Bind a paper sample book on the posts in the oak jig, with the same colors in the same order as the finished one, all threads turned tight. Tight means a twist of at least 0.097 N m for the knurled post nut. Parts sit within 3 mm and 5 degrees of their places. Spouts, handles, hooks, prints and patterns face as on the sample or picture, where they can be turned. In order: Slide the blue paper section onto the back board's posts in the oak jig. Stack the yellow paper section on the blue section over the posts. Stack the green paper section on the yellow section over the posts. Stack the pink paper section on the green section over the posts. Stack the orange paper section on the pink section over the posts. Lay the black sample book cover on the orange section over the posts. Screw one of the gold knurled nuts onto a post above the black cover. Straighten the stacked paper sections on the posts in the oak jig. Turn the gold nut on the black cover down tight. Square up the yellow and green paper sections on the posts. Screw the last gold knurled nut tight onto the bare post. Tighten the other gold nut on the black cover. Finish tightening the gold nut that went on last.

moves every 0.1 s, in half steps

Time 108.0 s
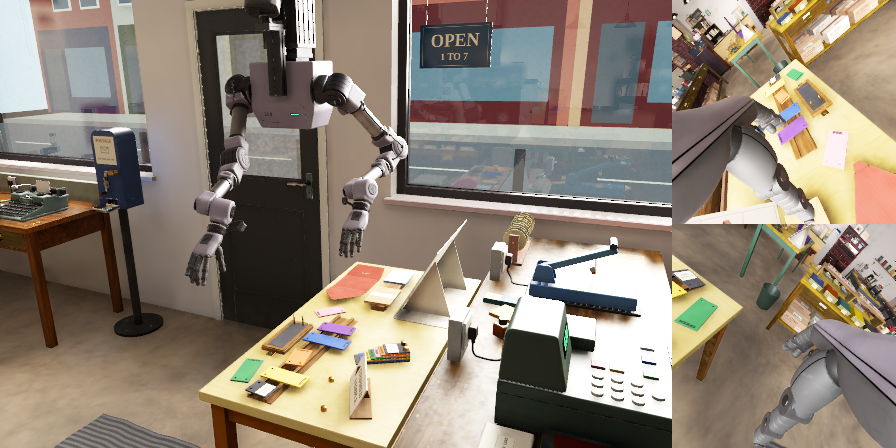C516 R392667663500600500457500410096t515488623i526605624m505606625r484606622l460602603e398590763 L507662708500600500543500590096t515512623i526395624m505394625r484394622l460398603e554588798

hold
R499498499 L497498494499500501500
R498496496 L494494486496500502500
R495488490499500501500 L483482466492500503500
R492480482496500502500 L471468442488500505500
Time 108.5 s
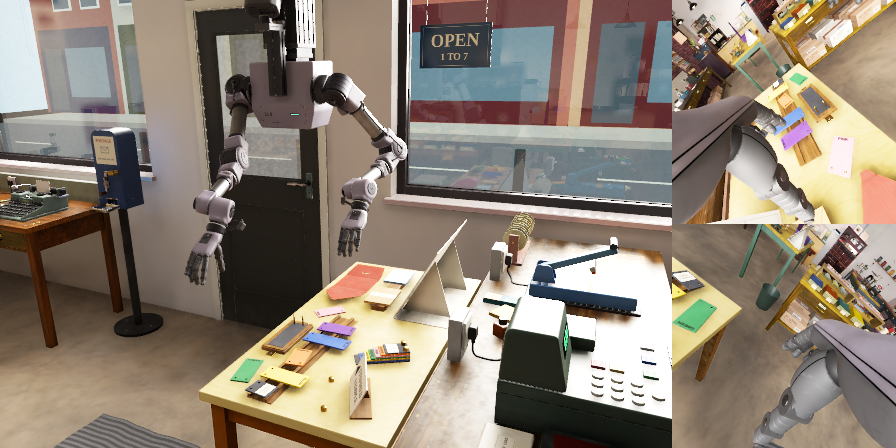C516 R391666662499600499457499410096t515488623i526605624m505606625r484606622l460602603e398590762 L505660703498600496543504590096t515512623i526395624m505394625r484394622l460398603e553590796

R487470475494500503500 L460454419482500508500
R486464471494500503500 L457444407479500511500
R487464472494500503500 L455436406478500512500
R487464472493500502500 L457430407477500511500
R486462474493500502500 L457424410477500511500
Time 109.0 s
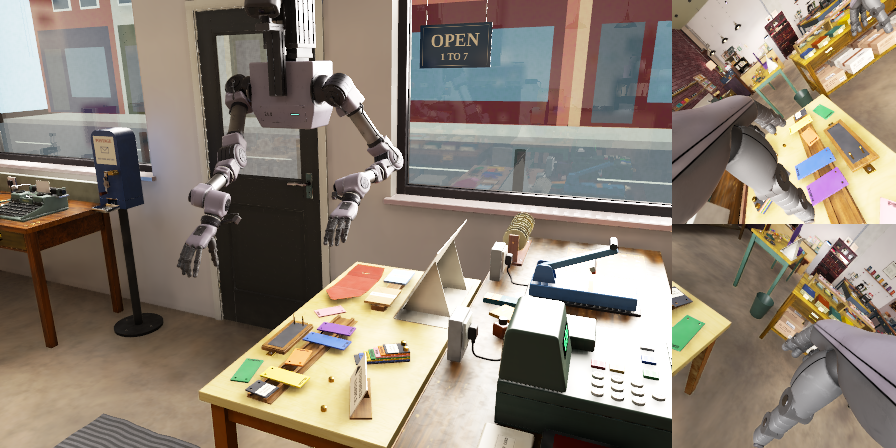C516 R388657654497600494457493410096t515488623i526605624m505606625r484606622l460602603e397587759 L493644679489597478542525587096t515512623i526395624m505394625r484394622l460398603e548597784

R486462474494500503500 L457422413477500511500
R487462472493500505500 L459418417477500511500
R489462474493500505500 L460414421477500511500
R489462477493500502500 L465408425477500511500
R489460474493500502500 L466406427477500511500
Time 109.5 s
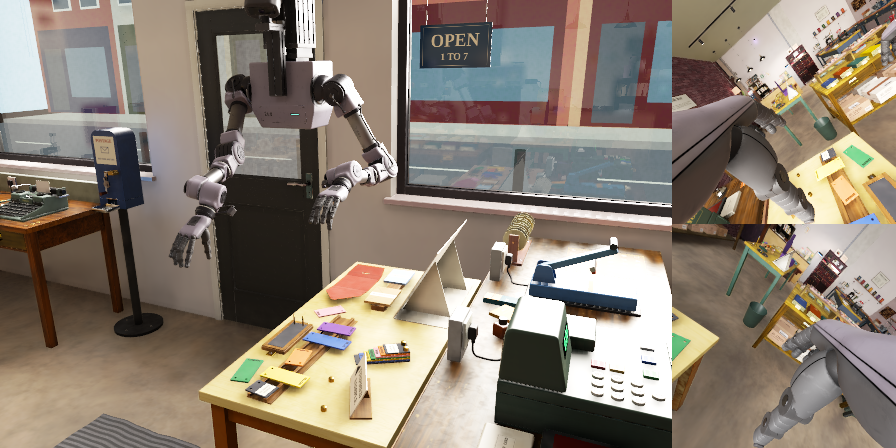C516 R384647647494599488457487411096t515488623i526605624m505606625r484606622l460602603e395583756 L483621657479589459539546580096t515512623i526395624m505394625r484394622l460398603e541602769

R487460475494500503500 L467400430477500511500
R487460475494500503500 L467398435477500511500
R489460477494500503500 L470394441477498511500
R489460477494500503500 L471390442477498511500
R489458477493500502500 L476388449477500511500
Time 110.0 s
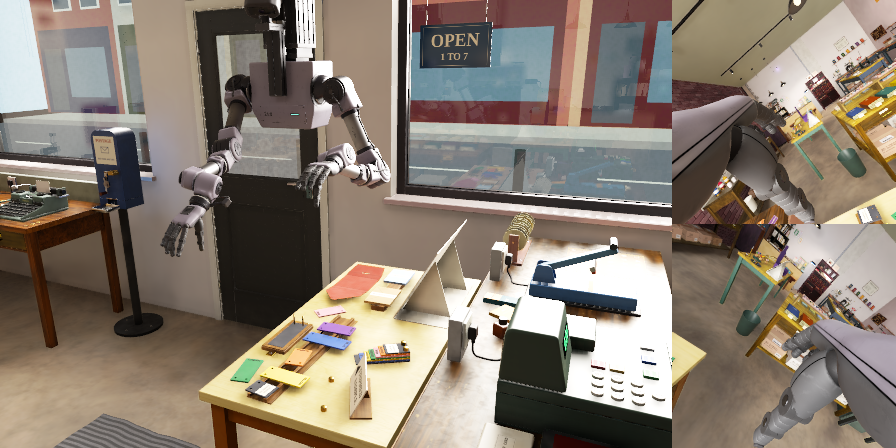C516 R381636641491598483457481412096t515488623i526605624m505606625r484606622l460602603e394579753 L475593641472576442533565569096t515512623i526395624m505394625r484394622l460398603e533604753

R489460477493500502500 L478388453477500511500
R489458477493500505500 L479382457477500511500
R489458477493500505500 L481380461477500511500
R492460479494500503500 L486386468477500511500
R491464483496500502500 L489398477478500510500
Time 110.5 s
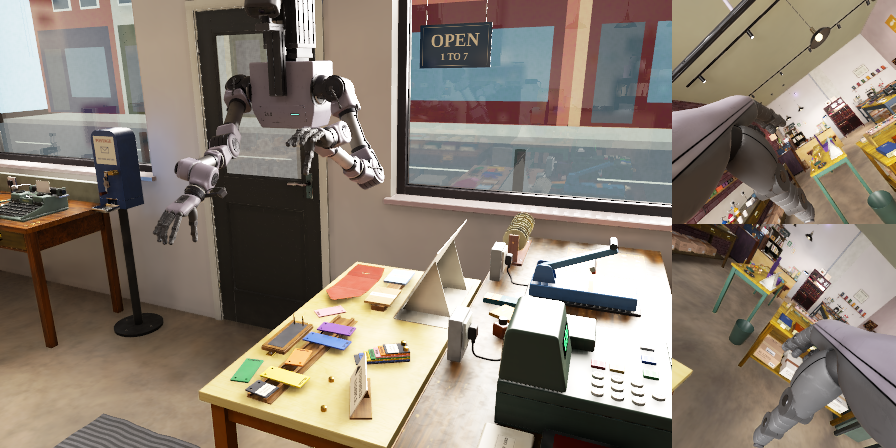C516 R379626635489597477458475413096t515488623i526605624m505606625r484606622l460602603e392575750 L470563630465560428526580554096t515512623i526395624m505394625r484394622l460398603e526601737

R492472488496500502500 L491424483483500507500
R497482492 L495450490490500505500
R498492496 L498476496
hold
hold
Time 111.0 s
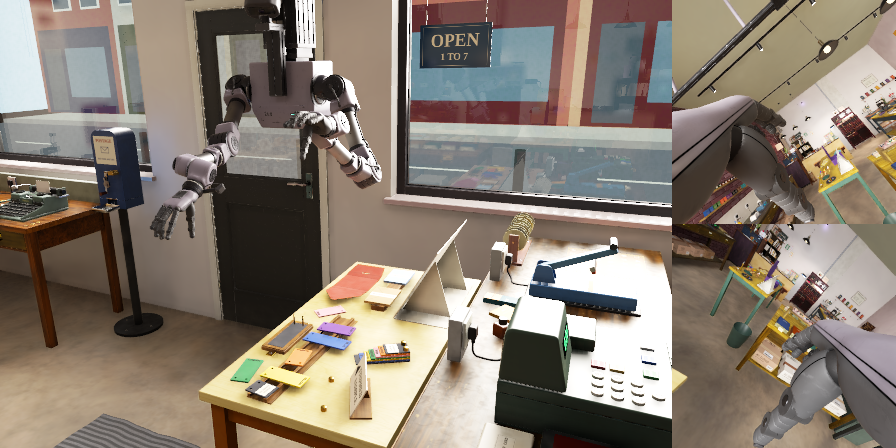C516 R378622633488596476458473413096t515488623i526605624m505606625r484606622l460602603e392573749 L469553628463554425524584549096t515512623i526395624m505394625r484394622l460398603e523599732

hold
hold
B502501503
B506502509
B513504519
B519506529
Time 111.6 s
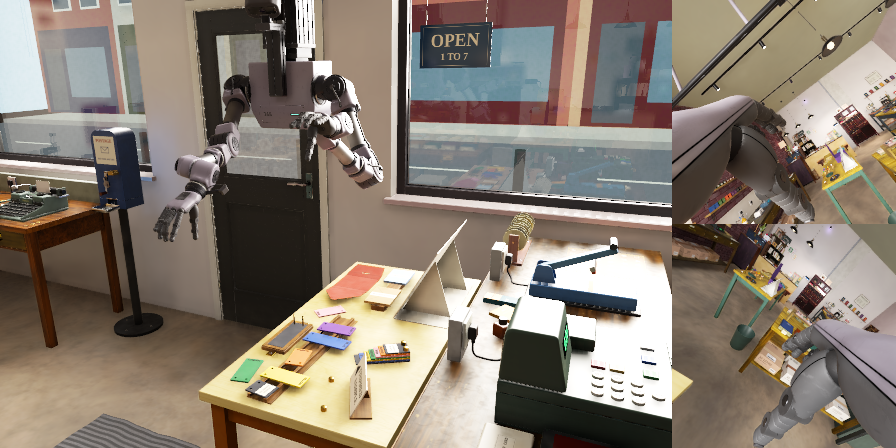C516 R383623627489596476461473412096t515488623i526605624m505606625r484606622l460602603e393573745 L475554626466555423522584550096t515512623i526395624m505394625r484394622l460398603e524599731

B526509539
B531512547
B537514556
B542516564
B545517569
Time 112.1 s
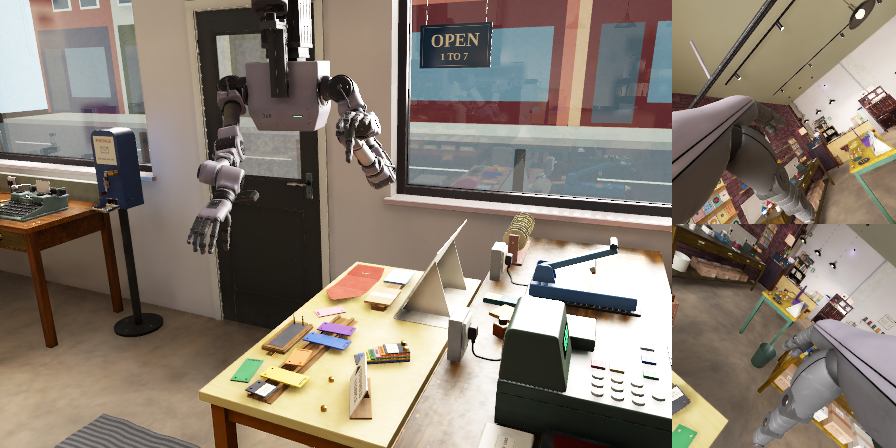C516 R417623598494596474479473406096t515488623i526605624m505606625r484606622l460602603e404573717 L507554614481554418512584553096t515512623i526395624m505394625r484394622l460398603e535599727

B549519575
B553521580
B554521582
B555522585
B555523586
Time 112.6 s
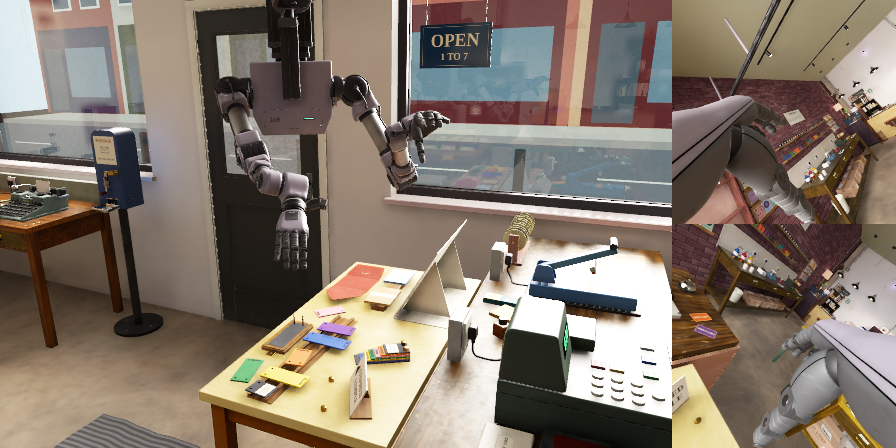C516 R479622567502596473507473404096t515488623i526605624m505606625r484606622l460602603e431573678 L561553608505554416496584554096t515512623i526395624m505394625r484394622l460398603e554599725

B555523585
B555522585
R501498499499500499500 L501498499499498499500 B553521581
B550520577
B548519573
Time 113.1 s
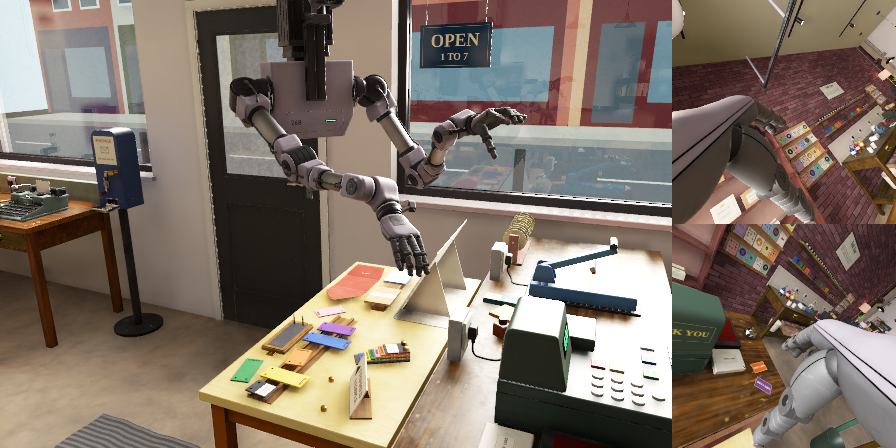C516 R541622556509596474532473409096t515488623i526605624m505606625r484606622l460602603e469573648 L609554617528554420482584551096t515512623i526395624m505394625r484394622l460398603e574599729

B545517569
B541515562
B535513553
B529511545
B524509537
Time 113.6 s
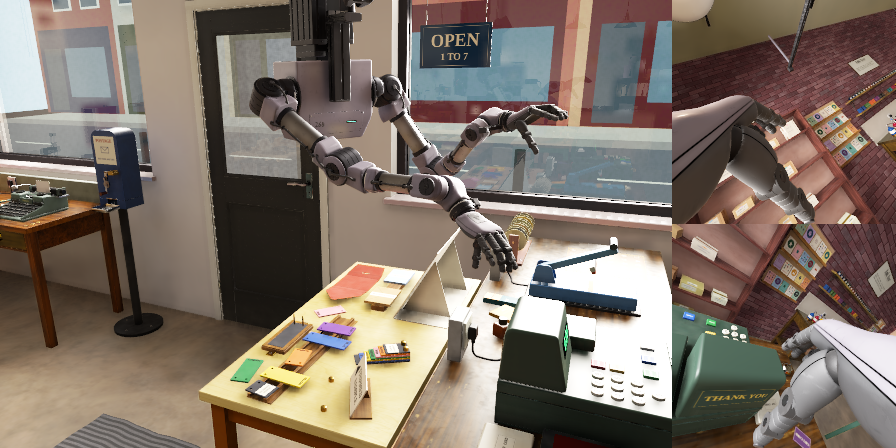C516 R591622559514596477550473418096t515488623i526605624m505606625r484606622l460602603e501573633 L645553633544554428472584546096t515512623i526395624m505394625r484394622l460398603e586599734

B518506527
B511504517
hold
hold
hold
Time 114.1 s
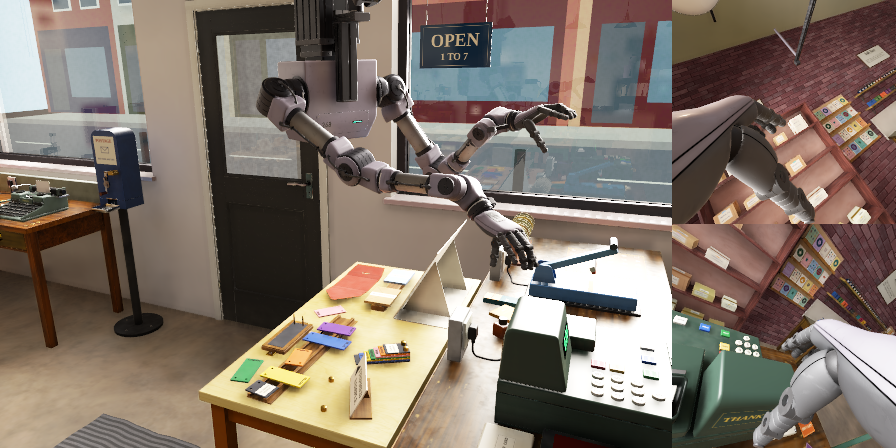C516 R603622562515596478554473421096t515488623i526605624m505606625r484606622l460602603e510573631 L653554638548554431469584544096t515512623i526395624m505394625r484394622l460398603e589599736

R500500500
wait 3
Rm500499500
Rm500485500r501492501l500499501
Rm500453485r503462496l504480506
Rm500445465r505438470l511449497
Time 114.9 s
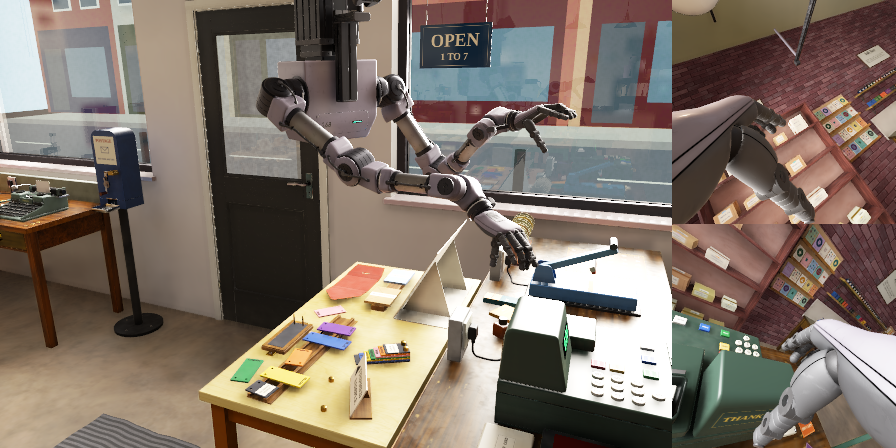C516 R603622562516596478554473421096t515488623i526605624m505595625r484600623l461600604e510574631 L653554638548554431469584544096t515512623i526395624m505394625r484394622l460398603e589599736

Ri500499500m500460454r504448450l512440470
Rm500484465r501475455l507462452
Rr500496475l502487464
hold
Rr500501496l500500495
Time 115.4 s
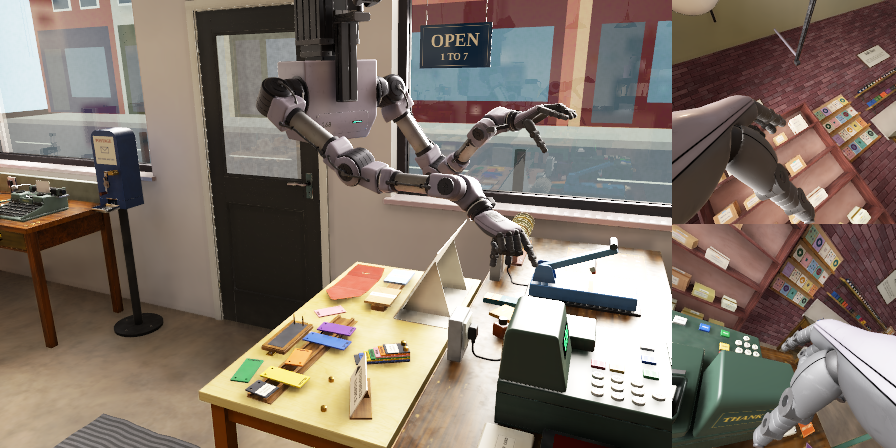C516 R603622562516596478554473421071t515488623i526604624m505544575r489540568l473537563e510574631 L653554638548554431469584544096t515512623i526395624m505394625r484394622l460398603e589599736

R499500499l500501497
R497500492497502497500
R490500481490504493500
R483500468482506490500
R475500459477508484500
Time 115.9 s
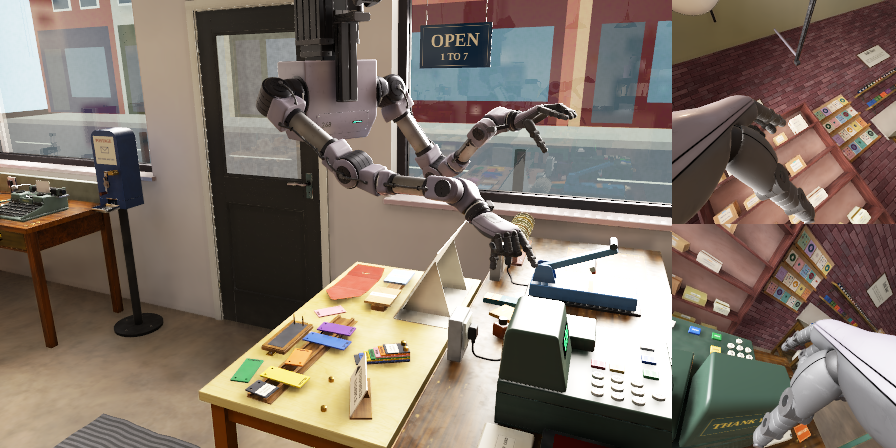C516 R602622558519594471551465421071t515488623i526604624m505544574r489540566l473537560e508576632 L653554638548554431469584544096t515512623i526395624m505394625r484394622l460398603e589599736

R466496454469508480500
R456492453462506476500
R448488456457502472500
R440484468453496474500
R434480486451488474500
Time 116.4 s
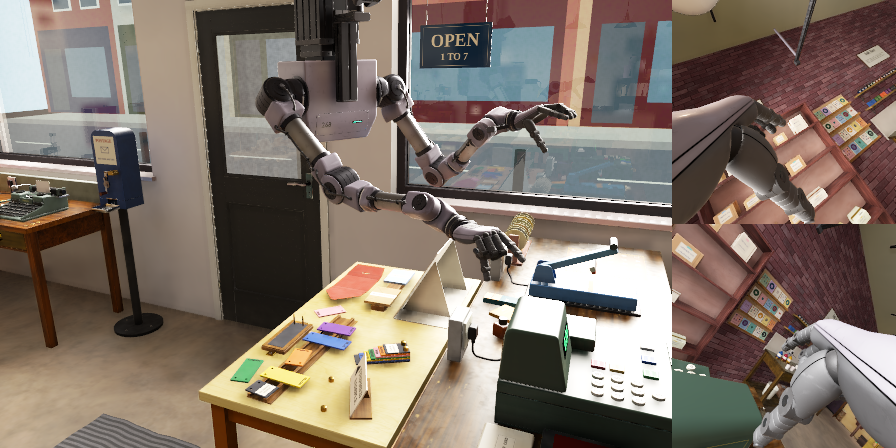C516 R591619546535573442538432437071t515488623i526604624m505544574r489540566l473537560e498590637 L653554638548554431469584544096t515512623i526395624m505394625r484394622l460398603e589599736

R431480511448480477500
R427484536448468483500
R426492568451458491500
R423506595457448499500
R424524620468442512500
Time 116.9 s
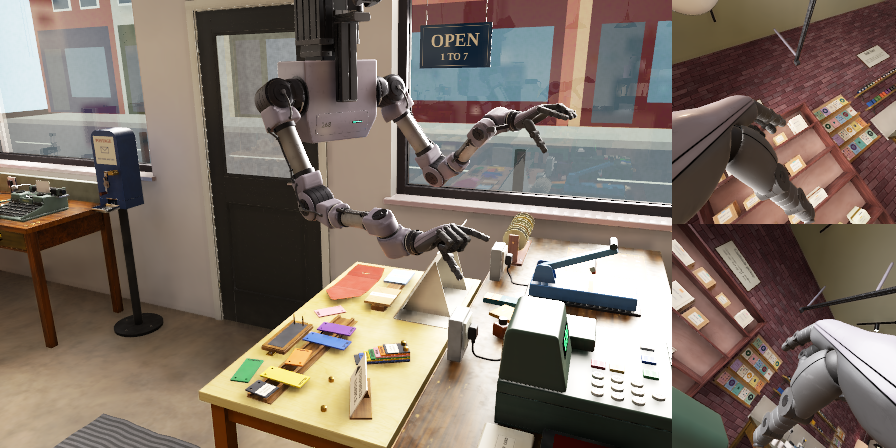C516 R574615557562541433541410483071t515488623i526604624m505544574r489540566l473537560e478606651 L653554638548554431469584544096t515512623i526395624m505394625r484394622l460398603e589599736

R417546640476436524500
R409564649485436535500
R393580654493436547500
R379588652503442556500
R365588644509450565500
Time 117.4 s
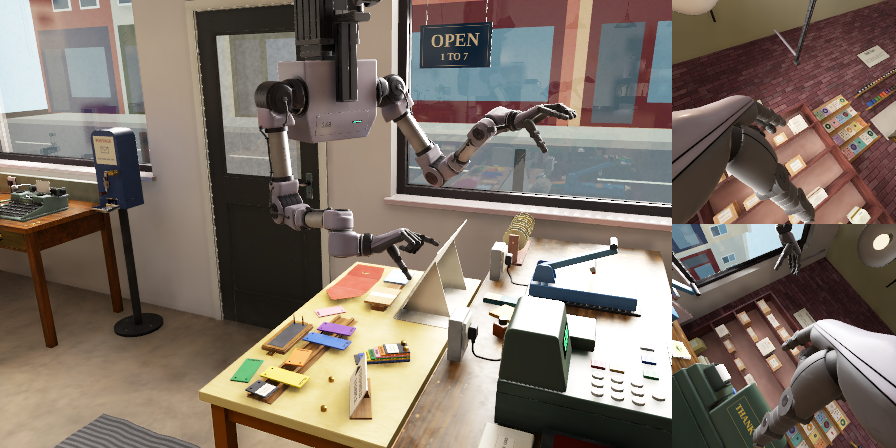C516 R549632596574559467567429522071t515488623i526604624m505544574r489540566l473537560e453613671 L653554638548554431469584544096t515512623i526395624m505394625r484394622l460398603e589599736

R355578631513460566500
R349568617516468569500
R345554603518476570500
R356536585515484564500
R366520571514490559500
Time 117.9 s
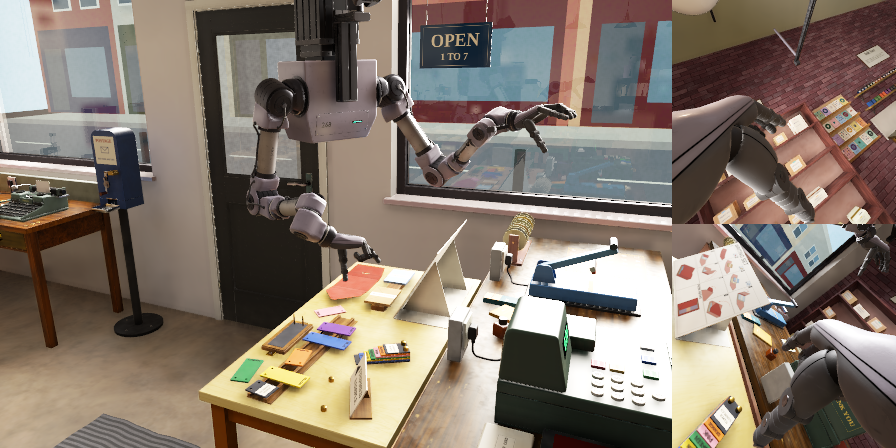C516 R510649626534594492589471536071t515488623i526604624m505544574r489540566l473537560e433610687 L653554638548554431469584544096t515512623i526395624m505394625r484394622l460398603e589599736

R385510556512494549500
R405502543511498542500
R427500534507500534500
R454498521504500522500
R478498510
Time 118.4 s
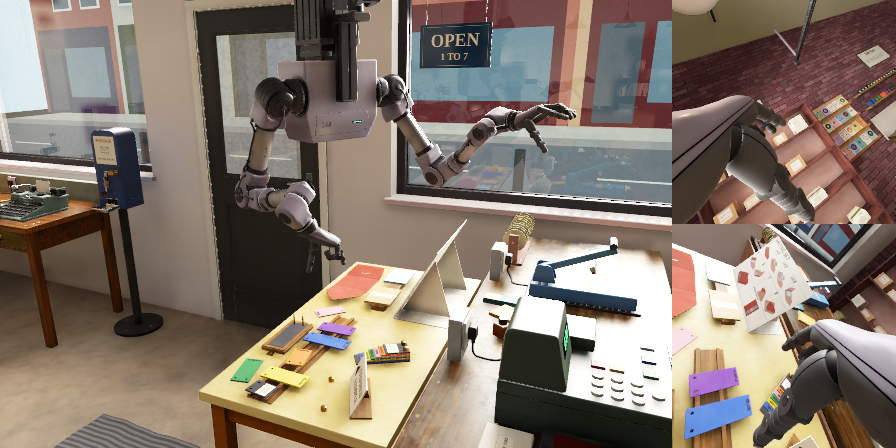C516 R487650636502600500593499536071t515488623i526604624m505544574r489540566l473537560e424607693 L653554638548554431469584544096t515512623i526395624m505394625r484394622l460398603e589599736

hold
R500500500
hold
hold
R500504500 L500504500
R500516500e501518499 L500516500e500516500
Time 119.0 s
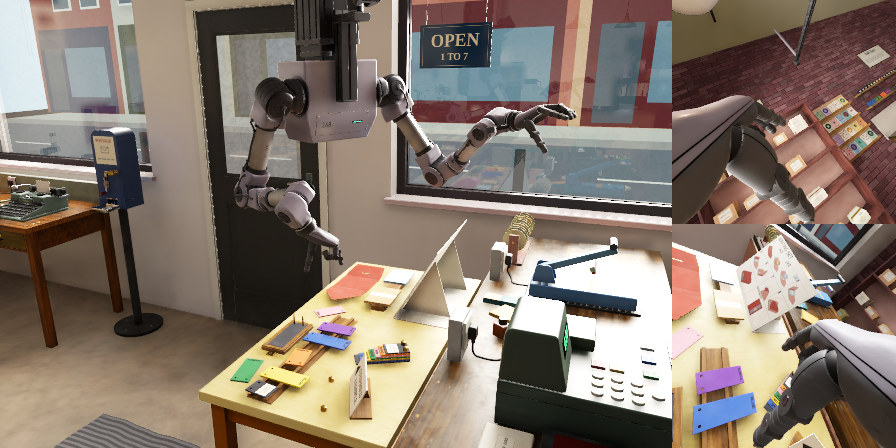C516 R486651637500600500593500536071t515488623i526604624m505544574r489540566l473537560e423606693 L653554638548554431469584544096t515512623i526395624m505394625r484394622l460398603e589599736

R500532500e501536499 L500534500e500534500
R500548500e503546500 L500548500e500546500
R500554500e503546500 L500554500e494548503
R500552500e501546501 L500552500e496548502
R500546500e500544500 L500546500e500546500
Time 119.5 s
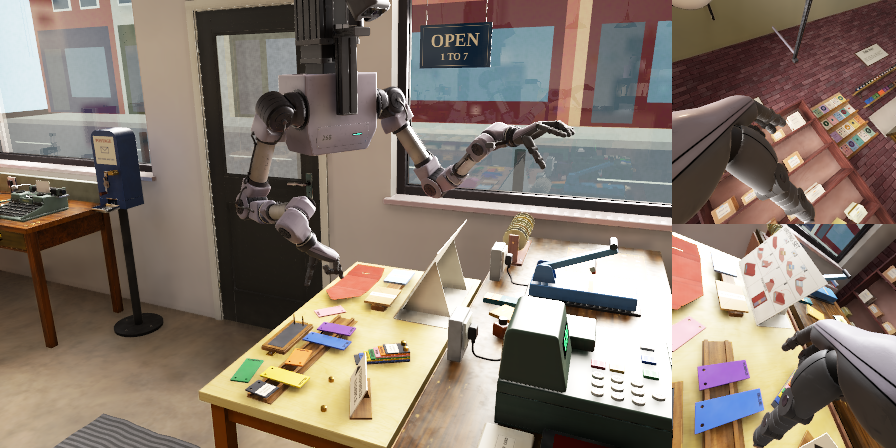C516 R486663637500600500593500536071t515488623i526604624m505544574r489540566l473537560e424617694 L653567638548554431469584544096t515512623i526395624m505394625r484394622l460398603e588610737

R500544500e500544500 L500544500e500544500
R500540500e500544500 L500540500e503542500
R500526500e499540499 L500526500e507534495
hold
hold
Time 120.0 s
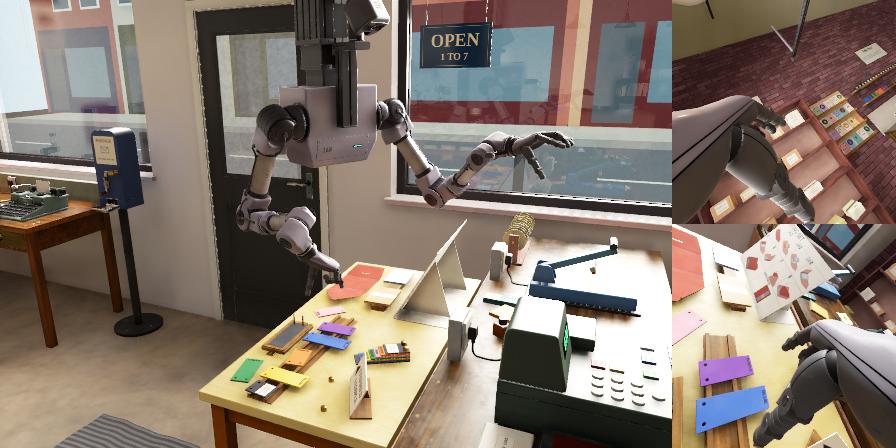C516 R486670637500600500593500536071t515488623i526604624m505544574r489540566l473537560e423626693 L653573638548554431469584544096t515512623i526395624m505394625r484394622l460398603e589619736

hold
hold
hold
R500508500501492501500t500503501i499493501
R500522500501482501500t500506501i499489501
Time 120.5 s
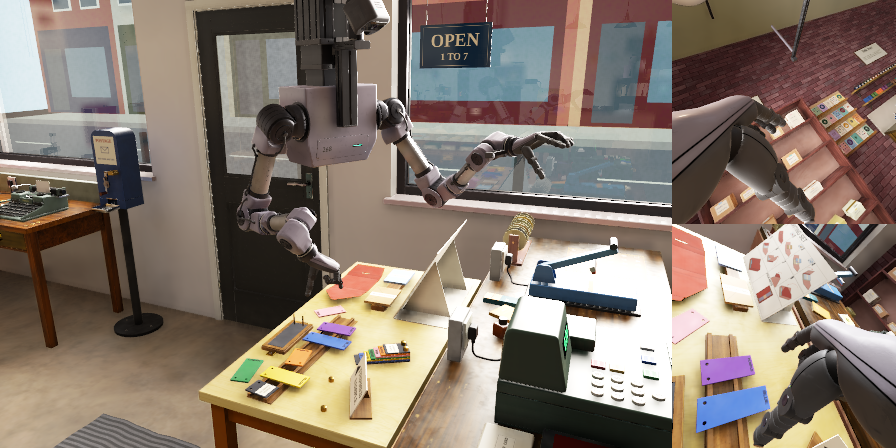C516 R486670637500600500592500538070t515488623i526602625m505544574r489540566l473537560e424626693 L653573638548554431469584544096t515512623i526395624m505394625r484394622l460398603e589619736

R500544500501464501500t500509501i499488501
R500564500503448503500t500510501i499489497
R500572500504440504500t500510499i499490492
R501570499504442504500t500511494i500495495
R500554500503454503500t500510489i500496493
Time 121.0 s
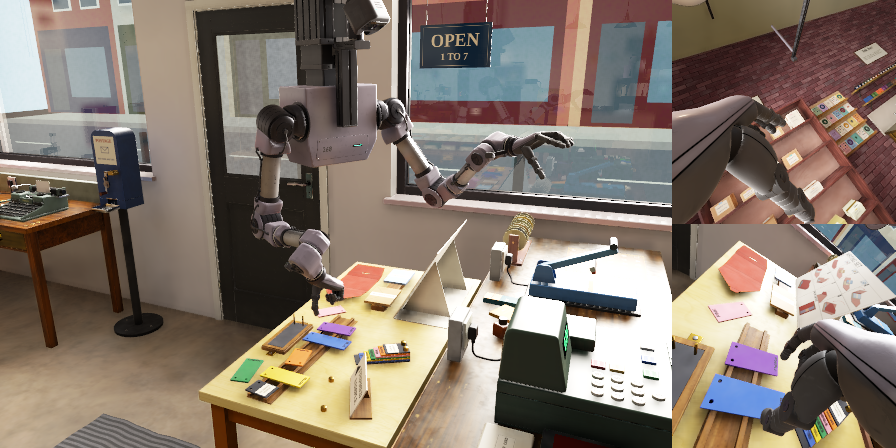C516 R486687637497600503565500576042t515507621i524584619m505544574r489540566l473537560e436631685 L653573638548554431469584544096t515512623i526395624m505394625r484394622l460398603e589619736

R500532500501472501500t500508497i500496498r500500499
R499514501t500497503i500500499
R500504500t500500498i500501499
R499500499499500501500t500503498i500497499m500500499l500500499
Rt500511497i499490498m500500497r500500498l500500498
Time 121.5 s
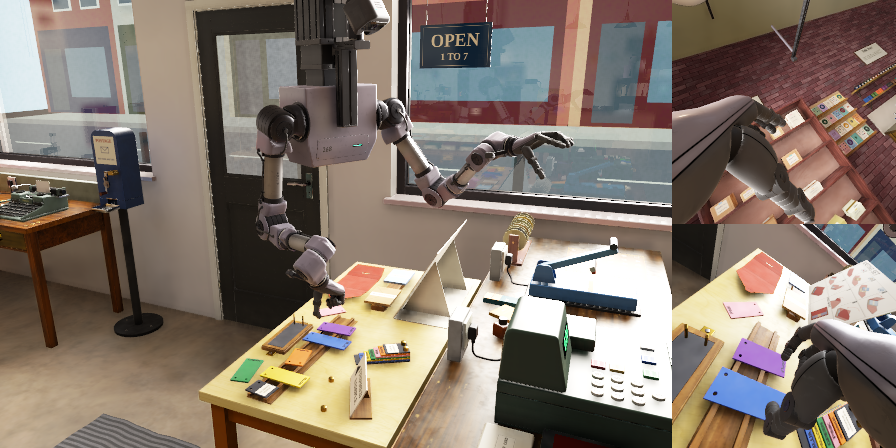C516 R486690637496600502558500581035t515512617i524580616m505544574r489540565l473537559e441632684 L653573638548554431469584544096t515512623i526395624m505394625r484394622l460398603e589619736

R500500500t500500497i500501499m500499500r500500501l500501500
R500502500t500500499i500500499m500500501r500500501l500500501
R500508500t500494499i501506500
R500520500t500497498i500503500
R501540501
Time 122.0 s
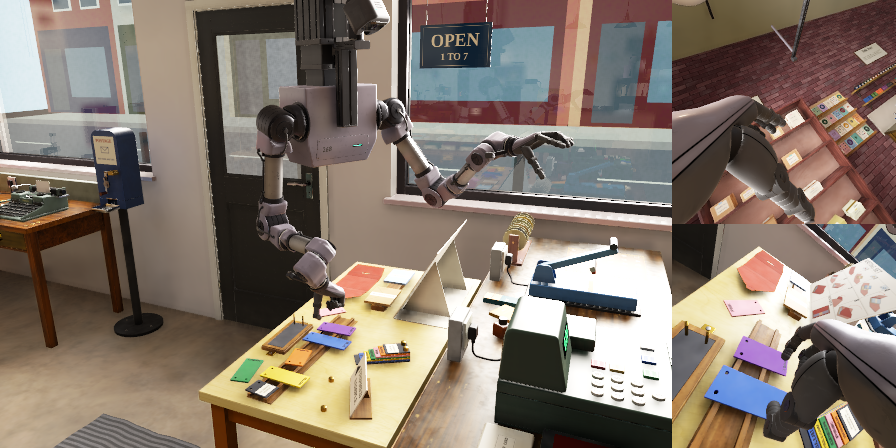C516 R486692637496600502558500581036t515511615i524581615m505544574r489540566l473538560e441632684 L653573638548554431469584544096t515512623i526395624m505394625r484394622l460398603e589619736

R503560500t500500499
R503568500500498500500
R501566501
R501552501
R501532501
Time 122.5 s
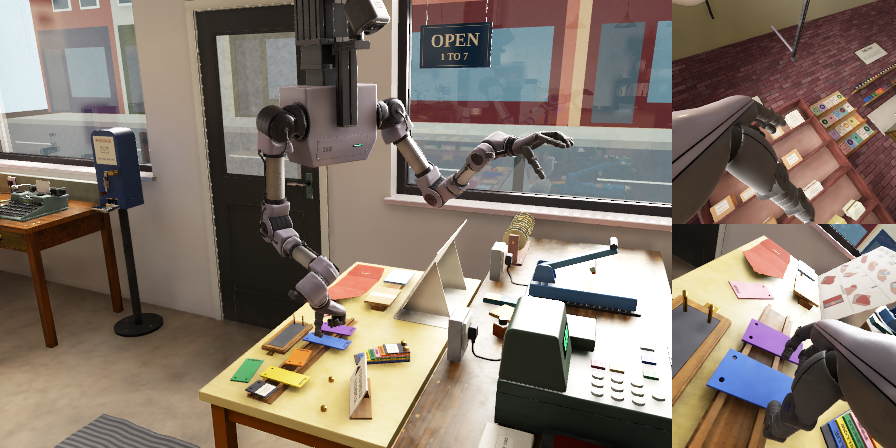C516 R486708637496600503558500582036t515511614i524582615m505544574r489540566l473538560e445633681 L653573638548554431469584544096t515512623i526395624m505394625r484394622l460398603e589619736

hold
R500504500
hold
hold
R501512499496498507500
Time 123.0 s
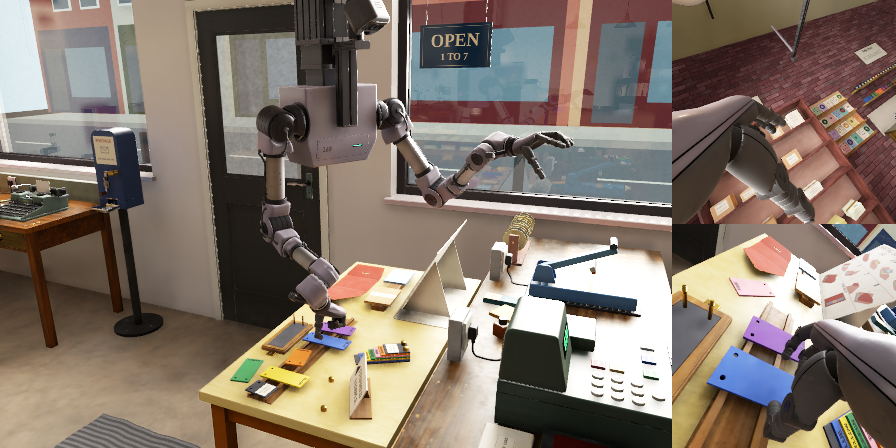C516 R486709637496600502558501582036t515511614i524582615m505544574r489540566l473538560e445633680 L653573638548554431469584544096t515512623i526395624m505394625r484394622l460398603e589619736

R501524499492496515500
R506526500
R500520500
R497512497
R499508499t500501498i500498498
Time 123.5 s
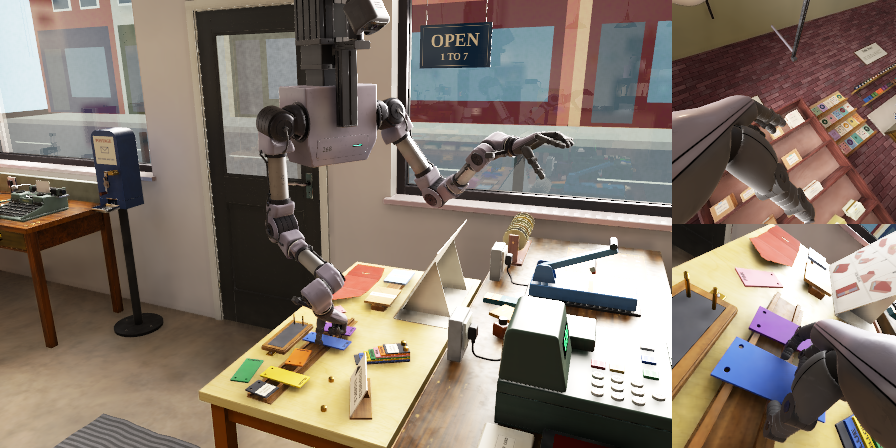C516 R486714637490599499556507583037t515511614i524582615m505544574r489540566l473538560e450633680 L653573638548554431469584544096t515512623i526395624m505394625r484394622l460398603e589619736

Rt500505494i500495494
R500504500i500495495
Rt500504497i500496497
Rt500499500i500501500
Rt500505499i499495499m500500499r500500499l500500499
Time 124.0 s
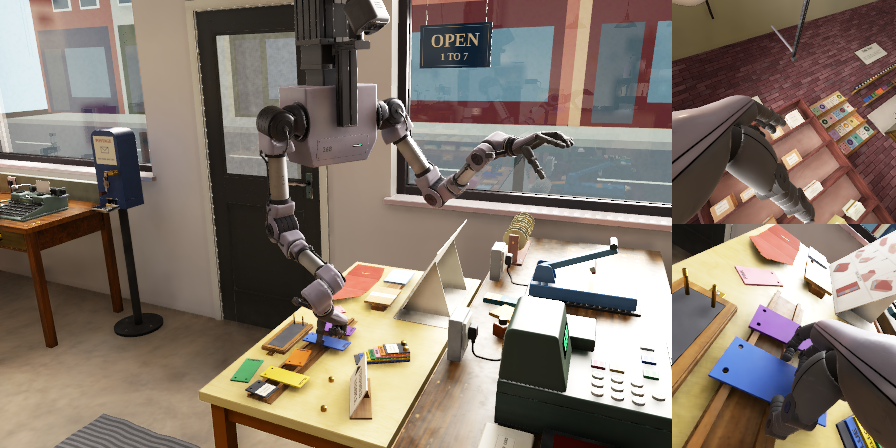C516 R486715636490599499556507583029t515516609i524576610m505544574r489540566l473538560e450633680 L653573638548554431469584544096t515512623i526395624m505394625r484394622l460398603e589619736

Rt500503500i500498500m500500501r500499500l500500499
R499498501t500503499i500496499m500499500
Ri500500501m500500501r500500501l500500501
R500498500l500500501
R501498499i500501500
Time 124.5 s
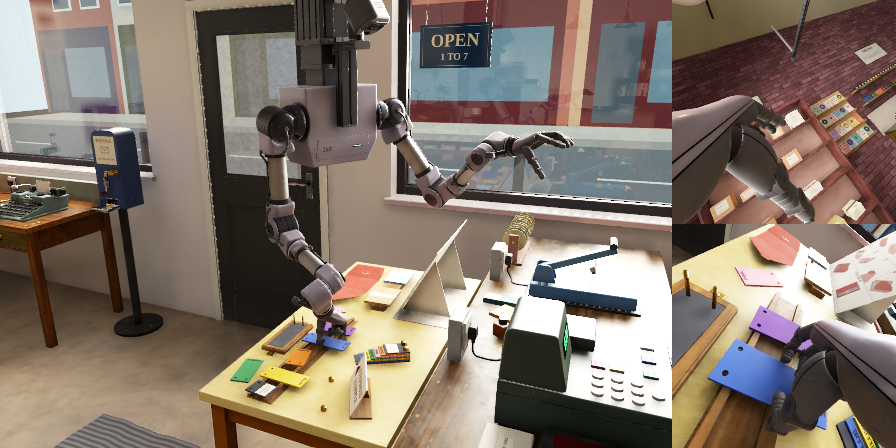C516 R486715637490599499556507583024t516520608i523573610m505544575r489540566l473537560e450633680 L653573638548554431469584544096t515512623i526395624m505394625r484394622l460398603e589619736

R501496499t500500501
R500496500
R501490501
R500484500
R500474500
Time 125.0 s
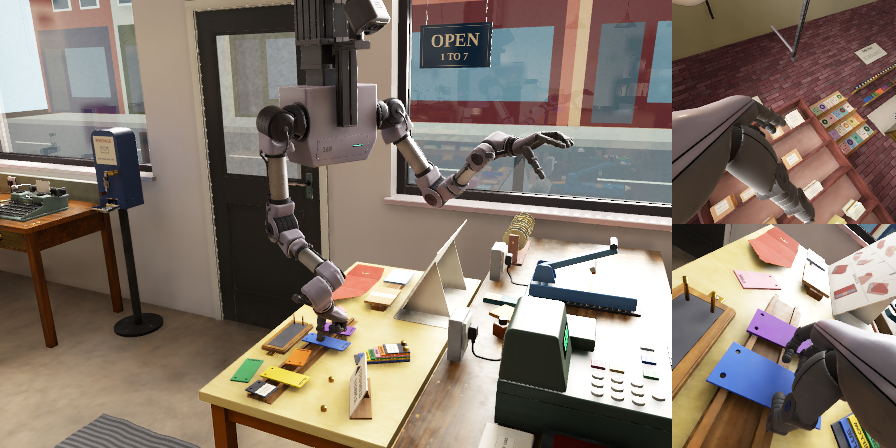C516 R486712637490599499556507583024t516520609i523574609m505544575r489540567l473538560e449633681 L653573638548554431469584544096t515512623i526395624m505394625r484394622l460398603e589619736

R499466501
R499466501
R500470500
hold
R500494500
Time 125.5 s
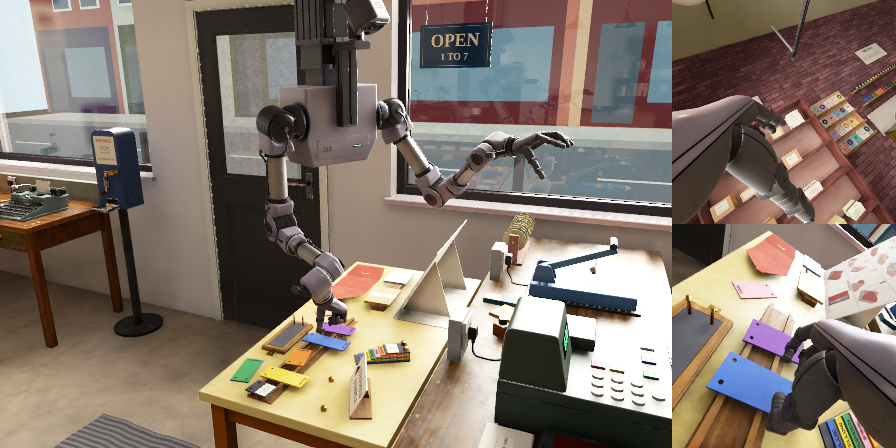C516 R486705637490599499556507583024t516520609i523574609m505544575r489540567l473538560e448632683 L653573638548554431469584544096t515512623i526395624m505394625r484394622l460398603e589619736

hold
hold
R500508497503502497500t500498499i500501500
R498514496504504493500t500495501i500505502
R497518494504504490500t500492505i501508506
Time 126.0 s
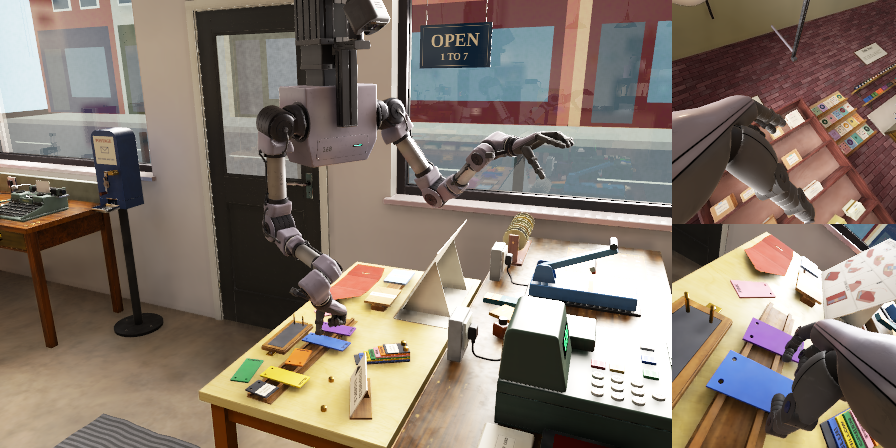C516 R486707636493600501558503582029t515516609i524577611m505544575r489540567l473538560e447633682 L653573638548554431469584544096t515512623i526395624m505394625r484394622l460398603e589619736

R497516497504504490500
R500510497503504494500t500496504
hold
hold
hold
R499516499
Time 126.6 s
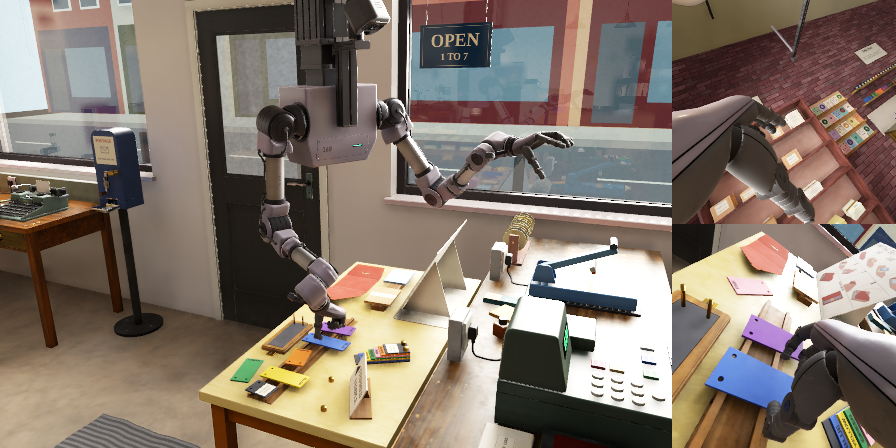C516 R486709636496600503559500581037t515511614i524582615m505544575r489540567l473538560e444633680 L653573638548554431469584544096t515512623i526395624m505394625r484394622l460398603e589619736

R499530499
R499532499
R499524499
R500514500
R500508500t500502498i500498498
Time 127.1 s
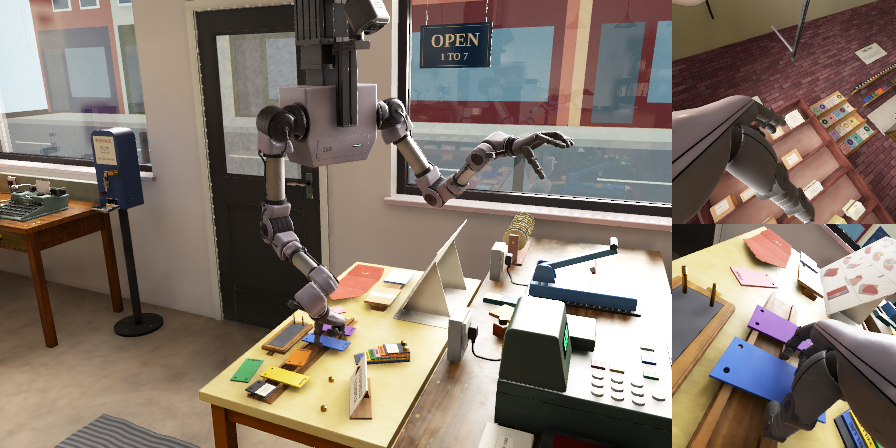C516 R486715636496600503559500581037t516511614i524582615m505544575r489540567l473538560e445633677 L653573638548554431469584544096t515512623i526395624m505394625r484394622l460398603e589619736

R500506500t500505494i500495494
R500506500i500495495
Rt500501500i500499500
Rt500503503i500496502m500500498r500500498l500500499
Rm500500497r500500497l500500498
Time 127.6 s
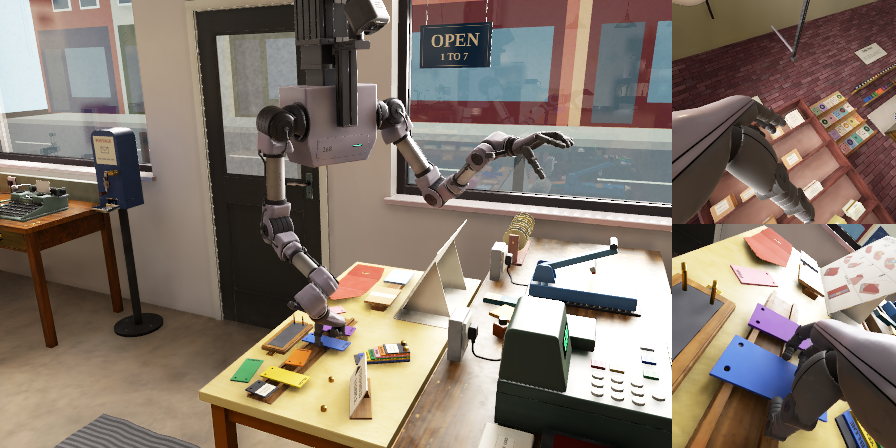C516 R486716636496600502559500581032t516515611i524579612m505544574r489540566l473538560e446633677 L653573638548554431469584544096t515512623i526395624m505394625r484394622l460398603e589619736

Rt500504499i500495498m500500497r500500497l500500497
Rm500500497r500501498
R501502501r500501498l500501498
R500500500
R500498500
hold
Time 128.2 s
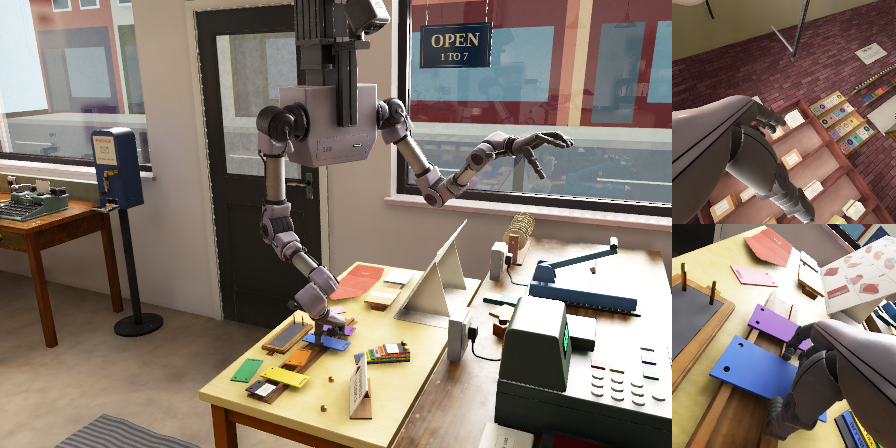C516 R486715636496600502559500581031t515515610i524578611m505544570r489541562l473538556e446633677 L653573638548554431469584544096t515512623i526395624m505394625r484394622l460398603e589619736

R500496500t501505499i500494499m500500498r500500499l500500499
R500490500t501506499r500500498
R500482500t501507499i500493499m500500498l500500499
R500474500t501508499i500492498m500500498l500500499
R500468500t501509498r500501499l500501498
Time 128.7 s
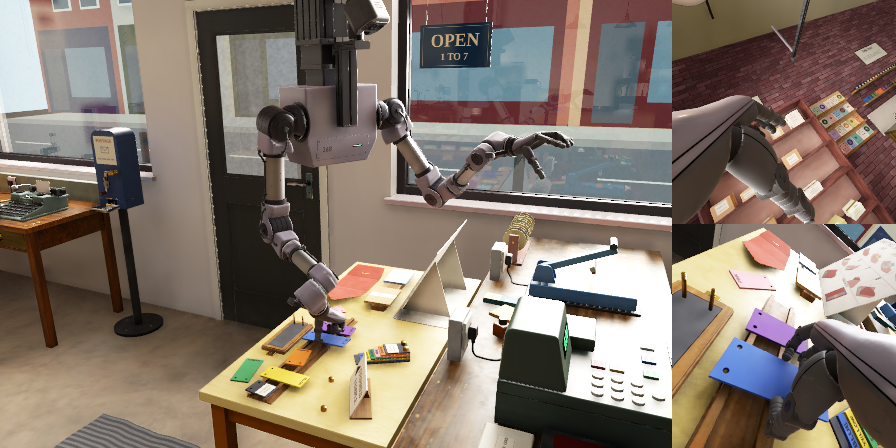C516 R486712636496600502559500581031t515515610i524578611m505544567r488541560l473538555e445633679 L653573638548554431469584544096t515512623i526395624m505394625r484394622l460398603e589619736

R500466500i499491497m500500498r500501498
R499470501
R500482500t501511498i499489497m500501498r500500498l500500499
hold
Rt501512498i499488496m500501498r500501499l500501499
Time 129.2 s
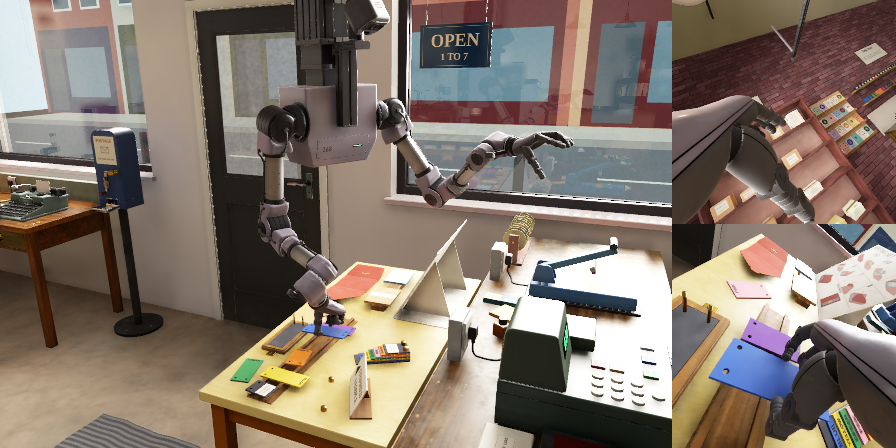C516 R486706636496600502559500581031t515515610i524578611m505545565r488542557l472539552e443632680 L653573638548554431469584544096t515512623i526395624m505394625r484394622l460398603e589619736

hold
R500498500
R497488500500502500500
R493480502500508500500t502513497m500500499r500500499l500500499
R476482505500526500500
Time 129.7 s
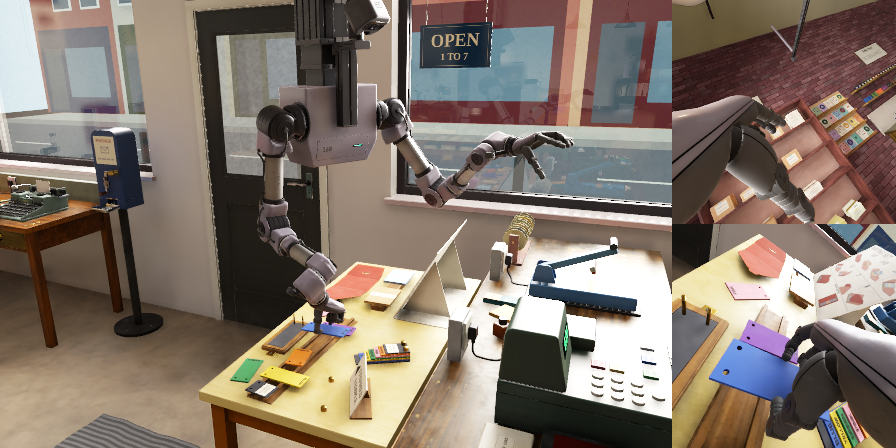C516 R485704636496600502561500579031t514515611i524578611m505545563r488543557l472540552e442632681 L653573638548554431469584544096t515512623i526395624m505394625r484394622l460398603e589619736

R461490511501548499500
R440496516501572499500
R427498518501588499500
R420500523503598497500
R419500521503600497500
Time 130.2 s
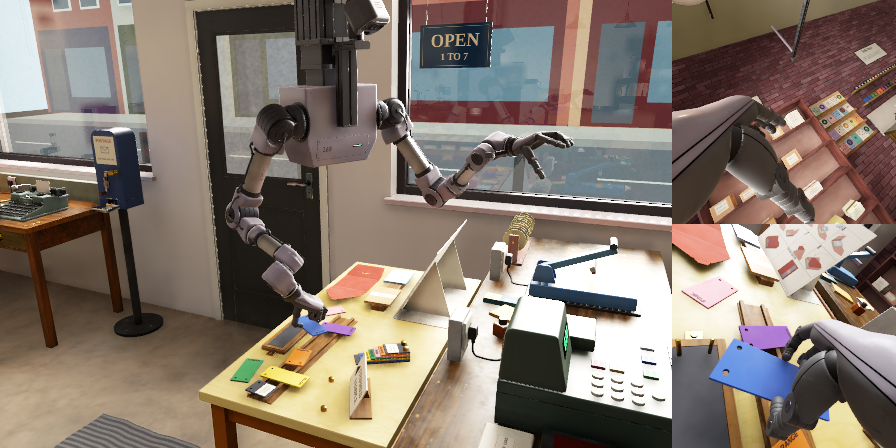C516 R471702640499600505596499528031t514515611i524578611m505545563r488543556l472540551e412622691 L653573638548554431469584544096t515512623i526395624m505394625r484394622l460398603e589619736

R420500520504600498500
R423500520504598498500
R432500519503586500500
R443500516503570500500
R466504507501542501500
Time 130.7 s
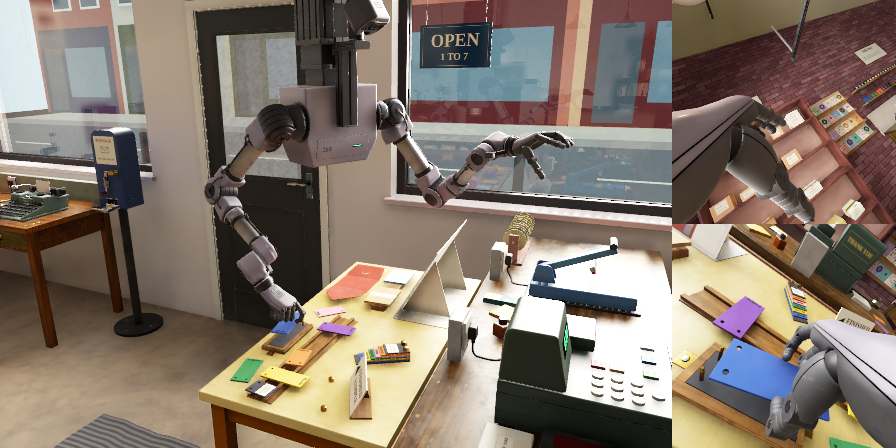C516 R453702644505600508588500452031t514515611i524578611m505545563r488543556l472540551e395605705 L653573638548554431469584544096t515512623i526395624m505394625r484394622l460398603e589619736

R483508504500520500500t503513497
hold
R499502501499502501500
hold
hold
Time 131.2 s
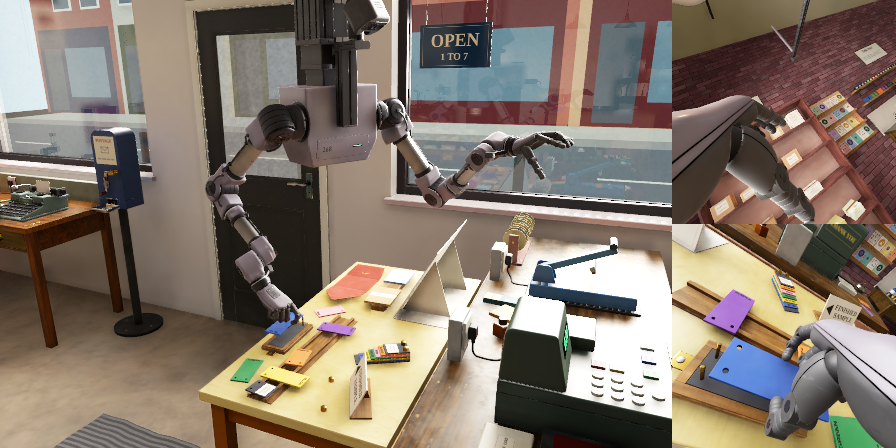C516 R451703645505600508583500444031t515515611i524578611m505545563r488543556l472540551e396604708 L653573638548554431469584544096t515512623i526395624m505394625r484394622l460398603e589619736

R505502512
R511502523501500501500
R514504529
R511504521
R506506511
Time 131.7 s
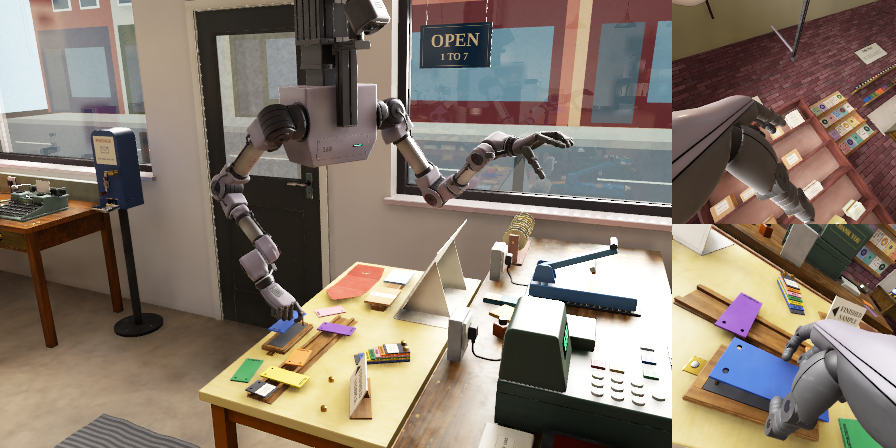C516 R453704650505600508583501444031t515515611i524578611m505545563r488543556l472540551e400605712 L653573638548554431469584544096t515512623i526395624m505394625r484394622l460398603e589619736

R502506504
R500506500
R499506499
R501506499
R501506499
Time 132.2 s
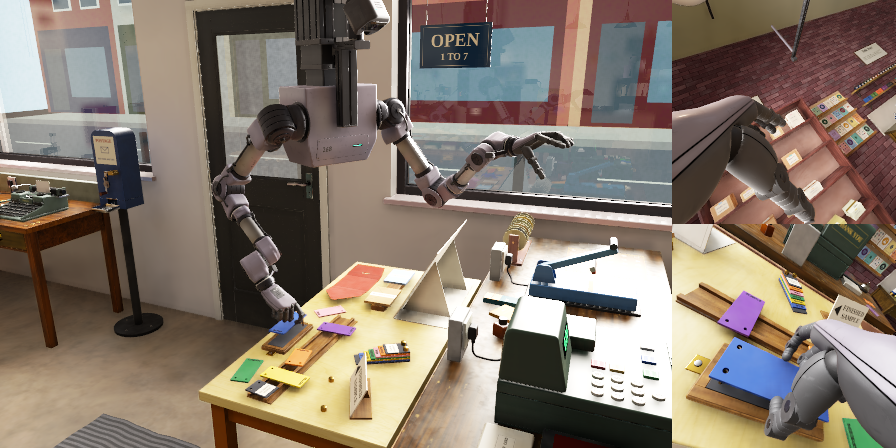C516 R453706650505600508583501444031t515515611i524578611m505545563r488543556l472540551e401605712 L653573638548554431469584544096t515512623i526395624m505394625r484394622l460398603e589619736

R501506499
R500508500
hold
hold
hold
R497502500
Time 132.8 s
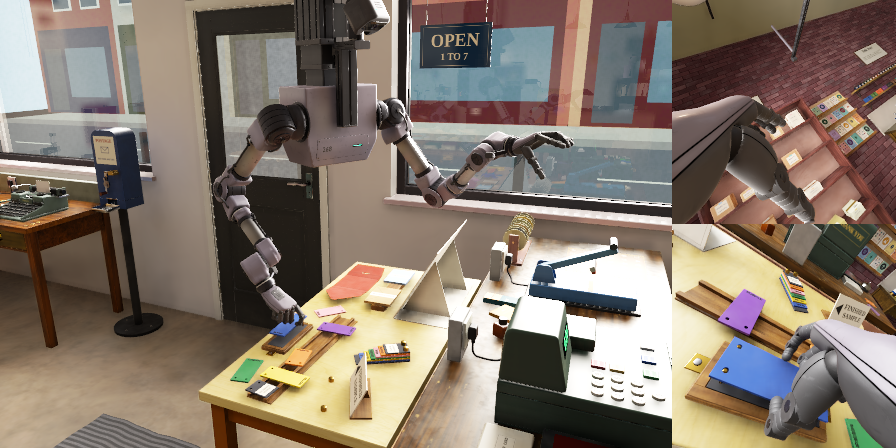C516 R454707650505600508583501445031t515515611i524578611m505545563r488543556l472540551e402606712 L653573638548554431469584544096t515512623i526395624m505394625r484394622l460398603e589619736

hold
R500504500
R503506500
R501514499
R500520500
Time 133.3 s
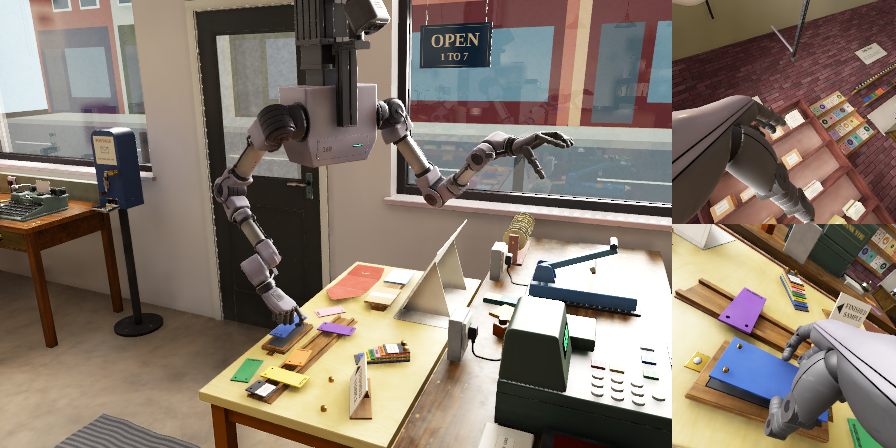C516 R454708650505600508583501444031t515515611i524578611m505545563r488543556l472540551e402607712 L653573638548554431469584544096t515512623i526395624m505394625r484394622l460398603e589619736

R500524500
R500522500
R500518500
R500514500t502510498i499490497
R500506500t501503499i500497499
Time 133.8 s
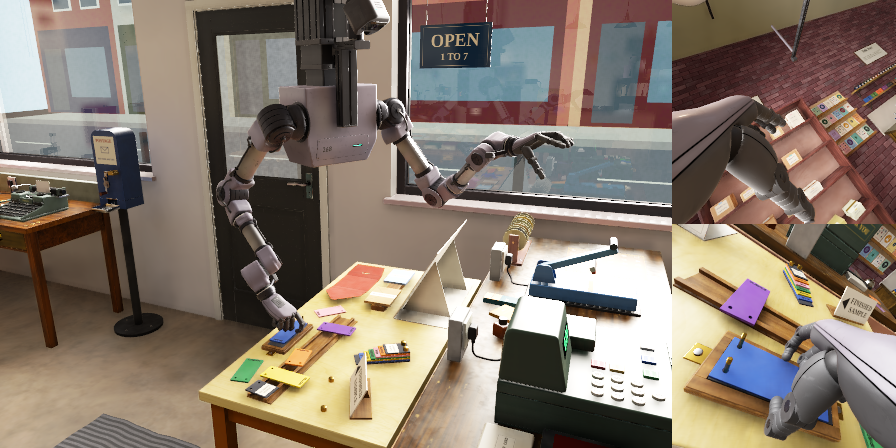C516 R454714650505600508583501445031t515515611i524578611m505545563r488543556l472540551e405610710 L653573638548554431469584544096t515512623i526395624m505394625r484394622l460398603e589619736

R500500500t500500501i500500501
R499496501t500499501i500501501
R500496500t500498502i500502502
R500496500t500497503i500503503m500499503r500499503l500499502
Rm500498507r500498506l500499504
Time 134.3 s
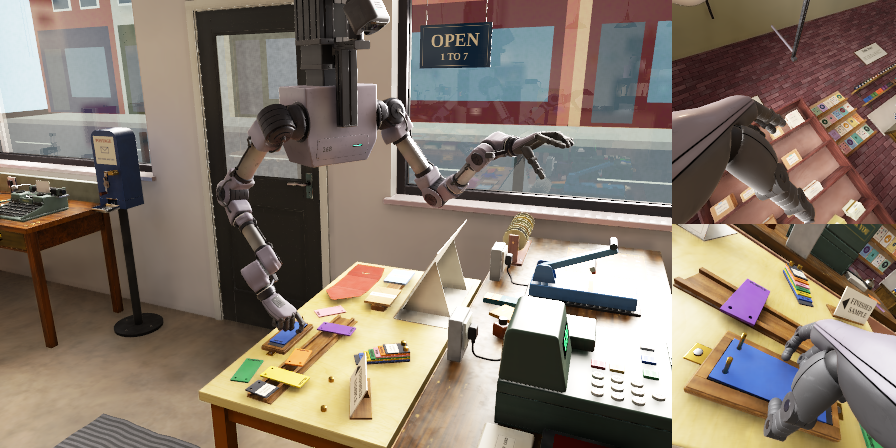C516 R453714650505600508583501444034t516514612i524579613m505545563r488543556l472540551e404609710 L653573638548554431469584544096t515512623i526395624m505394625r484394622l460398603e589619736

Rt500498501m500498507r500497507l500499504
Rm500500506r500499505l500499505
R500498500i500501500m500501505r500500504l500499504
R500486500l500499504
R500472500m500500502r500500502
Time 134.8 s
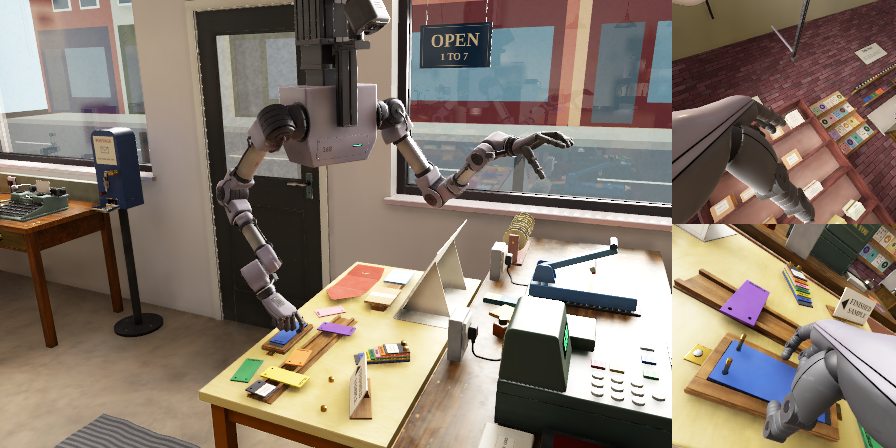C516 R454712650505600508583501444037t515511614i524582615m505544573r489540565l473538558e404609711 L653573638548554431469584544096t515512623i526395624m505394625r484394622l460398603e589619736

R499454499
R500442494500496500500
R500454476500482500500
R503476452499466499500
R507492415497444497500
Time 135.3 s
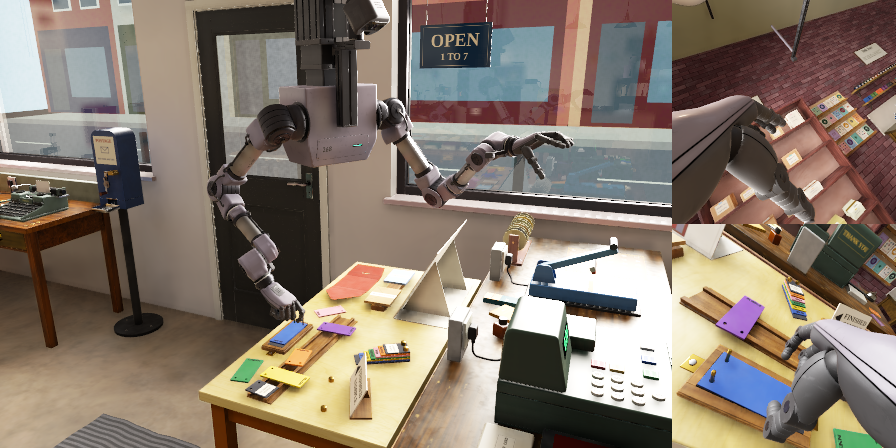C516 R454702646504600508589500455037t515511614i524582615m505544574r489540566l473538560e396605706 L653573638548554431469584544096t515512623i526395624m505394625r484394622l460398603e589619736

R508500389496424499500
R509500368496410499500
R510500361496404499500
R511498356496402499500
R511498359497404500500
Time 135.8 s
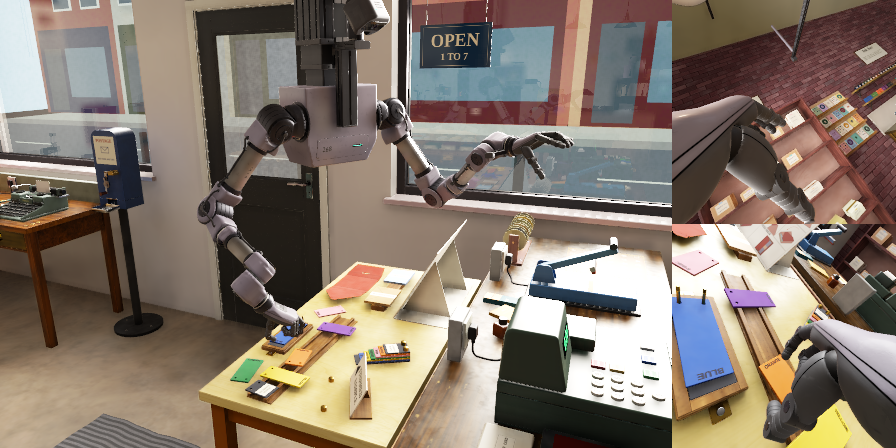C516 R455702617500600505598499521037t516511614i524582615m505544574r489540566l473538560e400617664 L653573638548554431469584544096t515512623i526395624m505394625r484394622l460398603e589619736

R512498368499410501500
R511500383500420503500
R510506412501436501500
R508514446501458501500
R503524479500480503500
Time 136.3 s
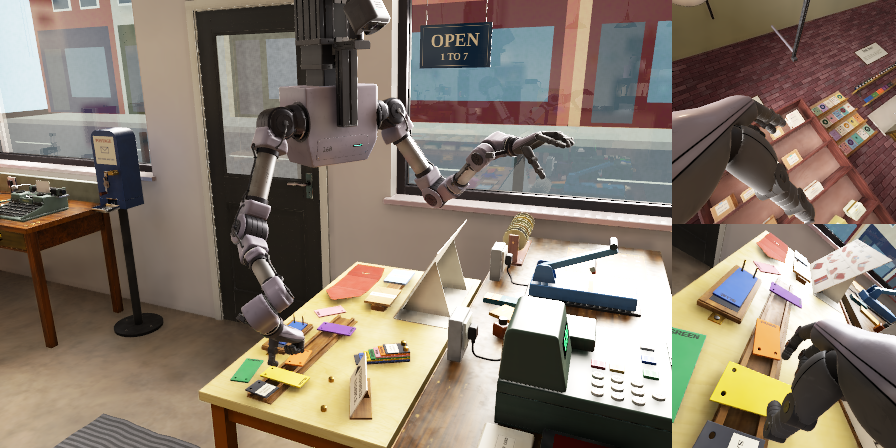C516 R457702588497600503563500578037t515511614i524582615m505544574r489540566l473538560e432622635 L653573638548554431469584544096t515512623i526395624m505394625r484394622l460398603e589619736

R503526494
R500518500
hold
hold
hold
hold
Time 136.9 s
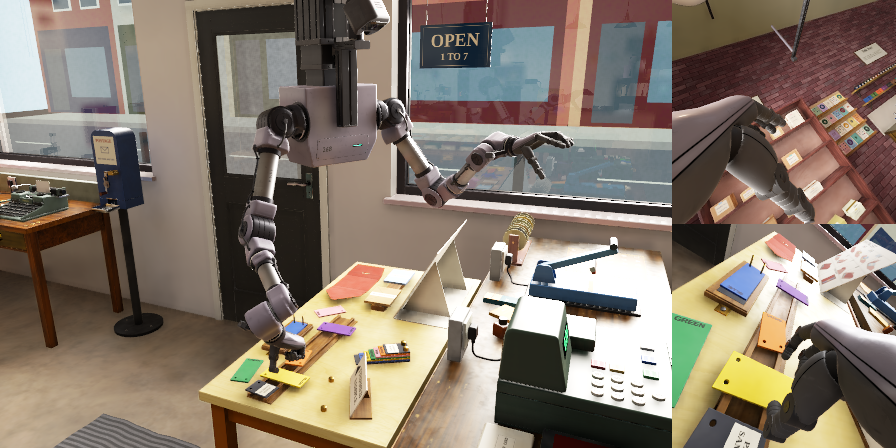C516 R457706586496600502558500581037t516511614i524582615m505544574r489540566l473538560e436622633 L653573638548554431469584544096t515512623i526395624m505394625r484394622l460398603e589619736

R500520500500498500500
R500540500
R503542500
R500530500500500500500
R499518501
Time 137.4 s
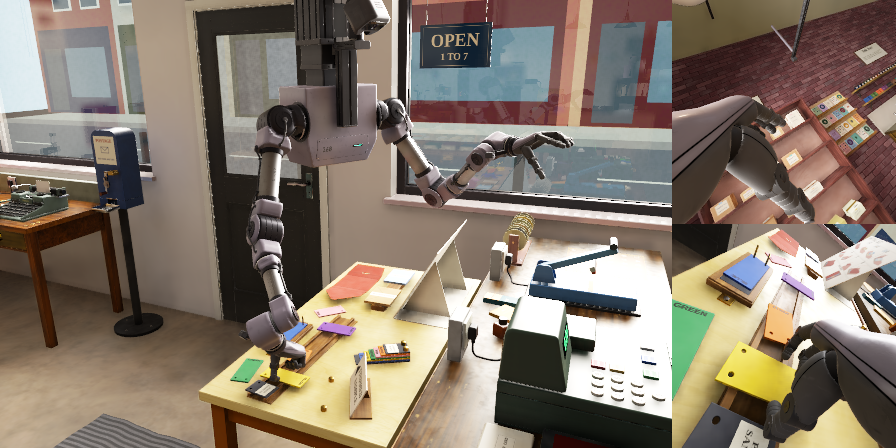C516 R457714586496600503558500582037t516511614i524582615m505544574r489540566l473538560e443620628 L653573638548554431469584544096t515512623i526395624m505394625r484394622l460398603e589619736

R499512501t500502498i500498498
R500508500t500505495i500495495
R501504499t500505495i500495495
Rt500501499i500500499
Rt500503501i500496501m500500499r500500499l500500499
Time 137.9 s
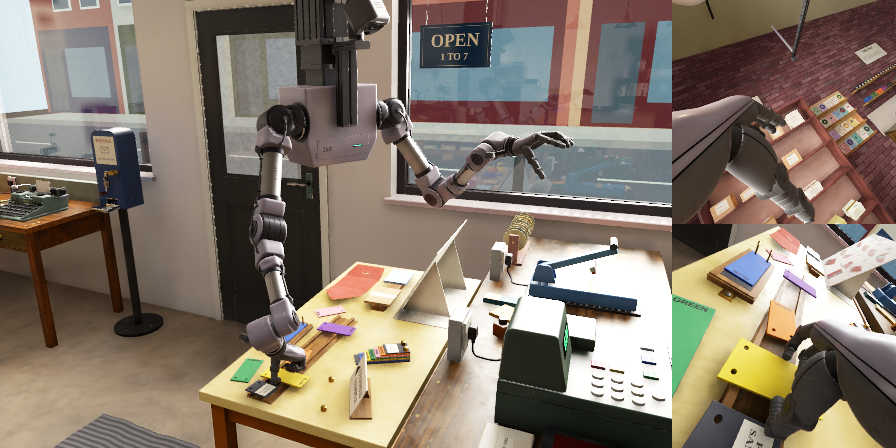C516 R457716586496600503558500582031t516515609i524578610m505544574r489540566l473538560e445619626 L653573638548554431469584544096t515512623i526395624m505394625r484394622l460398603e589619736

Rt500504502m500500497r500500497l500500498
Rt500504499i500495499l500500497
R500500500m500500497r500500497
hold
R499498501t501505499l500501499
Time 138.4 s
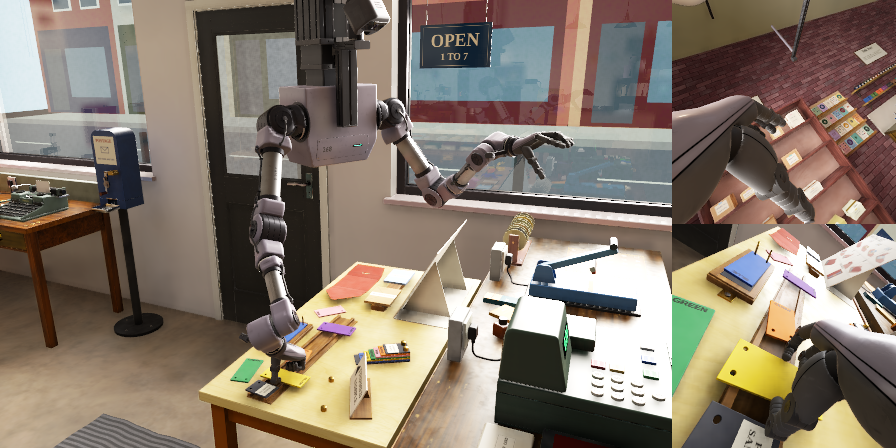C516 R457715586496600503558500582031t515515610i524578611m505544570r489540562l473538557e445620626 L653573638548554431469584544096t515512623i526395624m505394625r484394622l460398603e589619736

Rt501506499i500494498m500500498r500501499l500501498
R500498500
R501496499t501508499i500493498m500500498r500501498
R501490499
R497484500t501509498i499492497m500500498r500500498l500500499
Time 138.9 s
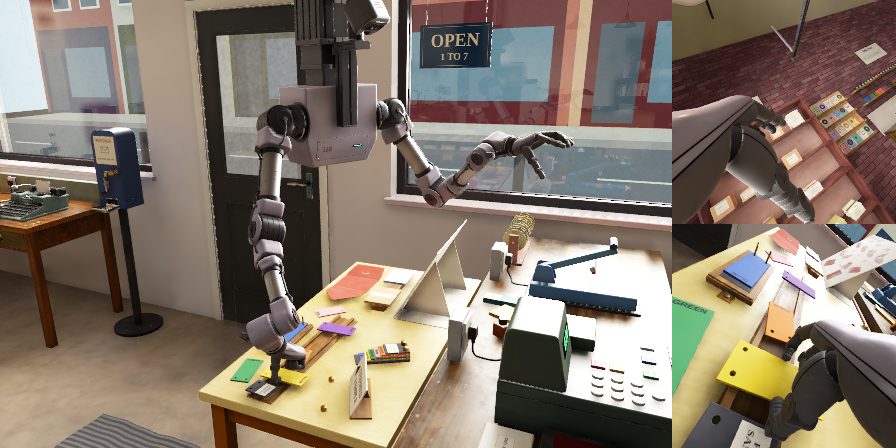C516 R457714586496600502558500582031t515515610i524577611m505544568r488542560l473539555e444620628 L653573638548554431469584544096t515512623i526395624m505394625r484394622l460398603e589619736

R499474501
R500466500t501511498i499490497m500501498r500501498l500501498
R500464500
R500470500t502512498i499488497m500501498r500501498l500501498
R500482500
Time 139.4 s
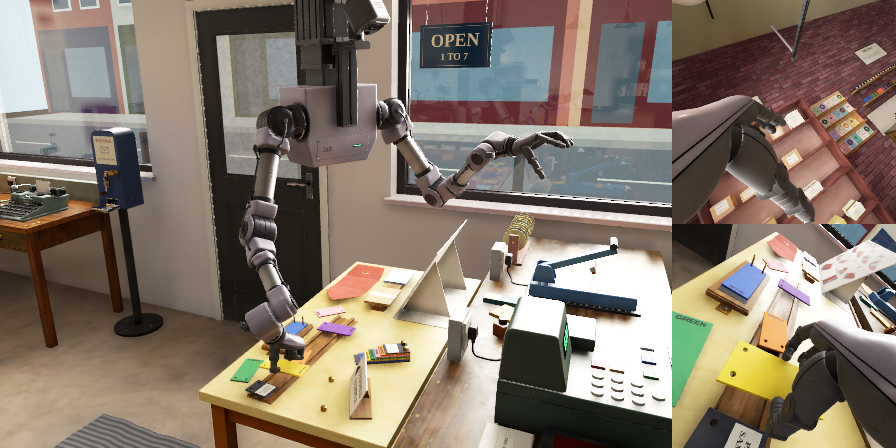C516 R457706586496600502558500582031t515515610i524578611m505545565r488543557l472540552e436622633 L653573638548554431469584544096t515512623i526395624m505394625r484394622l460398603e589619736

hold
Rt502513497i499488496m500500499r500500499
hold
R500498500
R500490503500502500500
R499480510500508500500
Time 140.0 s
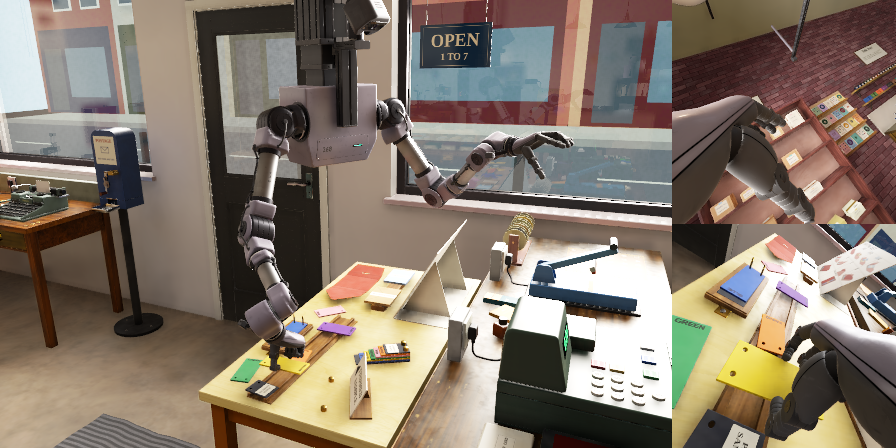C516 R457705587496600502558500581031t515515610i524578611m505545563r488543556l472540552e435622634 L653573638548554431469584544096t515512623i526395624m505394625r484394622l460398603e589619736

R495482533500526500500
R489488563499546499500
R487498598500570497500
R487500625500590497500
R486500638503600497500
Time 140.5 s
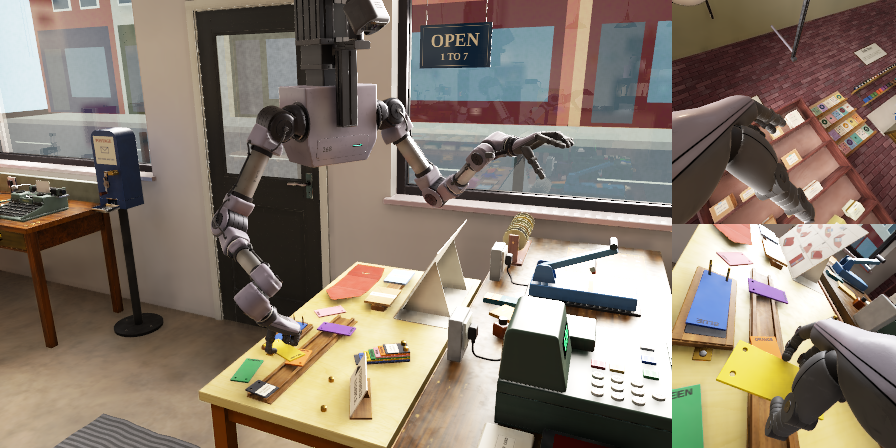C516 R455702604497600503588501547031t515515610i524578611m505545563r488543556l472540552e408620656 L653573638548554431469584544096t515512623i526395624m505394625r484394622l460398603e589619736

R488500645504606496500
R486500644504608496500
R487500637501602496500
R489498617501588499500
R492498590501568499500
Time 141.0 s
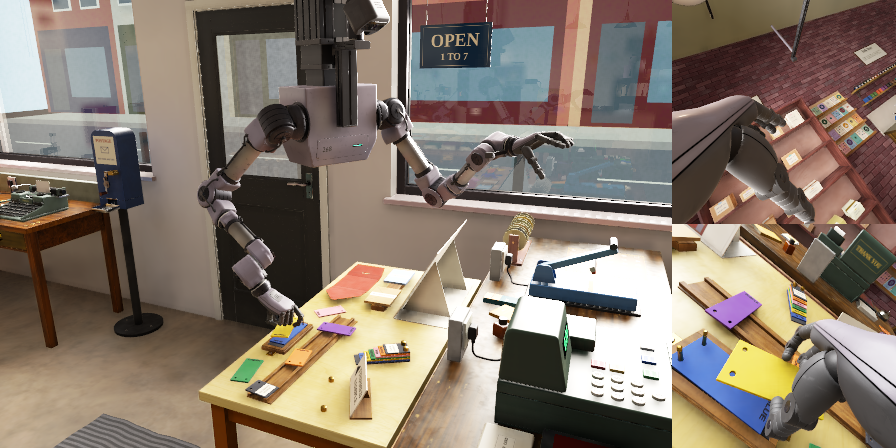C516 R452702639503600506592499462031t515515610i524578611m505545563r488543556l472540552e393606698 L653573639548554431469584544096t515512623i526395624m505394625r484394622l460398603e589619736

R496502553500542500500
R497508524500520500500
hold
hold
R499500501
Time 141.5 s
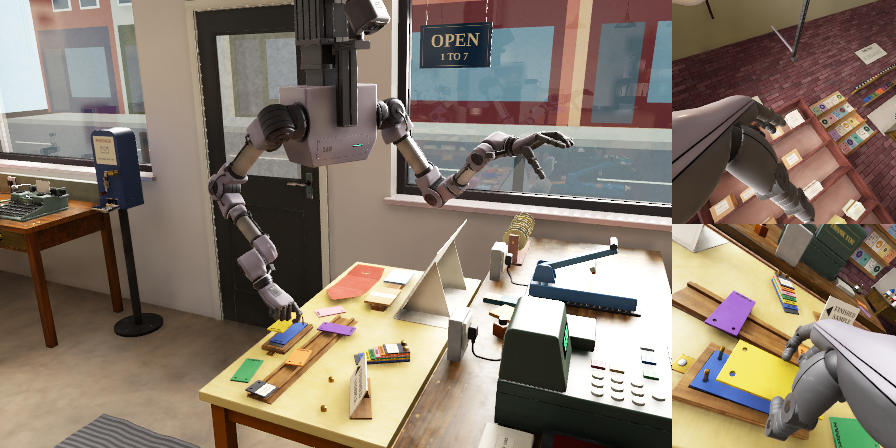C516 R452703646505600506583499444031t515515610i524578611m505545563r488543556l472540552e398604710 L653573638548554431469584544096t515512623i526395624m505394625r484394622l460398603e589619736

hold
hold
hold
R506502514
R513504528501500501500
R516506530
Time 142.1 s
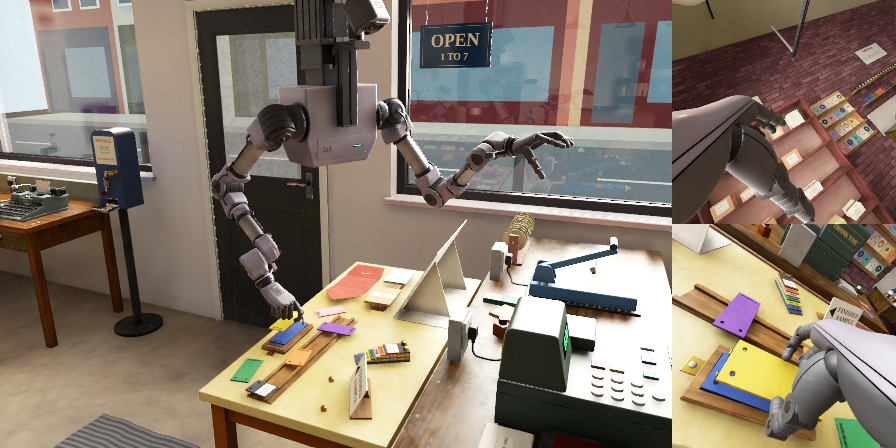C516 R453703649504600506583500444031t515515610i524578611m505545563r488543556l472540552e400604713 L653573638548554431469584544096t515512623i526395624m505394625r484394622l460398603e589619736

R511506521501498501500
R506508511
R502508504
R500508500
R497506500
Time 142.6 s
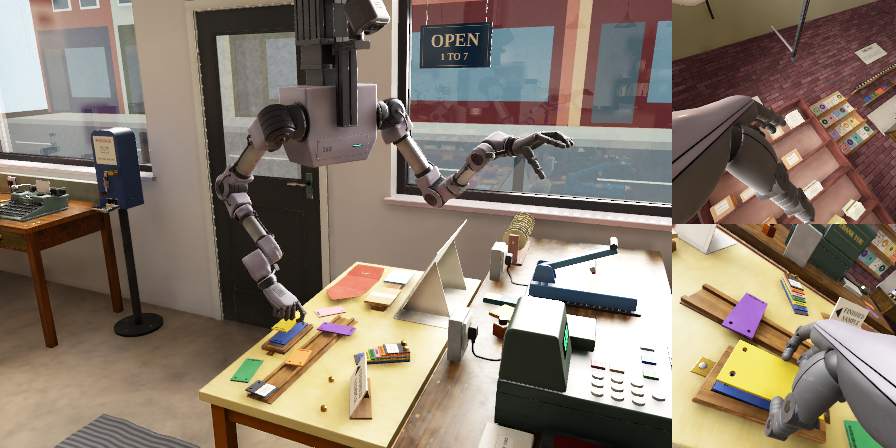C516 R454705652504600507583501445031t515515610i524578611m505545563r488543556l472540552e403605715 L653573638548554431469584544096t515512623i526395624m505394625r484394622l460398603e589619736

R500504500
R501504499
R501506499
R500508500
hold
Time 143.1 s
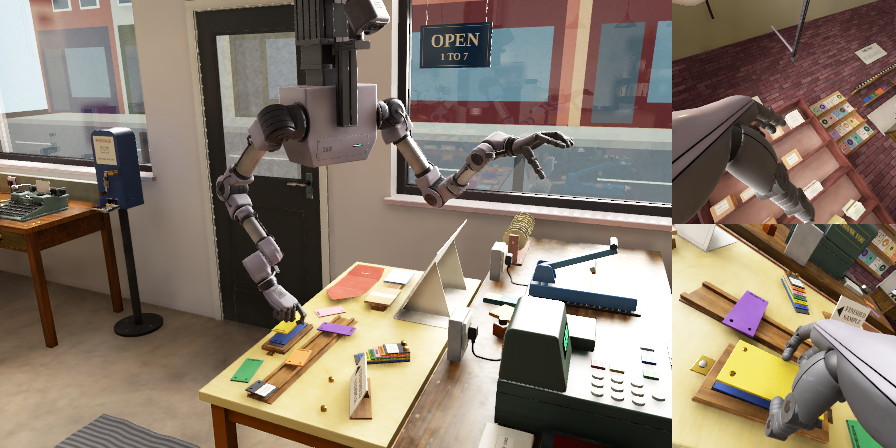C516 R454707652504600507583501444031t515515610i524578611m505545563r488543556l472540552e403606715 L653573638548554431469584544096t515512623i526395624m505394625r484394622l460398603e589619736

hold
R500500500
hold
Rt503513497m500500499l500500499
R500502500
R500504500
R500506500
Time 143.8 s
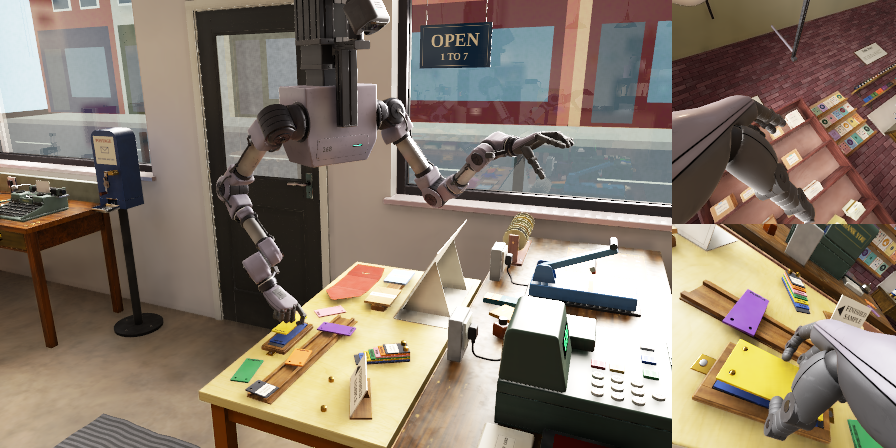C516 R454708652504600507583501445031t516515610i524578611m505545562r488543556l472540551e404606715 L653573638548554431469584544096t515512623i526395624m505394625r484394622l460398603e589619736

R501506499
R501510499
R500516500
R499520501
R500520500
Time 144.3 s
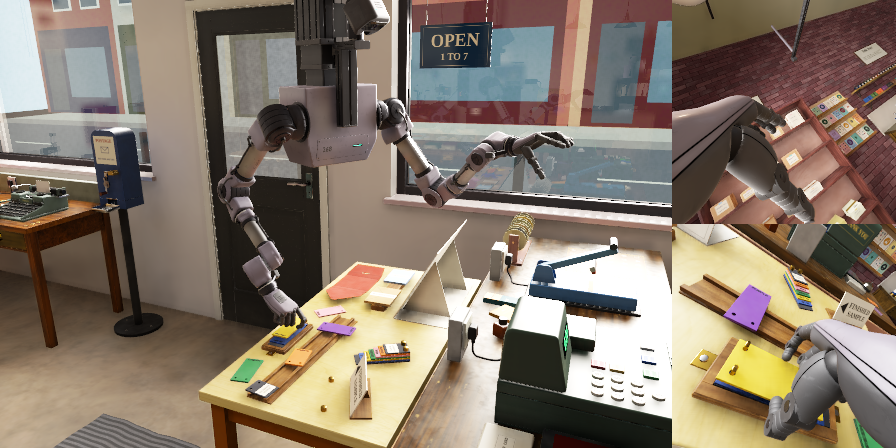C516 R454711652504600507583501445031t516515610i524578611m505545562r488543556l472540551e405608714 L653573638548554431469584544096t515512623i526395624m505394625r484394622l460398603e589619736

R500516500
R500510500t502510498i499490497
Rt501503499i500497499
R500500500t500500501i500500501
R500496500t500499501i500501501
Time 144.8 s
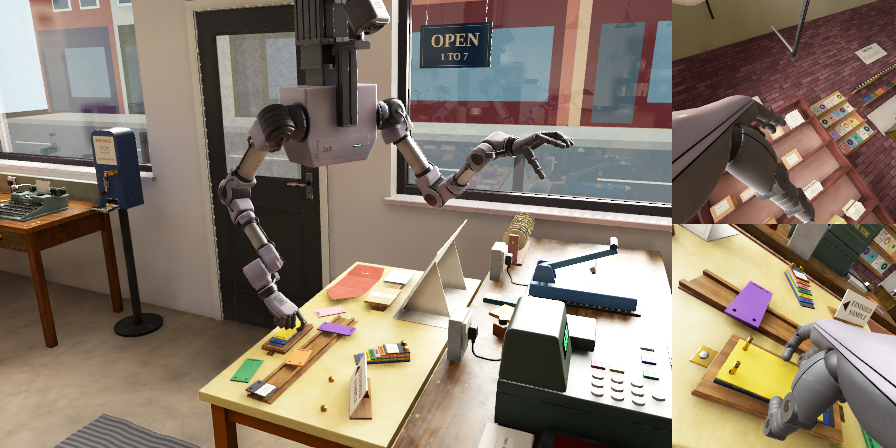C516 R454713652504600507583501444032t516515611i524578612m505545562r488543556l472540551e406609713 L653573638548554431469584544096t515512623i526395624m505394625r484394622l460398603e589619736

Rt500498502i500502502
R499496501t499497503i500503503m500499502r500499502l500499502
R500498500m500499507r500499505l500499504
Rm500498507r500498506l501498506
Ri500501501m500499507r500498506l500498505
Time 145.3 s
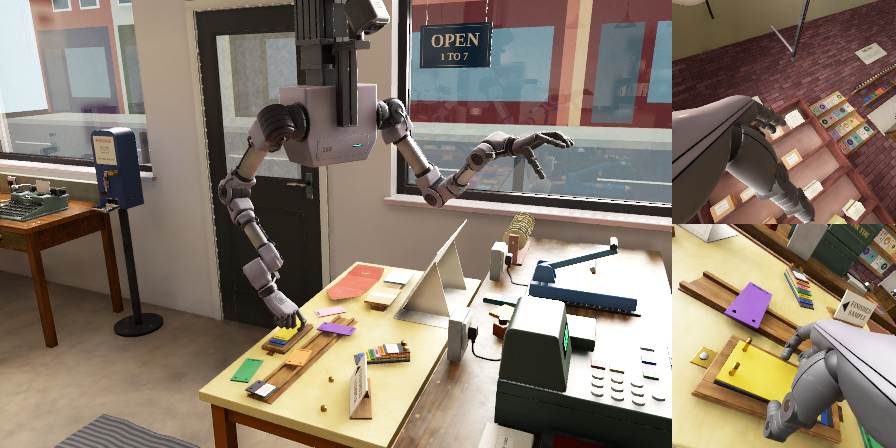C516 R454712652504600507583501444035t515512614i524581615m505543569r489541562l473538556e406609713 L653573638548554431469584544096t515512623i526395624m505394625r484394622l460398603e589619736

R500498500t500499500m500500505r500499505l500499504
R500488500m500501504l500500503
R500474500
R499456499500502500500r500500501
R498446496500506500500
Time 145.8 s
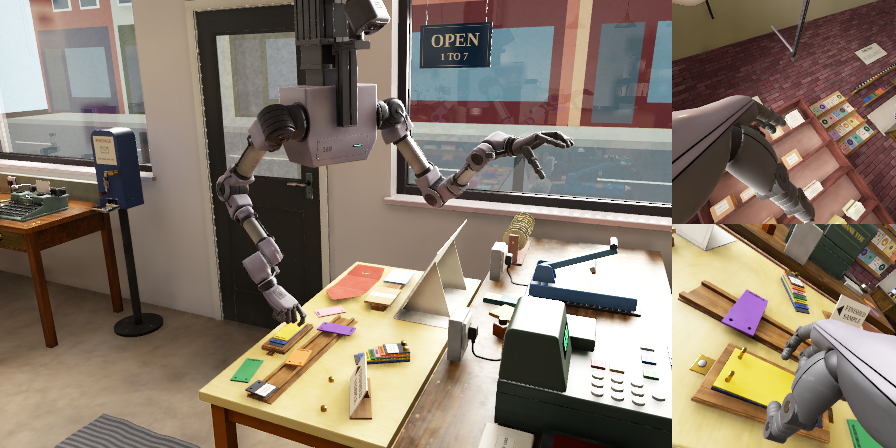C516 R454706652504600507583501444037t515511614i524582616m505544574r489540566l473538559e404606715 L653573638548554431469584544096t515512623i526395624m505394625r484394622l460398603e589619736

R492460488500522503500
R486480477500542503500
R483494466499558504500
R478500461499566504500
R480502460499570504500
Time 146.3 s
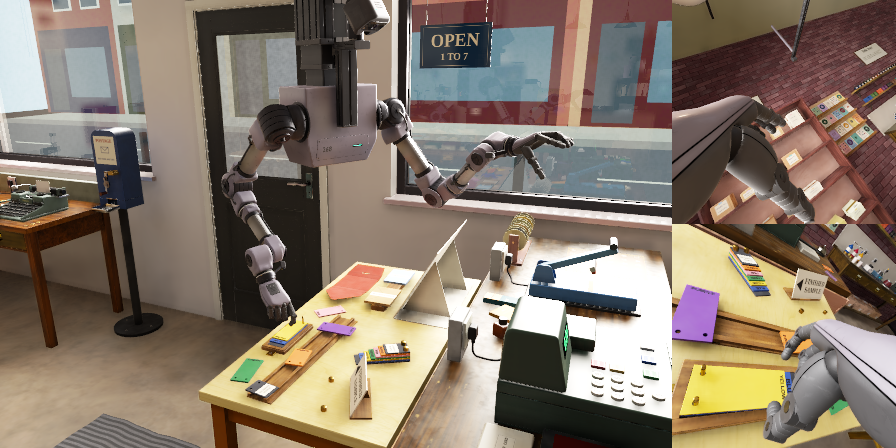C516 R450702644503600506552503414037t515511614i524582616m505544574r489540566l473538559e407604720 L653573638548554431469584544096t515512623i526395624m505394625r484394622l460398603e589619736

R481500461499570504500
R481500459497572506500
R478502453497580506500
R475502448497590506500
R471500442497598506500
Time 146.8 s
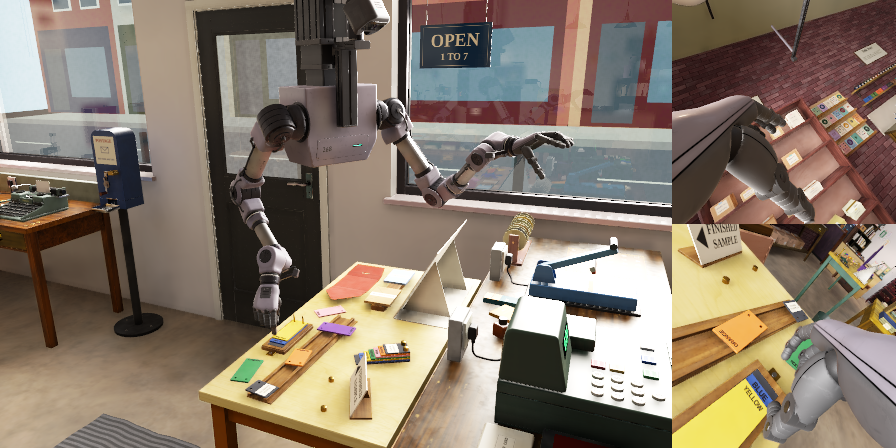C516 R444702634503600504491504400037t515511614i524582616m505544574r489540566l473538559e414610719 L653573638548554431469584544096t515512623i526395624m505394625r484394622l460398603e589619736

R469500439496602504500
R469500439496604504500
R467502441497604506500
R469500439499606504500
R469500439497604503500
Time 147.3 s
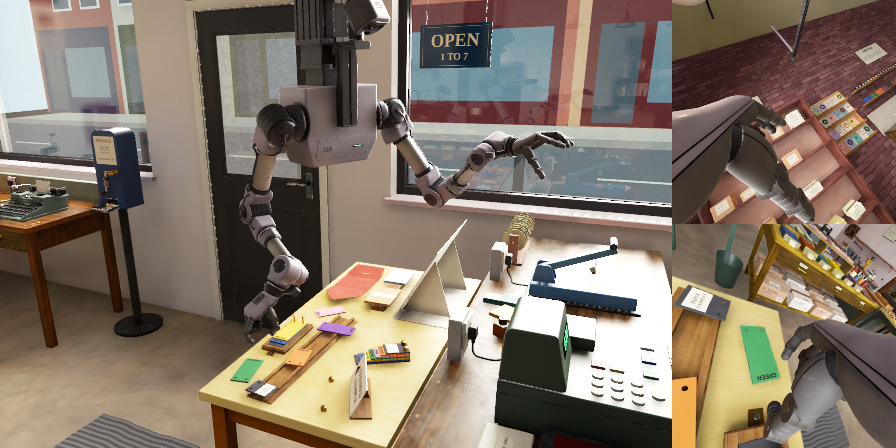C516 R435701617501600498412500453037t515511614i524582616m505544574r489540566l473538559e424624703 L653573638548554431469584544096t515512623i526395624m505394625r484394622l460398603e589619736

R467500438497604503500
R470502441499602501500
R473506446497592500500
R477516457499576501500
R483536474500548500500
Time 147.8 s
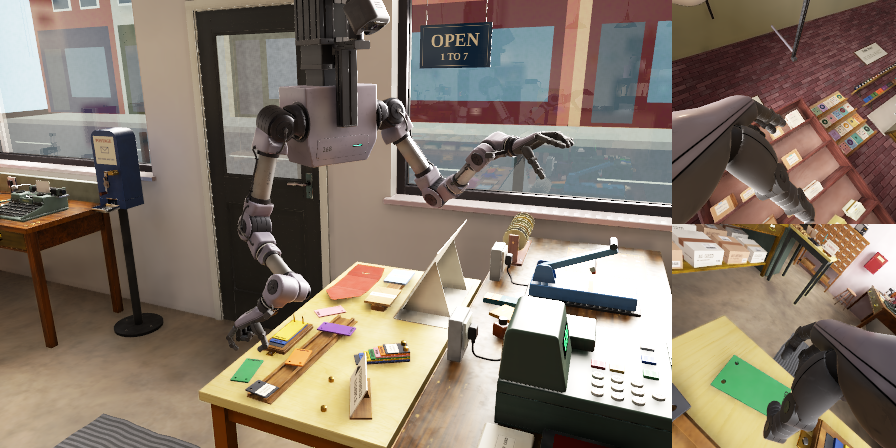C516 R428704604498600495405499530037t515511614i524582616m505544574r489540566l473538559e428630674 L653573638548554431469584544096t515512623i526395624m505394625r484394622l460398603e589619736

R492548485501526499500
R498546496
R501530499500502500500
R501514501
hold
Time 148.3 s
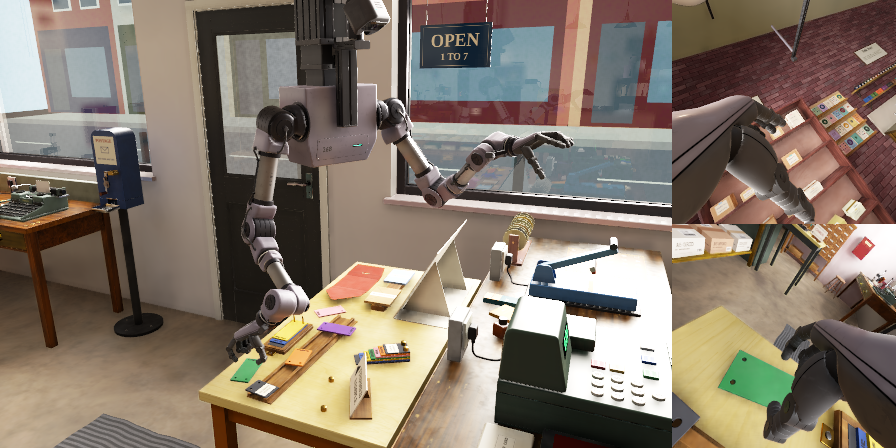C516 R428712603498600496407500536037t515511614i524582616m505544574r489540566l473538559e432631667 L653573638548554431469584544096t515512623i526395624m505394625r484394622l460398603e589619736

hold
R499502499
R499516499
R501528499
R503530500
R501524499
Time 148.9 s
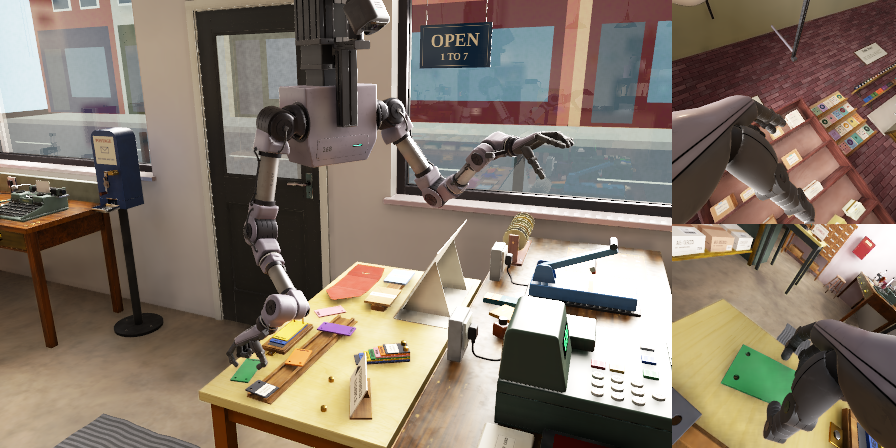C516 R428716603498600496407500536037t515511614i524582616m505544574r489540566l473538559e434631666 L653573638548554431469584544096t515512623i526395624m505394625r484394622l460398603e589619736

R499514499
R500508500t500502498i500498498
R500506500t501505495i500495494
R501506501t500505495
Rt500501500i500500501
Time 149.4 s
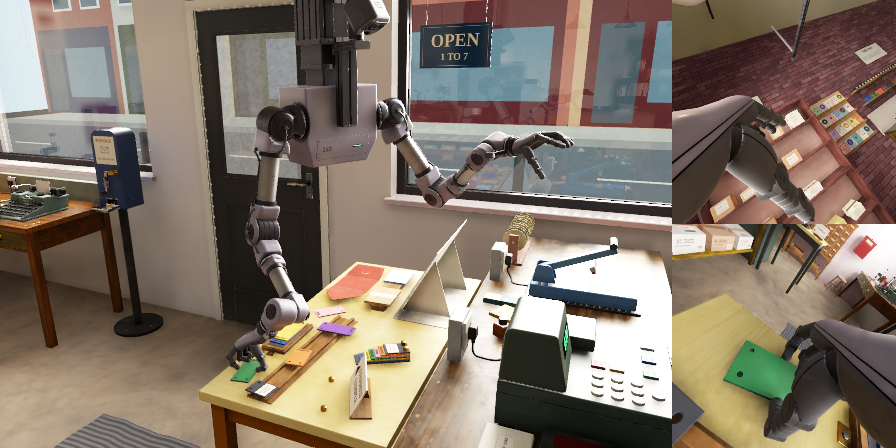C516 R428719603498600496407500536032t516514610i524579611m505544574r489540566l473538559e435631665 L653573638548554431469584544096t515512623i526395624m505394625r484394622l460398603e589619736

Rt500503502i500496502m500500499r500500499l500500499
Rm500500498r500500498l500500498
R500500500t500504499i500495498m500500497r500500497
Rm500500497l500500498
Rr500501498l500501498
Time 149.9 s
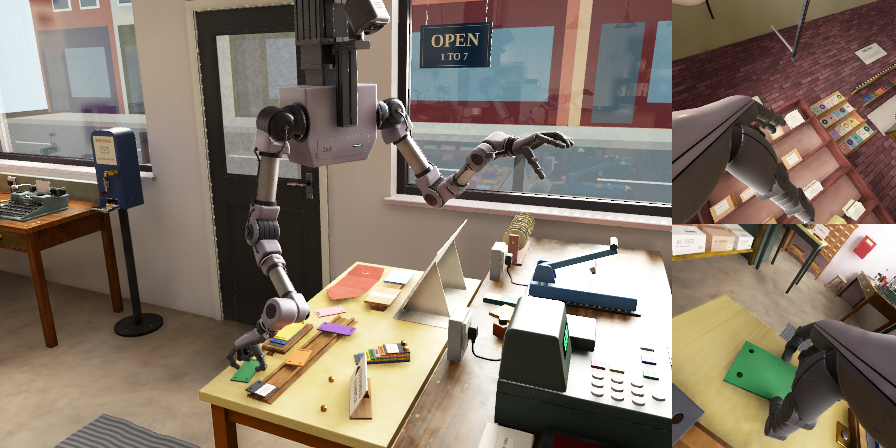C516 R428719602498600495407500536031t515515610i524578612m505544570r489540563l473538557e435631665 L653573638548554431469584544096t515512623i526395624m505394625r484394622l460398603e589619736

R500500500
R500498500t501505499i500495499m500500499r500501498
hold
R500496500t501507499i500494499m500500498r500500498l500500498
R500490500
R500482500t501508499i500492498m500500497r500500498
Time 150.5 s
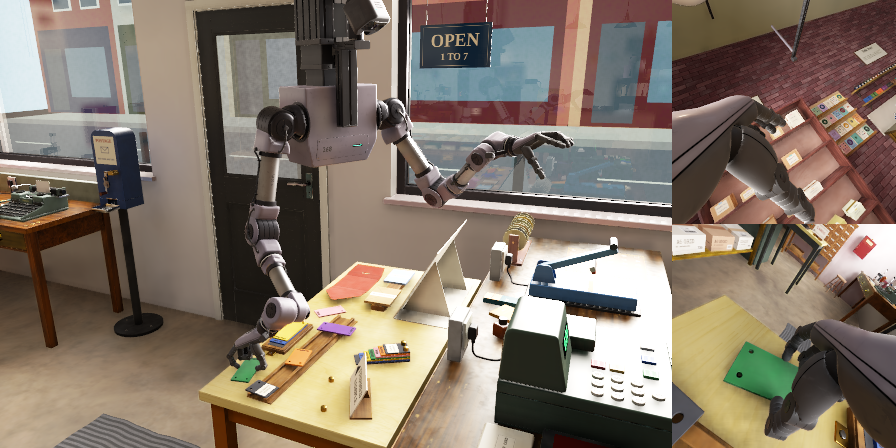C516 R428718603498600496407500536031t515515610i524578612m505544568r488541560l473539554e435631665 L653573638548554431469584544096t515512623i526395624m505394625r484394622l460398603e589619736

R499474501
R499466501t501509498i499490497l500501499
R500464500t501510498m500501498r500501499
R500470500t501511498i499489497r500501498l500501498
R500484500
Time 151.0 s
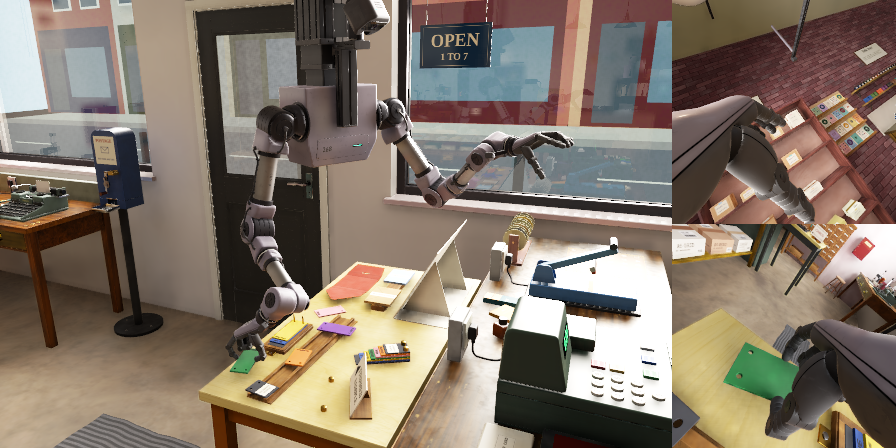C516 R428710603498600495407500536031t515516610i524578612m505545565r488542558l472539553e431631668 L653573638548554431469584544096t515512623i526395624m505394625r484394622l460398603e589619736

Rt502512498i499487496m500500499
hold
hold
R501486499
R501472501500496500500
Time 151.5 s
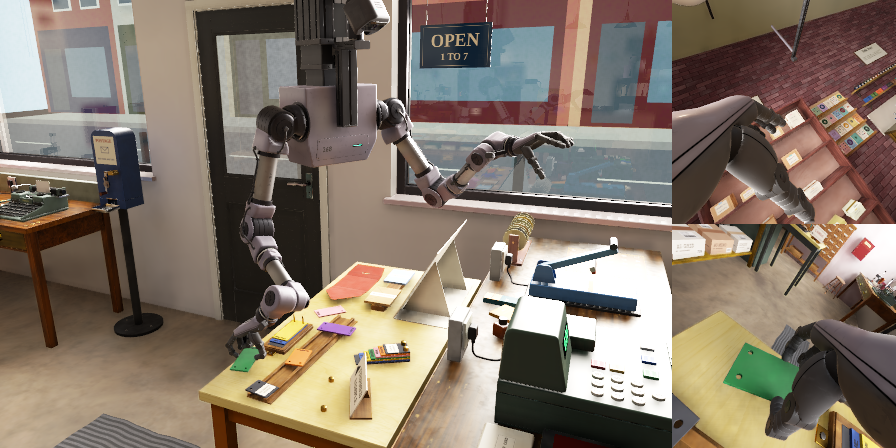C516 R428708603498600496407500536031t515515611i524577612m505545564r488542557l472540552e430631668 L653573638548554431469584544096t515512623i526395624m505394625r484394622l460398603e589619736

R506464511503478500500i499488496m500500499r500501499l500501499
R513468525504456501500
R520480540504432501500
R525492550503412500500
R528500555504400498500
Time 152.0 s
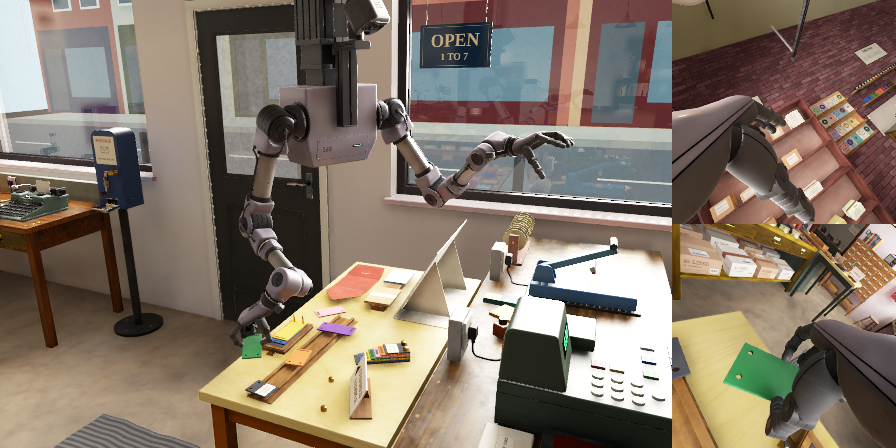C516 R432702610499600498400499492031t515515611i524578612m505545563r488543556l472541551e427629685 L653573638548554431469584544096t515512623i526395624m505394625r484394622l460398603e589619736

R528502555504396498500
R531500555503394497500
R530500557503396497500
R530500557501396496500
R530502557501394493500
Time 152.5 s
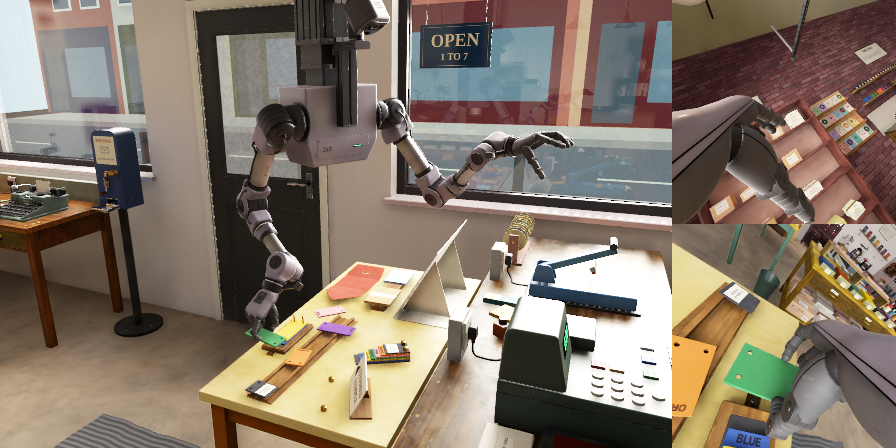C516 R439702624500600502446502416031t515515611i524578612m505545563r488543556l472541551e420618710 L653573638548554431469584544096t515512623i526395624m505394625r484394622l460398603e589619736

R530502557502394491500
R530500554502398491500
R527500548501410490500
R522500541500422492500
R519500539501428493500
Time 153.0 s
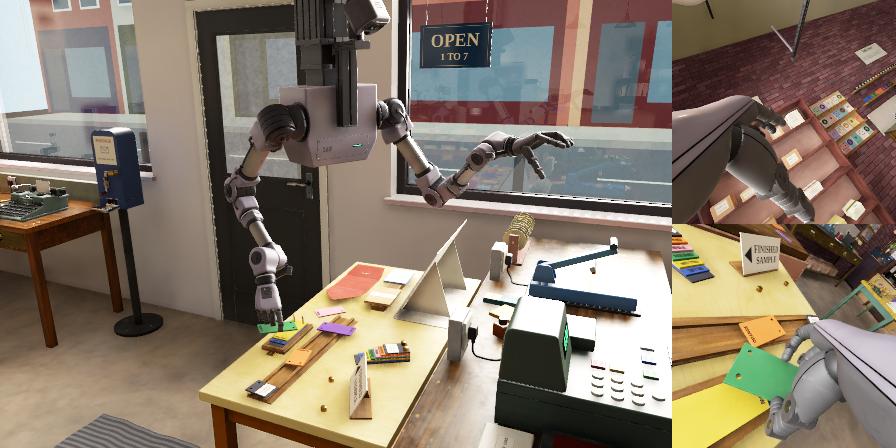C516 R446702637503600505527504404031t515515611i524578612m505545563r488543556l472541551e409607718 L653573638548554431469584544096t515512623i526395624m505394625r484394622l460398603e589619736

R520500537501430493500
R520502537502430491500
R520500534502430491500
R520500532501436490500
R515504525501454493500
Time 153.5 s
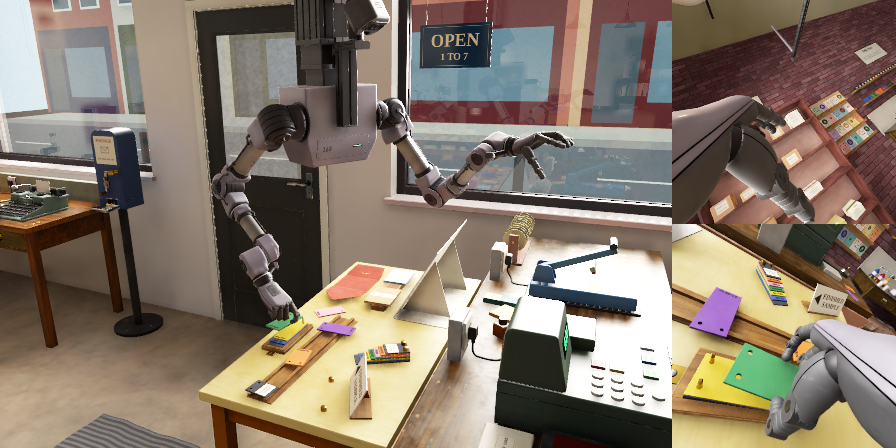C516 R451702646504600507577501436031t515515611i524578612m505545563r488543556l472541551e399604713 L653573638548554431469584544096t515512623i526395624m505394625r484394622l460398603e589619736

R508508512501476496500
R503506503
hold
hold
hold
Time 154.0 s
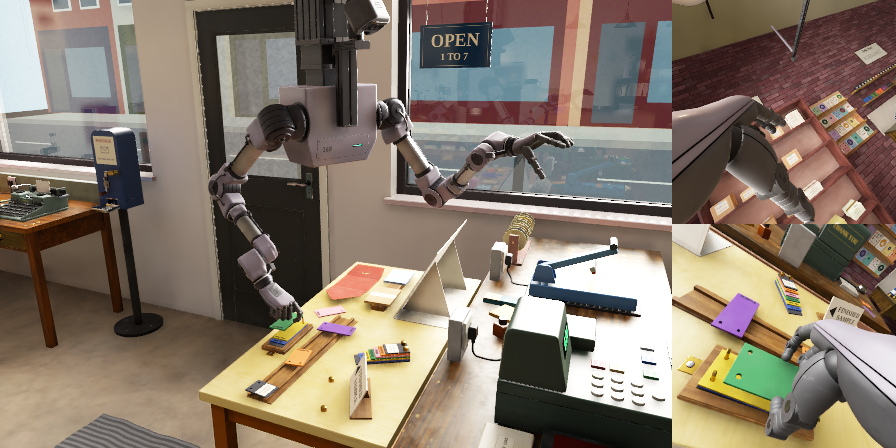C516 R452703648505600508583500445031t515515611i524578612m505545563r488543556l472541551e398604710 L653573638548554431469584544096t515512623i526395624m505394625r484394622l460398603e589619736

R508502515503500500500
R514504529
R516504533
R511506523501500499500
R505506510
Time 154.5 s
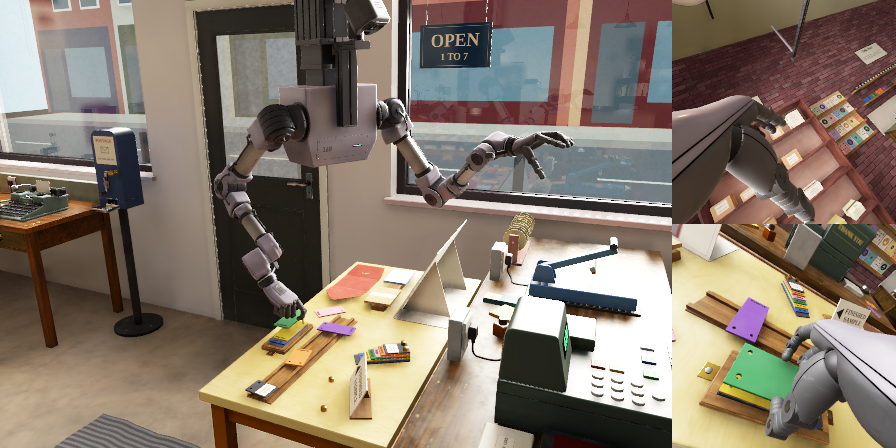C516 R455704654506599510583501445031t515515611i524578612m505545563r488543556l472541551e402604715 L653573638548554431469584544096t515512623i526395624m505394625r484394622l460398603e589619736

R503508503
R500508500
R499506501
R499504501t503513497
R501506499
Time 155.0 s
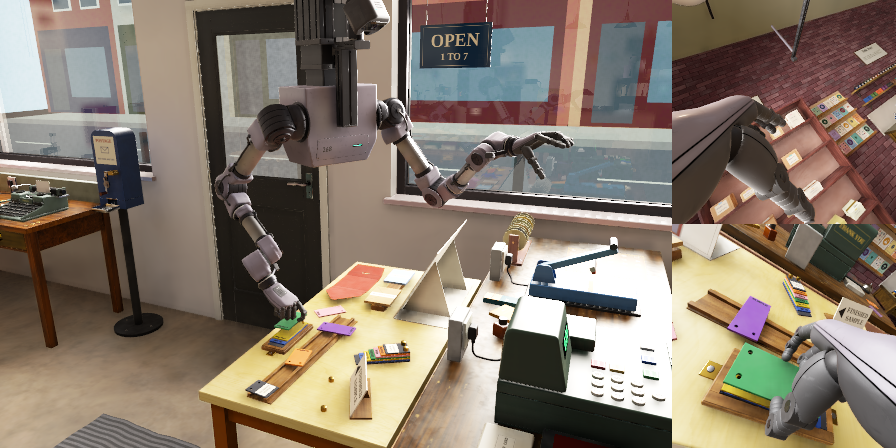C516 R455705654506599510583501445031t515515611i524578612m505545563r488543556l472541551e403605715 L653573638548554431469584544096t515512623i526395624m505394625r484394622l460398603e589619736

R501508499
R500508500
hold
R500502500
hold
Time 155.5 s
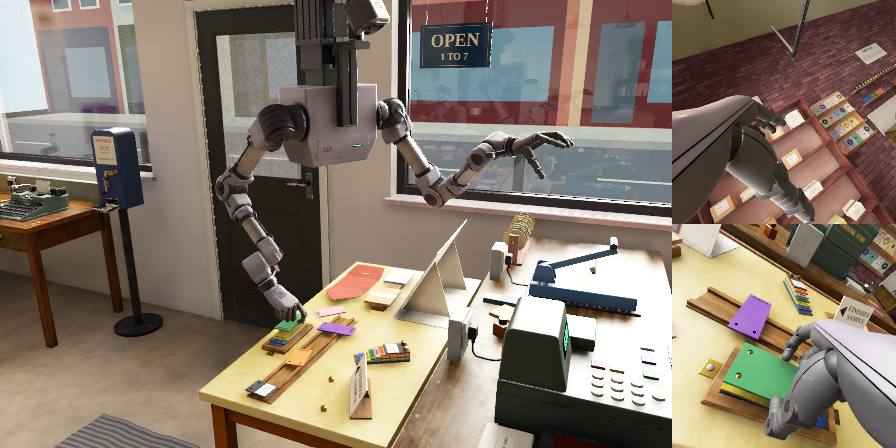C516 R455707654506599510583500445031t515515611i524578612m505545563r488543556l472541551e403606715 L653573638548554431469584544096t515512623i526395624m505394625r484394622l460398603e589619736

hold
R500502500
R499504501
R500504500
R501506499
R501512499
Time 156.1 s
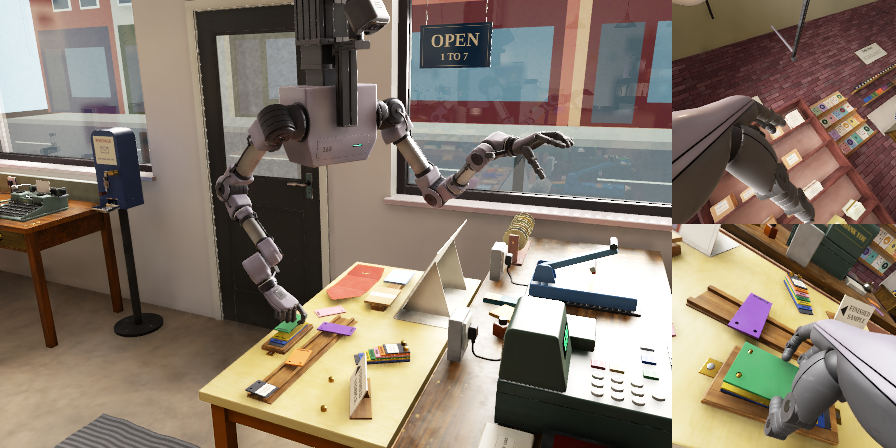C516 R455708654506599510583501445031t515515611i524578612m505545563r488543556l472541551e404606714 L653573638548554431469584544096t515512623i526395624m505394625r484394622l460398603e589619736

R500520500
R499520501
R500516500t501510498i499491497
Rt501503499i500497499
R500500500t500500501i500500501
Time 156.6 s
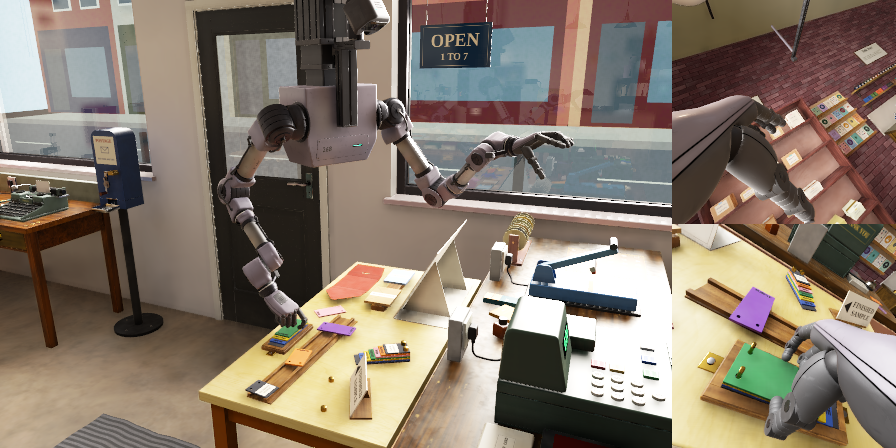C516 R455712654506599510583500445031t515515611i524578612m505545563r488543556l472541551e405608713 L653573638548554431469584544096t515512623i526395624m505394625r484394622l460398603e589619736

R499496501t500499502i500501502
R500494500t500498502
Rt500497503i500502503m500499503r500499502l500499502
Ri500502502m500500506r500499505l500499504
Rt500498501i500502501m500500506r500499505l500499504
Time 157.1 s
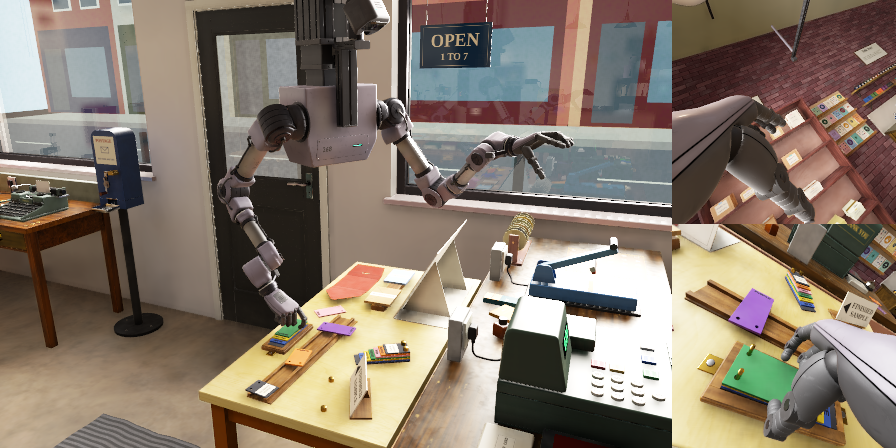C516 R455711654506599510583500445035t515512614i524580616m505544566r488542558l472540553e405608713 L653573638548554431469584544096t515512623i526395624m505394625r484394622l460398603e589619736

Rm500500506r500499505l500499504
Rm500499505r500499505l500499504 L500498500
R500498500r500498504l500499504 L501490499499500499500
R500492500m500500502l500499503 L503478497497500497500
R500484500l500499501 L504452496491500495500
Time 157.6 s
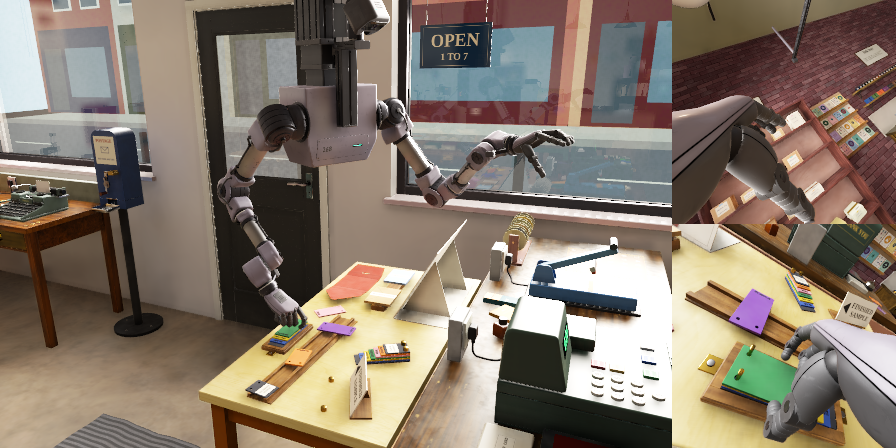C516 R455710654506599510583500445036t515511614i524581616m505543573r489540565l473538559e404607714 L653571638548553430470585543096t515512623i526395624m505394625r484394622l460398603e590619735

R500476500m500500501 L504426493487500491500
R500468500 L504404493484500488500
R500464500 L504392493482500487500
R500464500 L501390499481500488500
R500466500 L499390501481500488500
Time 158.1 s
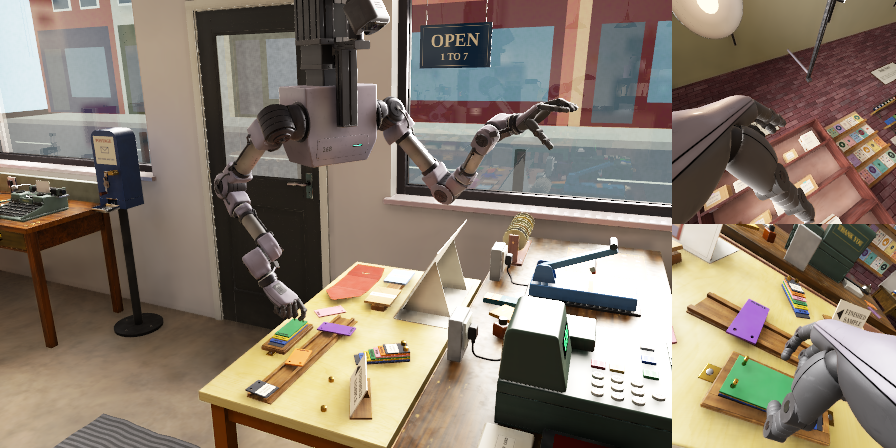C516 R455702654506599510583501445036t515511614i524581616m505543574r489540566l473538559e402603716 L654547636552538424478593531096t515512623i526395624m505394625r484394622l460398603e597613726

R500468500 L497398506482500487500
R500472500 L497410506484500488500
R500480500 L496438504490500493500
R499488501 L496462504493500496500
L499484501
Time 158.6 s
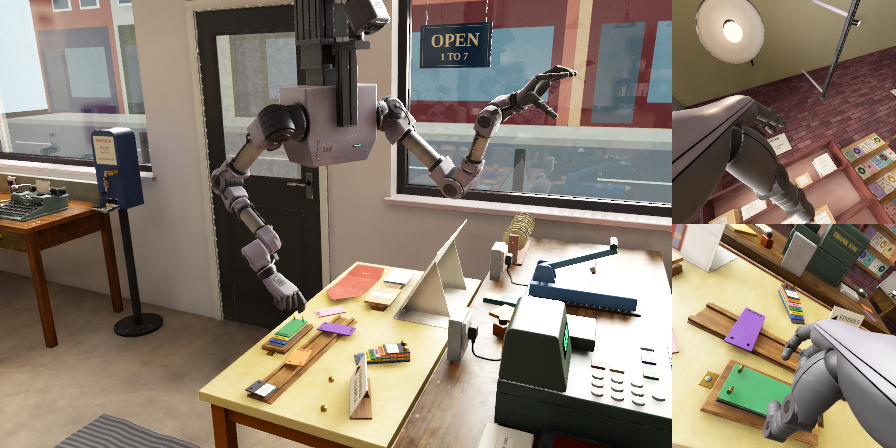C516 R455696654506599510583500445036t515511614i524581616m505543574r489540566l473538559e399600717 L653527637555525420486597520096t515512623i526395624m505394625r484394622l460398603e602607719

hold
R501500499
L500502500
hold
hold
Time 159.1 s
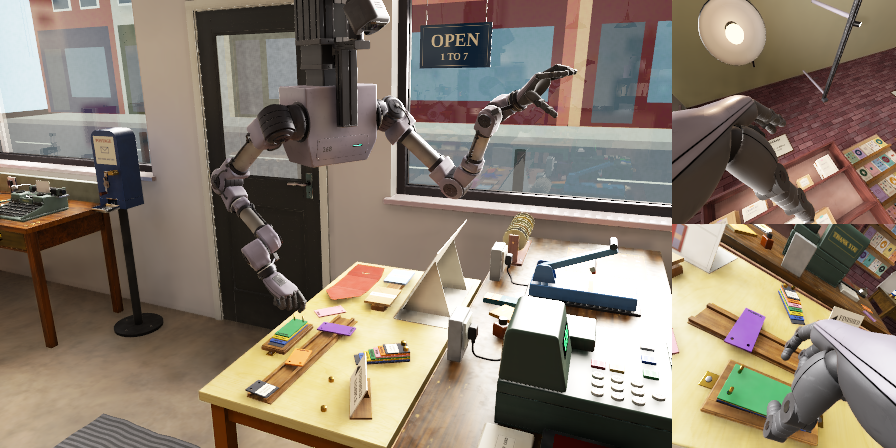C516 R455696654506599510583500445036t515511614i524581616m505543574r489540566l473538559e399600717 L654526638555524420486597520096t515512623i526395624m505394625r484394622l460398603e602607718

B498502499
B494508495
B487517490
B480527484
L500500503 B473536480
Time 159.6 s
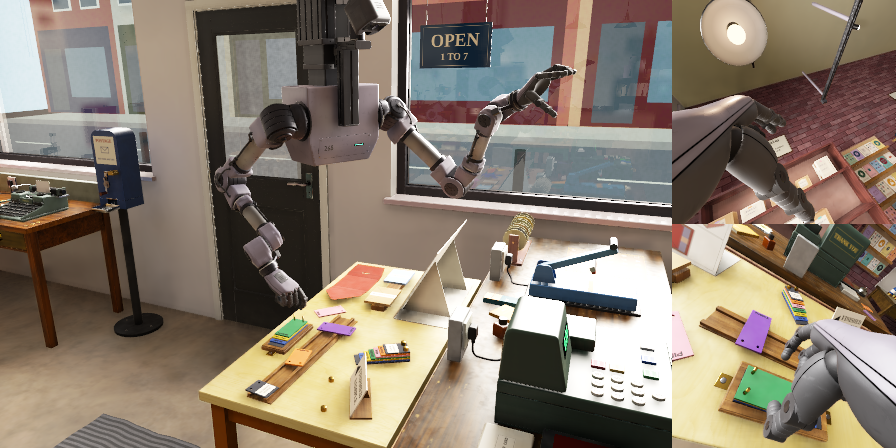C516 R456696662506599510582500442036t515511614i524581616m505543574r489540566l473538559e402600727 L654526641553524419487597520096t515512623i526395624m505394625r484394622l460398603e604607723

B468543475
B465549472
B461554469
B460556469
B459557467
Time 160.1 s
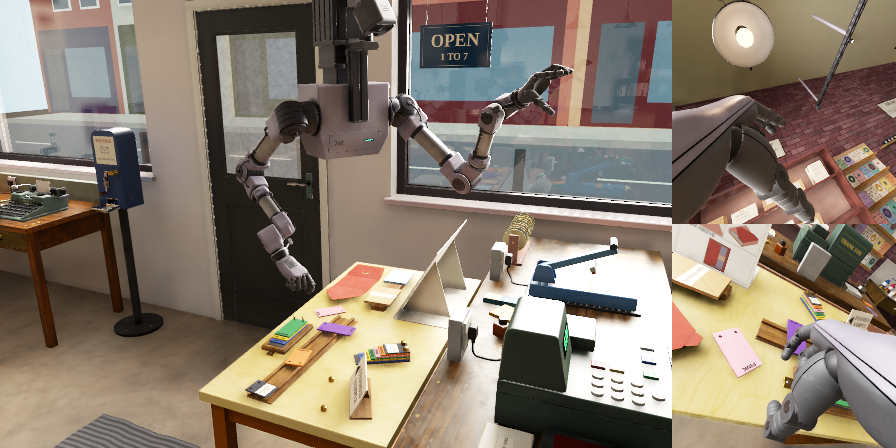C516 R462696695507599509576500435036t515511614i524581616m505543574r489540566l473538559e414600765 L657526654545524414489597521096t515512623i526395624m505394625r484394622l460398603e616607741

B460556468
B462553469
B465548472
B469543475
B474535480
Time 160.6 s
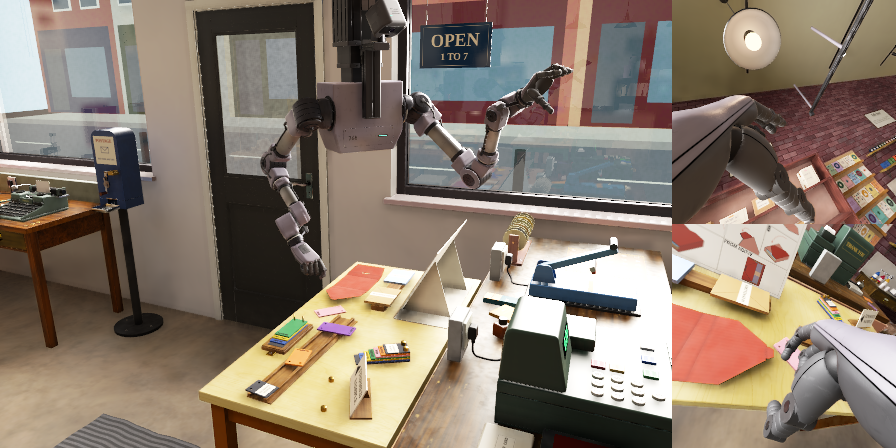C516 R473696729508599508568500427036t515511614i524581616m505543574r489540566l473538559e432600803 L662526667535524410491597523096t515512623i526395624m505394625r484394622l460398603e630607758

B480528484
B487518490
B494508495
hold
hold
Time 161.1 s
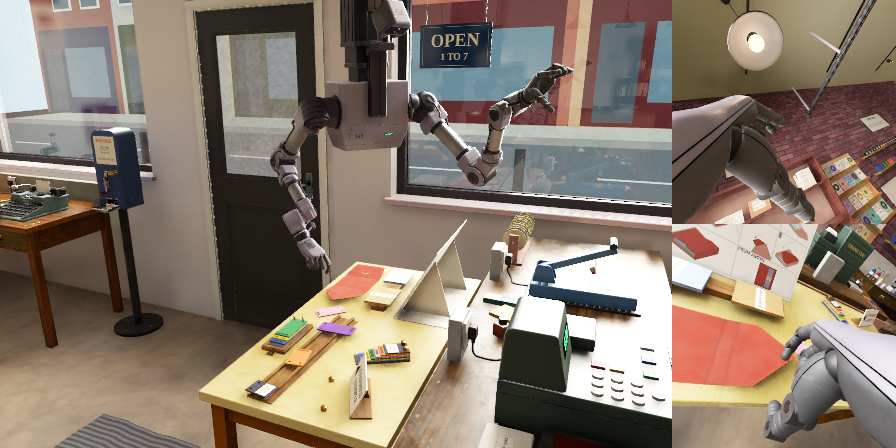C516 R476696739508599508566500425036t515511614i524581616m505543574r489540566l473538559e439600815 L663526671532524408492597523096t515512623i526395624m505394625r484394622l460398603e635607763

hold
hold
hold
R502502489500504500500
R507506474499508501500
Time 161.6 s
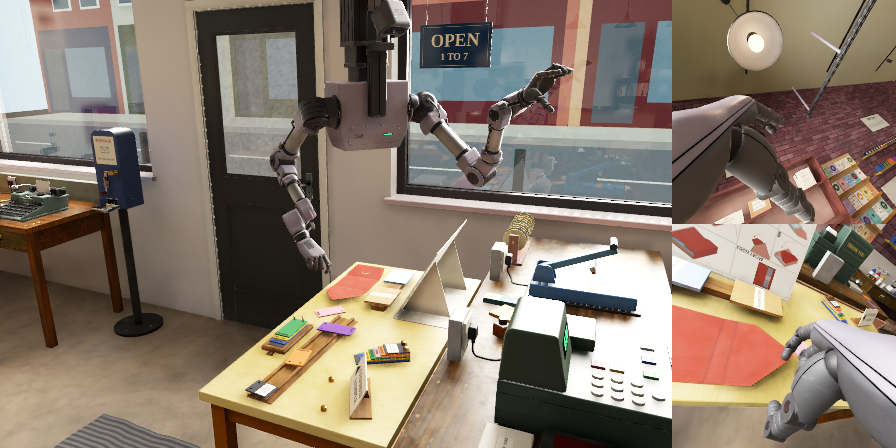C516 R476696738508599508565501424036t515511614i524581616m505543574r489540566l473538559e439601814 L663526671532524408492597523096t515512623i526395624m505394625r484394622l460398603e635607763

R514516445497518503500
R520524415499528504500
R525530388497536506500
R528530377497540506500
R531532379496540504500
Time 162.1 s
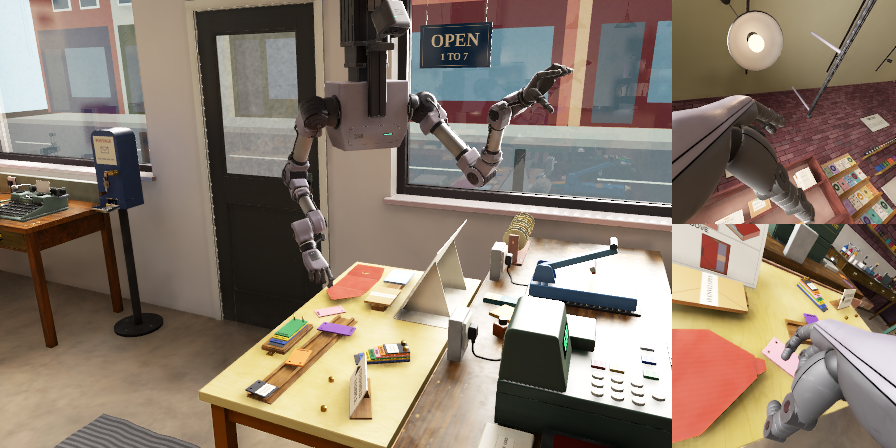C516 R480702719507600505547501412036t515511614i524581616m505543574r489540566l473538559e454616804 L663526671532524408492597523096t515512623i526395624m505394625r484394622l460398603e635607763

R527528392495536506500
R520528418496526504500
R513528447497516503500
R503528476499508501500
R501526493499504501500
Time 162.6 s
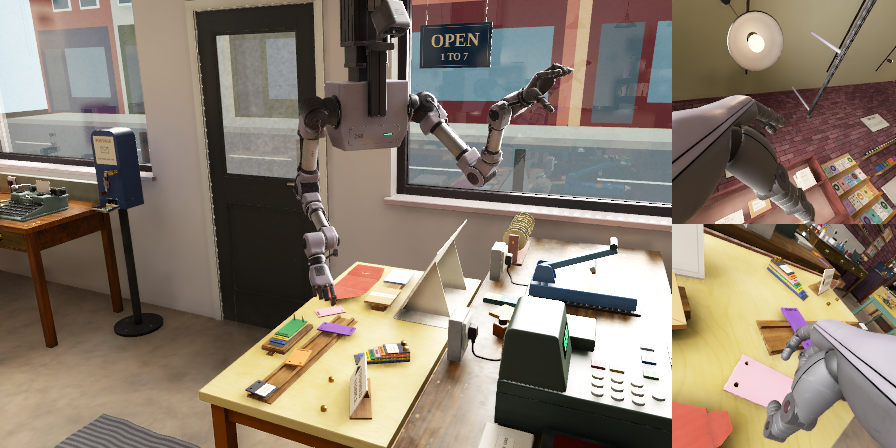C516 R486710697505600501525500403036t515511614i524581616m505543574r489540566l473538559e465626791 L663526671532524408492597523096t515512623i526395624m505394625r484394622l460398603e635607763

R500516500
hold
hold
R501516501
R504530504500502500500
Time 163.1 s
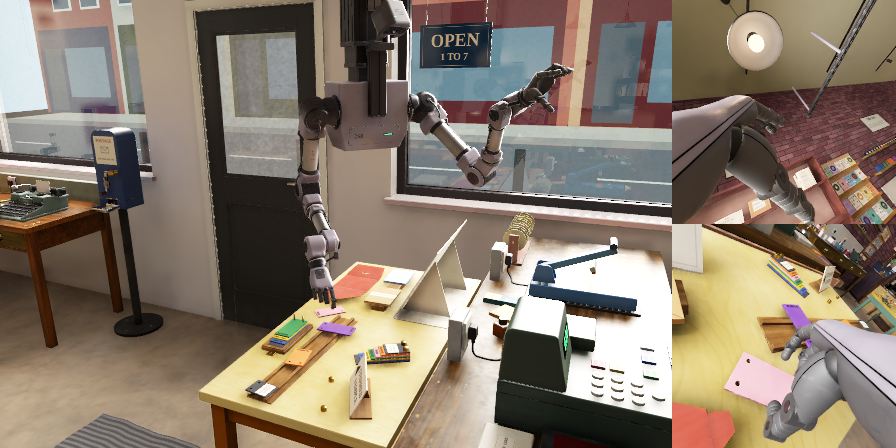C516 R486712697504600501524500403036t515511614i524581616m505543574r489540566l473538559e466626790 L663526671532524408492597523096t515512623i526395624m505394625r484394622l460398603e635607763

R504532501
R501524501
R500516500
R500508500t500501498i500499498
R500506500t500505495i500501500
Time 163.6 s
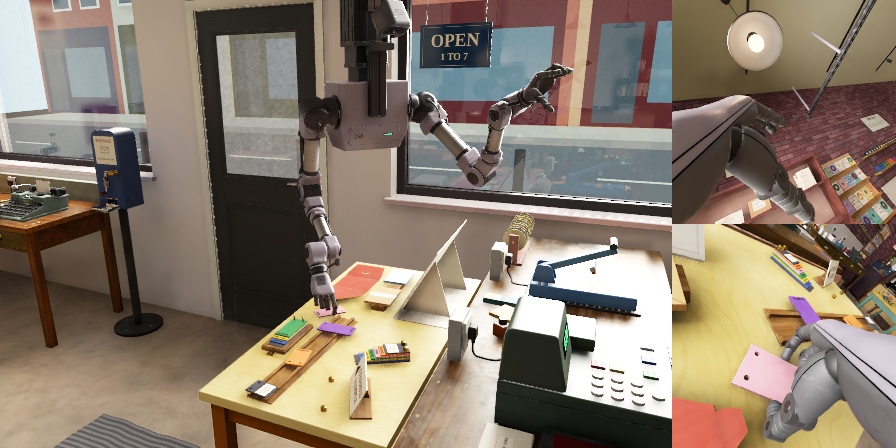C516 R486718697504600501523500403036t515512614i524581615m505543574r489540566l473538559e468627787 L663526671532524408492597523096t515512623i526395624m505394625r484394622l460398603e635607763

R499506501t500505495i500501500
Rt500504497
R499504501t500501500
Rt500503500i499494499m500500499
R500502500t500507500i499489498m500500497r500500497l500500498
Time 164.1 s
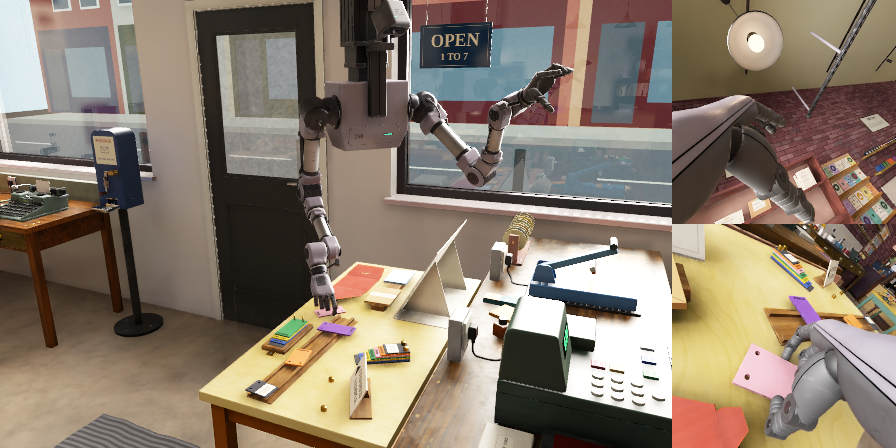C516 R486719697505600500523499403031t515516610i524581614m505543574r489540566l473538559e468628787 L663526671532524408492597523096t515512623i526395624m505394625r484394622l460398603e635607763

R499500501t501512498i499485496
Rt501509499i500491498m500500497r500500497l500500497
R499500501t501505499i500496500m500500497r500500497
Rt501506499m500500497l500500498
R499500501t501507499i500495500m500500497r500501498l500501498
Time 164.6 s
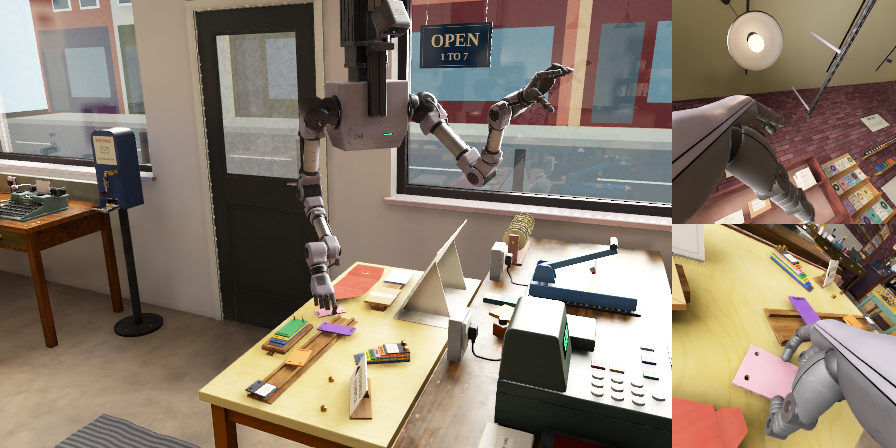C516 R486718697505600500523499403030t515516610i524578613m505543569r489540561l473538556e468627788 L663526671532524408492597523096t515512623i526395624m505394625r484394622l460398603e635607763

R500498500i500493499
R500492500t501508498i500492498m500501498r500501499l500501498
R500484500
R500472500t501509498i499490498m500501498r500501498l500501499
R500464500
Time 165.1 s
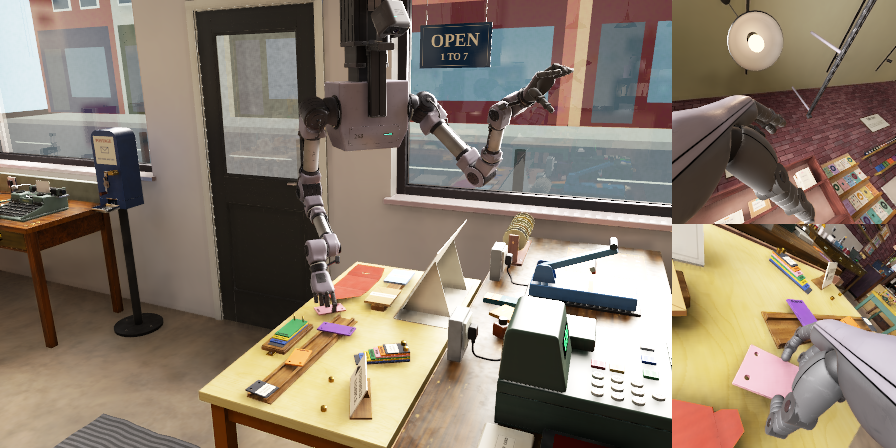C516 R486715697504600501523500403030t515517610i524579614m505545566r488541559l473539553e467627789 L663526671532524408492597523096t515512623i526395624m505394625r484394622l460398603e635607763

R500466500t501510498i499488497m500500498r500501498l500501499
R500470500
R500482500t502511497i499487496r500501499l500501498
hold
hold
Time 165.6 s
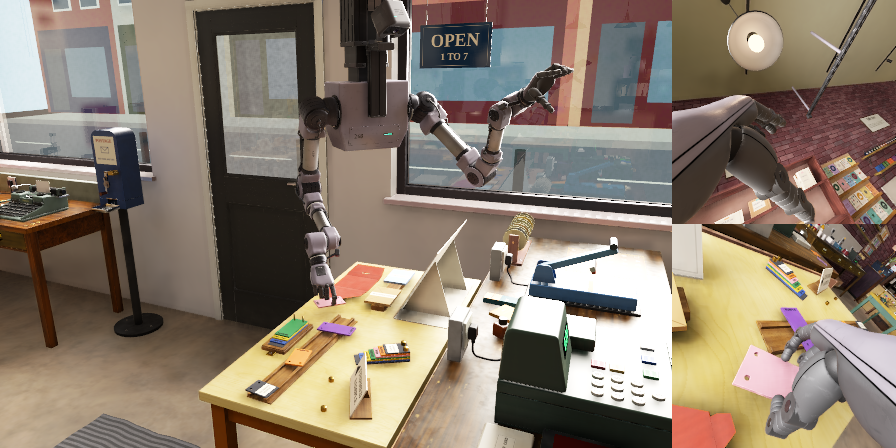C516 R486709697504600501523500403030t515517610i524579614m505545564r488543557l472540551e466626792 L663526671532524408492597523096t515512623i526395624m505394625r484394622l460398603e635607763

hold
Rm500501499r500500499
hold
R500500497
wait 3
R500486500
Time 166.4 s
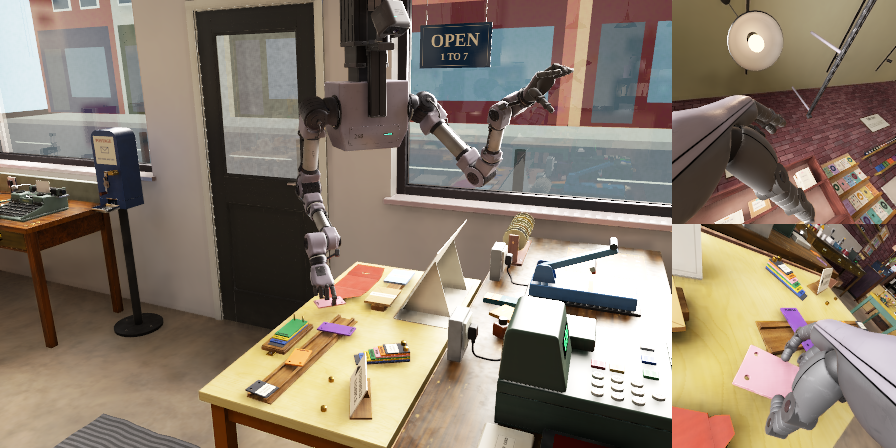C516 R486709697504600501523500403030t515517610i524579614m505546563r488543556l472541551e466626791 L663526671532524408492597523096t515512623i526395624m505394625r484394622l460398603e635607763

R496474496500498500500
R483464480500490500500
R469466456500480500500
R449476428500468497500
R436492407501458496500
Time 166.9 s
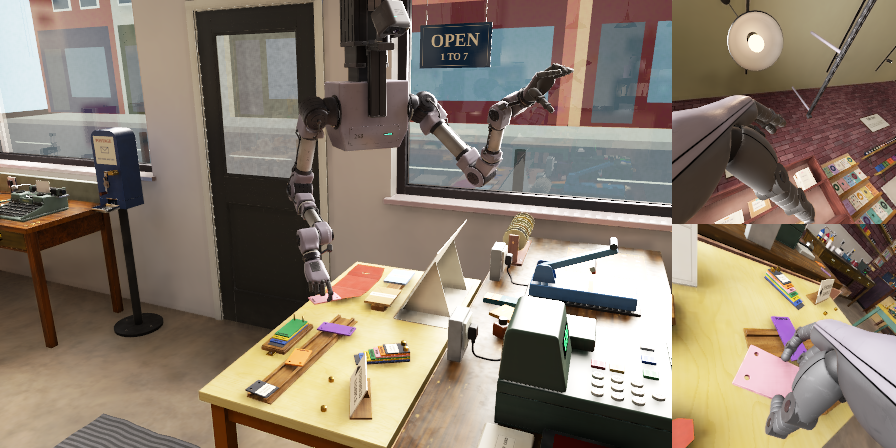C516 R482702691504600501533500405030t515517610i524579614m505546563r488543556l472541551e455626785 L663526671532524408492597523096t515512623i526395624m505394625r484394622l460398603e635607763

R422500392500452494500
R419500384500450494500
R418500385500450494500
R422498389498450496500
R434496406497456494500
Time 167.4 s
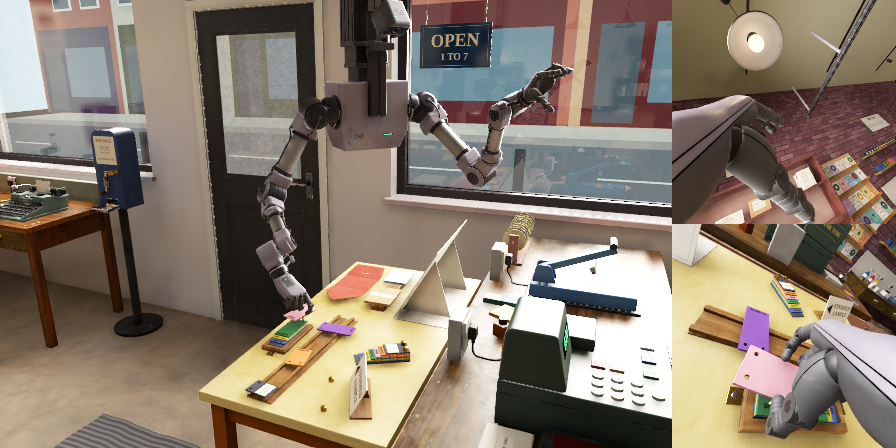C516 R460703660507600504572497431030t515517610i524579614m505546563r488543556l472541551e433621747 L663526671532524408492597523096t515512623i526395624m505394625r484394622l460398603e635607763

R454496429497468494500
R474502460498480496500
R488506481
R497508497
hold
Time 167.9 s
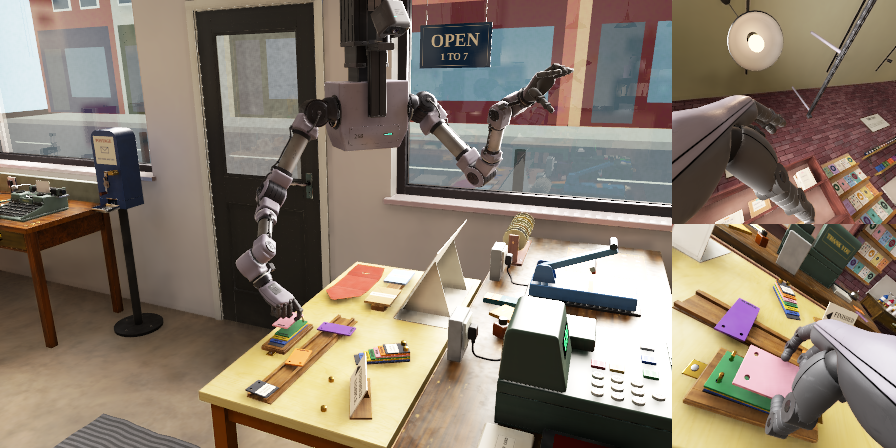C516 R453703650510599504582494444030t515517610i524579614m505546563r488543556l472541551e436617730 L663526671532524408492597523096t515512623i526395624m505394625r484394622l460398603e635607763

hold
hold
R506502514501498501500
R513502528
R513504530
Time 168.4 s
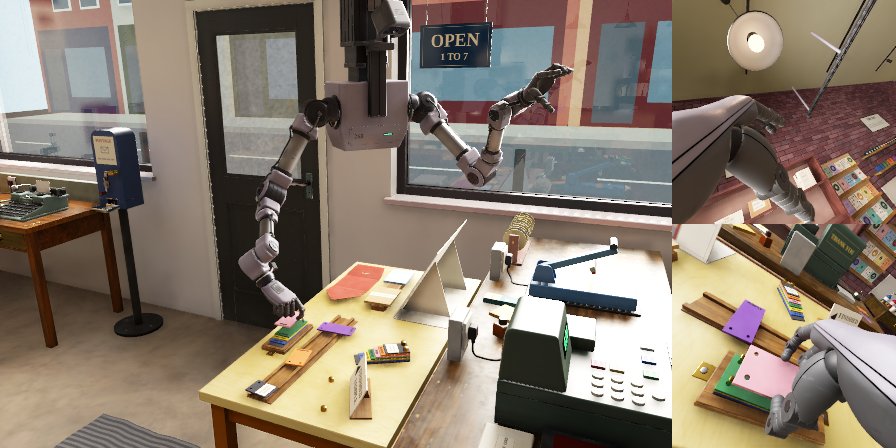C516 R455703654509600504583495444030t515517610i524579614m505546563r488543556l472541551e435618732 L663526671532524408492597523096t515512623i526395624m505394625r484394622l460398603e635607763

R510506522
R506506511
R502508504
R499508501
R499506499
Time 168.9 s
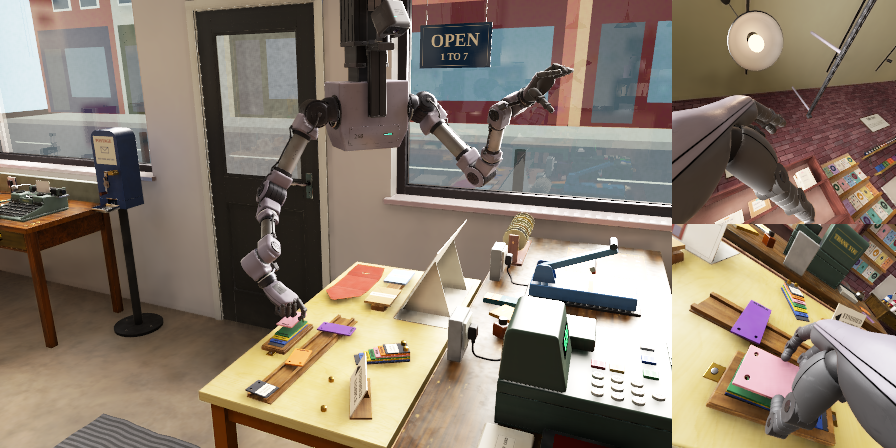C516 R456705656509599504583495444030t515517610i524579614m505546563r488543556l472541551e435619735 L663526671532524408492597523096t515512623i526395624m505394625r484394622l460398603e635607763

R501504499
R503504500
R501506501
R500508500
R499506499
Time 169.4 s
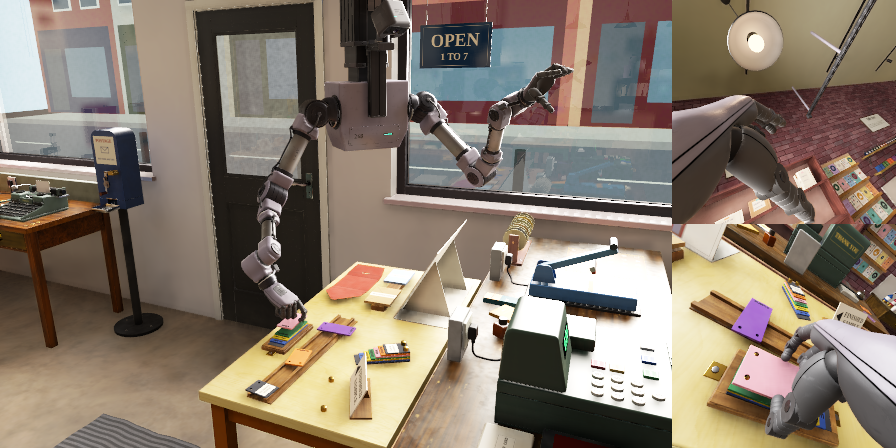C516 R456707656509599504583495444030t515517610i524579614m505546563r488543556l472541551e436619734 L663526671532524408492597523096t515512623i526395624m505394625r484394622l460398603e635607763

hold
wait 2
R500502500
R499504501
R500504500
R501506499
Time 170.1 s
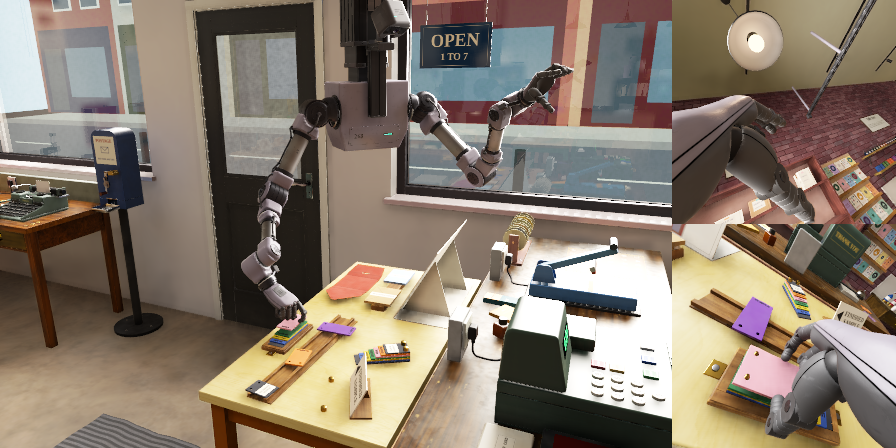C516 R455707656509599504583495444030t515517610i524579614m505546563r488543556l472541551e437619734 L663526671532524408492597523096t515512623i526395624m505394625r484394622l460398603e635607763

R501510499
R501514501
R499514501
R500510500t501508498i499490497
Rt501503499i500497499
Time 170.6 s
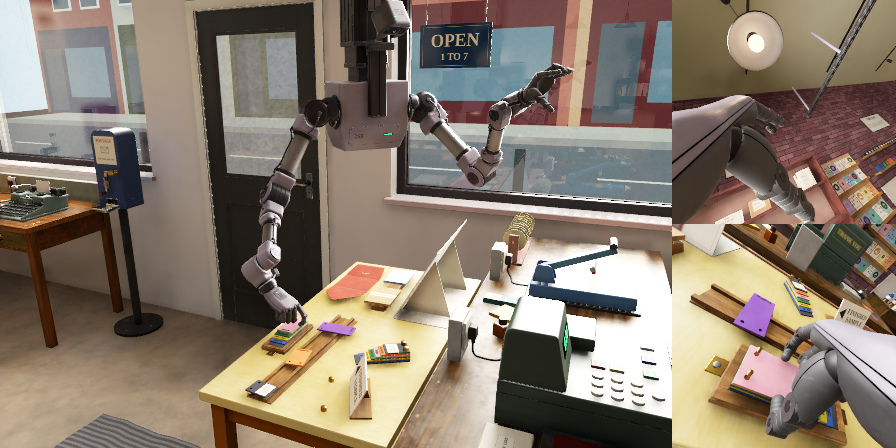C516 R456710656509599504583495444030t515517610i524579614m505546563r488543556l472541551e439620732 L663526671532524408492597523096t515512623i526395624m505394625r484394622l460398603e635607763

R500500500t500500501i500500501
R499498501t500499502i500501502
R499496501t500498502i500501502
R500496500t500498502i500502502
Ri500501501
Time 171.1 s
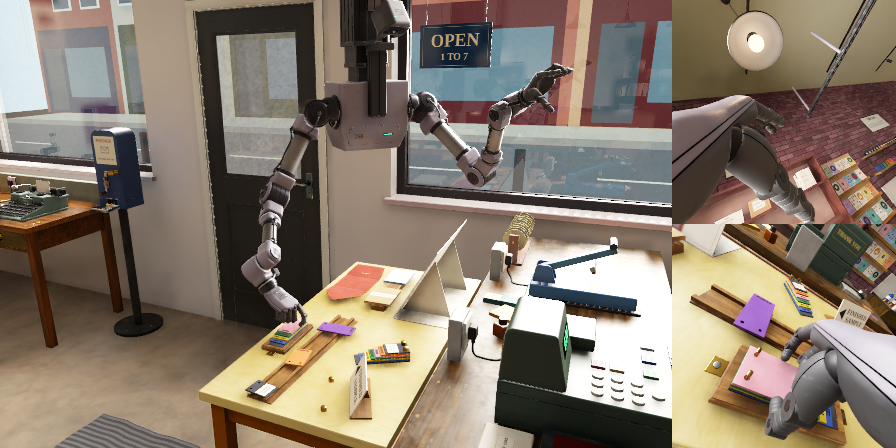C516 R456710656509599504583495444032t515515611i524580616m505546563r488543556l472541551e438620732 L663526671532524408492597523096t515512623i526395624m505394625r484394622l460398603e635607763

Rt500497502i500501499m500499505r500498504l500498504
Rt500497502m500498507r500499505l501497505
R500498500m500498507r500499505l501498506
R499490499m500500505r500499506l500499505
R499478499t500499500m500500504
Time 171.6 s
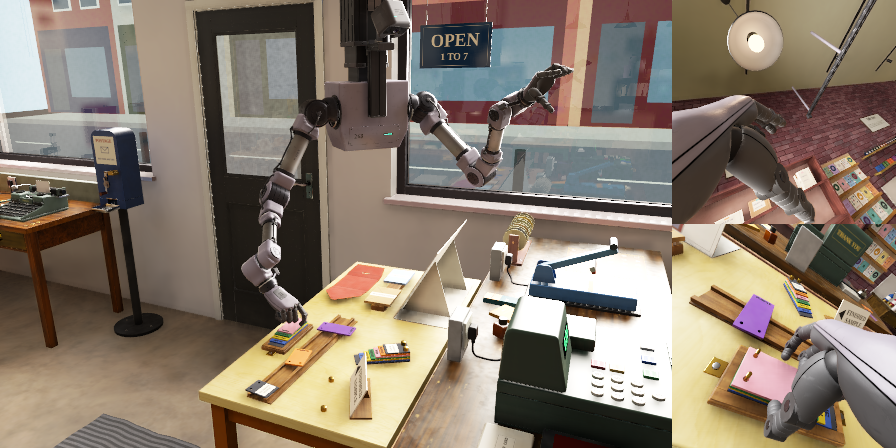C516 R456709656509599504583495444035t515512614i524581616m505543570r488541561l473538557e438620733 L663526671532524408492597523096t515512623i526395624m505394625r484394622l460398603e635607763

R500458500r500499504
R501444501m500500502
R500448503
R499466499
R500484500
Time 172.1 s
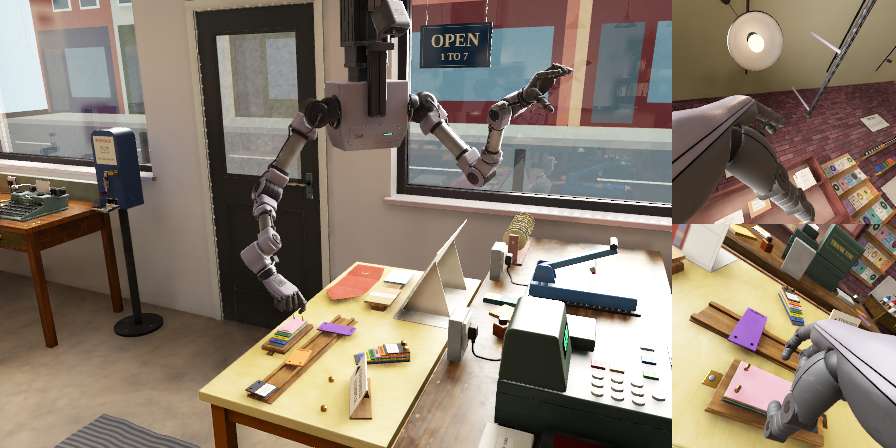C516 R456698656509600504583495444036t515511614i524581616m505544574r489540566l473537559e430617738 L663526671532524408492597523096t515512623i526395624m505394625r484394622l460398603e635607763

hold
hold
hold
B501499500
B507497500
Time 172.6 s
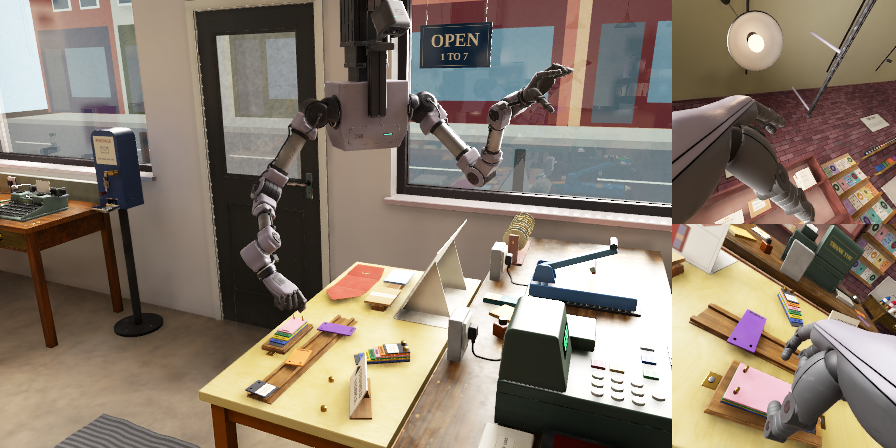C516 R456697656509599504583495444036t515511614i524581616m505544574r489540566l473537559e430617738 L663526671532524408492597523096t515512623i526395624m505394625r484394622l460398603e635607763

B518494500
B532490500
B544486500
R500498494 B554482500
B560480499
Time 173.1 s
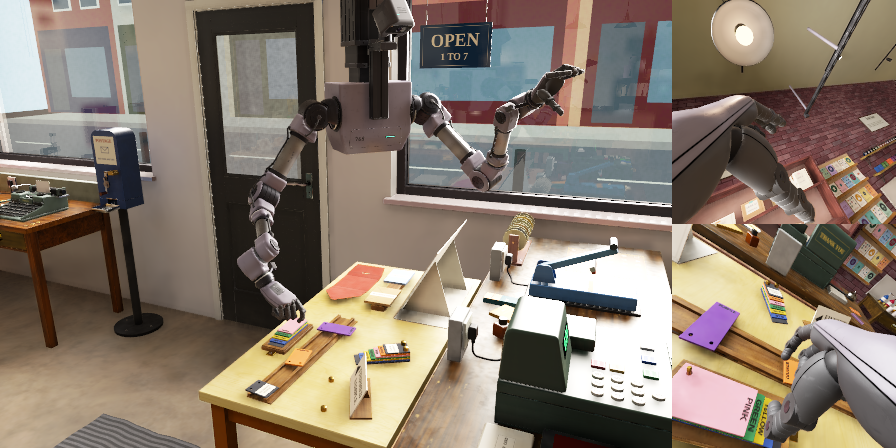C516 R456698638509599504583495444036t515511614i524581616m505544574r489540566l473537559e430617720 L664526653532524408492597523096t515512623i526395624m505394625r484394622l460398603e635607744

B562480499
B561480500
B556481500
B548484500
B537488499
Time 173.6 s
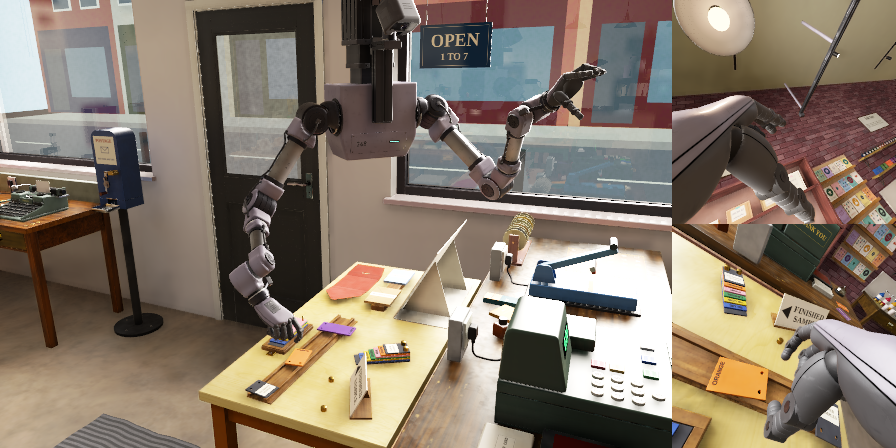C516 R456697604509600504583495444036t515511614i524581616m505544574r489540566l473537559e431617689 L664526619532524408492597523096t515512623i526395624m505394625r484394622l460398603e635607713

B524492500
B512496500
hold
hold
hold
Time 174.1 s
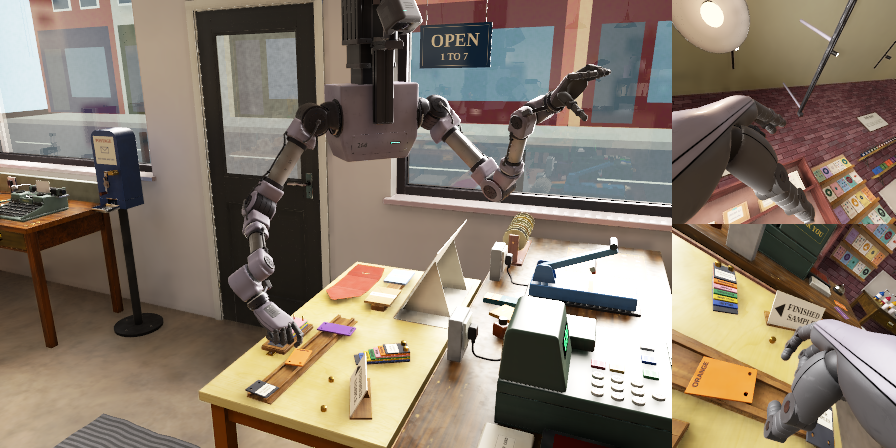C516 R456697600509599505583495444036t515511614i524581616m505544574r489540566l473537559e431617682 L664526614532524408492597523096t515512623i526395624m505394625r484394622l460398603e636607706

hold
hold
hold
R501500501500510500500
R502504504501526501500
R505510512503552506500
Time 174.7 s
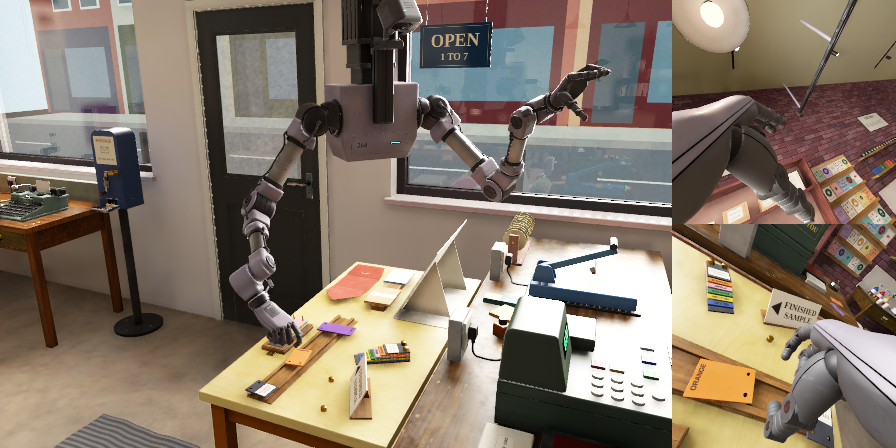C516 R456697600509600504578496438036t515511614i524581616m505544574r489540566l473537559e431617684 L664526614532524408492597523096t515512623i526395624m505394625r484394622l460398603e636607706

R508512515505576507500
R512510516505592507500
R514508515502596507500
R514508515500598506500
R512510516500600506500
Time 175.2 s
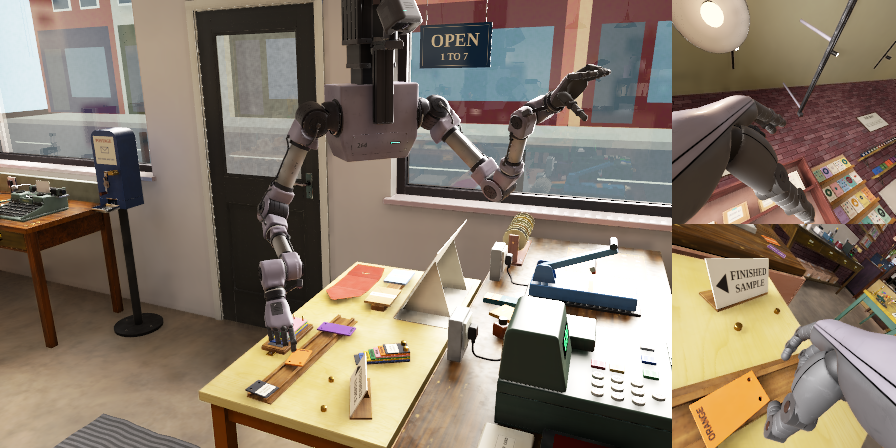C516 R459700604507600503513502401036t515511614i524581616m505544574r489540566l473537559e442626703 L664526614532524408492597523096t515512623i526395624m505394625r484394622l460398603e636607706

R511514518502602507500
R512512516502606507500
R512514516500608506500
R514512515499606507500
R512512516500606506500
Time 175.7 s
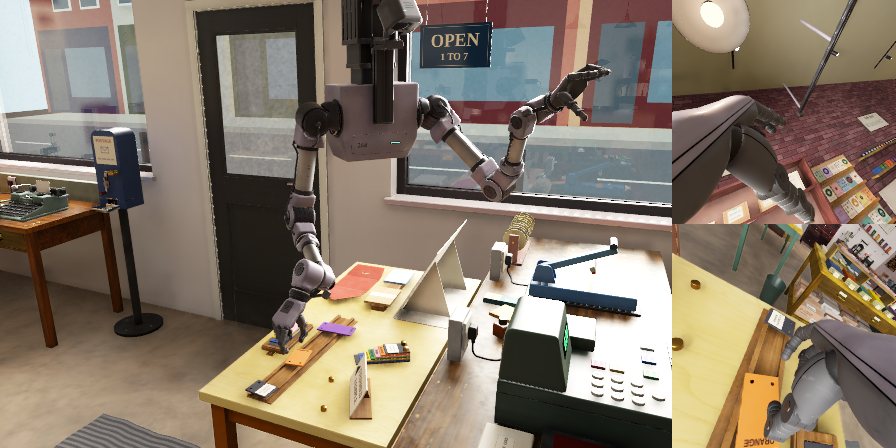C516 R461703608504600499429502430036t515511614i524581616m505544574r489540566l473537559e465632704 L664526614532524408492597523096t515512623i526395624m505394625r484394622l460398603e636607706

R512512516499606504500
R509512517499606504500
R511512518500608503500
R511508515500596503500
R509508514499584501500
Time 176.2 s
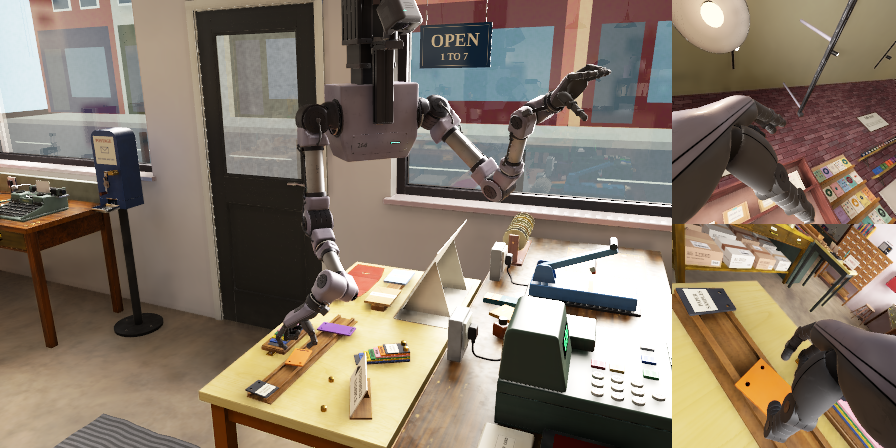C516 R464706612500600496401500514036t515511614i524581616m505544574r489540566l473537559e480632688 L664526614532524408492597523096t515512623i526395624m505394625r484394622l460398603e635607706

R506508511500556500500
R503510506503528500500
R500508503503510500500
R500504500500504500500
hold
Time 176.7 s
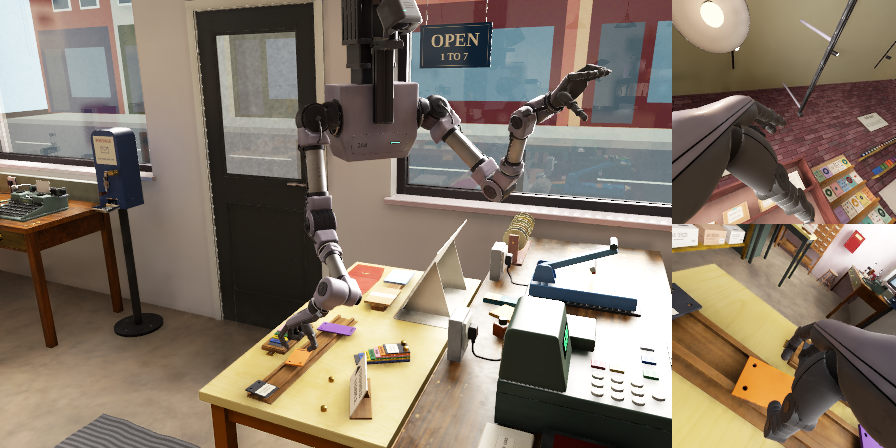C516 R465708614498600496408500540036t515511614i524581616m505544574r489540566l473537559e482630681 L664526614532524408492597523096t515512623i526395624m505394625r484394622l460398603e636607706

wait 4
R501500501
hold
hold
hold
R501516501
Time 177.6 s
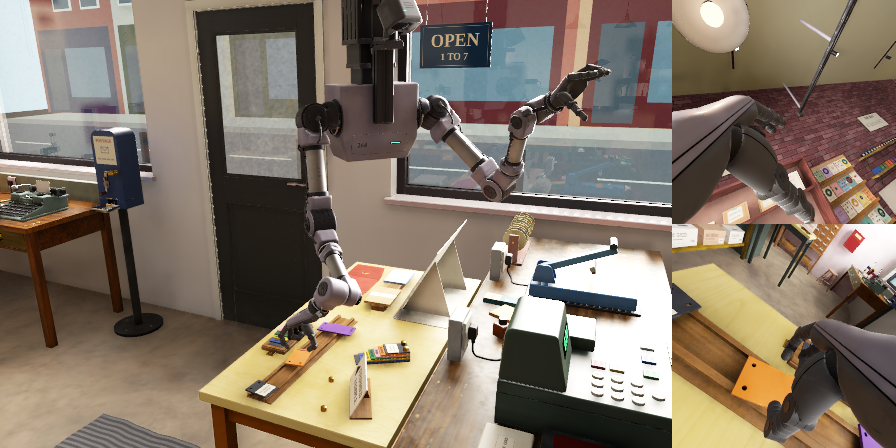C516 R465708614498600496408500540036t515511614i524581616m505544574r489540566l473537559e482630681 L664526614532524408492597523096t515512623i526395624m505394625r484394622l460398603e636607706

R503530503
R503532500
R501522499
R499516499
R500510500t500501498i500499498
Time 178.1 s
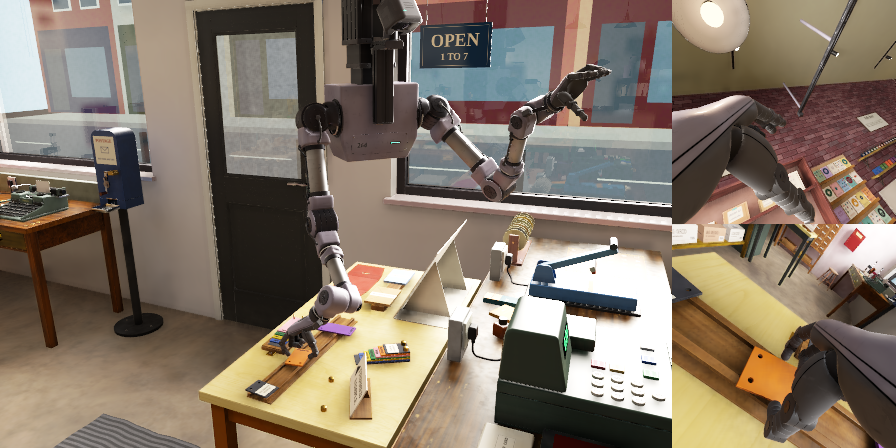C516 R465715614498600496408500540036t515511614i524581615m505544574r489540566l473537559e484629678 L664526614532524408492597523096t515512623i526395624m505394625r484394622l460398603e636607706

R500506500t501505494i500496494
R500504500i500496495
Rt500505497i500496497
Rt500502501i500498501
Rt500504501i500495500m500500497r500500498l500500499
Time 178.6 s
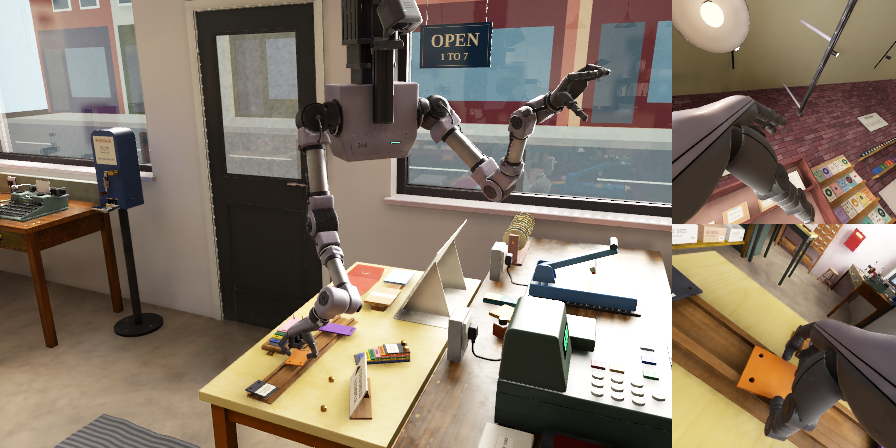C516 R465715614498600496408500540031t515515610i524578611m505544574r489540566l473537559e484629678 L664526614532524408492597523096t515512623i526395624m505394625r484394622l460398603e636607706

Rt500506500i499493499r500500497l500500498
R500500500t500507499m500500497r500500497l500500497
R500498500t501507498i500492497m500500497r500500497
Rt501508498m500500497r500500497l500500498
R500498500t501509498i499491497m500500497r500500497l500501498
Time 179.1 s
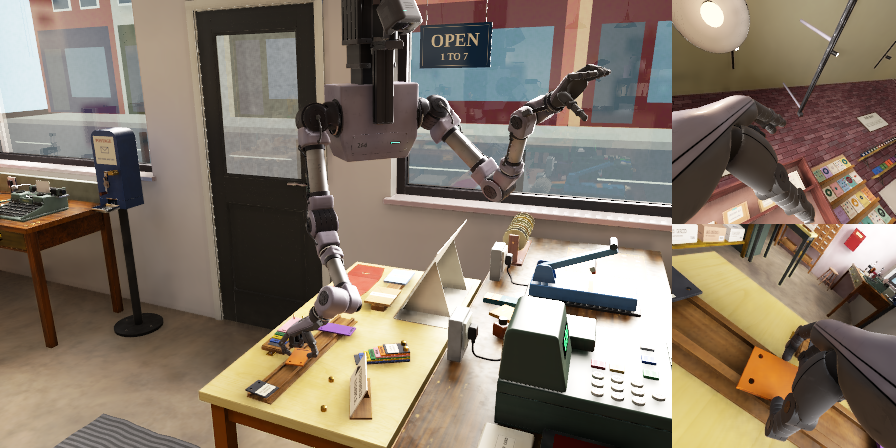C516 R465715614498600496408500540031t515515610i524578611m505544569r489540561l473538555e484629678 L664526614532524408492597523096t515512623i526395624m505394625r484394622l460398603e636607706

R500498500
R500496500t501511498i499490497m500500497r500501498l500501498
R500490500
R500484500t502512497i499488496m500500497r500501498l500501498
R500474500
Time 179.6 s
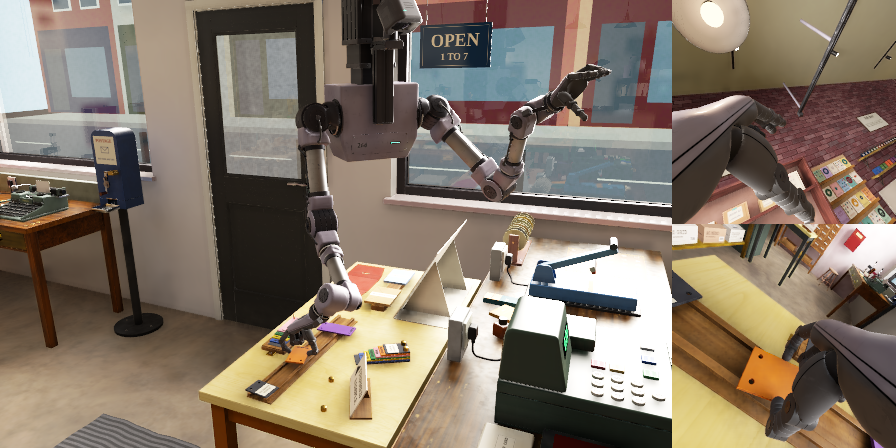C516 R465713614498600496408500540031t515515610i524578611m505544565r488541558l472539553e483630679 L664526614532524408492597523096t515512623i526395624m505394625r484394622l460398603e636607706

R500466500
R500464500t502513497m500501499r500501498l500501499
R500470500
R501482501
R500494500
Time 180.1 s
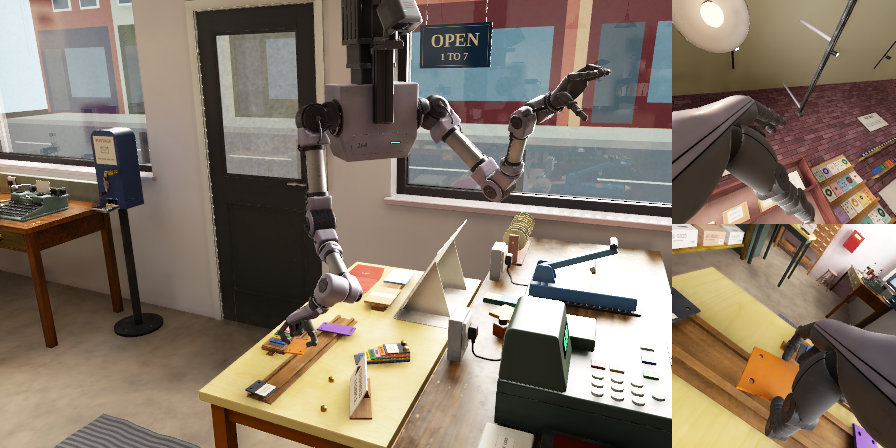C516 R465706614498600496408500540031t515515610i524578611m505545563r488542556l472540551e482631683 L664526614532524408492597523096t515512623i526395624m505394625r484394622l460398603e636607706

hold
hold
R500490500500498500500
R500480503500492500500
R496482513503474500500
R493490523504452501500
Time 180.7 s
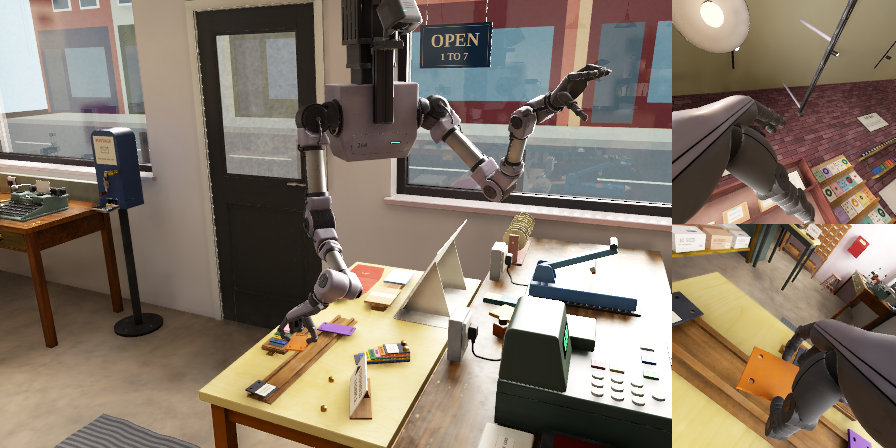C516 R465703615499600496405500532031t515515610i524578611m505545563r488542556l472540551e481632686 L664526614532524408492597523096t515512623i526395624m505394625r484394622l460398603e636607706

R489496533504428501500
R488500540503410500500
R487502545503402500500
R487500545503400500500
R485500543501400499500
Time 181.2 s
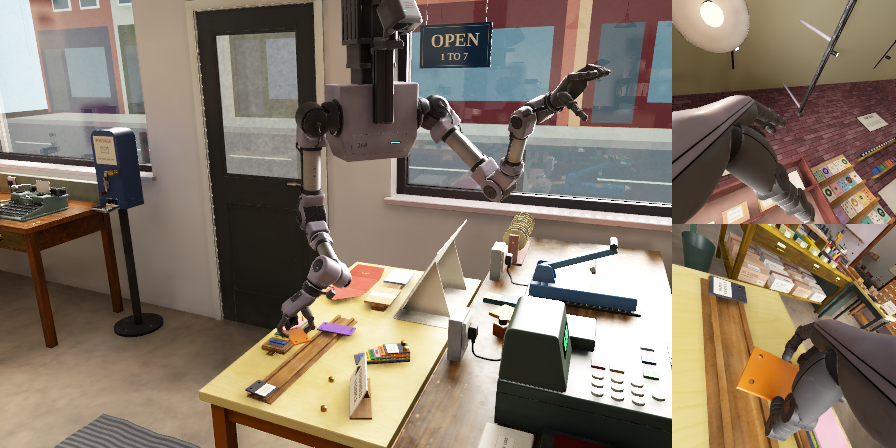C516 R462702625500600500409500459031t515515610i524578611m505545563r488542556l472540551e472632713 L664526614532524408492597523096t515512623i526395624m505394625r484394622l460398603e636607706

R485500543501398499500
R484500545500398497500
R485500543501398496500
R485500543501400496500
R487500542500400494500
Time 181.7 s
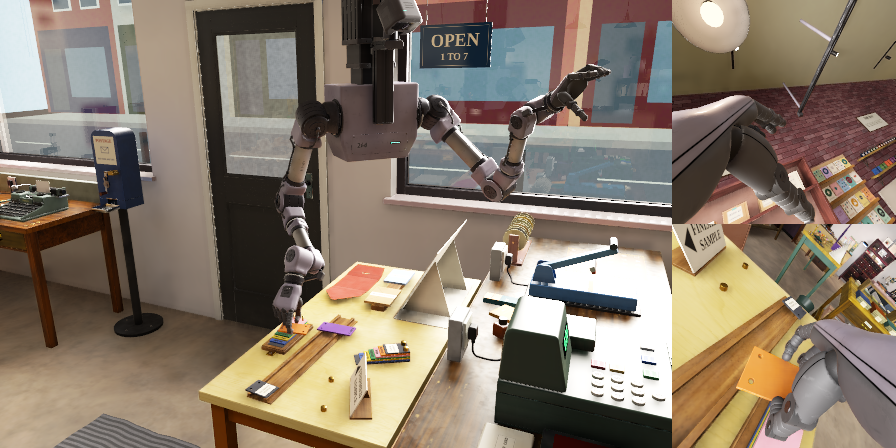C516 R459702636500600502476502403031t515515610i524578611m505545563r488542556l472540551e450622733 L664526614532524408492597523096t515512623i526395624m505394625r484394622l460398603e636607706

R487500542501404493500
R486498539501408493500
R488498537501412493500
R488500537501410493500
R488500535501418493500
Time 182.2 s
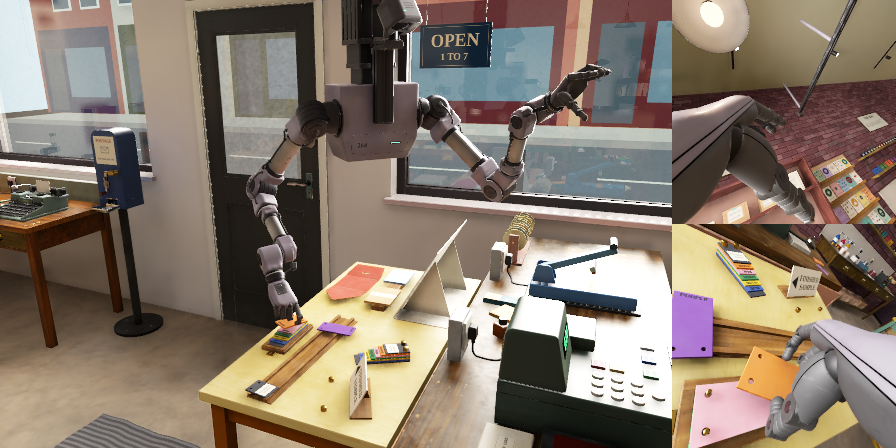C516 R456703647502600504554502416031t515515610i524578611m505545563r488542556l472540551e425609730 L664526614532524408492597523096t515512623i526395624m505394625r484394622l460398603e636607706

R490498529501428493500
R494502522501448493500
R496506510501472496500
R499506504503488497500
hold
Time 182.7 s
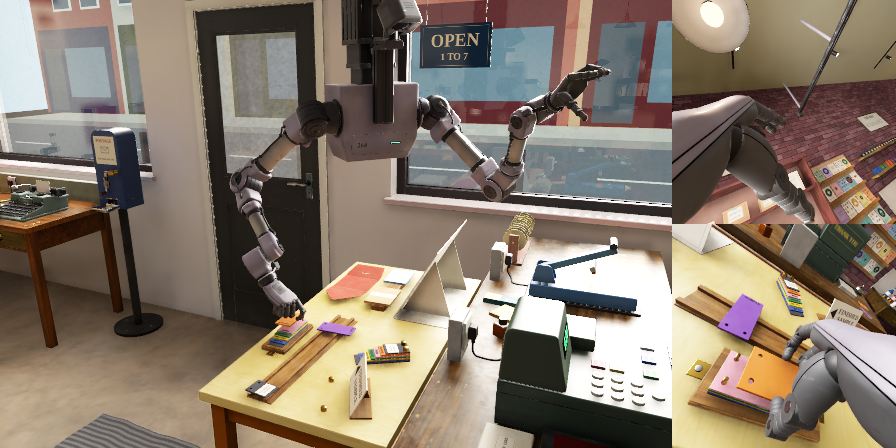C516 R454703651504600505582500443031t515515610i524578611m505545563r488542556l472540551e415603721 L664526614532524408492597523096t515512623i526395624m505394625r484394622l460398603e636607706

hold
hold
R508502512500502500500
R513502525
R513504530
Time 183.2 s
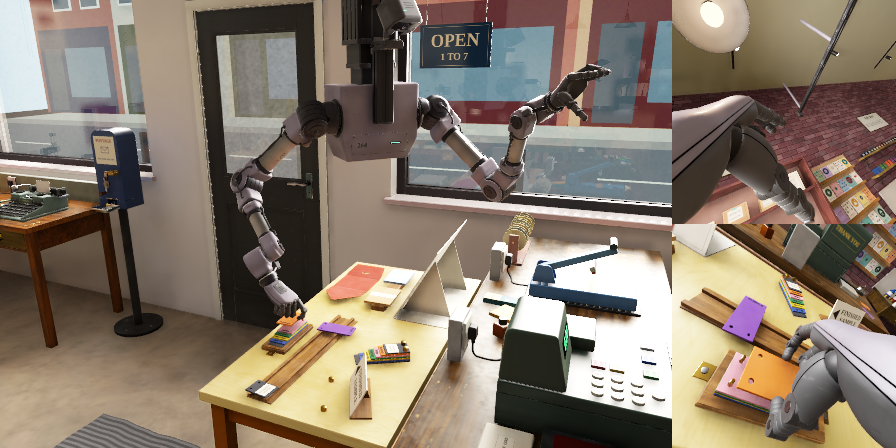C516 R455703653504600505582500443031t515515610i524578611m505545563r488542556l472540551e416603723 L664526614532524408492597523096t515512623i526395624m505394625r484394622l460398603e636607706

R508506521
R505506510499502499500
R502508504
R499508501500500500500
R500506500t503513497m500500499r500501500l500500499
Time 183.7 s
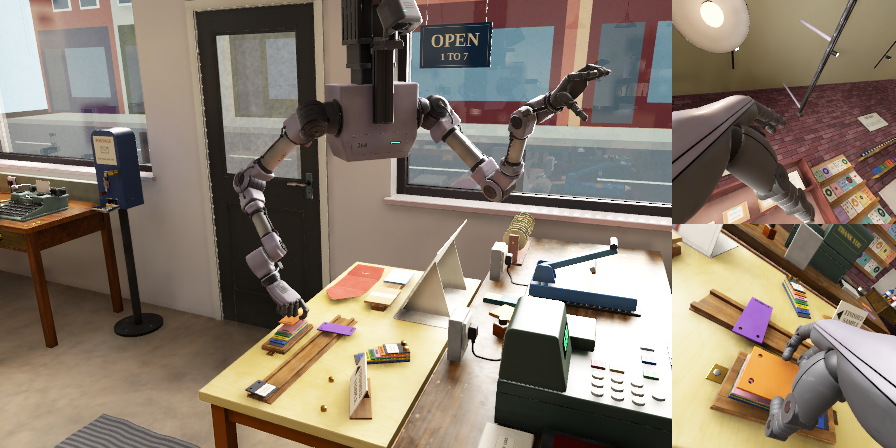C516 R457705657504600505582499443031t515515610i524578611m505545563r488542556l472540551e417604726 L664526614532524408492597523096t515512623i526395624m505394625r484394622l460398603e636607706

R500504500
R501506499
R501508499
R501508501
R499504501
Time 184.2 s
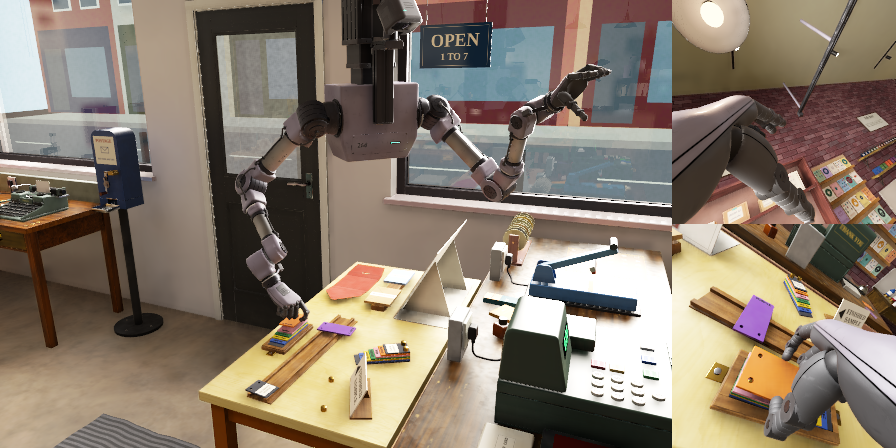C516 R457707657504600505582499443031t516515610i524578611m505545562r488543556l472540550e419606725 L664526614532524408492597523096t515512623i526395624m505394625r484394622l460398603e636607706

hold
hold
R500502500
R500504500
R500506500
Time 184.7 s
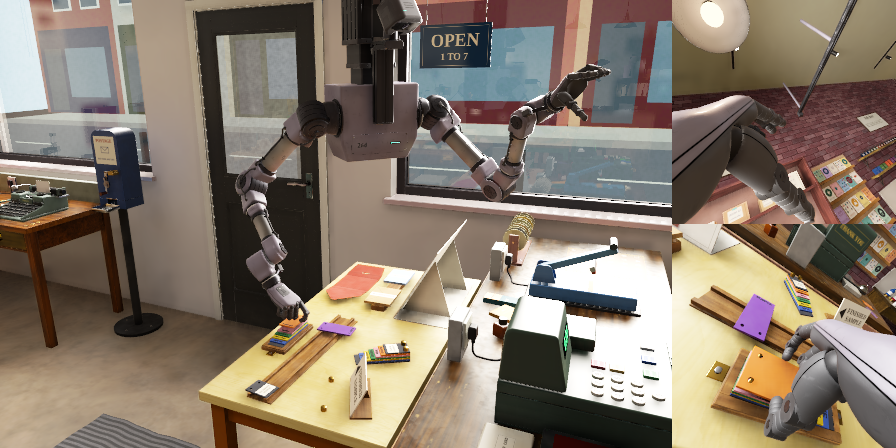C516 R457708657504600505582499443031t516515610i524578611m505545562r488543556l472540550e419606725 L664526614532524408492597523096t515512623i526395624m505394625r484394622l460398603e636607706

R500506500
R500508500
R501510499t501510498i499491498
Rt501503499i500497499
R500500500t500500501i500500501
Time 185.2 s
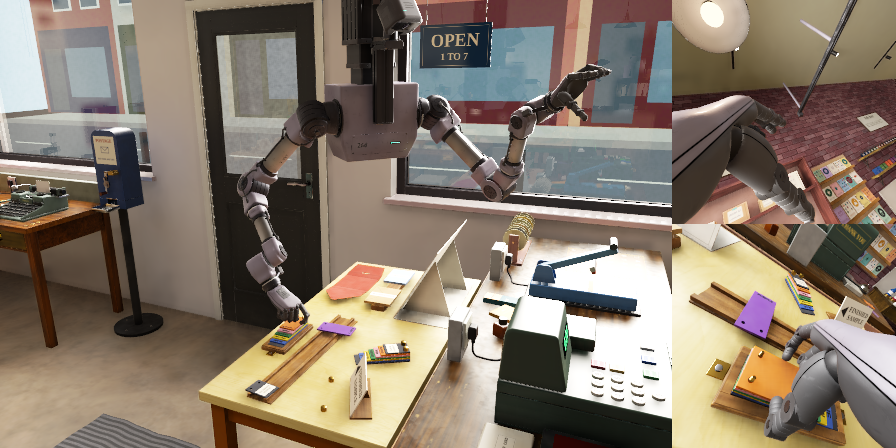C516 R457709657504600505582499443031t516515610i524578611m505545562r488543556l472540550e421607725 L664526614532524408492597523096t515512623i526395624m505394625r484394622l460398603e636607706

Rt500499501i500501501
R500496500t500498502i500502502
Rt500497504i500503504m500499503r500499502l500499502
R500498500m500499507r500499505l500499504
Rt500498502m500498507r500499505l500499504
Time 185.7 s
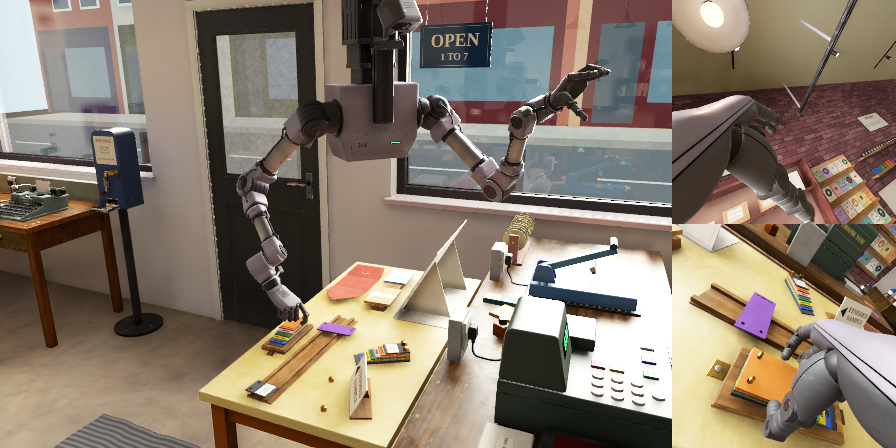C516 R457709657504600505582499443036t516512614i524581615m505543567r488542559l472539553e420607725 L664526614532524408492597523096t515512623i526395624m505394625r484394622l460398603e636607706

Rm500500506r500499505l500499505
R500498500m500500505r500499505l500499504
R500490500r500499504l500499504
R500476500i500501500r500499503
R499458499
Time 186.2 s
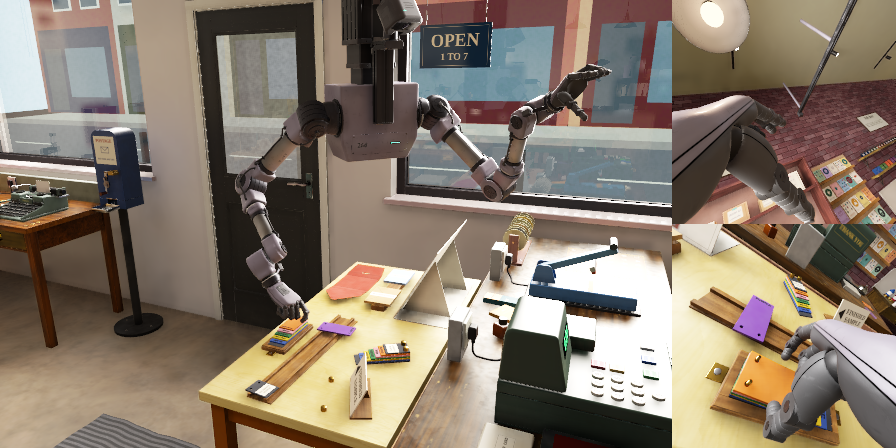C516 R457707657504600505582499443036t516511614i524581615m505543573r489541565l473538559e419605726 L664526614532524408492597523096t515512623i526395624m505394625r484394622l460398603e636607706

R497444500m500500501
R500450500
R501464501
R501484501
R500494500
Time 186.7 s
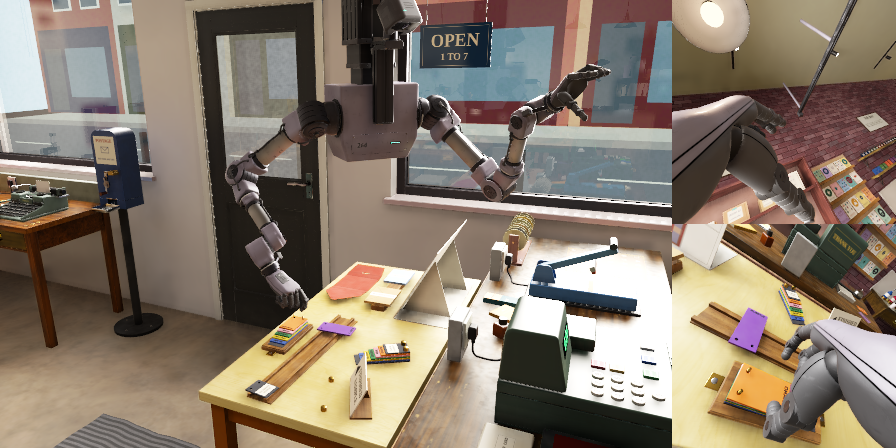C516 R457696657504600505582499443037t516511614i524582615m505543574r489540566l473538559e411597725 L664526614532524408492597523096t515512623i526395624m505394625r484394622l460398603e636607706

hold
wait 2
B503493503
B509482507
B517469513
B523458517
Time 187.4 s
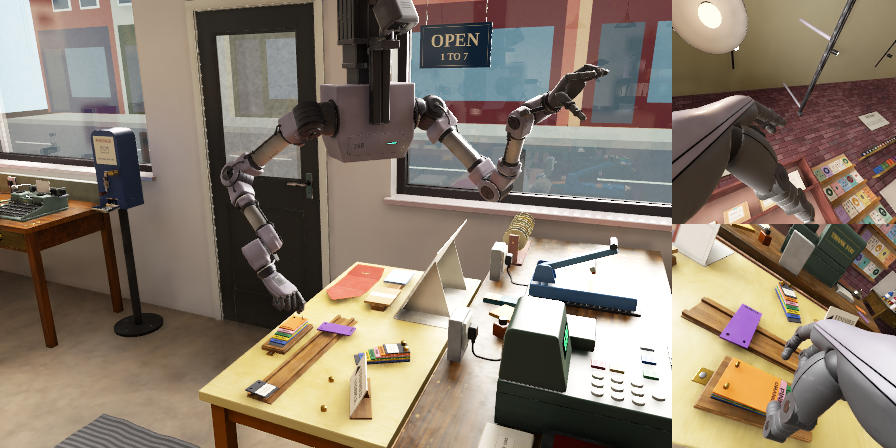C516 R453696651504600505583499444037t516511614i524582615m505543574r489540566l473538559e406597718 L661526612533524409491597523096t515512623i526395624m505394625r484394622l460398603e631607703

B527450521
B530445522
R499500499 B531444523
B530446522
B525454520
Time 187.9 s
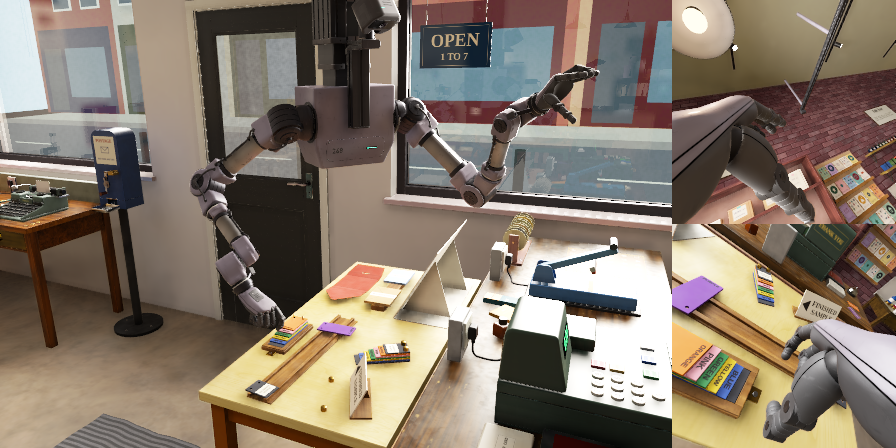C516 R439696621504600505587499451037t516511614i524582615m505543574r489540566l473538559e387597685 L650526599540524412490597522096t515512623i526395624m505394625r484394622l460398603e612607688

B520463516
B514474511
B508486505
hold
hold
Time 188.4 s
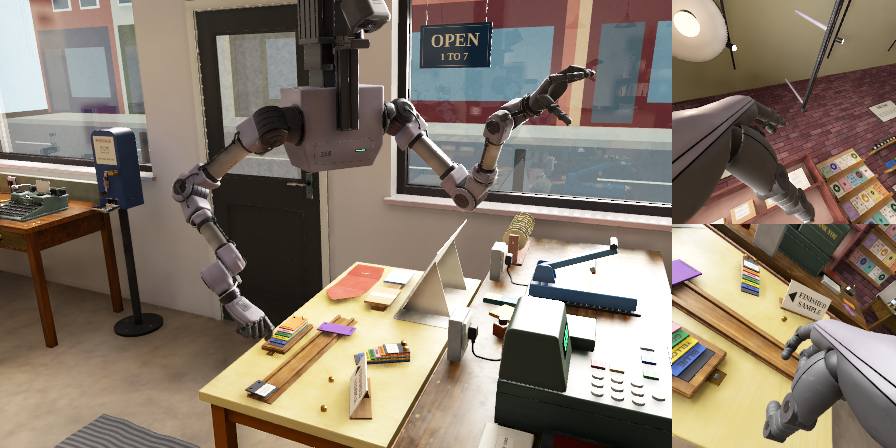C516 R434696608504600505589499454037t516511614i524582615m505543574r489540566l473538559e380597670 L645526593543524413489597521096t515512623i526395624m505394625r484394622l460398603e605607680

hold
hold
hold
hold
R502502491500490500500
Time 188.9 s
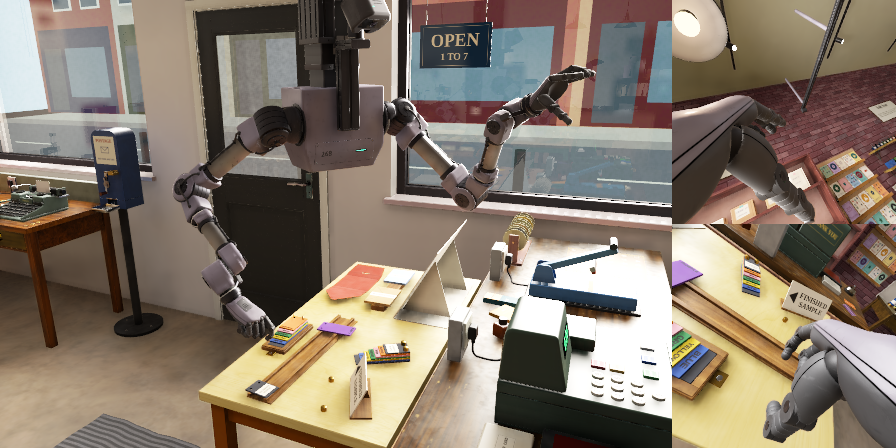C516 R434696609504600505589499454037t516511614i524582615m505543574r489540566l473538559e380597670 L645526593543524413489597522096t515512623i526395624m505394625r484394622l460398603e605607681

R506506478500476500500
R512514451497450500500
R516522431497428500500
R522524412497410500500
R526526405499400501500
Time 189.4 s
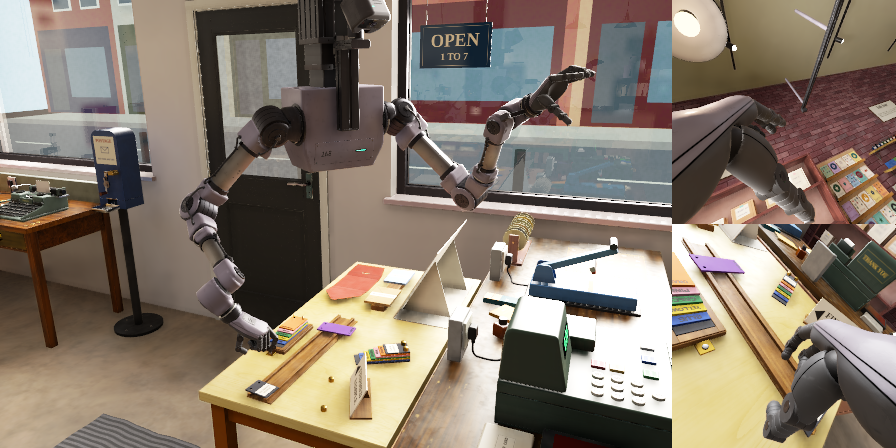C516 R437701593501600504600499509037t516511614i524582615m505543574r489540566l473538559e389609654 L645526593544524413489597521096t515512623i526395624m505394625r484394622l460398603e605607680

R526526402499396501500
R526526408500400503500
R524522422501414501500
R520518440503432503500
R511514464502458504500
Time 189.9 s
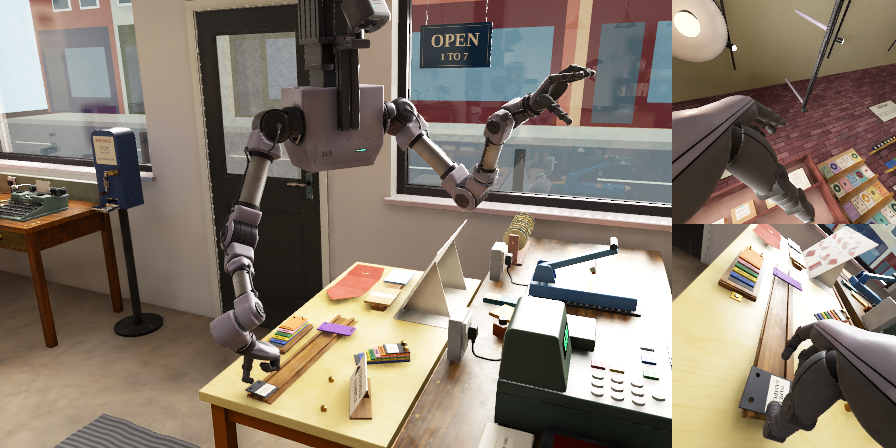C516 R443707573498600503568499574037t516511614i524582615m505543574r489540566l473538559e424623624 L645526593544524413489597521096t515512623i526395624m505394625r484394622l460398603e605607680

R505514486502480504500
R499512499
hold
R499500499499500501500
hold
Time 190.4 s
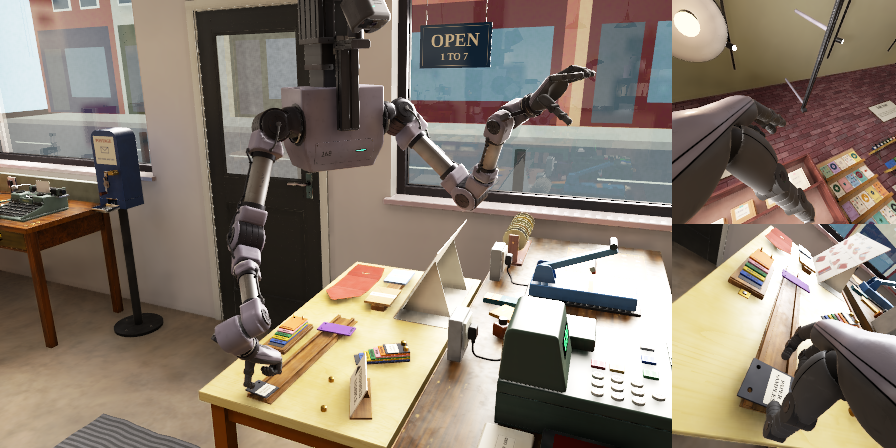C516 R443709572497600503564500577037t516511614i524582615m505543574r489540566l473538559e430623619 L645526593543524413489597521096t515512623i526395624m505394625r484394622l460398603e605607681

hold
R500516500
R499530499
R499530499
R500522497
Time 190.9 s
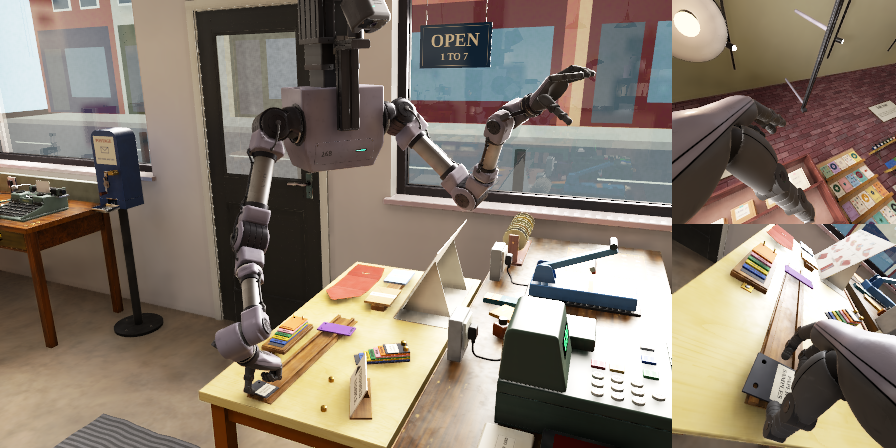C516 R443714572497600503564500577037t516511614i524582615m505543574r489540566l473538559e434622616 L645526593543524413489597522096t515512623i526395624m505394625r484394622l460398603e605607681

R500514500
R501508501t500502498i500498498
R500506500t500505494i500495494
Ri500495495
R500502500t500504497i500496497
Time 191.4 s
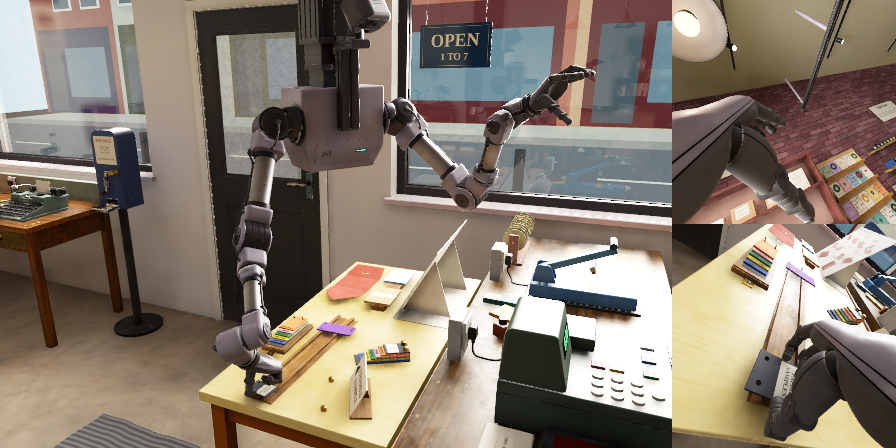C516 R443716572497600503564500577031t516515609i524578610m505543574r489540566l473538559e436621613 L645526593543524413489597521096t515512623i526395624m505394625r484394622l460398603e605607681

Rt500501501i500498500
Rt500506500i499493499m500500498r500500498l500500499
R499498499t501511499i499489497m500500497r500500497l500500497
Rt501513497i499488496m500500497r500500497
R500498500m500500497r500500497l500500498
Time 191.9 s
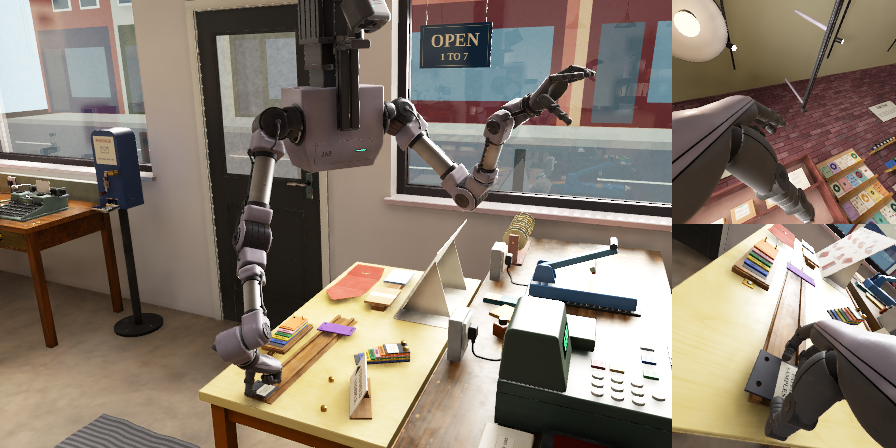C516 R443715572497600503564500577030t515515610i524578611m505543571r489540563l473538556e436621614 L645526593543524413489597522096t515512623i526395624m505394625r484394622l460398603e605607681

R500498500m500500497r500500497l500500498
R500498500m500500497r500500497l500500498
R500496500m500500497r500500497l500500498
R500496500
R500492500m500500497r500501497l500501498
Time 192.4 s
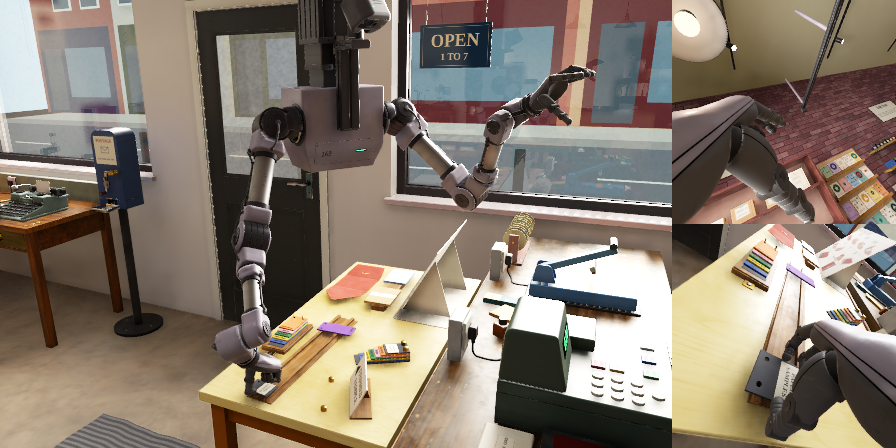C516 R443715572497600503564500577030t515515610i524578611m505543567r489540558l473538554e435621615 L645526593543524413489597522096t515512623i526395624m505394625r484394622l460398603e605607681

R501484499
R500472500m500500497l500501498
R499466501m500501498r500501499
R500466500
R501470499m500501499r500502499l500501499
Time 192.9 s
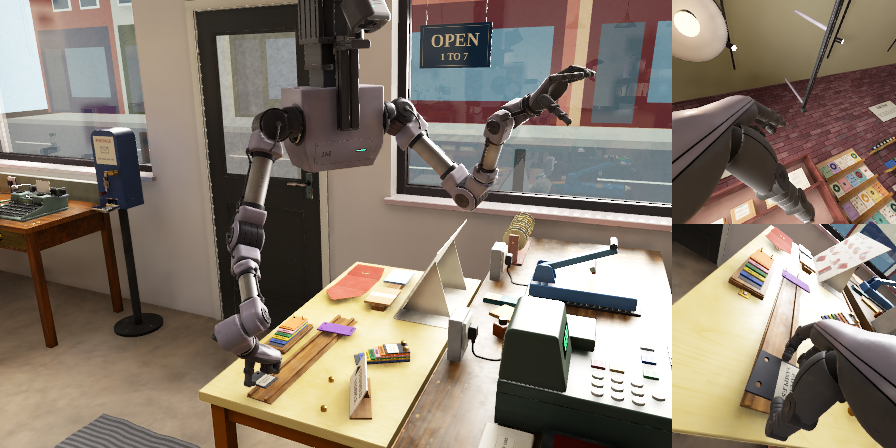C516 R443707572496600503564500577031t515515610i524578611m505544563r488542556l472539552e430623620 L645526593543524413489597522096t515512623i526395624m505394625r484394622l460398603e605607681

R500482500
hold
hold
hold
R500490503500502500500
R502480510500506500500
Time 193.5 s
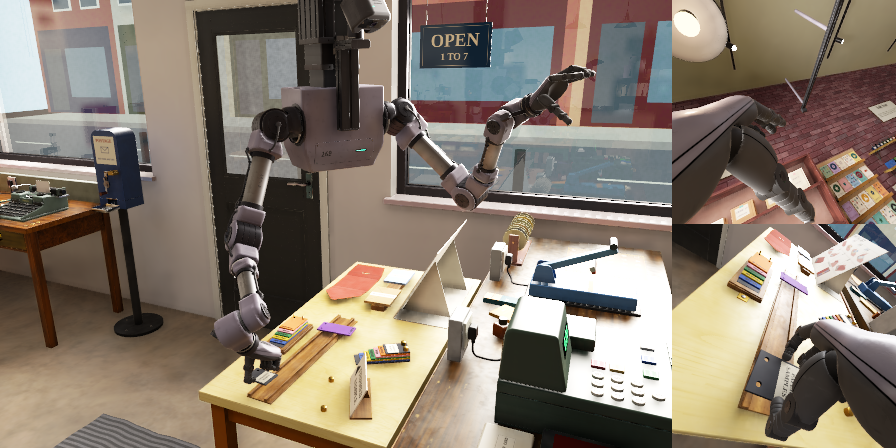C516 R443705572497600503564500577031t515515610i524578611m505545563r488543555l472540551e428623621 L645526593543524413489597521096t515512623i526395624m505394625r484394622l460398603e605607681

R503482530500516500500t503513497
R507490555500528500500
R509498589499544499500
R514500613500556497500
R517502628501564496500
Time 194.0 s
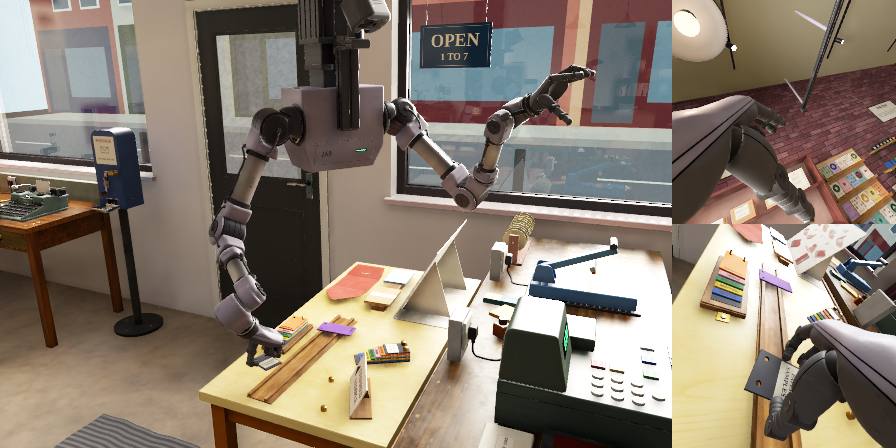C516 R445702588497600503584501555031t516515610i524578611m505545563r488543555l472540551e410623642 L645526593543524413489597522096t515512623i526395624m505394625r484394622l460398603e605607681

R520500634501570496500
R521500635501570496500
R520500634501570496500
R520500634501570499500
R518500632501568499500
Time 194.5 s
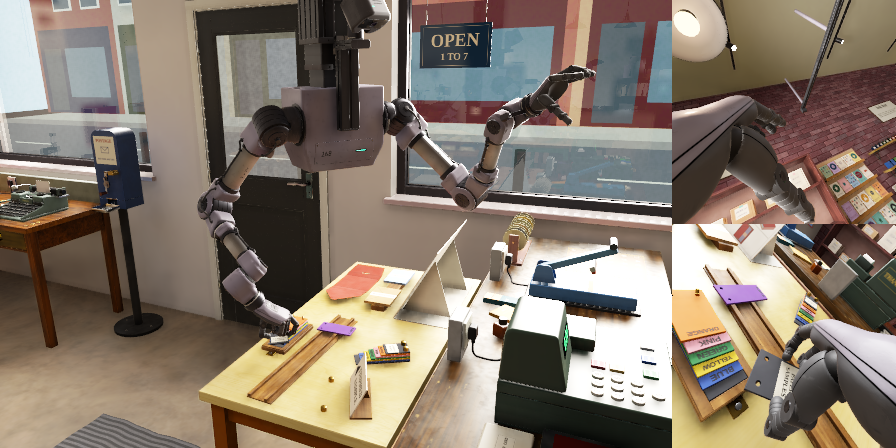C516 R450702622501600505600499497031t516515610i524578611m505545563r488543555l472540551e396611680 L645526593543524413489597522096t515512623i526395624m505394625r484394622l460398603e605607681

R520500631501566499500
R518500624503564500500
R517500601503554500500
R512502576501540499500
R507506544500524500500
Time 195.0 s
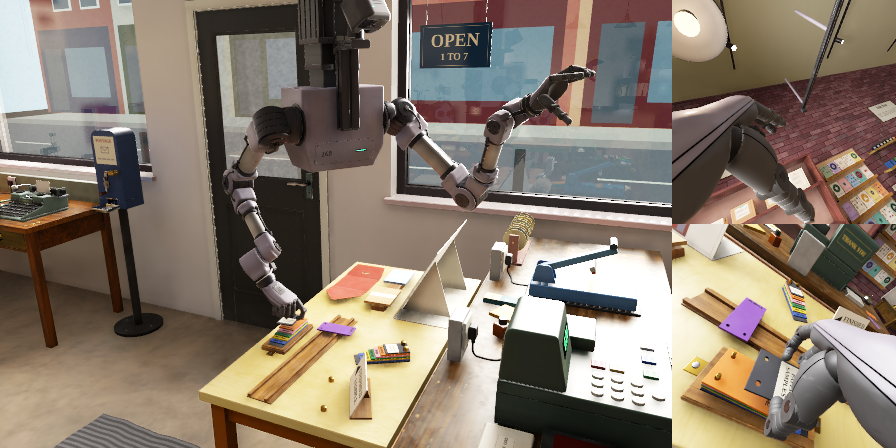C516 R455702650505600505586498448031t516515610i524578611m505545563r488543555l472540551e411599713 L645526593543524413489597522096t515512623i526395624m505394625r484394622l460398603e605607681

R501508523
R502506504500502500500
R500502500
hold
hold
R506500514500498500500
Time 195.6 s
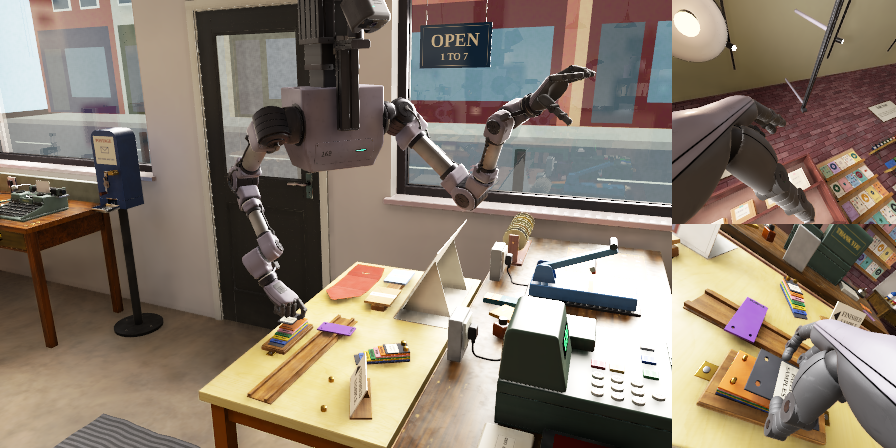C516 R455703653505600505583499444031t516515610i524578611m505545563r488543555l472540551e414598716 L645526593543524413489597522096t515512623i526395624m505394625r484394622l460398603e605607681

R514502526
R517504529500498503500
R511506521500498503500
R506508511500498500500
R502510504
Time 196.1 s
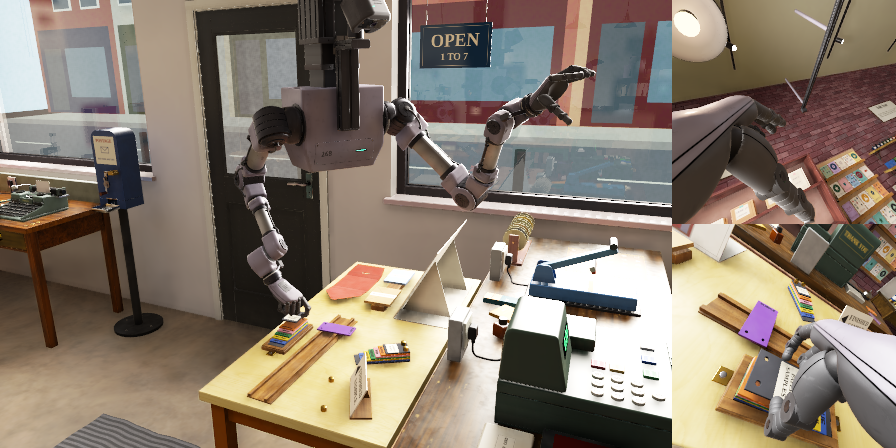C516 R458705659504600505584499446031t516515610i524578611m505545563r488543555l472540551e419597719 L645526593543524413489597522096t515512623i526395624m505394625r484394622l460398603e605607681

R500508500
hold
R500504500
R501506499
R501508499
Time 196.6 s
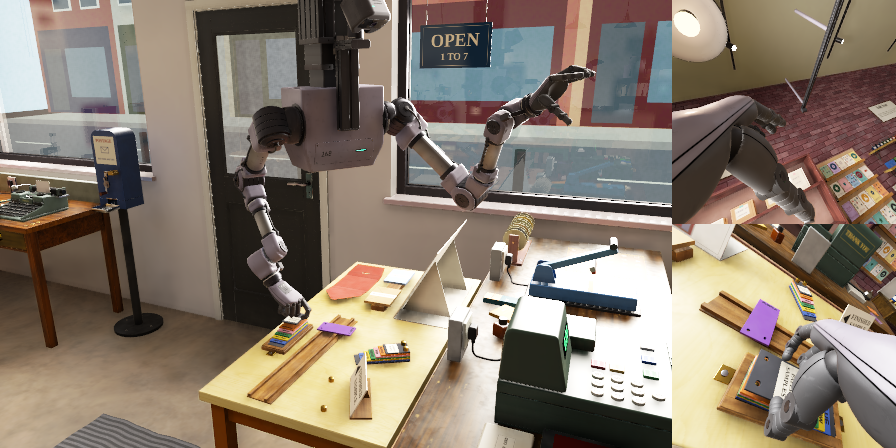C516 R458706659504600505584499446031t516515610i524578611m505545563r488543555l472540551e419598719 L645526593543524413489597522096t515512623i526395624m505394625r484394622l460398603e605607681

R500508500
hold
hold
R500500500
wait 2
R500502500
R499504501
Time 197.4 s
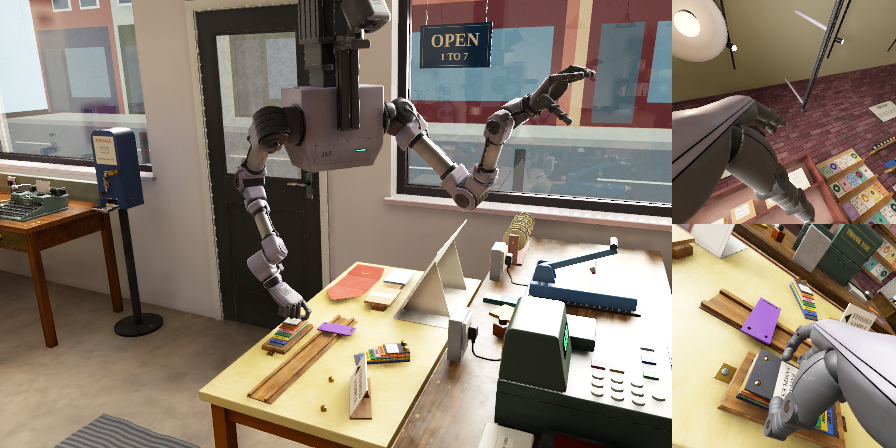C516 R458708659504600505584499446031t516515610i524578611m505545563r488543555l472540551e419599718 L645526593543524413489597522096t515512623i526395624m505394625r484394622l460398603e605607681

R500504500
R501504499
R501504499
R499504501t501510498i499491497
R499502501t501503499i500497499
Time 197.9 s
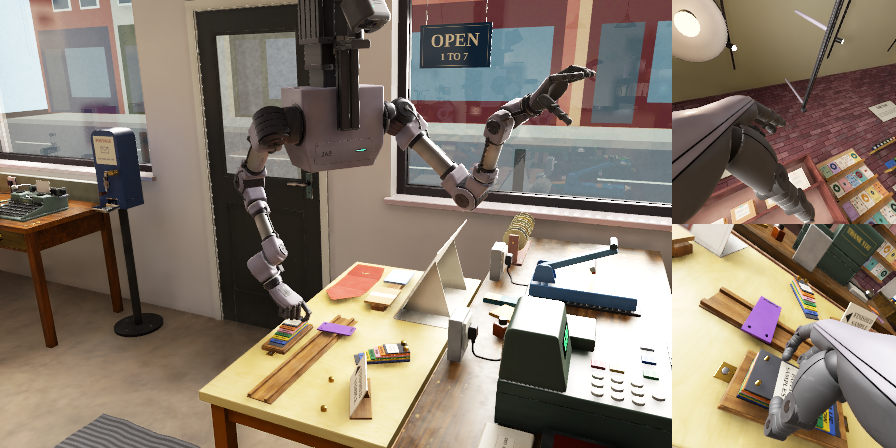C516 R458709659504600505584499446031t516515610i524578611m505545563r488543555l472540551e419599718 L645526593543524413489597522096t515512623i526395624m505394625r484394622l460398603e605607681

R500498500t500500501i500500501
R500496500t500499501i500501501
R500496500t500498502i500501502
Rt500497504i500503504m500499503r500499502l500499502
Rt500497503m500500506r500499505l500499504
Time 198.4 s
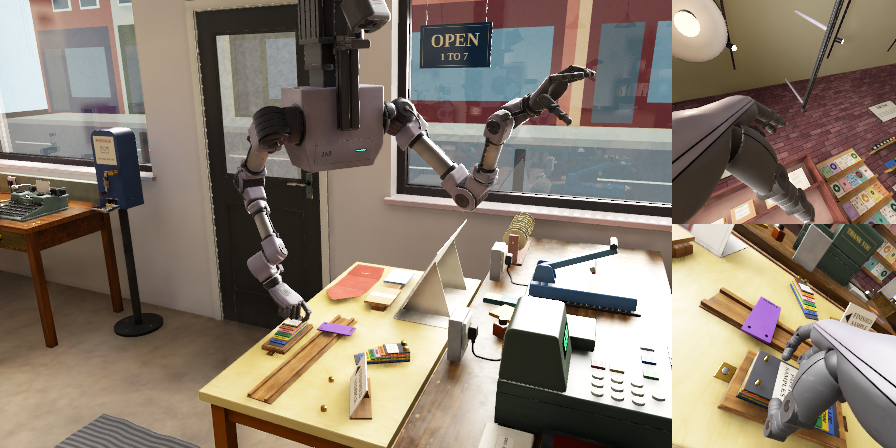C516 R458708659504600505584499446034t516513613i524580613m505544563r488543556l472540551e419599718 L645526593543524413489597522096t515512623i526395624m505394625r484394622l460398603e605607681

Ri500502502m500500506r500499505l500499504
Rm500500506r500499505l500499505
R500498500m500499505r500499505l500499504
R500490500m500499504r500499504l500499504
R500478500r500499503
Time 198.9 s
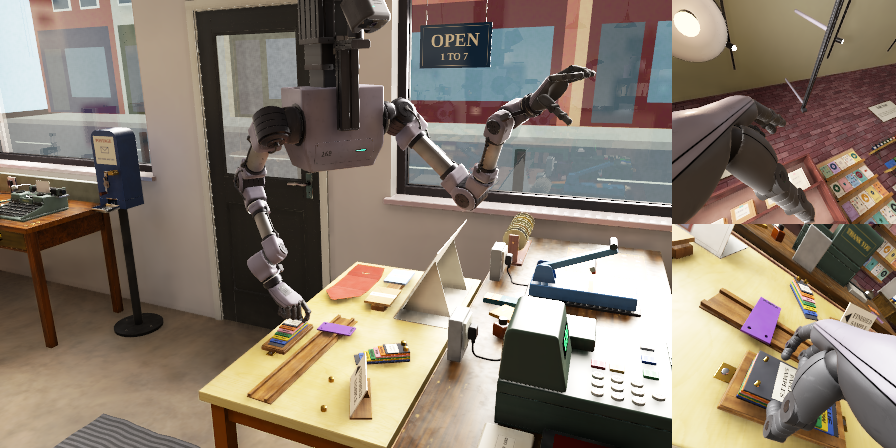C516 R458707659504600505584499446036t515511614i524581615m505543573r489541564l473538558e419599718 L645526593543524413489597522096t515512623i526395624m505394625r484394622l460398603e605607681

R500462500
R500450500
R499454501
R500470500
R501486499
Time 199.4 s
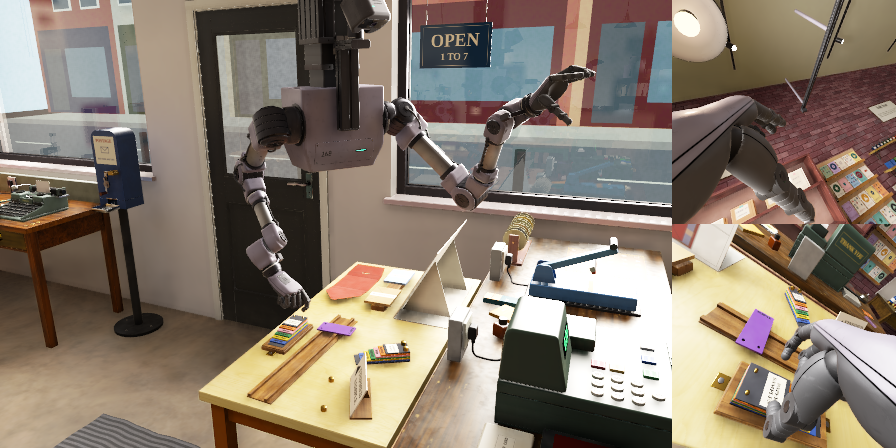C516 R458698659504600505584499446036t515511614i524581615m505543574r489540566l473538560e418593722 L645526593543524413489597522096t515512623i526395624m505394625r484394622l460398603e605607681

R500496500
hold
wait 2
Rt500498502i500503503m500500504
Rt500492507i501511508m500503521
Rt500483509i502519509m500524542
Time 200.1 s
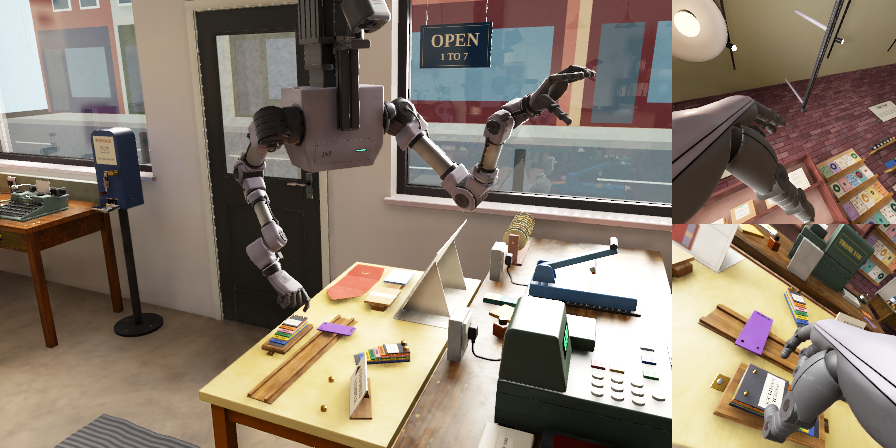C516 R458697659504600505584499446046t515505619i525590622m505543589r489540566l473538560e418592723 L645526593543524413489597522096t515512623i526395624m505394625r484394622l460398603e605607681

Rt500481506i502519505m500555544
Rm500553527
Rm500538508
Rt500497500m500516500
hold
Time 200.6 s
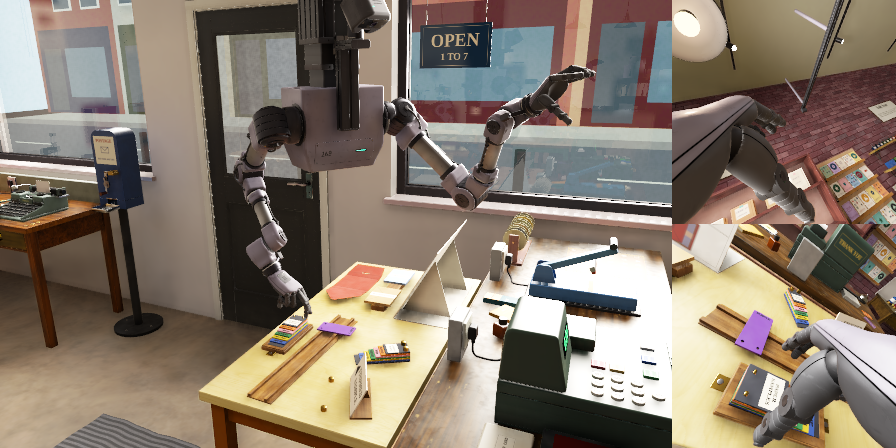C516 R458697659504600505584499446096t515488623i526606624m505605626r489540566l473538560e418592723 L645526593543524413489597522096t515512623i526395624m505394625r484394622l460398603e605607681

hold
Rm500501500
B498500503
B495499507
B492497513
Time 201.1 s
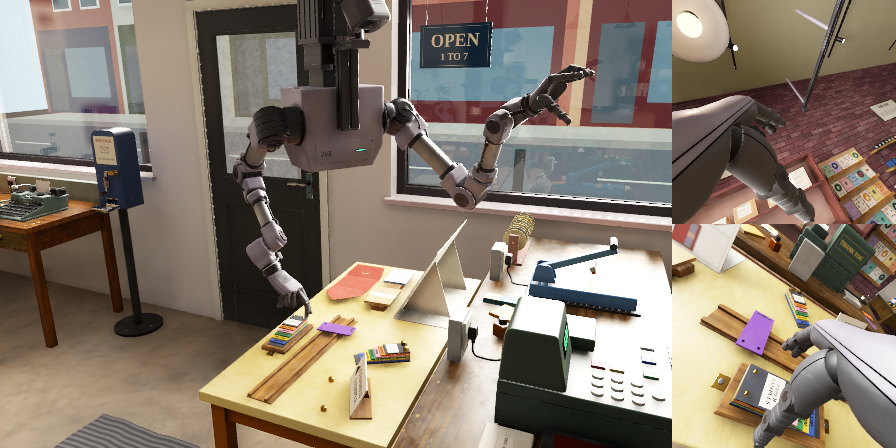C516 R458697659504600505585499447096t515488623i526606624m505606625r489540566l473538560e418592723 L646526596544524414489597521096t515512623i526395624m505394625r484394622l460398603e605607682

B488495519
B485493525
B482491530
B479490535
B475489540
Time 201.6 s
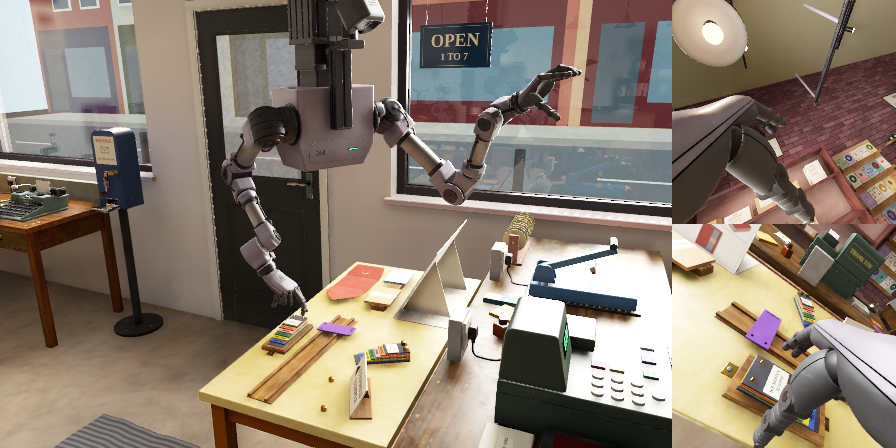C516 R453697661504600505590499456096t515488623i526606624m505606625r489540566l473538560e408592721 L647526618553524419487597520096t515512623i526395624m505394625r484394622l460398603e598607698

B472487546
B469485551
B466484556
B464483559
B462482563
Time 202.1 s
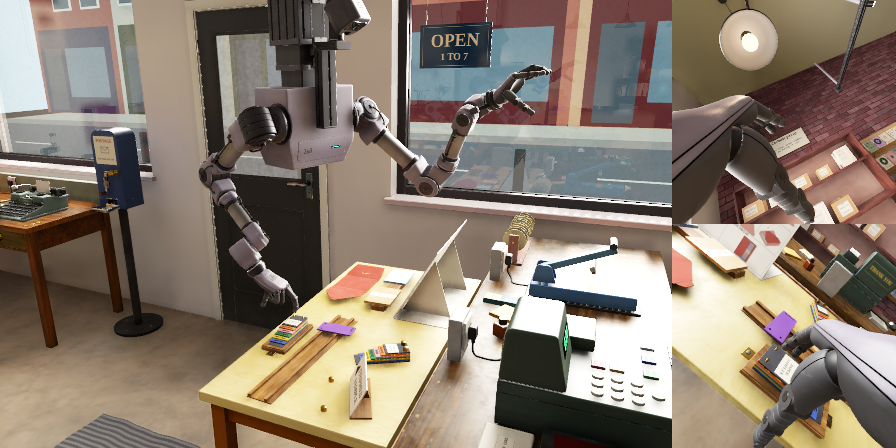C516 R444697665502600506597499474096t515488623i526606624m505606625r489540566l473538560e389592715 L642526659567524430483597517096t515512623i526395624m505394625r484394622l460398603e580607727

B460480568
B457478572
B455477576
B453477578
B452476580
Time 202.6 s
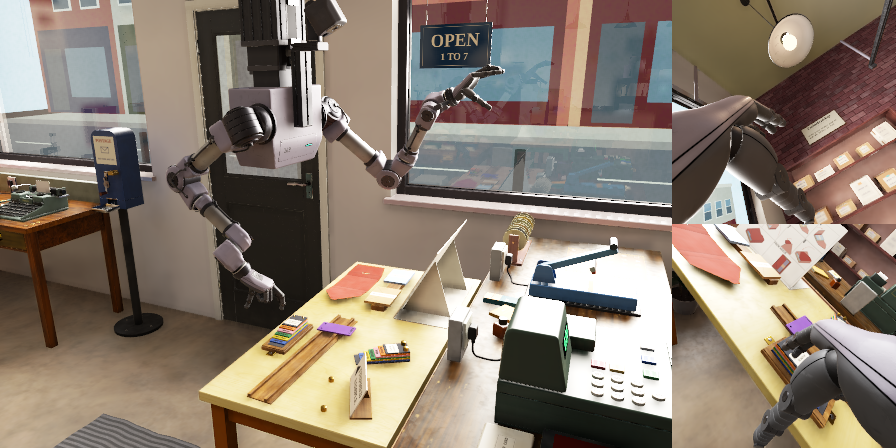C516 R431697667501600507600499500096t515488623i526606624m505606625r489540566l473538560e366592701 L624526713583524450479597512096t515512623i526395624m505394625r484394622l460398603e547607762

B450475583
B449474585
B448473588
B447473590
B446472591
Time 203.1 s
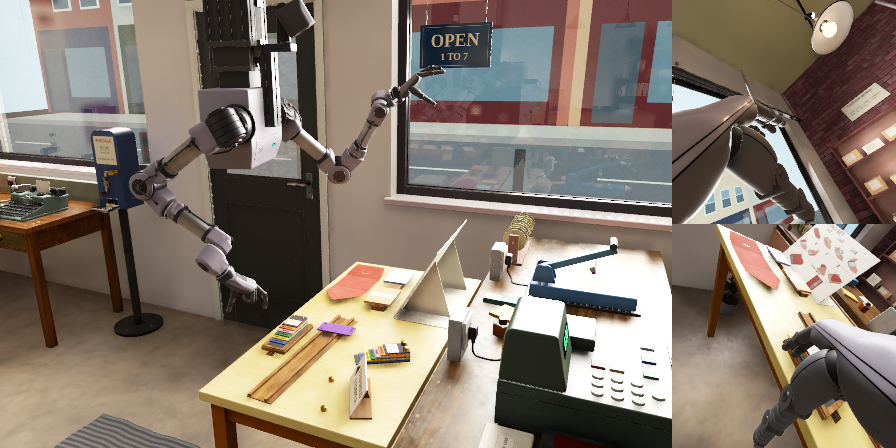C516 R416697664499600506595499531096t515488623i526606624m505606625r489540566l473538560e344592677 L585526768595524478476597505096t515512623i526395624m505394625r484394622l460398603e498607790

B446472591
B447472590
B447473590
B446473589
B446472590
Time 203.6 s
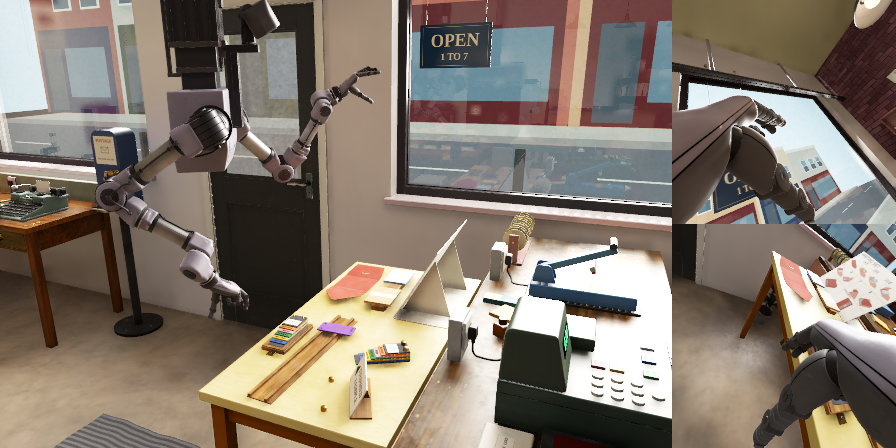C516 R403697658497600506582499558096t515488623i526606624m505606625r489540566l473538560e329592645 L535526806597524507476597498096t515512623i526395624m505394625r484394622l460398603e438607802

B447473588
B449473587
B449474587
B449474586
B451475582
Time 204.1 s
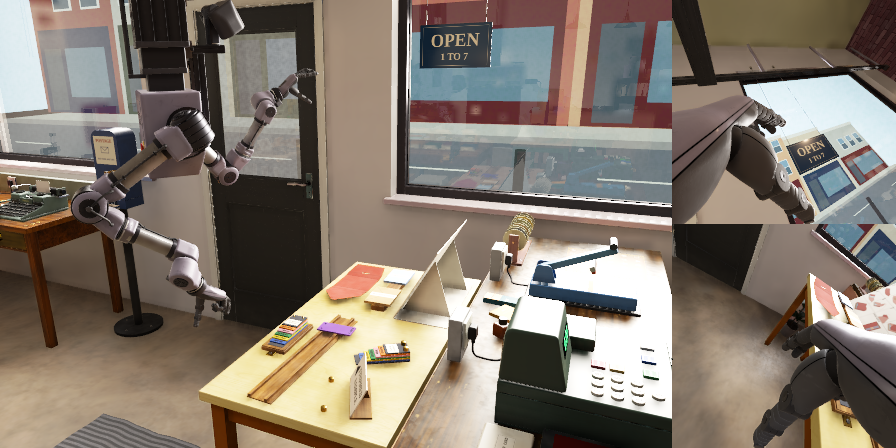C516 R391697646495600504558499582096t515488623i526605624m505606625r489540566l473538560e325592612 L465526830589524539478597490096t515512623i526395624m505394625r484394622l460398603e381607796

B452476580
B453477578
B456478573
B458479570
B460480567
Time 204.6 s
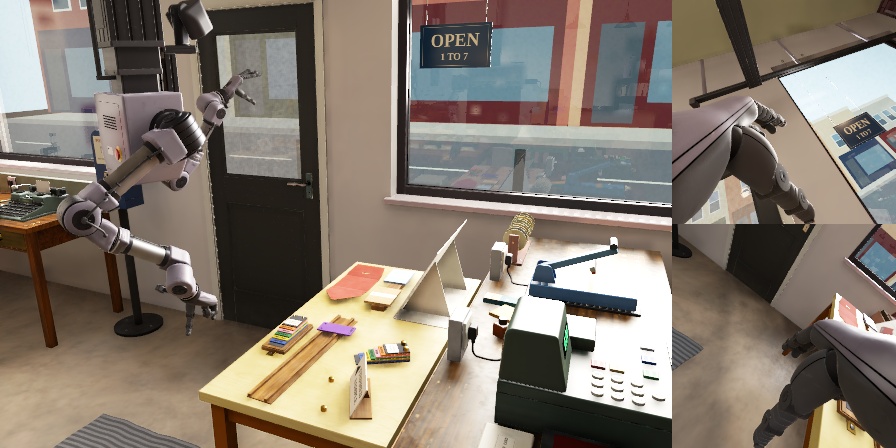C516 R385697634494600503534499594096t515488623i526605624m505606625r489540566l473538560e331592584 L407526831575524561481597484096t515512623i526395624m505394625r484394622l460398603e334607775

B463482562
B466484557
B468485553
B470486549
B473487545
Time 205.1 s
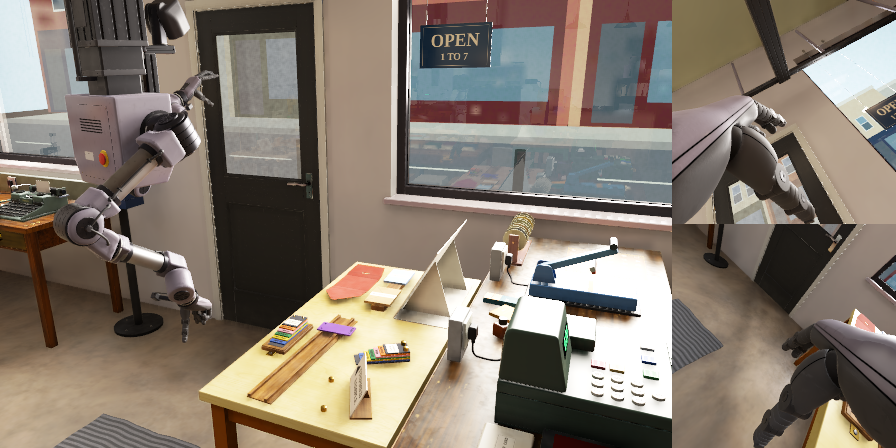C516 R383697625494600502516499599096t515488623i526605624m505606625r489540566l473538560e340592564 L369526823563524574485597481096t515512623i526395624m505394625r484394622l460398603e305607752

B477489538
B480491534
B483493528
B486494522
B489496517
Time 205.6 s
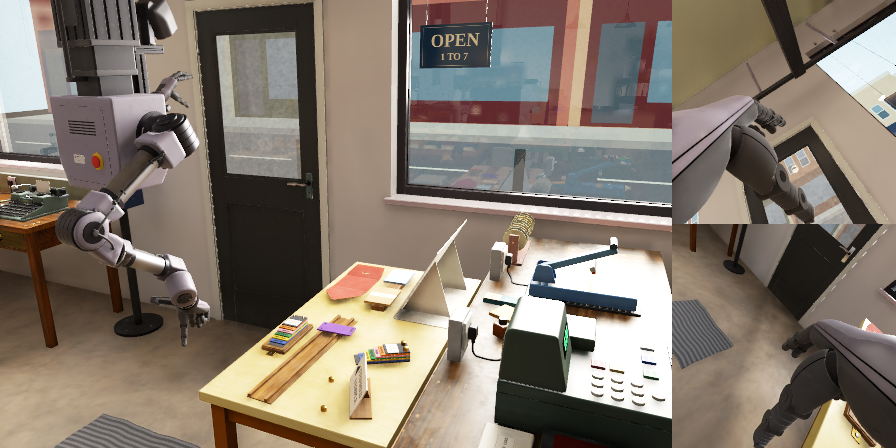C516 R382697619493600501504499600096t515488623i526605624m505606625r489540566l473538560e346592554 L345526814553524581487597480096t515512623i526395624m505394625r484394622l460398603e290607737

B493497512
B496499506
hold
hold
hold
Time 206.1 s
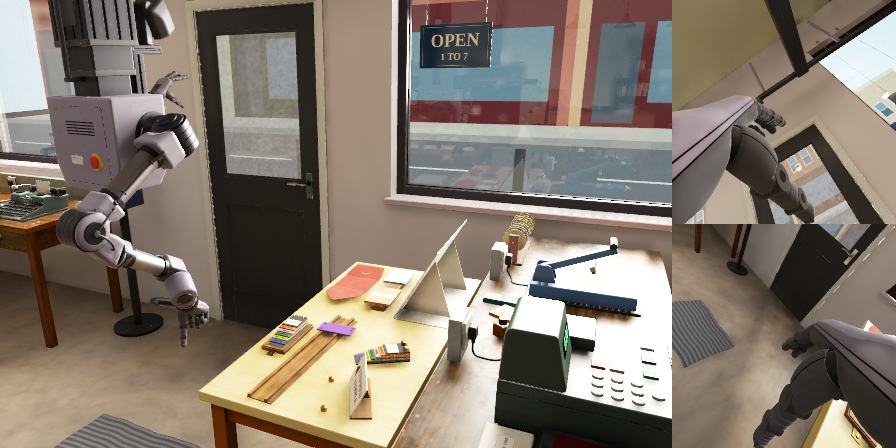C516 R382697619494600501503499600096t515488623i526605624m505606625r489540566l473538560e348592552 L342526813552524582487597479096t515512623i526395624m505394625r484394622l460398603e287607733

hold
hold
R511502497500498500500t500506502i499495501m500498500
R526502492500496500500t500509502i499491501m500495500
R557506481501492499500t500512501i499489501m500491500
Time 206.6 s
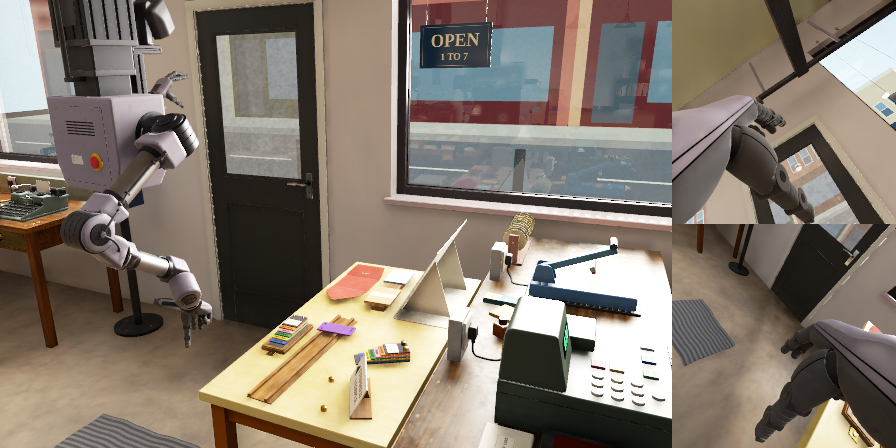C516 R385697618493600501501499600091t515494624i525598626m505603625r489540566l473538560e351593550 L342526813552524582487597479096t515512623i526395624m505394625r484394622l460398603e287607733

R584508473501488499500t500511500i499490500m500490500
R614512466500486497500i499490500m500489500
R628514462500488497500i499490500m500490500
R634514459500492497500t500501498i499490500m500489500
R632514458500496497500t500505500i499490500m500489500
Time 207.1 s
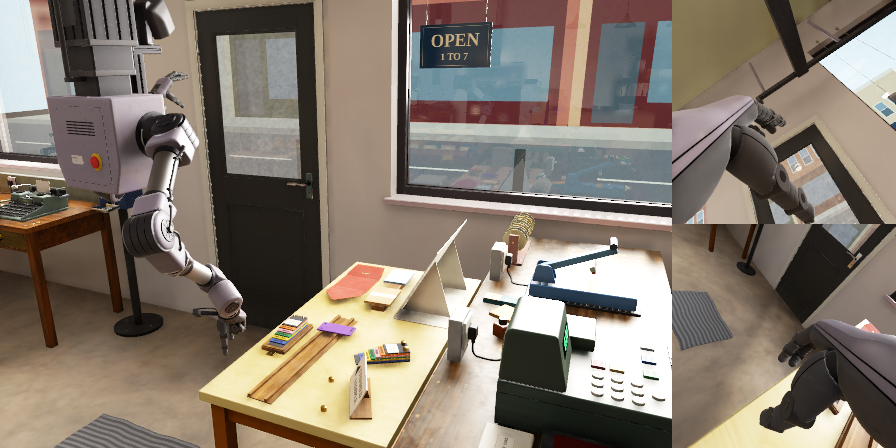C516 R415700608495600501491499600064t515505624i524581626m505585625r489540566l473538560e391592539 L342526813552524582487597479096t515512623i526395624m505394625r484394622l460398603e288607733

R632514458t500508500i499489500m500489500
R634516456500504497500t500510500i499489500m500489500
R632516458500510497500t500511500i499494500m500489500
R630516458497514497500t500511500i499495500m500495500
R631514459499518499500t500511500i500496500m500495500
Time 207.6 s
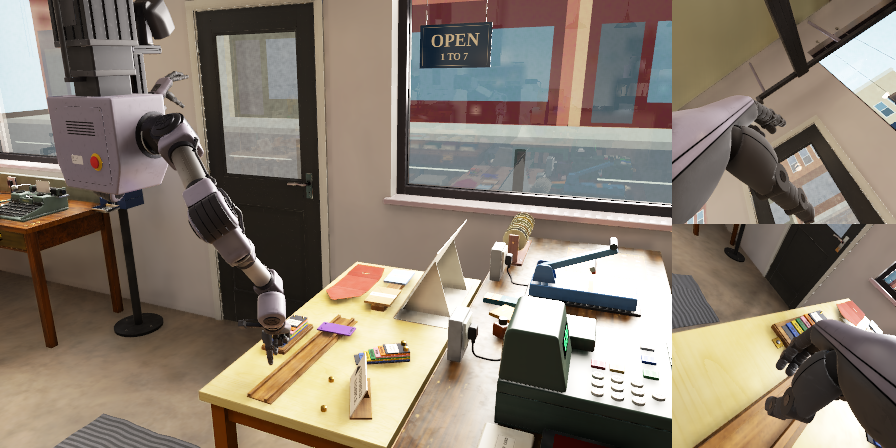C516 R446704598498600500496500600037t515518625i522570626m505571626r489540566l473538560e426585544 L342526813552524582487597479096t515512623i526395624m505394625r484394622l460398603e288607733

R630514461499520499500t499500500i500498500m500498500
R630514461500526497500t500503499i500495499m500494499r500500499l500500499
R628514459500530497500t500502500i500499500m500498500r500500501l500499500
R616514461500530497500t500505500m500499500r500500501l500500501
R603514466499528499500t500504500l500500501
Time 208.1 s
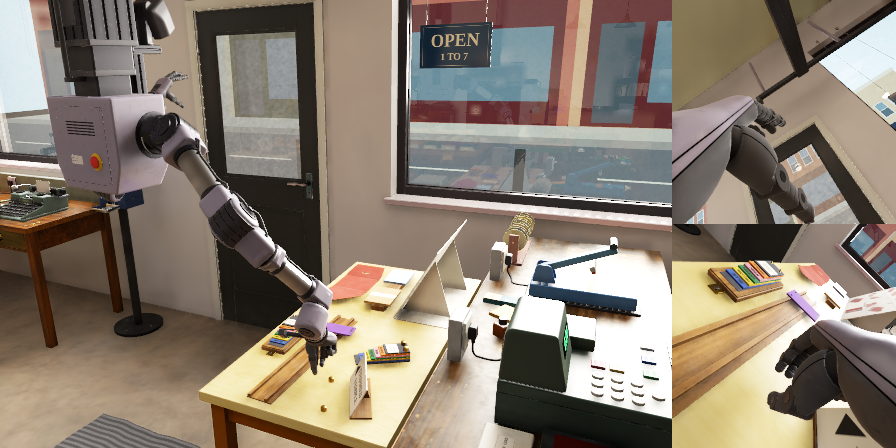C516 R482708587499600501521499598026t515525624i522566626m505566625r489540566l473537560e435592555 L342526813552524582487597479096t515512623i526395624m505394625r484394622l460398603e288607733

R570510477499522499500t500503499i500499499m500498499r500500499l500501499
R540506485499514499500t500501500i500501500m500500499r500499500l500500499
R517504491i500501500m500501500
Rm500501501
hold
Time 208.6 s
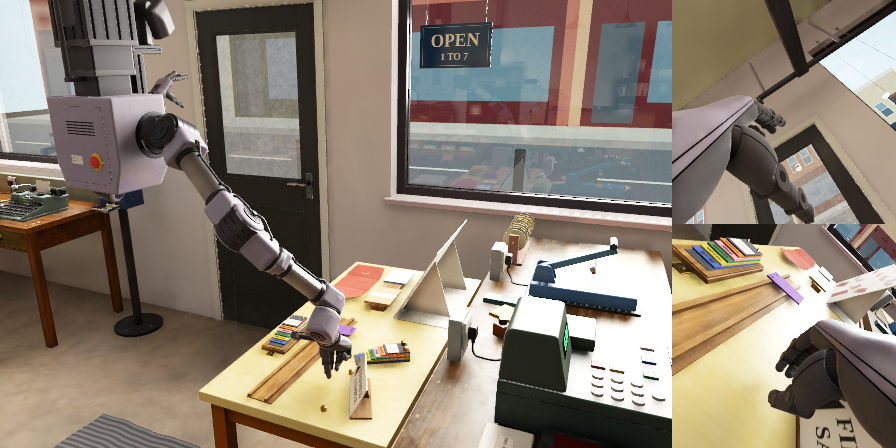C516 R490709584500600500529500596025t515527624i522566625m505567625r489539566l473537559e438596561 L342526813552524582487597479096t515512623i526395624m505394625r484394622l460398603e288607733

Rr500501500
hold
hold
R503504494
R506510487
R506518487
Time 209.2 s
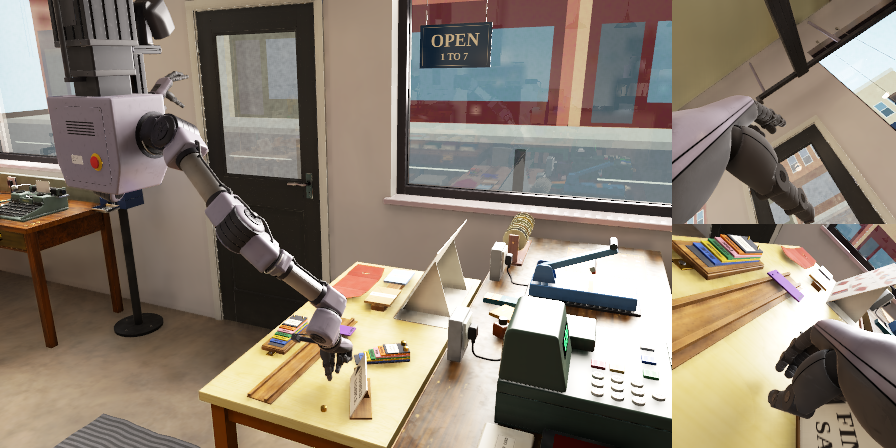C516 R490710583500600500529500596025t515527624i522566625m505566625r489540566l473537559e438598562 L342526813552524582487597479096t515512623i526395624m505394625r484394622l460398603e287607733

R504524490
R501524496
R499520499
R500514500
R500508500
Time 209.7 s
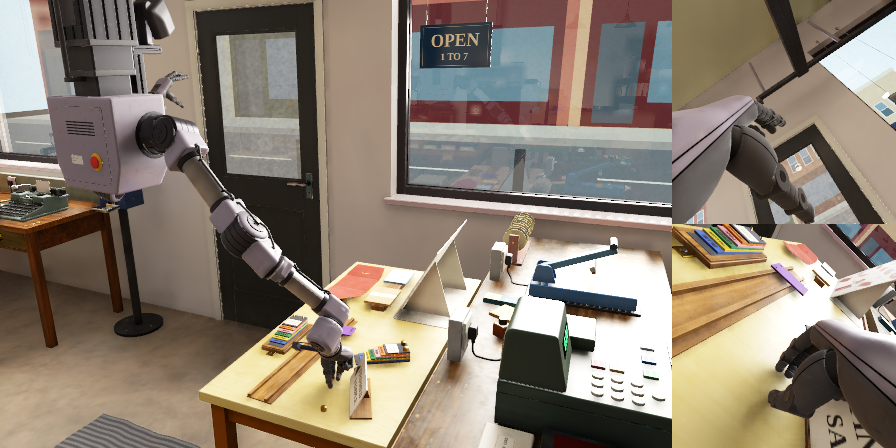C516 R491715582500600500529500596025t515527624i522566625m505566625r489540566l473537559e439604570 L342526813552524582487597479096t515512623i526395624m505394625r484394622l460398603e288607733

hold
hold
Rt500503500i500497500m500496500
R500502500t500505500i500495500m500495500
Rm500494500
R500500500t500504500i500495500m500494500
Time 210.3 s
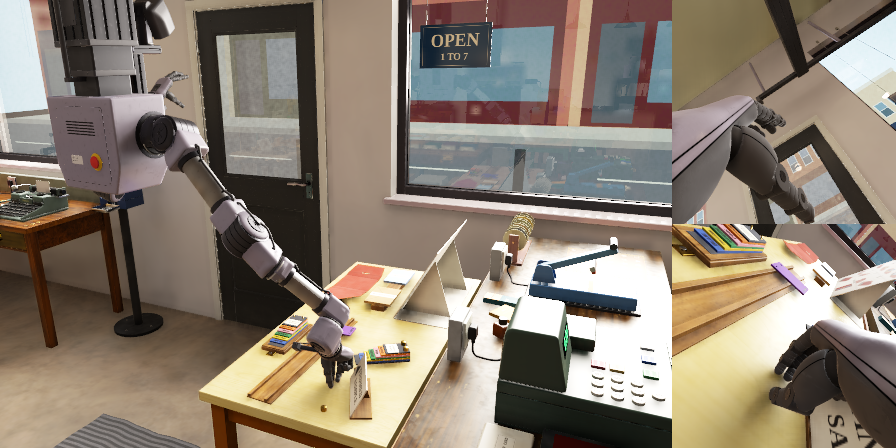C516 R491716582500600500529500596016t515531624i522562625m505561626r489540566l473537559e439604571 L342526813552524582487597479096t515512623i526395624m505394625r484394622l460398603e287607733

Rt500504500i500495500m500494500
Rt500505500i500495500m500494500
Rt500504500i499495500m500494500
Rt500505500i499495500m500495500
Rt500505500i499494500
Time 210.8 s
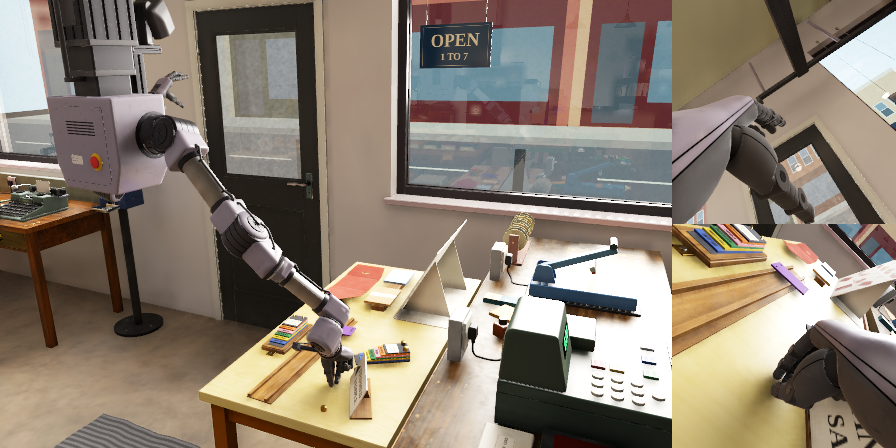C516 R491716582500600500529500596001t515537625i521554626m505552626r489540566l473537559e439604571 L342526813552524582487597479096t515512623i526395624m505394625r484394622l460398603e287607733

Rt500505500
Rt500505500
Rt500504499i500497499m500498499r500500499
Rt500507497i500495498m500496498r500500498l500500499
Rt501509497i500494498m500496498r500500497l500500497
Rt501511496i499494497m500496497r500500497
Rt501511496m500496497r500500497l500500498
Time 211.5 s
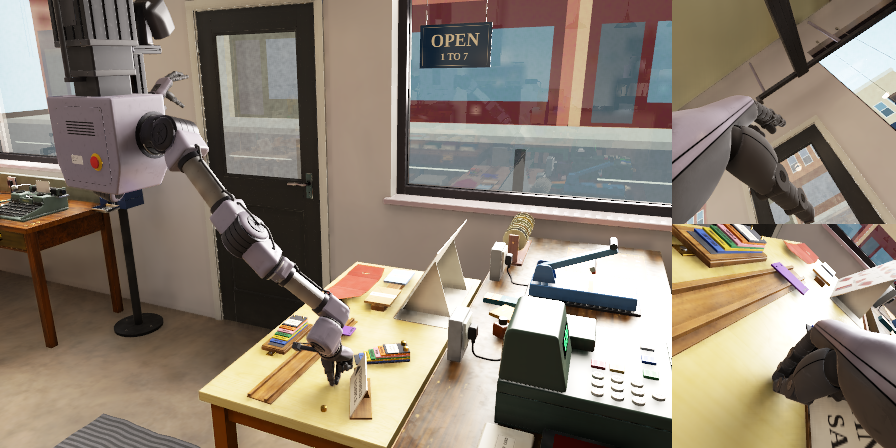C516 R491716582500600500529500596000t515542624i521551626m505549625r489540563l473537557e439604571 L342526813552524582487597479096t515512623i526395624m505394625r484394622l460398603e287607733

Rm500496498r500500497l500500498
Rt501503499i500497499m500499500r500500497l500500498
Rr500500497l500501498
Ri500497499m500499500r500501498
Rt500503499r500501500l500501500
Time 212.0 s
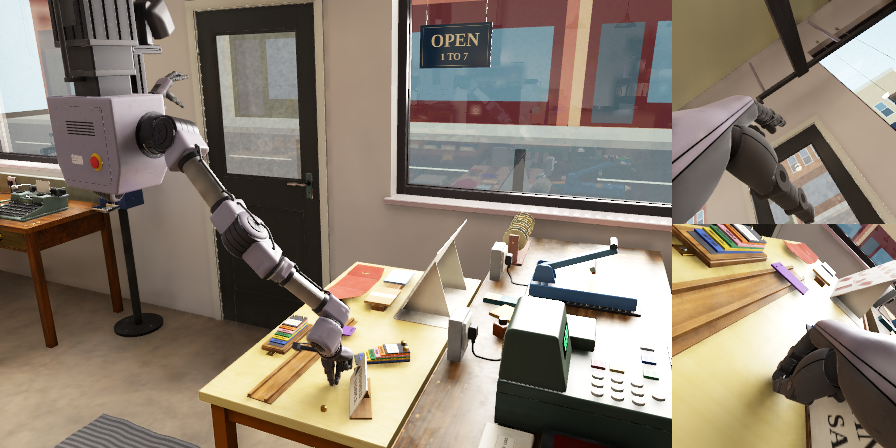C516 R491716582500600500529500596000t515541624i521552625m505549625r488541559l473538554e439604571 L342526813552524582487597479096t515512623i526395624m505394625r484394622l460398603e287607733

hold
Rr500500501
Rm500499499r500500501
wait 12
R500498500
R500494500
R501486499
R501476499
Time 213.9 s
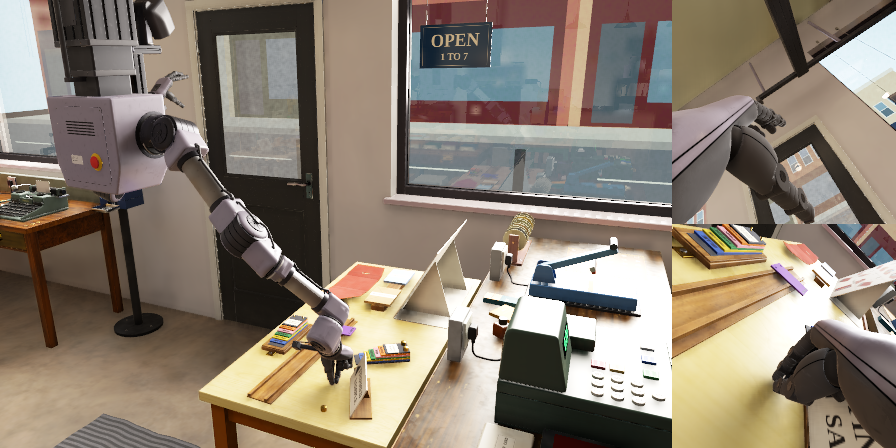C516 R491714582500600500529500596000t515541624i521552625m505549625r488541560l473539554e438603568 L342526813552524582487597479096t515512623i526395624m505394625r484394622l460398603e287607733

R500468500
R500464500t501504499
R500470500
R500484500
Rt500503499
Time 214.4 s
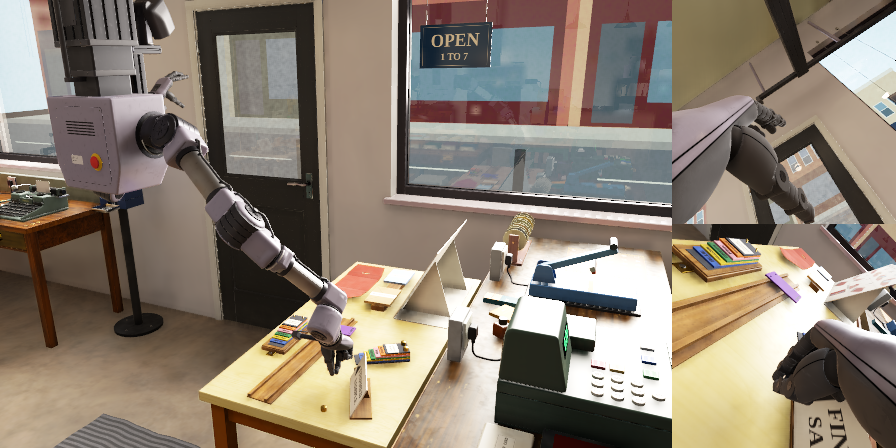C516 R491707582500600500529500596000t515541624i521552625m505549625r488541560l473539554e438594560 L342526813552524582487597479096t515512623i526395624m505394625r484394622l460398603e287607733

hold
hold
R506508497t500502499i500499500m500501500r500500501l500500501
R508514494t500496500i500505500m500507501r500499503l500499503
Rt500489500i501511500m500514500r500499505l500499504
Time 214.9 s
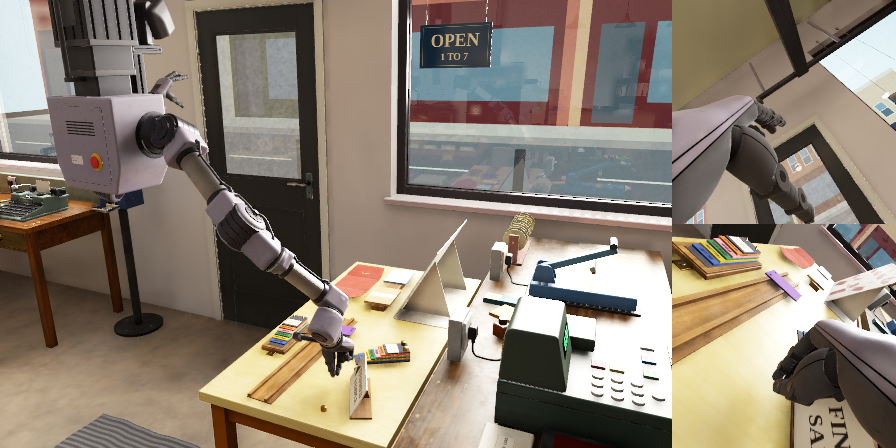C516 R492709581500600500529500596000t515541624i521553626m505552625r489541561l473538555e439597562 L342526813552524582487597479096t515512623i526395624m505394625r484394622l460398603e288607733

R503504497t500487501i501514500m500515501r500499505l500499504
Rt500490500m500510500
hold
hold
R509494517500510503500
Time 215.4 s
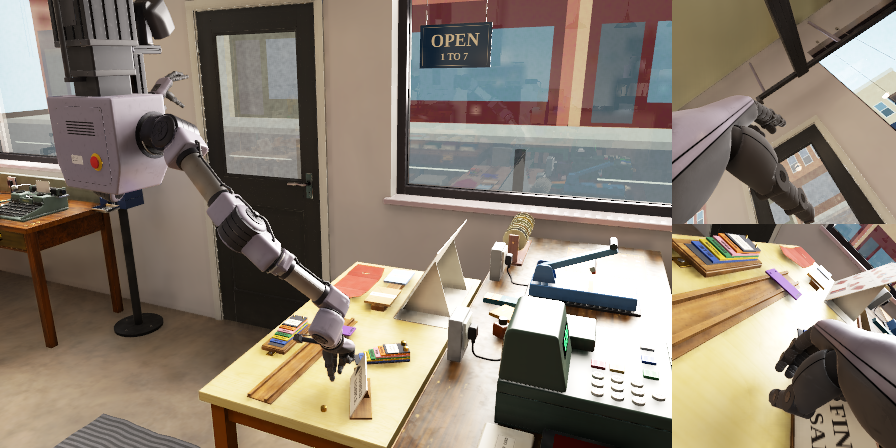C516 R492709581500600500529500596024t515528624i522567626m505566625r489540566l473537559e439598563 L342526813552524582487597479096t515512623i526395624m505394625r484394622l460398603e288607733

R522486533497522506500
R534480546498536509500
R540478552496544510500
R538480550495546509500
R532482542496544507500
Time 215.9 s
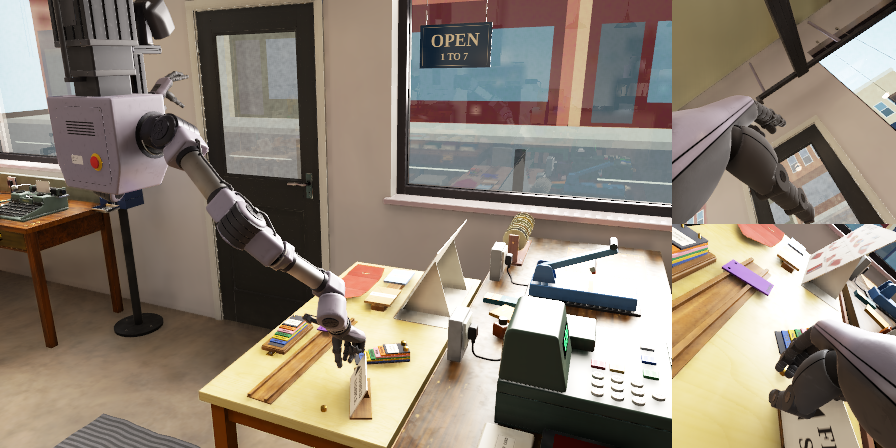C516 R499705590493600498553505585024t515527624i522567626m505566625r489540566l473537559e439595560 L342526813552524582487597479096t515512623i526395624m505394625r484394622l460398603e287607733

R524484530496544504500
R519486520494546503500
R515490513494546503500
R508494500493550502500
R502496486493554499500
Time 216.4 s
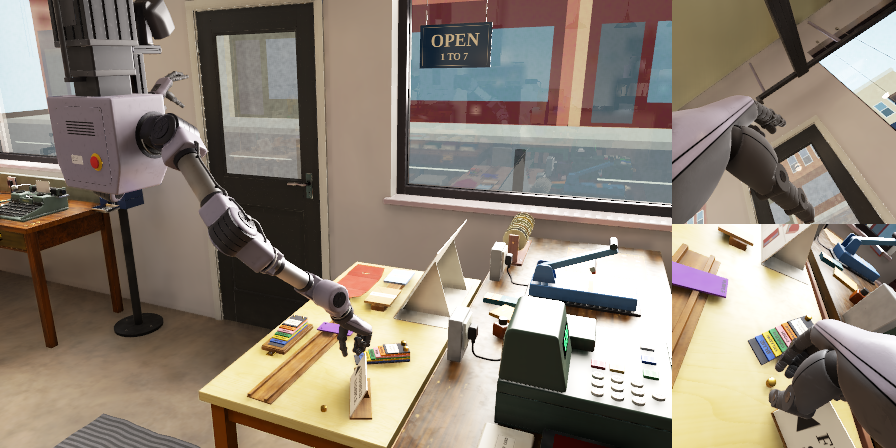C516 R504701597487599498581512558024t515527624i522567626m505566625r489540566l473537559e433598559 L342526813552524582487597479096t515512623i526395624m505394625r484394622l460398603e287607733

R488502468494560497500
R480506450493564496500
R466512424493570493500
R451518396494576489500
R437526373495576488500
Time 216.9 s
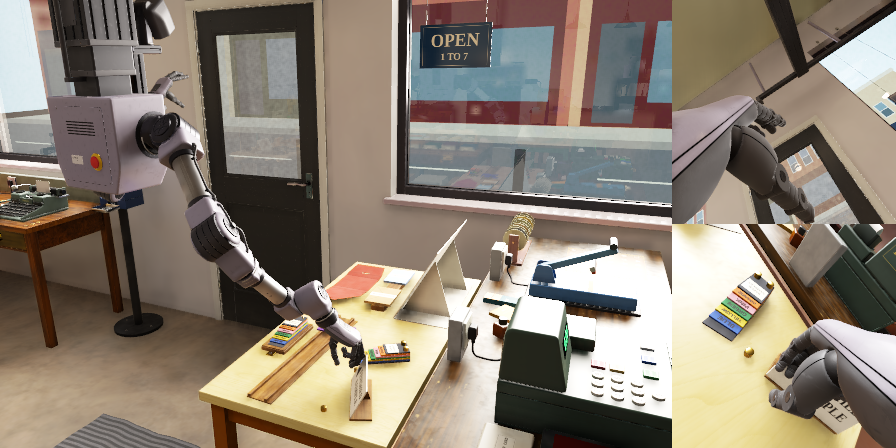C516 R498703581490600498600510498024t515527624i522567626m505566625r489540566l473537559e423599553 L342526813552524582487597479096t515512623i526395624m505394625r484394622l460398603e287607733

R431528365498568487500
R436526377501556487500
R448522402499540489500
R467514438501524493500
R484506472500512497500
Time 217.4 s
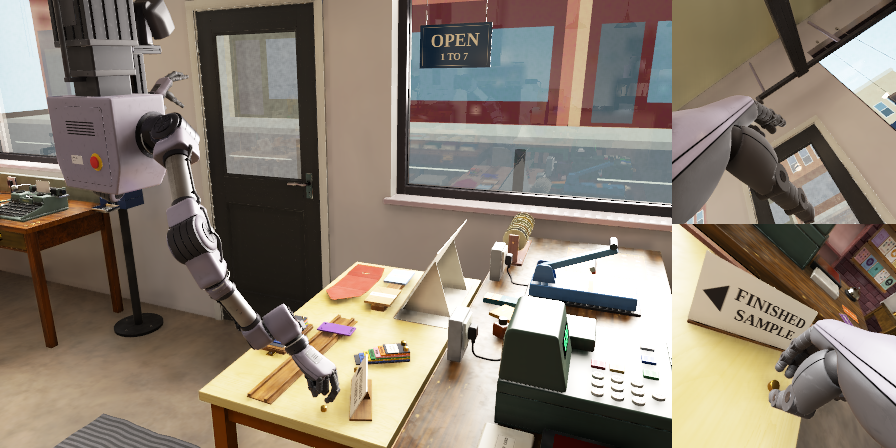C516 R483709554500600500590500456024t515527624i522567626m505566625r489540566l473537559e412599547 L341526813552524582487597479096t515512623i526395624m505394625r484394622l460398603e287607733

R497502492
R501500501
hold
R503502500
R507508504
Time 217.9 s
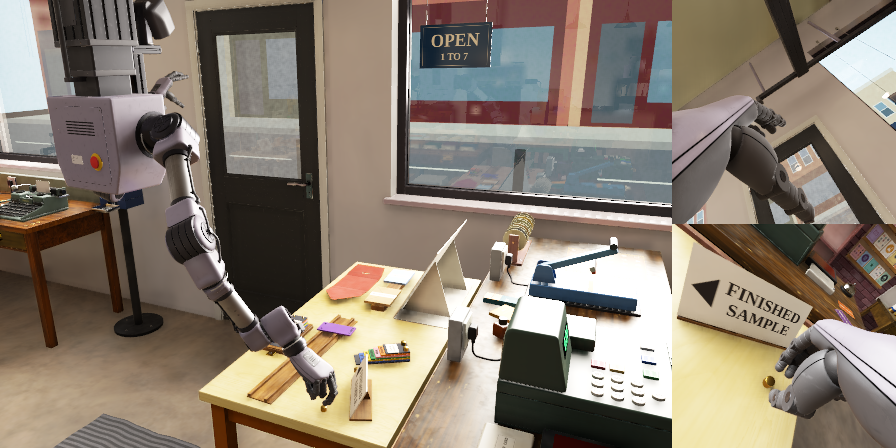C516 R483709553500600500589500454024t515527624i522567626m505566625r489540566l473537559e411599547 L342526813552524582487597479096t515512623i526395624m505394625r484394622l460398603e287607733

R510514507
R510520507
R507522504
R503522503
R500516500
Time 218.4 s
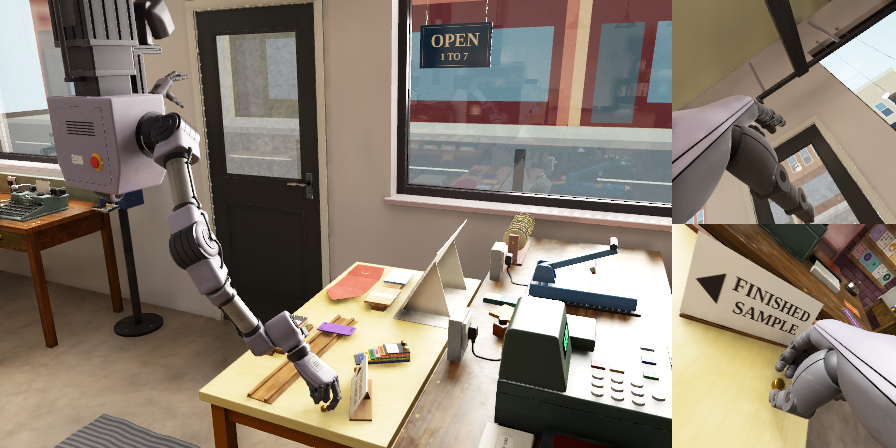C516 R485714554500600500589500454024t515527624i522567626m505566625r489540566l473537559e411604552 L342526813552524582487597479096t515512623i526395624m505394625r484394622l460398603e288607733

R500512500
hold
R500502500
hold
Rt500503500i500496499m500497500
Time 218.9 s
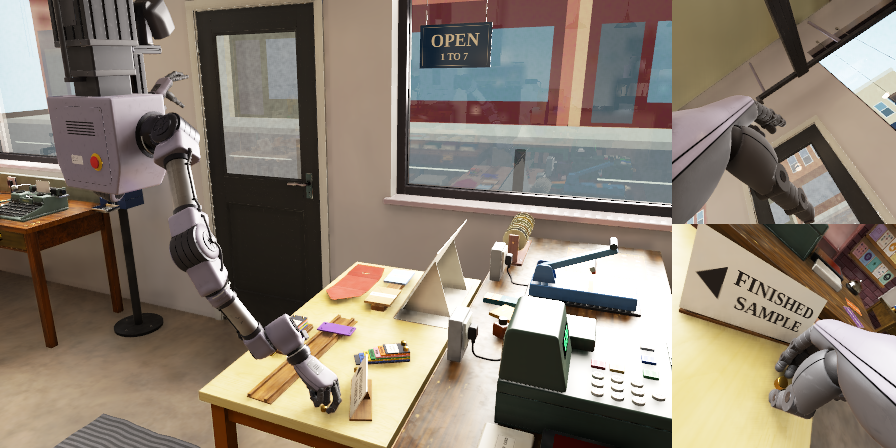C516 R485715554500600500589500454024t515527624i522567626m505566625r489540566l473537559e411606553 L342526813552524582487597479096t515512623i526395624m505394625r484394622l460398603e288607733

Rt500504500i499494499m500495500
Rt500504500
Rt500504500i500496500m500495500
Ri500497500m500495500
Rt500503500i500497500m500495500
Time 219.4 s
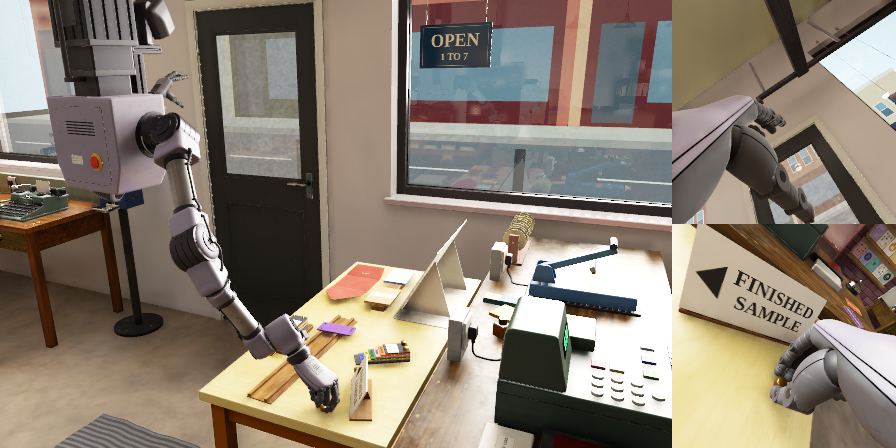C516 R485715554500600500589500454012t515532624i522560625m505560625r489540566l473537559e411606553 L342526813552524582487597479096t515512623i526395624m505394625r484394622l460398603e287607733

Rt500499500i500496500m500501500
R500502500m500501499
Ri500496500
Ri500496500
Rt500501500i500501500
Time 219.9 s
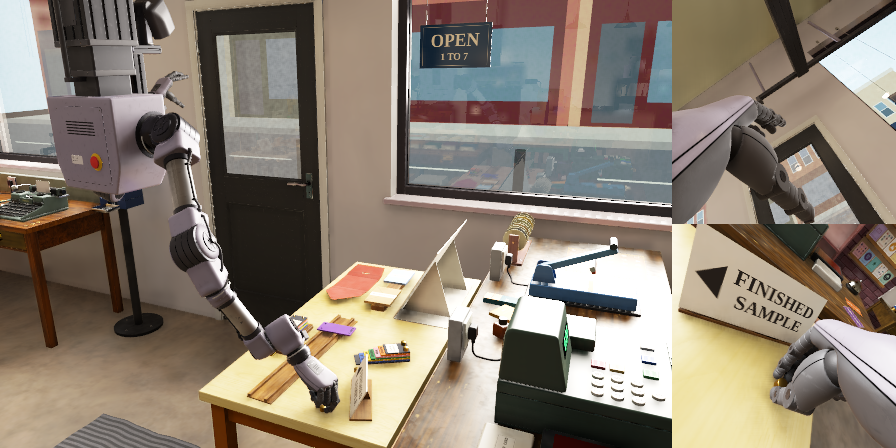C516 R485716554500600500589500454011t515531624i521555625m505560625r489540566l473537559e411606553 L342526813552524582487597479096t515512623i526395624m505394625r484394622l460398603e287607733

Rt501506499i500499500m500498500r500500499l500500499
Rt501508498i500499499m500498499r500500497l500500498
Rt501505499i500497499l500500497
Rt500505499i500497499m500497499r500500497
Rt500506499i500496499m500496499r500500497l500500498
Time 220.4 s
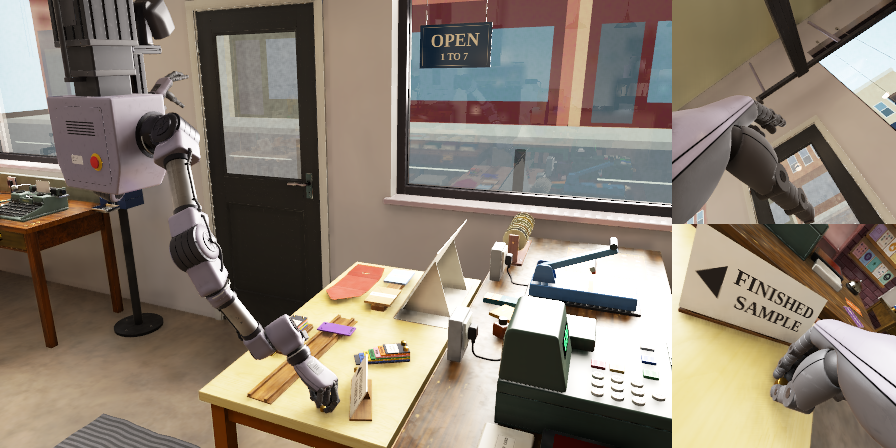C516 R485716554500600500589500454009t515534624i521555625m505560625r489540563l473537557e411606554 L342526813552524582487597479096t515512623i526395624m505394625r484394622l460398603e287607733

Rr500500497l500500498
Rt500507498m500495498r500500497l500500498
Ri500496499r500501497l500500498
Rl500501498
Rr500501498l500501498
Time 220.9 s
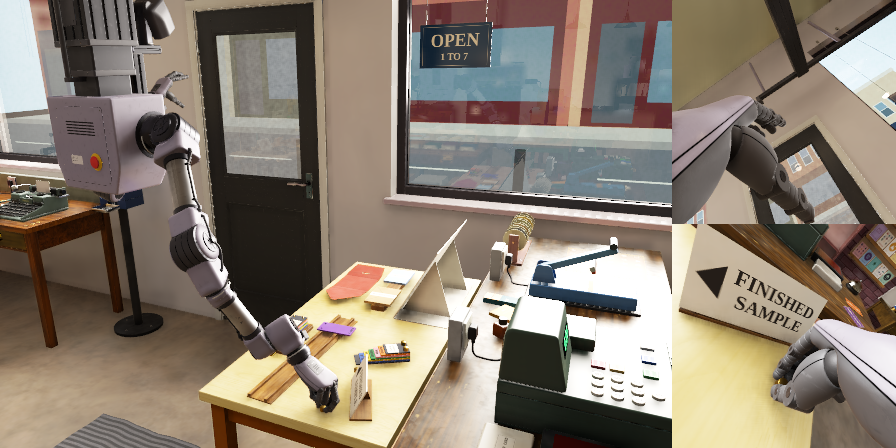C516 R485716554500600500589500454008t515534624i521554625m505559625r488541558l473538553e411606553 L342526813552524582487597479096t515512623i526395624m505394625r484394622l460398603e287607733

R500500500r500501498
R500498500t501508498l500501499
R500494500
R500486500
R500476500i500496498r500501499l500501499
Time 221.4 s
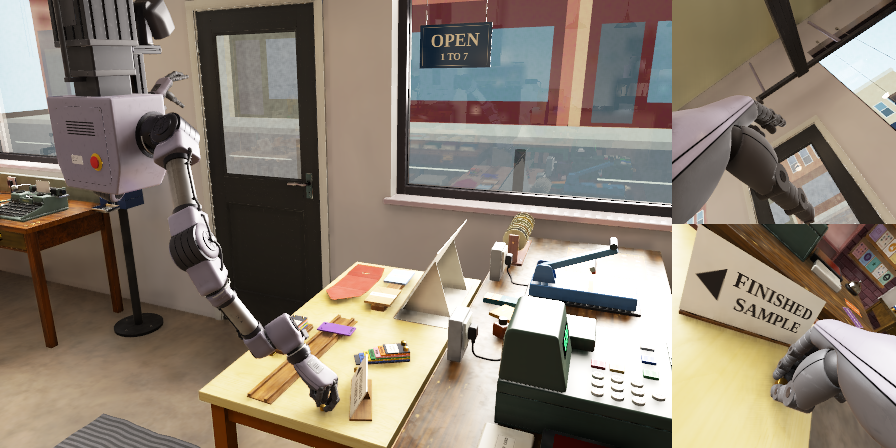C516 R485714554500600500589500454008t515534624i521554625m505559625r488542556l473539552e411605552 L342526813552524582487597479096t515512623i526395624m505394625r484394622l460398603e287607733

R500468500
R500464500t500509497m500495498l500501499
R500468500
hold
R500496500
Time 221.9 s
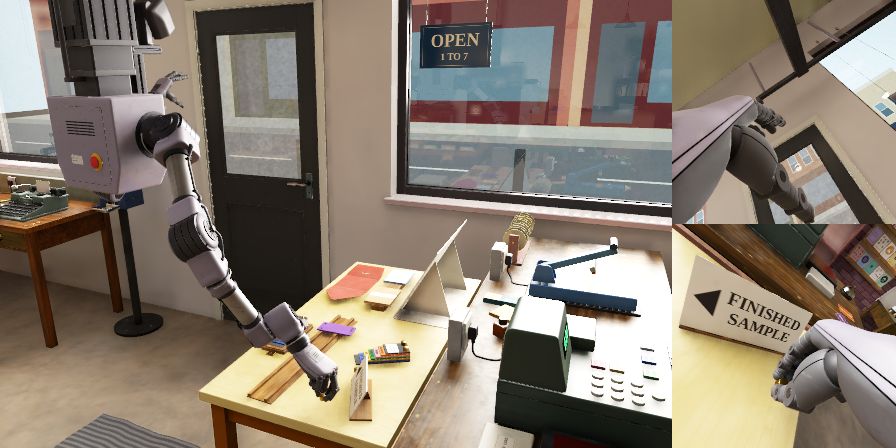C516 R485707554500600500589500454007t515534624i521554625m505559625r488543556l472540551e413597546 L342526813552524582487597479096t515512623i526395624m505394625r484394622l460398603e287607733

Rm500494498
hold
R500494500t501510498
R500482500t501510497
R500470503
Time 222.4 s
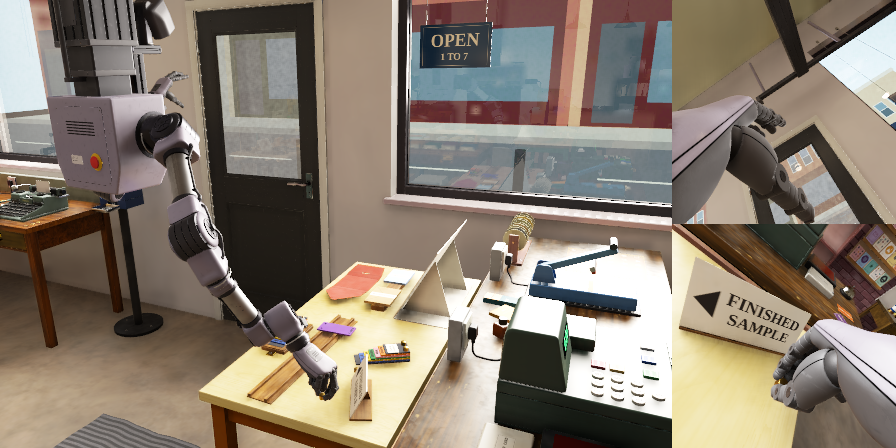C516 R485706554500600500589500454007t515534624i521554625m505559625r488543556l472540551e414596545 L341526813552524582487597479096t515512623i526395624m505394625r484394622l460398603e287607733

R499464507500498500500m500494497
R493470523500494500500
R484482548500486500500
R476494575499476501500
R469498594497466503500
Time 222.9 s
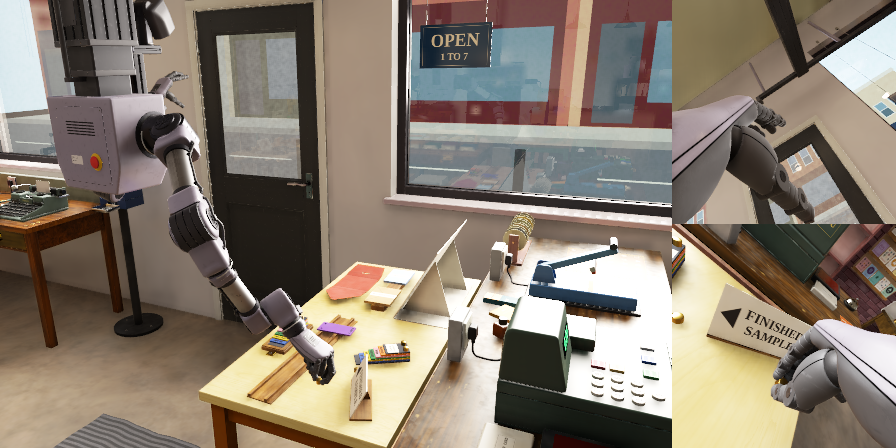C516 R482699563500600499593500463007t515534624i521554625m505559625r488543556l472540551e415590542 L342526813552524582487597479096t515512623i526395624m505394625r484394622l460398603e287607733

R469498604497456503500
R470498608499448501500
R472500606499442501500
R473500605500434503500
R474498600500428503500
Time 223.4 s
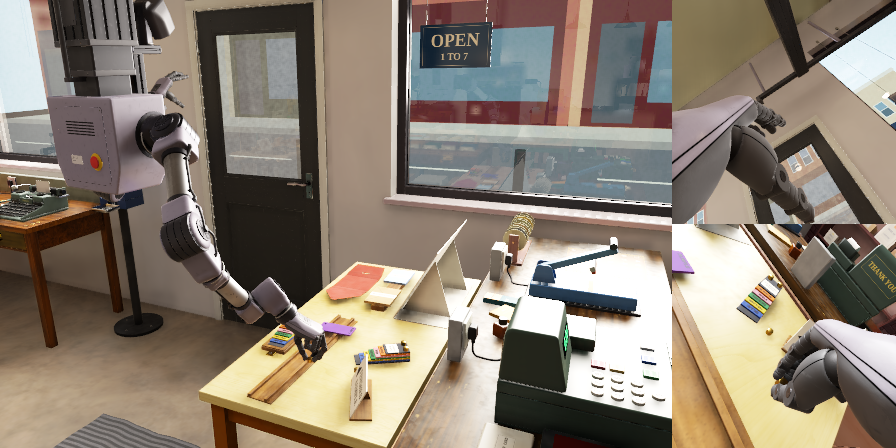C516 R474699590499600496600501509007t515534624i521554625m505559625r488543556l472540551e409596544 L341526813552524582487597479096t515512623i526395624m505394625r484394622l460398603e288607733

R476498602502420504500
R477500598502420504500
R483500582502426504500
R487498569502430504500
R488498562502432504500
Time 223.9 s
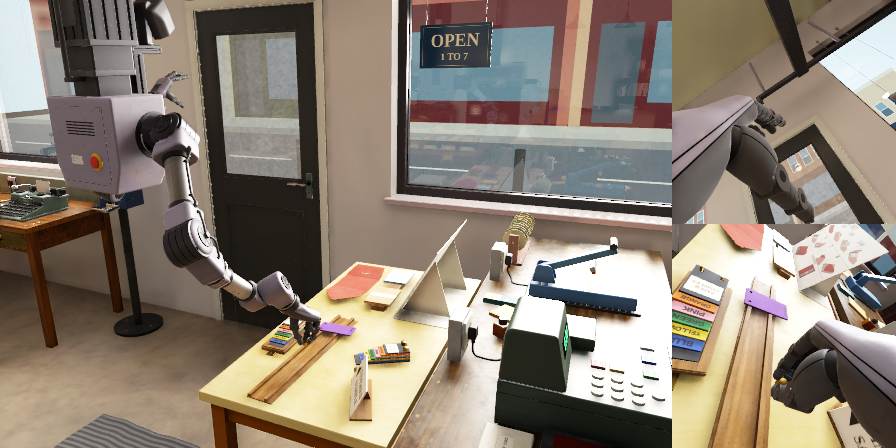C516 R469699611499600496577504564007t515534624i521554625m505559625r488543556l472540551e410601549 L341526813552524582487597479096t515512623i526395624m505394625r484394622l460398603e288607733

R490500559500432503500
R490500556500432503500
R489500557500428503500
R489500557502422504500
R490500559502418504500
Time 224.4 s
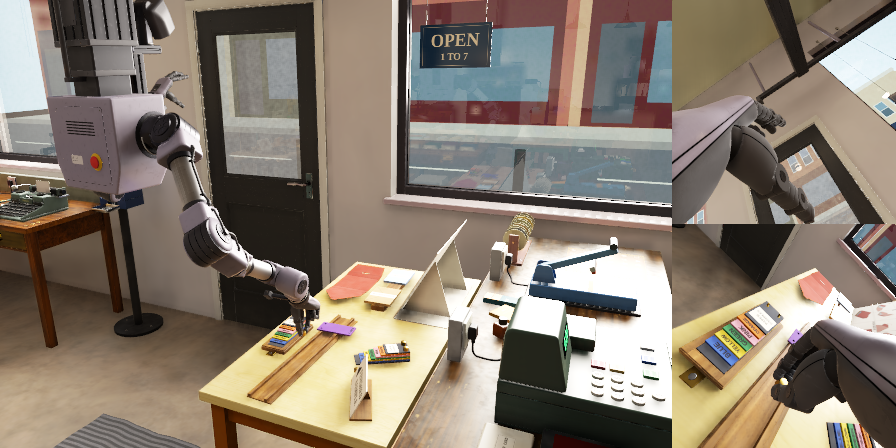C516 R466699627499600496519504598007t515534624i521554625m505559625r488543556l472540551e421603555 L342526813552524582487597479096t515512623i526395624m505394625r484394622l460398603e288607733

R491498564502408504500
R491498567500400506500
R491500570502390507500
R494500570503386506500
R494502567502384504500
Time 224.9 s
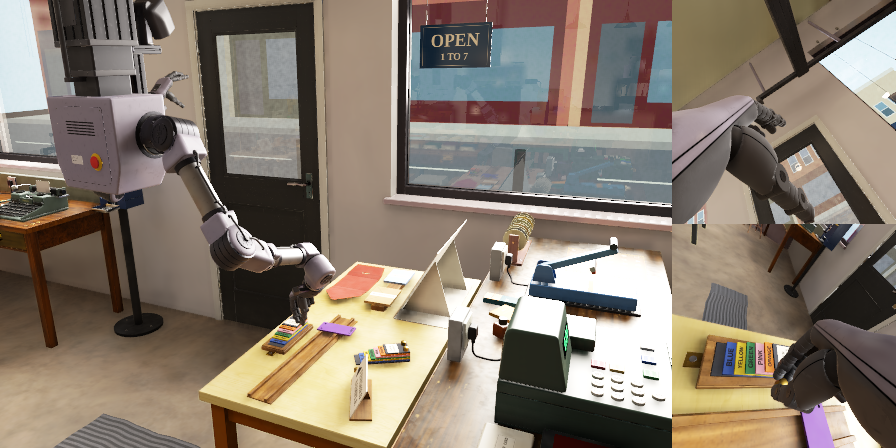C516 R464699644500600498435501576007t515534624i521554625m505559625r488543555l472540551e430616580 L342526813552524582487597479096t515512623i526395624m505394625r484394622l460398603e288607733

R493502561500384503500
R493502558499386501500
R494502557499384501500
R496500555499386501500i500497499m500493497
R497500551497388500500
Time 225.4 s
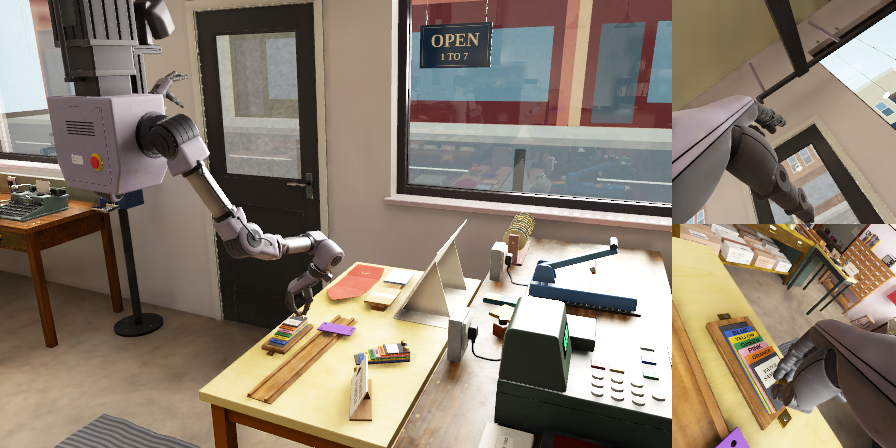C516 R463700660499600501401500485007t515534624i521554625m505559625r488543555l472540551e428623623 L342526813552524582487597479096t515512623i526395624m505394625r484394622l460398603e288607733

R498500541497402497500
R496502526496434499500
R499504510496464499500
R501504501
hold
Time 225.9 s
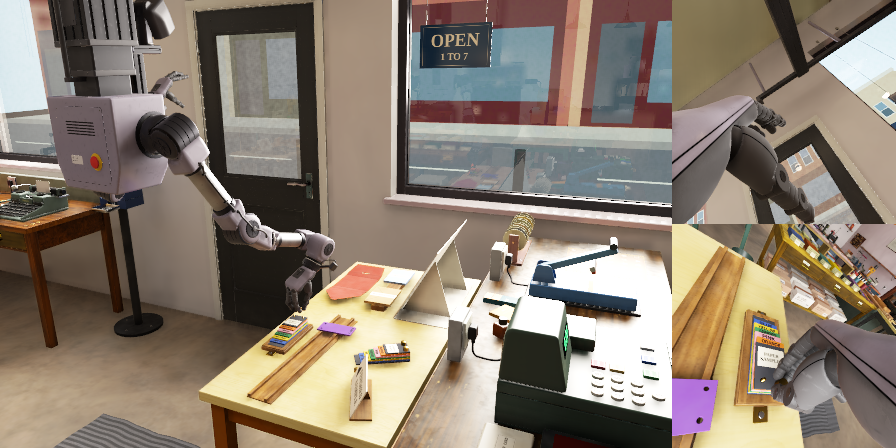C516 R463700667499600500421500439007t515534624i521554625m505559625r488543555l472540551e424621640 L342526813552524582487597479096t515512623i526395624m505394625r484394622l460398603e288607733

hold
R501500496
R506502487t501514495i500495498m500491495
R513504479t501515495i500494498m500490495
R514506478t501516495
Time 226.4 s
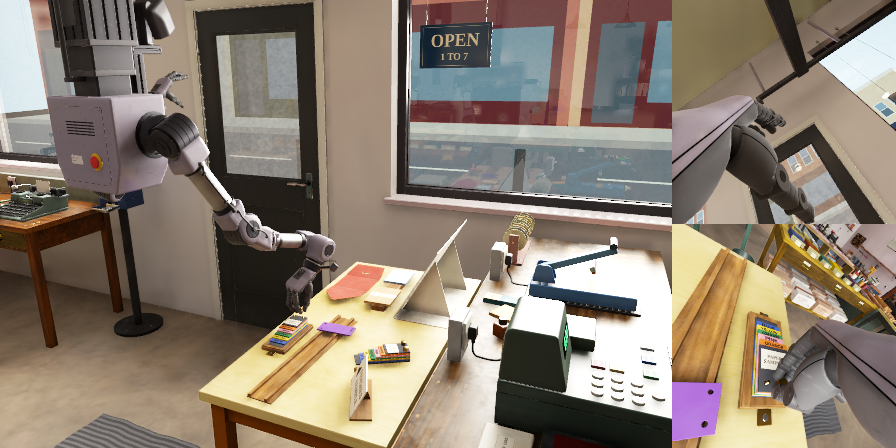C516 R464701664500600500421500439006t515535624i521554625m505558624r488543555l472540551e425621639 L341526813552524582487597479096t515512623i526395624m505394625r484394622l460398603e287607733

R510508482
R504508490
R501506496
R500504500
hold
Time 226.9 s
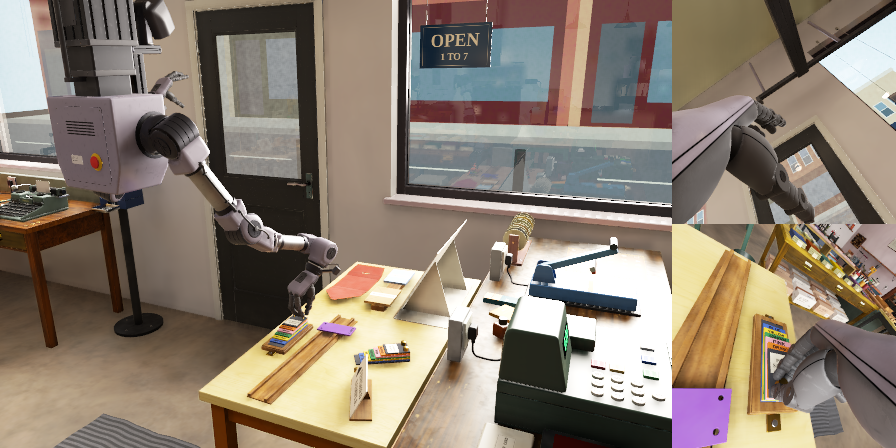C516 R466702662500600500421500439006t515535624i521553625m505558625r488543555l472540551e426620639 L342526813552524582487597479096t515512623i526395624m505394625r484394622l460398603e287607733

R499502501
hold
R500502503
hold
R501502501
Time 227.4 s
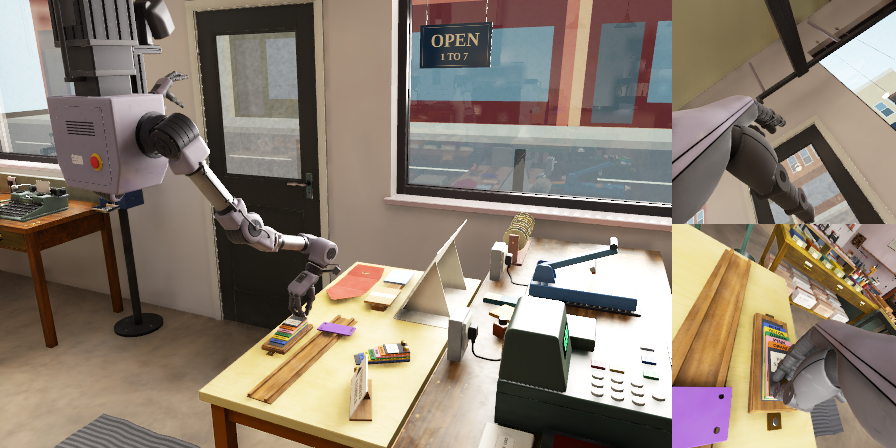C516 R466703662500600500421500439004t515536624i521551624m505559625r488543555l472540551e426620639 L342526813552524582487597479096t515512623i526395624m505394625r484394622l460398603e287607733

R501502499t499514495i500498499m500489495
hold
R500500497
R499502499
hold
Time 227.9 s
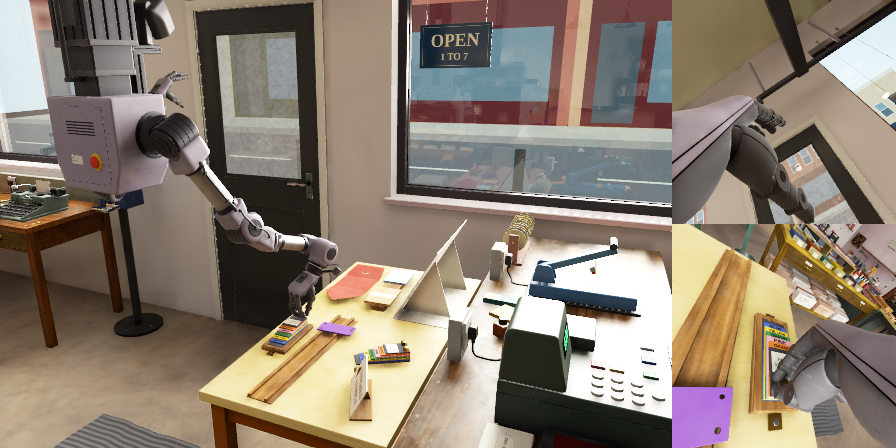C516 R466703662500600500421500439004t515536624i521551624m505559625r488543555l472540551e426620639 L342526813552524582487597479096t515512623i526395624m505394625r484394622l460398603e287607733

hold
R499500501
hold
Ri500499500
hold
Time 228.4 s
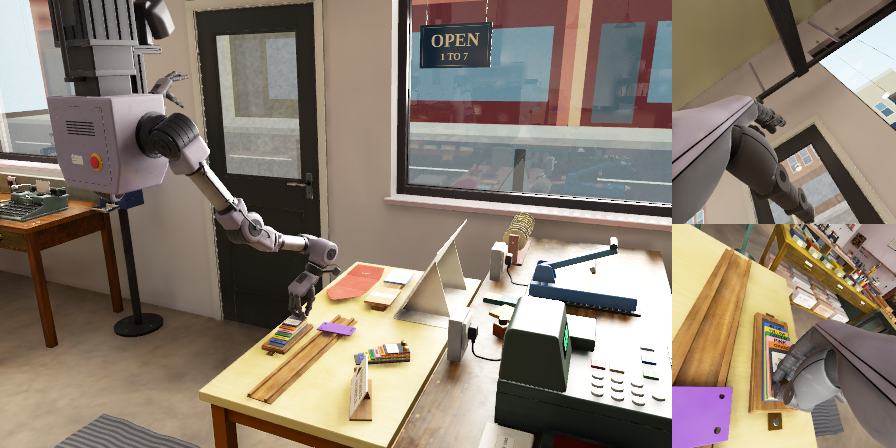C516 R466703662500600500421500439004t515536624i521551624m505559625r488543555l472540551e426620640 L342526813552524582487597479096t515512623i526395624m505394625r484394622l460398603e287607733

hold
hold
R499500501
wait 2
R499502501500522500500t499513495i500500499m500490495
R497506500500548500500t499512496i500501500
R500504500501578499500t499510496m500490495
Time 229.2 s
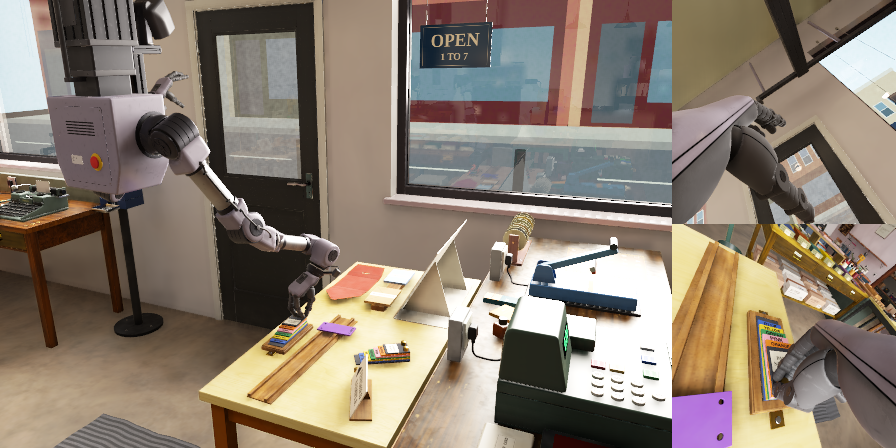C516 R466704662500600499412500452005t515537623i521552624m505560625r488543555l472540551e428620638 L342526813552524582487597479096t515512623i526395624m505394625r484394622l460398603e287607733

R497502500501602499500t499509497
R496502502503614500500t499508497i500499500
R497500503501616501500m500490496
R500500503501614501500
R502500504503616500500t499508498
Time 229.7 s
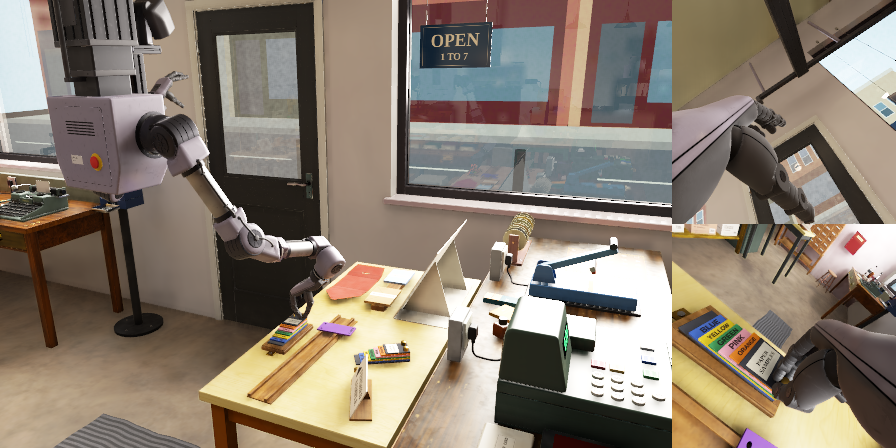C516 R465704662500600499410501544005t515537623i521552624m505560625r488543555l472540551e430623612 L341526813552524582487597479096t515512623i526395624m505394625r484394622l460398603e287607733

R501502501503616500500
R503502503501616499500
R503502503501614499500
R503502506503614497500
R502502504503612497500
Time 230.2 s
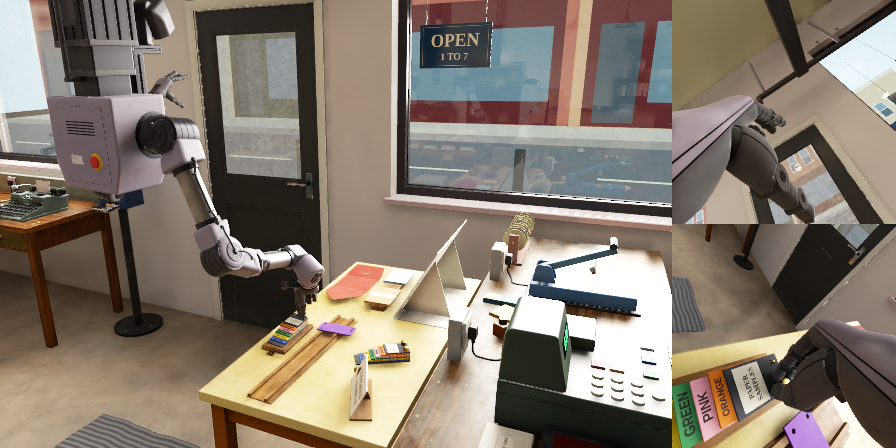C516 R464704663499600499480501598005t514535624i521551624m505559625r488543555l472540551e417624587 L341526813552524582487597479096t515512623i526395624m505394625r484394622l460398603e287607733

R503502503501608496500i500502501m500490495
R503502503500604497500
R503502500500600497500
R503502500498602496500m500491496
R503502500497602497500
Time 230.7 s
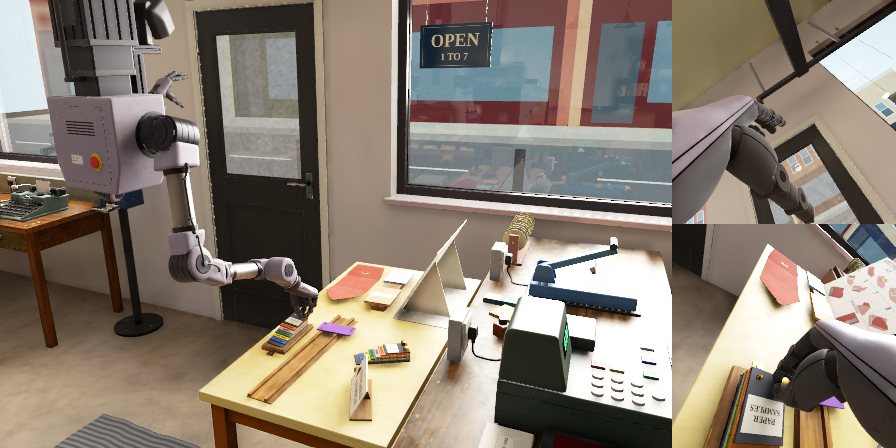C516 R465704664498600501573501568005t514536624i521552625m505560625r488543555l472540551e396630590 L341526813552524582487597479096t515512623i526395624m505394625r484394622l460398603e287607733

R501504499497606497500
R504502496497610497500
R504502496497616497500
R503502494496616499500
R501502493496614499500t500507498i500499500m500489495
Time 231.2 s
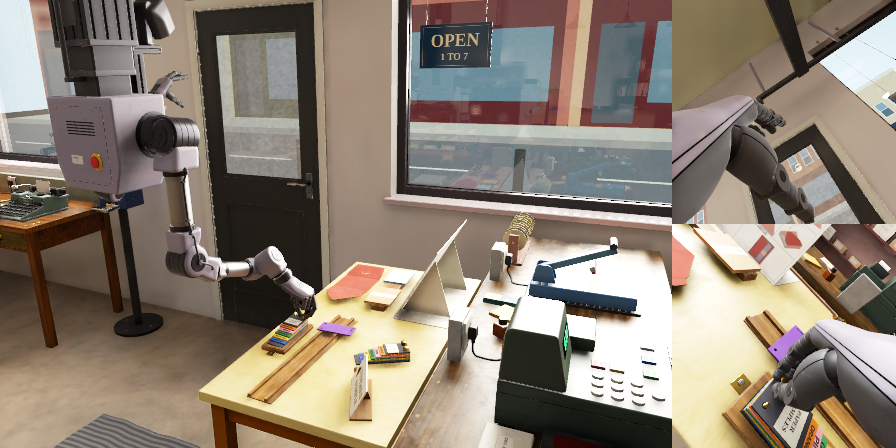C516 R466704665499600502597501476005t514536624i521553625m505560625r488543555l472540551e390633610 L342526813552524582487597480096t515512623i526395624m505394625r484394622l460398603e288607733

R501502493496614499500
R500502492497614500500
R498502493496616502500
R500502492497616503500
R498500493499616501500
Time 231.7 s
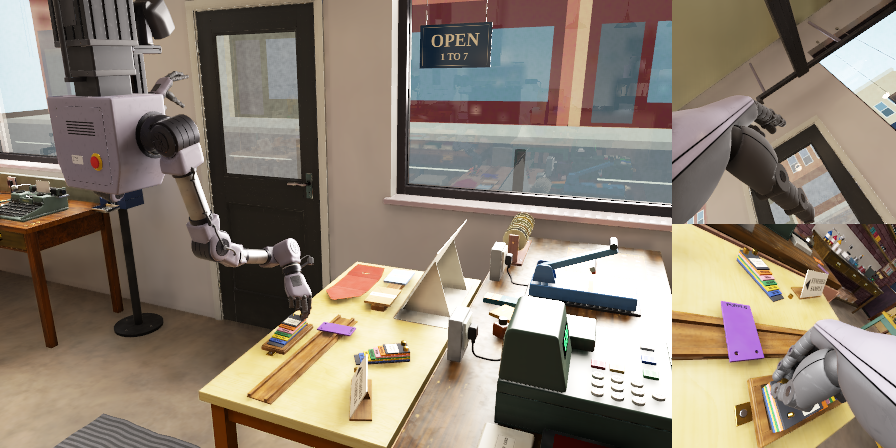C516 R466704664500600501540501408005t515535624i521552625m505558625r488543555l472540551e404629633 L342526813552524582487597479096t515512623i526395624m505394625r484394622l460398603e288607733

R498500493499608501500
R498500496499592501500t499509497i500497498m500493497
R499500499499566501500
R500500500499536501500
Ri500501500m500492496
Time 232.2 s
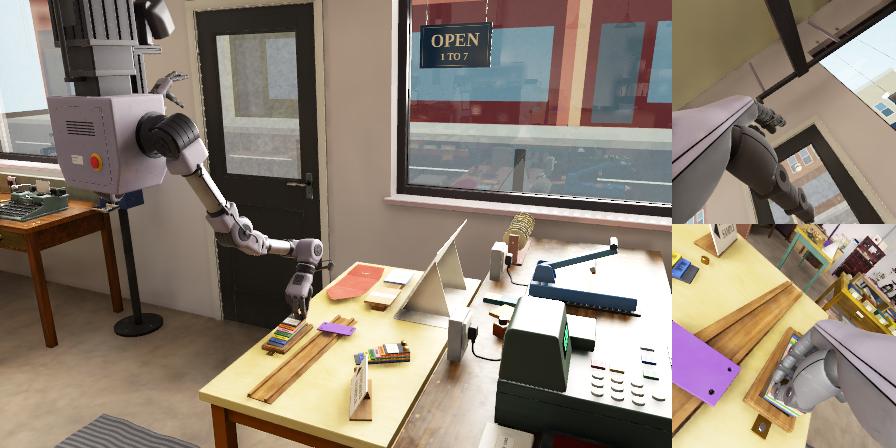C516 R466704662500600500462500407004t514535624i521549623m505558625r488543555l472540551e418623641 L342526813552524582487597479096t515512623i526395624m505394625r484394622l460398603e288607733

hold
hold
hold
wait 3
R500500503501498499500t500505499i500499500m500495498
R502500504501496499500t500501500i500499500m500499500
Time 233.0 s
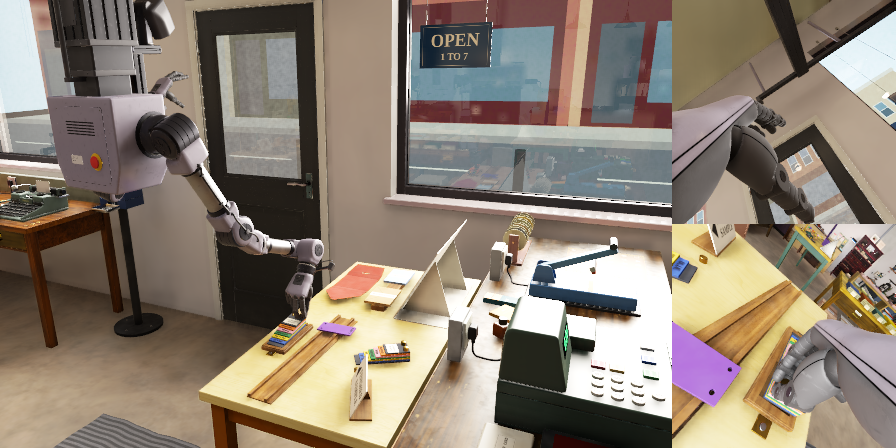C516 R466704663500600500462500407005t514535624i521551623m505559625r488543555l472540551e418623642 L342526813552524582487597479096t515512623i526395624m505394625r484394622l460398603e287607733

R500500503500492500500t500499500i500501500m500501500
R500498503500488500500
R500496503500470500500t500499500i500502500
R499492501500448500500t500499500i500502500m500500499
R499486501500416500500t500496500i500505500m500503499
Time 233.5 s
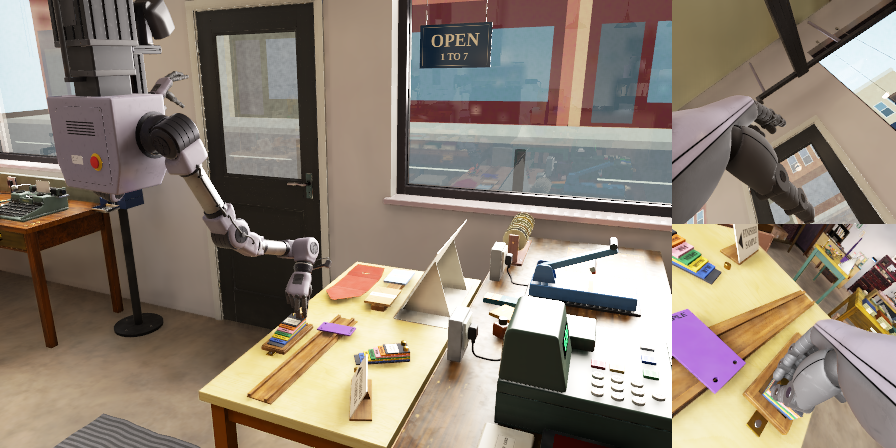C516 R466703663500600500484500401009t515533624i521553624m505561625r488543555l472540551e413625640 L342526813552524582487597479096t515512623i526395624m505394625r484394622l460398603e287607733

R499484501501392499500t500494500i501511501m500506500r500498504l500499503
R497488500500382497500i501511501r500497506l501498505
R496494499500376497500m500502501r500498508l501498506
R499498499499376499500i500503501l500499505
R499500499500376500500i500502501r500500504
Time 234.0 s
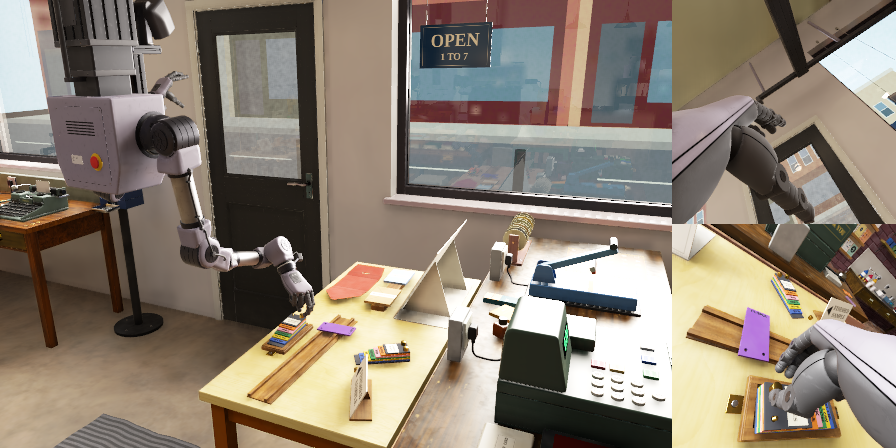C516 R466701664499600500575501434023t515528624i522565625m505566625r489540564l473538557e394632621 L341526813552524582487597479096t515512623i526395624m505394625r484394622l460398603e287607733

R499500499501376499500l500500502
R499500499503378500500
R499500499503378500500r500500501
R500498497503378500500
R500500497503382500500
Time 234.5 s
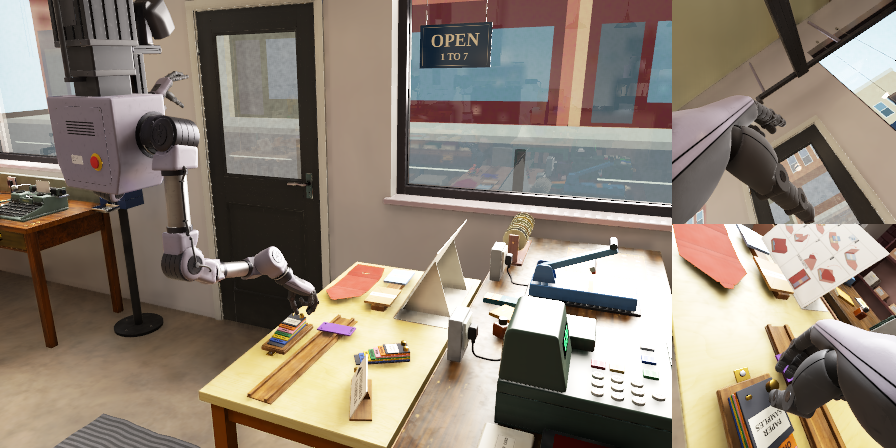C516 R465701663499600499593501536024t514527624i522566625m505566625r489540566l473538559e390632596 L341526813552524582487597479096t515512623i526395624m505394625r484394622l460398603e287607733

R500500497503388500500
R501498499503392500500
R501498499503392503500
R501500499502392504500
R501498501502386504500
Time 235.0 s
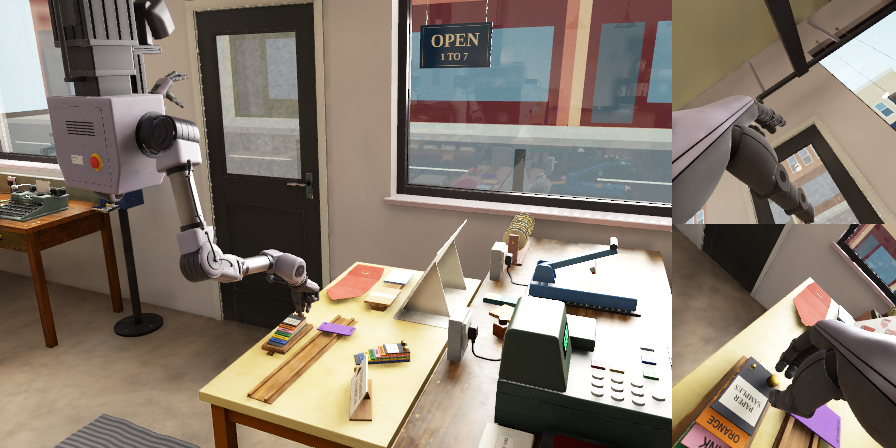C516 R465701663501600498522501597024t514527624i522566625m505566625r489540566l473538559e409626583 L342526813552524582487597479096t515512623i526395624m505394625r484394622l460398603e287607733

R500498500502384504500
R503496500502380504500
R503496500500376503500
R504496501500376503500
R501500501500376503500
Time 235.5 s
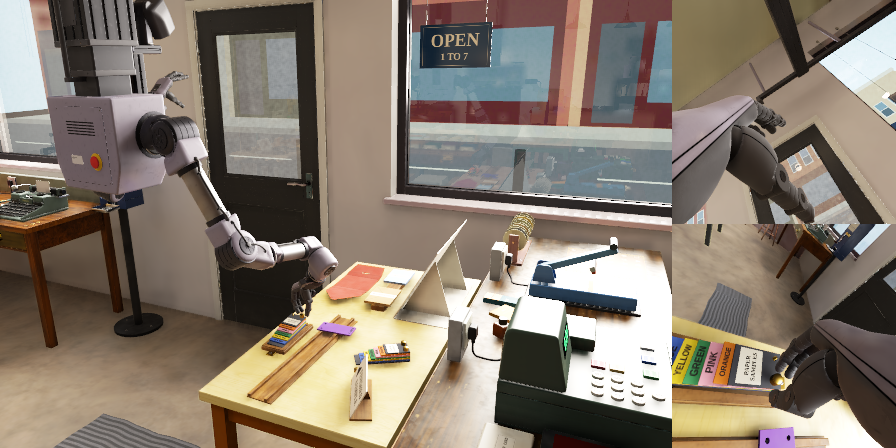C516 R466701662502600500426502568024t514527624i522566625m505566625r489540566l473538559e428623600 L342526813552524582487597479096t515512623i526395624m505394625r484394622l460398603e288607733

R501500501499376504500
R501504501497378503500
R500508503496378502500
R500510503496382502500t501503500i500497500m500499500
R499510501496402502500t501505500i499494500
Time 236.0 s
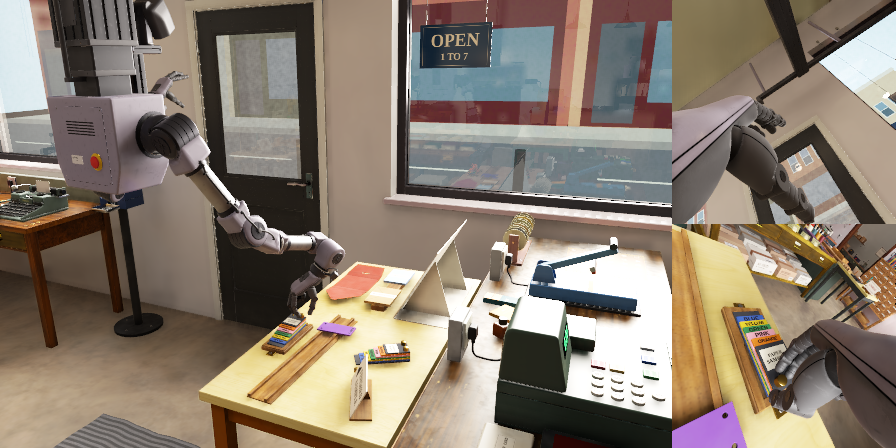C516 R466702663501600501403501477023t515528624i522566626m505566625r489540566l473538559e429620634 L342526813552524582487597479096t515512623i526395624m505394625r484394622l460398603e288607733

R499506499497428500500
R500502500497462500500t500504500i499494500
Rt500504500i499494500
R501500499499502499500t500504500i499494500
R499500499499512499500t500504500i499493500
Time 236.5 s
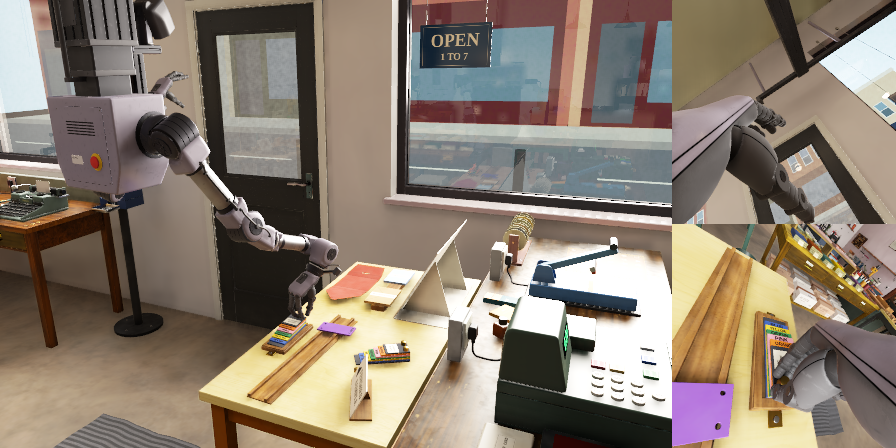C516 R466704663500600500421500439011t515535624i521556626m505565626r489540566l473538559e426619640 L342526813552524582487597479096t515512623i526395624m505394625r484394622l460398603e288607733

R499500499500532500500t500504500
R501500501500558500500t500501500i500497499m500499500
R500502500500586500500t500503499i500495498m500497499r500500499
R497502500500604500500t500507498i499493498m500494499r500500497l500500497
R500500500503616500500t500508497m500494498
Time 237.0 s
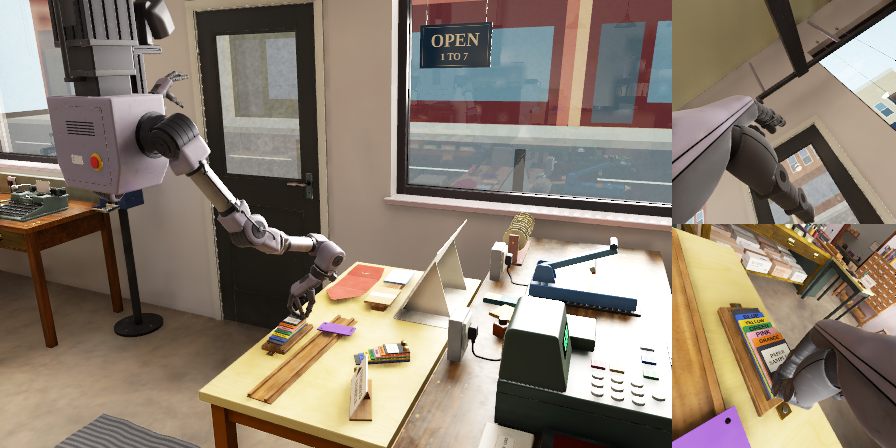C516 R466704662500600499402500481004t515537624i521549625m505564625r489540566l473538559e430621630 L342526813552524582487597479096t515512623i526395624m505394625r484394622l460398603e287607733

R500500500503616500500t501509497i500496498r500500497
R501500501503616500500t501509497m500494498r500500497l500500498
R500500503503616500500t501509497i500495498m500493498r500500497l500500498
R500500503501618499500r500500497l500500498
R500502503501616499500r500501497l500501498
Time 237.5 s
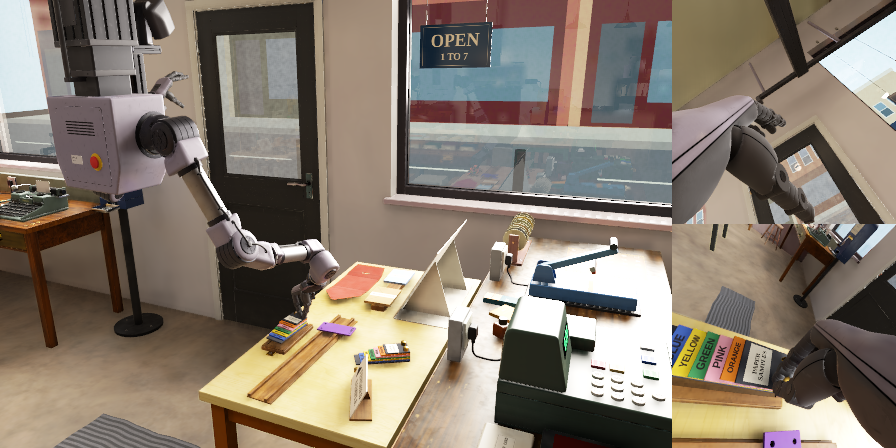C516 R465704662500600498440501580002t514539624i520548625m505564625r489540560l473538554e426623598 L341526813552524582487597479096t515512623i526395624m505394625r484394622l460398603e287607733

R502502504503616500500l500501498
R503502506503616497500r500501498l500501498
R503502506503612497500r500501498l500501498
R503502508503606497500
R503502506501602496500r500501499l500501499
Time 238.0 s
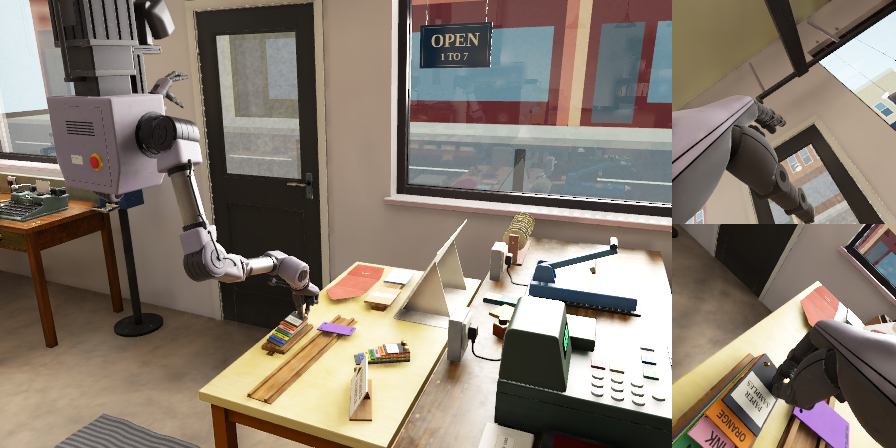C516 R464704663498600499526501597002t514537624i520545624m505563625r488542557l472539551e407627585 L341526813552524582487597479096t515512623i526395624m505394625r484394622l460398603e287607733

R504502504498600496500r500501499
R503504503500602497500m500493497
R503504503500604497500m500493497
R501504501498608496500t504510497
R501504501497614497500
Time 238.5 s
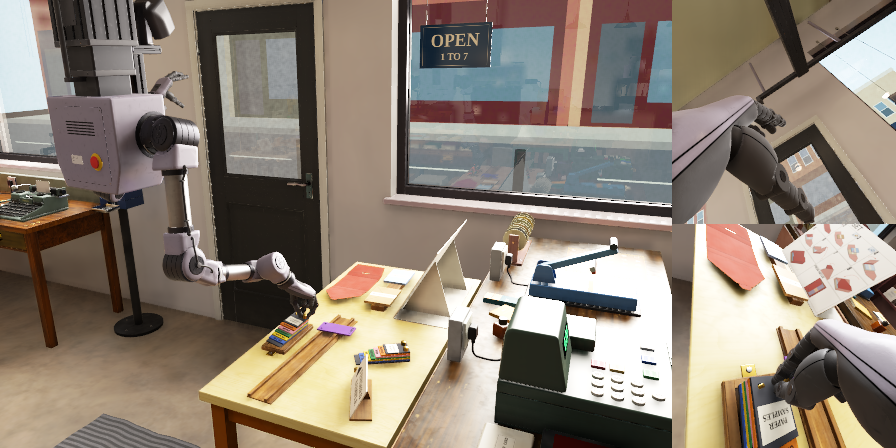C516 R465704664498600501595502531001t513539623i520545624m505564626r488543556l472540551e390632597 L341526813552524582487597479096t515512623i526395624m505394625r484394622l460398603e288607733

R503504500497616497500
R503504497497618497500
R503502494497618497500
R501502493497614500500t500506498
R501502493496614502500t499505498i500501500
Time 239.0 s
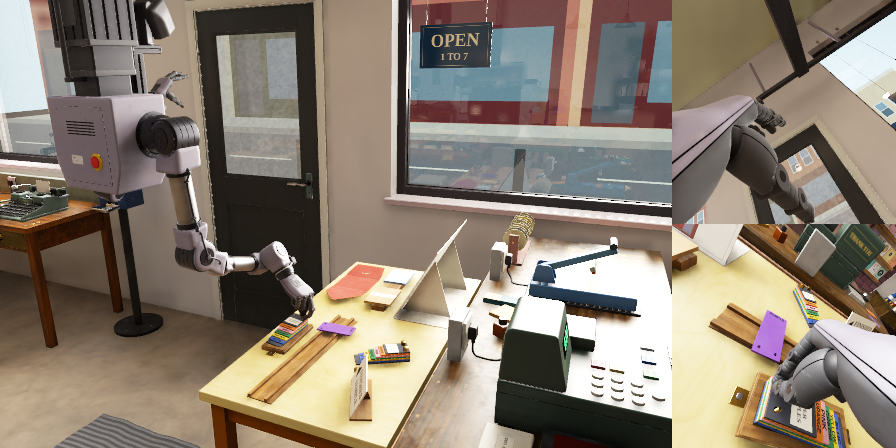C516 R466704665500600502576501435000t515540623i520544623m505563626r488543556l472540551e394632621 L342526813552524582487597480096t515512623i526395624m505394625r484394622l460398603e288607733

R500502492496616502500t501507497
R498500490496614502500t502510497i500501501m500494498
R497500492499614501500
R498500493499604501500m500495498
R500500494499586501500t501511497
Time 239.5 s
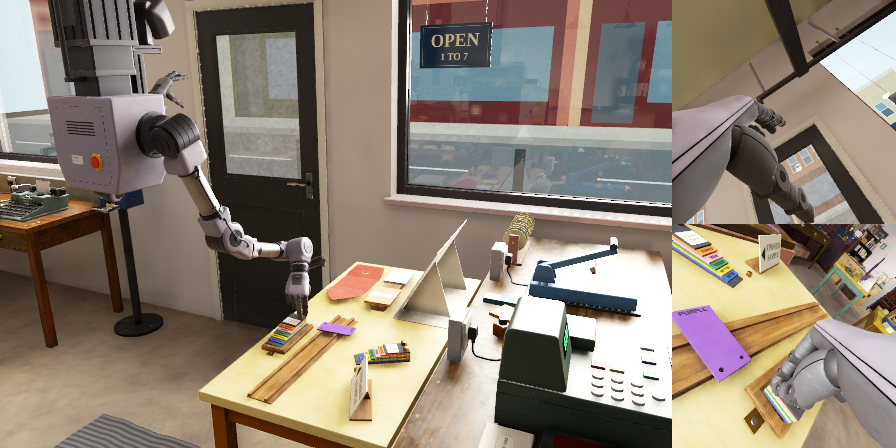C516 R466704664501600501487501401000t515538624i520544623m505562625r488543556l472540551e412625640 L342526813552524582487597480096t515512623i526395624m505394625r484394622l460398603e288607733

R498500496500558503500i500499500m500494498
hold
Rt502512496i500498499m500493498
R499502499500500500500
hold
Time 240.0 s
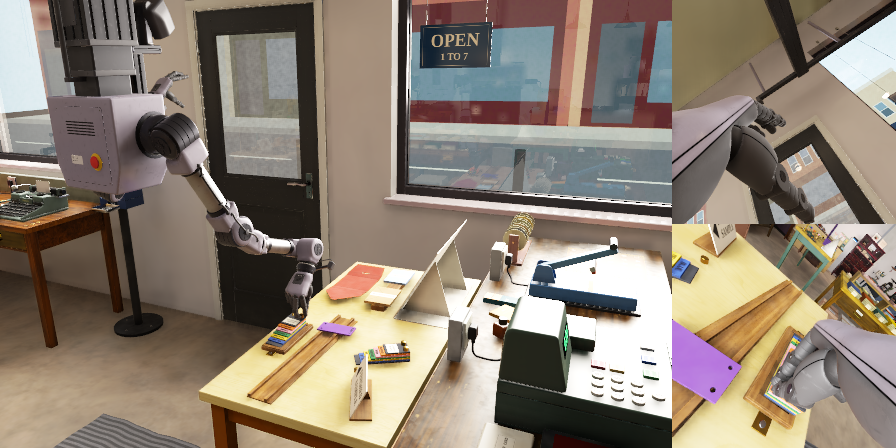C516 R466704663501600500462500407000t514538624i520544623m505562626r488543556l472540551e417623642 L342526813552524582487597479096t515512623i526395624m505394625r484394622l460398603e287607733

hold
Rt502506498m500497499
Rt500501500i500501500m500501500
Rt501500500
Rt501500500i500502501m500501500
Ri500503501m500501500
Rt501501499i500504501m500502500
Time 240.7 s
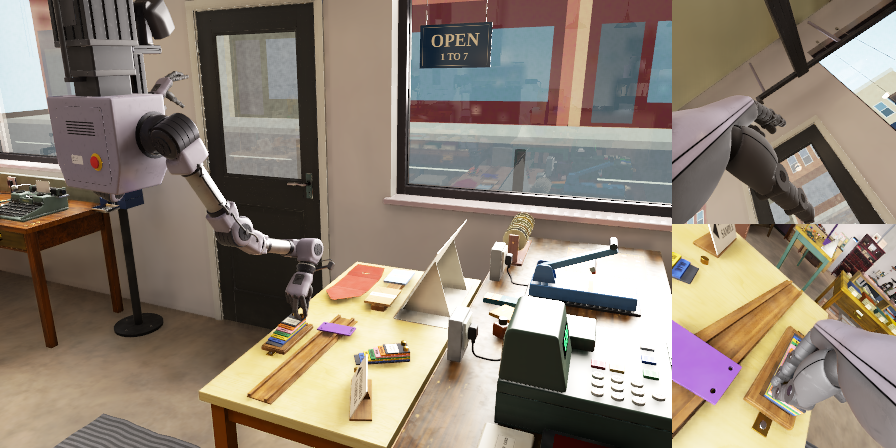C516 R466704663501600500462500407004t513534625i520544623m505563626r488543556l472540551e417623642 L342526813552524582487597479096t515512623i526395624m505394625r484394622l460398603e287607733

Rt501497499i501507502m500505500r500500501l500500501
Rt502494500i501515503m500508500r500499505l500499504
Ri502520503m500507500l500499504
Ri502518501m500503500r500499505l500499505
Rr500499505l500499504
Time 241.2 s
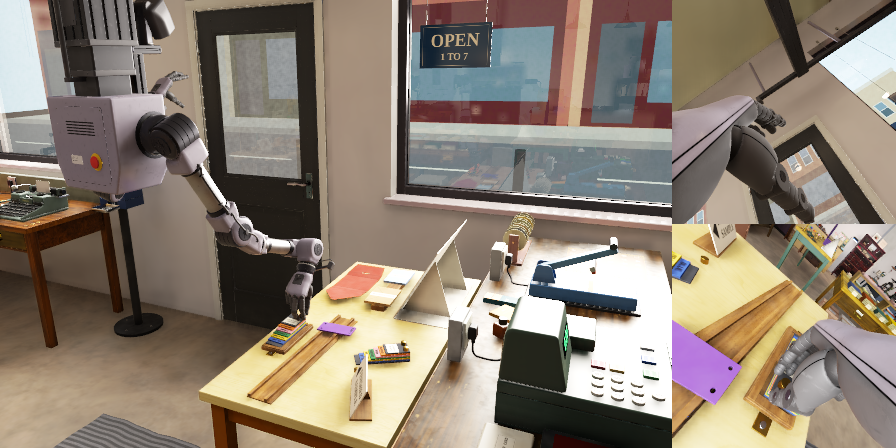C516 R466704663501600500463500407024t515528625i522563626m505571626r488541561l473539556e417623642 L342526813552524582487597479096t515512623i526395624m505394625r484394622l460398603e287607733

Rr500499505l500499504
Rr500499503l500499502
Rr500499502l500499501
hold
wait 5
R500496500
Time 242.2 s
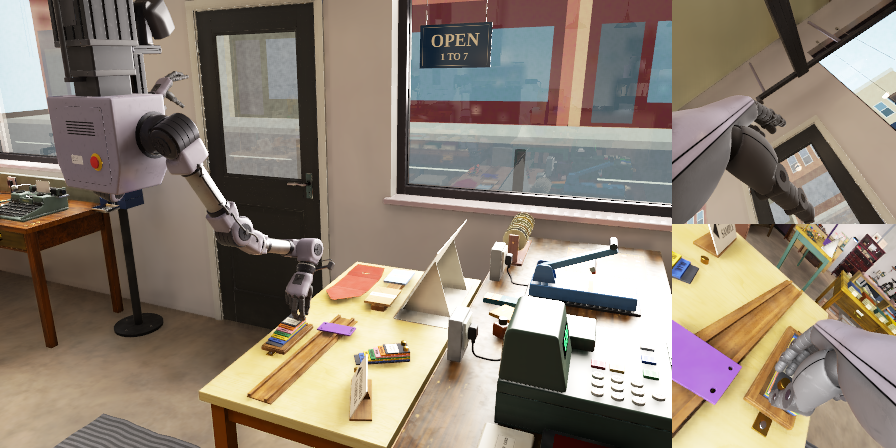C516 R466704663501600500463500407026t515528625i522566626m505571626r489540566l473537559e417623642 L342526813552524582487597479096t515512623i526395624m505394625r484394622l460398603e287607733

R500494500
R500488500m500499500
R500482500m500498500
R500474500m500497500
R501472499m500497500
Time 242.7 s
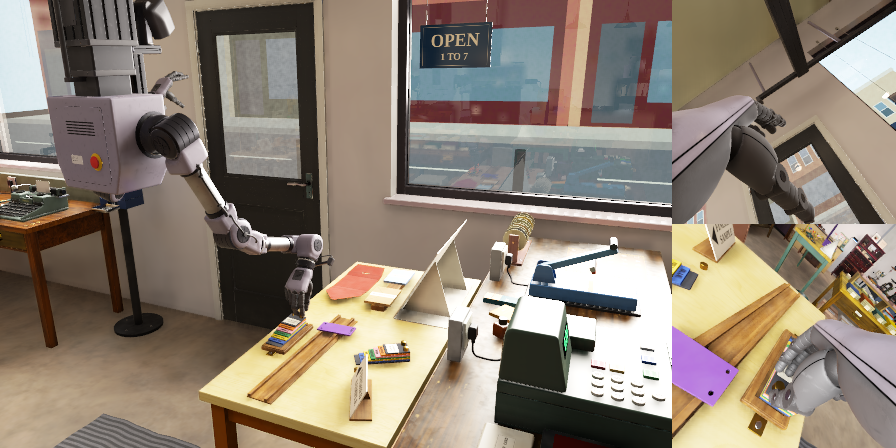C516 R466699663501600500463501407025t515528625i522566626m505569626r489540566l473537559e416624640 L342526813552524582487597479096t515512623i526395624m505394625r484394622l460398603e287607733

R500474500m500497500
R500478500
R500486500
hold
hold
Rt500501500i500499500m500498500
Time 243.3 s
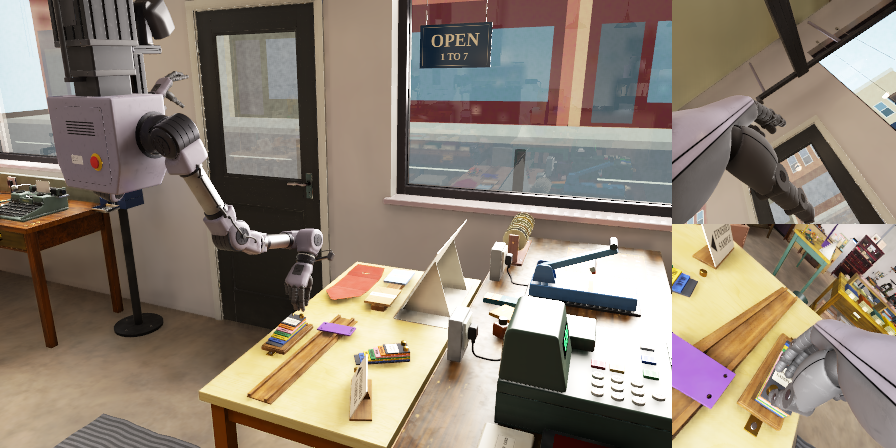C516 R466696663501600500463500407024t515528625i522566626m505566626r489540566l473537559e416625638 L342526813552524582487597479096t515512623i526395624m505394625r484394622l460398603e287607733

R499500499499496501500t500498500i500502500m500502500
R497500497499488501500t500494500i501506500m500506500
R493500496500474500500t500491500i501509500m500510500
R488502492500460500500t500489500i501511500m500511500
R484504488500446500500t500489500i501511500m500511500
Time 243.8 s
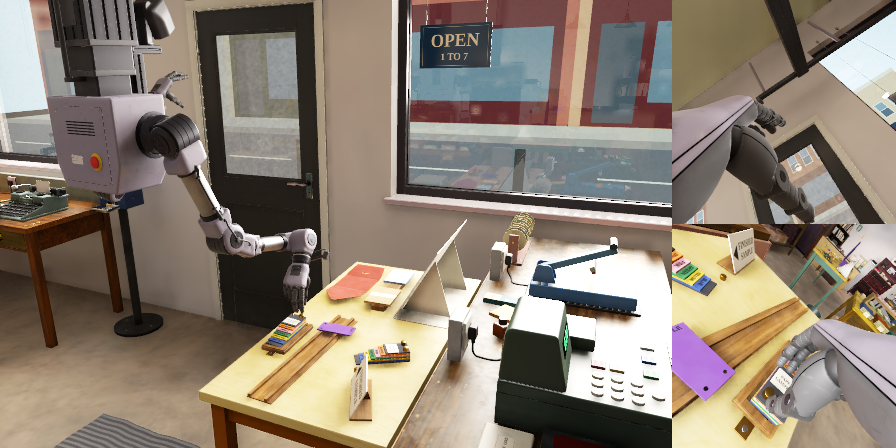C516 R464696662500600500483500401045t515518625i523577626m505577626r489540566l473537559e412627636 L342526813552524582487597479096t515512623i526395624m505394625r484394622l460398603e287607733

R482504487500434500500t500489500i501511500m500510500
R479504487500426500500t500489499i501510499m500510499
R478506486500422500500t500489499i501510499m500510499
R479506484501420499500m500507500
R479508484501420499500
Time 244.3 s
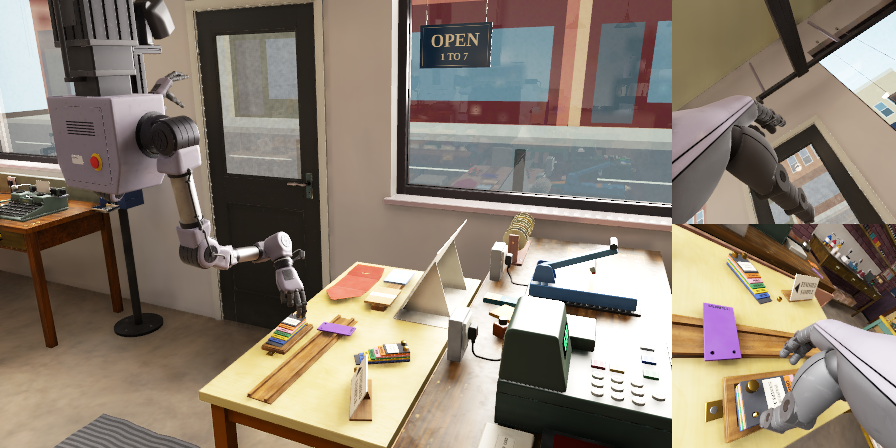C516 R459697658500600500549500413075t514502624i525592625m505592625r489540566l473537559e394632624 L342526813552524582487597479096t515512623i526395624m505394625r484394622l460398603e287607733

R479508484500424500500
R481510488500428500500
R484514488501438499500
R487516491501450499500
R491518492501466499500
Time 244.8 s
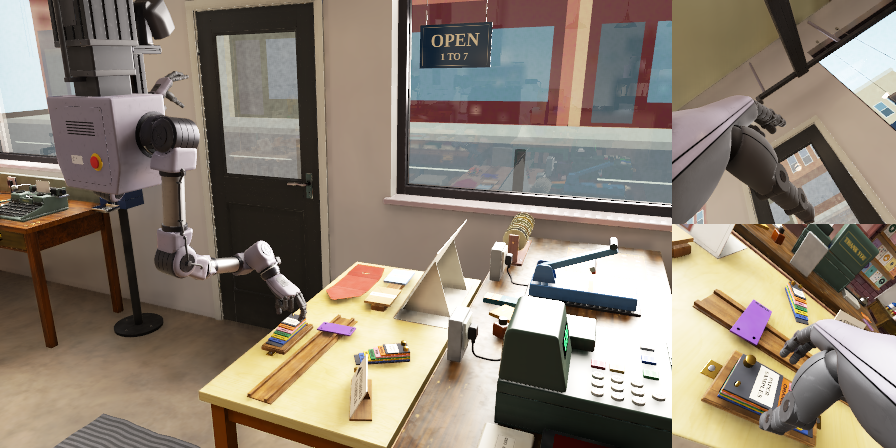C516 R455700655500600500587500451076t514502624i525592625m505592625r489540566l473537559e381633609 L341526813552524582487597479096t515512623i526395624m505394625r484394622l460398603e287607733

R496522496501482499500
R499526499500492500500
R500526500500498500500
R501526501
R500526500
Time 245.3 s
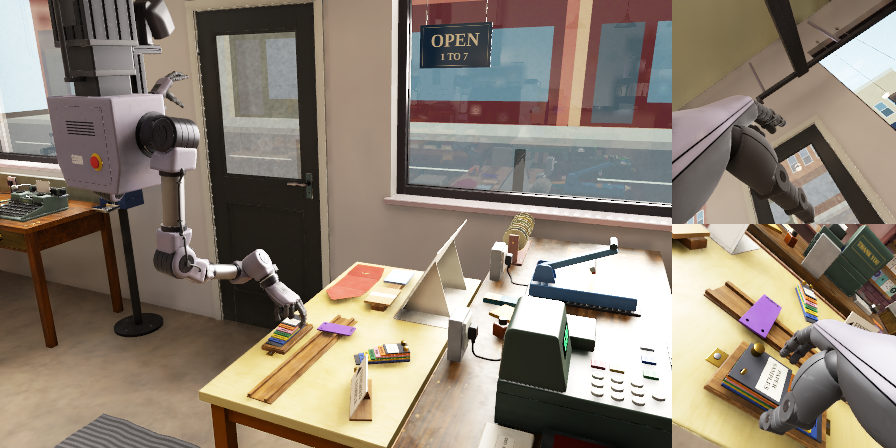C516 R455706655500600500590500456076t514502624i525592625m505592625r489540566l473537559e381633607 L342526813552524582487597479096t515512623i526395624m505394625r484394622l460398603e287607733

R500522500
R500518500
R500514500
R500510500t501503500i500496500m500498500
Rt501506500i499493500m500495500
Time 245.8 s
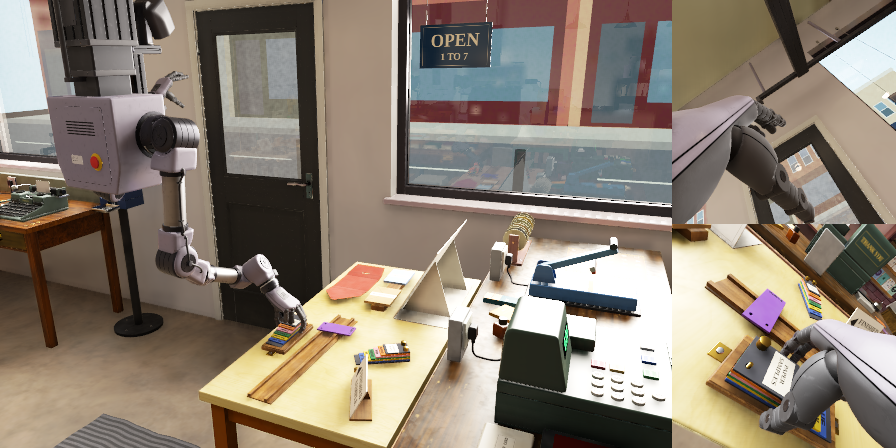C516 R455710655500600500590500456075t515502624i525591625m505592625r489540566l473537559e382633608 L342526813552524582487597479096t515512623i526395624m505394625r484394622l460398603e288607733

Rt500506500m500495500
Rt500506500i499494500m500495500
Rt500506500i499494500m500495500
Rt500505500i499494500m500495500
Rt500505500i500495500m500495500
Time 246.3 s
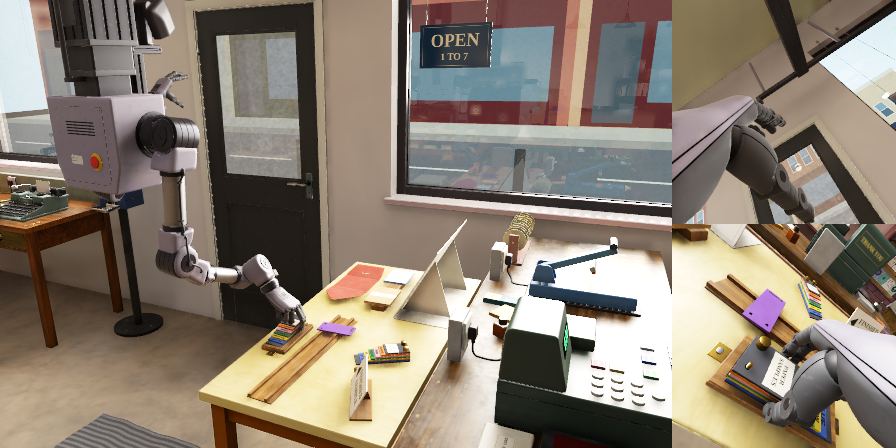C516 R455710655500600500590500456055t515511624i524581625m505583625r489540566l473537559e382633608 L342526813552524582487597479096t515512623i526395624m505394625r484394622l460398603e287607733

Rt500504500i500500501m500495500
Rt500499500m500495500
Rt500502500i500498500m500499500
Rt500510499i500494499m500496499r500500498l500500499
Rt501517498i499492499m500494498r500500497l500500497
Rt501518498i499492499m500492498r500500497
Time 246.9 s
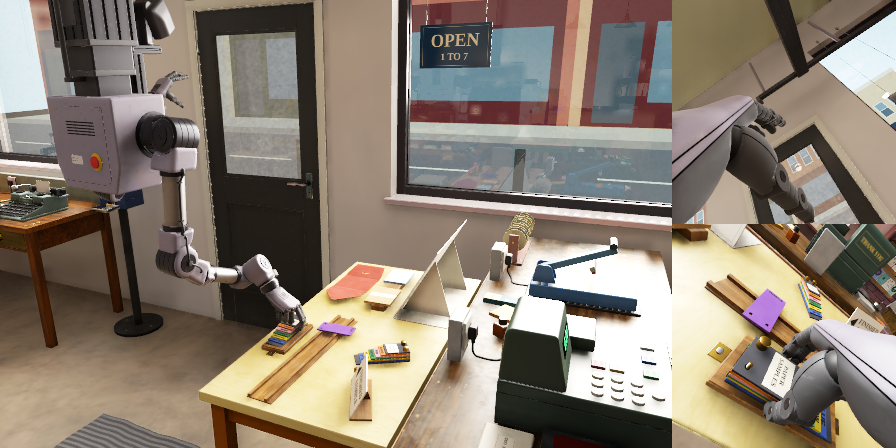C516 R455710655500600500590500456052t515513624i523580625m505580625r489540564l473537558e382633608 L342526813552524582487597479096t515512623i526395624m505394625r484394622l460398603e287607733

Rt501519498i499490499m500491498r500500497l500500498
Rr500500497l500500498
Rr500500497l500500498
Rr500500497l500500498
hold
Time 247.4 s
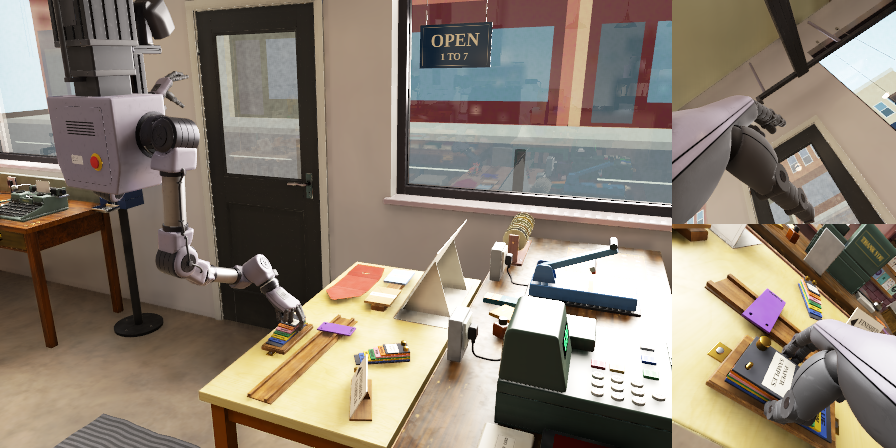C516 R455710655500600500590500456051t515514624i523579625m505580625r489540560l473537554e382633608 L342526813552524582487597479096t515512623i526395624m505394625r484394622l460398603e287607733

Rt502518497r500501497l500501498
hold
hold
Rr500501499l500501499
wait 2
R501500499r500501499l500501499
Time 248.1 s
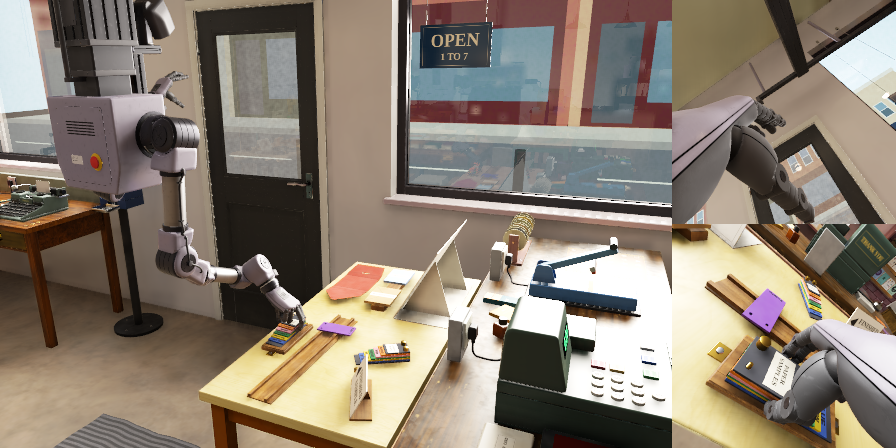C516 R455710655500600500590500456051t515514624i523579625m505580625r488542556l472539552e382633608 L342526813552524582487597479096t515512623i526395624m505394625r484394622l460398603e287607733

R503498497
R506498497
R506500497
R506500497
R506500497
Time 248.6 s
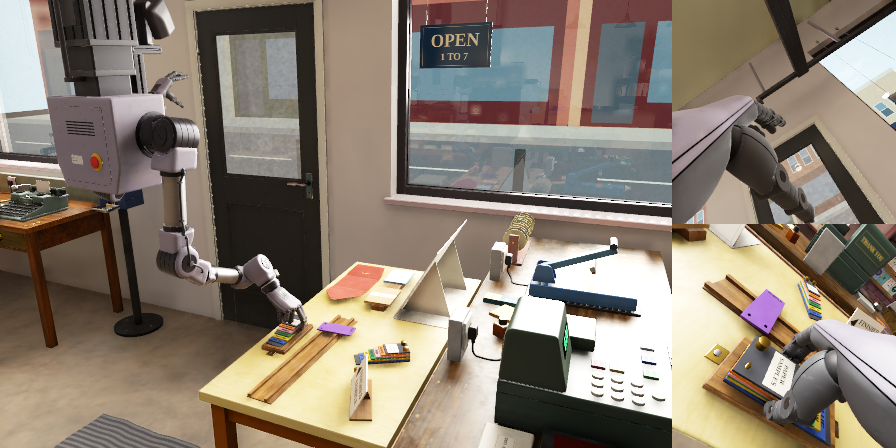C516 R456710654500600500590500456051t515513624i523579625m505580625r488543555l472540551e383633608 L341526813552524582487597479096t515512623i526395624m505394625r484394622l460398603e287607733

R506502497
hold
R503504497
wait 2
R501506499
R499506499
hold
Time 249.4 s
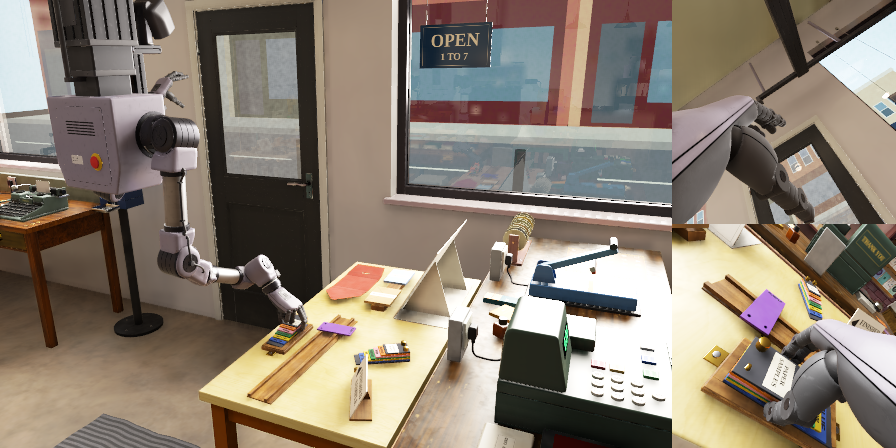C516 R456711654500600500590500456051t515512624i523578625m505578625r488543555l472540551e384633608 L342526813552524582487597479096t515512623i526395624m505394625r484394622l460398603e287607733

hold
R499502499500498500500
hold
R501502499500496500500
R503500497500494500500
R503500497500494500500
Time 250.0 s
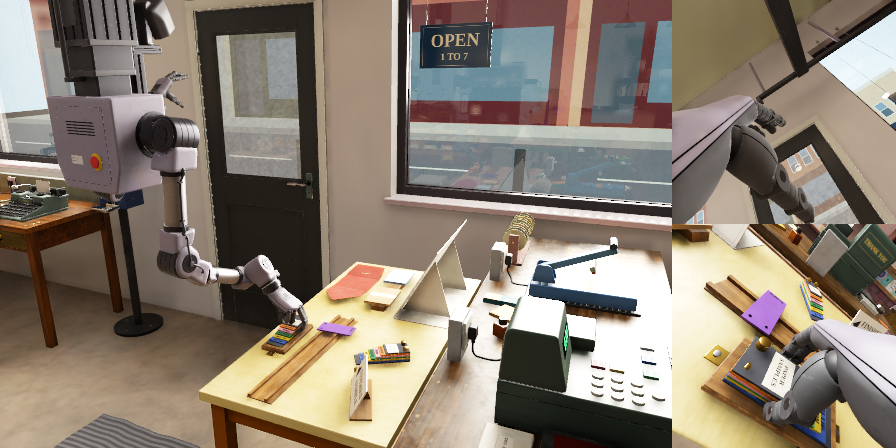C516 R457710654500600500591500459051t515512624i523578625m505578625r488543555l472540551e384633607 L342526813552524582487597479096t515512623i526395624m505394625r484394622l460398603e287607733

R503502497499494499500
hold
R501504499500498500500
hold
R500504500500502500500
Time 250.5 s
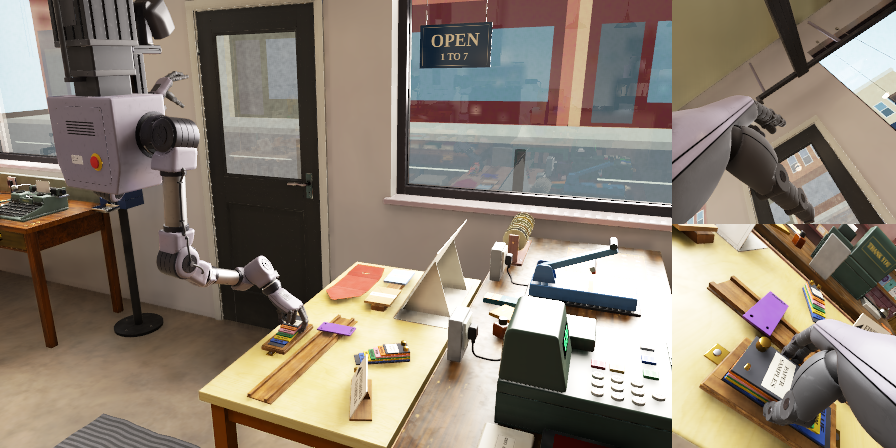C516 R457711654500600500592500461051t515512624i523578625m505578625r488543555l472540551e384633606 L341526813552524582487597479096t515512623i526395624m505394625r484394622l460398603e287607733

R497504500500504500500
R497504500500504500500
hold
R497504500500502503500
hold
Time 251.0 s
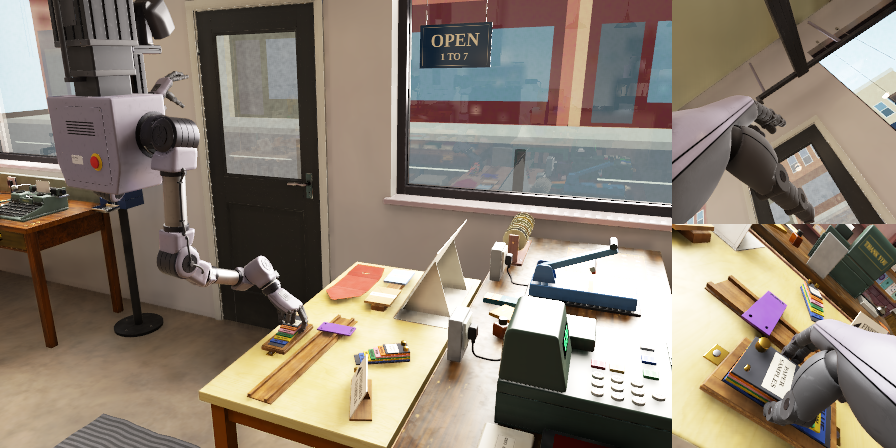C516 R457711654500600500591500459051t515512624i523578625m505578625r488543555l472540551e384633607 L342526813552524582487597479096t515512623i526395624m505394625r484394622l460398603e287607733

hold
R497502500500502500500
R496502502500504500500
R493502502501506501500
R494502503501506501500
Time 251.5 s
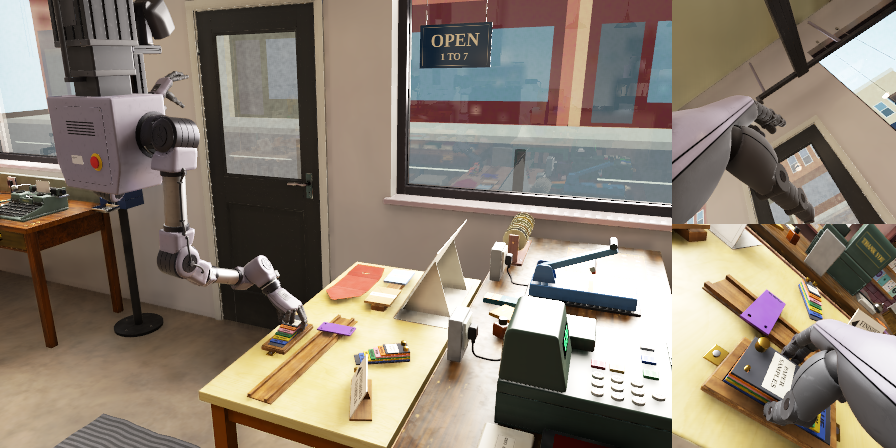C516 R456711654500600500590500456051t515513624i523578625m505579625r488543555l472540551e383633607 L342526813552524582487597479096t515512623i526395624m505394625r484394622l460398603e287607733

R496502502
R496502502499504501500
hold
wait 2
Rt501515498i500494499m500495499
Rt500505500i500498500m500498500
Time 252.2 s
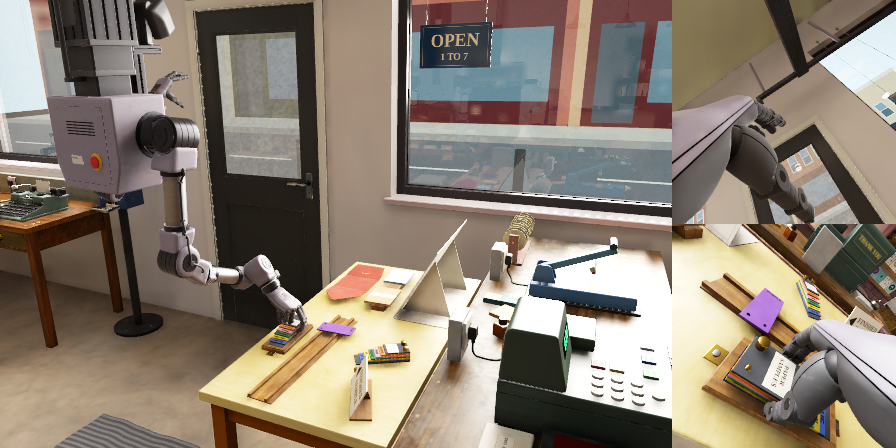C516 R456711654500600500589500454051t515513624i523579625m505579625r488543555l472540551e383633608 L342526813552524582487597479096t515512623i526395624m505394625r484394622l460398603e287607733

Rt500499500i500500501m500500501
Ri500501500m500501500
Rt500499500
Rt500499500i500501500
R500500500t500497500i500502500m500503500
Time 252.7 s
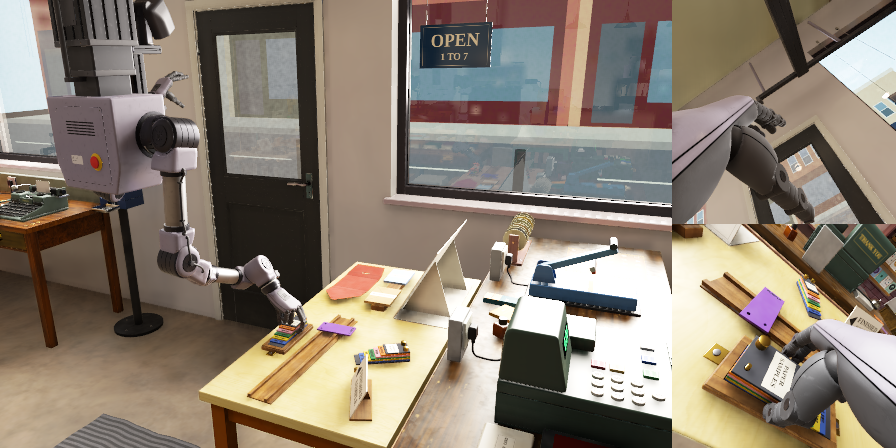C516 R456711654500600500589500454056t514510624i524581626m505581625r488543555l472540551e383633609 L342526813552524582487597479096t515512623i526395624m505394625r484394622l460398603e287607733

Rt500495500i501506500m500506500r500499503l500499502
Rt500497500m500506500r500498506l500498505
Rm500503500r500497507l501498505
Ri500501500r500499506l500499505
Rr500500504l500500504
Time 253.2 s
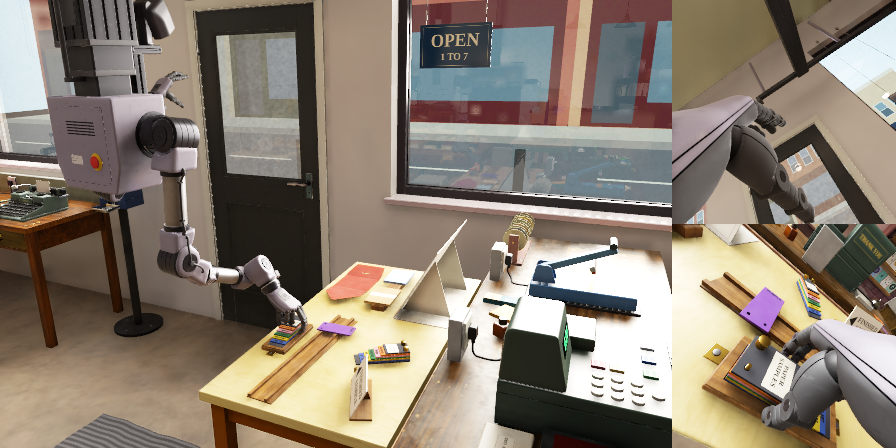C516 R456711654500600500589500454065t514507624i524586626m505587625r489540563l473538557e383633608 L342526813552524582487597479096t515512623i526395624m505394625r484394622l460398603e287607733

R500498500r500500503
R500494500r500500502
R500490500
R500484500
R500476500
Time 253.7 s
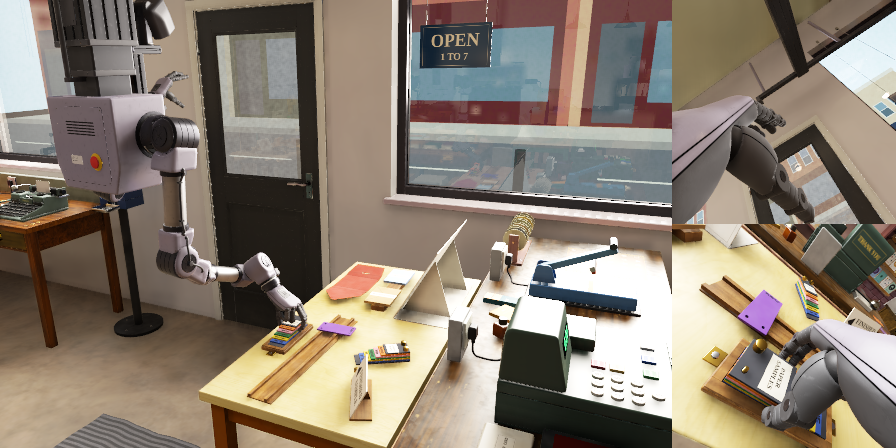C516 R456708654500600500589500454065t514507624i524587626m505587625r489540566l473538559e383633608 L342526813552524582487597479096t515512623i526395624m505394625r484394622l460398603e287607733

R500468500
R500466500t501503500i500499500m500498500
R500468500t501506500i500495500m500495500
R500472500500494500500t500509500i499492500m500492500
R503478503500476500500t500510500i499490500m500490500
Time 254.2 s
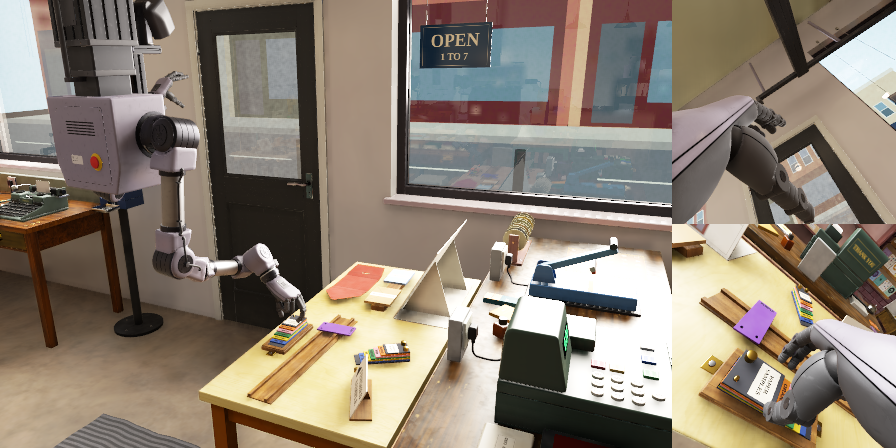C516 R456700655500600500590500457052t515514624i524580626m505580625r489540566l473538559e381632606 L342526813552524582487597479096t515512623i526395624m505394625r484394622l460398603e287607733

R504484504500454500500t500511500i499490500m500489500
R506492505500430500500t500510500i499489500m500489500
R506496508500410500500t500509500i499494500m500496500
R507500507501400501500t500502500i499495500m500496500
R509500508501394501500t500503500m500497500
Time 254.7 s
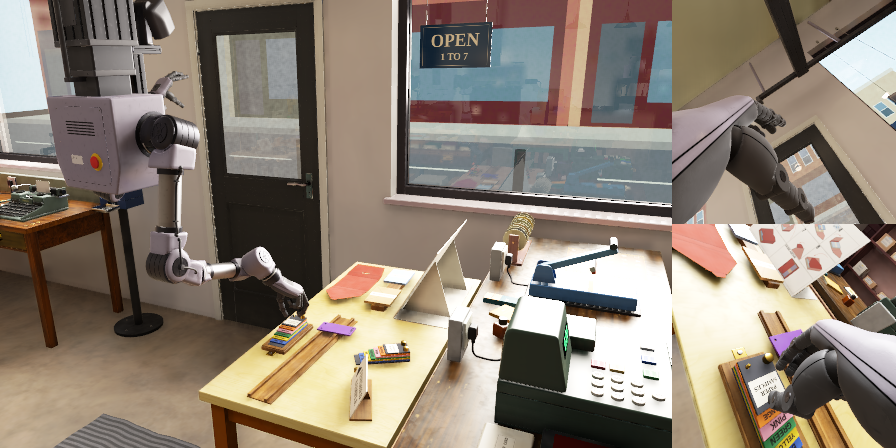C516 R457699656499600499598501517028t515526624i522569626m505569625r489540566l473538559e381630592 L341526813552524582487597479096t515512623i526395624m505394625r484394622l460398603e287607733

R509500508503394500500i500497499m500498499
R508500510503392500500t500499500i500499500m500499500
R509500508501392501500t500501500i500499500
R510498509501394501500t500505499i500497500m500498500r500500499l500500499
R509498511501394501500t500501500i500499500m500501500r500500501l500499500
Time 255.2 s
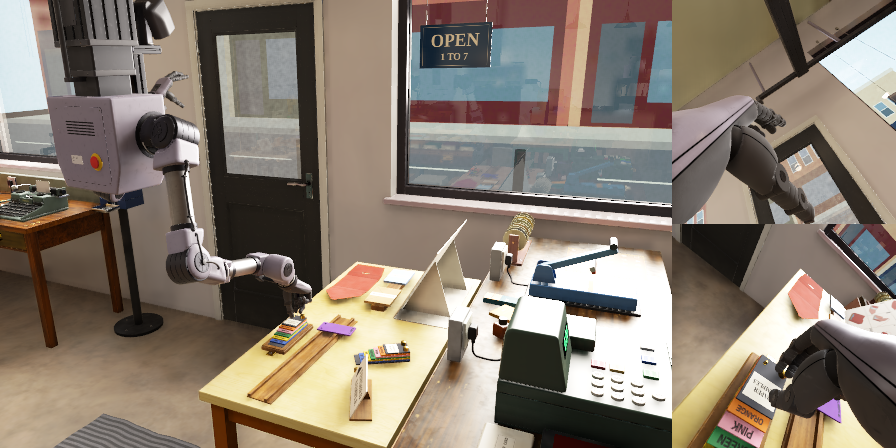C516 R459699658500600499543501590023t515528624i522565625m505567625r489540566l473538559e399625578 L342526813552524582487597479096t515512623i526395624m505394625r484394622l460398603e287607733

R509498511501396501500i500501500m500500501r500500501
R509498511501396501500l500500501
R510498509500392503500m500499500
R509498511500392503500r500500499
R509496511500394503500
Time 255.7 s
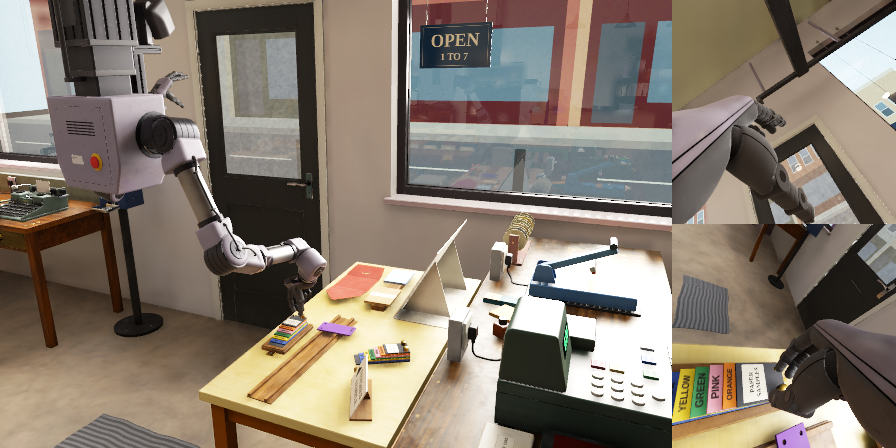C516 R461699661502600500445501584024t515527624i522566625m505566625r489540566l473538560e422622586 L342526813552524582487597479096t515512623i526395624m505394625r484394622l460398603e288607733

R506498511500394503500
R508498510499394504500
R508500510497394503500
R506498511499392501500
R506498511497394500500
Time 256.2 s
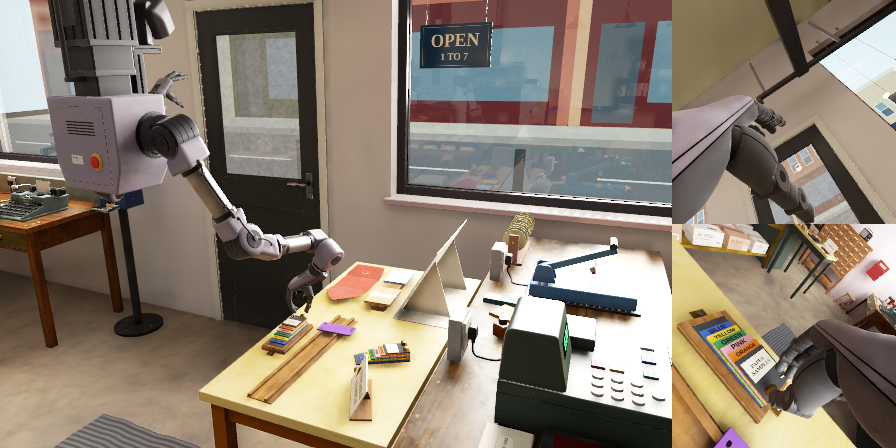C516 R463699663501600501401501515024t515527624i522566625m505566625r489540566l473538560e429623616 L342526813552524582487597479096t515512623i526395624m505394625r484394622l460398603e288607733

R506498508497396500500
R506498511497402500500
R505498507496418499500
R502498504496444499500
R500500503497470500500
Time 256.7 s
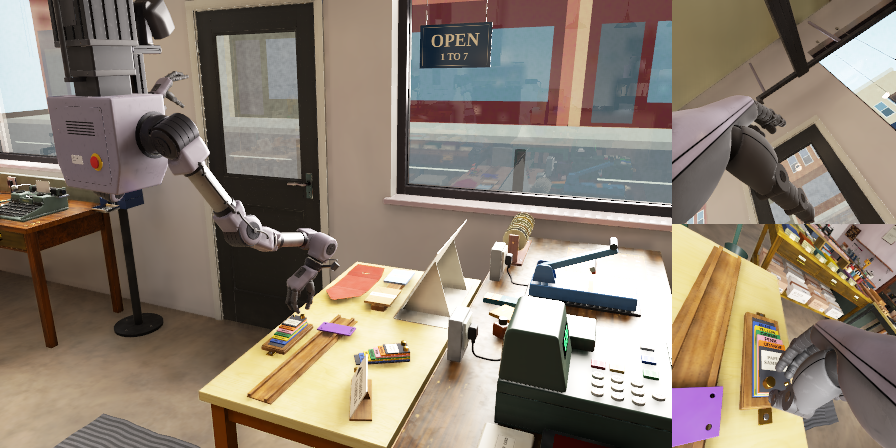C516 R465699665500600501418501443024t515527624i522566625m505566625r489540566l473538560e425621637 L341526813552524582487597479096t515512623i526395624m505394625r484394622l460398603e288607733

R501500501497488500500
hold
hold
R500506494t500501500
R501512490
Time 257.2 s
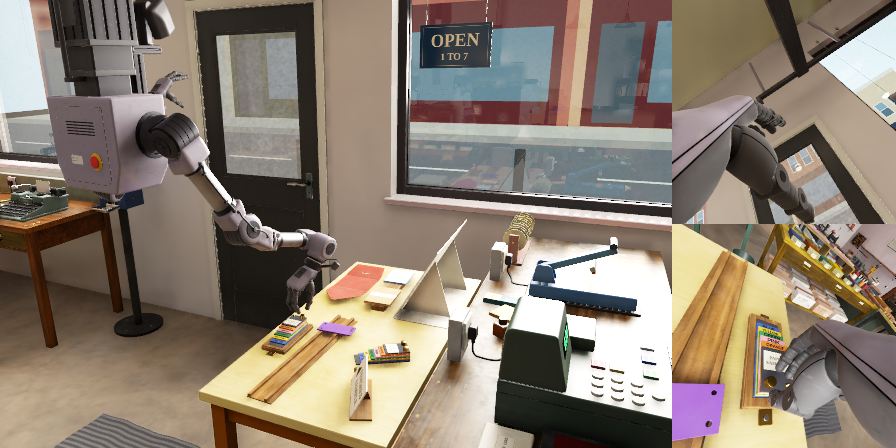C516 R465700664500600500421500439024t515528624i522566625m505566625r489540566l473538560e425621639 L342526813552524582487597479096t515512623i526395624m505394625r484394622l460398603e287607733

R502516489
R501516493
R501514499
R500512500t500501500i500498500m500498500
R500508500t500504500i500495500m500495500
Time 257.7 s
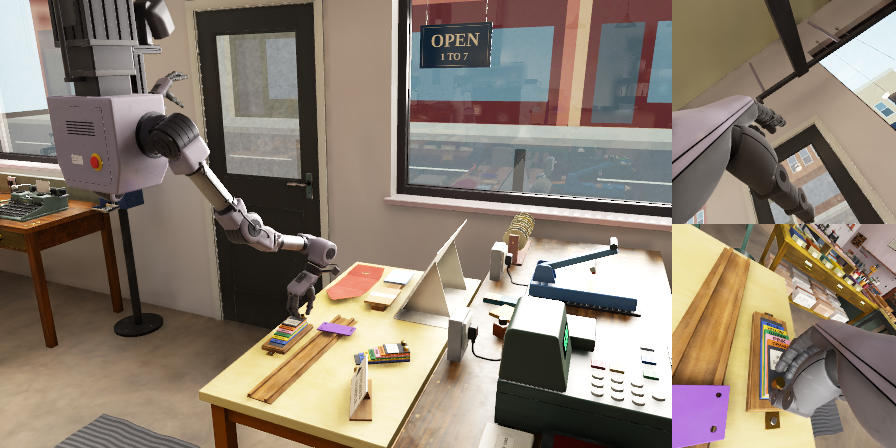C516 R465703663500600500421500439023t515528624i522566625m505566625r489540566l473538560e426620640 L341526813552524582487597479096t515512623i526395624m505394625r484394622l460398603e287607733

R500504500t500504500
R500502500t500504500i500495500m500495500
Rt500504500i500495500m500495500
R500502500500502500500t500504500i500495500m500495500
Rt500499500i499494500m500499500
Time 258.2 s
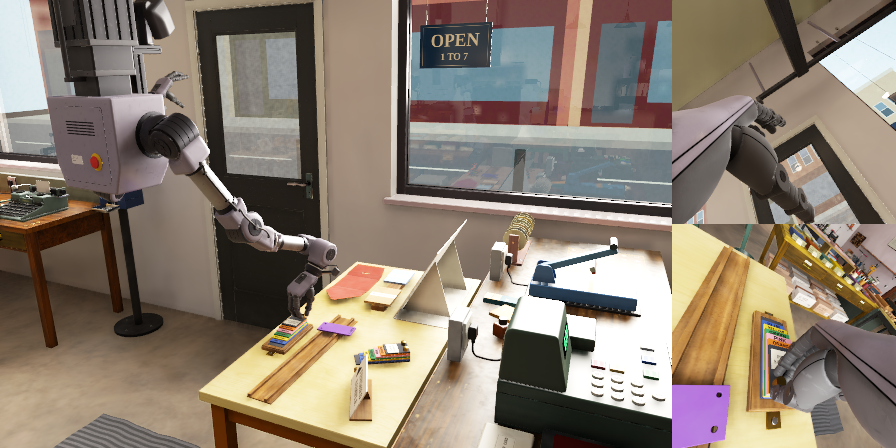C516 R465704663500600500420500440010t515533625i521558626m505558626r489540566l473538560e426620640 L342526813552524582487597479096t515512623i526395624m505394625r484394622l460398603e287607733

R500500500500502500500t500503499i500498499m500498499
Rt501508497i500497498m500496498r500500498l500500498
Rt501513496i500496497m500495497r500500497
Rt501508498i500497499m500497499r500500497l500500497
R500500500500504500500r500500497
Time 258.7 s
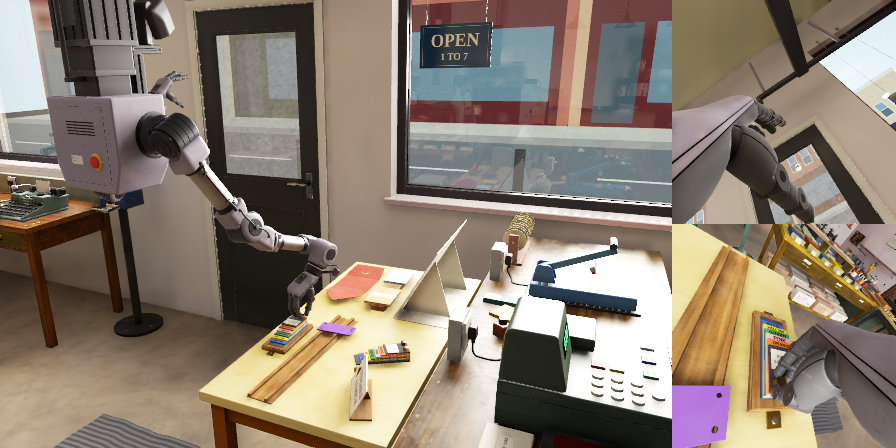C516 R465704663500600500420500440009t515534624i521558625m505558625r489540563l473538558e426620640 L342526813552524582487597479096t515512623i526395624m505394625r484394622l460398603e287607733

R500500500500522500500r500500497l500500498
R499500499501548499500m500496498r500500497l500500498
R499502499501578499500
R497502497500602500500r500501497l500500498
R499500499501612501500t501508497i500496498l500501498
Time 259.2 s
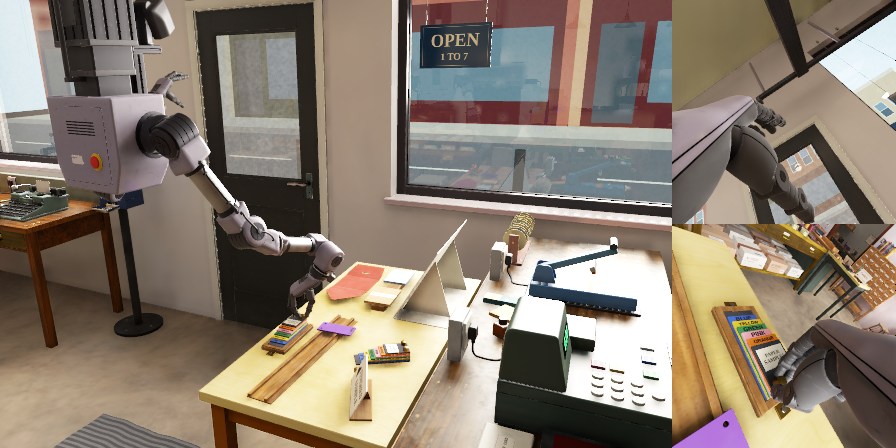C516 R465704663501600499400501496009t515534624i521558625m505558625r488541558l473538554e429621630 L342526813552524582487597479096t515512623i526395624m505394625r484394622l460398603e287607733

R499500499501616501500t501509497i500495498m500495498l500501498
R499500499501616501500t501510497r500501499l500501498
R497500500501616501500
R497500500503618500500r500501499l500501499
R497500500503618500500r500501499l500501499
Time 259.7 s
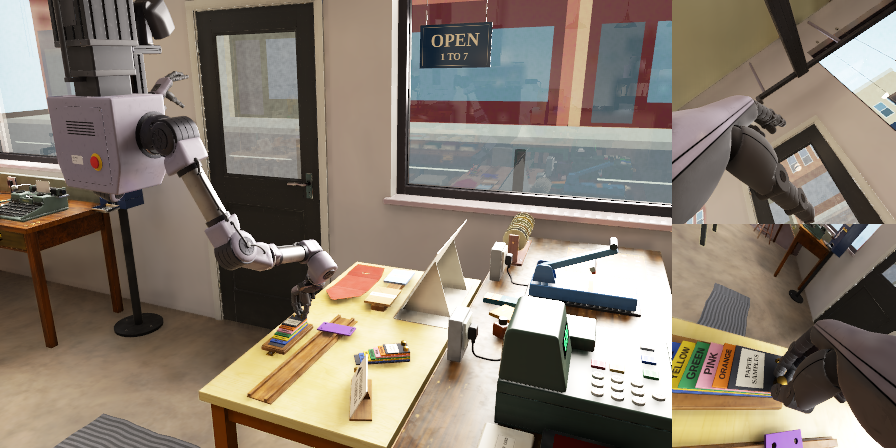C516 R464704663500600498444501583008t515535624i521558625m505558625r488542556l472539552e426624599 L342526813552524582487597479096t515512623i526395624m505394625r484394622l460398603e287607733

R497500500503614500500
R499500501501616499500
R497500503503612497500
R497500503503610497500
R499500501503606497500
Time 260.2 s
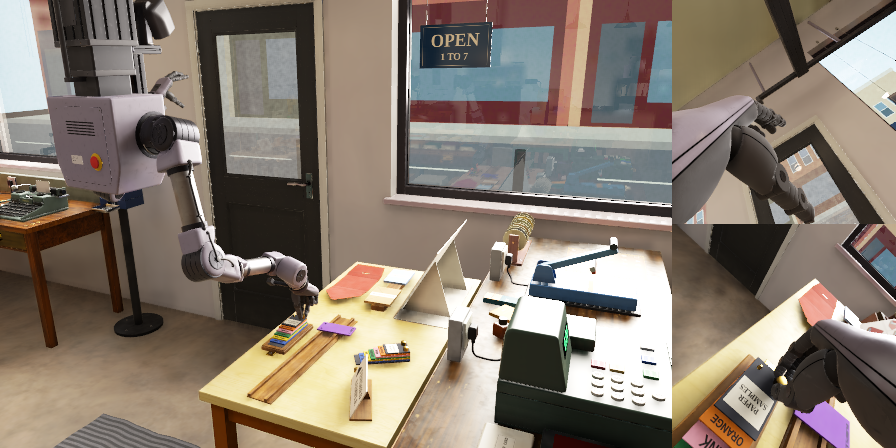C516 R464704663499600499538501592008t515535624i521558625m505559625r488543556l472540551e407627585 L342526813552524582487597479096t515512623i526395624m505394625r484394622l460398603e287607733

R500500503500602497500
R500500503500602497500
R500502503500602497500
R500502503499606499500
R501500501499612499500
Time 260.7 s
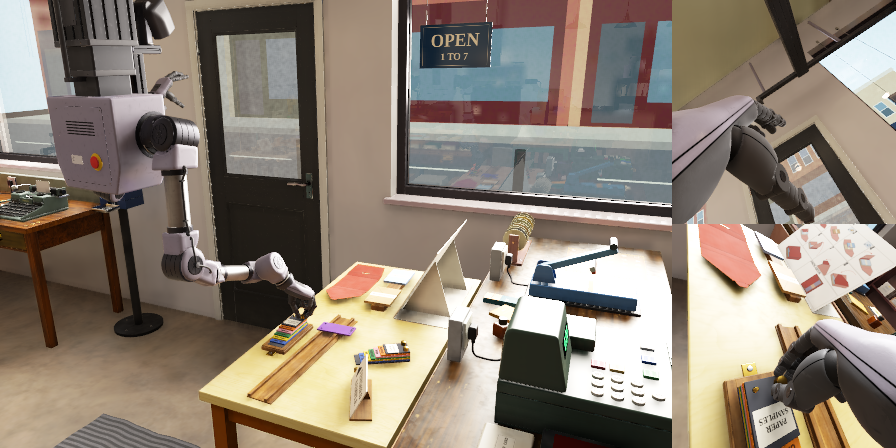C516 R464704664498600501596502526008t515535624i521558625m505559625r488543556l472540551e390632597 L342526813552524582487597479096t515512623i526395624m505394625r484394622l460398603e288607733

R501500501497616497500
R501500501497616497500m500493497
R501500501497616497500
R503500500497614500500
R503500500497616500500
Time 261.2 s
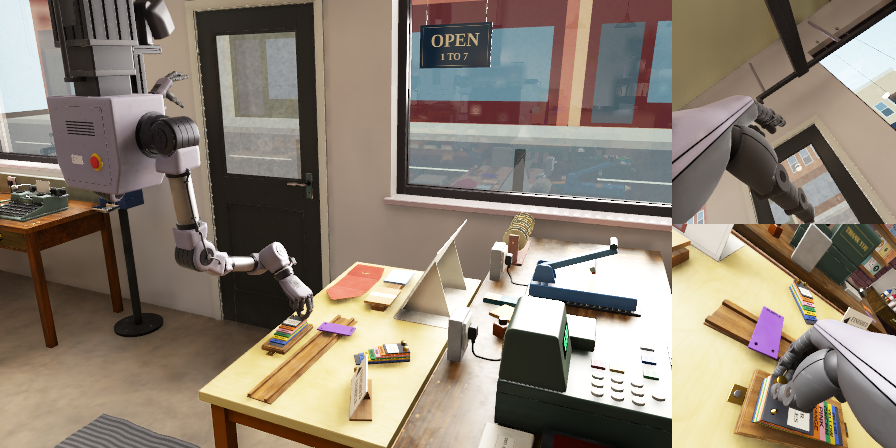C516 R465704664500600502573501432008t515535624i521558625m505558625r488543556l472540551e392633620 L341526813552524582487597479096t515512623i526395624m505394625r484394622l460398603e288607733

R501500499497616500500
R501500499497614500500
R501498499499614501500
R501498499499612501500
R500498497497592503500
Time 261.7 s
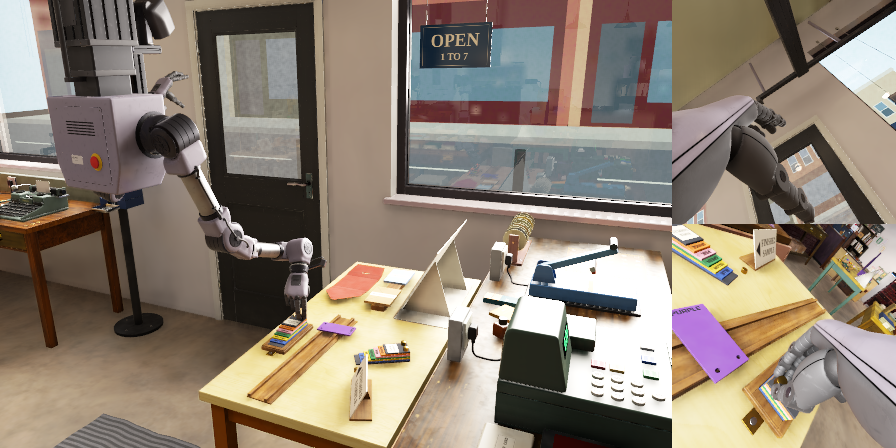C516 R465704663501600501484501401008t515535624i521557625m505558625r488543556l472540551e410626638 L342526813552524582487597479096t515512623i526395624m505394625r484394622l460398603e288607733

R500498500497566503500
R500498500499536501500
hold
hold
R500500500
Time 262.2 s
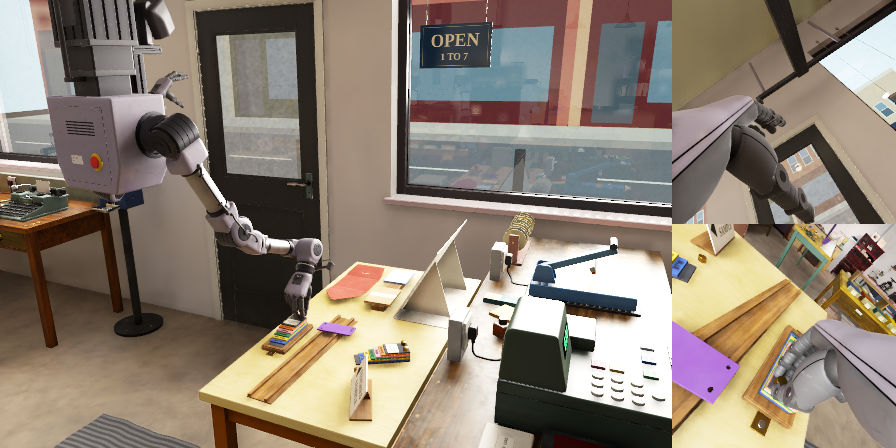C516 R465704663501600500462500408008t515535624i521557625m505558625r488543556l472540551e417623642 L341526813552524582487597479096t515512623i526395624m505394625r484394622l460398603e287607733

Rt500506498i500497499m500496498
R500500500500498500500t500501500i500499500m500499500
R500500500500494500500t500499500i500501500m500501500
R499498501501492501500
R499498501500484500500t500499500i500501500m500501500
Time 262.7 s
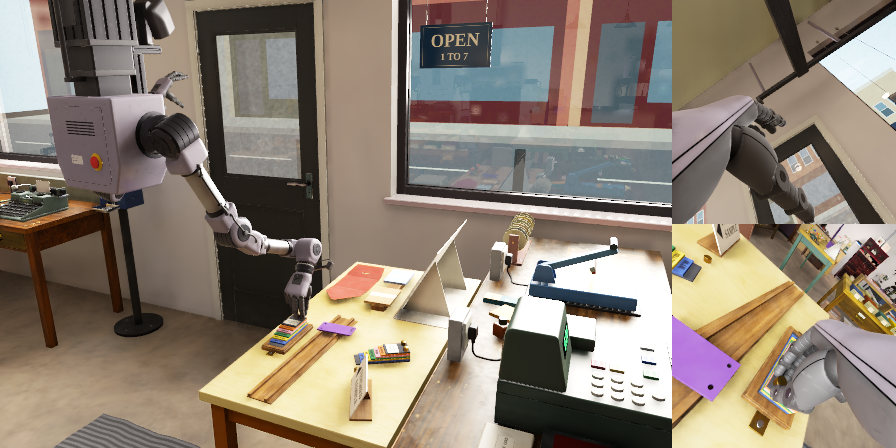C516 R465704663500600501466501406011t515533624i522559625m505560626r488543556l472540551e416623641 L342526813552524582487597479096t515512623i526395624m505394625r484394622l460398603e287607733

R500494500500464500500i500501500m500501500
R499490501500438500500t500496500i500504500m500504500
R499486501500408500500t500495500i501506500m500507500r500498504l500499503
R499486501500388500500t500496500m500505500r500499505l501498505
R497490500499378499500r500499505l501498506
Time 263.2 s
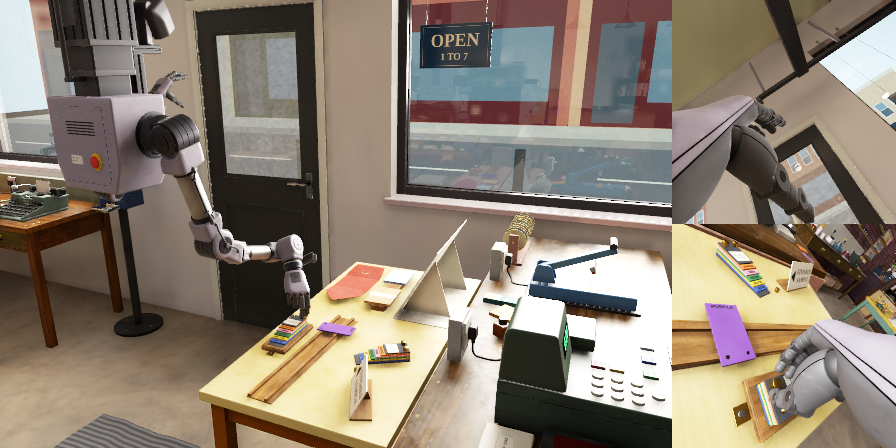C516 R465701664499600501537501407023t515528624i522565625m505566626r488541560l473538555e403629633 L341526813552524582487597479096t515512623i526395624m505394625r484394622l460398603e287607733

R497494500500378497500r500499506l500499505
R497498500501378499500
R499500499501378499500r500499504l500500502
R499500499501378499500
R499500499501378499500
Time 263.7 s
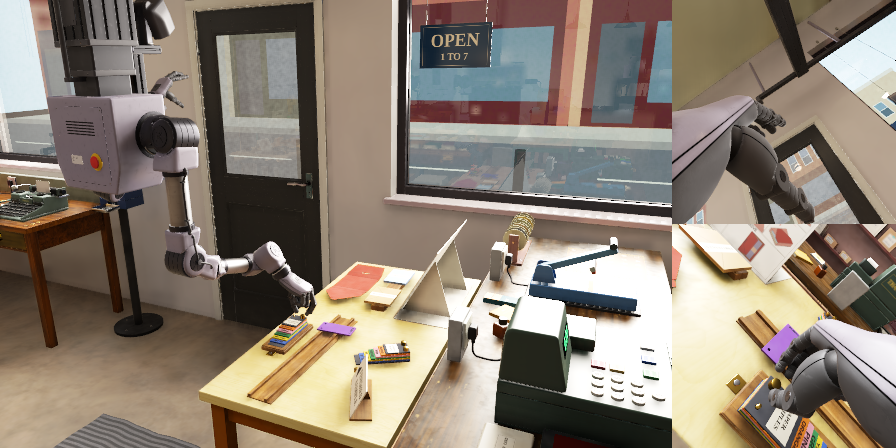C516 R464701664499600499600501490023t515528624i522566625m505566626r489540566l473537559e388633609 L341526813552524582487597479096t515512623i526395624m505394625r484394622l460398603e287607733

R499500499503378500500
R500500497503380500500
R500498497503386500500
R500498497503390500500
R500498500503394500500
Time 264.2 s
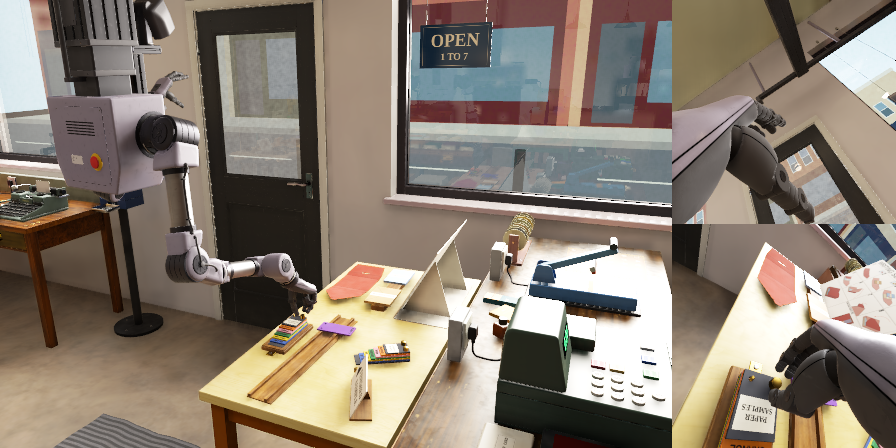C516 R464701663500600499568501573023t515528624i522566625m505566626r489540566l473537559e396629588 L341526813552524582487597479096t515512623i526395624m505394625r484394622l460398603e287607733

R501500499501392501500
R503498500500390503500
R503498500502386504500
R503496500502382504500
R501498499502378504500
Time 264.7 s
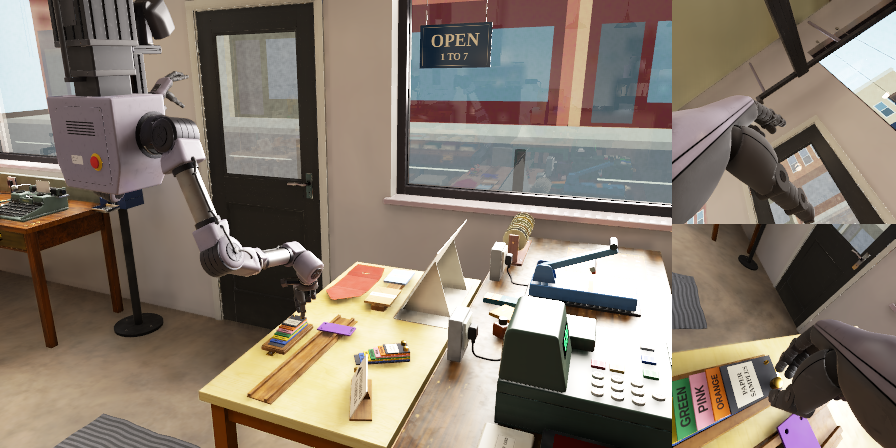C516 R464701663502600499467502594023t515528624i522566625m505566626r489540566l473537559e419623586 L342526813552524582487597479096t515512623i526395624m505394625r484394622l460398603e288607733

R501498501500376503500
R503496503500374503500
R503498503500374503500
R501502501497378503500
R501508501497376503500
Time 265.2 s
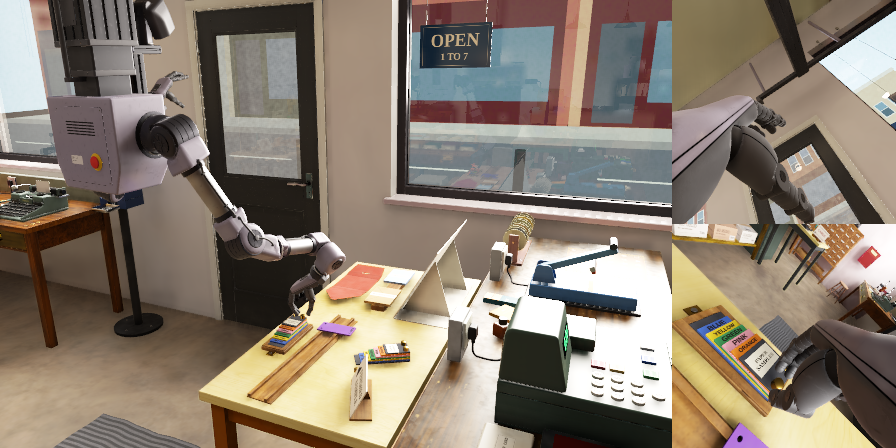C516 R465702662502600501401501513023t515528624i522566625m505566626r489540566l473537559e430623616 L342526813552524582487597479096t515512623i526395624m505394625r484394622l460398603e288607733

R500512503497378503500m500499500
R500510503496390502500t500503500i500497500m500495500
R497506503497408500500t500505500i500495500m500494500
R499504501497436500500m500494499
Rt500504500i500495500m500494499
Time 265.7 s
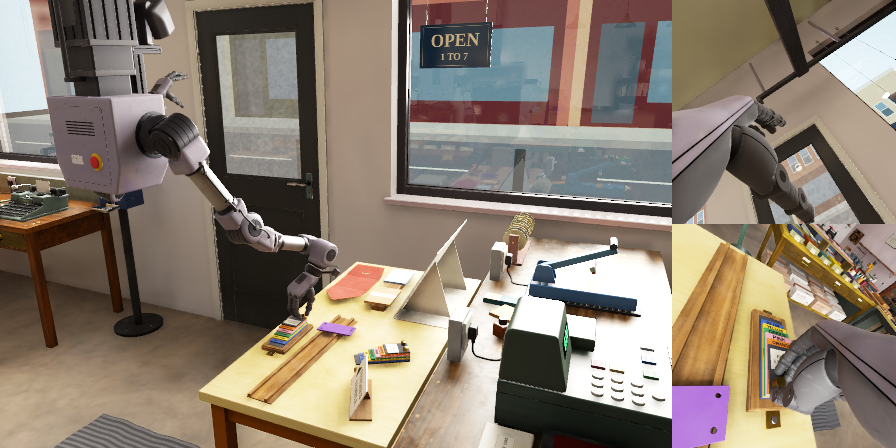C516 R465704663499600501421500439013t515532624i522561625m505559625r489540566l473537559e426620639 L341526813552524582487597479096t515512623i526395624m505394625r484394622l460398603e288607733

Rt500499500i500495500m500495500
R500500500499502499500i500495500m500501500
R499502501499518499500i499495500m500501500
R500500500500538500500t500503499i500499499m500497499
R501500499500566500500t500508498i500497498m500495498r500501498l500500498
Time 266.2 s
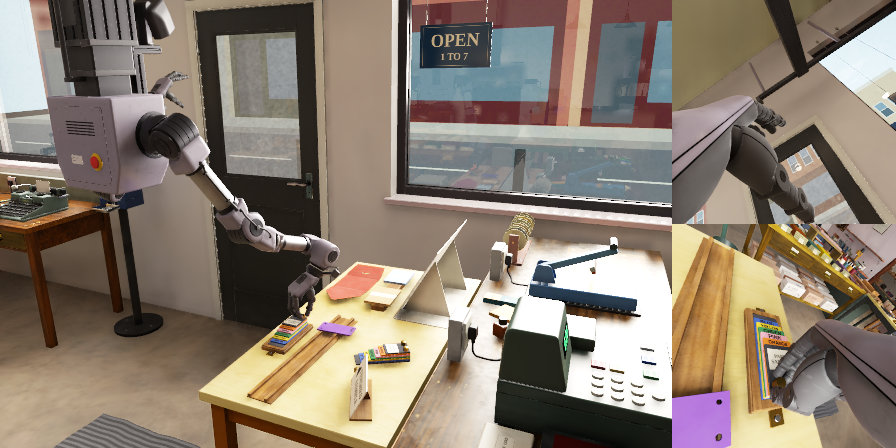C516 R465704663500600500411500455011t515532624i521557625m505558625r489540566l473537559e427620639 L342526813552524582487597479096t515512623i526395624m505394625r484394622l460398603e287607733

R499500499500592500500t500506499i500498499m500496499r500500497
R499500499500608500500t501506499m500496499r500500497l500500497
R499500499501616501500t501506499i500496499r500500497
R499500499503614500500t501507498m500495497r500500497l500500498
R499500499503616500500t502508498i500495498m500494497r500500497l500500498
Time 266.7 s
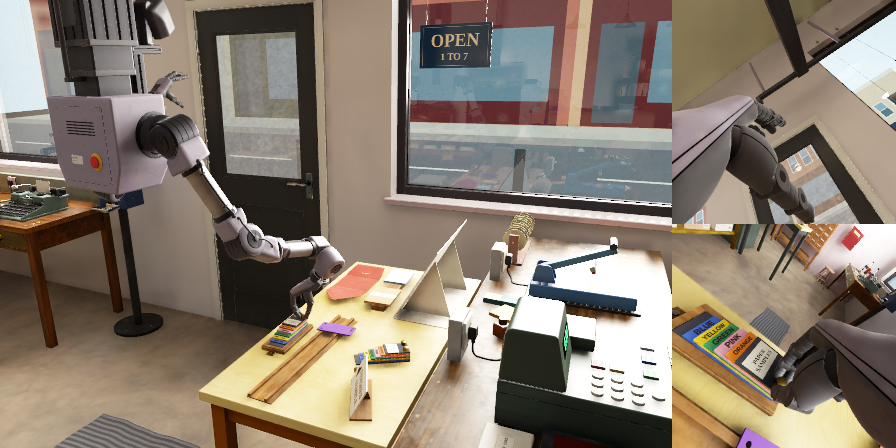C516 R465704663501600499411501546009t515533624i521557625m505557625r489540561l473538556e430623615 L341526813552524582487597479096t515512623i526395624m505394625r484394622l460398603e287607733

R499500499503616500500t502510497r500500497l500500498
R497500500501618501500r500501497l500501498
R497500500503618500500r500501497l500501498
R497500500503616500500m500494497l500501498
R497500500503612500500
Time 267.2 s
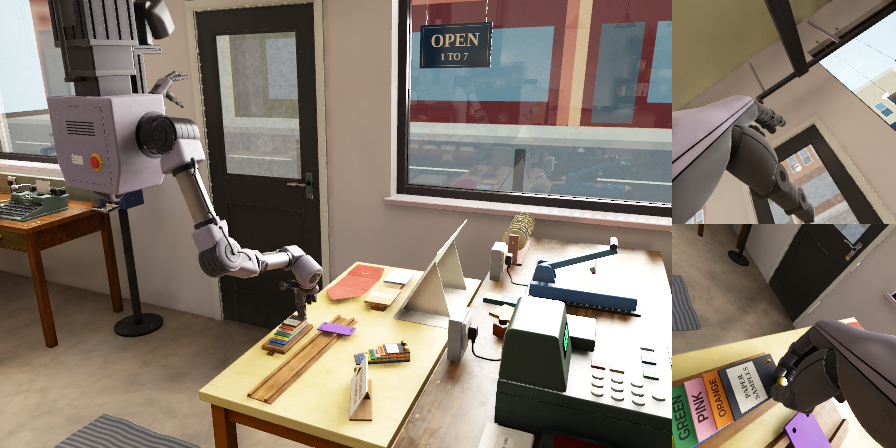C516 R464704663499600499493501600008t515534624i521557625m505557625r488541557l473539552e418624588 L341526813552524582487597479096t515512623i526395624m505394625r484394622l460398603e287607733

R499500501501608499500m500493497r500501499l500501499
R499500501500606497500
R499500501500602497500
R499500501500602497500
R499500501500604497500
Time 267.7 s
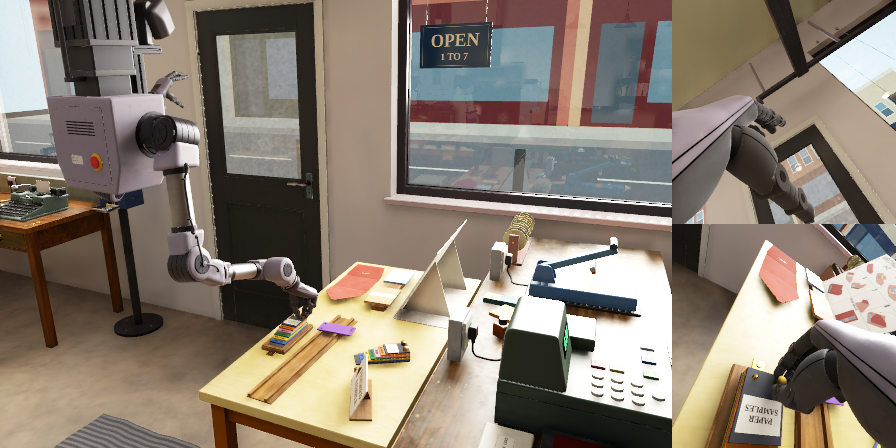C516 R464704664498600500575501566008t515534624i521557625m505557625r488542556l472539552e396630590 L342526813552524582487597479096t515512623i526395624m505394625r484394622l460398603e287607733

R499500501500606497500
R500500503498608496500
R501500501497612497500
R501500501499614499500
R501500501499614499500
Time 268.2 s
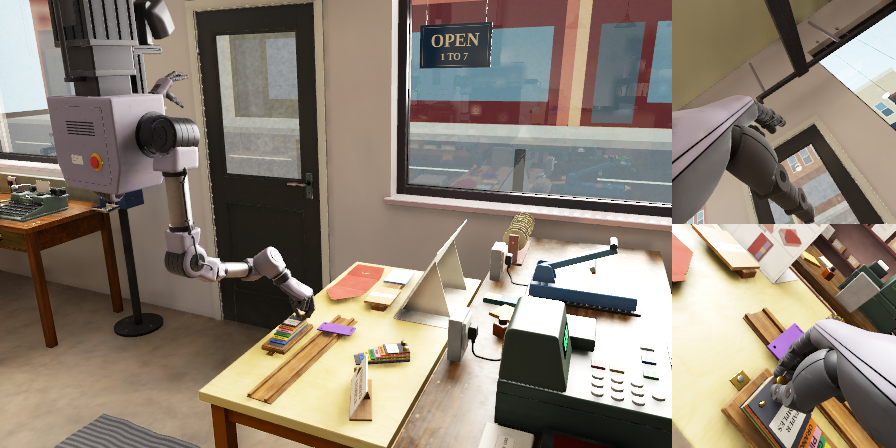C516 R465704664499600501597501475008t516534624i521557625m505557625r488542556l472539552e389633608 L342526813552524582487597479096t515512623i526395624m505394625r484394622l460398603e288607733

R501500501499618499500
R501500501497616500500
R500500500497616500500
R500500500497614500500
R500500500499616501500
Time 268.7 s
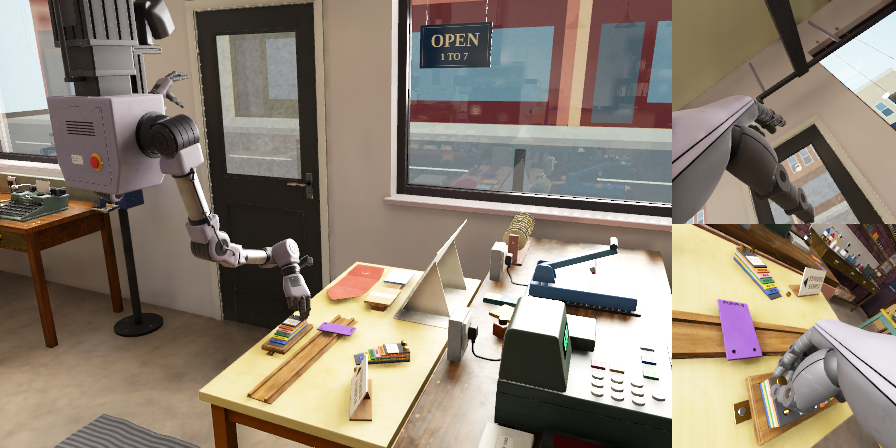C516 R465705664501600501529501404008t515534624i521557625m505557625r488542556l472539552e401630631 L342526813552524582487597479096t515512623i526395624m505394625r484394622l460398603e288607733

R500500500499614501500
R500498500499598501500
R500498500499580501500
R500498500500548503500
hold
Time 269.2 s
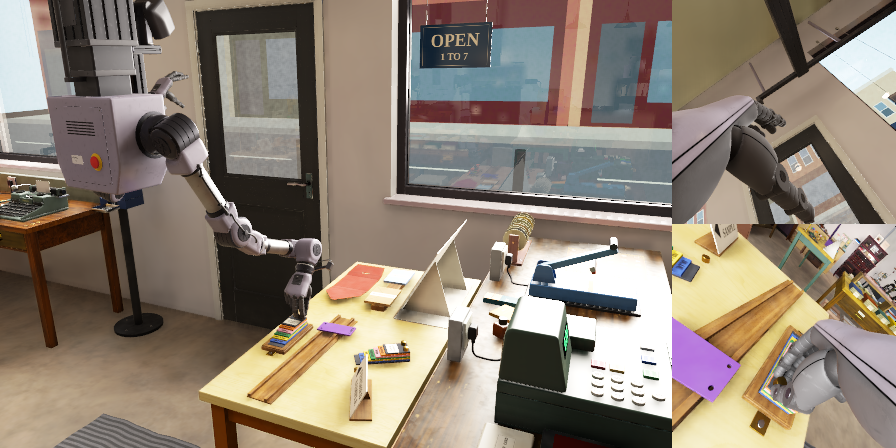C516 R465704663500600501463501407008t515534624i521557625m505557625r488542556l472539552e417623641 L342526813552524582487597479096t515512623i526395624m505394625r484394622l460398603e287607733

R500500500499504501500t500507498i500496499m500494497r500501500l500501499
Rt499506499i500497499m500495498
hold
Rt500505498i500498499m500496498
R500500500500498500500t501502499i500499500m500499499
R500500500500496500500t501500500i500500501m500501500
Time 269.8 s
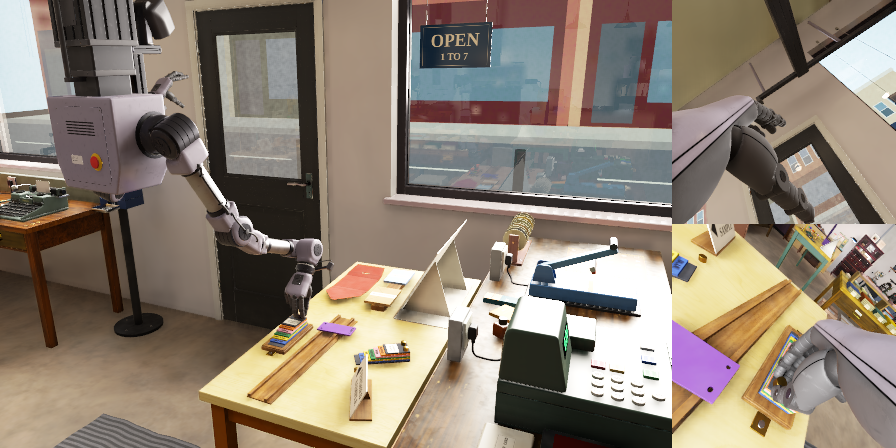C516 R465704663500600500463500407009t515533624i521557625m505557625r488543556l472540551e417623642 L342526813552524582487597479096t515512623i526395624m505394625r484394622l460398603e287607733

R500498500500494500500i500501500
R499498501500488500500t500499500m500501500
R499496501500472500500i500501500
R500492503500450500500t500497500i500503500m500502500
R500488500500420500500t500495500i501507499m500507499r500499502l500499502
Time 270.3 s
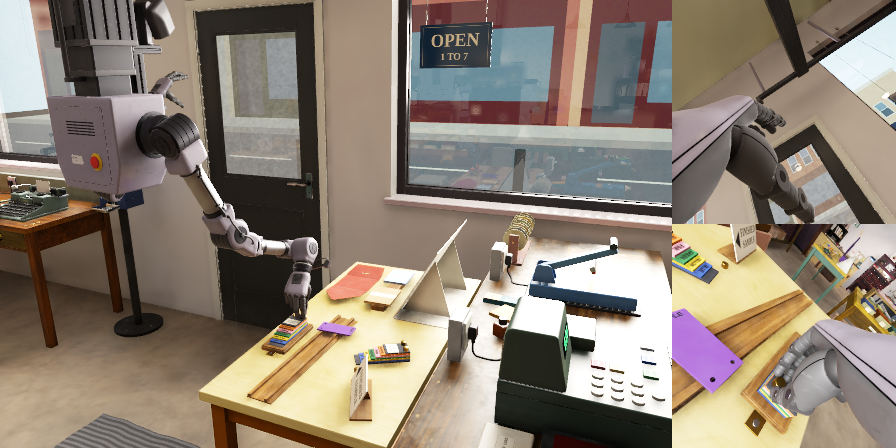C516 R465703664500600500483500402014t515531624i522560626m505560626r488543556l472540551e413625640 L342526813552524582487597479096t515512623i526395624m505394625r484394622l460398603e287607733

R499484501500394500500t500496500r500498506l500499504
R497488500500382500500t500499500i500504500m500504500r500497507l500499504
R497492500500378500500r500498506l500499505
R497496500501374499500r500499504l500499504
R497498500501374499500l500499504
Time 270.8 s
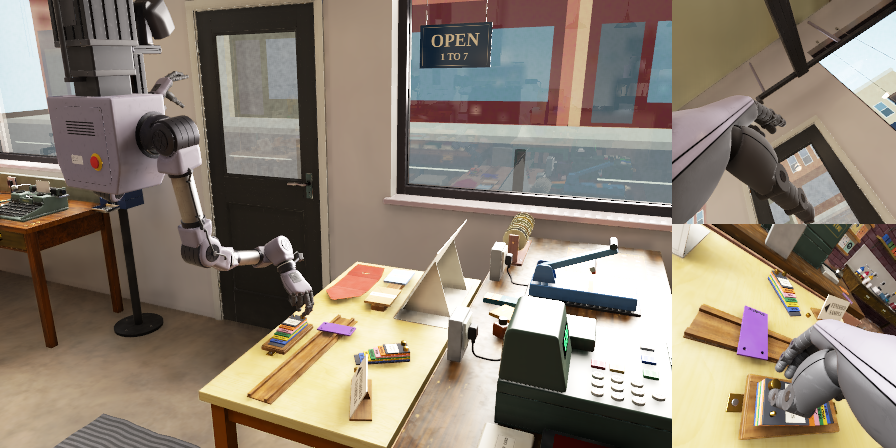C516 R465701664499600500573501432023t515528624i522566625m505566625r489540564l473538557e394632622 L342526813552524582487597479096t515512623i526395624m505394625r484394622l460398603e287607733

R497500497501374499500l500499502
R499500499501376499500r500500501
R499500499503378500500
R499500499503378500500
R500500497503382500500
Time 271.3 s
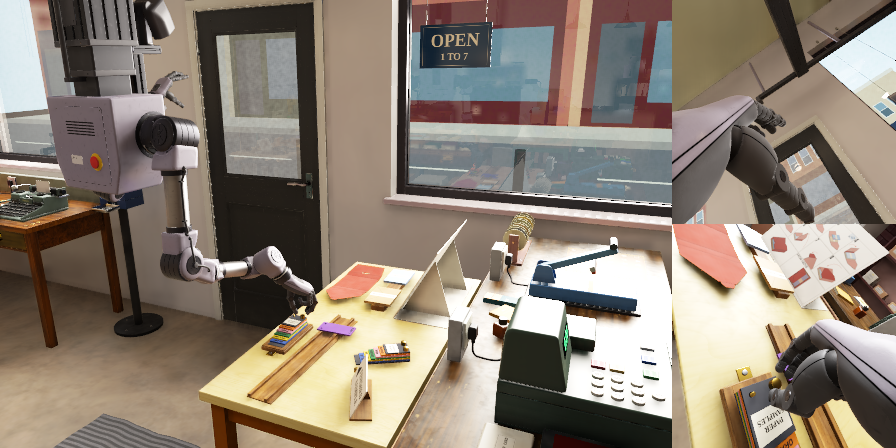C516 R464701664499600498594501535023t515528624i522566625m505566625r489540566l473538559e389632597 L341526813552524582487597479096t515512623i526395624m505394625r484394622l460398603e287607733

R500500497503390500500
R501498499503394500500
R501498499501392501500
R501498499503390503500
R503498500503388503500
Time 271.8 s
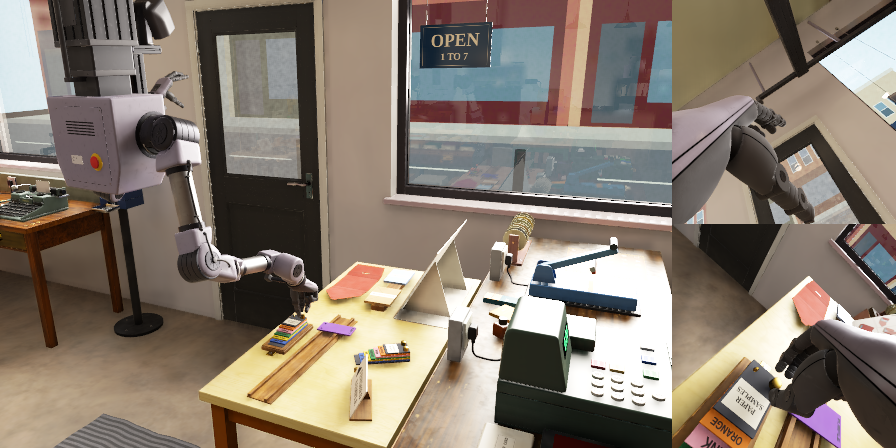C516 R464701663501600499525501597023t515528624i522566625m505566625r489540566l473538559e408626584 L342526813552524582487597479096t515512623i526395624m505394625r484394622l460398603e287607733

R501498499502384504500
R503498500500378503500
R503496500500376503500
R501496501500378503500
R501498501499376504500
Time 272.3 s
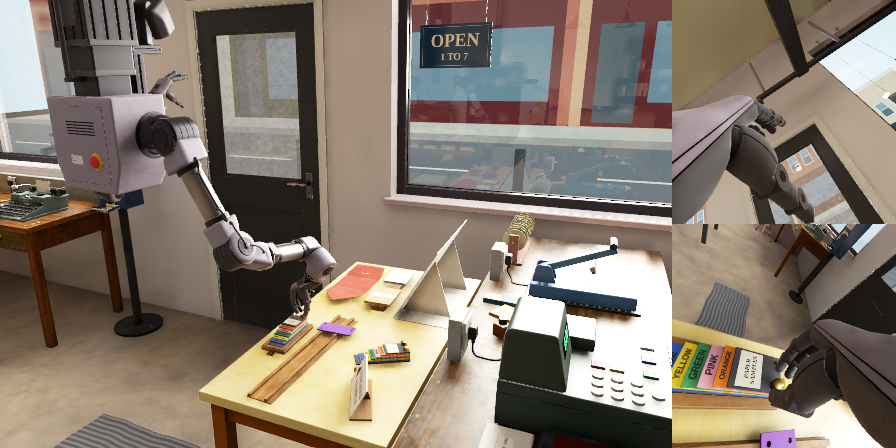C516 R465701663502600500436502576023t515528624i522566625m505566625r489540566l473538559e427623599 L342526813552524582487597479096t515512623i526395624m505394625r484394622l460398603e288607733

R503502503499378504500
R503506503497378503500
R501510501496376502500
R497512503496380502500t500502500i500498500m500498500
R497510503496398502500t500505500i500496500m500495500
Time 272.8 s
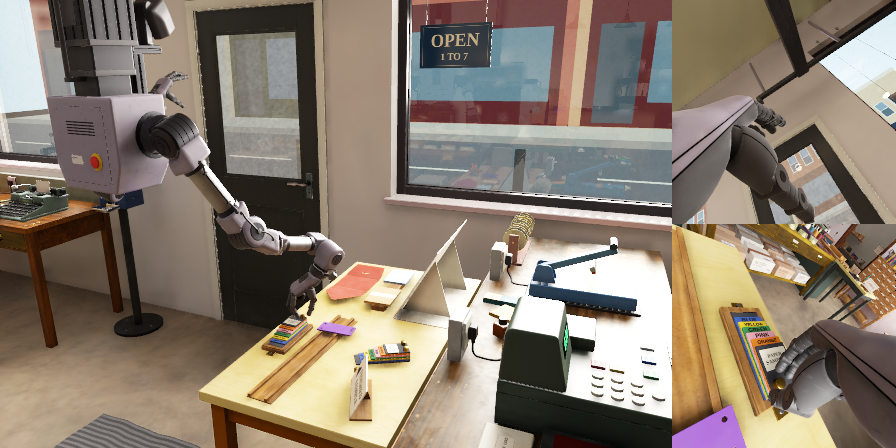C516 R465703663501600501405501469022t515529624i522565625m505565625r489540566l473538559e429621633 L342526813552524582487597479096t515512623i526395624m505394625r484394622l460398603e288607733

R499506501497426500500i500496500m500495500
R500502500497462500500t500504500i500495500m500495500
Rt500504500i500495500m500495500
Rt500499500i500495500m500495500
R500500500500510500500i500495500m500499500
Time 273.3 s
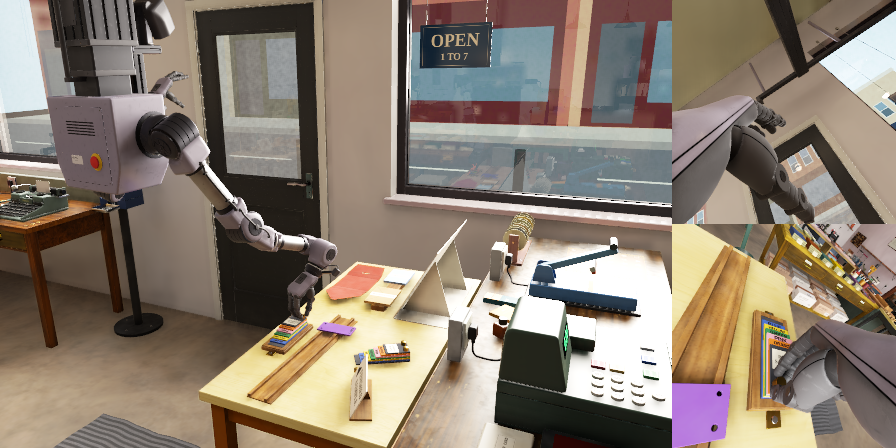C516 R465704663500600500421500439011t515533625i521558626m505558626r489540566l473538559e426620640 L342526813552524582487597479096t515512623i526395624m505394625r484394622l460398603e288607733

R500500500500530500500t500505499i500499500m500498499
R501500499500554500500t501512497i500497499m500496498r500501498l500500498
R501502499500582500500t501514496i500494497m500493497r500500497
R499502499500604500500t501511497r500500497l500500497
R497500497500614500500t501512496m500492496r500500497
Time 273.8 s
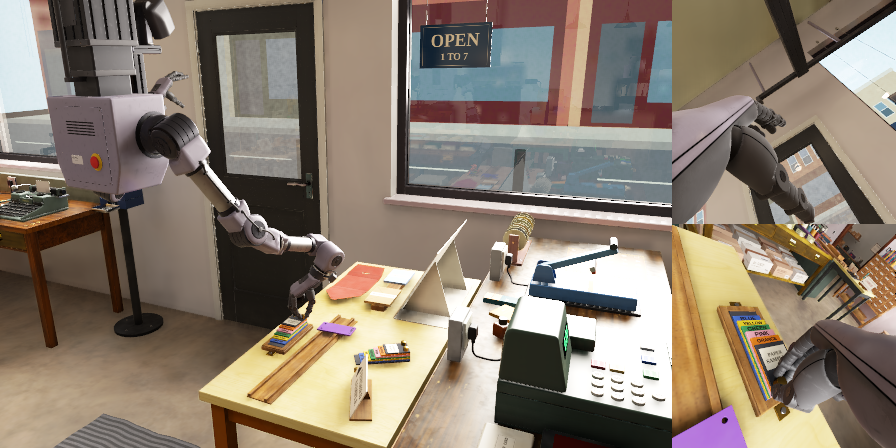C516 R465704663500600500402500480008t515535624i521557625m505558626r489540564l473538557e430621630 L342526813552524582487597479096t515512623i526395624m505394625r484394622l460398603e287607733

R499500499501616499500t502513496i499493497r500500497l500500498
R499500499503614500500t502515495m500492496r500500497l500500498
R497500500503616500500r500500497l500500498
R497498500503618500500r500501497l500501498
R497500500503616500500l500501498
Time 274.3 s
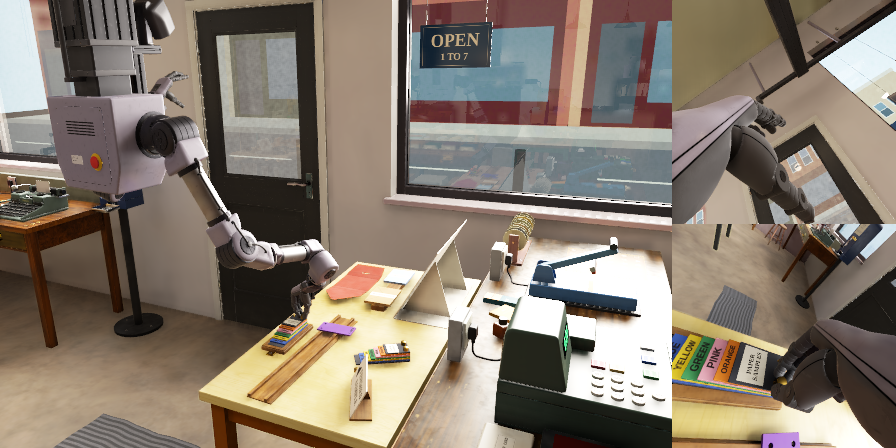C516 R465704663501600498439502579008t515535624i521557625m505558625r489540558l473538554e426624599 L342526813552524582487597479096t515512623i526395624m505394625r484394622l460398603e287607733

R497500500503616500500
R499500501503616500500r500501498l500501498
R497498503503612500500
R497498503503606497500
R500500503500602497500
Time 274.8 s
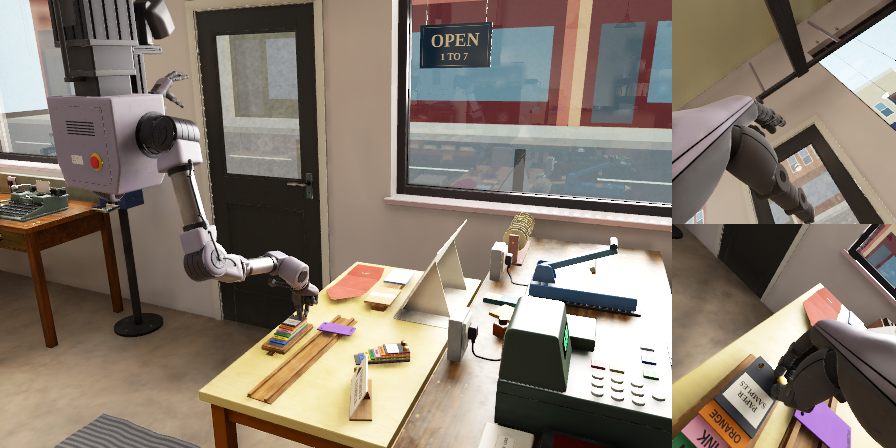C516 R464704663499600499532501595008t515535624i521557625m505558625r488542556l472539551e406627585 L342526813552524582487597479096t515512623i526395624m505394625r484394622l460398603e287607733

R500500503500602497500
R500500503500602497500
R500500503500602497500
R500500503500608497500
R501500501497610497500
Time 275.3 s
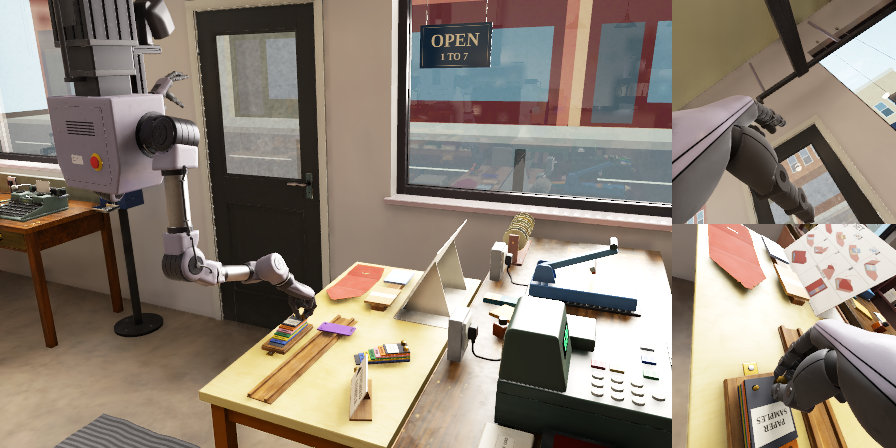C516 R464704664499600501595501532008t515535624i521557625m505558625r488542556l472539551e390632598 L342526813552524582487597479096t515512623i526395624m505394625r484394622l460398603e288607733

R501500501497614497500
R501498501499616499500
R500498500499616499500
R503498500497618500500
R501498499497616500500t504514495m500490495r500501500l500501500
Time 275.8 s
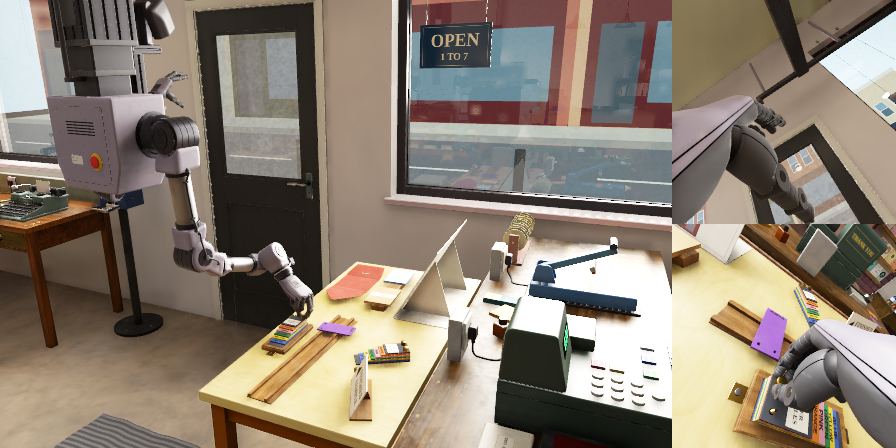C516 R465704664500600502577501436008t514535624i521557624m505559626r488542556l472539551e393633621 L342526813552524582487597479096t515512623i526395624m505394625r484394622l460398603e288607733

R501500499497614500500
R501500499496616502500
R501498499497618503500
R499498499499604501500
R499498499499588501500i500496499
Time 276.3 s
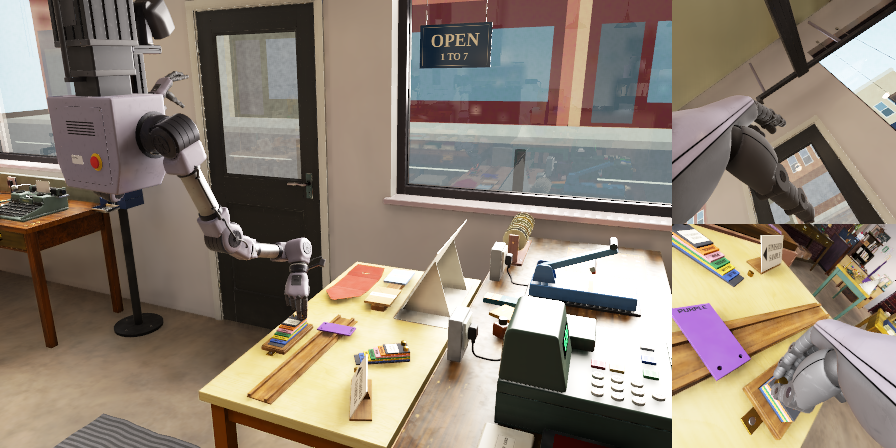C516 R466704663501600501489501401007t515535624i521555624m505559625r488543556l472540551e411626639 L342526813552524582487597479096t515512623i526395624m505394625r484394622l460398603e288607733

R497498500499562501500
R497498500500530503500t503510498i500499500m500492497
hold
Rt503511497i500498499m500491496
R499502501500500500500t502513495i500497498m500490495
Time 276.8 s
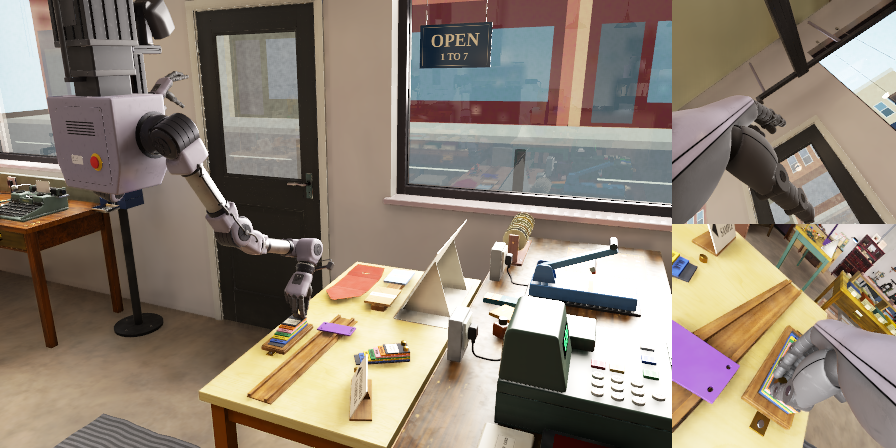C516 R465704663500600500463500407007t516535624i521556625m505559626r488543556l472540551e417623642 L342526813552524582487597479096t515512623i526395624m505394625r484394622l460398603e287607733

Rt502515495i500496499m500489495
Rt502514495
hold
Rt501507498i500498499m500494498
R497500500500498500500t500499500i500500499m500499500
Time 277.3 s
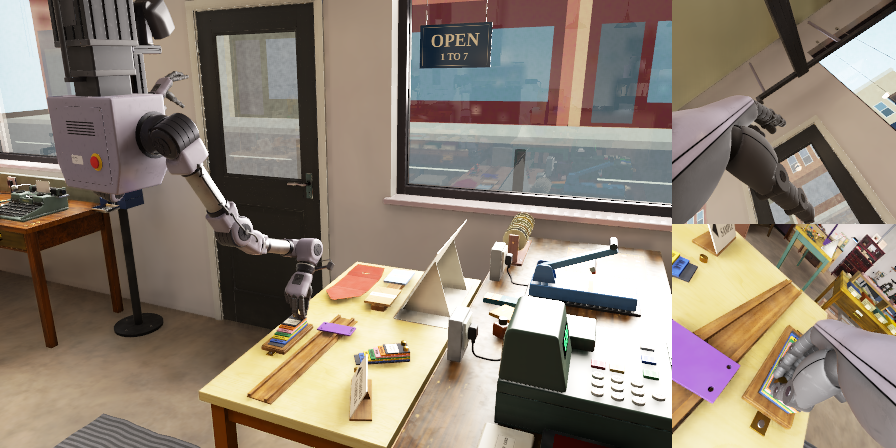C516 R465704663500600500463500407007t516535624i521556625m505559626r488543556l472540551e417623642 L342526813552524582487597479096t515512623i526395624m505394625r484394622l460398603e287607733

R497500500500494500500i500501500m500501500
R496500502500492500500i500501500
R499498501500480500500t500500499i500501500m500501500
R497494500500462500500t500499500i500502500m500501500
R497490500500434500500t500495500i501505500m500505499
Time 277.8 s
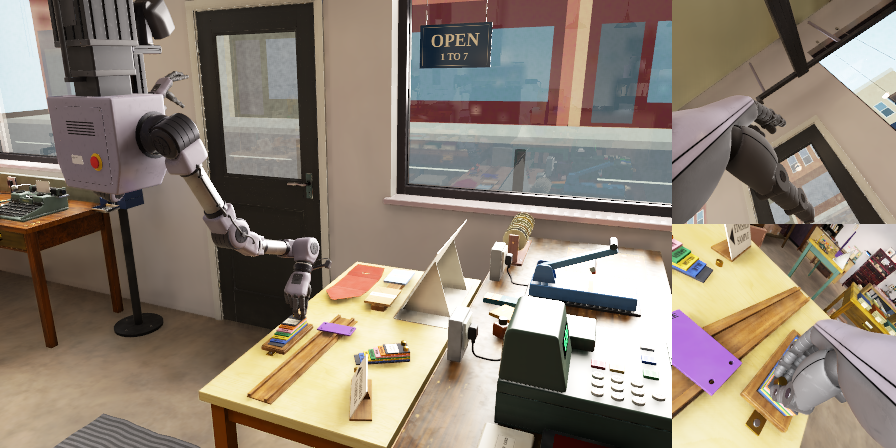C516 R465704664500600500477500403012t516533624i521558625m505561626r488543556l472540551e414625640 L342526813552524582487597479096t515512623i526395624m505394625r484394622l460398603e287607733

R499486501500404500500t500494500i501508500m500506499r500498505l500499504
R500486500500388500500t500496500r500497506l501498505
R499490499499380499500m500501500r500498507l501498506
R500494497500380497500t499500500r500499505l500499504
R499498499501380499500r500500504l500499503
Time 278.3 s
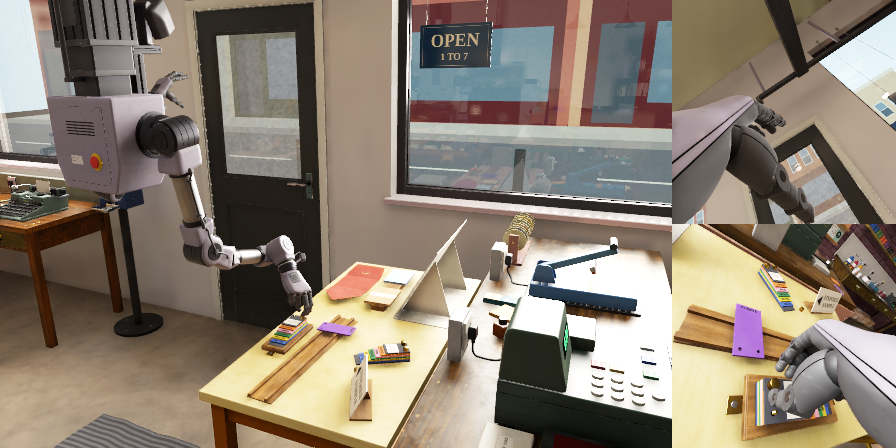C516 R465701664499600500566501425023t515528624i522566625m505566625r489540564l473538558e395632624 L341526813552524582487597479096t515512623i526395624m505394625r484394622l460398603e287607733

R500500497501378499500
R500500497501378499500l500500501
R500498500501380499500
R500498500503380500500
R501500499504382498500
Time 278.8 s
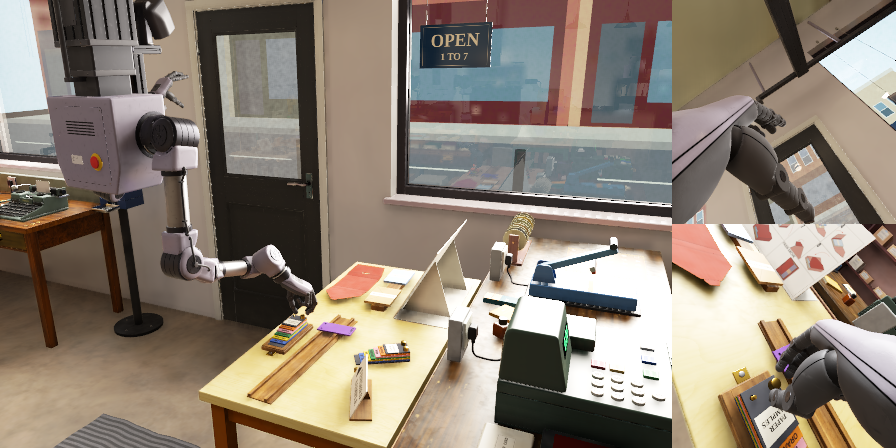C516 R464701664499600498598502522023t515528624i522566625m505566625r489540566l473538559e388632599 L341526813552524582487597479096t515512623i526395624m505394625r484394622l460398603e287607733

R501502499504388498500
R501504499503392500500
R503508500501396501500
R503510500501396501500
R503508500503406500500
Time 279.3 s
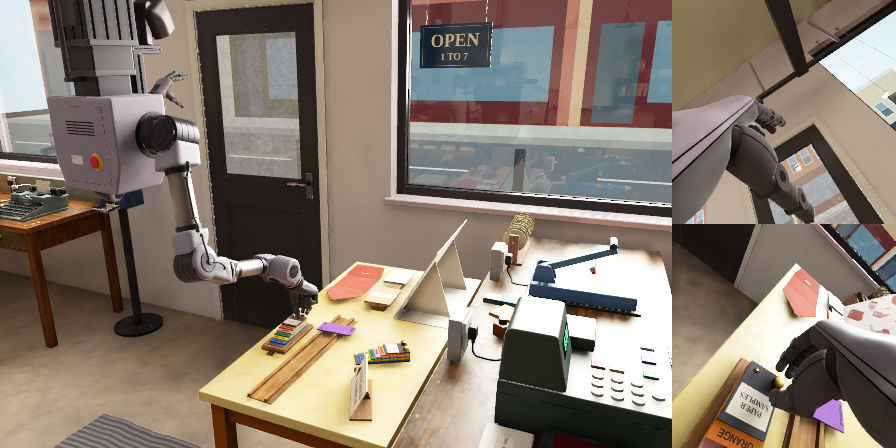C516 R464703663500600499538501592023t515528624i522566625m505566625r489540566l473538559e404627585 L342526813552524582487597479096t515512623i526395624m505394625r484394622l460398603e287607733

R500506500501422501500
R500504500503450503500
R501500501
hold
hold
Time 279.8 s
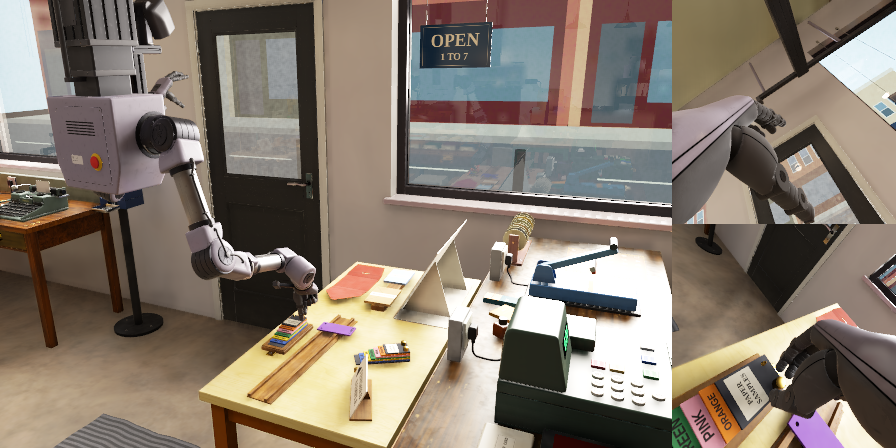C516 R464704663500600500502500600023t515528624i522566625m505566625r489540566l473538559e414625585 L342526813552524582487597479096t515512623i526395624m505394625r484394622l460398603e288607733

Ri500501500m500499500
R501500499t500504500i500498500m500496500
Rm500496500
Rt500504500m500495500
Rt500503500i500497500m500495500
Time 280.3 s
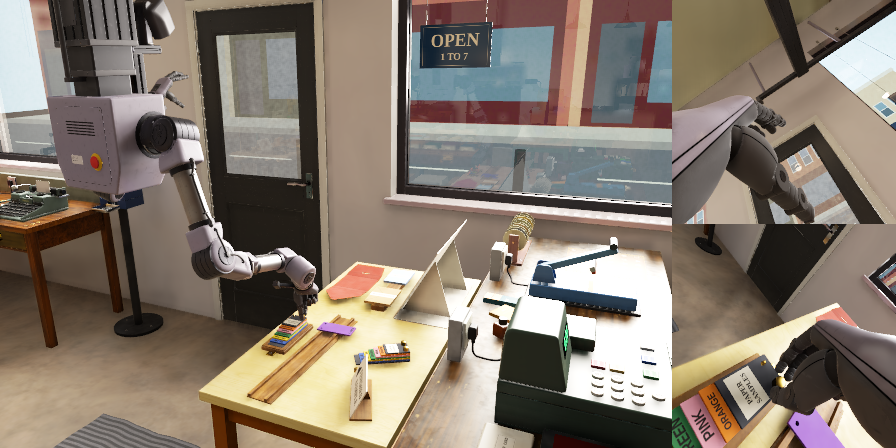C516 R464704663500600500502500600015t515532624i522564625m505561625r489540566l473538559e414625585 L342526813552524582487597479096t515512623i526395624m505394625r484394622l460398603e287607733

R500502500499502499500t500503500m500495500
Rt500503500i500497501m500498500
R499504499500506500500t500499501i500497501m500501500
R499504499500526500500t500498500i500496500
R497504500499550501500i499494500
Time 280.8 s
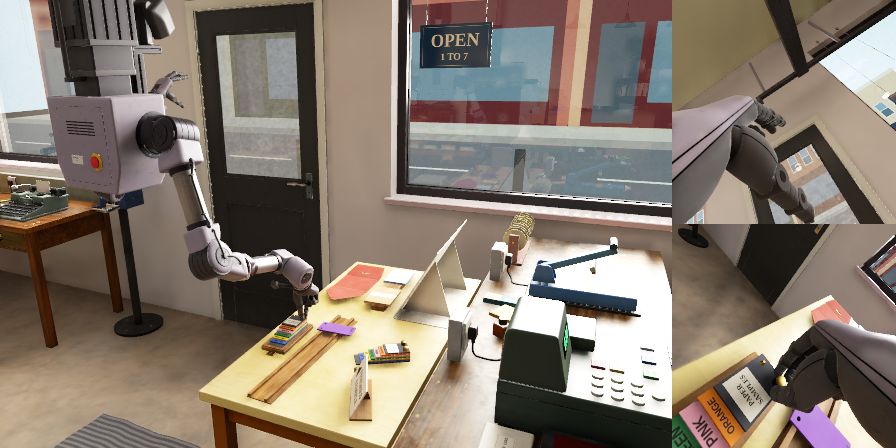C516 R464704663500600500515500599013t515532625i522560626m505560626r489540566l473538559e412625585 L342526813552524582487597479096t515512623i526395624m505394625r484394622l460398603e287607733

R497502503500564500500t501507498i500497499m500496499
R500500500500568500500t502518494i499492497m500491496r500500498l500500498
R500500500500568500500t503528489i499488494m500487493r500500497
R500500500500568497500t503528488i499486494m500485492r500500497l500500497
R500500500500570497500i499488495r500500497
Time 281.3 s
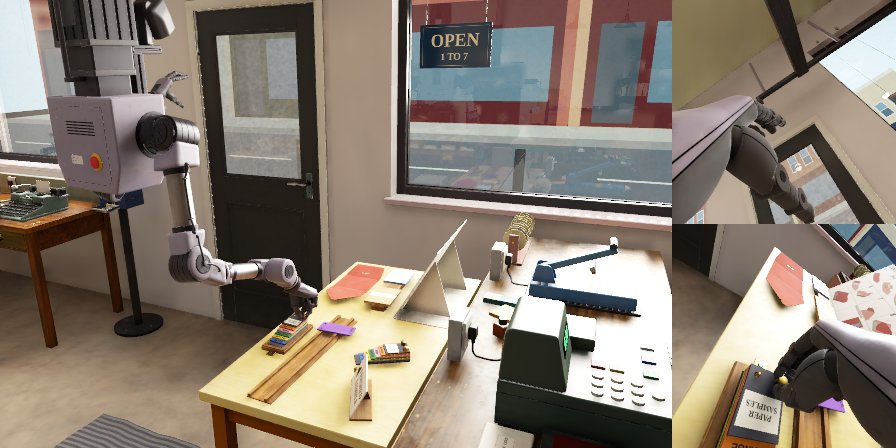C516 R464704663500600500568500573006t512536623i521556624m505560625r489540563l473538557e398629588 L342526813552524582487597479096t515512623i526395624m505394625r484394622l460398603e287607733

R499500501499570499500t506526488r500500497l500500498
R500500500500568500500t507526489m500483492r500500497l500500498
R501500499500566500500t508525489i499490496m500482491r500501497l500500498
R501500499499544499500t507518493i500494497m500485493r500501497l500501498
R500500497499518499500t507520492i499493497l500501498
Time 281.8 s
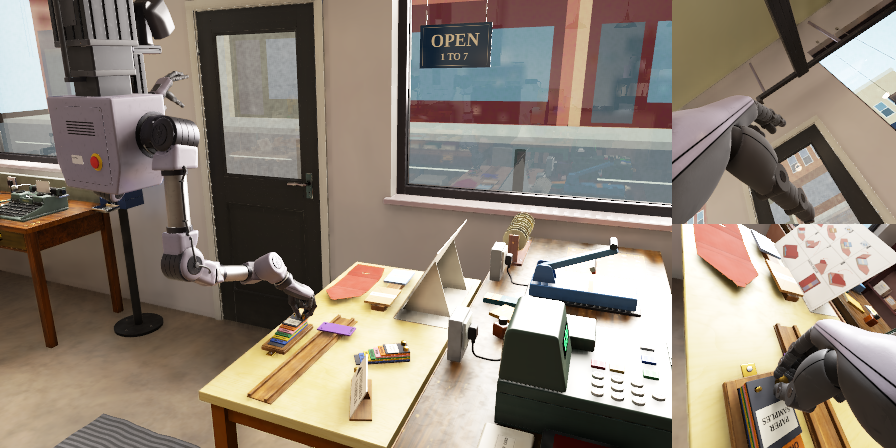C516 R464704664500600500594500534006t513537623i521555624m505560626r488541558l473538554e389632597 L341526813552524582487597480096t515512623i526395624m505394625r484394622l460398603e288607733

R500500497t507523491i499491497m500483492r500501498l500501498
Rt507526489i499490496m500482491l500501498
Rt507525489r500501499
Rt507526489i499489496m500481491r500501499l500501499
hold
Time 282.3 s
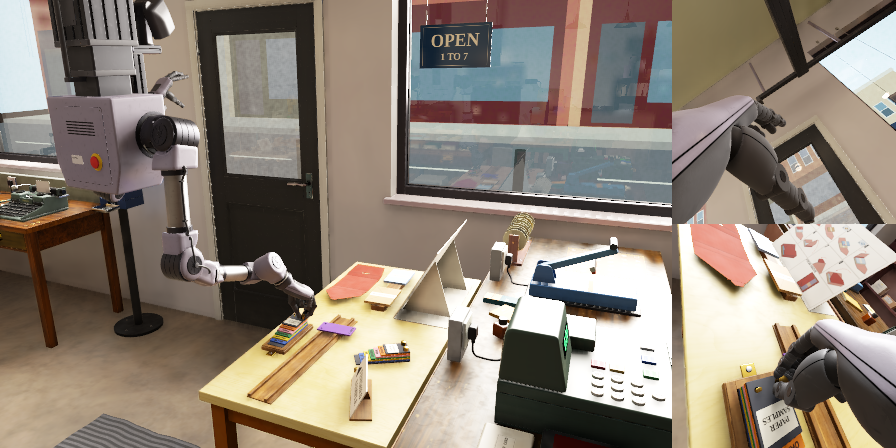C516 R464704664500600500595500532006t514538623i521556625m505560626r488543556l472540551e389632598 L342526813552524582487597479096t515512623i526395624m505394625r484394622l460398603e287607733

hold
R500500497500496500500t506522491i499490496m500484492
R501500496500492500500t502510497i500496498m500493497
R501500496500488500500t499500500i500501500m500501500
R500498497500482500500t500499500
R500498497499458501500m500501500
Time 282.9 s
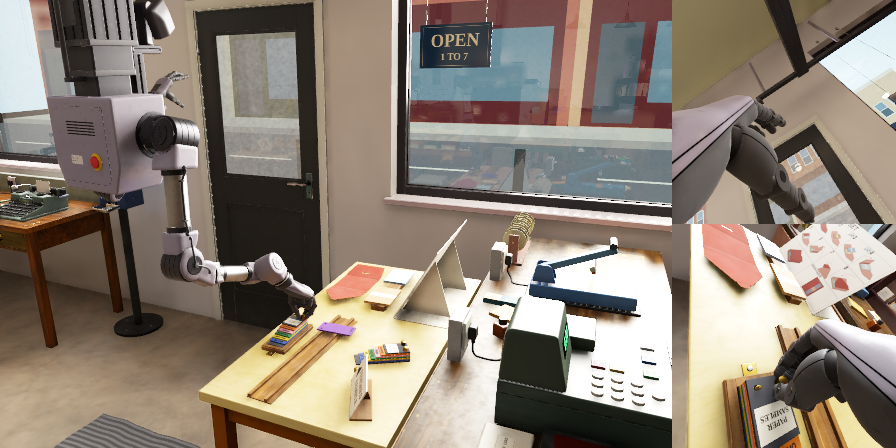C516 R464704664500600500592500540010t513536624i521558625m505562626r488543556l472540551e390632596 L341526813552524582487597479096t515512623i526395624m505394625r484394622l460398603e287607733

R501498496499434501500t501500500i500500499
R504496496500420500500t500499499i500501499m500502499
R503496497501418499500t500494499i501506499m500506499r500499502l500499502
R501498499503416500500t500492500i501507500m500505499r500499505l500499504
R501496501501420501500t501499501i500504501m500497500r500498510l501498508
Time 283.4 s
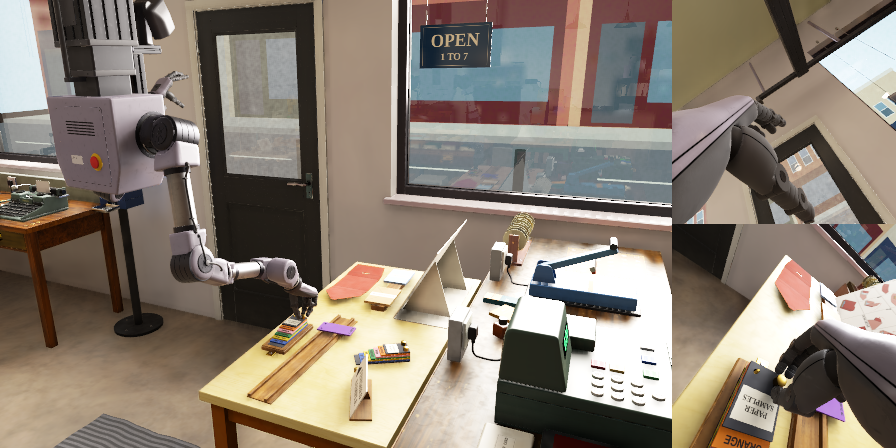C516 R464704663500600499549501587020t514530623i522564624m505567625r488542558l473539553e401628586 L341526813552524582487597479096t515512623i526395624m505394625r484394622l460398603e287607733

R501496501501446501500t501503501i500504501m500495500
R500496503501474501500m500495500r500499505
R499500501t500505500m500495500
Rt500504500m500495500
Rt500504500m500497500
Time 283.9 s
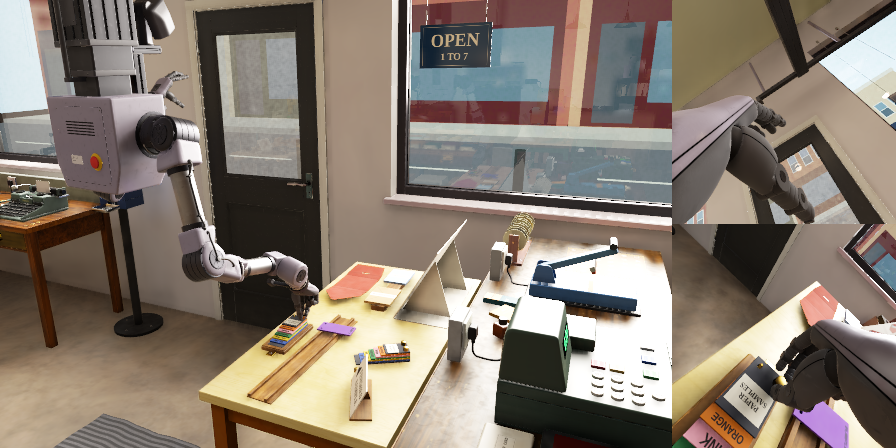C516 R464704663500600500527500596015t515534625i522568625m505560626r489540566l473538559e408626585 L342526813552524582487597479096t515512623i526395624m505394625r484394622l460398603e287607733

Rt501506498i500497499m500497498
R500502500500502500500t502518493i499491498m500492496r500500497l500500498
R500502500500506500500t503528487i499486496m500486493
R499502501500526500500t503528487i499487496m500485492r500500497l500500497
R500504503501550499500m500483491r500500497
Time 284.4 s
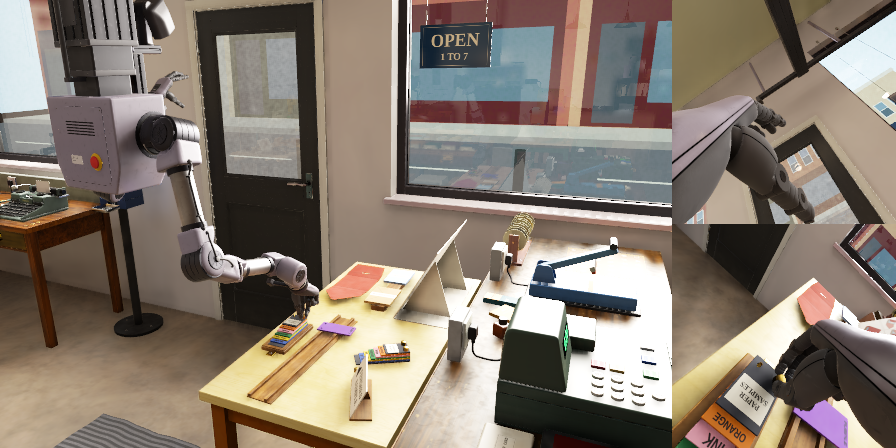C516 R464704663500600499534501594006t515539623i522561624m505559625r489540563l473538557e406627585 L342526813552524582487597479096t515512623i526395624m505394625r484394622l460398603e287607733

R499504504501564499500l500500498
R499506501500570500500t504523489i499492497m500486493r500500497l500500498
R499506501500570500500t504518493i500496499m500488495r500501497l500500498
R499506501500566500500t505513495i500501500m500491496l500501498
R499506501499544499500t505508498i500504501m500493497r500501499
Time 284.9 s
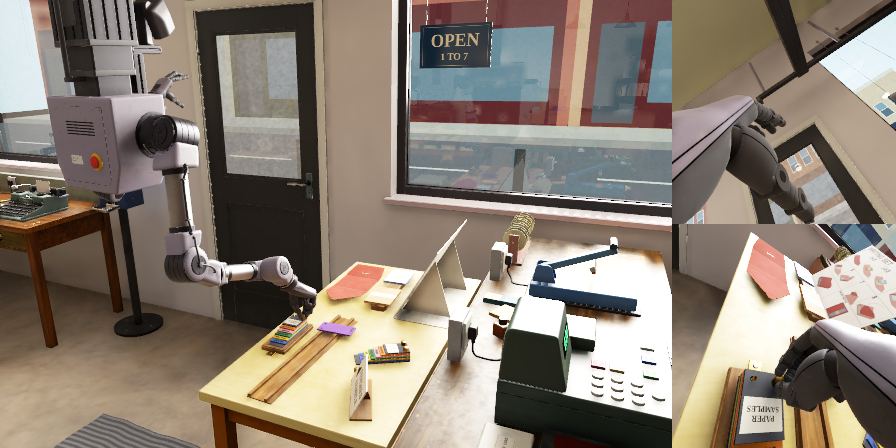C516 R464704663500600500579500561004t512539623i521558623m505558625r488541558l473538554e393630591 L341526813552524582487597479096t515512623i526395624m505394625r484394622l460398603e287607733

Rt506502500i501506502m500496498r500501501l500501500
R500506500500504500500r500500502l500500502
Ri500502501m500498500r500499503
Rt501504499m500499500l500500502
Rl500500501
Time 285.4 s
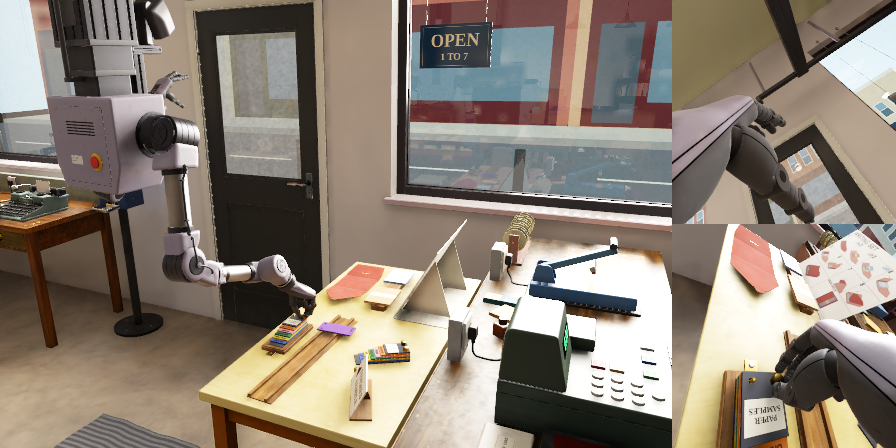C516 R465704663500600500584500555008t514537624i522564625m505557624r489540561l473538556e392631592 L342526813552524582487597479096t515512623i526395624m505394625r484394622l460398603e288607733

R497504506500498500500t501501499m500502500r500500502l500500501
R496504507500492500500t502495500i500501500m500506500r500500503l500499503
R496502507500488500500t501492501i500502501m500508501r500500504l500499503
R497500506501484501500t501492501m500508501l500499503
R499498501501464501500m500505501
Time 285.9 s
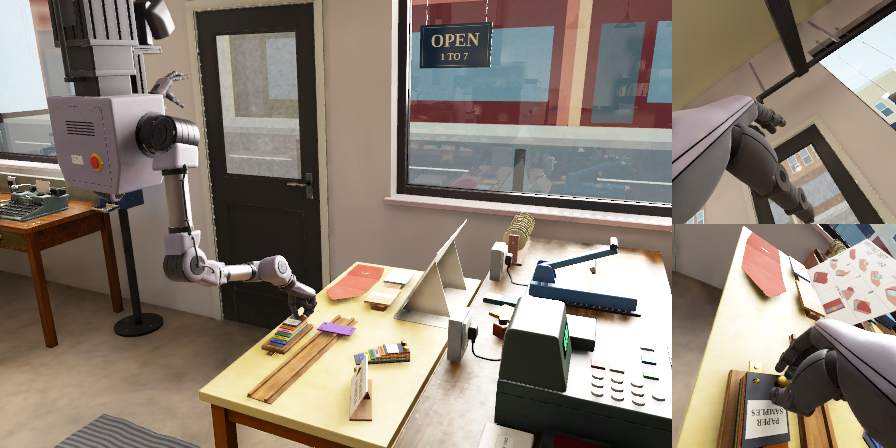C516 R464704664500600500579500561020t515530624i522565626m505564625r489540565l473537559e393631592 L341526813552524582487597479096t515512623i526395624m505394625r484394622l460398603e287607733

R500496497500442500500m500502500
R501496496500432500500
R501498499500430500500m500499500
R500500500500428500500
R500500500501432501500t500502500i500497499m500499500
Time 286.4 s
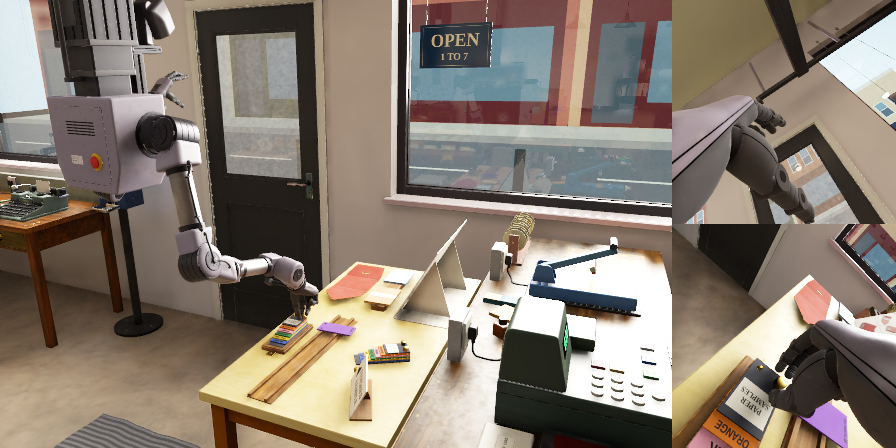C516 R464704663501600499534500594023t515527624i522566626m505566625r489540566l473537560e405627586 L342526813552524582487597479096t515512623i526395624m505394625r484394622l460398603e287607733

R500498500501456501500t500505500i499494500m500496500
R500498500501478501500m500495500
Rt500504500i500495500m500495500
R499502499t500504500i499494500m500495500
Rt500504500i499494500m500495500
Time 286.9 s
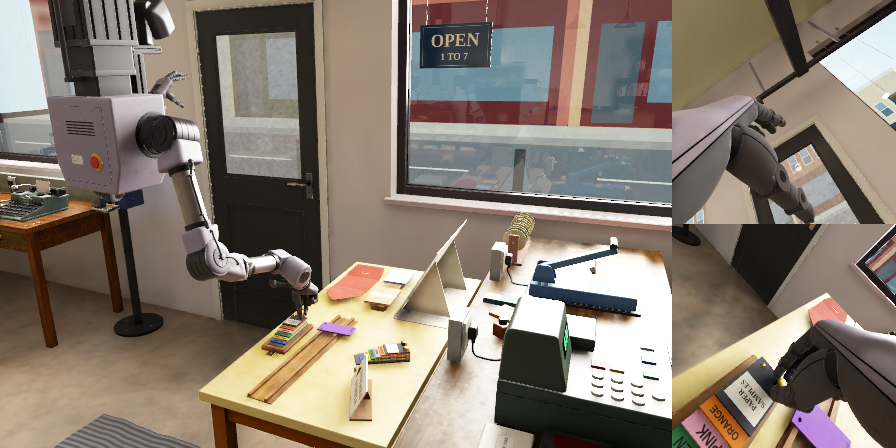C516 R464704664500600500514500599010t515533625i521557626m505560626r489540566l473537560e411626585 L342526813552524582487597479096t515512623i526395624m505394625r484394622l460398603e287607733

R501502499500502500500t500499500i499494500m500500499
Rt501506498i500496498m500497498
R500504497499508501500t502519493i499491496m500491496r500500498l500500498
R500504500499528501500t503530487i499486493m500486494r500500497l500500497
R500504500500550500500r500500497
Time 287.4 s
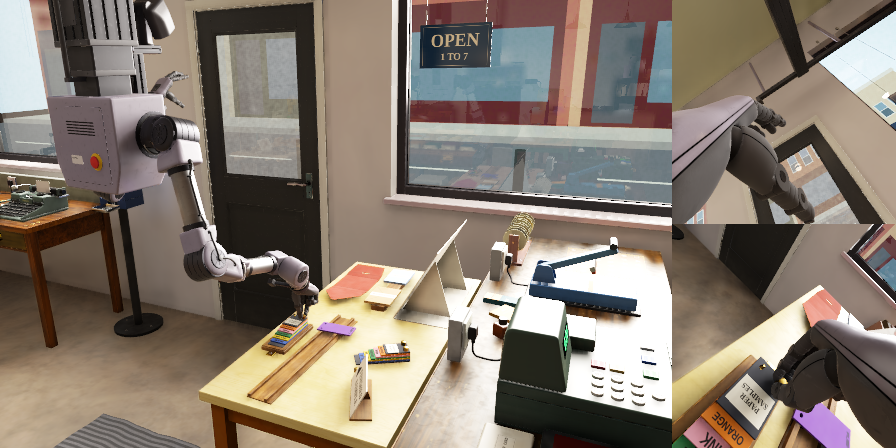C516 R464704664499600500527500596004t515537623i521553625m505559625r489540563l473537557e409626585 L342526813552524582487597479096t515512623i526395624m505394625r484394622l460398603e287607733

R500504500499562499500t503529486i499486493m500484492r500500497l500500497
R500504500499568499500t504528487i499488495r500500497
R500506500500570500500i499489495m500482491r500500497l500500498
R500506500500570500500i499493497r500501497l500500498
R500506497499570499500t506528487m500479489r500501497l500501498
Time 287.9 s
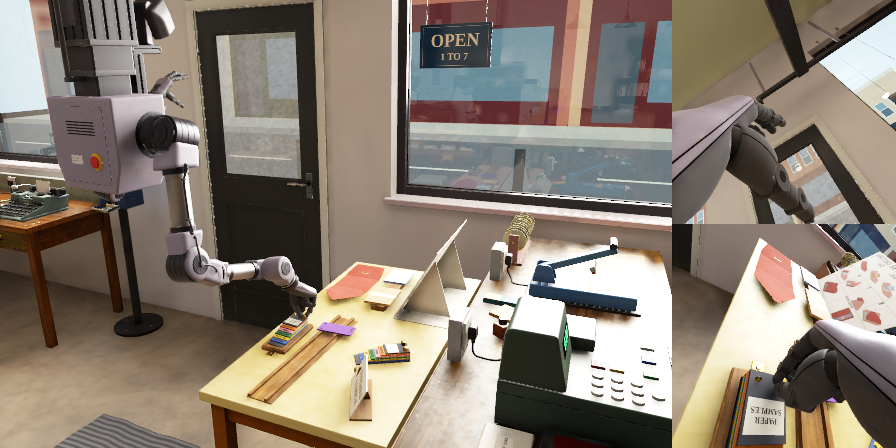C516 R464704664499600500576500565000t513539623i520547622m505561626r488541559l473537554e395630590 L341526813552524582487597479096t515512623i526395624m505394625r484394622l460398603e287607733

R500506497499568499500
R498508496499544499500t506523491i499493497m500481491r500501498l500501498
Rt506518493i500495498m500484493l500501499
Rt503514495i500497499m500491496r500501500l500501499
R498510493499502501500t503509497i500500501m500493498r500500502l500501501
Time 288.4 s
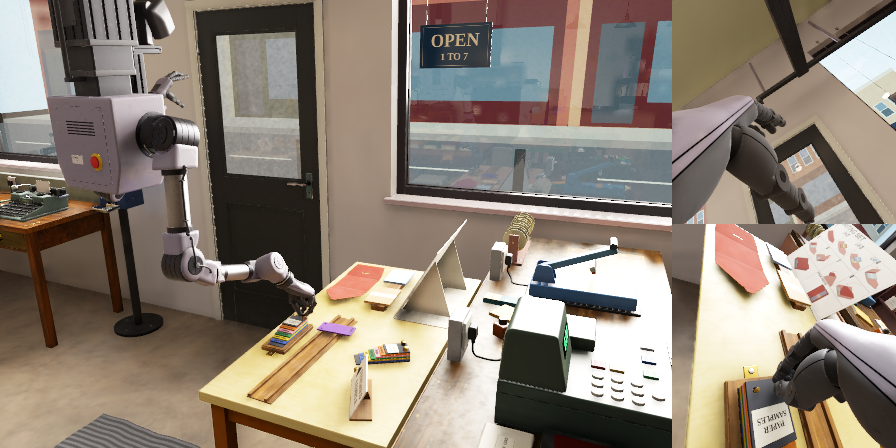C516 R464703665500600500590500544000t514539623i520548623m505558625r488542557l473539552e390631595 L342526813552524582487597479096t515512623i526395624m505394625r484394622l460398603e287607733

Rt502503499i500503501m500496499r500499503l500500502
Rr500499503l500499503
Rt502504499r500499503
R498510490500498500500t501501500i500506501m500499499r500499503l500499502
R498510490499494501500t501495501i501512502m500504500r500499504l500499503
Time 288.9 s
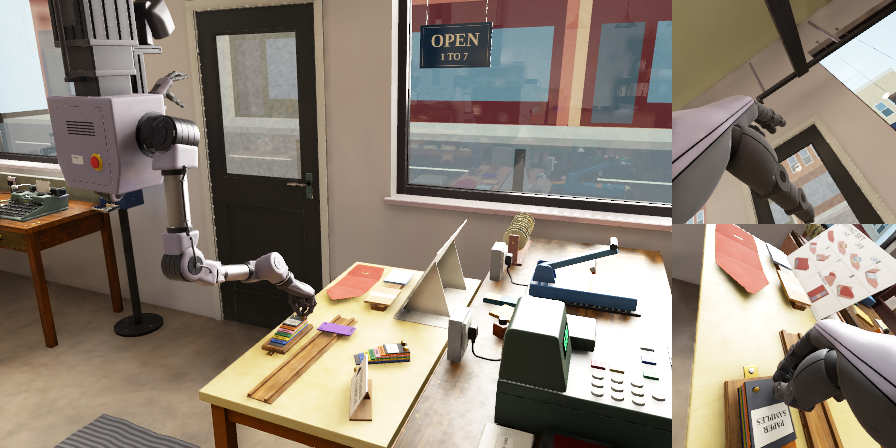C516 R464703665500600501589499545002t514538623i521550623m505559625r489541562l473538556e390631595 L342526813552524582487597479096t515512623i526395624m505394625r484394622l460398603e287607733

R498510490499488501500t501491501i501515502m500507500r500499505l500499504
R500508492499482501500t501489501i501516502m500506500
R500504494500464500500t500492501i501513502m500505501
R501496499500444500500t500497501m500502501
R501496499500432500500i500501500
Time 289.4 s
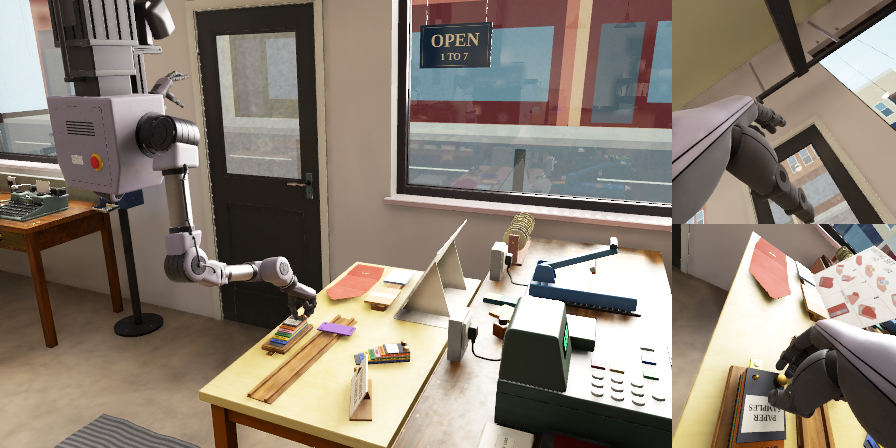C516 R464704663500600500575500566026t515527625i522569626m505567626r489540566l473537559e394630591 L342526813552524582487597479096t515512623i526395624m505394625r484394622l460398603e288607733

R500498500500430500500t500501500i500497500m500499500
R499500501500430500500
R499498501501434501500
R500498500501456501500
R500498500501482501500
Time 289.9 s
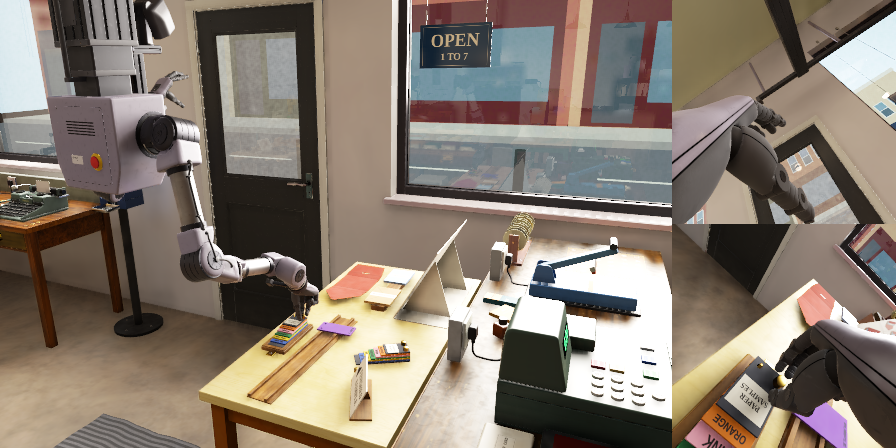C516 R464704663501600500529500596023t515528625i522566626m505566626r489540566l473537559e406627585 L342526813552524582487597479096t515512623i526395624m505394625r484394622l460398603e288607733

hold
hold
R501500501500498500500t500502500i500497500m500497500
R501500501500496500500t500506500i499493500m500494500
Rm500494500
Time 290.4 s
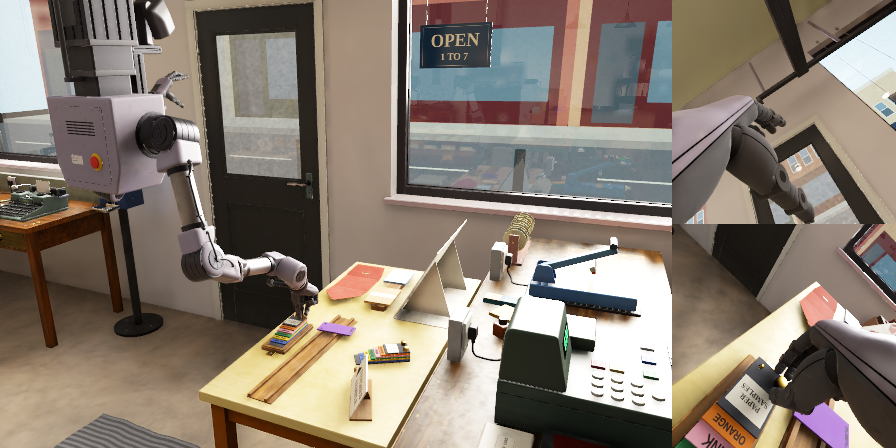C516 R464704663500600500527500596015t515531625i522561626m505562626r489540566l473537559e407627585 L342526813552524582487597479096t515512623i526395624m505394625r484394622l460398603e287607733

Rt500506500i499493500m500494500
Rt500505499i499493499m500499499
Rt500501499i499493499
R500502497500502500500t500507498i500496499m500494498
R501504499500508500500t502518494i499491496m500488496r500500497l500501498
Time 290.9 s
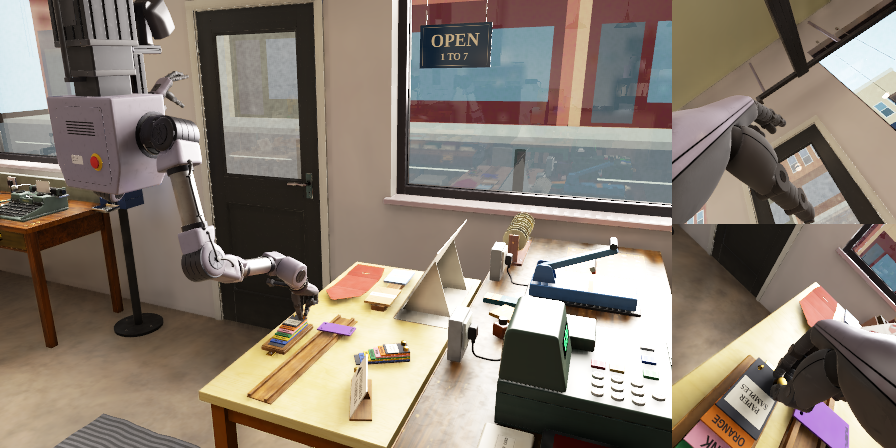C516 R464704663500600500527500596008t515535624i521556626m505559626r489540566l473537559e407627585 L341526813552524582487597479096t515512623i526395624m505394625r484394622l460398603e287607733

R501504499500528500500t502524491i499488495m500487495l500500497
R499504499500550500500t503526489i499487494m500487493r500500497
R497504500500564500500t503529487i499487494m500486493r500500497l500500498
R499504499500568500500t504531485i499486493m500483491r500500497l500500498
R501504499500568500500t506530486i499487495m500482491r500500497l500500498
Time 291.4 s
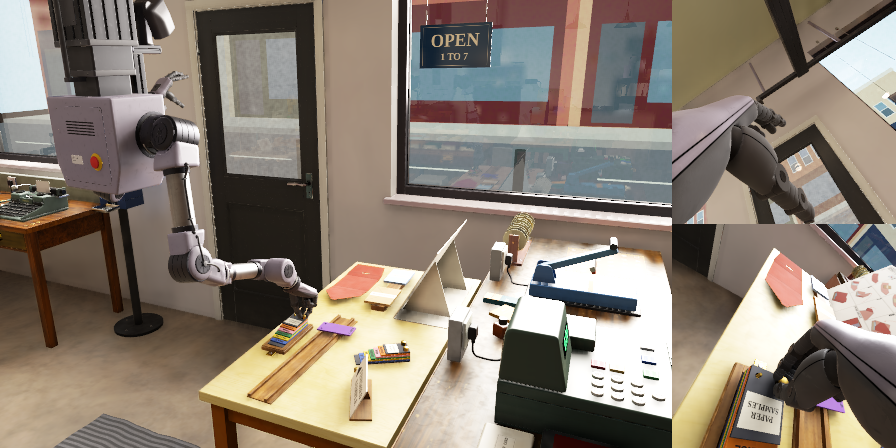C516 R464704664500600501568500574004t513537623i521552624m505560626r489540561l473537555e397629588 L341526813552524582487597479096t515512623i526395624m505394625r484394622l460398603e287607733

R499504499499566499500i499489495m500481490r500501497l500500498
R499504499499544499500i499492496m500479489l500501498
Ri499493497r500501498l500501498
hold
Rt508529486i500495498r500501498l500501499
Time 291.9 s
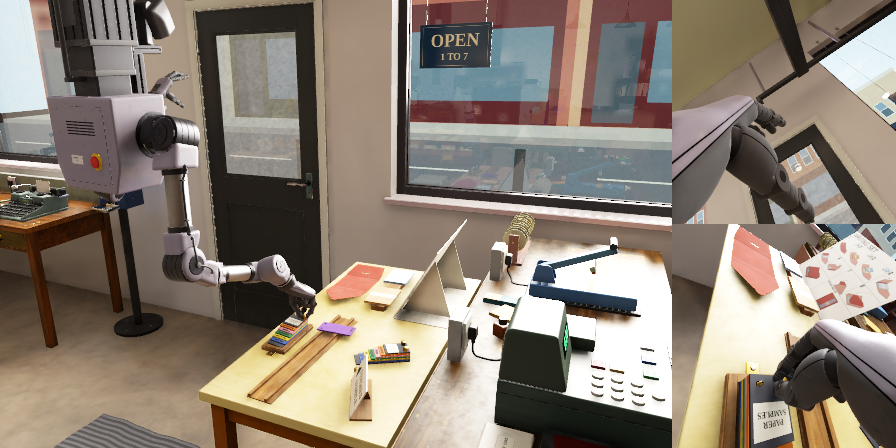C516 R464704664500600500584499555001t515539623i521548623m505561626r488541557l473538552e392631593 L342526813552524582487597479096t515512623i526395624m505394625r484394622l460398603e288607733

hold
hold
Rt503524489i499490496m500478489r500501499l500501499
R499500499500500500500
hold
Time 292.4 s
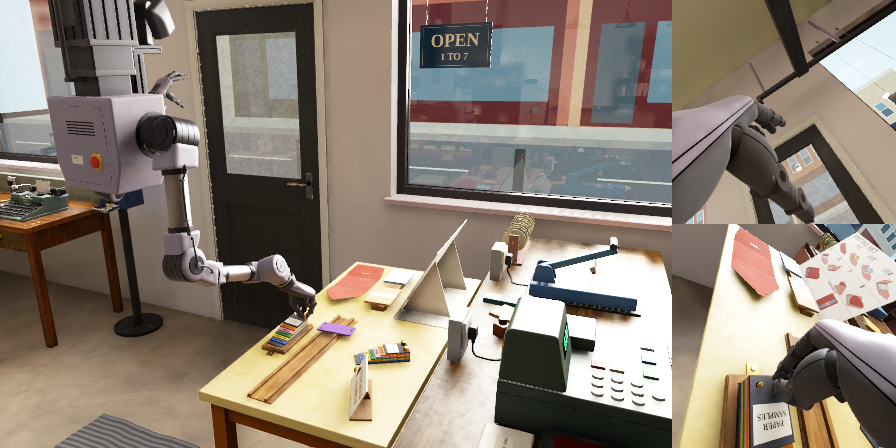C516 R465704664501600501584499555000t516539623i521549623m505560626r488543555l472540551e392631593 L342526813552524582487597479096t515512623i526395624m505394625r484394622l460398603e287607733

Rt503526488i499490495
hold
Rt502523490i499491496m500481491
R500502494499498501500t501510497i500496499m500492497
R500504492499494501500t501500500i500501500m500500499
R498504490499490501500t500499500i500502500m500500499
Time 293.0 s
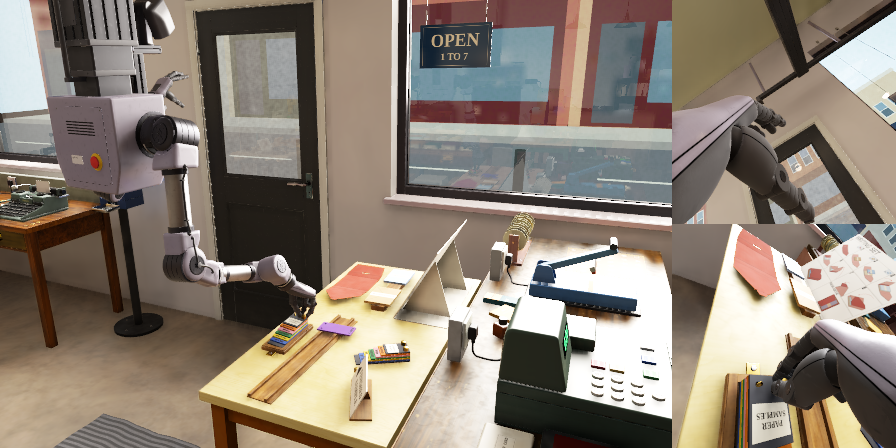C516 R465704664500600501583499556002t516538624i521549624m505561627r488543555l472540551e392631593 L342526813552524582487597479096t515512623i526395624m505394625r484394622l460398603e287607733

R498504493499486501500m500500499
R498502496499472501500t499498500i500502500m500499500
R500500494500454500500t499497500i500502500m500501500
R500498494500444500500t499493500i501508500m500504499r500499502l500499502
R501498496500440500500t499490500i501515501m500507499r500499505l500499504
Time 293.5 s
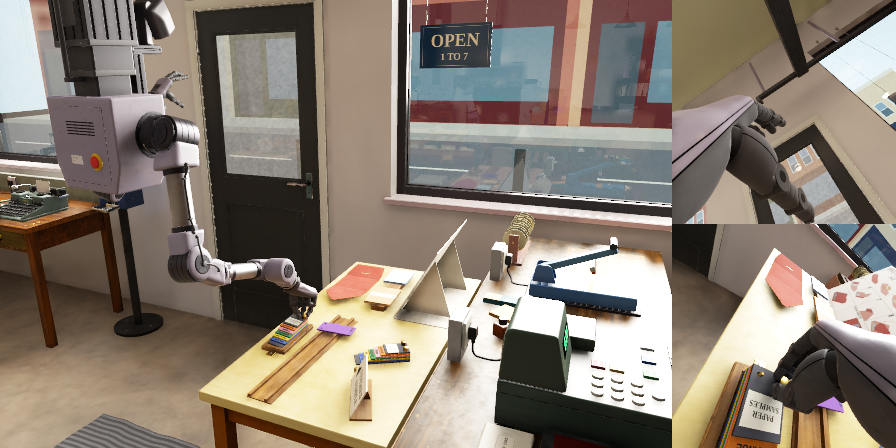C516 R464704663500600500559500581012t516533624i521556623m505565626r488542557l472539552e397629588 L342526813552524582487597479096t515512623i526395624m505394625r484394622l460398603e287607733

R500500500500438500500t499493501i502517501m500505499r500499505l501498505
R501498501500440500500i501514501m500501500r500499505l500499505
R500498500500460500500i500503501m500497500r500499505l500499504
R500498500501482501500i500497501r500499505l500500503
hold
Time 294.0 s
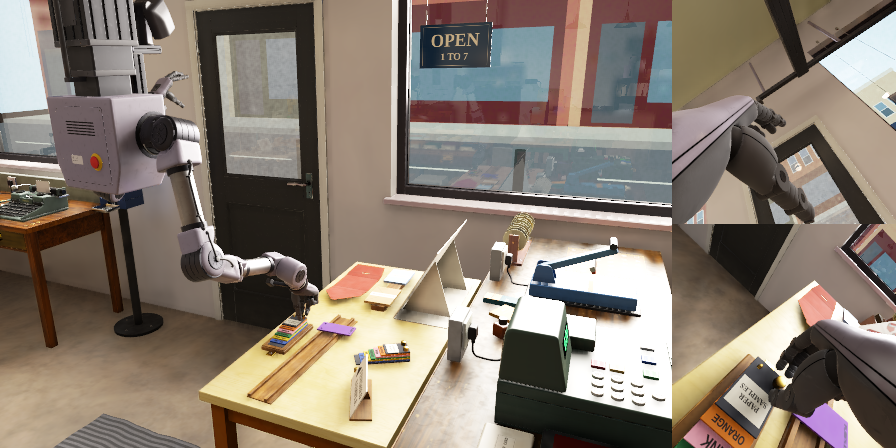C516 R464704663500600500528500596025t515528624i522569625m505566625r489541564l473538559e407627585 L342526813552524582487597479096t515512623i526395624m505394625r484394622l460398603e288607733

Ri500497500
Rt500501500m500499500
R500500500500498500500t500505500i500496500m500495500
Ri499495500m500495500
R501500501500498500500t500505500i499494500m500495500
Rt500505500i499494500m500495500
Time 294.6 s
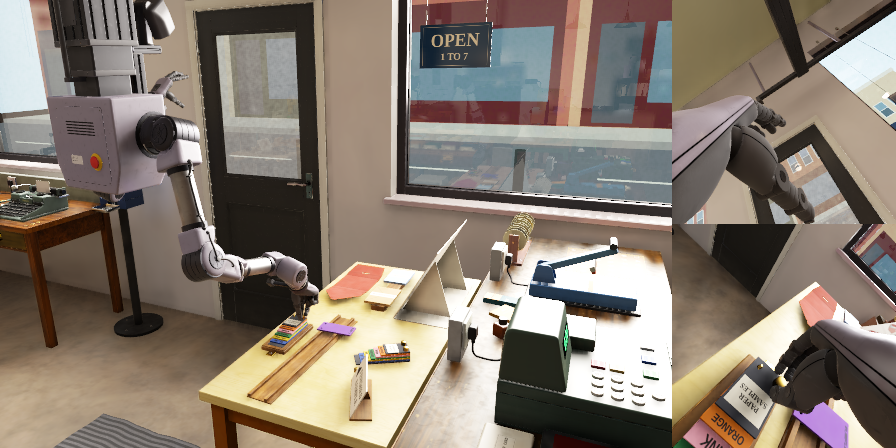C516 R464704663500600500527500596014t515533625i522561626m505561626r489540566l473538559e408626585 L342526813552524582487597479096t515512623i526395624m505394625r484394622l460398603e287607733

R500500500t500505500i499494500m500494500
Rt500499500i499494500m500499500
R500502500500502500500t500505498i500497499m500497498
R499504499499504501500t501518493i499492496m500491495r500500498l500500499
R499506499499522501500t503526490i499489495m500488494r500500497l500500497
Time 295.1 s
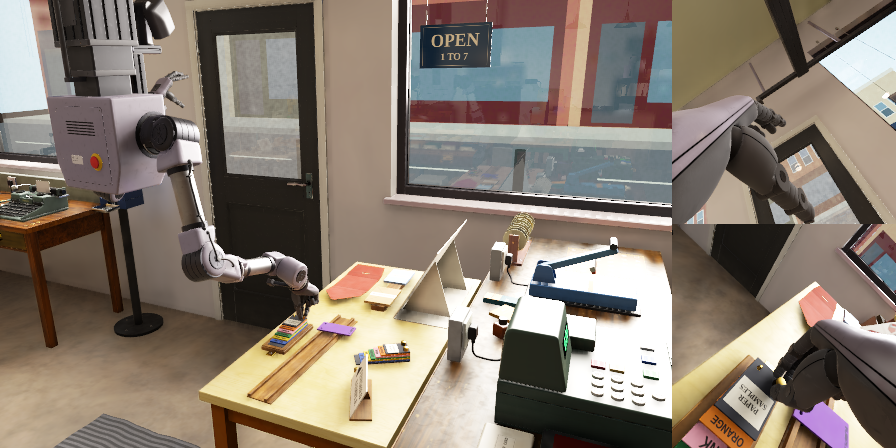C516 R464704663500600500528500596008t515534624i521557625m505558625r489540565l473538559e407627585 L342526813552524582487597479096t515512623i526395624m505394625r484394622l460398603e287607733

R500504500499546499500t502524491r500500497
R497504500499562499500t503526489i499488495m500487494r500500497l500500498
R500504500500568500500t504528488i499487495m500485493r500500497l500500498
R501504499500570500500t506531486i499486494m500483492r500500497l500500498
R500504497499568499500m500483491r500500497l500500498
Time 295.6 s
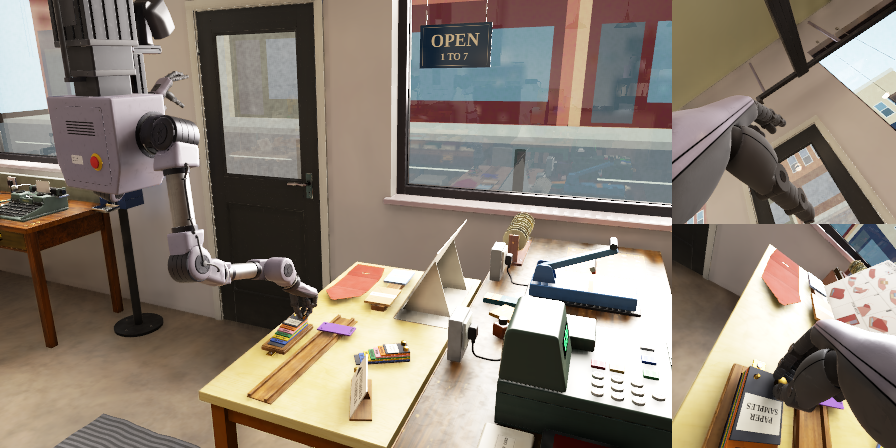C516 R465704664499600500571501571006t512536624i521554624m505559626r489540560l473538555e396630590 L342526813552524582487597479096t515512623i526395624m505394625r484394622l460398603e287607733

R499506499499548499500t508531485i499489495m500482490r500501497l500501498
Rt510531486i499491496m500481490l500501498
hold
Rt512530486m500480489r500501498l500501498
R500506494500502500500
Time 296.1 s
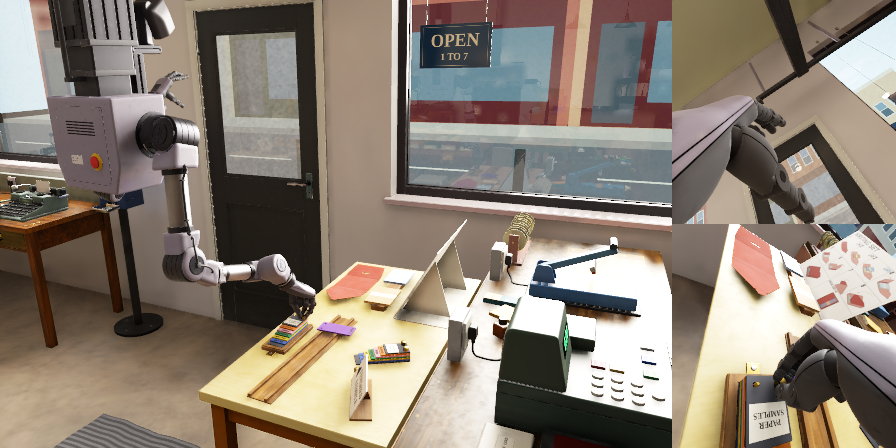C516 R464704664500600500584500555004t510537623i521551623m505559626r488541557l473539553e392631593 L341526813552524582487597479096t515512623i526395624m505394625r484394622l460398603e287607733

Rt510526488i500494497m500483491r500501499
R501508493500498500500t503511497i500497499m500493497r500500501
R501508493499494499500t498499500i500501500m500500501r500499501l500499501
R501508493499490499500t498499500m500501500
R500508494499486501500t498499500
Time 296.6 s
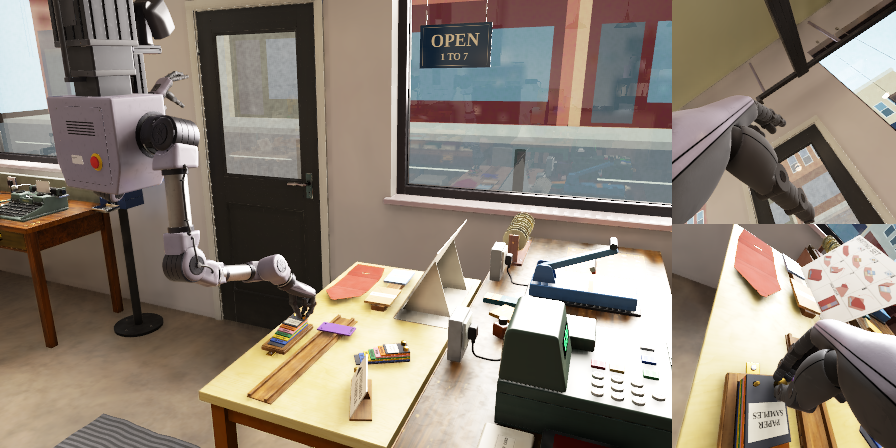C516 R464704664500600500582499558007t511535624i521552623m505561627r488542557l473539552e392631592 L342526813552524582487597479096t515512623i526395624m505394625r484394622l460398603e287607733

R500504494499472501500i500502500m500500499
R501502493499454501500t500498500i500503501m500502500
R501502493500442500500t501494500i501509501m500505500r500500502l500500502
R500502494500440500500t503492500i501513501m500507499r500499505l500499504
R500502497500440500500t504495500i501514501m500503499r500499506l500499505
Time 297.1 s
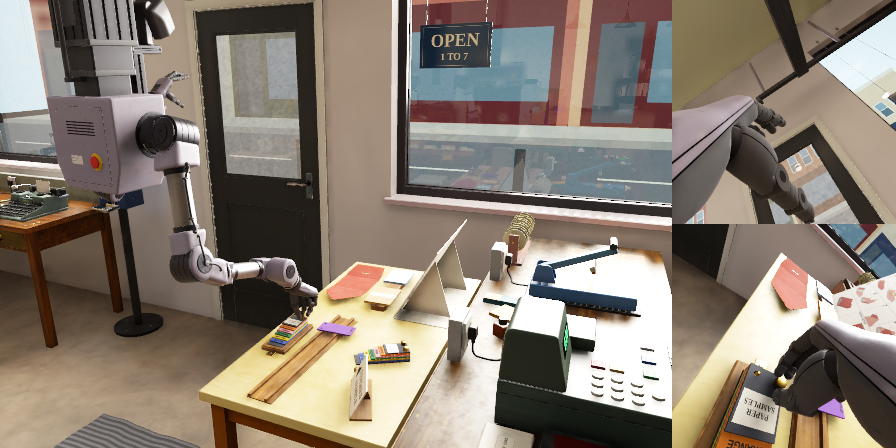C516 R464704663500600500558500581016t511531624i521558624m505565626r488541558l473539553e400629587 L342526813552524582487597479096t515512623i526395624m505394625r484394622l460398603e287607733

R500500500500442500500i501510501r500499506l500499504
R501498501500458500500i500501501m500498500l500500503
R500498500501480501500l500500502
Rt501501501i500497500r500500501
Ri500498500r500500501
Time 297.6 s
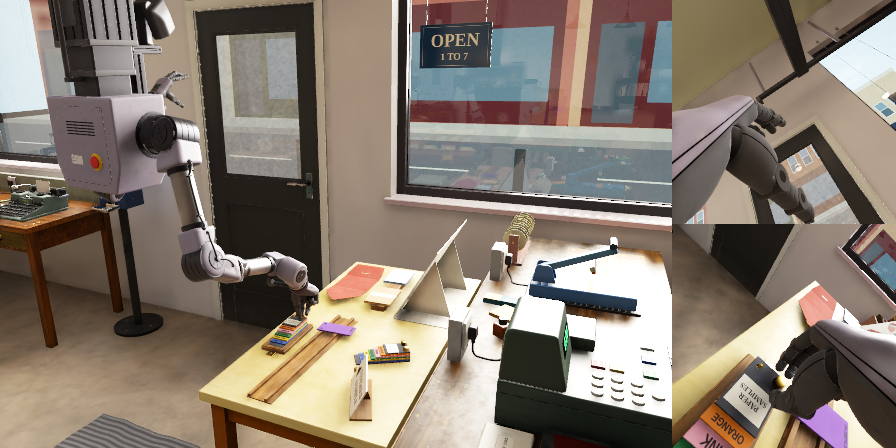C516 R464704663500600500528500596024t514527624i522567625m505566625r489540565l473538559e407626584 L342526813552524582487597479096t515512623i526395624m505394625r484394622l460398603e288607733

Rt501500500m500499500
Rt500503500i500496500m500495500
R501502501500498500500t500505500i500495500m500495500
Ri500495500m500495500
Rt500505500i500495500m500495500
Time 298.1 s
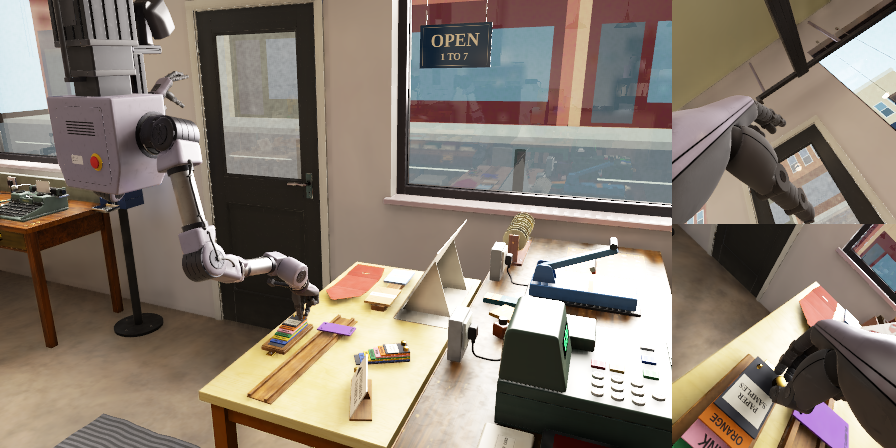C516 R465704663500600500527500596013t515532625i522561625m505560626r489540566l473538559e408626585 L342526813552524582487597479096t515512623i526395624m505394625r484394622l460398603e287607733

Rt500505500i500495500m500495500
Rt500501500i499495500m500499500
R499502499500502500500t500505498i500498499m500497498
R499504499500504500500t502517494i499493497m500492496r500500498l500500499
R499504499500522500500t503525490i499489495m500488494r500500497l500500497
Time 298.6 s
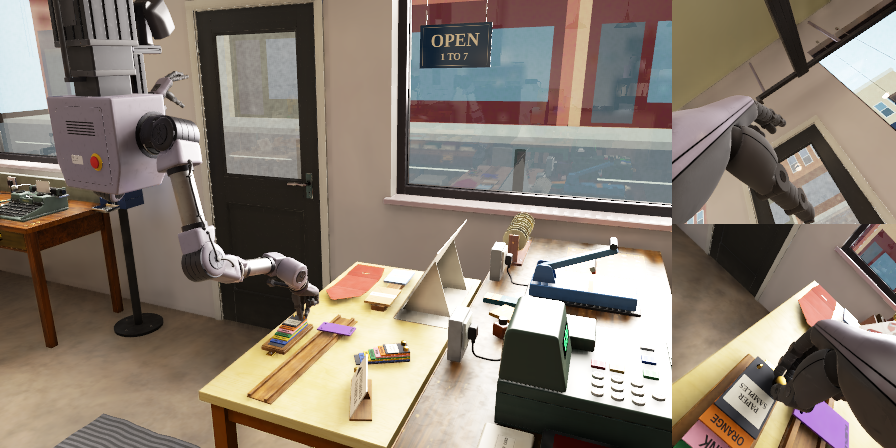C516 R465704663500600500529500596008t515535624i521558625m505558625r489540565l473538559e407627585 L342526813552524582487597479096t515512623i526395624m505394625r484394622l460398603e287607733

R500504500500546500500t503523491r500500497
R497502500500562500500t503523491i499488496r500500497l500500498
R500502500499568499500t503526489i499487495m500487494r500500497l500500498
R501502499499570499500t505529487i499486494m500485492r500500497l500500498
R500502497500568500500t507531486m500484492r500500497l500500498
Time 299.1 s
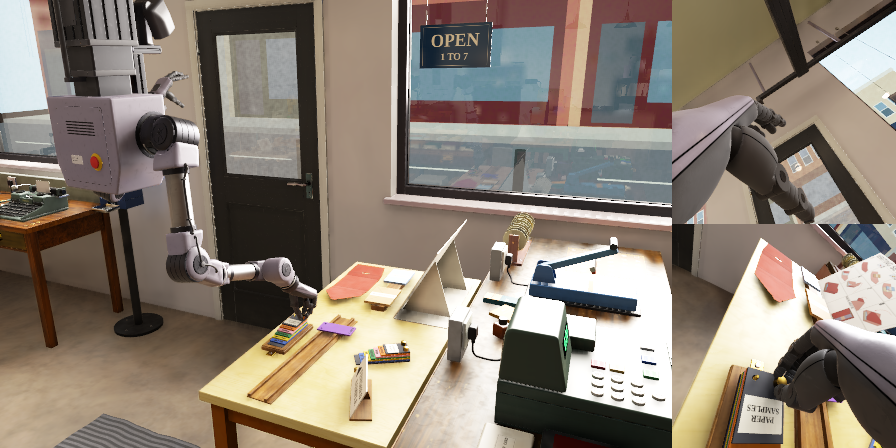C516 R465704663500600500571500570007t511536624i521556625m505558625r489540560l473538555e396630590 L341526813552524582487597479096t515512623i526395624m505394625r484394622l460398603e287607733

R500502497500546500500t509531486m500483491r500501497l500501498
R500502497499522499500t511530486l500501498
hold
Rr500501499l500501498
R501500499500500500500
hold
Rt512530486m500481490r500501499l500501499
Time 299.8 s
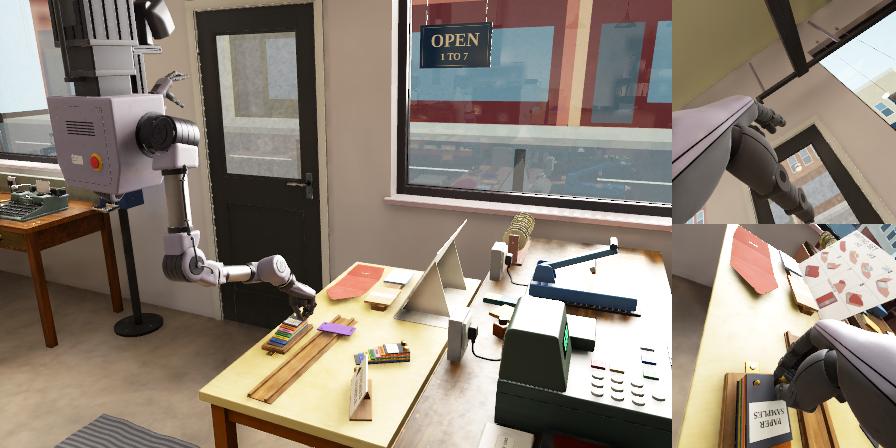C516 R465704663500600500584500554006t511536623i521555624m505559626r488542556l472540551e392631593 L342526813552524582487597479096t515512623i526395624m505394625r484394622l460398603e287607733

hold
hold
R500500500
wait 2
Rt513530486
R501502499500498500500t508517494i499494498m500489495
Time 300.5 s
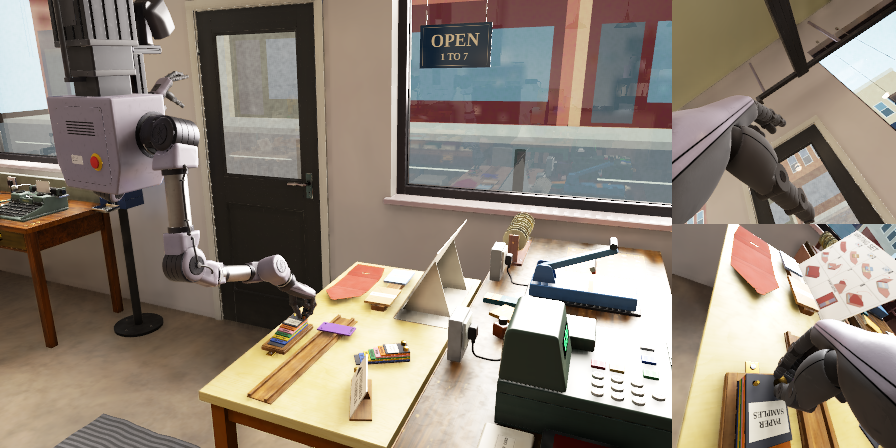C516 R465704664500600500584500555006t512536624i521555624m505559626r488543556l472540550e392631593 L342526813552524582487597479096t515512623i526395624m505394625r484394622l460398603e287607733

R500504497500496500500t500502500i500499500m500499500
R498504493499492501500t494496501i500502501m500501500
R497502492499488501500t494494501i500503501
R498502493497478500500t494495500i500503500m500500499
R500500494499462499500
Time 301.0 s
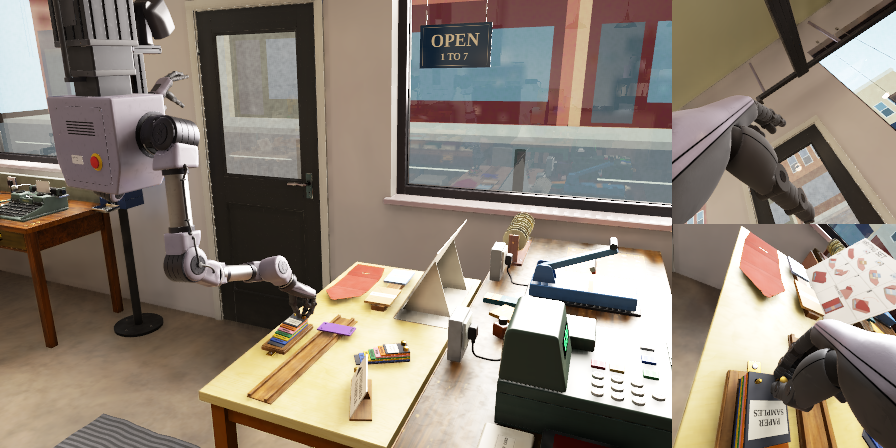C516 R464704663500600500578500562009t515536624i521557625m505562626r488543556l472540550e393630591 L342526813552524582487597479096t515512623i526395624m505394625r484394622l460398603e287607733

R501500496500446500500t495494499i500505499m500503499
R501498496500440500500t499491500i501509500m500505499r500498504l500498504
R501498499500440500500t501494501i501510501r500497506l500499504
R500498500501442501500t503497501m500502500r500498508l500499504
R500498500501452501500t503500501i500501501l500499505
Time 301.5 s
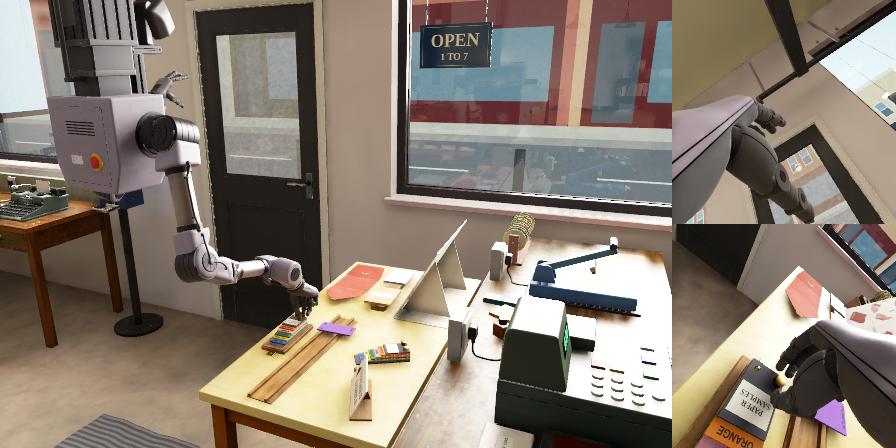C516 R464704663500600500540500592026t513527624i522568625m505567625r489540562l473539554e404627585 L342526813552524582487597479096t515512623i526395624m505394625r484394622l460398603e287607733

R500498500500472500500i500498500m500499500r500500504
Rl500499503
Rl500500502
hold
R501500501501498501500t500504500i500497500m500497500
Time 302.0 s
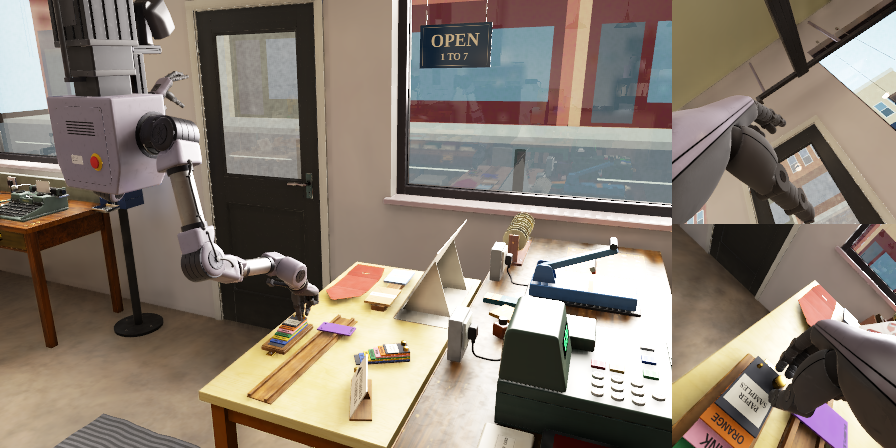C516 R464704663500600500528500596024t515527625i522566625m505566625r489540566l473538559e407627585 L342526813552524582487597479096t515512623i526395624m505394625r484394622l460398603e287607733

Rt500506500i500496500m500495500
R501500499500498500500i500496500
Rt500505500i500495500m500495500
R500500500t500505500i500495500m500495500
Rt500505500i500495500m500495500
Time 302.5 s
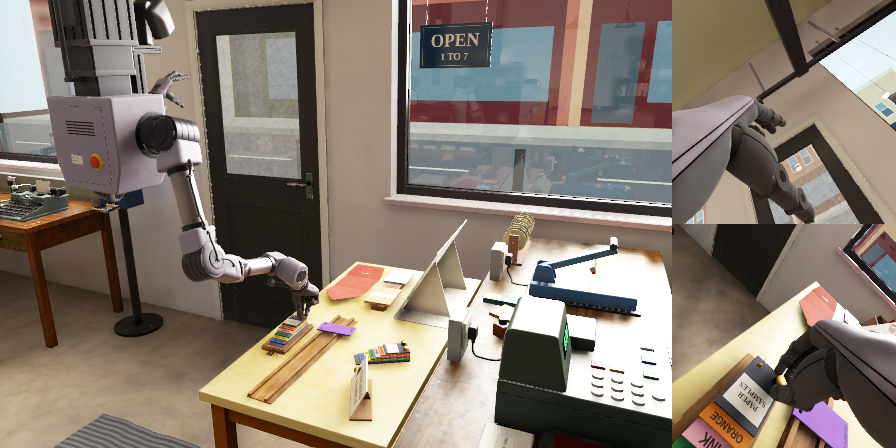C516 R465704663500600500527500596011t515534625i522560625m505560626r489540566l473538560e408626585 L342526813552524582487597479096t515512623i526395624m505394625r484394622l460398603e287607733

R500502500t501505498i500498499m500498499
R500504500500502500500t502518493i499493497m500494496r500501498l500500498
R500504500500514500500t504529486i499487494m500488493r500500497
R500502500500538500500t504531485i499485494m500486493r500500497l500500497
R500502500500556500500i499484494r500500497
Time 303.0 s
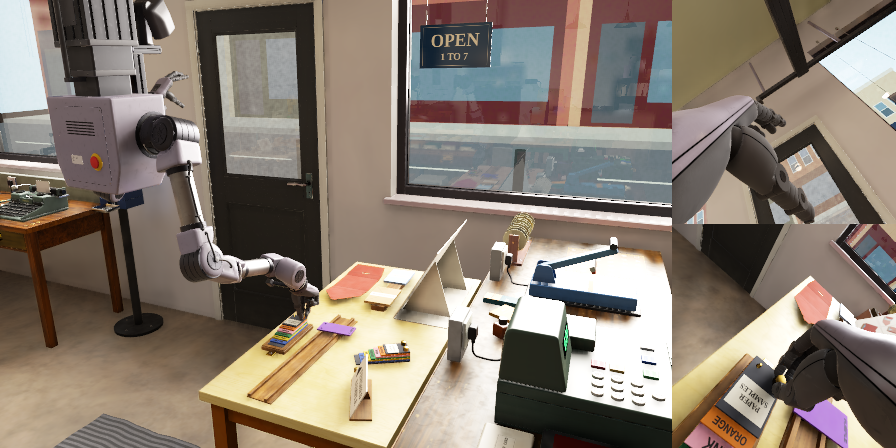C516 R465704663500600500533500594007t514537624i522559625m505558624r489540564l473538558e405627585 L342526813552524582487597479096t515512623i526395624m505394625r484394622l460398603e287607733

R499502501500566500500t505529486r500500497l500500498
R500504500500568500500i499485494r500500497l500500498
R500504500500570500500t507530486i499486494m500485492r500501497l500500498
R500502500499556499500
R500502497499534499500t511529486i499487495r500501497l500501498
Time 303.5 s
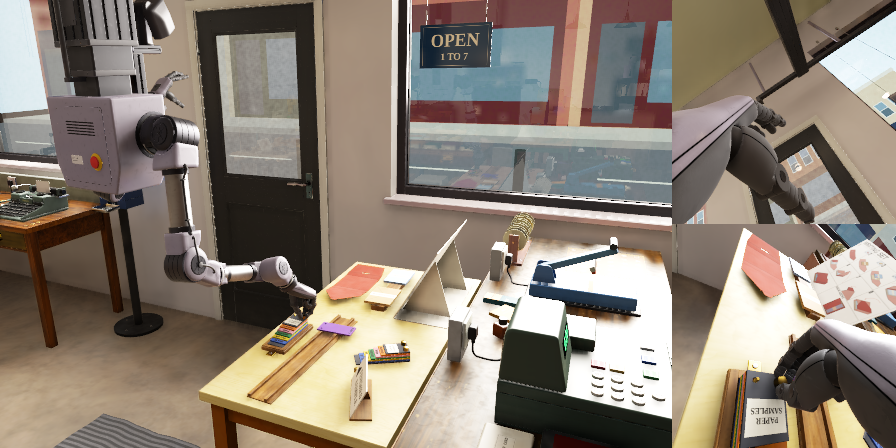C516 R464704663500600501581500558006t509537623i521557624m505559625r488541559l473538554e393631592 L341526813552524582487597479096t515512623i526395624m505394625r484394622l460398603e287607733

hold
Rt514529486i499489495m500483491r500501498l500501498
hold
hold
Ri499488495r500501500l500501499
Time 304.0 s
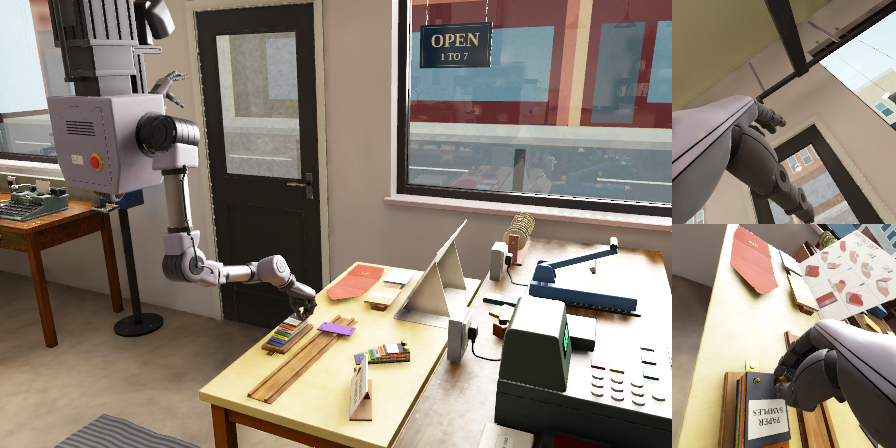C516 R465704663500600500584500554006t512538623i521557624m505560625r488542556l473539552e392631592 L342526813552524582487597479096t515512623i526395624m505394625r484394622l460398603e287607733

R500504497500498500500t507517494i499493498m500490496
R500504497499494501500t500502500i500499500m500499500r500499500l500500501
R500504497499492501500t499500500i500501500m500501500r500499500l500499501
R500504497500492500500t500500499
R500502497500492500500t501500499i500501499m500500499
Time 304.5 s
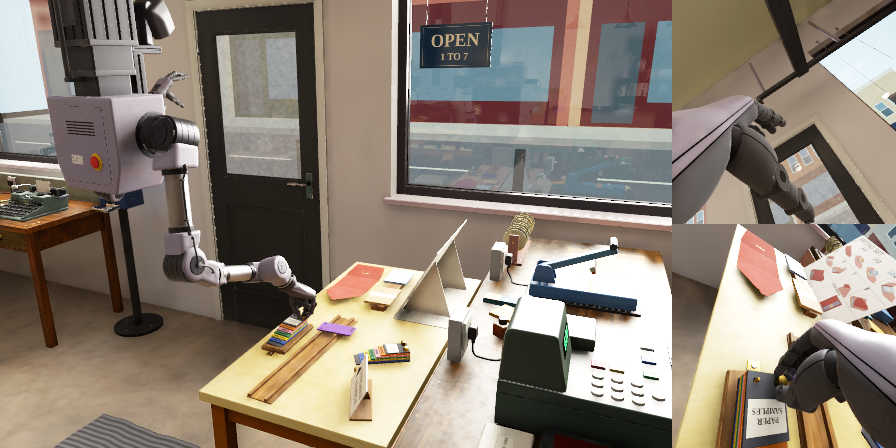C516 R464704663500600501581500559010t510535623i521558624m505562626r488542556l473539552e393631592 L342526813552524582487597479096t515512623i526395624m505394625r484394622l460398603e287607733

R500500497500492500500i500501500m500501500
R501490499t501496500i500505500m500504500
R500470497t503492501i501509501m500506500r500499504l500499503
R501456499t503493501i501509501r500499505l500499505
R500458500t503496501i500504501m500501500r500500506l500499505
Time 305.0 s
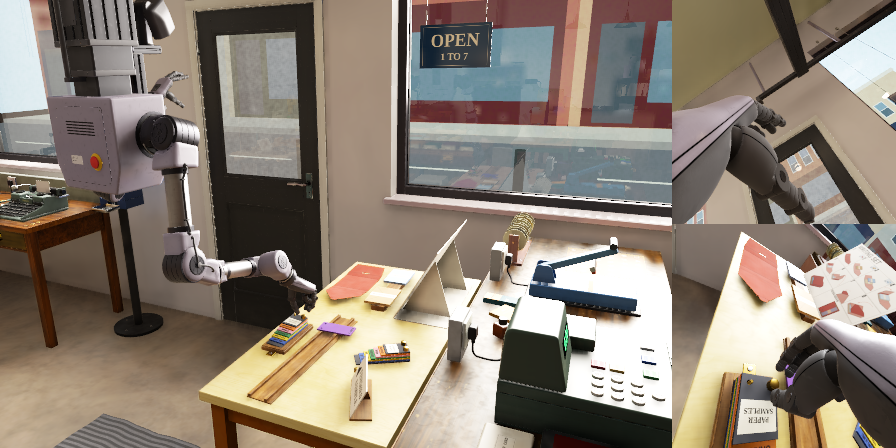C516 R465699663500600500579500561024t513529624i522567625m505568625r488541559l473538555e393630589 L342526813552524582487597479096t515512623i526395624m505394625r484394622l460398603e287607733

R500470503i500499501m500498500r500499506l500500504
R500484500t501500500i500498500
Rr500499503
hold
hold
R499500499500494500500t500496500i500504500m500504500
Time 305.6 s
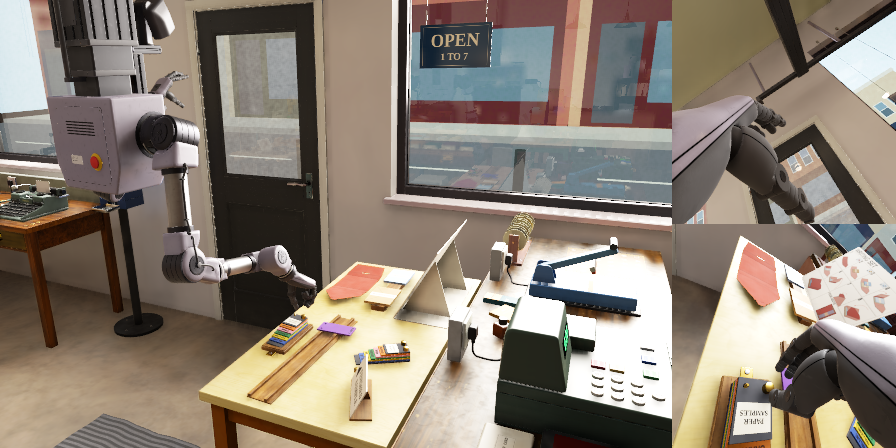C516 R465695663500600500579500561023t515528624i522566625m505566625r489540566l473538559e394629587 L342526813552524582487597479096t515512623i526395624m505394625r484394622l460398603e287607733

R496500496500484500500t500493500i501507500m500507500
R492500490499466499500t500490500i501510500m500510500
R489502482500446500500t500489500i501510500m500511500
R483504474499426501500t500489500i501510500m500511500
R479504470499410501500t500489500i501510500m500511500
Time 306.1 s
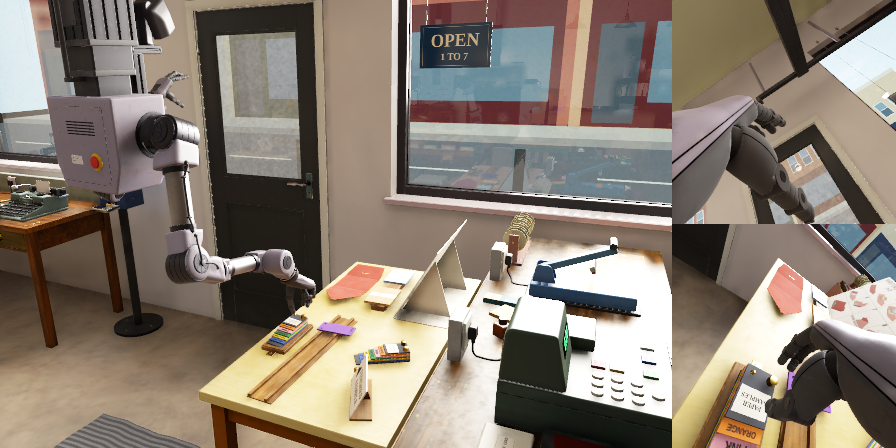C516 R462696659500600499552500585051t515514624i523580625m505580625r489540566l473538559e400626579 L342526813552524582487597479096t515512623i526395624m505394625r484394622l460398603e287607733

R476504467500398500500t500489500i501511500m500510500
R476506467501396501500t500490500i501509500m500509500
R476508467500396503500
R474508469500396503500
R474510469500396503500i500501500
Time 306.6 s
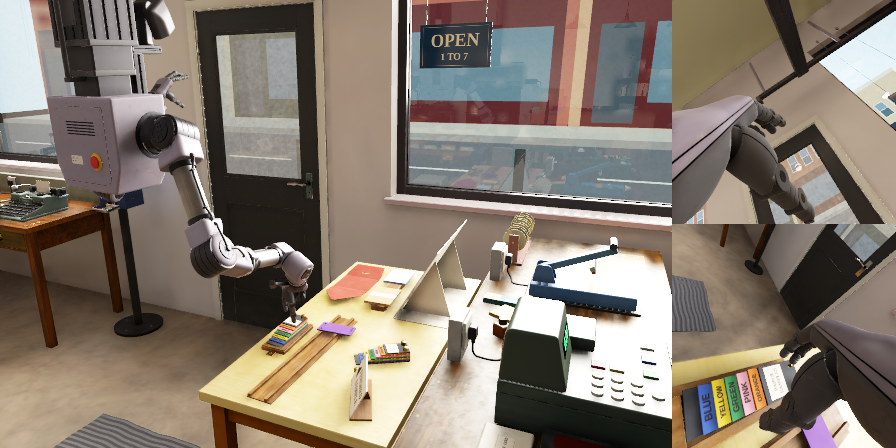C516 R456698651501600499465501594076t515501624i525592625m505592625r489540566l473538559e419617572 L342526813552524582487597479096t515512623i526395624m505394625r484394622l460398603e288607733

R476512467500400503500
R479514473500414503500
R483518480500430503500
R489520488499454501500
R494522492499474501500
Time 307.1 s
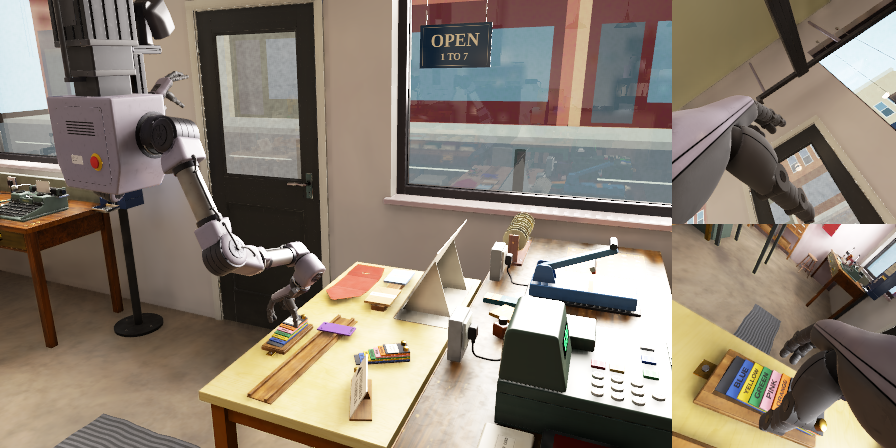C516 R451702645501600501414500550077t514501624i525592625m505592625r489540566l473538559e422621583 L342526813552524582487597479096t515512623i526395624m505394625r484394622l460398603e288607733

R496524496
R499524499497496500500
R499524501
R500524500
R500522497
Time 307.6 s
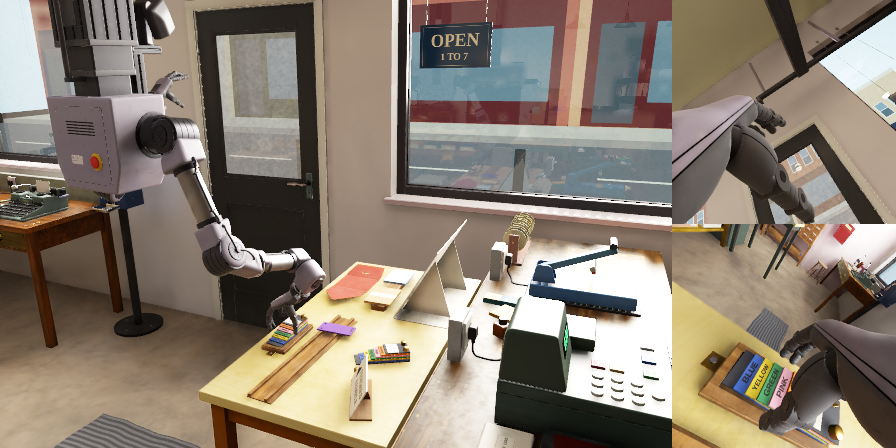C516 R450708645500600500411500546077t514501624i525592625m505592625r489540566l473538559e421624589 L342526813552524582487597479096t515512623i526395624m505394625r484394622l460398603e288607733

R500516500
R501512501
R501508501t501502500i500498500m500498500
Rt501506500i500495500m500495500
Ri499495500
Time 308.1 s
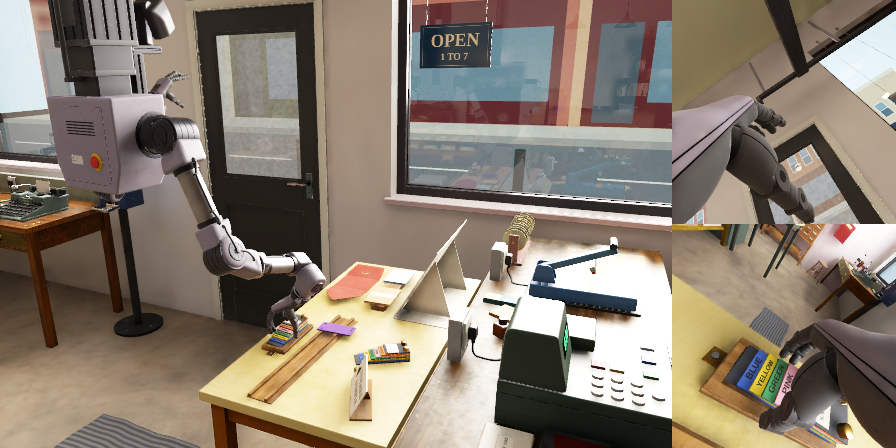C516 R450711645500600500411500546072t515503624i524590625m505590625r489540566l473538559e420624591 L342526813552524582487597479096t515512623i526395624m505394625r484394622l460398603e288607733

Rt500506500i499495500m500495500
Rt500505500i500495500m500495500
Rt500505500i500495500m500495500
Rt500505500i500495500m500495500
Rt500504500i500495500m500495500
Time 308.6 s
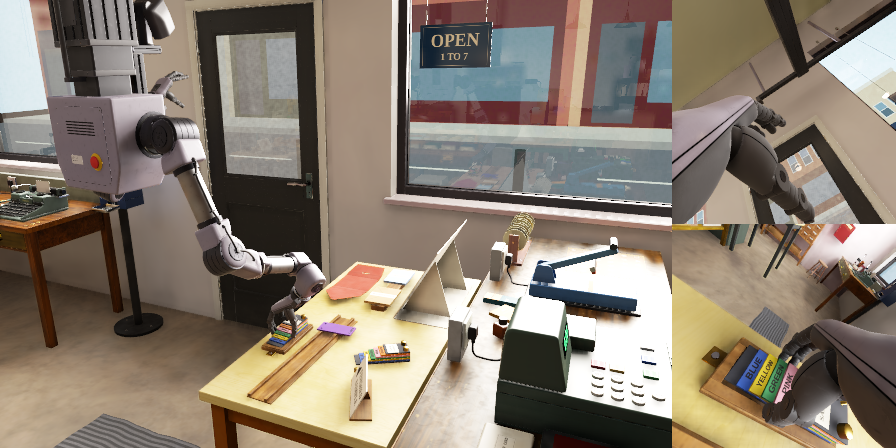C516 R450711645500600500411500546057t515510624i524583625m505583625r489540566l473538559e420624591 L342526813552524582487597479096t515512623i526395624m505394625r484394622l460398603e287607733

Rt500504500i500495500m500495500
Rt500501500i500499500m500499500
Rt500508500i500497500m500497499r500500499
R501500499t500515498i500494499m500494498r500500497l500500497
Rt501518498i499492499m500492498
Rr500500497
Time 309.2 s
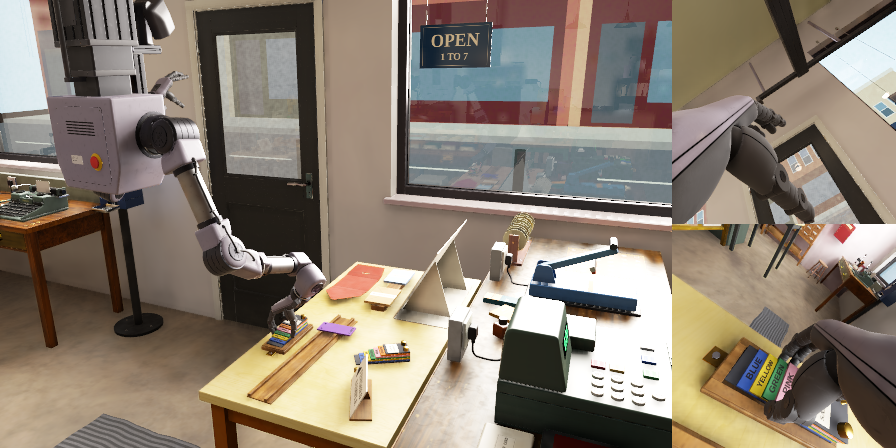C516 R450711645500600500411500546051t515514624i523580625m505580625r489540563l473538556e420624591 L342526813552524582487597479096t515512623i526395624m505394625r484394622l460398603e287607733

Rt502518497i499490499m500490498r500500497l500500498
Rl500500498
Rr500500497l500500498
hold
Rr500501497l500501498
R501498499
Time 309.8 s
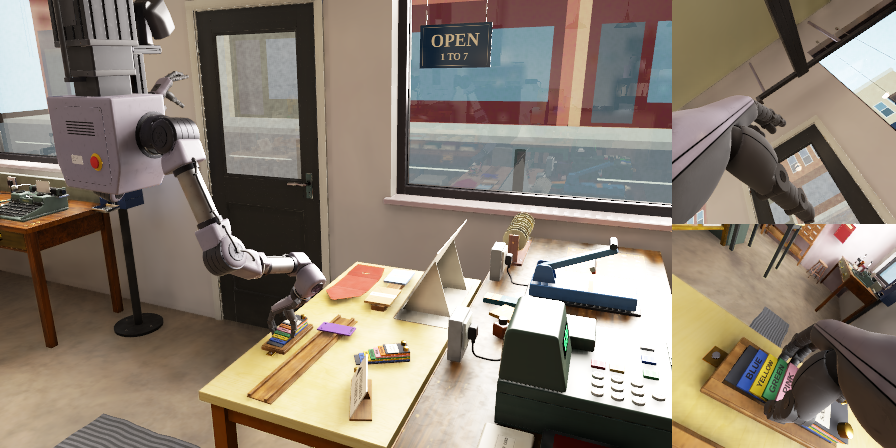C516 R450711645500600500411501546051t515514624i523580625m505580625r489540558l473538554e420624591 L341526813552524582487597479096t515512623i526395624m505394625r484394622l460398603e287607733

R504498498501498501500
R504500498501496501500r500501499l500501498
R506500497500494500500
R504500498
R503502500r500501499l500501500
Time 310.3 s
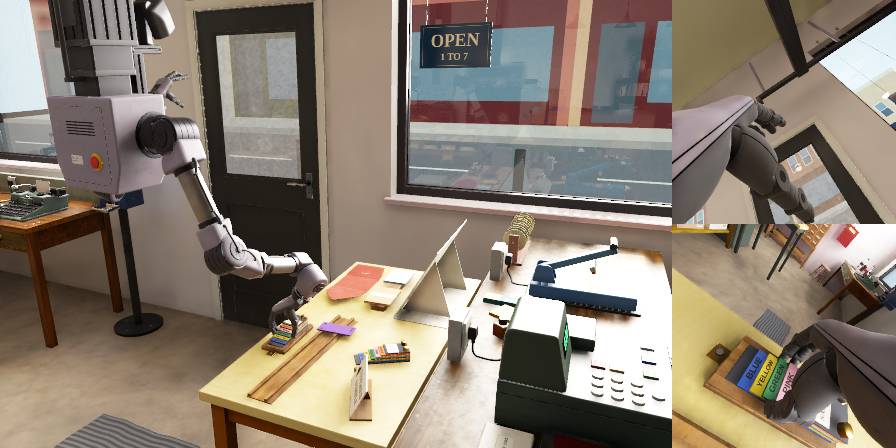C516 R451711644500600500410500543051t515514624i523580625m505580625r488542557l472540551e421624592 L342526813552524582487597479096t515512623i526395624m505394625r484394622l460398603e287607733

hold
R500502500
R500504500
hold
hold
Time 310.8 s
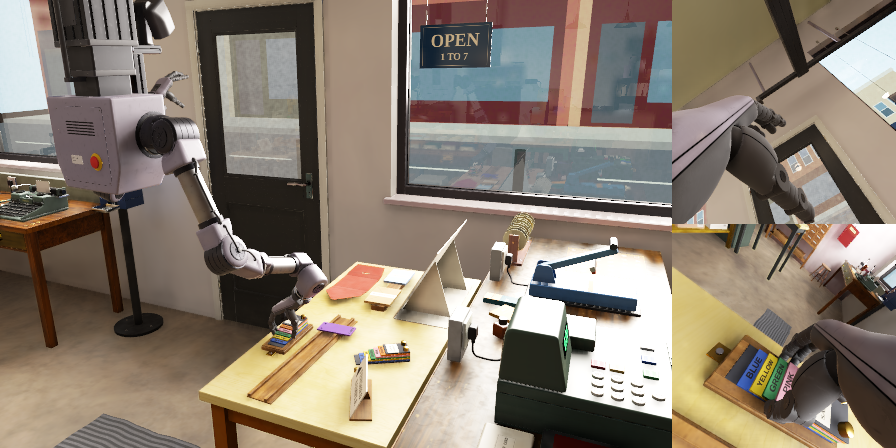C516 R451711644500600500410500543051t515514624i523580625m505580625r488543556l472540551e421624592 L342526813552524582487597479096t515512623i526395624m505394625r484394622l460398603e287607733

R500502500
hold
Rt501513499i499492500m500493499
Rt500504500i500497500m500497500
R499500501t500499500i500500499m500501500
Ri500501500
R499498501i500501500
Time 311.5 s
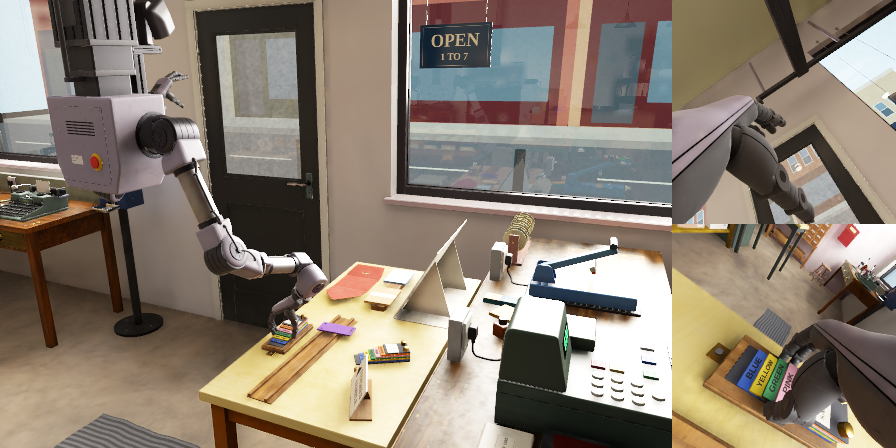C516 R451711644500600500410500543054t515513624i524581625m505581626r488543556l472540551e421625592 L342526813552524582487597479096t515512623i526395624m505394625r484394622l460398603e287607733

R499494501t500499500i500501500m500501500
R500490500t500497500i500502500m500503500
R500478500t500494500i500504500m500505500r500499503l500499502
R500466500t500496500m500503500r500498506l500499504
R501456499r500497506l500499504
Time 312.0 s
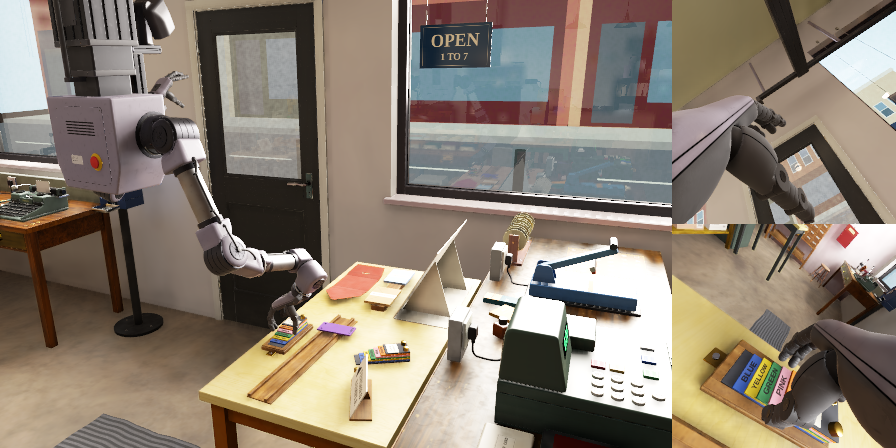C516 R451707644500600500410500543063t515508624i524585625m505586626r488541559l472540553e421623589 L342526813552524582487597479096t515512623i526395624m505394625r484394622l460398603e287607733

R500450500t500504500i500498500m500498500r500499507l501498506
R500452500t500507500i499494500m500494500
R499460499i499491500m500491500
R499474499t500505500i500495500m500495500l500500501
R500486500t500504500i500495500m500495500
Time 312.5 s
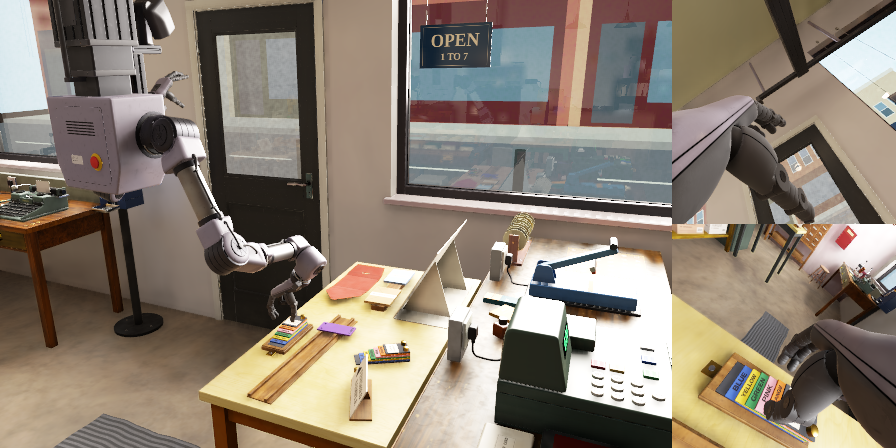C516 R451696644500600500410500543049t515514624i523578625m505578626r489540566l473538559e424619581 L342526813552524582487597479096t515512623i526395624m505394625r484394622l460398603e287607733

Rt500504500i500496500m500496500
R500498500t500504500
Rm500498499
Rt500507499i500496499m500496499r500500498l500500498
Rt500499500i500499500m500500499r500500501l500500501 B500499500
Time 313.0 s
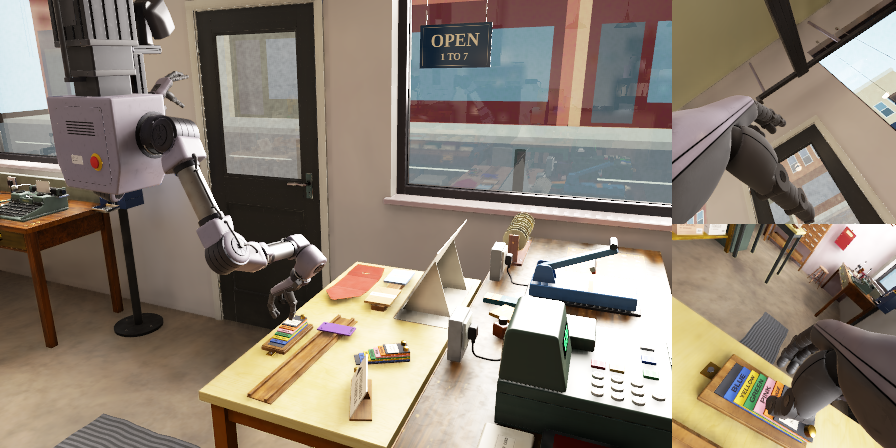C516 R451695644500600500410500543038t515520624i523573625m505573625r489540565l473538559e424619581 L342526813552524582487597479096t515512623i526395624m505394625r484394622l460398603e287607733

Rt500499500i500501500m500501500r500500501l500500501 B502492500
Rm500502501 B506478500
R506498500 B510462500
B513449500
B514444500
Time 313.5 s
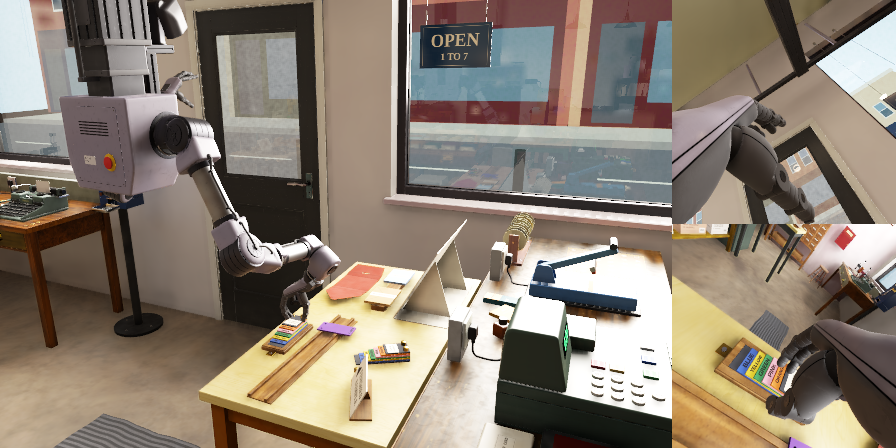C516 R464695640500600500410500543040t515519624i523574625m505574626r489540566l473538560e438619577 L355526809552524582487597479096t515512623i526395624m505394625r484394622l460398603e300607729

B514444500
B512451500
B510461500
B506476500
hold
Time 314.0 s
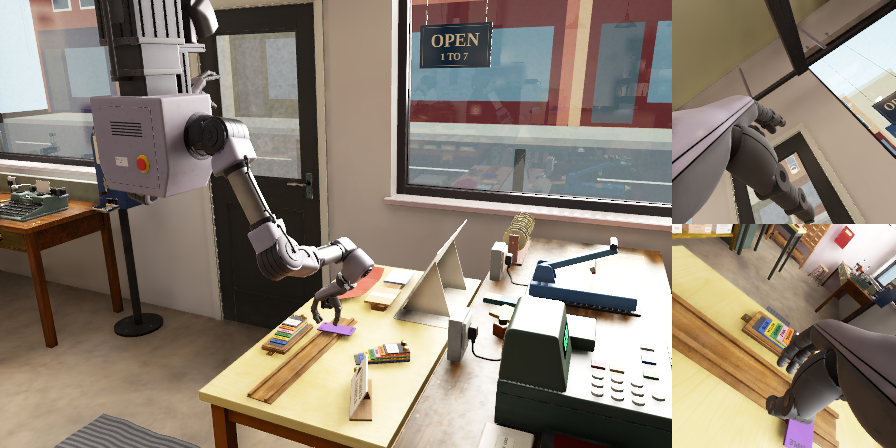C516 R487695632500600500410500543040t515519624i523574625m505574626r489540566l473538560e460619569 L378526801552524582488597479096t515512623i526395624m505394625r484394622l460398603e323607722

hold
hold
hold
hold
hold
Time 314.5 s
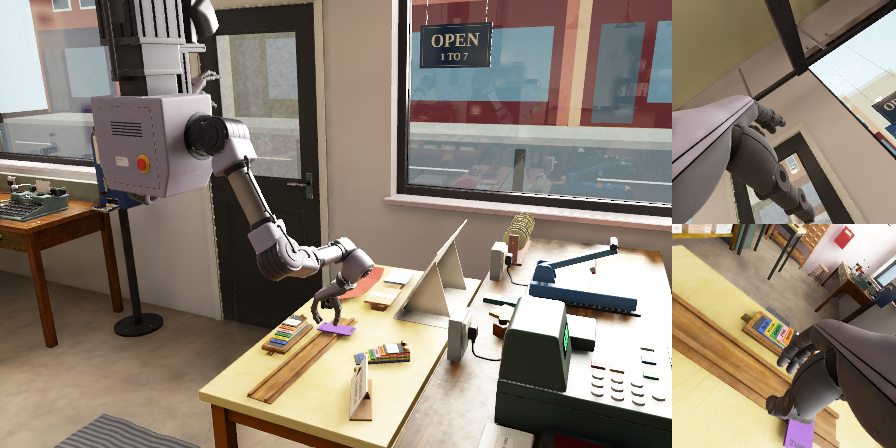C516 R486695633500600500410500543040t515519624i523574625m505574626r489540566l473538560e460619570 L377526801552524582487597479096t515512623i526395624m505394625r484394622l460398603e323607722

R507500490500496500500t500501500i500499500m500498499
R516502477500490500500t500504500i500496500m500495500
R533506449500476500500i500496500m500495500
R550508424500464500500t500504500i500496500m500495500
R566508400500454500500t500503500i500496500m500496500
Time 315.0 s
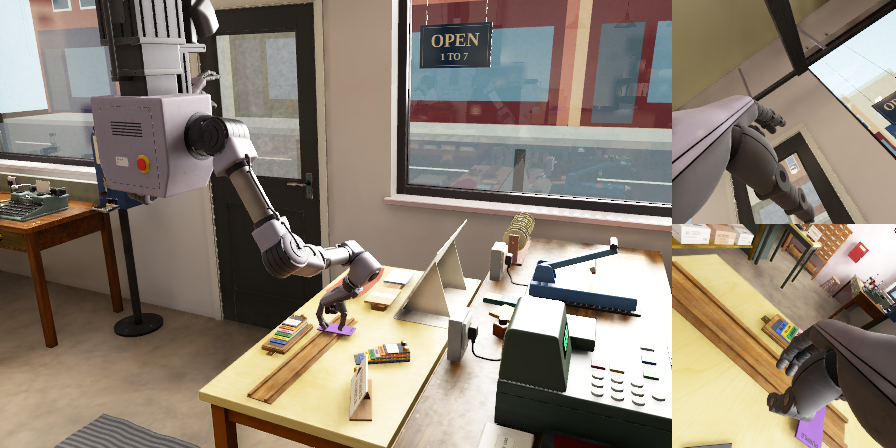C516 R492696623500600500404500528031t515523624i523570625m505569625r489540566l473538560e465616568 L377526801552524582487597479096t515512623i526395624m505394625r484394622l460398603e323607722

R571510392500452500500t500503500i500496500
R565516397500454500500t500503500
R556522414499460499500t500503500m500498500r500500499l500500499
R539538441499470499500t500499500m500500499r500499500l500500499
R522550466499484499500t499500500
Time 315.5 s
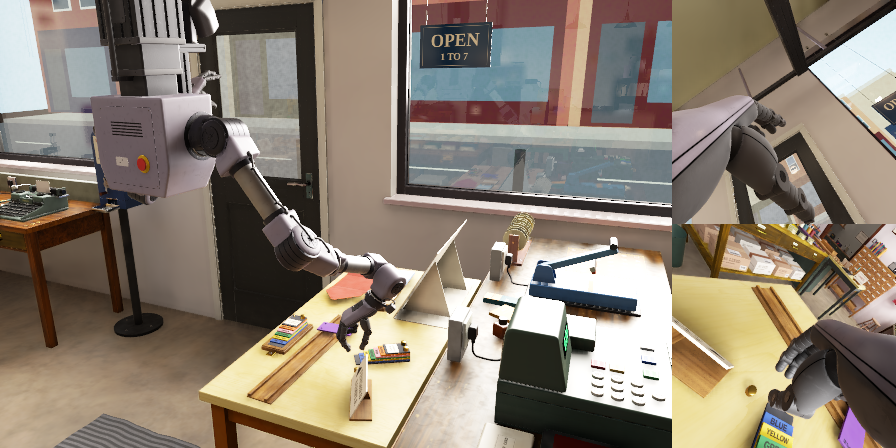C516 R508701600500600501400500492024t515527624i522566625m505565625r489540566l473538559e471614572 L377526801552524582487597479096t515512623i526395624m505394625r484394622l460398603e323607722

R506550487m500501500l500500501
R500536497499498499500t500501500l500500501
R499520501r500501500
hold
hold
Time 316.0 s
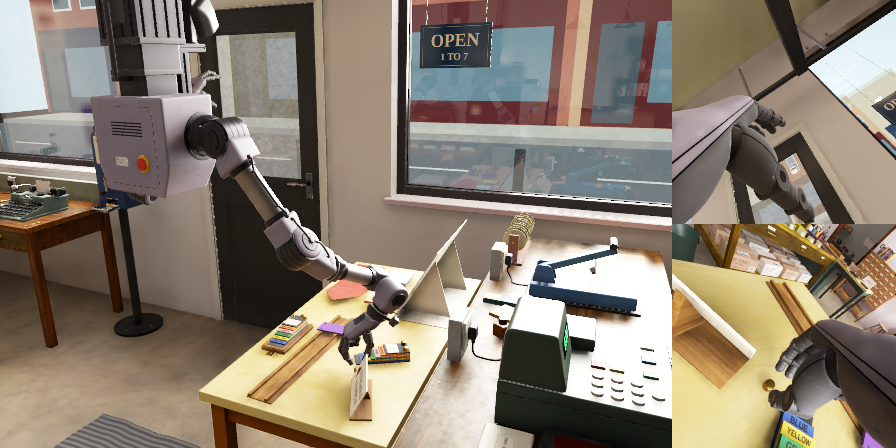C516 R509709598500600501401500489025t515527624i522566625m505567625r489540566l473538560e471617581 L377526801552524582487597479096t515512623i526395624m505394625r484394622l460398603e323607722

hold
R500512497
R500524494
R500530494
R500526497
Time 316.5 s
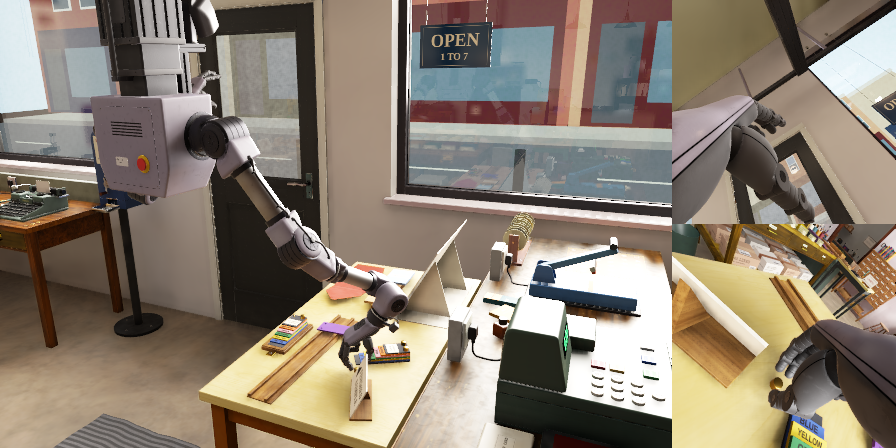C516 R509713597500600500401500489025t515527624i522566625m505567625r489540566l473538560e471618585 L377526801552524582487597479096t515512623i526395624m505394625r484394622l460398603e323607722

R500516500
R500510500
hold
hold
hold
Rt500502500i500497500m500497500
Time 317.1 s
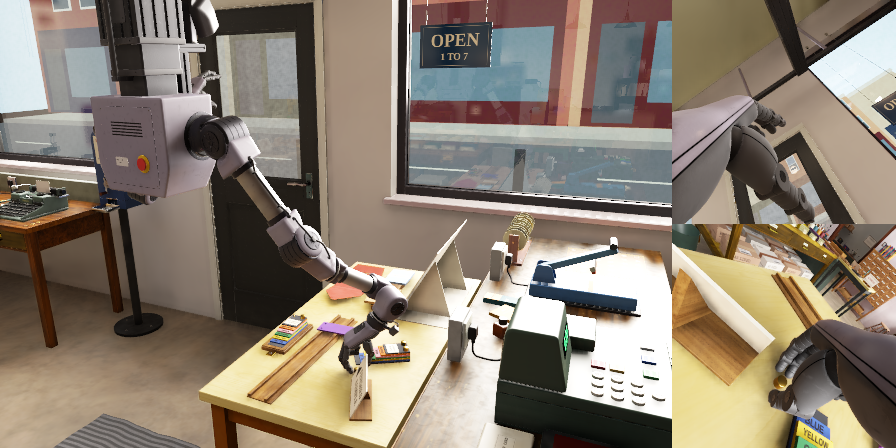C516 R509715597500600500401500489024t515527624i522566625m505566625r489540566l473538560e472618589 L377526801552524582487597479096t515512623i526395624m505394625r484394622l460398603e323607722

Rt500504500i500496500m500496500
Ri500496500m500495500
Rt500504500i500496500m500495500
Rt500503500i500496500m500495500
Rt500503500i500495500m500495500
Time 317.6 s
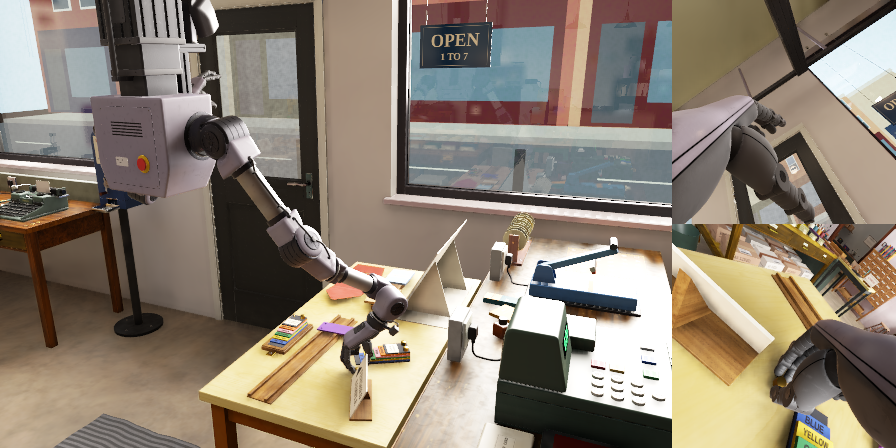C516 R509715597500600500401500489012t515532624i522560625m505559625r489540566l473538560e472618589 L377526801552524582487597479096t515512623i526395624m505394625r484394622l460398603e323607722

Rt500503500i500495500m500495500
Rt500499500i500495500m500501500
Rt500502499i500499499m500499499
Rt501507498i500498499m500497498r500500499l500500499
Rt501510497m500495498r500500497l500500497
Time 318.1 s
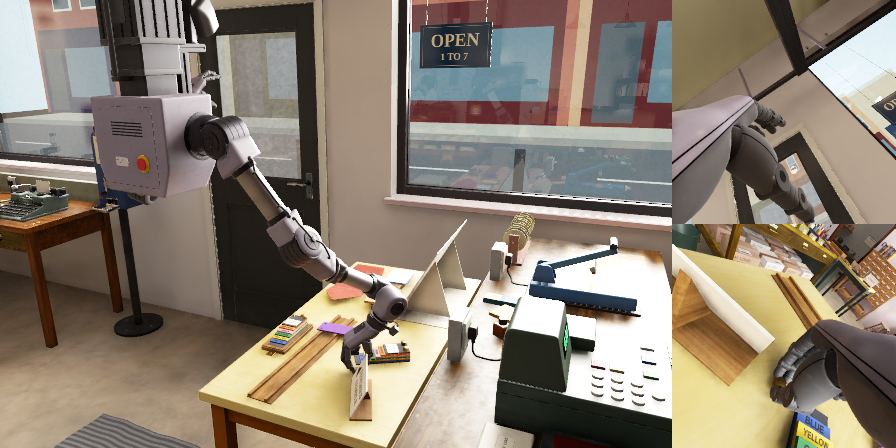C516 R509715597500600500401500489010t515532624i521557625m505558625r489540566l473538560e472618589 L377526801552524582487597479096t515512623i526395624m505394625r484394622l460398603e323607722

Rt501509498i500497499
Rt500507498r500500497l500500497
Rr500500497l500500498
Rt500507498l500500498
Rr500500497l500500498
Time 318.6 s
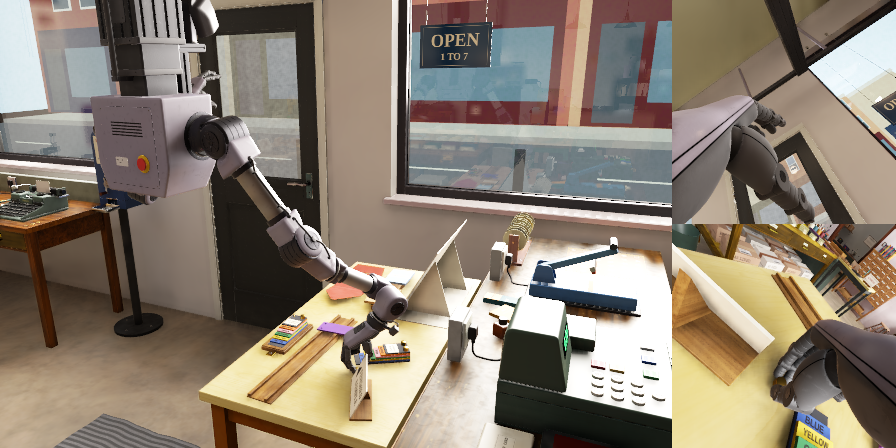C516 R509715597500600500401500489009t515533624i521557625m505557625r489540561l473538555e472618589 L377526801552524582487597479096t515512623i526395624m505394625r484394622l460398603e323607722

Rt500508498l500501498
Ri500496498r500501497l500501498
Rr500501497l500501498
Ri500496499m500495498l500501498
R500498500t501509497r500501498
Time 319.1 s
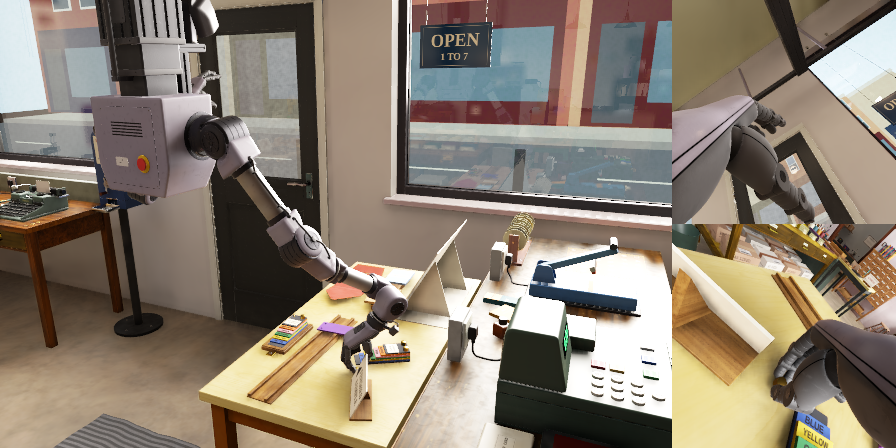C516 R509715597500600500401500489009t515533624i521557625m505557625r488541557l472539552e472618589 L377526801552524582487597479096t515512623i526395624m505394625r484394622l460398603e323607722

R500494500l500501499
R500486500r500501499
R500476500
R501464499t501509498
R501450499i500495498
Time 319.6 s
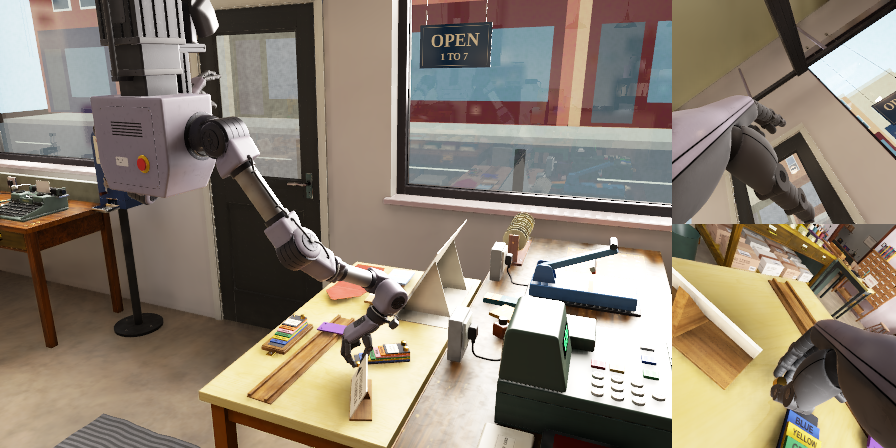C516 R509710597500600500401500489009t515534624i521557625m505557625r488543555l472540551e471617582 L377526801552524582487597479096t515512623i526395624m505394625r484394622l460398603e323607722

R501440499t501510497m500494497
R500436500
R500444500
R500460500
R500478500
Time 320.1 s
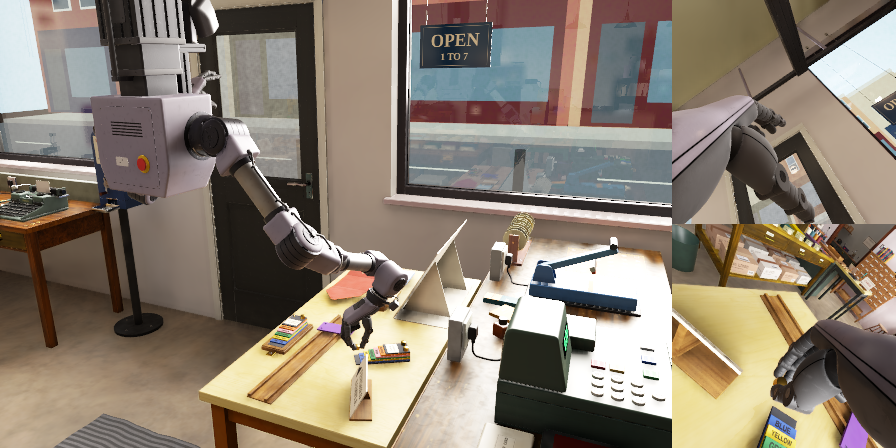C516 R509696597501600500401501489008t515534624i521556625m505557625r488543555l472540551e472611567 L377526801552524582487597479096t515512623i526395624m505394625r484394622l460398603e323607722

R500490500
hold
hold
hold
R500494500
R500486500
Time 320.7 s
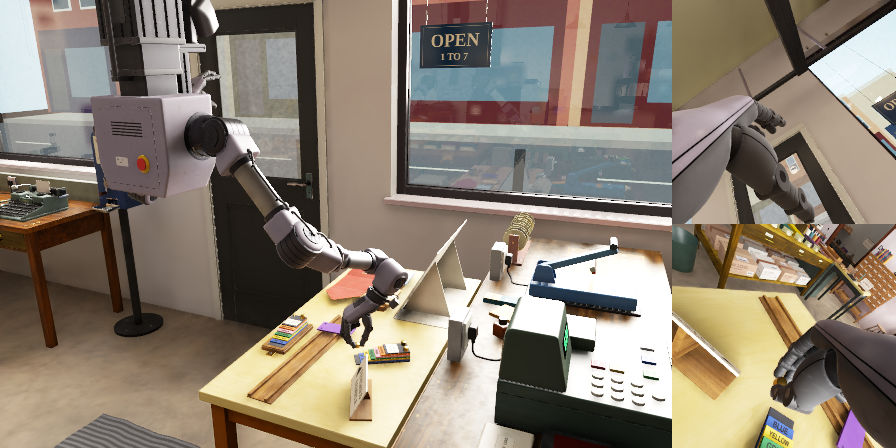C516 R509695597500600500401500489008t515534624i521556625m505557625r488543555l472540551e473609566 L377526801552524582487597479096t515512623i526395624m505394625r484394622l460398603e323607722

R500474500
R500466500
R500470500
R500480500
R500490500
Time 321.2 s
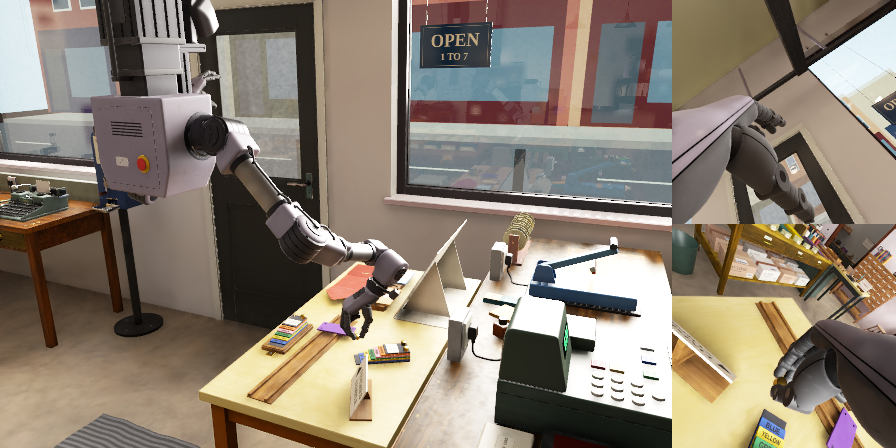C516 R508688597500600500401500489008t515534624i521556625m505557625r488543555l472540551e476604561 L377526801552524582487597479096t515512623i526395624m505394625r484394622l460398603e323607722

hold
hold
hold
B499504500
B496515500
R497502500 B492531501
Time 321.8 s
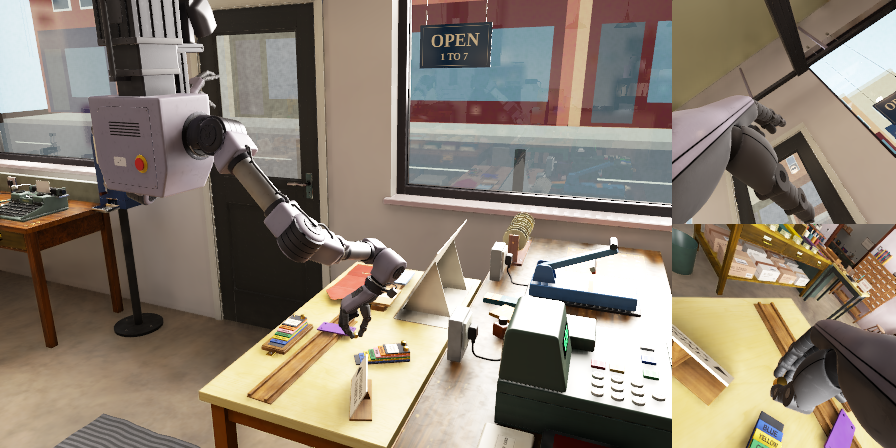C516 R507688598500600500401500489008t515534624i521556625m505557625r488543555l472540551e474604561 L376526802552524582488597479096t515512623i526395624m505394625r484394622l460398603e321607722

B489545501
B486554502
B485557502
B486553502
B489544501
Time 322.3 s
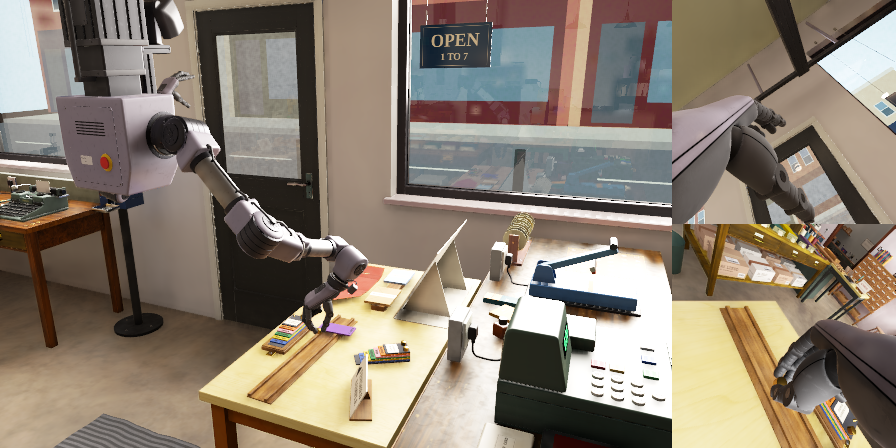C516 R478688608500600500401500489008t515534624i521556625m505557625r488543555l472540551e449604570 L346526811551524582487597479096t515512623i526395624m505394625r484394622l460398603e295607730

B493530500
B497514500
hold
hold
hold
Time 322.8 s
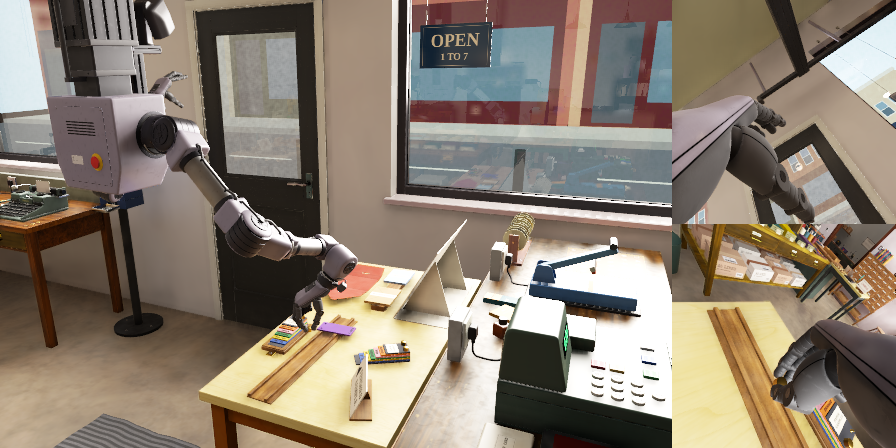C516 R474688609500600500401500489008t515534624i521556625m505557625r488543555l472540551e441604573 L341526813552524582487597479096t515512623i526395624m505394625r484394622l460398603e287607733

hold
hold
R501502520500502500500
R498504547
R496510594500502500500
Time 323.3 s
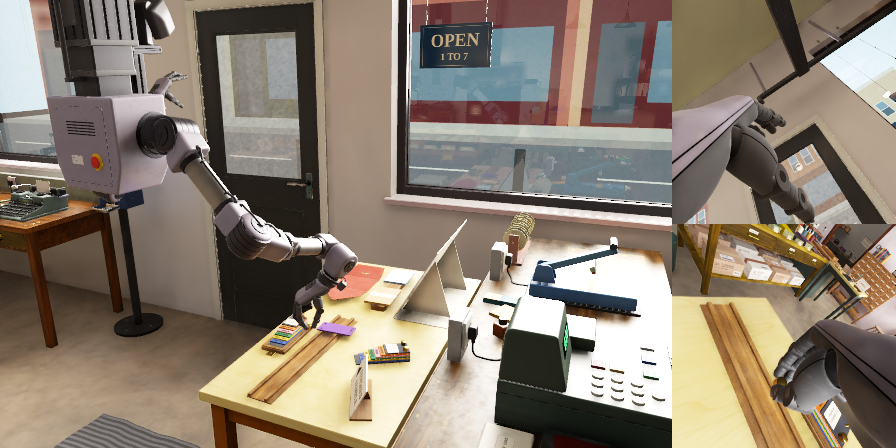C516 R473689616500600500401500490008t515534624i521556625m505557625r488543555l472540551e440607576 L341526813551524582487597479096t515512623i526395624m505394625r484394622l460398603e287607733

R494516629499502499500
R487520652499498499500
R479520658499490499500
R471522649499478499500
R462524635499466499500
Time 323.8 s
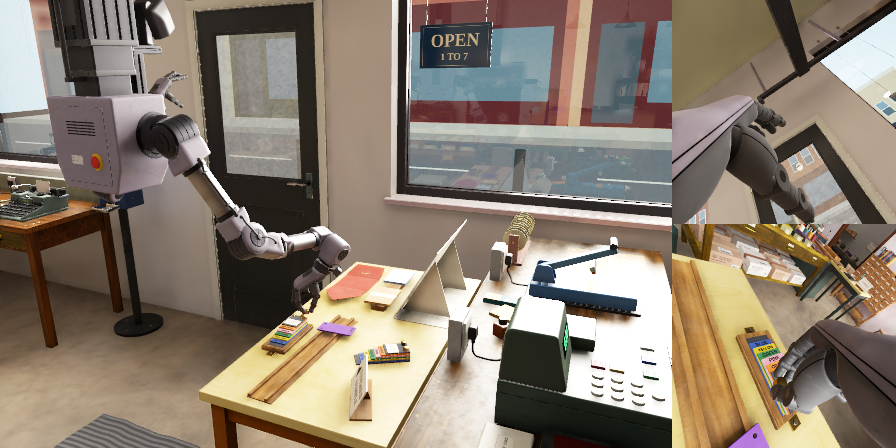C516 R469694653500600500402500480008t515534624i521556625m505557625r488543555l472540551e432622612 L341526813551524582488597479096t515512623i526395624m505394625r484394622l460398603e287607733

R452526607500456500500
R443526584500448500500
R446522551500448500500
R455518529500452500500
R471514511500468500500
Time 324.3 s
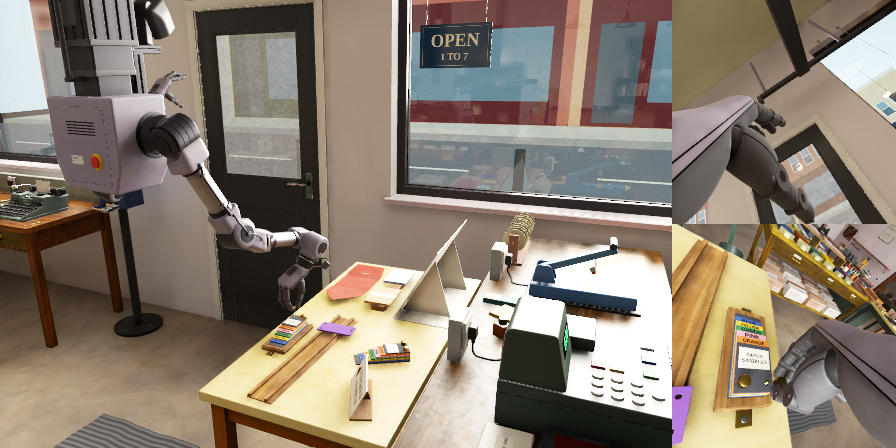C516 R456700669499600500419500441008t515534624i521556625m505557625r488543555l472540551e420624638 L340526813551524582487597479096t515512623i526395624m505394625r484394622l460398603e287607733

R485510505500484500500
hold
hold
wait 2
R500502500
R504502496t500515495i500494498m500493497
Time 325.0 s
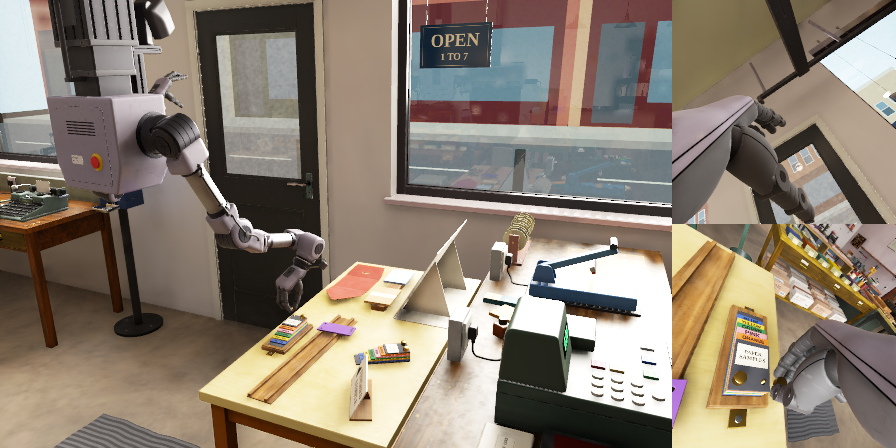C516 R455701670500600500421500438008t515534624i521556625m505557625r488543555l472540551e418624639 L341526813551524582487597479096t515512623i526395624m505394625r484394622l460398603e287607733

R511502488t500516495
R515504484t501516495m500492497
R512506484i500493498
R507506493
R503506497
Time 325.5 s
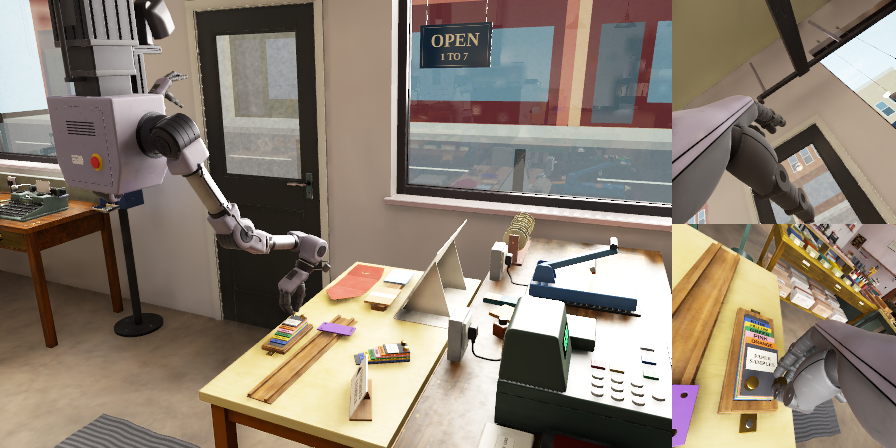C516 R457702667500600500421500438008t515535624i521556625m505558626r488543555l472540551e419624638 L341526813551524582487597479096t515512623i526395624m505394625r484394622l460398603e287607733

R501504499
R500504497
R499504499
R499502501
Rm500490495
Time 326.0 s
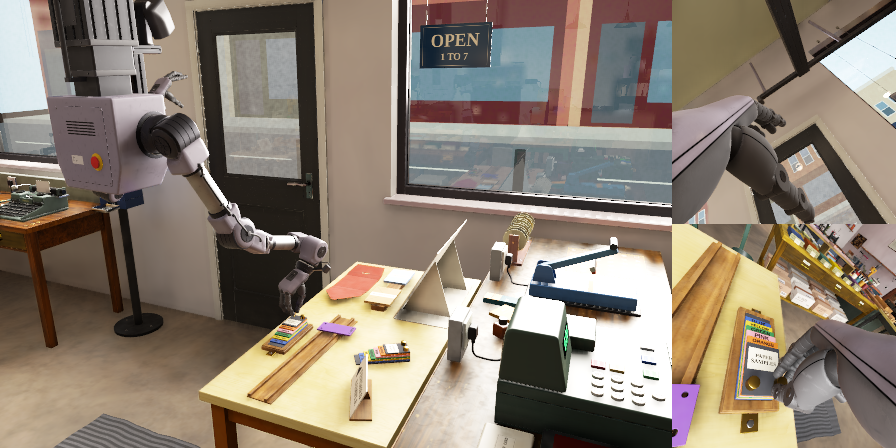C516 R457702666500600500421500438007t515535624i521556625m505558626r488543555l472540551e420623638 L341526813551524582487597479096t515512623i526395624m505394625r484394622l460398603e287607733

R500502503
R501502501
R503502500
hold
R501502499
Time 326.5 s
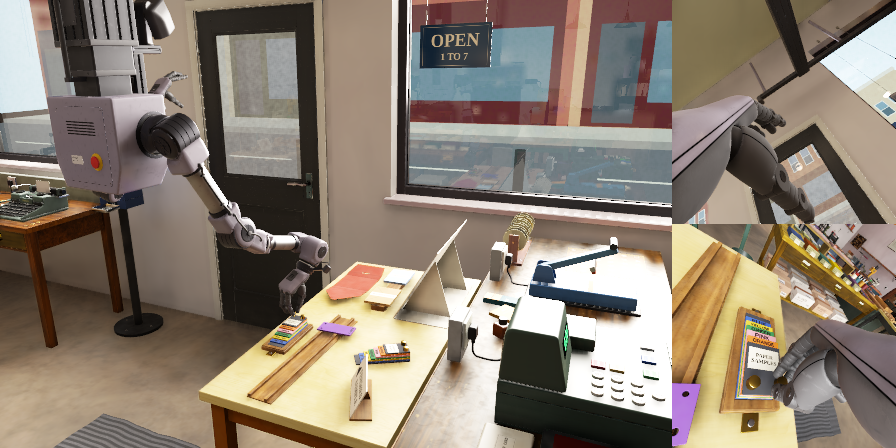C516 R458703667500600500421499438007t515535624i521556625m505557625r488543555l472540551e420623639 L341526813551524582487597479096t515512623i526395624m505394625r484394622l460398603e287607733

R500504497
R499504499
hold
hold
hold
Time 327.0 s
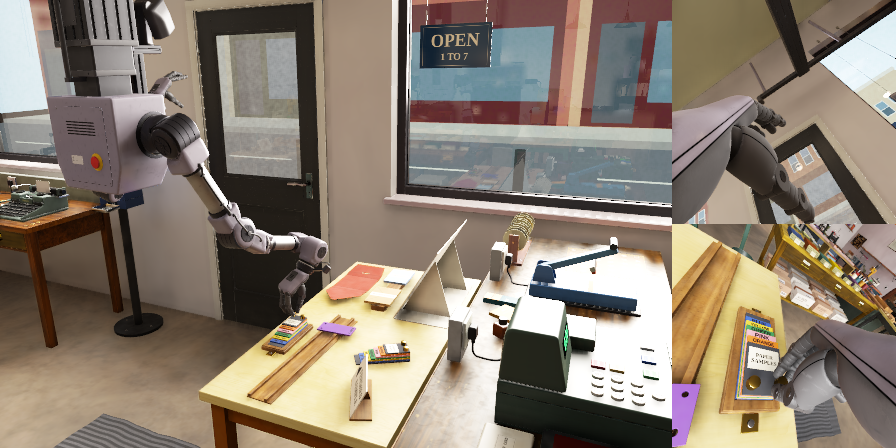C516 R457703666500600500421500438007t515535624i521556625m505557625r488543555l472540551e420623638 L341526813551524582487597479096t515512623i526395624m505394625r484394622l460398603e287607733

hold
R497502500
hold
hold
R499502501
hold
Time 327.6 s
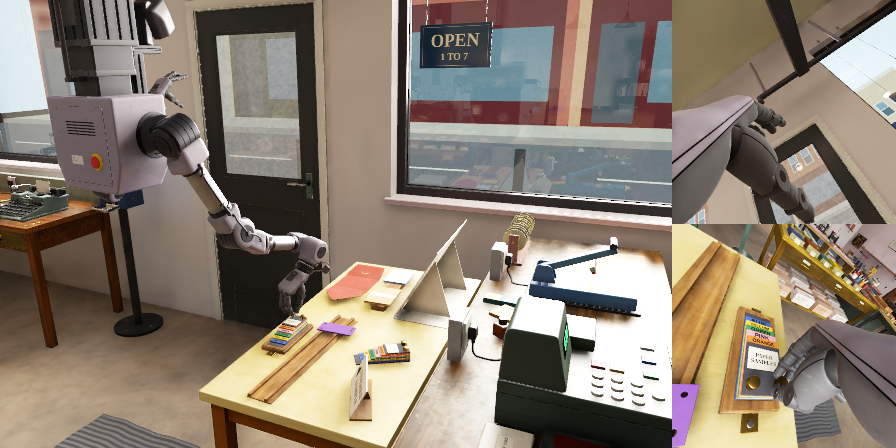C516 R457703667500600500421500438007t515535624i521556625m505557625r488543555l472540551e420623638 L341526813551524582487597479096t515512623i526395624m505394625r484394622l460398603e287607733

hold
hold
R499502501
R500502503
hold
R500502503
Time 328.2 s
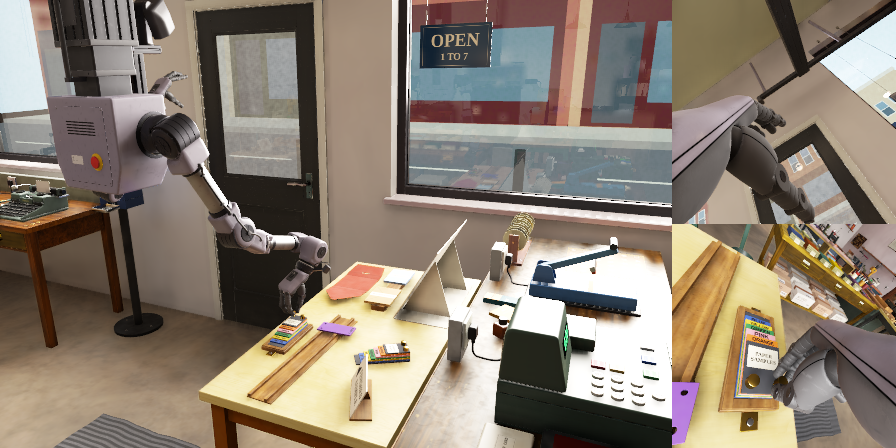C516 R457703667500600500421500438007t515535624i521556625m505557625r488543555l472540551e420623639 L341526813551524582487597479096t515512623i526395624m505394625r484394622l460398603e287607733

R501502501
hold
hold
hold
hold
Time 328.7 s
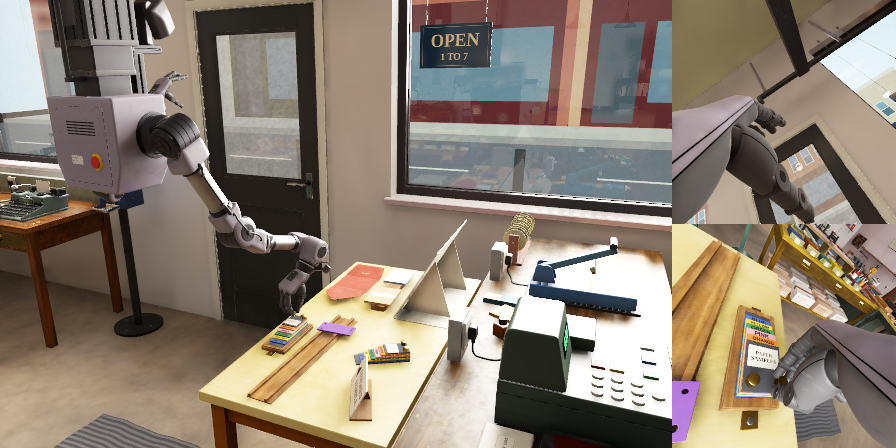C516 R458703667500600500421500438007t515535624i521556625m505557625r488543555l472540551e420623639 L341526813551524582487597479096t515512623i526395624m505394625r484394622l460398603e287607733

R501500499
R503500497
R504502496
hold
Rt503515495m500491496
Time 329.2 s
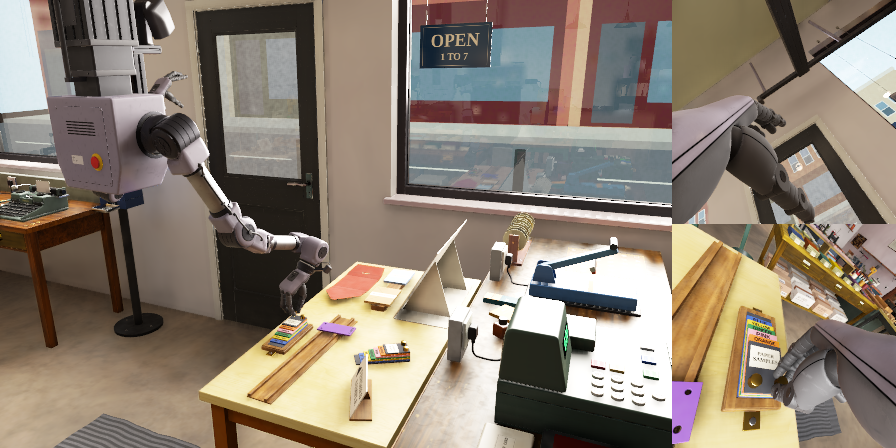C516 R458703667500600500421500438007t515535624i521556625m505557625r488543555l472540551e420623639 L341526813551524582487597479096t515512623i526395624m505394625r484394622l460398603e287607733

hold
hold
R500500497
R498500496
Rt500515495m500493497
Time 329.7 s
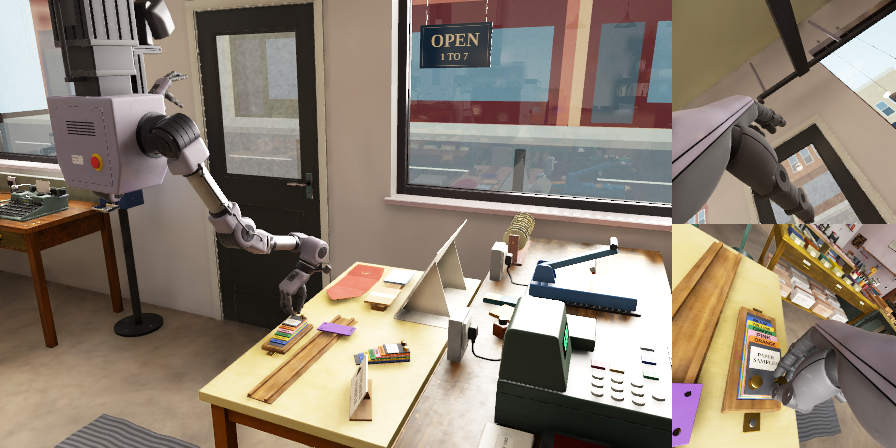C516 R458703666500600500421500438007t517534624i521556625m505556625r488543555l472540551e420623639 L341526813551524582487597479096t515512623i526395624m505394625r484394622l460398603e287607733

R499500499
R499500499
hold
hold
hold
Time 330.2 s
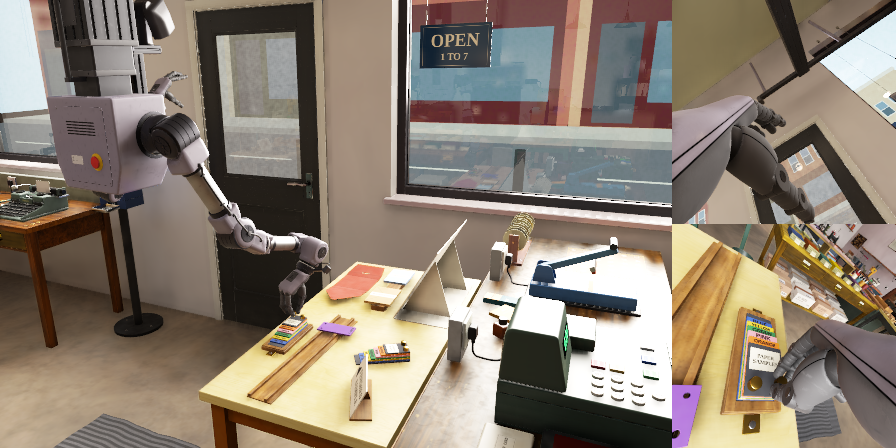C516 R458703666500600500421500438007t516534624i521556625m505556625r488543555l472540551e420623638 L341526813551524582487597479096t515512623i526395624m505394625r484394622l460398603e287607733

R501500501
hold
hold
Rt499515494m500492496
hold
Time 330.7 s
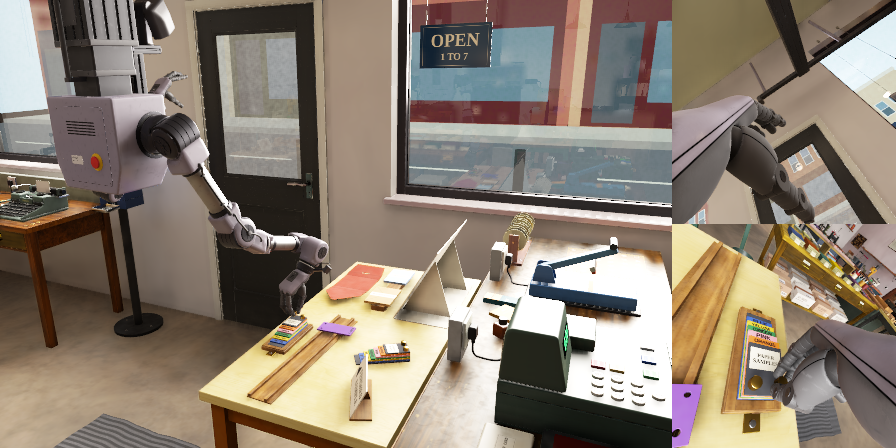C516 R458703666500600500421500438007t516535624i521556625m505557625r488543555l472540551e420623638 L341526813551524582487597479096t515512623i526395624m505394625r484394622l460398603e287607733

hold
R500504500501522499500t500513496i500495498m500493497
R499506499501548499500
R500506497499580499500t500511497i500496498
R499502499500602500500m500493497
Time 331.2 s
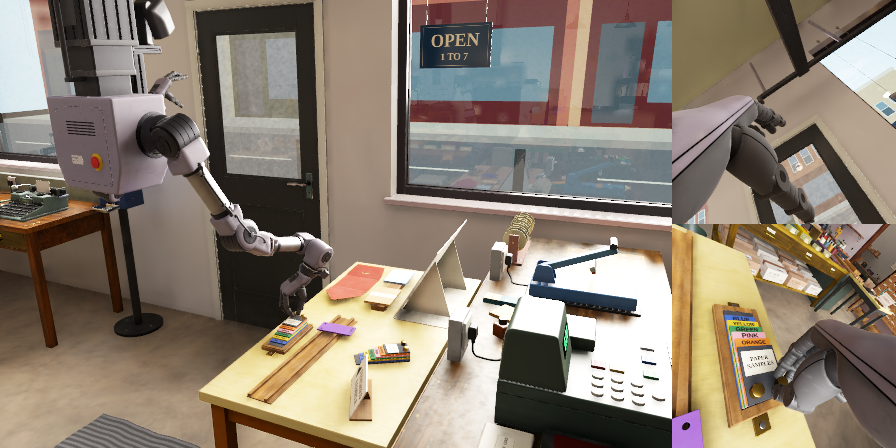C516 R458704666501600499404501474008t514534624i521556625m505557625r488543555l472540551e423624633 L341526813551524582487597479096t515512623i526395624m505394625r484394622l460398603e287607733

R499500499501612501500t501511497m500494497
R499500499501616501500t501510497m500493497
R497500500501616501500i500497499
R497500500503616500500
R499500501503618500500
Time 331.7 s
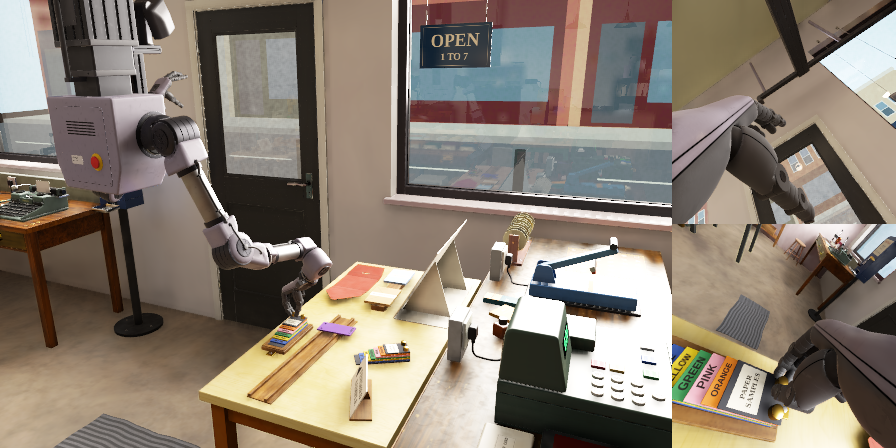C516 R457704666501600499427501568008t514535624i521556625m505558625r488543555l472540551e423626605 L340526813552524582487597479096t515512623i526395624m505394625r484394622l460398603e287607733

R499500501501616501500
R500500503501618501500
R499500501501616499500
R500500503501616499500
R500500503501610499500
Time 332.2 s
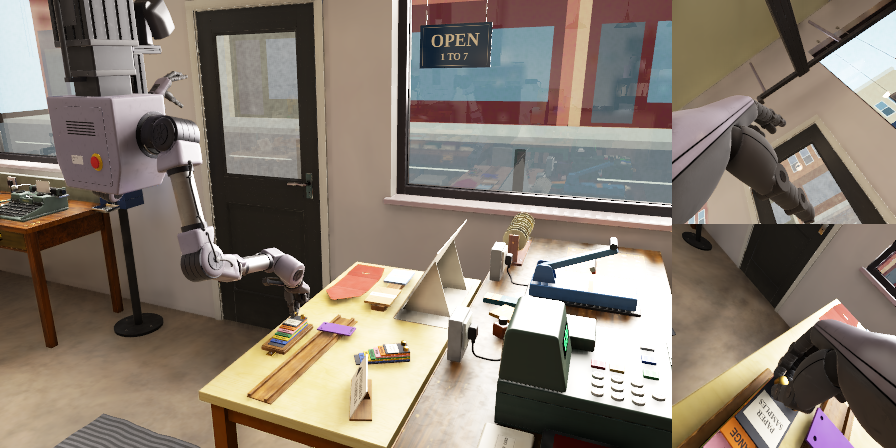C516 R457704667498600499519501598008t515535624i521556625m505558625r488543555l472540551e406628587 L340526813551524582487597479096t515512623i526395624m505394625r484394622l460398603e287607733

R501500501500608497500
R501500501500608497500
R501502501500608497500
R503502503500604497500
R503500503498608496500
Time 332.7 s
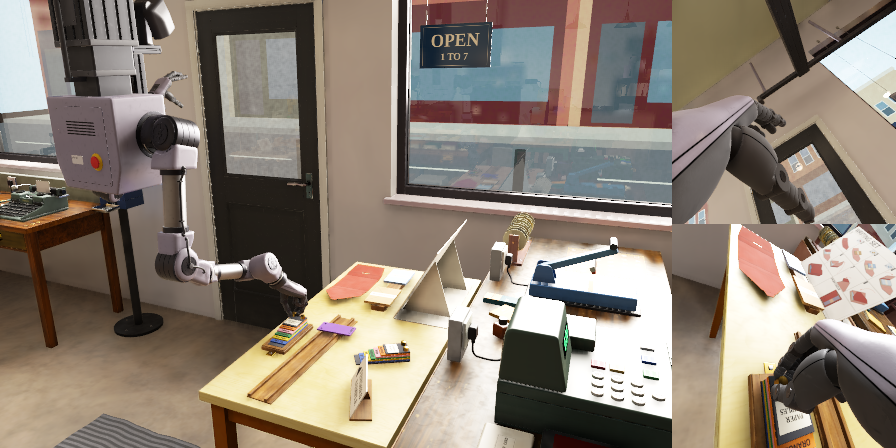C516 R457704668498600501590501543008t515534624i521556625m505557625r488543555l472540551e386631596 L340526813551524582487597479096t515512623i526395624m505394625r484394622l460398603e287607733

R504500501497612497500
R503500500499616499500
R504500498499616499500
R503502497499616499500
R503502497499616501500t502510497i500498499
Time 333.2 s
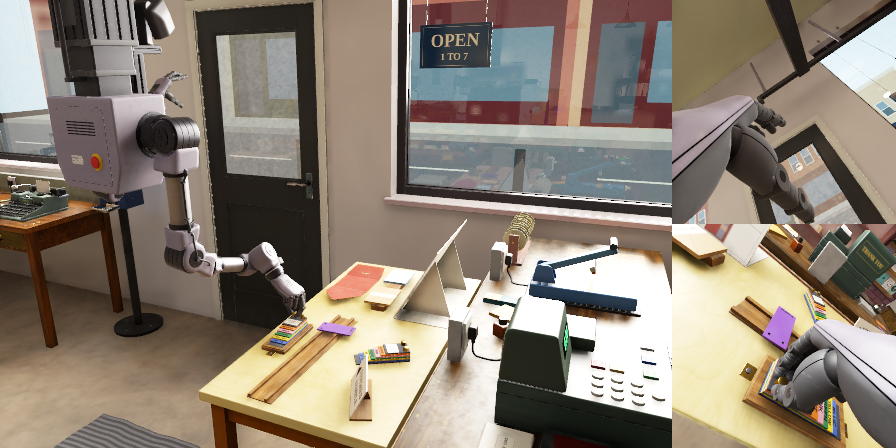C516 R458704668500600501584501445008t515534624i521556624m505557625r488543555l472540551e385633618 L340526813551524582487597479096t515512623i526395624m505394625r484394622l460398603e287607733

R503500497499616501500
R503500497499614501500
R503500497499614501500
R503500497499616501500
R500500497499608501500
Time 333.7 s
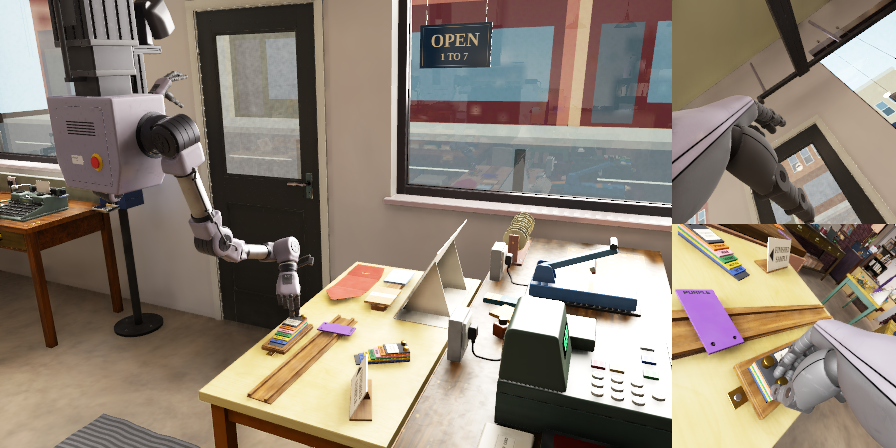C516 R458704667501600501498501400008t515534624i521556624m505557625r488543555l472540551e402628637 L341526813551524582487597479096t515512623i526395624m505394625r484394622l460398603e287607733

R500498497500590503500
R500500497500562503500
R501500499
R500500500500508503500
R500500500
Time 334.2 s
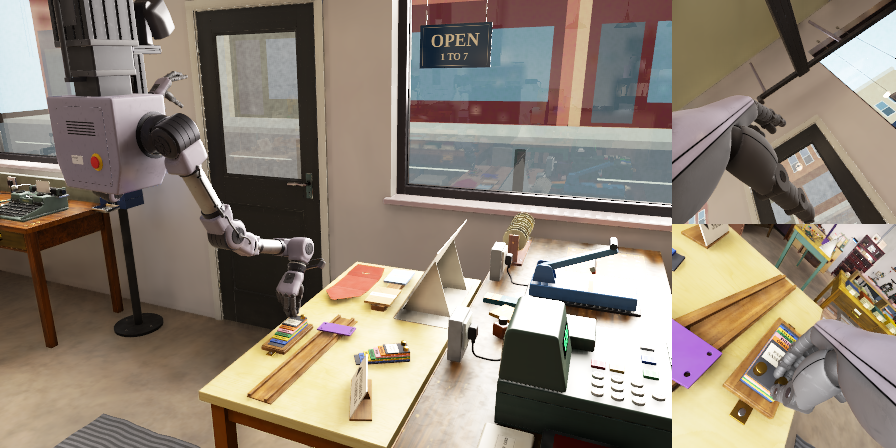C516 R458704666500600500463500407008t516534624i521556624m505557625r488543555l472540551e412625642 L340526813551524582487597479096t515512623i526395624m505394625r484394622l460398603e287607733

Rt500508498i500500501
Rt500504499i500499500m500497498
R499500501501496499500t501500500i500500499m500499500
R500500503501494499500t500499500i500500499m500501500
R499500501500492500500i500501500
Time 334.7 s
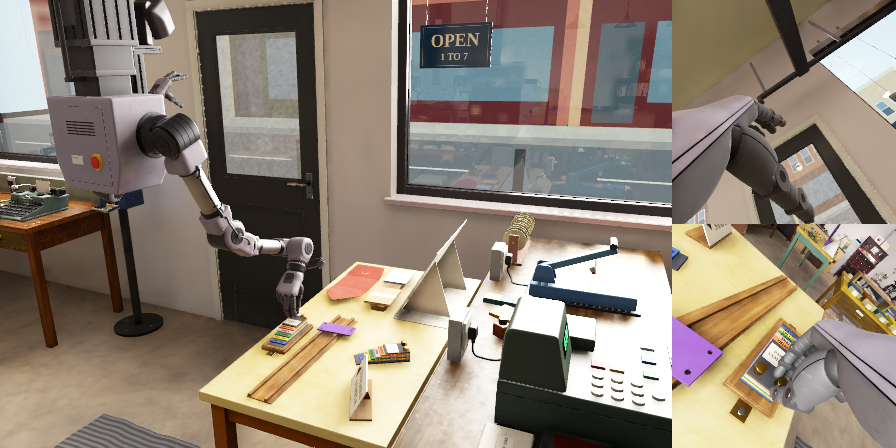C516 R458704667501600500465500406010t516532624i521557624m505559626r488543555l472540551e411625641 L341526813551524582487597479096t515512623i526395624m505394625r484394622l460398603e287607733

R500496503500480500500t500499500i500501500m500501500
R499494501500460500500i500501500m500501500
R499490501500432500500t500495500i500505500m500505500r500500501
R499486501500404500500i501507500m500508499r500498505l500499504
R497486503500386500500i501506501m500505500r500497506
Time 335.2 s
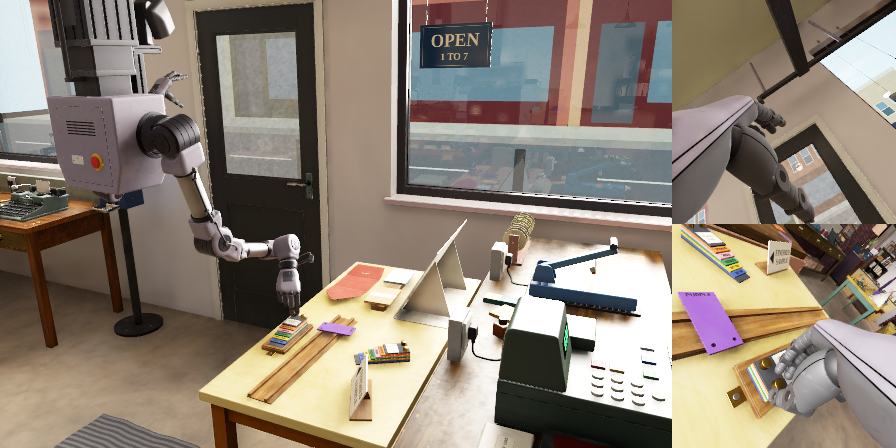C516 R458702667500600501521501402022t516528624i522563624m505565625r488541558l472539553e402629637 L341526813551524582487597479096t515512623i526395624m505394625r484394622l460398603e287607733

R497490500500376500500t500499500m500502500r500498507l500499505
R499494499501376499500r500500505l500499504
R499498499501376499500r500500504l500499504
R497500500500376497500
R497500500501374499500
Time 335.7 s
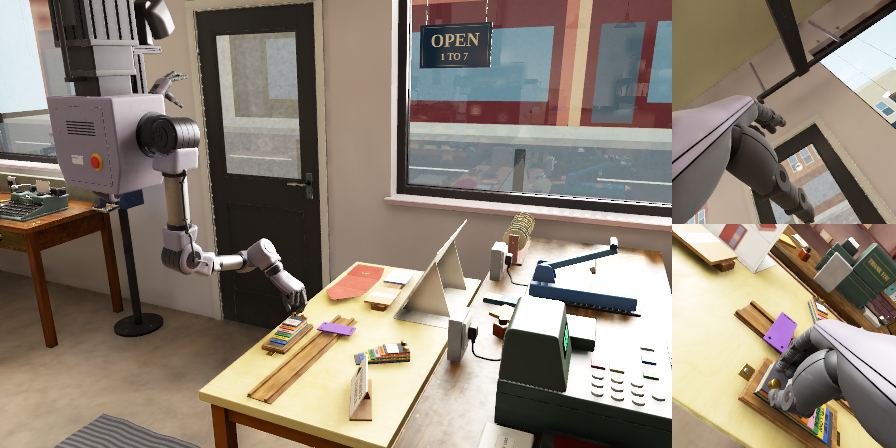C516 R457701668499600499596501472023t516527624i522565625m505566625r489540565l473538559e384633616 L341526813552524582487597479096t515512623i526395624m505394625r484394622l460398603e287607733

R499500499501374499500i500501500
R498500496503376500500
R500500497503380500500
R501498499503386500500
R501498499503388500500
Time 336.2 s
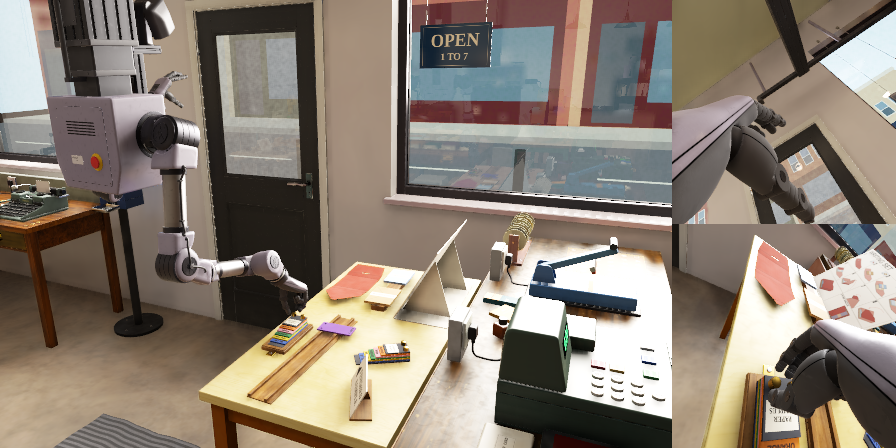C516 R457701667500600498570501571024t516527624i522566625m505566625r489540566l473538559e387631593 L341526813552524582487597479096t515512623i526395624m505394625r484394622l460398603e287607733

R500498500503388503500
R500500500503388503500
R501498499503384503500
R501498499500380503500
R503496500500376503500
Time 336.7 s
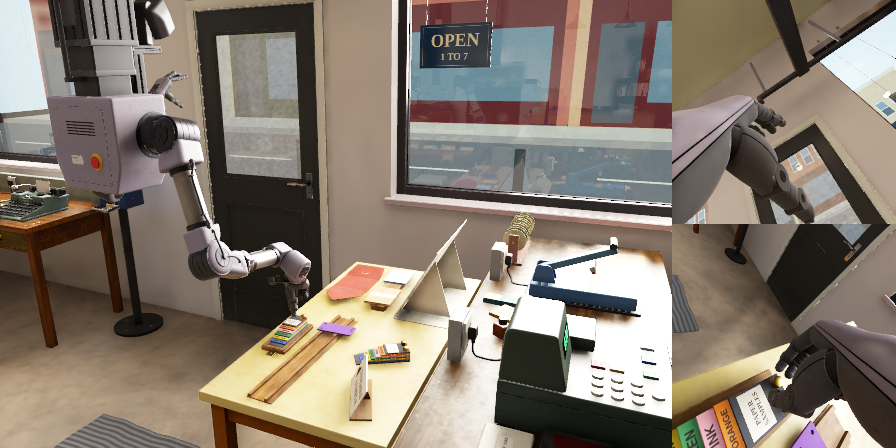C516 R457701666502600498475502597024t516527624i522566625m505566625r489540566l473538559e412626586 L341526813551524582487597479096t515512623i526395624m505394625r484394622l460398603e287607733

R501498501502376504500
R501498501502378504500
R503498500499378504500
R501498501497376503500
R500502503497378503500
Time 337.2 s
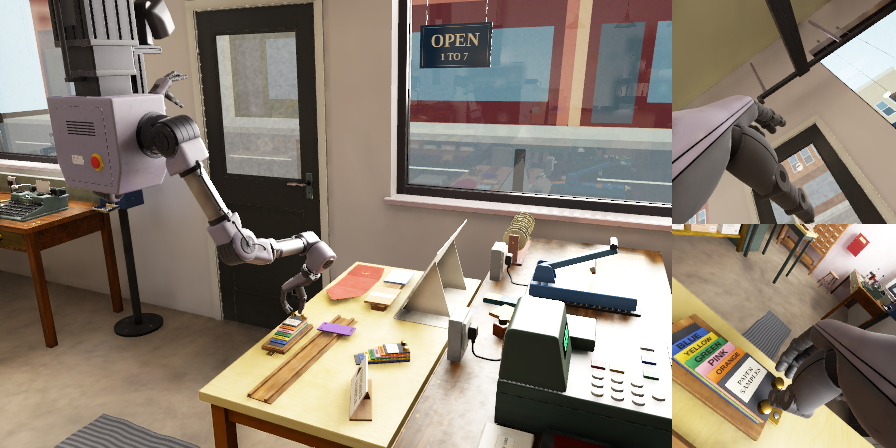C516 R458701666502600501403501523024t516527624i522566625m505566625r489540566l473538559e425626612 L341526813551524582488597479096t515512623i526395624m505394625r484394622l460398603e287607733

R500508503497378503500
R500512503499382501500t499502500i500498500m500498500
R499508504497398500500t499505500i500495500m500495500
R499506501497422500500m500495500
R500502500497456500500t500504500i499495500m500495500
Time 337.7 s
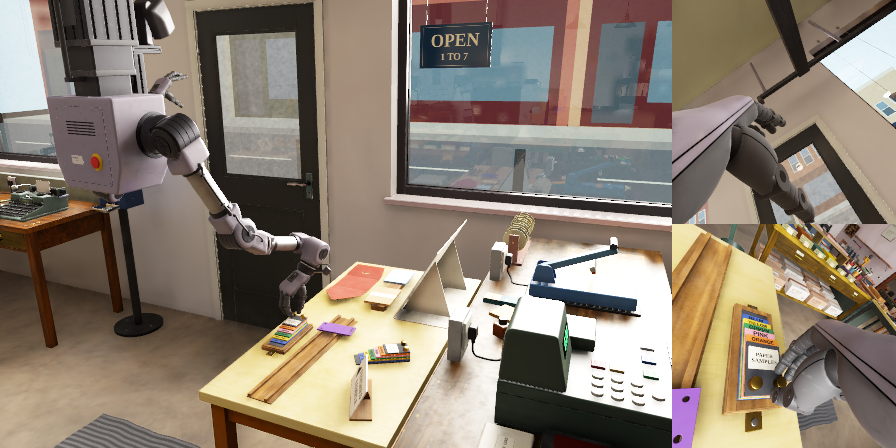C516 R458704666500600501420501441015t515532624i522562625m505561625r489540566l473538559e421623637 L341526813551524582487597479096t515512623i526395624m505394625r484394622l460398603e287607733

Rt500504500i499495500m500495500
R500500500t500504500i499494500m500495500
R500502500499508499500t500499500i499494500m500500499
R500502500499528499500
R500500500500552500500t501506498i500498498m500496498
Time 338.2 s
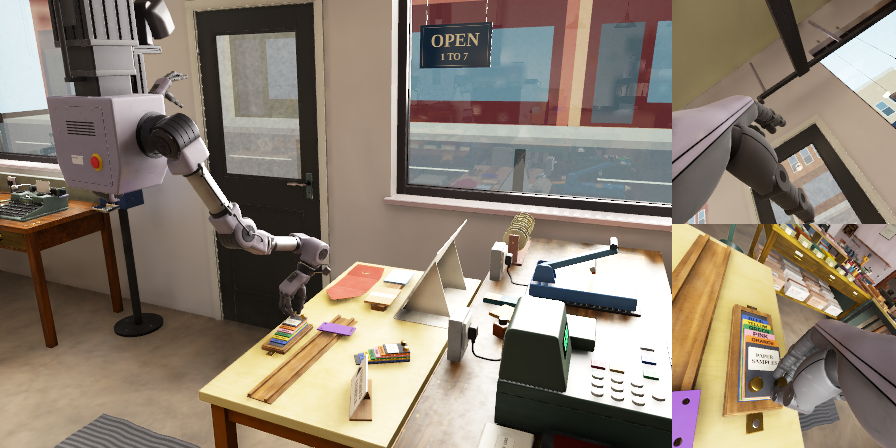C516 R458704666501600500414501449011t515532625i521556626m505560625r489540566l473538559e421623638 L340526813551524582487597479096t515512623i526395624m505394625r484394622l460398603e287607733

R500500500500580500500t501511497i500496497m500493498r500501498l500500498
R500500500500602500500t501514497i500495498m500492498r500500497
R500500500501616501500t501512497i499494498r500500497l500500497
R499500499503618500500t501510497m500492497r500500497
R499500499503618500500m500491496r500500497l500500498
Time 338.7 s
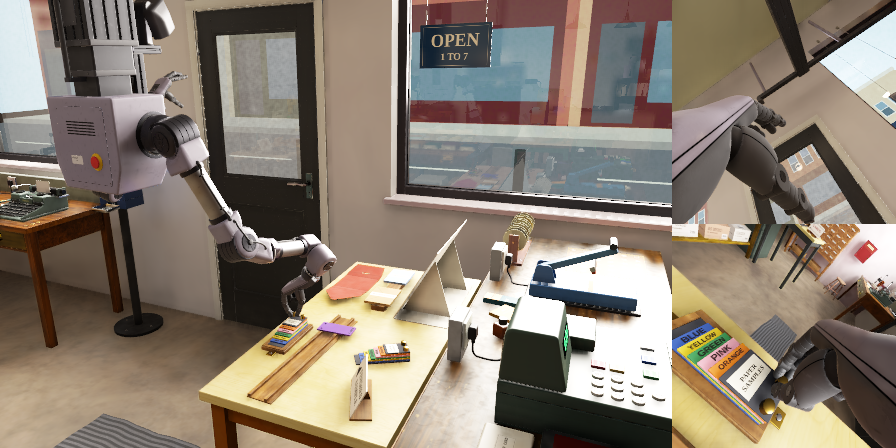C516 R457704666501600499407501537007t515535624i521556625m505559626r489540561l473538556e425625616 L340526813552524582487597479096t515512623i526395624m505394625r484394622l460398603e287607733

R499498501503616500500r500500497l500500498
R501498501503616500500
R501500501503614500500r500501497l500501498
R501500501503616500500
R500500500501616499500r500501498l500501498
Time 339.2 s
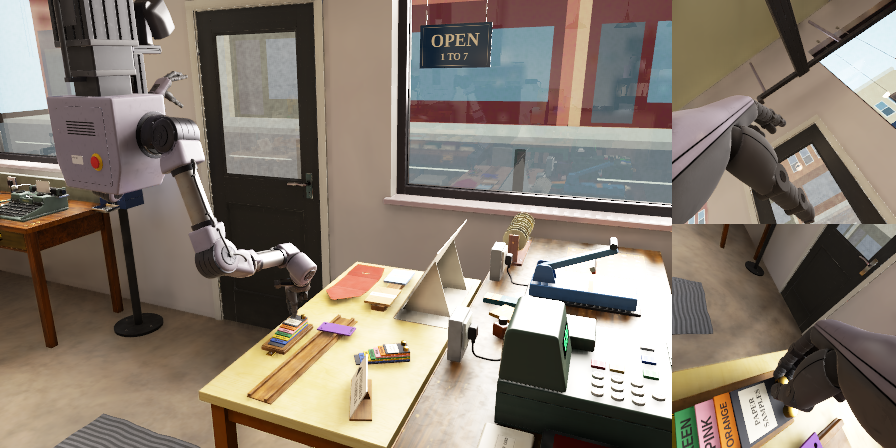C516 R457704667499600499483501599007t515535624i521555625m505558626r488541557l473539553e415626590 L340526813552524582487597479096t515512623i526395624m505394625r484394622l460398603e287607733

R500502500501614499500
R501502501501610499500t500510497r500501499l500501498
R500502500500610497500
R500502500500608497500
R500502500500604497500
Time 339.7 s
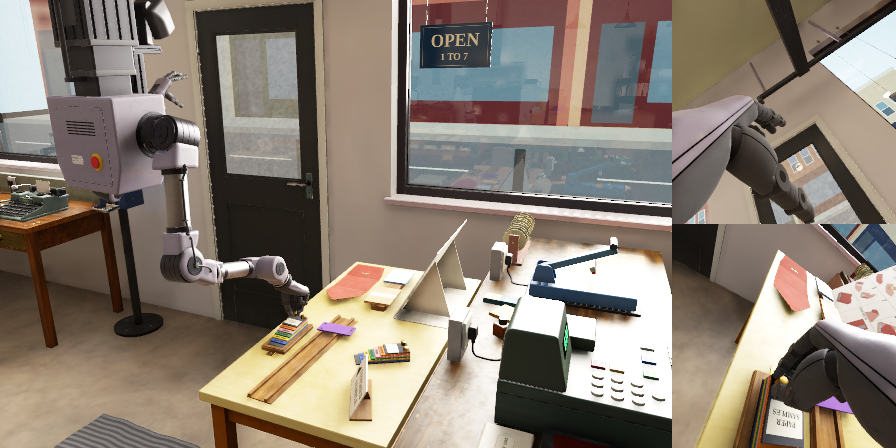C516 R457704667498600500571501571007t515535624i521555625m505558626r488542556l472540551e391630591 L340526813551524582487597479096t515512623i526395624m505394625r484394622l460398603e287607733

R503502500498604496500
R501502499497608497500
R501502499499612499500
R501500499499616499500
R501500499499616499500
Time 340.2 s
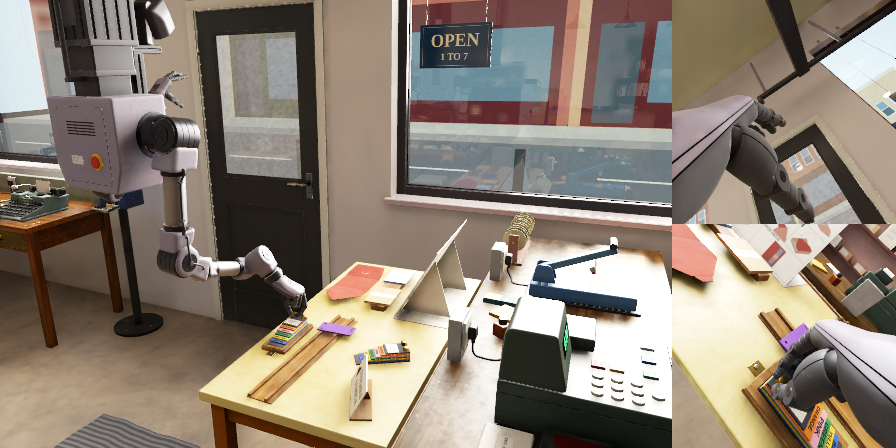C516 R458704668499600501600501491007t515535624i521555625m505558626r488542556l472540551e383633609 L341526813551524582487597479096t515512623i526395624m505394625r484394622l460398603e287607733

R501502499499616499500i500496499r500501500
R500502497499616501500t500508497i500497499
R501500496499614501500t500507498i500498499
R501498496499616501500t500509497i500497499
R501498496499614501500t500511497m500492496
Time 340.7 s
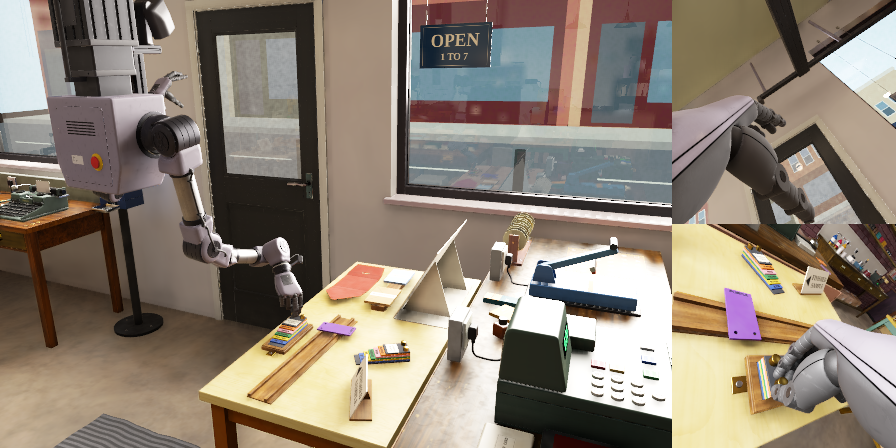C516 R458704667500600501536501407007t515534624i521555625m505558625r488543556l472540551e395631632 L341526813551524582487597479096t515512623i526395624m505394625r484394622l460398603e287607733

R501498499499616501500
R501498499497604500500t501512497
R501498499499584501500m500491496
R499498499500556500500
R500498500500526500500
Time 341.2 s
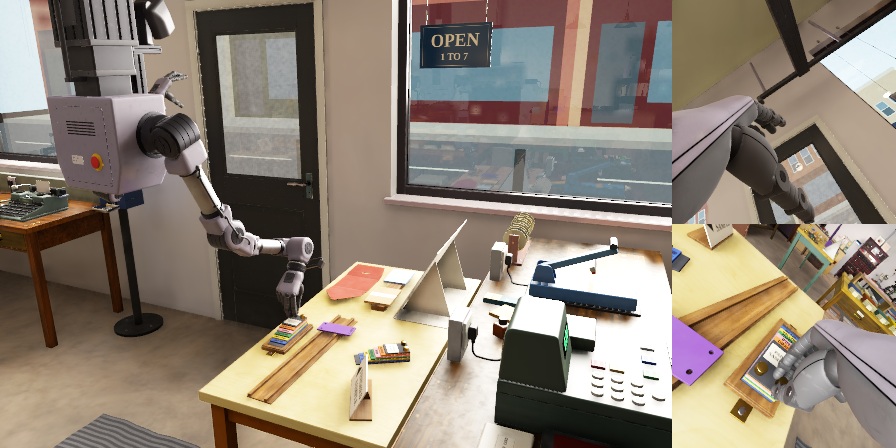C516 R458704667501600500463500407007t514535624i521555625m505558626r488543556l472540551e411625641 L341526813551524582487597479096t515512623i526395624m505394625r484394622l460398603e287607733

R499500501t501507498i500499500m500492497
hold
R500500500m500492496
Rt500507498i500498499m500493496
Rt500503499i500499499m500497498
R500500500501498501500t500501500i500501500m500500501
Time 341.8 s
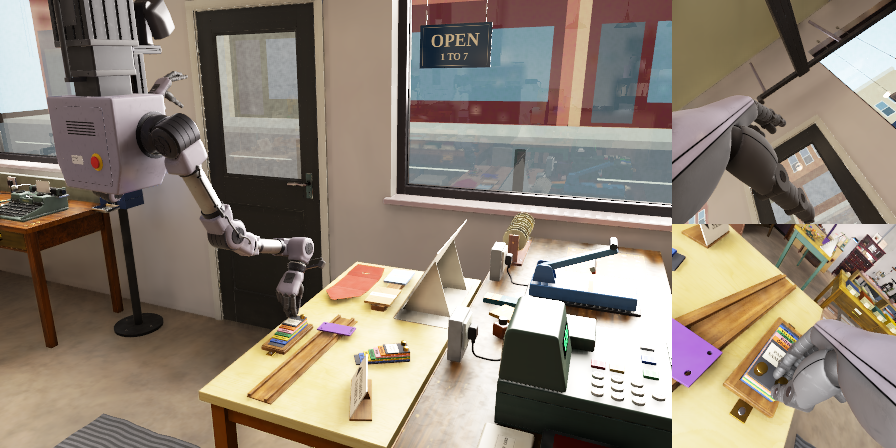C516 R458704667500600500463500407008t515534625i521555625m505559626r488543556l472540551e412625642 L341526813551524582487597479096t515512623i526395624m505394625r484394622l460398603e287607733

R500500500501494501500t500499500m500501500
R500498500500492500500i500501500
R499496501500478500500t500499500i500501500m500501500
R500492500500458500500t500499500i500502500m500502500
R499490501500428500500t500495500i501506500m500505500r500499501l500500501
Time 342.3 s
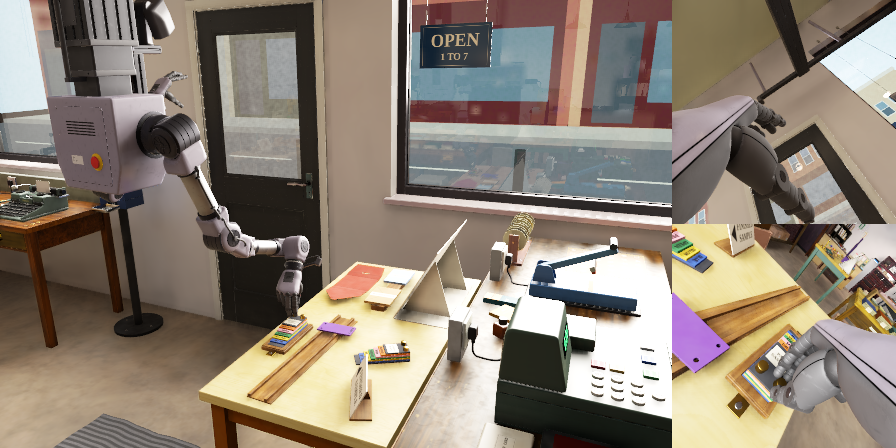C516 R458703667500600501485501401013t515532625i521558625m505561626r488543556l472540551e408626640 L341526813551524582487597479096t515512623i526395624m505394625r484394622l460398603e287607733

R499488501499402499500t500494499i501509500m500506499r500498505l500499504
R496488502499382499500t500496499i501507500m500504499r500499505l501498505
R497492500500376500500t500499500r500499505l501498506
R499496499501376499500r500499505
R500498500501376499500l500500503
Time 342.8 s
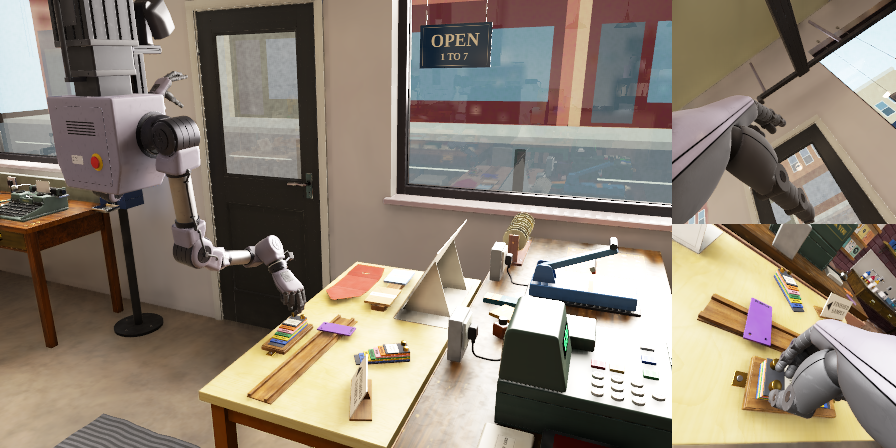C516 R458701667499600500577501436024t515527624i522566625m505566625r489541564l473537558e389632625 L341526813552524582487597479096t515512623i526395624m505394625r484394622l460398603e287607733

R497500500501374499500r500499503
R497500500501374499500
R499498499503374497500
R500498497503376500500
R500498497503380500500
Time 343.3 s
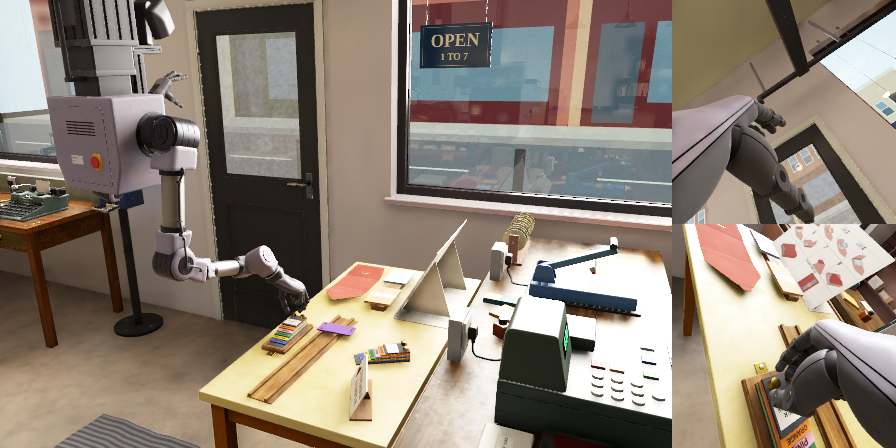C516 R457701667499600498592501539024t515527624i522566625m505566625r489540566l473538559e383632601 L340526813552524582487597479096t515512623i526395624m505394625r484394622l460398603e287607733

R501498499503386500500
R500500500503390500500
R501500499503390500500
R501498499501388501500
R501498499502384504500
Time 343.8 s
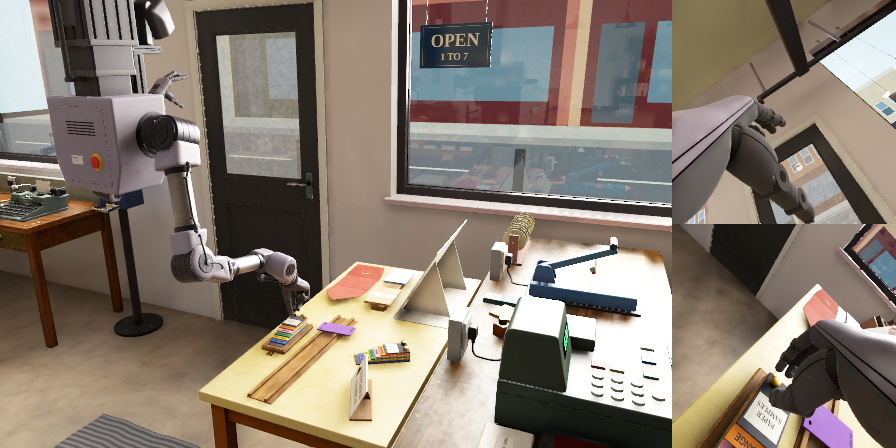C516 R457701666501600498518502598024t515527624i522566625m505566625r489540566l473538559e400628586 L340526813551524582487597479096t515512623i526395624m505394625r484394622l460398603e287607733

R501498501502378504500
R503496500502378504500
R503496500502376504500
R503496500500376503500
R501498501500378503500
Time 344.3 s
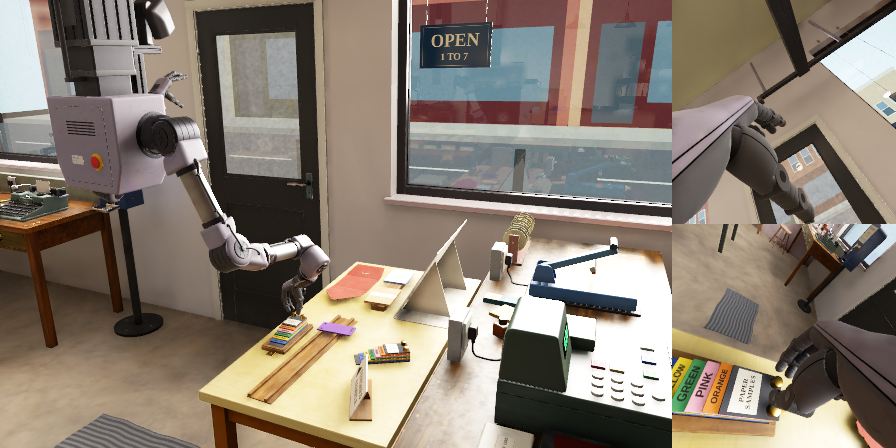C516 R458701666502600500421502561024t515527624i522566625m505566625r489540566l473538559e422625599 L341526813551524582488597479096t515512623i526395624m505394625r484394622l460398603e287607733

R501502501499378504500
R503504503497378503500
R502508504499376501500
R500512503497382500500t500502500i500498500m500498500
R499510501496398502500t500505500i500496500m500495500
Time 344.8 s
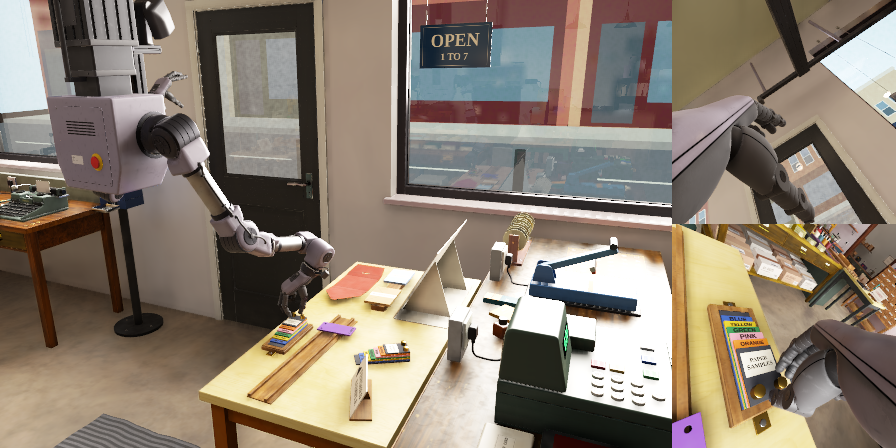C516 R458703666500600502408501462021t515529624i522565625m505565625r489540566l473538559e424624631 L341526813551524582487597479096t515512623i526395624m505394625r484394622l460398603e287607733

R500504503497422500500i500496500
R499502501497456500500t500505500i500495500m500495500
R500502500t500504500i500495500m500495500
R501500499499500499500t500504500i500495500m500501500
R501500499499508499500t500499500i500495500
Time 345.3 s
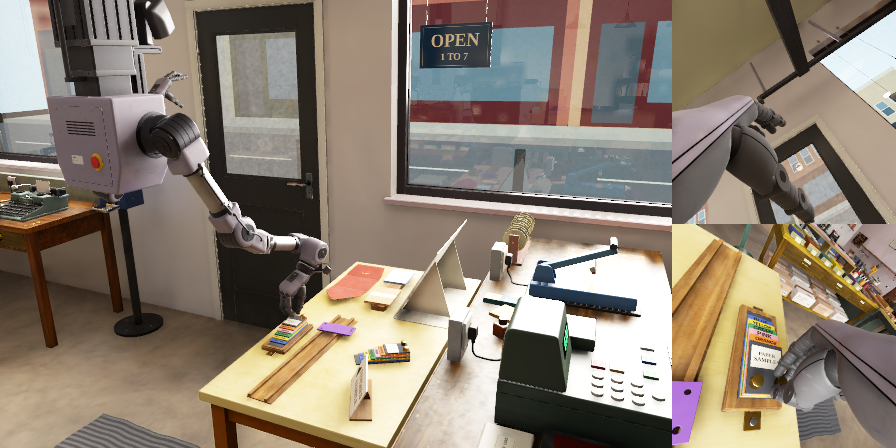C516 R458704667500600501421500439011t515534625i521558626m505561626r489540566l473538559e420623639 L341526813551524582487597479096t515512623i526395624m505394625r484394622l460398603e287607733

R500502497500528500500t500502499i500499499m500498499
R500502500500552500500t501507498i500499499m500495499r500500499
R499500499500580500500t501510497i500498499m500494499r500500497l500500497
R499500499500602500500t501510497i500497499m500494498
R499500499501614501500t501510497i500495499r500500497
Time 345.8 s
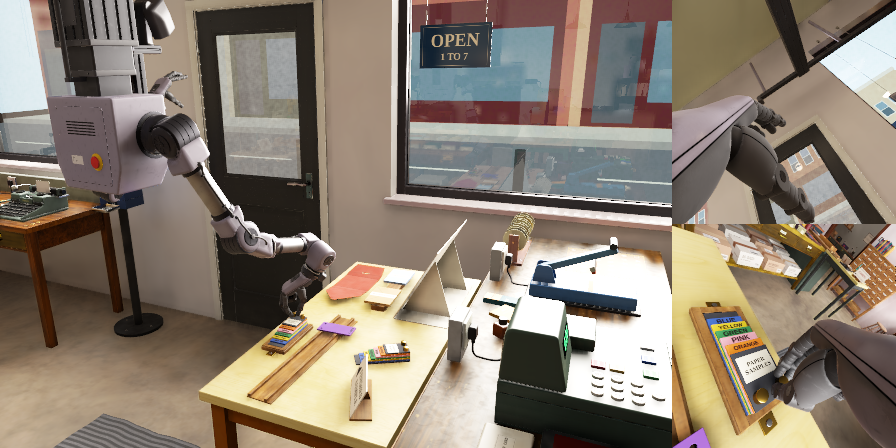C516 R458704666501600499400501497008t515536624i521557625m505561626r489540563l473538557e424624628 L341526813552524582487597479096t515512623i526395624m505394625r484394622l460398603e287607733

R499500499501616501500t501511497m500493497r500500497l500500498
R500498500503616500500t501510497l500500498
R499498501503616500500m500492497r500500497l500500498
R497500503503614500500i500495498l500501498
R500500503503616500500r500501497l500501498
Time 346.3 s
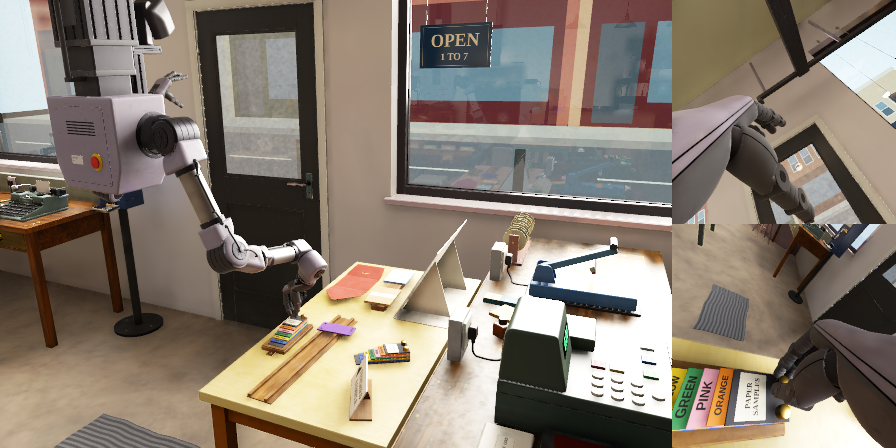C516 R457704666500600499437501578007t515537624i521557625m505560626r489540559l473538554e421626598 L340526813552524582487597479096t515512623i526395624m505394625r484394622l460398603e287607733

R500500503503616500500
R500498503501616499500r500501498l500501498
R503500503501614499500
R503500503501612499500
R501500501500606497500i500496499r500502499l500501499
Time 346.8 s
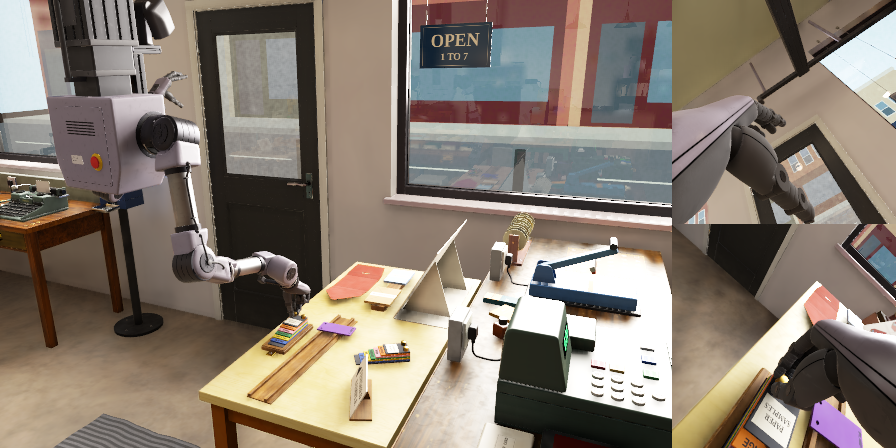C516 R457704667498600500540501592007t516536624i521556625m505560625r488541557l472540551e401629587 L340526813551524582487597479096t515512623i526395624m505394625r484394622l460398603e287607733

R501502501500606497500
R501504501500606497500
R503502500497604497500
R503502500497608497500
R503502500497614497500
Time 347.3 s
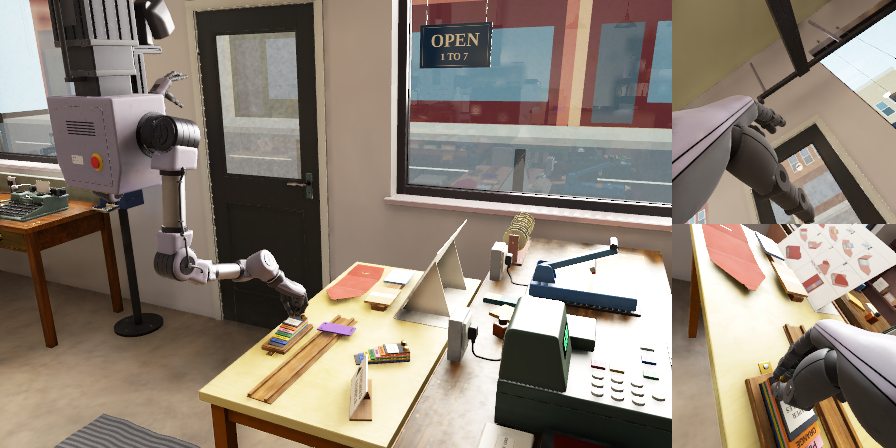C516 R457704668499600501598501521006t515537624i521556625m505560626r488543556l472540551e384632600 L341526813551524582487597479096t515512623i526395624m505394625r484394622l460398603e287607733

R501502499499616499500
R503502497499614499500
R501502496497616500500t499508498i500498499m500494497
R500504497499614501500t499509497m500493497
R501502496499616501500
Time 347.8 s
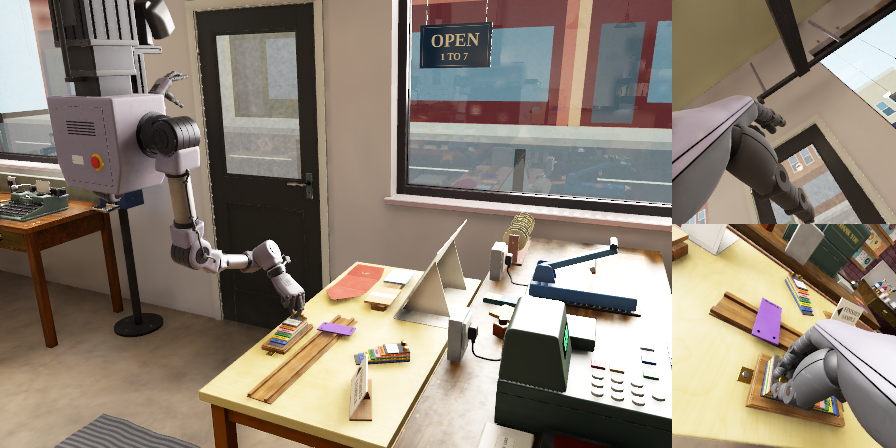C516 R458704668500600501569501428007t515536624i521556625m505560625r488543556l472540551e388632624 L341526813551524582487597479096t515512623i526395624m505394625r484394622l460398603e287607733

R501500496499614501500t500509497m500494497
R501498496499614501500
R501498496499614501500t501511496m500493497
R501498496499604501500
R500498497499588501500
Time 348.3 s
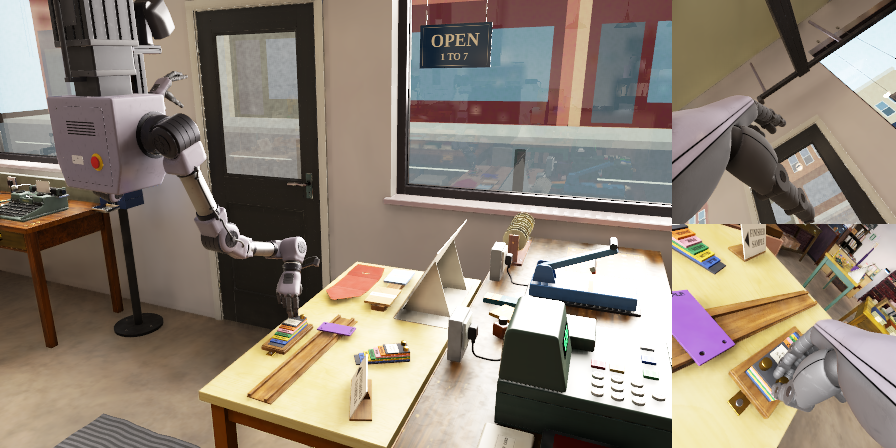C516 R458704667500600500480500402007t515536624i521555624m505559625r488543556l472540551e407627640 L341526813551524582487597479096t515512623i526395624m505394625r484394622l460398603e287607733

R499498499499558501500
hold
R499500501500506500500
hold
R500500500t500510497
Rt500505499i500499500m500497499
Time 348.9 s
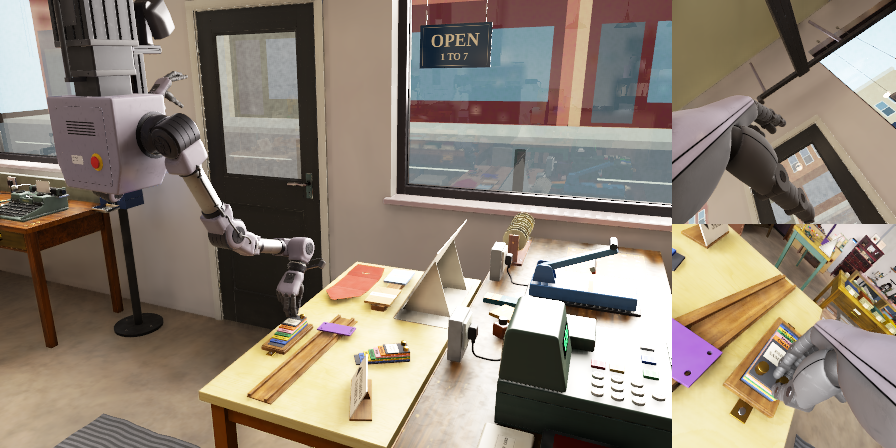C516 R458704667500600500463500407007t515536624i521555624m505560625r488543556l472540551e412625642 L341526813551524582487597479096t515512623i526395624m505394625r484394622l460398603e287607733

R500500500501496501500t500499500i500501500m500499500
R500500500501494501500m500501500
R500500500500492500500i500501500
R499496501501478499500t500500499i500501500m500501500
R499492501501458499500t500499500i500502500m500502500
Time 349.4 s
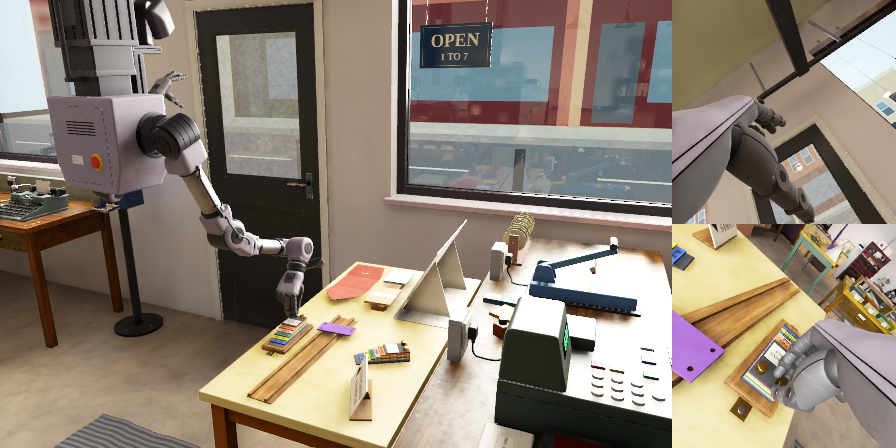C516 R458704667500600500471500404011t515534624i521557625m505561626r488543556l472540551e410625641 L341526813551524582487597479096t515512623i526395624m505394625r484394622l460398603e287607733

R497488500500428500500t500495500i501506500m500505500r500499501l500500501
R499486501500400500500t500494500i501507500r500498505l500499504
R497488503500384500500t500496500r500499505l501497505
R497492500500378497500r500499505l501498506
R499496499500378497500i500502501r500499505
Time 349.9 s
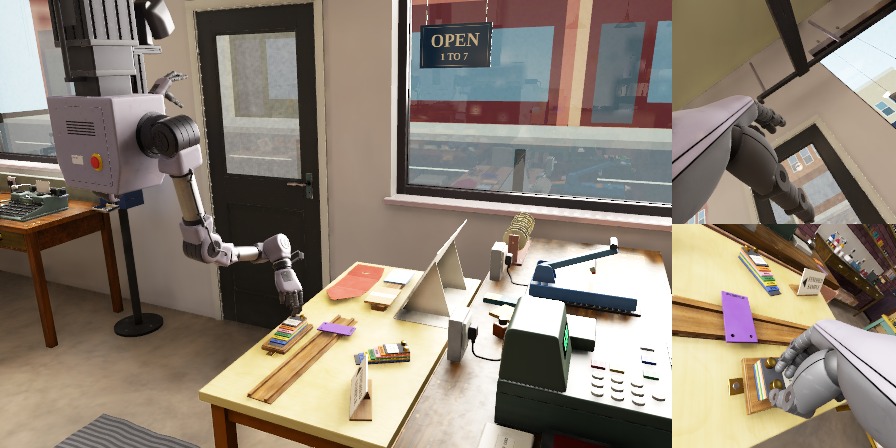C516 R458701667499600501543501410022t515528624i522565625m505566626r488541560l473538555e393631630 L340526813551524582487597479096t515512623i526395624m505394625r484394622l460398603e287607733

R497498500500376497500r500499505l500500503
R499498499501376499500
R499500499501378499500m500499500l500500501
R499500499501376499500
R499500499503378500500
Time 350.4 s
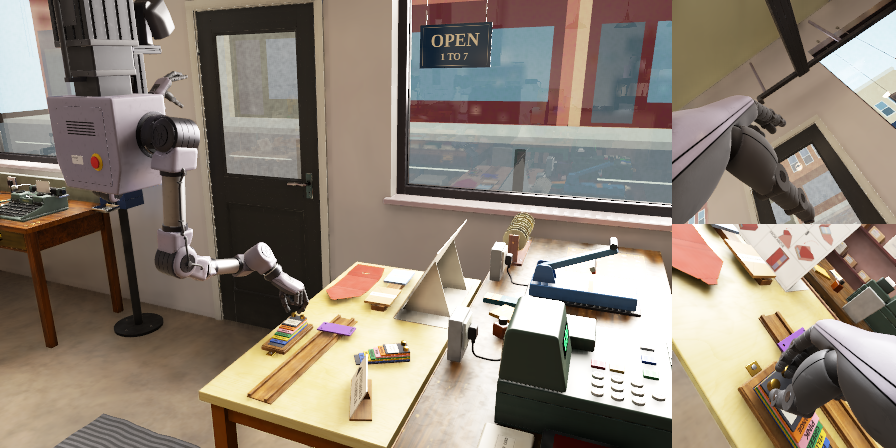C516 R457701667499600499600501496023t515528624i522566626m505566626r489540566l473538559e382632605 L341526813552524582487597479096t515512623i526395624m505394625r484394622l460398603e287607733

R500498500503380500500
R501498499503388500500
R501498499503390500500
R501498499501390501500
R501498499501388501500
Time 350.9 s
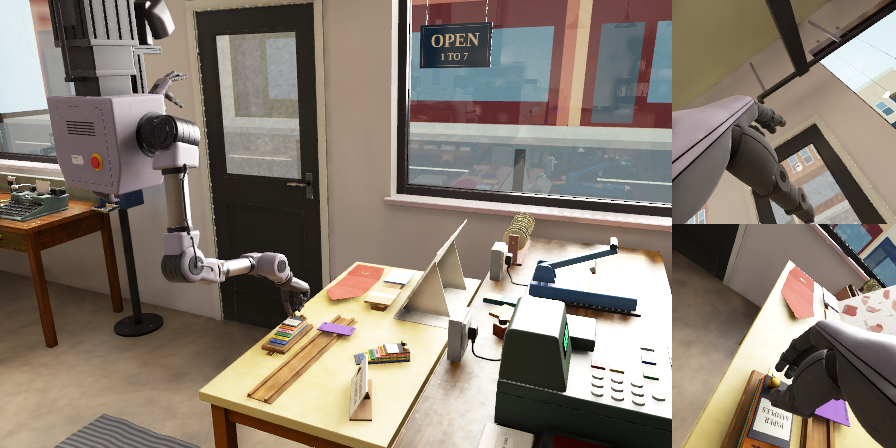C516 R457701666501600498547501588023t515528624i522566626m505565626r489540566l473538559e395629588 L341526813551524582487597479096t515512623i526395624m505394625r484394622l460398603e287607733

R500498500503382503500
R501498499502378504500
R503498500500378503500
R504498501500376503500
R503498500502374504500
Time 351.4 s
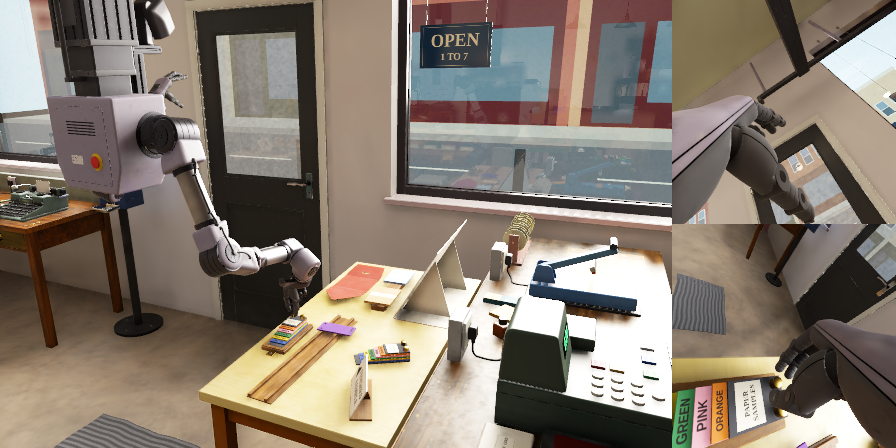C516 R457701666502600499446502584023t515528624i522566626m505565626r489540566l473538559e419625593 L341526813551524582487597479096t515512623i526395624m505394625r484394622l460398603e287607733

R503496500499374504500
R501500501499376504500
R502506504497374503500
R503510503499374501500
R500512503497382500500t500501501i500496500m500497500
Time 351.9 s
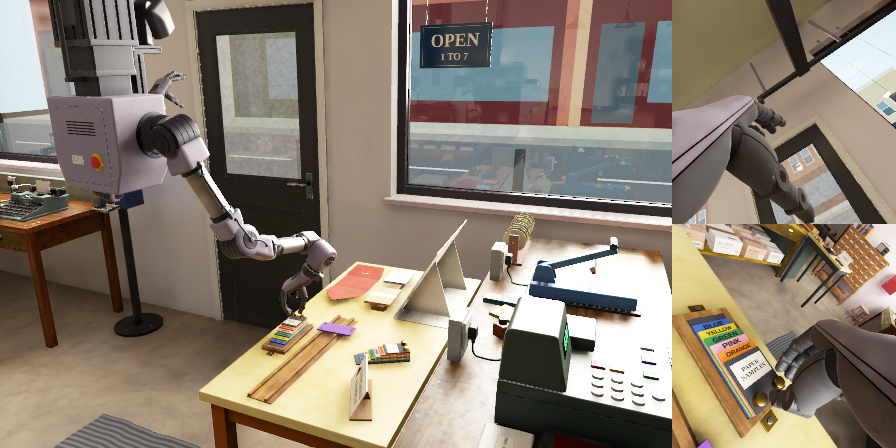C516 R458702666501600501400501502023t515528624i522566626m505565626r489540566l473538559e425625625 L341526813551524582488597479096t515512623i526395624m505394625r484394622l460398603e287607733

R499510501497396500500t500504501i499494500m500494500
R499506504497420500500i499493499
R500502500497456500500t500506500i499493500m500494500
Rt500506500i499494500m500499500
R501500499499500499500t500506499i500500499m500500499
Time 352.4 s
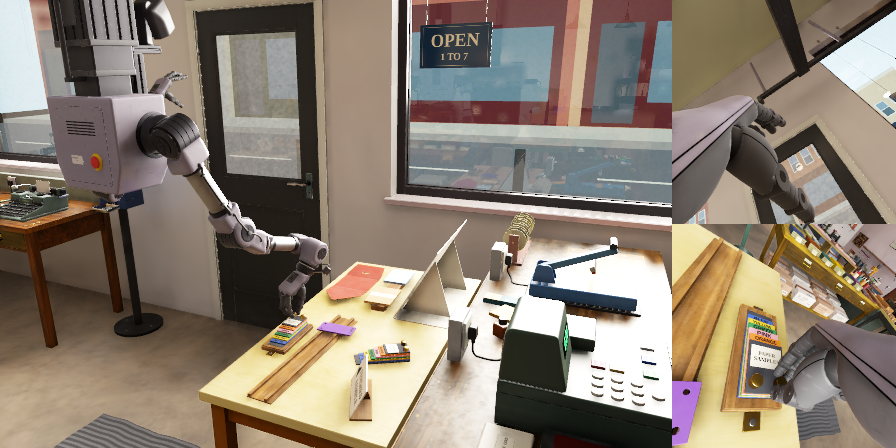C516 R458704667500600501422500438010t515533625i521558626m505559626r489540566l473538559e420623639 L341526813551524582487597479096t515512623i526395624m505394625r484394622l460398603e287607733

R503500500499510499500t501505498i500498498m500497498
R500500500500528500500t501509497i500496498m500493498r500500498l500500498
R501500499500552500500t501510497i499494499m500492498r500500497
R500500497500580500500r500500497l500500497
R500500497500602500500m500494497r500500497
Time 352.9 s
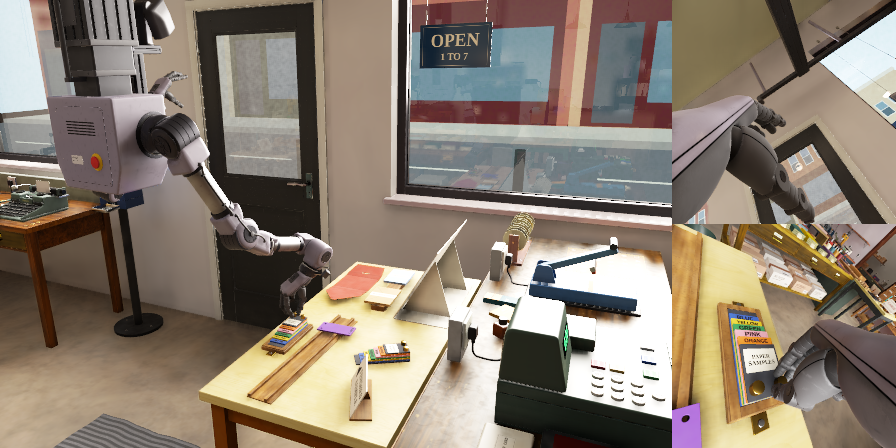C516 R458704667501600500408501461008t515535625i521557625m505559626r489540564l473538557e423624633 L341526813551524582487597479096t515512623i526395624m505394625r484394622l460398603e287607733

R499500499501612501500t502511497i500494498m500493497r500500497l500500498
R499500499501616501500t502511496r500500497l500500498
R499500499501616501500r500500497l500500498
R499500499501618501500m500493497r500501497l500501498
R499500499503618500500
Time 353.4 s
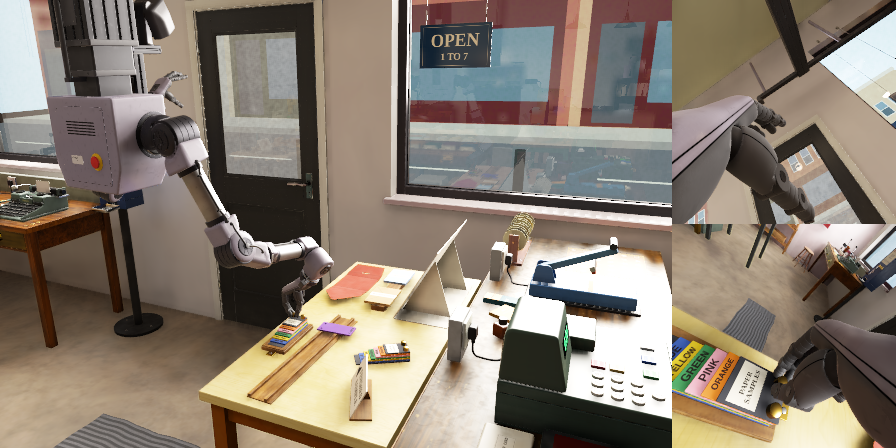C516 R457704666501600499416501555008t515535624i521557626m505559626r489540559l473538554e423626604 L340526813552524582487597479096t515512623i526395624m505394625r484394622l460398603e287607733

R500500500503616500500t501510497m500494497r500501498l500501498
R500500500501618499500
R500500500501616499500
R500500500501614499500m500493497r500501499l500501499
R501500501501610499500
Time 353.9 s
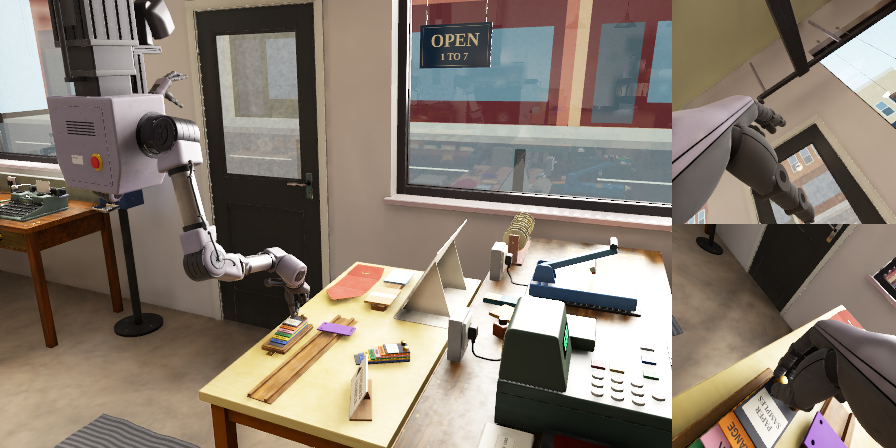C516 R457704667499600499513501599008t515536624i521557625m505559626r488542556l472539551e406628587 L340526813552524582487597479096t515512623i526395624m505394625r484394622l460398603e287607733

R501500501500608497500
R501500501500608497500
R500500500500604497500
R501500501498606496500
R501500501497606497500
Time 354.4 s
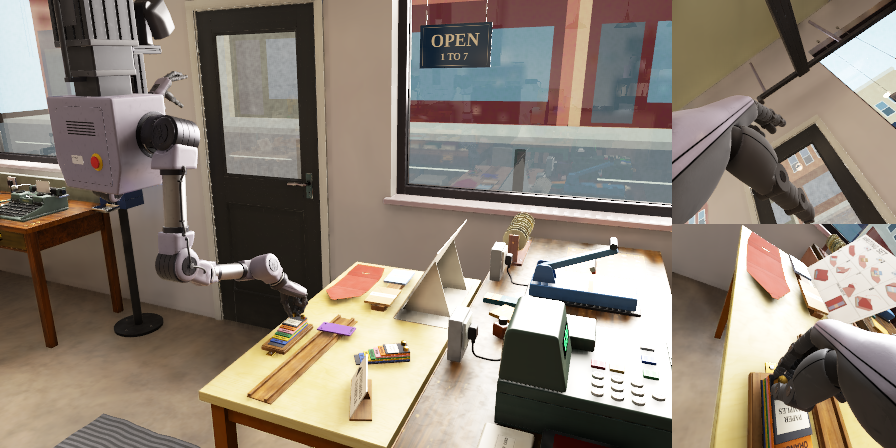C516 R457704667498600500583501556008t515535624i521557625m505559625r488543556l472540551e385632597 L341526813551524582487597479096t515512623i526395624m505394625r484394622l460398603e287607733

R501500501499612499500
R503500500500616497500
R503500500499614499500
R501502499499616499500
R501502499499614501500
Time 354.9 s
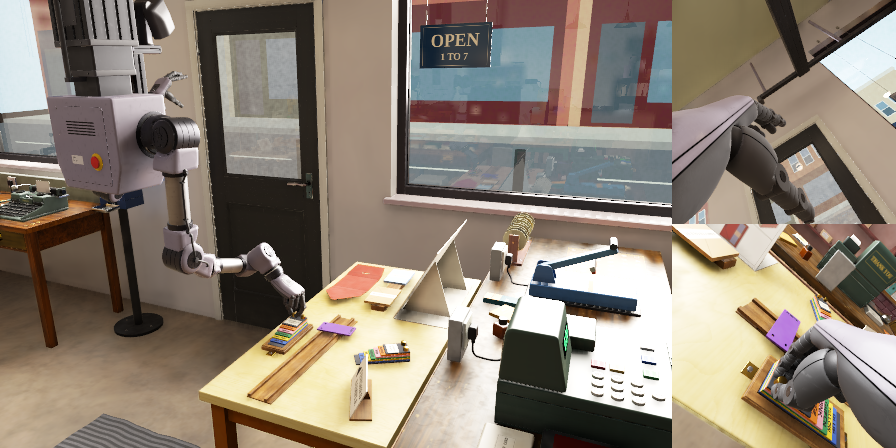C516 R458704667500600501588500453008t515535624i521557625m505558625r488543556l472540551e385633618 L341526813551524582487597479096t515512623i526395624m505394625r484394622l460398603e287607733

R501500499499618501500
R503498497499614501500
R503498497499614501500
R503498497499616501500
R501498499499604501500
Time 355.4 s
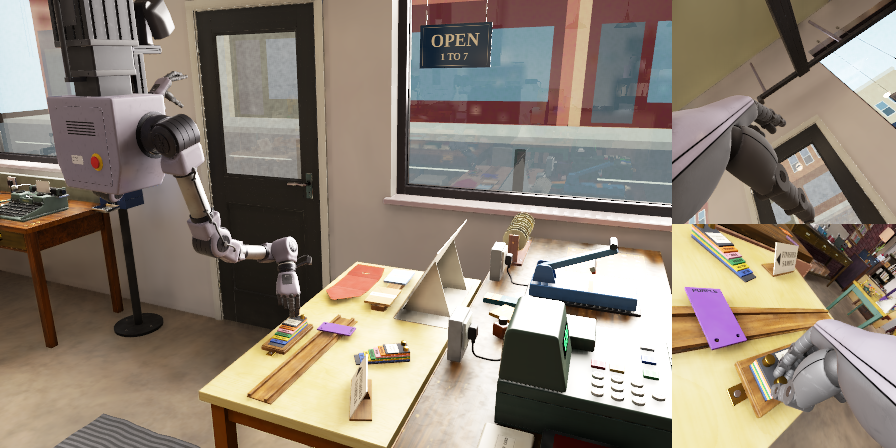C516 R458704667501600501505500400008t515535624i521557625m505558625r488543556l472540551e403628638 L341526813551524582487597479096t515512623i526395624m505394625r484394622l460398603e287607733

R501498499500584503500
R500500500501556501500
R500500500501526501500
hold
hold
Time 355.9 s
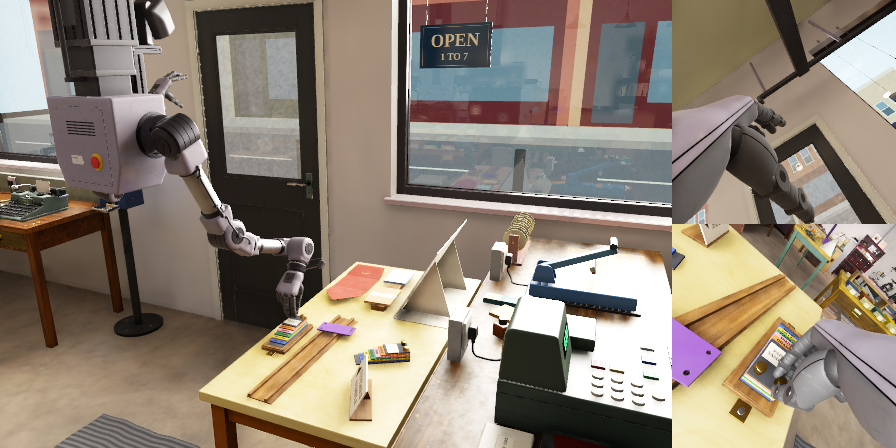C516 R458704667500600500463500407008t515535624i521557625m505558625r488543556l472540551e412625642 L340526813551524582487597479096t515512623i526395624m505394625r484394622l460398603e287607733

R503500500500500500500
hold
hold
hold
R500498500500498500500t500508498i500496499m500496499
R500498500500496500500t500502500i500499500m500499500
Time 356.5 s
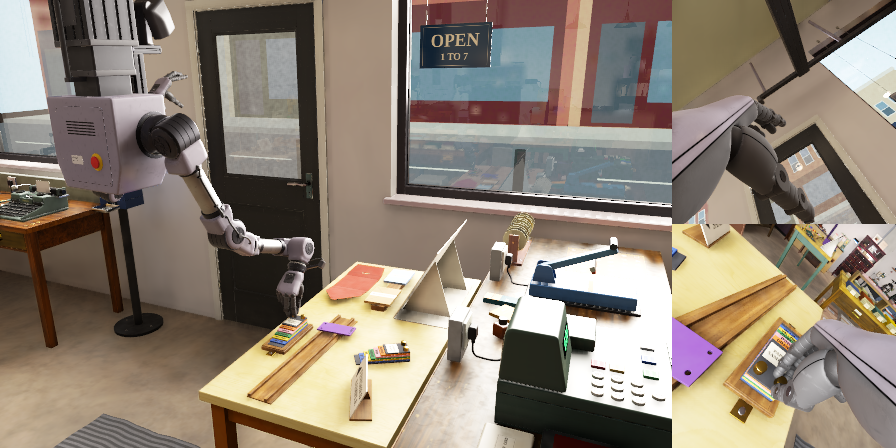C516 R458704667500600500464500407008t515534624i521557626m505559626r488543556l472540551e412625642 L341526813551524582487597479096t515512623i526395624m505394625r484394622l460398603e287607733

R500500500500494500500t500499500i500501500m500501500
R500498500500488500500
R500494500500470500500t500500499m500501499
R499490501500448500500t500499500i500501500
R497488503500418500500t500497500i500503500m500503500
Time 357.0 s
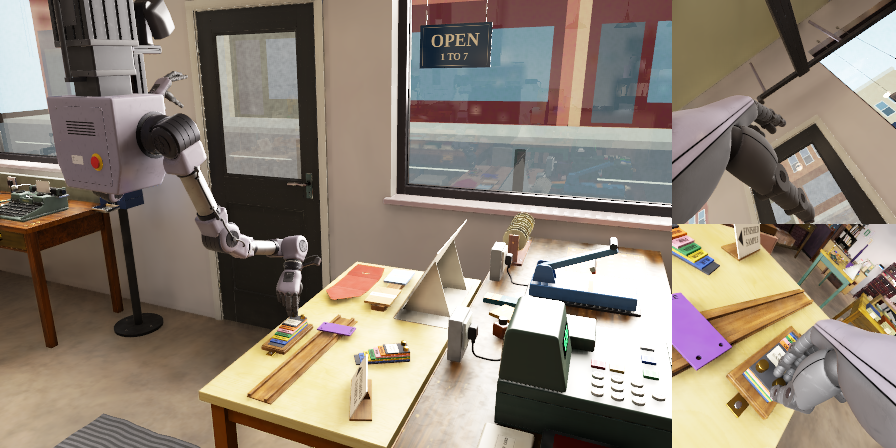C516 R458703667500600500491500400012t515532624i521559626m505560625r488543556l472540551e407627640 L341526813551524582487597479096t515512623i526395624m505394625r484394622l460398603e287607733

R499486501500392500500t500494500i501508500m500506500r500499503l500499503
R497490500500380500500t500496500r500499505l500499504
R497494500501376499500m500503500r500499505l500499504
R497496500501378499500r500499506l500499504
R497498500500374497500r500499505l500499504
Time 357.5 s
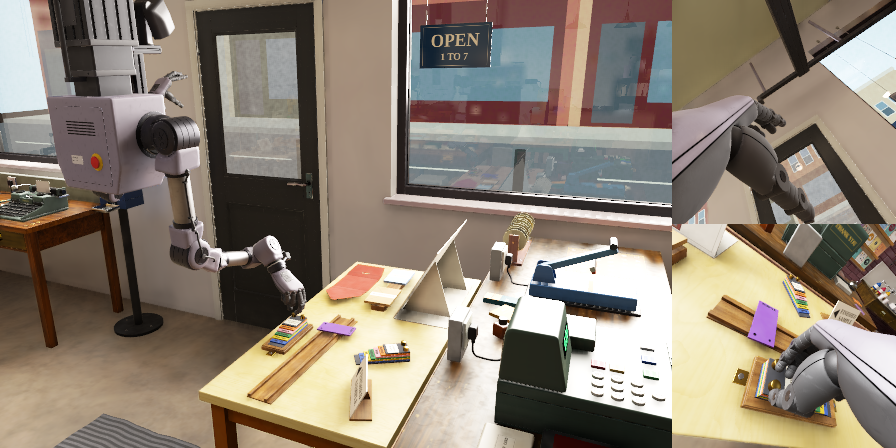C516 R458701667498600500576501435023t515528624i522566626m505566625r489541562l473539556e388632623 L341526813552524582487597479096t515512623i526395624m505394625r484394622l460398603e287607733

R499500499501378499500r500499504
R499500499501376499500
R499500499503374500500l500500501
R499500499503376500500
R501498499503382500500
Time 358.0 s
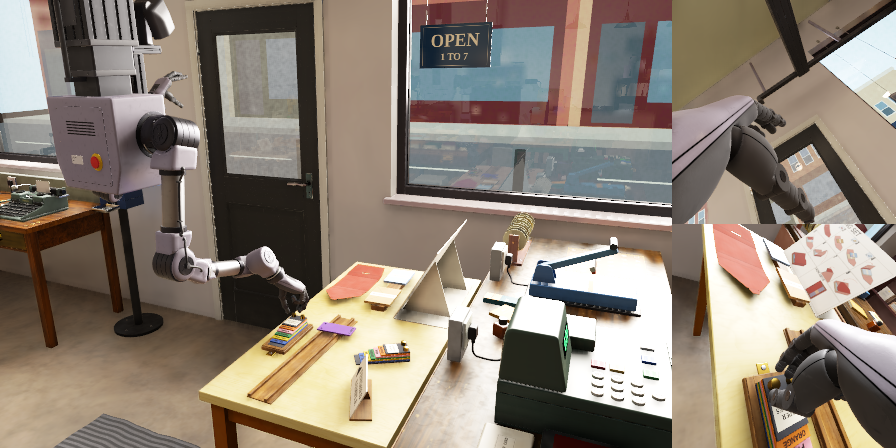C516 R457701667499600498593501538023t515528624i522566626m505566625r489540566l473538559e383632599 L340526813552524582487597479096t515512623i526395624m505394625r484394622l460398603e287607733

R501498499503386500500
R500500497504388501500
R501500499503390503500
R501498499501386501500
R500498500500380503500
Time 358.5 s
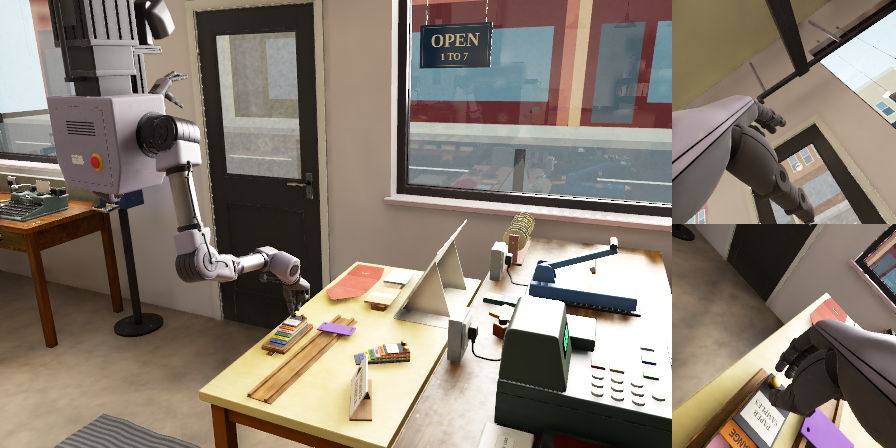C516 R457701666502600499508501600023t515528624i522566626m505566625r489540566l473538559e403628585 L341526813551524582487597479096t515512623i526395624m505394625r484394622l460398603e287607733

R500498500502378504500
R503498500502374504500
R504496501502376504500
R503496503500376503500
R503500503499378504500
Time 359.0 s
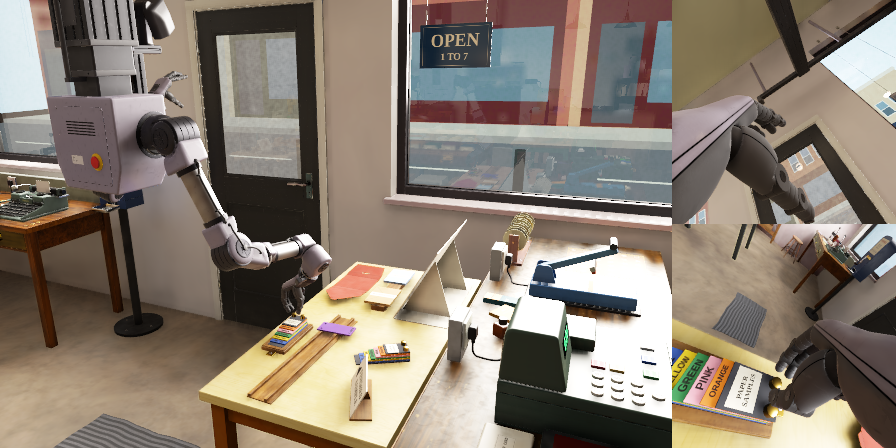C516 R458701666502600501416502554023t515528624i522566626m505566625r489540566l473538559e423625601 L341526813551524582487597479096t515512623i526395624m505394625r484394622l460398603e287607733

R501504501497376503500
R501508501497376503500
R500512503499374501500t500501500i500499500
R500510503496388502500t500504500i500495500m500496500
R497506503496406502500t500505500i499494500m500495500
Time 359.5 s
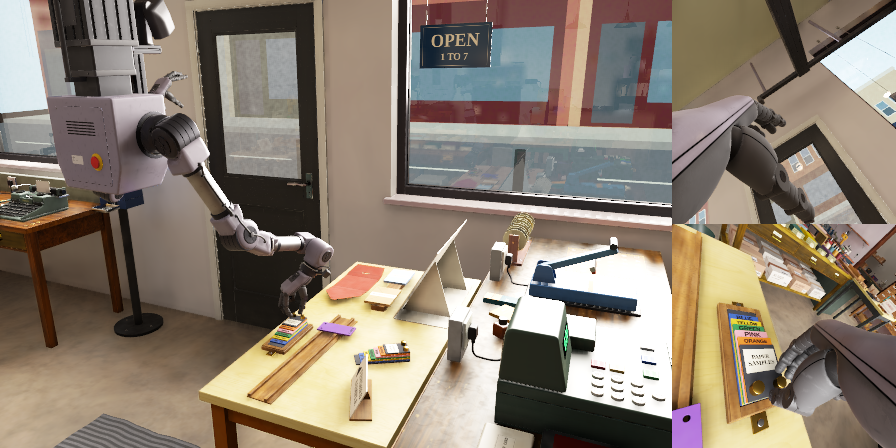C516 R458704666500600501411501454019t515530625i522563626m505564625r489540566l473538559e423624633 L341526813551524582487597479096t515512623i526395624m505394625r484394622l460398603e287607733

R499504501497440500500t500505500i499494500m500495500
Rt500505500i499494500m500495500
Rt500505500i499494500m500495500
R501500499499502499500t500501500i500497500m500499500
R500500500499516499500t501506498i500496498m500497498
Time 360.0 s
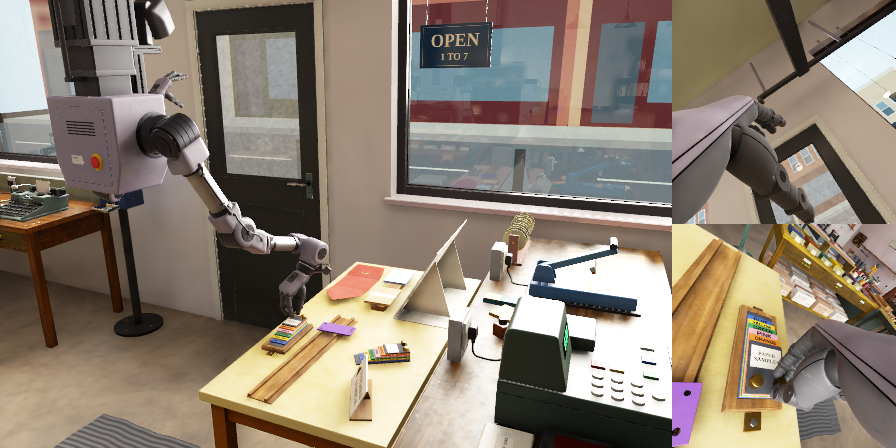C516 R458704666500600500421500439010t515534625i521558626m505560626r489540566l473538559e420623639 L341526813551524582487597479096t515512623i526395624m505394625r484394622l460398603e287607733

R500500500500536500500t501513496i500494497m500494497r500500497l500500497
R501500499500564500500t502517494i499492496m500492496
R500502497500590500500t502513495i500494498m500494497r500500497
R499500499500604500500t502514495i499493498m500493497r500500497l500500498
R499500499501608501500m500492497l500500498
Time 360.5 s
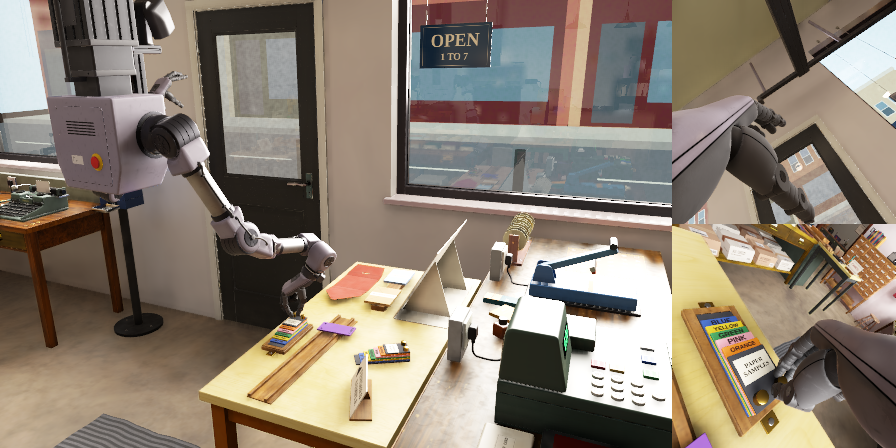C516 R458704666501600499400501503008t515536624i521557626m505560625r489540561l473538556e425624627 L341526813552524582487597479096t515512623i526395624m505394625r484394622l460398603e287607733

R499500499501612501500i499492497r500500497l500500498
R499500499501612501500r500501497l500501498
R497498500503612500500
R500498500503610500500m500492496r500501498l500501498
R500500500503608500500
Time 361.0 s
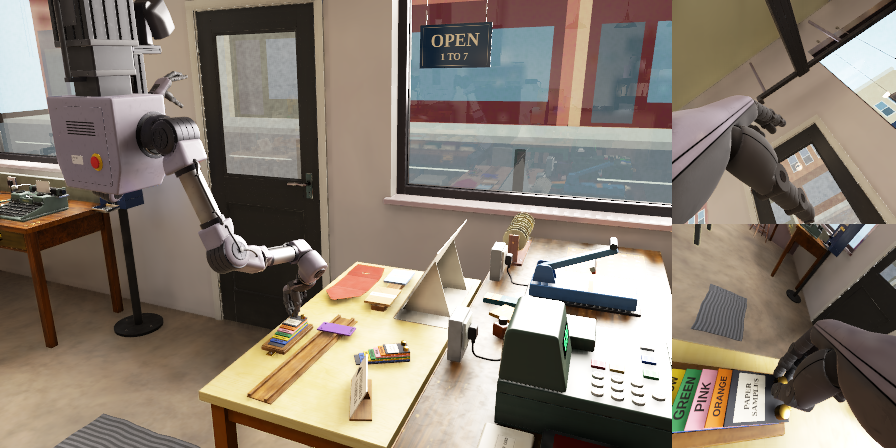C516 R457704666500600499447501585007t515536624i521557625m505559625r488541558l473539553e421626598 L340526813552524582487597479096t515512623i526395624m505394625r484394622l460398603e287607733

R499500501501612499500r500501498l500501498
R499500501501610499500
R500500503501608499500
R501500501501610499500
R501500501500608497500
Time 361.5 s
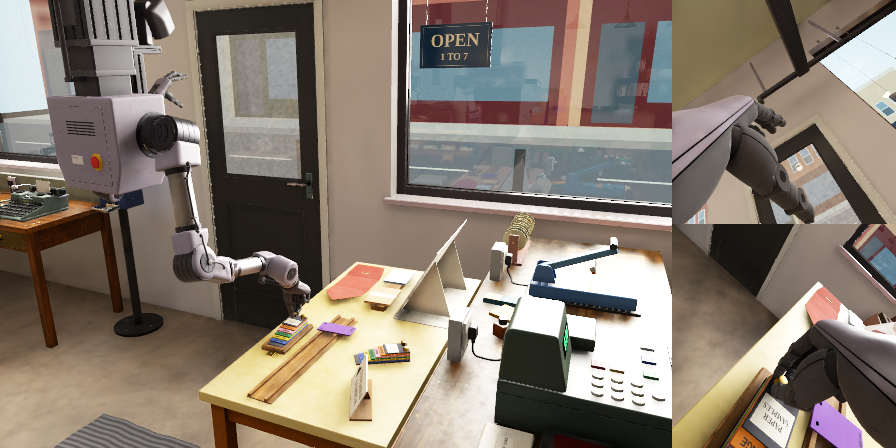C516 R457704667498600499530501595007t515536624i521557625m505559625r488542556l472540551e401629587 L340526813551524582487597479096t515512623i526395624m505394625r484394622l460398603e287607733

R501500501500598497500
R501500501500582497500
R501500501500556497500
R500500500500528497500
hold
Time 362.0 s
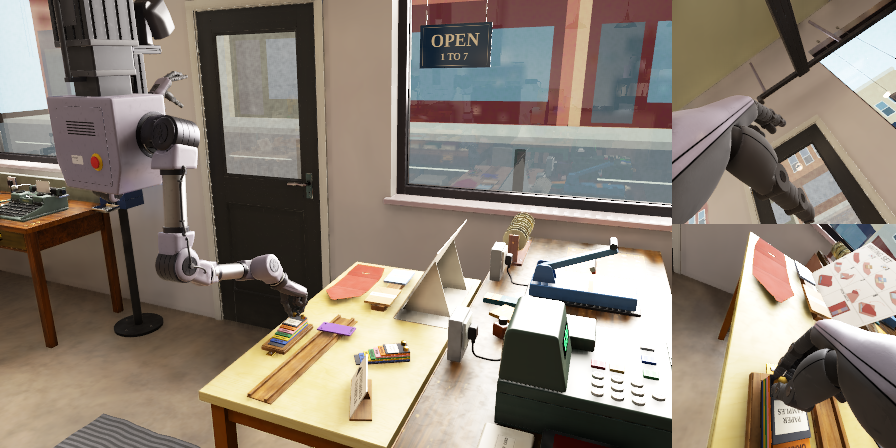C516 R457704667499600500580500561007t515536624i521557625m505559625r488542556l472540551e387631594 L341526813551524582487597479096t515512623i526395624m505394625r484394622l460398603e287607733

R501500499
hold
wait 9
R501500499499498499500t501511497i500494498m500494498r500501500
R501500499499496499500t500504499i500498499m500498499
R501500499500494500500t500499500i500501500m500501500r500499500
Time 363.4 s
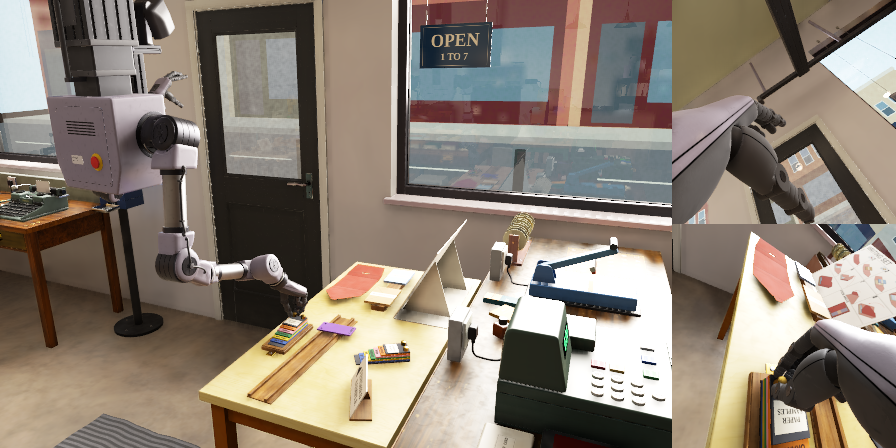C516 R457704667500600500579500561008t515535624i521557625m505559625r488543556l472540551e387631594 L340526813551524582487597479096t515512623i526395624m505394625r484394622l460398603e287607733

R501498499500488500500r500499500
R501494499500472500500m500501500
R500490497500454500500t500499500i500501500m500501500
R500486497500446500500t500498500i500502500m500503500
R500484500500444500500t500494500i501507500m500506500r500499502l500499502
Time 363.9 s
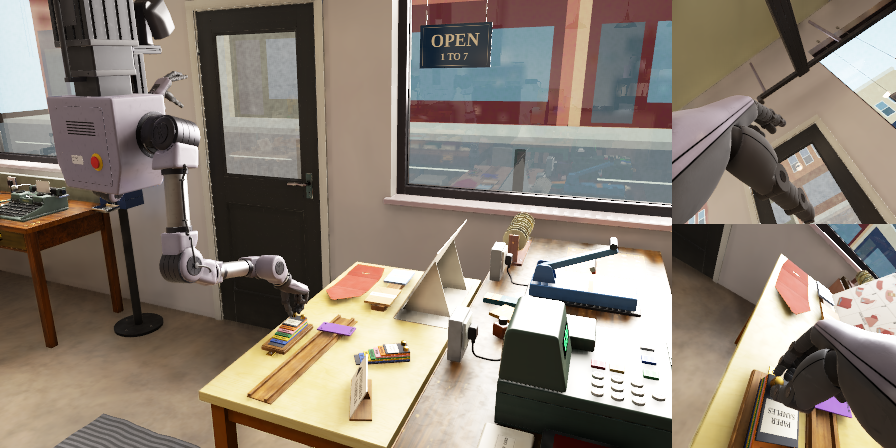C516 R457702667500600499558500581013t515533624i522560626m505562625r488542556l472540551e392630589 L341526813551524582487597479096t515512623i526395624m505394625r484394622l460398603e287607733

R500490500501444501500t500495500m500504500r500499505l500499504
R500500500501444501500r500498506l501498505
R501508499500442500500i500501500r500499506l500499505
R500514500499442501500t500503500i500497500m500498500r500500506l500499505
R501512499500442503500t500505500i499494500m500495500
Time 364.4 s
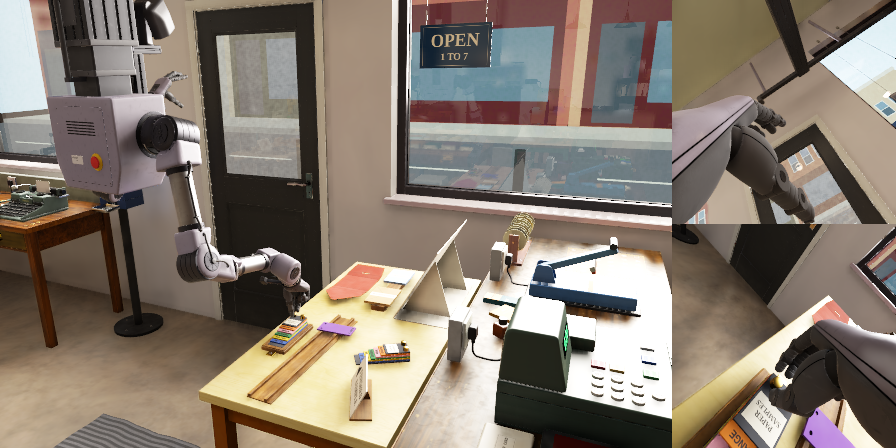C516 R457703667501600499511500599022t515529624i522565626m505566625r489540564l473538558e405627586 L341526813551524582487597479096t515512623i526395624m505394625r484394622l460398603e287607733

R501508499501448501500t500505500i499494500r500500502
R501504499501466501500t500504500i499494500m500495500
Rt500504500i500498499m500495500
R499502499499500501500t500499500i500499499m500495500
R499502499499506499500t500499500m500495500
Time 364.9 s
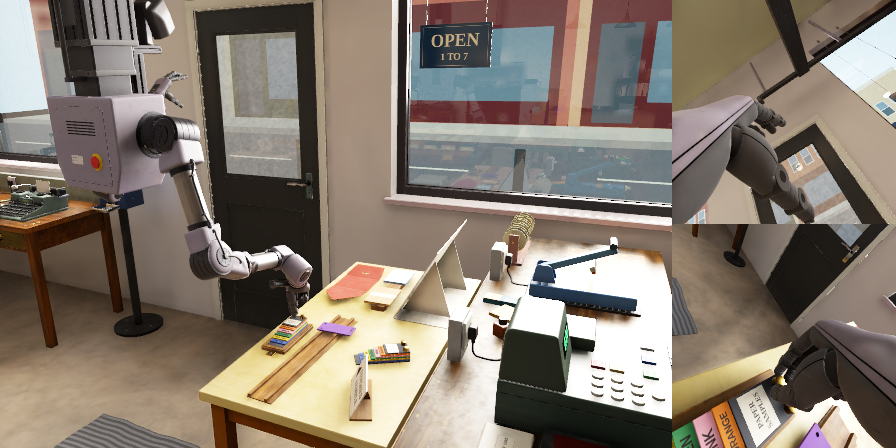C516 R457704667500600500486500599011t515534625i522561626m505559626r489540566l473538560e412626587 L341526813551524582487597479096t515512623i526395624m505394625r484394622l460398603e287607733

R499502499500524500500t501506499i500494499m500498499r500500499l500500499
R499502499500546500500t501512497i499492499m500497498r500500497l500500497
R499502499499572501500t501514496i499492498m500496497
R499502501500590500500t502514495i499491497m500494497r500500497l500500497
R499502501500588500500t503515494i499490496r500500497l500500498
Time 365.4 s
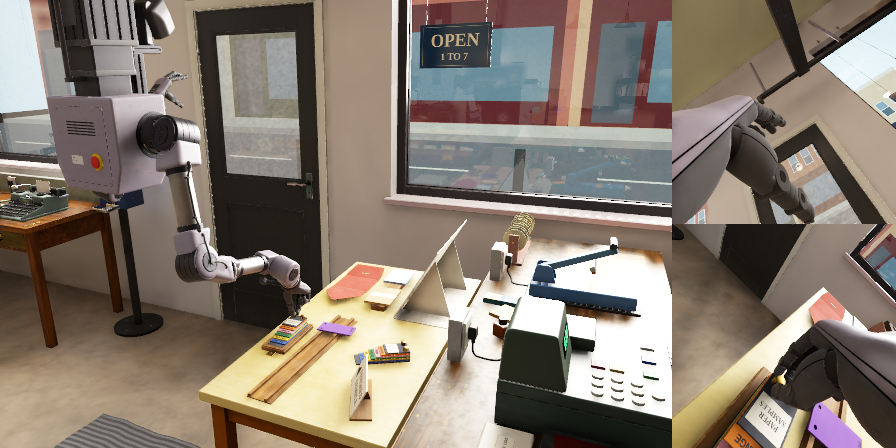C516 R457704667499600499532501595008t514535624i521559626m505557625r489540563l473538557e400629587 L341526813551524582487597479096t515512623i526395624m505394625r484394622l460398603e287607733

R499500501500570497500t503515495m500494497r500500497l500500498
R500500503500542497500r500500497l500500498
Rr500501497l500501498
hold
Ri499492497r500501498l500501498
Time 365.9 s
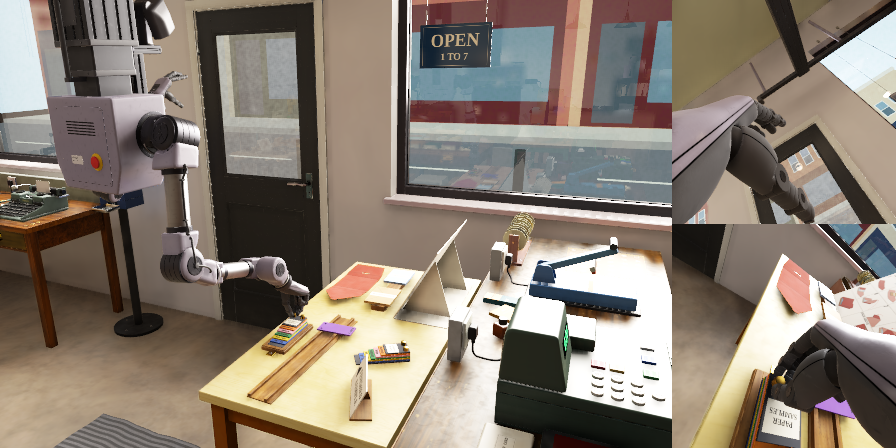C516 R457704667500600500561500579008t514535624i521558625m505557625r488541558l473538553e391630590 L341526813551524582487597479096t515512623i526395624m505394625r484394622l460398603e287607733

R500500500t502512496i499494498m500496498
R501500499500496500500t501504499i500498499m500499499r500499500l500499500
R501500499500492500500t500499500i500501500m500501500r500499501
R501500499500490500500r500500501l500500501
R500498500500482500500t500499500m500501500
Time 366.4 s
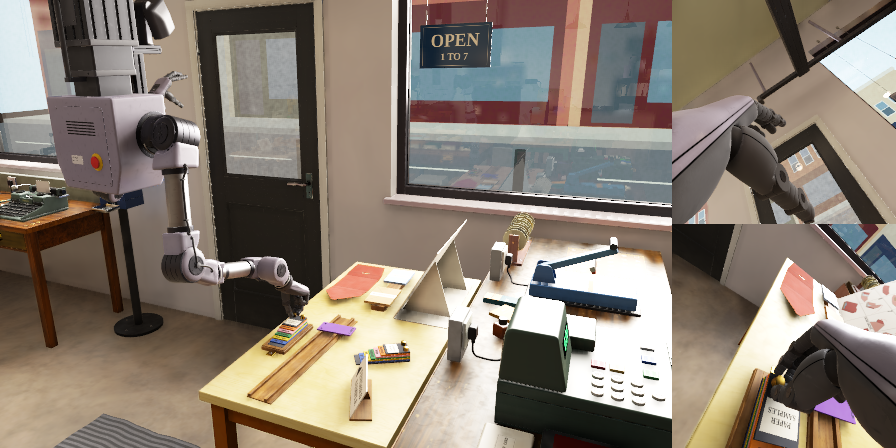C516 R457704667500600500557500582011t514533624i522560626m505559625r488541558l473538553e392630590 L341526813551524582487597479096t515512623i526395624m505394625r484394622l460398603e287607733

R500498500500460500500i500501500m500501500
R501498499500436500500t500497500i500503500m500503500
R501498499500424500500t500494500i501506500m500507500r500499502l500499502
R501498499500418500500t500496500m500506500r500499505l500499504
R500498500500418503500t501498500r500499506l500499505
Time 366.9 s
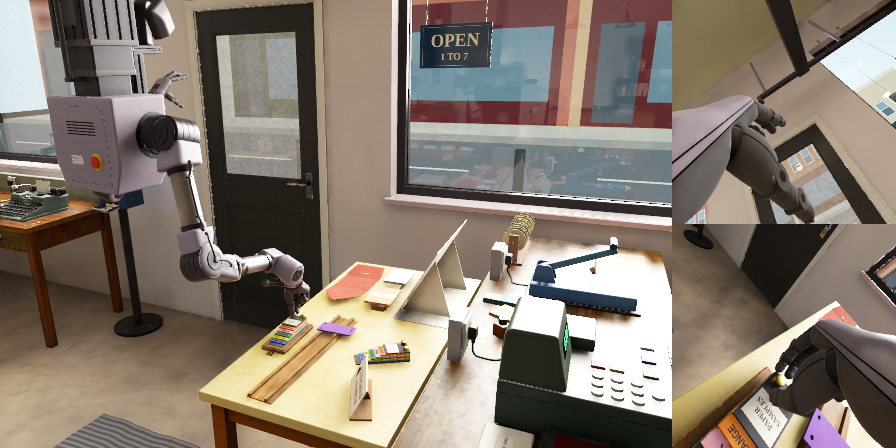C516 R457704666501600500501500600023t514528624i522566626m505565625r489540562l473537556e406627586 L341526813551524582487597479096t515512623i526395624m505394625r484394622l460398603e287607733

R501498501500424503500
R501498501501452501500r500500503
R500500500501480501500i500499499l500500501
hold
R500500500
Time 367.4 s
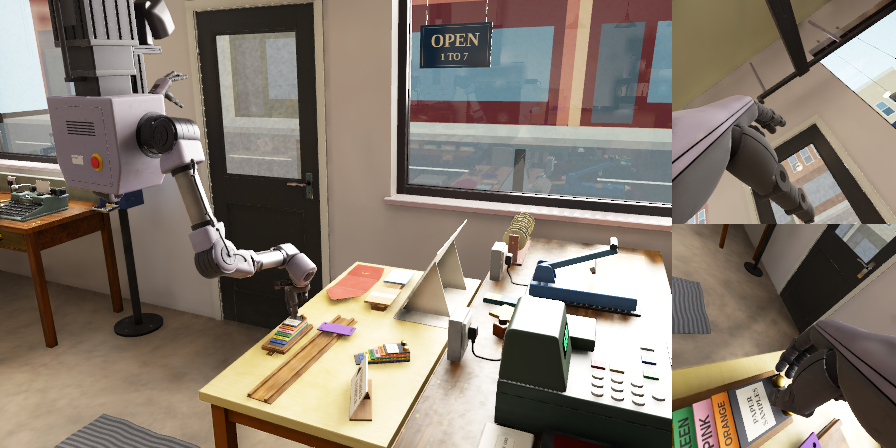C516 R457704666501600500472500596023t515528624i522566625m505566625r489540566l473537559e415626589 L341526813551524582487597479096t515512623i526395624m505394625r484394622l460398603e287607733

hold
hold
Rt500503500i500499500m500497500
R497502500499498501500t500505500i500497500m500496500
Rm500496500
R499500501t500504500i500497500m500496500
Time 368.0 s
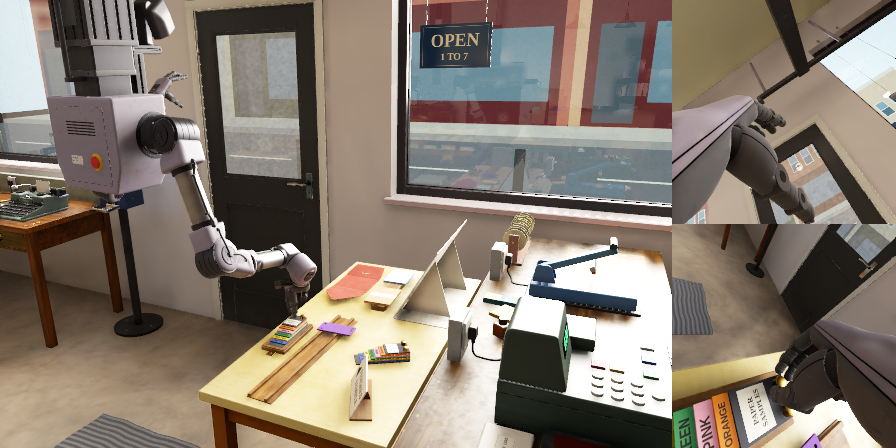C516 R457704667500600500471500596014t515533624i522562625m505561625r489540566l473537559e415626590 L341526813551524582487597479096t515512623i526395624m505394625r484394622l460398603e287607733

Rt500504500i500497500m500496500
Rt500504500m500496500
R500502500500502500500t500499500i500497501m500498500
R500504500500506500500i500497501m500501500
R500504500500528500500i500496500
R500504500500550500500t500503499i500499499m500499499
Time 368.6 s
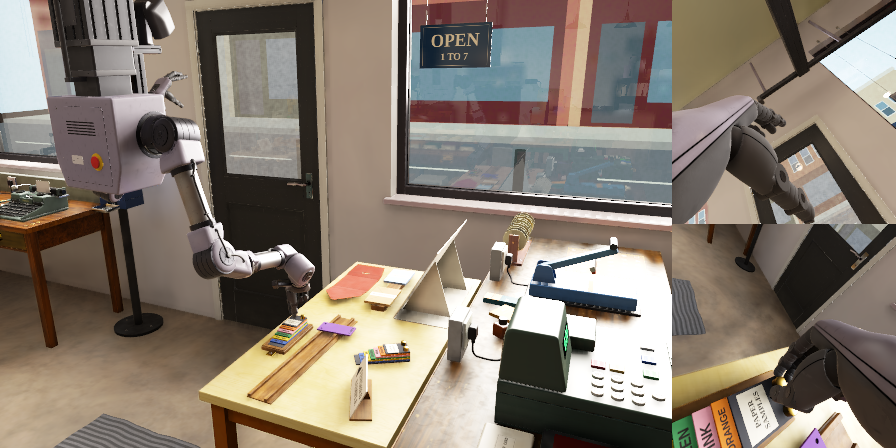C516 R457704667500600500479500598012t515532625i521559626m505560625r489540566l473537559e414626589 L341526813551524582487597479096t515512623i526395624m505394625r484394622l460398603e287607733

R499502499500564500500t501515495i500494497m500493497r500500499l500501499
R499500501500568497500t503526490i499488495m500488495r500500497l500500498
R499500501500568497500t504531486i499484494m500484493l500500497
R499500501500568500500r500500497
R501500501500570500500m500484492r500500497l500500498
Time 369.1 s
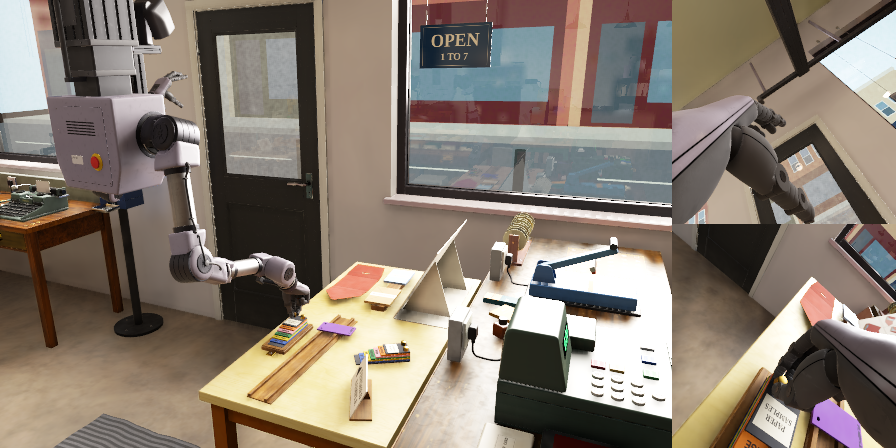C516 R457704667499600500542500591006t514536624i521557625m505559625r489540562l473537556e399629587 L340526813551524582487597479096t515512623i526395624m505394625r484394622l460398603e287607733

R501500501499568499500l500500498
R500500500500568497500r500500497l500500498
R500500500500564497500
R500500500499542499500r500501497l500501498
hold
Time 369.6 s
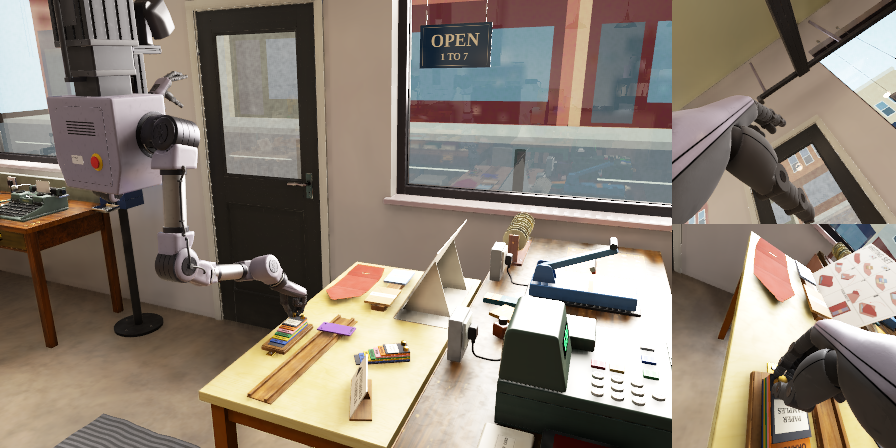C516 R457704667500600500580501560006t514537624i521557625m505559625r488540558l473538553e387631594 L340526813551524582487597479096t515512623i526395624m505394625r484394622l460398603e287607733

Rt504522491i499489495m500487493r500501498l500501498
Rt504520492i499490496m500488494r500501499
Rr500501499l500501499
Rr500502499
R501500499
R503500497
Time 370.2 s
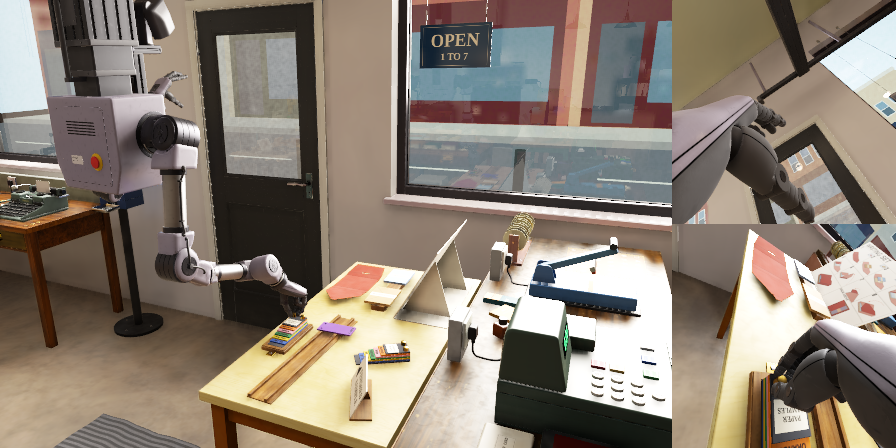C516 R457704667500600499580500560007t515536624i521557625m505559625r488543556l472539551e386631595 L341526813551524582487597479096t515512623i526395624m505394625r484394622l460398603e287607733

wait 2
R501500499t503523490i499487495m500487493l500501499
Rt503526488i499486494m500485492
R501500499500498500500t501514496i499493498m500492497
R501500499500494500500t500499500i500501500m500500501l500499501
R501500499500490500500m500501500
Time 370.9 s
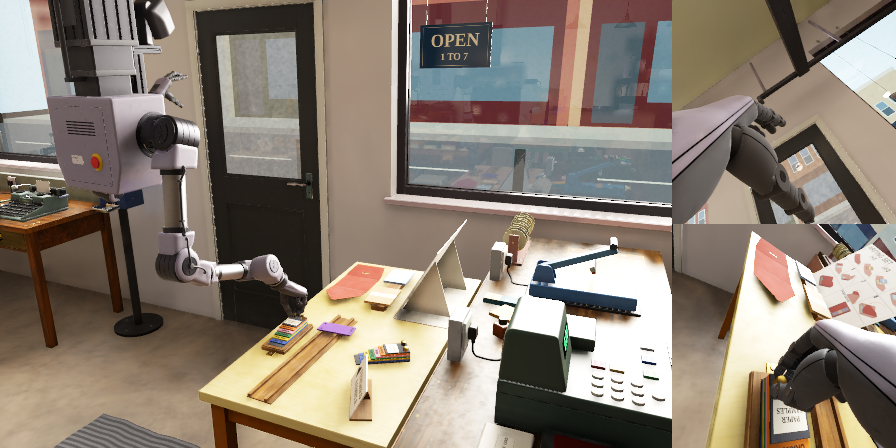C516 R457704667500600500578500562010t515534624i521559625m505559626r488543556l472540551e387631594 L340526813551524582487597479096t515512623i526395624m505394625r484394622l460398603e287607733

R501498499500488500500
R500498497500474500500t500500499i500501500m500501500
R500496497500448500500m500501500
R501496499500428500500t500495500i500504500m500505500
R500496500501420501500t500494500i501506499m500507499r500498505l500499504
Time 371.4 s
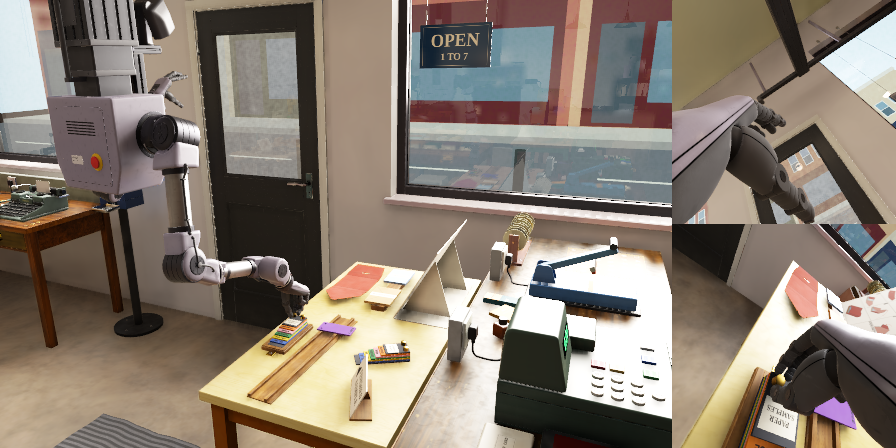C516 R457704667500600499553501584014t515533623i522562626m505562625r488543556l472539552e393630589 L341526813551524582487597479096t515512623i526395624m505394625r484394622l460398603e287607733

R500498500501422501500t500495501i501506500m500505500r500499505
R501498501501420501500i500503500m500502500r500499505l500499505
R501498501501420501500r500499505l500499504
R501498501501418501500i500499500m500499500r500499505
R500498500500434503500t500504500i500497500m500497500r500499504l500500502
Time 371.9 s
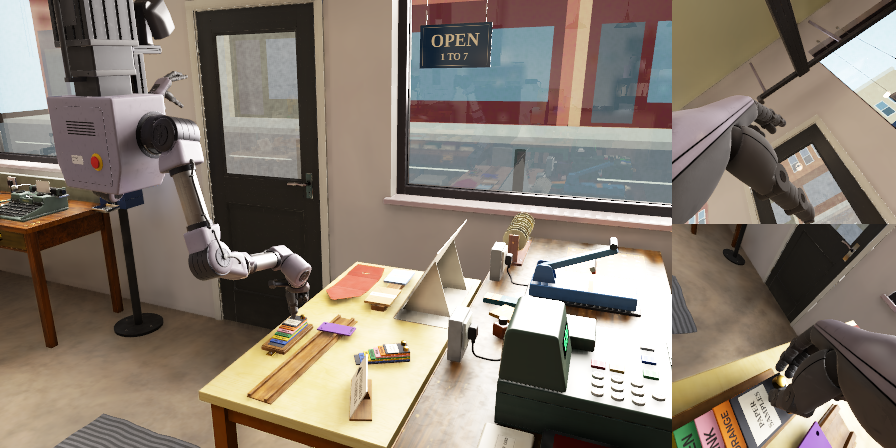C516 R457704666501600500480500598023t515528624i522566625m505566625r489541565l473537558e411626587 L341526813551524582487597479096t515512623i526395624m505394625r484394622l460398603e287607733

R500498500500464503500t500505500i500496500m500495500
Rt500505500i500496500m500495500
R499502499500498500500t500504500i500495500m500495500
Rt500504500i500495500m500495500
Rt500504500i500495500m500500499
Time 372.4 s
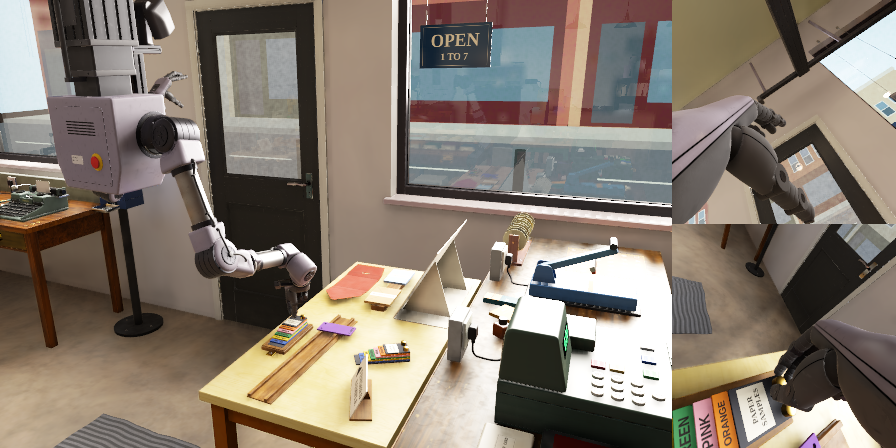C516 R457704666500600500471500596011t515534625i522560625m505560626r489540566l473538559e415626589 L341526813551524582487597479096t515512623i526395624m505394625r484394622l460398603e287607733

R500500500500502500500t499500500i500499500m500499500
R500502500t501512496i500495498m500494497r500500499l500500499
R500504500500516500500t502521491i499490496m500489495r500500497l500500497
R500504500500538500500t503523491i499489496m500489495
R499504501500558500500t503522490i499488495m500489495r500500497l500500498
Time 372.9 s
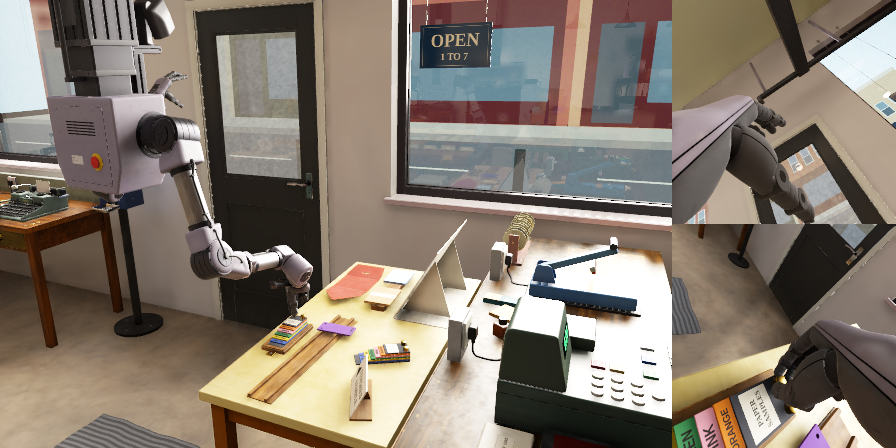C516 R457704666500600500489500599007t514537624i521559625m505559625r489540563l473538557e412626588 L341526813551524582487597479096t515512623i526395624m505394625r484394622l460398603e287607733

R499502501500566500500t504525489i499487495m500487494r500500497l500500498
R499502501500568500500t505528487i499486494m500486493l500500498
R501502501500570500500t506529487m500485493r500500497l500500498
R501502501500570500500l500501498
R503502500500572497500t507529486r500501497l500501498
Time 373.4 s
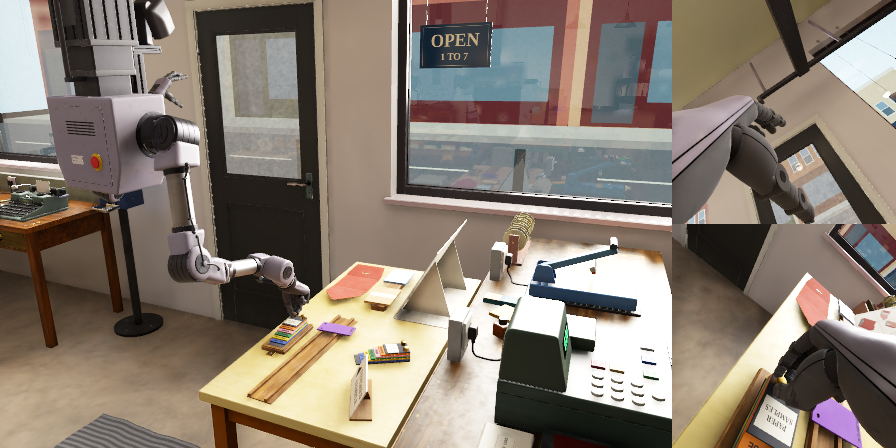C516 R457704667499600500547501588006t512537623i521557624m505559625r489540559l473538553e397629588 L340526813551524582487597479096t515512623i526395624m505394625r484394622l460398603e287607733

R503504500500570497500
R501504499499570499500m500484492r500501498l500501498
R501506499499556499500t508524490i499492497m500487494r500501499
R501506499499530499500t509518493i500495498m500490495
Rt509513496i500498500m500492497r500501501l500500501
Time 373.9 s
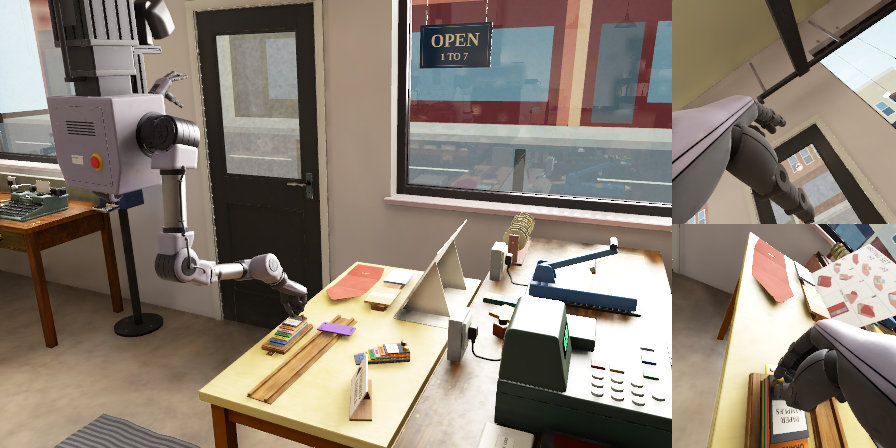C516 R457704667500600500579500561004t511537623i521555623m505558625r488542557l472539551e387631594 L340526813551524582487597479096t515512623i526395624m505394625r484394622l460398603e287607733

R503506497500502500500t509508498i500501501m500495498r500500502l500500502
Rt507505499i500503501m500497499r500499503l500499503
hold
R500500500500500500500t502505499m500496498r500499503l500499502
Rl500500502
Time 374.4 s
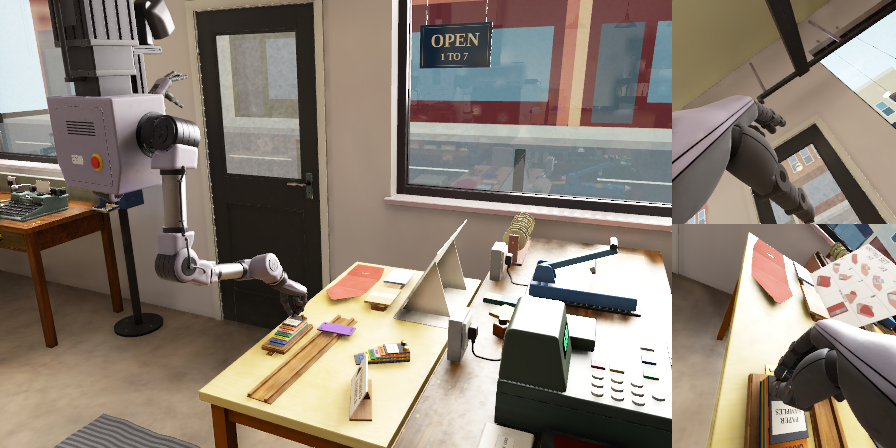C516 R457703667500600500580500561006t517537624i521557624m505558625r489541561l473538555e386631594 L341526813551524582487597479096t515512623i526395624m505394625r484394622l460398603e287607733

Ri500500501
R500502500i500499500r500500501l500500501
R500500500t500505499
Rt500506498
Ri500499500
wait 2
R500506497500496500500t500503500m500498500
R501508496500492500500t500500501i500500499m500499500
R500508494499490501500t500499500i500501500m500501500
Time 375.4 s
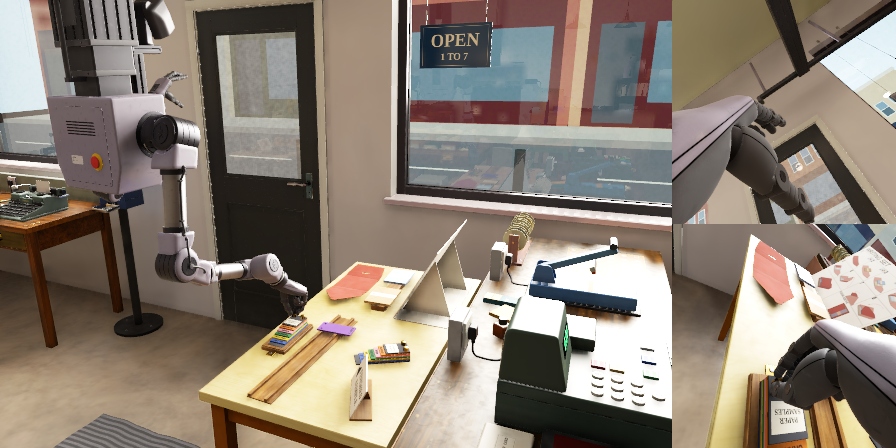C516 R457703667500600501579500562006t517537624i521557625m505557625r489541562l473538556e387631593 L341526813551524582487597479096t515512623i526395624m505394625r484394622l460398603e287607733

R498508496497482500500i500502500m500502500
R498506496497458500500t499500499m500502500
R500506494500434500500t499499499i500502500m500502500
R501504496500422500500t499494500i500505500m500506500
R500504497500418500500t498491500i501507500m500509501r500500502l500500502
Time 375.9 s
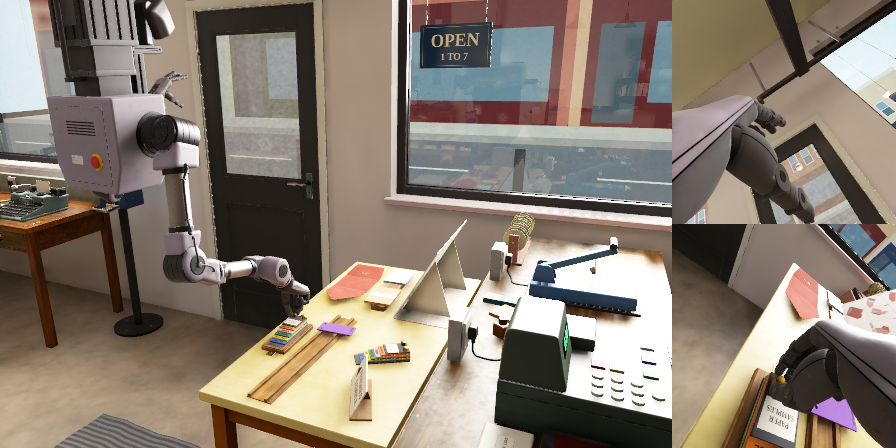C516 R457704667500600499546500589012t517534624i522562625m505560624r489541562l473538556e395629588 L341526813551524582487597479096t515512623i526395624m505394625r484394622l460398603e287607733

R500500500501418501500i501507500m500508501r500499503
R500498500501420501500t499501501i500501501m500500501r500499503l500499503
R503498500501446501500t499505501i500497501m500496501
R500500500501474501500r500500501
Rt500506500i499494500m500495500
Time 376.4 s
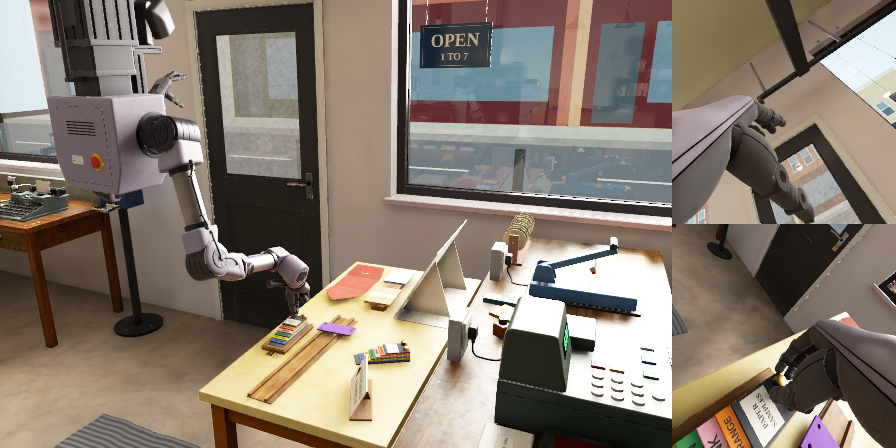C516 R457704666500600500495500600017t515532625i522564626m505563626r489540566l473537559e410627587 L341526813551524582487597479096t515512623i526395624m505394625r484394622l460398603e287607733

R500500500499500501500t500506500i499494500m500494500
Rt500505500i499493500m500494500
R500500500500502500500t500501499i500497499m500498499
Rt501514495i499493497m500494496r500500499l500500499
R500502500500506500500t503526489i499488495m500489494r500500497l500500497
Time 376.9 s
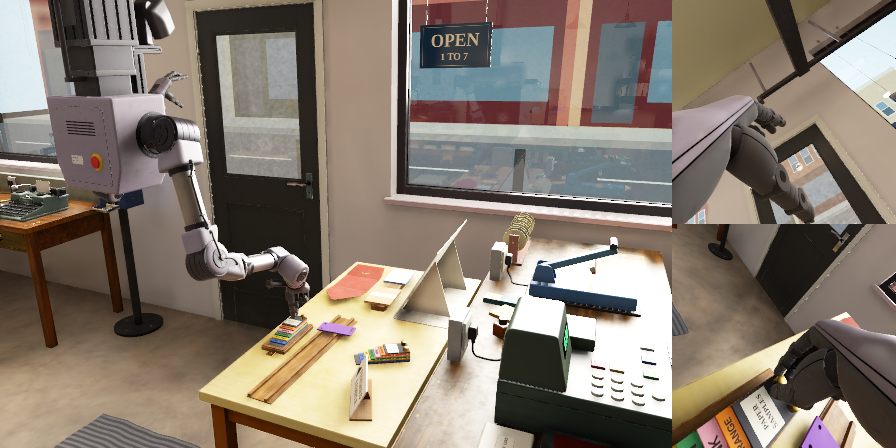C516 R457704666500600500496500600009t515536625i522559626m505560626r489540566l473537559e410627587 L341526813551524582487597479096t515512623i526395624m505394625r484394622l460398603e287607733

R500502500500526500500t504532484i499484493m500485492
R500502500500550500500i499484493r500500497l500500497
R500500500500564500500t505530485i499484493m500484492r500500497l500500498
R501500501499568499500t505529486l500500498
R501500501499568499500r500500497l500500498
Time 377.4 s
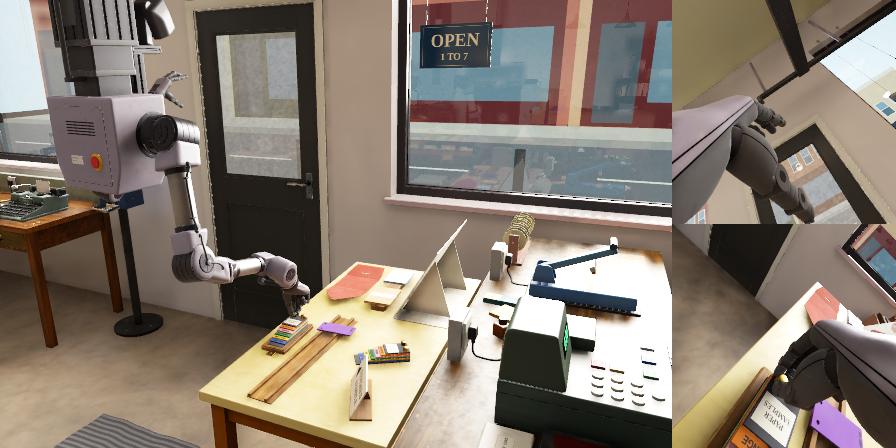C516 R457704667499600500531500595006t514538624i521558625m505560625r489540561l473537555e399629587 L340526813551524582487597479096t515512623i526395624m505394625r484394622l460398603e287607733

R501502501500566497500
R503500500501542499500i499485494r500501497l500501498
hold
R504500498t505527488i499487495m500485493r500501498l500501498
Rt505528487i499486495r500501499
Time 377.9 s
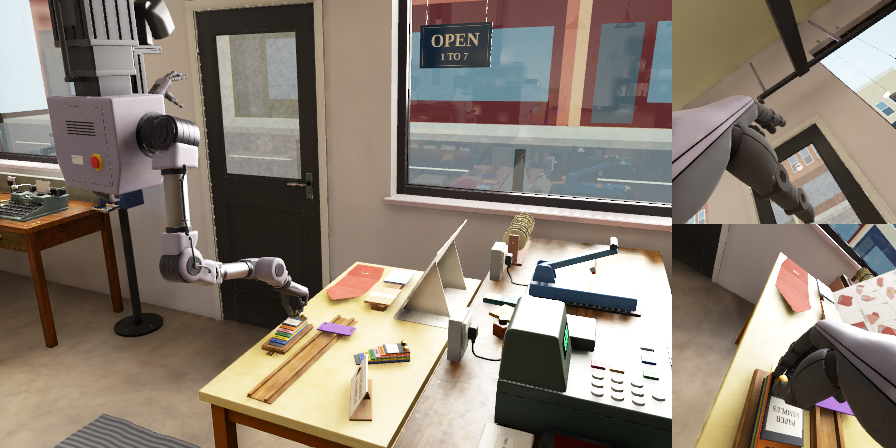C516 R456704667500600500563500578006t514538624i521558625m505560625r488541557l473538552e391630591 L340526813551524582487597479096t515512623i526395624m505394625r484394622l460398603e287607733

R501500499500500500500t505530486i499485494m500483492r500501499l500501499
Rr500502499
Rl500501499
hold
R500500500
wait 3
Rt506528487m500484492l500501500
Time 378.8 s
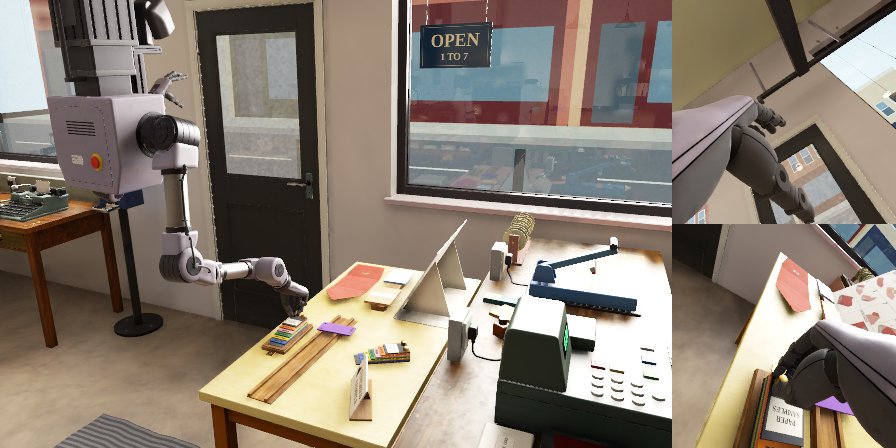C516 R456704667500600500563500578006t514538624i521558625m505560625r488543556l472540550e391630591 L341526813551524582487597479096t515512623i526395624m505394625r484394622l460398603e287607733

R503500500500496500500t503514495i499493498m500492497
R506500500499492499500t499500500i500501500m500499500l500499500
R504500498499488499500t499500500m500501500l500499500
R503500500500484500500t499500500
R501498499500464500500i500500499m500502500
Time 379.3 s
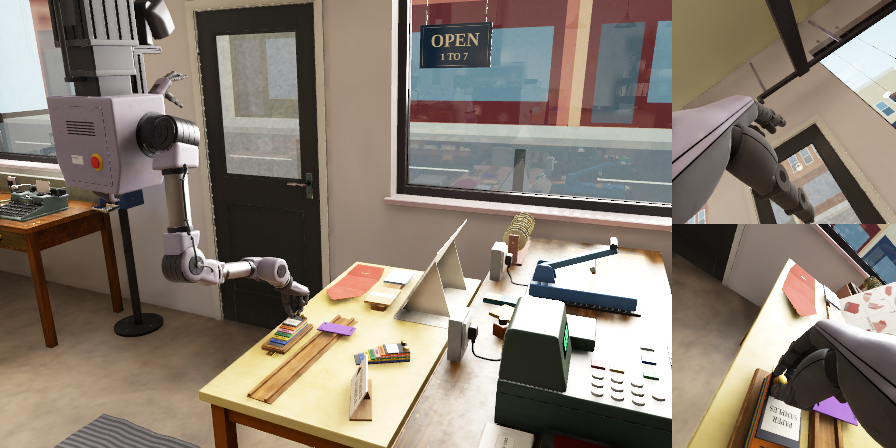C516 R457704667500600500555500584011t514535625i522560625m505561626r488543556l472539550e393630590 L340526813551524582487597479096t515512623i526395624m505394625r484394622l460398603e287607733

R501498499500444500500t500500499i500501500m500502500
R504498498500430500500t500495499i500505500m500506500r500499501l500500501
R503496500500428500500t500491500i501507500m500507500r500498505l500499504
R501496501501428501500i500505500m500503500r500497506l501498505
R497500500501434501500t501501501i500497500m500496500r500498509l500498508
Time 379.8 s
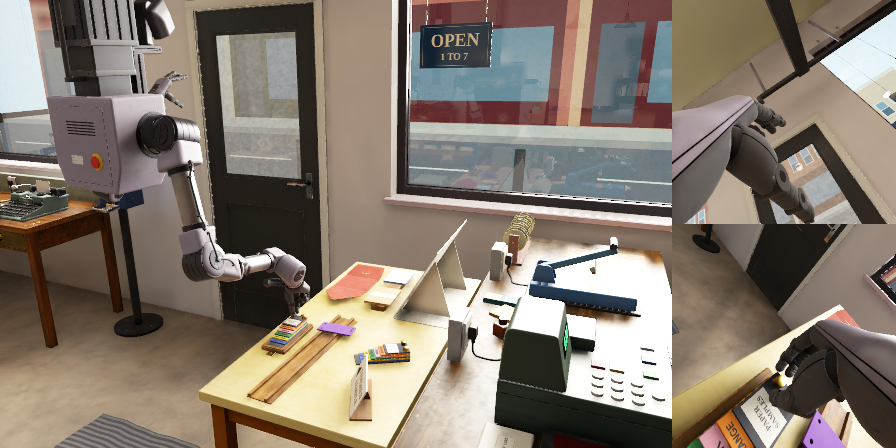C516 R457704667501600500498500600025t514527624i522567625m505568626r489540561l473538555e407627587 L341526813551524582487597479096t515512623i526395624m505394625r484394622l460398603e287607733

R500500500501454501500t501506500
R500500500499478501500i499495500m500494500l500500503
R499500499499494501500t500505500i500495500m500494500
Rt500504500i500495500m500494500
R500500500t500504500i499494500m500496499
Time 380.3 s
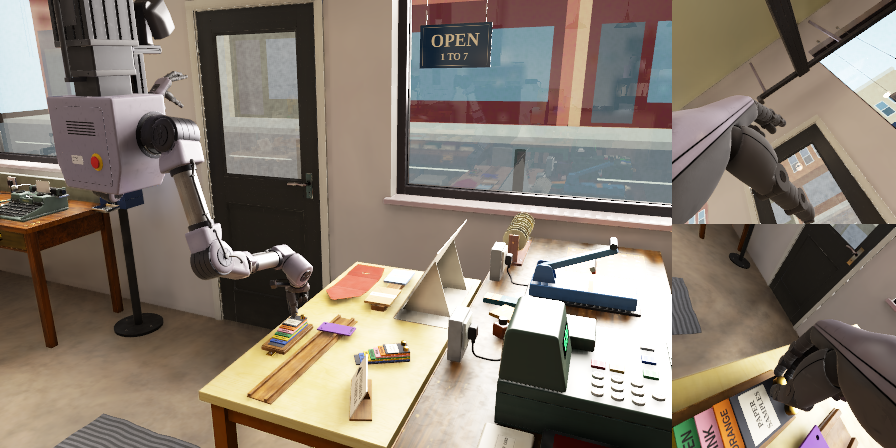C516 R457704667500600500483500599010t515534625i521559626m505560626r489540566l473537559e412626588 L341526813551524582487597479096t515512623i526395624m505394625r484394622l460398603e287607733

R500502500500502500500t500505498i500497499m500496498
Rt502517493i499492496m500490495r500500498l500501498
R501502499500506500500t503528488i499487494m500486493r500500497l500500497
R501502499500526500500t502523491i499490496m500488494r500500497
R500502500500550500500t502521492r500500497l500500498
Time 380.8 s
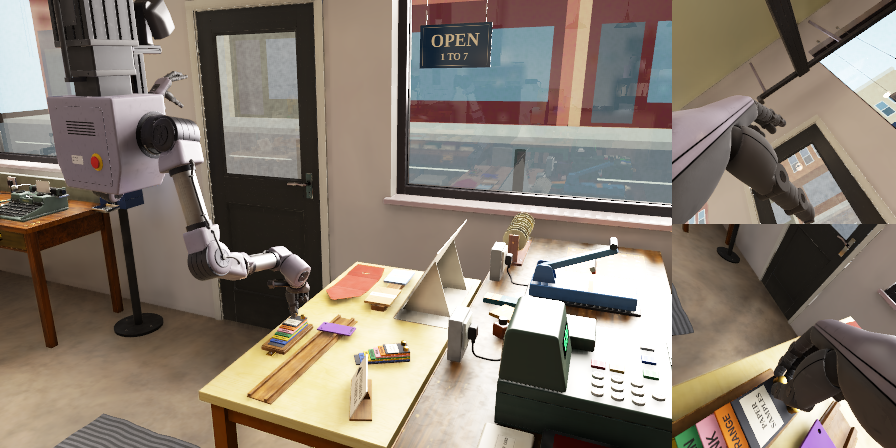C516 R457704667500600500491500600007t515536624i521558625m505558625r489540563l473537557e411627588 L341526813551524582487597479096t515512623i526395624m505394625r484394622l460398603e287607733

R500502500500564500500t503522491i499489496m500488494r500500497l500500498
R501502501500568500500t504524490i499488496m500486494r500500497l500500498
R503502500500570500500t505527488i499487495m500485492r500500497l500500498
R503502500500570497500t505530486i499486494m500483491r500501497l500501498
R504502498500568497500r500501497l500501498
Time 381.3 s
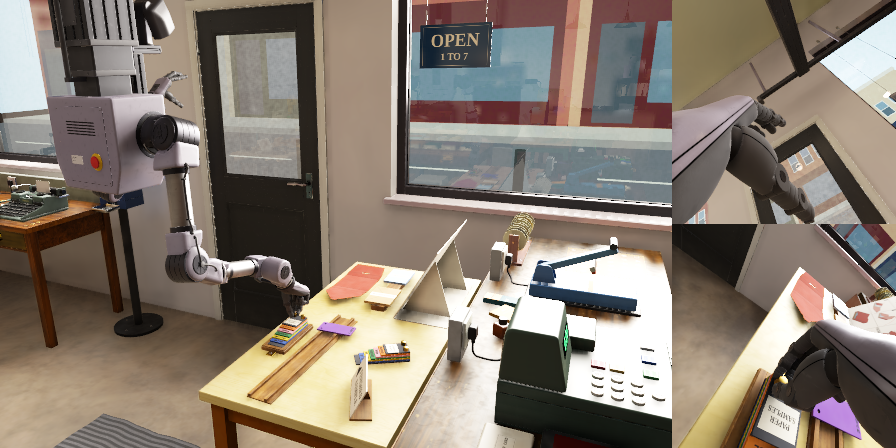C516 R457704667499600500553500585006t514536624i521556625m505559625r488541558l473538553e395630589 L340526813551524582487597479096t515512623i526395624m505394625r484394622l460398603e287607733

R503502500499564499500l500501498
R503500497499542499500t506530486r500501498
R503502497
Ri499488495r500502499l500501499
hold
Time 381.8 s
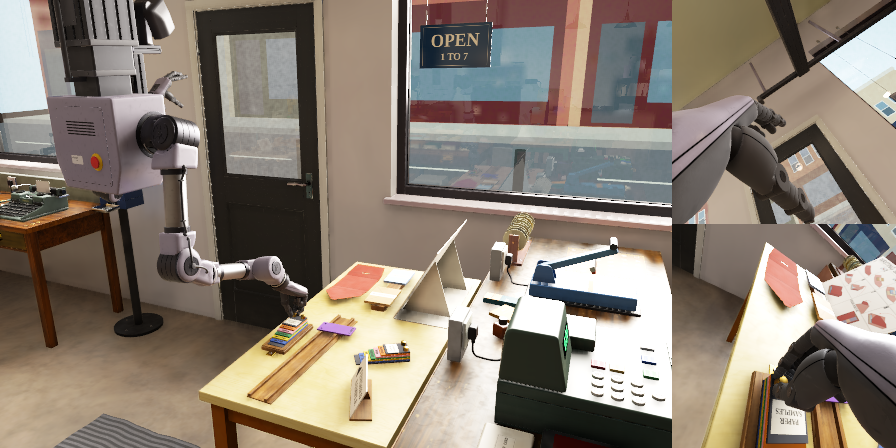C516 R457704667500600500572500570006t513536624i521556624m505559626r488542556l472539552e389631593 L340526813551524582487597479096t515512623i526395624m505394625r484394622l460398603e287607733

R501500499500500500500
hold
hold
hold
R500500500
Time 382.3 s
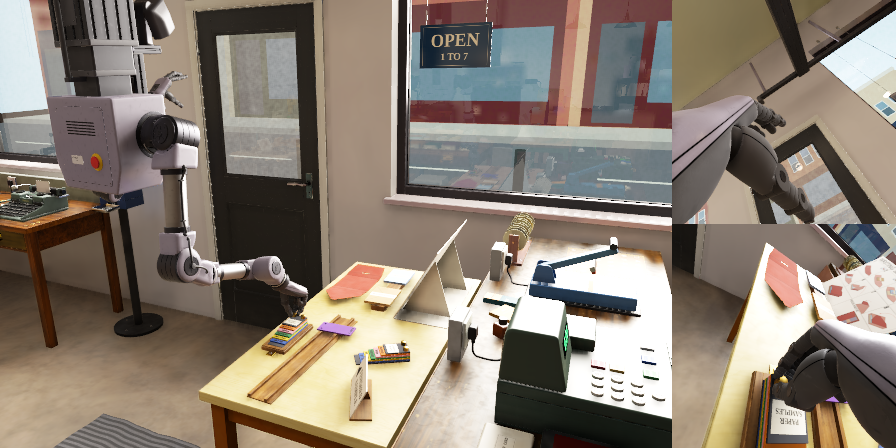C516 R457704667500600500572500570006t514537624i521556624m505559626r488543556l472540551e388631593 L341526813551524582487597479096t515512623i526395624m505394625r484394622l460398603e287607733

hold
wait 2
R501500499t507529487i499489496l500501500
R503500497500496500500t503514495i500495498m500492496
R505500494499494499500t499500500i500499500m500500501l500499500
R505500494499490499500t499500500i500500499m500501500l500499500
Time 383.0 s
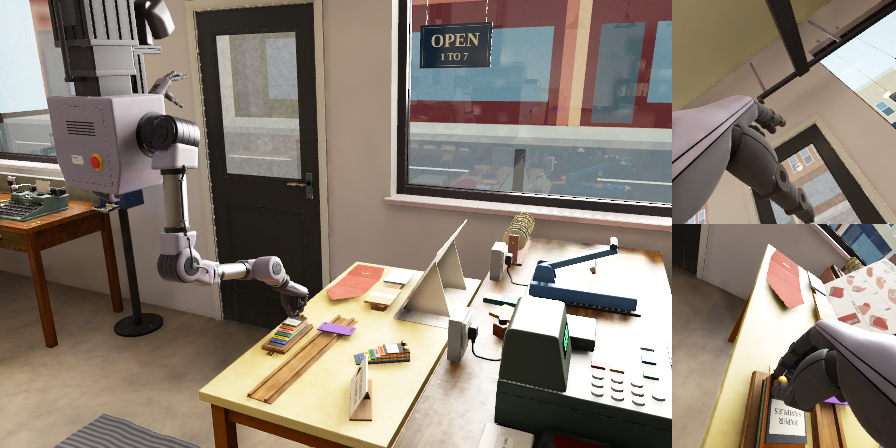C516 R457704667500600500570500571008t514535624i521557625m505559626r488543556l472540551e389631592 L340526813551524582487597479096t515512623i526395624m505394625r484394622l460398603e287607733

R503500497500482500500t500500499
R501500496500458500500t500500499i500500499m500501499
R503498497500434500500t500499500i500501500m500502500
R503498497500420500500t500495500i500505500m500506500r500499501l500500501
R501498499500420500500t501493501i501507501m500506500r500498505l500499504
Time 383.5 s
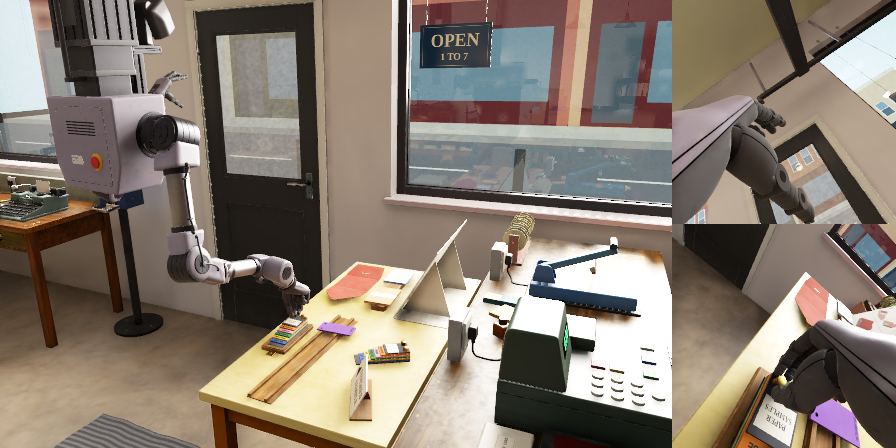C516 R457704667500600500542500591013t514533624i522560625m505562626r488543556l472539551e399629587 L341526813551524582487597479096t515512623i526395624m505394625r484394622l460398603e287607733

R500498500500416500500t501495500i501508500m500503499r500497506l500499504
R500498500500420503500t501502501i500501501m500497500r500498509l500498507
R501498501500446503500t501506500i500496500m500495500
R499498501501476501500i500496500m500495500
Rt500506500i499494500m500495500
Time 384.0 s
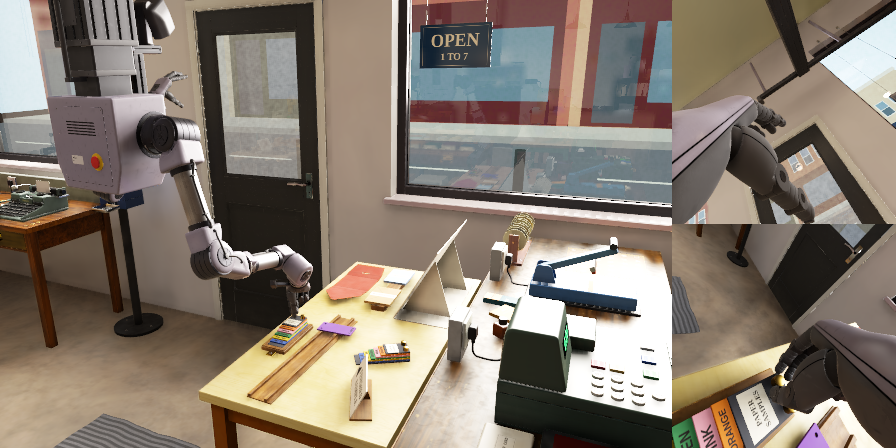C516 R458704667501600500484501599016t515532625i522564625m505562625r489540566l473537559e412626588 L341526813551524582487597479096t515512623i526395624m505394625r484394622l460398603e287607733

R500500500m500495500
Rt500500499i500495500m500497500
R500502500500502500500t500502499m500499499
R500502500t501514496i499494498m500494497r500500499l500501499
R500502500500506500500t503526490i499489495m500489494r500500497l500500498
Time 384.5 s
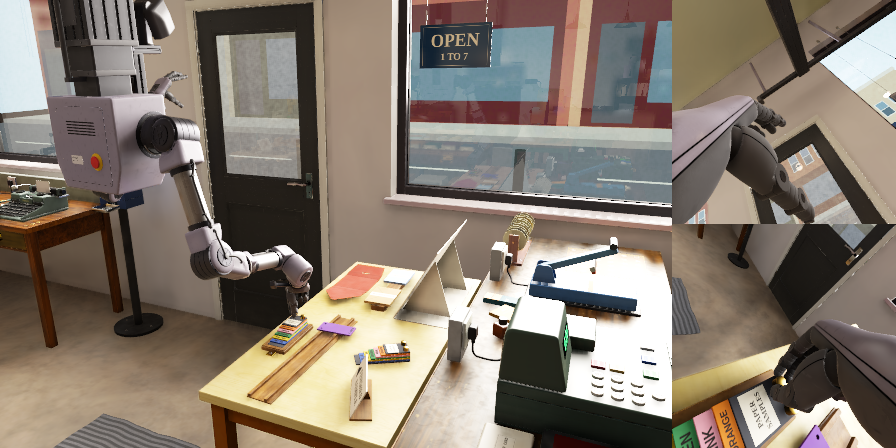C516 R457704667500600500484500599009t515535624i521559626m505559625r489540566l473537559e412626588 L341526813551524582487597479096t515512623i526395624m505394625r484394622l460398603e287607733

R500502500500528500500t503526489i499488495m500488494l500500497
R501502501500550500500t503524490r500500497
R500502500500564500500t503526489i499486495m500487494r500500497l500500498
R501502501500568500500t505529487i499485494m500485493r500500497l500500498
R503502500500568500500t506530486i499485494m500484493r500500497l500500498
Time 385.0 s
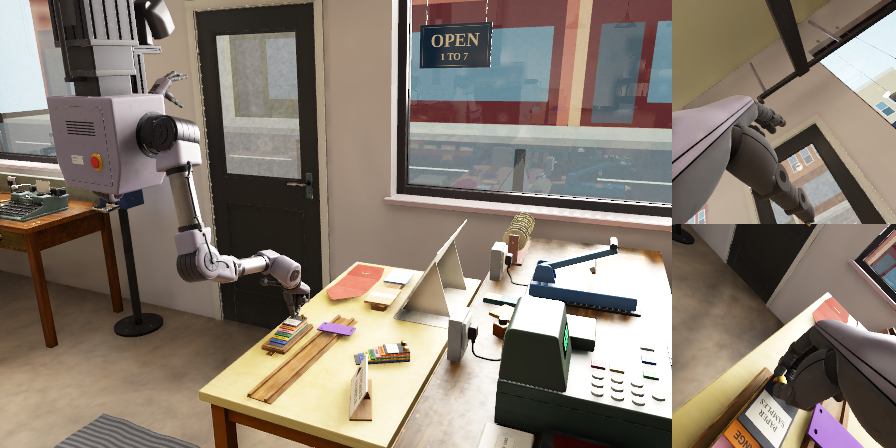C516 R457704667499600500524500597007t512537624i521558625m505559625r489540561l473537555e402628587 L340526813551524582487597479096t515512623i526395624m505394625r484394622l460398603e287607733

R503502500499570499500m500484492r500501497l500500498
R504502498499570499500l500501498
R504502498500566497500t510531486m500483491r500501498l500501498
R503502497500544497500
R503502497t514531486i499488495r500501498l500501499
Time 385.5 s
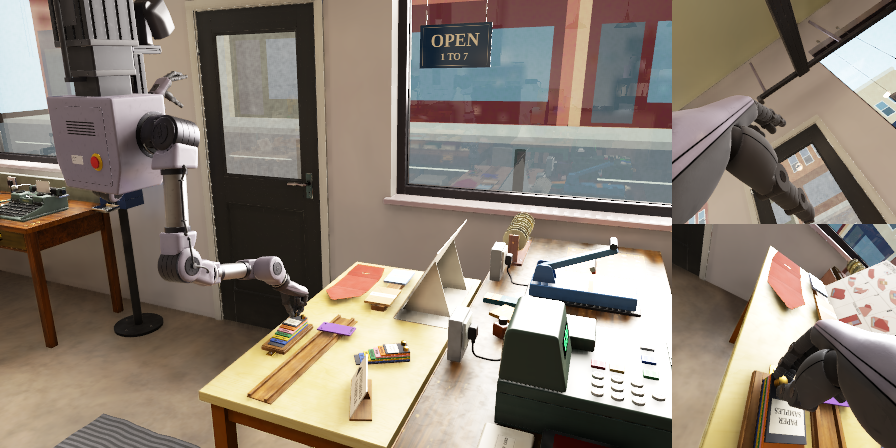C516 R457704667500600501571500571005t508537623i521555624m505560626r488541557l473538552e389631592 L340526813551524582487597479096t515512623i526395624m505394625r484394622l460398603e287607733

hold
hold
R501500499500500500500t514532485m500482491r500501500l500501499
hold
hold
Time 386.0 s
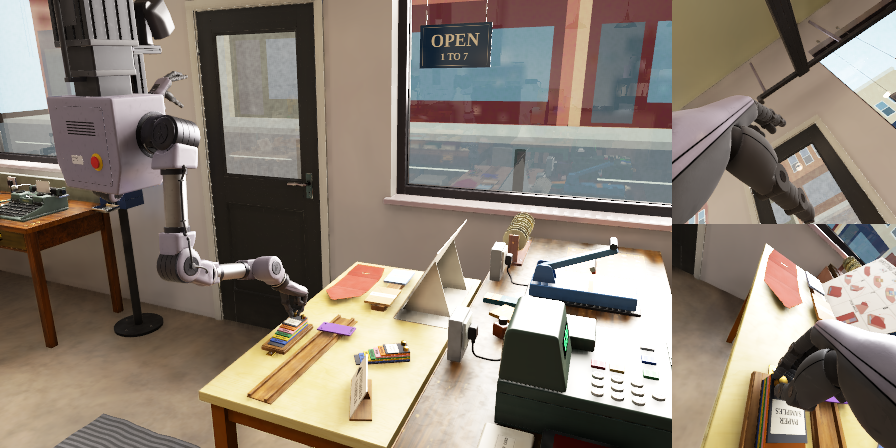C516 R457704667500600501572500570006t511537624i521555624m505560626r488543556l472540551e388631592 L341526813551524582487597479096t515512623i526395624m505394625r484394622l460398603e287607733

hold
R500500500500500500500
hold
Rt498521488i499491496m500484492
Rt496514491
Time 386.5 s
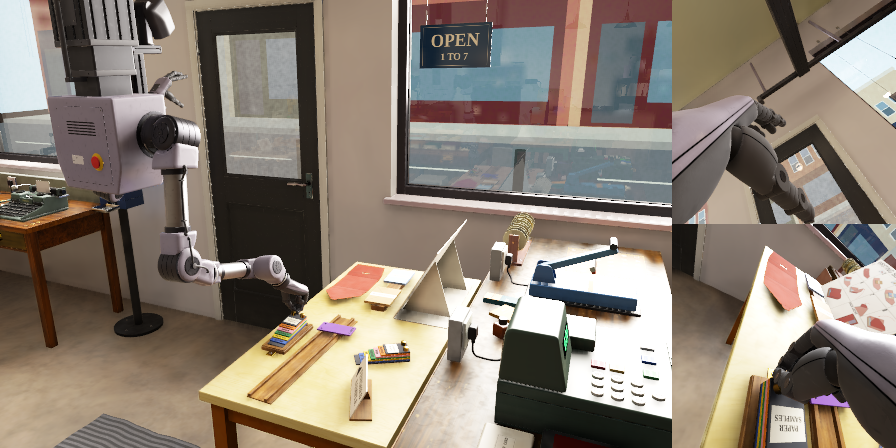C516 R457703668500600501571499570000t522552619i521558625m505552623r488543556l472540551e389631593 L341526813551524582487597479096t515512623i526395624m505394625r484394622l460398603e287607733

hold
Rt498512491i499486495m500490495
R498508487497498500500t496503496i499492497m500496497r500499502l500499502
R499508486496494502500t494486502i500503500m500506501r500499505l501498505
R498508485496490502500t494474505i501510502m500513503r500497507l501498506
R495506488497484500500t493470507i501510502m500514504r500498507l500498506
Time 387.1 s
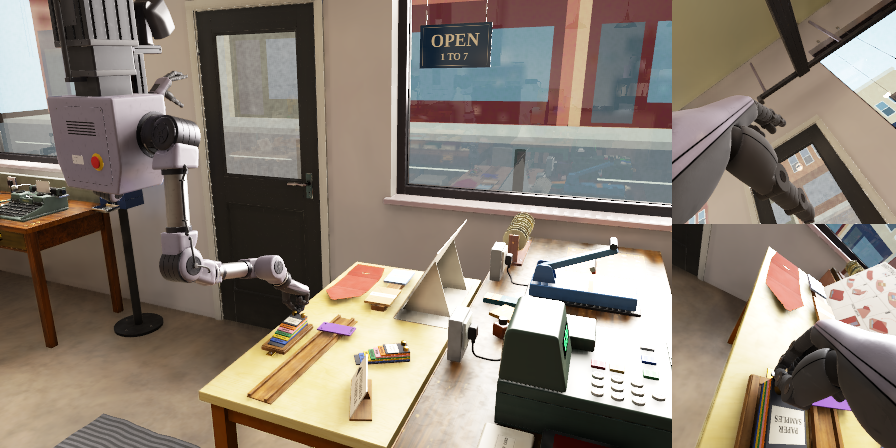C516 R458704668500600501569499573000t521550616i522563626m505555622r488541561l473538556e390631592 L341526813551524582487597479096t515512623i526395624m505394625r484394622l460398603e287607733

R494506486497464500500t492468508m500515504r500499505l500500504
R495506482496442502500t491469508i500501500m500507502
R496506478496430502500t489467508i500499499m500501500
R496508478496428502500t488465508m500498500
R493512475496428502500t489465507i500499499m500498499
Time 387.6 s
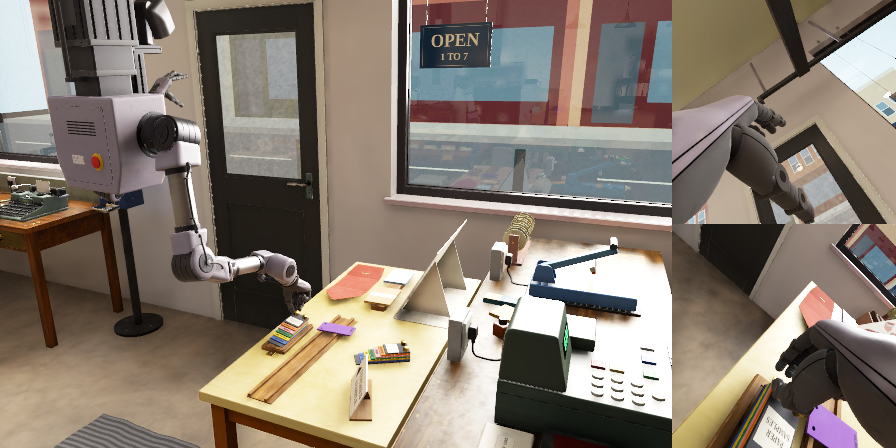C516 R458703669501600500534499594013t518540620i522568626m505568626r489540566l473538559e401629588 L341526813551524582487597480096t515512623i526395624m505394625r484394622l460398603e287607733

R500510482499432501500t493482504i500495500m500498500
R504500498501454501500t502509500i499493500m500495500
R500498503501478501500t505515499i499493500m500495500
Rt504512499i499492499m500494500
Rt502508499i499492499m500494500
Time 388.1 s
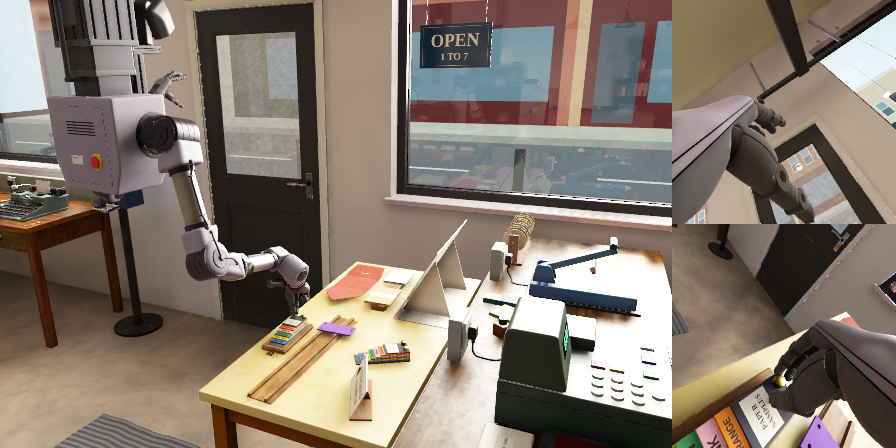C516 R457704666500600500496500600018t514528625i522560626m505561626r489540566l473538560e410627587 L341526813551524582487597479096t515512623i526395624m505394625r484394622l460398603e287607733

R501500501i500497499m500494500
Rt500504500m500494500
R500502497500502500500t500504500m500499499
R500502497500506500500t500505499i499494499m500496498
R500504497500526500500t502516494i499487496m500490495r500500498l500500498
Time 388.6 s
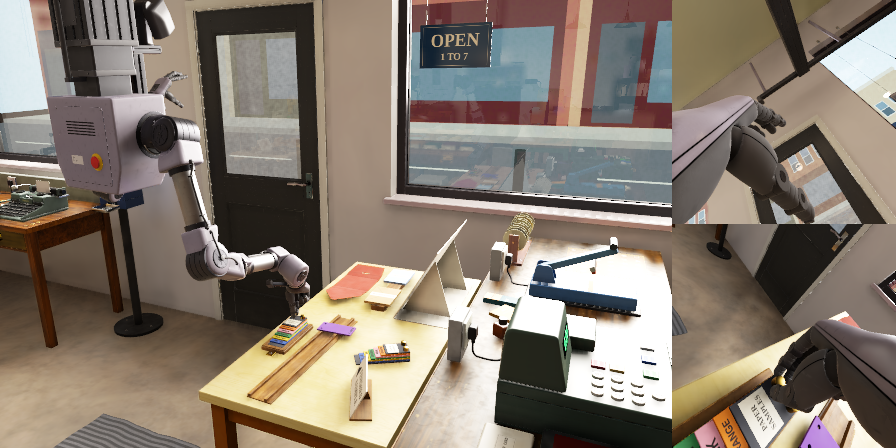C516 R457704667500600500497500600010t515533625i521559626m505557626r489540566l473538560e409627587 L341526813551524582487597479096t515512623i526395624m505394625r484394622l460398603e287607733

R501504499500550500500t503526489i498481493m500484492r500500497
R499504499500564500500t504529486i498481491m500484491r500500497l500500497
R500502497500566500500t504528487m500485492r500500497
R500502497499570499500r500500497l500500498
R500500497499564499500r500500497l500500498
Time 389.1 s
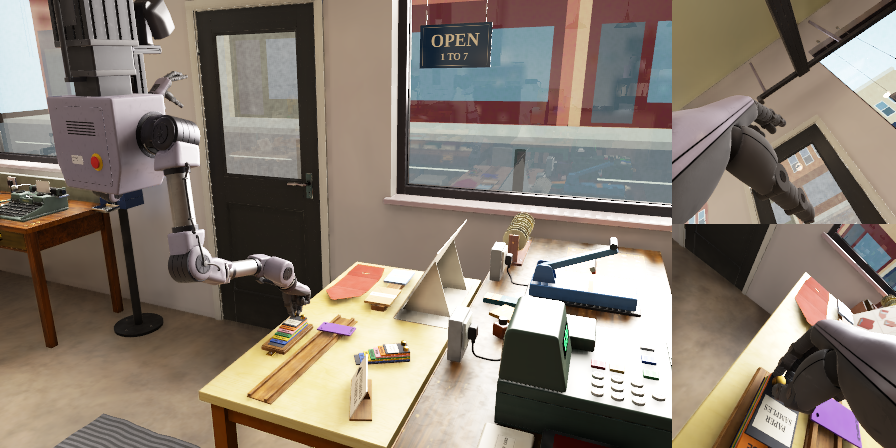C516 R457704667499600500548500588006t514535623i521557625m505555625r489540561l473538556e396629588 L340526813551524582487597479096t515512623i526395624m505394625r484394622l460398603e287607733

R499500499499542499500r500500497l500500498
hold
Rt506527487r500501498l500501498
R501500499500500500500
Rt505521492i499486495m500488494
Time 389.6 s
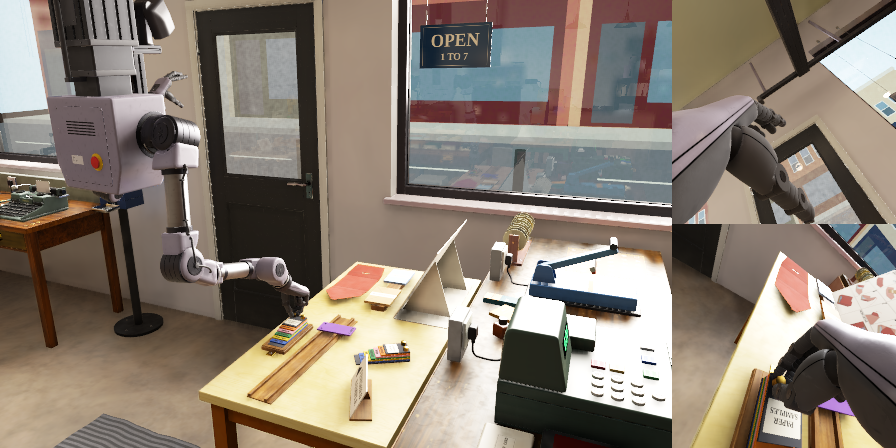C516 R457704667500600500563500578006t514535623i521557625m505555625r488541558l473538553e391630591 L341526813551524582487597479096t515512623i526395624m505394625r484394622l460398603e287607733

R499500499500496500500t501508498i500495498m500496498l500499501
R499500499500492500500t499500500i500501500m500501500r500499501
R499500499500488500500t499500500
R499500499500484500500t499500500m500501500
R500498500500466500500t500499500i500500499
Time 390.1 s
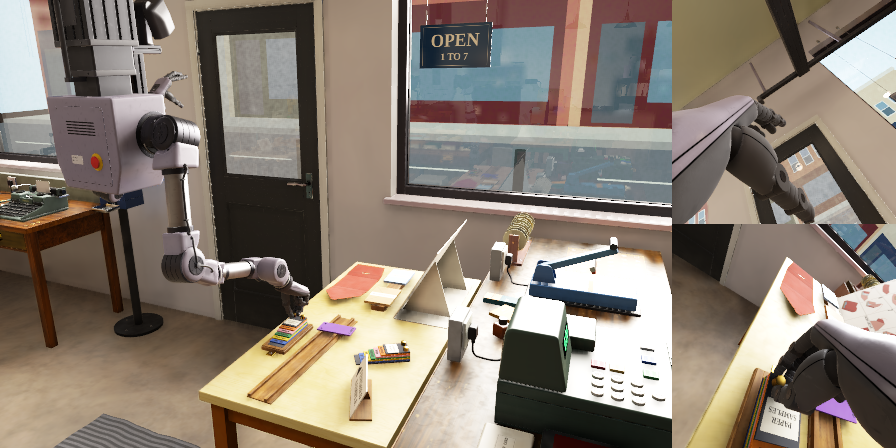C516 R457704667500600500558500581010t514533624i522560626m505557626r489540558l473538554e393630590 L341526813551524582487597479096t515512623i526395624m505394625r484394622l460398603e287607733

R500496500500448500500t500497499i500502499m500502499
R501496499500438500500t500493500i501507499m500508499r500500502l500500502
R500498500500436500500t501494500i501507499m500510499r500500505l500500504
R500498500500436500500t501497501i500504500m500506500r500500505l500500504
R500498500500440503500t501502501i500499501m500498501r500500505l500500504
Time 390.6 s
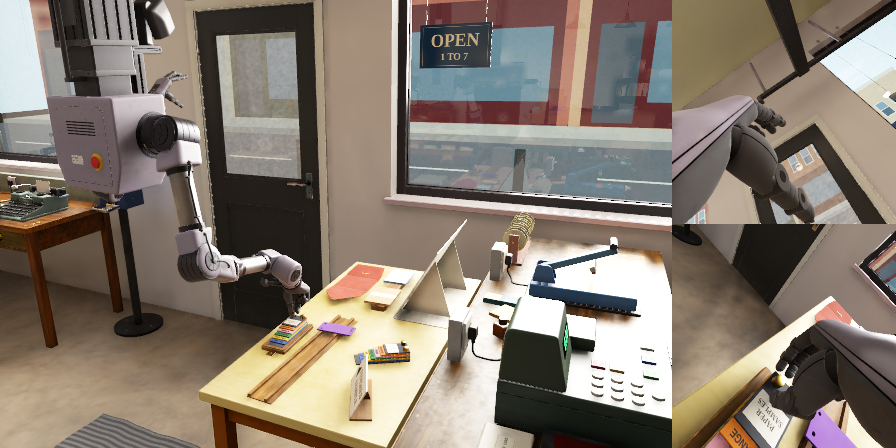C516 R457704667501600500509500600025t514527624i522567625m505567625r489540563l473538557e406627586 L341526813551524582487597479096t515512623i526395624m505394625r484394622l460398603e287607733

R500500500500458503500t501505501l500500502
R501500501500482500500t501505500i500496500m500495500r500500502
R500502500500496500500t500505500i499494500m500494500
Rt500505500i499494500m500494500
Rt500504500i499494500m500494500
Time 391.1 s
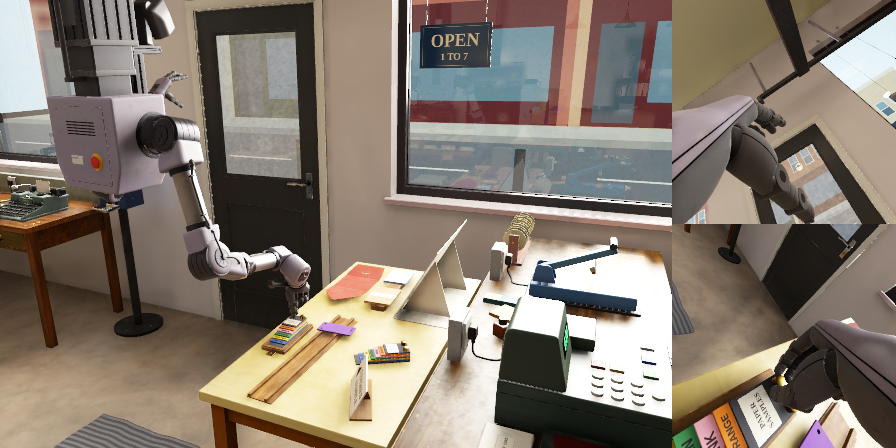C516 R457704667501600500490500599013t515533624i522562626m505560626r489540566l473538559e411627587 L340526813551524582487597479096t515512623i526395624m505394625r484394622l460398603e287607733

Rt500500499i500498499m500498499
R499502499500502500500t501512496i499493498m500494497r500500499l500500499
R499502499500508500500t503524490i499488495m500489494r500500497l500500497
R499502499500532500500t504532486i499484493m500485492
R500502500500556500500t504530486i499484493r500500497l500500498
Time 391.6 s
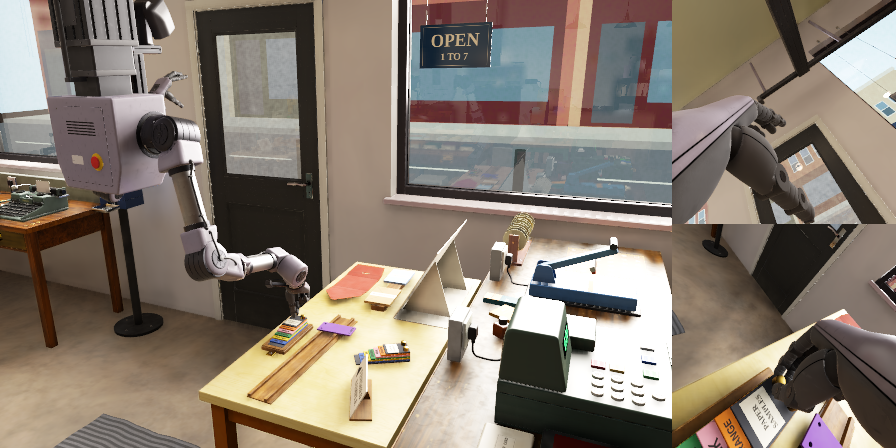C516 R457704667500600500505500600007t514536624i521559625m505557625r489540563l473538557e409627587 L341526813551524582487597479096t515512623i526395624m505394625r484394622l460398603e287607733

R499502501500572500500r500500497l500500498
R500502500500578500500t507529486l500500498
R500502500500580500500r500500497l500500498
R500502500499574499500
R500502500499548499500t511528487m500483491r500501497l500501498
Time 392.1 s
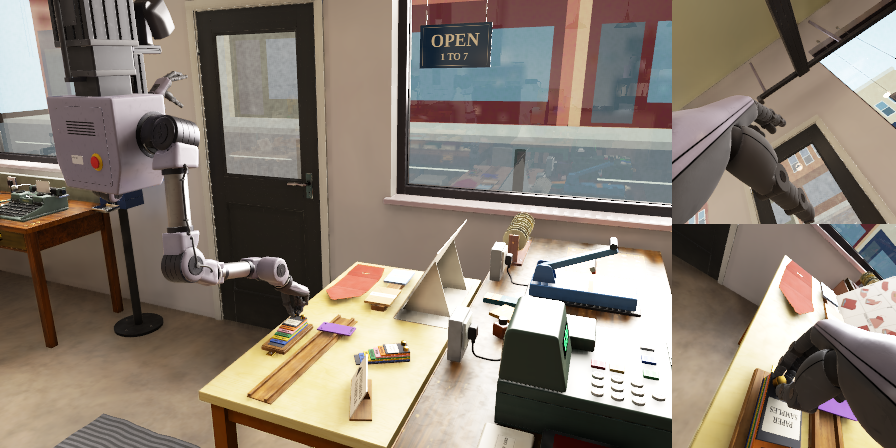C516 R457704667499600500564501577005t509537623i521558625m505558625r489540559l473538554e392630590 L340526813551524582487597479096t515512623i526395624m505394625r484394622l460398603e287607733

R500502500500522497500
hold
Rt514528487r500501499l500501498
R501502499500500500500t511522491i499489496m500488494l500501499
R501502499500496500500t504508498i500496499m500496498l500500501
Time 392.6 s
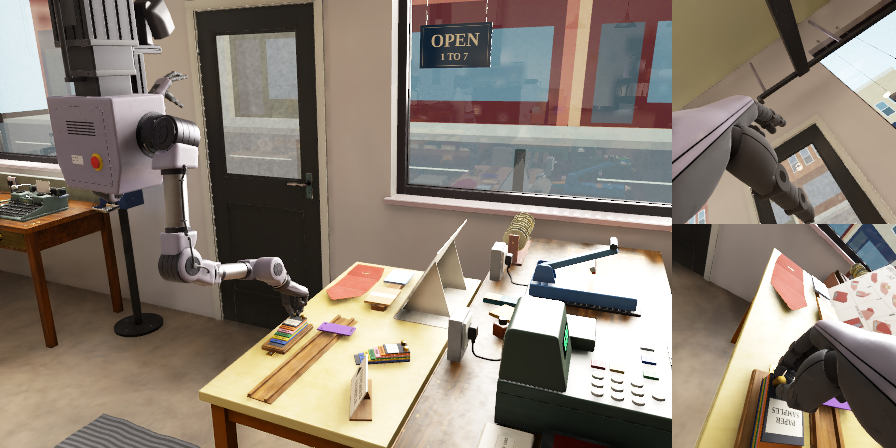C516 R457704667500600500567500575006t509537623i521558625m505557625r488542557l472539551e390630591 L341526813551524582487597479096t515512623i526395624m505394625r484394622l460398603e287607733

R501502499499494501500t499500500i500501500m500501500r500499501l500499501
R501502499499492501500t500499500
R501500499500492500500i500501500
R501498499500492500500t501500500m500500499
R501496499500494500500t501498500i500503500m500503500
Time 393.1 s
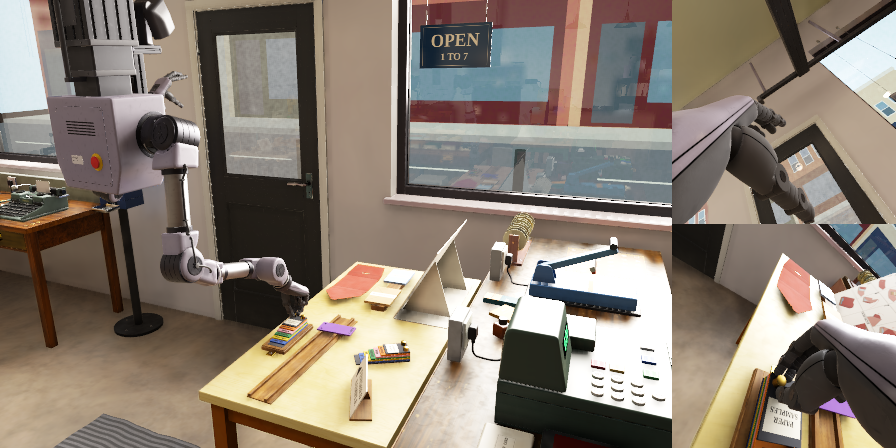C516 R457704667500600500561500579010t508535623i522560625m505560625r488541558l473538552e391630590 L341526813551524582487597479096t515512623i526395624m505394625r484394622l460398603e287607733

R501490499t503493500i501507500m500507500r500500502l500500502
R500484500t505492501i501508500r500499505l500499504
R499484501t505495501i500504500m500503500r500499506l500499505
R500486500500498500500i500500501r500500505l500500504
R503492497500494500500i500498500r500500503l500500503
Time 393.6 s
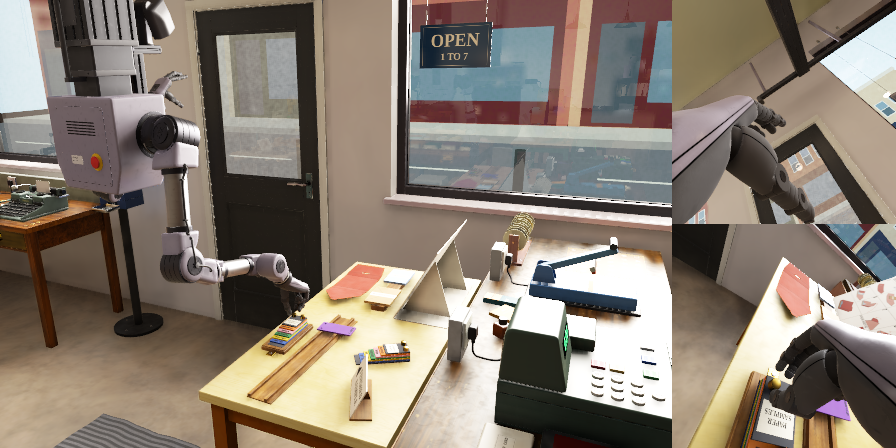C516 R457701667500600500560500580024t514527624i522567626m505566625r489540564l473538558e392630589 L341526813551524582487597479096t515512623i526395624m505394625r484394622l460398603e287607733

R510496495500484500500i500499500r500500502
R522498490500464500500t501500500
R532500486500444500500
R534498483500438500500
R529498486500446500500
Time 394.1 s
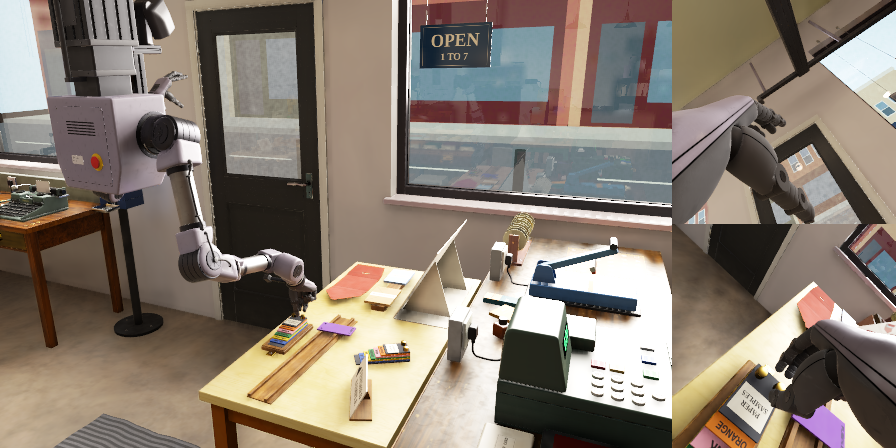C516 R463701664500600499525500597024t515527624i522566625m505566625r489540566l473537559e406627583 L341526813551524582487597479096t515512623i526395624m505394625r484394622l460398603e287607733

R517502493501466501500
R508506497501486501500
R501512499
R500516500
R500514500
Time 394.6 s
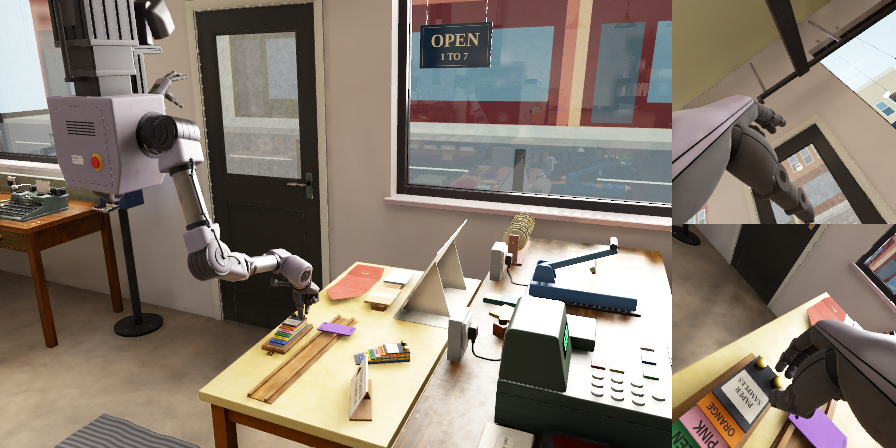C516 R465703663500600500514500599024t515527624i522566625m505566625r489540566l473537559e412625584 L341526813551524582487597479096t515512623i526395624m505394625r484394622l460398603e287607733

R500508500500500500500
R500504500
hold
hold
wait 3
R497500500
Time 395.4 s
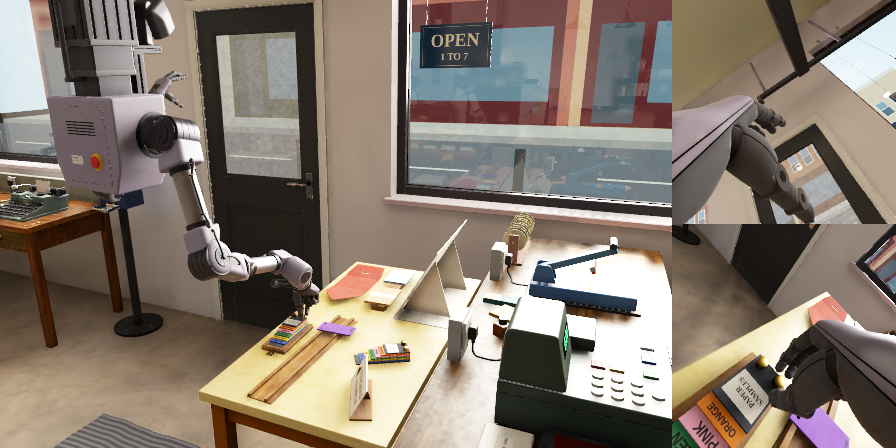C516 R465704663500600500514500599024t515527624i522566625m505566625r489540566l473537559e412625584 L341526813551524582487597479096t515512623i526395624m505394625r484394622l460398603e287607733

hold
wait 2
Rt500501500i500498500m500498500
Rt500504500i500495500m500495500
Rm500495500
Rt500504500i499495500m500494500
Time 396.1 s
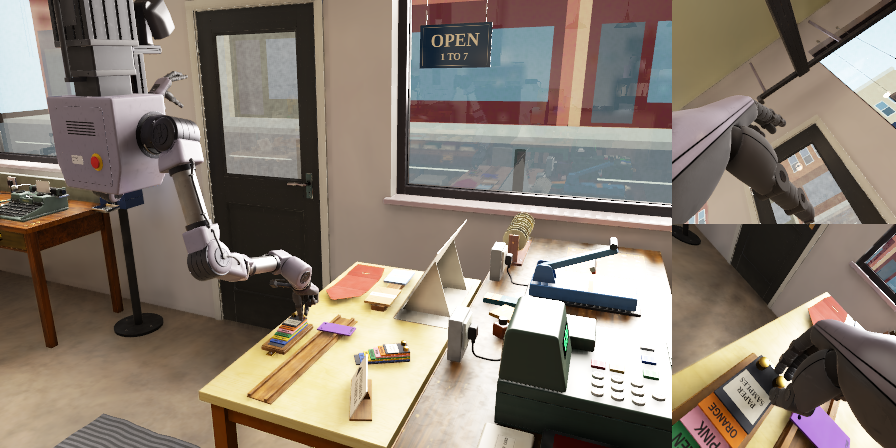C516 R464704663500600500514500599017t515530624i522562625m505562626r489540566l473537559e412625584 L341526813551524582487597479096t515512623i526395624m505394625r484394622l460398603e287607733

Rt500504500i499495500m500494500
Ri499495500m500497500
R500502500500502500500t500504500i500499499m500500499
R499504499500508500500t500505499i500496499m500496498
R499504499500528500500t502516495i499491497m500490496r500500498l500500498
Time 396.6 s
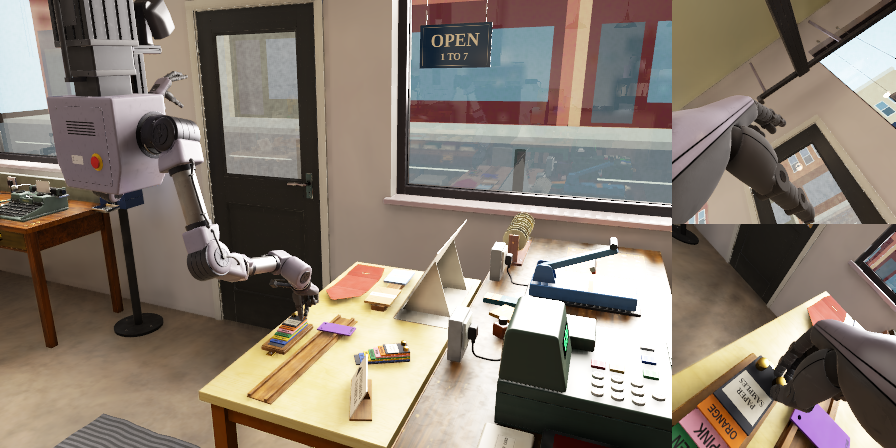C516 R464704663500600500517500599010t515534625i521559625m505559625r489540566l473537559e411626584 L341526813551524582487597479096t515512623i526395624m505394625r484394622l460398603e287607733

R500504500500548500500t503525489i499485494m500485493r500500497
R500504500500562500500t503527488i499485494m500485493r500500497l500500497
R500502500499568499500t504527488r500500497
R500502500499570499500r500500497l500500498
R499502499500570500500i499488495m500485492r500500497l500500498
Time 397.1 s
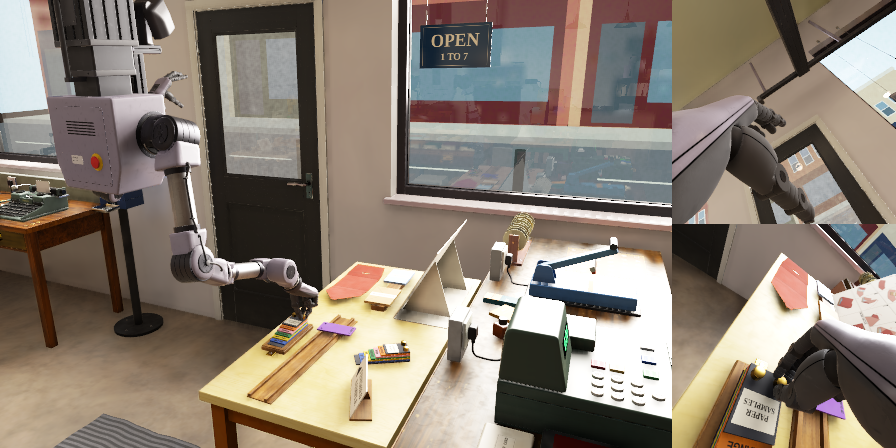C516 R465704663500600500563500578006t511535624i521555625m505558626r489540561l473537556e398629588 L340526813551524582487597479096t515512623i526395624m505394625r484394622l460398603e287607733

R499502499500570500500t509527488m500484491r500501497l500500498
R500504497499566499500
R500504497499542499500t510526489m500482491r500501498l500501498
R500502497499520499500
Rt513526488i499491496r500501498l500501498
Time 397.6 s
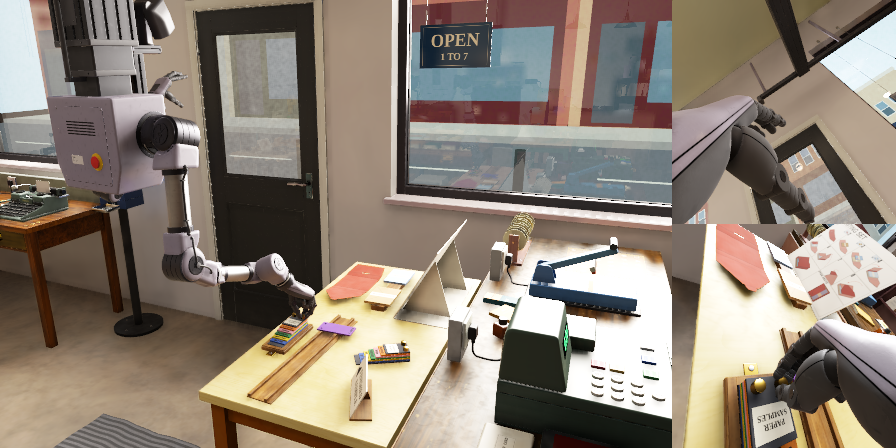C516 R464704664500600500590500545006t509536623i521554624m505559626r488541557l473538553e391631595 L341526813551524582487597479096t515512623i526395624m505394625r484394622l460398603e287607733

hold
Rt509520492i499493497m500485493
R500504494499498501500t496505499i500499500m500494498r500500501
R498504490499492501500t489492503i500502501m500501500r500499501l500500501
R499504489499488501500m500501500
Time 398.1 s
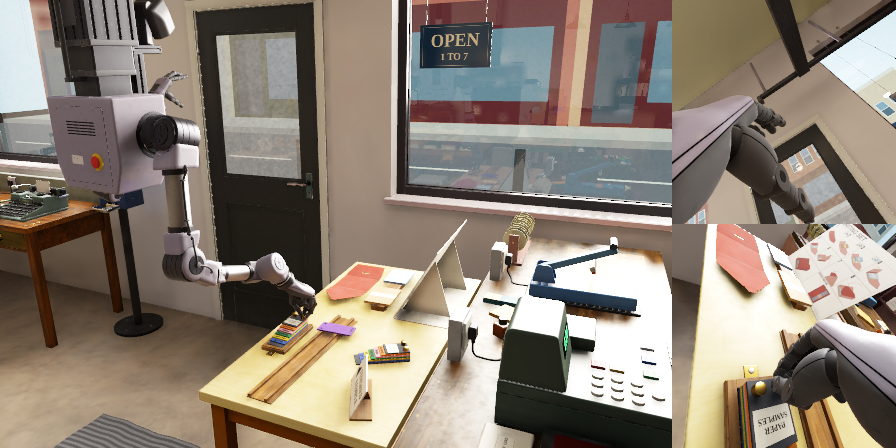C516 R465704665500600501589500546000t518542622i521554624m505560627r488542557l473539552e391631594 L341526813551524582487597479096t515512623i526395624m505394625r484394622l460398603e287607733

R498506487497484500500t493492502i500501500m500501500
R498504490497464500500t493492501i500502500m500500499
R500502492499442501500t493492500i500504500m500501499
R503500494500430500500t497491500i501508500m500505498r500500503l500499502
R501500496500430500500t502494500i501510500r500499505l500499504
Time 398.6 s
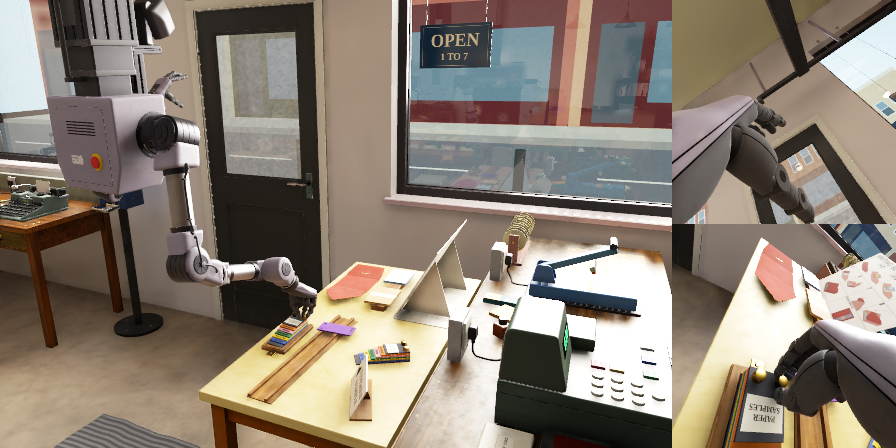C516 R464704663500600499566501575016t509531623i522559624m505564626r488541558l473538553e397629588 L341526813551524582487597479096t515512623i526395624m505394625r484394622l460398603e287607733

R500498500500428500500t504497501i501510500m500502499r500499506l500499505
R501498501501432501500t505503501i500505501m500497500r500499506l500500505
R501498501501454501500t503505501i500503501m500495500
R500498500501478501500t502506500i500502500m500495500
Rt501505500i500501500m500495500
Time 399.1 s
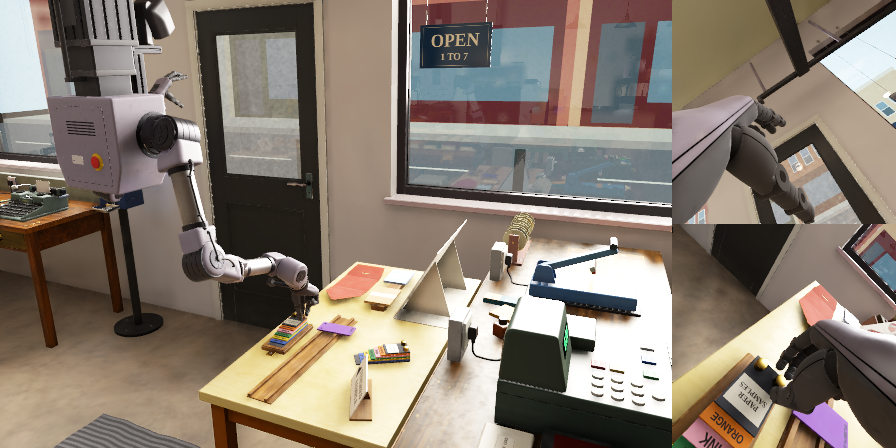C516 R464704663500600500527500596019t515532625i522569625m505563625r489540566l473538559e408626584 L341526813551524582487597479096t515512623i526395624m505394625r484394622l460398603e287607733

Rt500505500m500495500
Rt500504500m500498500
Rt500503499i500498500m500498499
R500502500500502500500t501512496i500494499m500494497r500501498l500500498
R501504501500508500500t502520492i499490498m500490495r500500497
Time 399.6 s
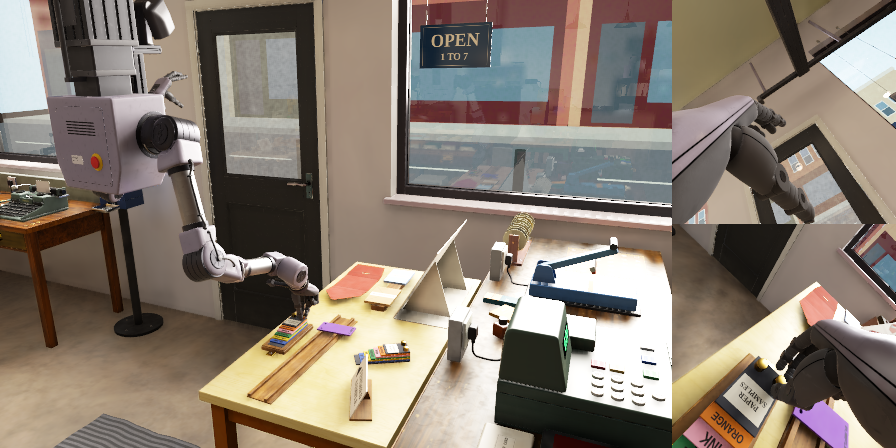C516 R464704663500600500527500596013t515536624i522568625m505560625r489540565l473538559e408626584 L341526813551524582487597479096t515512623i526395624m505394625r484394622l460398603e287607733

R501504501500528500500t502522490i499490497m500488494r500500497l500500497
R499504501500550500500t502521491r500500497
R497502503500562500500t503521490i500494497m500487494r500500497l500500498
R500502503500568500500t503521491i500494498r500500497l500500498
R500502503499570499500r500501497l500500498
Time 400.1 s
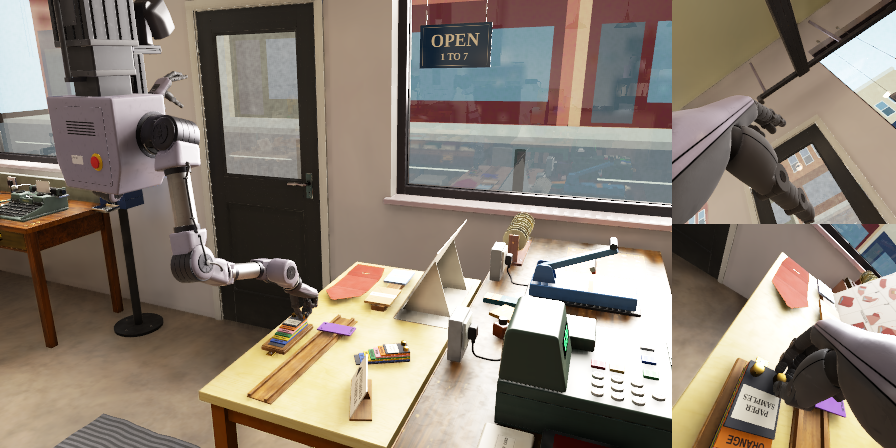C516 R464705663499600500563501578007t514539623i522562623m505559625r489540560l473538555e398629587 L340526813551524582487597479096t515512623i526395624m505394625r484394622l460398603e287607733

R500500503500566497500r500501497l500501498
R500500503500544497500
Rt507521491m500489495r500501498l500501498
R502500504500504500500
Ri499493498m500492496r500501499l500501498
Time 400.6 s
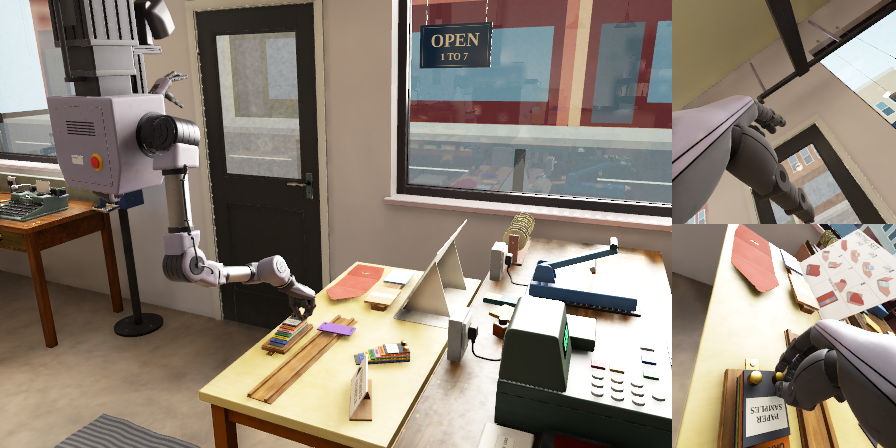C516 R464705663500600500584500555005t512540623i522563624m505556624r488542556l473539552e392631592 L341526813551524582487597479096t515512623i526395624m505394625r484394622l460398603e287607733

hold
hold
R500500506500496500500t506515494i499494498m500494497r500501500
R500500508500492500500t502505498i500498499m500498499r500501500
R500500508500490500500t500499500i500501500m500501500r500499500
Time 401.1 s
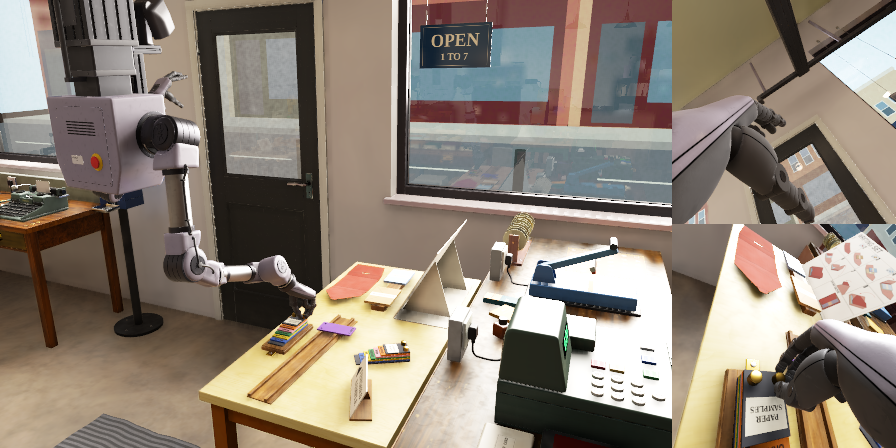C516 R465704663500600499582501558007t512538623i522563624m505557624r488543556l472540551e393631592 L341526813551524582487597479096t515512623i526395624m505394625r484394622l460398603e287607733

R500500506501484501500r500499500
R499498504501464501500
R497496503501442499500t501501500i500502501m500501500
R499496501501432499500t501499499i500504500m500503500
R500496503501430501500t500499499i500503500m500504500
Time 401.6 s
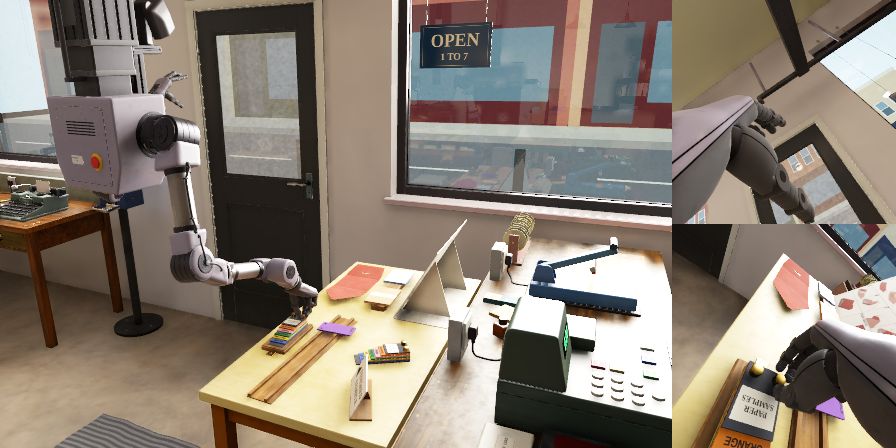C516 R464704663500600499551500586013t513535623i522567624m505560624r488542556l472540551e399629587 L341526813551524582487597479096t515512623i526395624m505394625r484394622l460398603e287607733

R500498503501428501500t500499499i500501500m500504500
R499498501500434500500t502496501i500502501m500503501r500498510l501498508
R500500500500454500500i500499501m500503501
R500500500500478503500t502497501i500498501m500502501
Rt501498501i500496501l500500502
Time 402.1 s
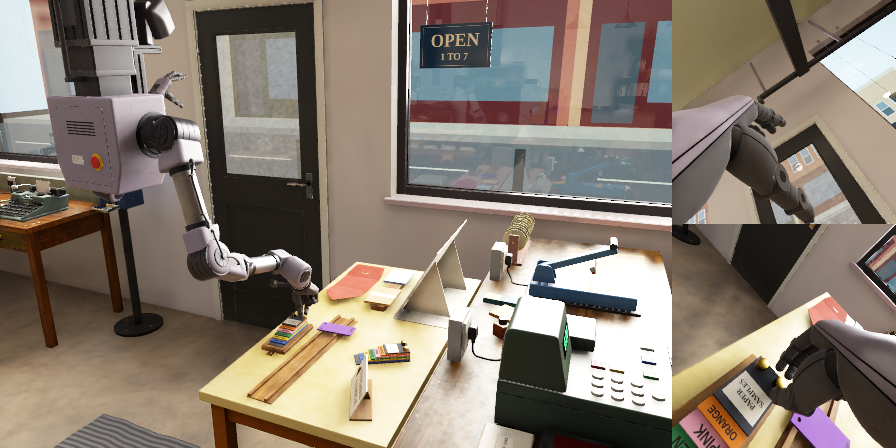C516 R464704664500600500514500599020t514531624i522567625m505564625r489540566l473538559e411626585 L341526813551524582487597479096t515512623i526395624m505394625r484394622l460398603e287607733

R500500497500500500500i500495500l500500501
Ri499494499
R500502500500502500500i499494500
Ri500495500
R500504500500506500500i500495500
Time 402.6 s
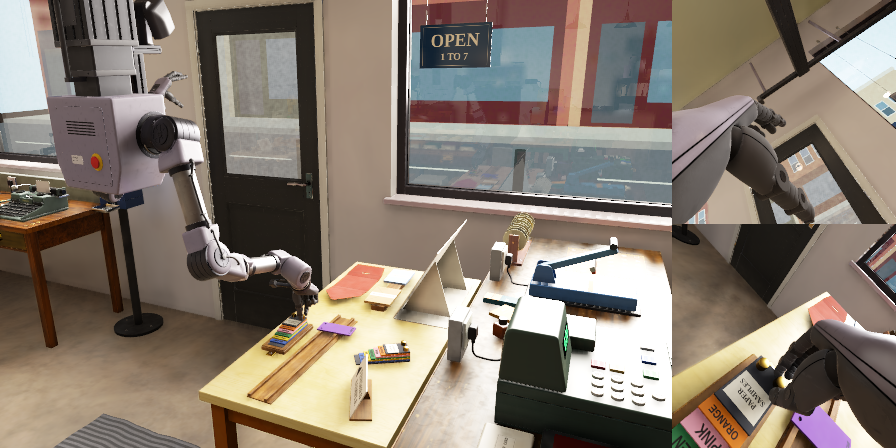C516 R464704664500600500515500599017t515530625i521559626m505564625r489540566l473538560e411626585 L341526813551524582487597479096t515512623i526395624m505394625r484394622l460398603e287607733

R500502500500528500500
R500504500500550500500t501510497i500495498m500496498r500500499l500500499
R499502499500562500500t502521493i499491496m500491496r500500497l500500497
R500502500500568500500t503526490i499487495m500488495
R501500501499570499500t503522492i499488495r500500497l500500497
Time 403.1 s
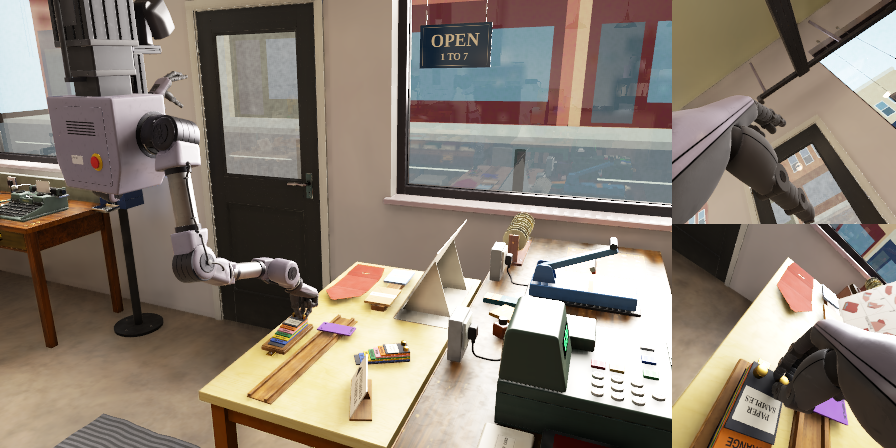C516 R464705664499600500558500581006t515537623i521554624m505561623r489540563l473538557e401628587 L340526813551524582487597479096t515512623i526395624m505394625r484394622l460398603e287607733

R501500501499570499500t503520492i499488495m500490496r500500497l500500498
R503500500499570499500t503521492m500489496l500500498
R503500500499564499500m500488495r500500497l500500498
R501500499499542499500i499490496m500486494l500501498
Rt504517493i499492497m500487494r500501497l500501498
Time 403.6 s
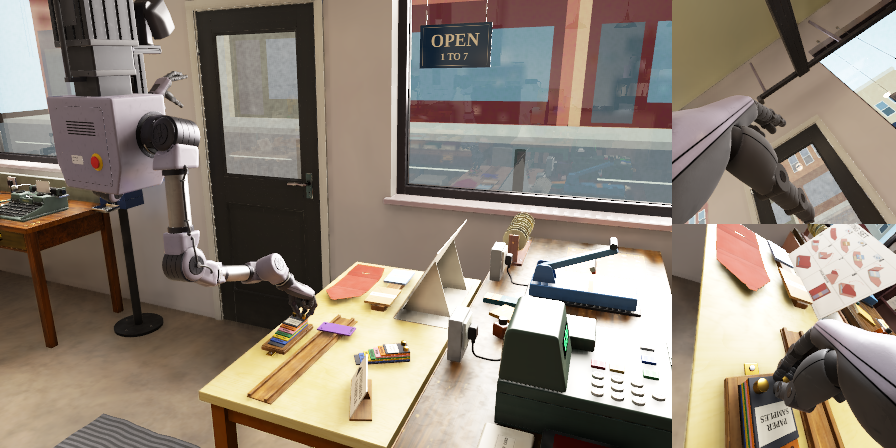C516 R464704664500600500590500544004t514538623i521551624m505562624r489540559l473538553e391631595 L340526813551524582487597479096t515512623i526395624m505394625r484394622l460398603e287607733

Rt504513496i500495499m500489496l500501498
R501502499500500500500t504516494i500494498m500487495r500501498l500501498
Rt503513496i500494498m500490496
R501502496500496500500t501505499i500498499m500497499r500500501l500500501
R501502496500492500500t500500499i500501500m500501500
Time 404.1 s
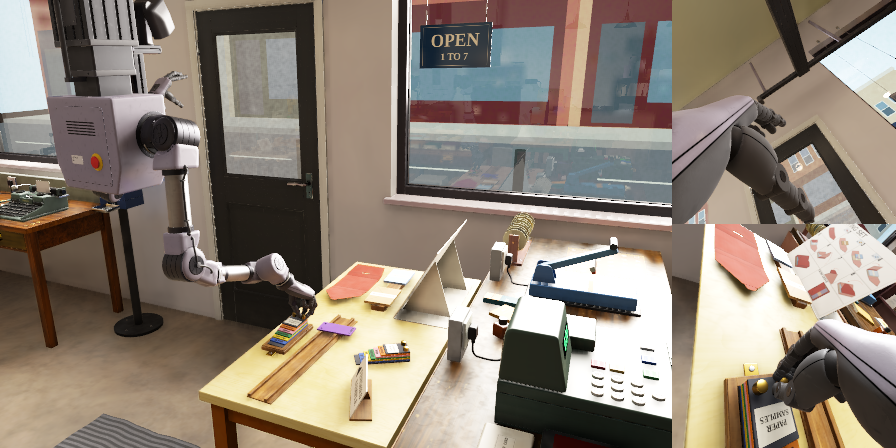C516 R465704664500600500589500545005t515537623i521552624m505562625r488541557l472539552e391631595 L340526813551524582487597479096t515512623i526395624m505394625r484394622l460398603e287607733

R501502496500488500500
R501500496500482500500t500499500i500501500m500501500
R501498496500462500500i500501499m500501499
R501496496500442500500t499497500i500503499m500503499
R503496497500430500500t499493501i501508500m500506500r500499502l500499502
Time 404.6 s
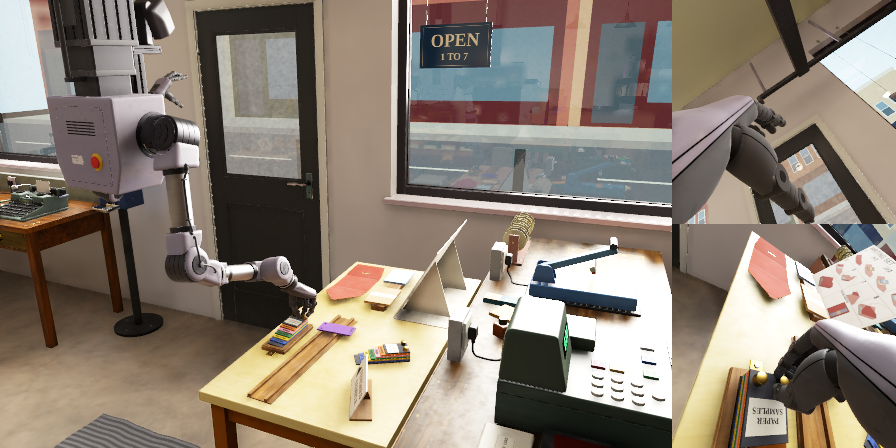C516 R464704663500600500571501570012t514534623i521557624m505565624r488541558l473539553e395630591 L341526813551524582487597479096t515512623i526395624m505394625r484394622l460398603e287607733

R501498499500428500500t500492501i501511500r500499505l500499504
R500498500500428500500t501495501i501511501m500502501r500499506l500499505
R500498500503432500500i501506501m500499501r500500505
R501496501503454500500i500500501l500500503
Rm500498500
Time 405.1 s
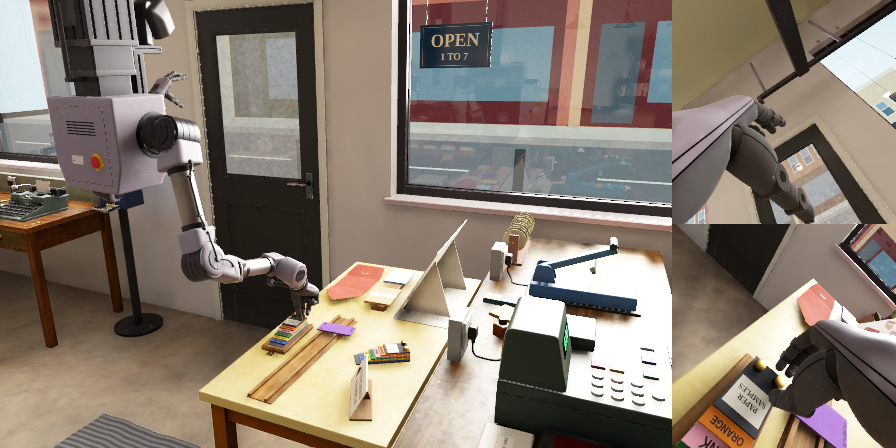C516 R465704663501600500529500596025t515528624i522567625m505568625r489540565l473538559e407627585 L341526813551524582487597479096t515512623i526395624m505394625r484394622l460398603e287607733

Rm500498500r500500501
hold
R500500500500498500500t500501500i500498500m500498500
Rt500504500i499495500m500495500
R500500500500496500500t500504500i499494500m500495500
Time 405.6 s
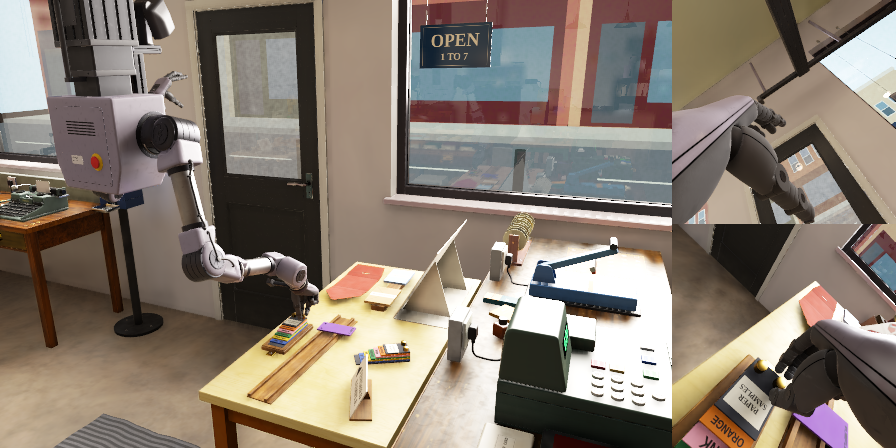C516 R464704663500600500527500596020t515529624i522564626m505564625r489540566l473538559e408626585 L341526813551524582487597479096t515512623i526395624m505394625r484394622l460398603e287607733

Rt500504500i499494500m500495500
Rt500504500i499494500m500495500
Rt500504500i499494500m500495500
R500500500500502500500t500499500i500498500m500497500
R500502500t501509497i500495498m500496498r500500499l500500499
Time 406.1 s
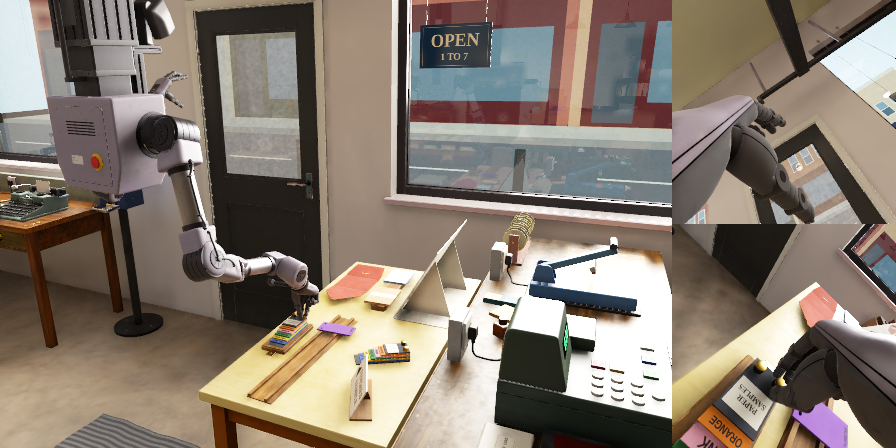C516 R464704663500600500527500596011t515532625i521557626m505558626r489540566l473538559e408626585 L341526813551524582487597479096t515512623i526395624m505394625r484394622l460398603e287607733

R499504499499506501500t502520493i499490496m500492495r500500497l500500497
R499504499499526501500t503527489i499486494m500488493
R500504500500550500500r500500497l500500498
R499504501500564500500m500487494r500500497l500500498
R500504500500568500500l500500498
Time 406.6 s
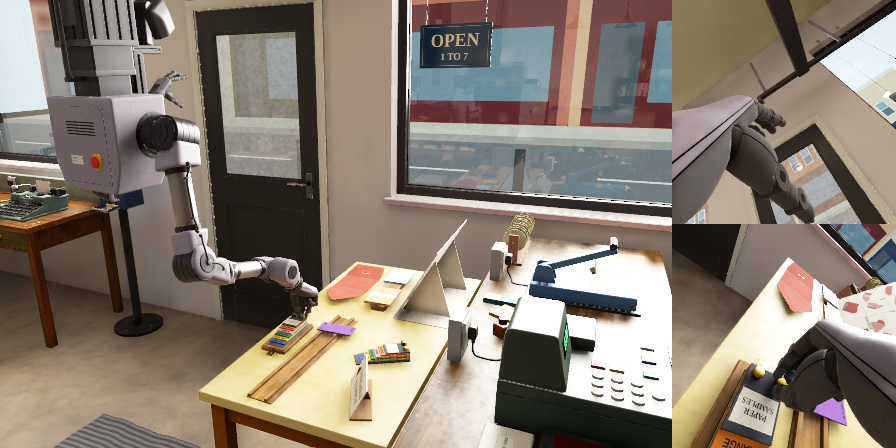C516 R464704664499600500558501581006t512535624i521555625m505558625r489540561l473538556e401628587 L340526813551524582487597479096t515512623i526395624m505394625r484394622l460398603e287607733

R501504499499570499500r500500497l500500498
R501504499500566497500
R499506499500544497500t508525490i499491496m500485493r500501497l500501498
hold
Rt511525490i500494498m500484492r500501498l500501498
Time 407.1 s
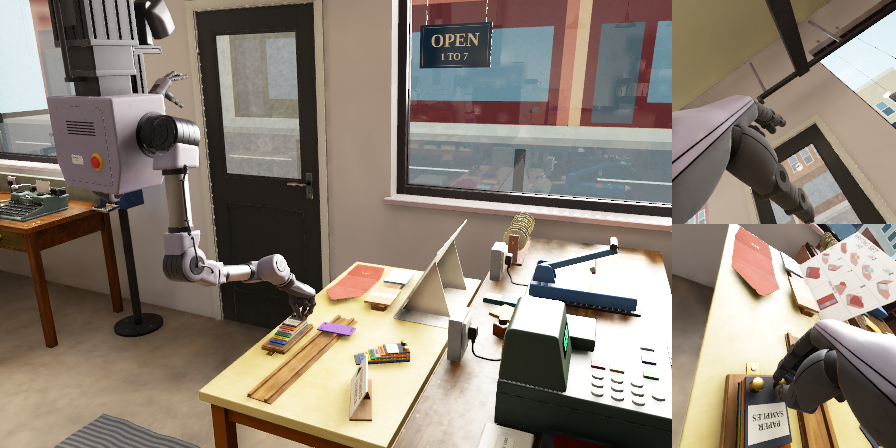C516 R464704664500600500584500555004t510536623i521551623m505558626r488541557l473539553e392631593 L341526813551524582487597479096t515512623i526395624m505394625r484394622l460398603e287607733

Rt510520492i500497499m500487493r500501499
Rt508513496i500499500m500491496
R500508494499498501500t502505499m500497499
R501506493499494501500t499500500i500500499m500501501r500499501l500500501
R501506493499488501500t499500500i500501500m500501500
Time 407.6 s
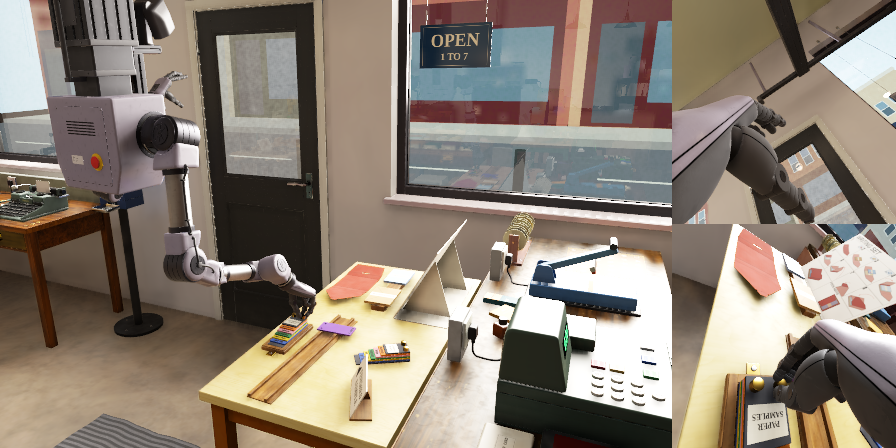C516 R465704664500600500582500557007t511534624i521552623m505560627r488541557l472539552e393631592 L341526813551524582487597479096t515512623i526395624m505394625r484394622l460398603e287607733

R500506492500484500500t499500500
R498504493500468500500t500500499i500502500m500501499
R498504493500452500500t500497500i500503500m500503500
R501504493499442501500t501493500i501510500m500507499r500500502l500499502
R501502496500440500500t503492500i501513501r500499505l500499504
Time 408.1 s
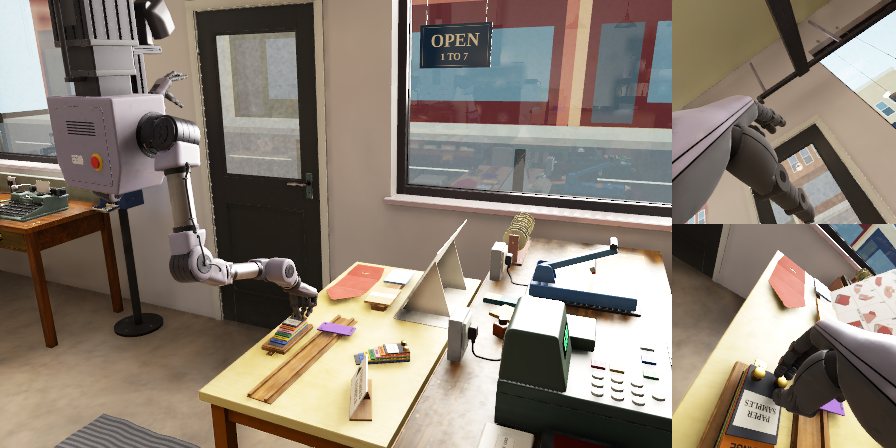C516 R464704663500600500561500579015t511531624i521557624m505564626r488541558l473539553e398629587 L341526813551524582487597479096t515512623i526395624m505394625r484394622l460398603e287607733

R501500499500440500500t503496501i501513502m500503500r500499506l500499505
R500500500500444500500t503500501i501507501r500500505l500499504
R500498500500464500500i500500501m500499500r500500503
Rr500500502
Rl500500501
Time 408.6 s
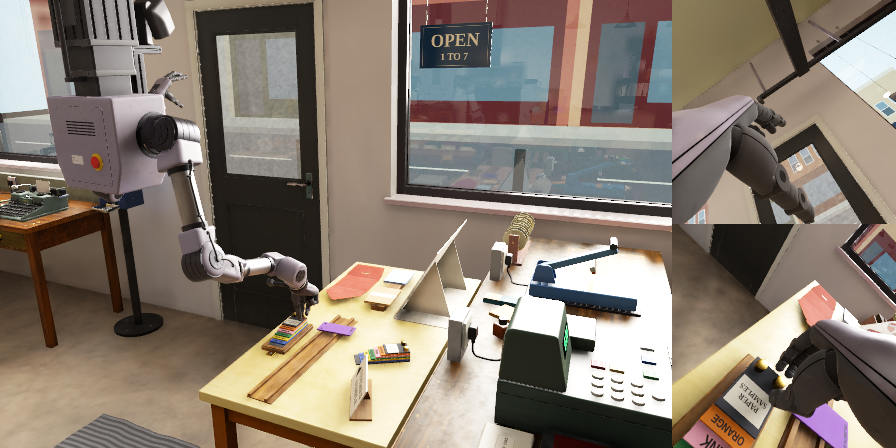C516 R464704663500600500528500596024t515528625i522567626m505566625r489540565l473537559e408626584 L341526813551524582487597479096t515512623i526395624m505394625r484394622l460398603e287607733

Rr500500501
R501500501t500502500i500497500m500498500
R501500501500498500500t500505500i499494500m500495500
R500502500500496500500t500505500i499494500m500495500
R500502500t500505500i499493500m500495500
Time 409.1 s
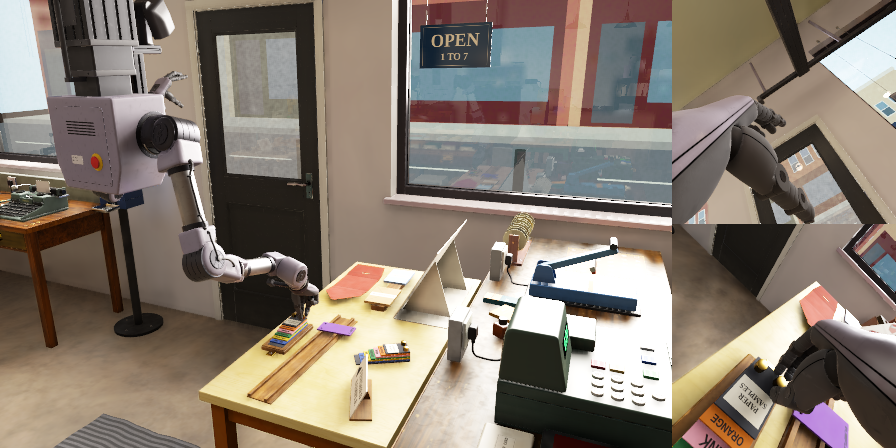C516 R464704663500600500527500596015t515532625i522561626m505562625r489540566l473537559e408626585 L341526813551524582487597479096t515512623i526395624m505394625r484394622l460398603e287607733

Rt500505500i499493500m500495500
Rt500505500i499493499m500495500
Rt501505498i500496498m500498499
R500502500500502500500t502516494i499492496m500494496r500500498l500500498
R500502500500506500500t503525490i499487495m500490494r500500497
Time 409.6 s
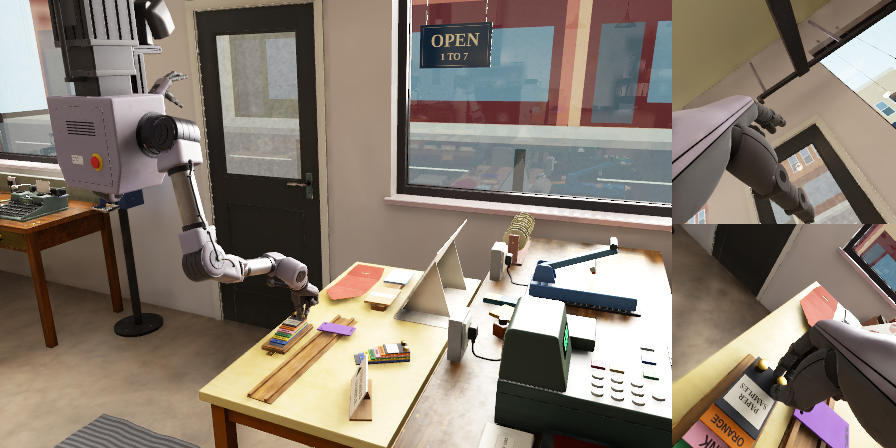C516 R464704663500600500527500596009t515534624i521557625m505559625r489540565l473537559e408626585 L341526813551524582487597479096t515512623i526395624m505394625r484394622l460398603e287607733

R500502500500528500500t503527488i499485494m500488494r500500497l500500497
R501502499500550500500t503526489r500500497
R500502500500562500500i499487495r500500497l500500498
R500502500500568500500i499488495m500487494r500500497l500500498
R500502500500568500500
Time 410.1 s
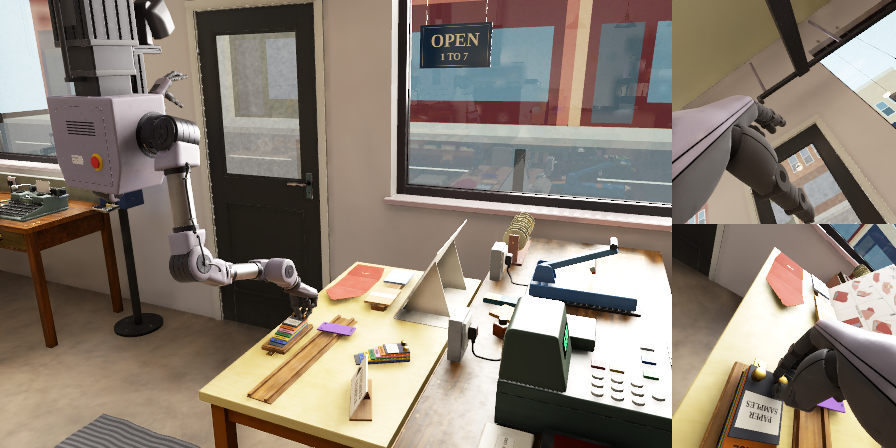C516 R464704663499600500568500573006t513536624i521555625m505559625r489540560l473537555e398629588 L341526813551524582487597479096t515512623i526395624m505394625r484394622l460398603e287607733

R500502500499566499500r500501497l500501498
R501502499499542499500
Rm500486493r500501498l500501498
hold
Rt506525489r500501499l500501498
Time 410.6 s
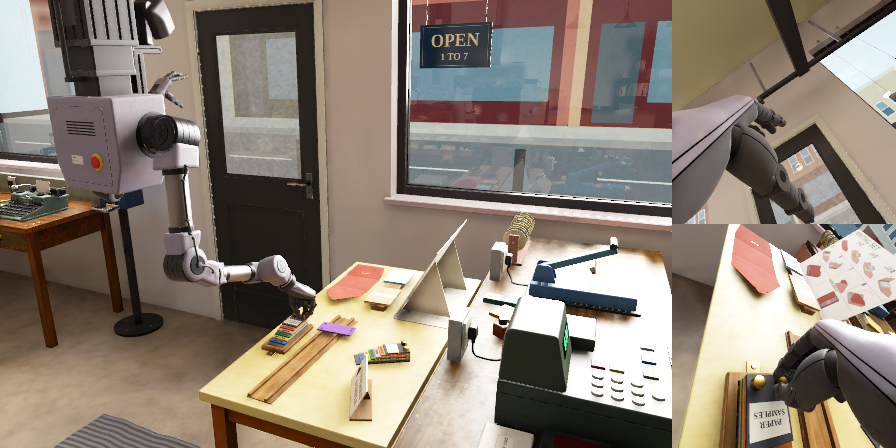C516 R464704664500600500584500555006t513536624i521555625m505559625r488541557l473539552e393631593 L341526813551524582487597479096t515512623i526395624m505394625r484394622l460398603e287607733

R500500500
hold
hold
R501500499
Rt504521492i499490496m500488494r500501499l500501500
R501500496500498500500t502509497i500496498m500495498
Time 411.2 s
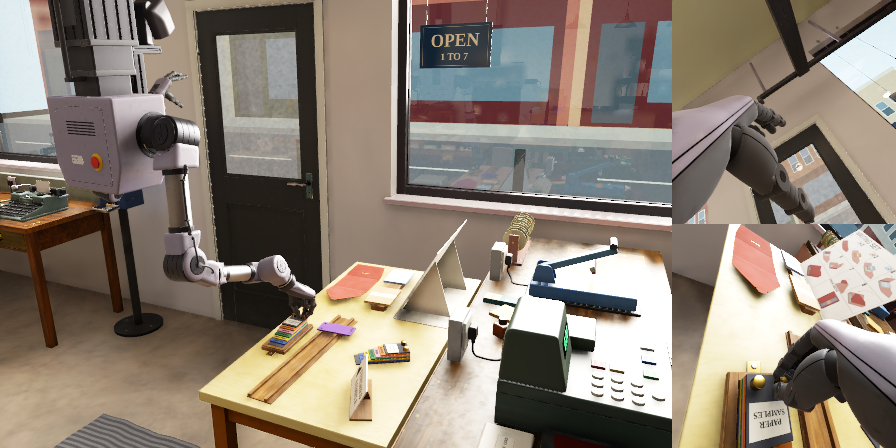C516 R464705664500600500584500555006t514536624i521556625m505559625r488543556l472540551e393631593 L341526813551524582487597479096t515512623i526395624m505394625r484394622l460398603e287607733

R501500496500494500500t500499500i500501500m500501500r500499500l500499500
R501500496500490500500r500499501l500499500
R500500497500486500500
R500498497500468500500t500500499i500500499m500501500
R500498497500446500500t500498500i500501500m500502500
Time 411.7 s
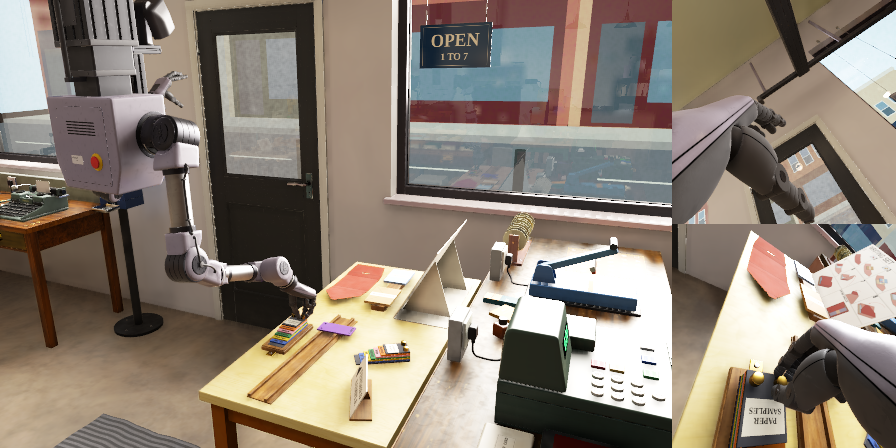C516 R464704663500600500572500569012t514534624i521559625m505561626r488542557l472539551e394630591 L340526813551524582487597479096t515512623i526395624m505394625r484394622l460398603e287607733

R503496497500432500500t500494500i501506500m500506500r500499502l500500502
R501496499500430500500t500493501i501508500m500506500r500499505l500499505
R500498500500428500500t501496500i501508499m500503500r500499505l500498505
R500498500501428501500t501501500i500499500m500498500r500499507l500499506
R500498500501448501500t501506500m500495500
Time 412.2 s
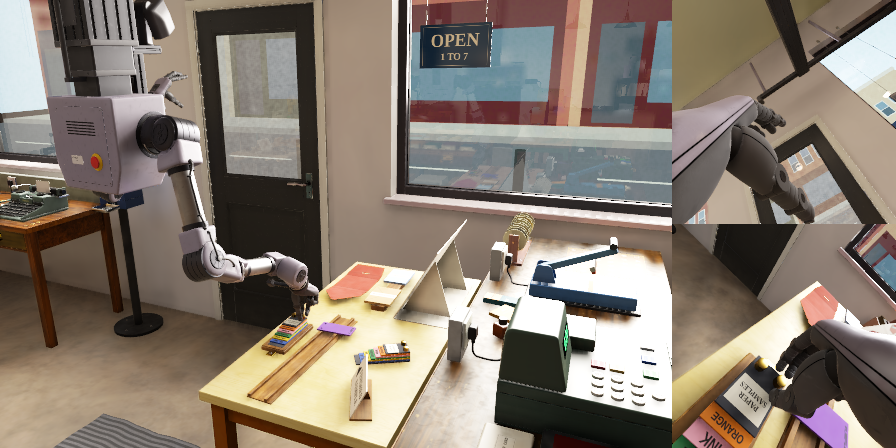C516 R465704663500600499520501598022t515529624i522565625m505565626r489540564l473538558e408626585 L341526813551524582487597479096t515512623i526395624m505394625r484394622l460398603e287607733

R501498501501472501500t500505500m500495500
Rt500504500i500495500m500494500
Rt500504500i499494500m500494500
R500500500i499494500m500494500
R500500500500502500500t500498500m500499499
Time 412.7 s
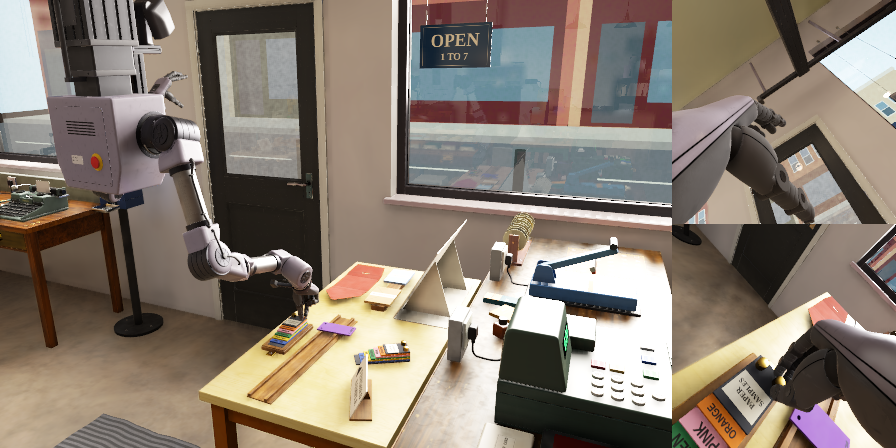C516 R465704663500600500514500599010t515533625i521559626m505558626r489540566l473538559e412625584 L341526813551524582487597479096t515512623i526395624m505394625r484394622l460398603e287607733

R499502499t501508497i500496498m500496497
R499504499500504500500t502519493i499492496m500492495r500500497l500500497
R499504499500522500500t503527489i499488495m500487494
R500502500500546500500r500500497
R500502500500562500500t503524490i499487495r500500497l500500498
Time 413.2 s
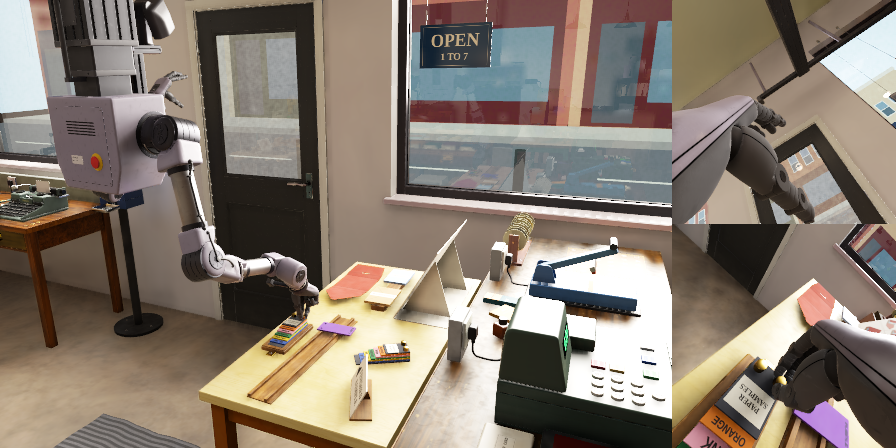C516 R464704663500600500530500595007t514536623i521558625m505558625r489540563l473538557e407627585 L341526813551524582487597479096t515512623i526395624m505394625r484394622l460398603e287607733

R500502500500568500500l500500498
R500502500500570500500i499488495r500500497l500500498
R500504500499570499500
R501504499499570499500t508524490i499490496m500485492r500501497l500501498
R500504497499568499500
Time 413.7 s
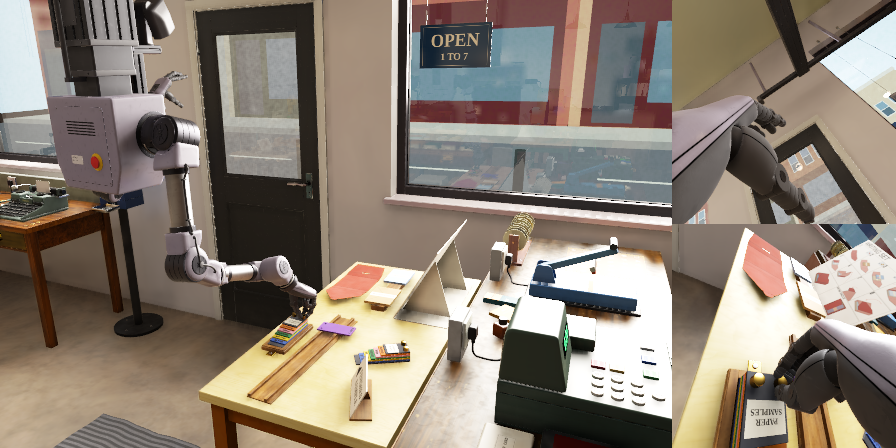C516 R465704663499600500578501562006t510536623i521555624m505559626r489540559l473538554e394630591 L340526813551524582487597479096t515512623i526395624m505394625r484394622l460398603e287607733

R500504497500548500500
R498504496500522500500t511524490i499492497m500484492r500501499l500501498
hold
Rt514524490r500501499
R499500499500500500500
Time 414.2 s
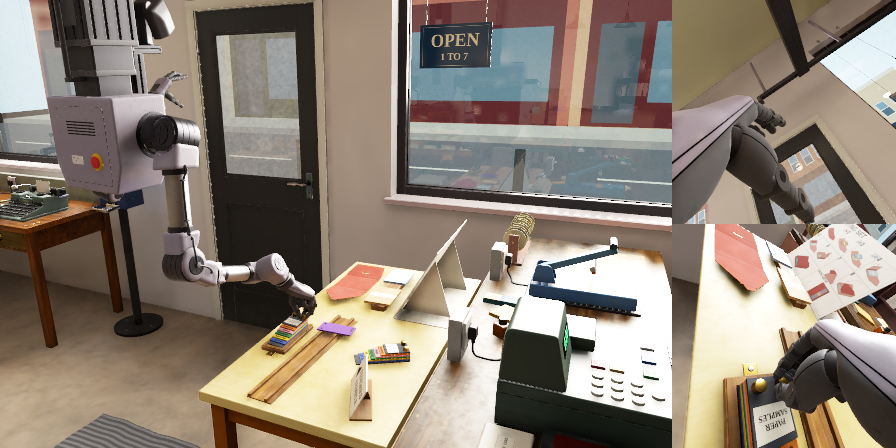C516 R465704664500600501590500544004t516538623i521553624m505560626r488542556l472540551e391631594 L341526813551524582487597479096t515512623i526395624m505394625r484394622l460398603e287607733

hold
Rt498518493i499492497m500484493r500501499l500501500
Rt496512495i499490496
Rt497512495m500487494
R499504489497498500500t497508496i499491496m500489495r500500501l500500501
R498506487497496500500t494496501i500499499m500498498r500498505l500498504
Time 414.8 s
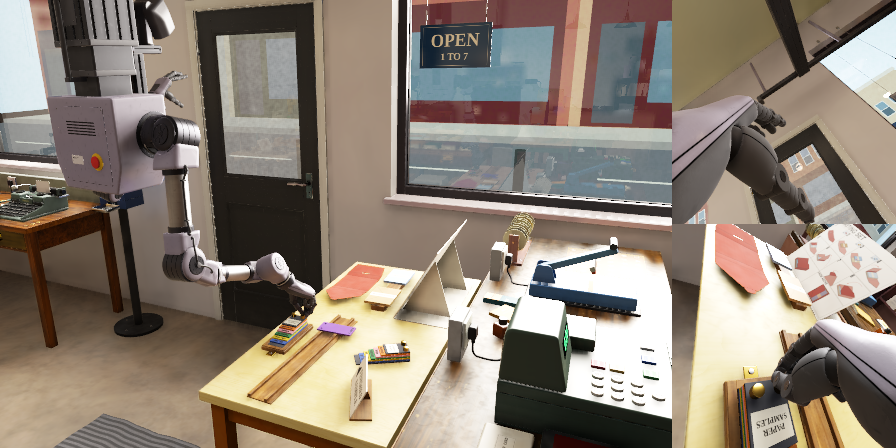C516 R465704665500600501589500545000t522548620i521556625m505556625r488543556l472540551e391631595 L341526813551524582487597479096t515512623i526395624m505394625r484394622l460398603e287607733

R496506486497492500500t493483503i501508500m500507499r500499507l501498506
R496506486497488500500t493479504i501510501m500509500r500498509
R498504487497472500500t491476505m500509501l500499504
R498504487497450500500t490473506m500504501l500499503
R501500490499434501500t491480503i500501500
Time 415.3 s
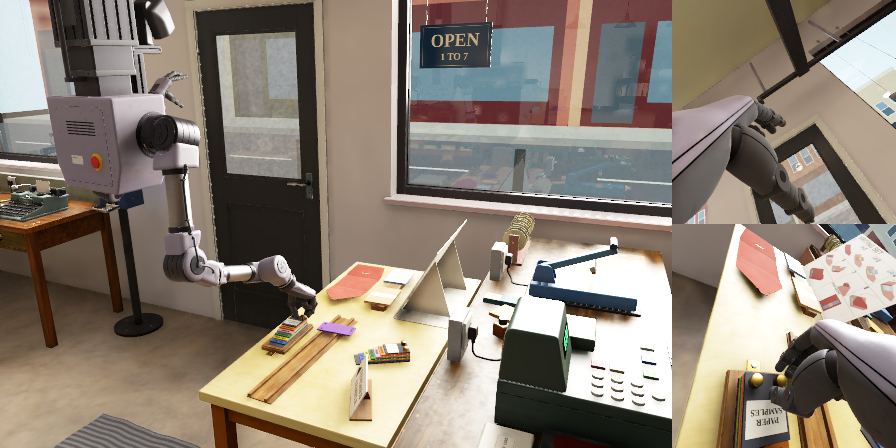C516 R464705663500600500578500562026t515526624i522567626m505567626r489540566l473538559e394630591 L341526813551524582487597479096t515512623i526395624m505394625r484394622l460398603e287607733

R503496500500428500500t499498501i500499500
R500496503500428500500t502506500
R499498501501430501500i500497499m500499499
R501498501501446501500t502508499i499495499m500496499
R501498501501470501500t501508499i499494500m500495500
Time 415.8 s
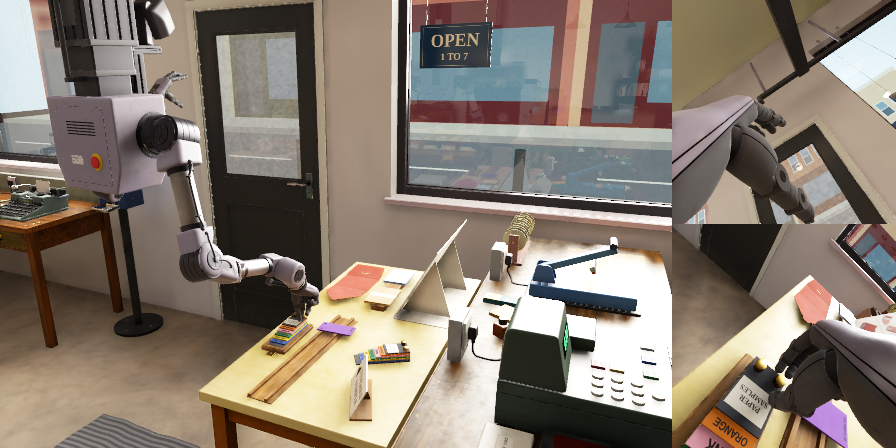C516 R464704663500600500534500594024t514526625i522564625m505566625r489540566l473537560e407627584 L341526813551524582487597479096t515512623i526395624m505394625r484394622l460398603e287607733

hold
Rt500504500i500495500m500496500
Rt500503500i499493499m500495500
R500502500500502500500t500504500i500498499m500495500
Rt500501500i500498499m500499500
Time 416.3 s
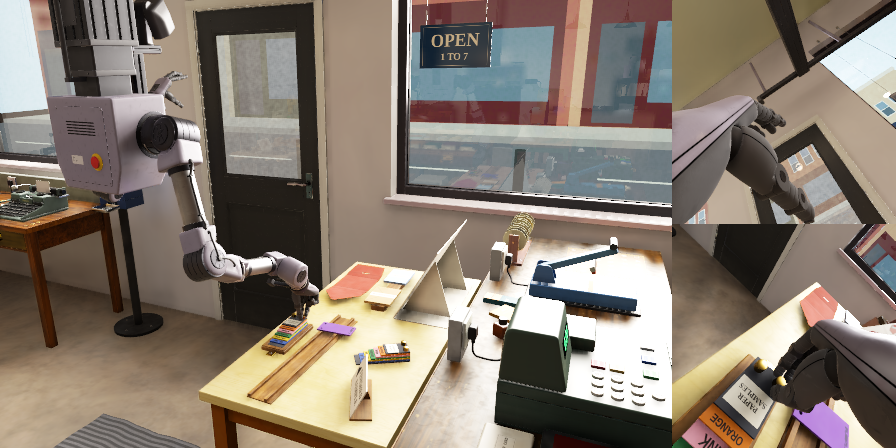C516 R464704663500600500526500596010t515533625i521558626m505559626r489540566l473537560e408626584 L341526813551524582487597479096t515512623i526395624m505394625r484394622l460398603e287607733

R500504497500502500500t501511496i499493497m500496497r500500499l500500499
R501504499500518500500t502520492i499488496m500492495r500500497l500500497
R501504499500542500500t502518493
R499502499500558500500t502519493i499488496m500491496r500500497l500500497
R499502499499568499500t503522491i499487495m500490495r500500497l500500498
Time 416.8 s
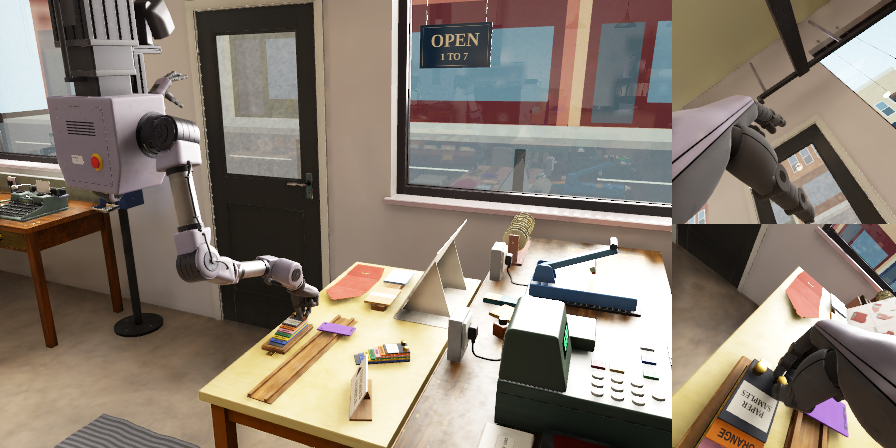C516 R464704663499600500549500587007t514536624i521557625m505559625r489540563l473537556e402628586 L340526813551524582487597479096t515512623i526395624m505394625r484394622l460398603e287607733

R500502497499570499500t505524490i499487495m500488495l500500498
R500502497499570499500m500487494r500500497l500500498
R500502497500552500500m500486493l500501498
R498504496500528500500m500485493r500501497l500501498
R500502494
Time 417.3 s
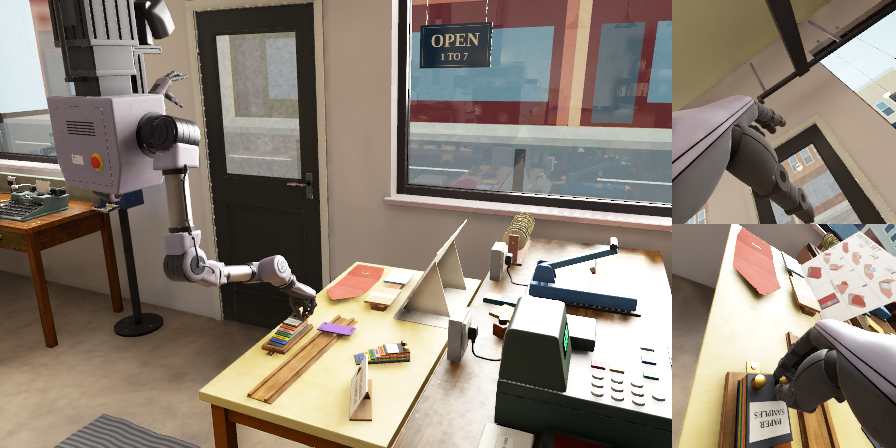C516 R465704664500600501583500555006t511536623i521555625m505560625r488541559l473538553e393631592 L341526813551524582487597479096t515512623i526395624m505394625r484394622l460398603e287607733

Rt509524490r500501498l500501498
R500500497500500500500
hold
Ri499490496m500484492r500501499l500501499
Rt503521491m500482491
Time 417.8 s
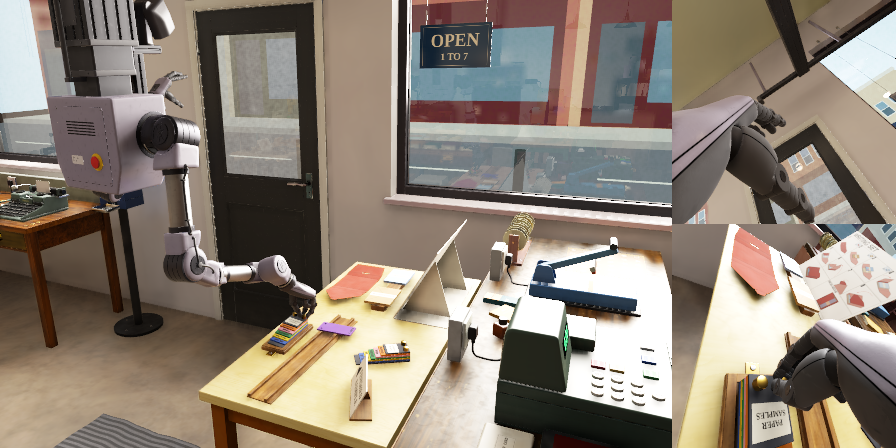C516 R465704664500600501584500555000t519541622i521552624m505561626r488542556l472539551e393631592 L341526813551524582487597479096t515512623i526395624m505394625r484394622l460398603e287607733

R498502496t500518493i499491497m500481491r500501499
Rt498517492i499490496m500485493
Rm500486494
R498504493497498500500t499507496i500496498m500493497
R498504490497494500500t500499499i500502500m500500499
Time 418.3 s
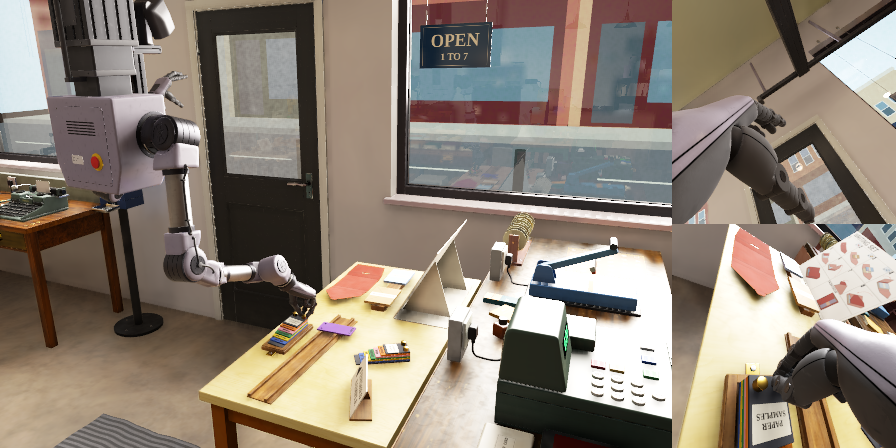C516 R465704664500600501583500555000t520544621i521552624m505561626r488543556l472540550e393631592 L341526813551524582487597479096t515512623i526395624m505394625r484394622l460398603e287607733

R498504490497492500500t500497500i500503501m500500499
R500504492499488501500t500497500m500500499
R500502494500474500500t499497500i500501500m500499500
R500500494500458500500i500501499m500501500
R500500494499446499500t498493501i501506499m500504500r500499501l500500501
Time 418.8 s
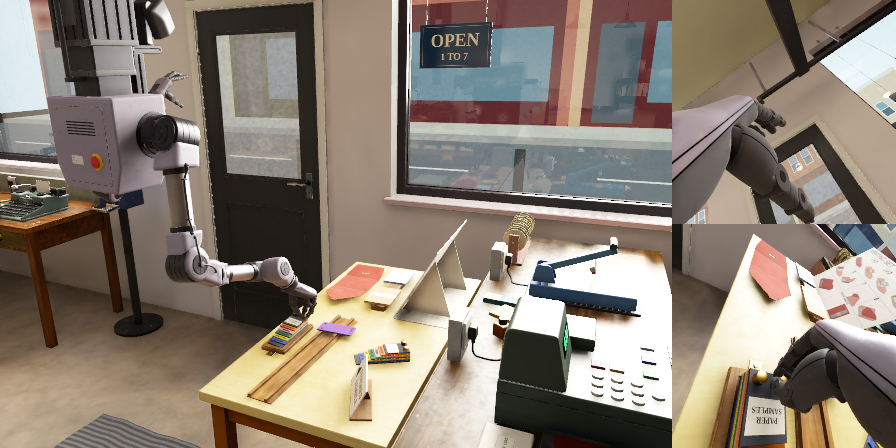C516 R465704663500600500571500570005t520540621i521556625m505563626r488543556l472540550e396630589 L341526813551524582487597479096t515512623i526395624m505394625r484394622l460398603e287607733

R500500497500440500500t496488502i501510499m500506499r500499505l500499504
R500498500500438500500t496488503i501511500r500497506l501498506
R501498501500440500500t497493502i501509501m500501500r500498507l501498506
R500498503500454500500t498498501i500502501m500498500r500499505l500499504
R500498500i500498501r500500504l500500503
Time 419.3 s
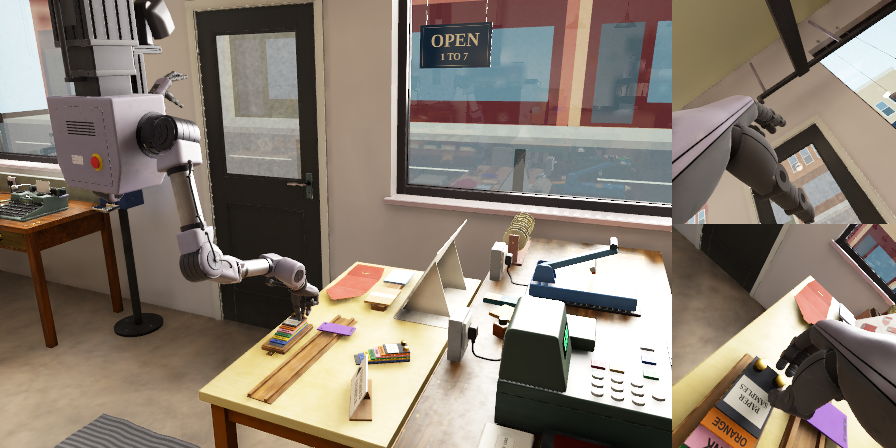C516 R465704663501600500530500595026t516527624i522569625m505568625r489540564l473538558e407627584 L341526813551524582487597479096t515512623i526395624m505394625r484394622l460398603e287607733

R500498500501494501500
Ri500498500m500499500
hold
R500500500t500499500i500499500
R500500500500498500500t500502500i500496500m500497500
R500500500499496501500t500504500i500495500m500495500
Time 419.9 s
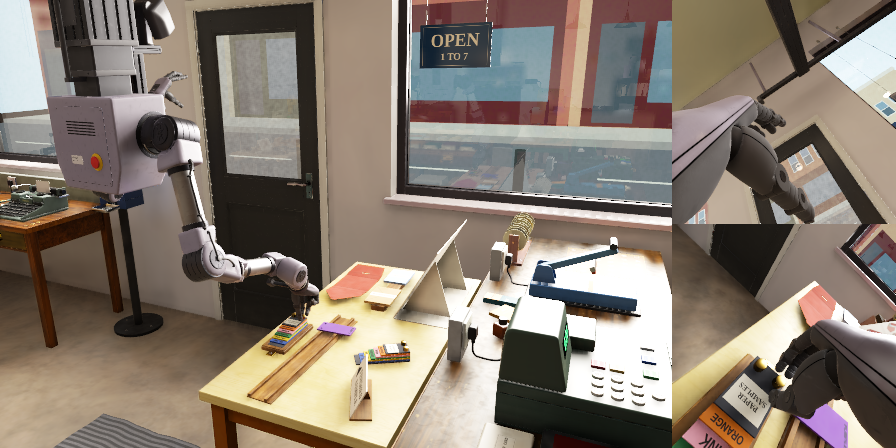C516 R465704663500600500528500596024t515527624i522566625m505566625r489540566l473538559e408626584 L341526813551524582487597479096t515512623i526395624m505394625r484394622l460398603e287607733

R501500501i499494500m500495500
Rt500503500i499494500m500495500
Rt500503500i499494500m500495500
R500502500500502500500t500503500i500500499m500495500
Rt500503500m500499500
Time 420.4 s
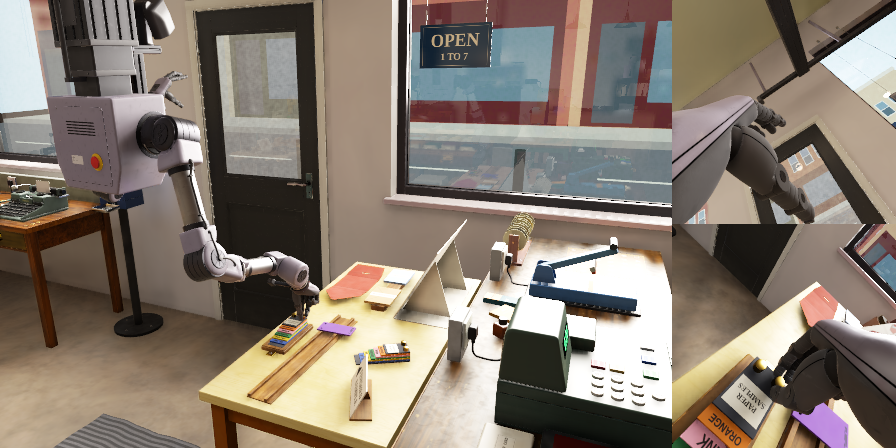C516 R465704663499600500526500596011t515533624i521559626m505558626r489540566l473538559e409626585 L341526813551524582487597479096t515512623i526395624m505394625r484394622l460398603e287607733

R500504497500502500500t500504499i500494499m500498499
R500504497500518500500t501513496i499489498m500493497r500500498l500500498
R499504499500542500500t502517494i499486496m500490495r500500497
R497504497500558500500t502519493i499486495m500490495r500500497l500500497
R500504497499566499500t504522491i499486494m500490495r500500497
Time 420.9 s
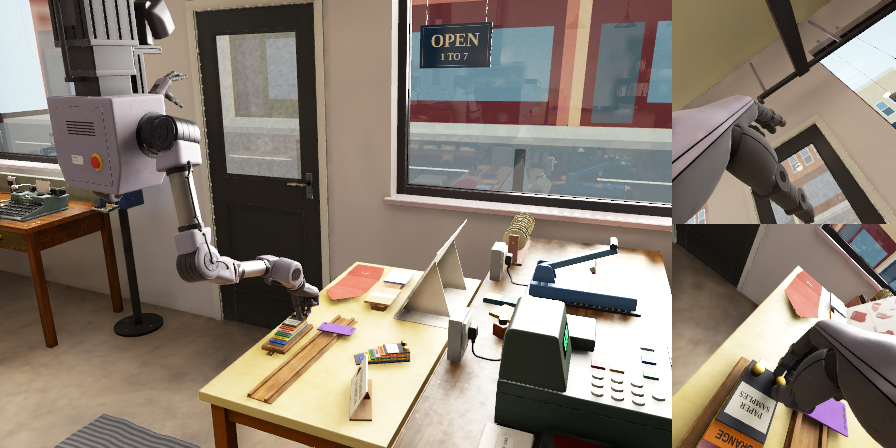C516 R465704663499600500544500590008t514534624i521557626m505556625r489540564l473538557e402628586 L341526813551524582487597479096t515512623i526395624m505394625r484394622l460398603e287607733

R500504497499568499500t505524490i499485494m500489494r500500497l500500498
R498504496499570499500m500488494r500500497l500500498
R498502496499554499500r500500497l500500498
R498502496499528499500t509523490r500501497l500501498
hold
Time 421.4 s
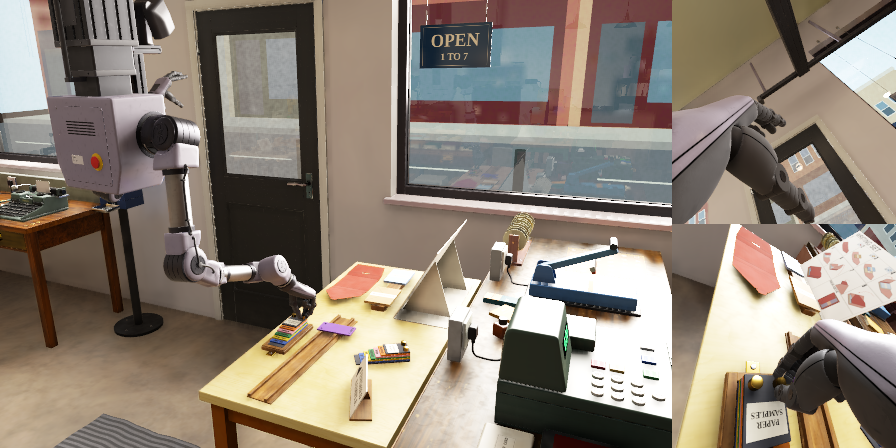C516 R465704664500600500583500555007t511535623i521556625m505557625r489540558l473538554e393631592 L340526813551524582487597479096t515512623i526395624m505394625r484394622l460398603e287607733

Rr500501498l500501498
R500500497500500500500
hold
Rt510523491m500486493r500502499l500501499
hold
hold
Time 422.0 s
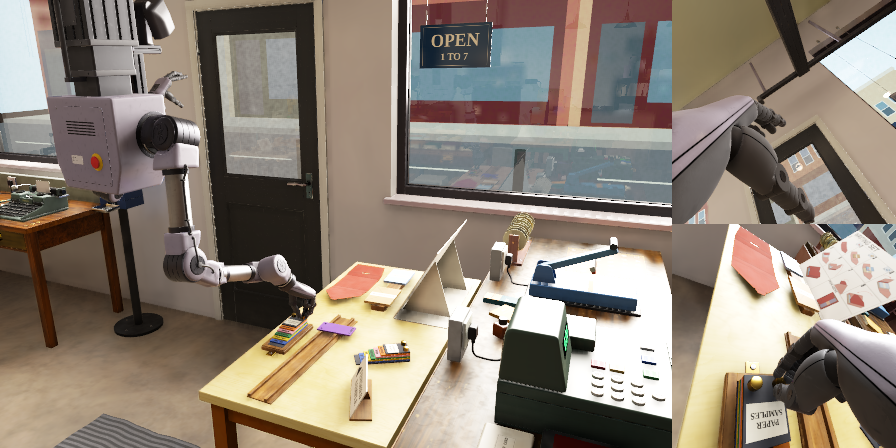C516 R465704664500600500583500555006t513535623i521556625m505557625r488543556l472540551e393631592 L341526813551524582487597479096t515512623i526395624m505394625r484394622l460398603e287607733

R501500499500500500500
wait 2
R499502499t509520492i499488495m500490494
Rt508515495i499491496m500493496r500499501
Rt506509497i499494498m500496498
R498506496500498500500t501503499i500498499m500499499r500500501
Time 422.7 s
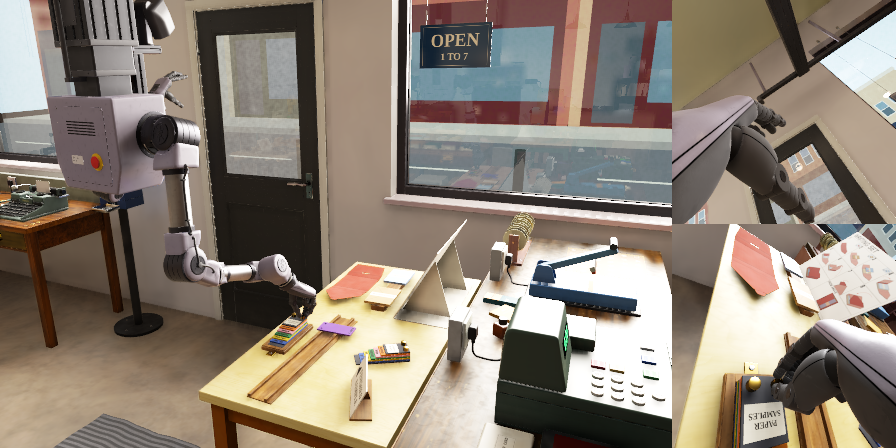C516 R465703664500600501583500555006t515535623i521556625m505555624r488542556l472540551e393631592 L341526813551524582487597479096t515512623i526395624m505394625r484394622l460398603e287607733

R497508494499494501500t499500500i500501500m500501500r500501499
R498508493499490501500t499500500
R498506493500484500500t499500500m500501500
R497502494500468500500t500499500i500500499
R498502496497452500500t500497500i500502500m500502500
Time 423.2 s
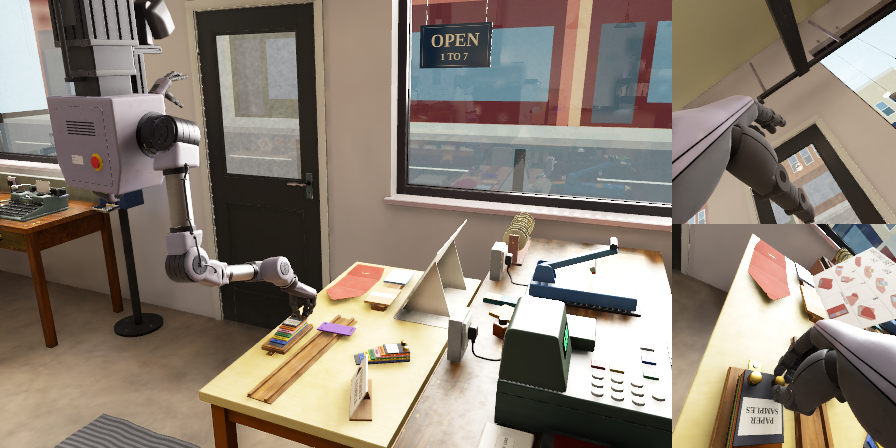C516 R465704663500600500572500569011t514533623i522560626m505558625r488543555l472540551e395630590 L341526813551524582487597479096t515512623i526395624m505394625r484394622l460398603e287607733

R500502497499444501500t500492500i501507499m500508500r500499503l500499502
R500500497500440500500i501508499m500510500r500499505l500499504
R501498499500440500500t501497501i501507500m500508501r500499505l500499504
R501498501500442500500t501502501i500499501m500499501r500498508l500498506
R500498503501462501500t501505501
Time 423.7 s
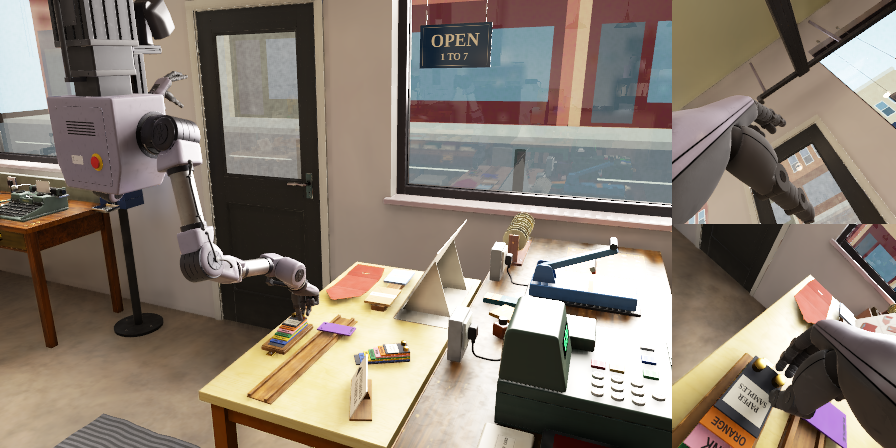C516 R465704663500600499533501594025t515527624i522567625m505567625r488541562l473538556e406627585 L341526813551524582487597479096t515512623i526395624m505394625r484394622l460398603e287607733

R500500500501484501500t500506500i500495500m500495500
Rt500505500i499493500m500494500
Rt500505500m500495500
Rt500504500m500494500
Rt500504500i500499499m500494500
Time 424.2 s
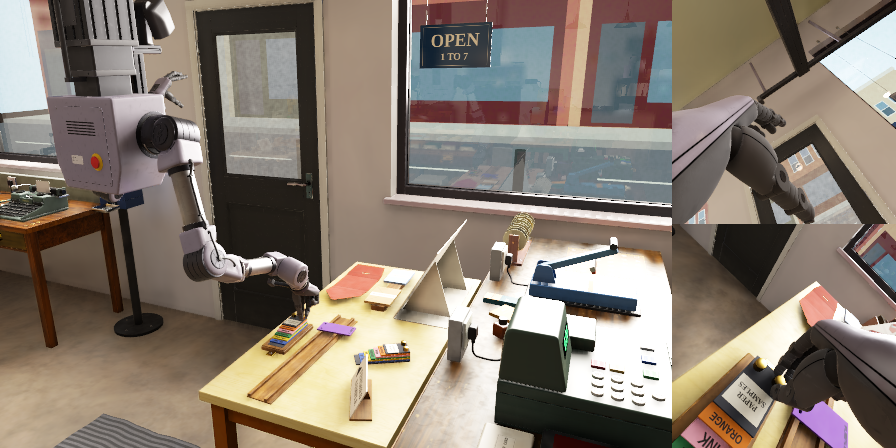C516 R465704663500600500526500596010t515534625i522560626m505559626r489540566l473537559e409626584 L341526813551524582487597479096t515512623i526395624m505394625r484394622l460398603e287607733

R499502499500502500500t501504498i500494498m500497498
R499504499500506500500t502514495i499489497m500494496r500500498l500501498
R499504499500526500500t502519493i499487496m500492495r500500497l500500497
R500504497500550500500r500500497
R499504499500564500500t503520492i499487495m500491496r500500497l500500498
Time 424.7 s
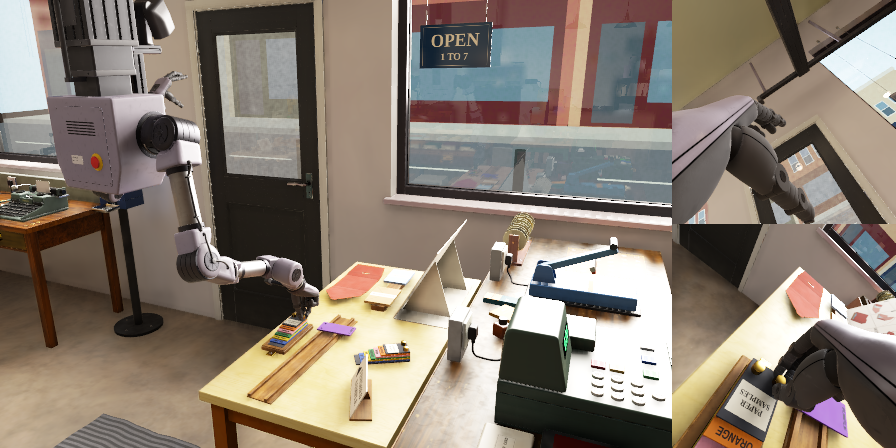C516 R465704663499600500548500588007t513536624i521559626m505557625r489540563l473537556e404627585 L340526813551524582487597479096t515512623i526395624m505394625r484394622l460398603e287607733

R499504499500568500500t504523491i499486494m500490495r500500497l500500498
R500502497499570499500t506525489i499485494m500488494r500500497l500500498
R500502497499564499500r500500497l500500498
R500502497499542499500r500501497l500501498
Rt507524490i499485494r500501497l500501498
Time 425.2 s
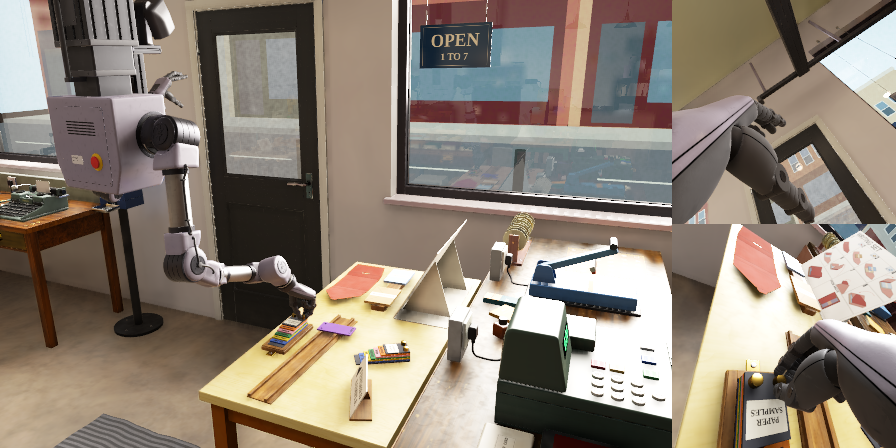C516 R465704663500600500583500555006t512537623i521558626m505558625r488541558l473538553e393631592 L340526813551524582487597479096t515512623i526395624m505394625r484394622l460398603e287607733

hold
R500502497500502500500
Rr500501499l500501499
hold
Rt506519493i499488496m500491496
R499502499500496500500t502506498i500496499m500497499
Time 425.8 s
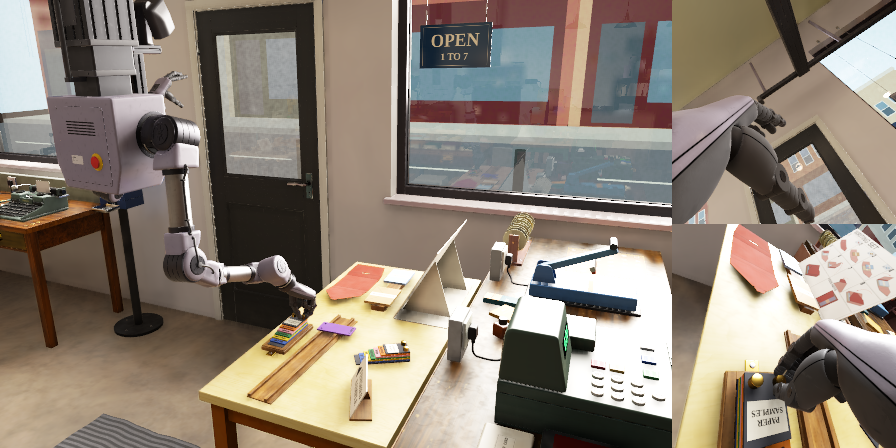C516 R465704663500600500584500554007t513536624i521559626m505557625r488542556l472539551e393631592 L341526813551524582487597479096t515512623i526395624m505394625r484394622l460398603e287607733

R499500499500492500500t500499500i500501500m500501500r500499501l500499501
R500500497500488500500
R500500497500482500500i500501500
R500498497500464500500t500499500m500500499
R501496499500444500500t500497500i500502500m500502500
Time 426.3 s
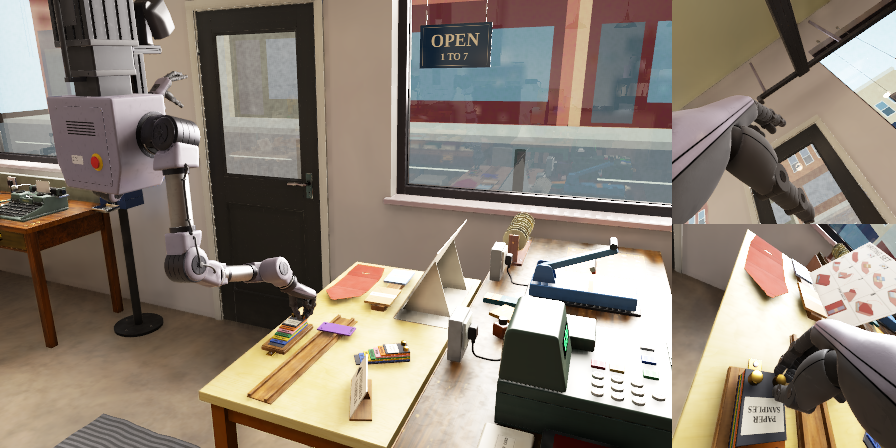C516 R464704663500600500574500567011t513534624i522561626m505560625r488541557l473538552e395630589 L341526813551524582487597479096t515512623i526395624m505394625r484394622l460398603e287607733

R501496499500432500500t501493500i501506499m500507500r500499502l500500502
R500496500500430500500m500508500r500499505l500499504
R500498503500430500500t502497500m500504500r500499506l500499505
R502498504501432501500t502502501i500498500m500498500r500500507l500500505
R500498503501452501500t501505500i500496500m500496500
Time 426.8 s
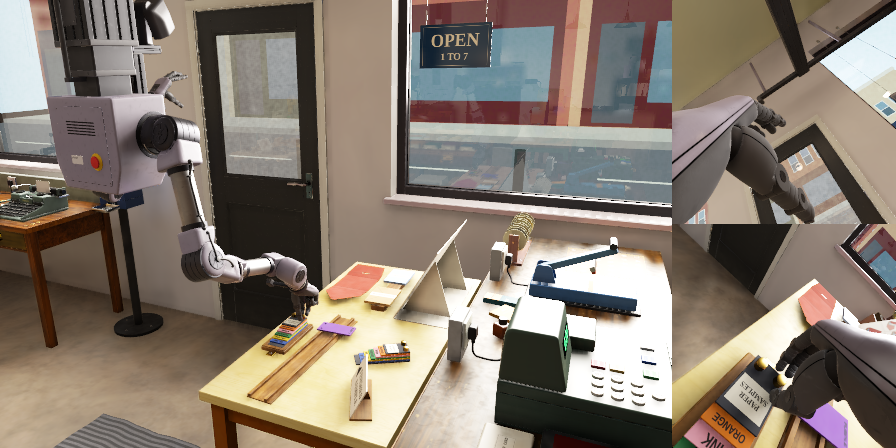C516 R464704663500600499523501597023t515529624i522567625m505566625r489540564l473537558e409626584 L341526813551524582487597479096t515512623i526395624m505394625r484394622l460398603e287607733

Rt500505500i500496500m500495500l500500502
Rt500504500i500495500m500496500r500500501
R501500501t500503500i500495500m500495500
Rt500503500i500495500m500501500
Rt500499500m500501500
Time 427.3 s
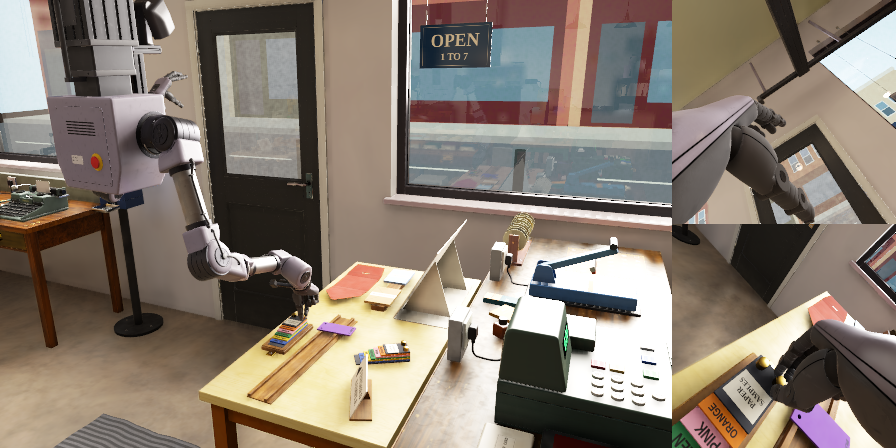C516 R464704663500600500515500599011t515534624i522560625m505560625r489540566l473537560e412625584 L341526813551524582487597479096t515512623i526395624m505394625r484394622l460398603e287607733

R500502500t501509497i500496498m500496498r500500499l500500499
R501502499500506500500t502518493i499492496m500490496r500500497l500500497
R501504499500528500500t501515495i499493497m500492497
R500504500500550500500t501515495i499492498r500500497l500500497
R497502500500562500500t502517494i499491497m500492497r500500497l500500498
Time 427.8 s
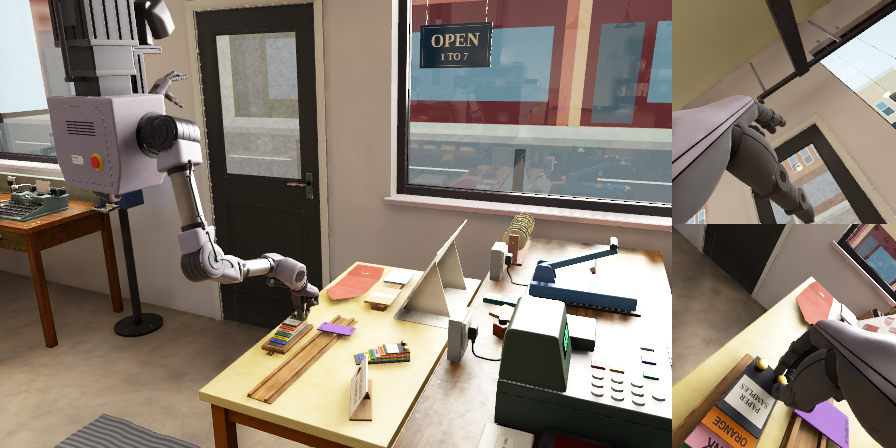C516 R464704663499600500537500593008t514536623i521558625m505559625r489540563l473538556e407627585 L340526813551524582487597479096t515512623i526395624m505394625r484394622l460398603e287607733

R500502500499568499500t503520492i499490496m500491496r500500497l500500498
R501502499499570499500t505523491i499490496m500489495r500500497l500500498
R500504497499570499500t506524490i499490496m500488494r500501497l500501498
R500504497500570500500i499491497m500487494l500501498
R500504497500566500500t508523490m500485493r500501497l500501498
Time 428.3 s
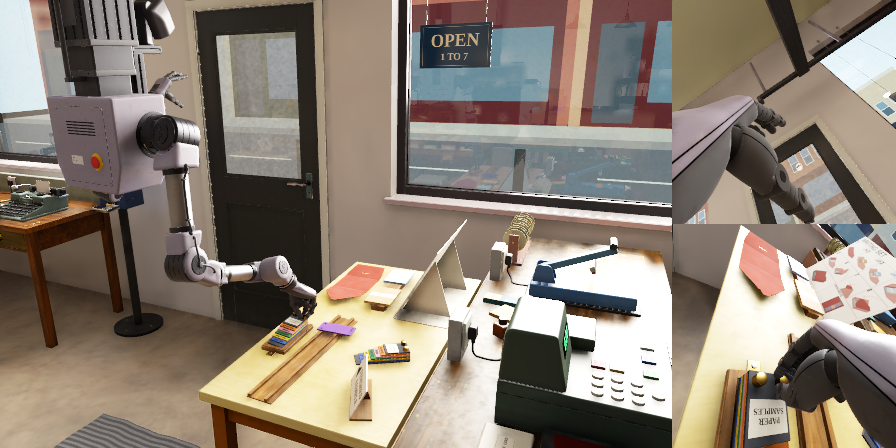C516 R465704663499600501583500555006t512538623i521555624m505562625r488541558l473538553e394630591 L341526813551524582487597479096t515512623i526395624m505394625r484394622l460398603e287607733

R498504496499542499500
R498504496499518499500
Rt504521491m500483492r500501499l500501499
hold
R500500497500500500500
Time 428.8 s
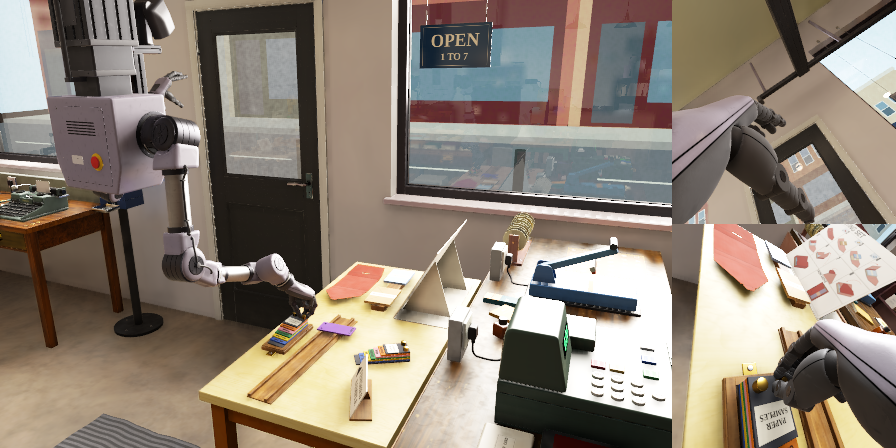C516 R465704663500600501590500544005t516539623i521555624m505561625r488542556l472539551e391631594 L341526813551524582487597479096t515512623i526395624m505394625r484394622l460398603e287607733

hold
hold
hold
R500500500
hold
hold
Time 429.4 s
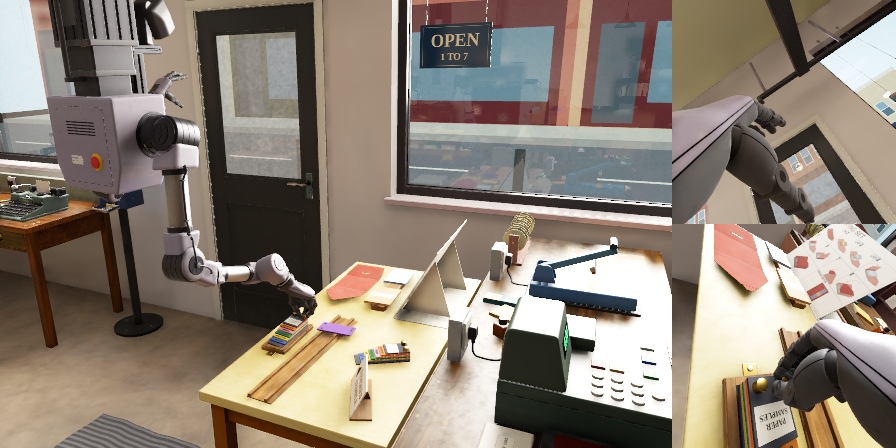C516 R465704664500600501590500544004t516539623i521555624m505561625r488543556l472540551e391631594 L341526813551524582487597479096t515512623i526395624m505394625r484394622l460398603e287607733

R500500497
Rt503520492l500501500
R500502497500498500500t501510497i500497499m500492497
R498504493499494501500t500500499i500500499m500499500l500499500
R500504492497490500500t500500499i500501500m500501500l500499500
R500502492497488500500t501500500
R498500493499474501500t500499500i500500499m500500499
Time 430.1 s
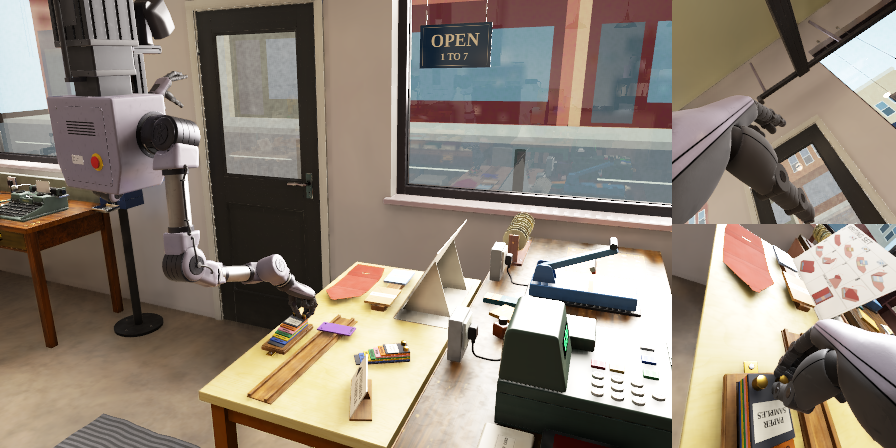C516 R464704663500600500586500551009t516537623i521558624m505564626r488543556l472539551e392631593 L340526813551524582487597479096t515512623i526395624m505394625r484394622l460398603e287607733

R500498494499450501500i500500499m500501499
R501498496500434500500t500494500i500505500m500504499r500500501l500500501
R501498496500430500500t500493501i501507501m500505500r500499505l500499504
R501498499500428500500i501507501m500503500r500497506l501498505
R501498501500430500500t500496501i501506501m500499500r500498507l500498505
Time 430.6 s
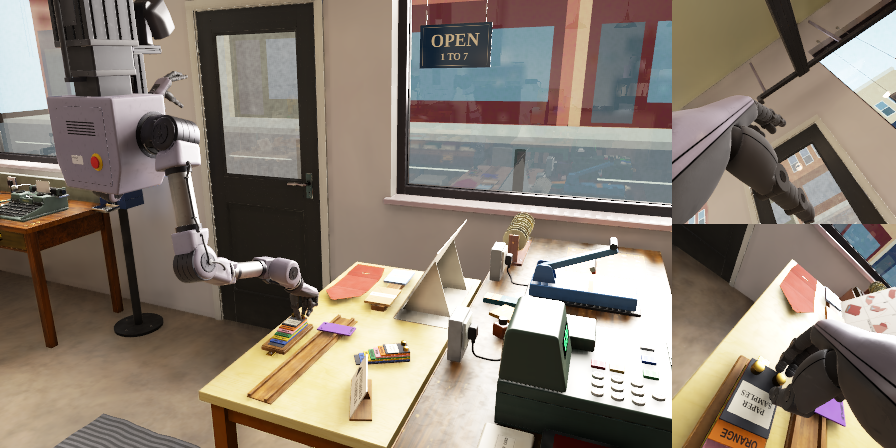C516 R464704662500600499550501586022t516530624i522565625m505568625r488541560l473538555e402628586 L341526813551524582487597479096t515512623i526395624m505394625r484394622l460398603e287607733

R500498503503446500500i500502500r500499505l500499504
R499498501501472501500i500499500r500500504l500500503
hold
R500500500
Ri500501500
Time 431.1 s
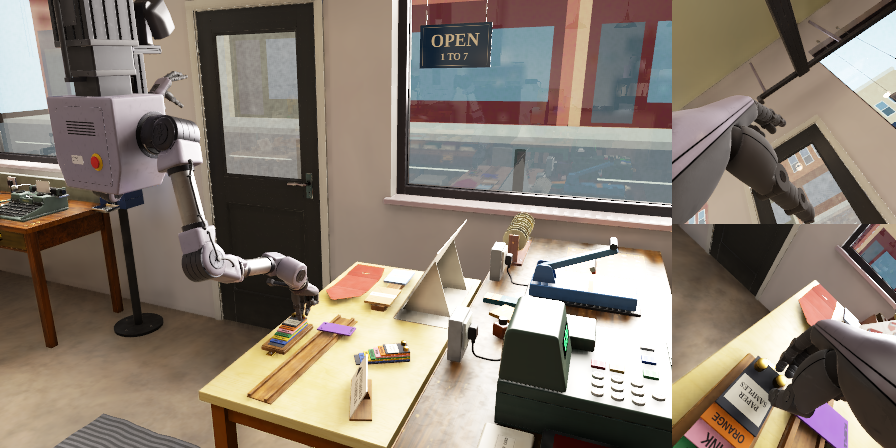C516 R464704663500600500528501596023t515528624i522566625m505566625r489540566l473537559e408626584 L341526813551524582487597479096t515512623i526395624m505394625r484394622l460398603e287607733

R503500500500498500500t500503500i500498500m500497500
R501500501500496500500t500504500i500496500m500496500
Rm500496500
Rt499504500i500496500m500496500
Ri500496500m500496500
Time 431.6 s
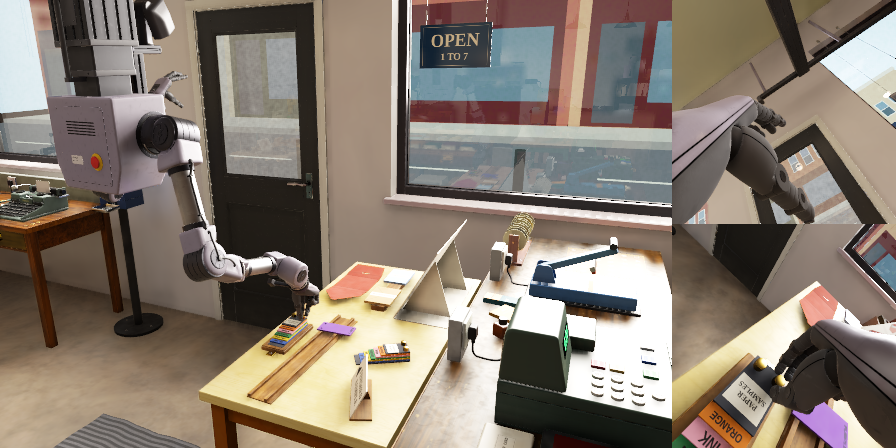C516 R465704663500600500526501596013t515533624i522562625m505561625r489540566l473537559e409626584 L341526813551524582487597479096t515512623i526395624m505394625r484394622l460398603e287607733

Rt500504500i500496500m500496500
R500502500500502500500t500504500i500501500m500495500
R500504500t500501500i500499500m500499500
R500504500500518500500t501510497i499494498m500496498r500500499l500500499
R500504500500542500500t502519492i499489496m500492495r500500497l500500497
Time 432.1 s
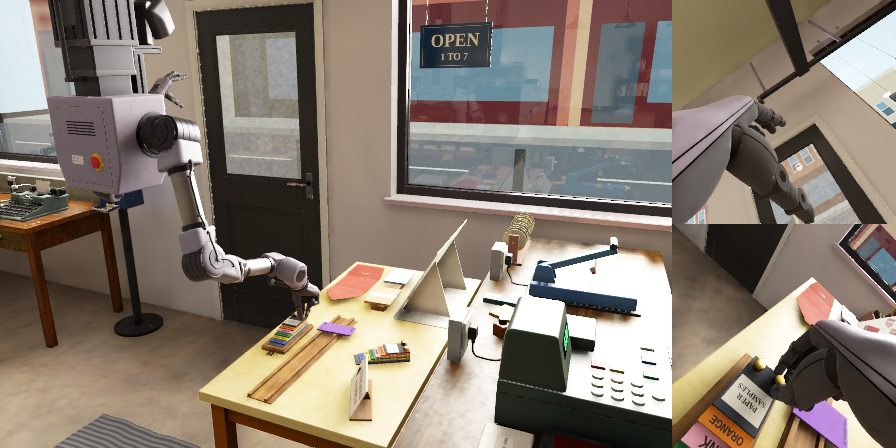C516 R465704663500600500531500595010t515535624i522560625m505558625r489540566l473537559e408627585 L341526813551524582487597479096t515512623i526395624m505394625r484394622l460398603e287607733

R499504499500560500500t503526489i499486495m500489494
R499502499500566500500t504524489m500490495r500500497l500500497
R499502499500568500500t505524490i499486495r500500497l500500498
R500502500500570497500t507523490l500500498
R500502500500554497500m500489495r500500497l500501498
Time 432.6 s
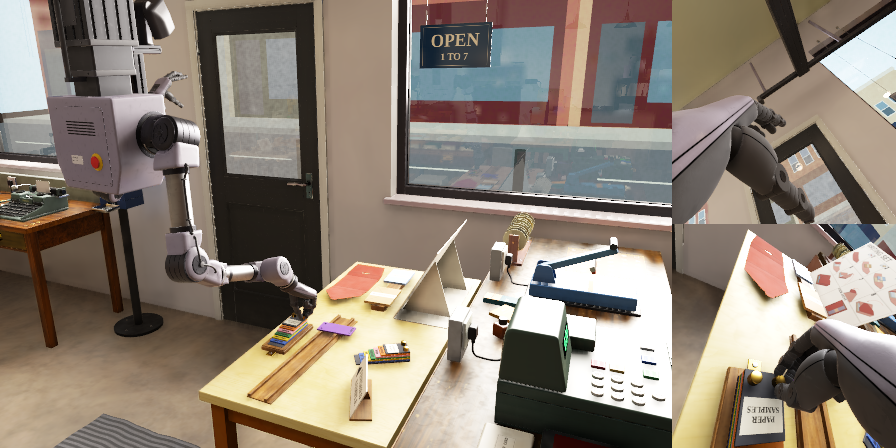C516 R465704663500600500580500560006t510537623i521559625m505558624r489540561l473537554e395630590 L340526813551524582487597479096t515512623i526395624m505394625r484394622l460398603e287607733

R499502499499526499500
Rt510523490r500501497l500501498
R500504497500502500500
hold
R500500500500500500500t512523491m500488494r500501499l500501499
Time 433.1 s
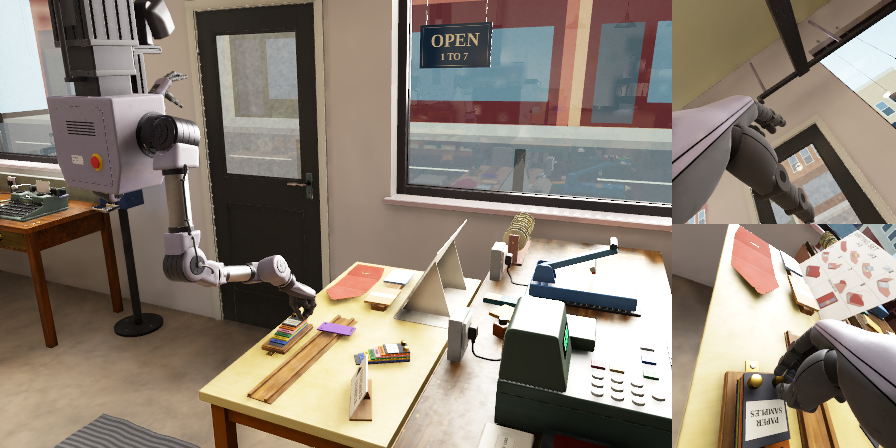C516 R464704663500600501584500555006t510538623i521559625m505558625r488541557l473539552e393631592 L341526813551524582487597479096t515512623i526395624m505394625r484394622l460398603e287607733

hold
hold
Rt511521492i499488496m500490495r500501499l500501499
Rt511516494i499492497m500493497l500501500
R499504499t509511497i499495498m500496498r500500501l500500501
R499506499500498500500t503505498i500498499m500499499r500500501l500500501
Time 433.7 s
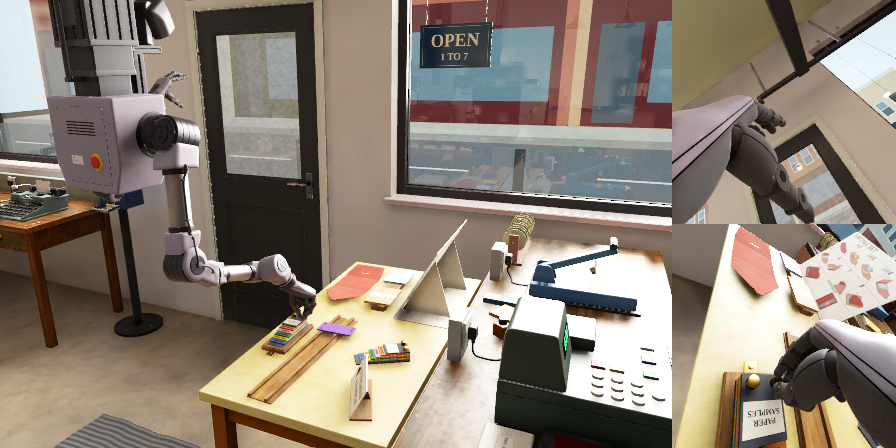C516 R465703663500600500583500555004t514537624i521558625m505554623r488542557l472540552e393631592 L341526813551524582487597479096t515512623i526395624m505394625r484394622l460398603e287607733

R499508499500496500500t498500500i500499500m500502501l500499500
R499508499499492501500i500501500m500503501
R497508497499492501500t499500500
R497506497500492500500t500500499m500504501
R497502497500494500500t500499499i500502500m500505501
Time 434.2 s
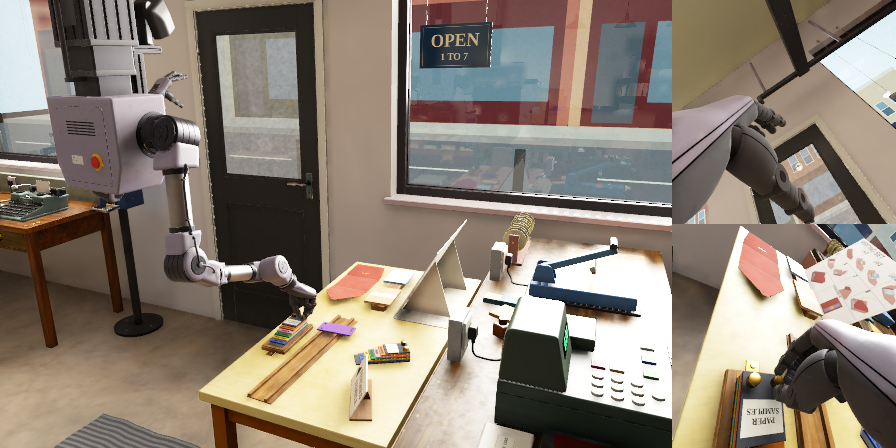C516 R465704663500600500580500560008t512535624i522560625m505556623r488543557l472539551e394630591 L341526813551524582487597479096t515512623i526395624m505394625r484394622l460398603e287607733

R499496499t501494500i501506500m500510502r500499501l500500501
R499490499t502492501i501508500m500511502r500498504l500499504
R501486499t502494501m500506501r500498506l500498505
R500486500500498500500t502498501i500501501m500501500r500499506l500499505
R499490501500494500500r500500505l500500504
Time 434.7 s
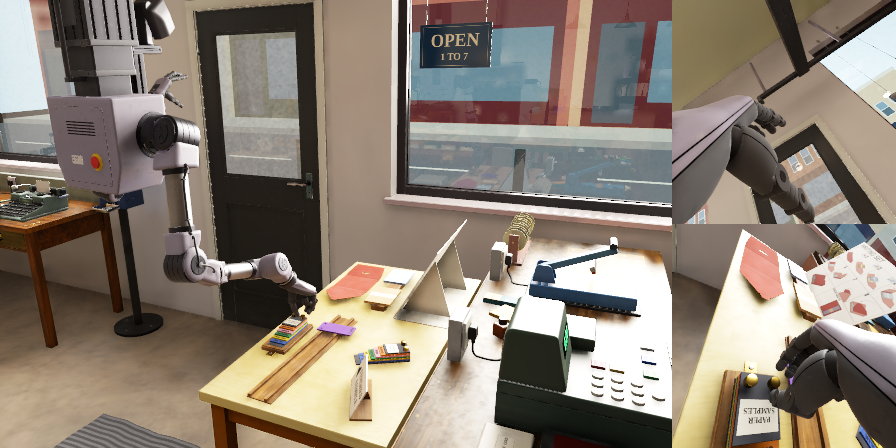C516 R465701663500600500579500562025t514528624i522568625m505567625r489540563l473538557e394630589 L341526813551524582487597479096t515512623i526395624m505394625r484394622l460398603e287607733

R497496500500490500500i500498500r500500503l500500503
R494498503500472500500
R489498506500450500500
R485500508500430500500
R479500508501414501500
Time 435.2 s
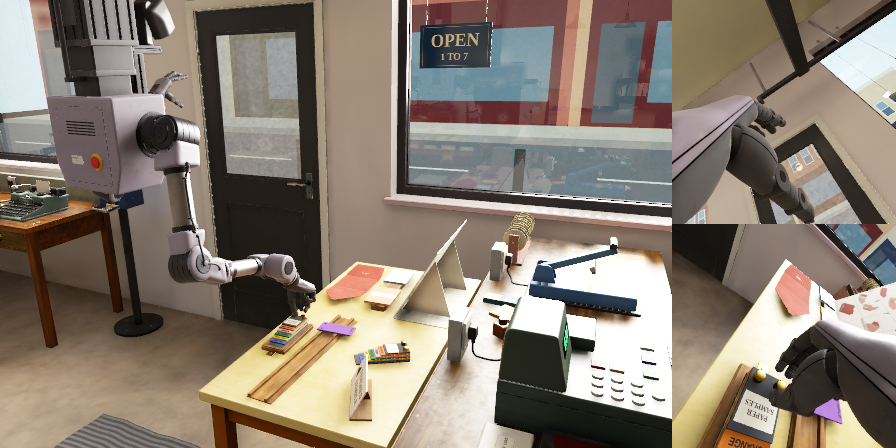C516 R462701664500600500548500588023t515528625i522566625m505566625r489540566l473538559e398628586 L341526813551524582487597479096t515512623i526395624m505394625r484394622l460398603e287607733

R478500510500410503500
R479498511500410503500
R482498511501424501500
R488498508501444501500
R492502503501468501500
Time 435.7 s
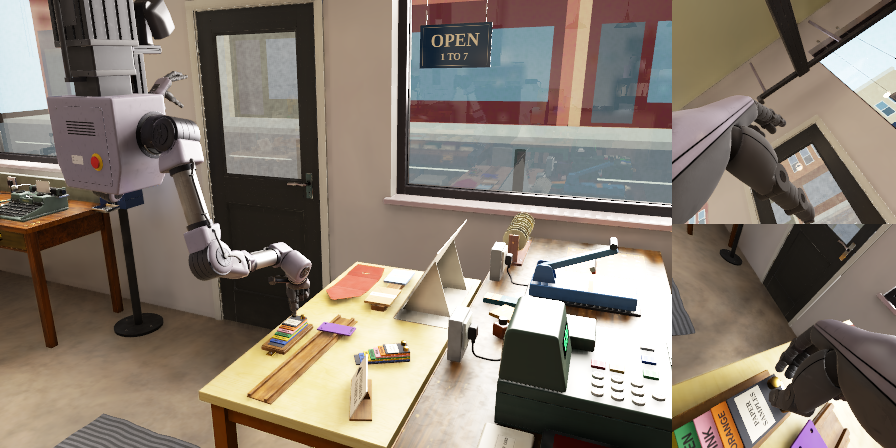C516 R457701666500600500486500599023t515528625i522566625m505566625r489540566l473538559e412626585 L341526813551524582487597479096t515512623i526395624m505394625r484394622l460398603e287607733

R496506502499486501500
R497510500499496501500
R500514500
R501514499
R500510500
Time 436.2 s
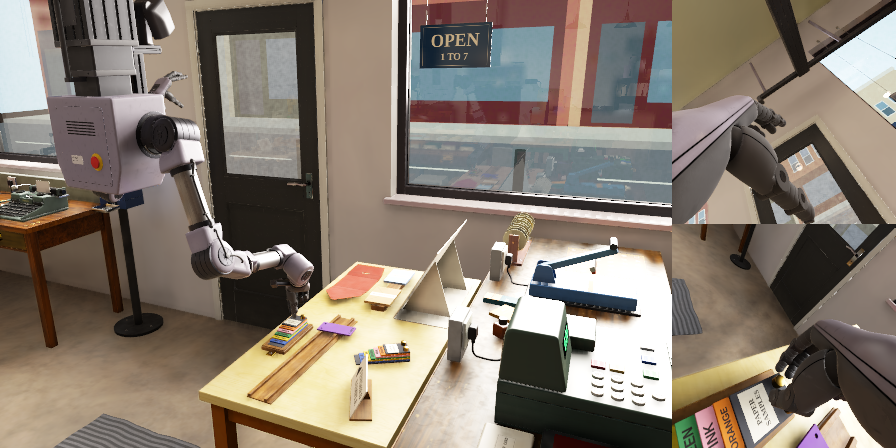C516 R457704666500600500483500598023t515528625i522566625m505566625r489540566l473538559e413626587 L341526813551524582487597479096t515512623i526395624m505394625r484394622l460398603e287607733

hold
hold
hold
Rt500503500i500498500m500497500
Rt500505500i500496500m500495500
Rt500505500i500496500m500495500
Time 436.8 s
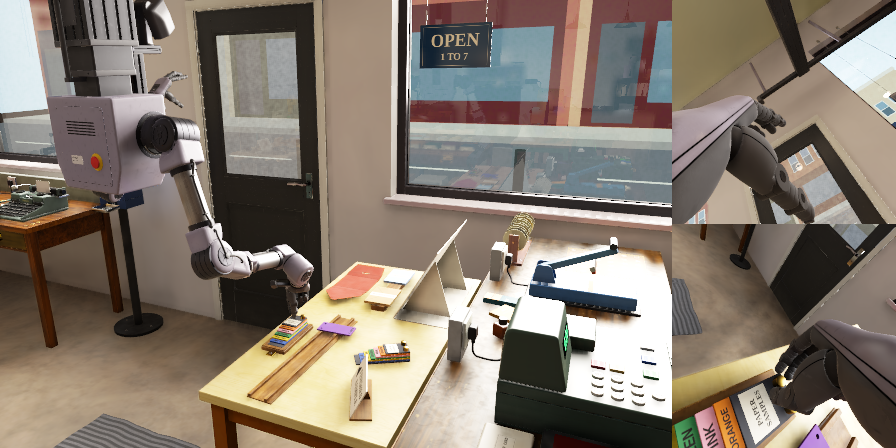C516 R457704666500600500483500598016t515531625i522563625m505562625r489540566l473538559e413626588 L341526813551524582487597479096t515512623i526395624m505394625r484394622l460398603e287607733

Rt500505500i500495500m500495500
R500500500500502500500t500505500i500495500m500495500
Rt500505500i500495500m500500499
R499502499500502500500t501505498i500498499m500497498
R500504500500506500500t502517493i499493497m500491496r500500498l500500498
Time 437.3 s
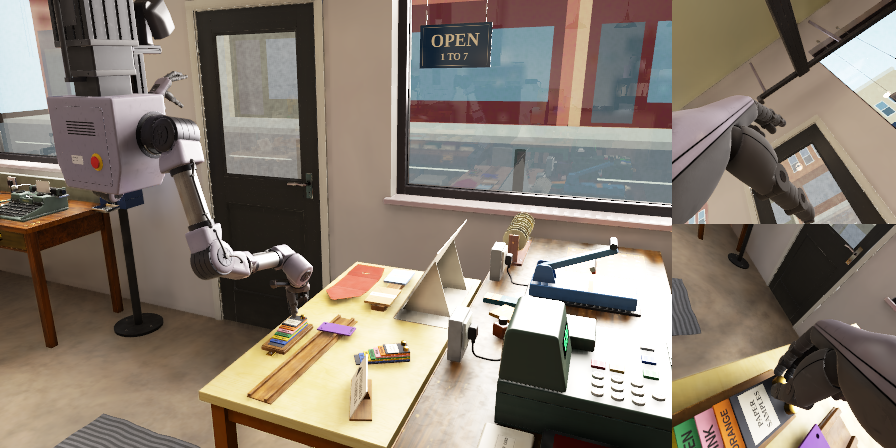C516 R457704666500600500484500599009t515536624i522560625m505560625r489540566l473538559e413626588 L341526813551524582487597479096t515512623i526395624m505394625r484394622l460398603e287607733

R500504500500526500500t503526488i499487495m500486494r500500497
R500504500500550500500t502520492i499490496m500490496r500500497l500500497
R497504500500564500500t503522491i499488496m500489495r500500497
R499504501500568500500t505524490i499487495m500487494r500500497l500500498
R500504500499570499500t506528487i499486494m500485493r500500497l500500498
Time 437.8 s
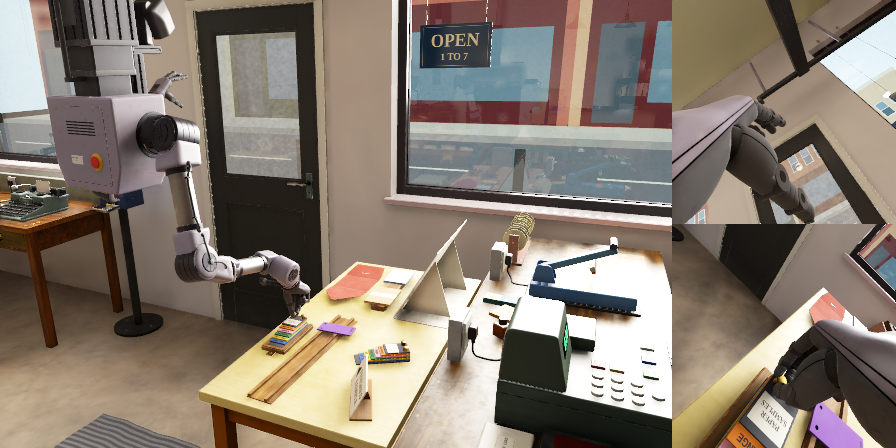C516 R457704667499600500530500595006t512537624i521558625m505559625r489540561l473538556e402628586 L340526813551524582487597479096t515512623i526395624m505394625r484394622l460398603e287607733

R501504499500570497500t507528487r500501497l500500498
R501504499500570497500i499488495r500501497l500501498
R501506499499566499500t510527488l500501498
R501506499499544499500t510521491i499493498m500488494r500501498l500501498
Rt511516494i500497499m500491495r500501499
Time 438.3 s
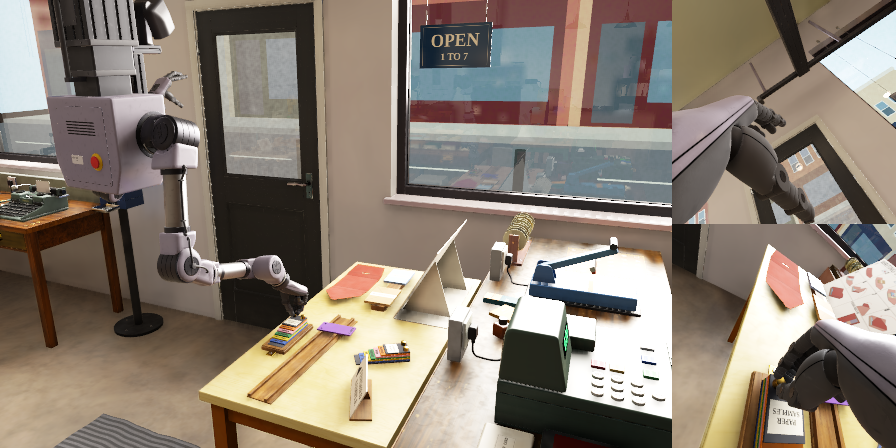C516 R457704667500600500571500570004t509538623i521555623m505559625r488542557l473539552e389631592 L340526813551524582487597479096t515512623i526395624m505394625r484394622l460398603e287607733

Rt512511497i500501501m500493497r500500501l500501500
Rt510506499i500503501m500496498r500500502l500500501
Rt506504499m500498499
R500508494500498500500t500502500i500501500m500499500r500500499
R500508494499494501500t498501499i500499499m500501500l500500499
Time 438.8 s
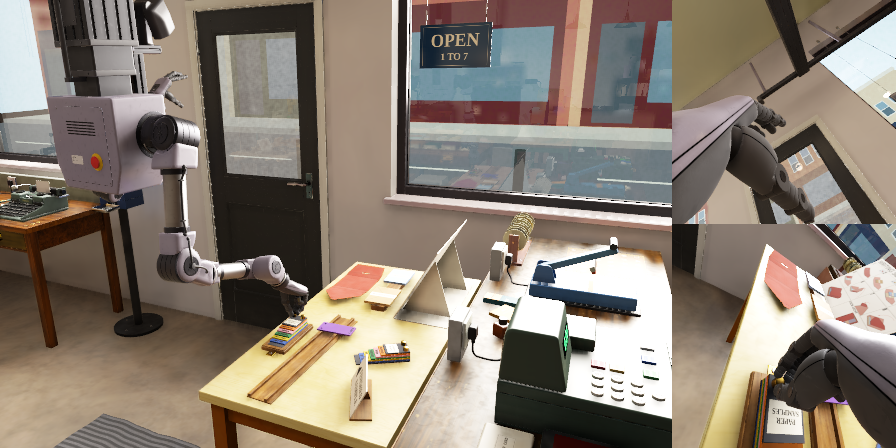C516 R457704667500600501571499571006t511536624i521556624m505559625r488542558l473539553e388631592 L341526813551524582487597479096t515512623i526395624m505394625r484394622l460398603e287607733

R501506493499490501500t498500499i500500499
R501506496499482501500i500501500m500501499
R501504493499462499500t500499500m500501500
R503504494499444499500t500497500i500503501m500503500
R501504493500432500500t502492501i501508502m500507501r500499502l500499502
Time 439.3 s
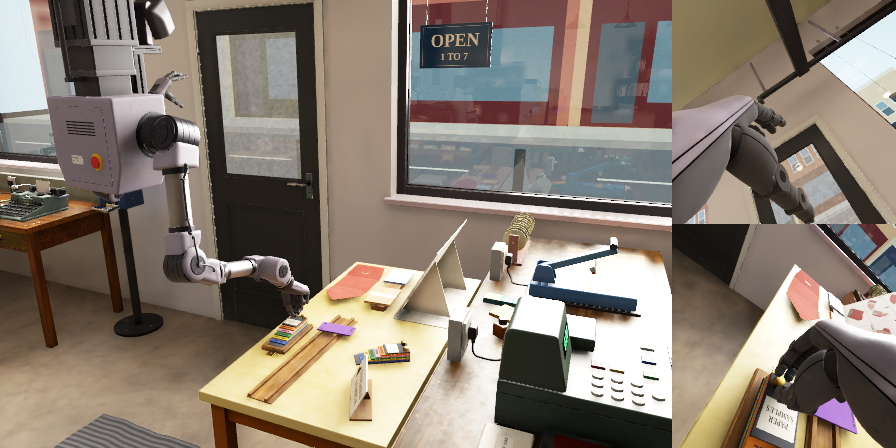C516 R457704667501600500546500589012t510534623i522559624m505562624r488542557l473539552e394630589 L341526813551524582487597479096t515512623i526395624m505394625r484394622l460398603e287607733

R501504496499428501500t503493501i501510502r500499505l500499505
R500502497499428501500t504496501i501510502m500503501r500499505
R501498501501432501500t503503500i500503500m500498500r500499507l500500505
R501498501501454501500t502506500i500499500m500495500
R500500500501478501500i500498500m500495500
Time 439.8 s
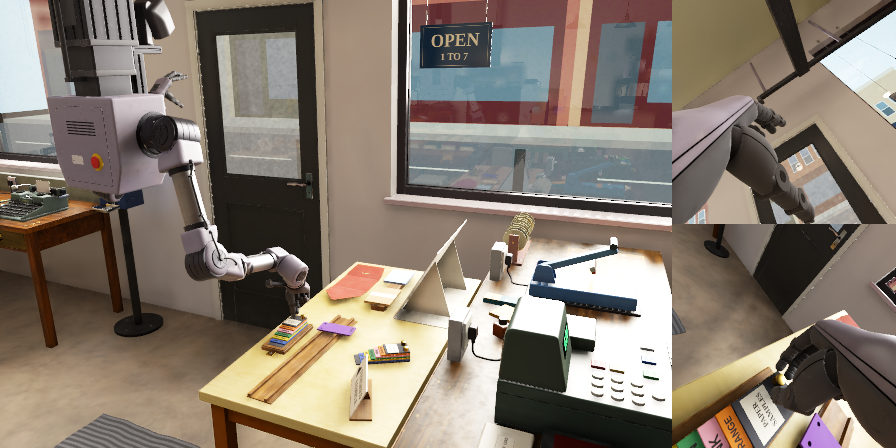C516 R457704666500600500496500600018t514532624i522567626m505563625r489540566l473538559e409627586 L341526813551524582487597479096t515512623i526395624m505394625r484394622l460398603e287607733

Rt501504500m500495500
R500500500500500500500t500503500m500498500
Rt500503501m500501500
Rt500503500
R500500500500502500500t501504498i500496499m500496498
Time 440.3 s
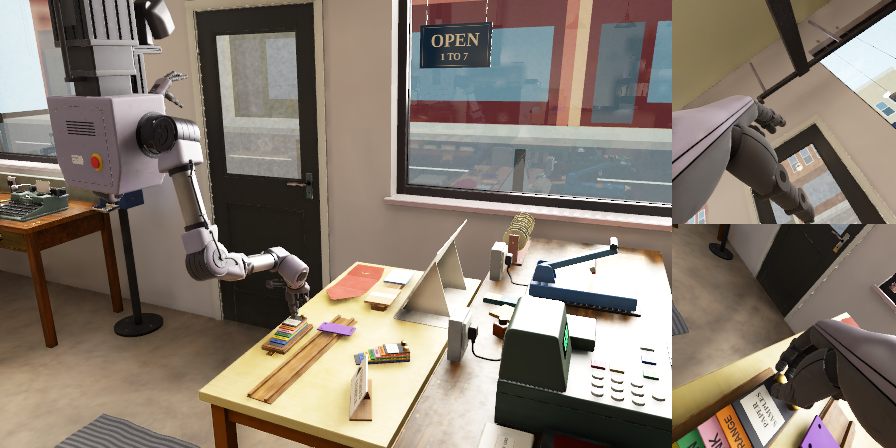C516 R457704666500600500496500600014t515536625i522567626m505562626r489540566l473538559e410627587 L341526813551524582487597479096t515512623i526395624m505394625r484394622l460398603e287607733

R500502500500506500500t501511495i499492498m500491497r500500497l500500498
R499502501500528500500t501512495i499492498
R500502500500550500500r500500497l500500497
R497502500500564500500t502514495i500495498m500492497r500500497
R499502501500568500500t503517494i499493498m500490496r500500497l500500498
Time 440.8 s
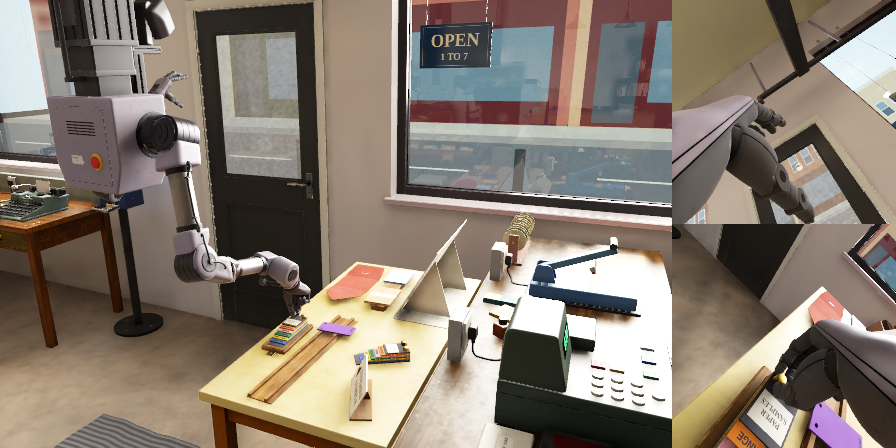C516 R457705666500600500531500595008t514538623i522561624m505560625r489540562l473538556e402628586 L340526813551524582487597479096t515512623i526395624m505394625r484394622l460398603e287607733

R500502500500568500500t504519492i499492497m500489494r500500497l500500498
R500500500500566500500t505522490i499491497m500487494r500501497l500500498
R500500500500542497500t506525488i499489496m500486493l500501498
R500500500500518497500r500501498l500501498
R501500501t509524489i499488496r500501498l500501498
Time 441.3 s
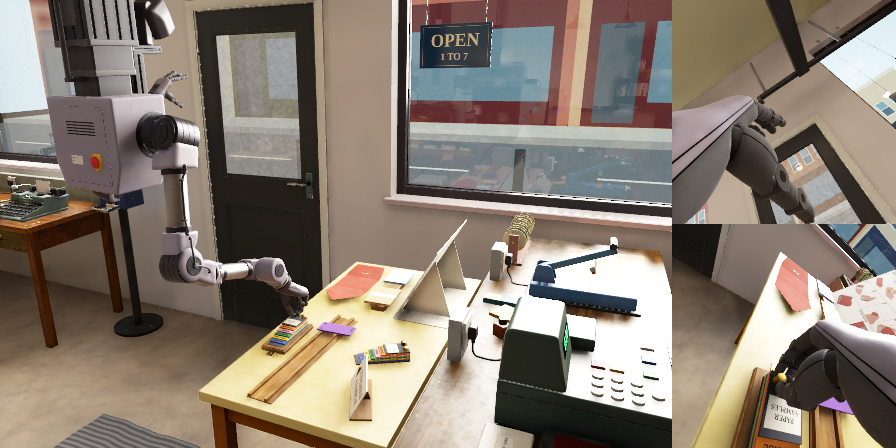C516 R457705666500600500563500578006t511540622i522561624m505559625r488541558l473539553e391630590 L340526813551524582487597479096t515512623i526395624m505394625r484394622l460398603e287607733

Rl500501498
Rt507519492i499491497m500489495
R501500501500496500500t502507498i500497499m500496499r500500501l500500501
R502500504500492500500t499500500i500501500m500501500
R502500504500488500500
R501498501500484500500t500501499i500502500m500501499
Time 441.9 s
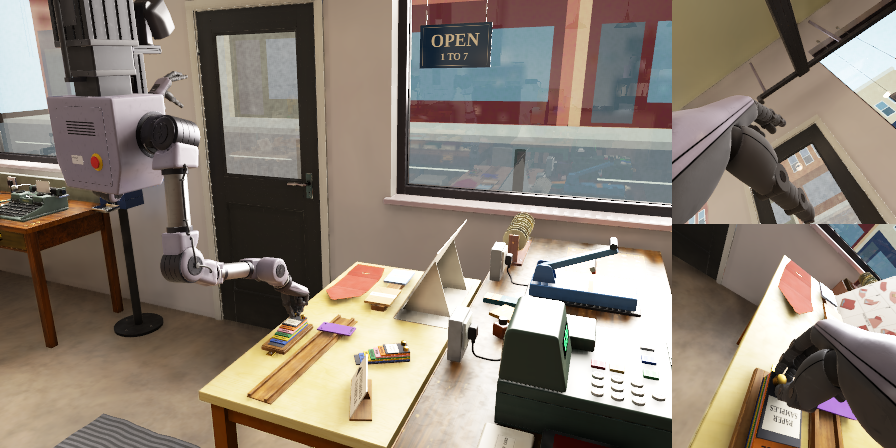C516 R457705667500600500559500581010t510536623i522562624m505560625r488542557l472539553e392630590 L341526813551524582487597479096t515512623i526395624m505394625r484394622l460398603e287607733

R500498500500468500500t501501499i500502500m500501500
R500498500500452500500t501499499i500503500m500503500
R501496501500442500500t501498499i500503500m500504500
R501496501500442500500t501498499i500501500m500504500
R500498500499442501500m500501500
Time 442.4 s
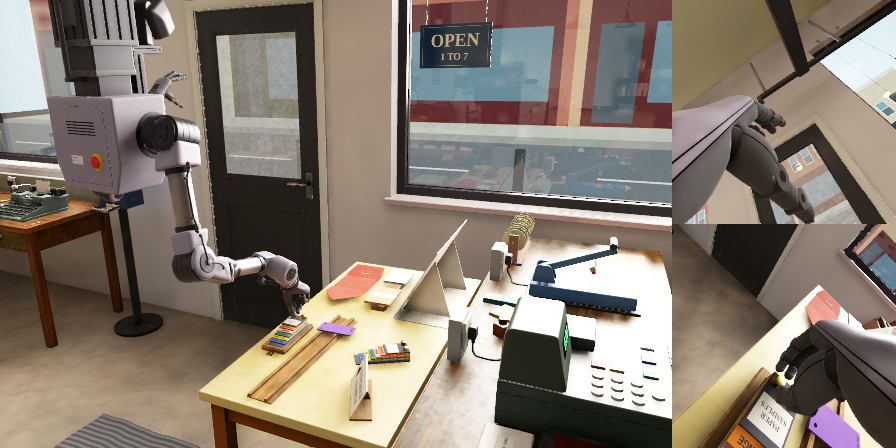C516 R457704667501600500523500597016t511534622i522565624m505565625r488542558l472539553e402628587 L341526813551524582487597479096t515512623i526395624m505394625r484394622l460398603e287607733

R499500499500444503500t504497502i500502501m500499500r500498509l501498507
R500500500501464501500t504499502i500499501m500496500
R500502497500484500500t503500502i500498501m500496500
R499502499499496501500t501502501i500496500m500496500
Rt500503500i500495500m500496500
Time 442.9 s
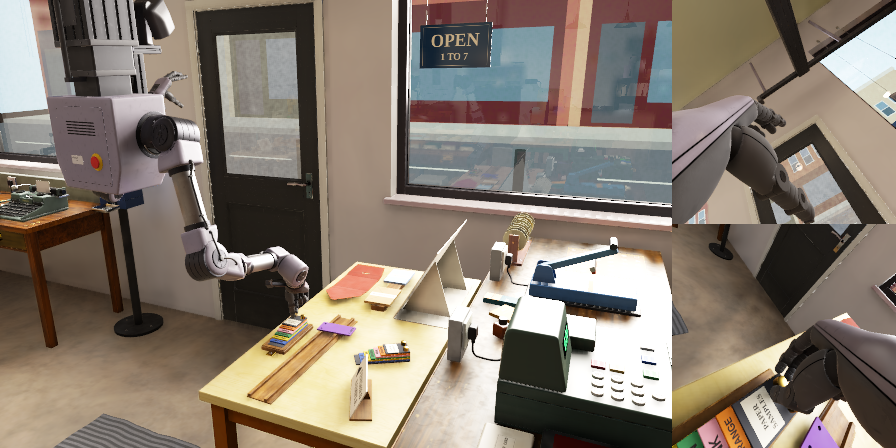C516 R457704667501600500495500600015t515533624i522564625m505561625r489540566l473537560e409627587 L341526813551524582487597479096t515512623i526395624m505394625r484394622l460398603e287607733

Rt500504500i500495500m500501500
Rt500499500i500495500
R500502500500502500500t500499500i500495500
R500504500500506500500t500505498i500497499m500497499
R500504500500528500500t501515496i500494498m500493498r500500497l500500498
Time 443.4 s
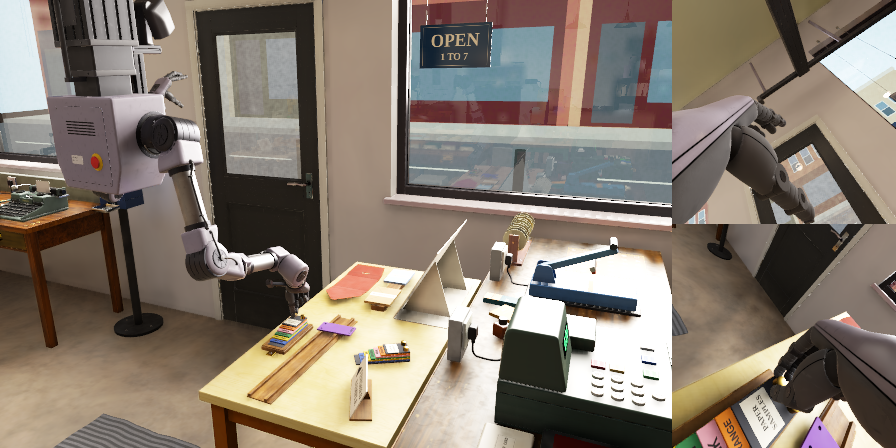C516 R457704667500600500497500600011t515534624i521558626m505561625r489540566l473537560e409627587 L341526813551524582487597479096t515512623i526395624m505394625r484394622l460398603e287607733

R501502499500550500500t502517495i499493497m500492497
R500502500500564500500t502516494i499491496m500493497r500500497l500500497
R501502501500566500500t503518493i499490496m500491496r500500497
R501500501500570497500t504521491i499489495m500489495r500500497l500500498
R503500500500566497500t505525489i499488495m500488494r500500497l500500498
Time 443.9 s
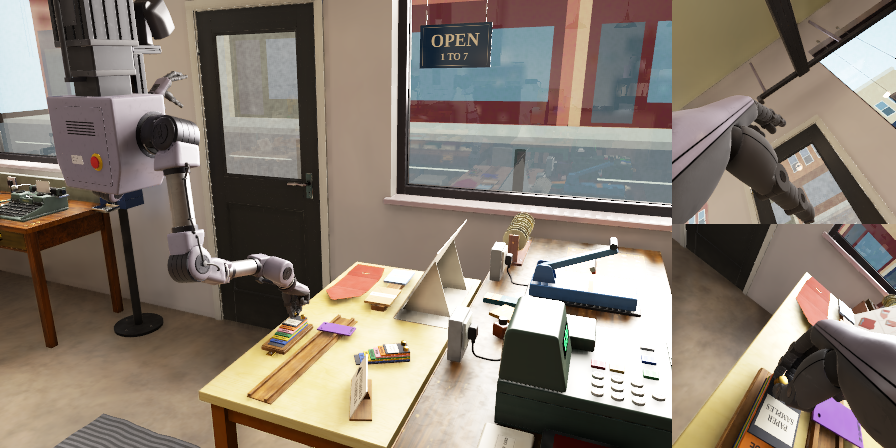C516 R457705667499600500542501591007t513536624i521557625m505560625r489540562l473537556e396630589 L340526813551524582487597479096t515512623i526395624m505394625r484394622l460398603e287607733

R503500500500542497500t507528488i499487495m500486493r500500497l500500498
Rt508530485i499486494m500484492l500500498
Rr500501498l500501498
R503502500500500500500r500501498l500501498
Rt507530486
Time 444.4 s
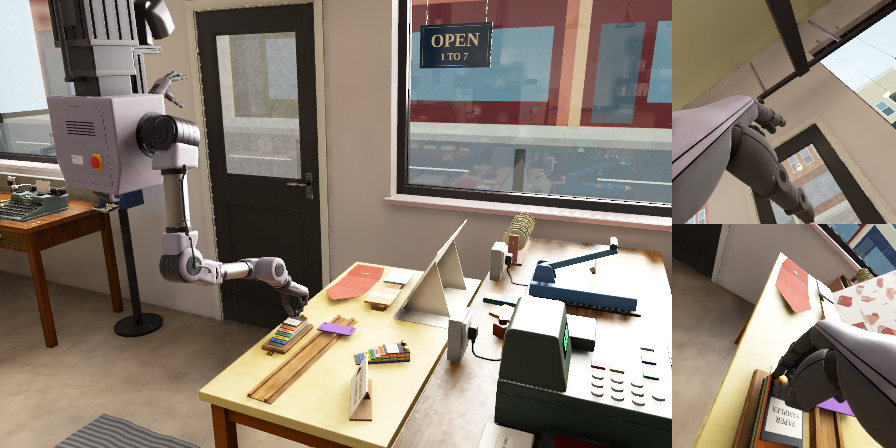C516 R457704667500600500563500578006t513537623i521557624m505560625r488540558l473538553e391630591 L340526813551524582487597479096t515512623i526395624m505394625r484394622l460398603e287607733

hold
R501500499t508530486r500501499l500501499
hold
hold
Rr500502499l500501499
R500500500
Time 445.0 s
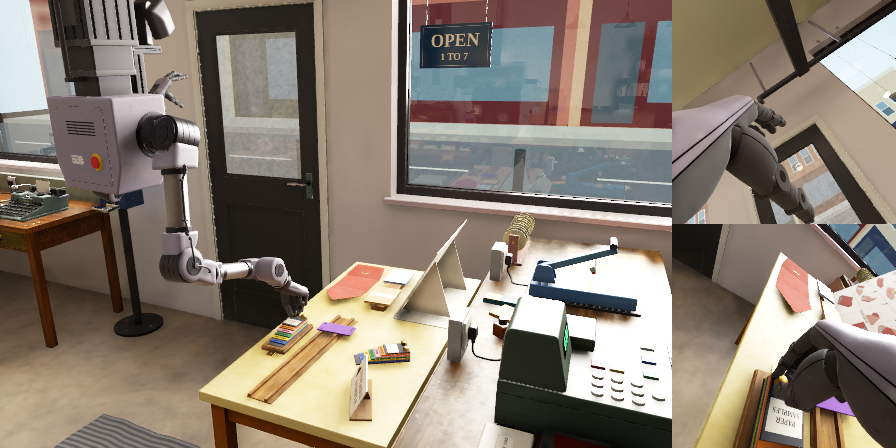C516 R457705667500600500563500578006t514537623i521557624m505560625r488543556l472540551e391630591 L341526813551524582487597479096t515512623i526395624m505394625r484394622l460398603e287607733

hold
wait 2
R501500499t508529487i499487495
R504500498500496500500t504514495i499494498m500493497
R506500497500494500500t499500500i500499500m500500501
R504498498500490500500t500499500i500500499m500501500
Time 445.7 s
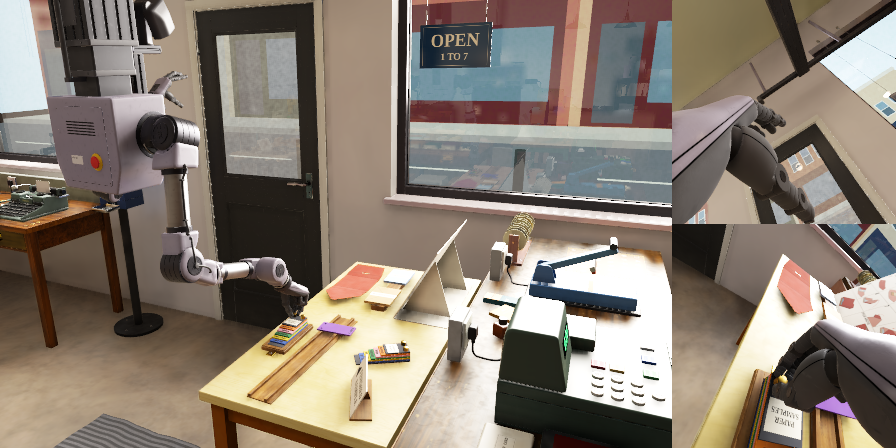C516 R457704667500600500561500579009t514535624i521558625m505560625r488543555l472540551e392630590 L340526813551524582487597479096t515512623i526395624m505394625r484394622l460398603e287607733

R503500497500484500500i500500499
R503498497500464500500t501501499i500501499m500501499
R501496499499444499500t500500499i500501500m500502499
R501496499500430500500t500495500i500505500m500506500r500499501l500500501
R500498500500428500500t501492501i501507501m500506501r500498505l500499504
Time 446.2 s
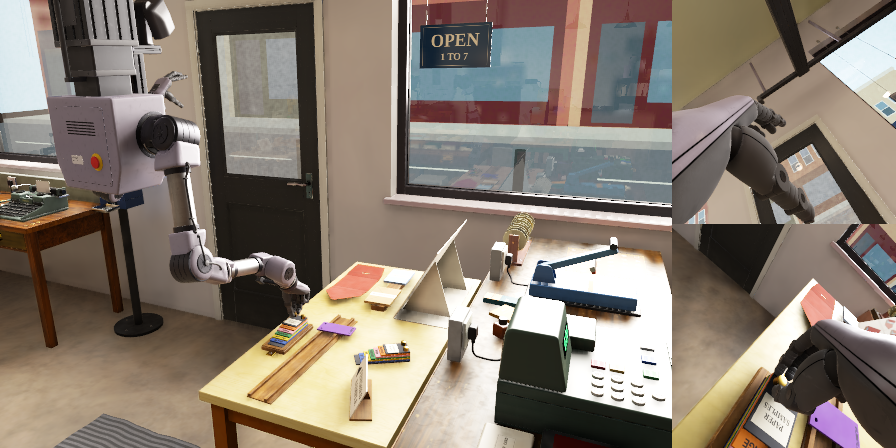C516 R457704667500600500528500596014t514533623i522561625m505564624r488543555l472540551e401629587 L341526813551524582487597479096t515512623i526395624m505394625r484394622l460398603e287607733

R501498499500428500500t501494501i501507501m500503501l501497505
R500498500500434503500t501501501i500501501m500499501r500498509l501498507
R500498500500454503500t501506500i500496500m500495500
R500500500500478503500i499494500m500495500l500500503
Rt500505500i499494500m500494500
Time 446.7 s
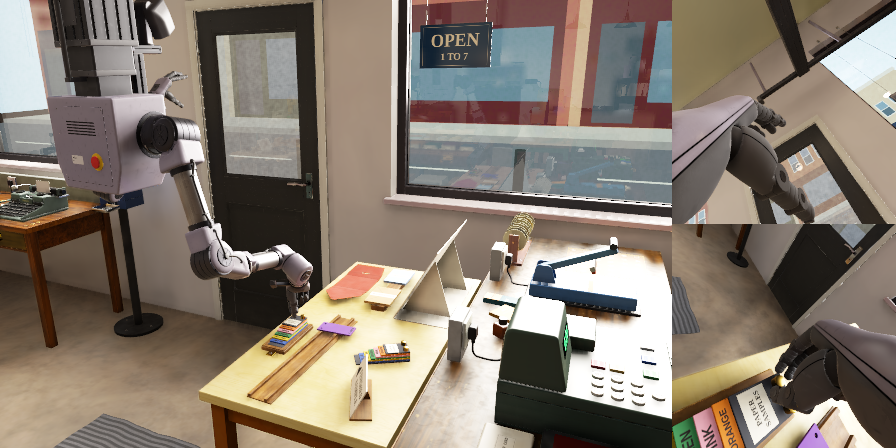C516 R457704667500600500484500599015t515533624i522563625m505563625r489540566l473537559e413626588 L341526813551524582487597479096t515512623i526395624m505394625r484394622l460398603e287607733

Rt500504500i499495500m500495500
Rt500504500i499494500m500499500
R500500500500502500500t500505499i500496499m500497499
R500502500t502517493i499491496m500491495r500500498l500501498
R500502500500506500500t503524490i499488495m500487494r500500497l500500497
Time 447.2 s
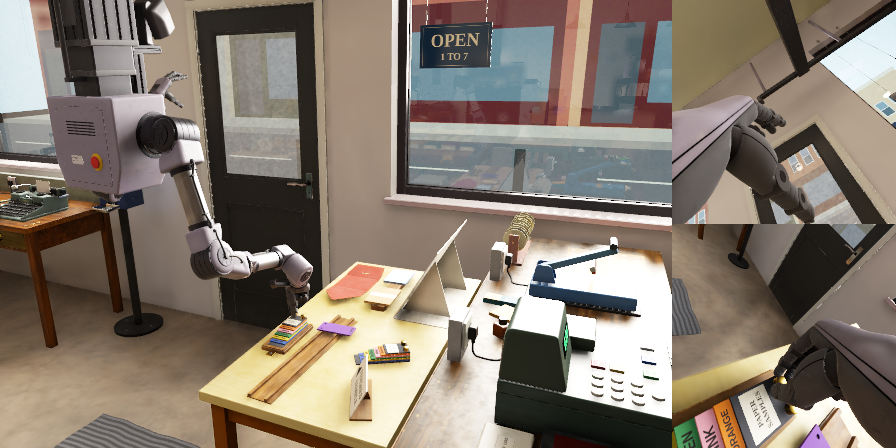C516 R457704667500600500484500599008t515536624i521558626m505560625r489540565l473538559e413626588 L341526813551524582487597479096t515512623i526395624m505394625r484394622l460398603e287607733

R501502501500526500500r500500497
R501502501500550500500t502524490i499488495m500487494r500500497l500500498
R500502500501564499500t503527488i499486494m500486494r500500497l500500498
R501502501500568497500t504530486i499485494m500484493r500500497l500500498
R503502500499570499500t506532485i499485494m500483492r500500497l500500498
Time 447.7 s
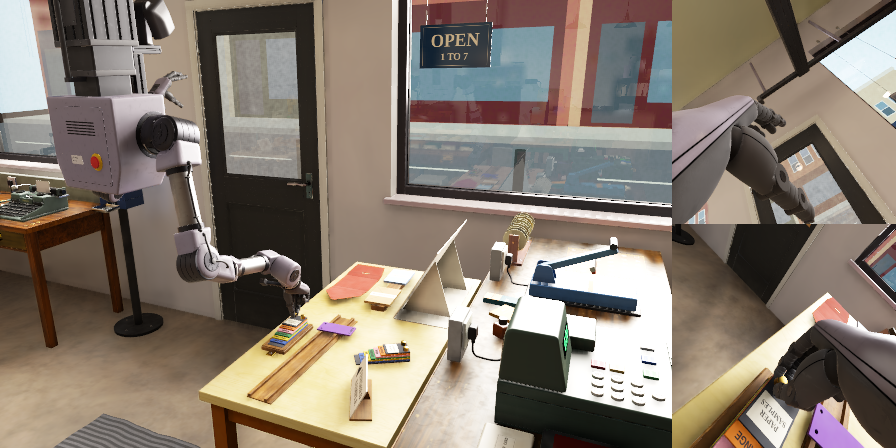C516 R456704667499600500525500597006t512537624i521556624m505560626r489540560l473538555e402628587 L340526813551524582487597479096t515512623i526395624m505394625r484394622l460398603e287607733

R506502500499570499500t508531485m500482491r500501497l500501498
R507502498500570497500i499488495l500501498
R506502497500566497500
R506504497499544499500t511532484i499490496m500481490r500501498l500501498
R506504497499518499500
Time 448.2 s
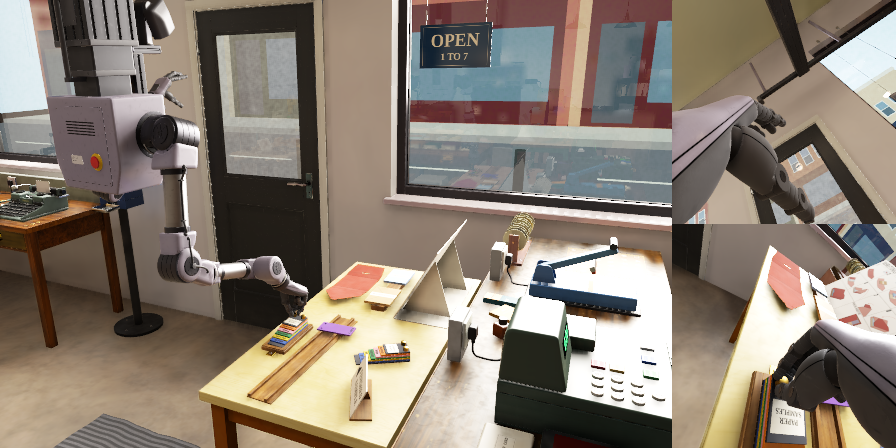C516 R456704667499600500570500572005t510537623i521553624m505561626r488541557l473539552e389631592 L340526813551524582487597479096t515512623i526395624m505394625r484394622l460398603e287607733

hold
hold
R505504494499496499500t506524490i499493497m500485493r500501500l500501500
R505504494500492500500t501508497i500497499m500495498r500501500
R505502494500488500500t498500500i500500499m500501500r500499500l500499500
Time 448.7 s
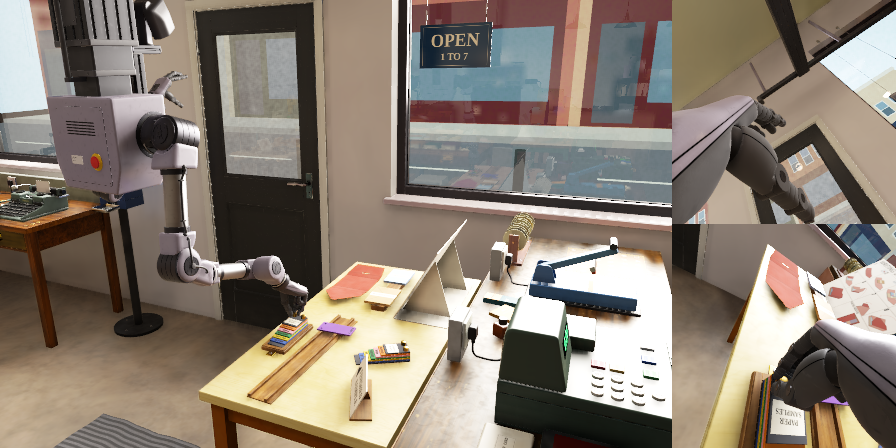C516 R457704667500600501570500571005t516537624i521554624m505560626r488543556l472540551e389631592 L340526813551524582487597479096t515512623i526395624m505394625r484394622l460398603e287607733

R505502494497482500500t498499500i500500499r500499500l500499500
R503502494497462500500m500501500
R504500496499440499500t499500499i500499500m500501500
R505498494500428500500t499498499i500502500m500503500
R504500496500424500500t499493500i501507501m500507500r500499503l500499502
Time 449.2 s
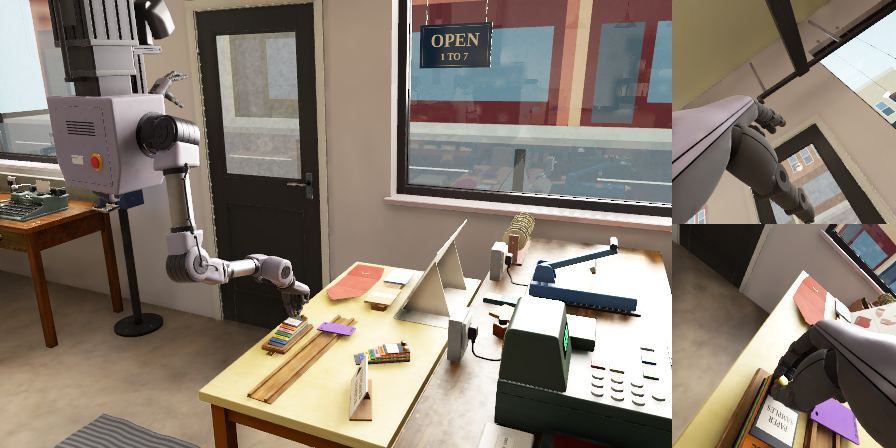C516 R457704667500600500538500592011t515534624i521558624m505562626r488542556l472539551e398629587 L340526813551524582487597479096t515512623i526395624m505394625r484394622l460398603e287607733

R503500497500424500500t499492500i501509500r500499505l500499505
R500500500501428501500t501499501i500504501m500496500r500498510l500499508
R500498500500450503500t501504501i500502501
R500500500500476503500i500502500m500494499
Rt501505500i500502500m500494499
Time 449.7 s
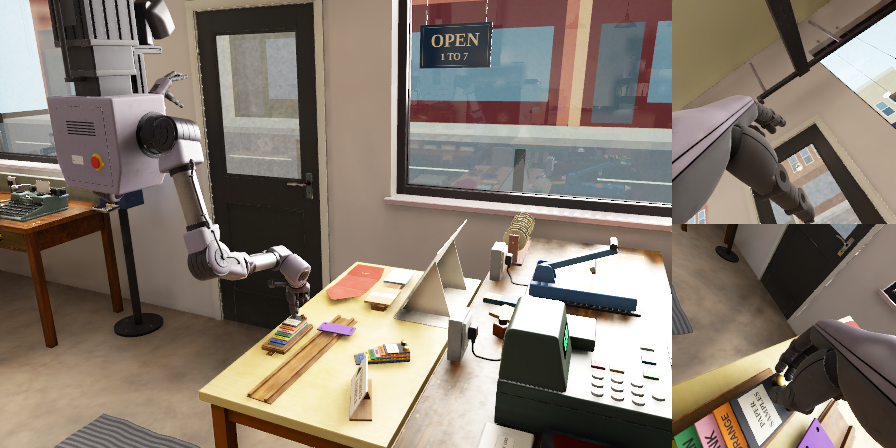C516 R457704666500600500491500600017t515532625i522565625m505561626r489540566l473538559e411626587 L341526813551524582487597479096t515512623i526395624m505394625r484394622l460398603e287607733

Rt500505500m500494500
R500500500500502500500t500505500m500495500
Rt500505498i500497499m500498498
R499502499500502500500t502517493i499491497m500493495r500501498l500500498
R499504499500506500500t503527488i499486496m500487493r500500497
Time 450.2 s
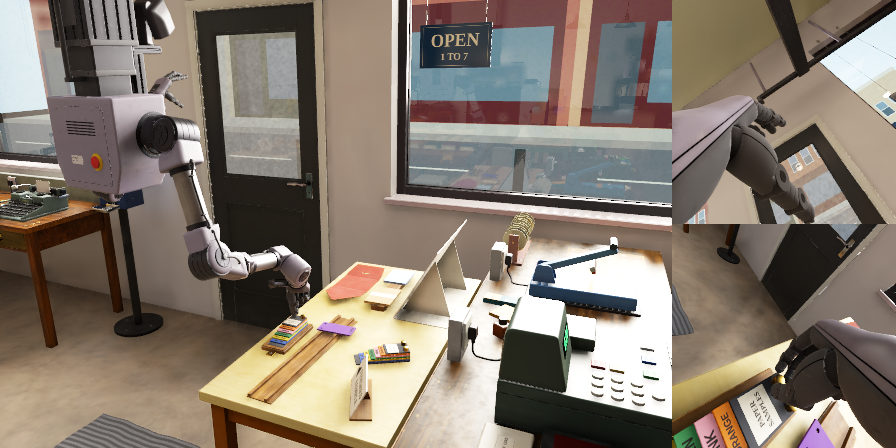C516 R457704666500600500491500600009t515537624i522563624m505559625r489540566l473538559e411626587 L341526813551524582487597479096t515512623i526395624m505394625r484394622l460398603e287607733

R499504501500530500500t504529486i499487496m500484492r500500497l500500497
R499504501500558500500t503524489i499490497m500485493r500500497
R499504501500574500500t504527487i499487496m500486493r500500497l500500498
R497504503500578500500t505529485i499485494r500500497l500500498
R497504503500580500500i499484494m500494497r500500497l500500498
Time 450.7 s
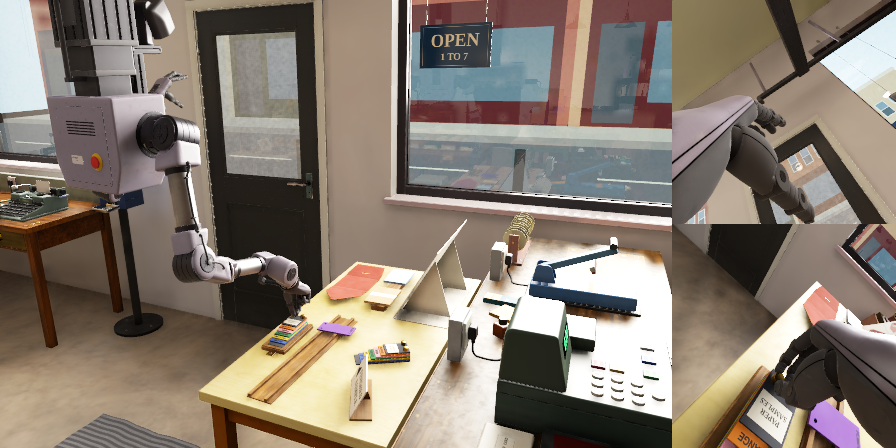C516 R457704666499600500537501593000t513541622i522563624m505548621r489540561l473538555e399629587 L341526812551524582487597479096t515512623i526395624m505394625r484394622l460398603e287607733

R499504504501574499500t507529486i499482493m500496499r500501497l500501498
R500506503500550497500t507523490i499487496m500495498l500501498
R500506503t507518493i499491498m500497499
Rt507513496i499494499m500499500r500501499l500501499
Rt507509497i500497499m500502501r500501501l500500501
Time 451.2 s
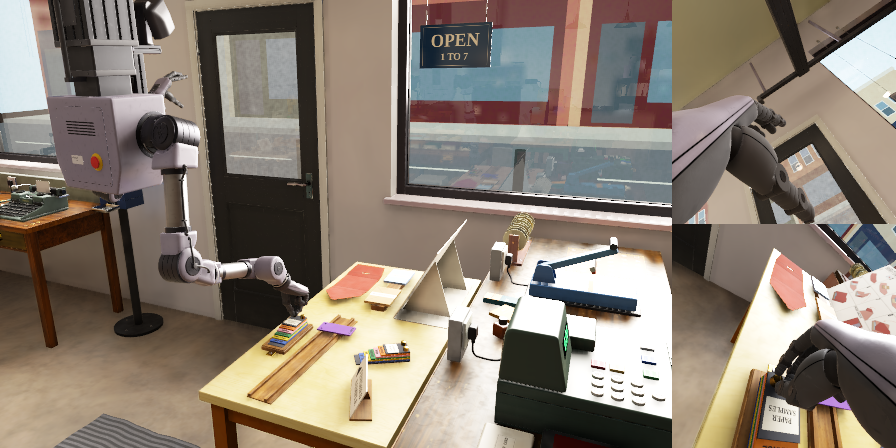C516 R457704666500600500567500575000t512540623i522560624m505549622r488541558l473539552e390630591 L341526813551524582487597479096t515512623i526395624m505394625r484394622l460398603e287607733

R499500501500500500500t506504499i500501500m500505502r500500502
Rt506504499r500499503l500499502
Rt505503500i500499500r500499503l500499502
Rl500500502
R499500501r500500502l500500502
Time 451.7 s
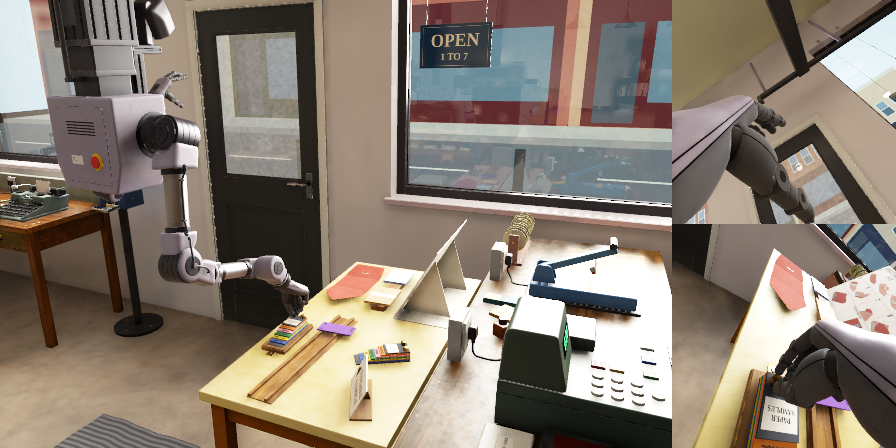C516 R457703666500600500566500575003t514539624i522561624m505554623r489541561l473538555e390630591 L341526813551524582487597479096t515512623i526395624m505394625r484394622l460398603e287607733

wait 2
Rt503504499i500498500m500499501
hold
R500506503500498500500t501502500i500499500m500499500
R501510501500496500500t500499500i500500499m500501499
R501510501500492503500i500501500
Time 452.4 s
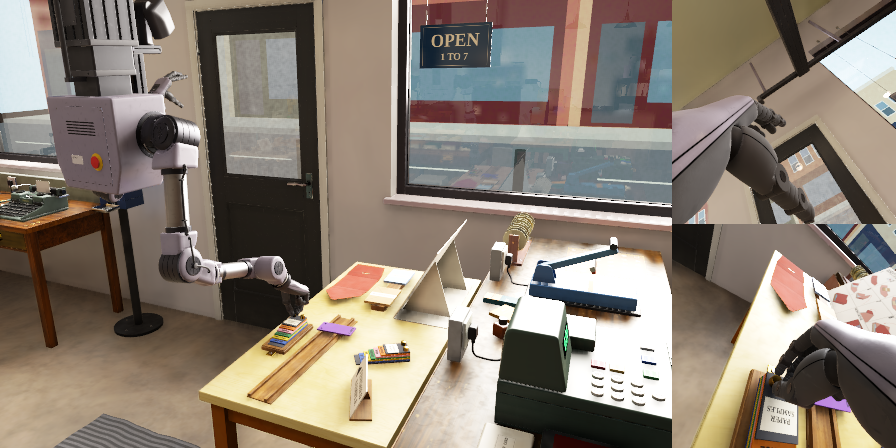C516 R457703667500600500565500576004t514538624i522560624m505553623r489541562l473538556e390630590 L341526813551524582487597479096t515512623i526395624m505394625r484394622l460398603e287607733

R500510500499490501500i500502500m500502500
R500508500500492500500t501499500i500502500m500502500
R497506500500494500500t500499500i500503500m500503500
R499500501t501494500i501506500m500507500
R499490501t501489501i501507501m500509502r500500502l500500502
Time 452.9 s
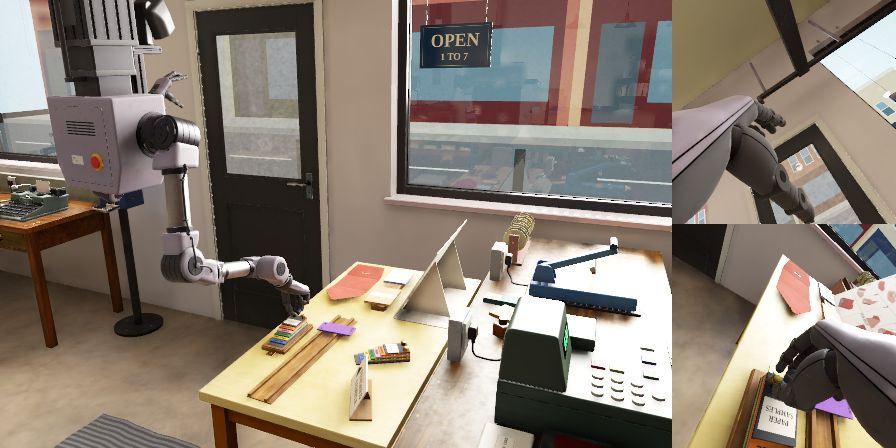C516 R457703667500600500561500579013t515535624i522566624m505559623r489541563l473538557e392630590 L341526813551524582487597479096t515512623i526395624m505394625r484394622l460398603e287607733

R500484500t501488501i500505501m500508502r500499503
R501480499t500495500i500500501m500503501l500499502
R501480499t500497500i500502500m500504500
R500474500t500495500i501506500m500507500r500500501
R500456500t500492500i501510500m500510500l500500501
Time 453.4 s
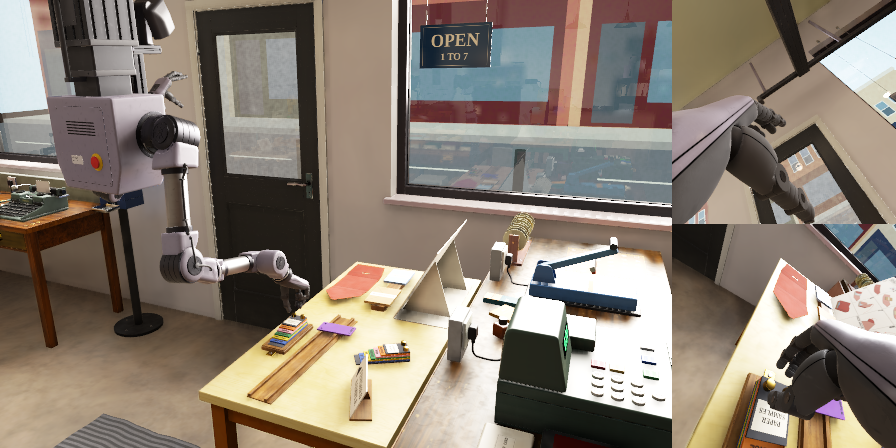C516 R457697667500600500561500579033t515524624i523573625m505569625r489540566l473537559e392629588 L341526813551524582487597479096t515512623i526395624m505394625r484394622l460398603e287607733

R500436500t500492500i501508500m500509500
R500436500
R500452500i500501500
R500472500i500498500
hold
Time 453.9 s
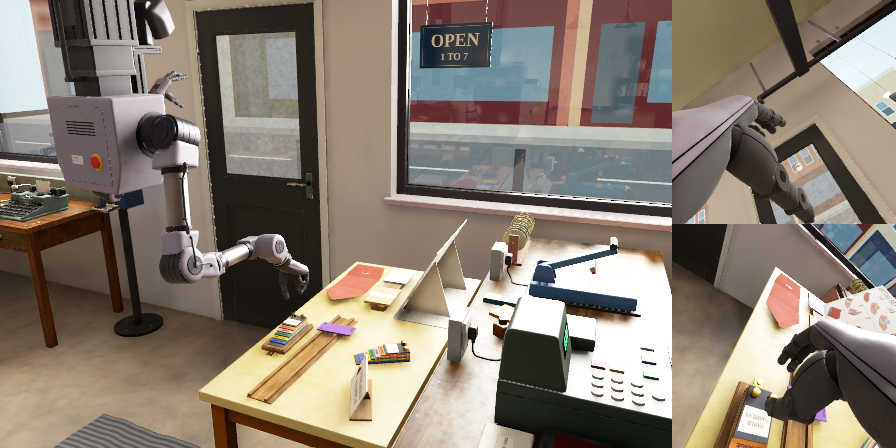C516 R457685666500600500561500579045t515517624i523578625m505576625r489540566l473537560e393628584 L341526813551524582487597479096t515512623i526395624m505394625r484394622l460398603e287607733

hold
hold
hold
hold
hold
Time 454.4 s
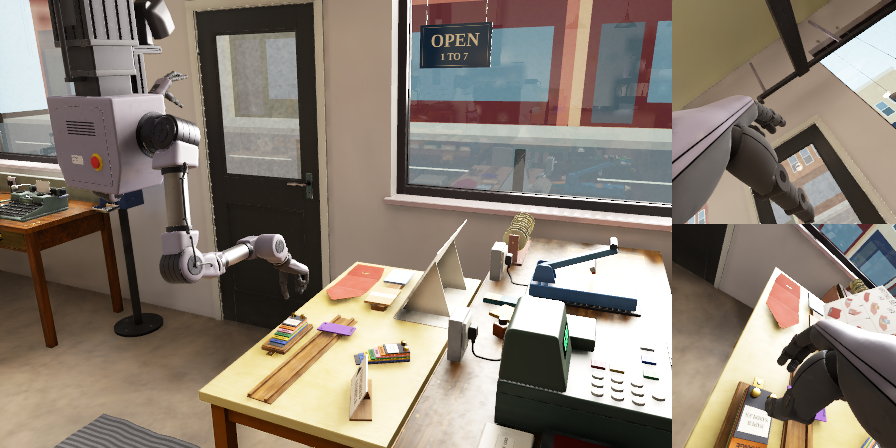C516 R457685666500600500561500579045t515517624i523577625m505576625r489540566l473537560e393628584 L341526813551524582487597479096t515512623i526395624m505394625r484394622l460398603e287607733

hold
hold
hold
hold
hold
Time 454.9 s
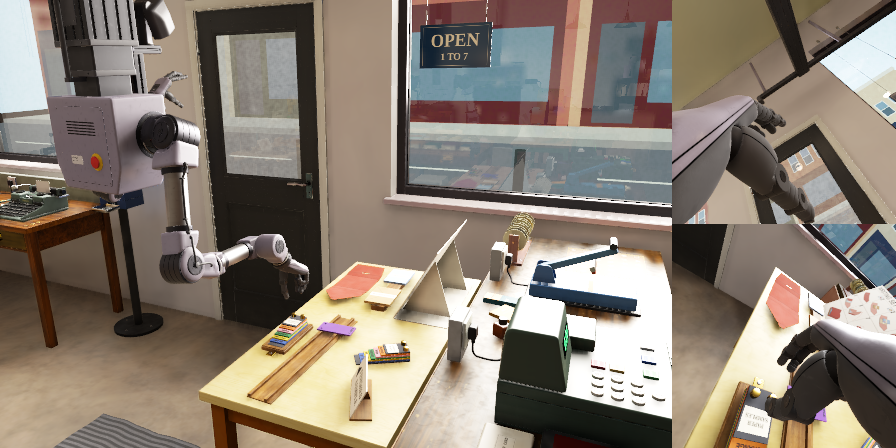C516 R457685666500600500561500579045t515517624i523577625m505576625r489540566l473537560e393628584 L341526813551524582487597479096t515512623i526395624m505394625r484394622l460398603e287607733

done
